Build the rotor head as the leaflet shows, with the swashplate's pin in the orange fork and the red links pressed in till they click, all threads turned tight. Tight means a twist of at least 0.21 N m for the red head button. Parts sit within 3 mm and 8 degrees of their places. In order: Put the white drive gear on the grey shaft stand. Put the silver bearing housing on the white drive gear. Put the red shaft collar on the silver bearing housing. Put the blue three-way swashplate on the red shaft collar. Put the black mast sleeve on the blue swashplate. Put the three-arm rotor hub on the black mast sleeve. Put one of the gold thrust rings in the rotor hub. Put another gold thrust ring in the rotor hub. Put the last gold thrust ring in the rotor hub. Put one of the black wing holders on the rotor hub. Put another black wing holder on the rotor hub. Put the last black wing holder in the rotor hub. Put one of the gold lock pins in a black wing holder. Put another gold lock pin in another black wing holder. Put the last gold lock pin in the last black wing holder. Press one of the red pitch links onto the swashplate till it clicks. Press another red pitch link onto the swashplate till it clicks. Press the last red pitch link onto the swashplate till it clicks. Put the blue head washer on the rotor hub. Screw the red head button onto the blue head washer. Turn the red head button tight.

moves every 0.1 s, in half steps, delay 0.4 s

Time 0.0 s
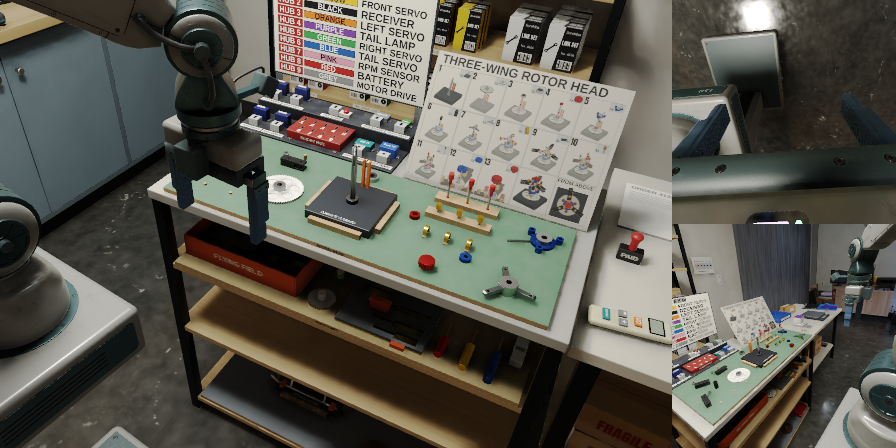C538 R470611392501600500583499445110e389523377

hold
B500500497
B500500490
B500500480
B500500469
B500500459
R501500498 B500500449
B500500441
B500500434
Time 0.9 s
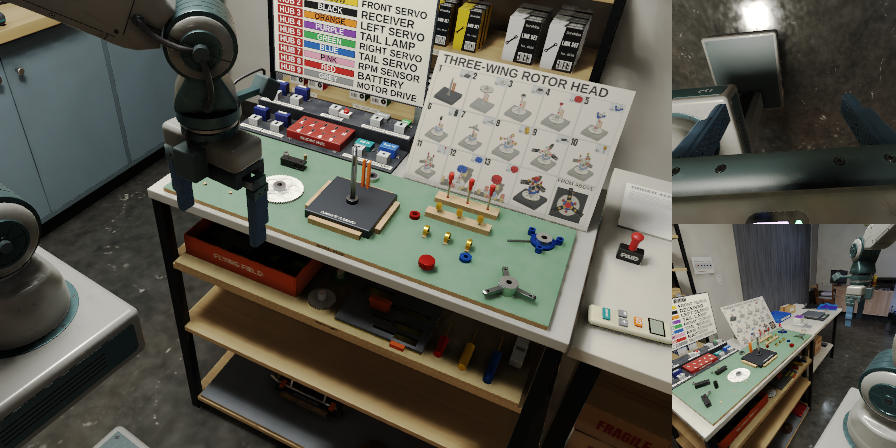C538 R471611390501600500582499443110e389523376

B500500429
B500500423
B500500418
B500500414
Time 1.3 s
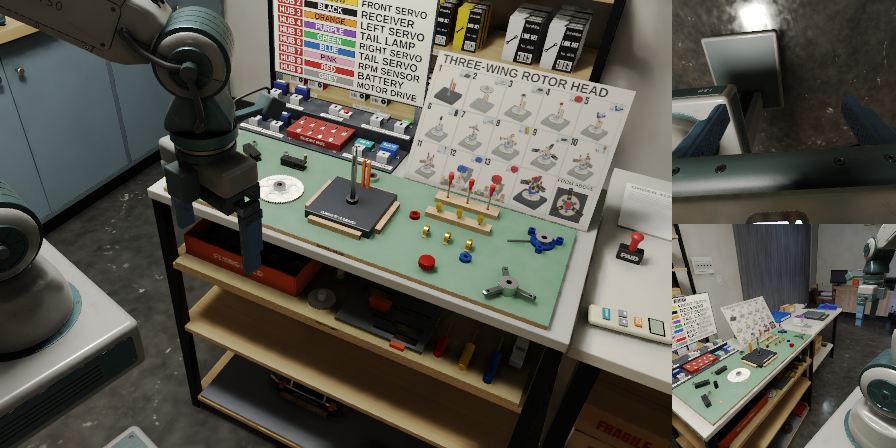C538 R471611378501600500574499432110e388523376

B500500413
R498500499 B500500412
B500500413
B500500415
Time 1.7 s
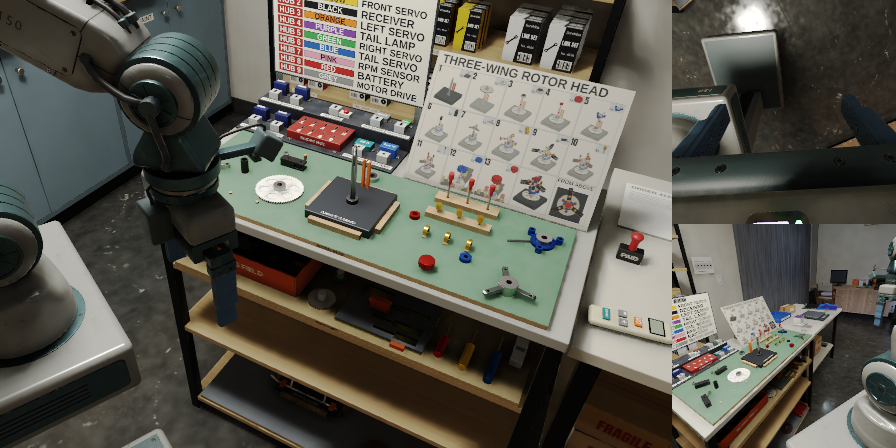C538 R468611357501600500555499417110e387523375

B500500419
B500500423
B500500428
B500500435
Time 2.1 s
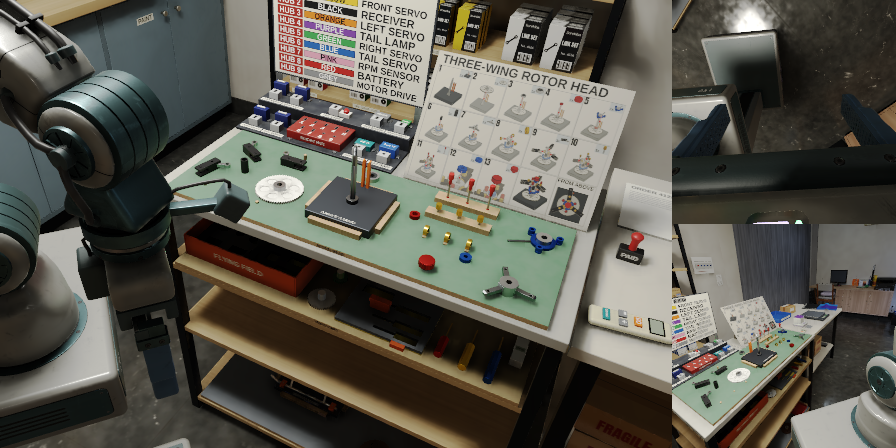C538 R461611340501600499536499407110e385523375

R502500501 B500500444
B500500453
B500500462
B500500471
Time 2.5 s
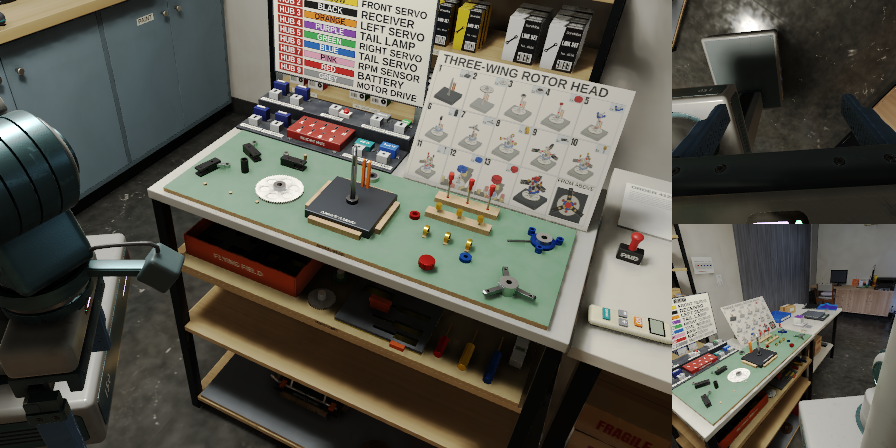C538 R450611324501600499515499401110e384523375

B500500481
hold
R502500501 B506500498
B517500501
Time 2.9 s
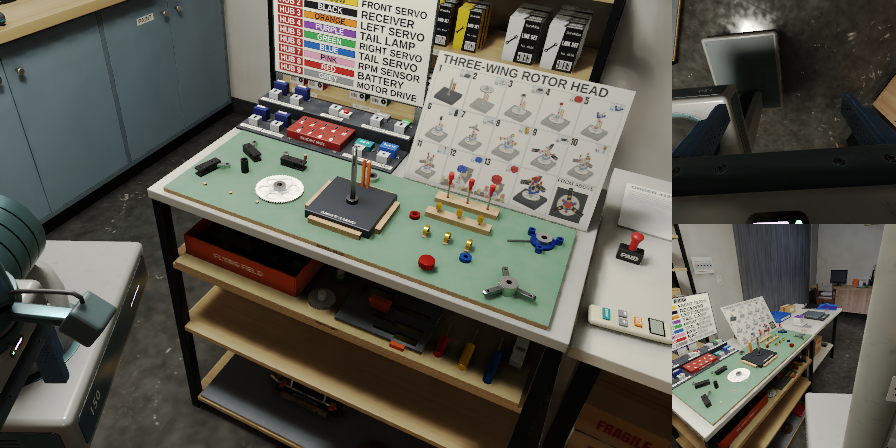C538 R441611314500600499500499400110e383523375

B531500501
B543500501
B553500500
B561500500
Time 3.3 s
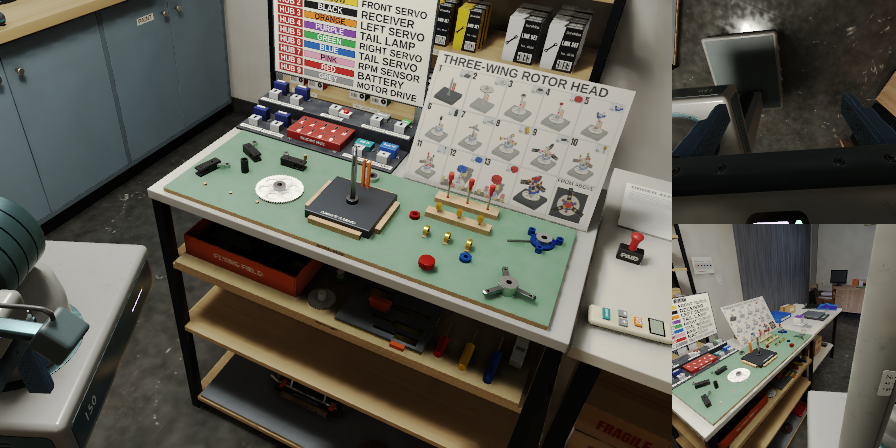C538 R440611313501600499497499400110e386523375

B566500500
B568500500
B566500500
B562500501
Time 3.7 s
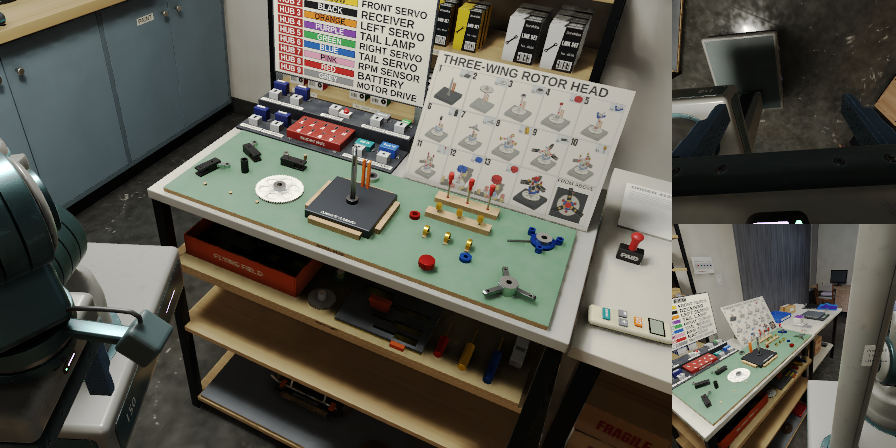C538 R459611313501600499497499400110e406523374

B555500501
B546500500
B534500500
B521500500
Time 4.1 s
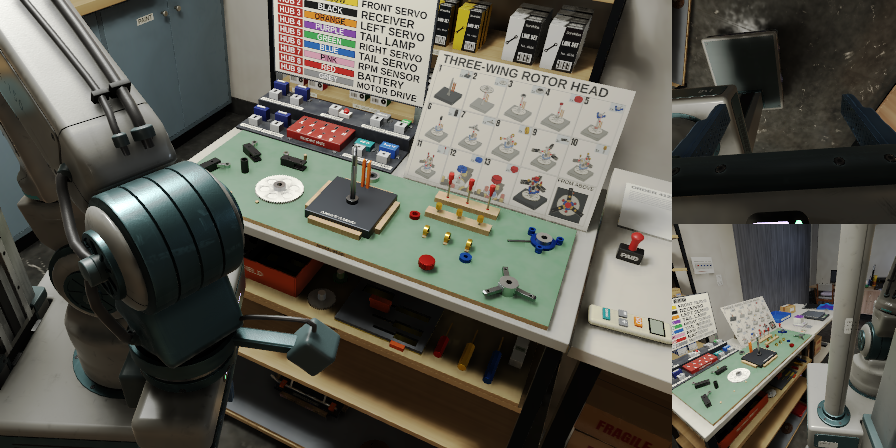C538 R483611312500600499497499400110e427523373

B508500501
B501500506
B499500516
B500500529
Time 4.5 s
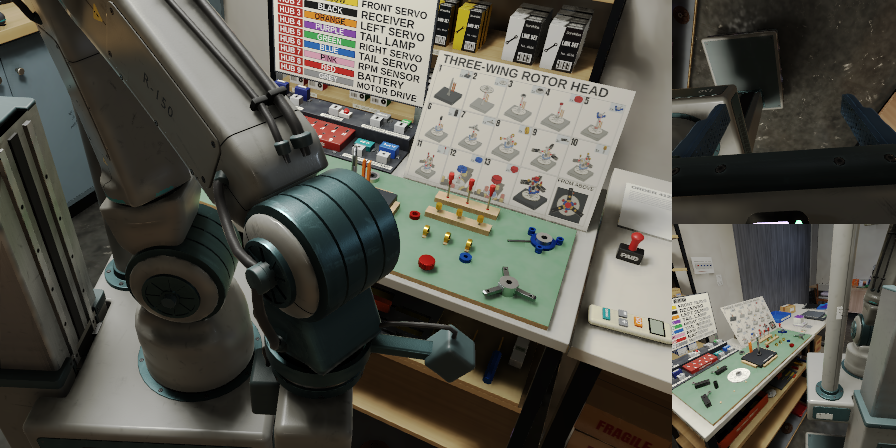C538 R504612311500600499497499400110e448523373

B501500540
B501500549
B501500557
R501500503 B501500564
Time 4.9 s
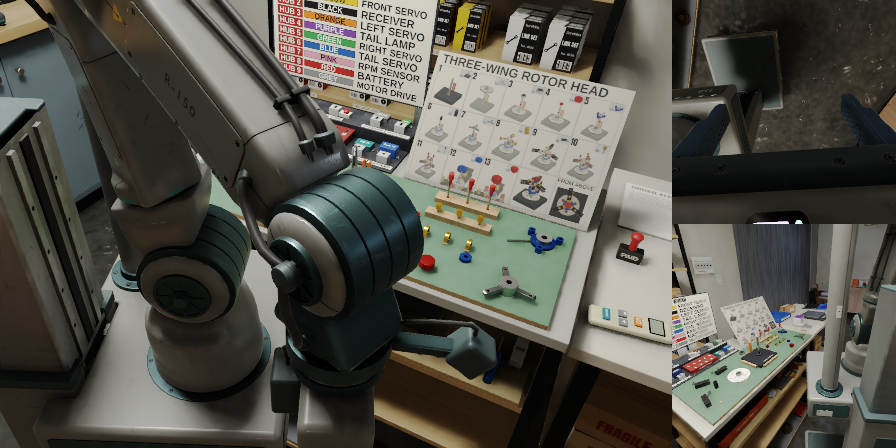C538 R505611312500600499499499400110e448523373

B502500571
B502500577
B502500582
B502500585
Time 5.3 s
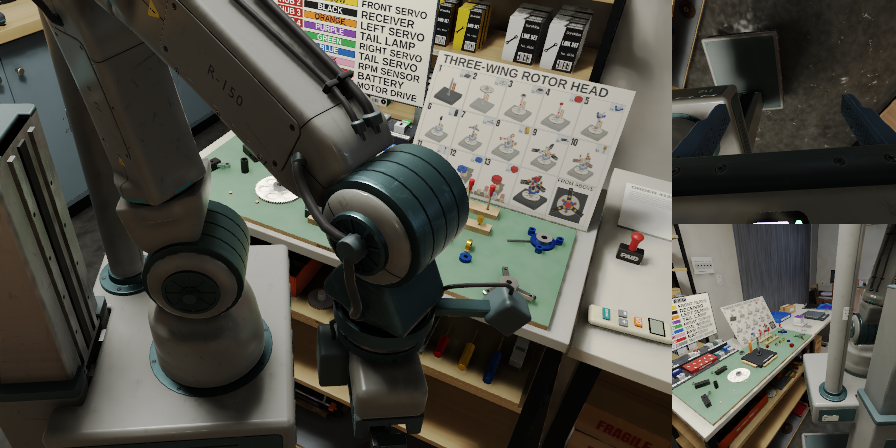C538 R514611320500600499512499401110e450523373

B502500586
B502500587
B501500586
B501500583
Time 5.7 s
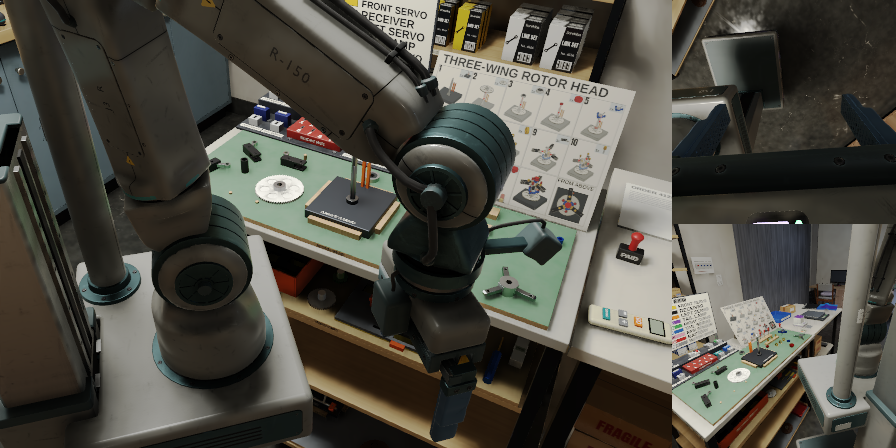C538 R526611335501600499532499405110e451523373

B501500578
B502500573
B502500567
B502500559
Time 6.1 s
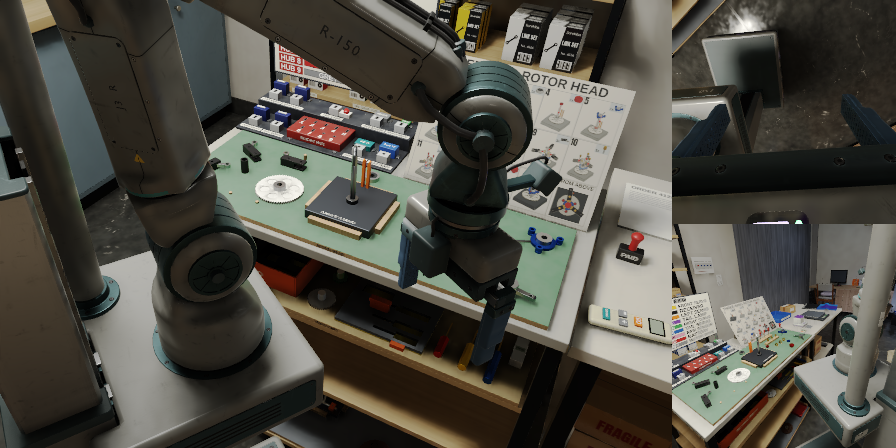C538 R535611358501600500557499418110e454523374

B501500550
B501500540
R501500498 B500500530
B500500519
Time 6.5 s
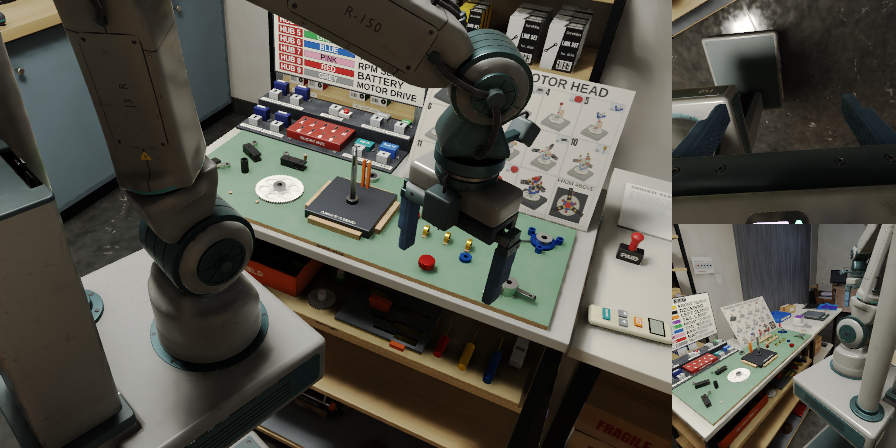C538 R538611374501600500571499429110e455523375

hold
hold
hold
R490506517 B500500500
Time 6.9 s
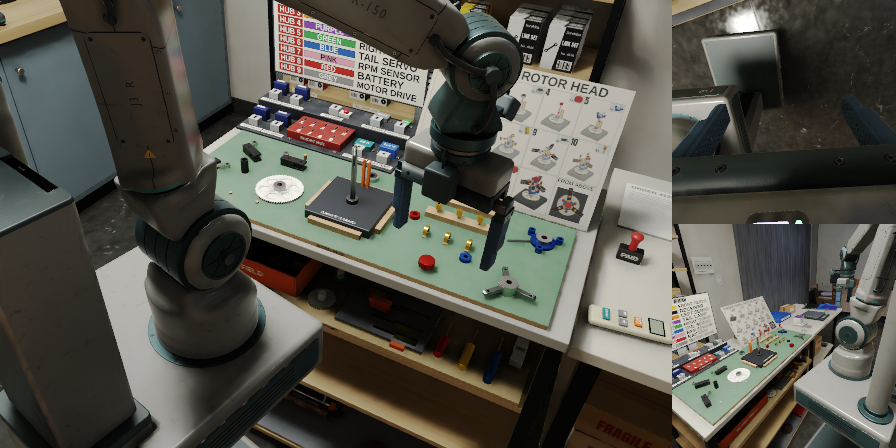C538 R538611385501600500579499439110e456523375

R479516541
R465526570497504501500
R454534589494508504495
R448540602493512506500
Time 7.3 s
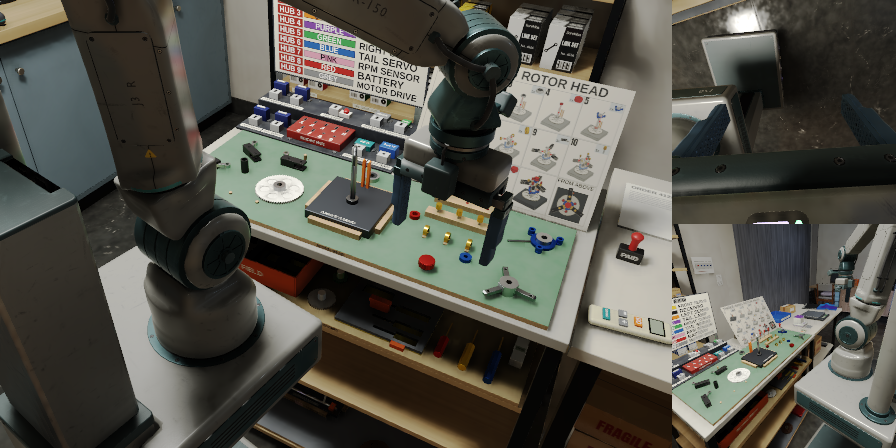C538 R538611386501600500580499439110e456523376

R444542606491514509495
R443542608491516511500
R442540610489518510496
R442540610491520511500
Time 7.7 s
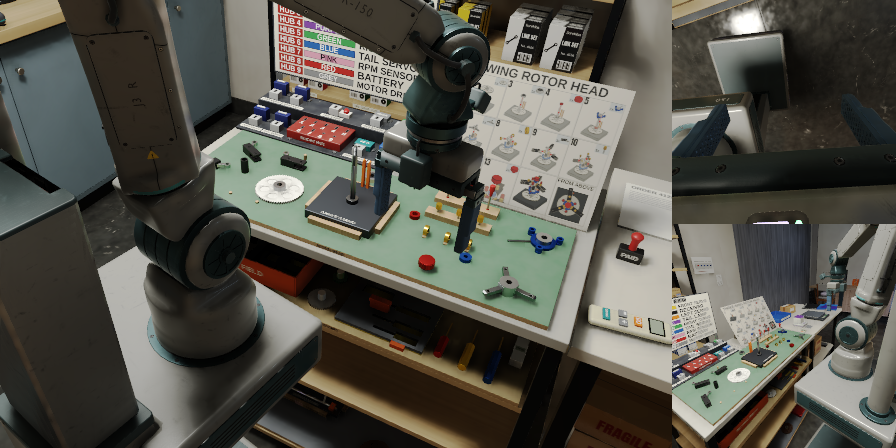C538 R531617401499600497577499437105e456523377

R442542610490520513496
R442542610490520513500
R441542612492518514496
R441540612492520512500
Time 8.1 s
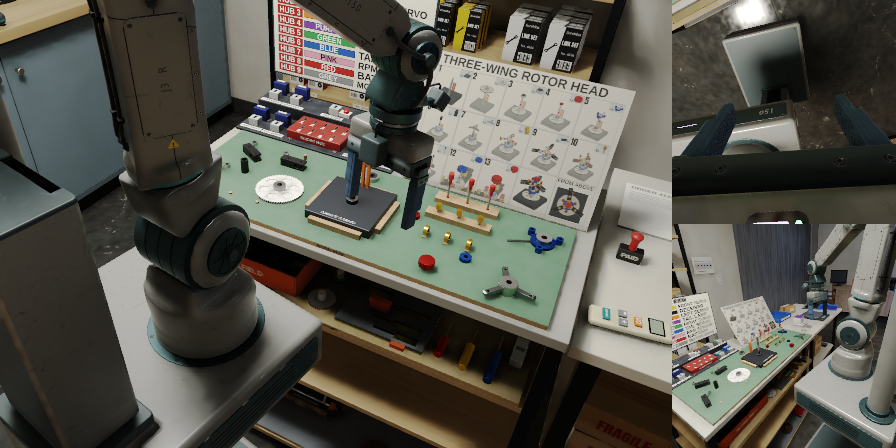C538 R521625420493599491571499429096e461522385

R441540612492520512495
R443540613493520515500
R442542614493520515496
R442542614493520515500
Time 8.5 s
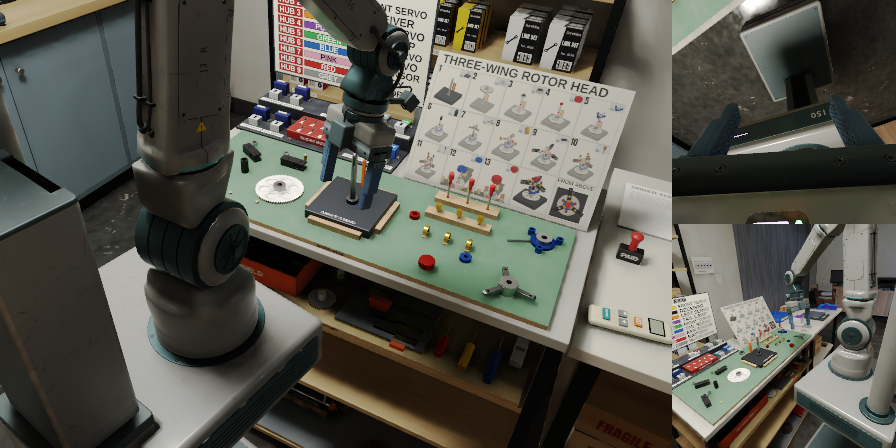C538 R509634443483597485561499420088e469522402

R442542614493520515496
R442540614495520515500e509548594
R442542614496520514497
R442544614499518513500
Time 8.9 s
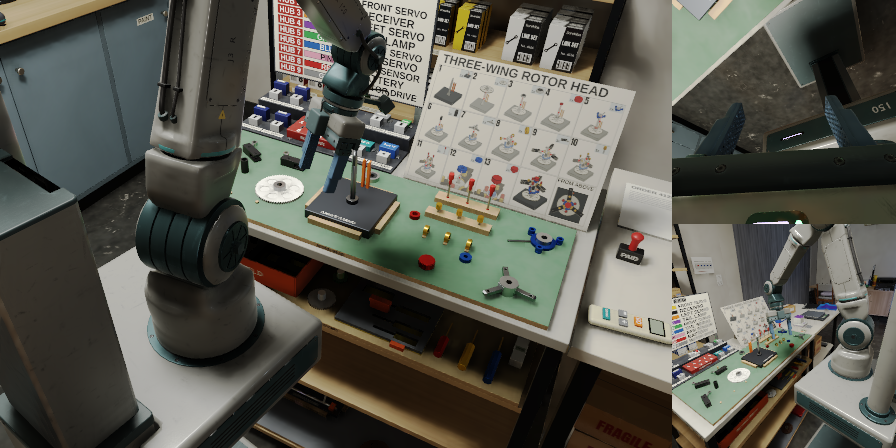C538 R497642466472594483549499413079e475528422

R445546613499516513500
R450550607500512511500
R456552594499508506500
R469548565
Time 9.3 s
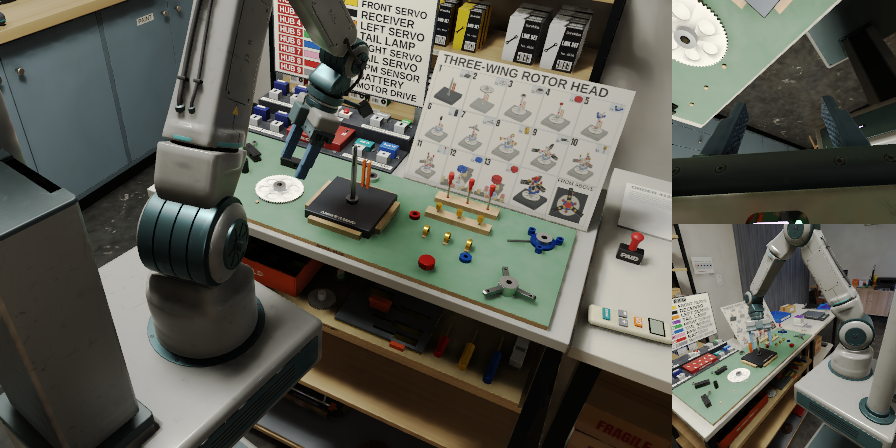C538 R483652492459590483535499406072e478540446

R484540537502502501500
R495524515
hold
hold
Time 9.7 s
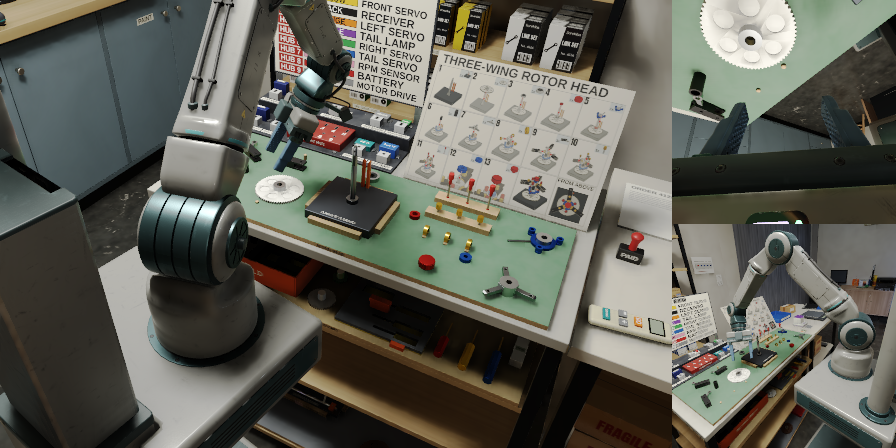C538 R474660510453587485529499404072e478550458

hold
hold
R509520504500500500488
R516540507500500500474
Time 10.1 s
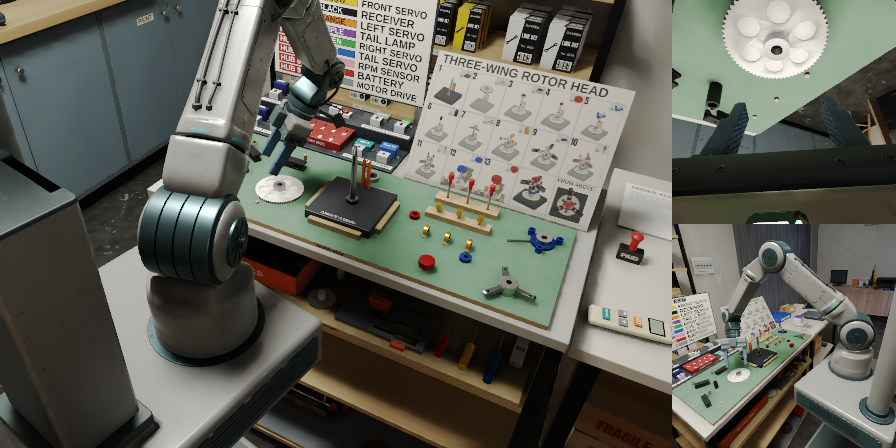C538 R472666515452587486528500404072e478555462

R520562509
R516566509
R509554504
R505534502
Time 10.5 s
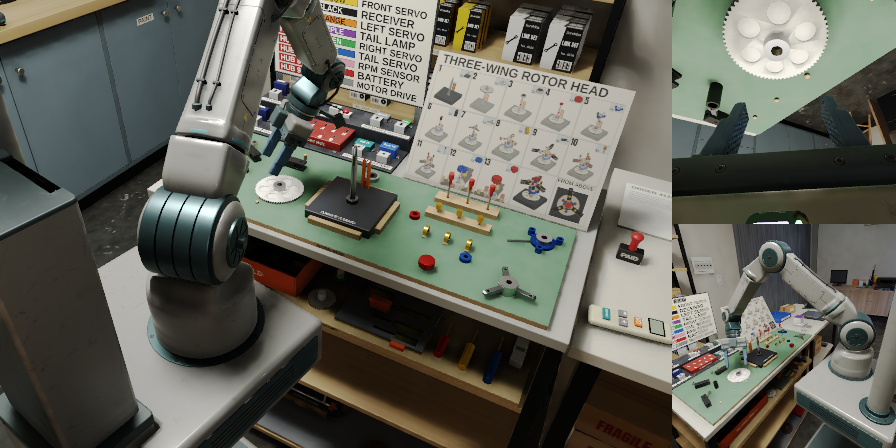C538 R473668515452587486528500404054e480558464

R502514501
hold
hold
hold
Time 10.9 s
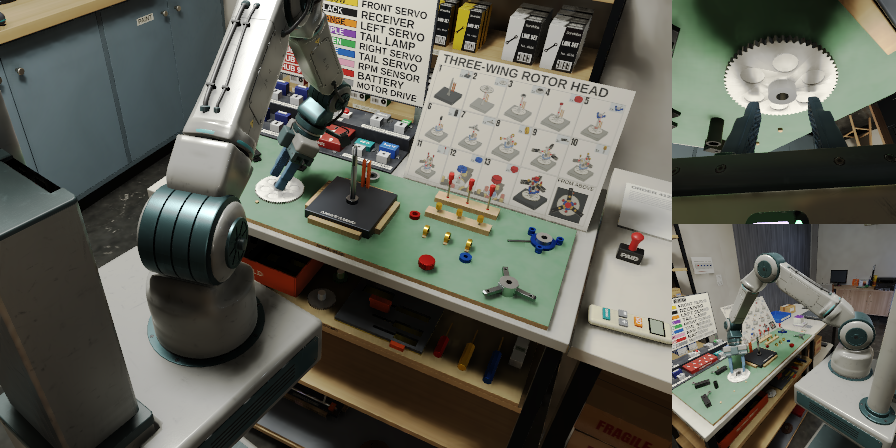C538 R475679516452586486528499404046e482564468

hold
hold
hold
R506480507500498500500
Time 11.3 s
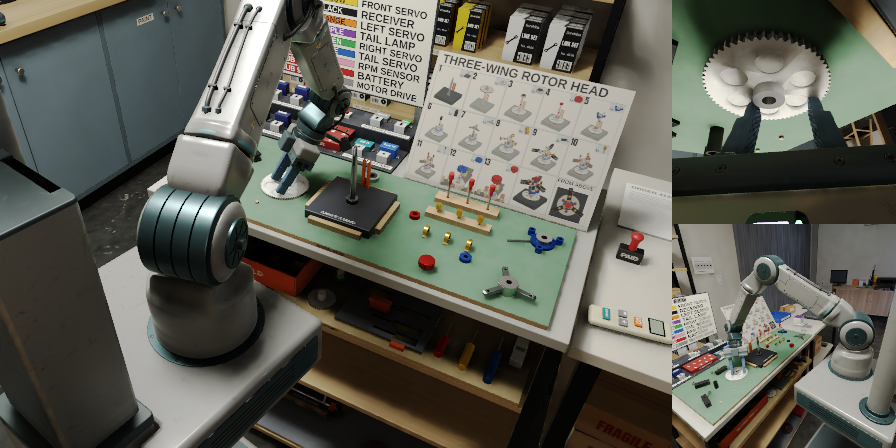C538 R476681517452587486528500404046e483565469

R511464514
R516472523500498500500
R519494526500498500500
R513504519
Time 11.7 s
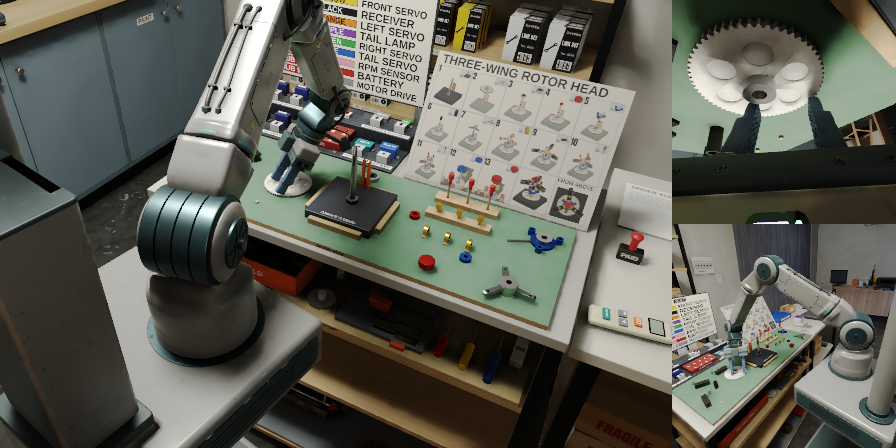C538 R476681517452587486528500404046e482565469

R506502507
hold
R500500500
R499502502
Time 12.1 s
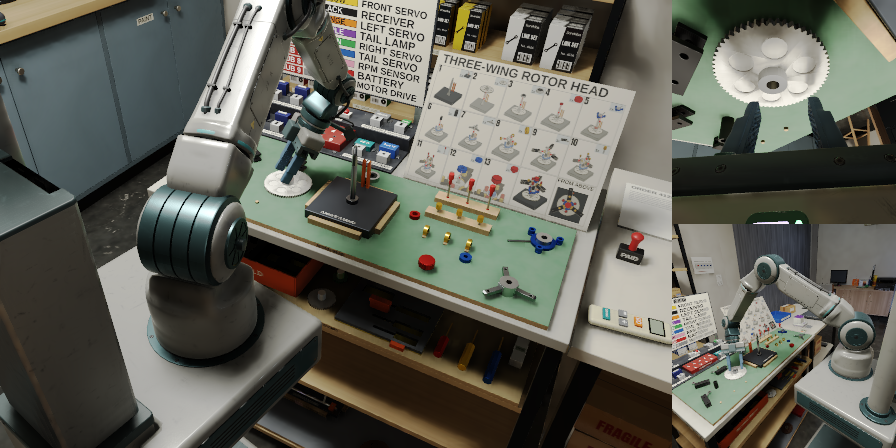C538 R478676520452587485529500404046e483566469

R501510503500498500500
R505520504
R505522504
R501518503
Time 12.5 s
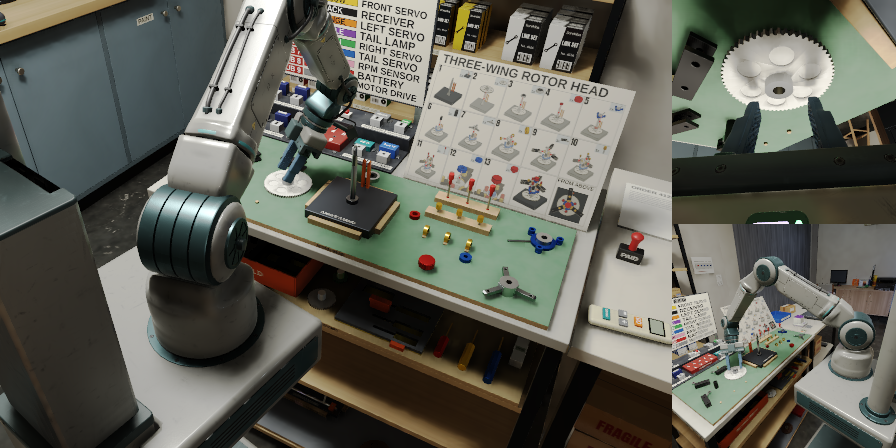C538 R479677521452587485529500404046e483566469

R498508499502500501500
R500504500
hold
R500500500500500500460
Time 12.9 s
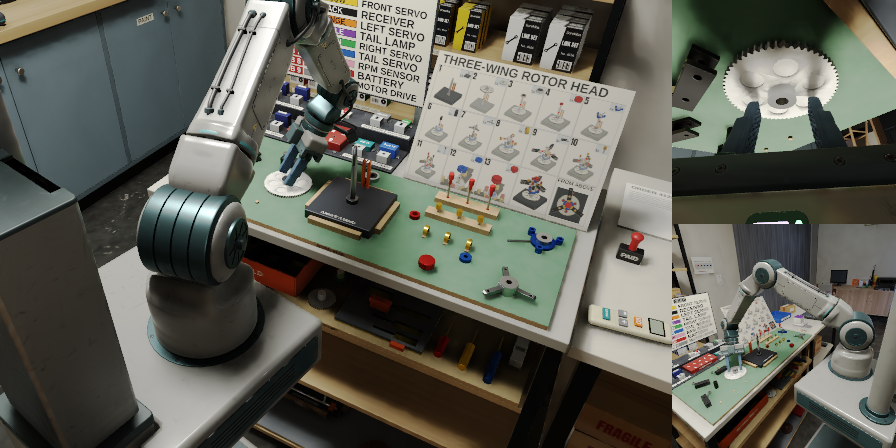C538 R480680522452587485530500405046e484570471

R498500499500500500460
R500500500500500500471
hold
R500500500
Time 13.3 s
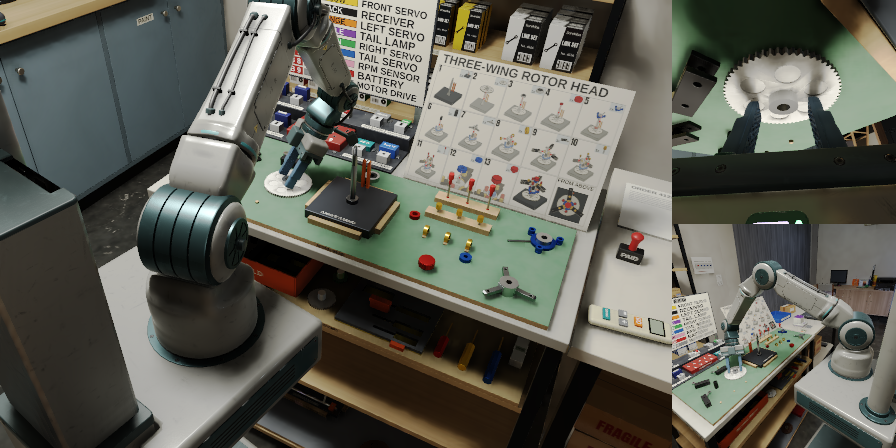C538 R480681522452587485530500405046e484570471

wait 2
R500476500
R501446498
R506406496500502500500
R515382491500504500500
R529370484500504500500
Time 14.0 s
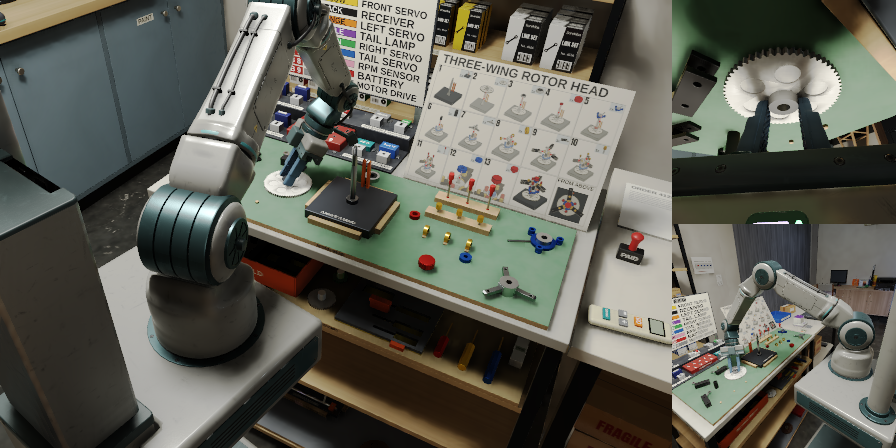C538 R480681522452587485530500405027e484570471

R545372474500506500500
R565388461499506502500
R586410449497506501500e518458451
R604438439497506501500e527474459
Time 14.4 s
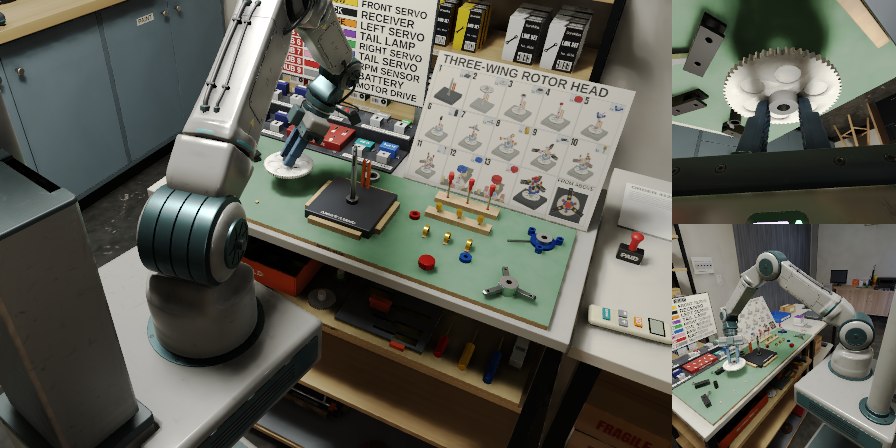C538 R482661521452587486528501404027e483556462

R608460434
R597482440500502500500
R578498452500502500500
R547512473
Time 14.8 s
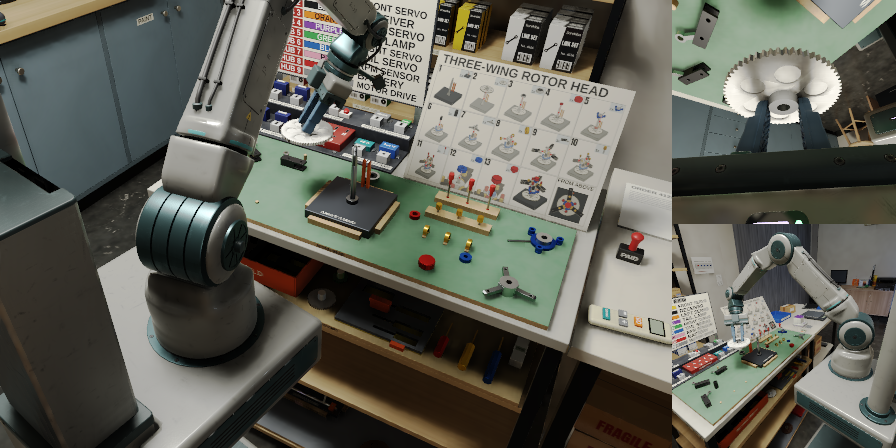C538 R493642514452587488525500403027e485548453

R521518487
R506514496
R500506500
hold
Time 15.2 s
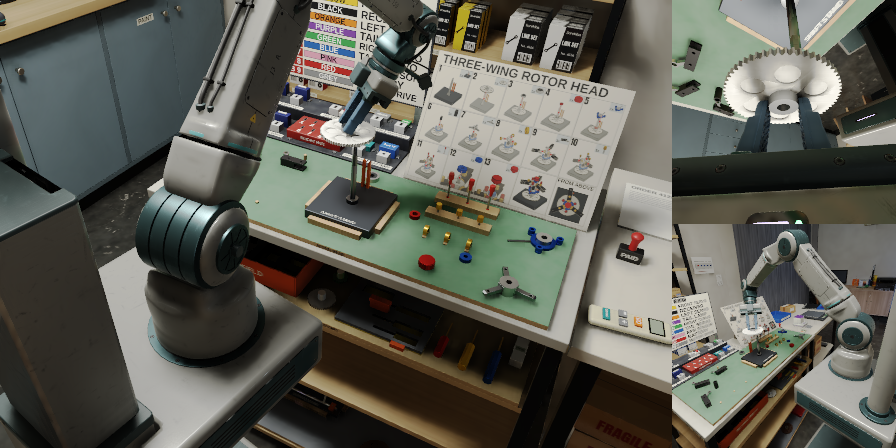C538 R514637501451587489522500402027e493547447

hold
hold
R499500497
R498502495
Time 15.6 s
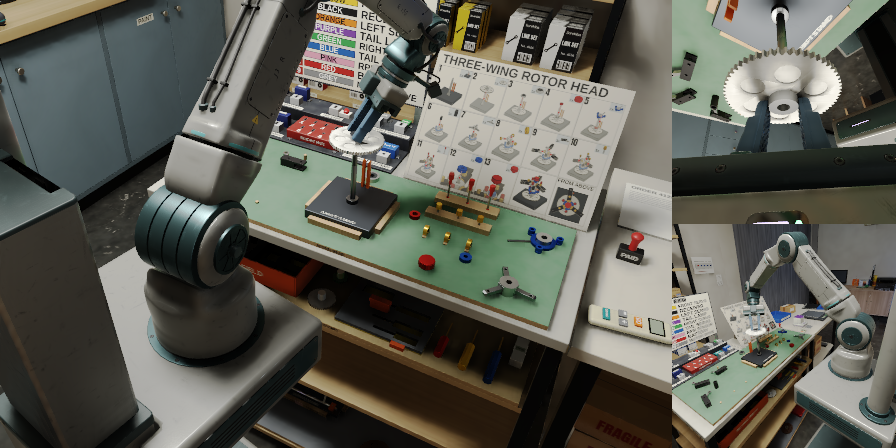C538 R516639500451587489522500402027e493547448

R498508495
R499516497
R501522498
R500526500
R500528500
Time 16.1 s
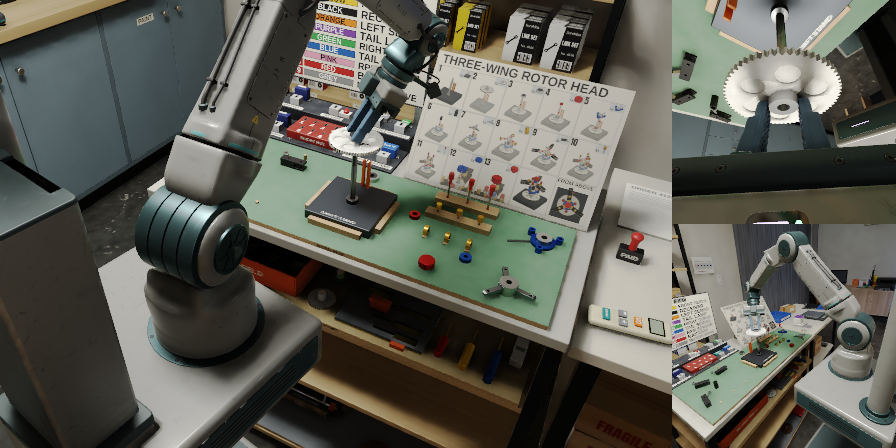C538 R516640500451587489522500402027e493547448

R500532500
R500530500
R500530500
R500528500
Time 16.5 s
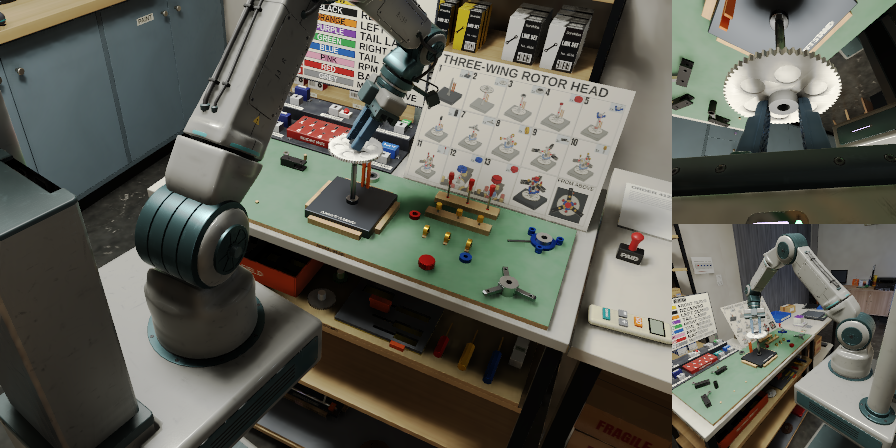C538 R516644500451587489522500403027e494548449

R500532500
R500540500
R500550500
R500558500
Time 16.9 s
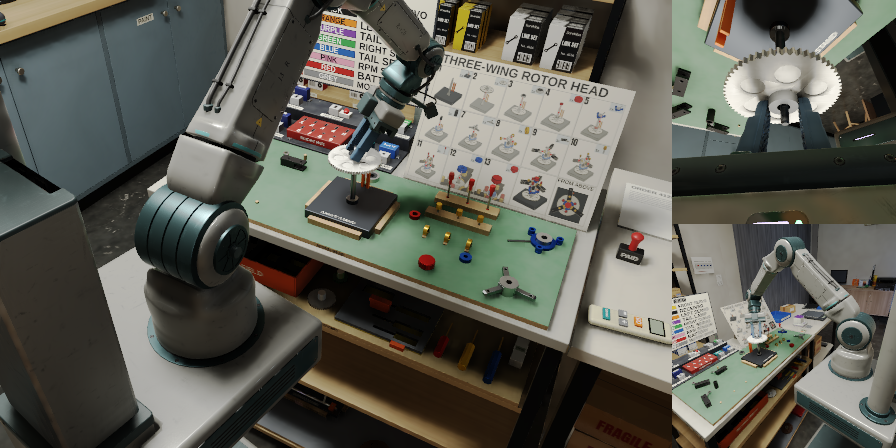C538 R515651500451586489522500402027e495551451

R500560500
R500558500
R500552500
R500536500
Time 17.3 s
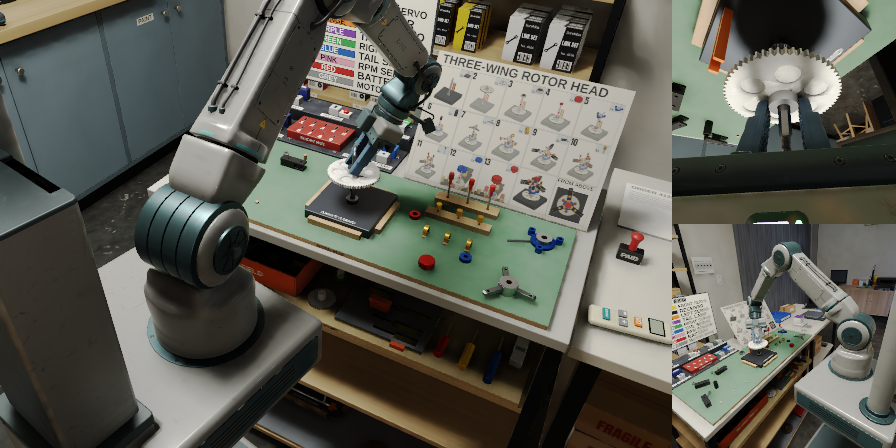C538 R516661500451586489522500403027e498556455

R500522500
R500510500
hold
R500500500
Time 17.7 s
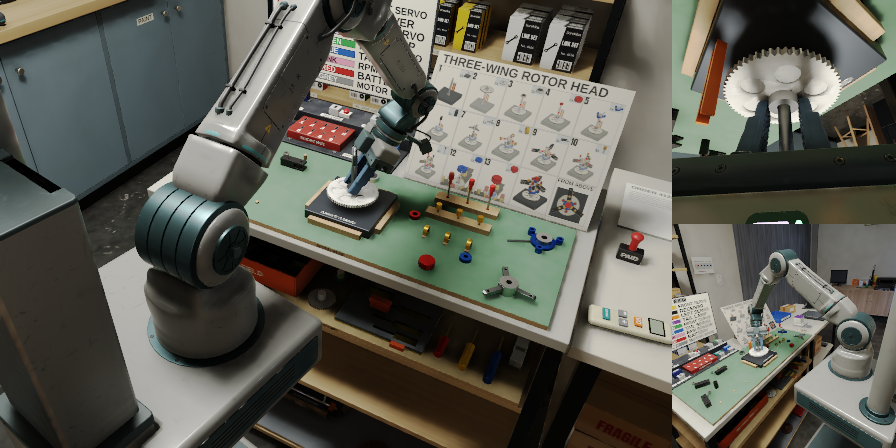C538 R515672500451586489522500402027e501561458

hold
R500500500500500500513
hold
hold
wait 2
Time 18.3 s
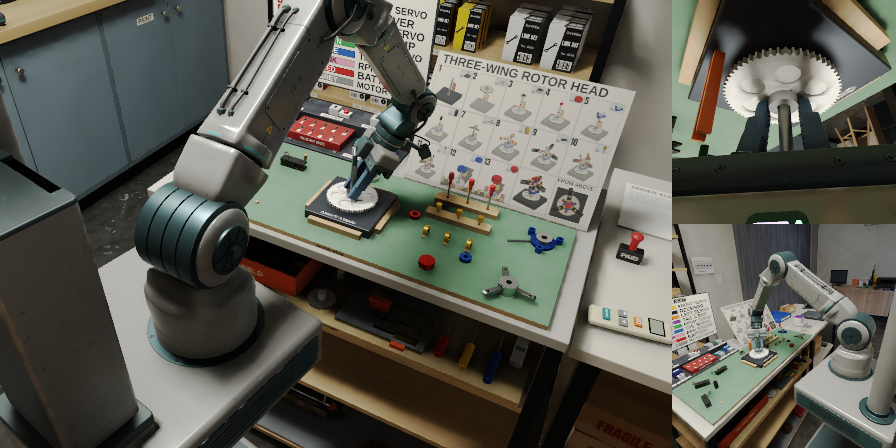C538 R516673500451587489522500402027e501562458

hold
R512480503
R524456506
R530426507
R527414508500496500500
R521424516500476500500
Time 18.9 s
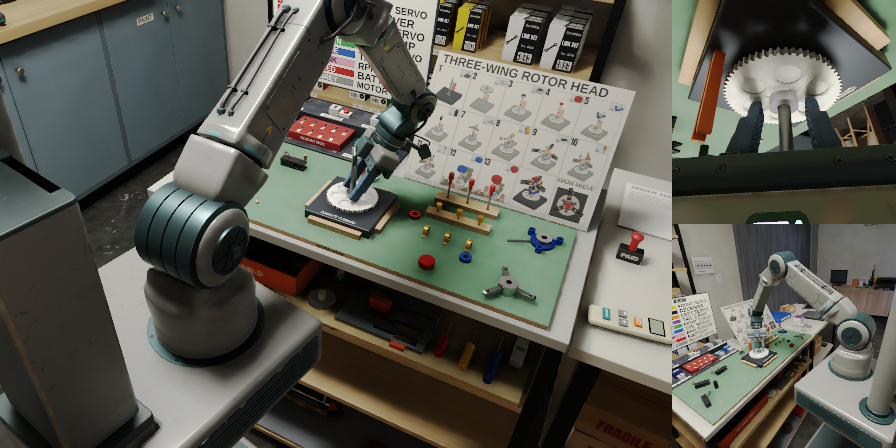C538 R515673500451587489522500402040e501562458

R513450525500454500503
R507476534499434502500
R508488536499424502500
R512494538500418500500
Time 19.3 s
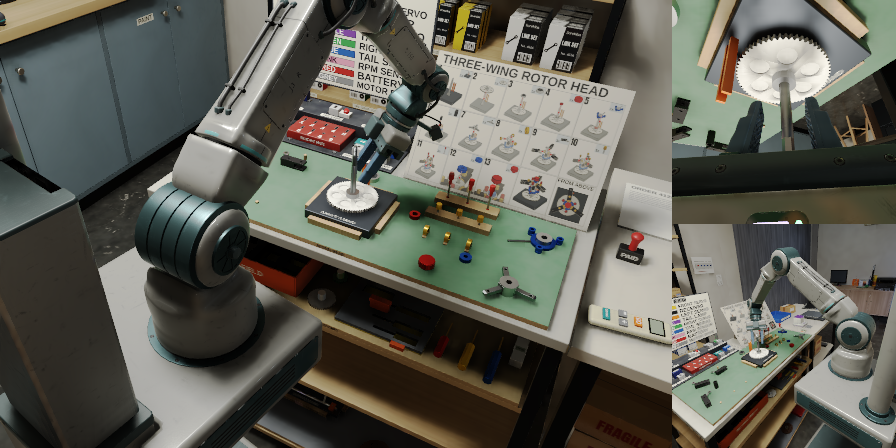C538 R521658501452587488525500403040e500558455

R513496539500416500500
R511498540500416500500e473548545
R513502541500416500503
R513506541500418500500
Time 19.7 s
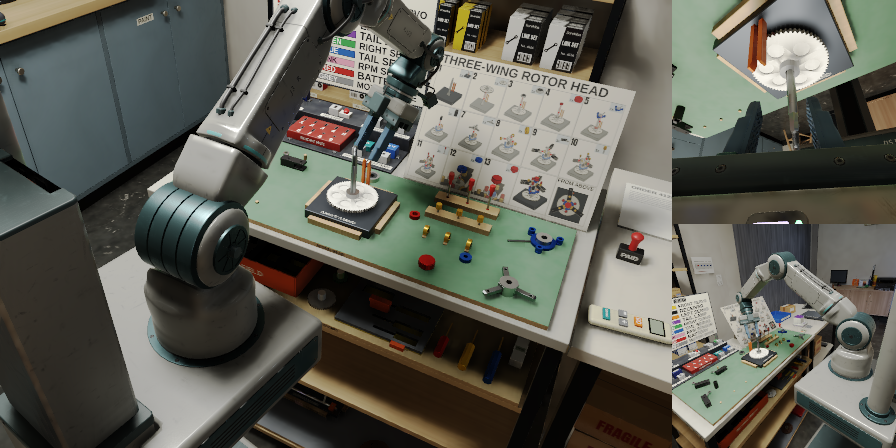C538 R523653508462587467566500425043e499566463

R513512539500420500500
R514518537500422500500
R513524534501424498500
R512530532501422498500
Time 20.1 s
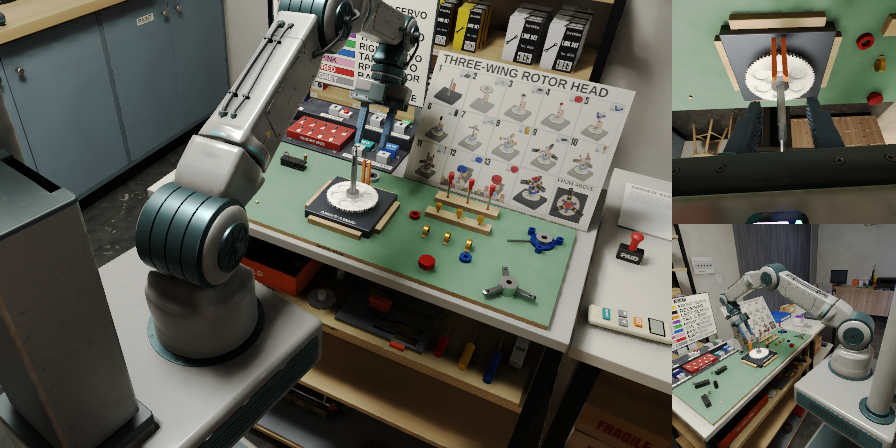C538 R526653516487587452597500475046e494576471

R511536529502420501503
R511540525502418501500
R512544523500418500500
R508558521500426500500
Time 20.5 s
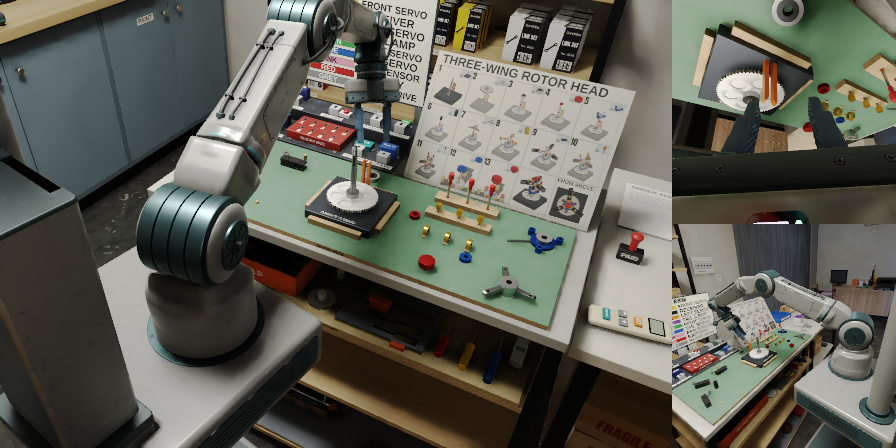C538 R528656523511587451598500522046e490578474

R505572518502438501500
R502568510502462501500
R500552504
R501530503
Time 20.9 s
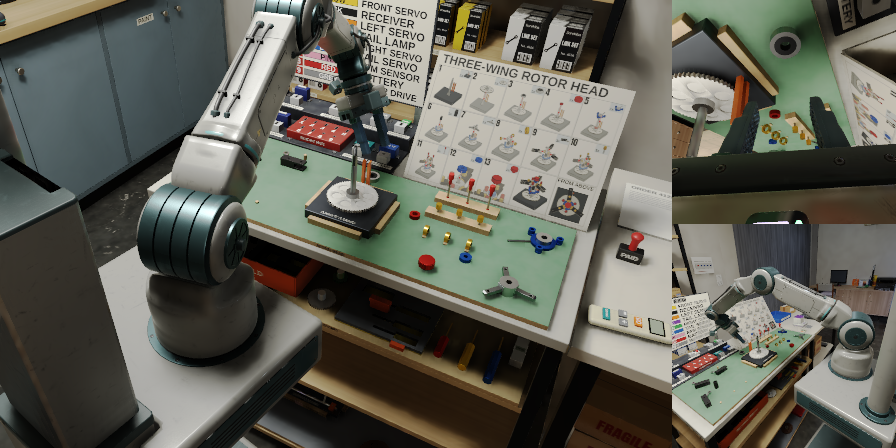C538 R531664528536587465570500572049e485574474

hold
hold
R499498497
hold
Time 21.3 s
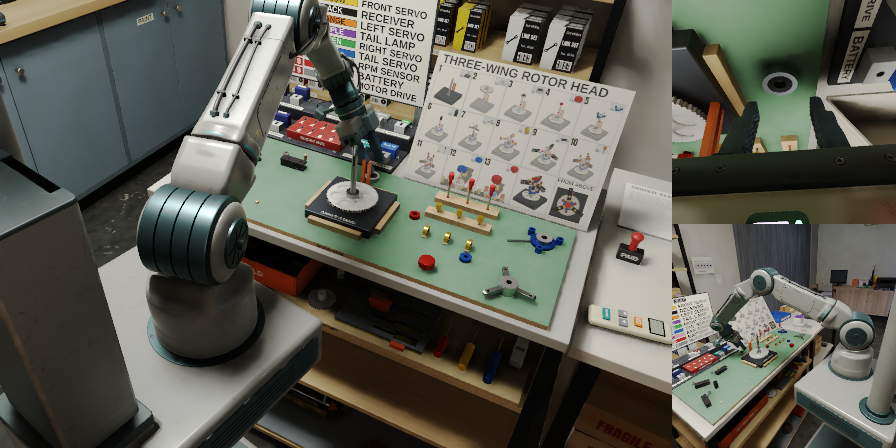C538 R531677531544587477546500589049e484576475

hold
R499510497
R498520495
R498524495
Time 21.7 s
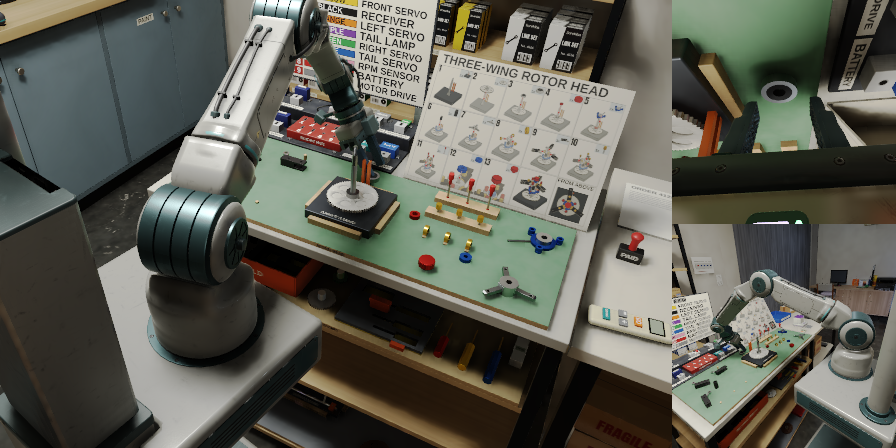C538 R532678531544587477546500589049e485577475

R499518497
hold
hold
hold
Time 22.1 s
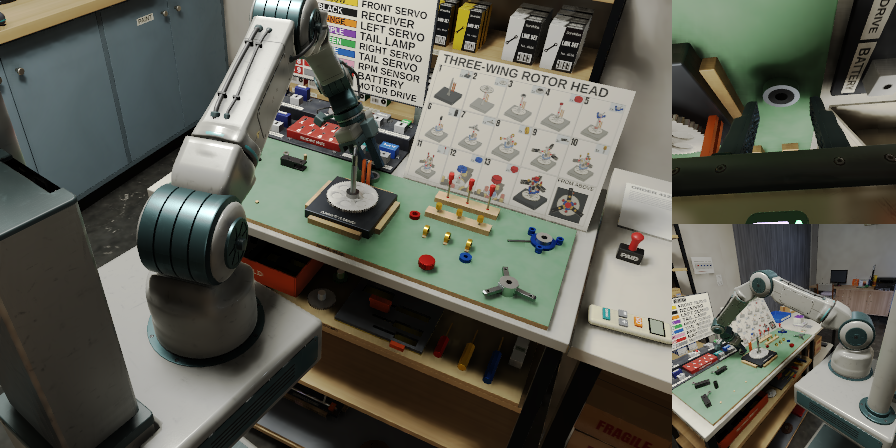C538 R531680531544587477546500589049e485578475

R500500500500500500460
R500500500500500500460
R500500500500500500460
R500500500500500500490
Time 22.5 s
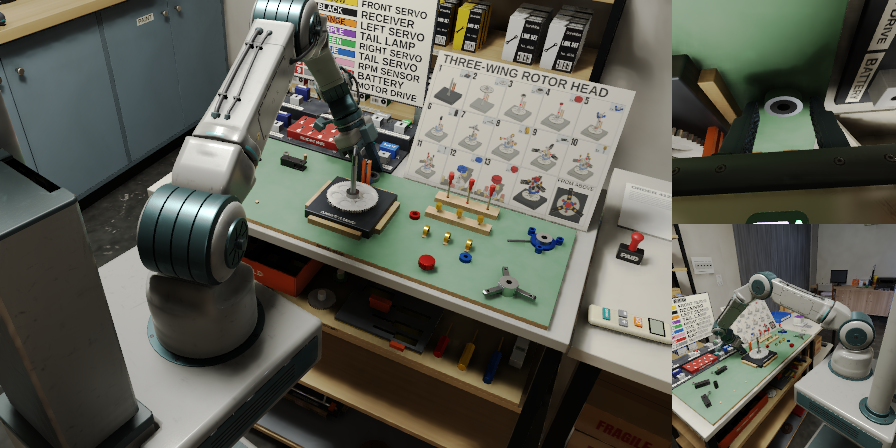C538 R531683530544587477546500589049e485579476

R500500500500500500490
R500500500500500500490
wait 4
R500480500
R499456497
R497426492
R493406482
R488392468
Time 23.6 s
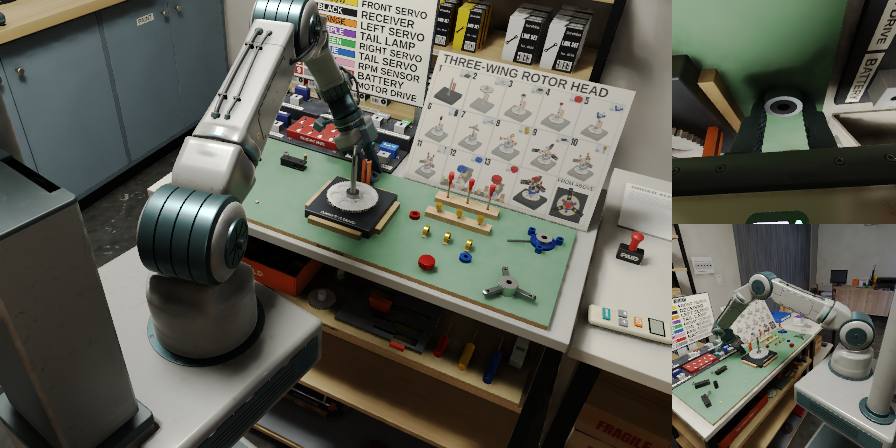C538 R531683530544587477546500589035e485579476

R483392451
R475400434
R469412423
R465426412
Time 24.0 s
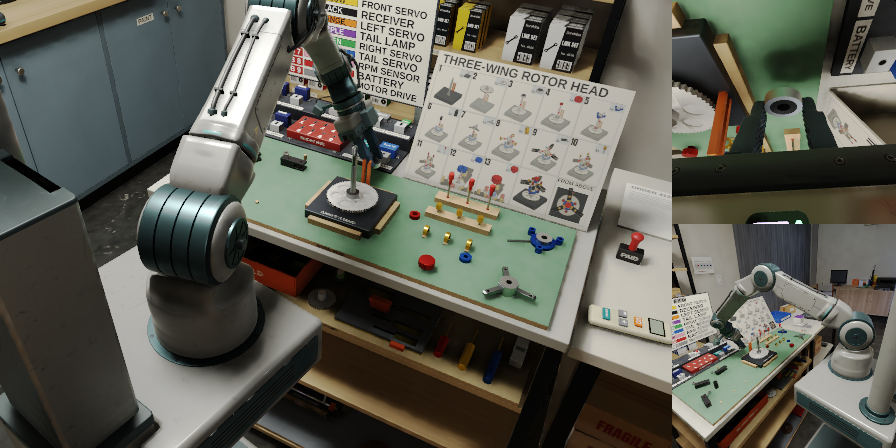C538 R530667528544587478546500589035e483565469

R464438409
R470458421
R477478439
R488500464
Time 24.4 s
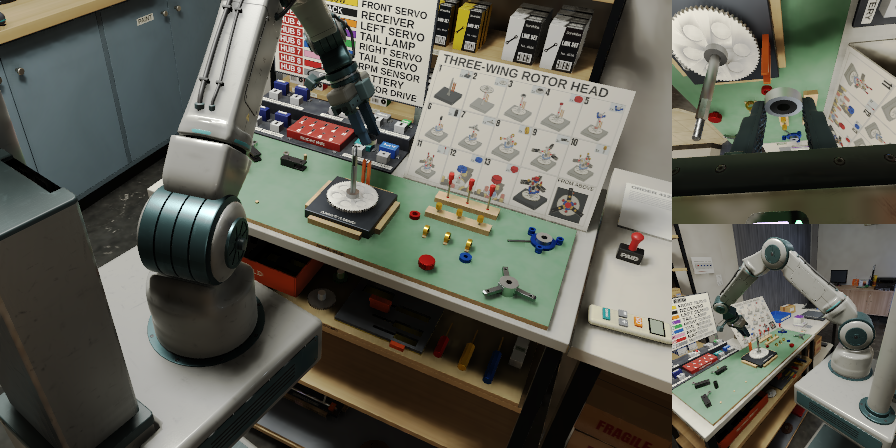C538 R526649517544587478546499589035e479551458

R494512484
R497512497
hold
hold
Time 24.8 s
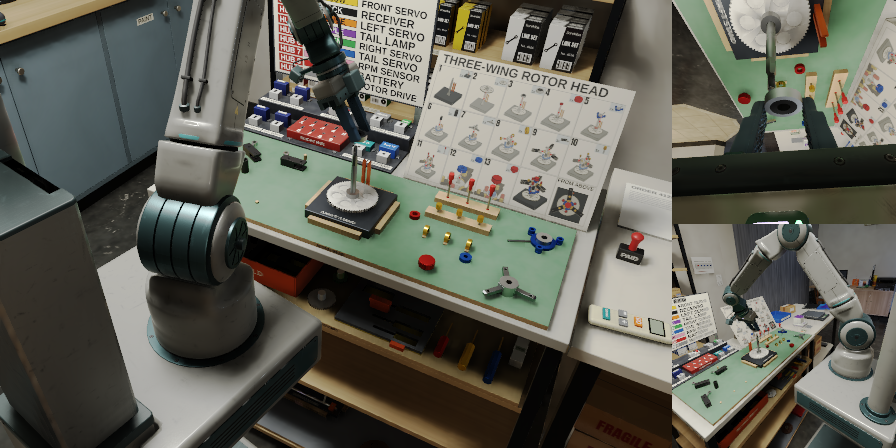C538 R519640501544587478546499589035e475538444

hold
R501500503
R503504503
R501510503
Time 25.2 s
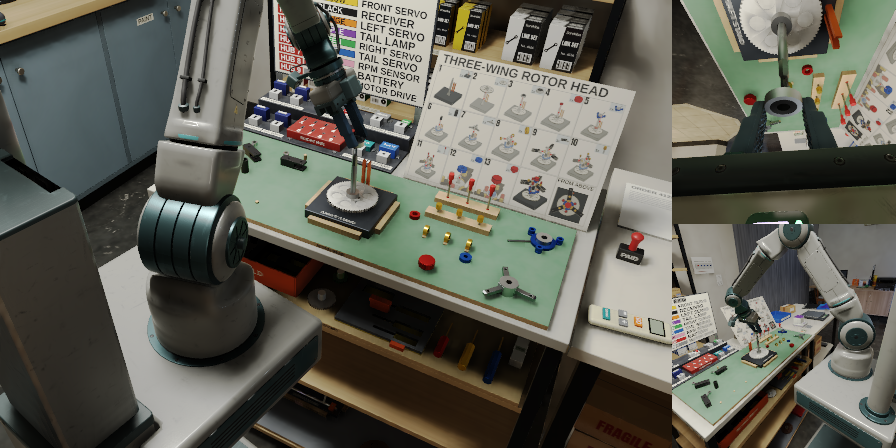C538 R518642499544587477546500589035e474538444

R502516501
R500524500
R500530500
R500532500
R500530500
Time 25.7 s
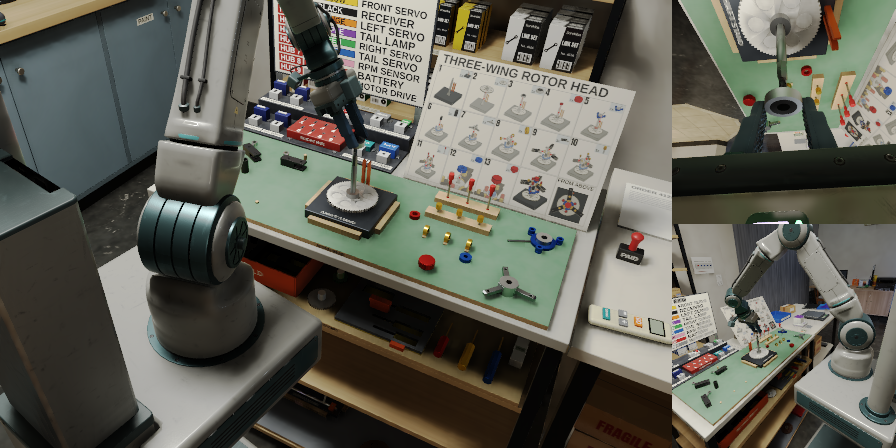C538 R519643499544587477546500589035e475539445

R500530500
R500530500
R500532500
R500536500
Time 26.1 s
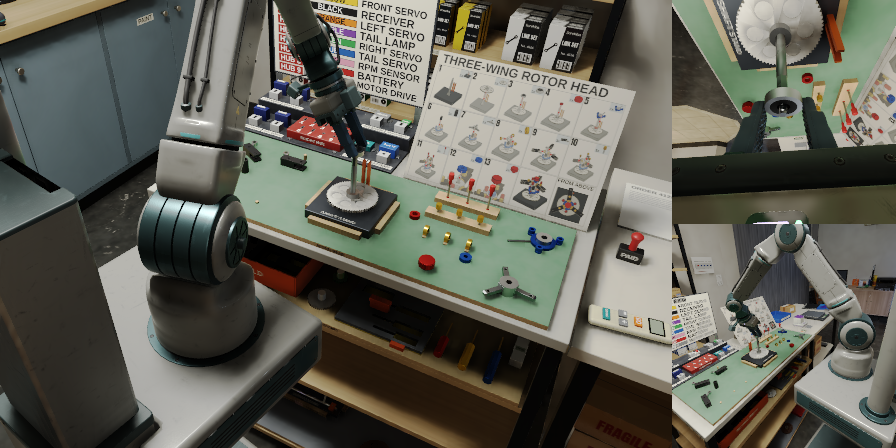C538 R519648499544587477546500589035e475541447

R500546500
R500554500
R500556500
R500552500
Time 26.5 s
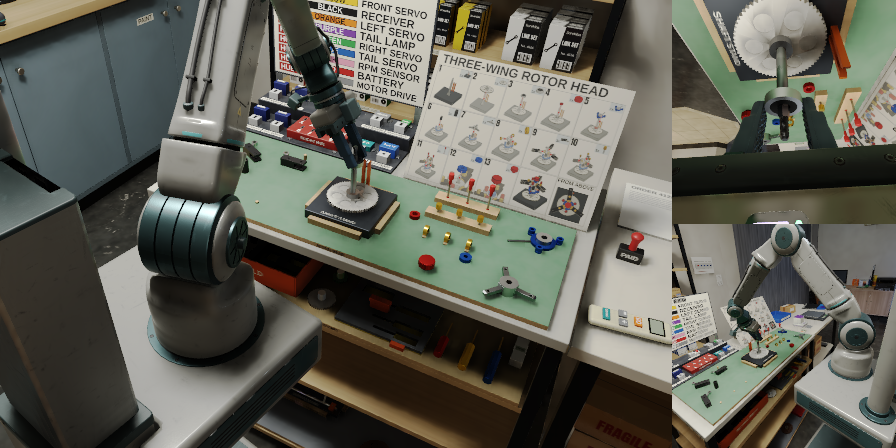C538 R519654499544587477546500589035e476543451

R500538500
R501524498
hold
hold
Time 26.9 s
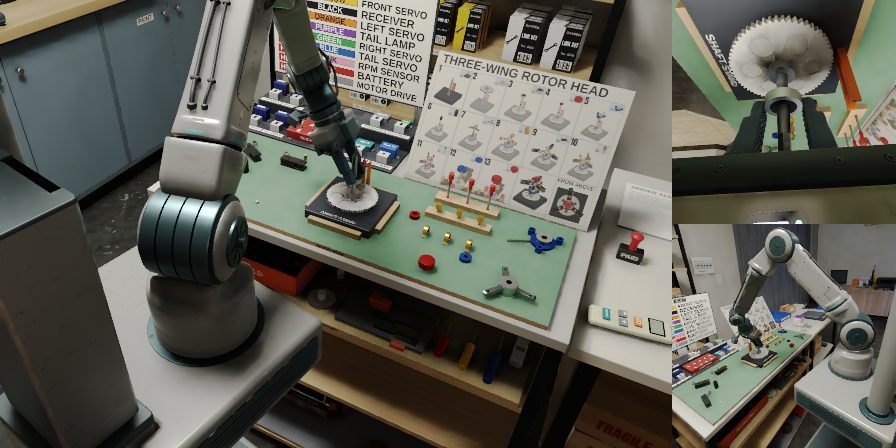C538 R519665499544587477546500589035e476548456

R500500500
hold
R500500500500500500511
hold
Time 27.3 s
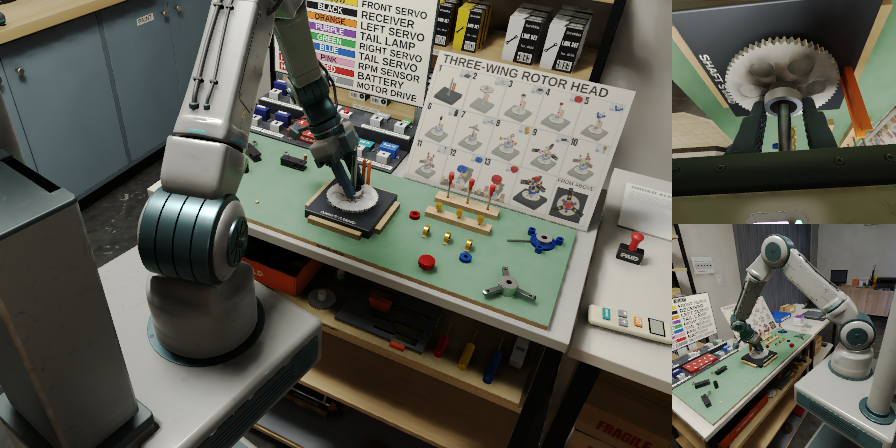C538 R519671499544587477546500589035e477551459

hold
hold
hold
hold
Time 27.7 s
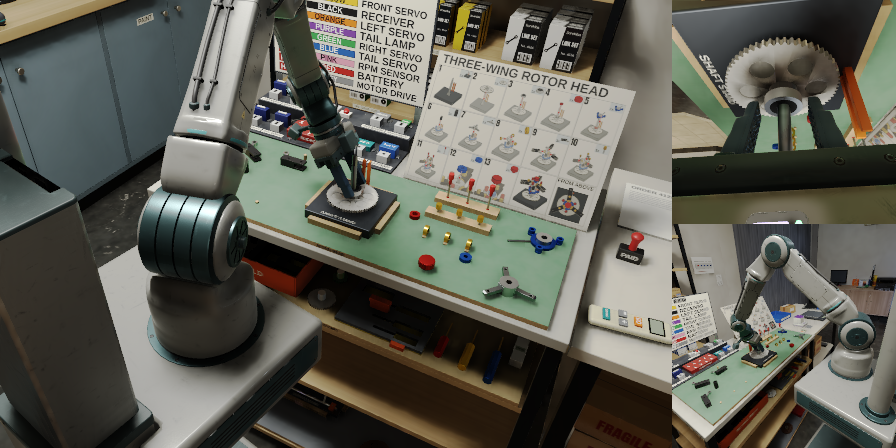C538 R519671499544587477546500589046e477551459

R489482504
R480458511
R474424515
R475402513500506500500
R480392506500530500500
R487398499500556500500
R500422496498566499500
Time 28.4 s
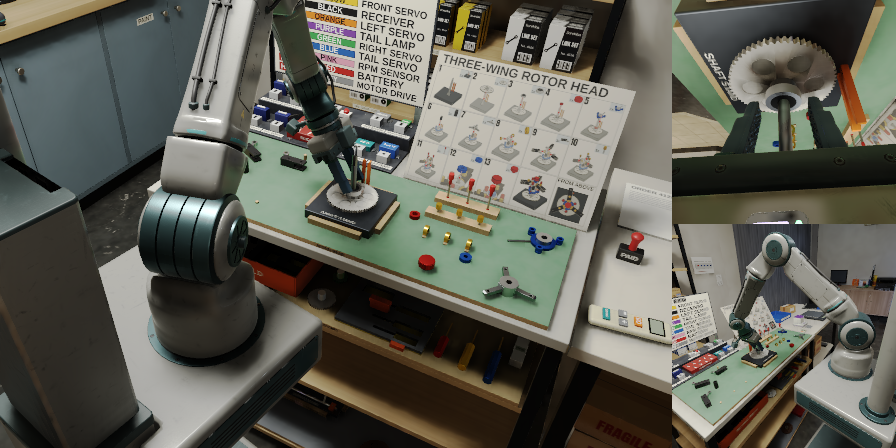C538 R516665501544587477546500589046e475548456

R510446491498566499500
R521466487498564499500
R530474487500564500497
R538484484499568502500
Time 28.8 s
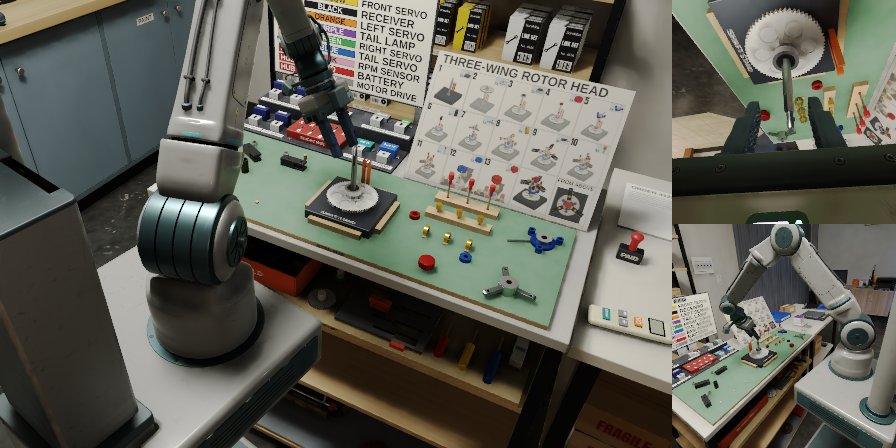C538 R512646502539587470562499579046e474543450

R544494485499576502500
R547502484500580500500
R548508486500580500500
R547512488500580500500
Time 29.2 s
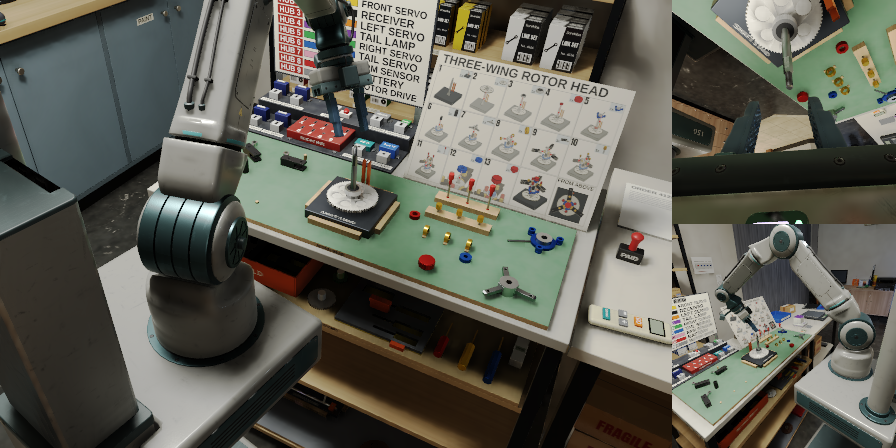C538 R516637499522587455590500543043e478545452

R546516490498580499497
R545520492500580500500
R543524491500582500500e548528500
R543532493500582500500
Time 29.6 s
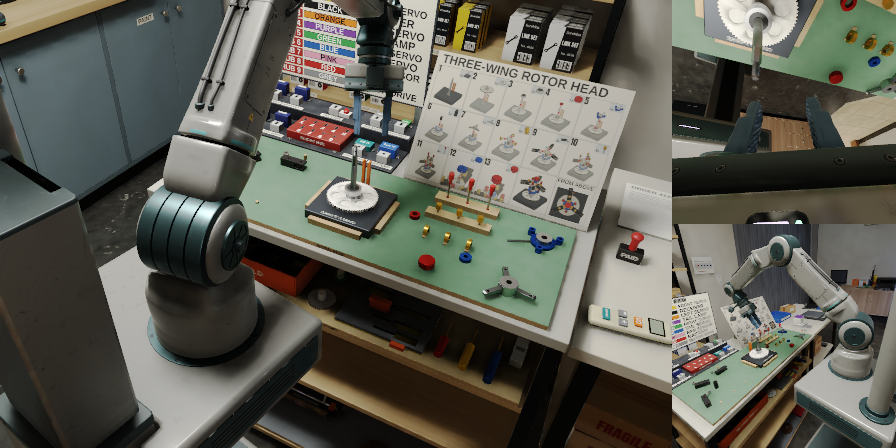C538 R526637496491587451599500483043e490553456

R538538497500580500500
R536542498500580500500
R533544499500580500500
R530548502501580498500
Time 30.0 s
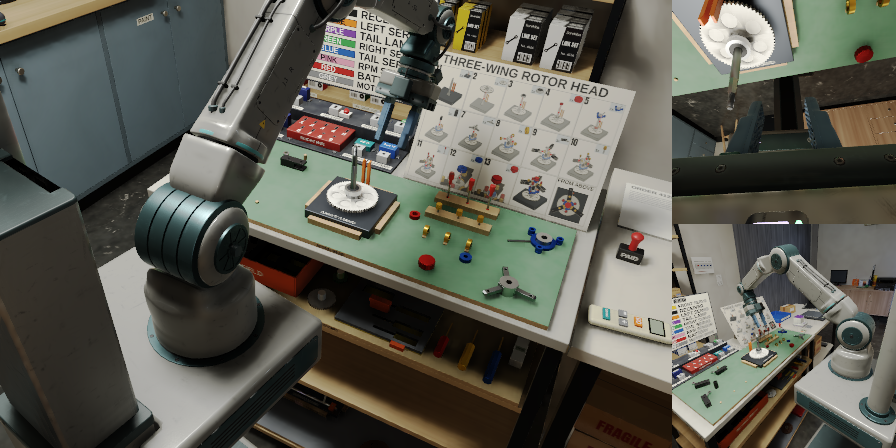C538 R534641494469587461578500437040e498557456

R524554504501580498497
R523558503501582498500
R523566503501580498500
R521580503501566498500
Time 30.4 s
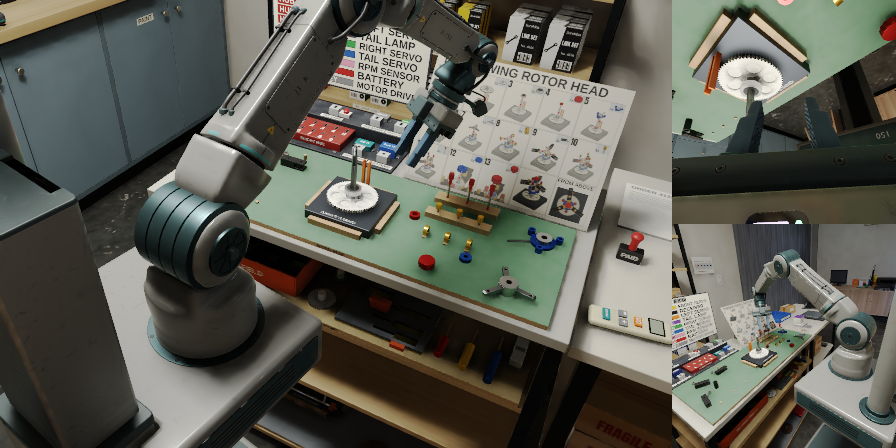C538 R542649494452586484531500405040e507561454

R514594502502548501500
R508582501502526501500
R503558499e511530514
R500526500
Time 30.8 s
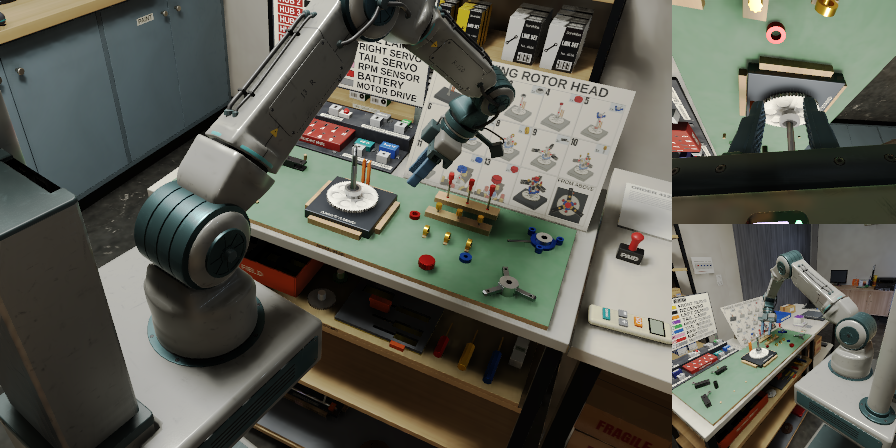C538 R547663495453587516469500405037e512563451

hold
hold
hold
hold
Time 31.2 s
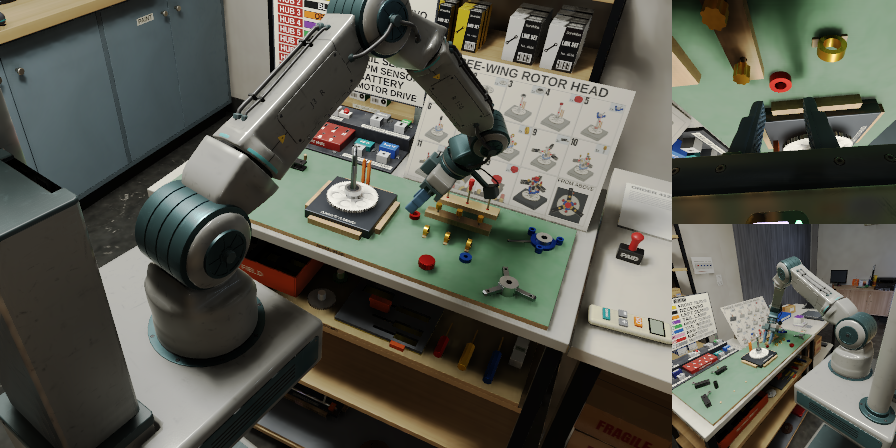C538 R549678495455586524454500411037e515569454

hold
R499510502498500499500
R501518503
R501522503
R502516501
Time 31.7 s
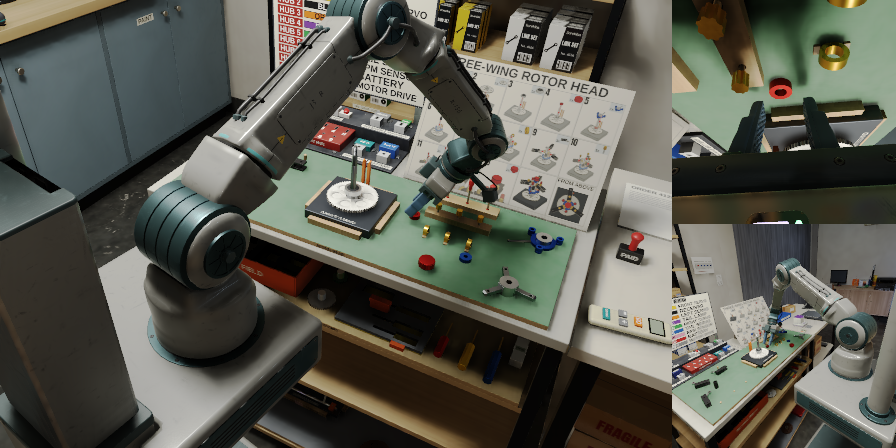C538 R549678495456586524454501411037e515569453

R500508500
hold
hold
R500500500500500500463
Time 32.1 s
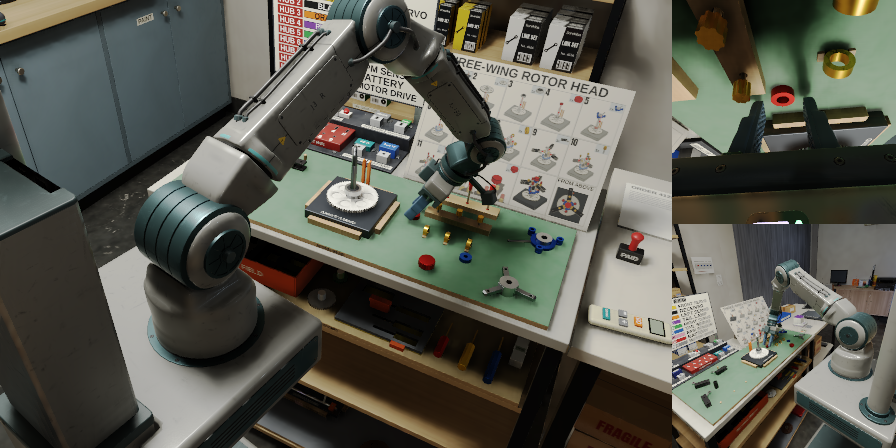C538 R549681496456587523454500411037e516571454

hold
hold
hold
hold
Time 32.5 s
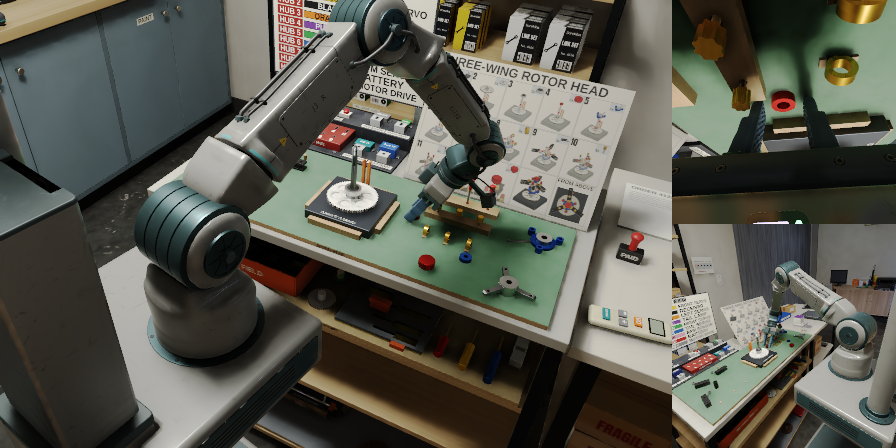C538 R549682496456587523454500411037e516572455

hold
R498476499
R496446500
R481410503
R463390505
R439382510
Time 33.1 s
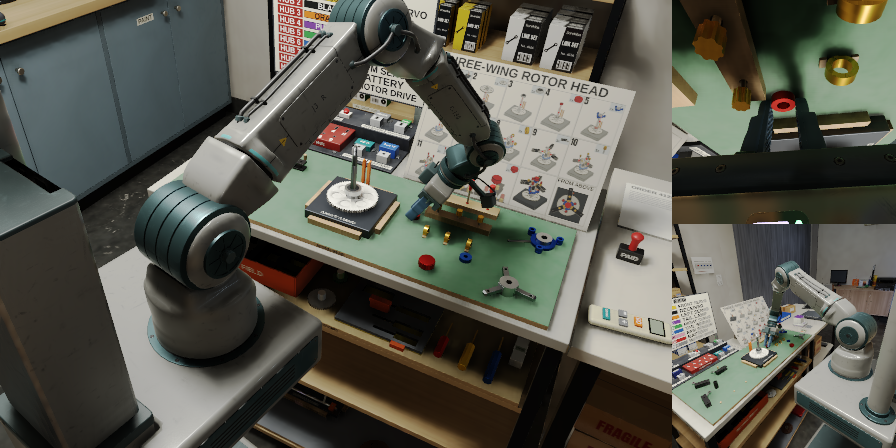C538 R549682496456587523454500411022e516571454

R418388512
R404400514
R399412516
R406432515
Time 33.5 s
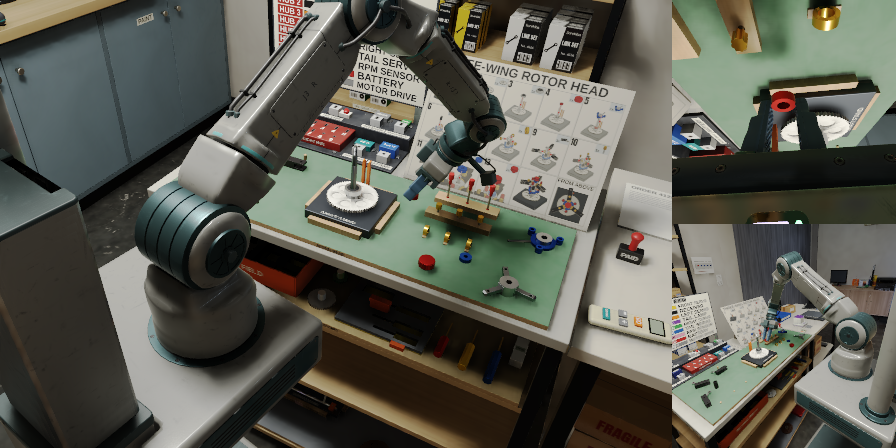C538 R546667496456587523454501411022e510561451

R423454511
R451484507
R477506503
R493512501
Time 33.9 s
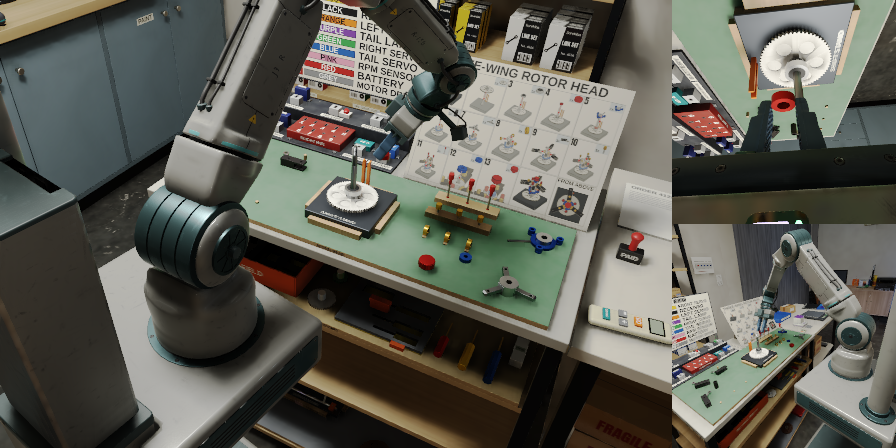C538 R527646499457587523454501411022e494544444

R499506502502500501500
R500500500
hold
hold
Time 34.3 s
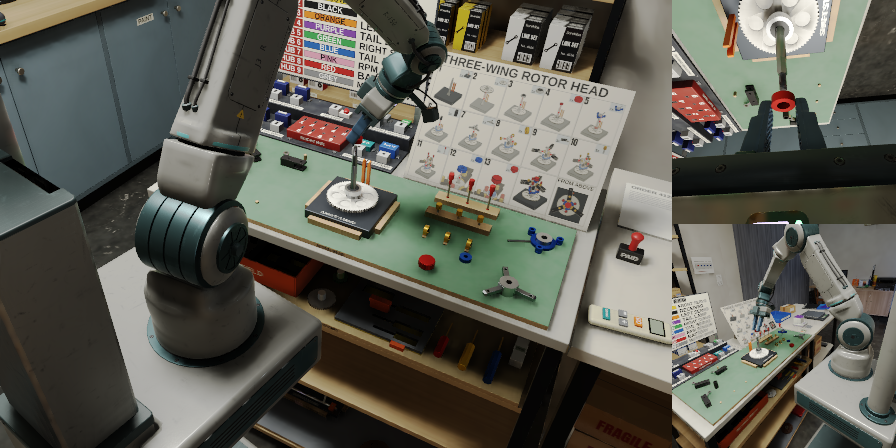C538 R516641501456587523454500411022e487539440

hold
R500502500
R500510500
R500516500
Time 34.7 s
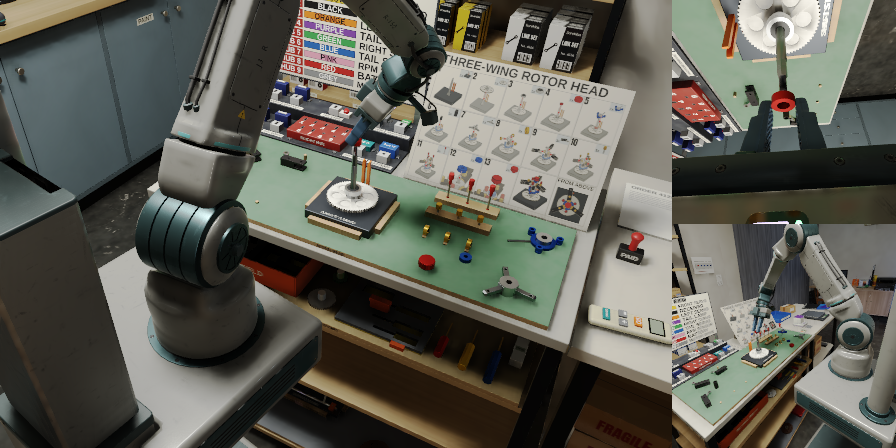C538 R516641501456587524454501411022e487539440

R500524500
R501528498
R501532498
R500530500
R502528501
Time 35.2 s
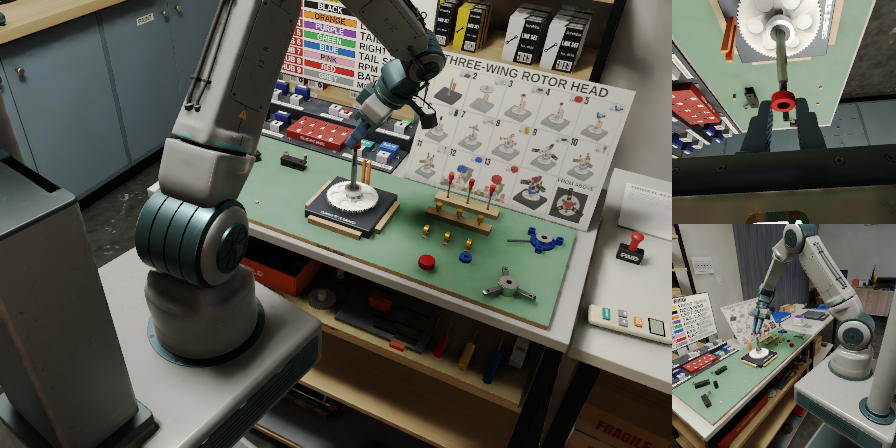C538 R516644501456587524454501411022e488540441

R502526501
R500528500e503514517
R500530500
R500540500
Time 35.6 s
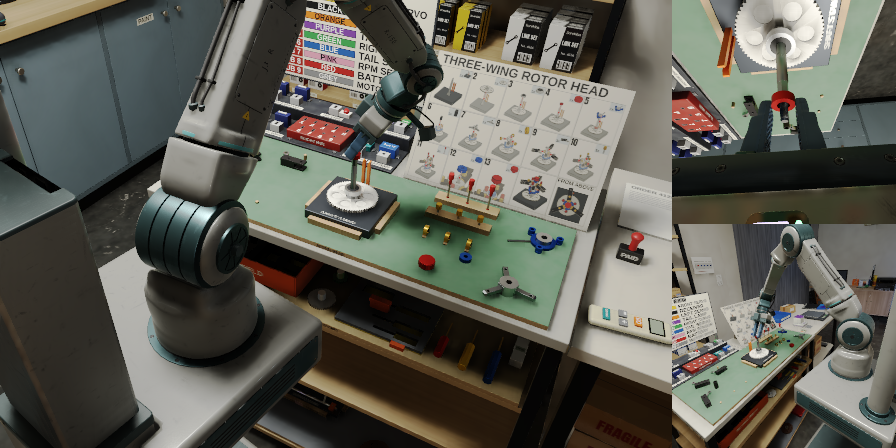C538 R516650501456587524454501411022e489542443

R500550500
R500552500
R500548500
R500534500
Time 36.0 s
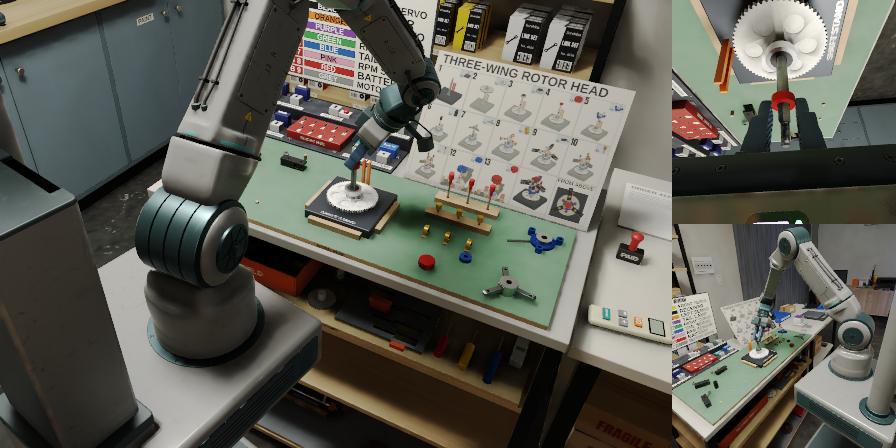C538 R516656501456587524454501411022e491545446

R500522500
hold
hold
hold
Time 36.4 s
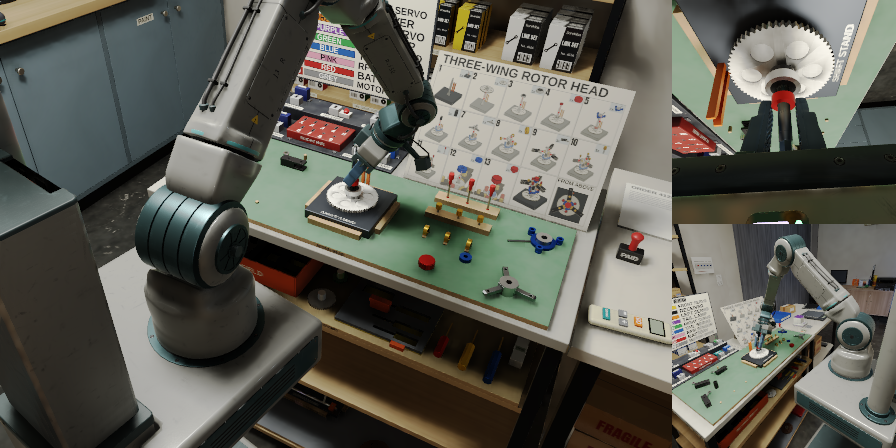C538 R516666501456586524454501411022e494550451

R501500498500500500513
hold
hold
R500500500
hold
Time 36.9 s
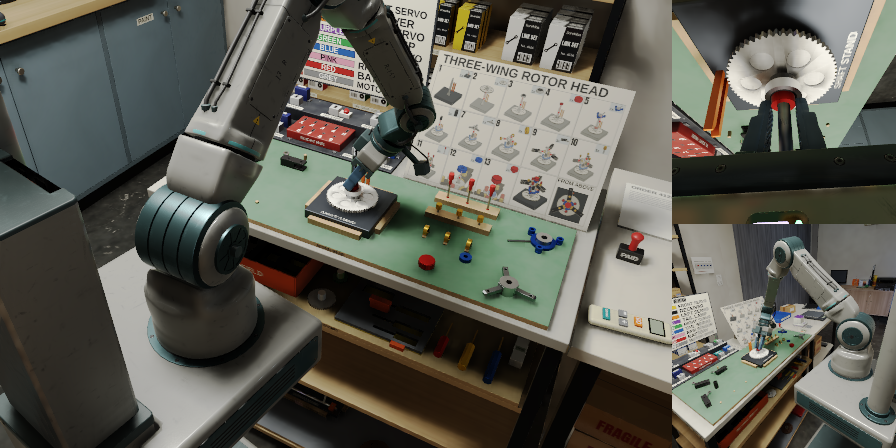C538 R516668501456586524454501411022e495551452

hold
R511482496
R525464489500496500500
R551456479500484500500
R571466473500468500500
R578480471500446500500
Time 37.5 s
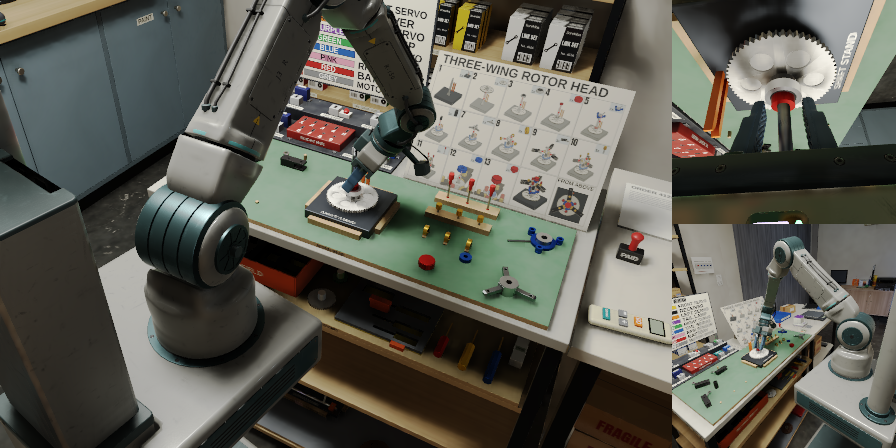C538 R516667501456586524454501411035e495551451

R574494472500430500500
R569502474499420502500
R564506474499420502503
R563506476500420500500
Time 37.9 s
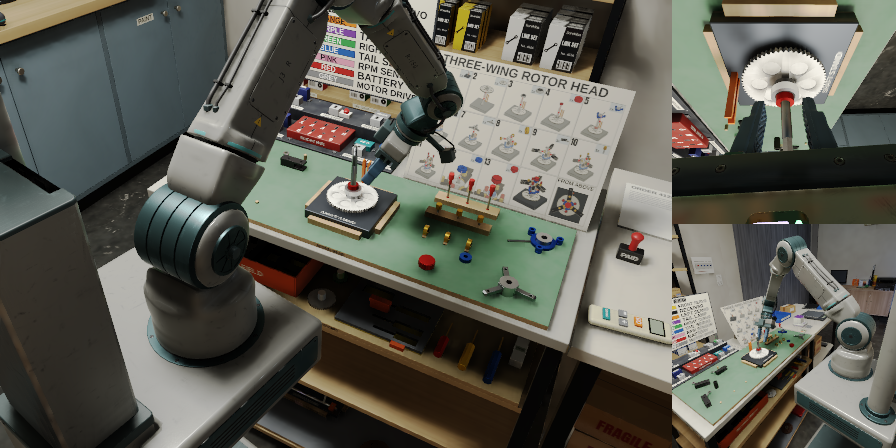C538 R527660496453587517468501405035e498551449

R563506476500420500500e522550525
R564508478500420500500
R564510478500420500500
R567510477500420500500
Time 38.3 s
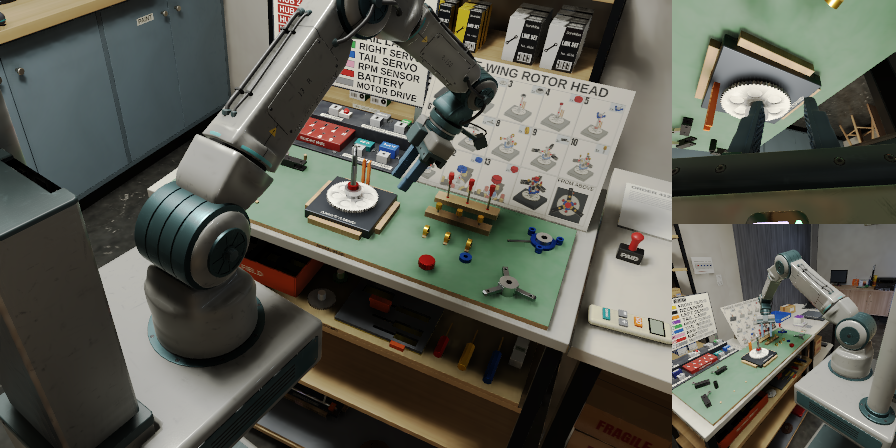C538 R541660491451586489523501403038e508561453

R569510478501420498500
R570510481501420498500
R569510483500420500500
R569510483500420500500
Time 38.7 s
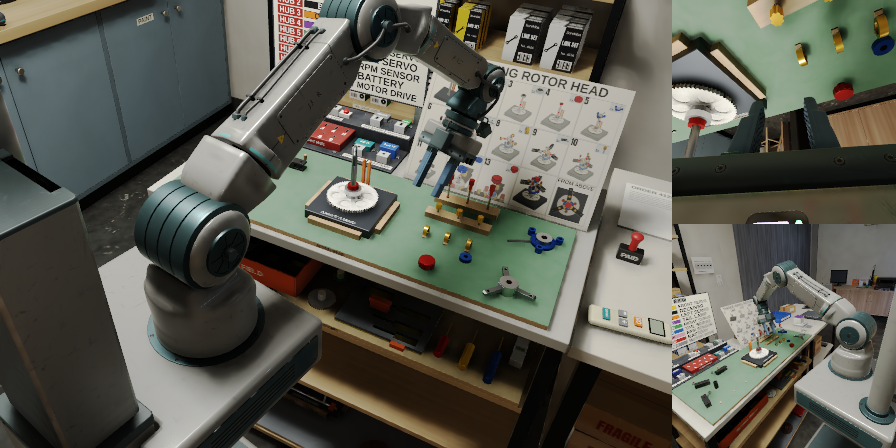C538 R556662485467587462576501436038e513573458

R571510483501420498503
R572508486501420498500
R571510488501420498500
R570512490500420500500
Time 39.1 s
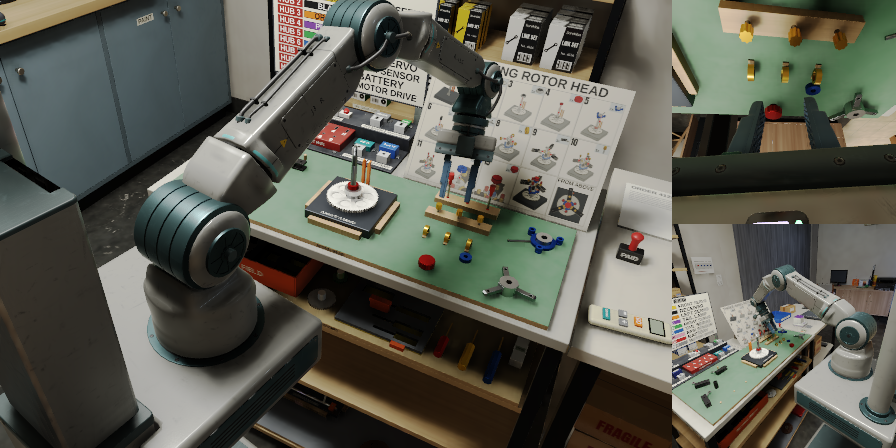C538 R568664482489587451598501480038e514575459

R568510491500418500500
R568512491503418499500
R567512493503420499500
R567514493503420499500
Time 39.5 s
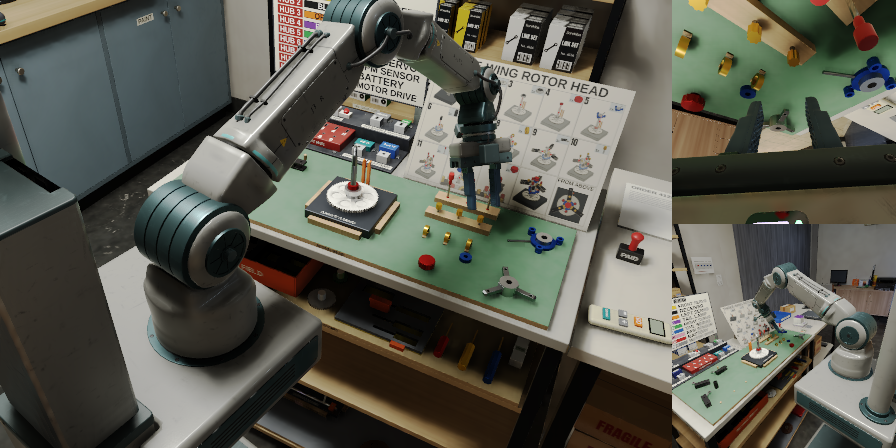C538 R585666479520587454591501542041e514572457

R569516493502420501500
R576522492502428501500
R581528490503438499500
R563534491503460499500
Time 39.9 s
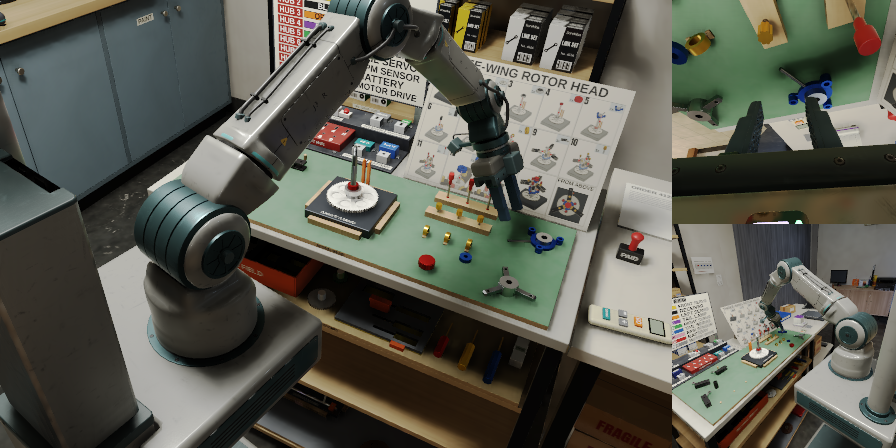C538 R599669477542586473554500584041e517567450

R536534492502482501500
R513520499
R503508499
hold
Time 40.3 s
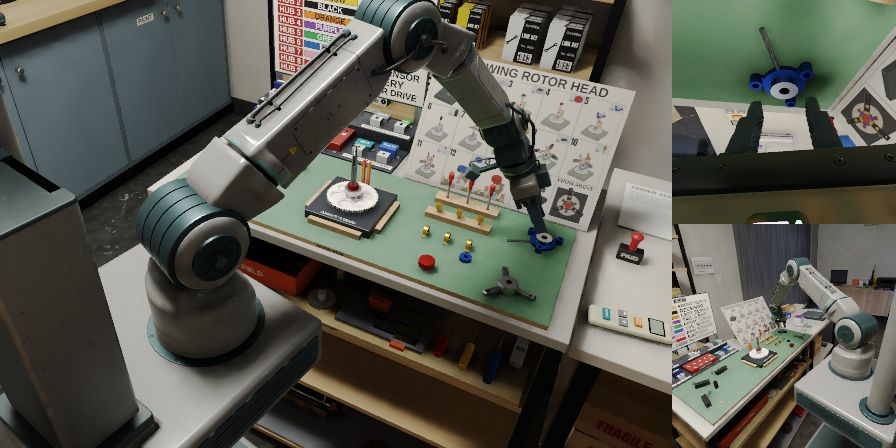C538 R613673476550586492516500599041e524568443

hold
R502510501501500498500
R504518502
R502520501
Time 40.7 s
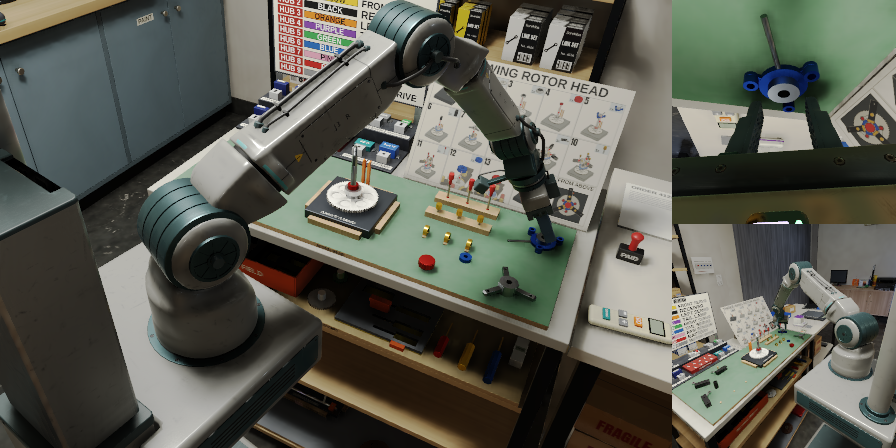C538 R616677475549587494512500599041e529571440

R502516501
hold
hold
hold
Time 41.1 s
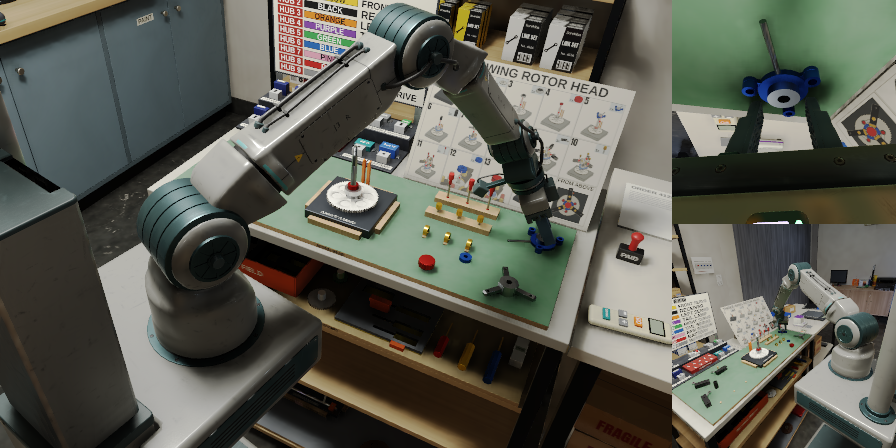C538 R616679475550586495512499599041e529573442

R498500499500500500460
hold
R500500500
hold
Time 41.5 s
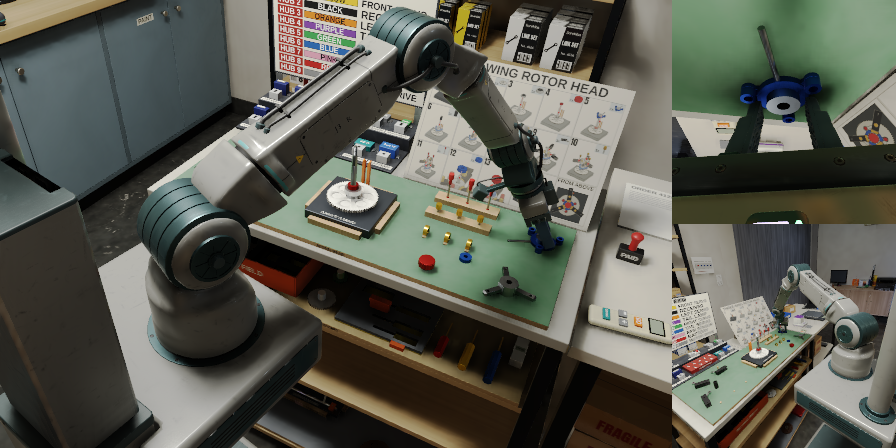C538 R616681475550586495512499599041e530574442

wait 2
R496480500
R486460502500504500500
R458440510500516500500
R427436516500530500500
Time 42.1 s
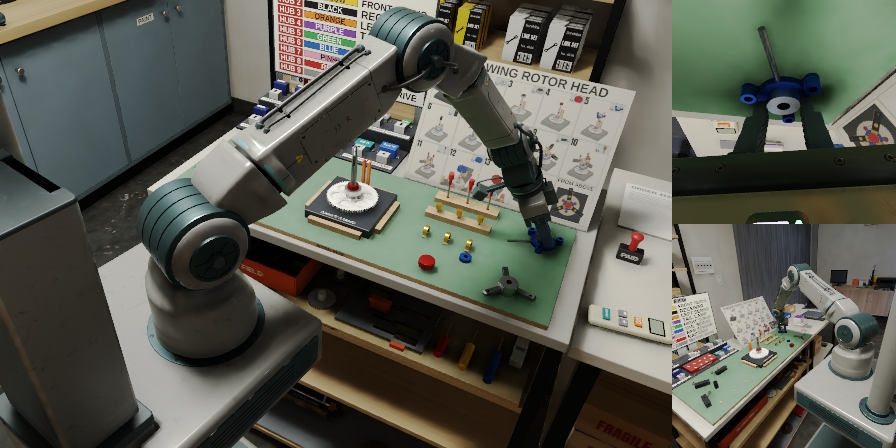C538 R616681475550586495512499599031e529574442

R405436521500550500500
R393442518498568499500e421470550
R389448518497578501500e429484551
R385454521497580501500
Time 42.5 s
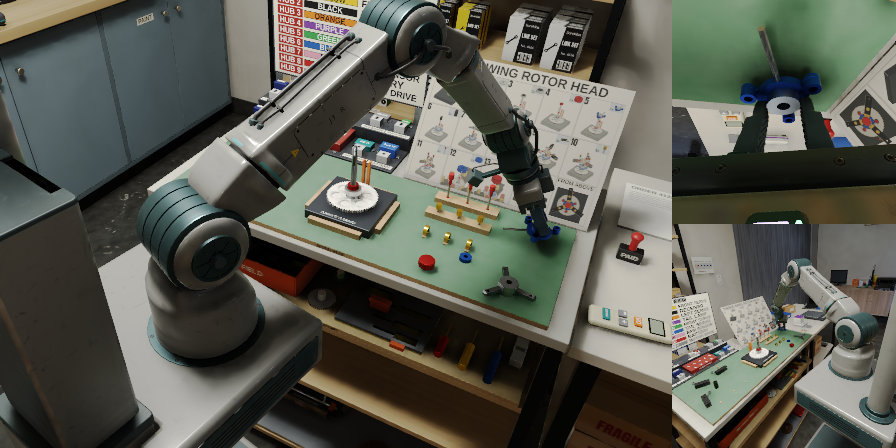C538 R611672476550586491519499598031e526568442

R385454521499580502500
R385458523499580502500
R384456525499580502500
R381458526497580501500
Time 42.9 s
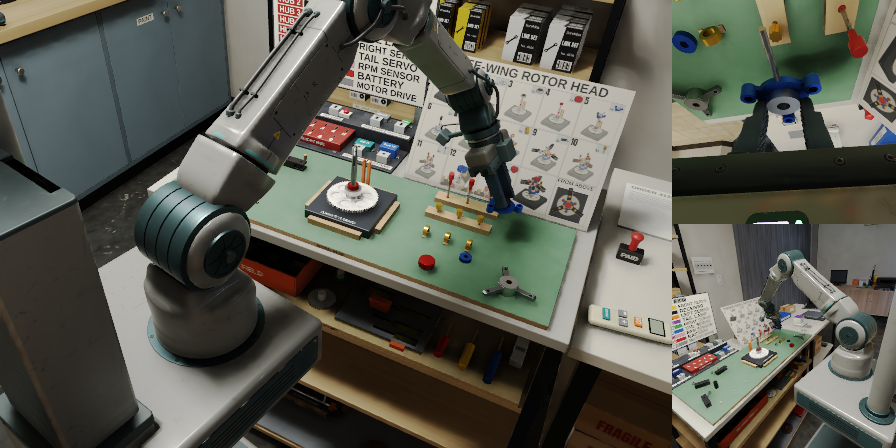C538 R589661480540587470561499579031e511561451

R381458526499580502500
R382458528499580502500
R381458530499580502500
R381458532499580502500
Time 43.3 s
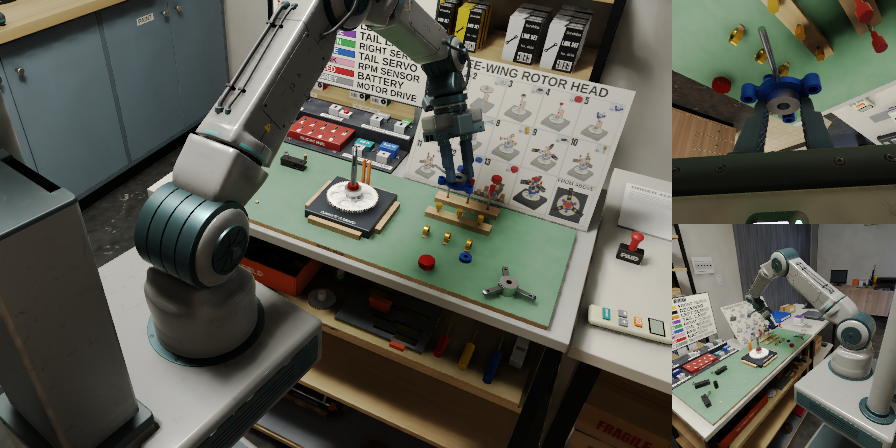C538 R566652485518587454593499536031e502560456

R380462534499572502500
R383466531499560502500
R403478527500540500500
R427490520500524500500
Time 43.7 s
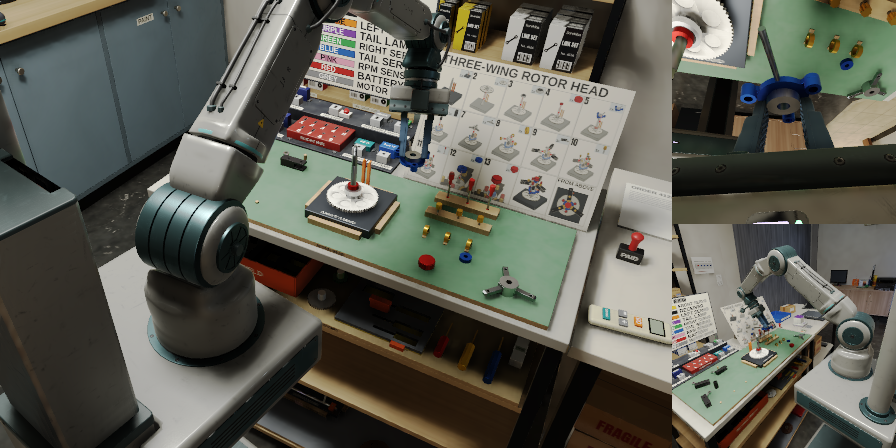C538 R542644491491587452598500481031e496558458

R458506512
R480514506
hold
hold
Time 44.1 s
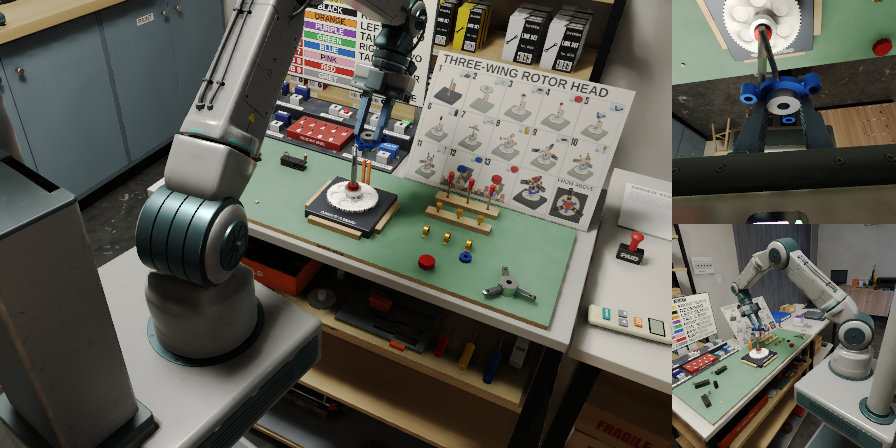C538 R520638497474587458585500448031e488553457

hold
R500502500
R500506500
R500510500
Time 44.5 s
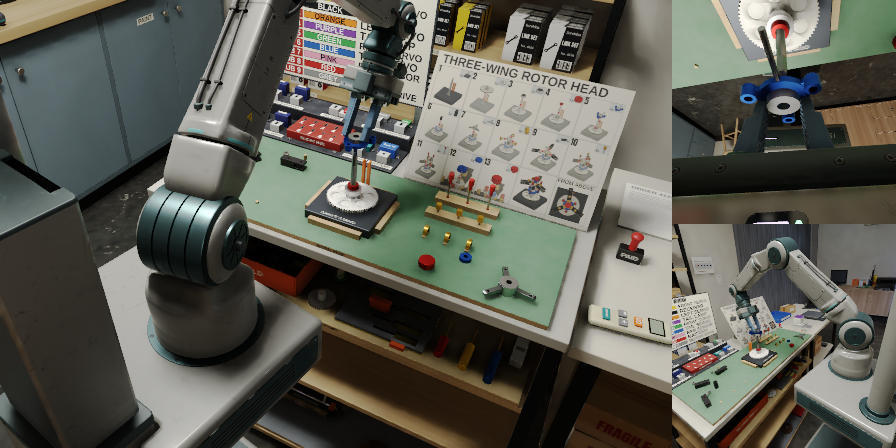C538 R516640499473587459584500445031e486552457

R500514500
R500522500
R501528498
R501528498
R500526500
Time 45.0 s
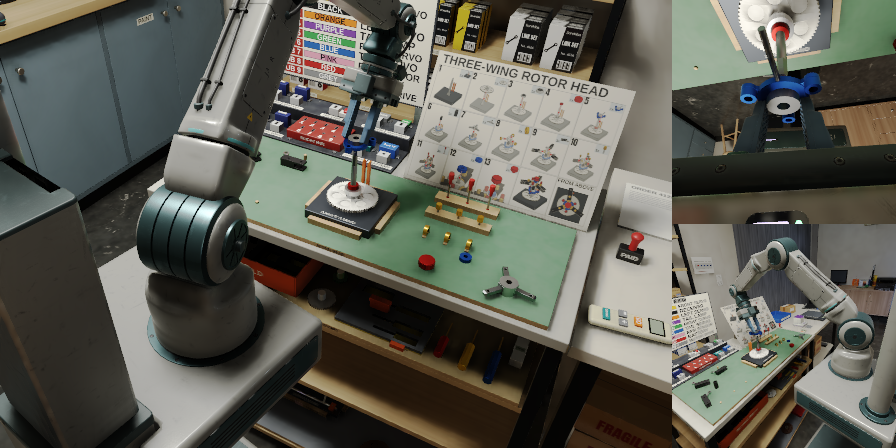C538 R516641499473587459584500445031e486553457

R498526499
R500528500
R500528500
R500528500
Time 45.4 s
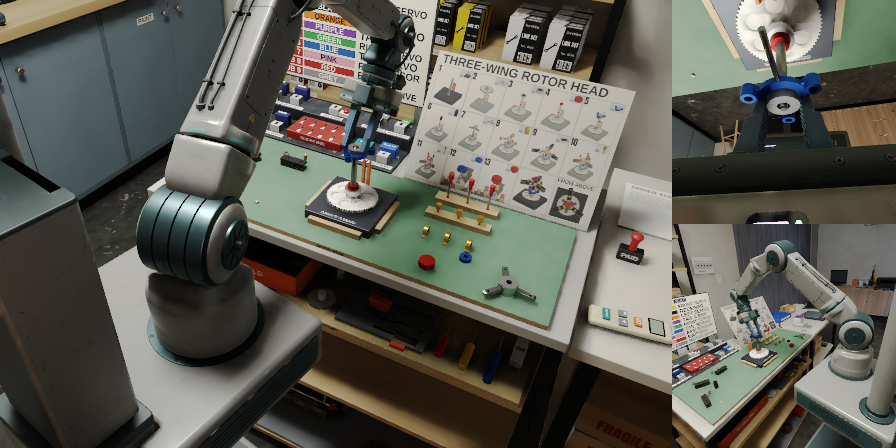C538 R516647499473587459584500445031e487555459

R500534500
R500542500
R500544500e502522516
R500542500e500520515
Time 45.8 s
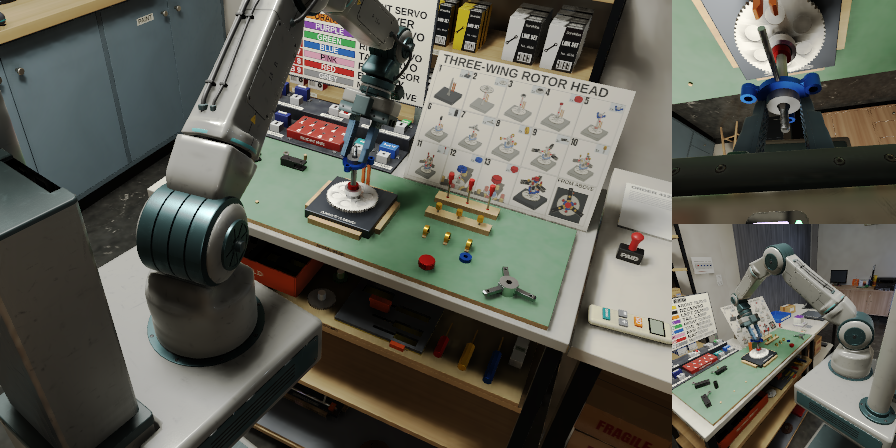C538 R516652499473587459584500445031e488557461

R500532500e500516511
R500520500
hold
hold
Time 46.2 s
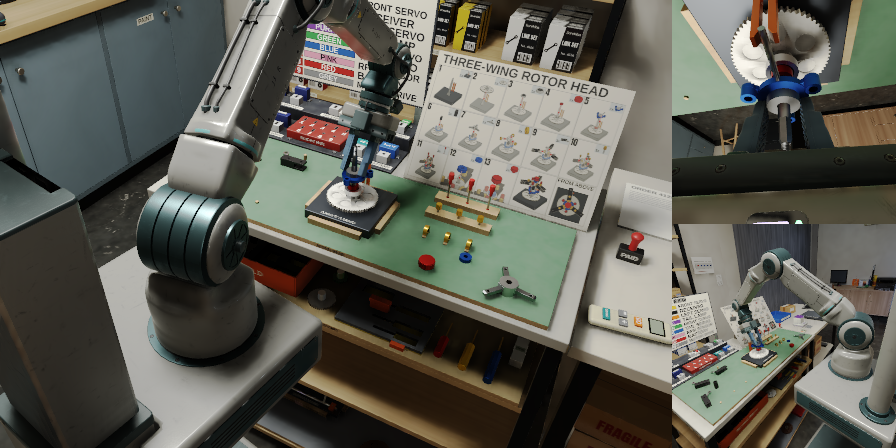C538 R516661499473587459584500445031e489560463

R500500500500500500510
R500500500500500500509
hold
hold
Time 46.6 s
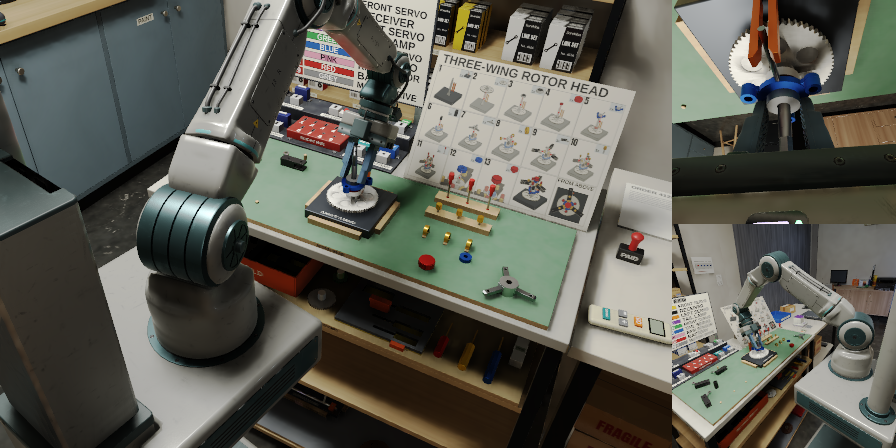C538 R516664499473587459584500445031e489563465

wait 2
R505482509
R512460518
R517428525503500499500
R517406525505500498500
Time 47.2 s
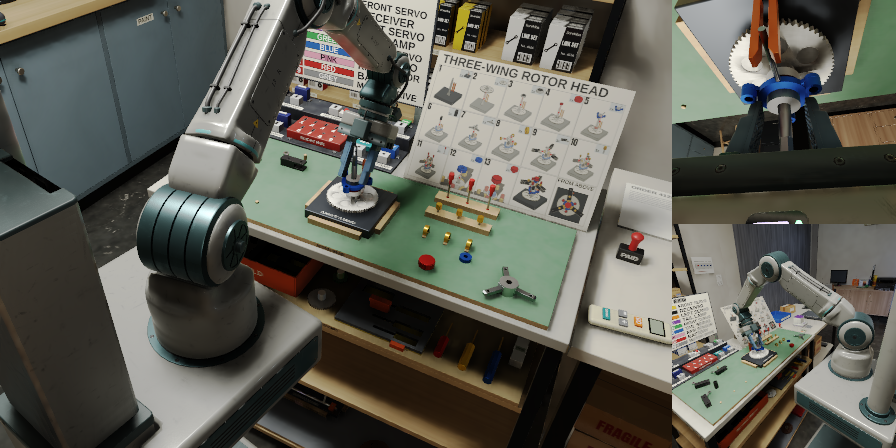C538 R516664499473587459584500445040e489563465

R508402521509498495500
R490418517512498492497
R455454526513496490500
R425488536516496489500
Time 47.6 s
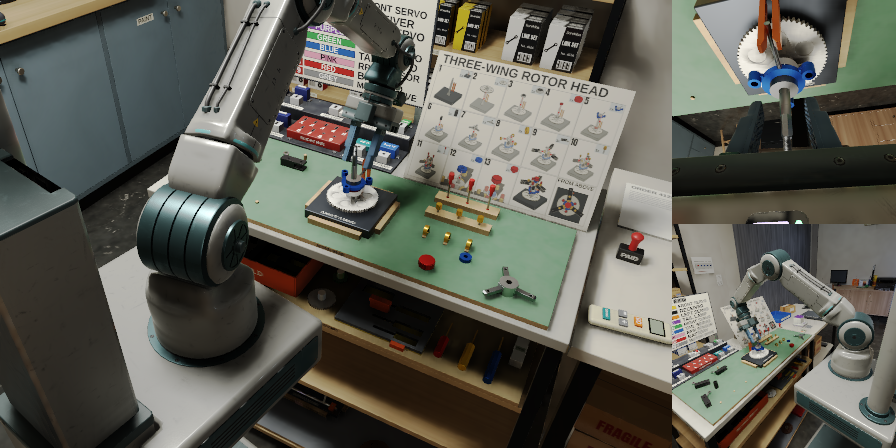C538 R519654502473588460584500445040e489561464

R403522546517496490500
R394538551520496489500
R394548551521496487500
R393552553521494487497
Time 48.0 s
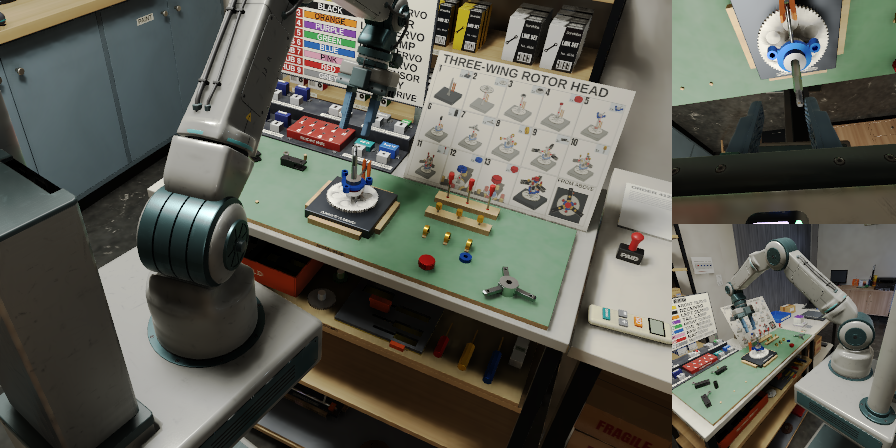C538 R514640507479592467585500447040e485553458

R394554551521494487500e435502513
R397556550521496487500e434508515
R397558550523496488500e436514515
R399560549522496490500
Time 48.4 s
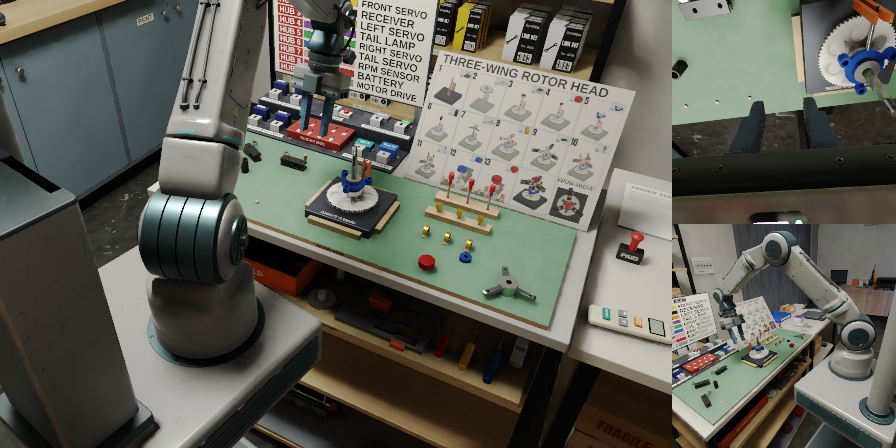C538 R490650519489598481587500450034e470549458

R405562545517496492500
R417560540511498494500
R444552528508498497500
R470540513
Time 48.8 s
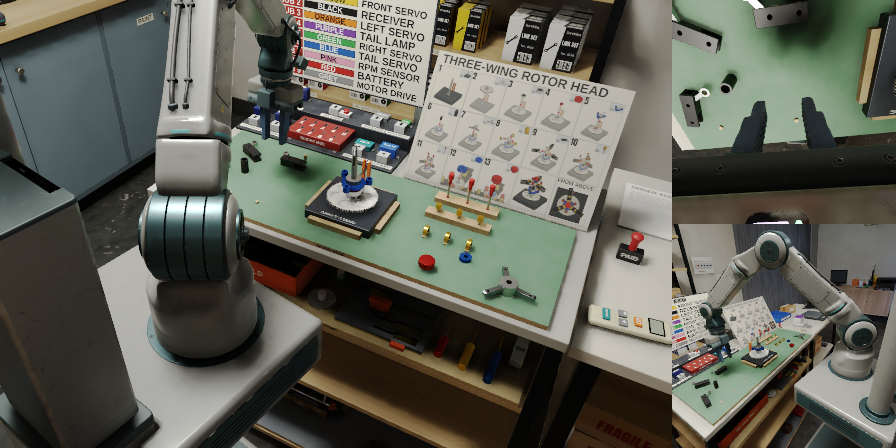C538 R471660528496600493588500453034e460551461

R491522505
R497508501
hold
hold
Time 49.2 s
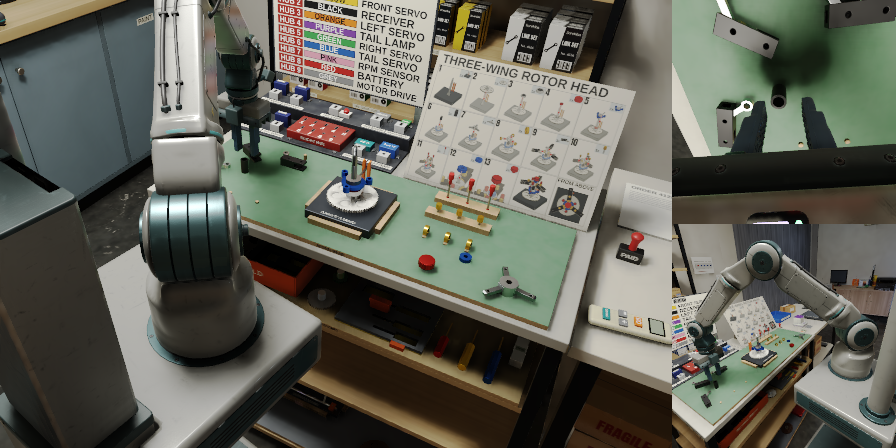C538 R456672536500600501589500454034e450558466

R499514497
R498528495
R498534495
R499524497
R500512500
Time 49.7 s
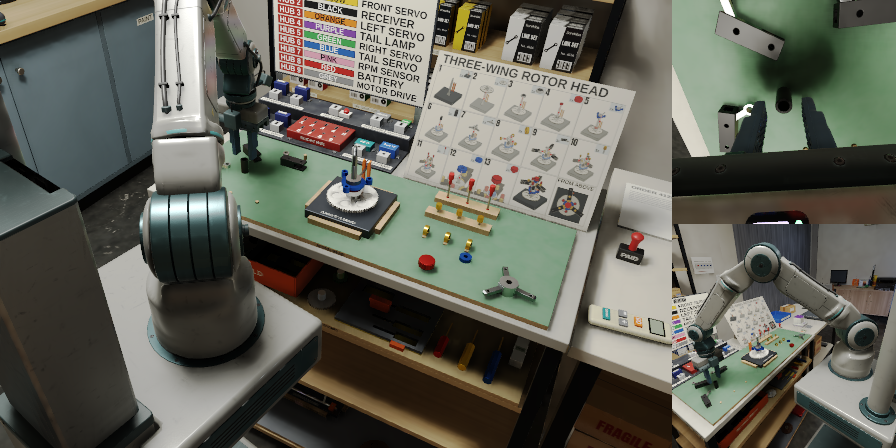C538 R455673536500600501589501454034e450559467

R500504500
hold
R501500498500500500466
R500500500
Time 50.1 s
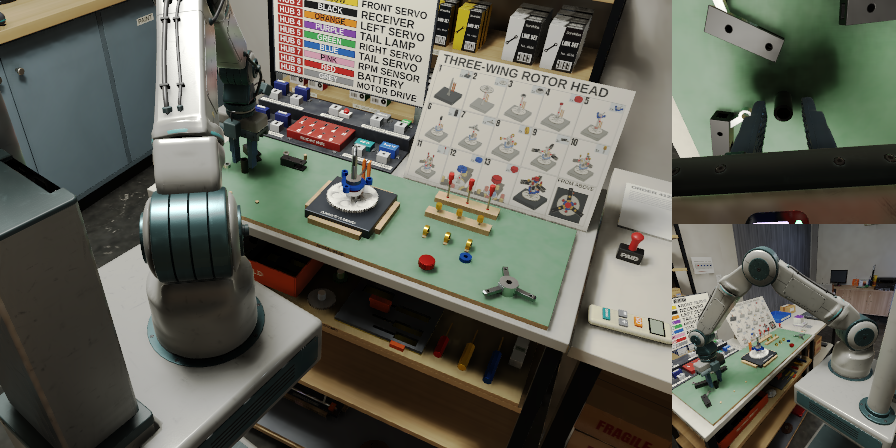C538 R455679535500600501589501454034e449562469

hold
hold
hold
hold
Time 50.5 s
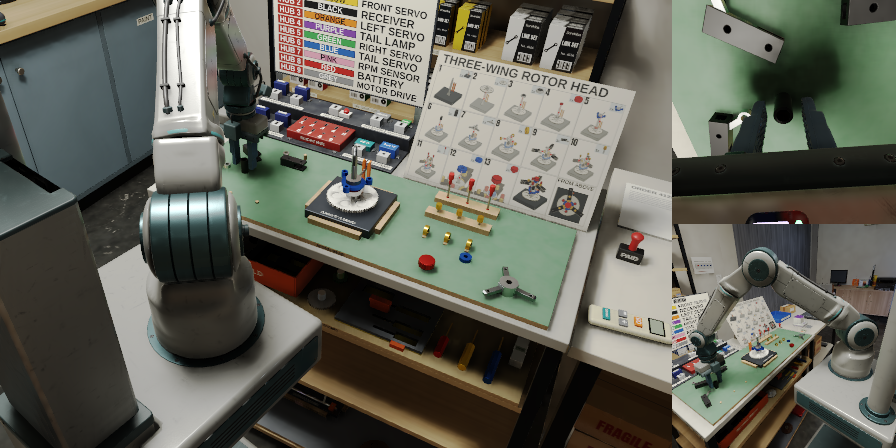C538 R455680535500600501589501454020e449562469

R506478496
R516452489
R542428475
R571422459
R593422448
R602426443
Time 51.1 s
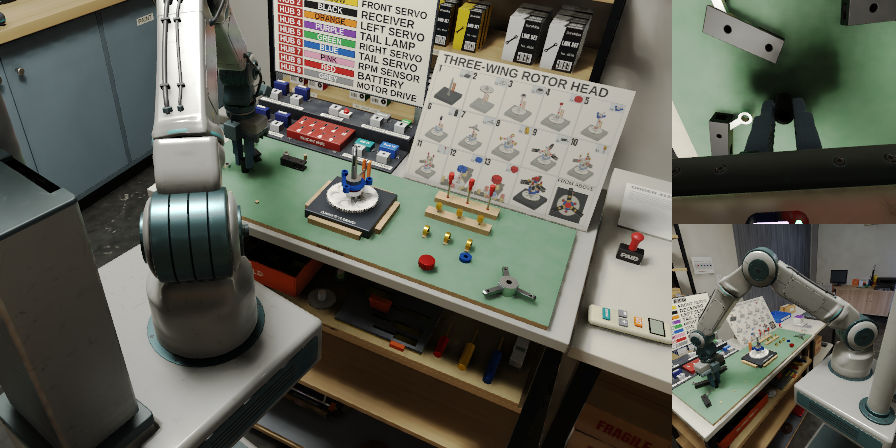C538 R456677535500600501589501454017e450559467

R606430440
R606432440
R606434438
R606438438
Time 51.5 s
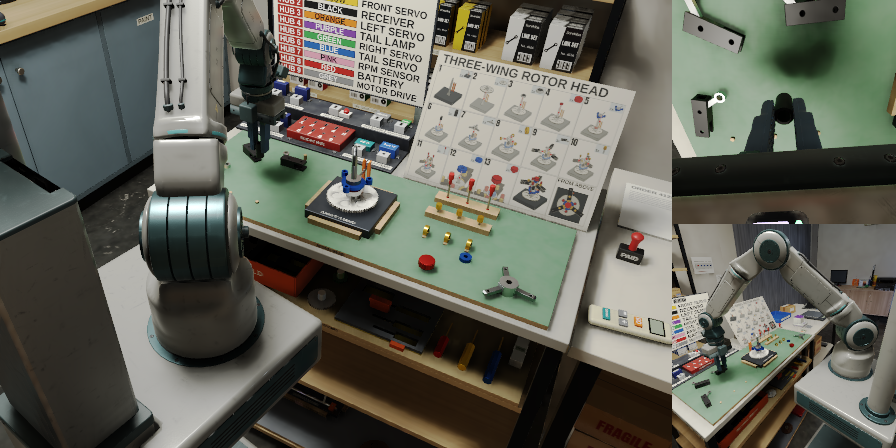C538 R470662526500600502589501454017e459547456

R608440439e533470451
R607446441e529476458
R591458449e525484468
R573476458
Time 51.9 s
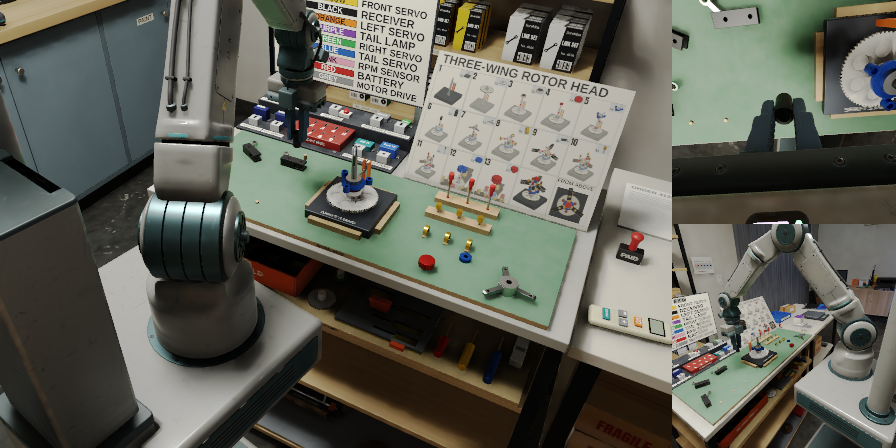C538 R492648514500600501589501454017e468537444

R545496474
R523510488
R506510496
hold
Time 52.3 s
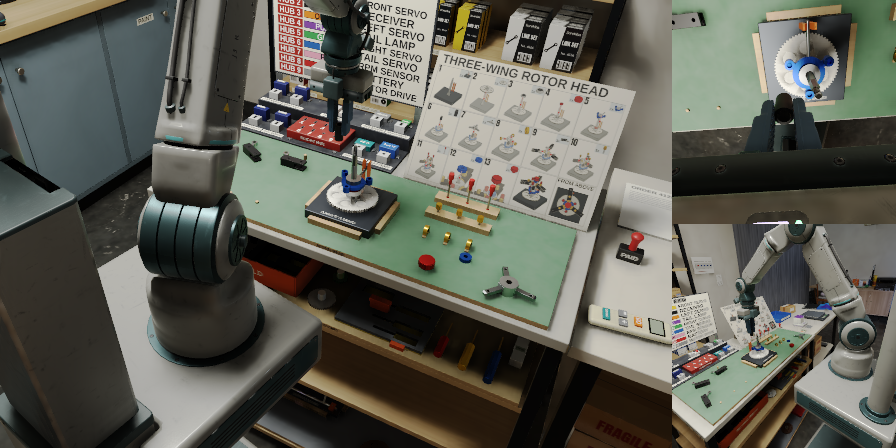C538 R511638503500600501589501454017e472534438

R500500500
hold
hold
hold
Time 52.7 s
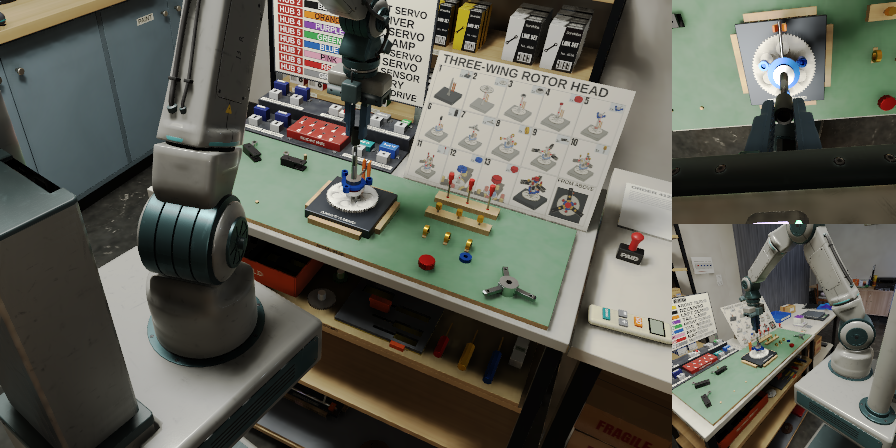C538 R517639500500600501589500454017e475534437

R501502503
R503504503
R501510503
R500516500
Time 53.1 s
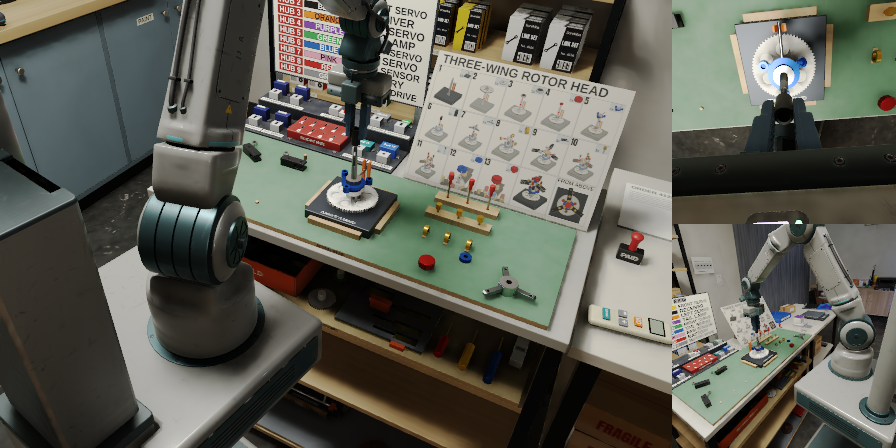C538 R517639500500600501589500454017e475534437

R500522500
R502528501
R500530500
R500530500
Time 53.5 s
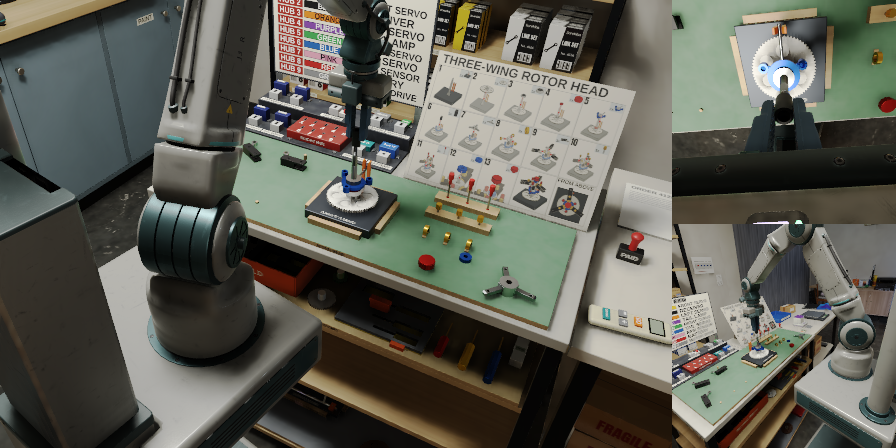C538 R517641500500600501589500454017e475535438

R500528500
R500530500
R500530500
R500530500
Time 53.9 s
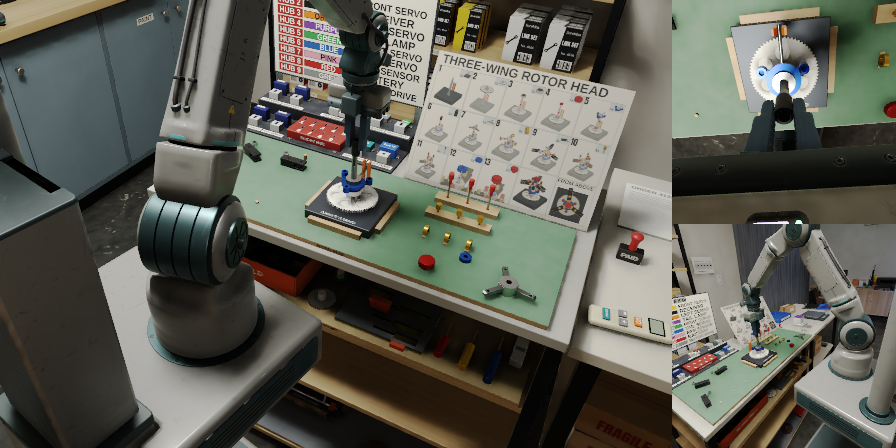C538 R517646500500600501589500454017e476536440

R500534500
R502538501
R502532501
R502520501
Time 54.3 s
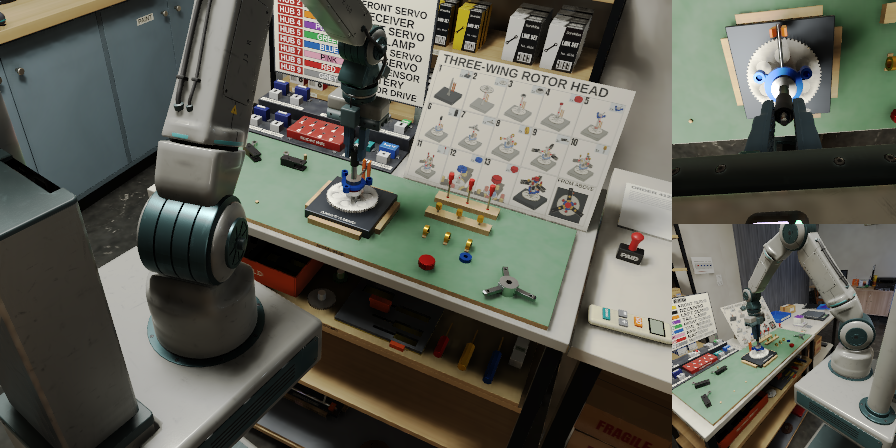C538 R517652500500600501589500454017e477538443

R502510501
hold
hold
R500500500
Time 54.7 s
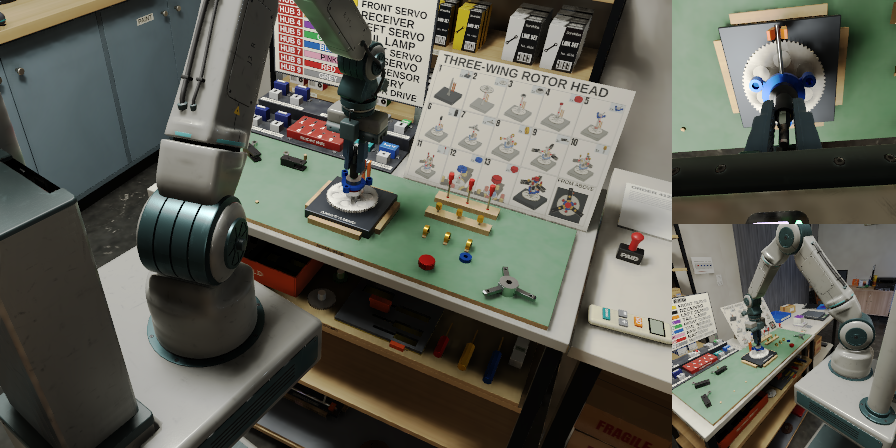C538 R517659500500600501589500454017e479541446

hold
hold
hold
R500500500500500500513
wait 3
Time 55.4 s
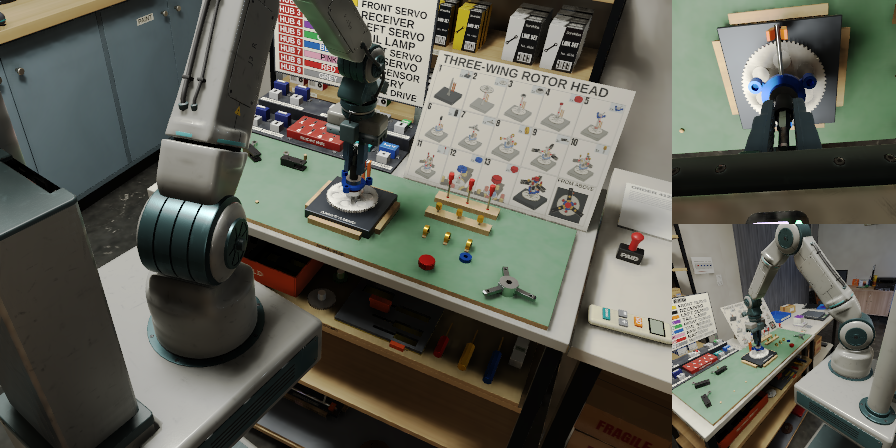C538 R517659500500600501589500454017e479541447

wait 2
R500480500
R500456500
R500430500
R503418497
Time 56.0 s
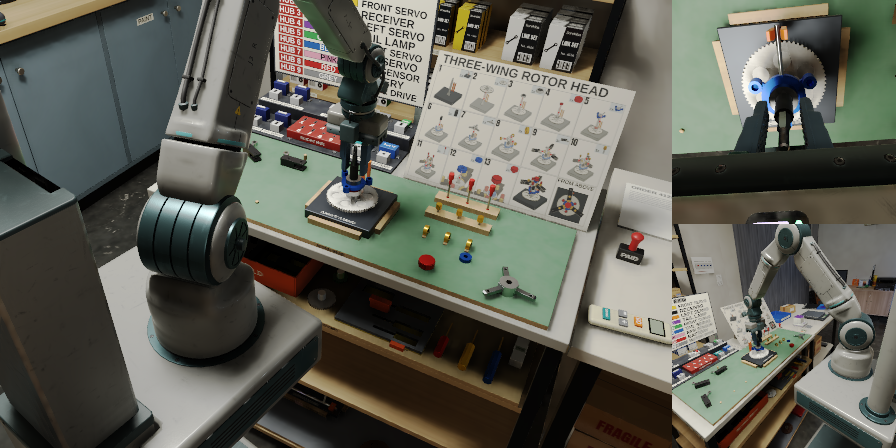C538 R517659500500600501589500454030e479541447

R520430485
R541458468499498502503
R566492446499494502500
R583516432500490500500
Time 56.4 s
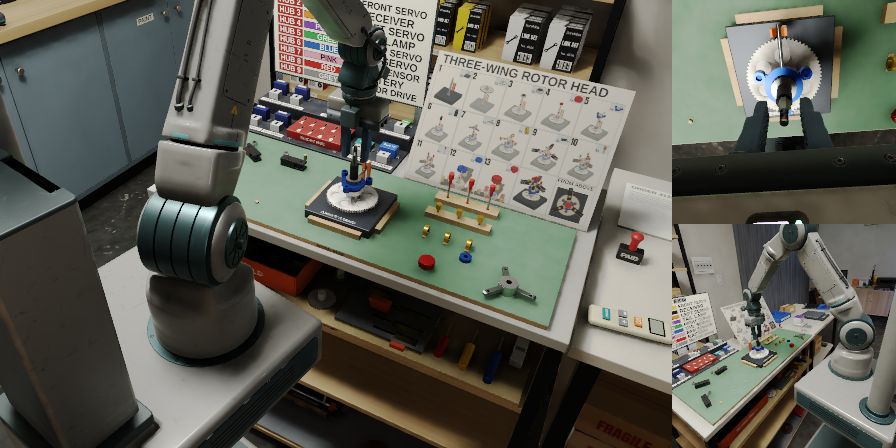C538 R517649500500600501589500454030e477538443

R591532423500488500500
R594538422500486500505
R593542423500486500500
R591542423500486500503
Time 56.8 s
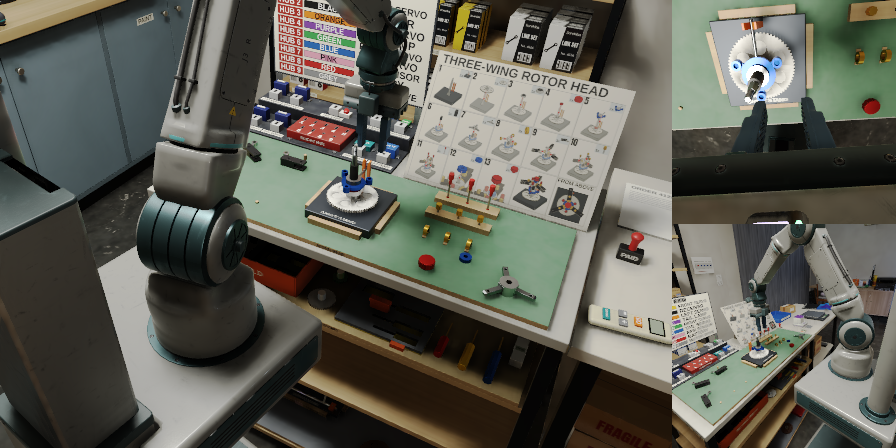C538 R527642492500600501590500457033e479534436

R591544423500484500500
R593544423500484500503
R592544425501486498500
R592544425501486498503
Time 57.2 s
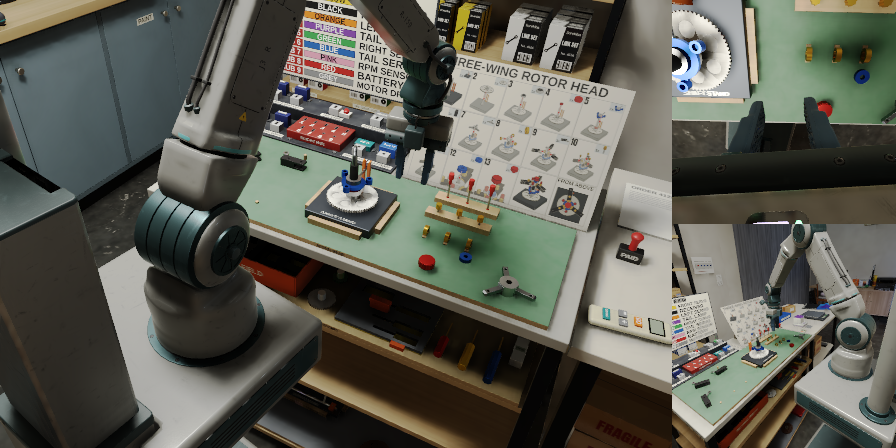C538 R546650476500600501594501466041e490536434

R589546424498486499500e569538487
R590550426498486499500e570544485
R583552432500488500500e569546483
R573552440501492498500
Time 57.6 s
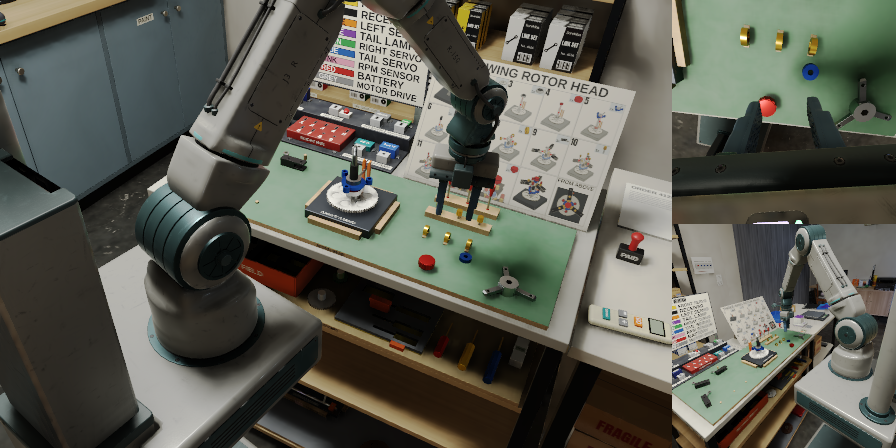C538 R565659461500600501597501476047e504542431

R549546458501496498500
R525538478
R510522493
R503508499
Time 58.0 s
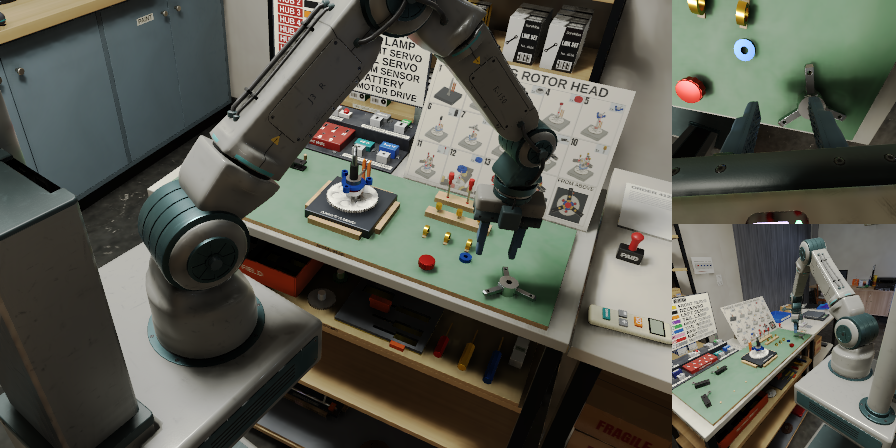C538 R584671444499600501599501486047e522553427

hold
hold
hold
R500516500500498500500
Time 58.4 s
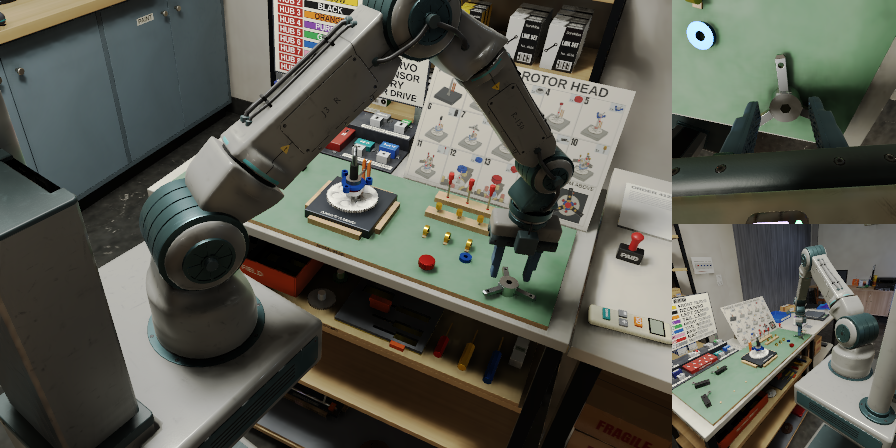C538 R588676441500600501599500486047e526556426

R500532500500496500500
R501536498500496500500
R502526501
R500512500
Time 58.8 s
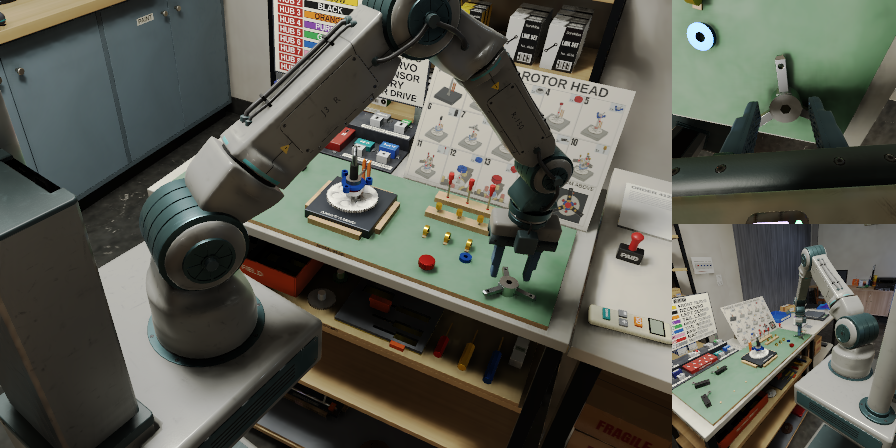C538 R588676442500600501599500486047e526556426

hold
hold
R500500500500500500460
R500500500500500500460
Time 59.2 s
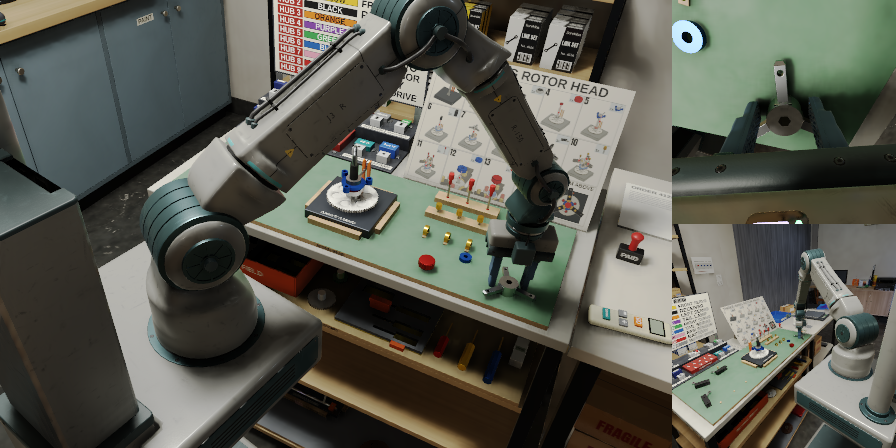C538 R588683442500600501599500488047e529560427

R500500500500500500464
hold
hold
hold
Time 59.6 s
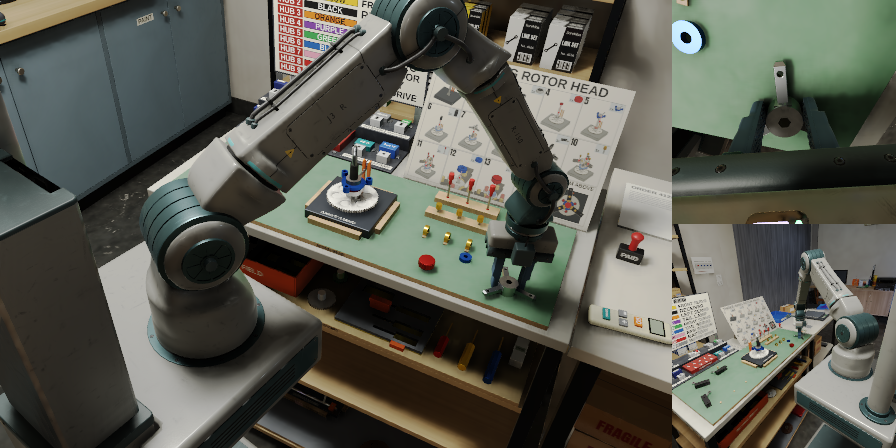C538 R588683442500600501599500488036e529560427

R497480501
R490458507
R468438527500502500500
R444432547
R425432565500506500500
R415438572499508502500
R409444576499510502500
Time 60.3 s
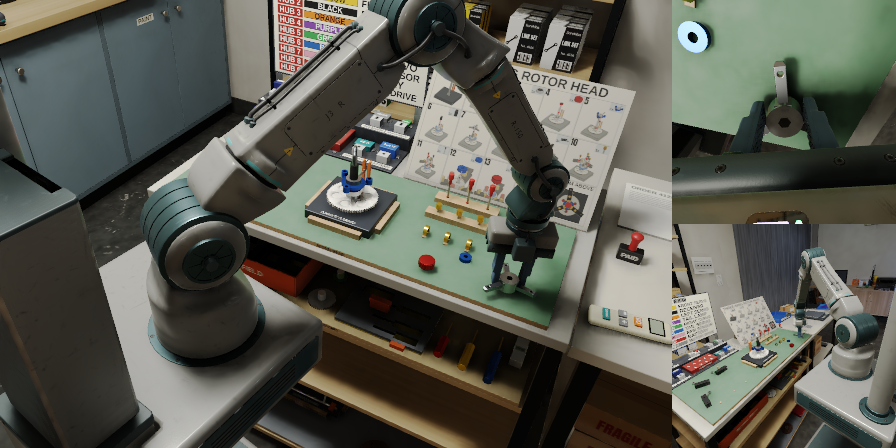C538 R587677442500600501599500488036e525555427

R409448577499510502500
R408450579500510500500
R408452579500508500500
R409452577500508500500
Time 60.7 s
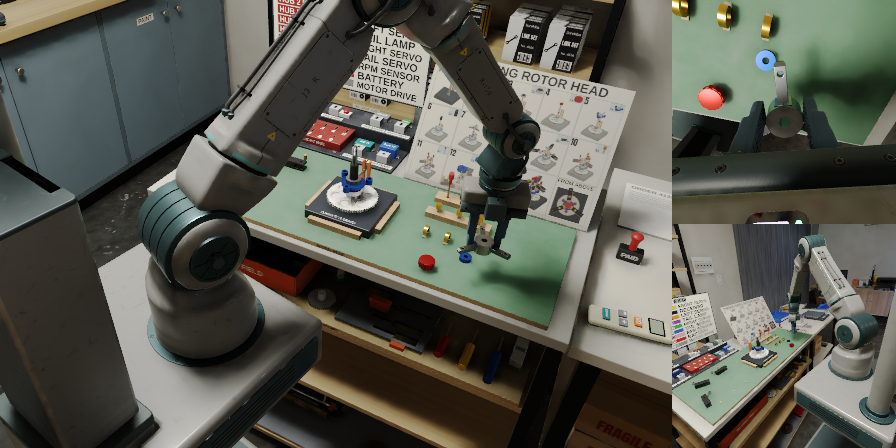C538 R571664456500600501599500484036e509545431

R409452577499510502500
R409452577499510502500e435482513
R408454579500510500500
R408456579500508500500
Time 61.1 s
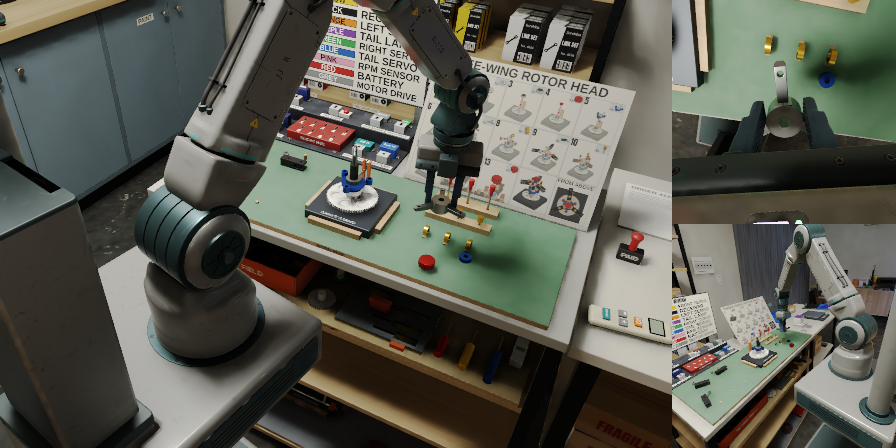C538 R552654472501600501597500477036e495538433

R411462576500508500500
R425474565
R440488550
R465504530
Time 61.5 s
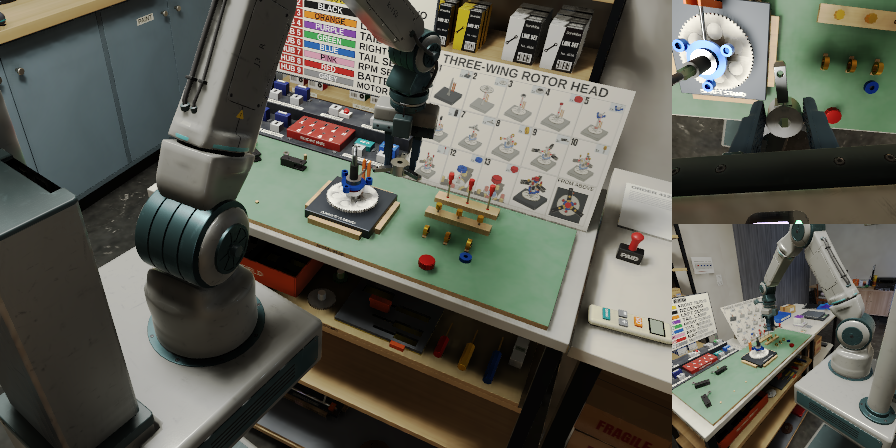C538 R533645488501600501595500470036e482535436

R485512513
R497510503
hold
R500500500
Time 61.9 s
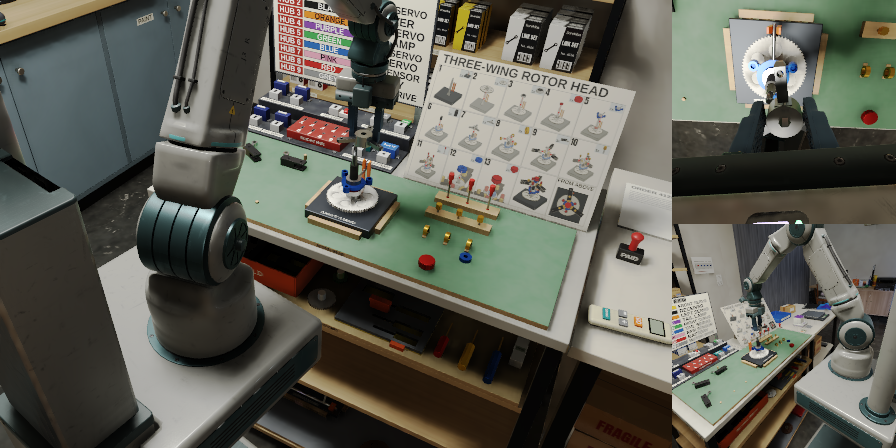C538 R520640500500600500595500467036e477535438

hold
hold
R500500500500502500500
R500502500
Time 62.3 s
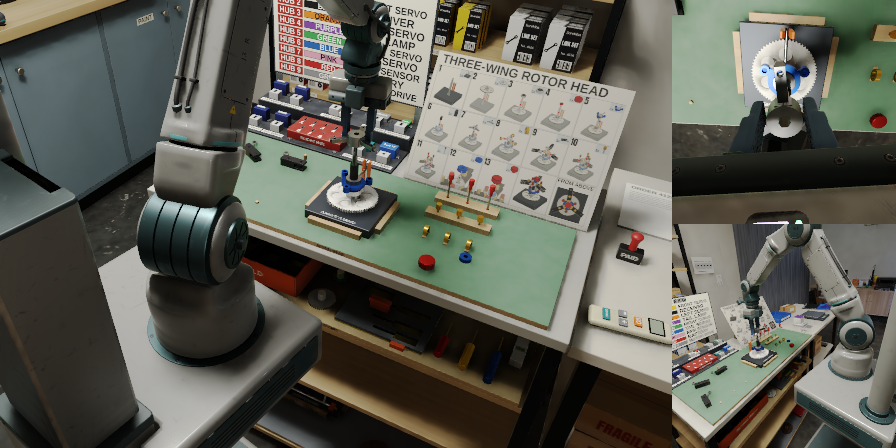C538 R518642501500600501595500468036e477535439

R500508500502502501500
R500514500
R499522497
R498526499
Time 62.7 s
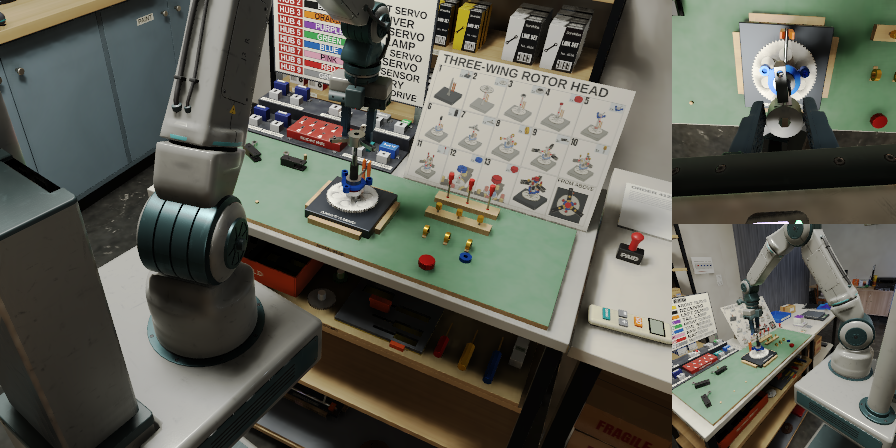C538 R518642502500600501594500467036e477536439

R500528500
R500526500
R501526498
R500524500
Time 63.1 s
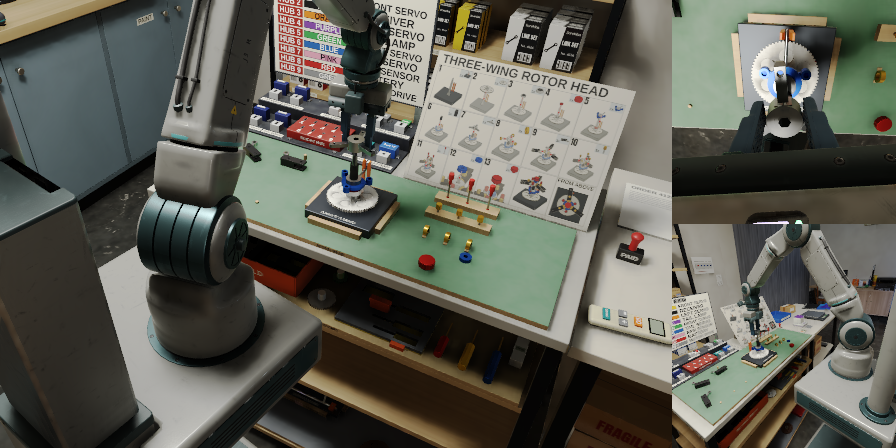C538 R518646501500600501594501466036e478536440

R500520500
R500516500
hold
hold
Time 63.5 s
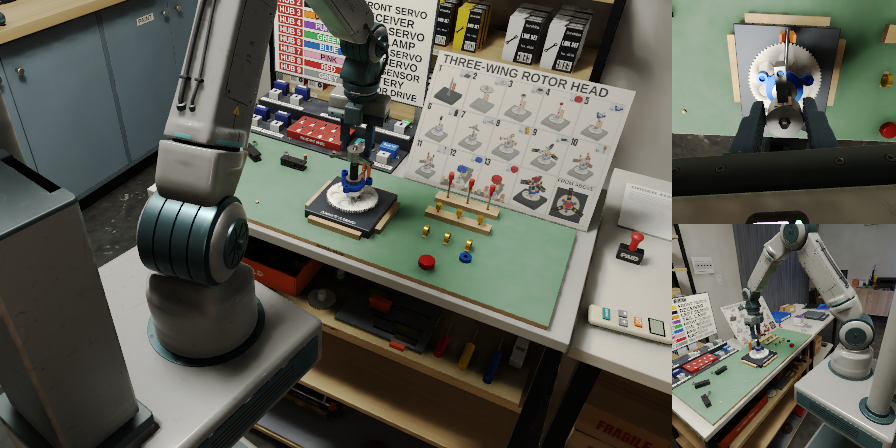C538 R518652502500600502594501466036e479539443

hold
R500500500500500500511
hold
hold
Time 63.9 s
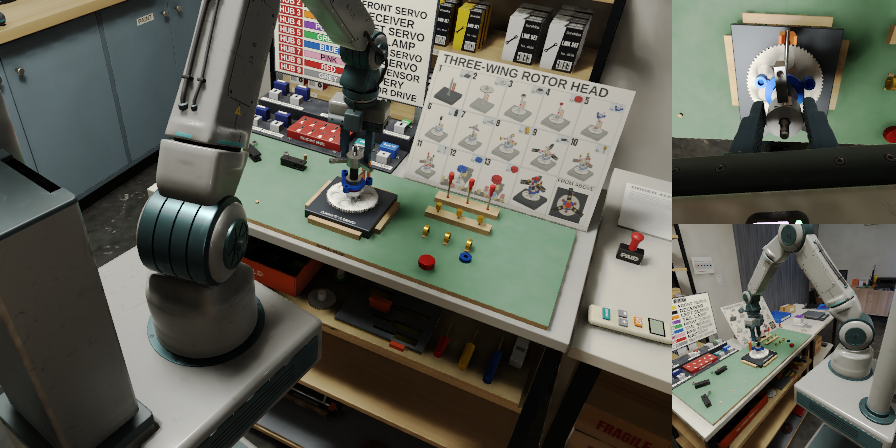C538 R518654502500600501594501466036e480539444

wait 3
R501476498
R501450498
R508432492500498500500
R521434487500490500497
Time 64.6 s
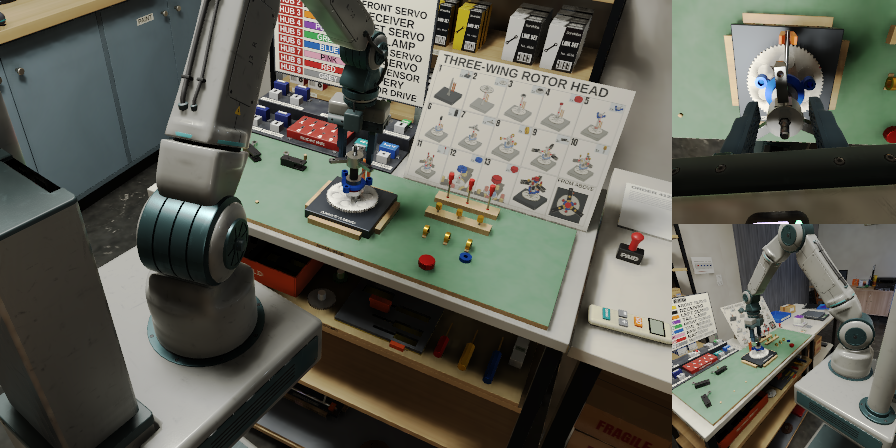C538 R518654502500600501594501466047e479539444

R552458473500468500500
R576490457498446499500
R591518449498428499500
R590532450500420500495
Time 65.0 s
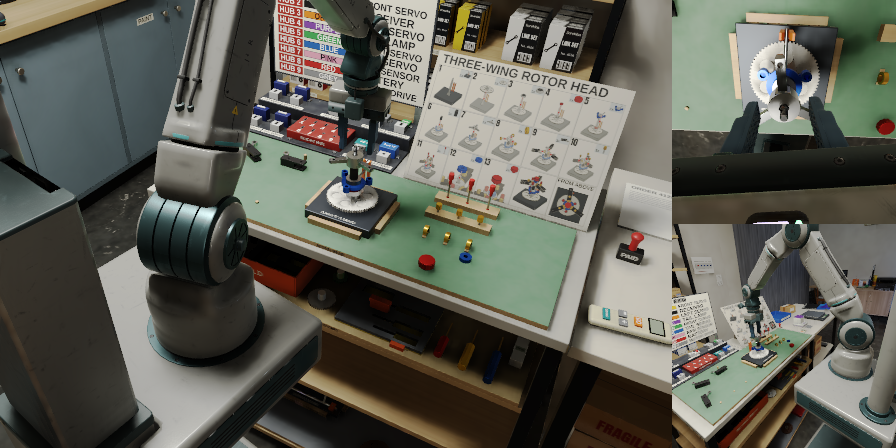C538 R518646501500600502594501467047e478536440

R585546452500416500500
R579558454500414500497
R567574462500414500500e566534505
R553586469500416500500
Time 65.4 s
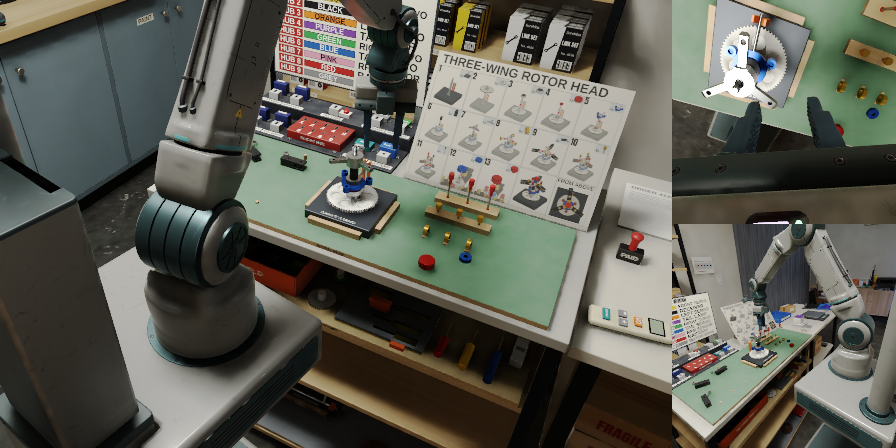C538 R531642493500600501600500500044e485535435

R536598479501420498500
R524600485501432498500
R513584490500456500500
R505558498500480500497
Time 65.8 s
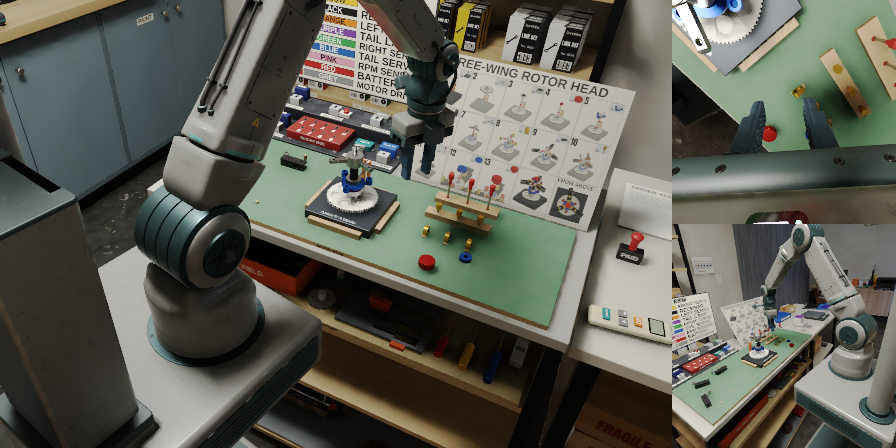C538 R548653484500600501583500556036e499541435

R500530500
hold
hold
hold
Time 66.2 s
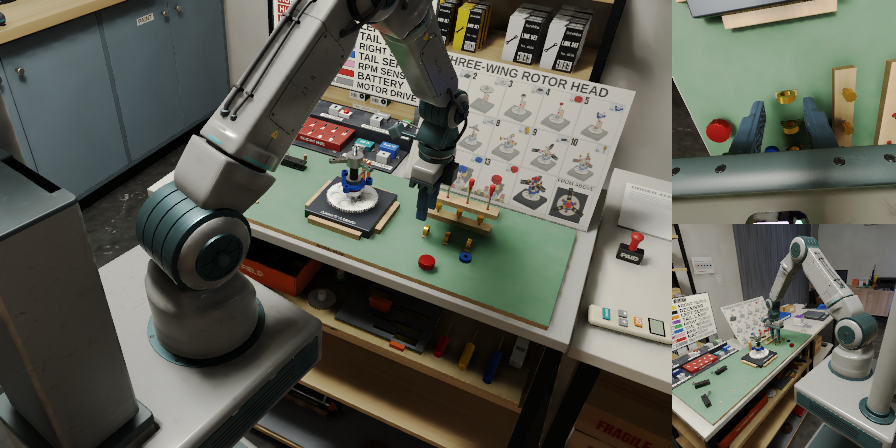C538 R554673481500600500549500587036e511550437

hold
hold
R502514501502498501500
R504530502
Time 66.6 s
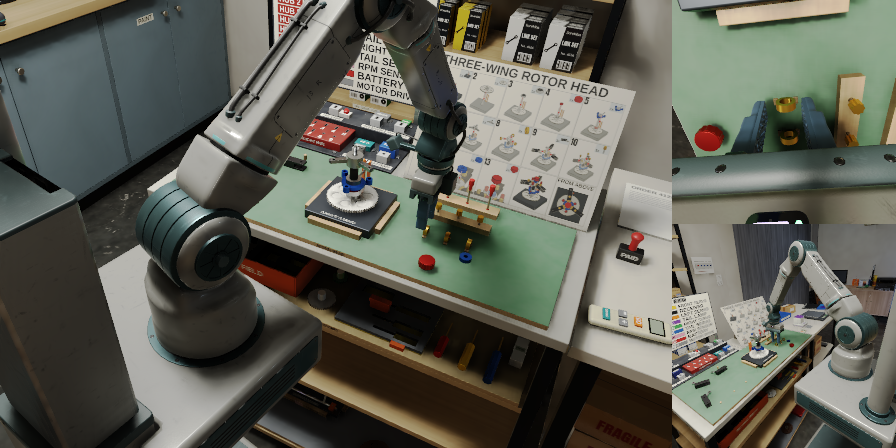C538 R554677481500600500547500588033e513552439

R504534502
R500526500501500498500
R498512499
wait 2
R500500500500500500467
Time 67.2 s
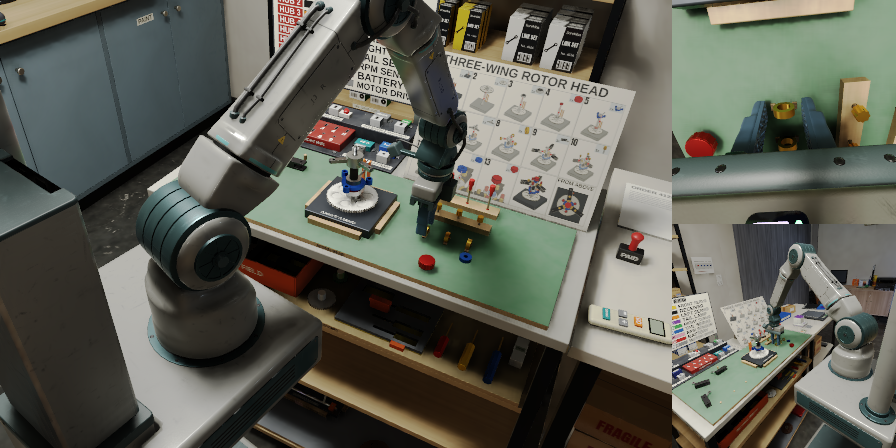C538 R554682481500600501546499589033e515555440

hold
hold
hold
hold
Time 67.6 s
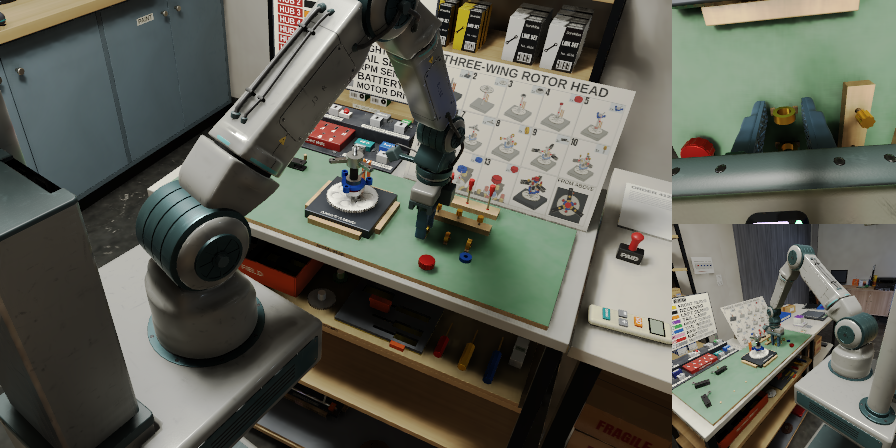C538 R554683481500600501546499589033e515556440

hold
R500480500
R498458504500506500500
R492430514500526500500
R481418527499548502500
R469422545497564501500
R458436556497574501500
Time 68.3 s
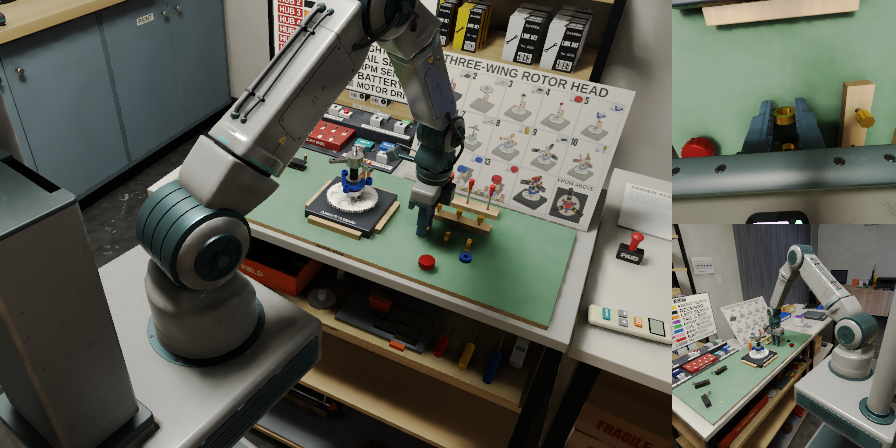C538 R554680481500600501546499589020e514553439

R450454568498578499500
R449464571500580500500e437496542
R445474574500580500500
R442480575500580500500
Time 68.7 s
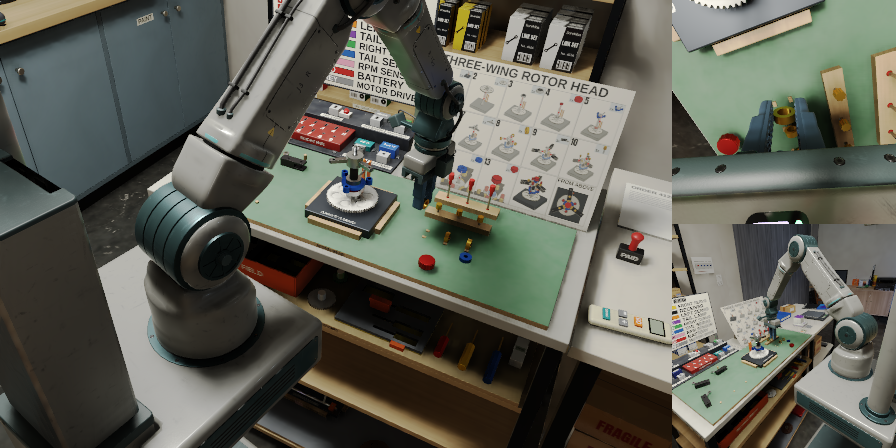C538 R549665487500600501574499567020e503547441

R442484575500578500500
R442484571500574500500
R443484558500556500500
R448486543500536500500
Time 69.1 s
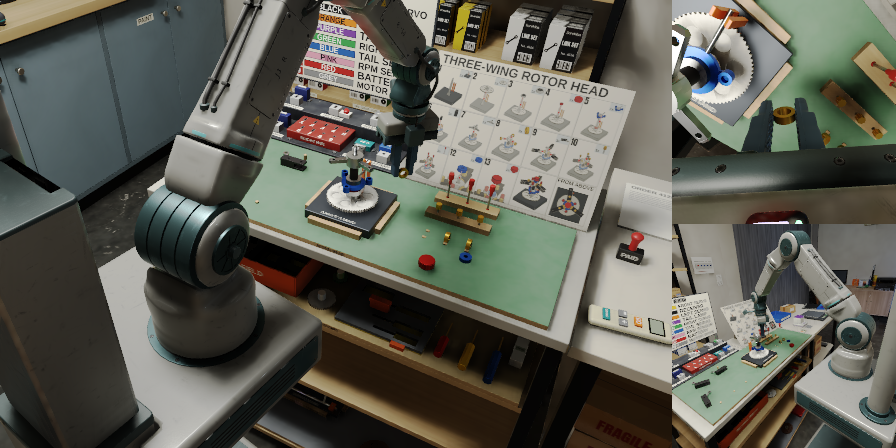C538 R540658500500600501597500524020e493546447

R464490517502518501500
R479496497
R493498490
hold
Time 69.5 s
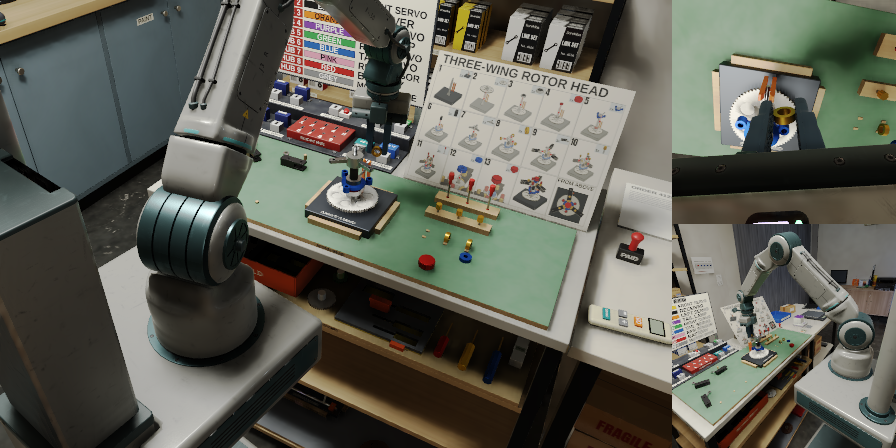C538 R526655516500600500596500472020e481549456

R500500500
hold
hold
R501500498500502500500
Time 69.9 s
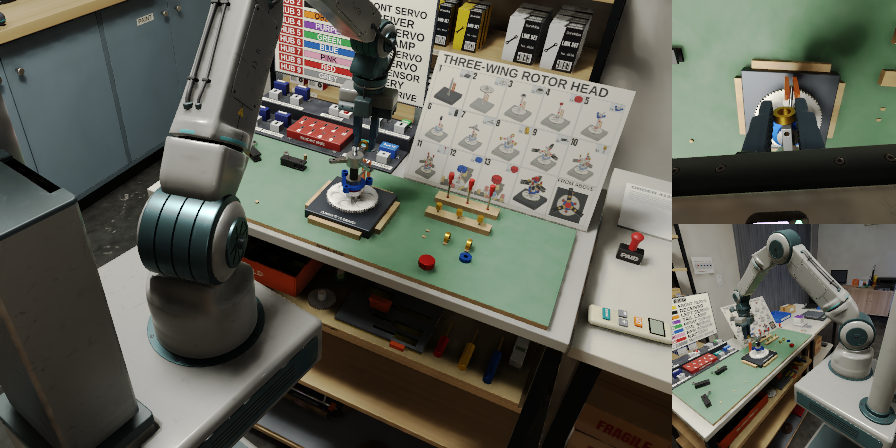C538 R523654516500600501594501467020e480548455

hold
R499498493
R496498489
R495498487
R496500485
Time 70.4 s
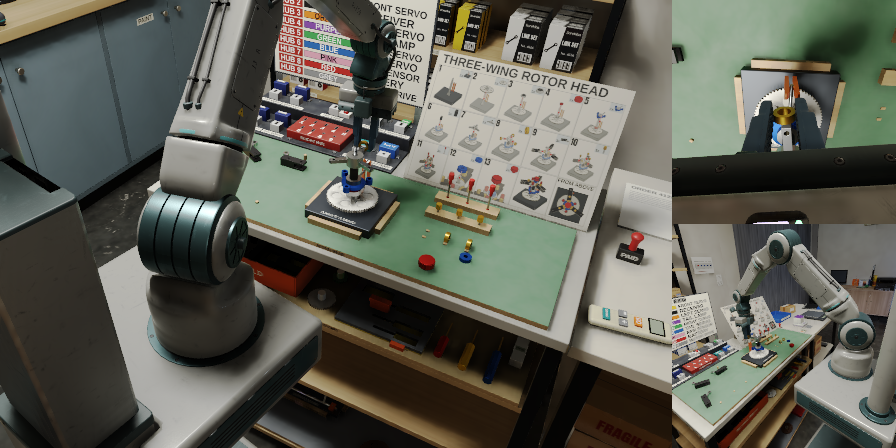C538 R523654516500600501594501466020e480548455

R494500480
R492500474
R491500472
R490500474
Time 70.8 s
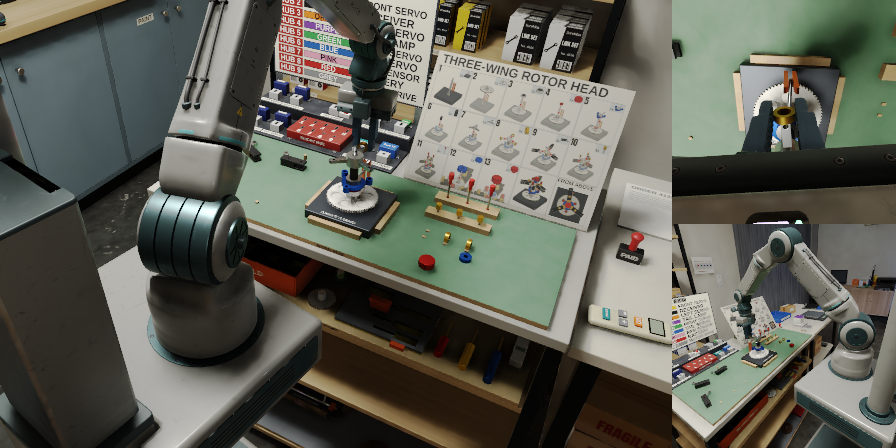C538 R522654513500600501594501466020e479546453

R492500479
R495498487
R497500492
hold
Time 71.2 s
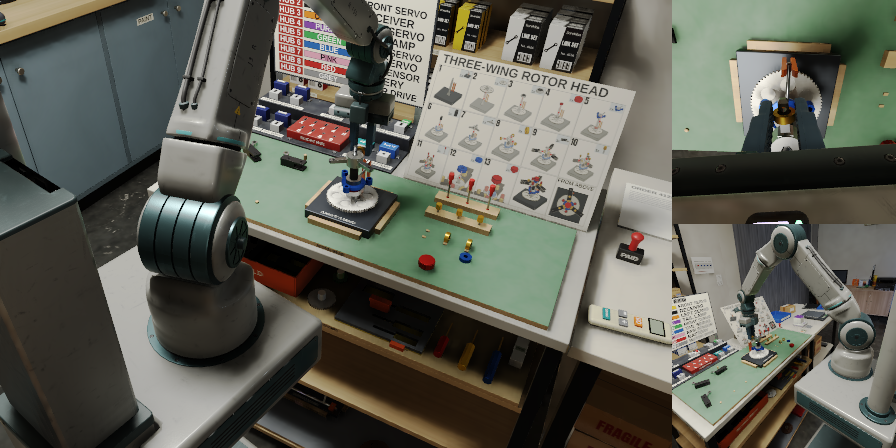C538 R520654509500600501594501466020e479544451

hold
hold
R500500500500500500511
hold
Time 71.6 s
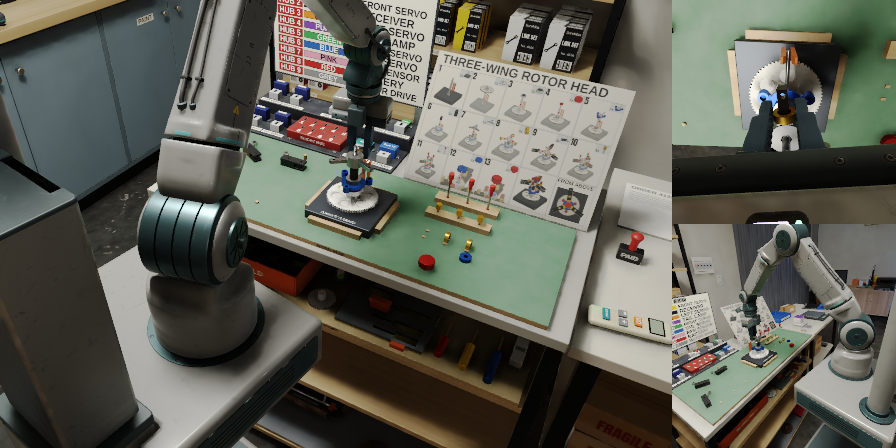C538 R519654506500600501594501466020e478542449

hold
hold
hold
hold
R501478498
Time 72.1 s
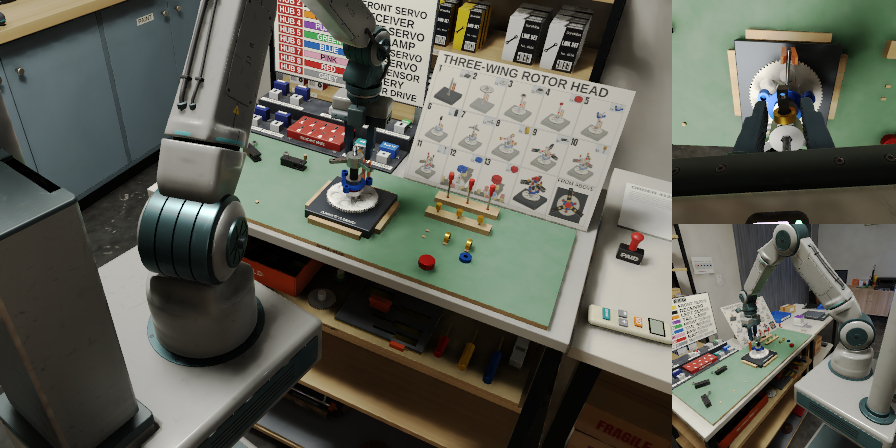C538 R519654506500600501594500466031e478542449

R503456497500502500500
R519442487500512500500
R537446475500524500500
R562468460500546500500
R576494448500566500500
R583518443497576501500
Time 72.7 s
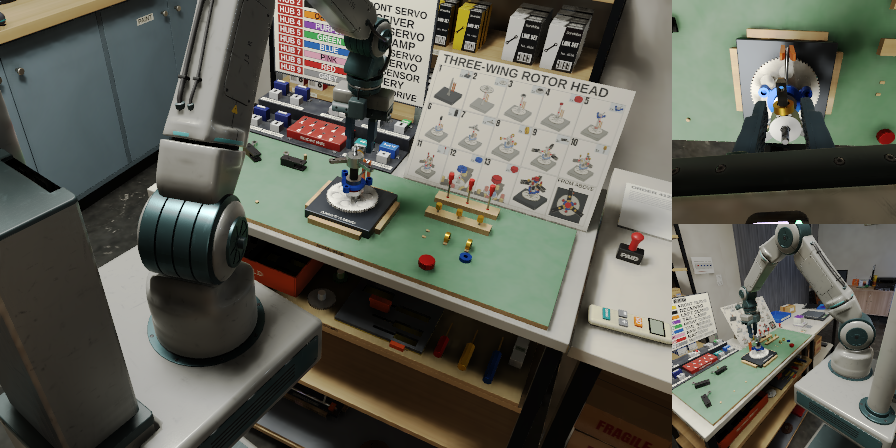C538 R520647505500600501593500464031e477540445

R581528446497578501500e522518519
R578534447500580500500e524524524
R576536448501580498500
R576542448500580500500
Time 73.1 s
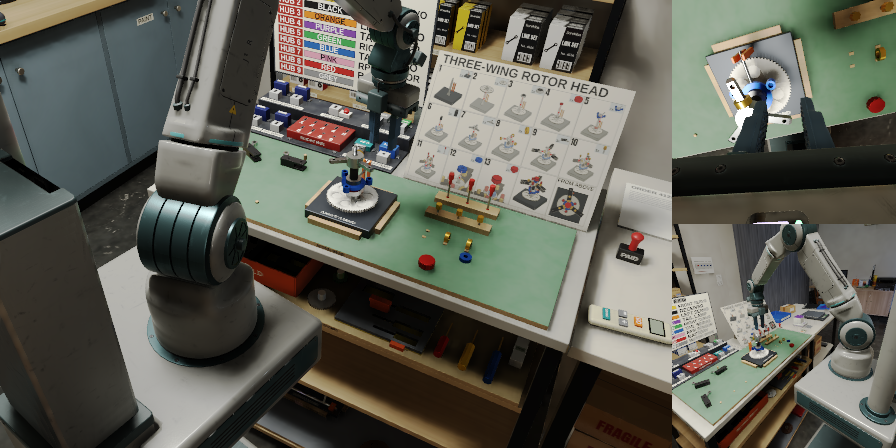C538 R533643497500600501575501434031e479538443

R574548452500578500503
R569556454500578500500
R561564457500578500500
R550576466500570500500
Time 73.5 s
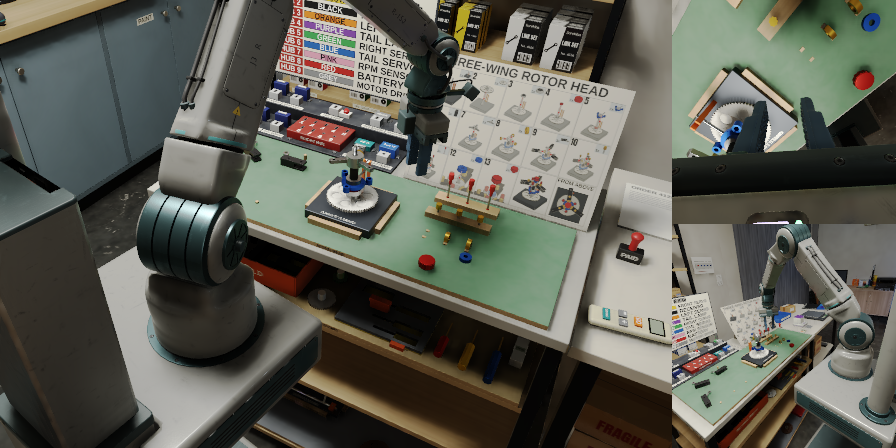C538 R550651485500600501522501402031e486544448

R540584474501556498500
R523574484499534497500
R510552493501514498500
R501526498500504500500
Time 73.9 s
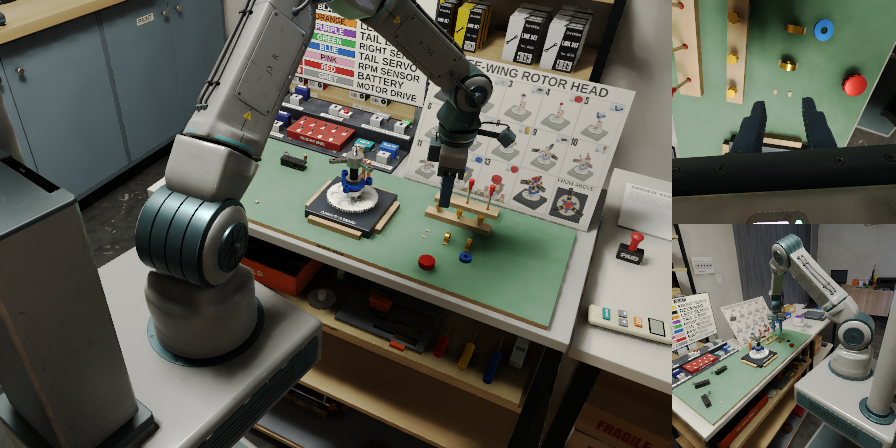C538 R562662477499600501474501404034e493551452

R500508500500500500500
hold
hold
R499516502500498500500
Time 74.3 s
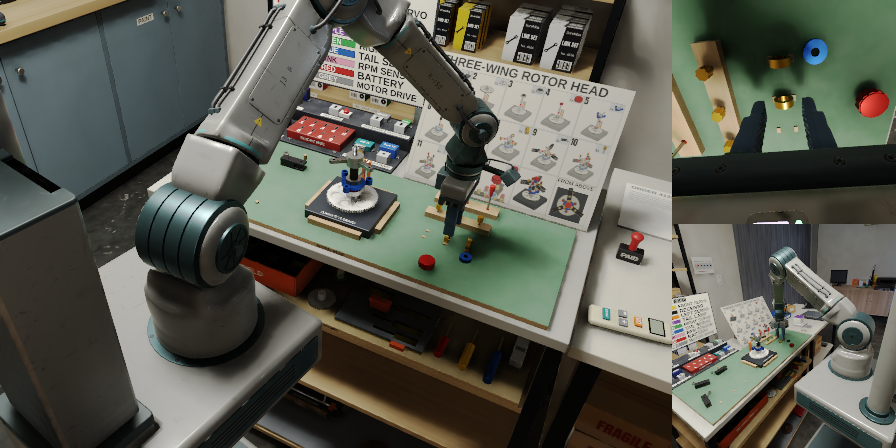C538 R566676474500600501454501411034e500560457

R499532502500496500500
R500536500
R500524500
R500512500
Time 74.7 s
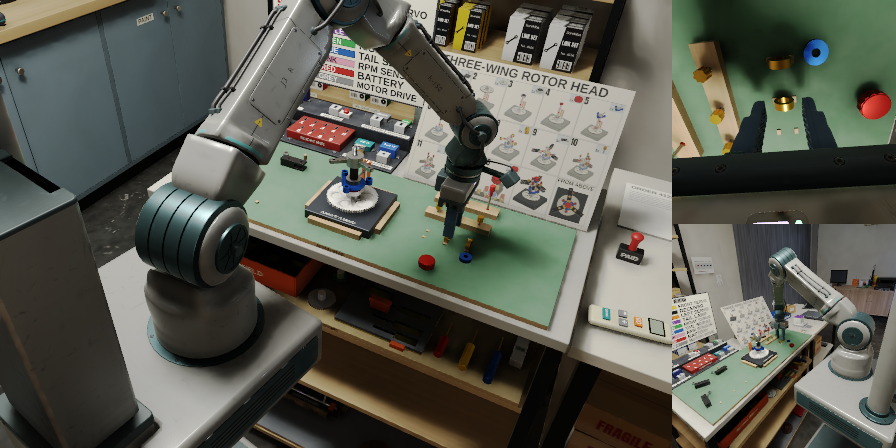C538 R566677475500600501454501411034e501561458

hold
hold
R500498500500500500465
hold
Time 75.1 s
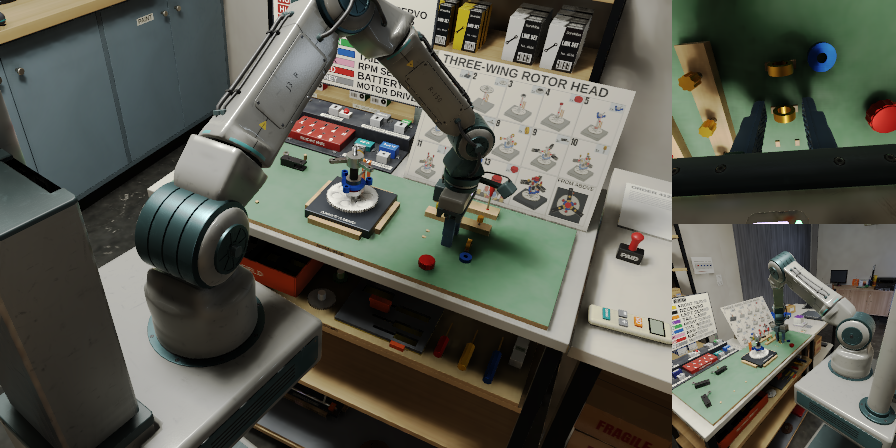C538 R566683475500600501455501410034e503564459

R500500500
hold
hold
hold
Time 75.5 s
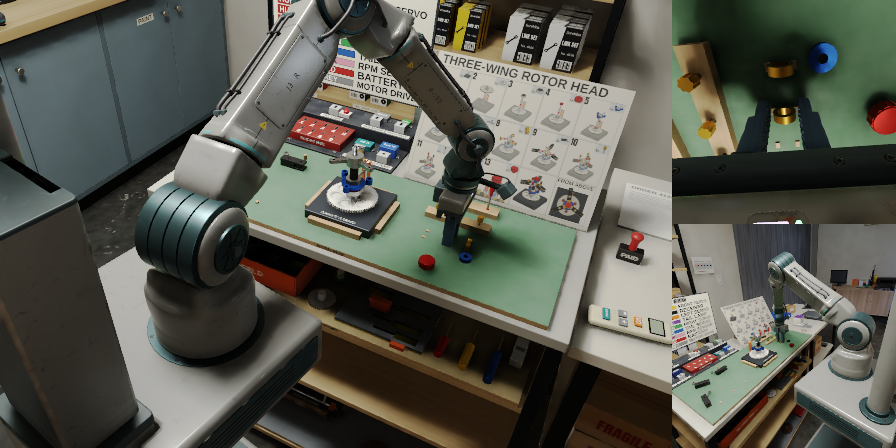C538 R566683475500600501455501411020e503564459

R497480501
R490456502500502500500
R465432509501512498500
R437424514500522500500e424446494
R412424520500530500500
R397430524499536502500
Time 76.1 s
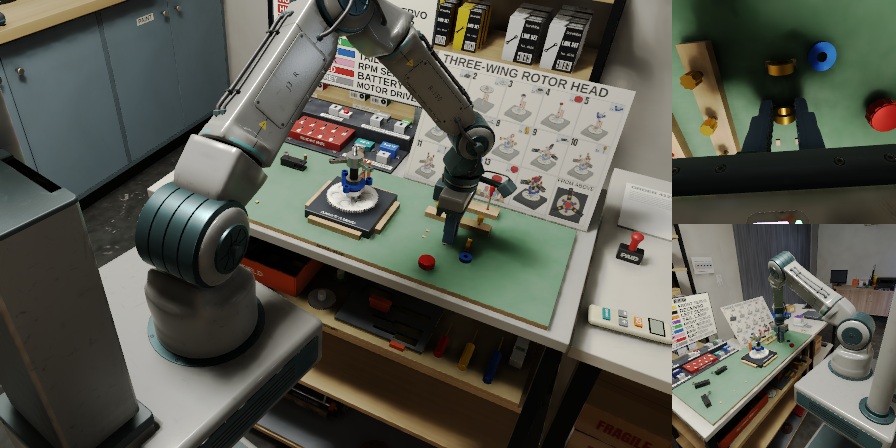C538 R566679475500600501455501411020e501562458

R391438528499538502500
R395444530499534502500
R412458531499526502500
R435472528499516502500
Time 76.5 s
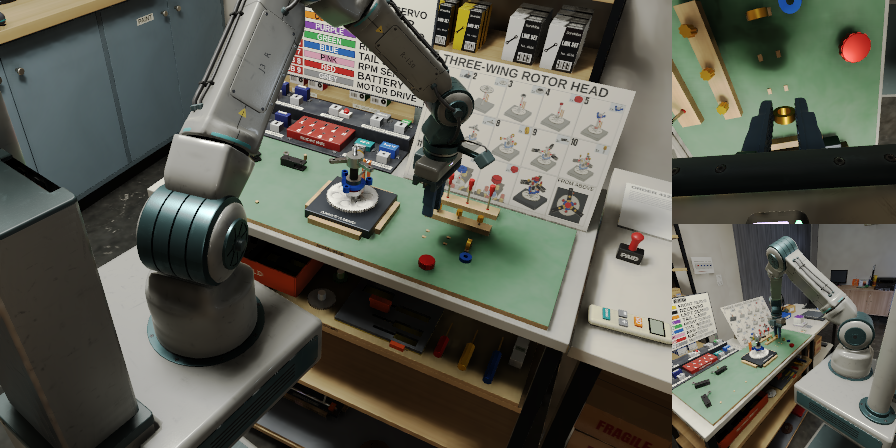C538 R549664479501600501438502421020e483550456

R459486523498508499500
R477494518
R489498510500500500500
hold
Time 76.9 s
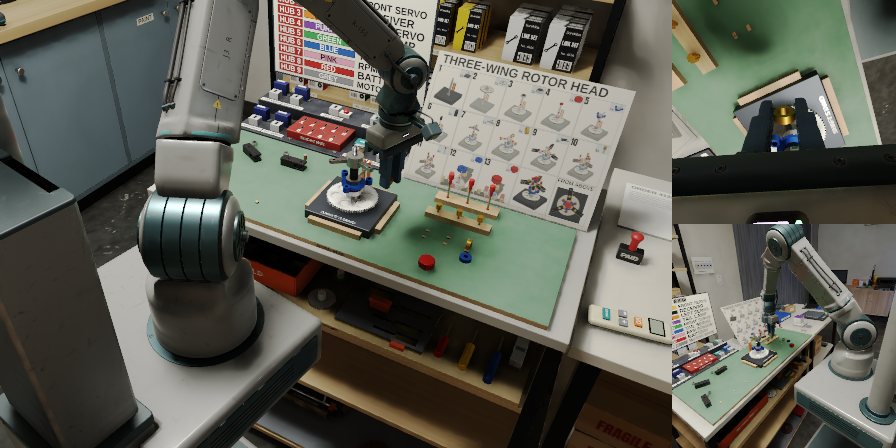C538 R531655485500600501425501434020e468543452

hold
hold
hold
R499500502500498500500
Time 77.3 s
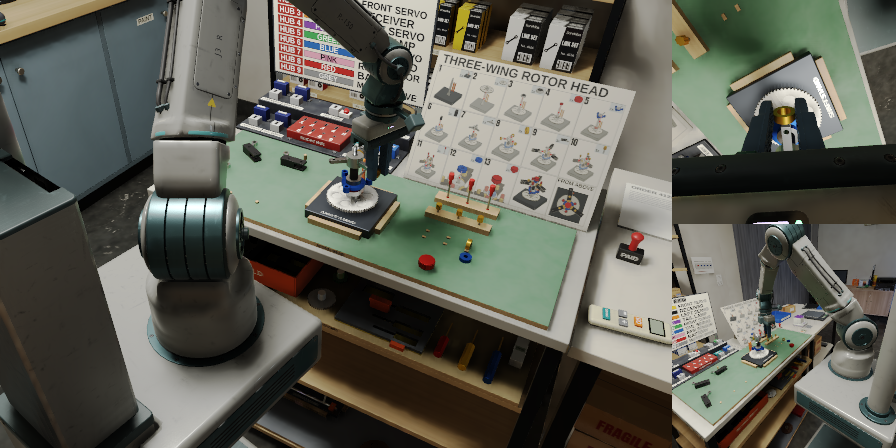C538 R528654487501600500424501435020e465543452

R496500505
R492500508
R491500509
R491500511
R486500516
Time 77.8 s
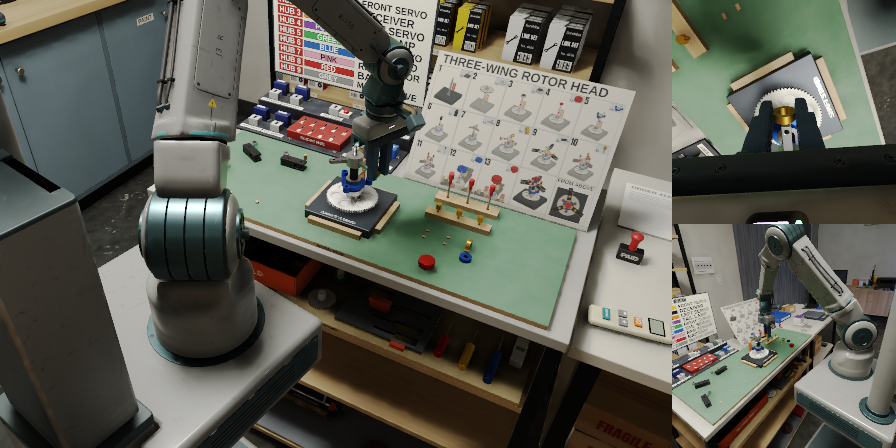C538 R528654487500600501424501435020e465543452

R482500520
R481500522
R482500520
R486500516
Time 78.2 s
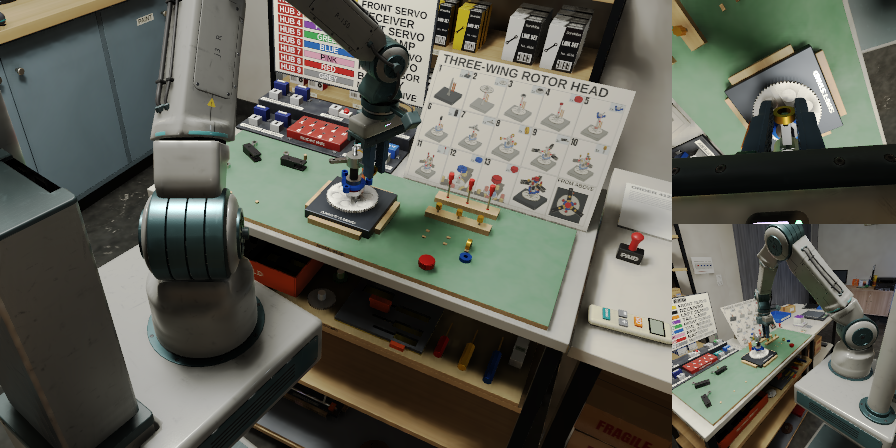C538 R525654490500600501424501435020e464544453

R491500511
hold
R499500502
hold
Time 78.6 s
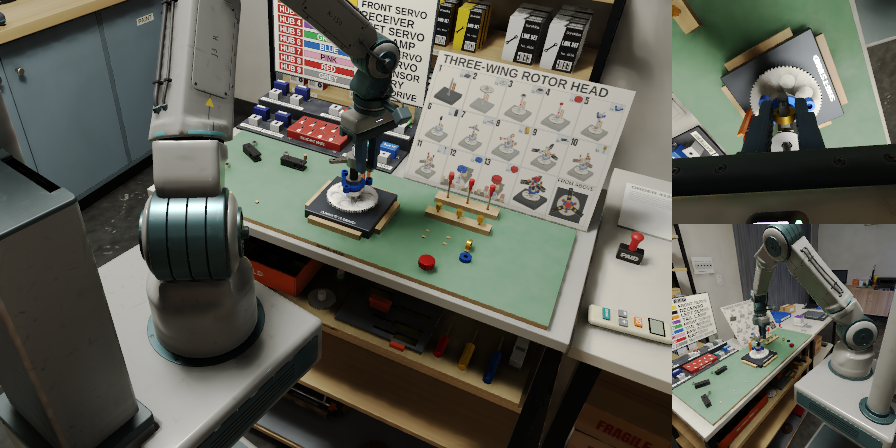C538 R522654494500600501424501435020e462544454

hold
R500500500500500500511
hold
hold
hold
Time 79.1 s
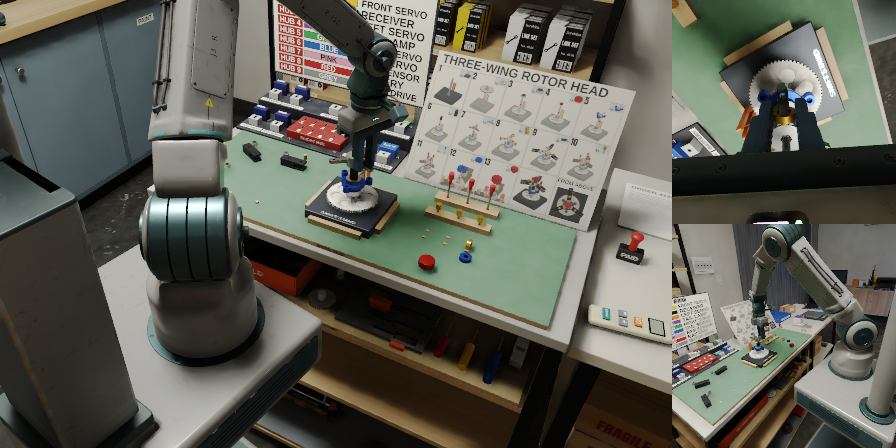C538 R521654495500600501424501435020e461545454

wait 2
R501478498
R506458496e492488483
R528460486499496502500
R557482475499494502500
R588514460496486505500
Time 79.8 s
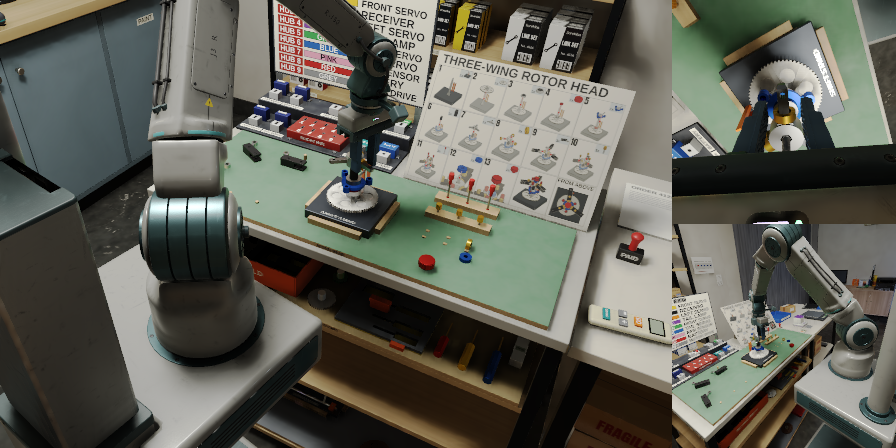C538 R521654495500600501424501435031e461545454

R605536451493478506500
R611552447492474508500
R612558449493474506497
R611560449493474506500
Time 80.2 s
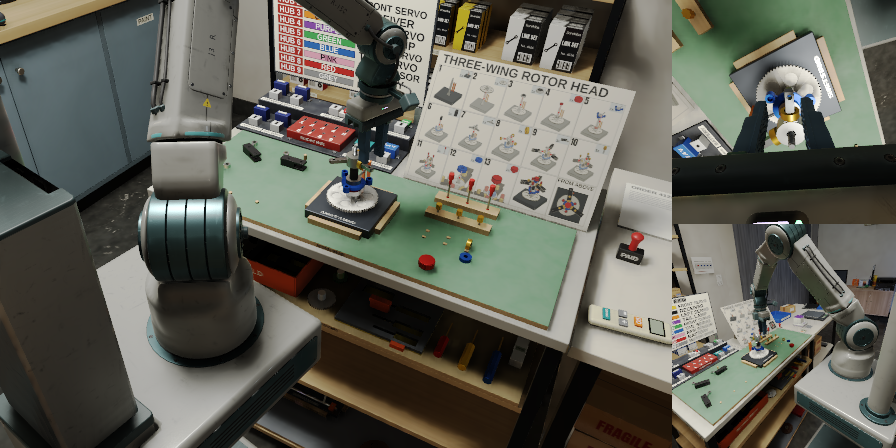C538 R527648492500600500426500433031e463543452

R608562450493474506500e596564521
R600566453494476504500
R589568458495480502500
R561558470497488501500
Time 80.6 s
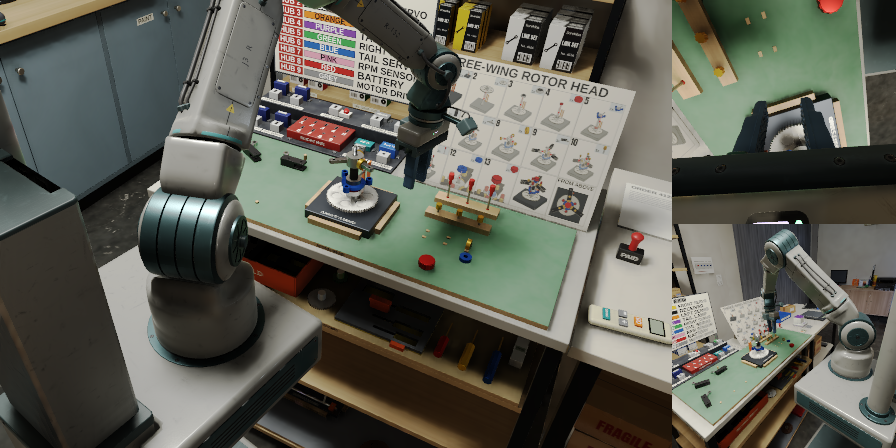C538 R552658481495600494440492420028e487554458

R533544484
R511524494
R503510499
hold
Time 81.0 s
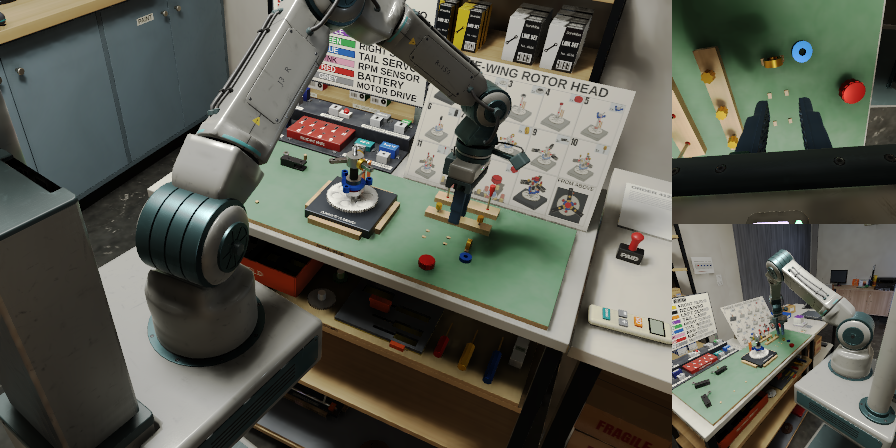C538 R571672471493599489454487412028e504567460

hold
R500514500498498499500
R500530500
R500534500500498500500
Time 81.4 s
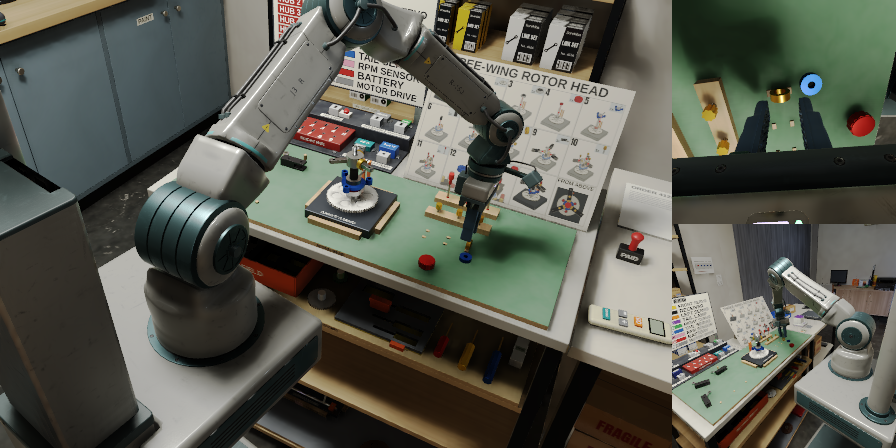C538 R574676470493599489454487412028e506569461

R500524500
R500512500
hold
hold
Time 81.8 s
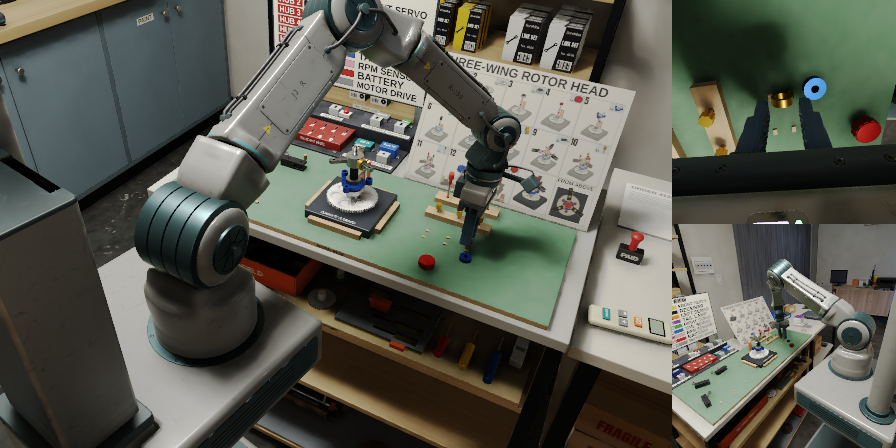C538 R574680470494599488455486412028e507571461

R498500499500500500471
hold
hold
R500500500
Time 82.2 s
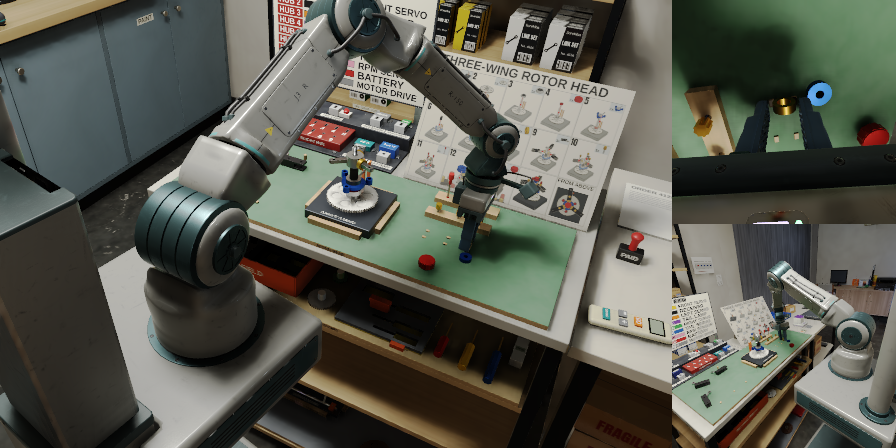C538 R574683470494599488455487412028e508572462

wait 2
R500480500
R497454501
R489422504500496500500
R475402506500490500500
R452396514500484500500
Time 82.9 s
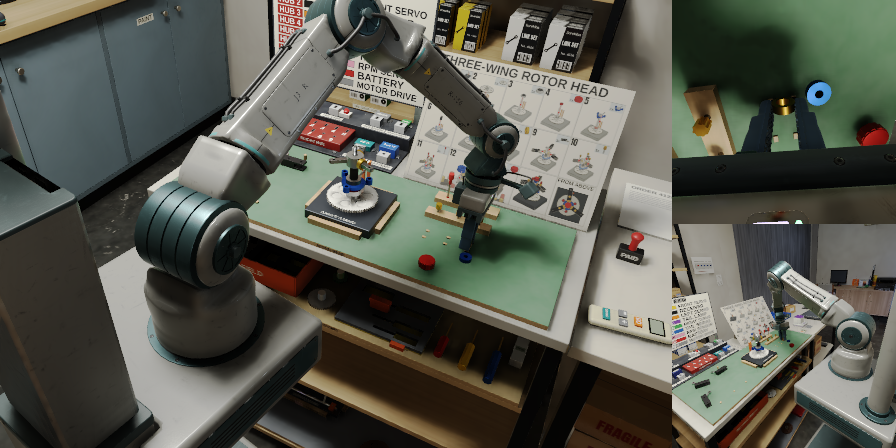C538 R574683470494599488455487412021e508572462

R429402521500478500500e420428482
R408420529498474499500
R395436534497474501500
R385456536499474502500
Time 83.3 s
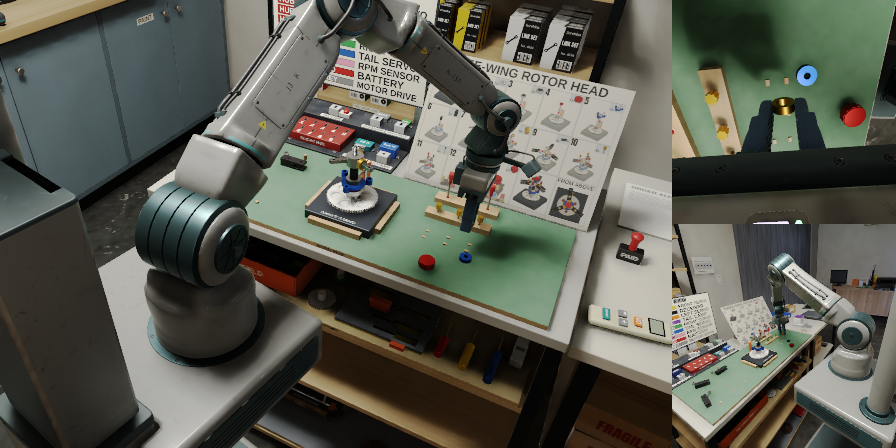C538 R571666471495599488459487410021e499559458

R383468537499474502500
R378478538500474500500
R377482539500474500500
R377484539499474502500
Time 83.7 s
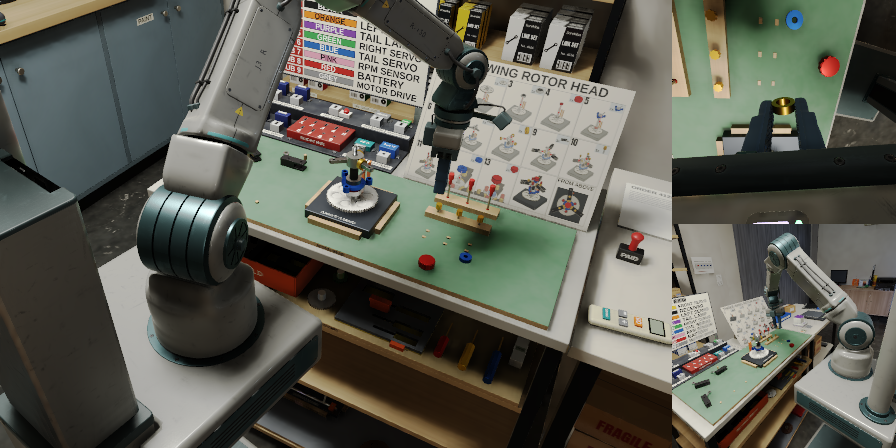C538 R554652477497599487474487404021e485549455

R379486540499472502500
R380490538500474500500
R381498537500476500500
R401512530500480500500e453500497
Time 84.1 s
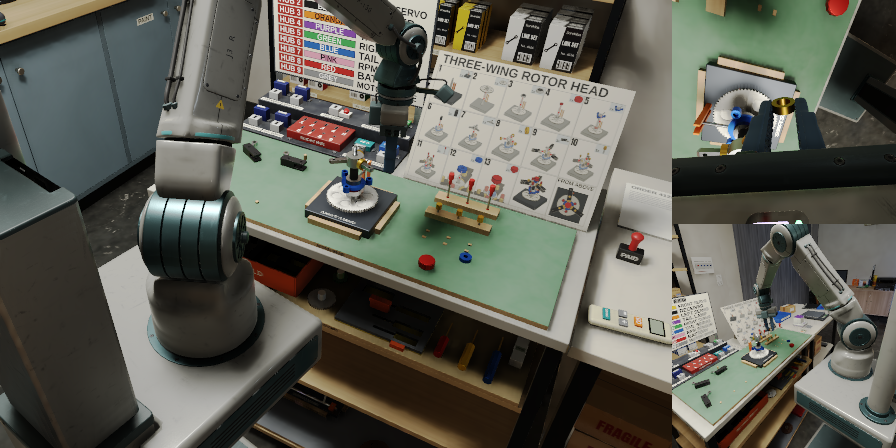C538 R529646485500599487492487401021e470541448

R430528524499486502500
R476544515499492502500
R511548509500494500500
R528534506
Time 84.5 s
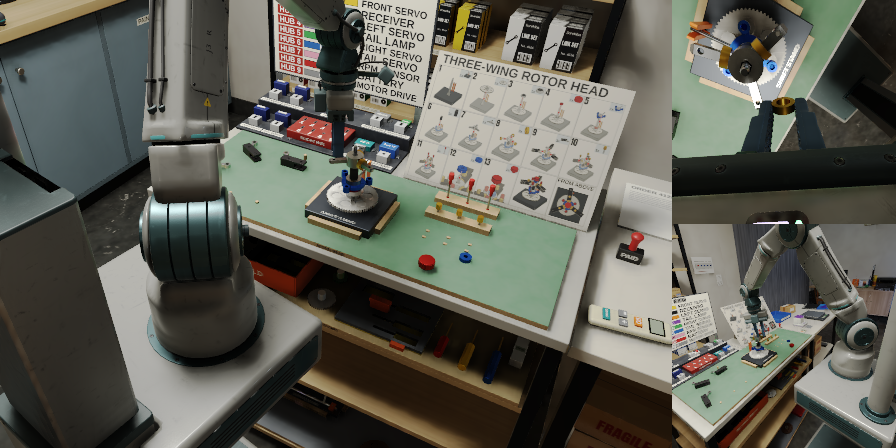C538 R502645493502599487512487402021e456537443

R524514504
R514500502
hold
hold
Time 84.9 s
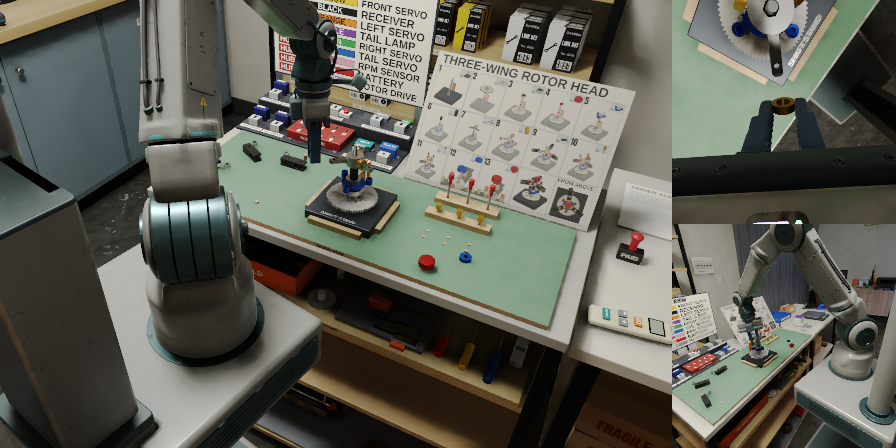C538 R497652496503599487518486403021e455540448

hold
R502500501
R504500502
R508500501500498500500
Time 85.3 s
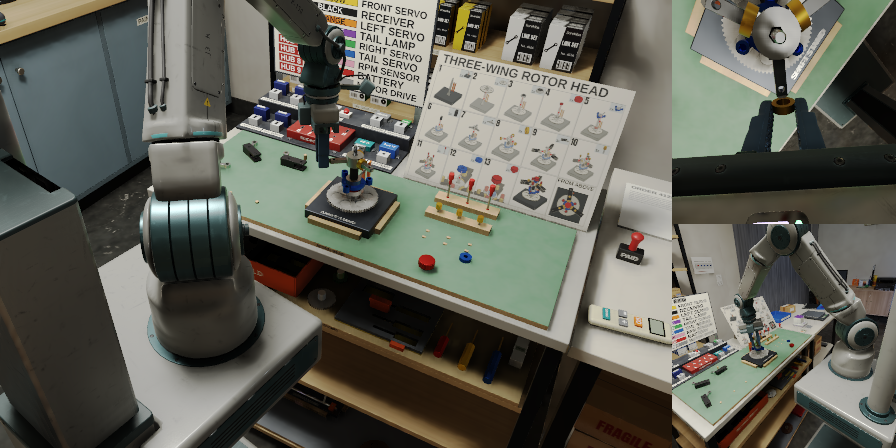C538 R501654497503599487518487403021e456541450

R510500502
R514500502
R514500504
R520498504
R526498505
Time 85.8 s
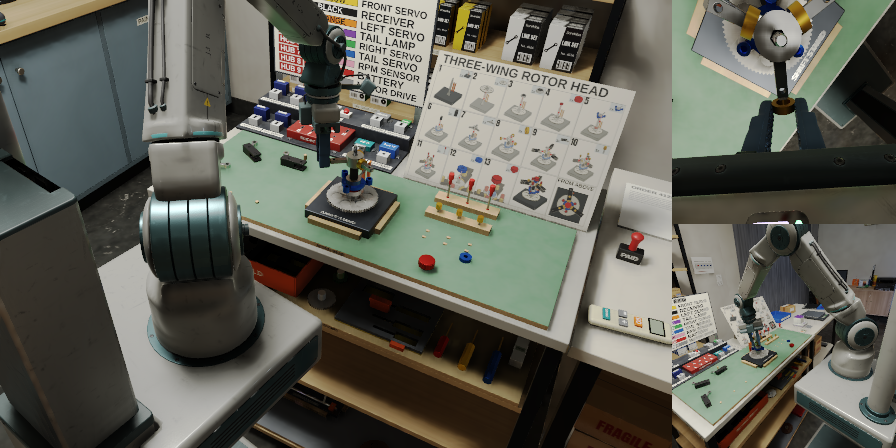C538 R502654497503599487519487403021e457541450

R531500505
R528500506
R523500503
R514500502
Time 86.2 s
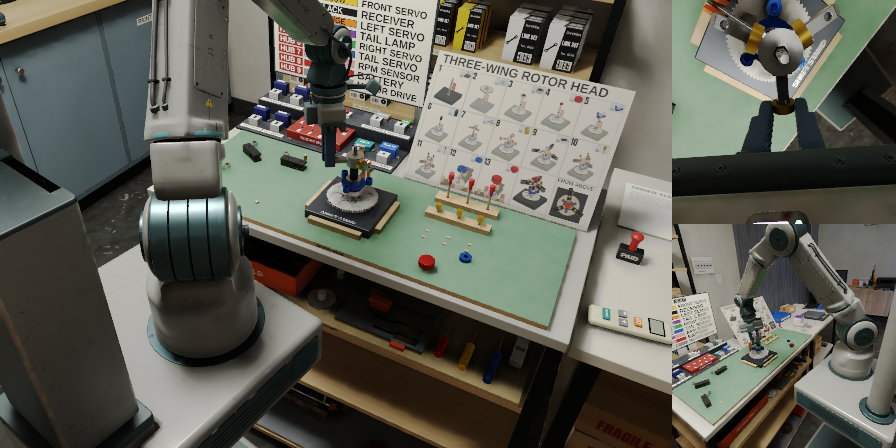C538 R504654498503599487519487403021e458542451

R508500501
hold
hold
R502500501500500500510
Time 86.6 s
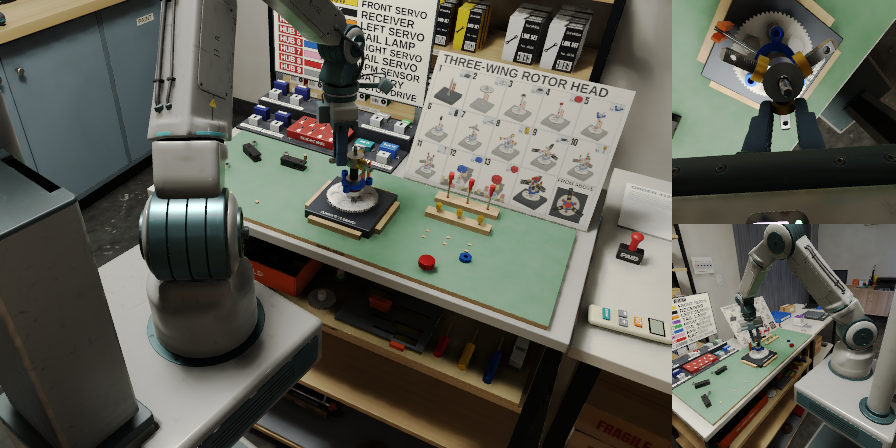C538 R510654499503599487519487403021e461544453

hold
hold
hold
hold
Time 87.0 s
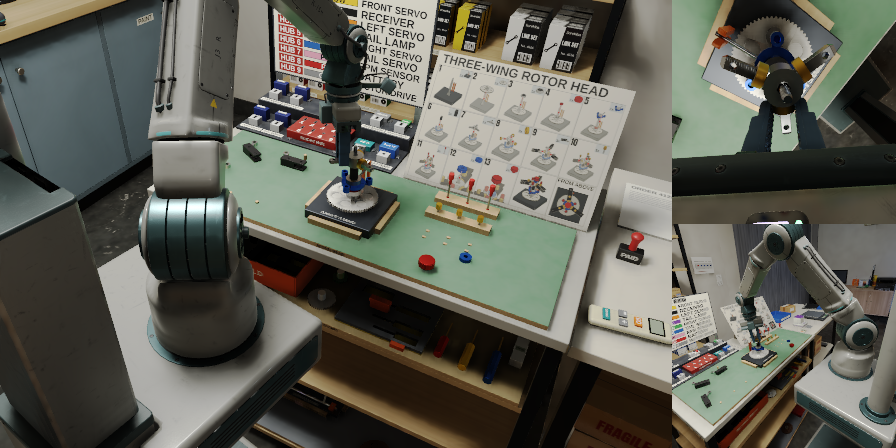C538 R511654499503599487519487403025e462544453

hold
R499480502
R497462507
R484460526502504501500
R470480548504512502500
R454510574504526500500
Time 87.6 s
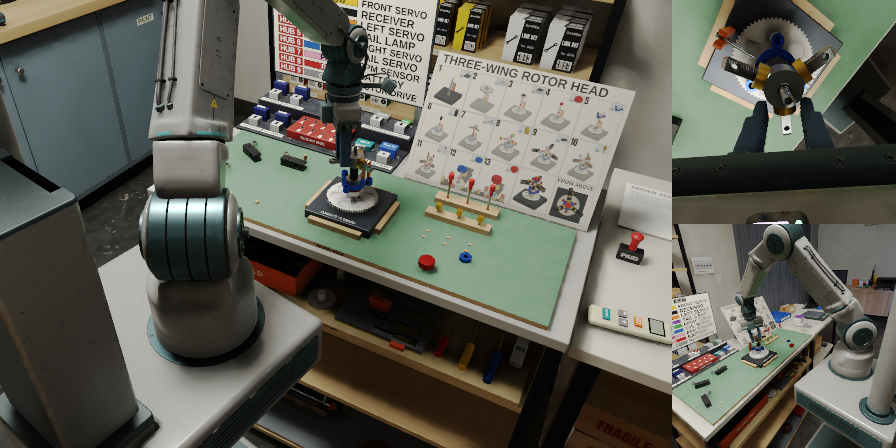C538 R511653499503599487519486403031e461543453

R443536588506538501500
R438554595509546500500
R438562595512548499500
R439566593512548499500e462568555
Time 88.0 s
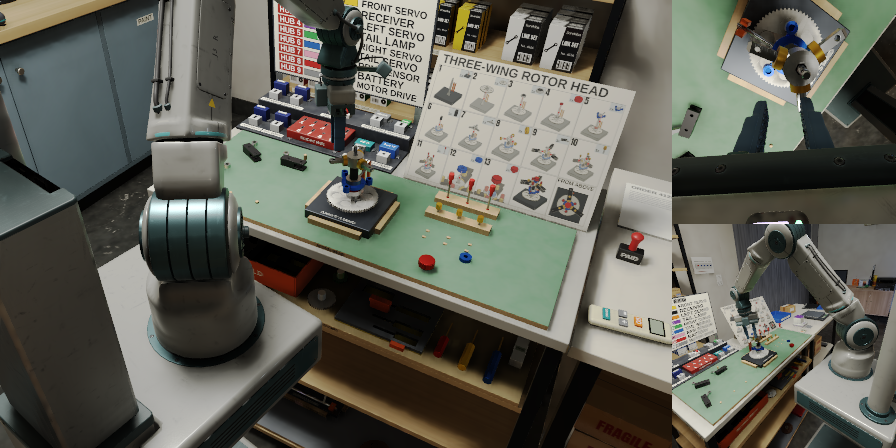C538 R507647506502599489513488402031e460543452

R440568591512546499500
R445570583510542498500
R455568572508534497500
R470560548505522498500
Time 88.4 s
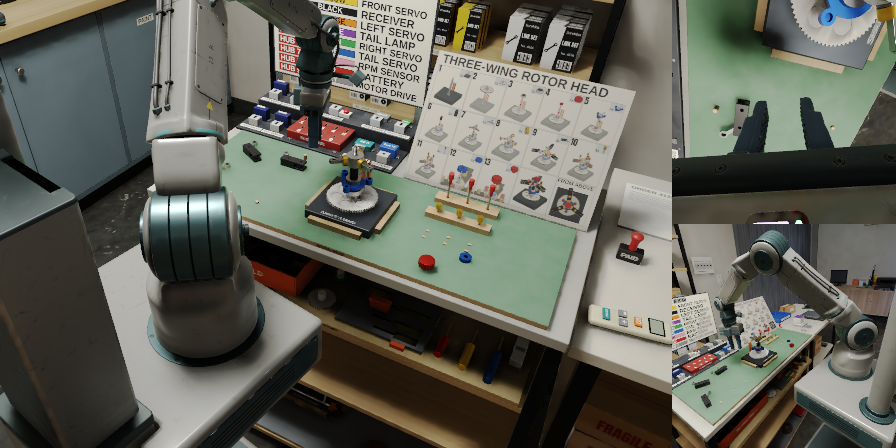C538 R493660527499600495478495403031e453557466

R484546526
R496524509
hold
hold
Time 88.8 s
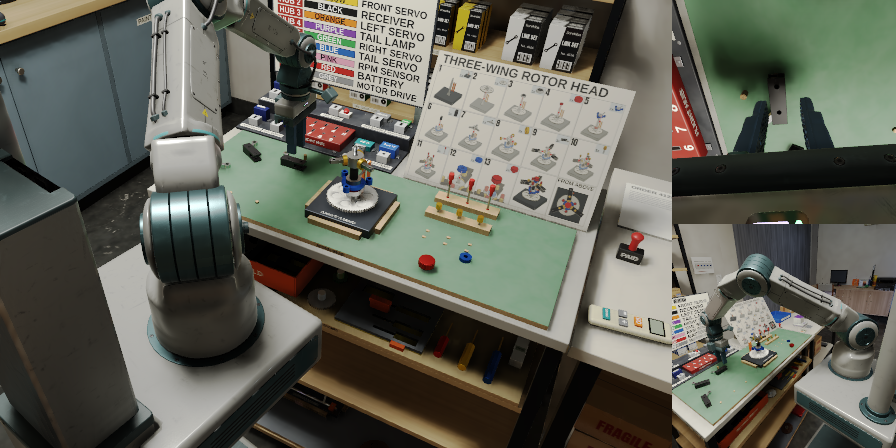C538 R484672541500600499456499410031e448568473

hold
R499516497503498499500
R499532497503496499500
R499534497
R500524500
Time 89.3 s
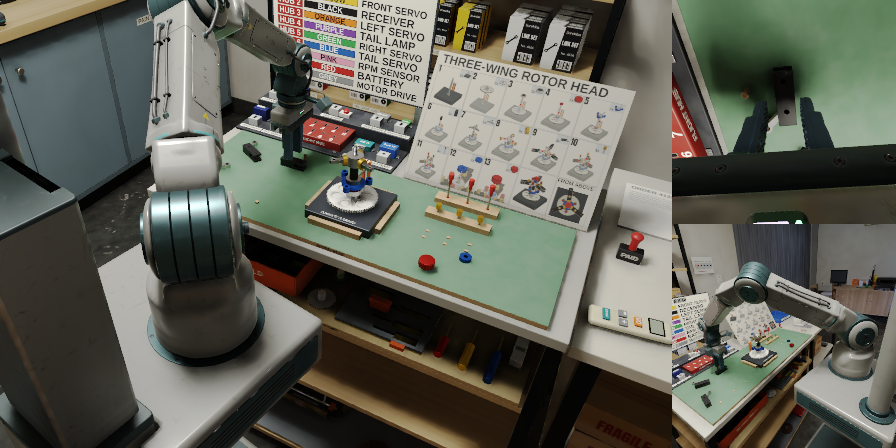C538 R483677543500600500454500411031e447573475

R500512500
hold
R502500501
R502500501500500500469
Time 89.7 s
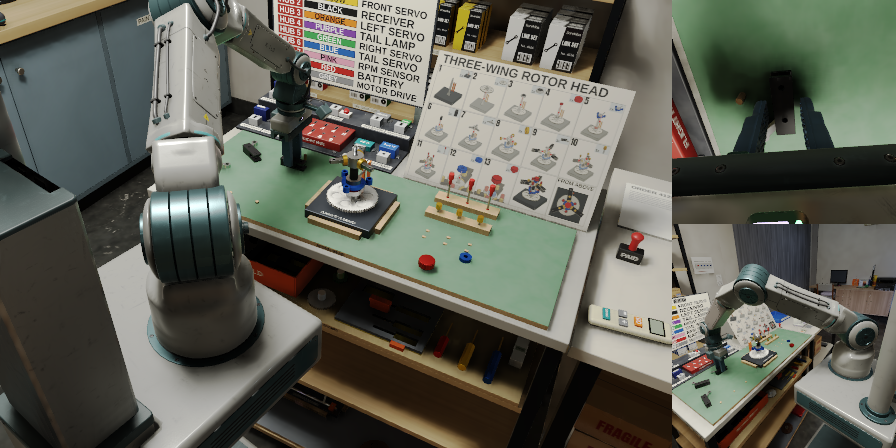C538 R482682543500600501456501410031e447575476

hold
R500500500
hold
hold
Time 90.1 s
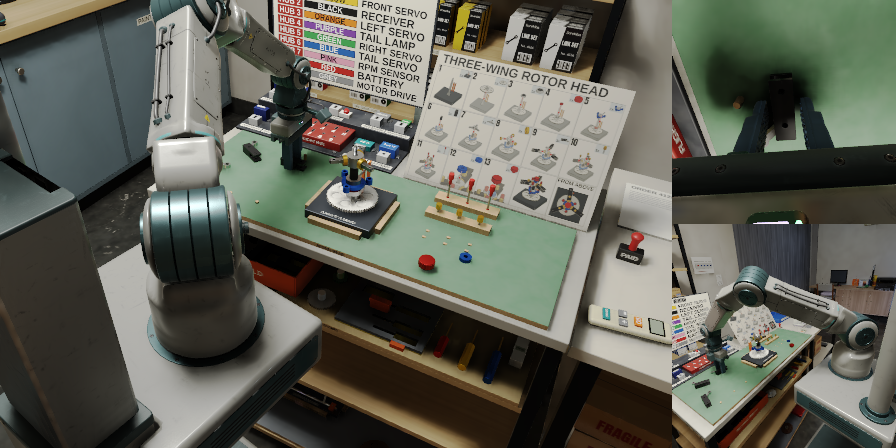C538 R482683543500600501456501410030e447576477

hold
R501476498
R502448496
R506410492500502500500
R514388482500506500500
R528378467500510500500
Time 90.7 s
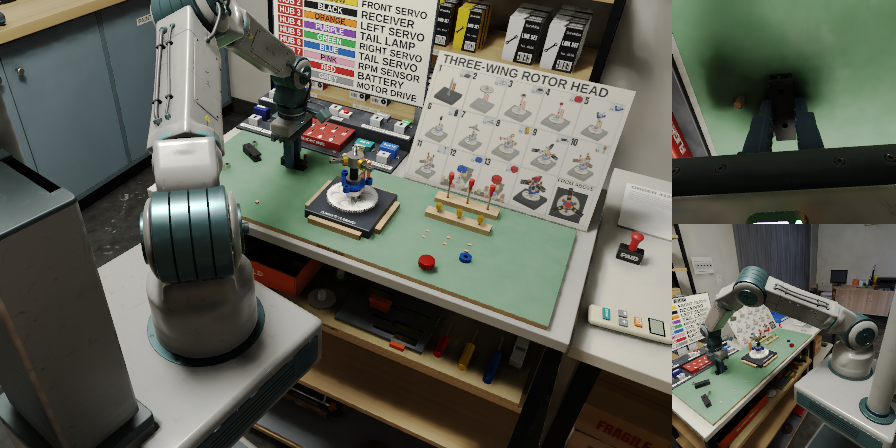C538 R482683543500600501456501410019e447576477

R542382451499514502500e505428450
R557400431497516501500
R567418418497516501500
R579440406498516499500
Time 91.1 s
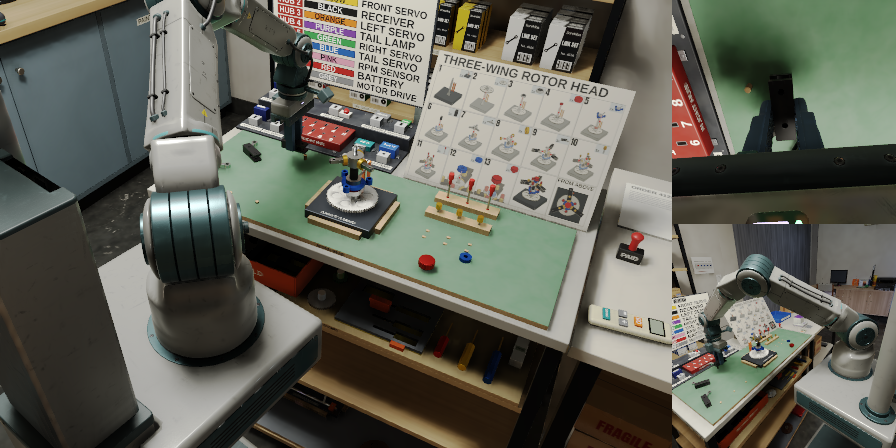C538 R484667541501600502454502411019e447566472

R585458398500516500500
R587472394500516500500
R588478395497516501500
R588482395497516501500
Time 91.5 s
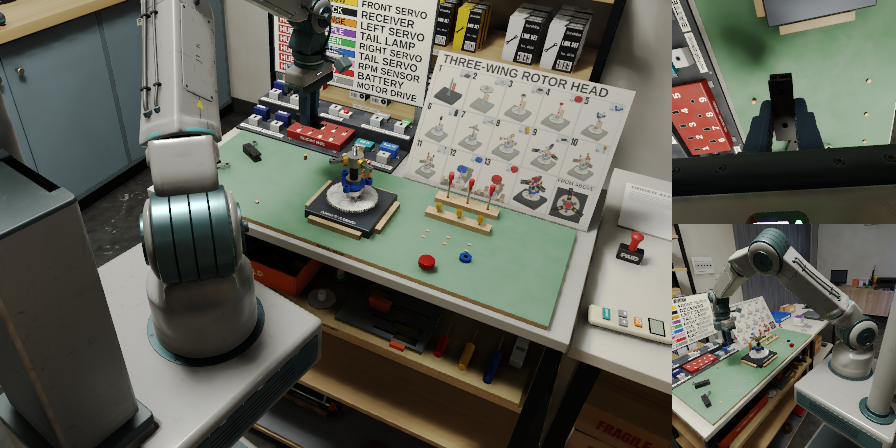C538 R494646528500600501445501416019e449552461

R588488395498516499500e534476467
R587496394500516500500e535482472
R582510401500516500500
R565536424500512500500
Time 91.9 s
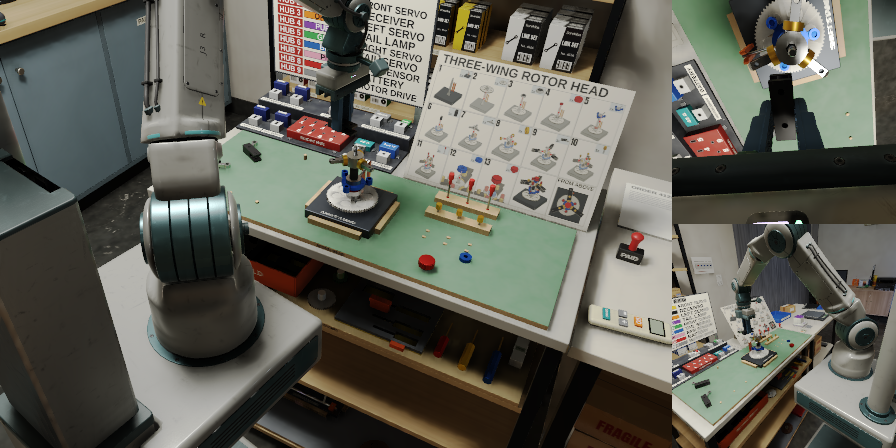C538 R514639504500600501435501424019e458540448

R539560452498508499500
R510572487498506499500
R491566511
R483544519
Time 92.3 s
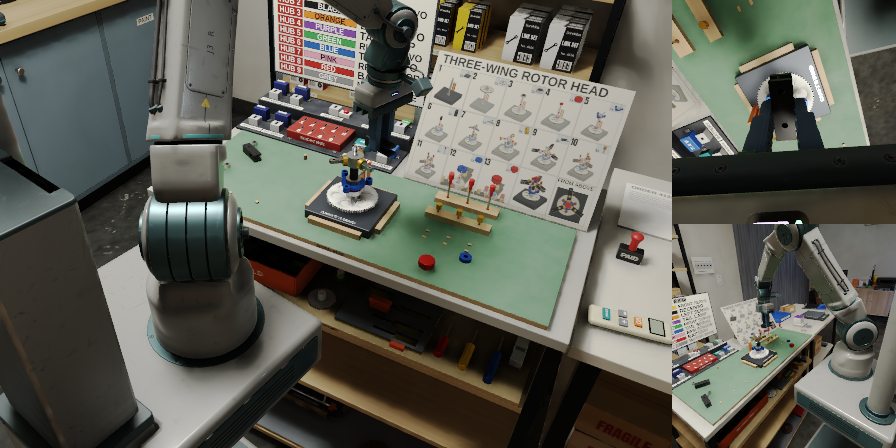C538 R530639486500600501428501431019e464537444

R483518519
R488502512
hold
hold
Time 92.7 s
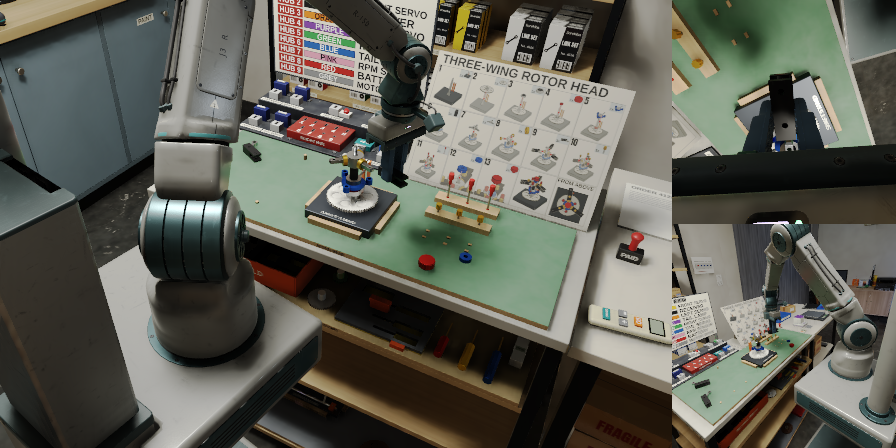C538 R534652481500600500425500434019e469542450

hold
R500500500500502500500
R497500501
R493500506
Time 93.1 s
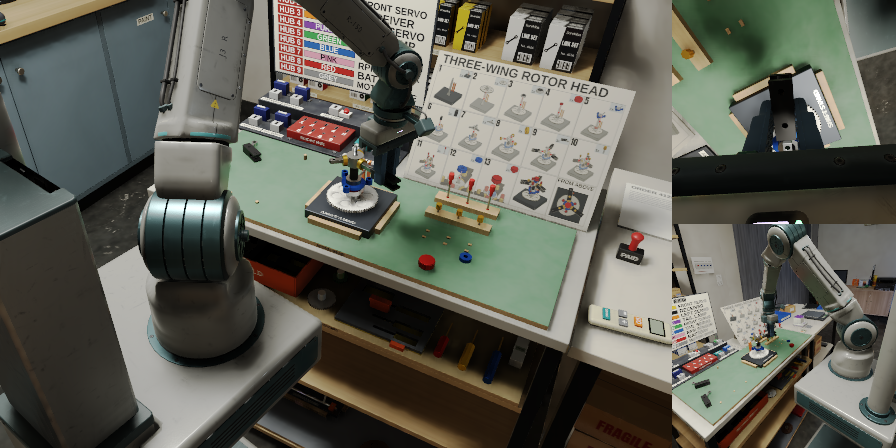C538 R531654484500600501425501434019e468543451

R491500509
R490500513
R487500514
R483500519
R482500520
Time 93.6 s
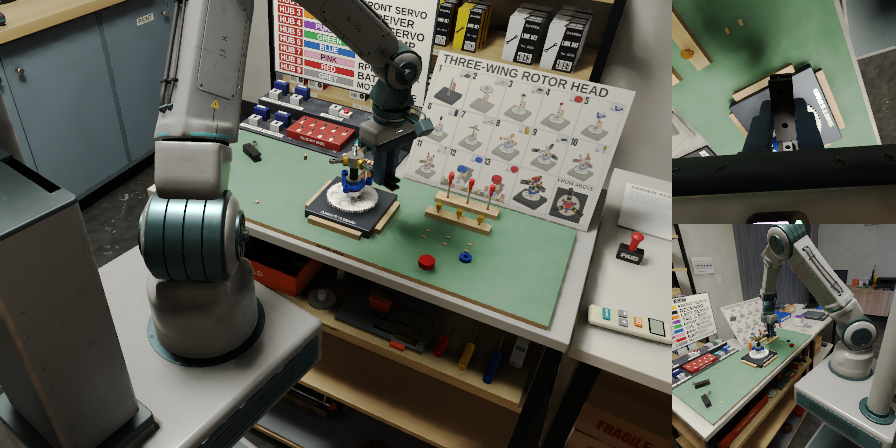C538 R531654484500600501424501435019e468543451

R485500519
R488500512
R493500506
hold
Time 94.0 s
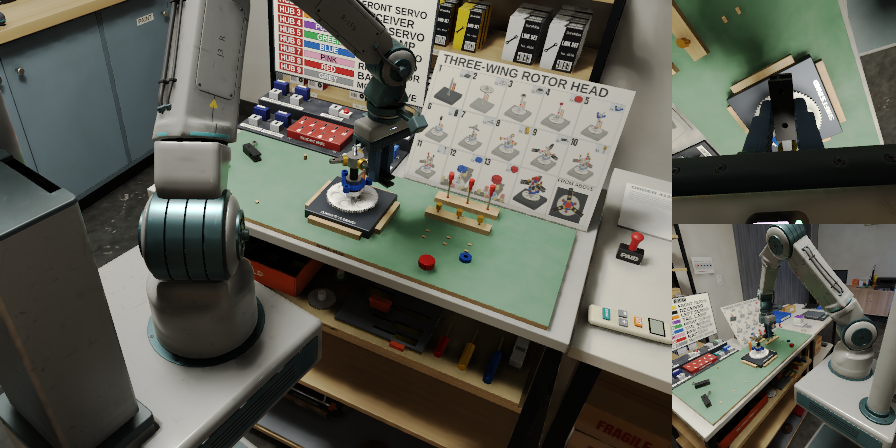C538 R528654488500600501424501435019e465543452

hold
R499500502500500500511
hold
hold
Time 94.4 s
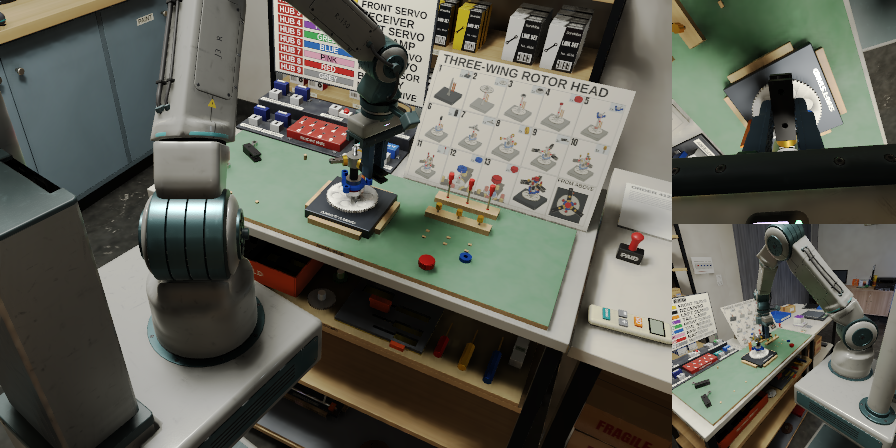C538 R526654490500600501424501435019e464544453

hold
hold
hold
R501478498
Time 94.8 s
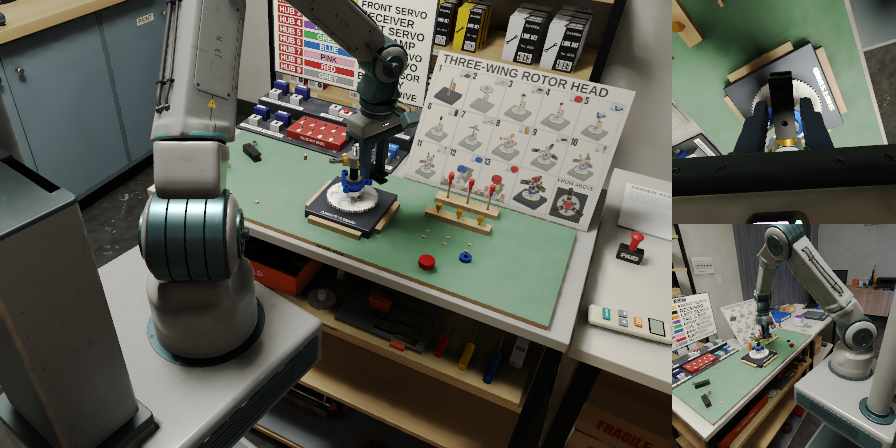C538 R525654490500600501424501435030e464544453

R498456499
R486434507500496500500
R466430518498488499500
R433448532496472498500e456480472
R406476544497458497500
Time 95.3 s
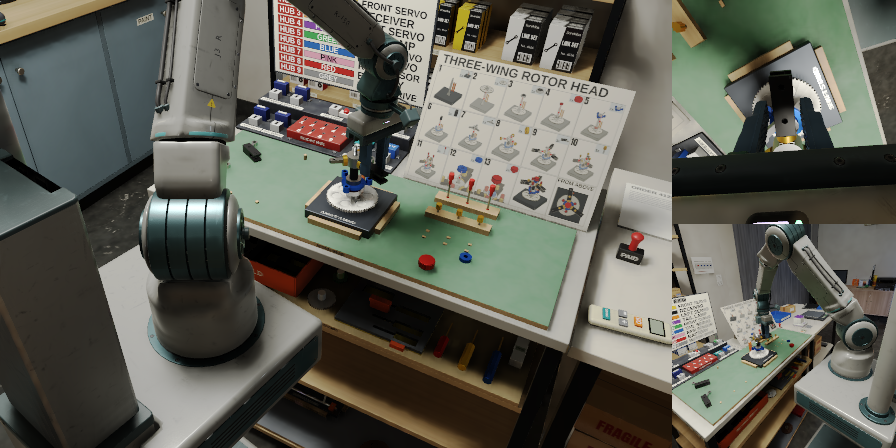C538 R526651490500600501424501435030e464543452

R391506552496444494500
R391526552496436494500
R394538551496434494500
R395544554496434494500
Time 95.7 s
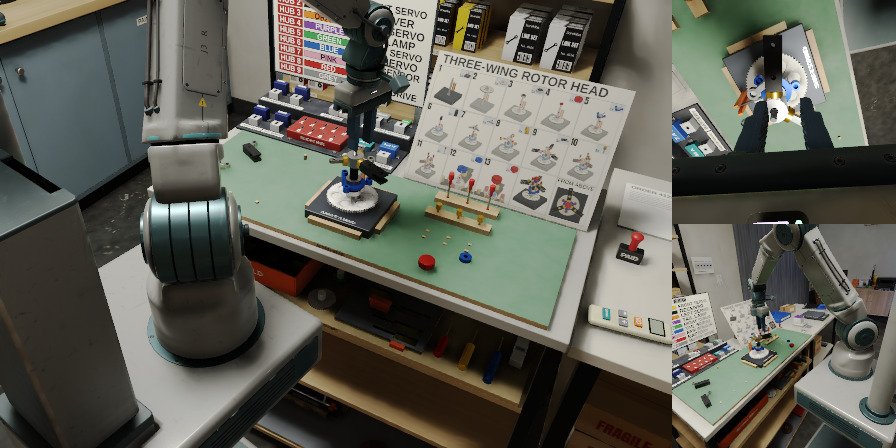C538 R516640494501600499434500425030e458538445

R393546553499434493500
R393546553499434493500
R394544551501434494500
R395544554503434493500
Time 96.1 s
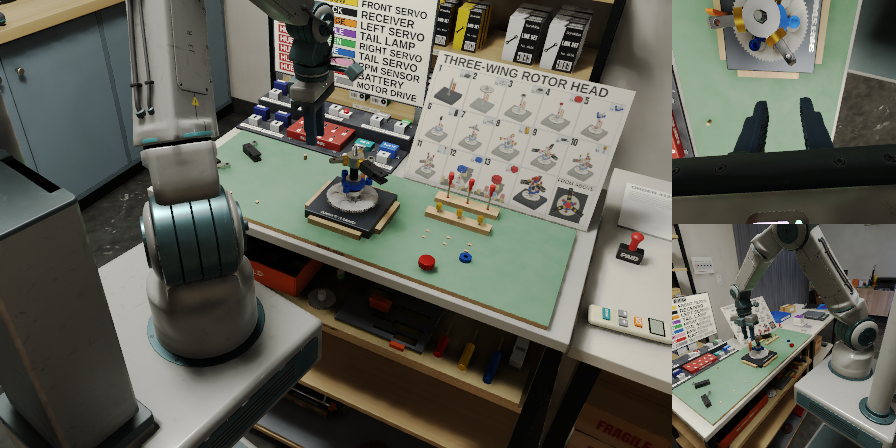C538 R491646507507600499478500403030e447539446

R394546556503434493500e453530521
R394546556503434493500e454536524
R394548556504436495500e461538524
R396550552504440495500e464540526
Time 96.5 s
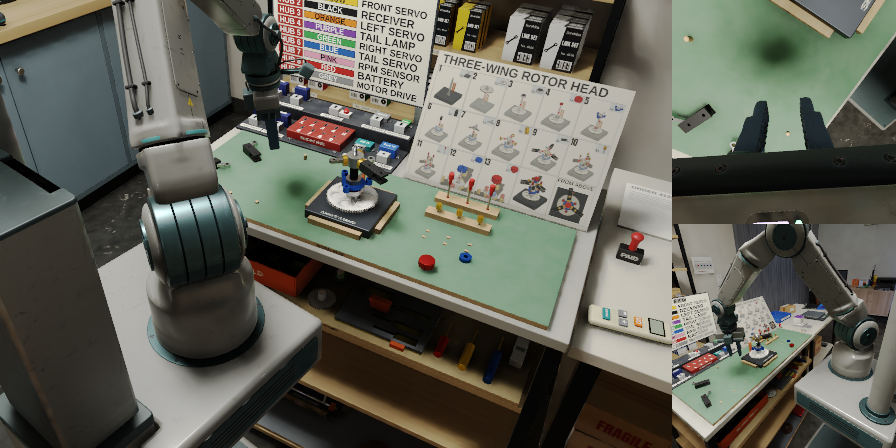C538 R472654516512599502519500402030e441543448

R402552548504454495500
R412552544503468497500
R443548529503484499500
R471538516502494501500
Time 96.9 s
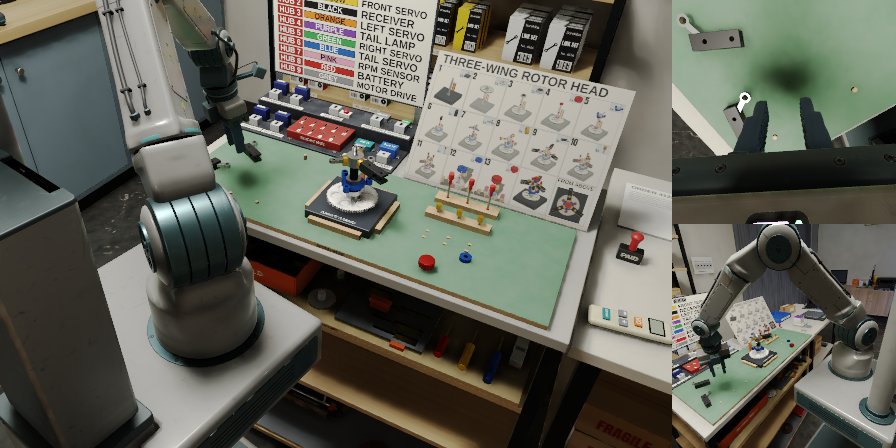C538 R448665529514598511564500424030e430552455

R489522504
hold
hold
hold
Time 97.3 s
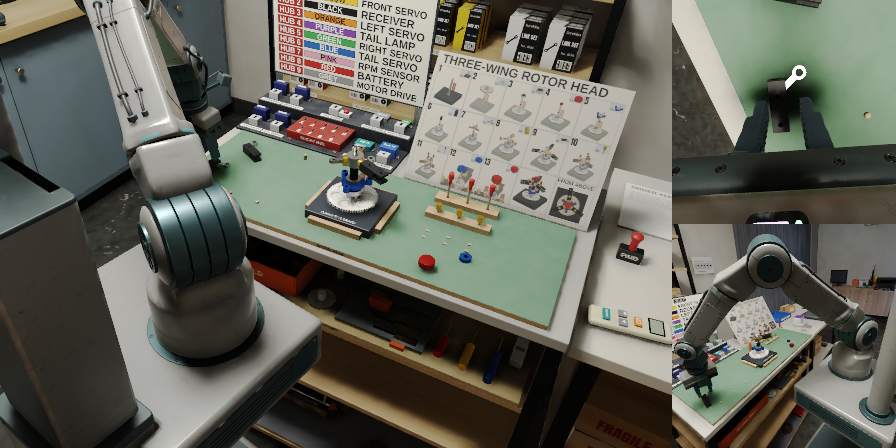C538 R435674535514598515575499434030e425559459

hold
hold
R500516500
R501532503
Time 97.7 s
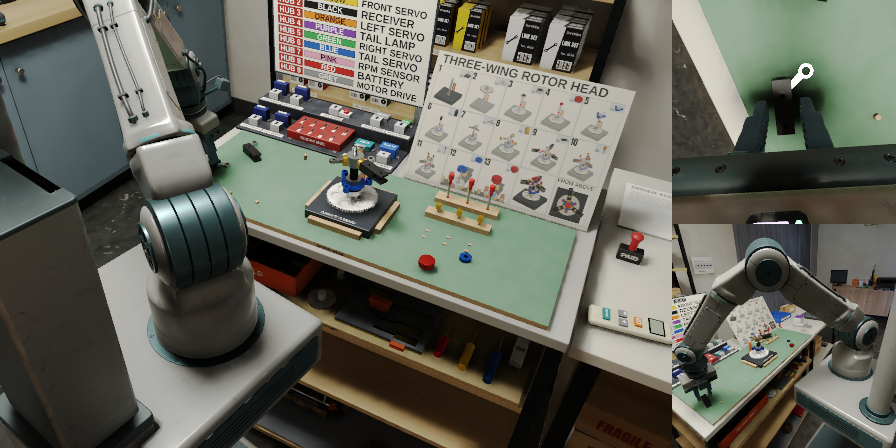C538 R434676536513598515575500434030e424561460

R501536503
R500524500
R501512498
hold
hold
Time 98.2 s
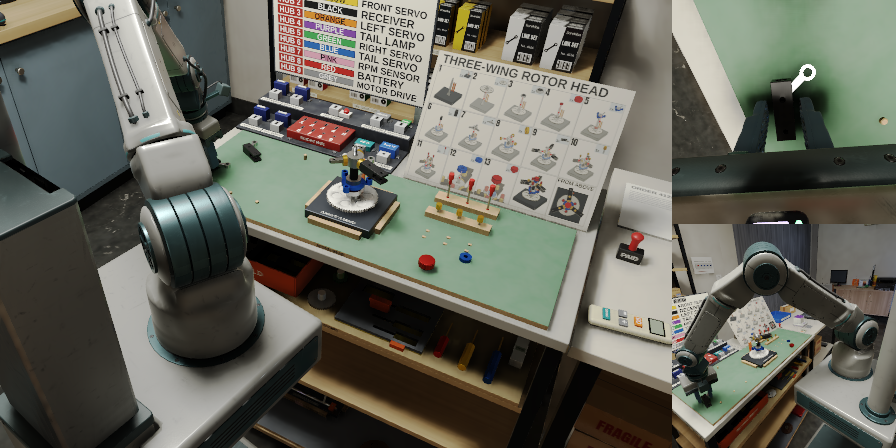C538 R434681536513598515575500434030e424563461

R500498500500498500470
hold
R500500500
hold
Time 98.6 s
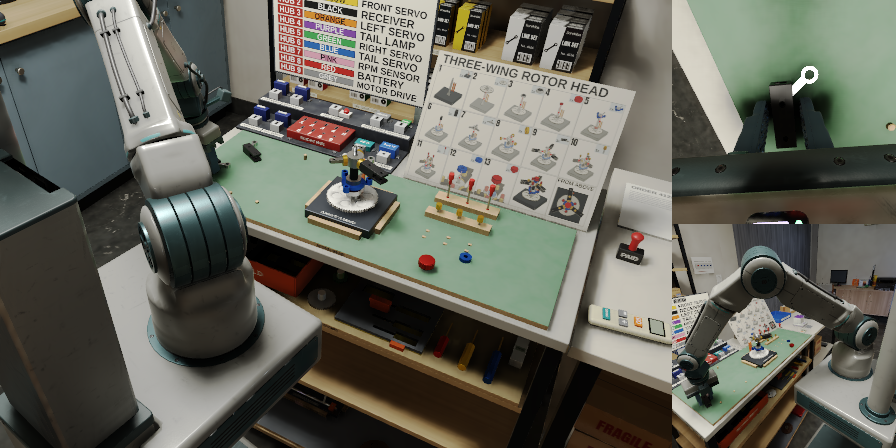C538 R434683536513598515575500434030e424565463

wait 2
R504480495
R514458489500504500500
R542440470500512500500
R570438450500520500500
R592442436500530500500
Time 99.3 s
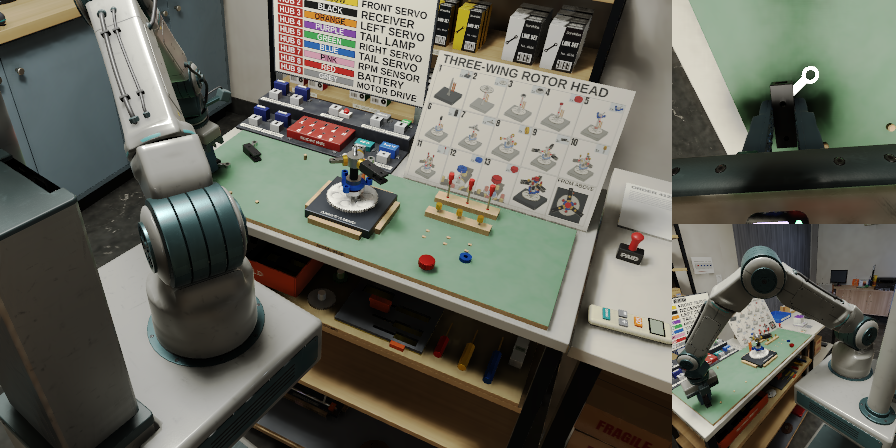C538 R434683536513598515576500435019e424565463

R600450428500536500500
R603458426500540500500
R606462425498540499500
R607462423498540499500
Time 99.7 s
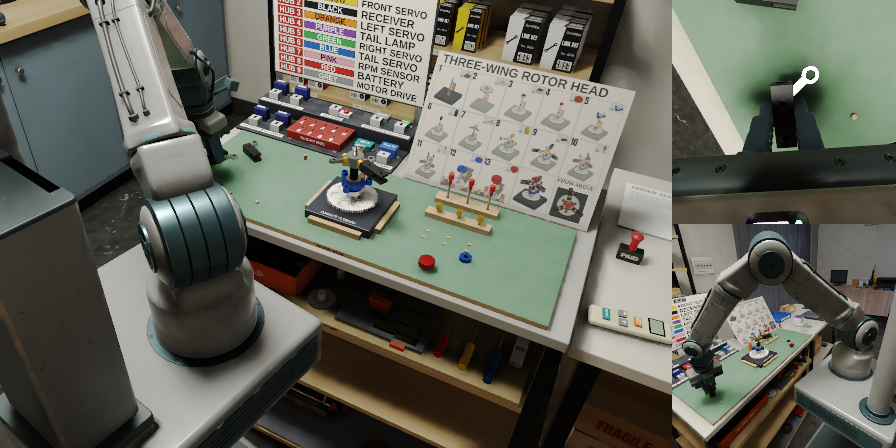C538 R442673531514598514571500429019e428556457

R606464425498540499500
R607466427500538500500
R604468435500534500500
R591472449500524500500
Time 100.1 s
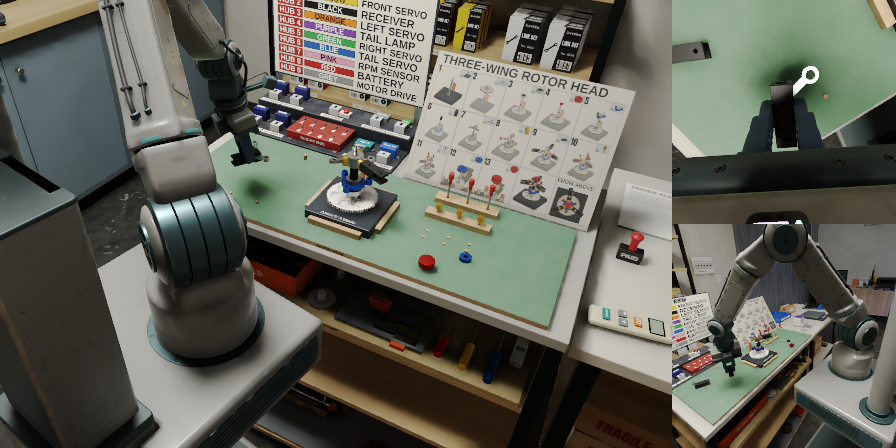C538 R465663514517598510547501412019e437542447

R573480465498514499500e526490492
R550490481498506499500e515498500
R530496496
R515498500
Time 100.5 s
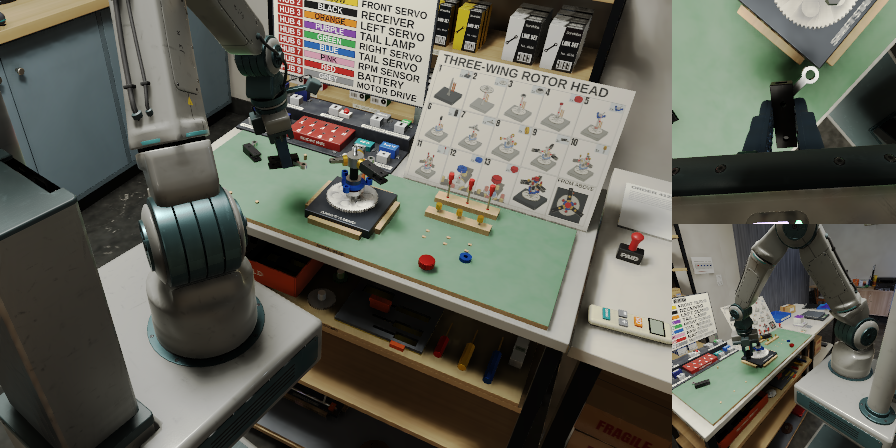C538 R484656501519598506525501403019e444537442

R506500501
R500500500500500500500
hold
R500500500
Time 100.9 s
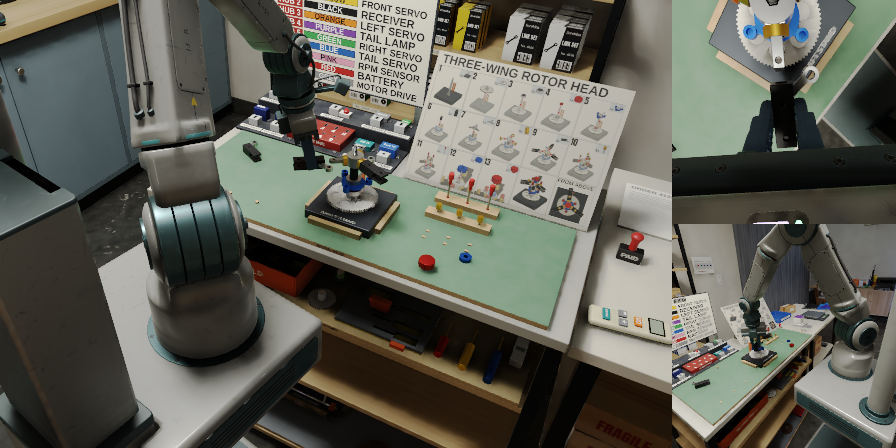C538 R496654496519598504519501402019e448536441

hold
R502502501
R507502503
R514500504
R516500503
R518500504
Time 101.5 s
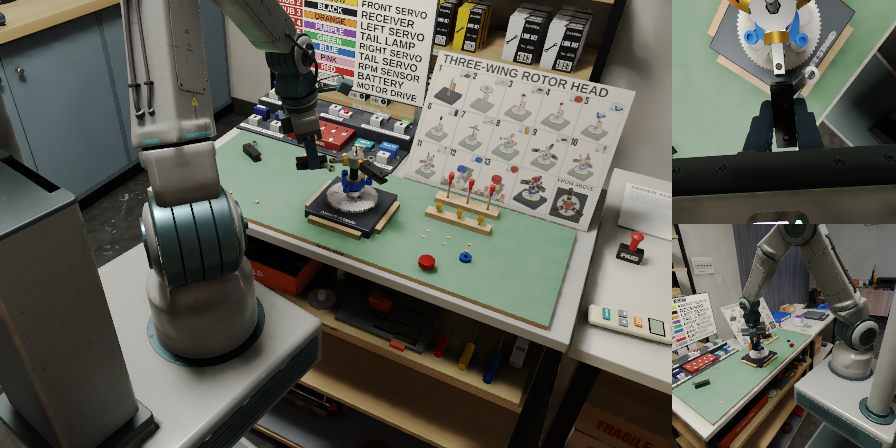C538 R496654496519598504519501402019e448536441

R524500504
R528500506
R524500504
R516500503
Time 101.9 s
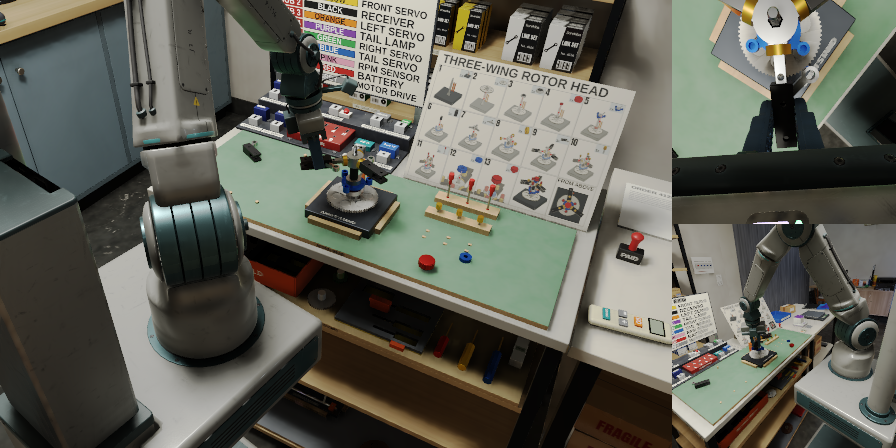C538 R499654497519598504519500402019e449537442

R508500501
hold
hold
R500500500500502500511
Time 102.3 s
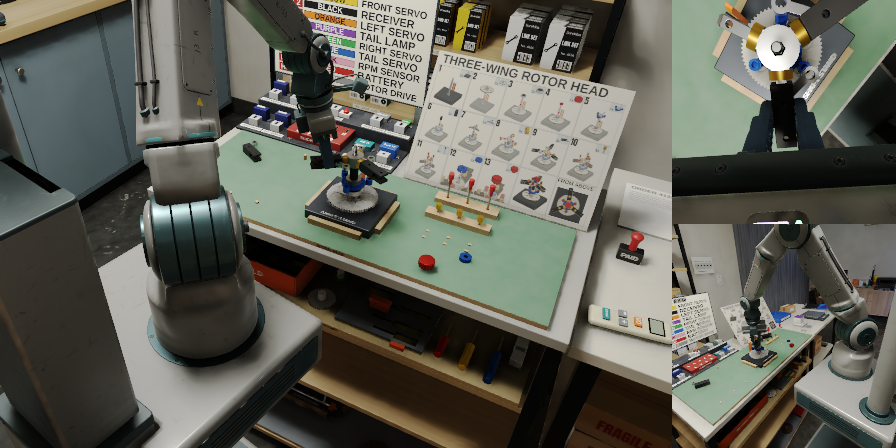C538 R504654498519598504519500402019e452537444

hold
hold
hold
hold
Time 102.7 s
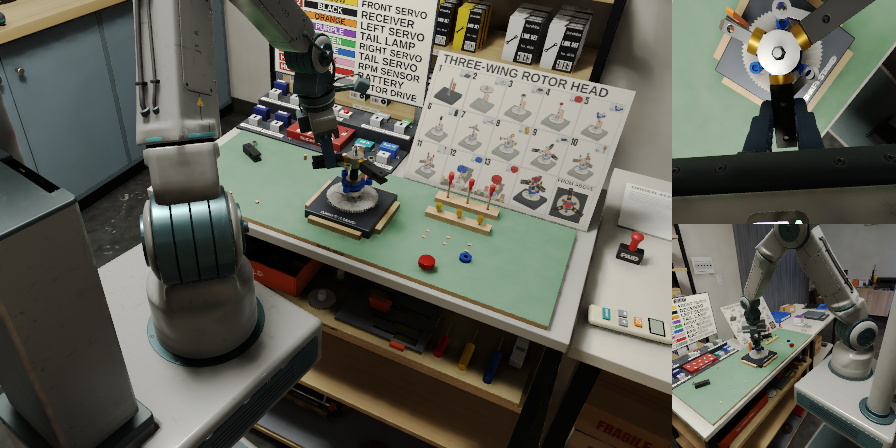C538 R504654498519598504519501402019e452538444

hold
R496480498
R488460501
R470456524500506504500
R450472548499516508500
R428498577499536517500
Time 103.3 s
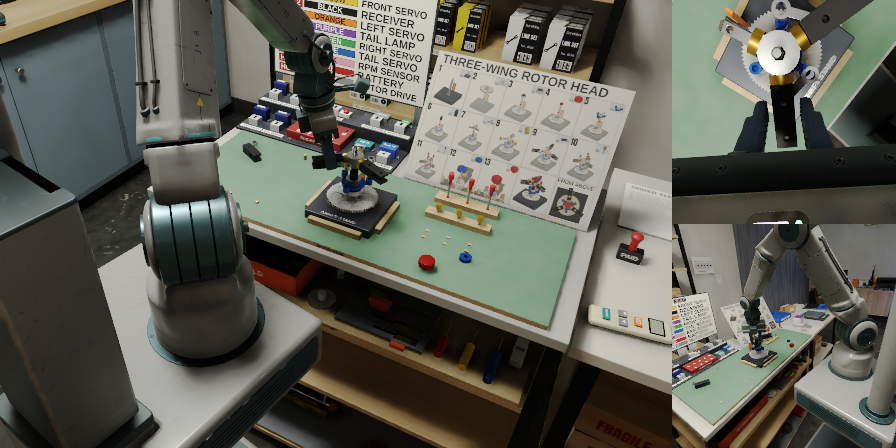C538 R504653498519598504518500402030e452537443

R415518591500552524500
R411530601502562529500
R412536603506566531500
R414540604510568531500
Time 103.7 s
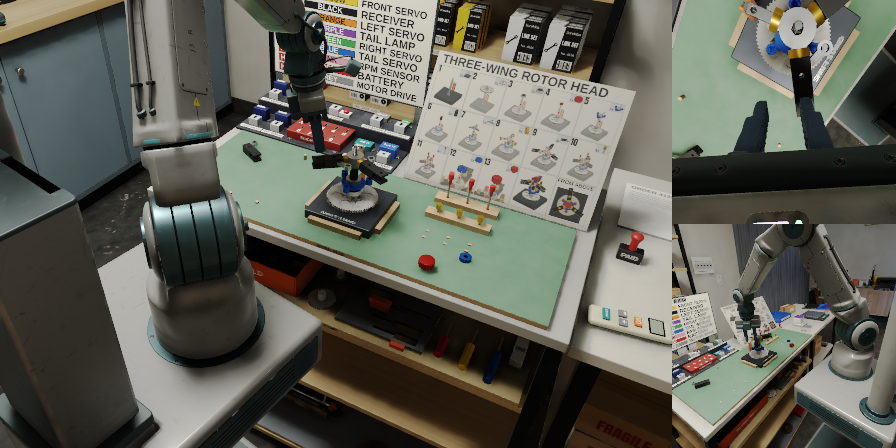C538 R495647507514599502506501400030e448538444

R414544604515568531500e487556553
R419550604518568528500
R424558602522566525500
R434570589522558521500
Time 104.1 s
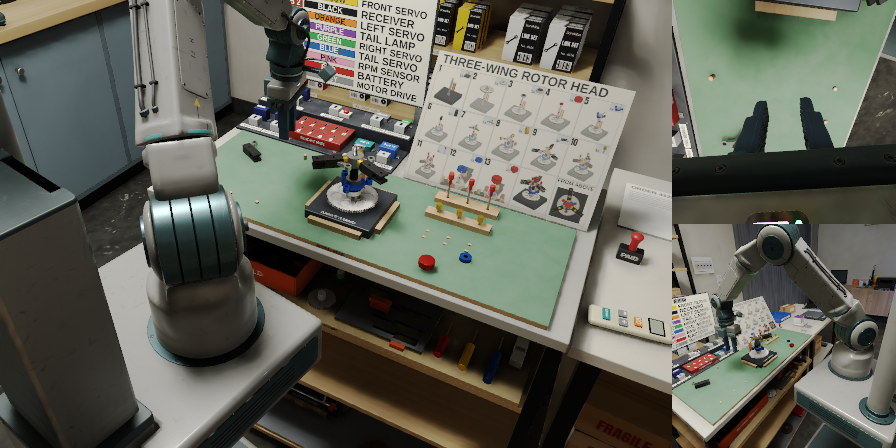C538 R479652525496600502467501406030e446547455

R448576573518546514500
R469568545512528508500
R488552521
R500528504
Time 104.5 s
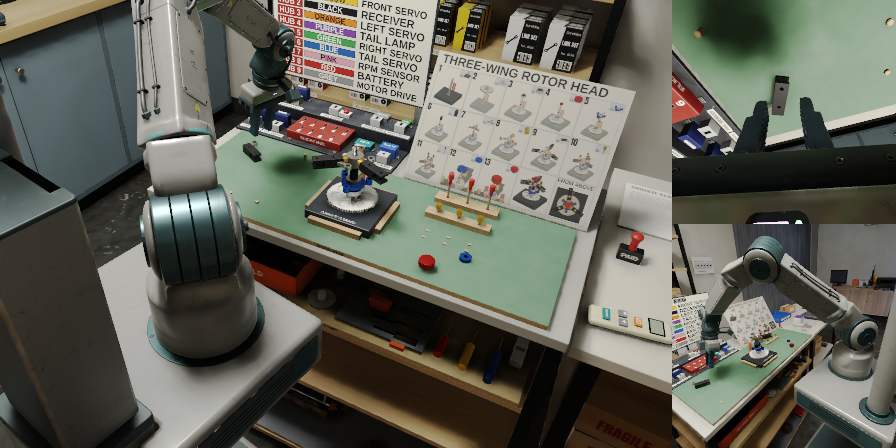C538 R461665547481596522425500434030e442561467

hold
hold
hold
R500516500500502500500
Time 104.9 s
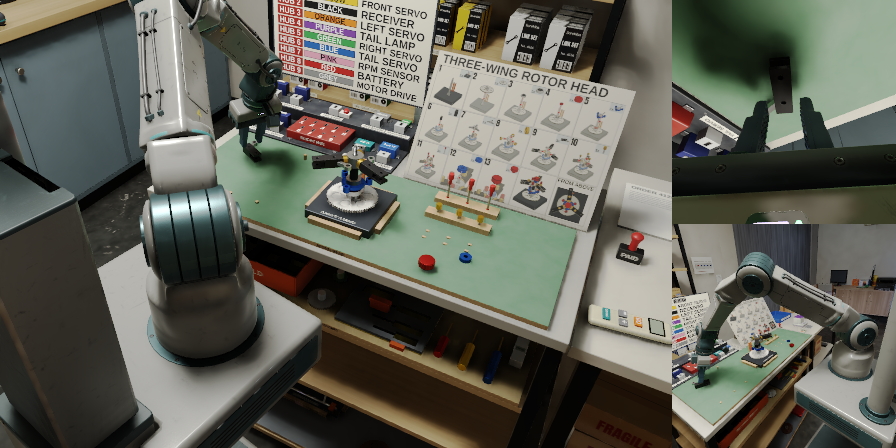C538 R457676553481594528418501443030e441568471

R499530502
R497534501
R500524500502500501500
R501512498
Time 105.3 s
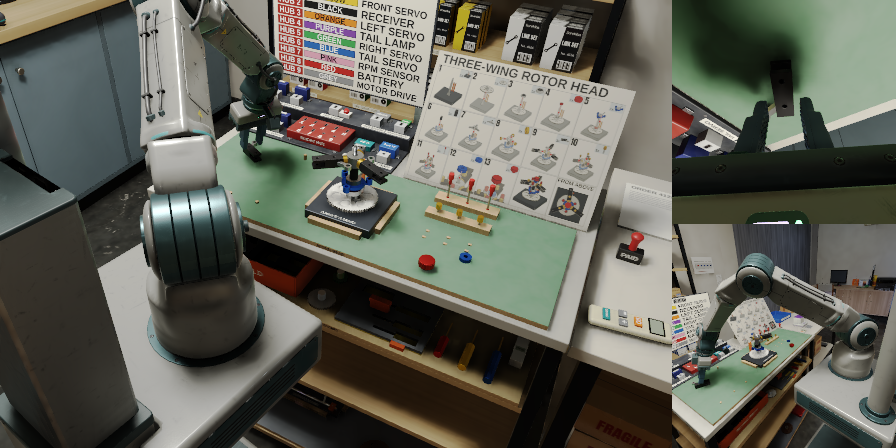C538 R457676554481594529418501443030e442568471

hold
hold
R500500500500500500470
hold
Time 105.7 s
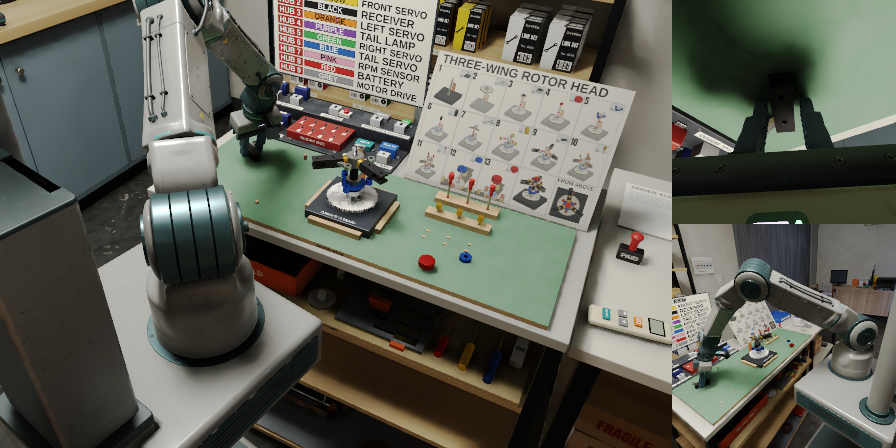C538 R456682554481594529417501444030e442571473

hold
hold
hold
hold
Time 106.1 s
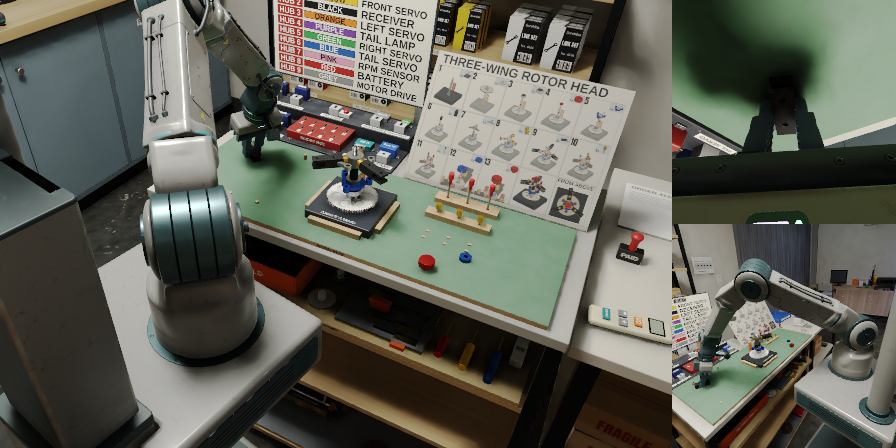C538 R456683554481594530417501444019e443571473

R508478497500498500500
R518456493500492500500
R545442483500468500500
R568446471497444501500e562474495
R580454468497426501500e574486500
R578462467499418502500e575500505
R576470466499414502500
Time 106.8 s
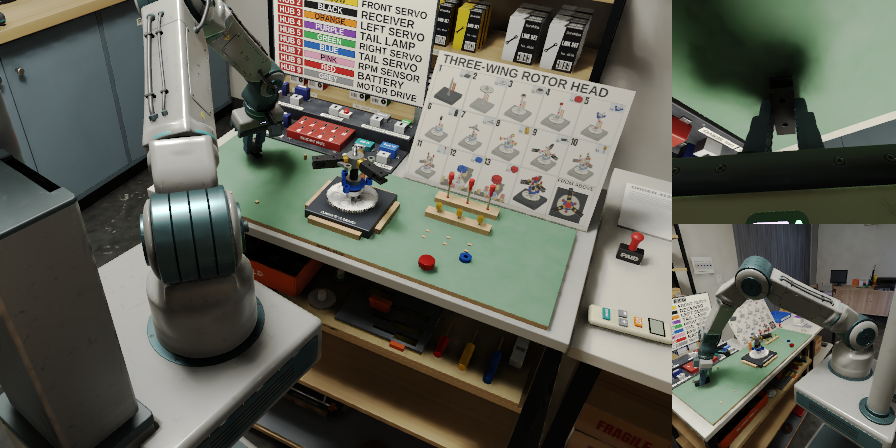C538 R459677553480594529420501440019e446567471

R579474465500412500500
R579476465500414500500
R579476465500414500500
R582476464498414499500
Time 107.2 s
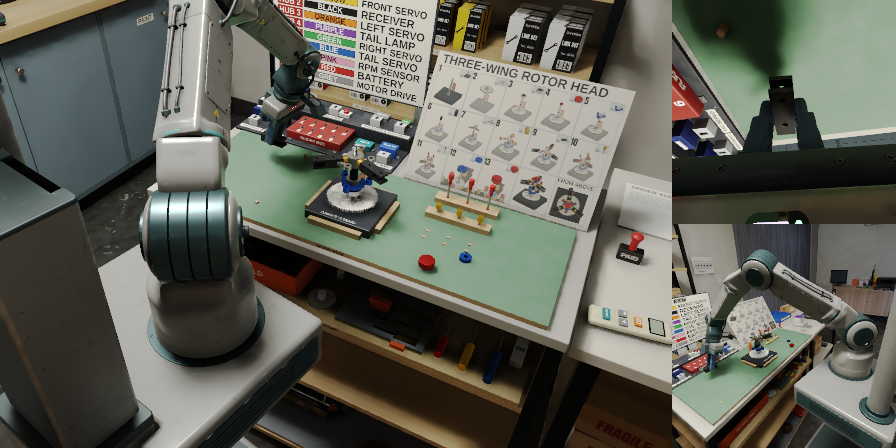C538 R472669547470594517454501411019e457565472

R584476465498414499500
R584478465500414500500
R584478463500414500500
R587476462500414500500e528512501
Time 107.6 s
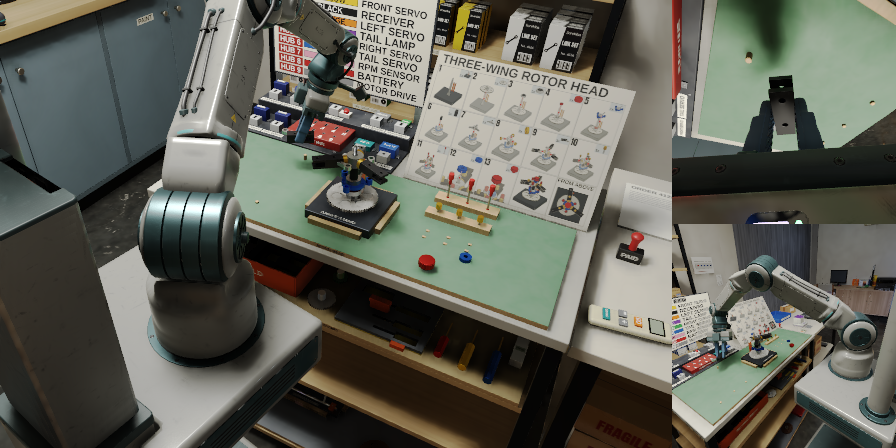C538 R491663539467594494521501402019e473569473

R588476460500418500500
R580478457500436500500
R566480455500458500500
R541486461500478500500
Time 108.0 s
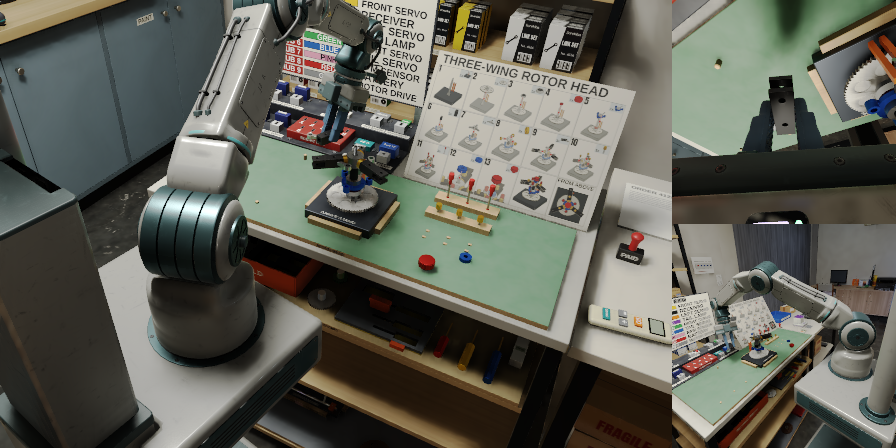C538 R508658531477594476573501432019e481573474

R514492473
R502498486
hold
hold
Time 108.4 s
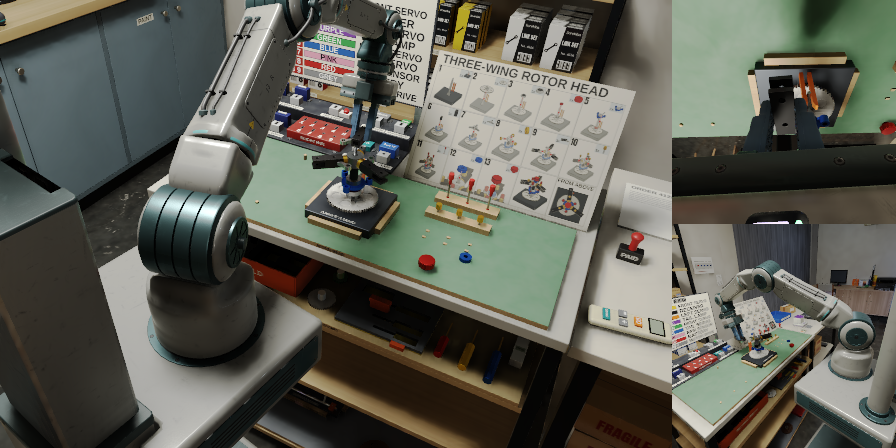C538 R523654523488594469594501466019e485569471

hold
R499500497
R500498496500502500500
R500498491
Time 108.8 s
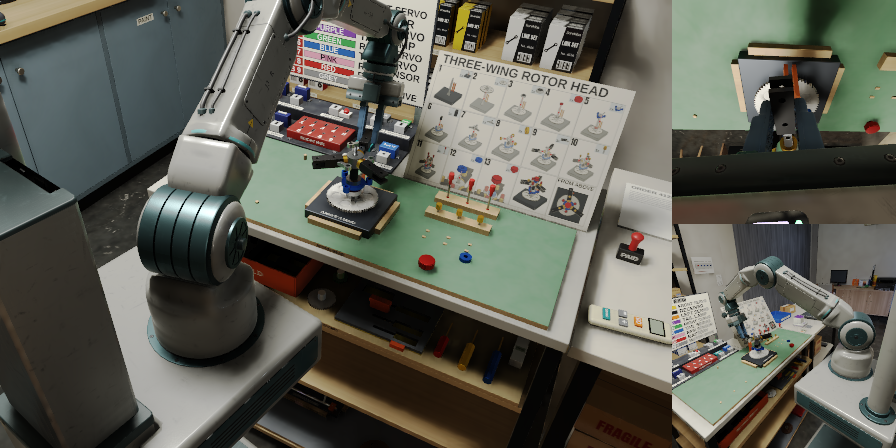C538 R524654520489594469595501468019e485568470

R497500488
R494500484
R495500482
R492500474
R491500472
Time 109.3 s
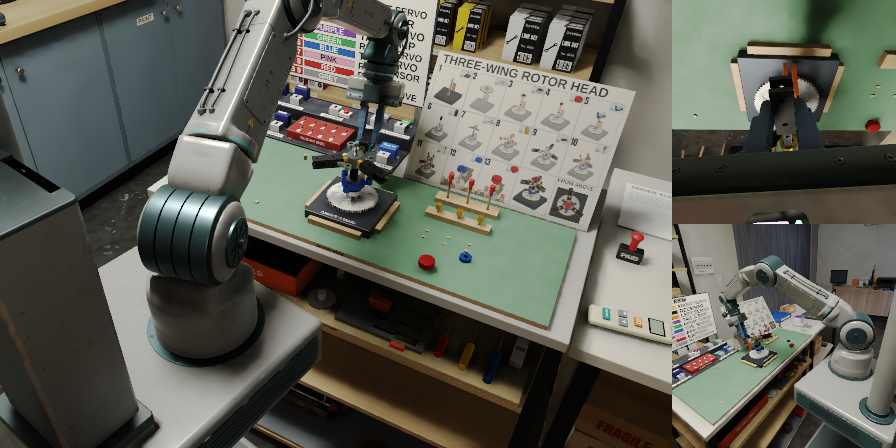C538 R524653519488594469594501467019e485567469

R491498476
R494498484
R497500492
hold
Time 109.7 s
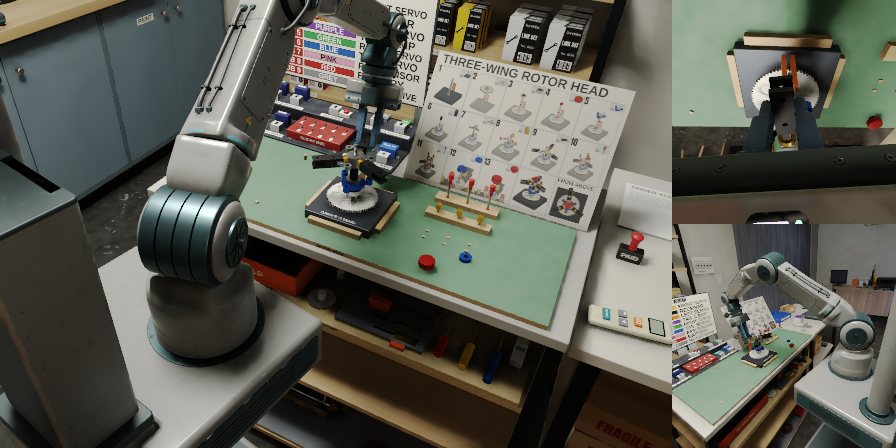C538 R523654515488594469594501467019e483562467

hold
R499500497500500500511
hold
hold
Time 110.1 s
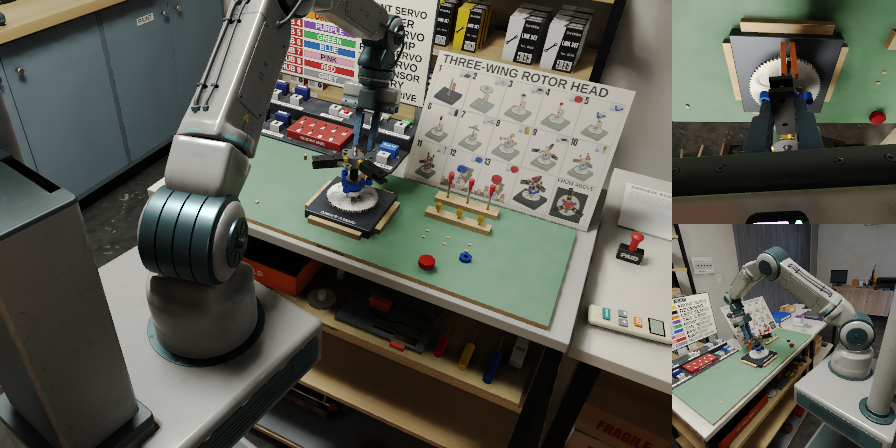C538 R522653512488594469594501467019e482560465

hold
hold
hold
R504482506
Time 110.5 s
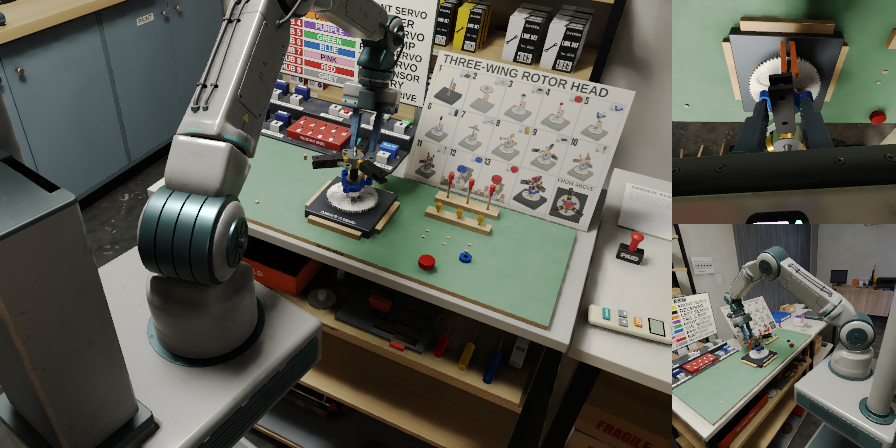C538 R521653512489594469594500467030e482560465

R509464510
R525460507503500499500
R546470494505500498497
R573494478511502496500
R593516463518504493500
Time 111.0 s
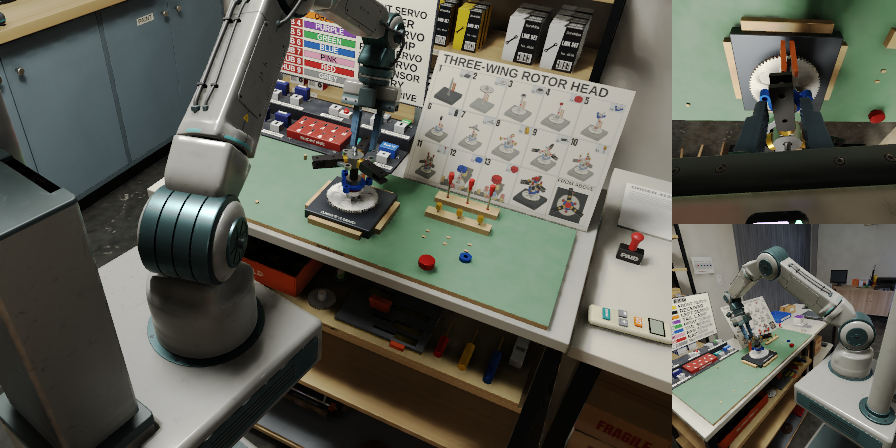C538 R522651513488594469594501467030e482560465

R602536453523504493500e538486473
R601544451524502491500
R595556453524502491500
R589564457525502489497
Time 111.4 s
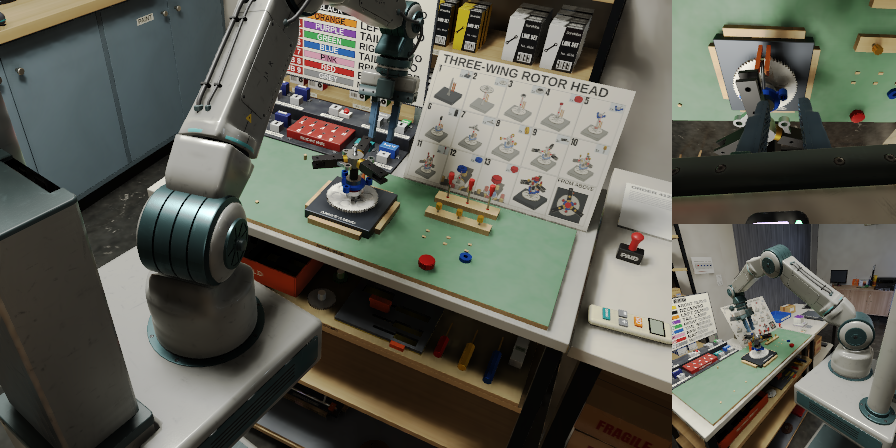C538 R533647510490596474594500466027e486558463

R575574464522504490500
R555578474517502492500
R530566487
R511546494505500498500
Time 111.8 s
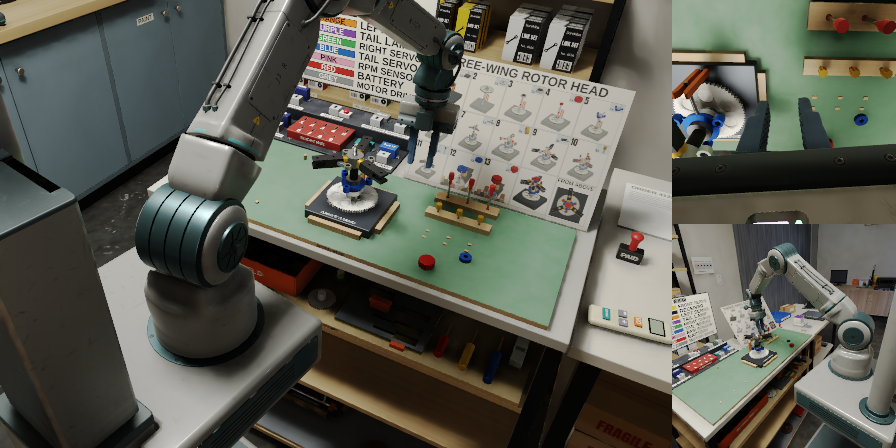C538 R553657501496599490593501464027e495557457

R501524498
hold
hold
hold
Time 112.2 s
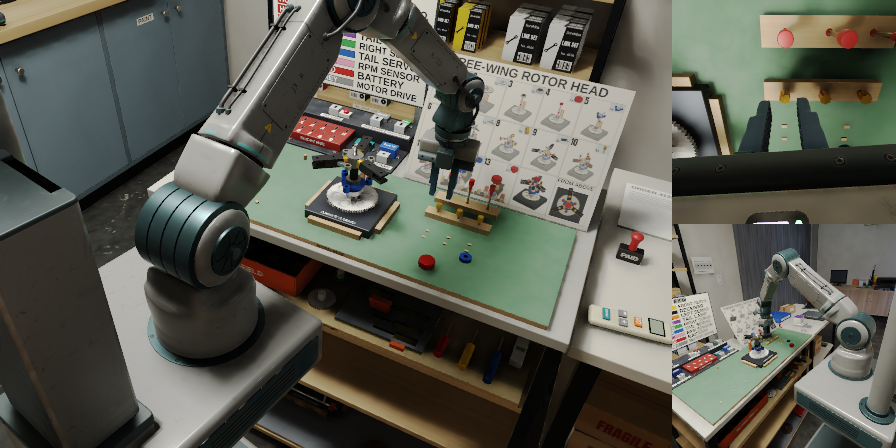C538 R563672496500600500593500463024e505561456

R500512500
R501522498498502499500
R500526500
R502518501
R500510500
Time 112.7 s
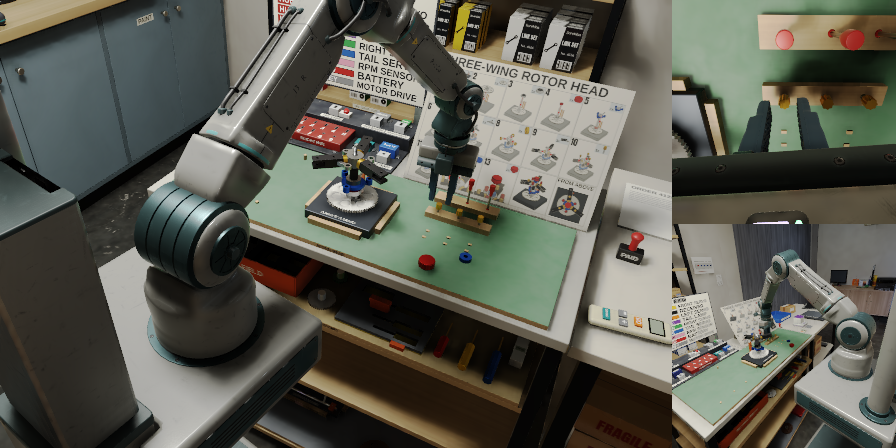C538 R563674496500600501593500463024e505562456

hold
hold
R500498500500500500476
hold
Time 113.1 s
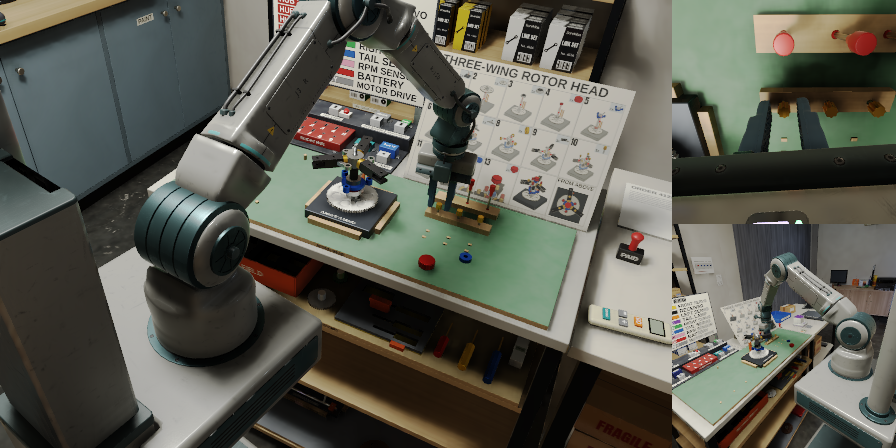C538 R563678496501600500593500462024e506564457

R500500500
hold
hold
hold
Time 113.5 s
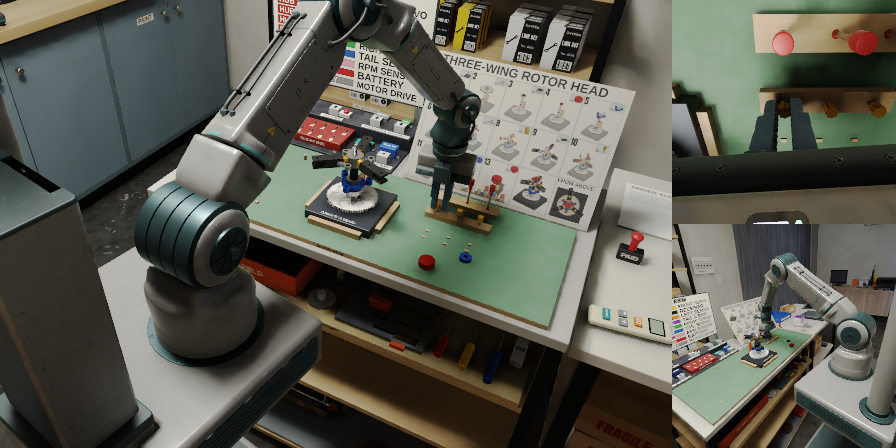C538 R563678496500600500593500462011e506564457

R500482500
R497460501
R482436507
R459426514500498500500
R433418523
R415418528500496500500e428444485
R405420532e424448484
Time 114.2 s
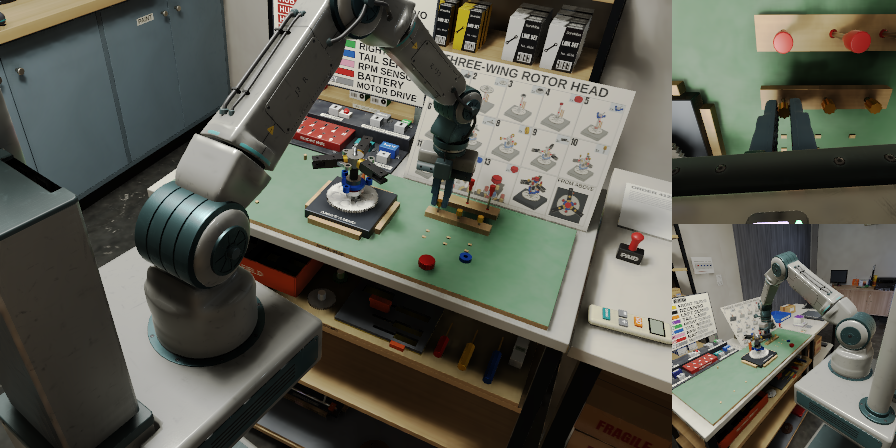C538 R563675496500600500593500462011e505562456

R399426534499496502500e428454481
R398432533499496502500
R402440533
R415456528500498500500
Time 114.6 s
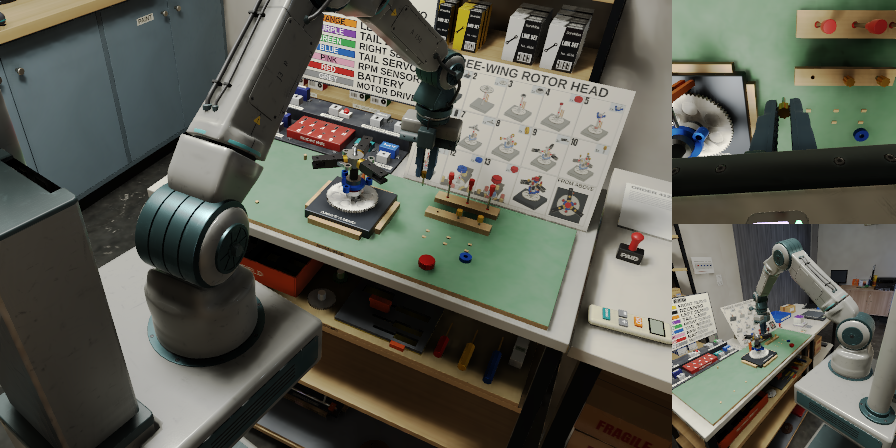C538 R551659500501600501593500464011e494551453

R434474521
R461496513
R482508505
R495512502
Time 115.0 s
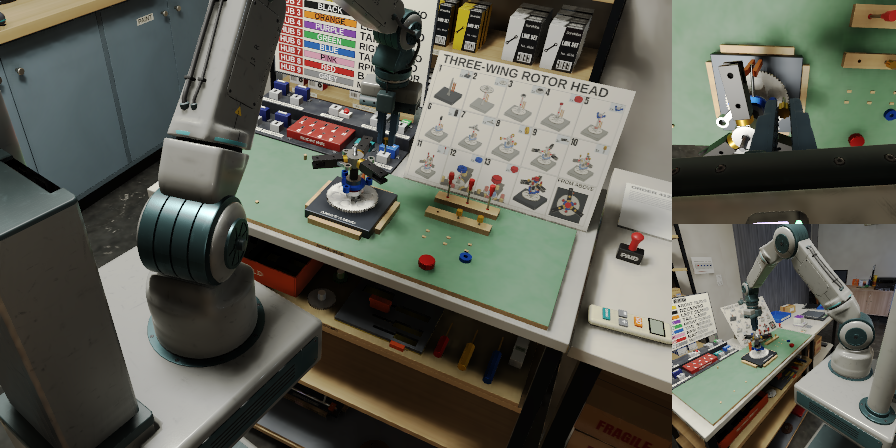C538 R530645507501600501594500466011e480543448

hold
R500500500
hold
hold
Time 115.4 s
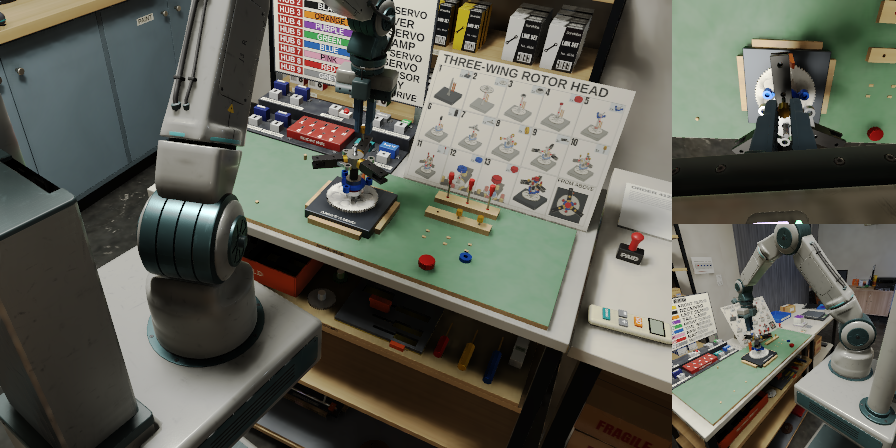C538 R521642510501600501594500466011e475541447

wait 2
R502502501
R503504499
R503508499
R500510500
R500510500
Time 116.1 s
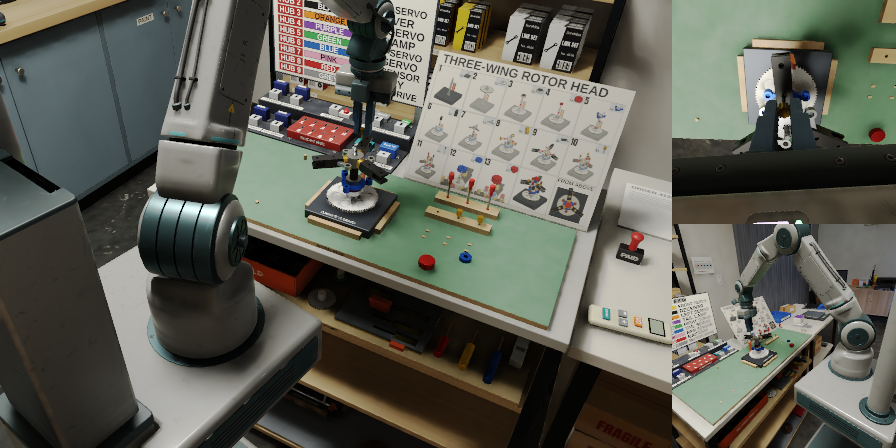C538 R521643510500600501594500466011e475541448

R500510500
R500510500
R500510500
R500510500
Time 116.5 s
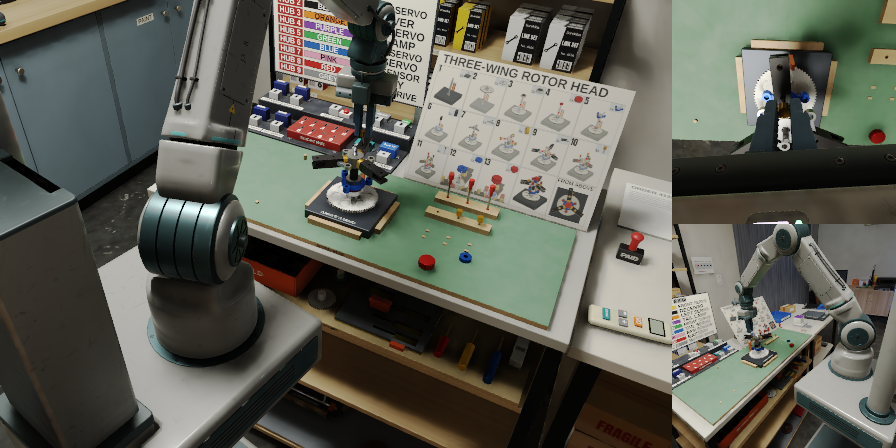C538 R521644510500600501594500466011e475541448

R501512498
R499512497
R498510499
R500508500
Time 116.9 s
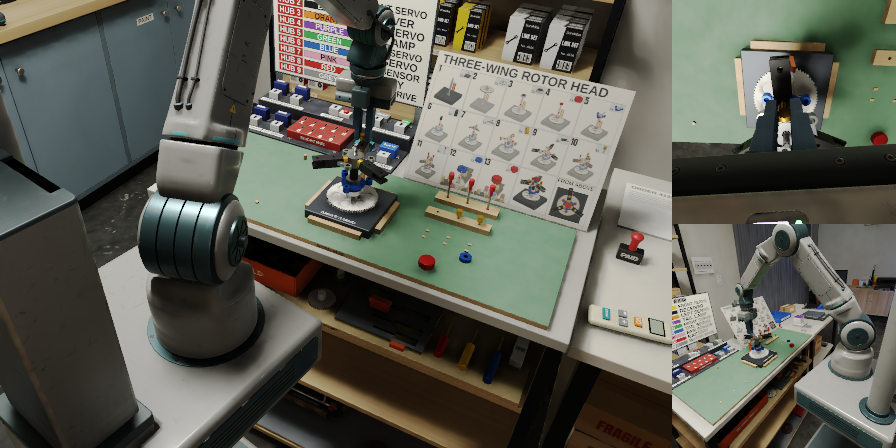C538 R521646510500600501594500466011e476542449

R500508500
hold
R500500500
hold
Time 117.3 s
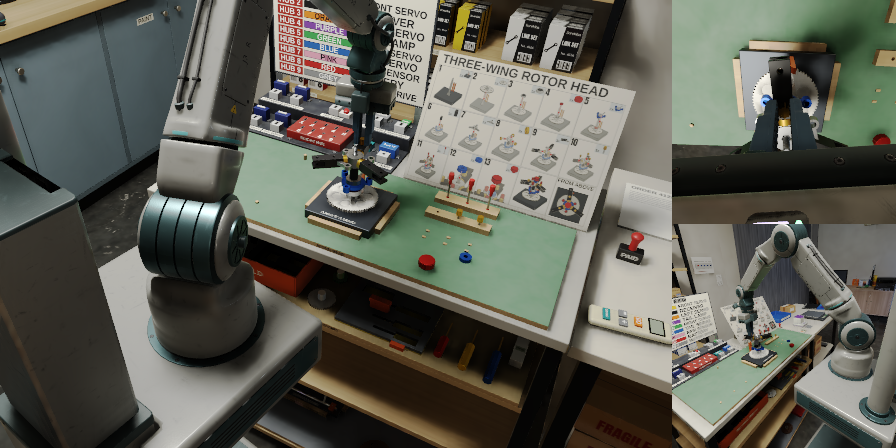C538 R521649510500600501594500466011e476543450

hold
R500500500500500500510
R500500500500500500509
hold
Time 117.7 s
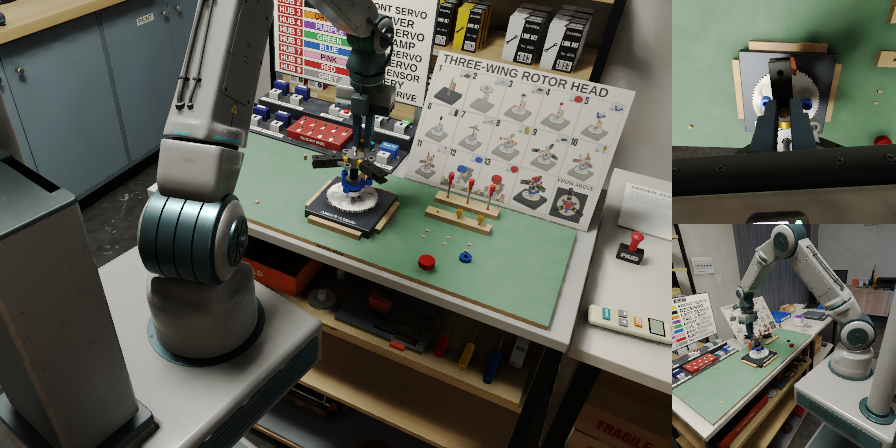C538 R521650510500600501594500466011e476543450

hold
hold
hold
R503480499
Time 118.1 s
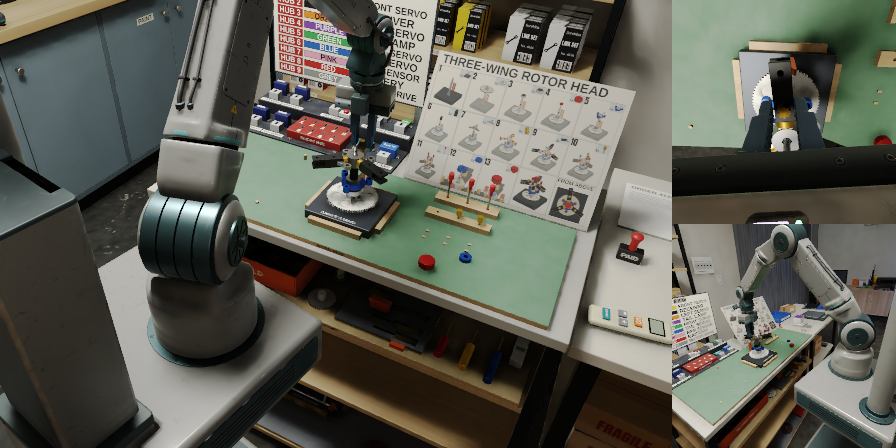C538 R521650510500600501594500466020e476543450

R508464497
R534468487500498500500
R564492474500496500500
R593520467500494500500
R605540461500492500503
R610554459500492500500
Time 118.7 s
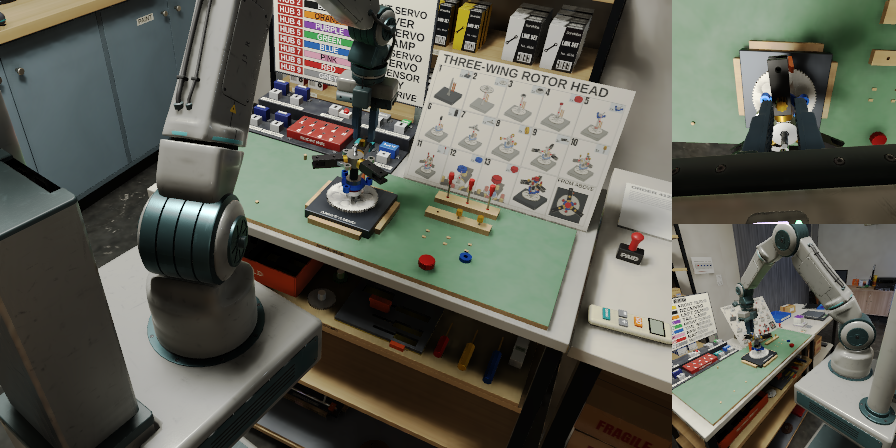C538 R523644509501600501594500467020e477542448

R610558459500490500500e571542517
R607562460500490500500e572548515
R605564461500490500500e574552511
R597566464500492500500
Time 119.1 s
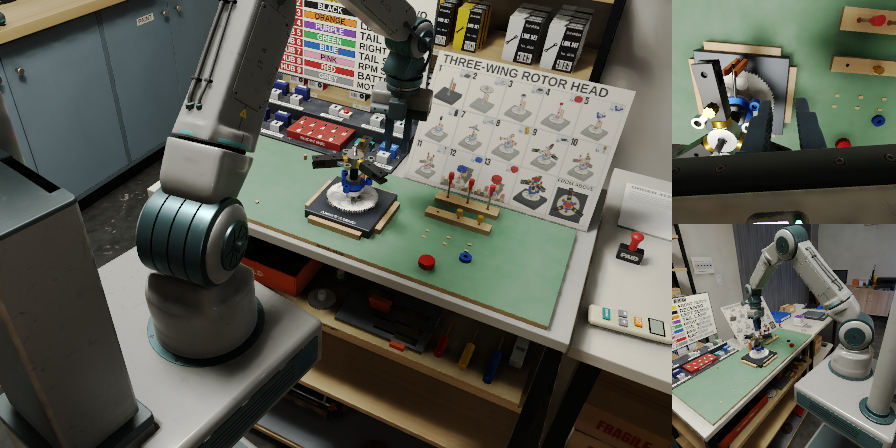C538 R544651502500600501596500472023e489546449

R585564468
R555554479501496498500
R529542489
R511522496
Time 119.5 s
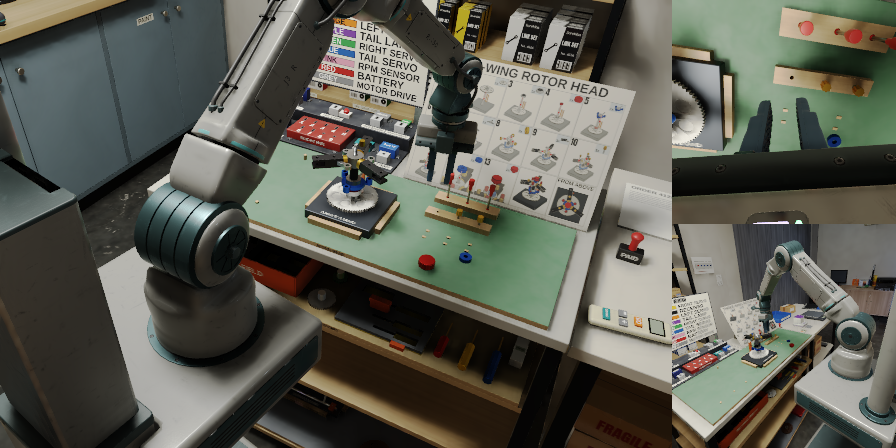C538 R563663494500600500597500477023e500554452

R503508499
R500500500
hold
R500502500
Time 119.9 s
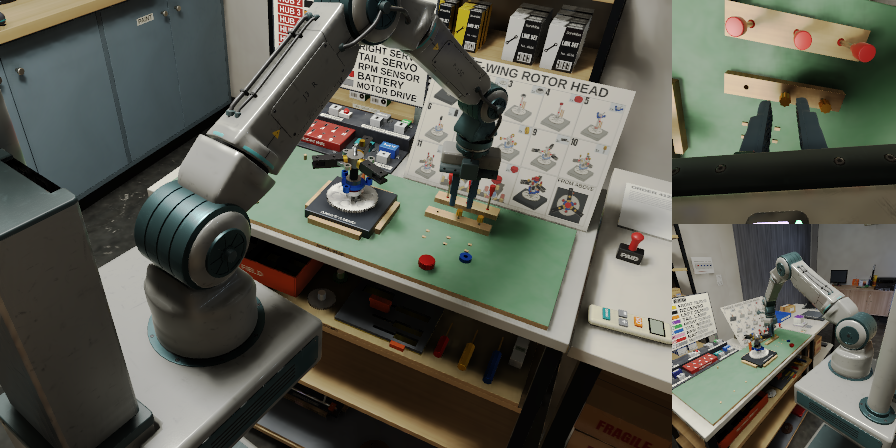C538 R573673490500600500598500480023e512564453

R500512500
R498522499502502501500
R498524499
R500518500
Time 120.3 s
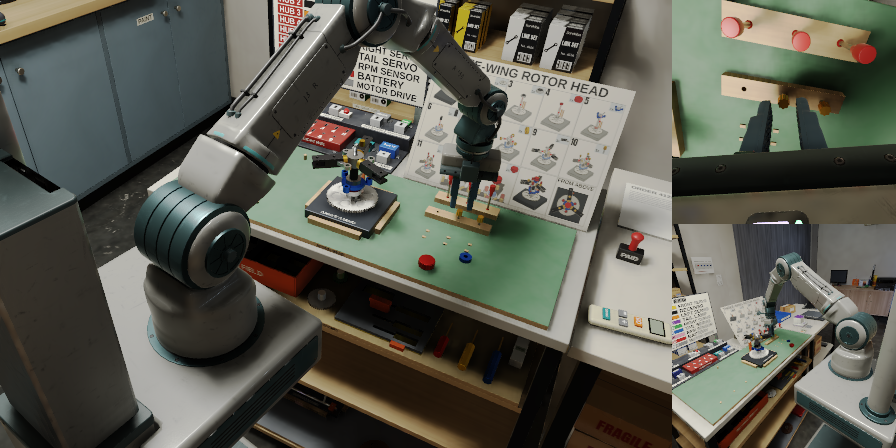C538 R573673491500600501598500480023e512564453

R500510500
hold
R500500500
R500498500500500500477
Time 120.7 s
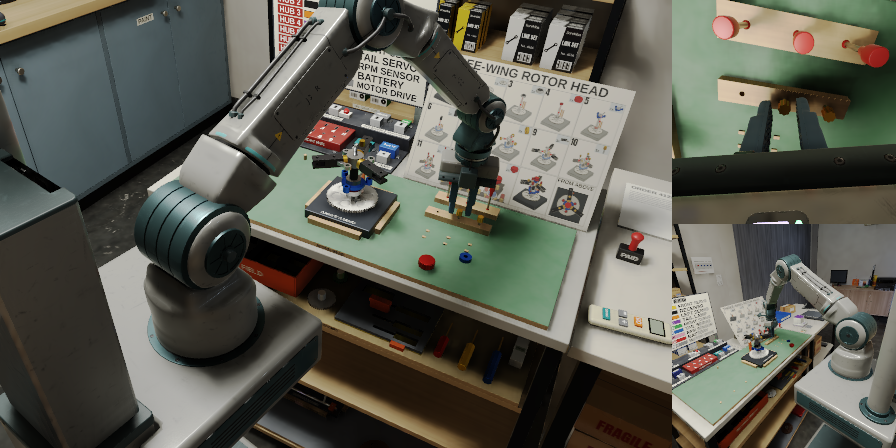C538 R573677490500600501598500479023e513565453

hold
hold
hold
hold
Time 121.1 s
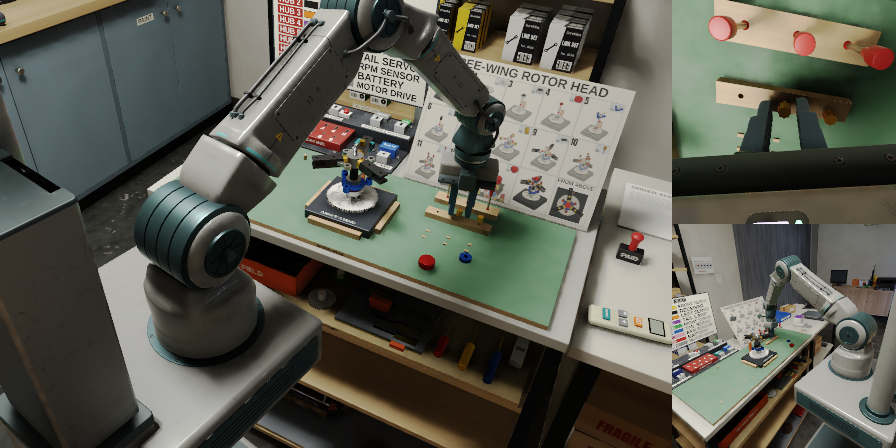C538 R573678491500600501598500479023e513566453

hold
R500480500
R496460500
R476436500
R449424501500498500500
R420416502
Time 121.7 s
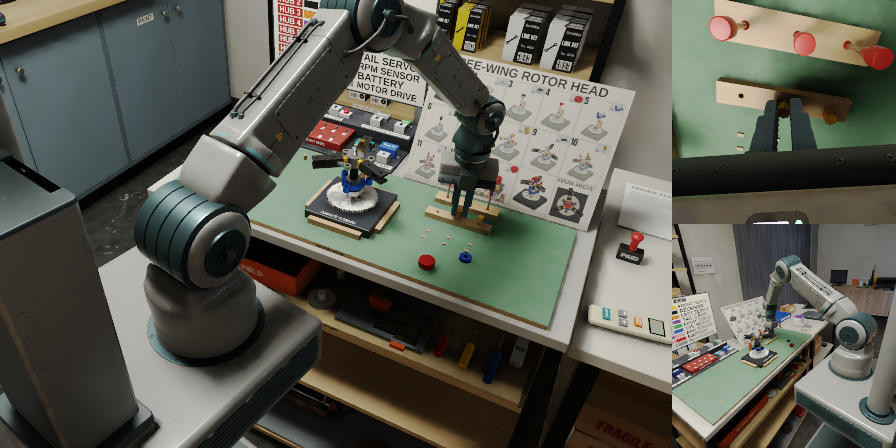C538 R573678490500600501598500479011e513565453

R402418500
R390424501500498500500
R387428502499496502500
R385432501499496502500
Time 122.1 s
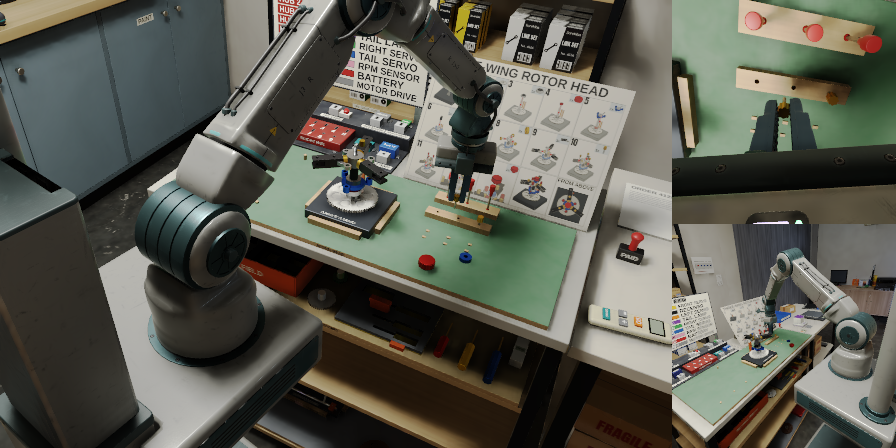C538 R568667491500600502598500479011e507558450

R388440500e422450459
R402456500500498500500
R422474503
R455496502
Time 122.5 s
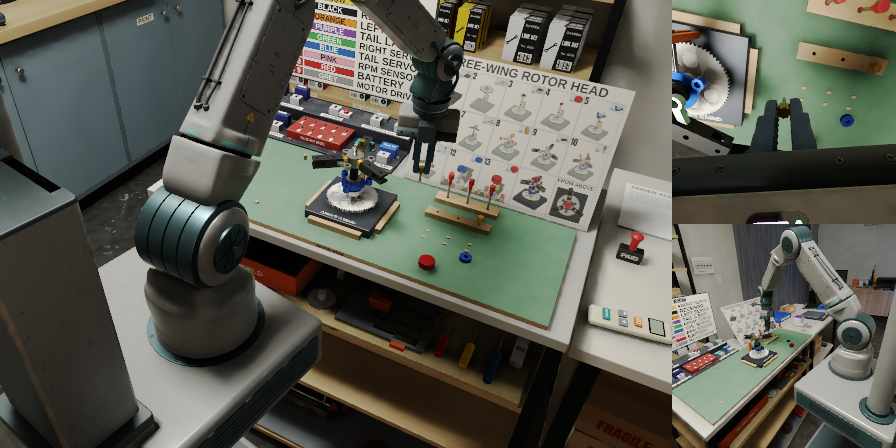C538 R547651491501600502598500481011e491542443

R480510500
R494512499
hold
hold
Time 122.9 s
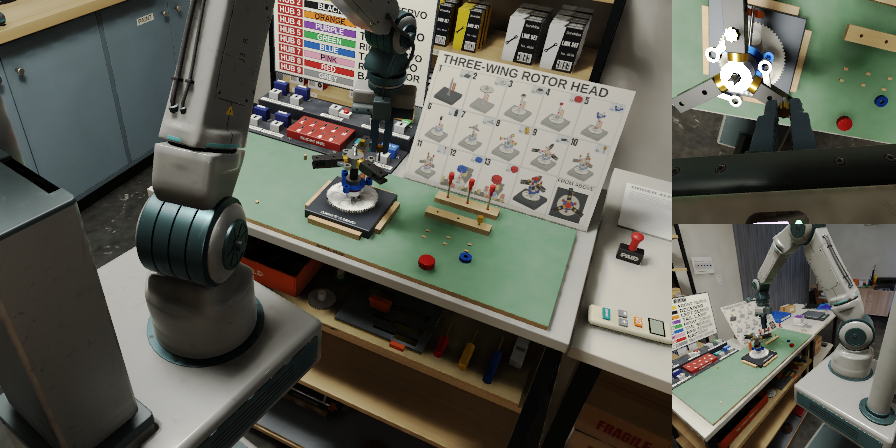C538 R527641491501600502598500482011e478534435

hold
hold
hold
R500502500
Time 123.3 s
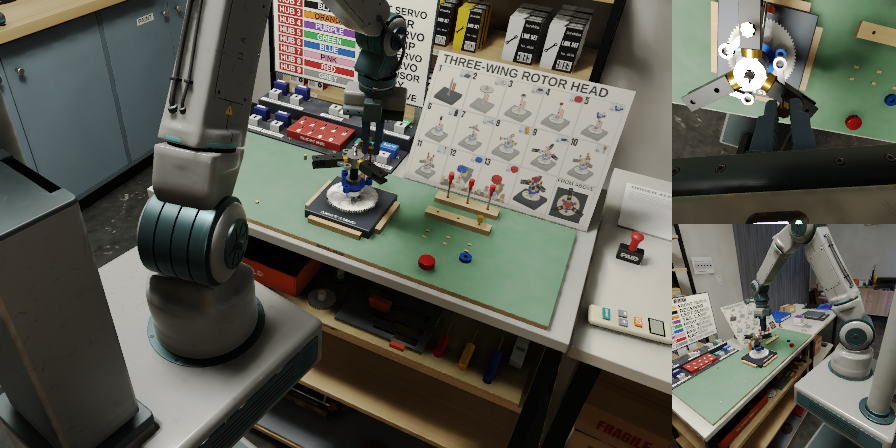C538 R524643491500600502598500482011e477534435

R500506500
R500510500
R500510500
R500510500
R500510500
R500512500
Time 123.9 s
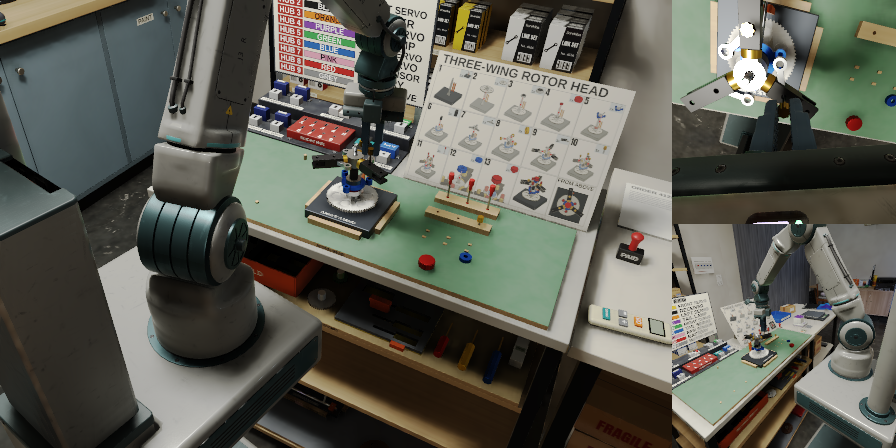C538 R524644491500600502598500482011e477534436

R500512500
R500510500
R500510500
R500510500
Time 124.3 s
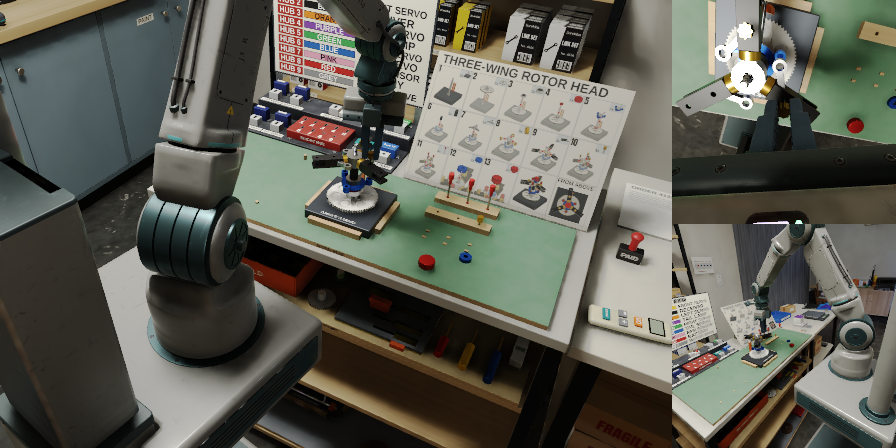C538 R524646492500600502598500482011e478535437

R500510500
R499508497
R499506497
R500502500
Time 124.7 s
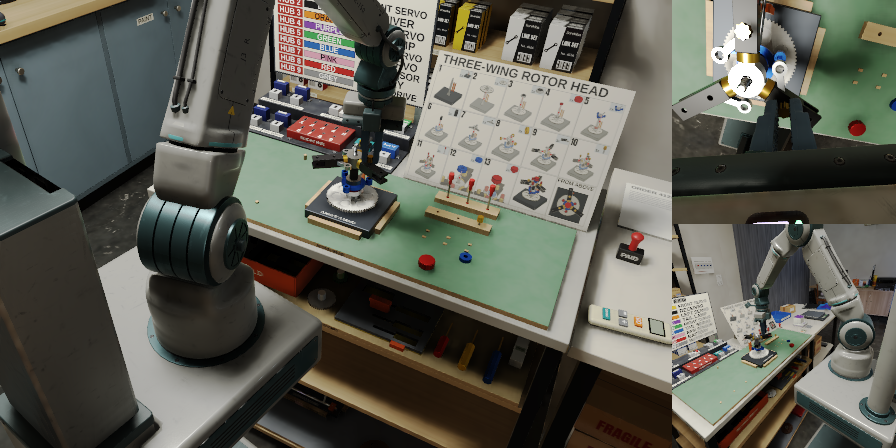C538 R524648492500600502598500483011e478535438

hold
hold
R500500500500500500510
R500500500500500500509
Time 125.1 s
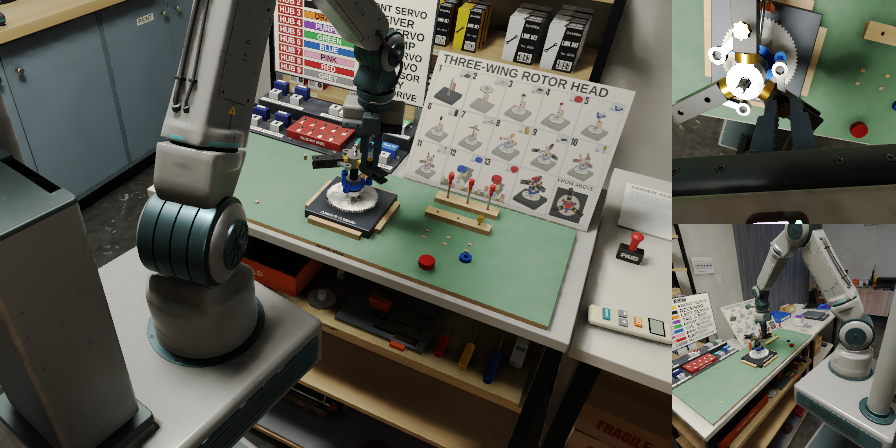C538 R524650491500600502598500482011e478536438

hold
hold
hold
hold
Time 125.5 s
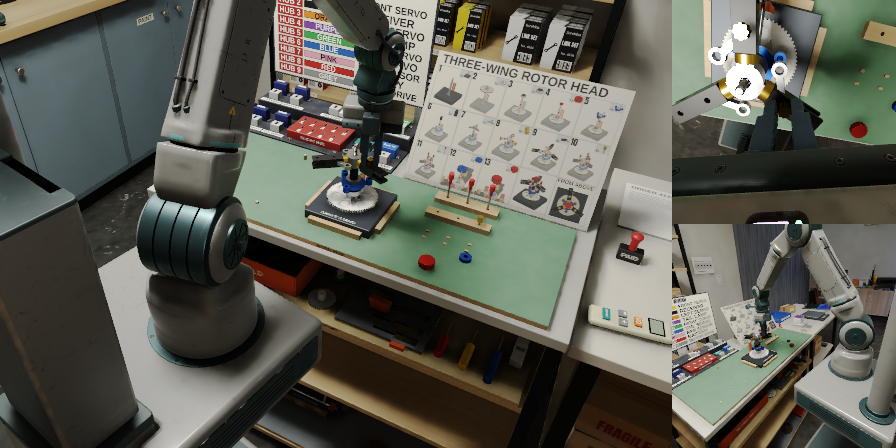C538 R524650492500600502598500482021e479536439

R503480499
R510464498
R539470496500504500500
R574494491498508499500
R605522490497516501500
R619540489499522502503
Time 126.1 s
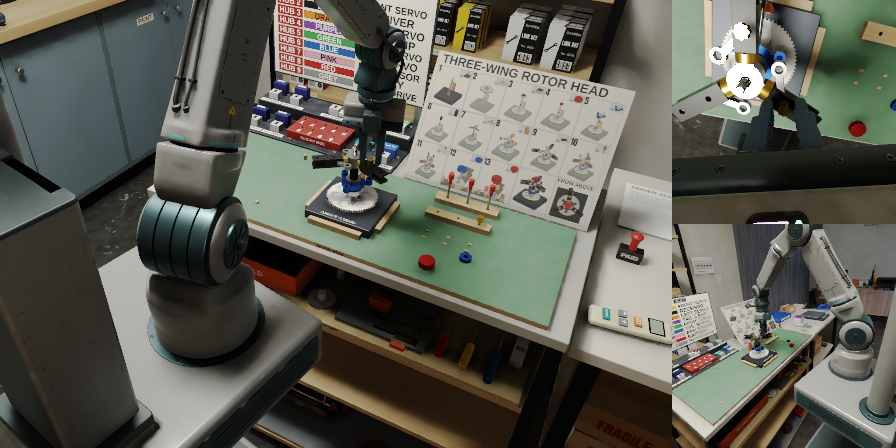C538 R525646491500600502598500482020e478535437

R624552487500526500500
R622556487501526498500
R619560488500526500500
R617562489500526500500e577576534
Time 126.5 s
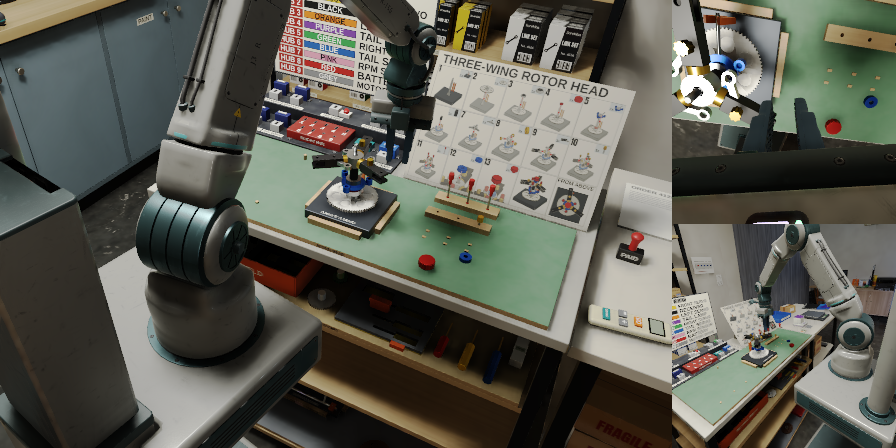C538 R540647490500600501597500475021e484538440

R610566490500522500500
R595564492501518498500
R566556494501512498500
R537544497
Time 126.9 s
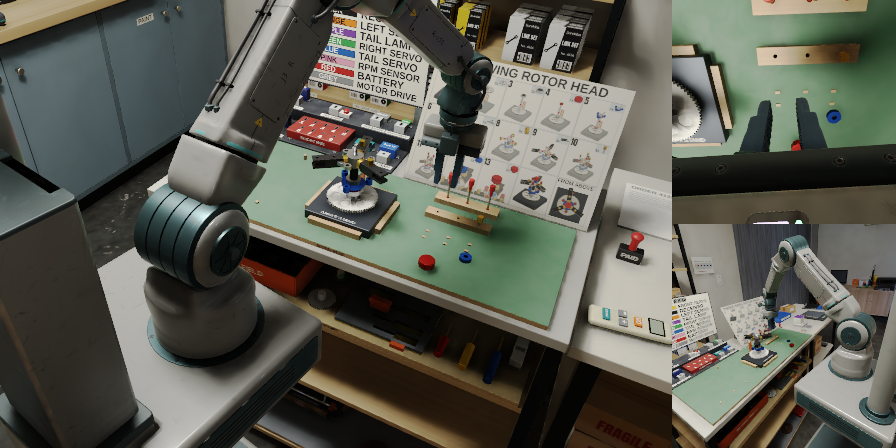C538 R565659487499600501590501457023e500550447

R511524500
R502508501
R500500500
hold
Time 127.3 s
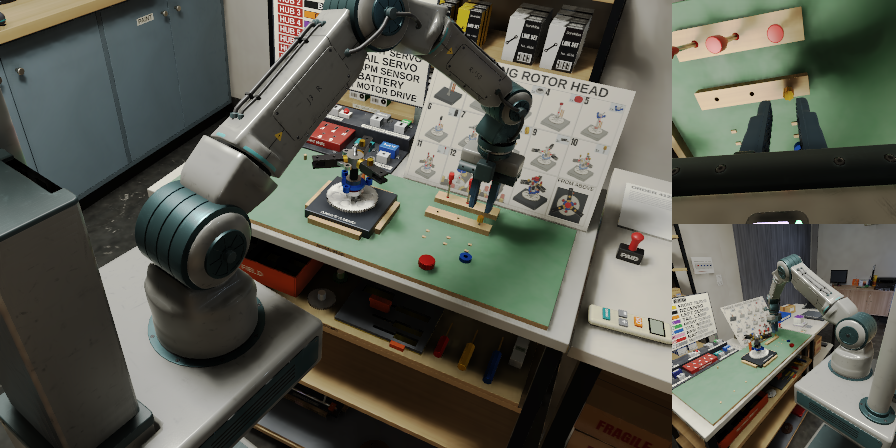C538 R583672485500600501585501447023e515567452

R500502500
R500512500
R500522500
R500524500
R500518500
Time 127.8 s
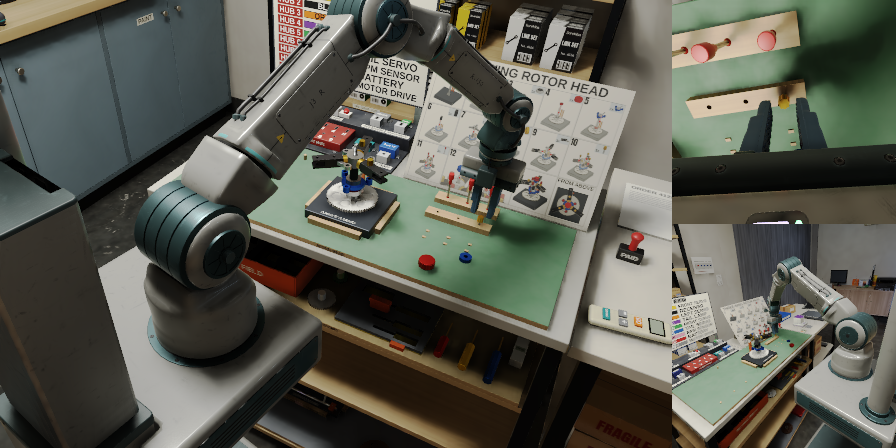C538 R583673485500600501585500447023e516568452

hold
R500504500
hold
R500500500500500500477
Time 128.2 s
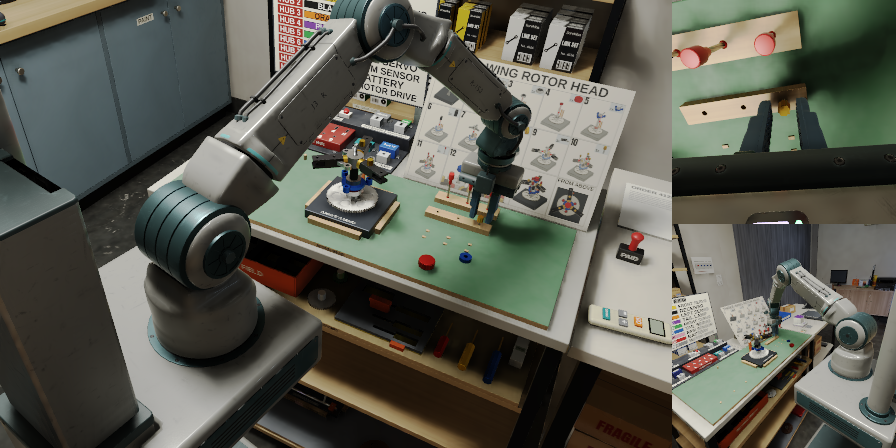C538 R583678485500600501585500448023e517570453

hold
hold
hold
hold
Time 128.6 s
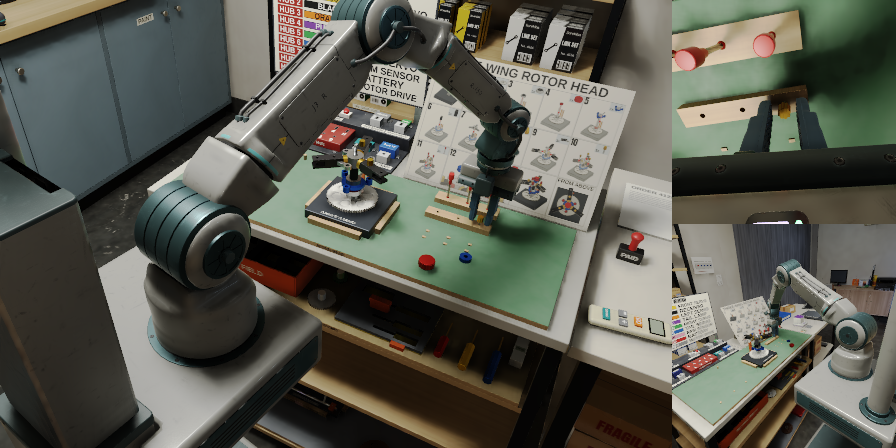C538 R583678485500600501585500448023e517570453

hold
R501482498
R498460499
R488434501
R473420506500502500500
R448412509500504500500
R424412512500504500500
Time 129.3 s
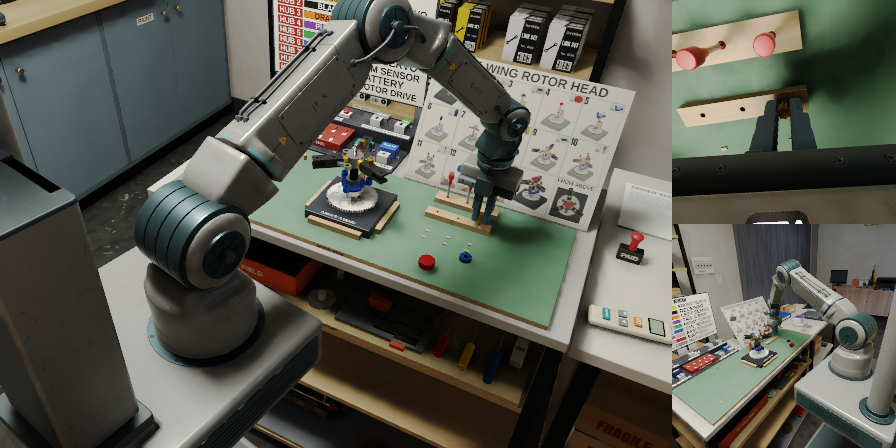C538 R583677485500600501585500448011e517570453

R404420514500506500500
R393432518499506502500e414436488
R386446519497506501500
R384452520497506501500
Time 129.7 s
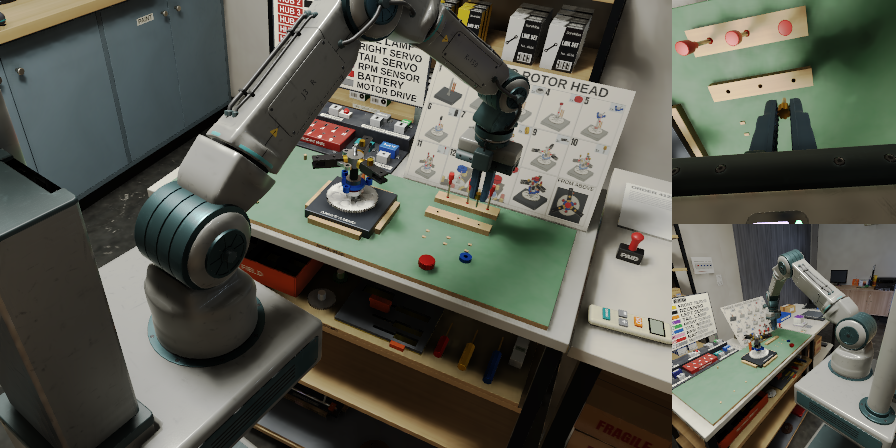C538 R578662486501600501584500446011e510559450

R383456518499506502500
R383458518499506502500
R382462520499506502500
R379468521500508500500
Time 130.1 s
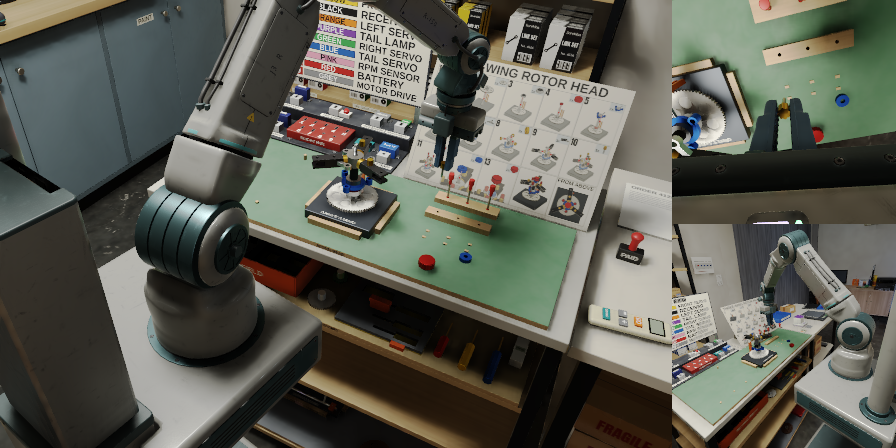C538 R557648490501600501582500443011e492546447

R380478519500506500500
R386492519500504500500
R412514516499504502500
R440532511
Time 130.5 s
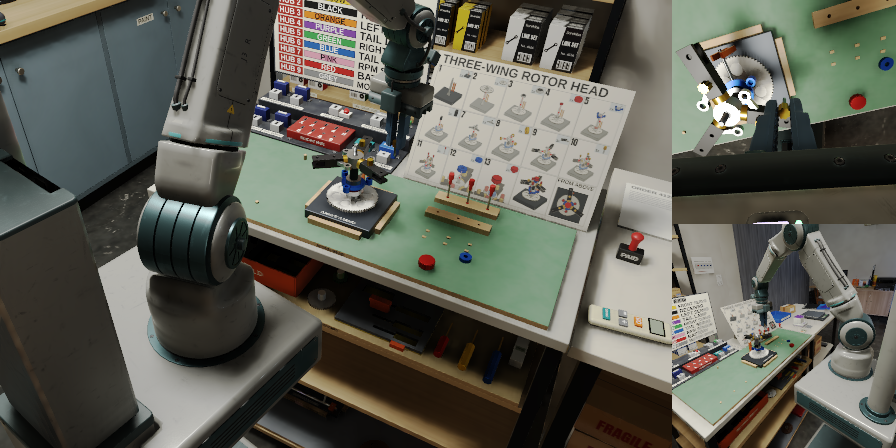C538 R533639494500600501580500439011e477536440

R470534504
R490526502500500500500
hold
hold
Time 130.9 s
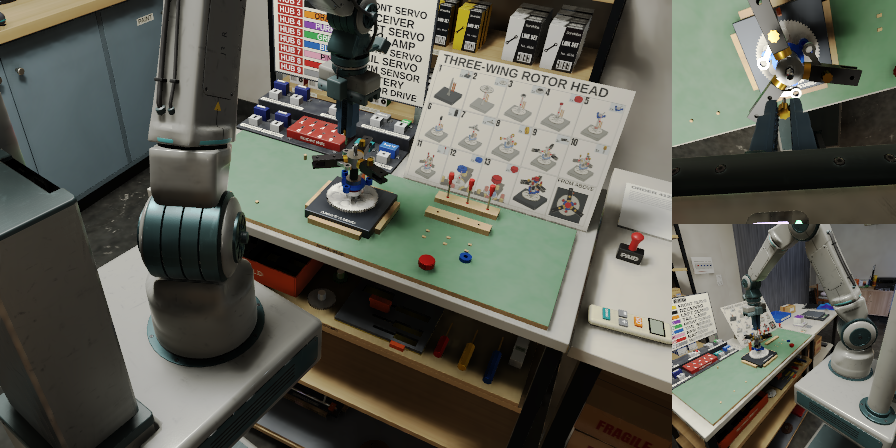C538 R510637498501600501577500436011e467532435

R500500500
hold
hold
hold
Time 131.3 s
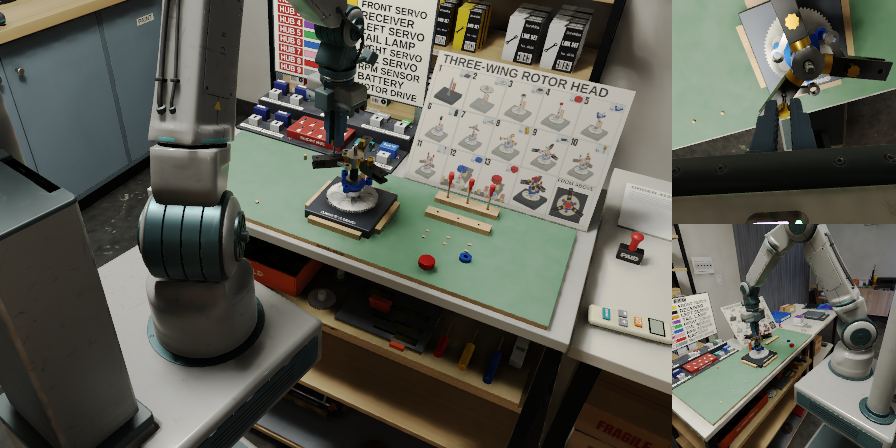C538 R507643498500600501577500436011e467533438

R501502498
R501506498
R500510500
R500510500
R500510500
R500510500
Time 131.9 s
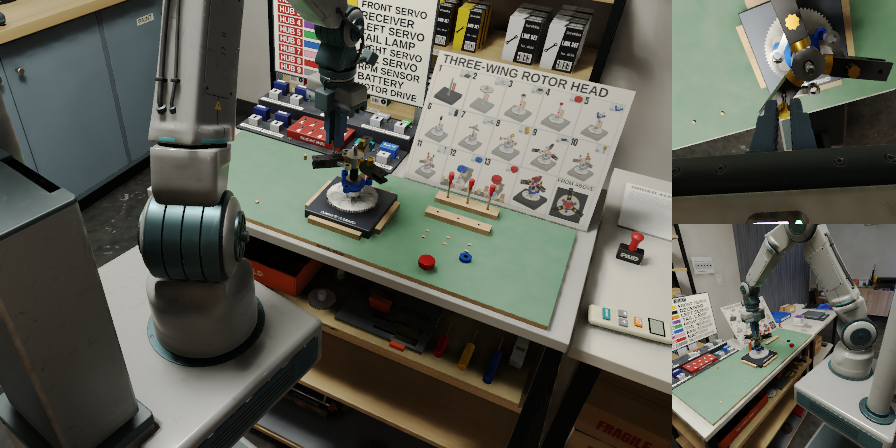C538 R507643498500600501577500436011e467533438

R500510500
R500510500
R500510500
R500510500
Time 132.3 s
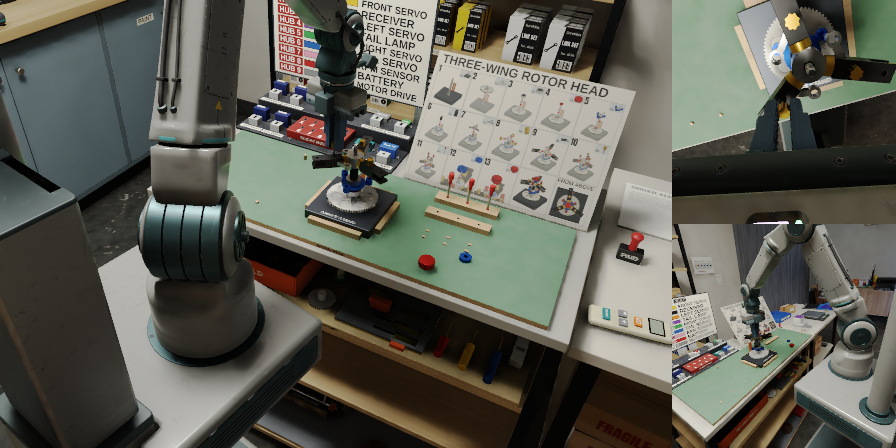C538 R506645498500600501577500436011e467534439

R500510500
R500510500
R498510499
hold
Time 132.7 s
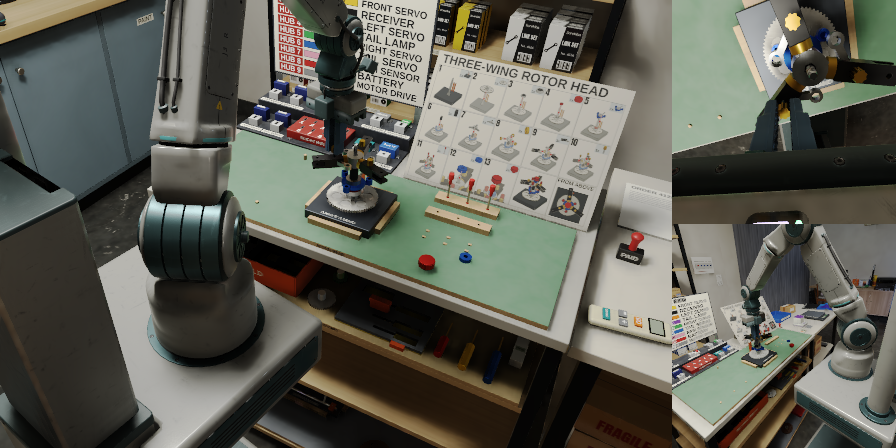C538 R506647498500600501577500436011e467535440

R501502498
hold
hold
R500500500500500500510
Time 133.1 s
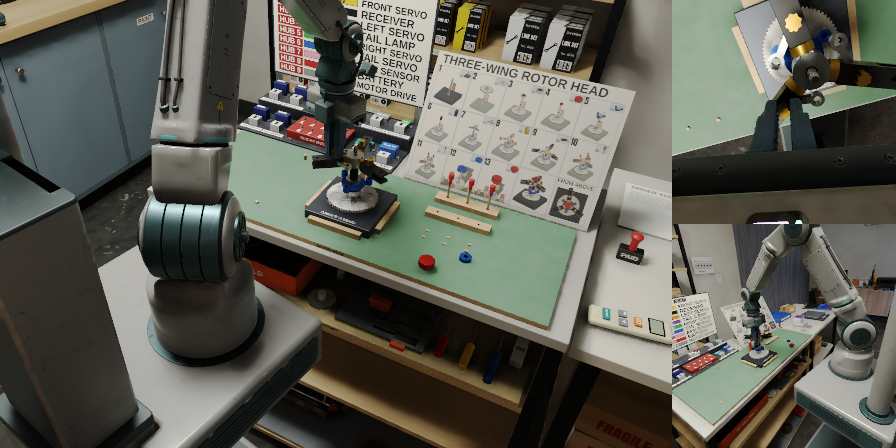C538 R506649498500600501577500436011e467536441

R500500500500500500509
hold
hold
hold
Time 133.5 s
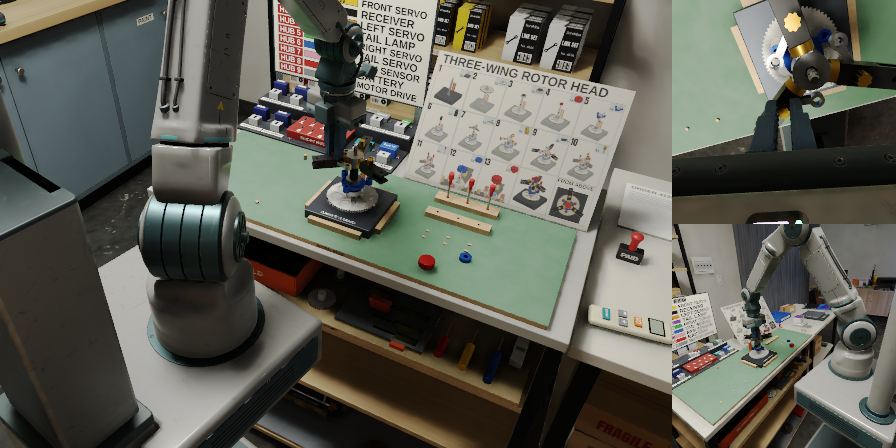C538 R507650498500600501577500436011e468536441

hold
R500476500
R508454501
R541448507500504500500e503496493
R577462515500508500500
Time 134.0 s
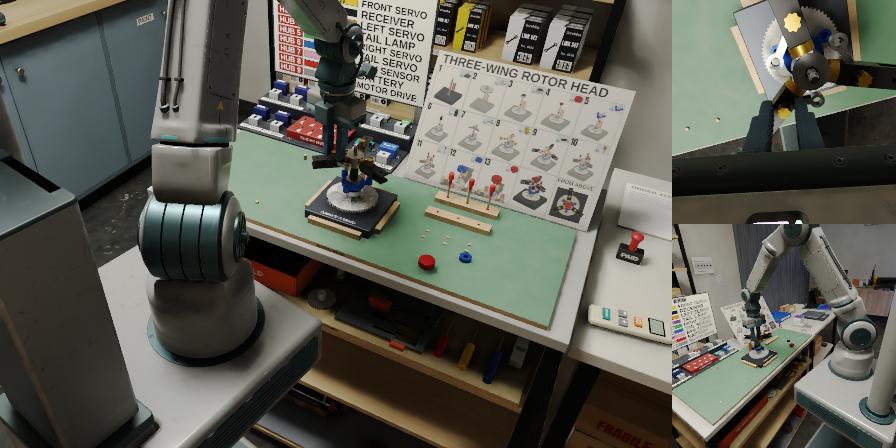C538 R507650498500600501577500436020e468536441

R608492522500514500500
R626516526500518500503
R634536525500520500500
R633544526500520500500
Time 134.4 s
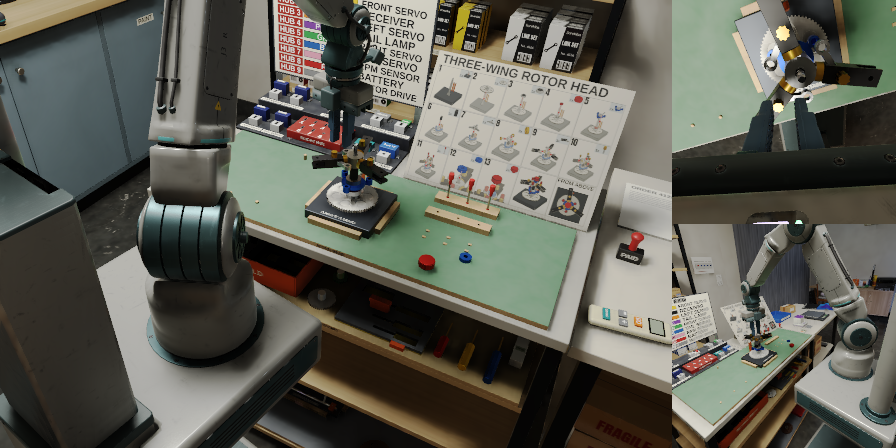C538 R512641499500600501576500435020e467534439

R631550526500520500500
R629552525501520498500
R621558523503518499500
R608558522503516499500
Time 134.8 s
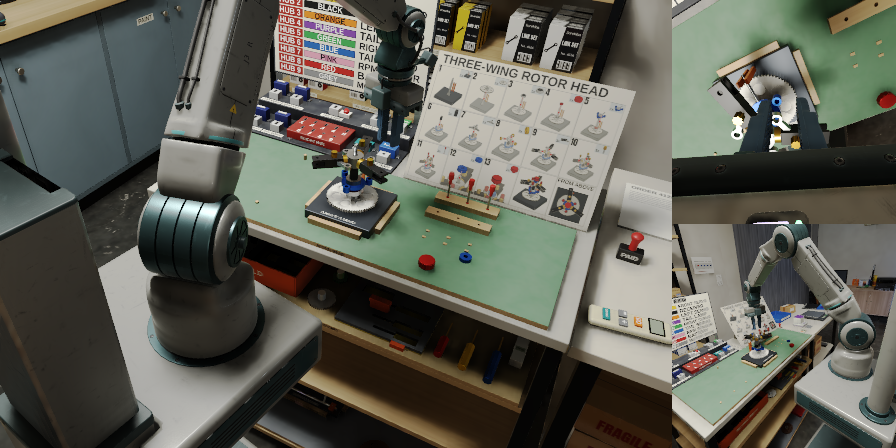C538 R537645504500600500567500426023e478543449

R577554515
R542546510501504498500
R514526504
hold
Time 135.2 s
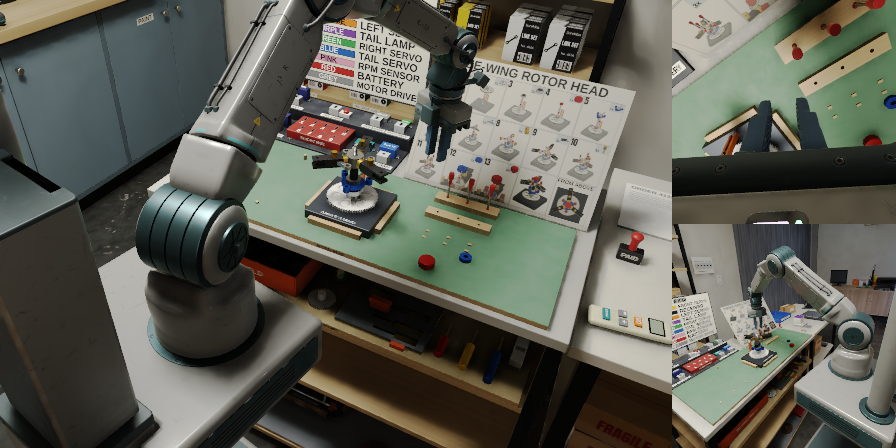C538 R562656509500600500557500418023e496559459

hold
R500498500
R500502500
R500510500
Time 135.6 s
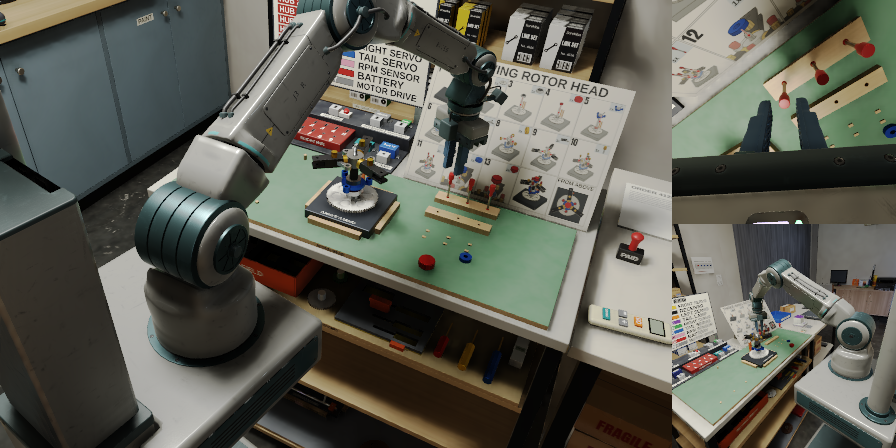C538 R570664510500600500554500416023e505570462

R501520498
R502522501
R502518501
hold
hold
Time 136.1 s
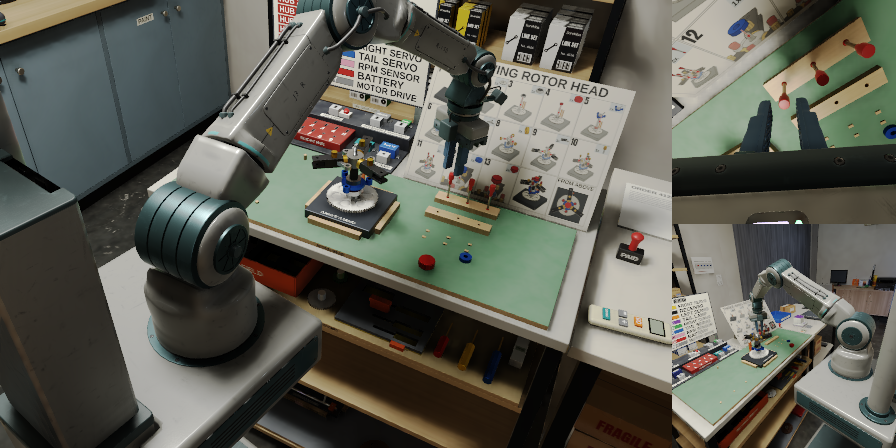C538 R570664510500600501554500416023e505570462

hold
R498500499502500501477
hold
R501500498
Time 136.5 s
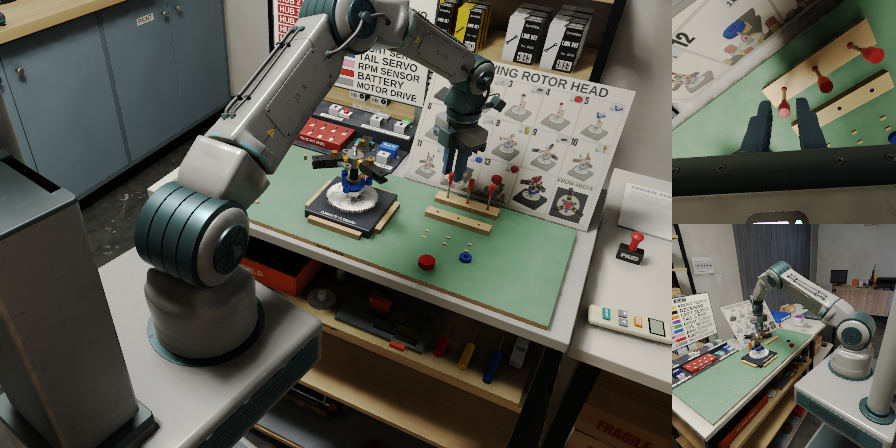C538 R571668510500600501554500416023e505572463

hold
hold
R500500500
hold
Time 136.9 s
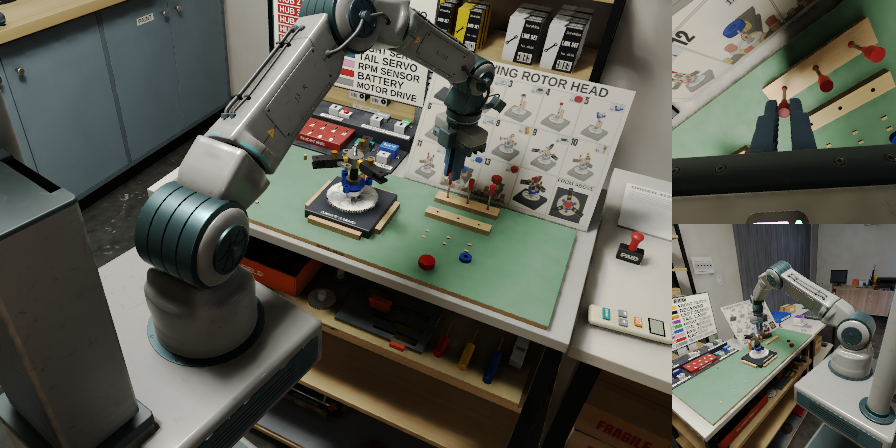C538 R570668510500600502554501416011e505572463

hold
R500482500
R496462498
R478438495e471460491
R457426489500502500500
R428418485
R409418479500504500500
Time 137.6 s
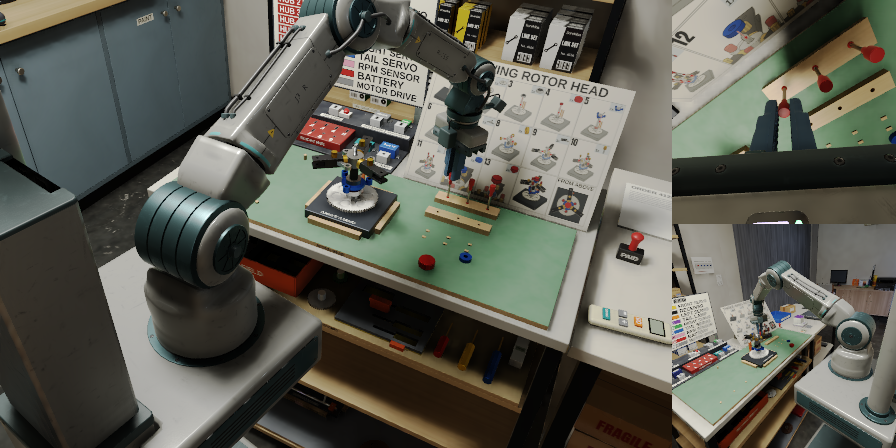C538 R571666510500600502554501416011e505570462

R397424476499504502500
R393430474499504502500
R393436474499504502500
R395442475
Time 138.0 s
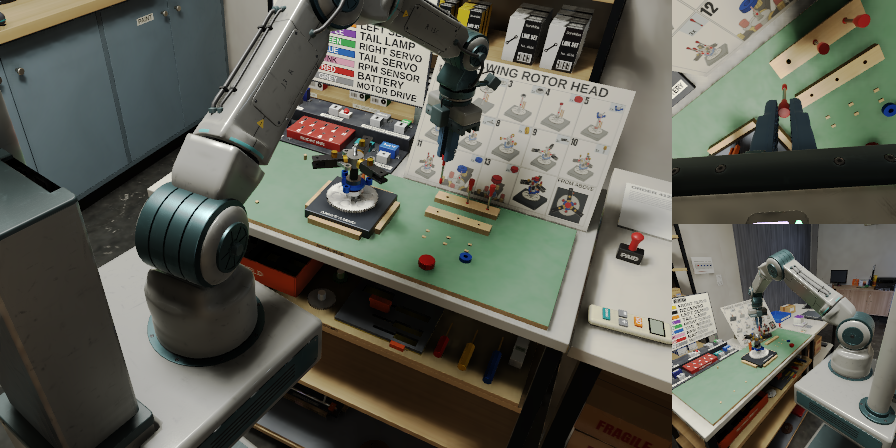C538 R560651508500600502553501415011e493555457

R409458479499502502500
R429476483
R458498490
R479510497
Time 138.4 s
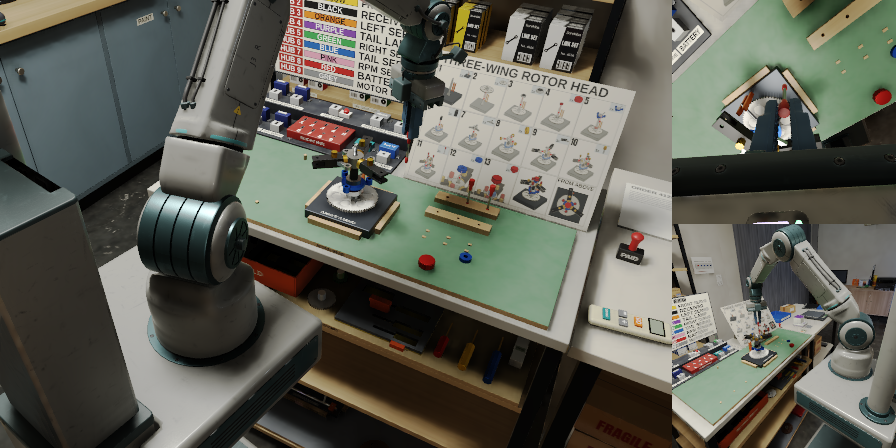C538 R539637503500600503551502414011e477540446

R494510499
hold
hold
R500500500
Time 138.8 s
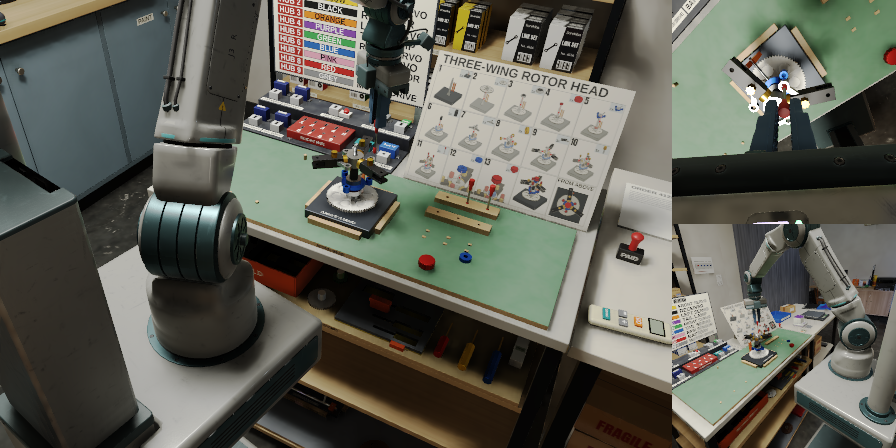C538 R526633500500600502550502413011e472536441

hold
R501502498503500499500
R501502498
R501506498
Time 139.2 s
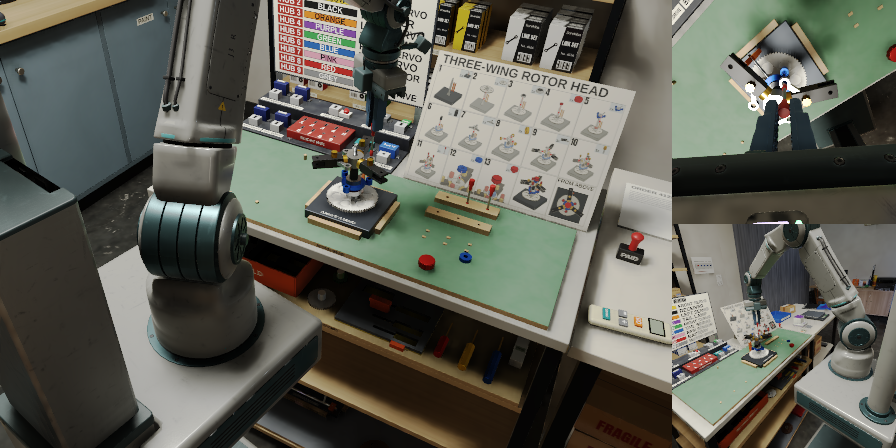C538 R526634500499600502550502413011e472536441

R500510500
R500514500
R500514500
R501522498
R500530500
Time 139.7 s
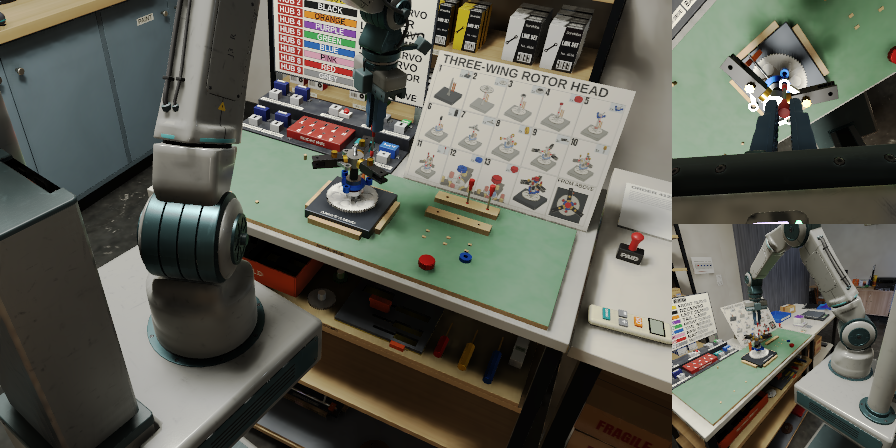C538 R526635500500600503550503414011e472536441

R500536500
R500536500
R500532500
R500528500
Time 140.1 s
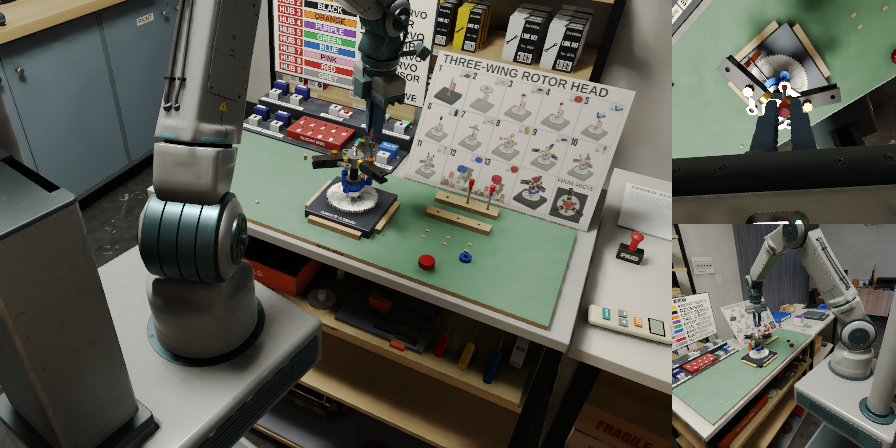C538 R526638500500600503550503414011e472537442

R500522500
R500518500
R500516500e496508509
R500516500e496508509
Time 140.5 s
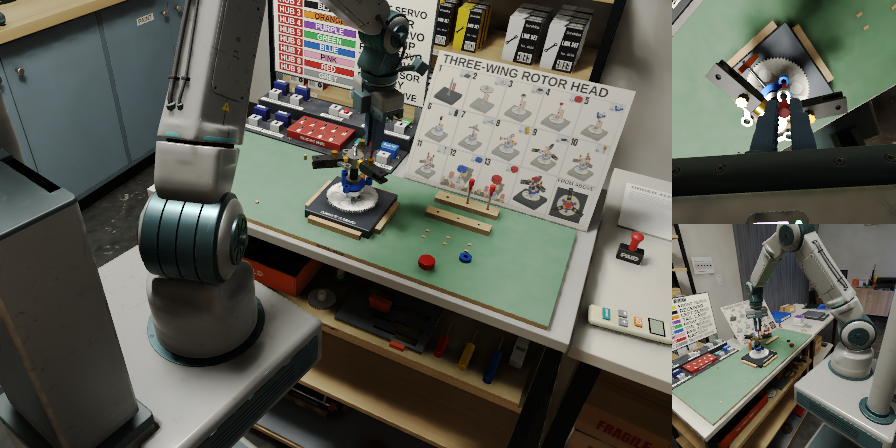C538 R526645500500600503550503414011e474539445

R500514500e499506508
R500514500
R500514500
hold
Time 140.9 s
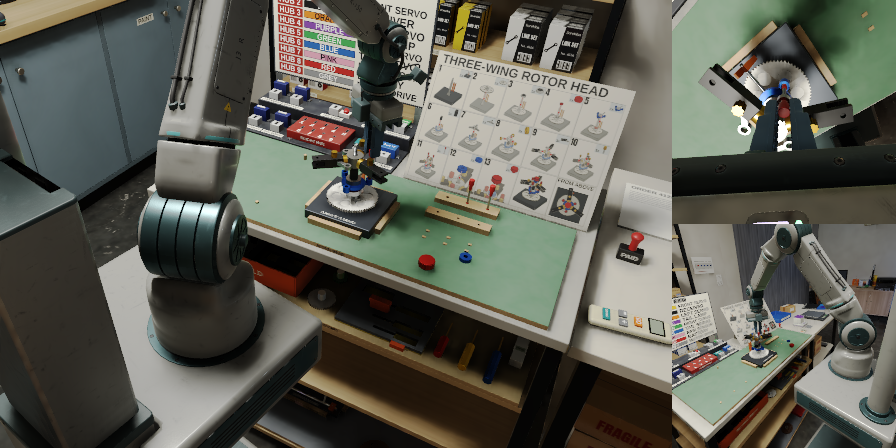C538 R526649500500600504550503414011e474540447

R500506500
R500500500
R500496500
R500492500
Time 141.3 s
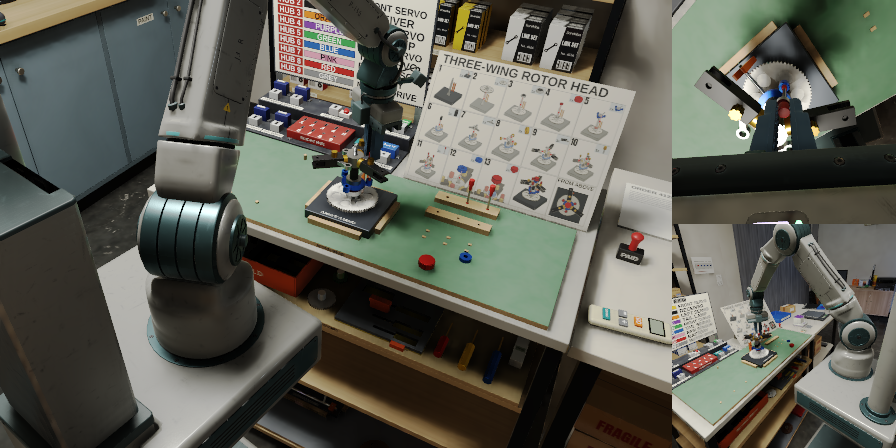C538 R526650500500600504550503414011e474541448

hold
hold
hold
R500500500
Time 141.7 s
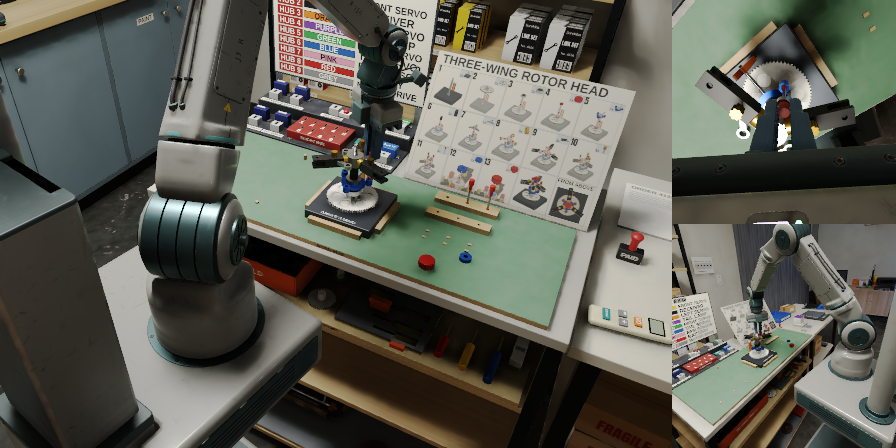C538 R526650500500600503550503414011e474541448

R500502500502500501510
R500502500502500501509
hold
hold
hold
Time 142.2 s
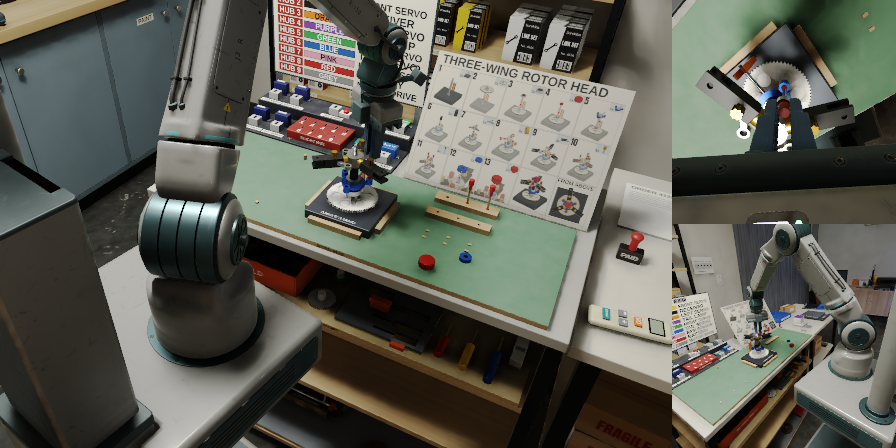C538 R526650500500600504550503414012e474541448

hold
R501482498
R507464499500502500500
R532462501498506499500
R563478506498510499500
R594502509498520499500
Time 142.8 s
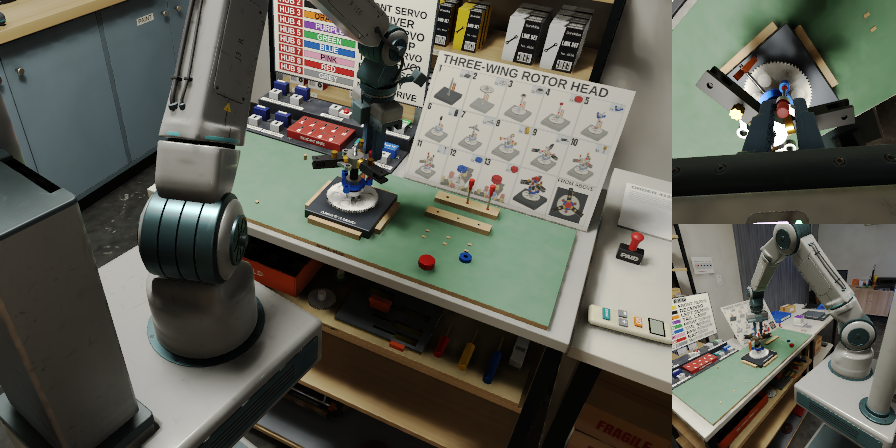C538 R526650500500600504550504414020e474540447

R612518508499528502503
R619530509497534501500
R620538512498534499500
R617542513498534499500
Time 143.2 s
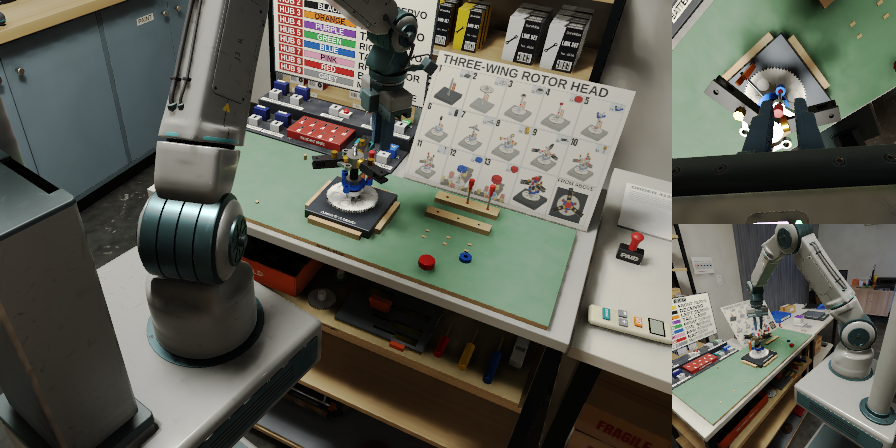C538 R532644501500600503547503412020e476541447

R612544513500532500500
R604548511500528500500
R590550509500522500500
R561546505500512500500
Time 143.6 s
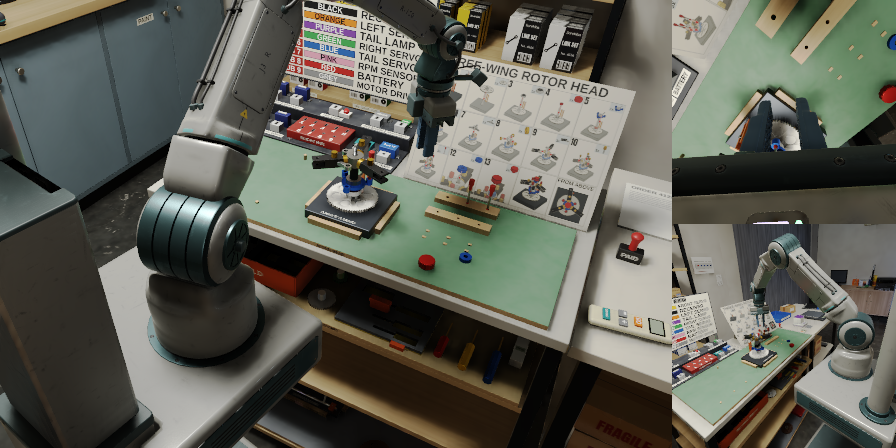C538 R555649502500600501527501404023e489553456

R531538503501504498500
R510520502
R502506501501500498500
R500500500
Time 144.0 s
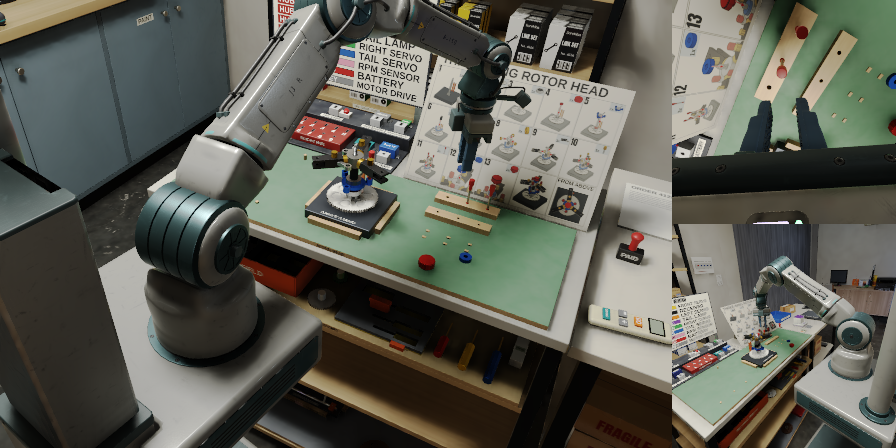C538 R578660505499600500506500400023e508573462

hold
hold
R498510499
R499520497
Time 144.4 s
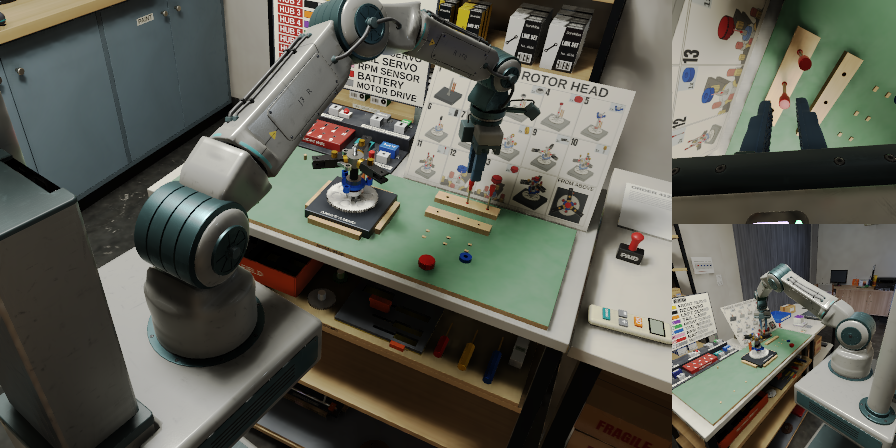C538 R581664505500600501505501400023e509575462

R501522498
R500516500
R500510500
hold
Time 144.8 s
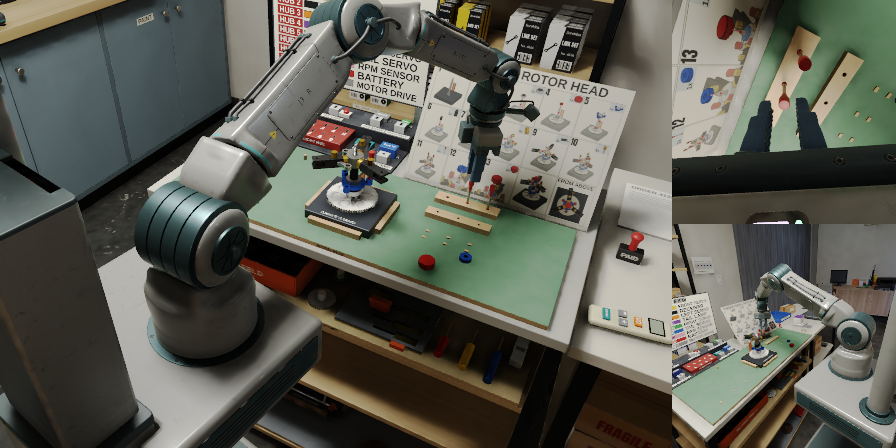C538 R580665505500600501505501400023e509575462

hold
R501498498500502500477
hold
R500500500500500500500
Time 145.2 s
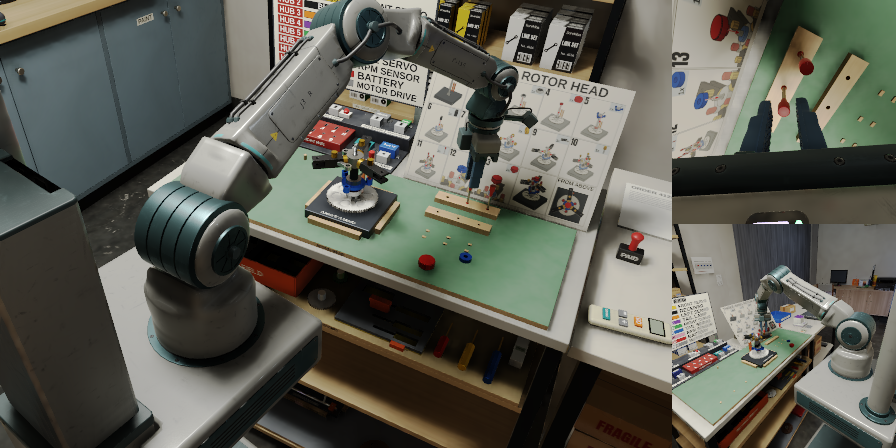C538 R580668505500600501505501400023e509577463

hold
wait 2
R500482500
R496460500e487482499
R482434501500504500500e473464497
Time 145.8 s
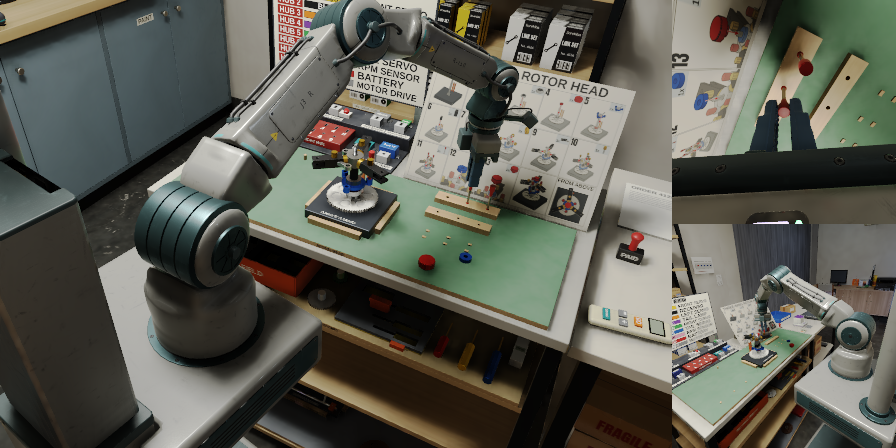C538 R580668505500600501505501400011e510577463

R462422501500508500500
R436416502500516500500
R413418503499524502500
R396426502499528502500
R389434503499530502500
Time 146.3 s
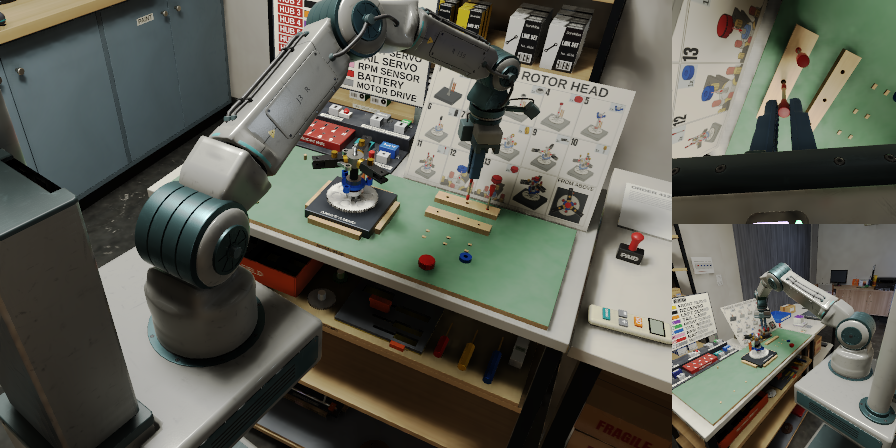C538 R579661505500600501504501400011e507573463

R387440502499530502500
R385444503499530502500
R383450503499530502500
R381454502499530502500e414456468
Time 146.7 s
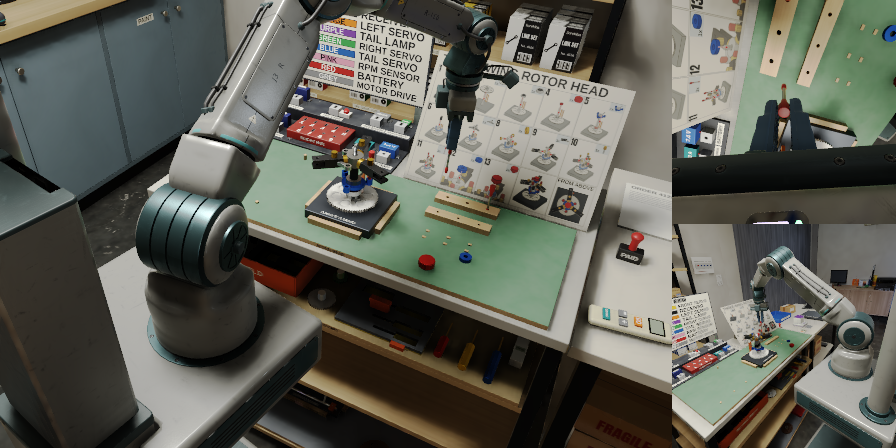C538 R563645505500600501489501401011e492558460

R380464504499530502500
R384480505499526502500
R409506503497518501500
R439526499
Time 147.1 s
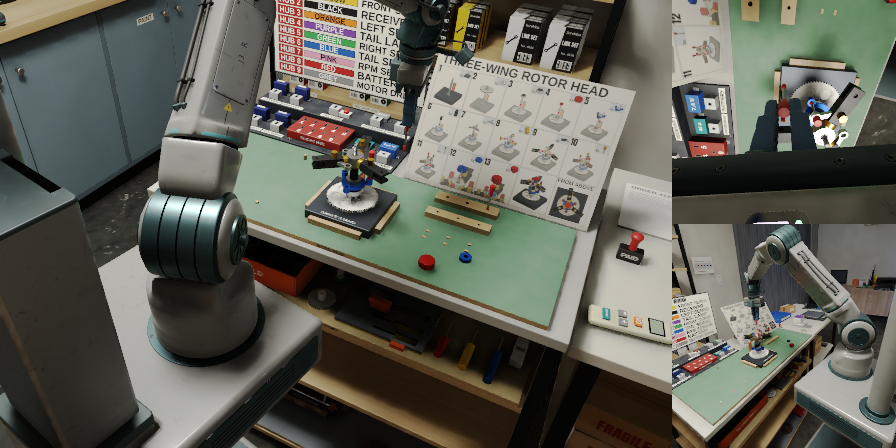C538 R540633506500600501468501405011e475545453

R470532500500504500500
R488526501
hold
R500506500
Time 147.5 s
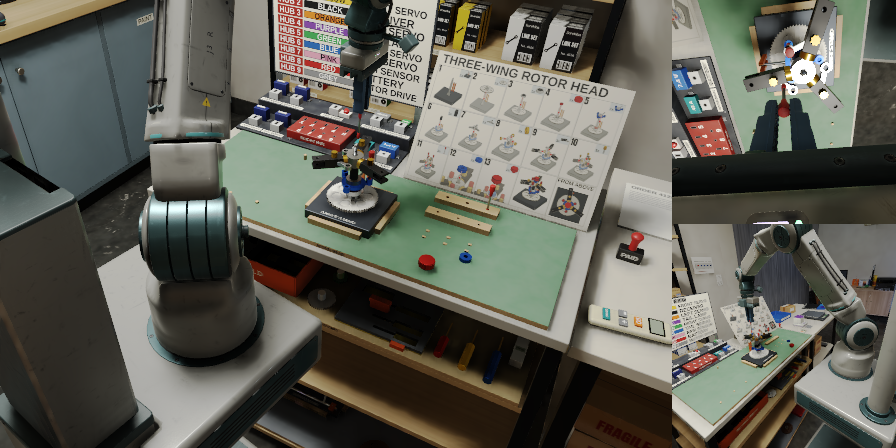C538 R515630507499600501451500413011e459539447

R501500498
hold
hold
hold
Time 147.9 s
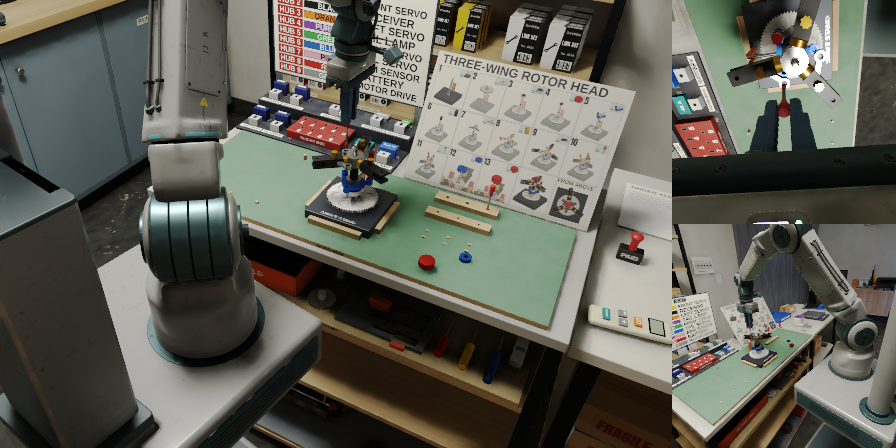C538 R513634507499600501450501413011e458540448

R500500500
R498502499499500497500
R498508499
R498512499
R500516500
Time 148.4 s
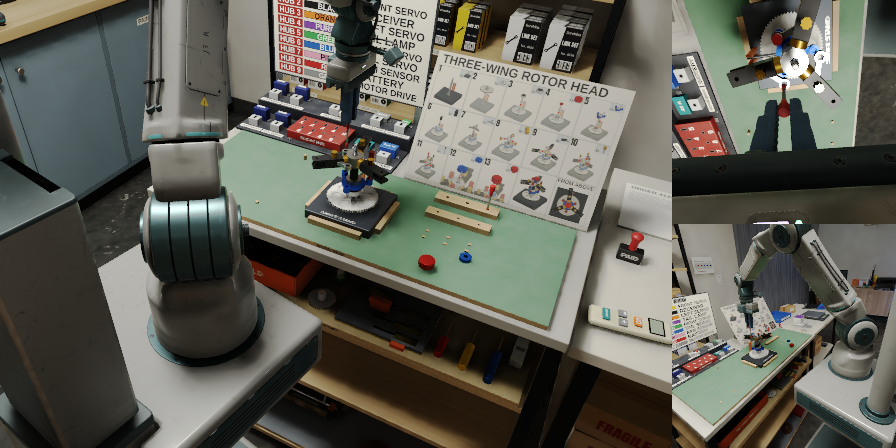C538 R513634507499600501450501413011e458539448

R500518500
R500528500
R500538500
R501544498
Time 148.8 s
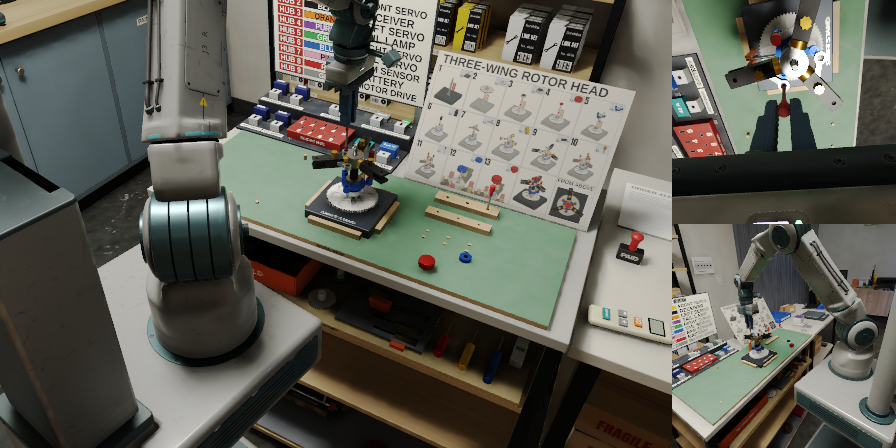C538 R513636507500600501450501413011e457540448

R500540500
R500530500
R500524500
R501518498
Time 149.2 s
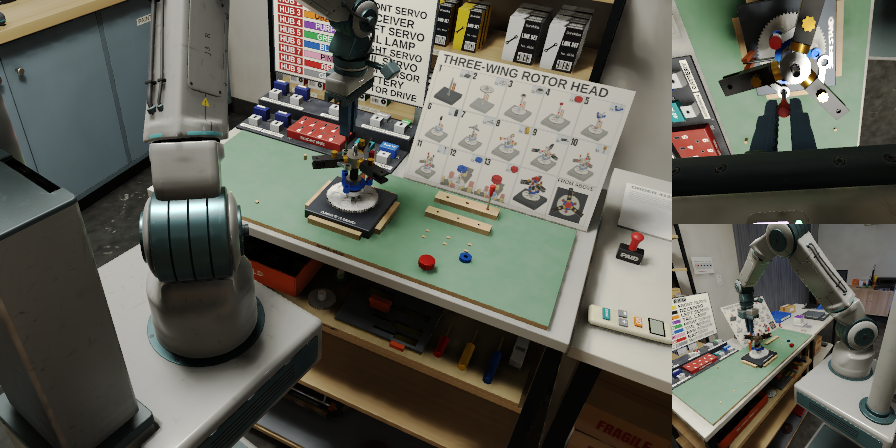C538 R513642507500600501450501413011e458542450

R501516498
R500516500
R500516500
R500514500
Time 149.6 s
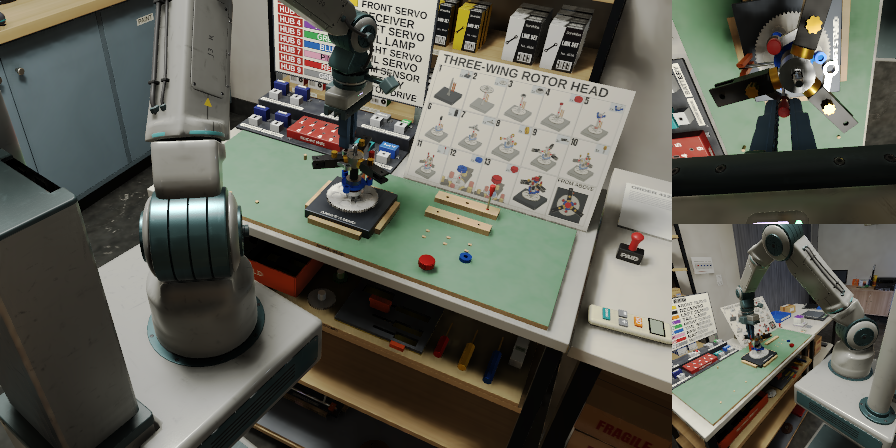C538 R513649507500600501450501413011e459544453

hold
R500506500
R500500500
R500496500
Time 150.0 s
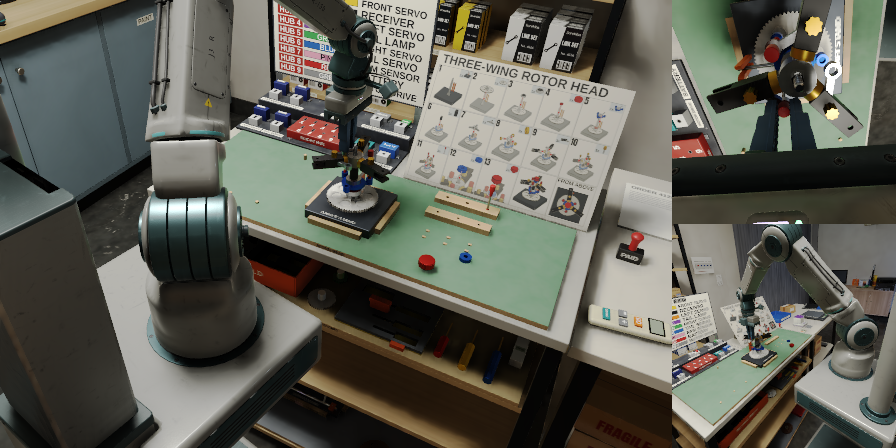C538 R513650507500600501450501413011e459545454

R501492498
hold
hold
hold
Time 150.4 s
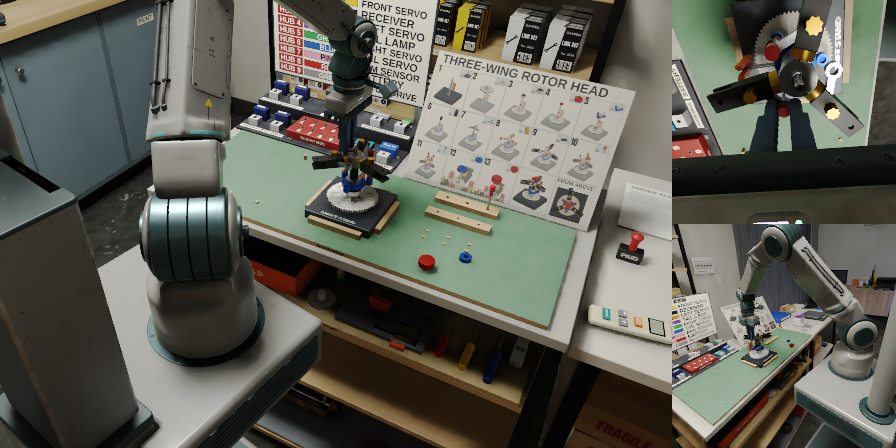C538 R513650507500600501450501413011e459545454

R500500500
R500502500498500499510
hold
hold
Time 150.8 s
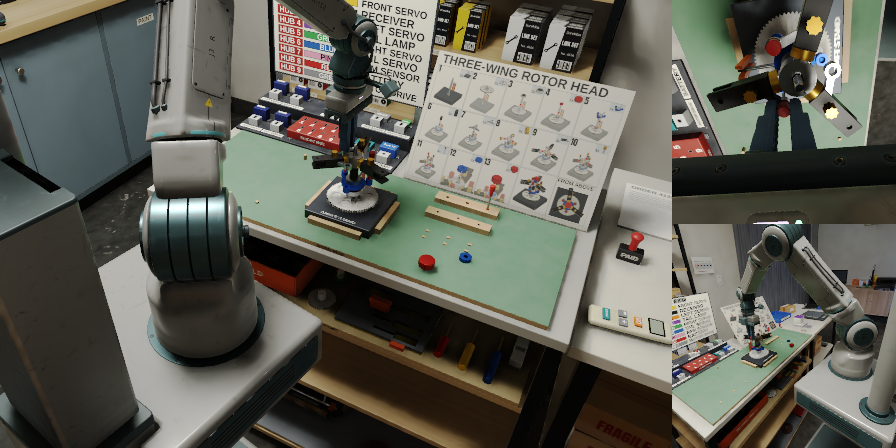C538 R513650507500600501450501413011e459544454

hold
hold
hold
R503480499
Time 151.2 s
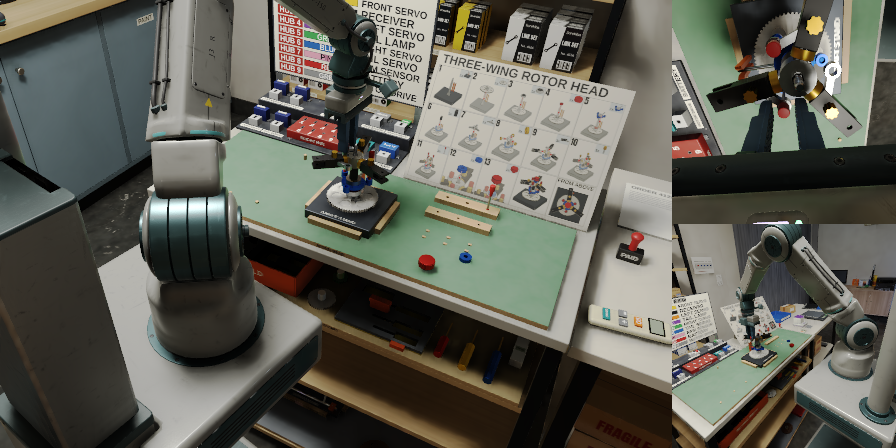C538 R513650507500600500450500413021e459545454

R512462499
R544460495
R580476492500496500500
R611498491500480500500
R625514490500464500500e580532527
R630524488500450500500e592540525
R632528489502442501503e598544520
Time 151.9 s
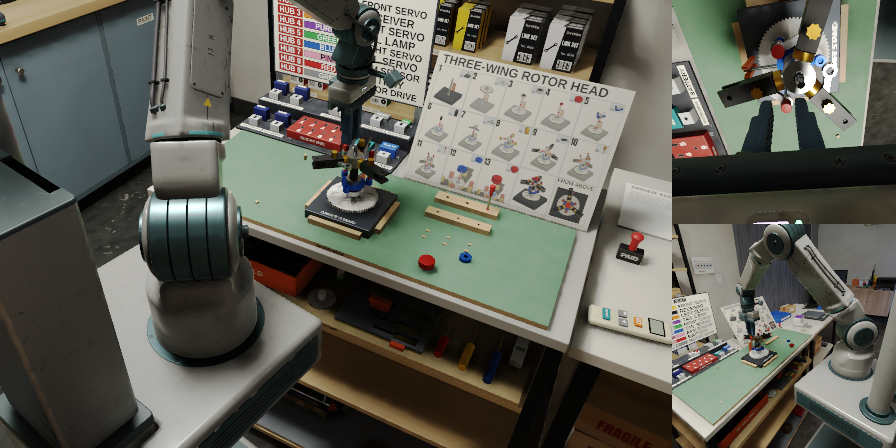C538 R516644506501600500450501413021e460543453

R632530489502436501500
R630530488500436500500
R629534490501436498500
R628536489501440498500
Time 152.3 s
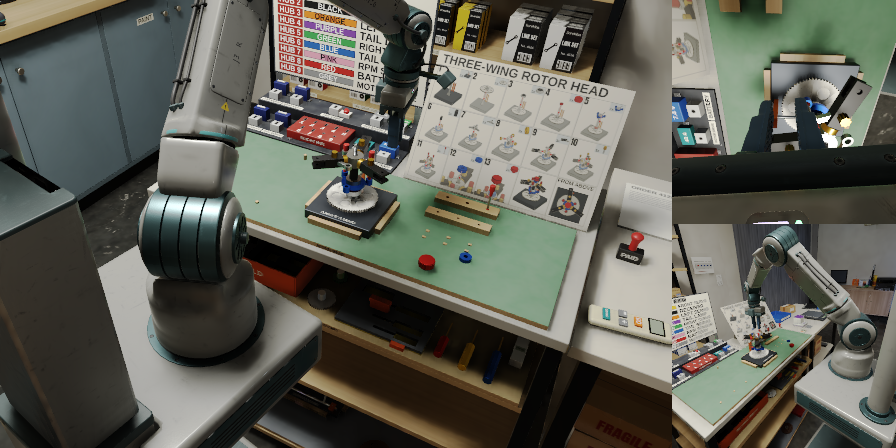C538 R540646504500600500470500404021e476549457

R621540488502454501500
R607544491500470500500
R575544494501484498500
R540538498
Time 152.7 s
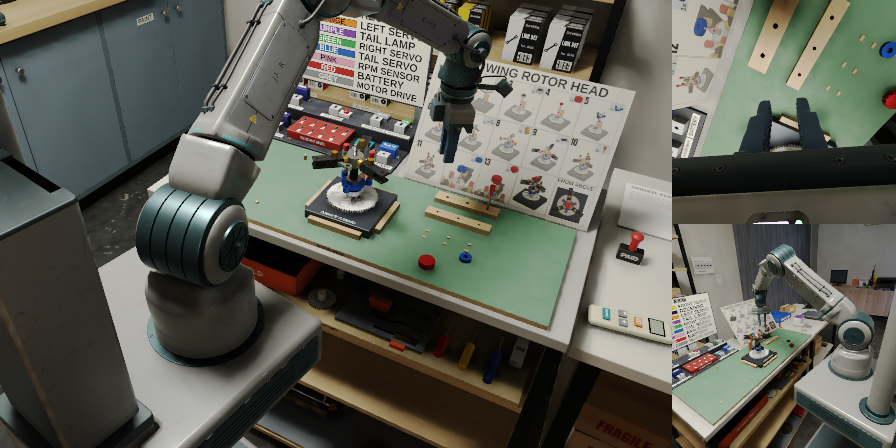C538 R567652502500600500515500401024e497560459

R513520499
hold
R500500500
hold
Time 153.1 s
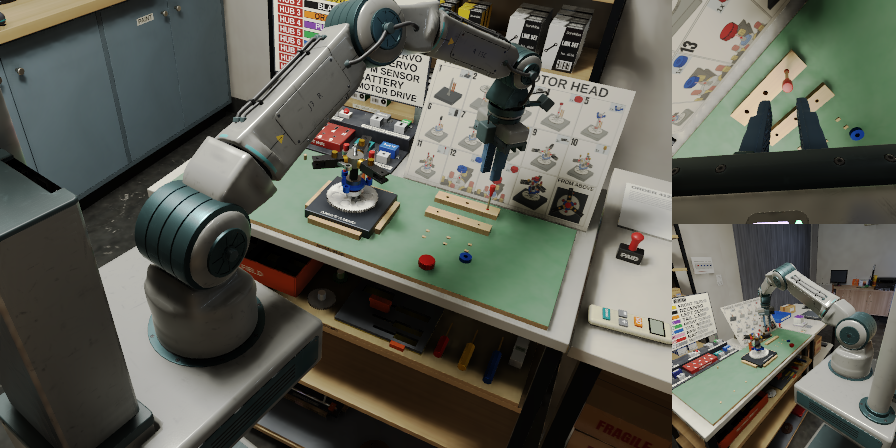C538 R589661500500600500538500408024e516575458

R500502500
R500512500
R499520502
R500522500
R500516500
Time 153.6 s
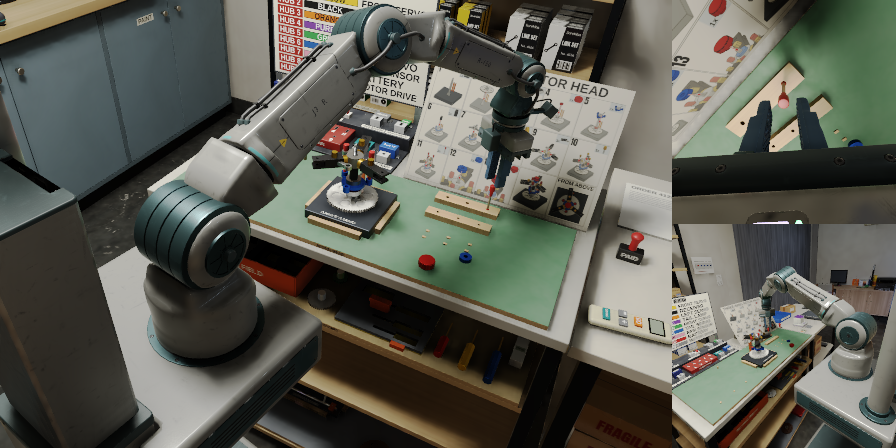C538 R591664499501600501539500408024e517578458

hold
R500504500
R500502500500502500476
R500500500
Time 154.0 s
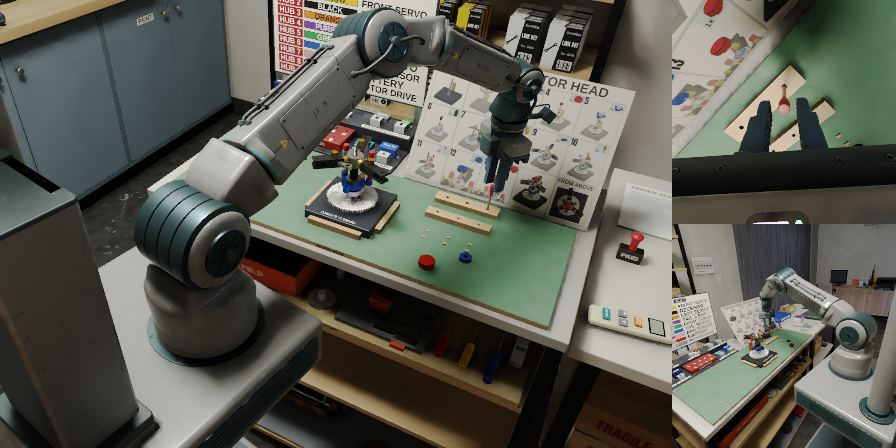C538 R591667500501600501539500408024e518579458

hold
hold
hold
hold
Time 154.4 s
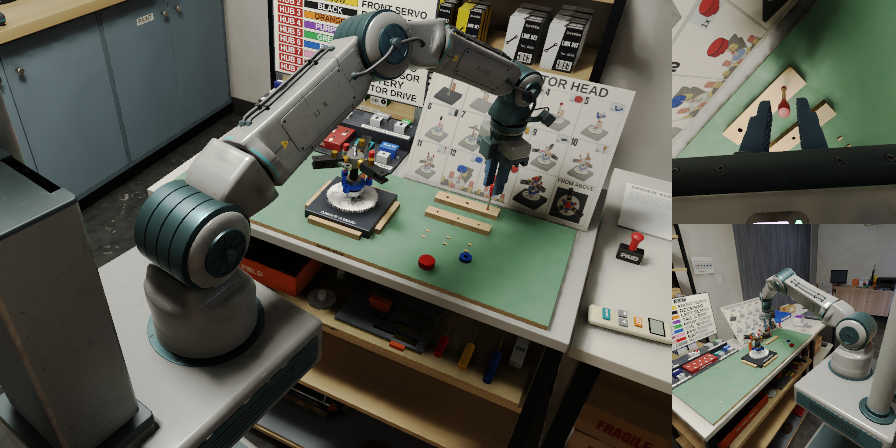C538 R590668500501600501538500408012e518580458

R498480499
R496456500500498500500
R477430498502490501500
R451416496501480503500
R420412493499464502500
R396418489498450499500e416398478
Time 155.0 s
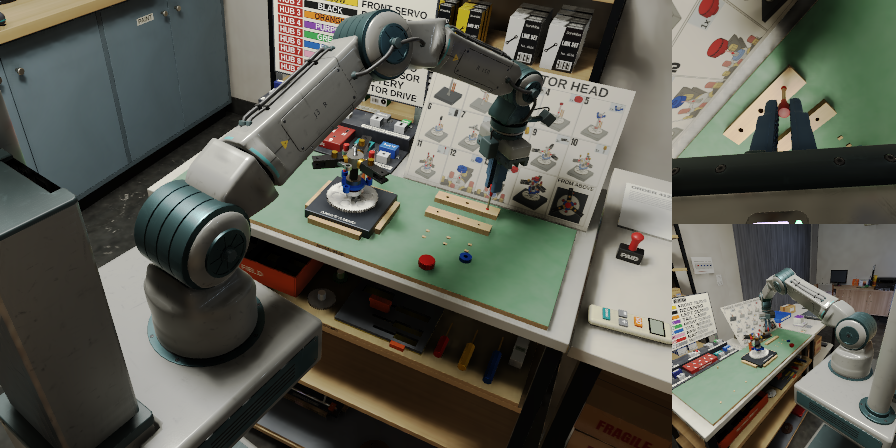C538 R590666500501600501538500407011e517577458

R380430488498440499500
R374438488500436500500
R372444487499436502500
R372446487497436501500
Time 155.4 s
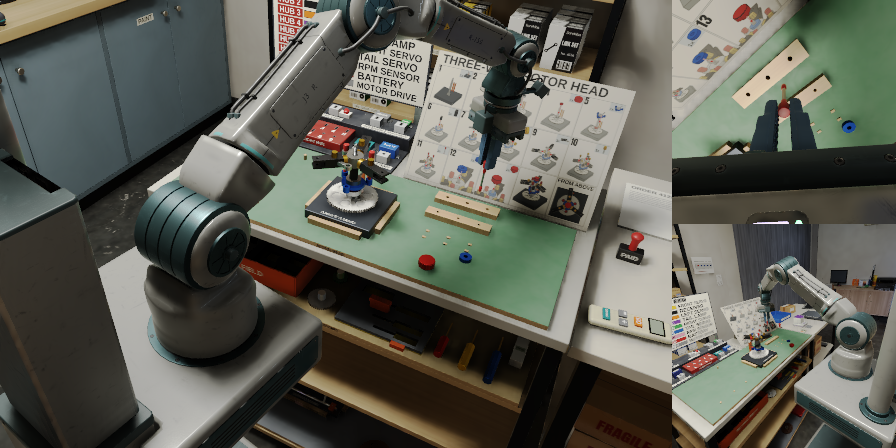C538 R582651499500600501550501414011e510565455

R370450488497436501500
R370454488500438500500
R368464487500440500500
R370478486500446500500
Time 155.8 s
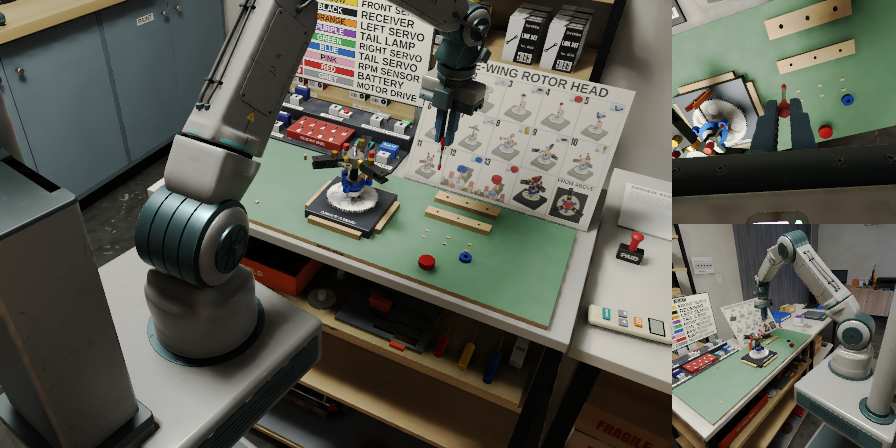C538 R557638497501600502582500443011e492545446

R395504490499462502500
R426526493499478502500
R462534496
R486528498500496500500
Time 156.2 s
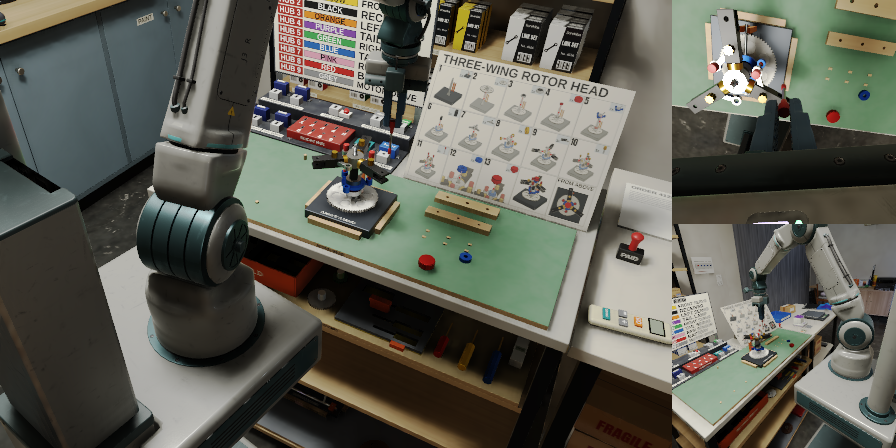C538 R530629494501600502598499483011e478532433

R498516499
hold
hold
hold
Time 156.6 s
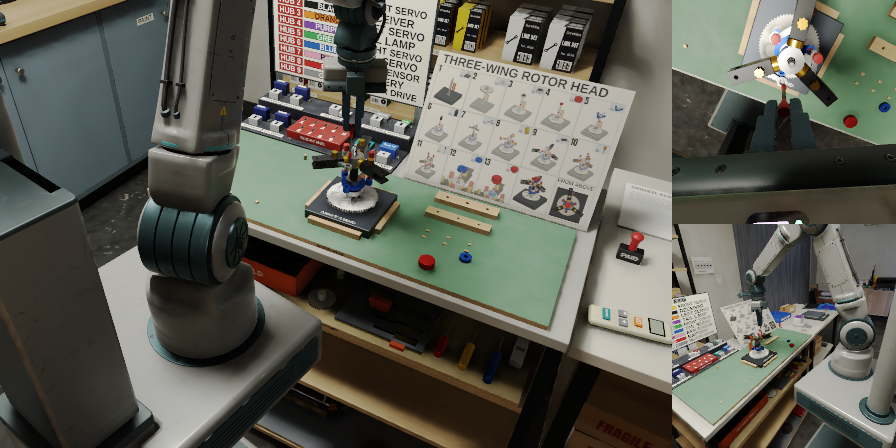C538 R514632493500600501600500502011e473529428

R503500499499500502500
R503502499
R503508499
R500512500
R500514500
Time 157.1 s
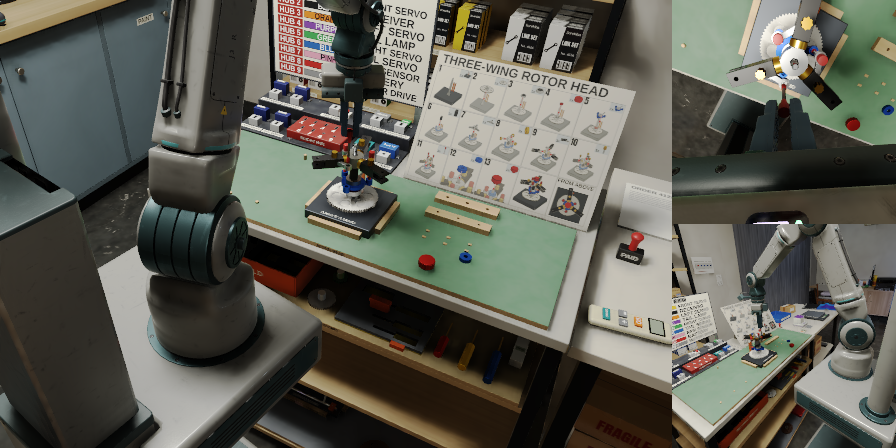C538 R513634493500600501600500502011e473530428

R500514500
R500520500
R500526500
R500534500
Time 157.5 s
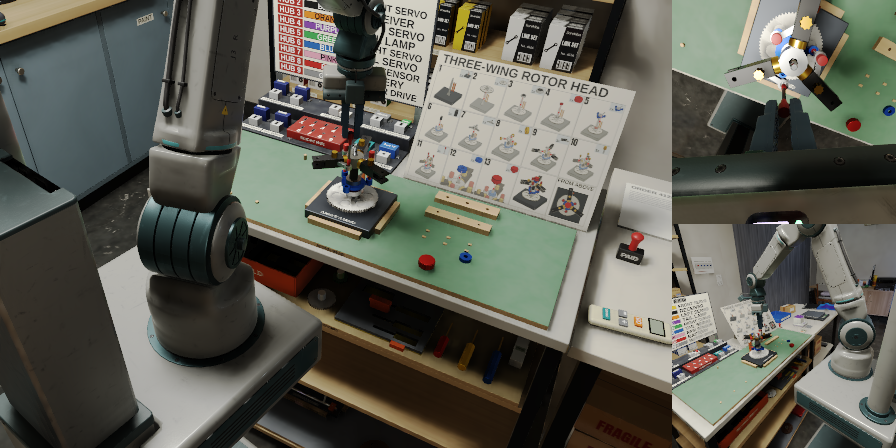C538 R514636493500600501600500502011e474530429

R500538500
R498536499
R500528500
R500522500
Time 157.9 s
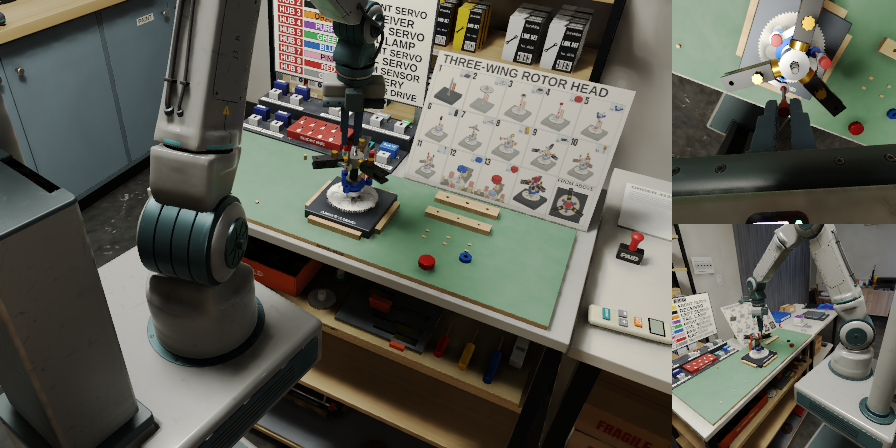C538 R514640493499600501600501502011e474531431

R500518500
R500516500
R500514500
R500514500
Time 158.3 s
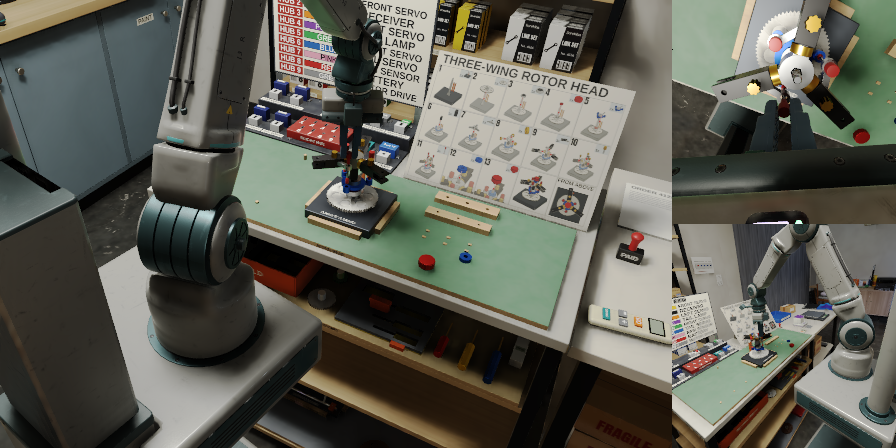C538 R514647493499600501600501502011e476533435

R500516500
R500516500
hold
R500508500
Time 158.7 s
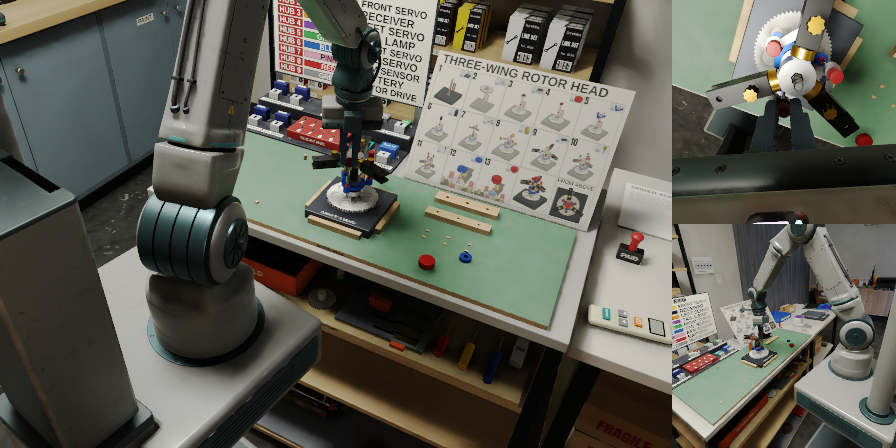C538 R514650493499600501600501503011e477534437

R500502500
R500498500
R501494498
hold
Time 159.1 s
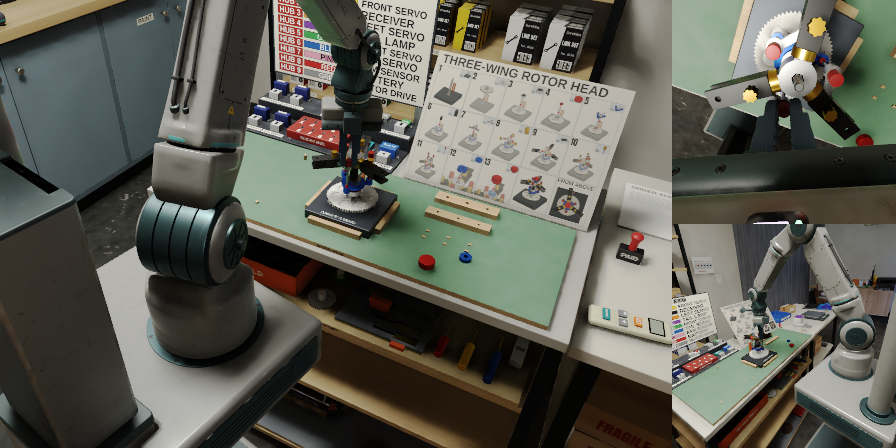C538 R514650493500600501600500503011e477534437

hold
hold
R500500500
R500502500500500500510e494502504
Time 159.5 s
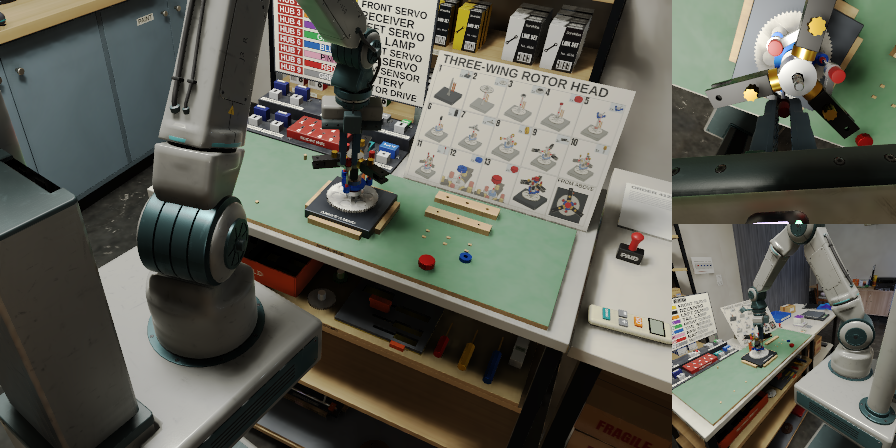C538 R514650493499600501600501503011e476534436

R500502500502500501509e494502504
Re497500503
hold
hold
hold
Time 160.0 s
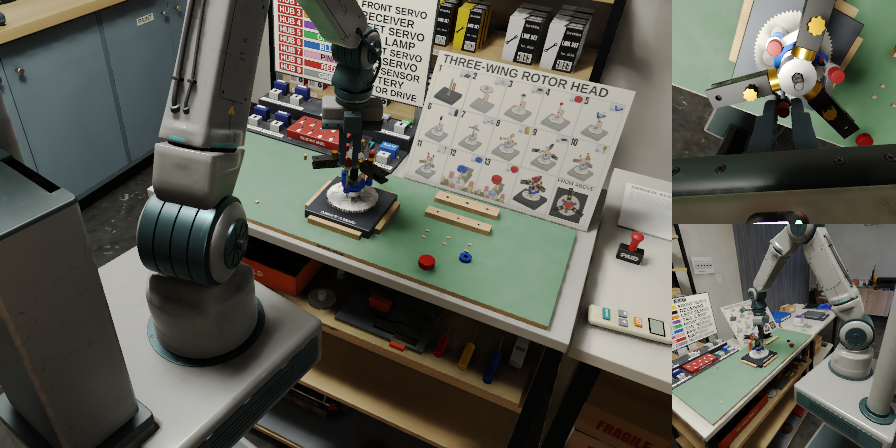C538 R514650493499600501600501502021e476534437

R503478499
R511460494
R541460477
R575476459498500499505
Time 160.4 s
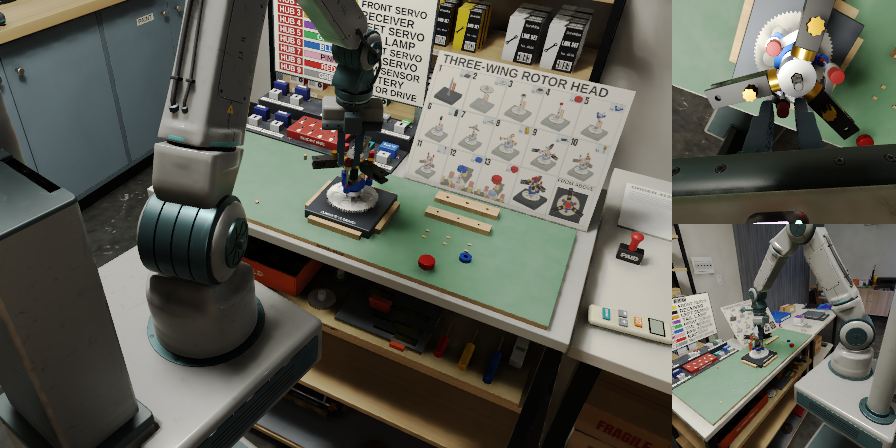C538 R514650493499600502600501503020e476534437

R602496447
R614512441500500500505
R618524437
R620530437500498500503
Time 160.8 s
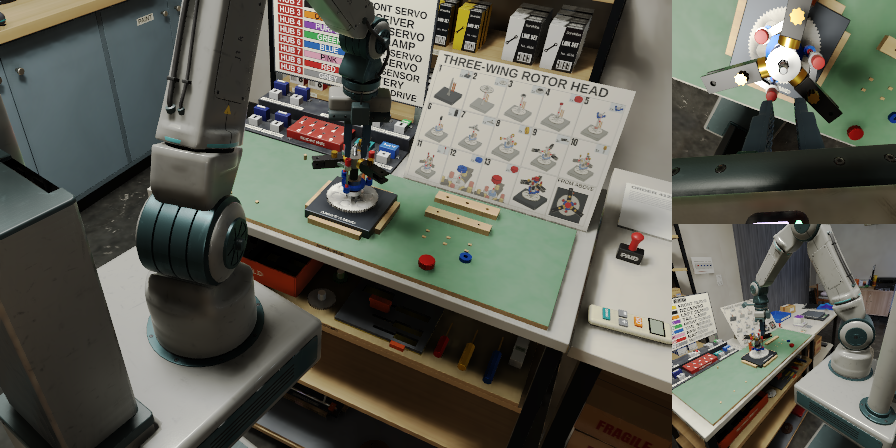C538 R521644488499600501600501503023e477532433

R615540439
R611550442501498498504
R601568446
R589586452499498497500
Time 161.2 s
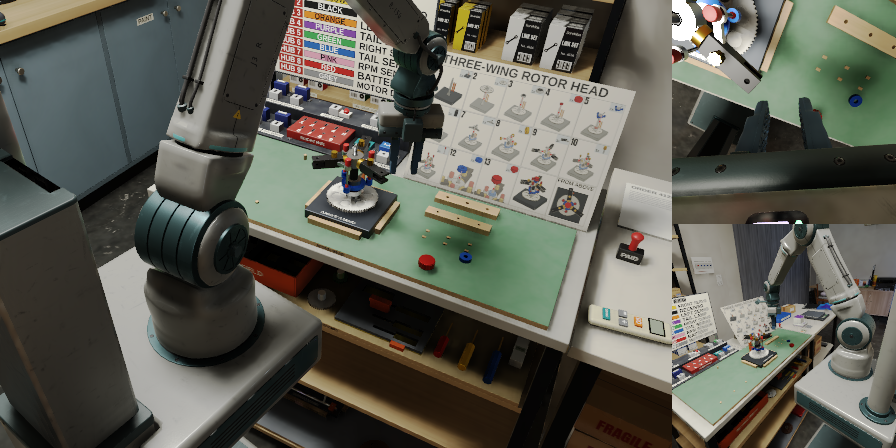C538 R542647477499600501600501503031e486534432

R566602466
R545606478e564562524
R521586487e543550521
R509560495e526534516
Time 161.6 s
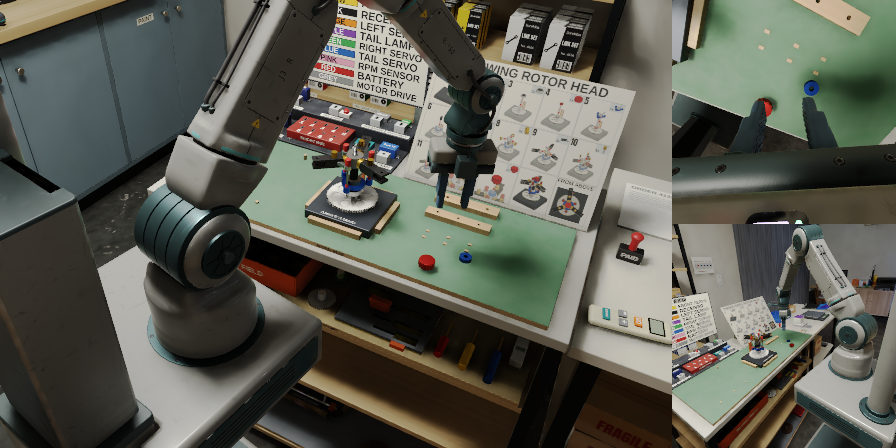C538 R566661465499600501600501504035e506545435

R501530498
hold
hold
hold
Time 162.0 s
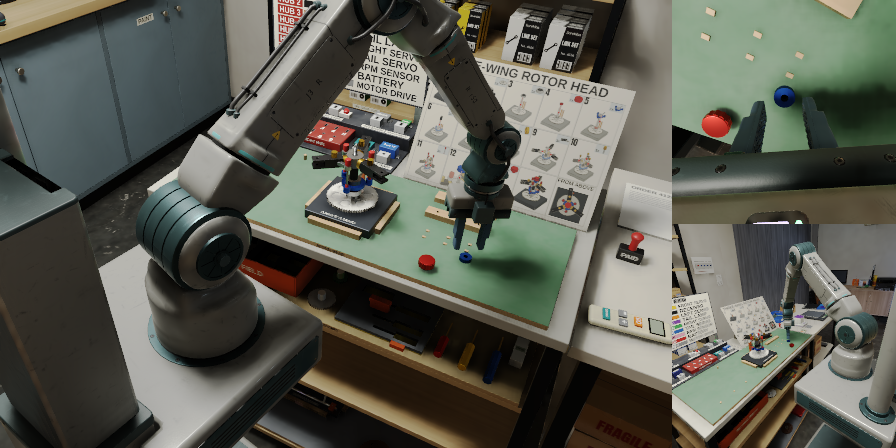C538 R572677461500600500600500505035e515554439

hold
R499508502
R499518502
R500520500
R500516500
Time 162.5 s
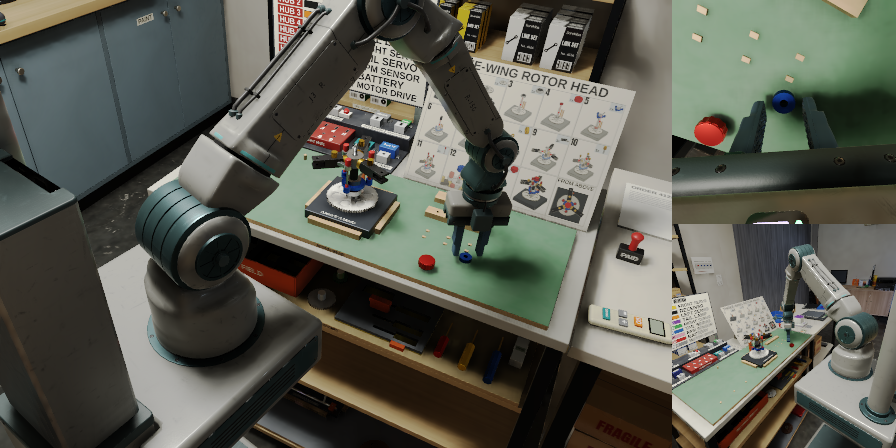C538 R572680461500600501600500505035e517556439

R500508500
hold
hold
R500500500500500500465
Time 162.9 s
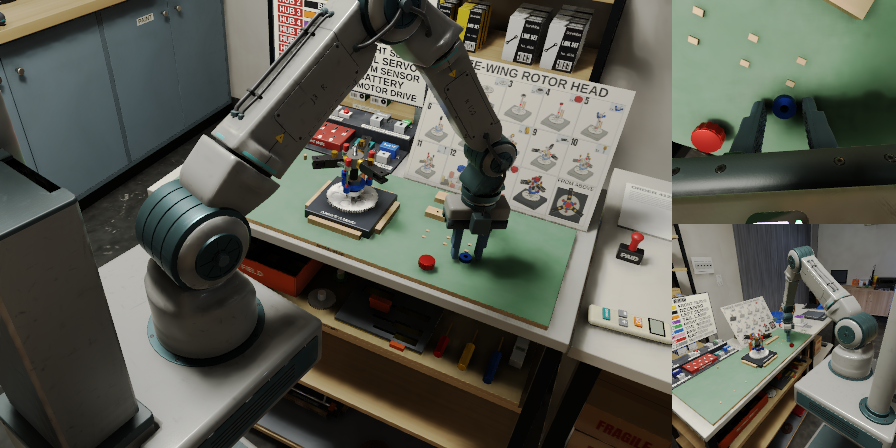C538 R572683461500600501600500505035e518558440

hold
hold
hold
hold
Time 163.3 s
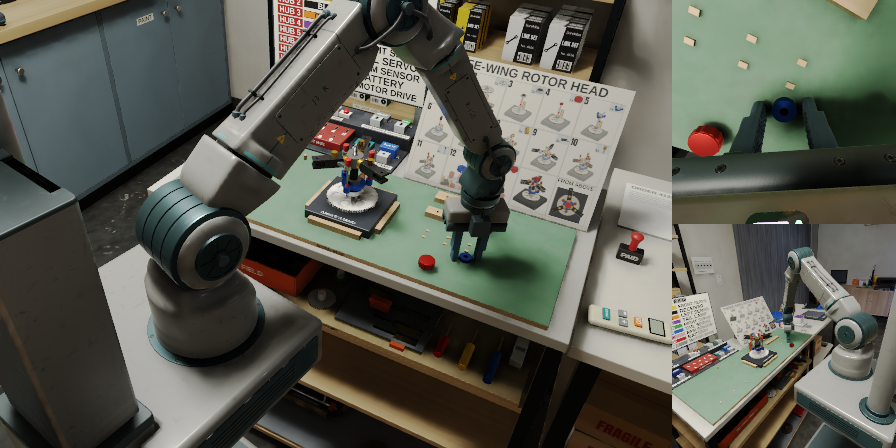C538 R572684461500600501600500505033e518558440

hold
R498474499
R495446502
R481414513
R462398527
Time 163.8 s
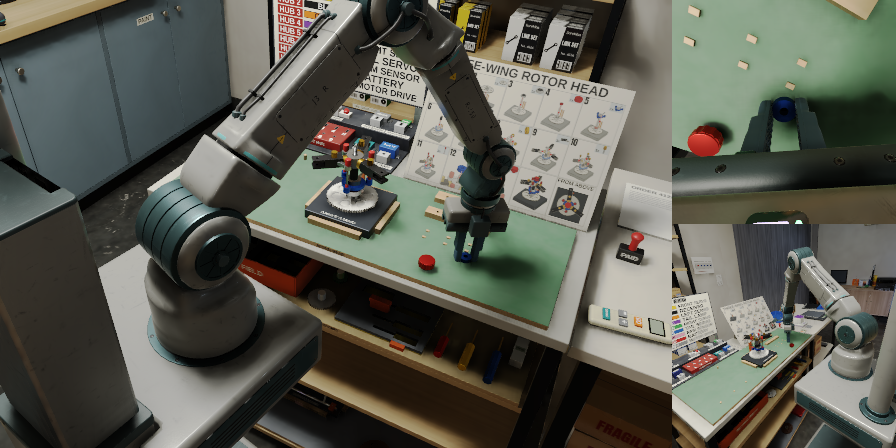C538 R572684462500600501600500505021e518558440

R441394544
R422404553
R408420564
R399434569
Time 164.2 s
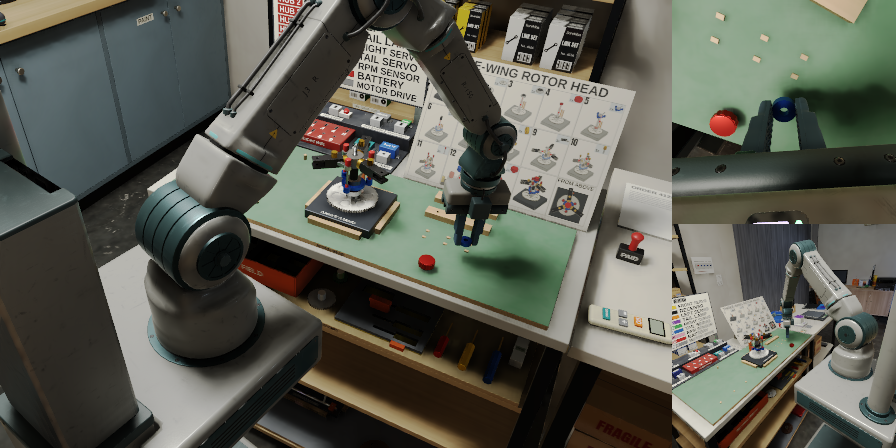C538 R570672463500600501600500504021e514552438

R395446574
R394454575e430478504
R391458576
R392464575
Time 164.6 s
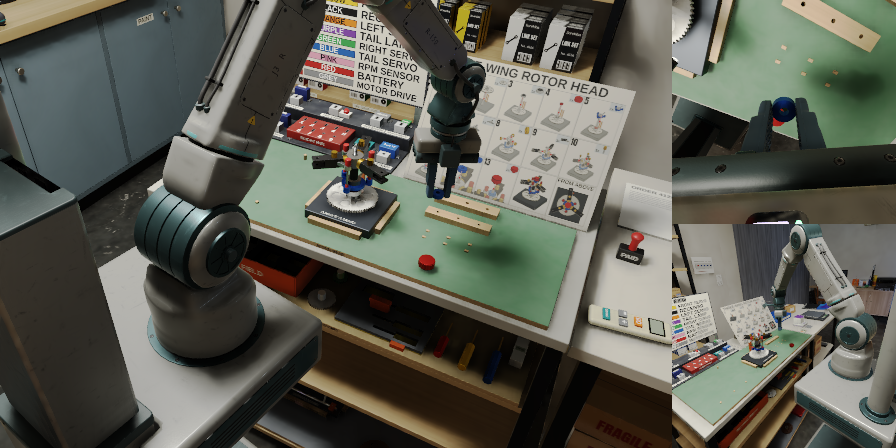C538 R553653475501600501600499505021e497541436

R405474565
R424488554
R454504534
R477514516
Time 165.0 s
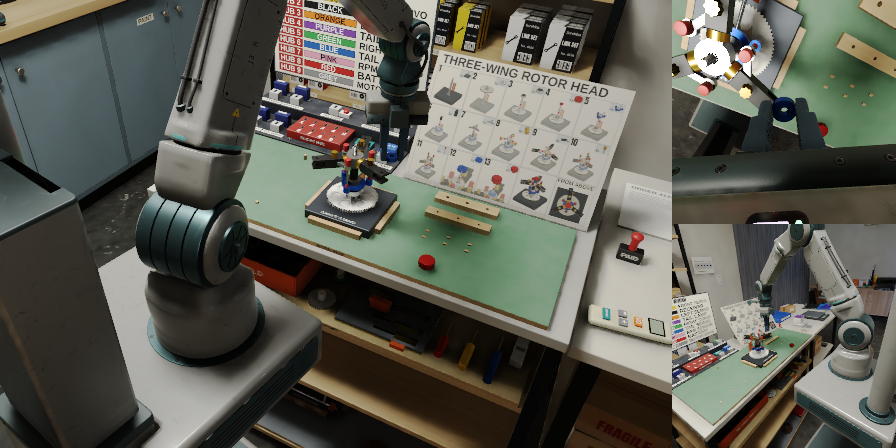C538 R531643490500600501600500504021e483535436

R494512504
hold
hold
hold
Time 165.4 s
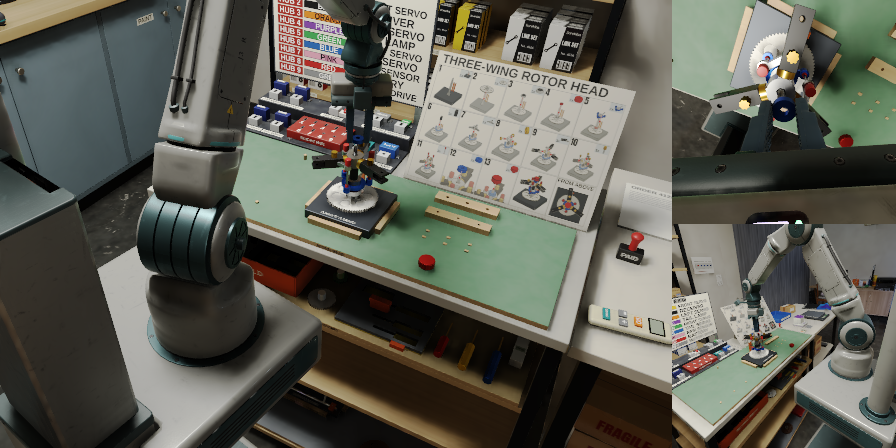C538 R518642500500600500600500505021e476535438

R502502501
hold
R500506500
R500510500
R500514500
R500512500
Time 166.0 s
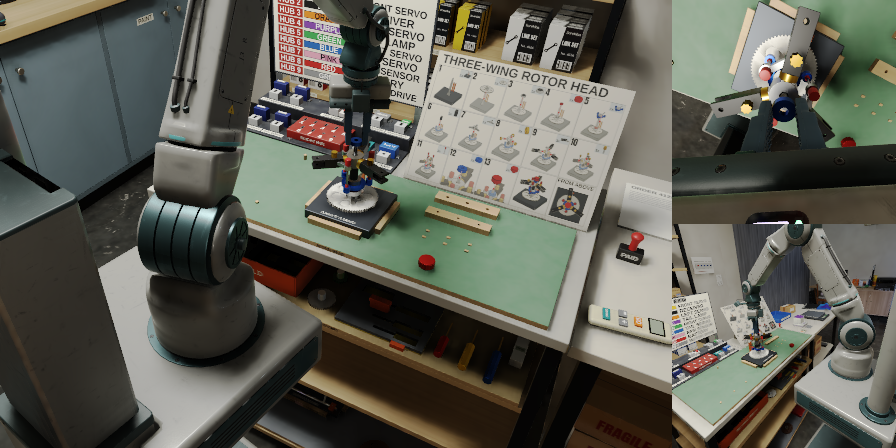C538 R517643500500600501600500505021e476535439

R500512500
R500512500
R500512500
R500512500
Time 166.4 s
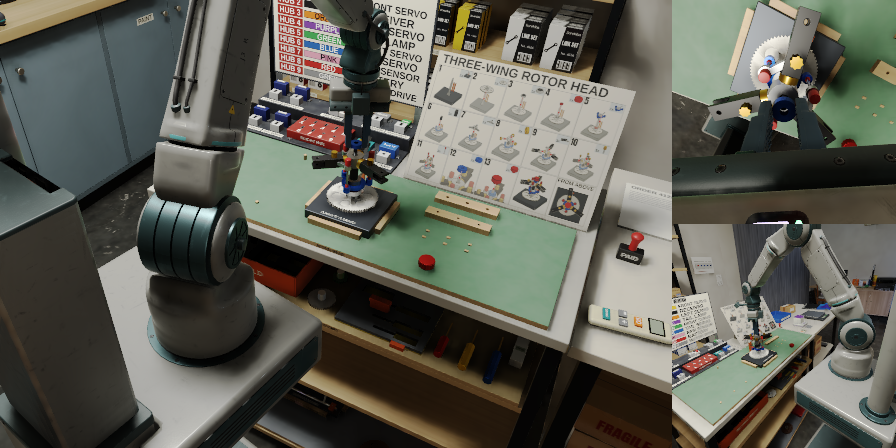C538 R517645500500600501600500505021e477536440

R501512498
R501512498
R500508500
hold
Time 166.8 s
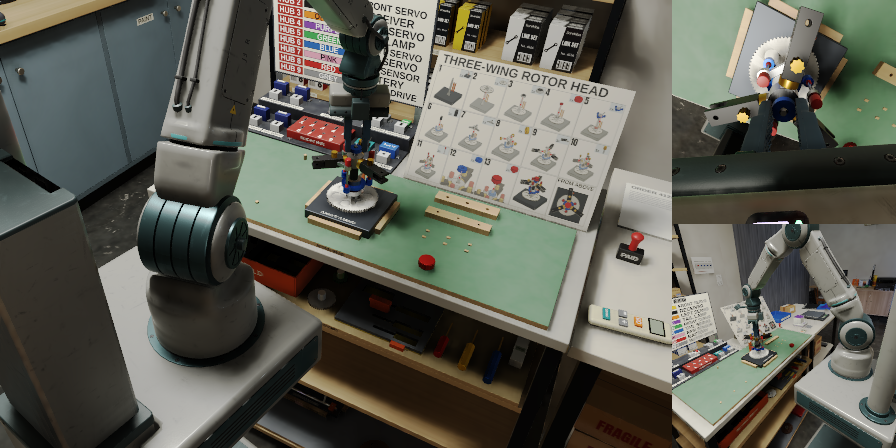C538 R517647500500600501600500505021e477537441

hold
R500502500500500500510
R500502500500500500508
hold
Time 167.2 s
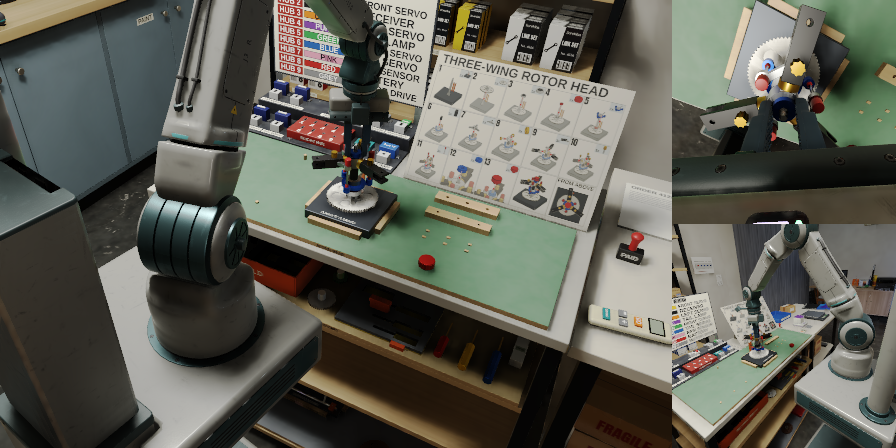C538 R517649500500600501600500505021e477537442

hold
hold
hold
R500478500
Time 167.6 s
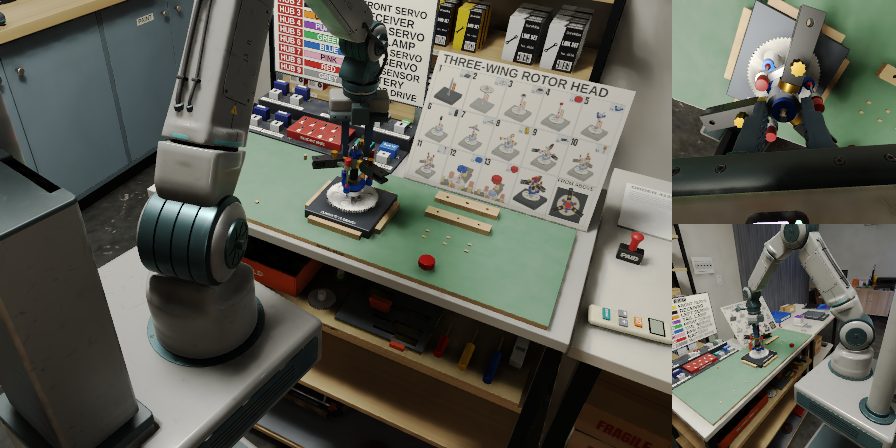C538 R517650500500600501600500505029e477538442

R502460496
R513454482500496500500
R529466460500490500503
R551490435500478500500
R566512416500466500505
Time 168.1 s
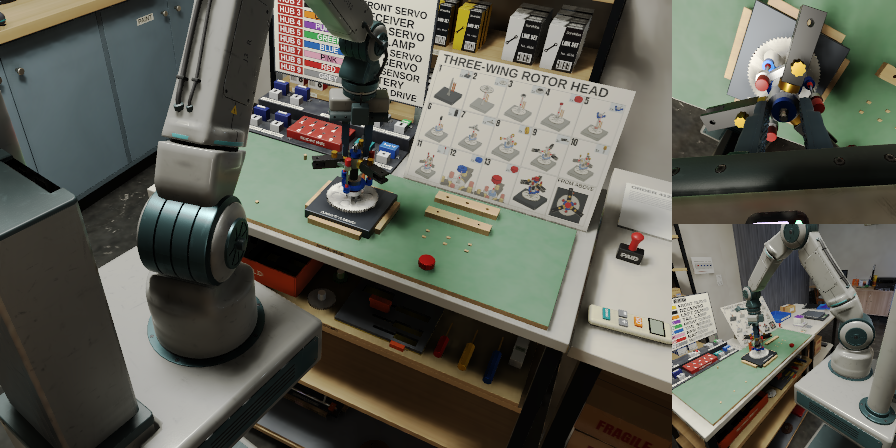C538 R517648500500600501600500505029e477537441

R573532405500456500500
R573540405500452500504e540500479
R572548407500450500500
R570554411500450500503
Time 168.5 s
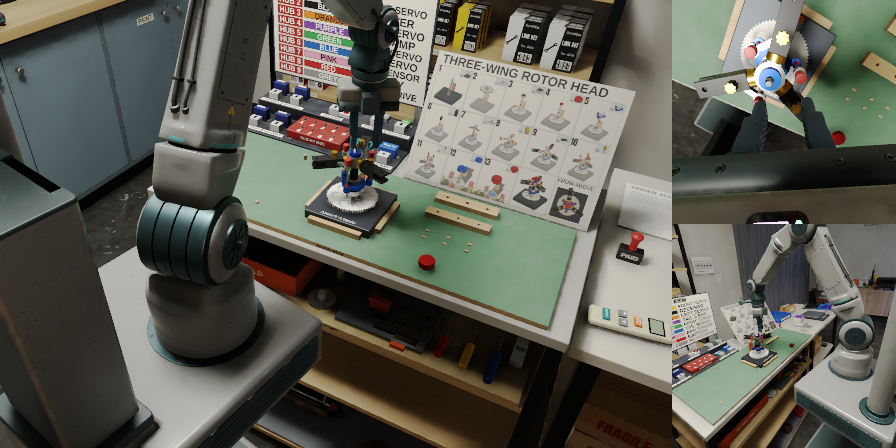C538 R523642493500600501599500512032e478533434

R566566416500450500500
R559578421500452500500
R545588439500458500500
R533590456501468498500
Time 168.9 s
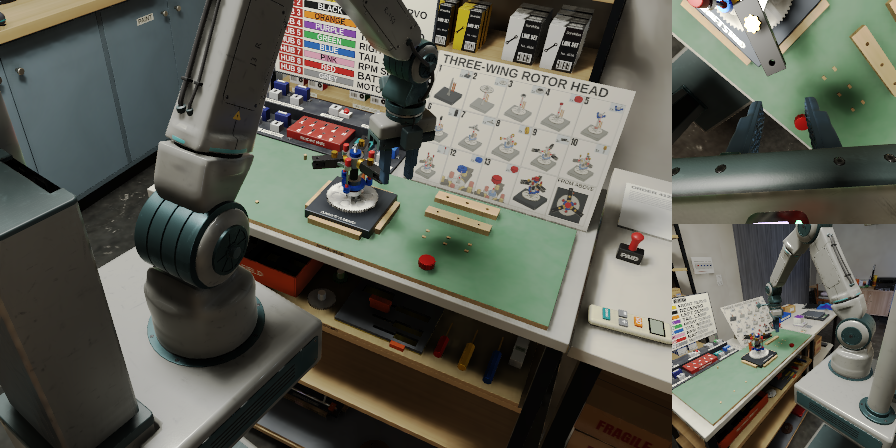C538 R538649474500600501590500543040e487533429

R517574477501480498500
R507552490500492500503
R501526498
hold
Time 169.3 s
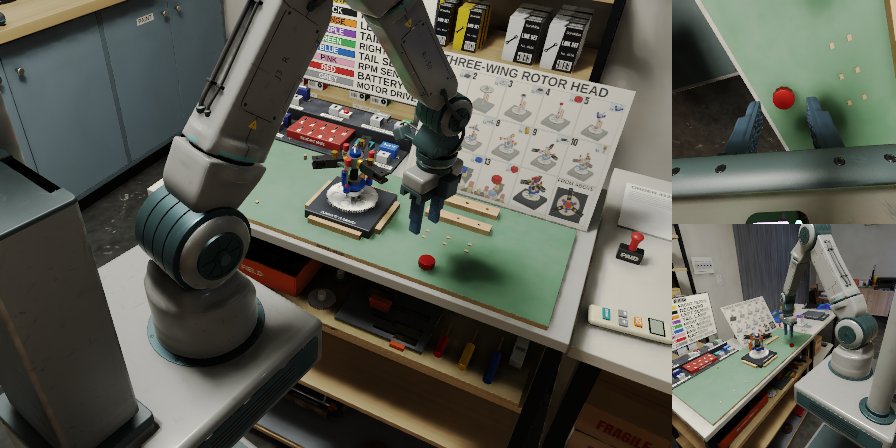C538 R550667457499600501569500572042e505541428

R499500502501500498500
R500498500
hold
hold
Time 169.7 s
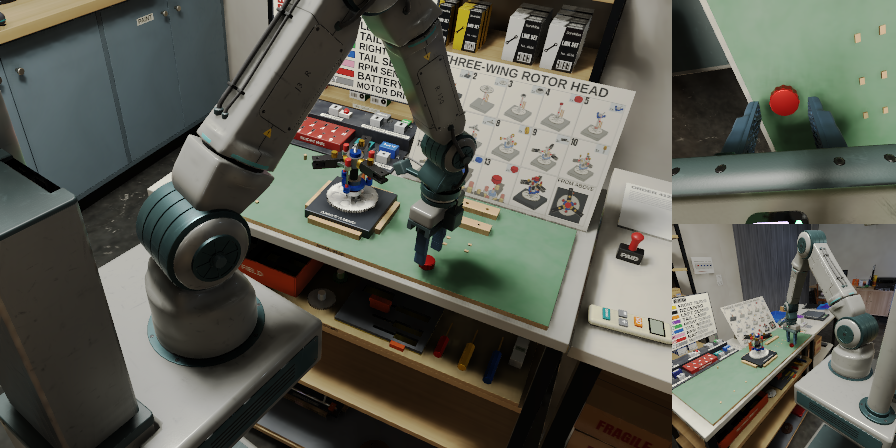C538 R552677455499600501565500576045e510545430

R500500500
hold
hold
R500512500
R500524500
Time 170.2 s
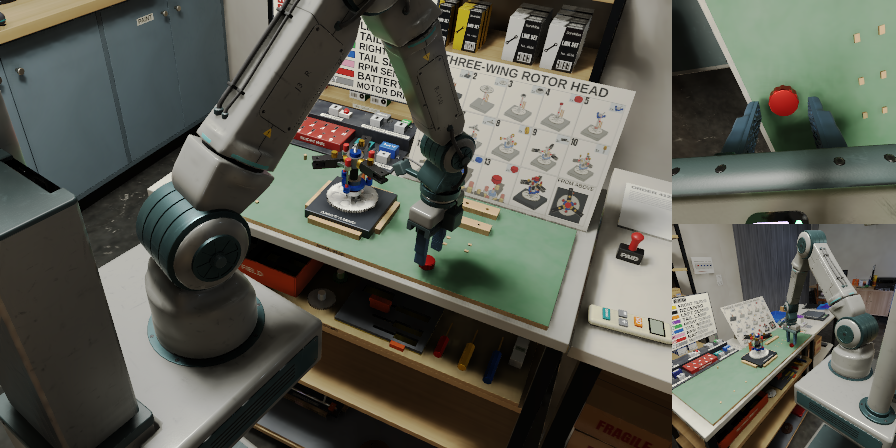C538 R552677455500600501565499576045e510544430

R500526500
R500518500
hold
R500504500
hold
R500500500500500500460
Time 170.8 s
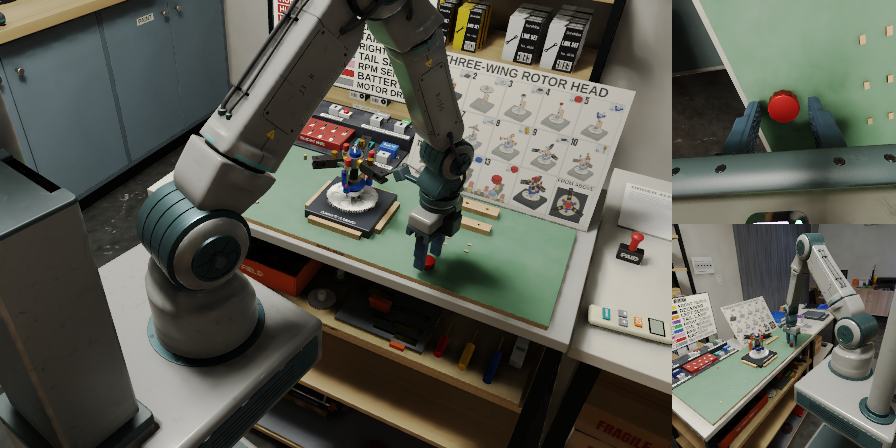C538 R552680455500600501565499576045e512547431

R500498500500500500460
R500500500500500500468
R500500500
hold
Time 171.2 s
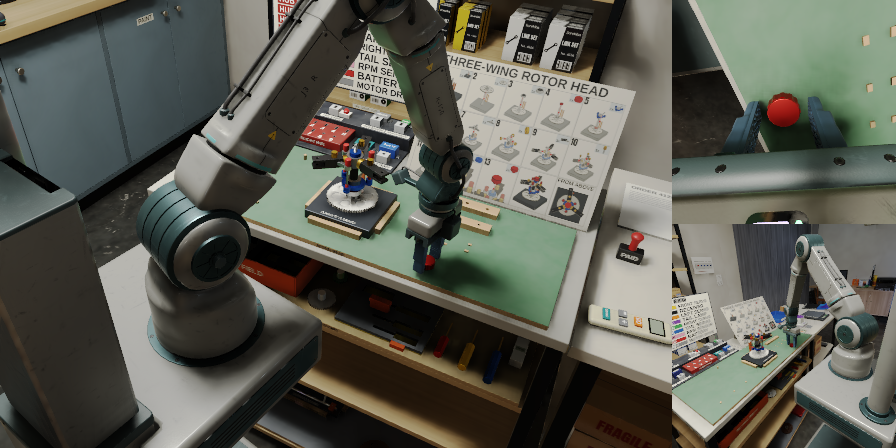C538 R552682455500600501565499576045e513547431

hold
R500478500
R499452502500496500500
R491418509500484500500e449456477
R484396521500472500500
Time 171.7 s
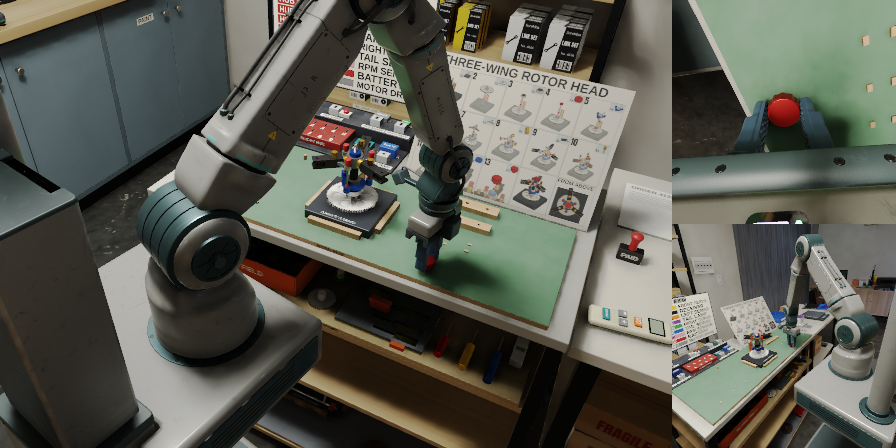C538 R552682455500600501565499576031e513547431

R469388539500458500500
R458394556500450500500
R446410572499446502500
R436424585499446502500
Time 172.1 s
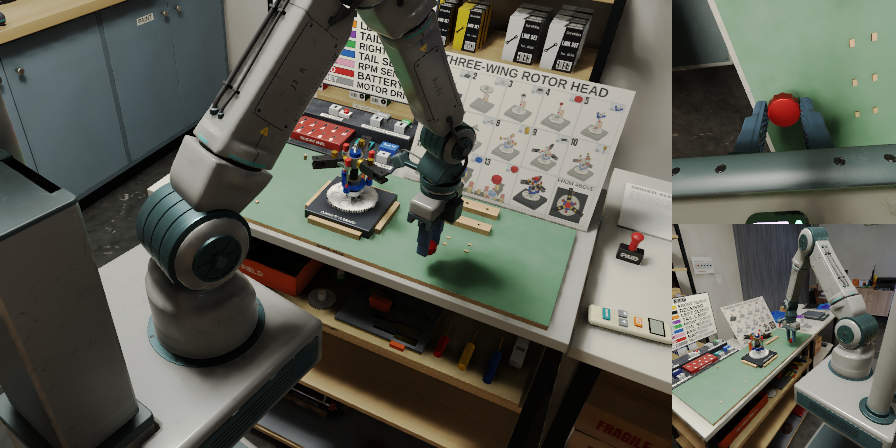C538 R550667457500600501556499583031e504539427

R428442593500446500500
R424454597500448500500
R423464599500448500500
R426470598500452500500
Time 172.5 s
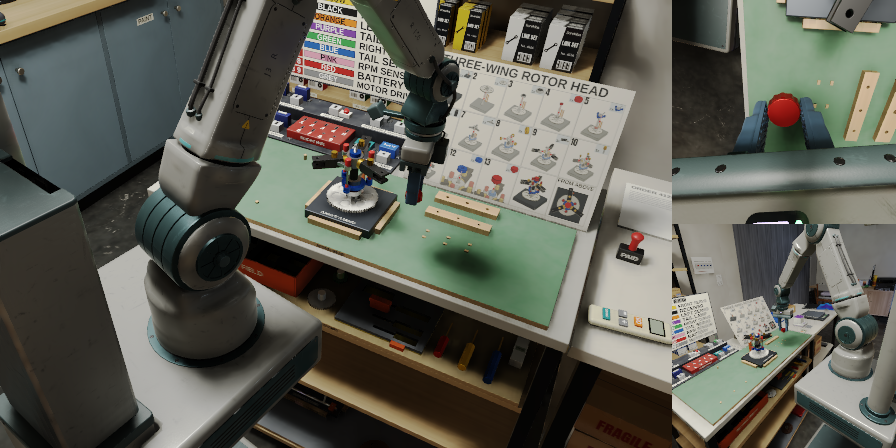C538 R542649468500600501528499596031e494533423

R437484583500466500500
R449496565502482501500
R472508538502492501500
R488514517
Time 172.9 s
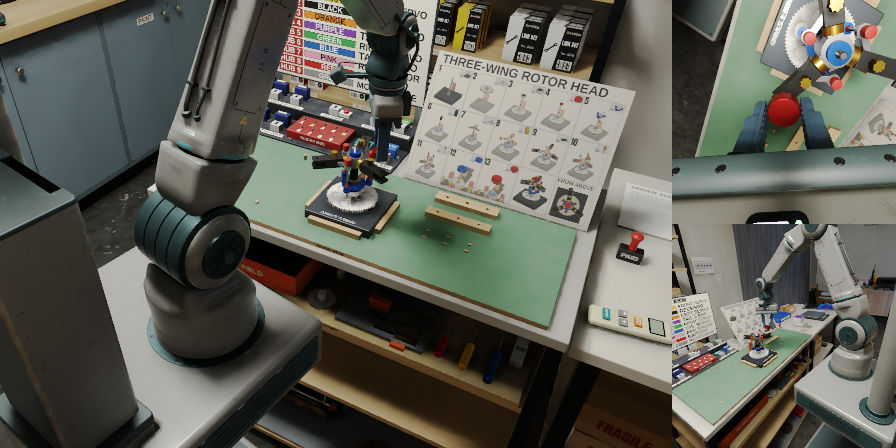C538 R526640488500600500491500600031e488532425

R496512505
hold
hold
hold
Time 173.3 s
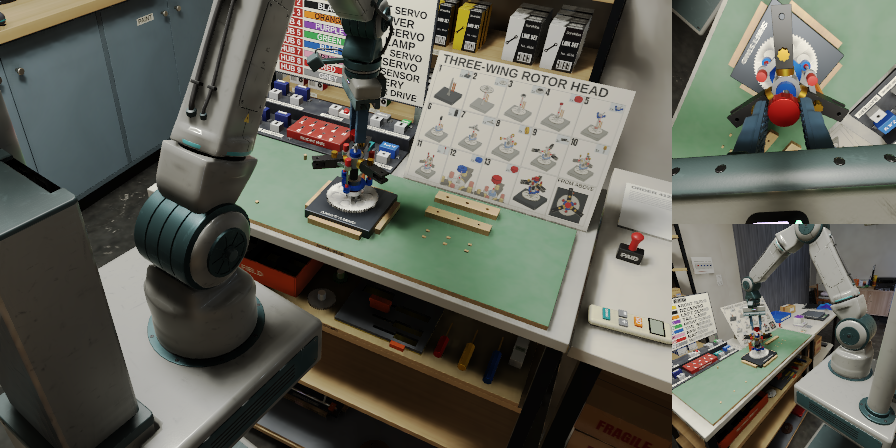C538 R518639500500600501478499598031e487534431

hold
hold
R500502500
R500506500
R500510500
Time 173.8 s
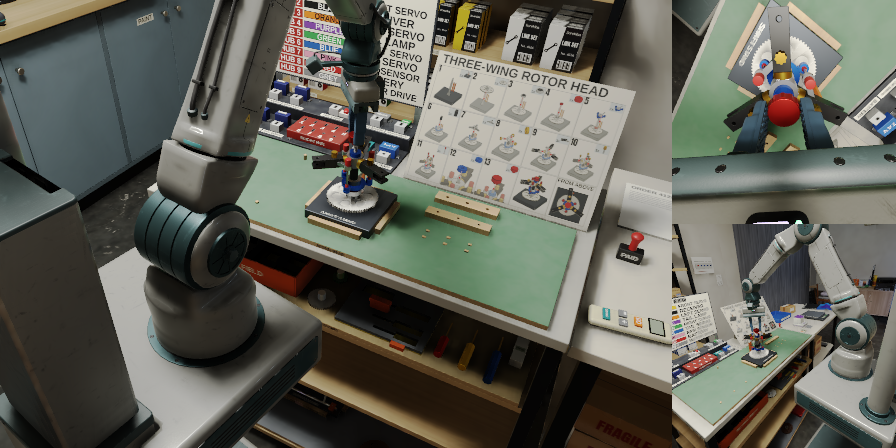C538 R517641500500600501478499598031e487534432

R501510498
R501510498
R500510500
R500510500
hold
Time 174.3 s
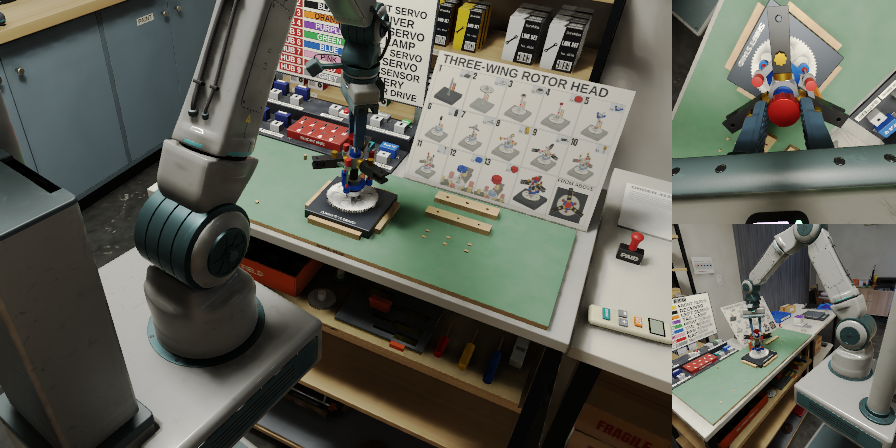C538 R517642500500600501478499598031e487535432

hold
R500502500500548500500e484500511
R500502500500596500500
R500502500500622500500
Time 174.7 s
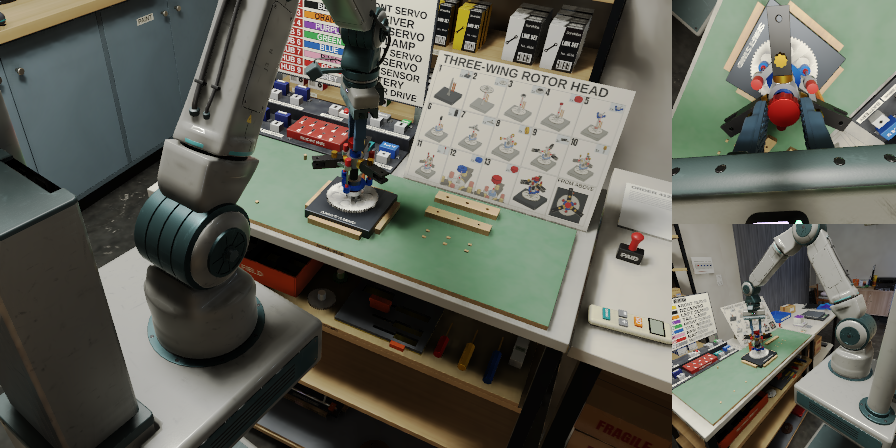C538 R517644500500600501478499598031e488535433

R500502500500624500500
R500502500500626500500
R500502500499626502500
R500502500499624502500
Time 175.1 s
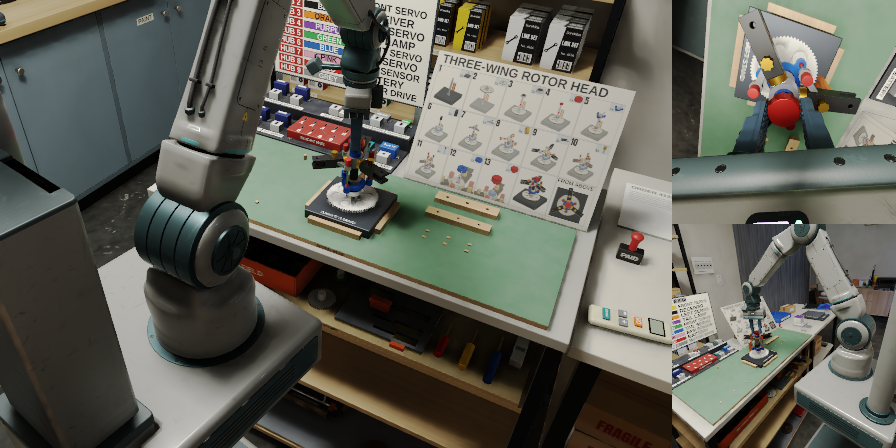C538 R517644500500600501520499598031e485535434

R501502498498624499500
R501502498497624501500e470504519
R501502498499618502500
R500502500500592500500
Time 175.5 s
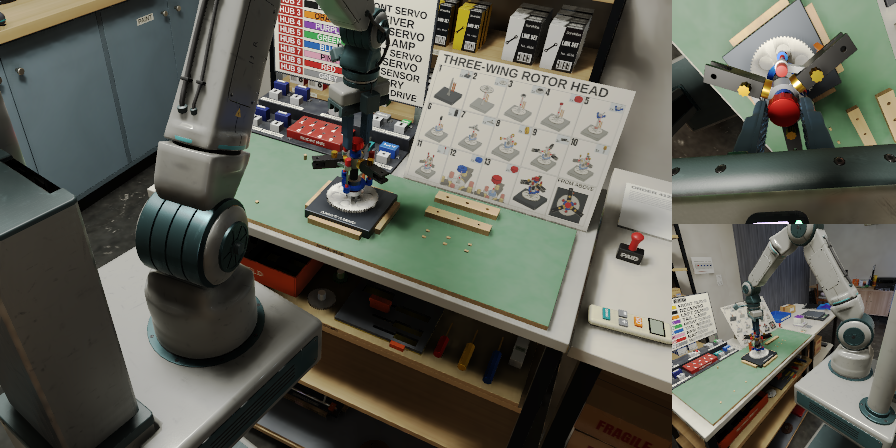C538 R517644500500600501593500538031e480535437

R500502500500562500500
R500502500500544500500
R500502500500540500500
R500502500500540500500
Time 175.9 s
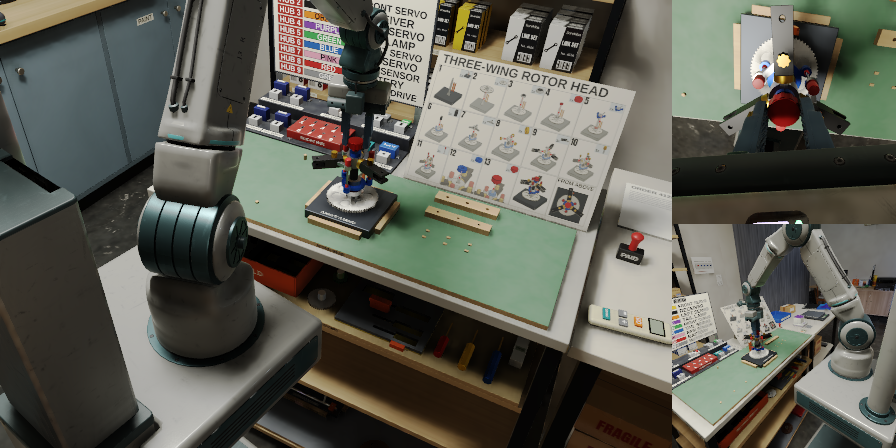C538 R517644500500600501592500461031e474536440

R501502498500546500500
R501502498500574500500
R501502498499602502500
R501502498499618502500
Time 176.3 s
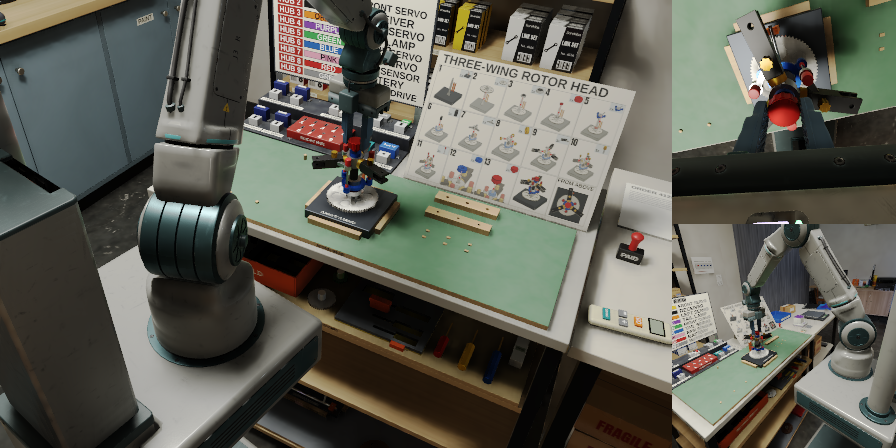C538 R517644500500600501578500438031e473536441

R500502500500622500500e466512522
R500502500498624499500
R500502500498624499500
R500502500500624500500
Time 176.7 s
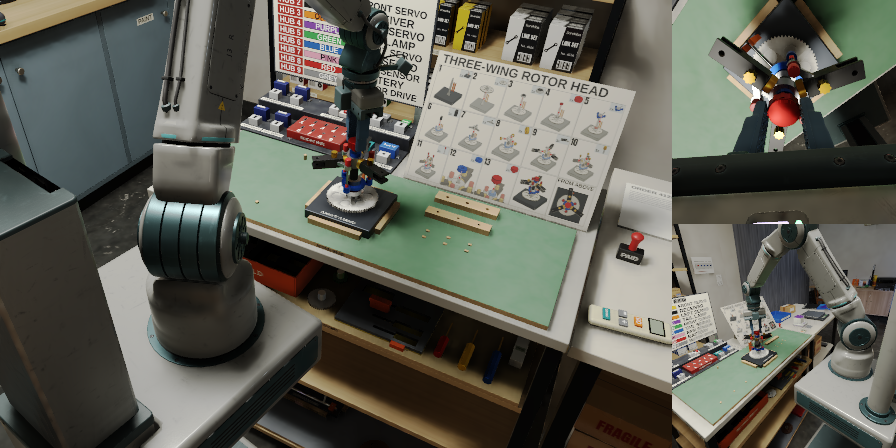C538 R517644500500600501532501405031e470537443

R500502500500624500500
R500500500500624500500
R502500501500618500500e461524529
R502500501500590500500
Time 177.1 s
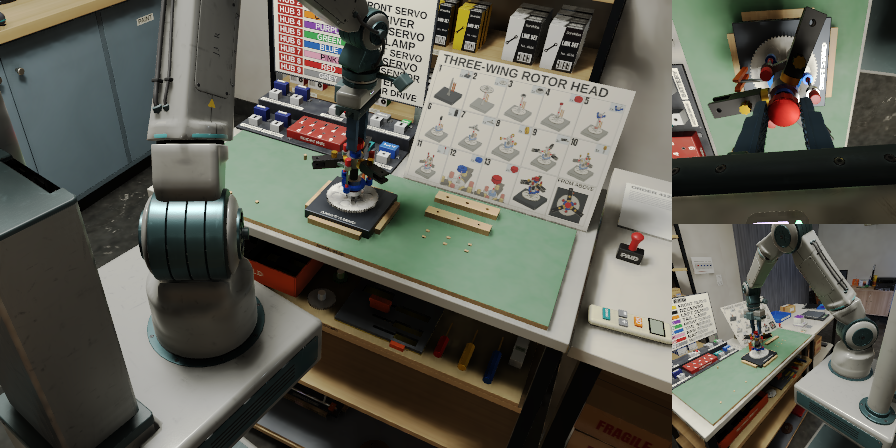C538 R517644500500600501439501421031e462540448

R502500501500562500500
R502500501500544500500
R502500501500540500500
R502500501500540500500
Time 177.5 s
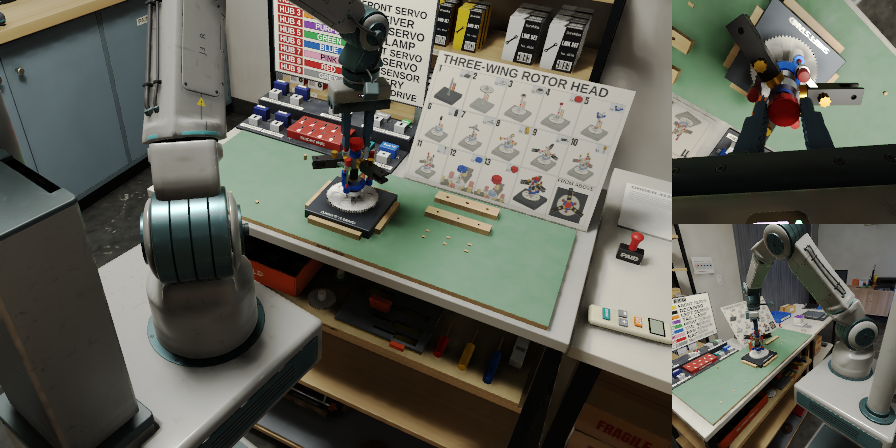C538 R517644500500600501402500482031e456543452

R502500501500546500500
R502500501500572500500
R502500501499594502510
R502500501500572500508
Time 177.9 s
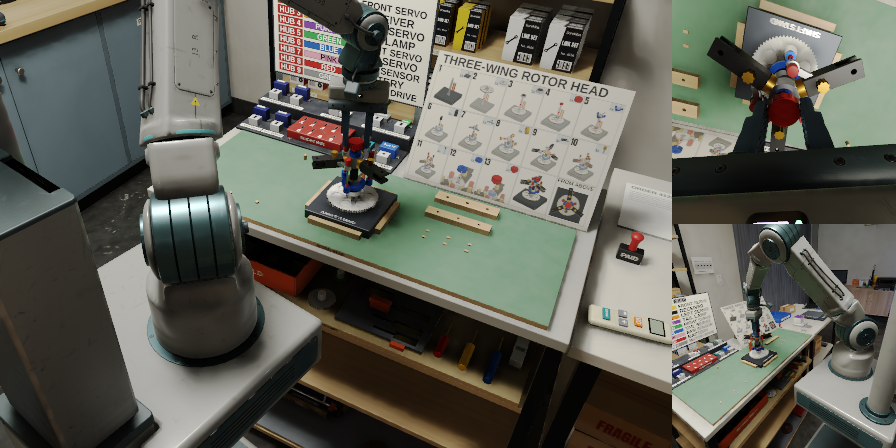C538 R517644500500600501401500514031e453545454

R501500498500522500500
R499500497500456500500
R501500498500406500500
R502502501500382500500
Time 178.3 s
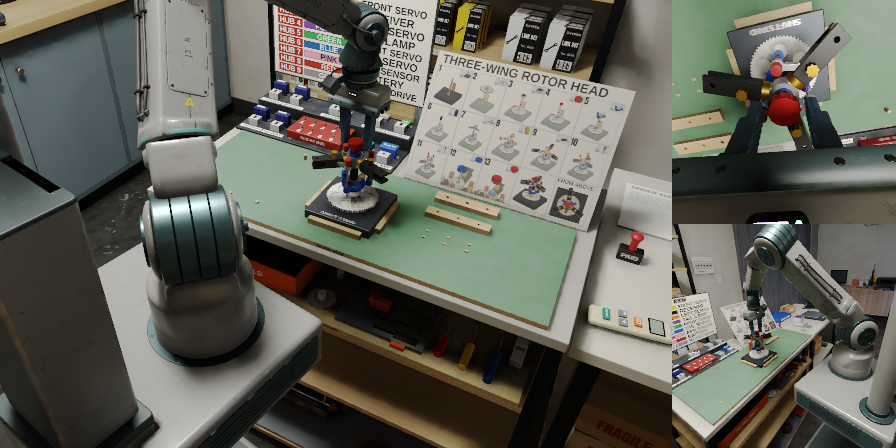C538 R517644500500600501421499562041e449549458

R500500500500376500500e535474476
R500500500500376500500
R500500500500376500500
R500500500500378500500
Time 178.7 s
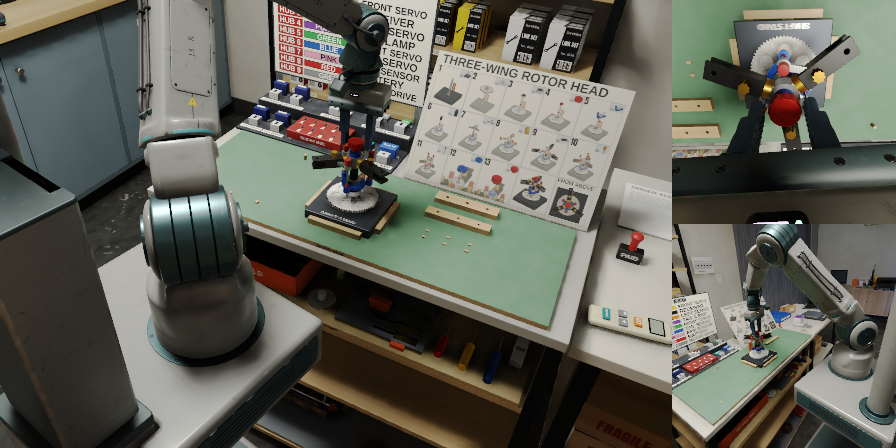C538 R517644500500600501404500529039e450547456

R500498500502378501500
R498498499502376501500
R501500498500376500500
R500500500500376500500e527492484
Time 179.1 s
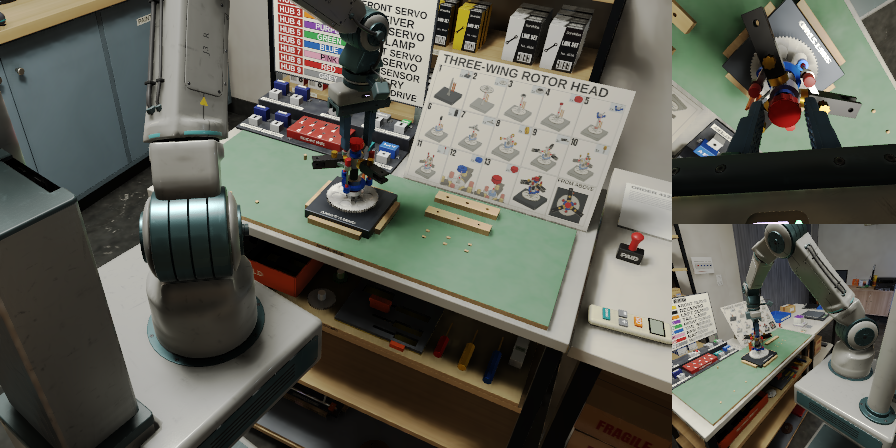C538 R517645500500600500416500445039e458542451

R500500500500382500500
R500500500500410500500
R500500500500438500500
R500500500500456500500
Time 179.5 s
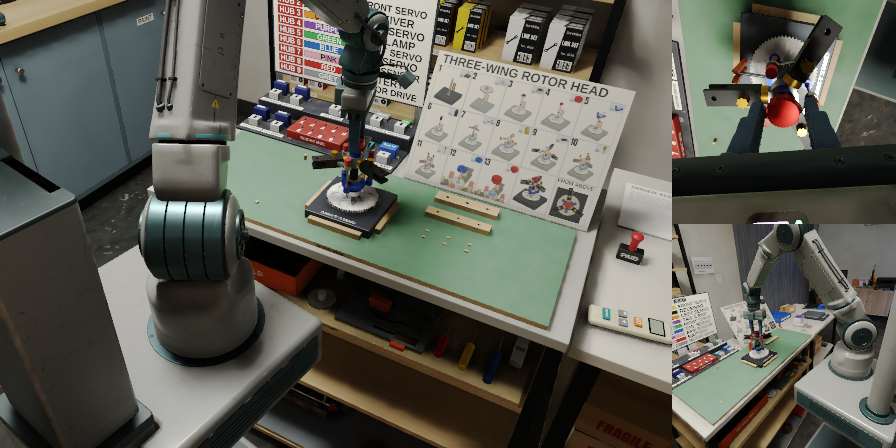C538 R517644500500600501499501400039e467538445

R500500500500460500500
R500500500500460500500
R500500500500454500500
R498500499500426500500
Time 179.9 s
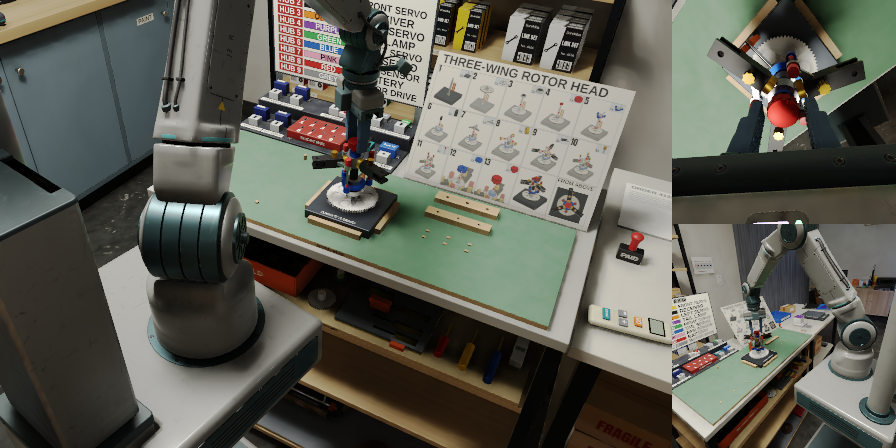C538 R517644500500600501546501411039e470537443

R501500498500398500500
R500500500500382500500
R500500500500378500500
R500500500500376500500
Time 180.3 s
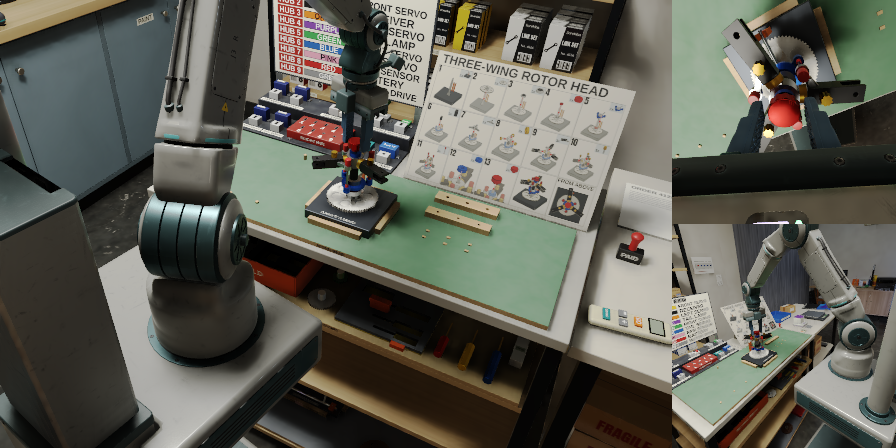C538 R517644500500600501577500436039e473536442

R500500500502376501500e523498488
R500500500502376501500
R500500500500376500500
R501500498500376500500
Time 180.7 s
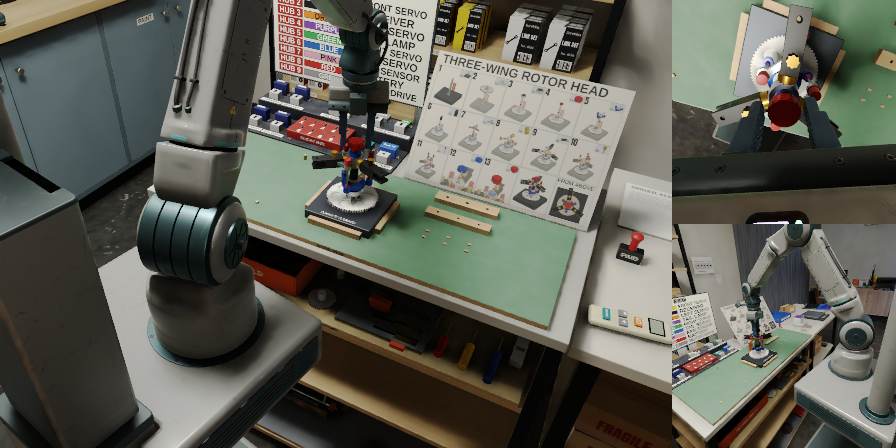C538 R517644500500600500599500516039e478536438

R500500500500384500500
R500500500500426500500
R500500500500470500500
R500500500
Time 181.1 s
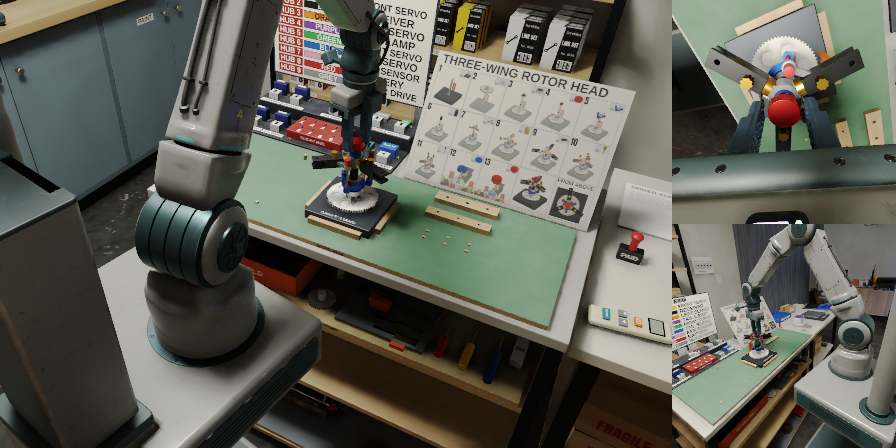C538 R517644500500600501551500586039e483535436

hold
R500498500500500500461
hold
R500500500
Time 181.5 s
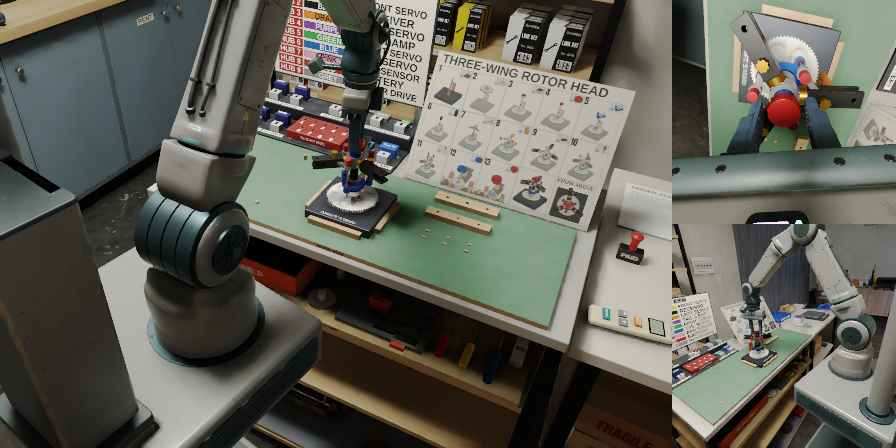C538 R517645500500600500520500598039e486535435

hold
R500500500500508500500
R500500500500546500500
R500500500500588500500
R500500500500612500500
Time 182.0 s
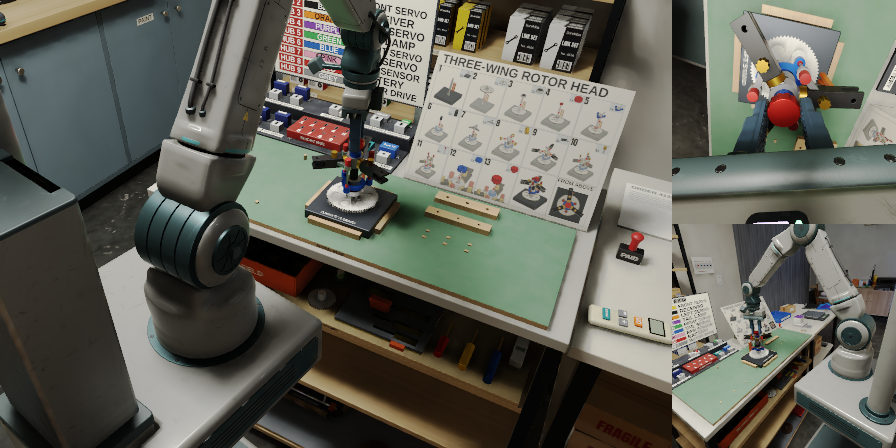C538 R517644500500600500520500598030e486535435

R500500500500616500500e469500515
R500500500500616500500
R500500500498616499500
R500500500498616499500
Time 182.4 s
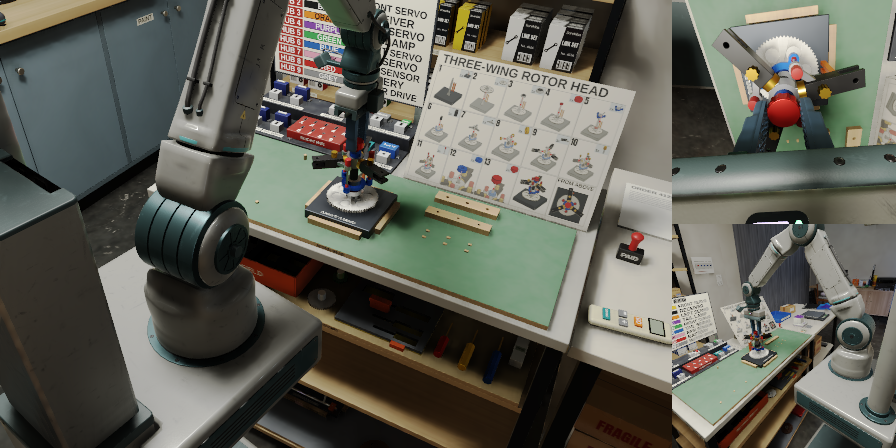C538 R517644500500600501565500576030e483535436

R500500500500614500500
R500500500500614500500
R500500500500616500500
R500500500500616500500
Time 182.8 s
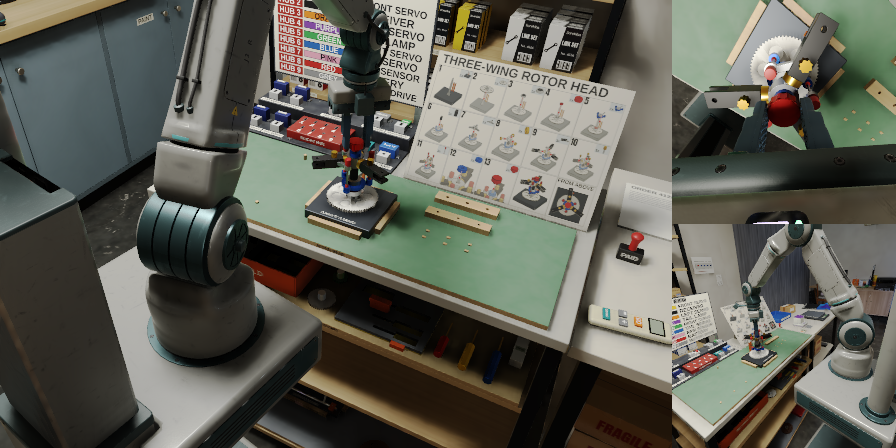C538 R517645500500600500600500505030e477536439

R500500500500616500500
R500500500500616500500e470508519
R501500498500612500500
R501498498500586500500
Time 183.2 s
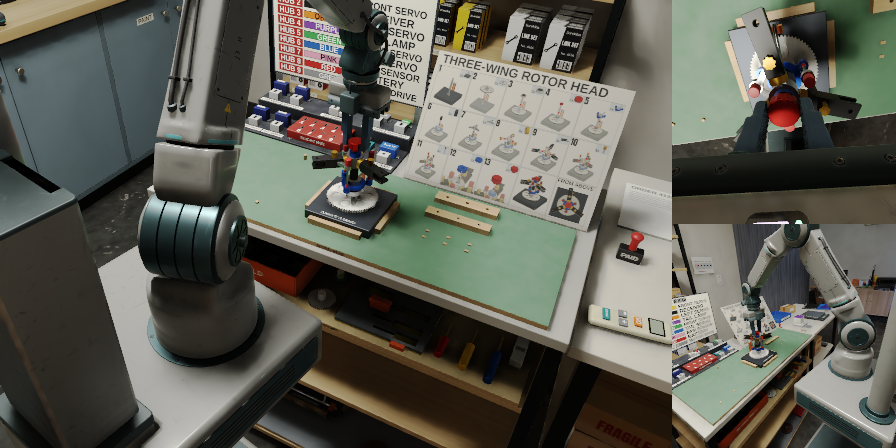C538 R517645500500600501572501431030e472536442

R501498498500558500500
R501498498500540500500
R500498500499538502500
R500498500499538502500
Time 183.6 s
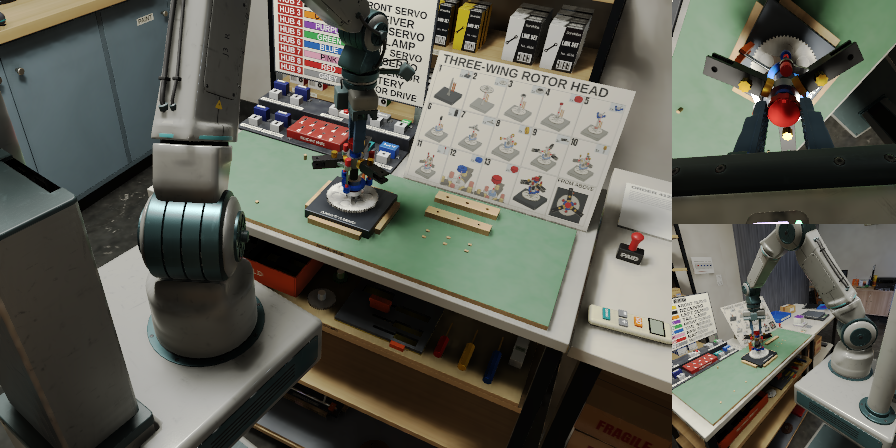C538 R517645500500600501506501400030e467538445

R500498500500544500500
R501498498498568499500
R501498498498596499500
R503498499500612500500e463518523
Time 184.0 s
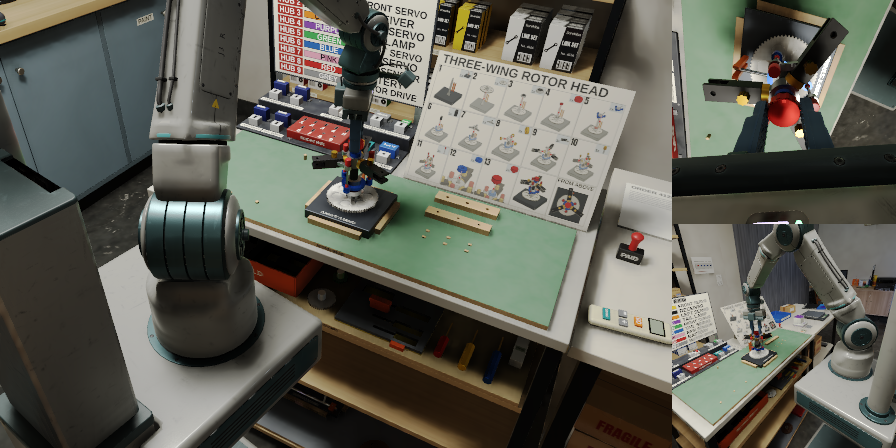C538 R517645500500600501481501402030e466538446

R503498499500616500500
R503498499498616499500
R503498499498616499500
R503498499500616500500
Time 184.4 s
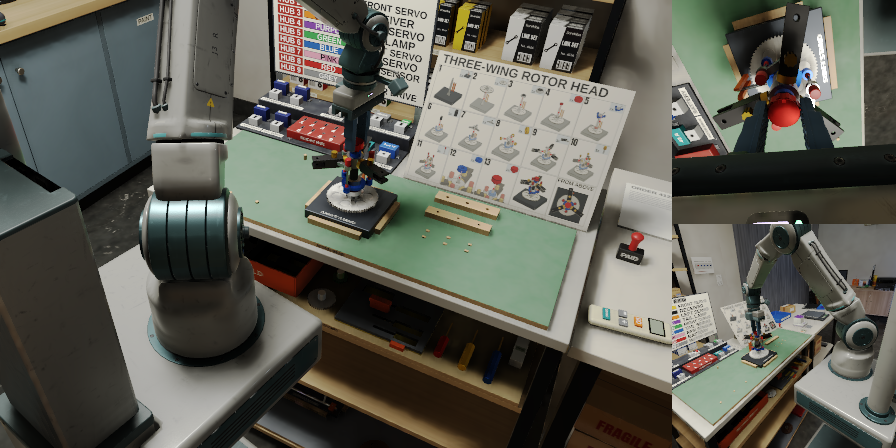C538 R517645500500600501433500426030e462540448

R503498499500616500500
R503498499500614500500
R503498499498608499510
R503498499498570499509
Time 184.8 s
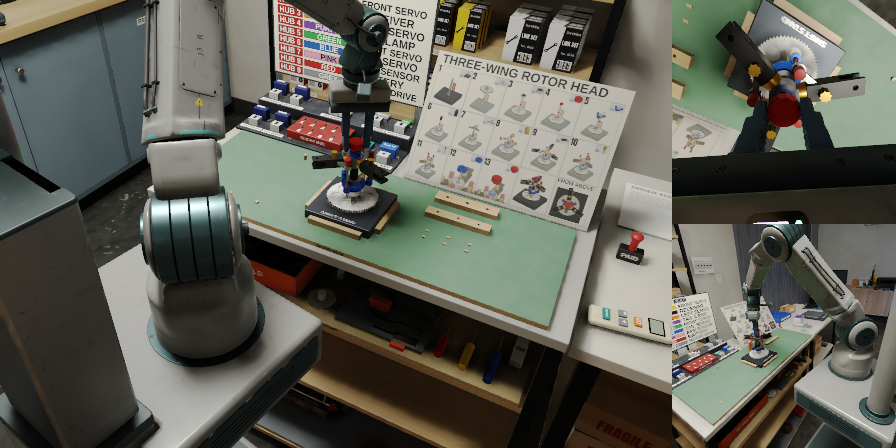C538 R517645500500600501400500498030e455544453

R501498498500528500500
hold
R500500500500492500500
R500502500500452500500
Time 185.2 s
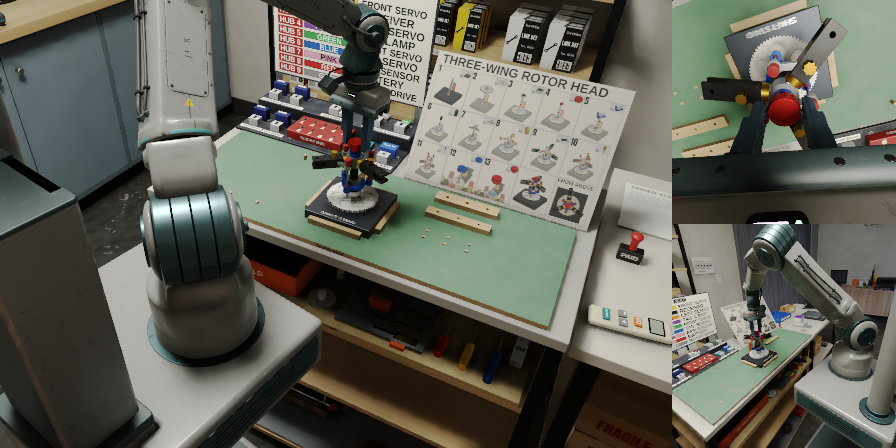C538 R517645500500600501429500570039e447550459

R500500500500406500500e523478482
R499500497500382500500
R500500500500376500500
R500500500500376500500
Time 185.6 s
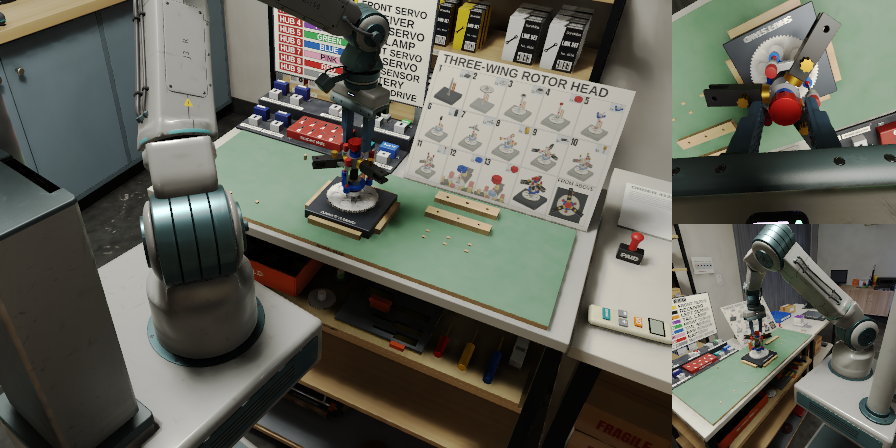C538 R517645500500600501427499568039e448550459

R500500500500376500500
R500500500501376498500
R500500500500376500500
R500498500502378501500
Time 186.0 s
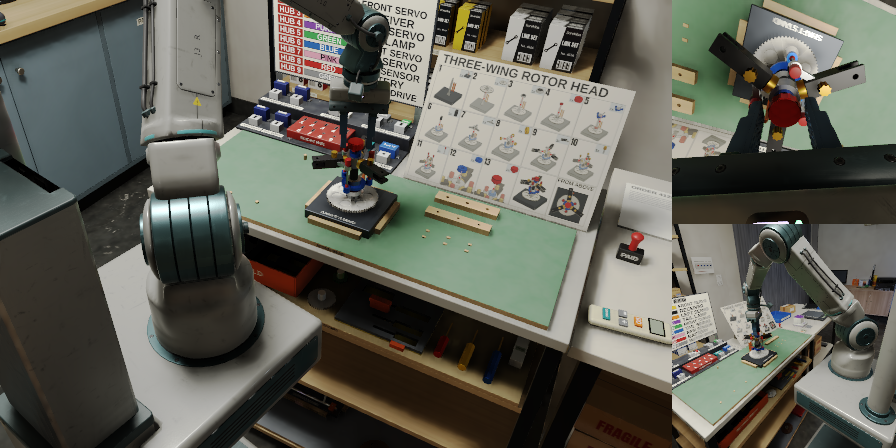C538 R517645500500600500400500493039e454545454

R500500500502378501500e530486481
R500500500500376500500
R498500499500376500500
R500500500500376500500
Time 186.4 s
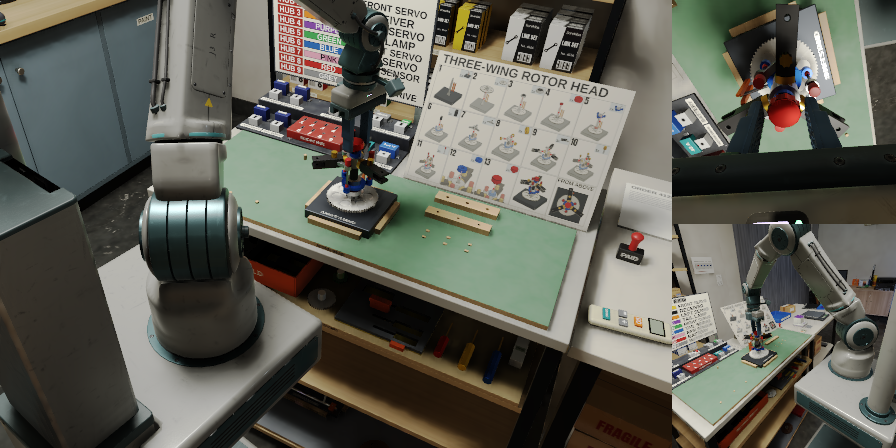C538 R517645500500600501450500413039e463540448

R501500498500378500500
R500500500500376500500
R500500500500376500500
R500500500500376500500
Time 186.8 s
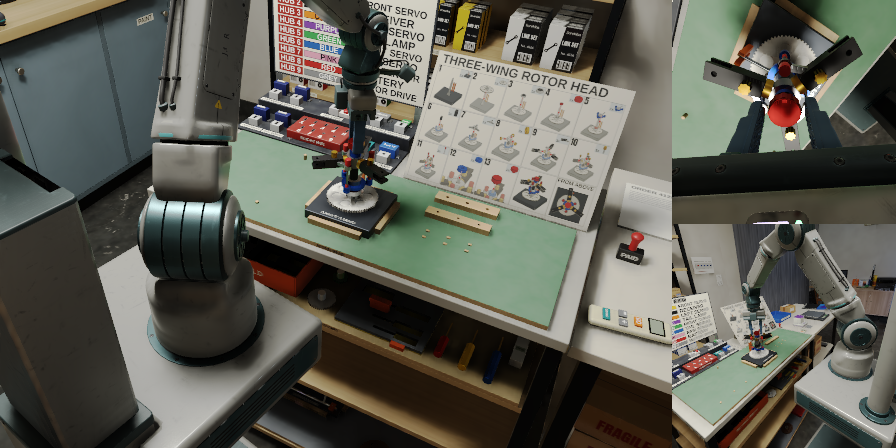C538 R517645500500600501535501406039e469537444

R500500500500378500500e521496487
R500498500502378501500
R498500499500376500500
R501500498500376500500
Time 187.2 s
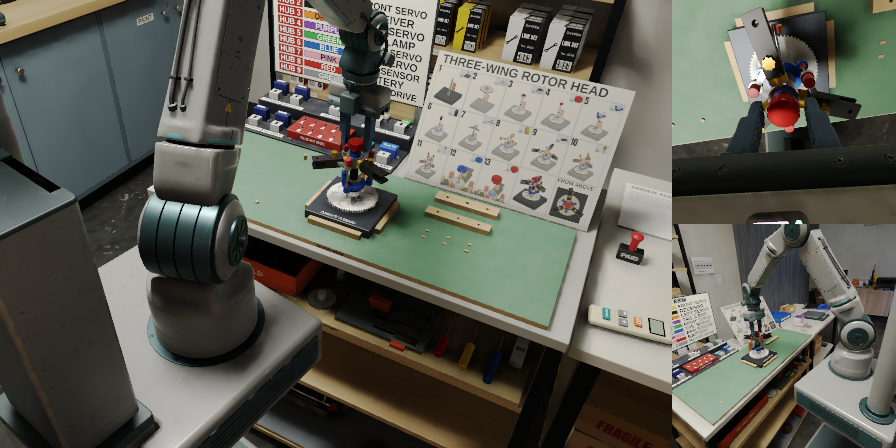C538 R517645500500600501590500456039e474536441

R500500500500376500500
R500500500500378500500
R500500500500384500500
R500500500500424500500
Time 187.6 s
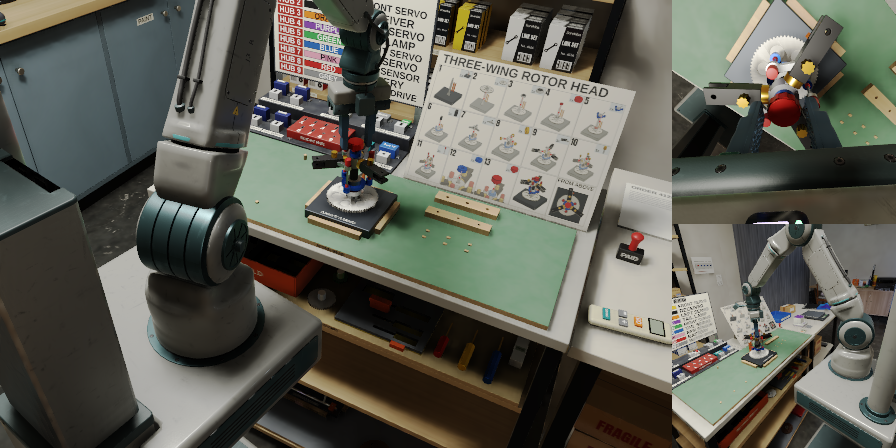C538 R517645500500600501591500541039e479535438

hold
hold
hold
R500500500500500500461
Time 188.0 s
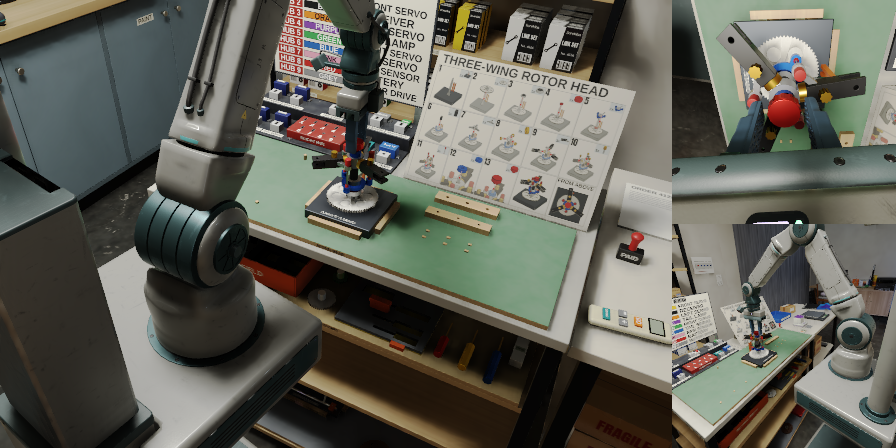C538 R517645500500600500529500596039e485535435

hold
hold
hold
R500500500500526500500
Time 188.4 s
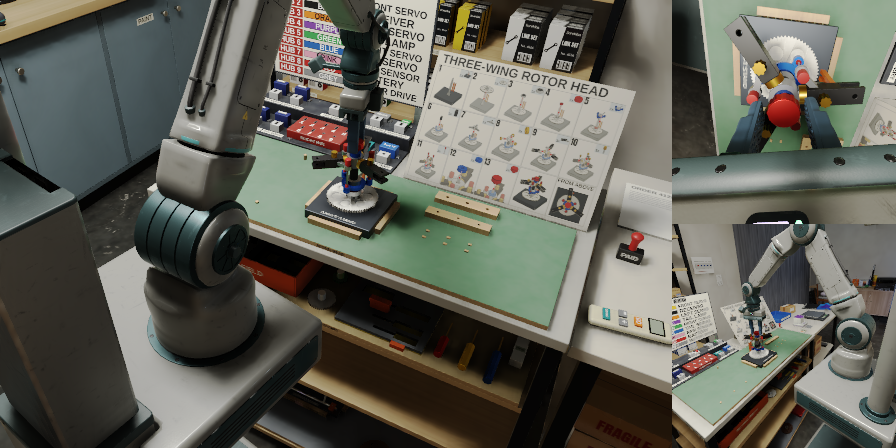C538 R517645500500600500527499596039e485535435

R500500500500572500500e481500509
R500500500500608500500
R500500500500620500500
R501500498500620500500
R501500498500620500500
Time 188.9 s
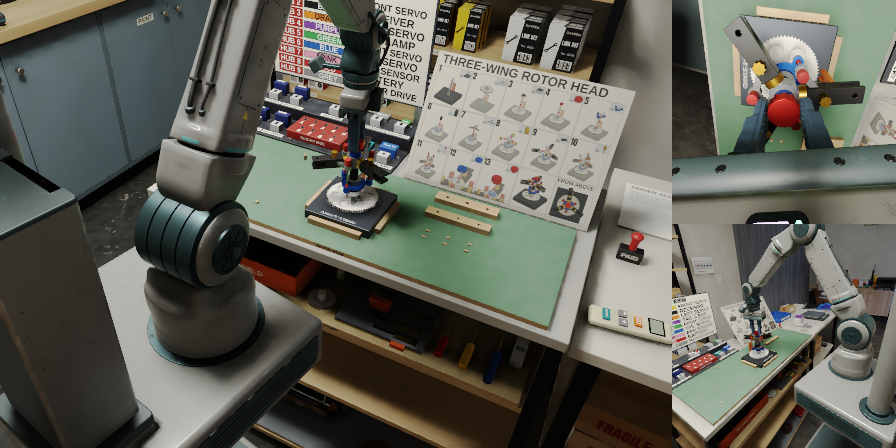C538 R517645500500600500532499595030e485535435

R501500498500622500500
R501500498500622500500e470504517
R500500500500622500500
R500500500499620502500
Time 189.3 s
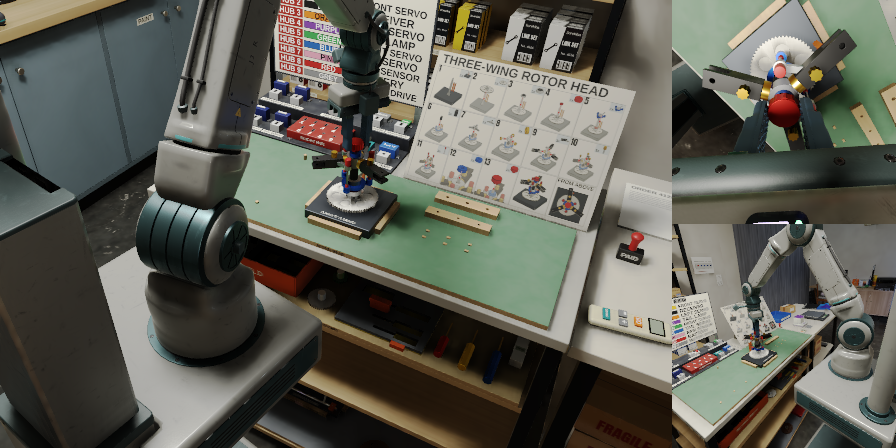C538 R517645500500600501590500543030e480535438

R500500500499604502500
R500500500500574500500
R500500500500550500500
R500500500500540500500
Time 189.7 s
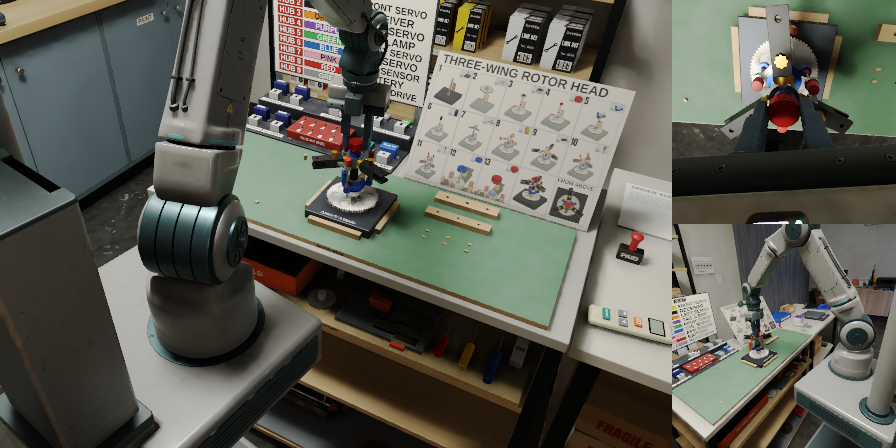C538 R517645500500600501592500460030e474536441

R501500498500540500500
R501500498500540500500
R501500498500558500500
R501500498500588500500
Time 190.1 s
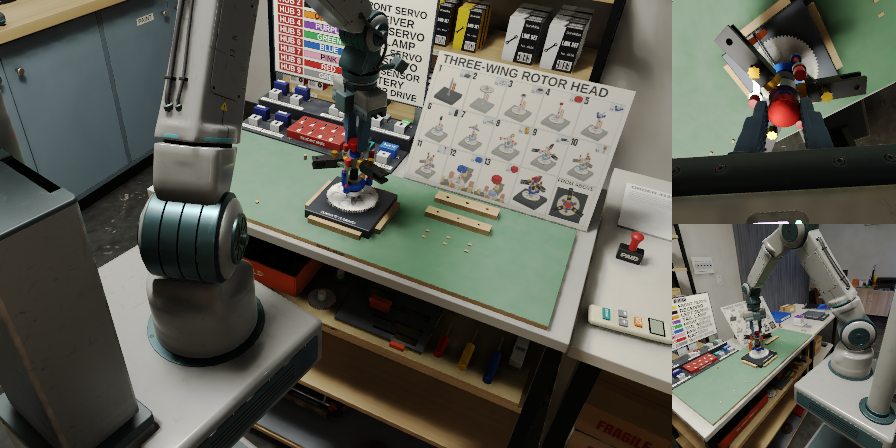C538 R517645500500600501555501417030e471537443

R500500500500610500500e467512520
R500500500500620500500
R500500500498620499500
R500500500499620502500
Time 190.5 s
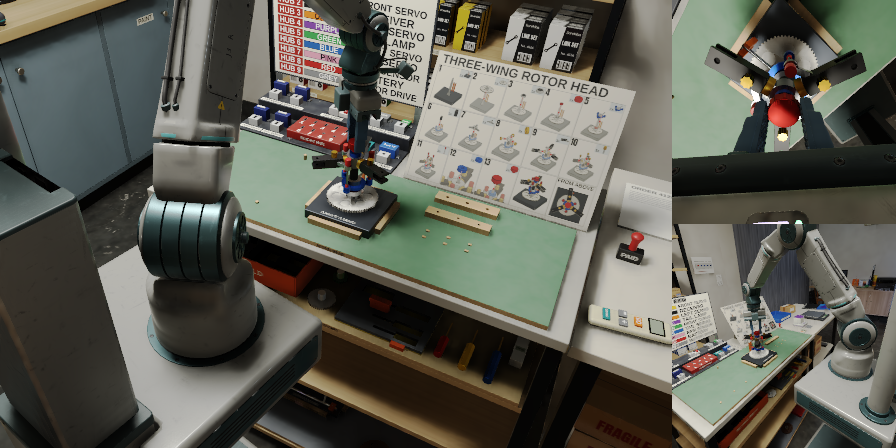C538 R517645500500600501526501403030e469537444

R501498498499622502500
R501498498499622502500
R503498499497622501500e460526530
R502498501497622501500
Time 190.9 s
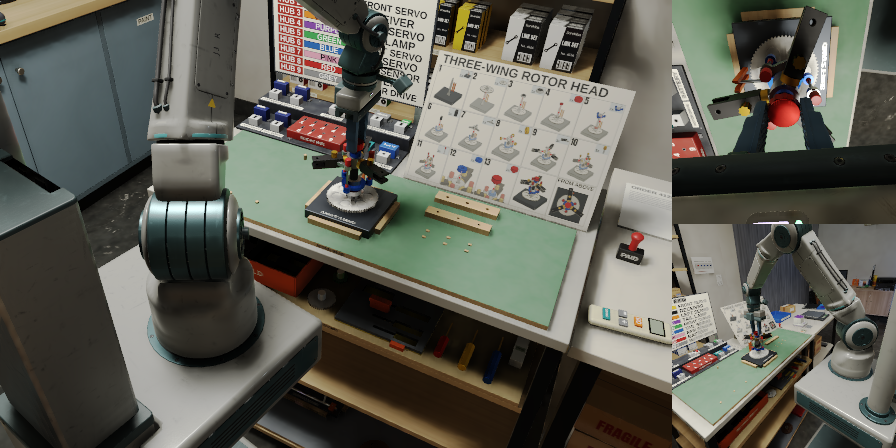C538 R517645500500600501439501421030e461541449

R502498501500620500500
R502498501500620500500
R502498501500596500510
R502498501500550500509
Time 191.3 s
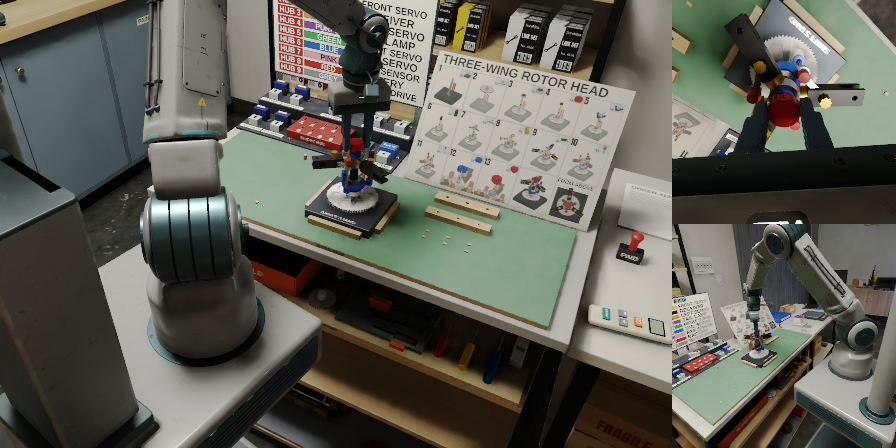C538 R517645500500600501400500494030e453545455

R501500498500514500500
hold
R500500500500474500500
R500500500500428500500
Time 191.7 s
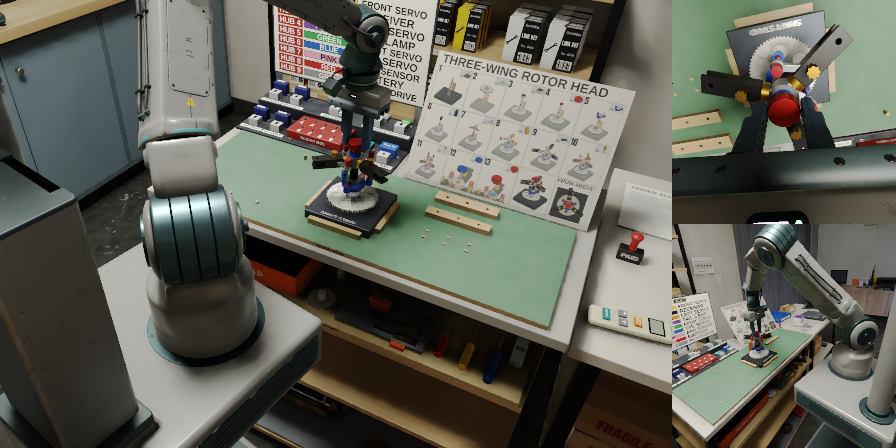C538 R517645500500600501419499559040e449549458

R501500498501390498500
R501500498501378498500e531474474
R500500500500376500500
R500500500500376500500
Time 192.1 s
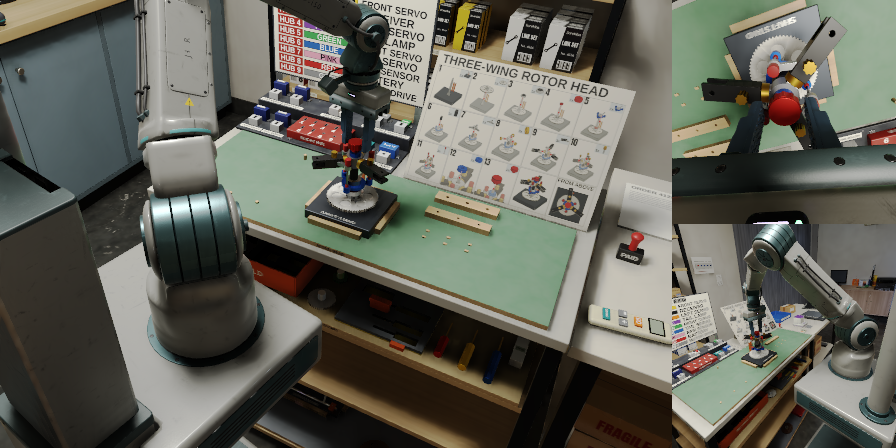C538 R517645500500600501420499560039e449549458

R500500500500376500500
R499500497500376500500
R500500500500376500500
R500500500500378500500
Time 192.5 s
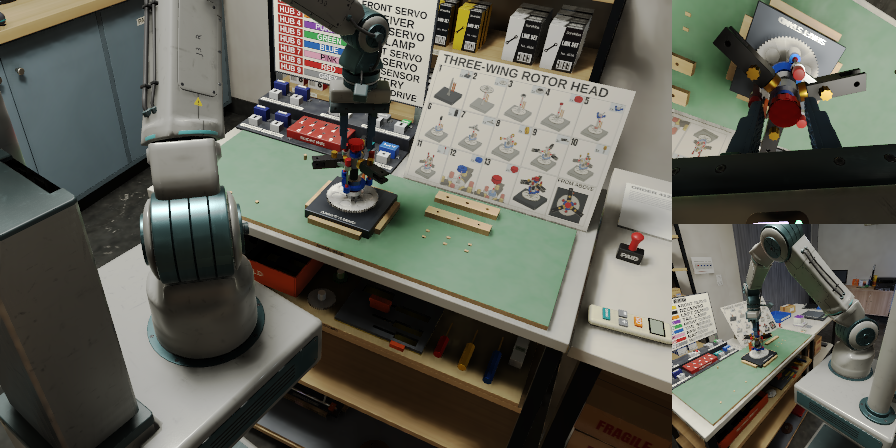C538 R517645500500600501401500484039e455544453

R500498500502378501500
R498500499500376500500e528490482
R500500500500376500500
R500500500500376500500
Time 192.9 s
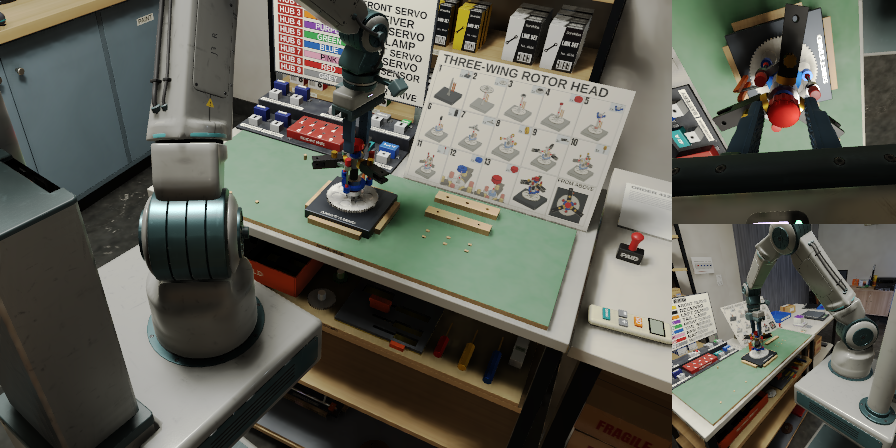C538 R517645500500600500459500409039e465539447

R500498500502376501500
R501500498500378500500
R500500500500378500500
R499500502500376500500
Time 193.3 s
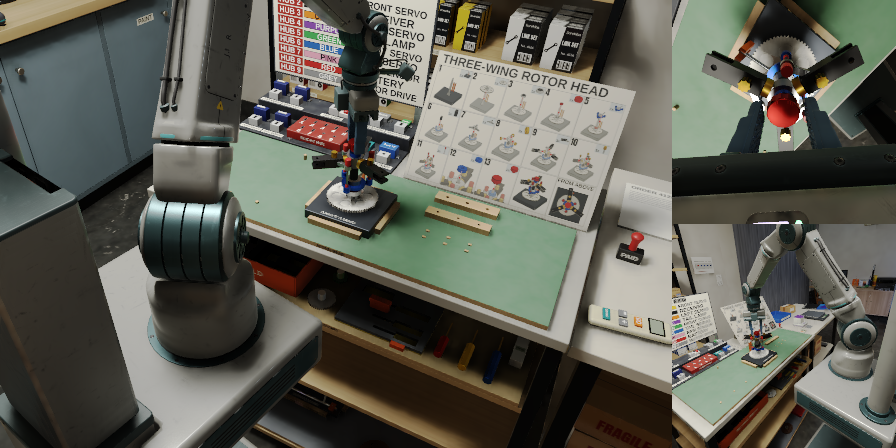C538 R517645500500600500534500406039e469538444

R500500500500376500500e521496487
R501500498500376500500
R500500500500376500500
R500500500502378501500
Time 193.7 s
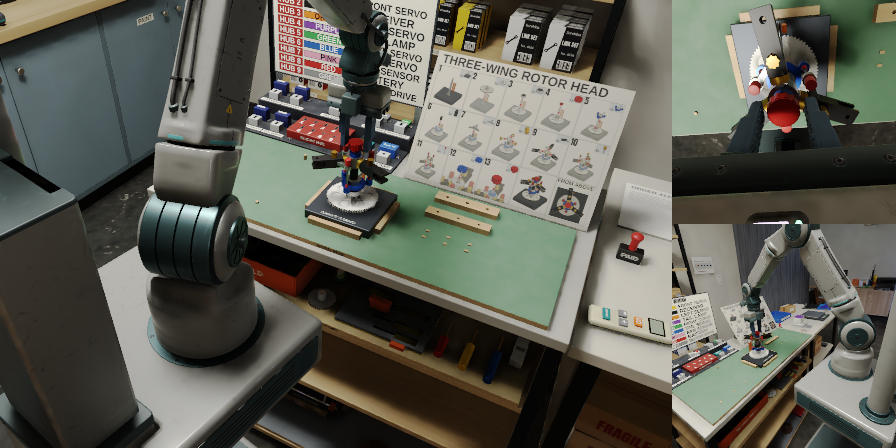C538 R517645500500600501597500475039e477536439

R500500500502378501500
R500500500500376500500
R500500500500402500500
R500500500500448500500
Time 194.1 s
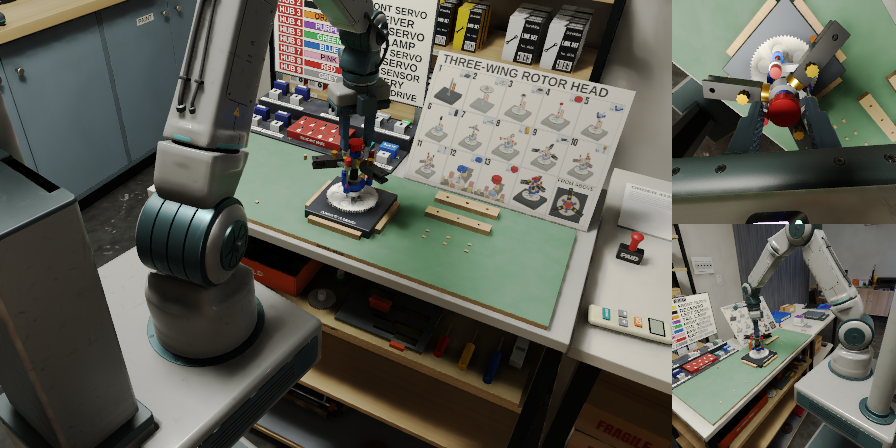C538 R517645500500600501581500559039e482535437

hold
hold
hold
R501500498500502500461
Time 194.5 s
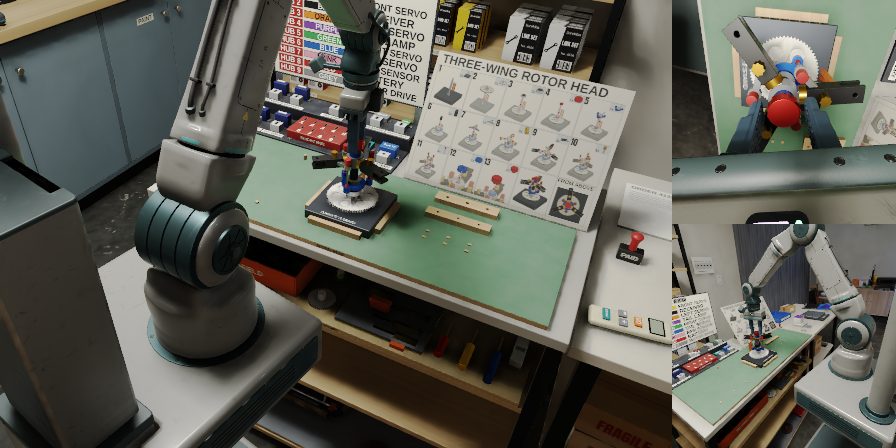C538 R517645500500600501519499598039e486536435

hold
hold
hold
R500500500500524500500
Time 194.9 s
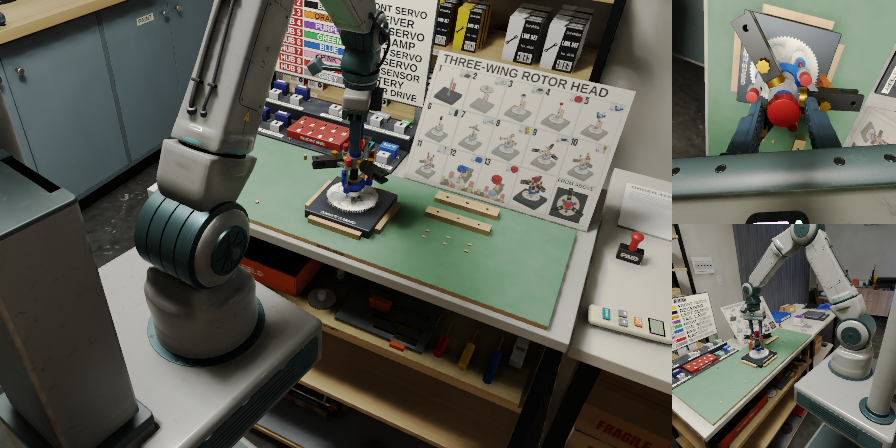C538 R517645500500600501517499599031e486536435

R500500500500568500500e480500511
R500500500500602500500
R500500500500614500500
R500500500500614500500
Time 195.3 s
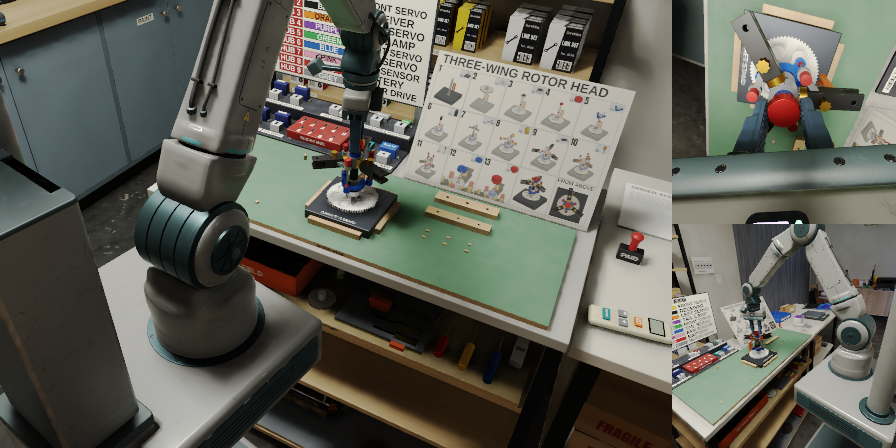C538 R517645500500600501518499598031e486536435

R500500500498616499500
R500500500498600499500
R500500500500570500500
R500500500500548500500
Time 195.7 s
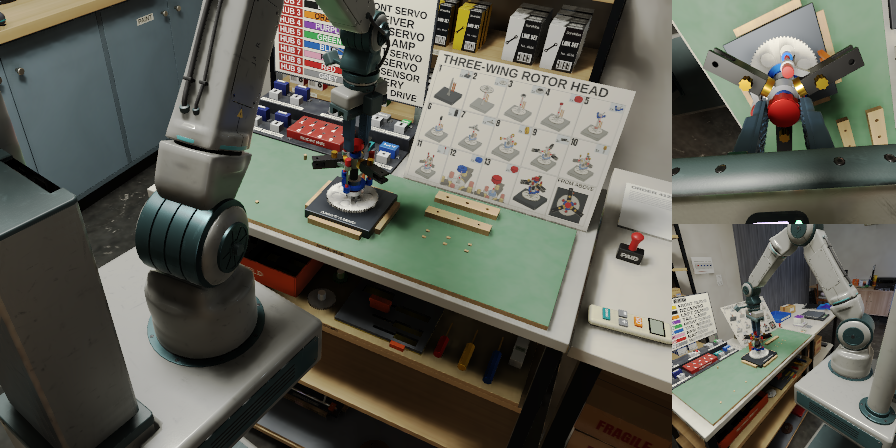C538 R517645500500600501583499556031e481535437

R500500500500540500500
R500500500500538500500
R500500500500538500500
R500500500500554500500
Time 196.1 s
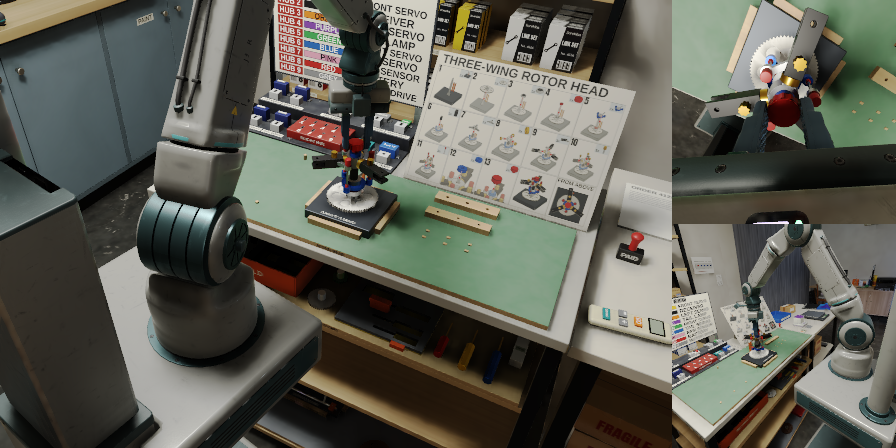C538 R517645500500600501600500507031e478536439

R500500500500584500500
R500500500500606500500e471506516
R500500500500614500500
R500500500500614500500
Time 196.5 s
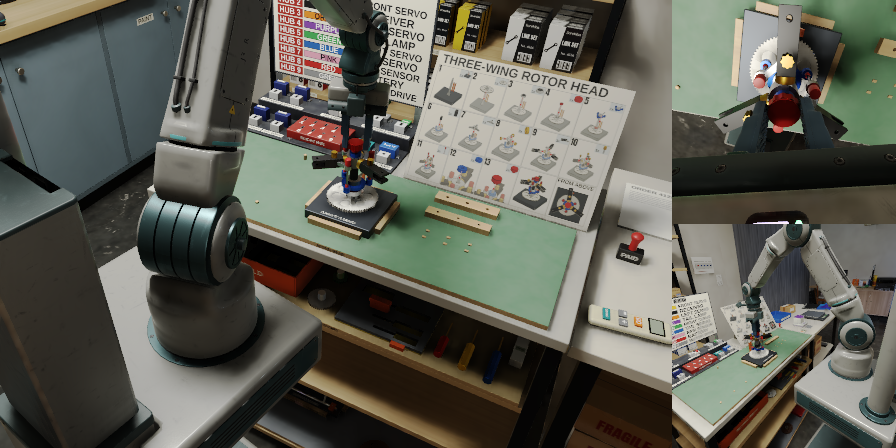C538 R517645500500600501598500479031e477536440

R501500498500616500500
R501500498500616500500
R501500498499616502500
R500500500499616502500e468512523
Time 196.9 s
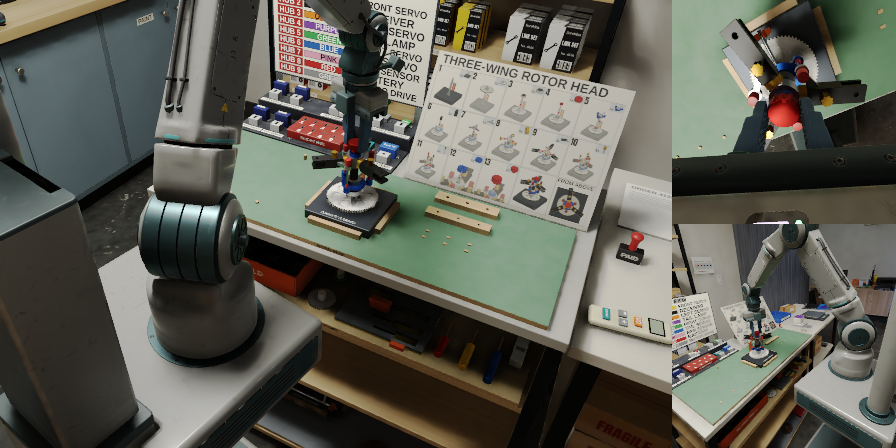C538 R517645500500600501550501414031e470537443

R500500500500616500500
R500498500498616499500
R501498498498616499500
R503498499500616500500
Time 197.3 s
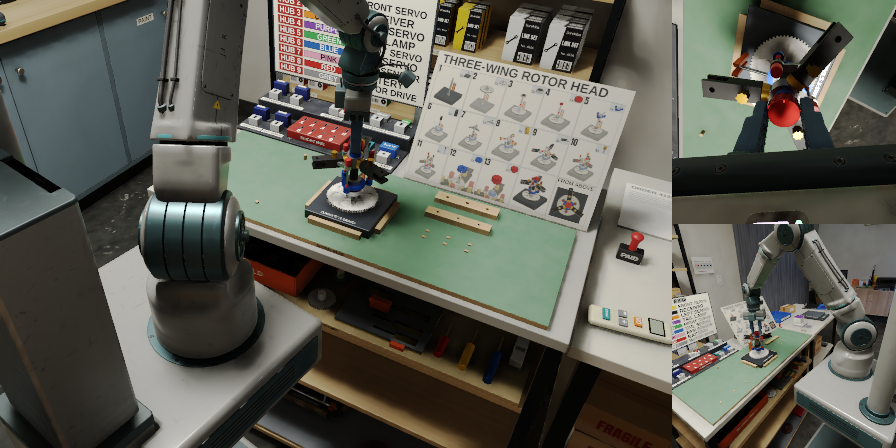C538 R517645500500600501481501402031e466538445

R503498499500614500500
R503498499500616500500e462526527
R502498501500616500500
R502498501500600500500
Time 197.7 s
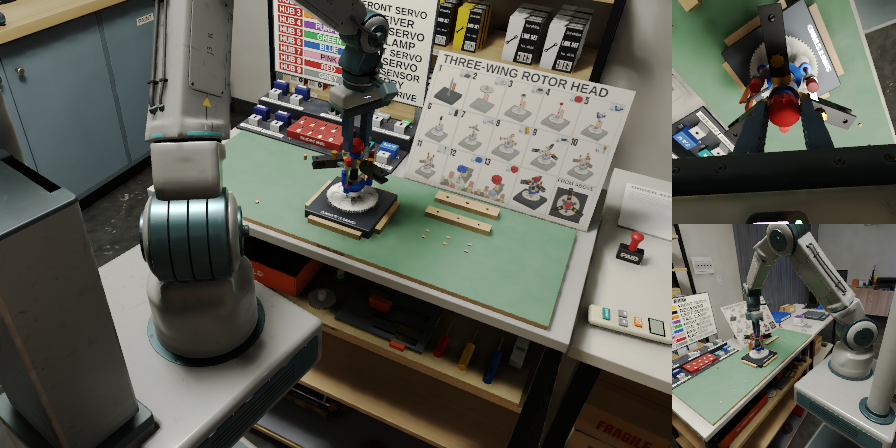C538 R517645500500600501410500456031e458542451

R502498501500570500500
R502498501500548500500
R502498501500538500500
R502498501500538500500
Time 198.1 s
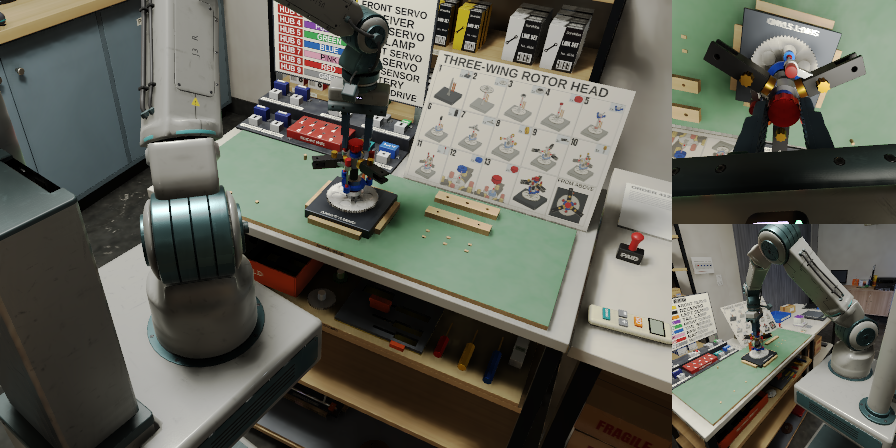C538 R517645500500600501403500525031e452546455

R502498501500538500500
R502498501500530500510
R502498501500514500508
hold
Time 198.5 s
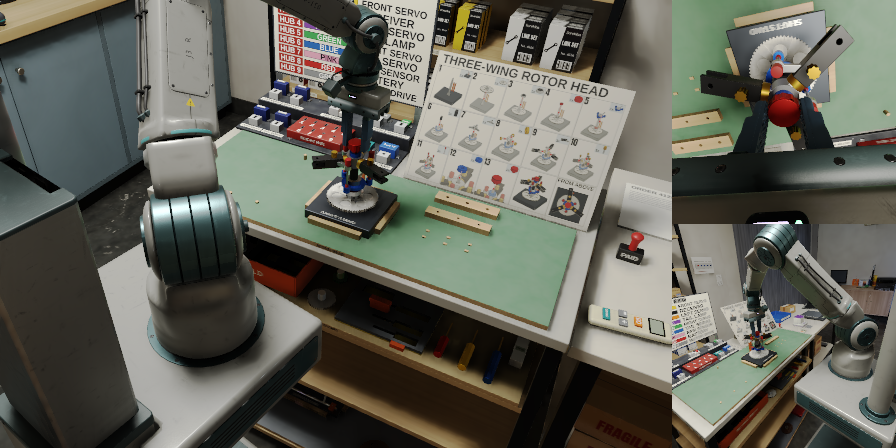C538 R517645500500600501417500556031e449549458

hold
R499500497500474500500
R501500498500428500500
R501500498500392500500
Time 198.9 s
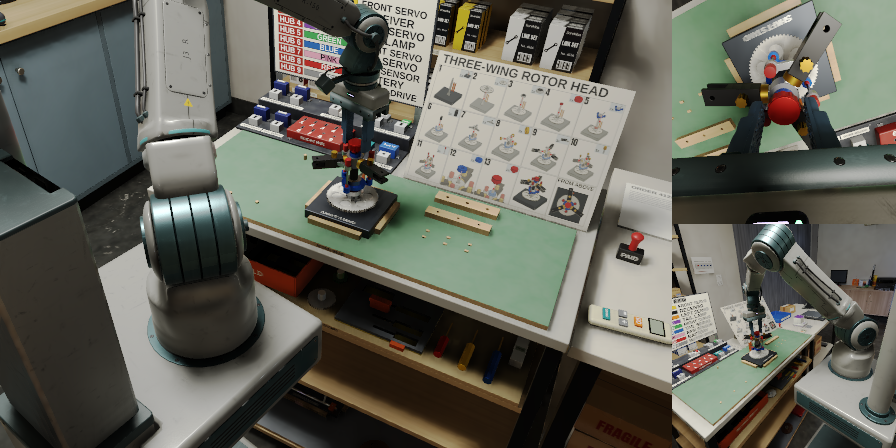C538 R517645500500600501428499570039e447551459

R500500500500378500500
R500500500500376500500e532476477
R500500500500376500500
R500500500500376500500
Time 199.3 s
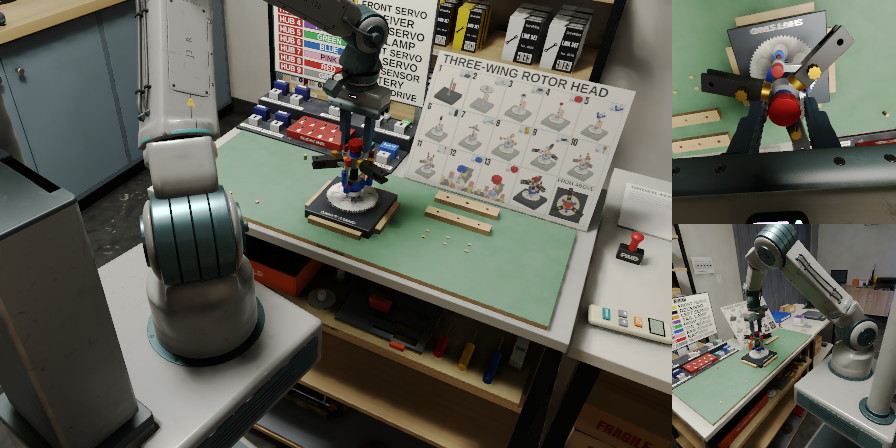C538 R517645500500600501410500544039e449549457

R500500500500376500500
R500500500500376500500
R500500500500378500500
R500498500502378501500
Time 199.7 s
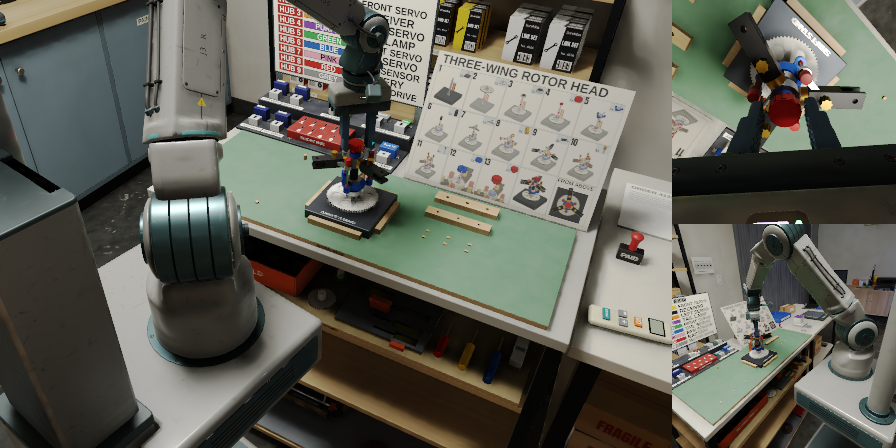C538 R517645500500600500414500449039e458542451

R499500497502376501500
R500500500500376500500
R500500500500376500500e524494486
R500500500500378500500
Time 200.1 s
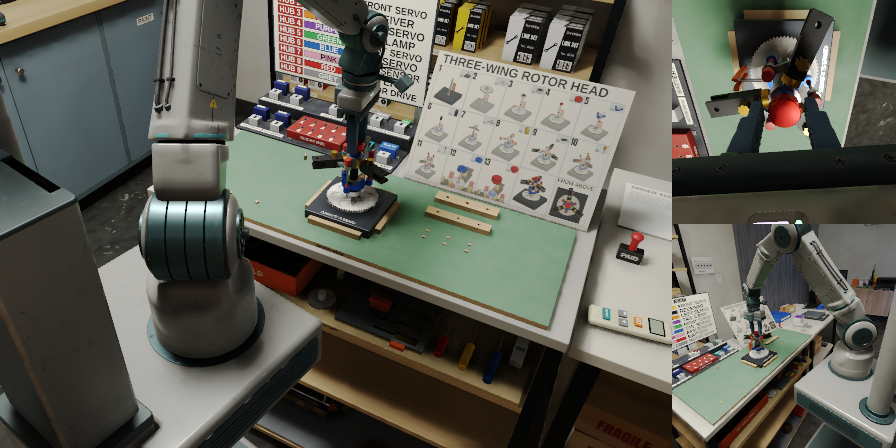C538 R517645500500600501483501401039e466539446

R498500499500378500500
R500500500500376500500
R500500500500376500500
R500500500500376500500
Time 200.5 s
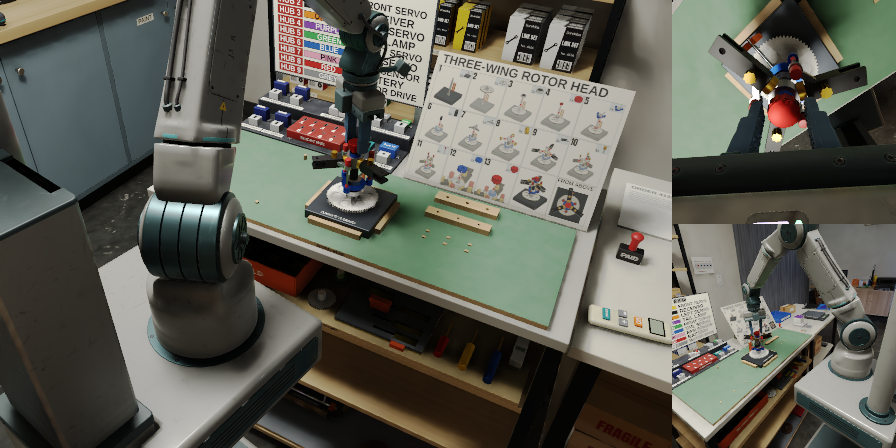C538 R517645500500600501556501417039e470537443

R500498500502376501500
R500500500502376501500
R501500498500378500500
R500500500500378500500
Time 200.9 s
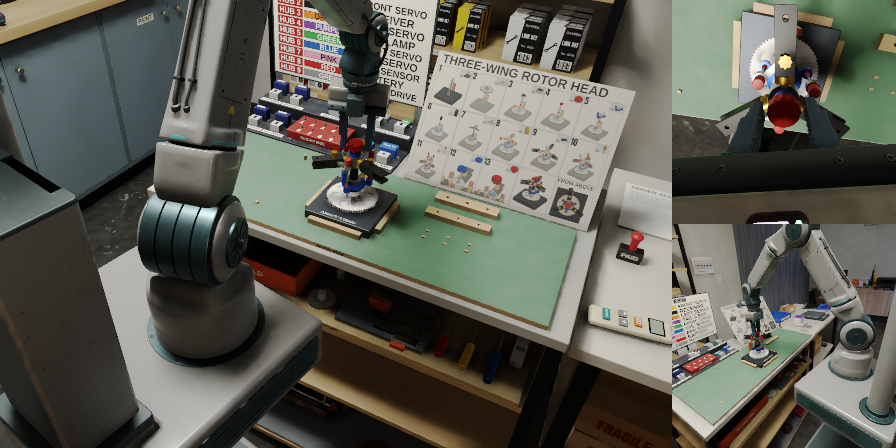C538 R517645500500600500599500490039e476536440

R500500500500376500500e520500489
R500500500500402500500
R498500499500448500500
hold
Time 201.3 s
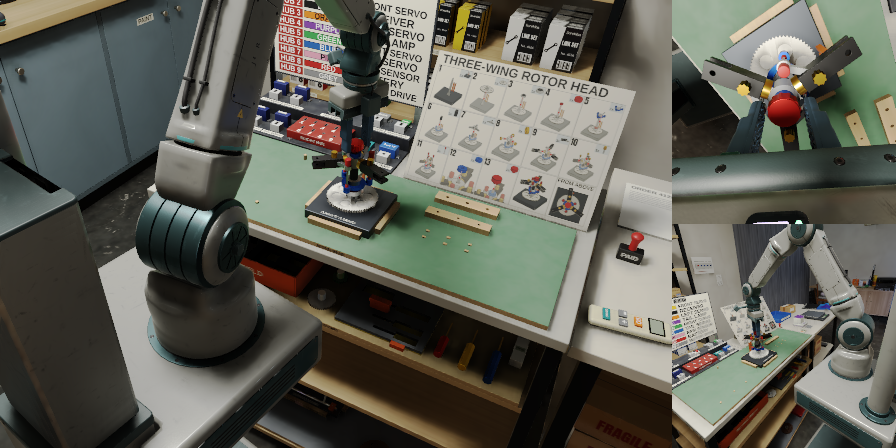C538 R517645500500600501564500577039e483536436

hold
hold
R500500500500502500461
hold
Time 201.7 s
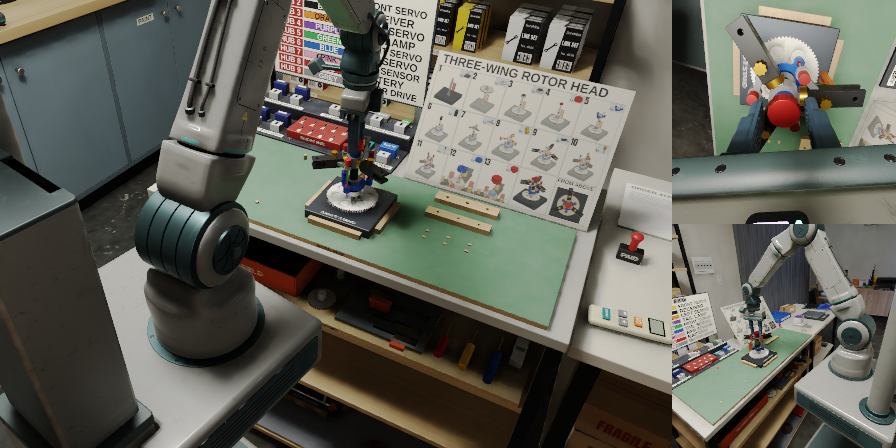C538 R517645500500600500524500597039e485536435

hold
hold
R500500500500526500500
R500500500500572500500
R500500500500608500500
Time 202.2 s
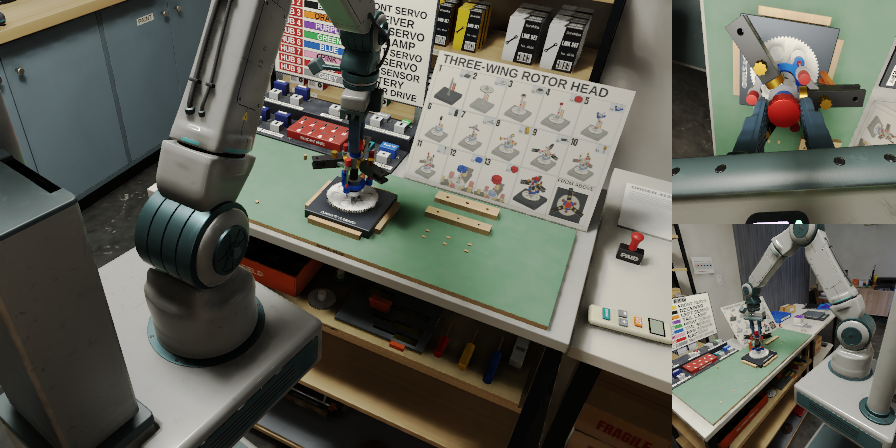C538 R517645500500600501525499597031e485536435

R501500498500622500500
R501500498500624500500
R501500498500626500500
R501500498500626500500
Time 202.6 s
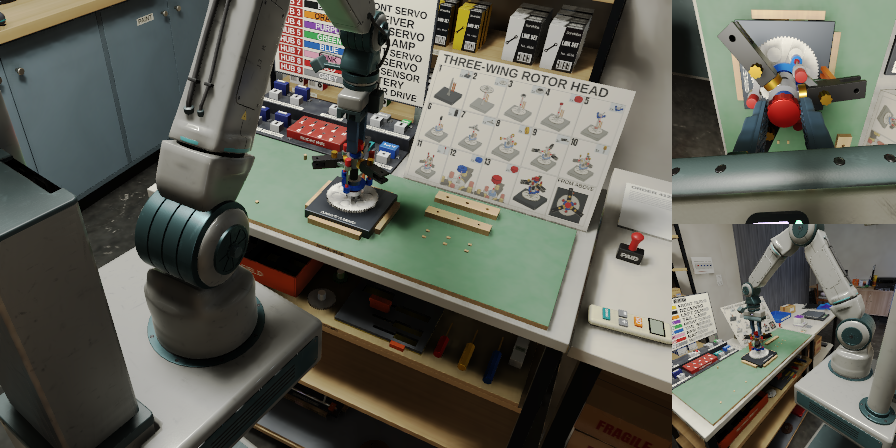C538 R517645500500600501545499589031e484536436

R501500498500624500500e470504519
R501500498497624501500
R501500498497624501500
R501500498500624500500
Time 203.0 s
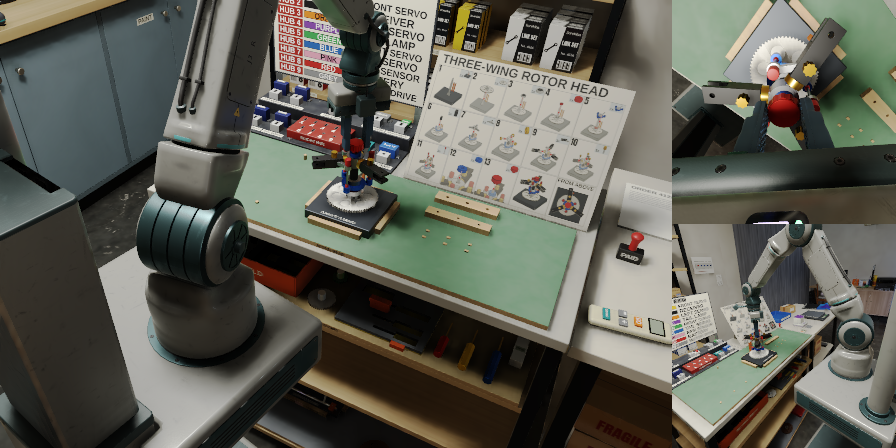C538 R517645500500600501597500523031e479536438

R501500498500624500500
R500500500500624500500
R500500500500624500500
R500500500500624500500e463512523
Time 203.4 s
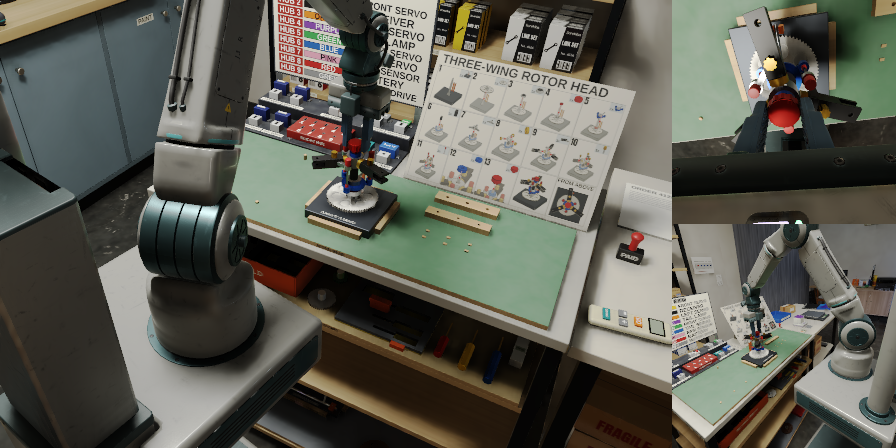C538 R517645500500600500580501440031e473537442

R500500500500624500500
R500500500498624499500
R500500500497624501500
R500498500499624502500
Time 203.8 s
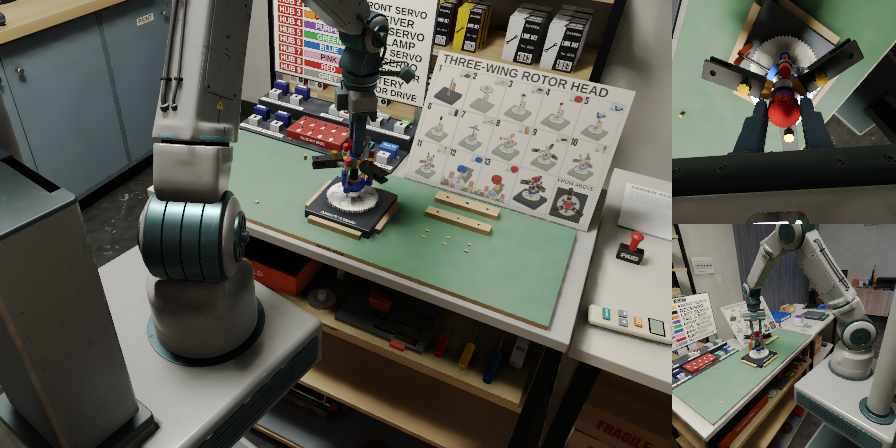C538 R517645500500600501505501400031e468538445

R502498501500624500500
R502498501500626500500e459526528
R502498501500626500500
R502498501500598500500
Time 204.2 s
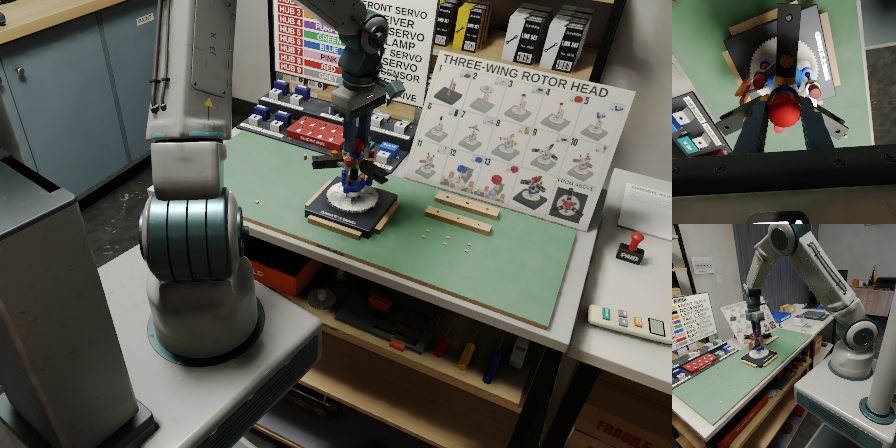C538 R517646500500600501427500432031e460541450

R502498501500552500500
R501500498500486500500
hold
hold
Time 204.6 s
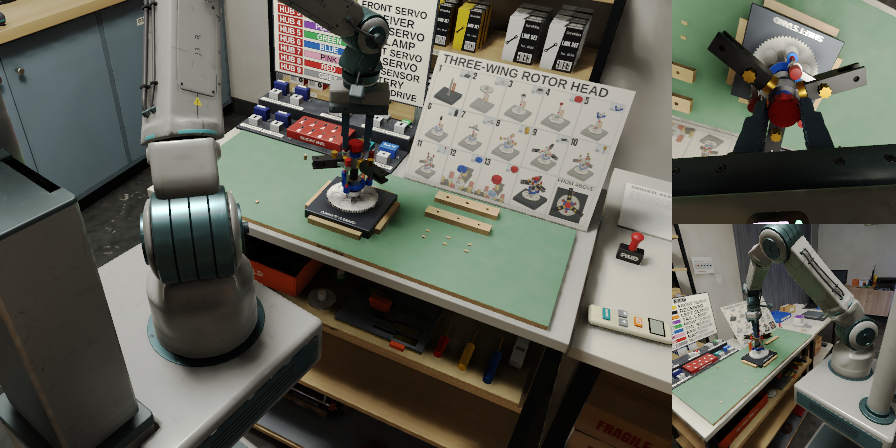C538 R517646500500600501403499523031e451547456

hold
hold
R499500497500516500500
R499500497500534500500
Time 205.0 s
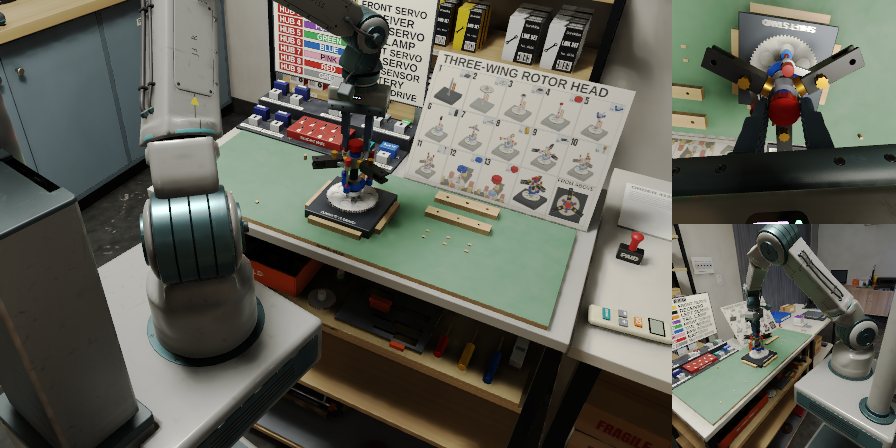C538 R517646500500600501403499523031e452546456

R500500500500542500500
R500500500500540500500
R502500501500528500500
hold
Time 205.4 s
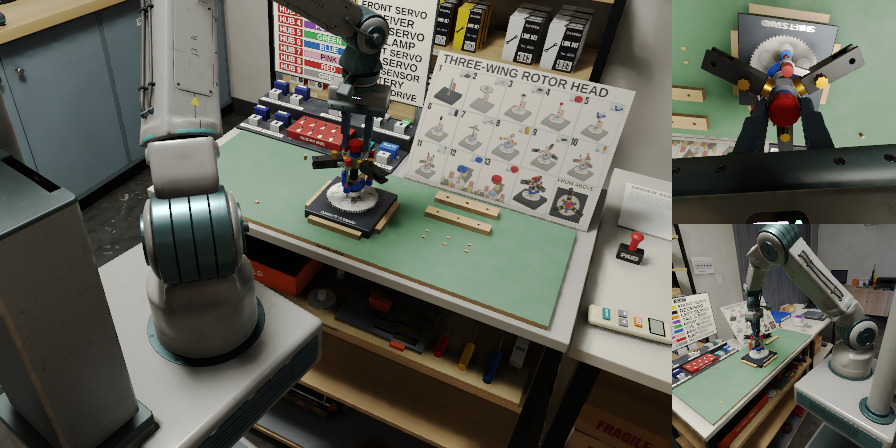C538 R517646500500600501406499533031e451547456

hold
hold
R502500501500502500512
hold
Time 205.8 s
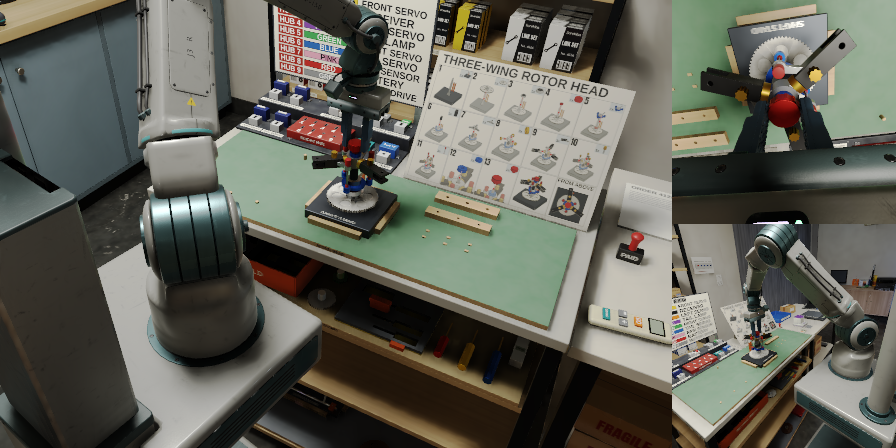C538 R517646500500600501414499550030e450548457

hold
hold
hold
hold
R500482500
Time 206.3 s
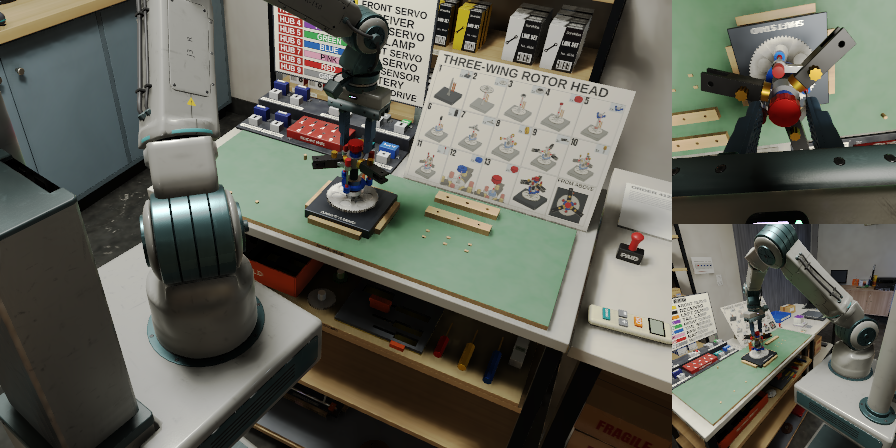C538 R517646500500600501414499551042e450548457

R500460500500500500507
R500434500
R500418500500500500516
R500410500
R500412500
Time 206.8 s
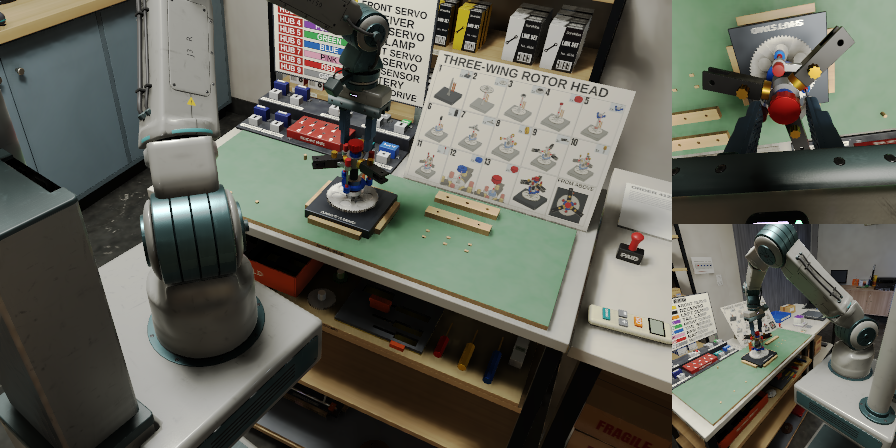C538 R517642500500600501414499551042e449547456

R500430500e497486481
R500452500
R500478500
R500492500
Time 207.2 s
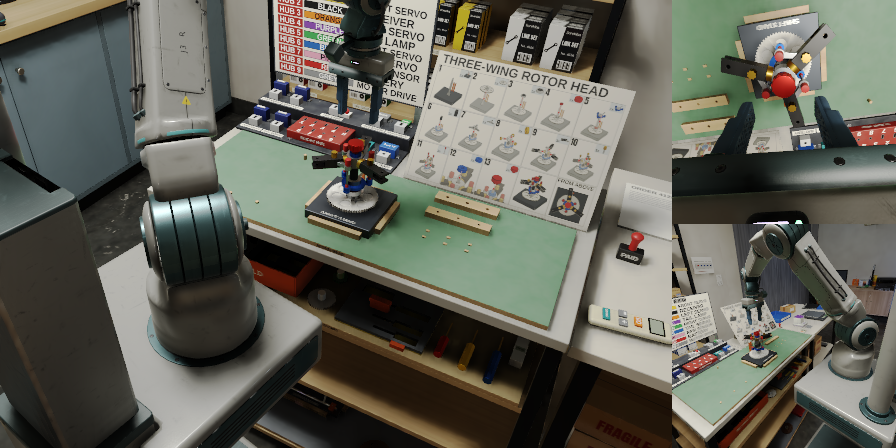C538 R517627500500600501414499551058e449543451

hold
hold
hold
hold
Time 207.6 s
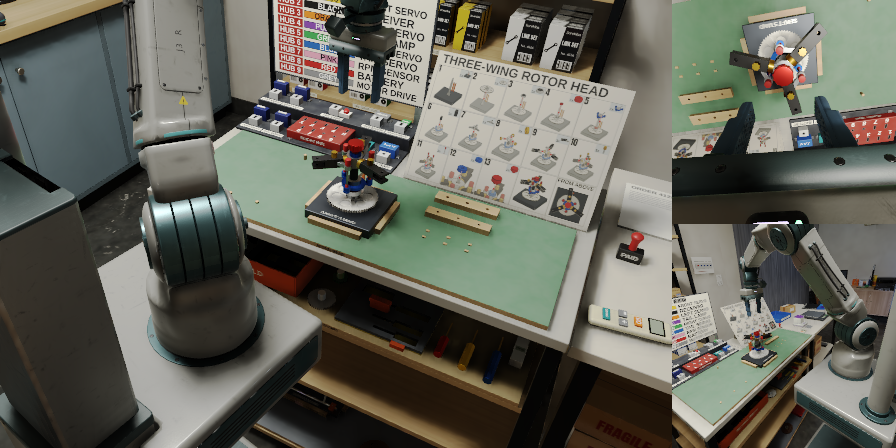C538 R517618500500600501414499551058e448540447

hold
hold
hold
hold
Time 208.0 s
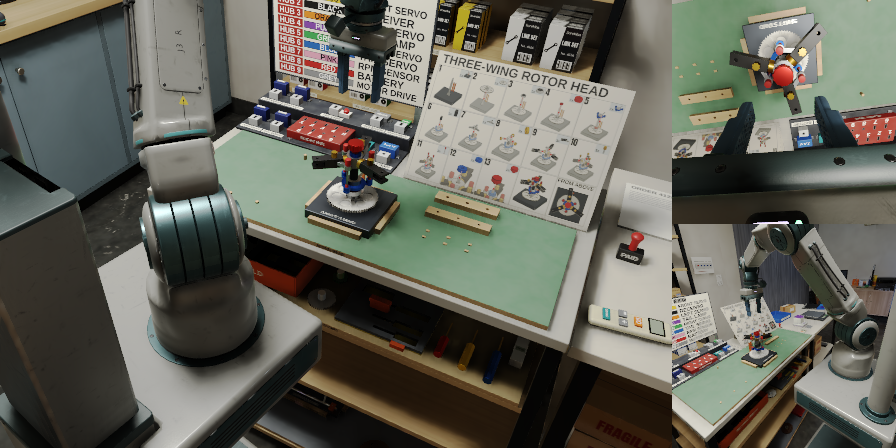C538 R517618500500600501414499551058e448540447

hold
hold
hold
hold
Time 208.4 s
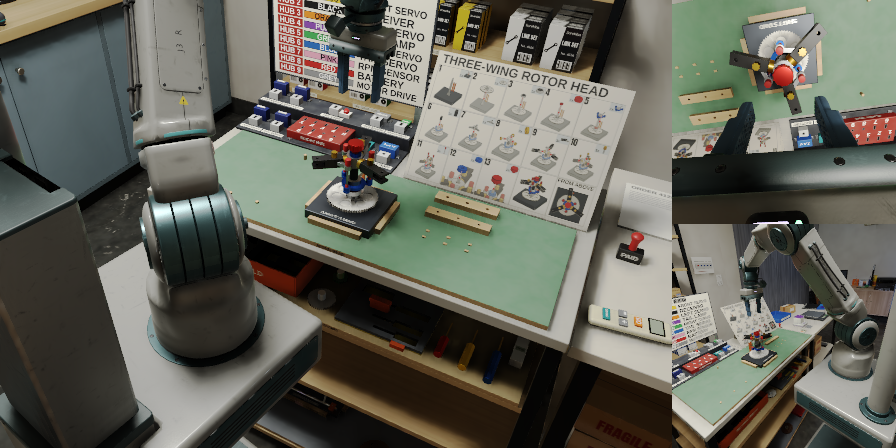C538 R517618500500600501414499551058e448540447

done
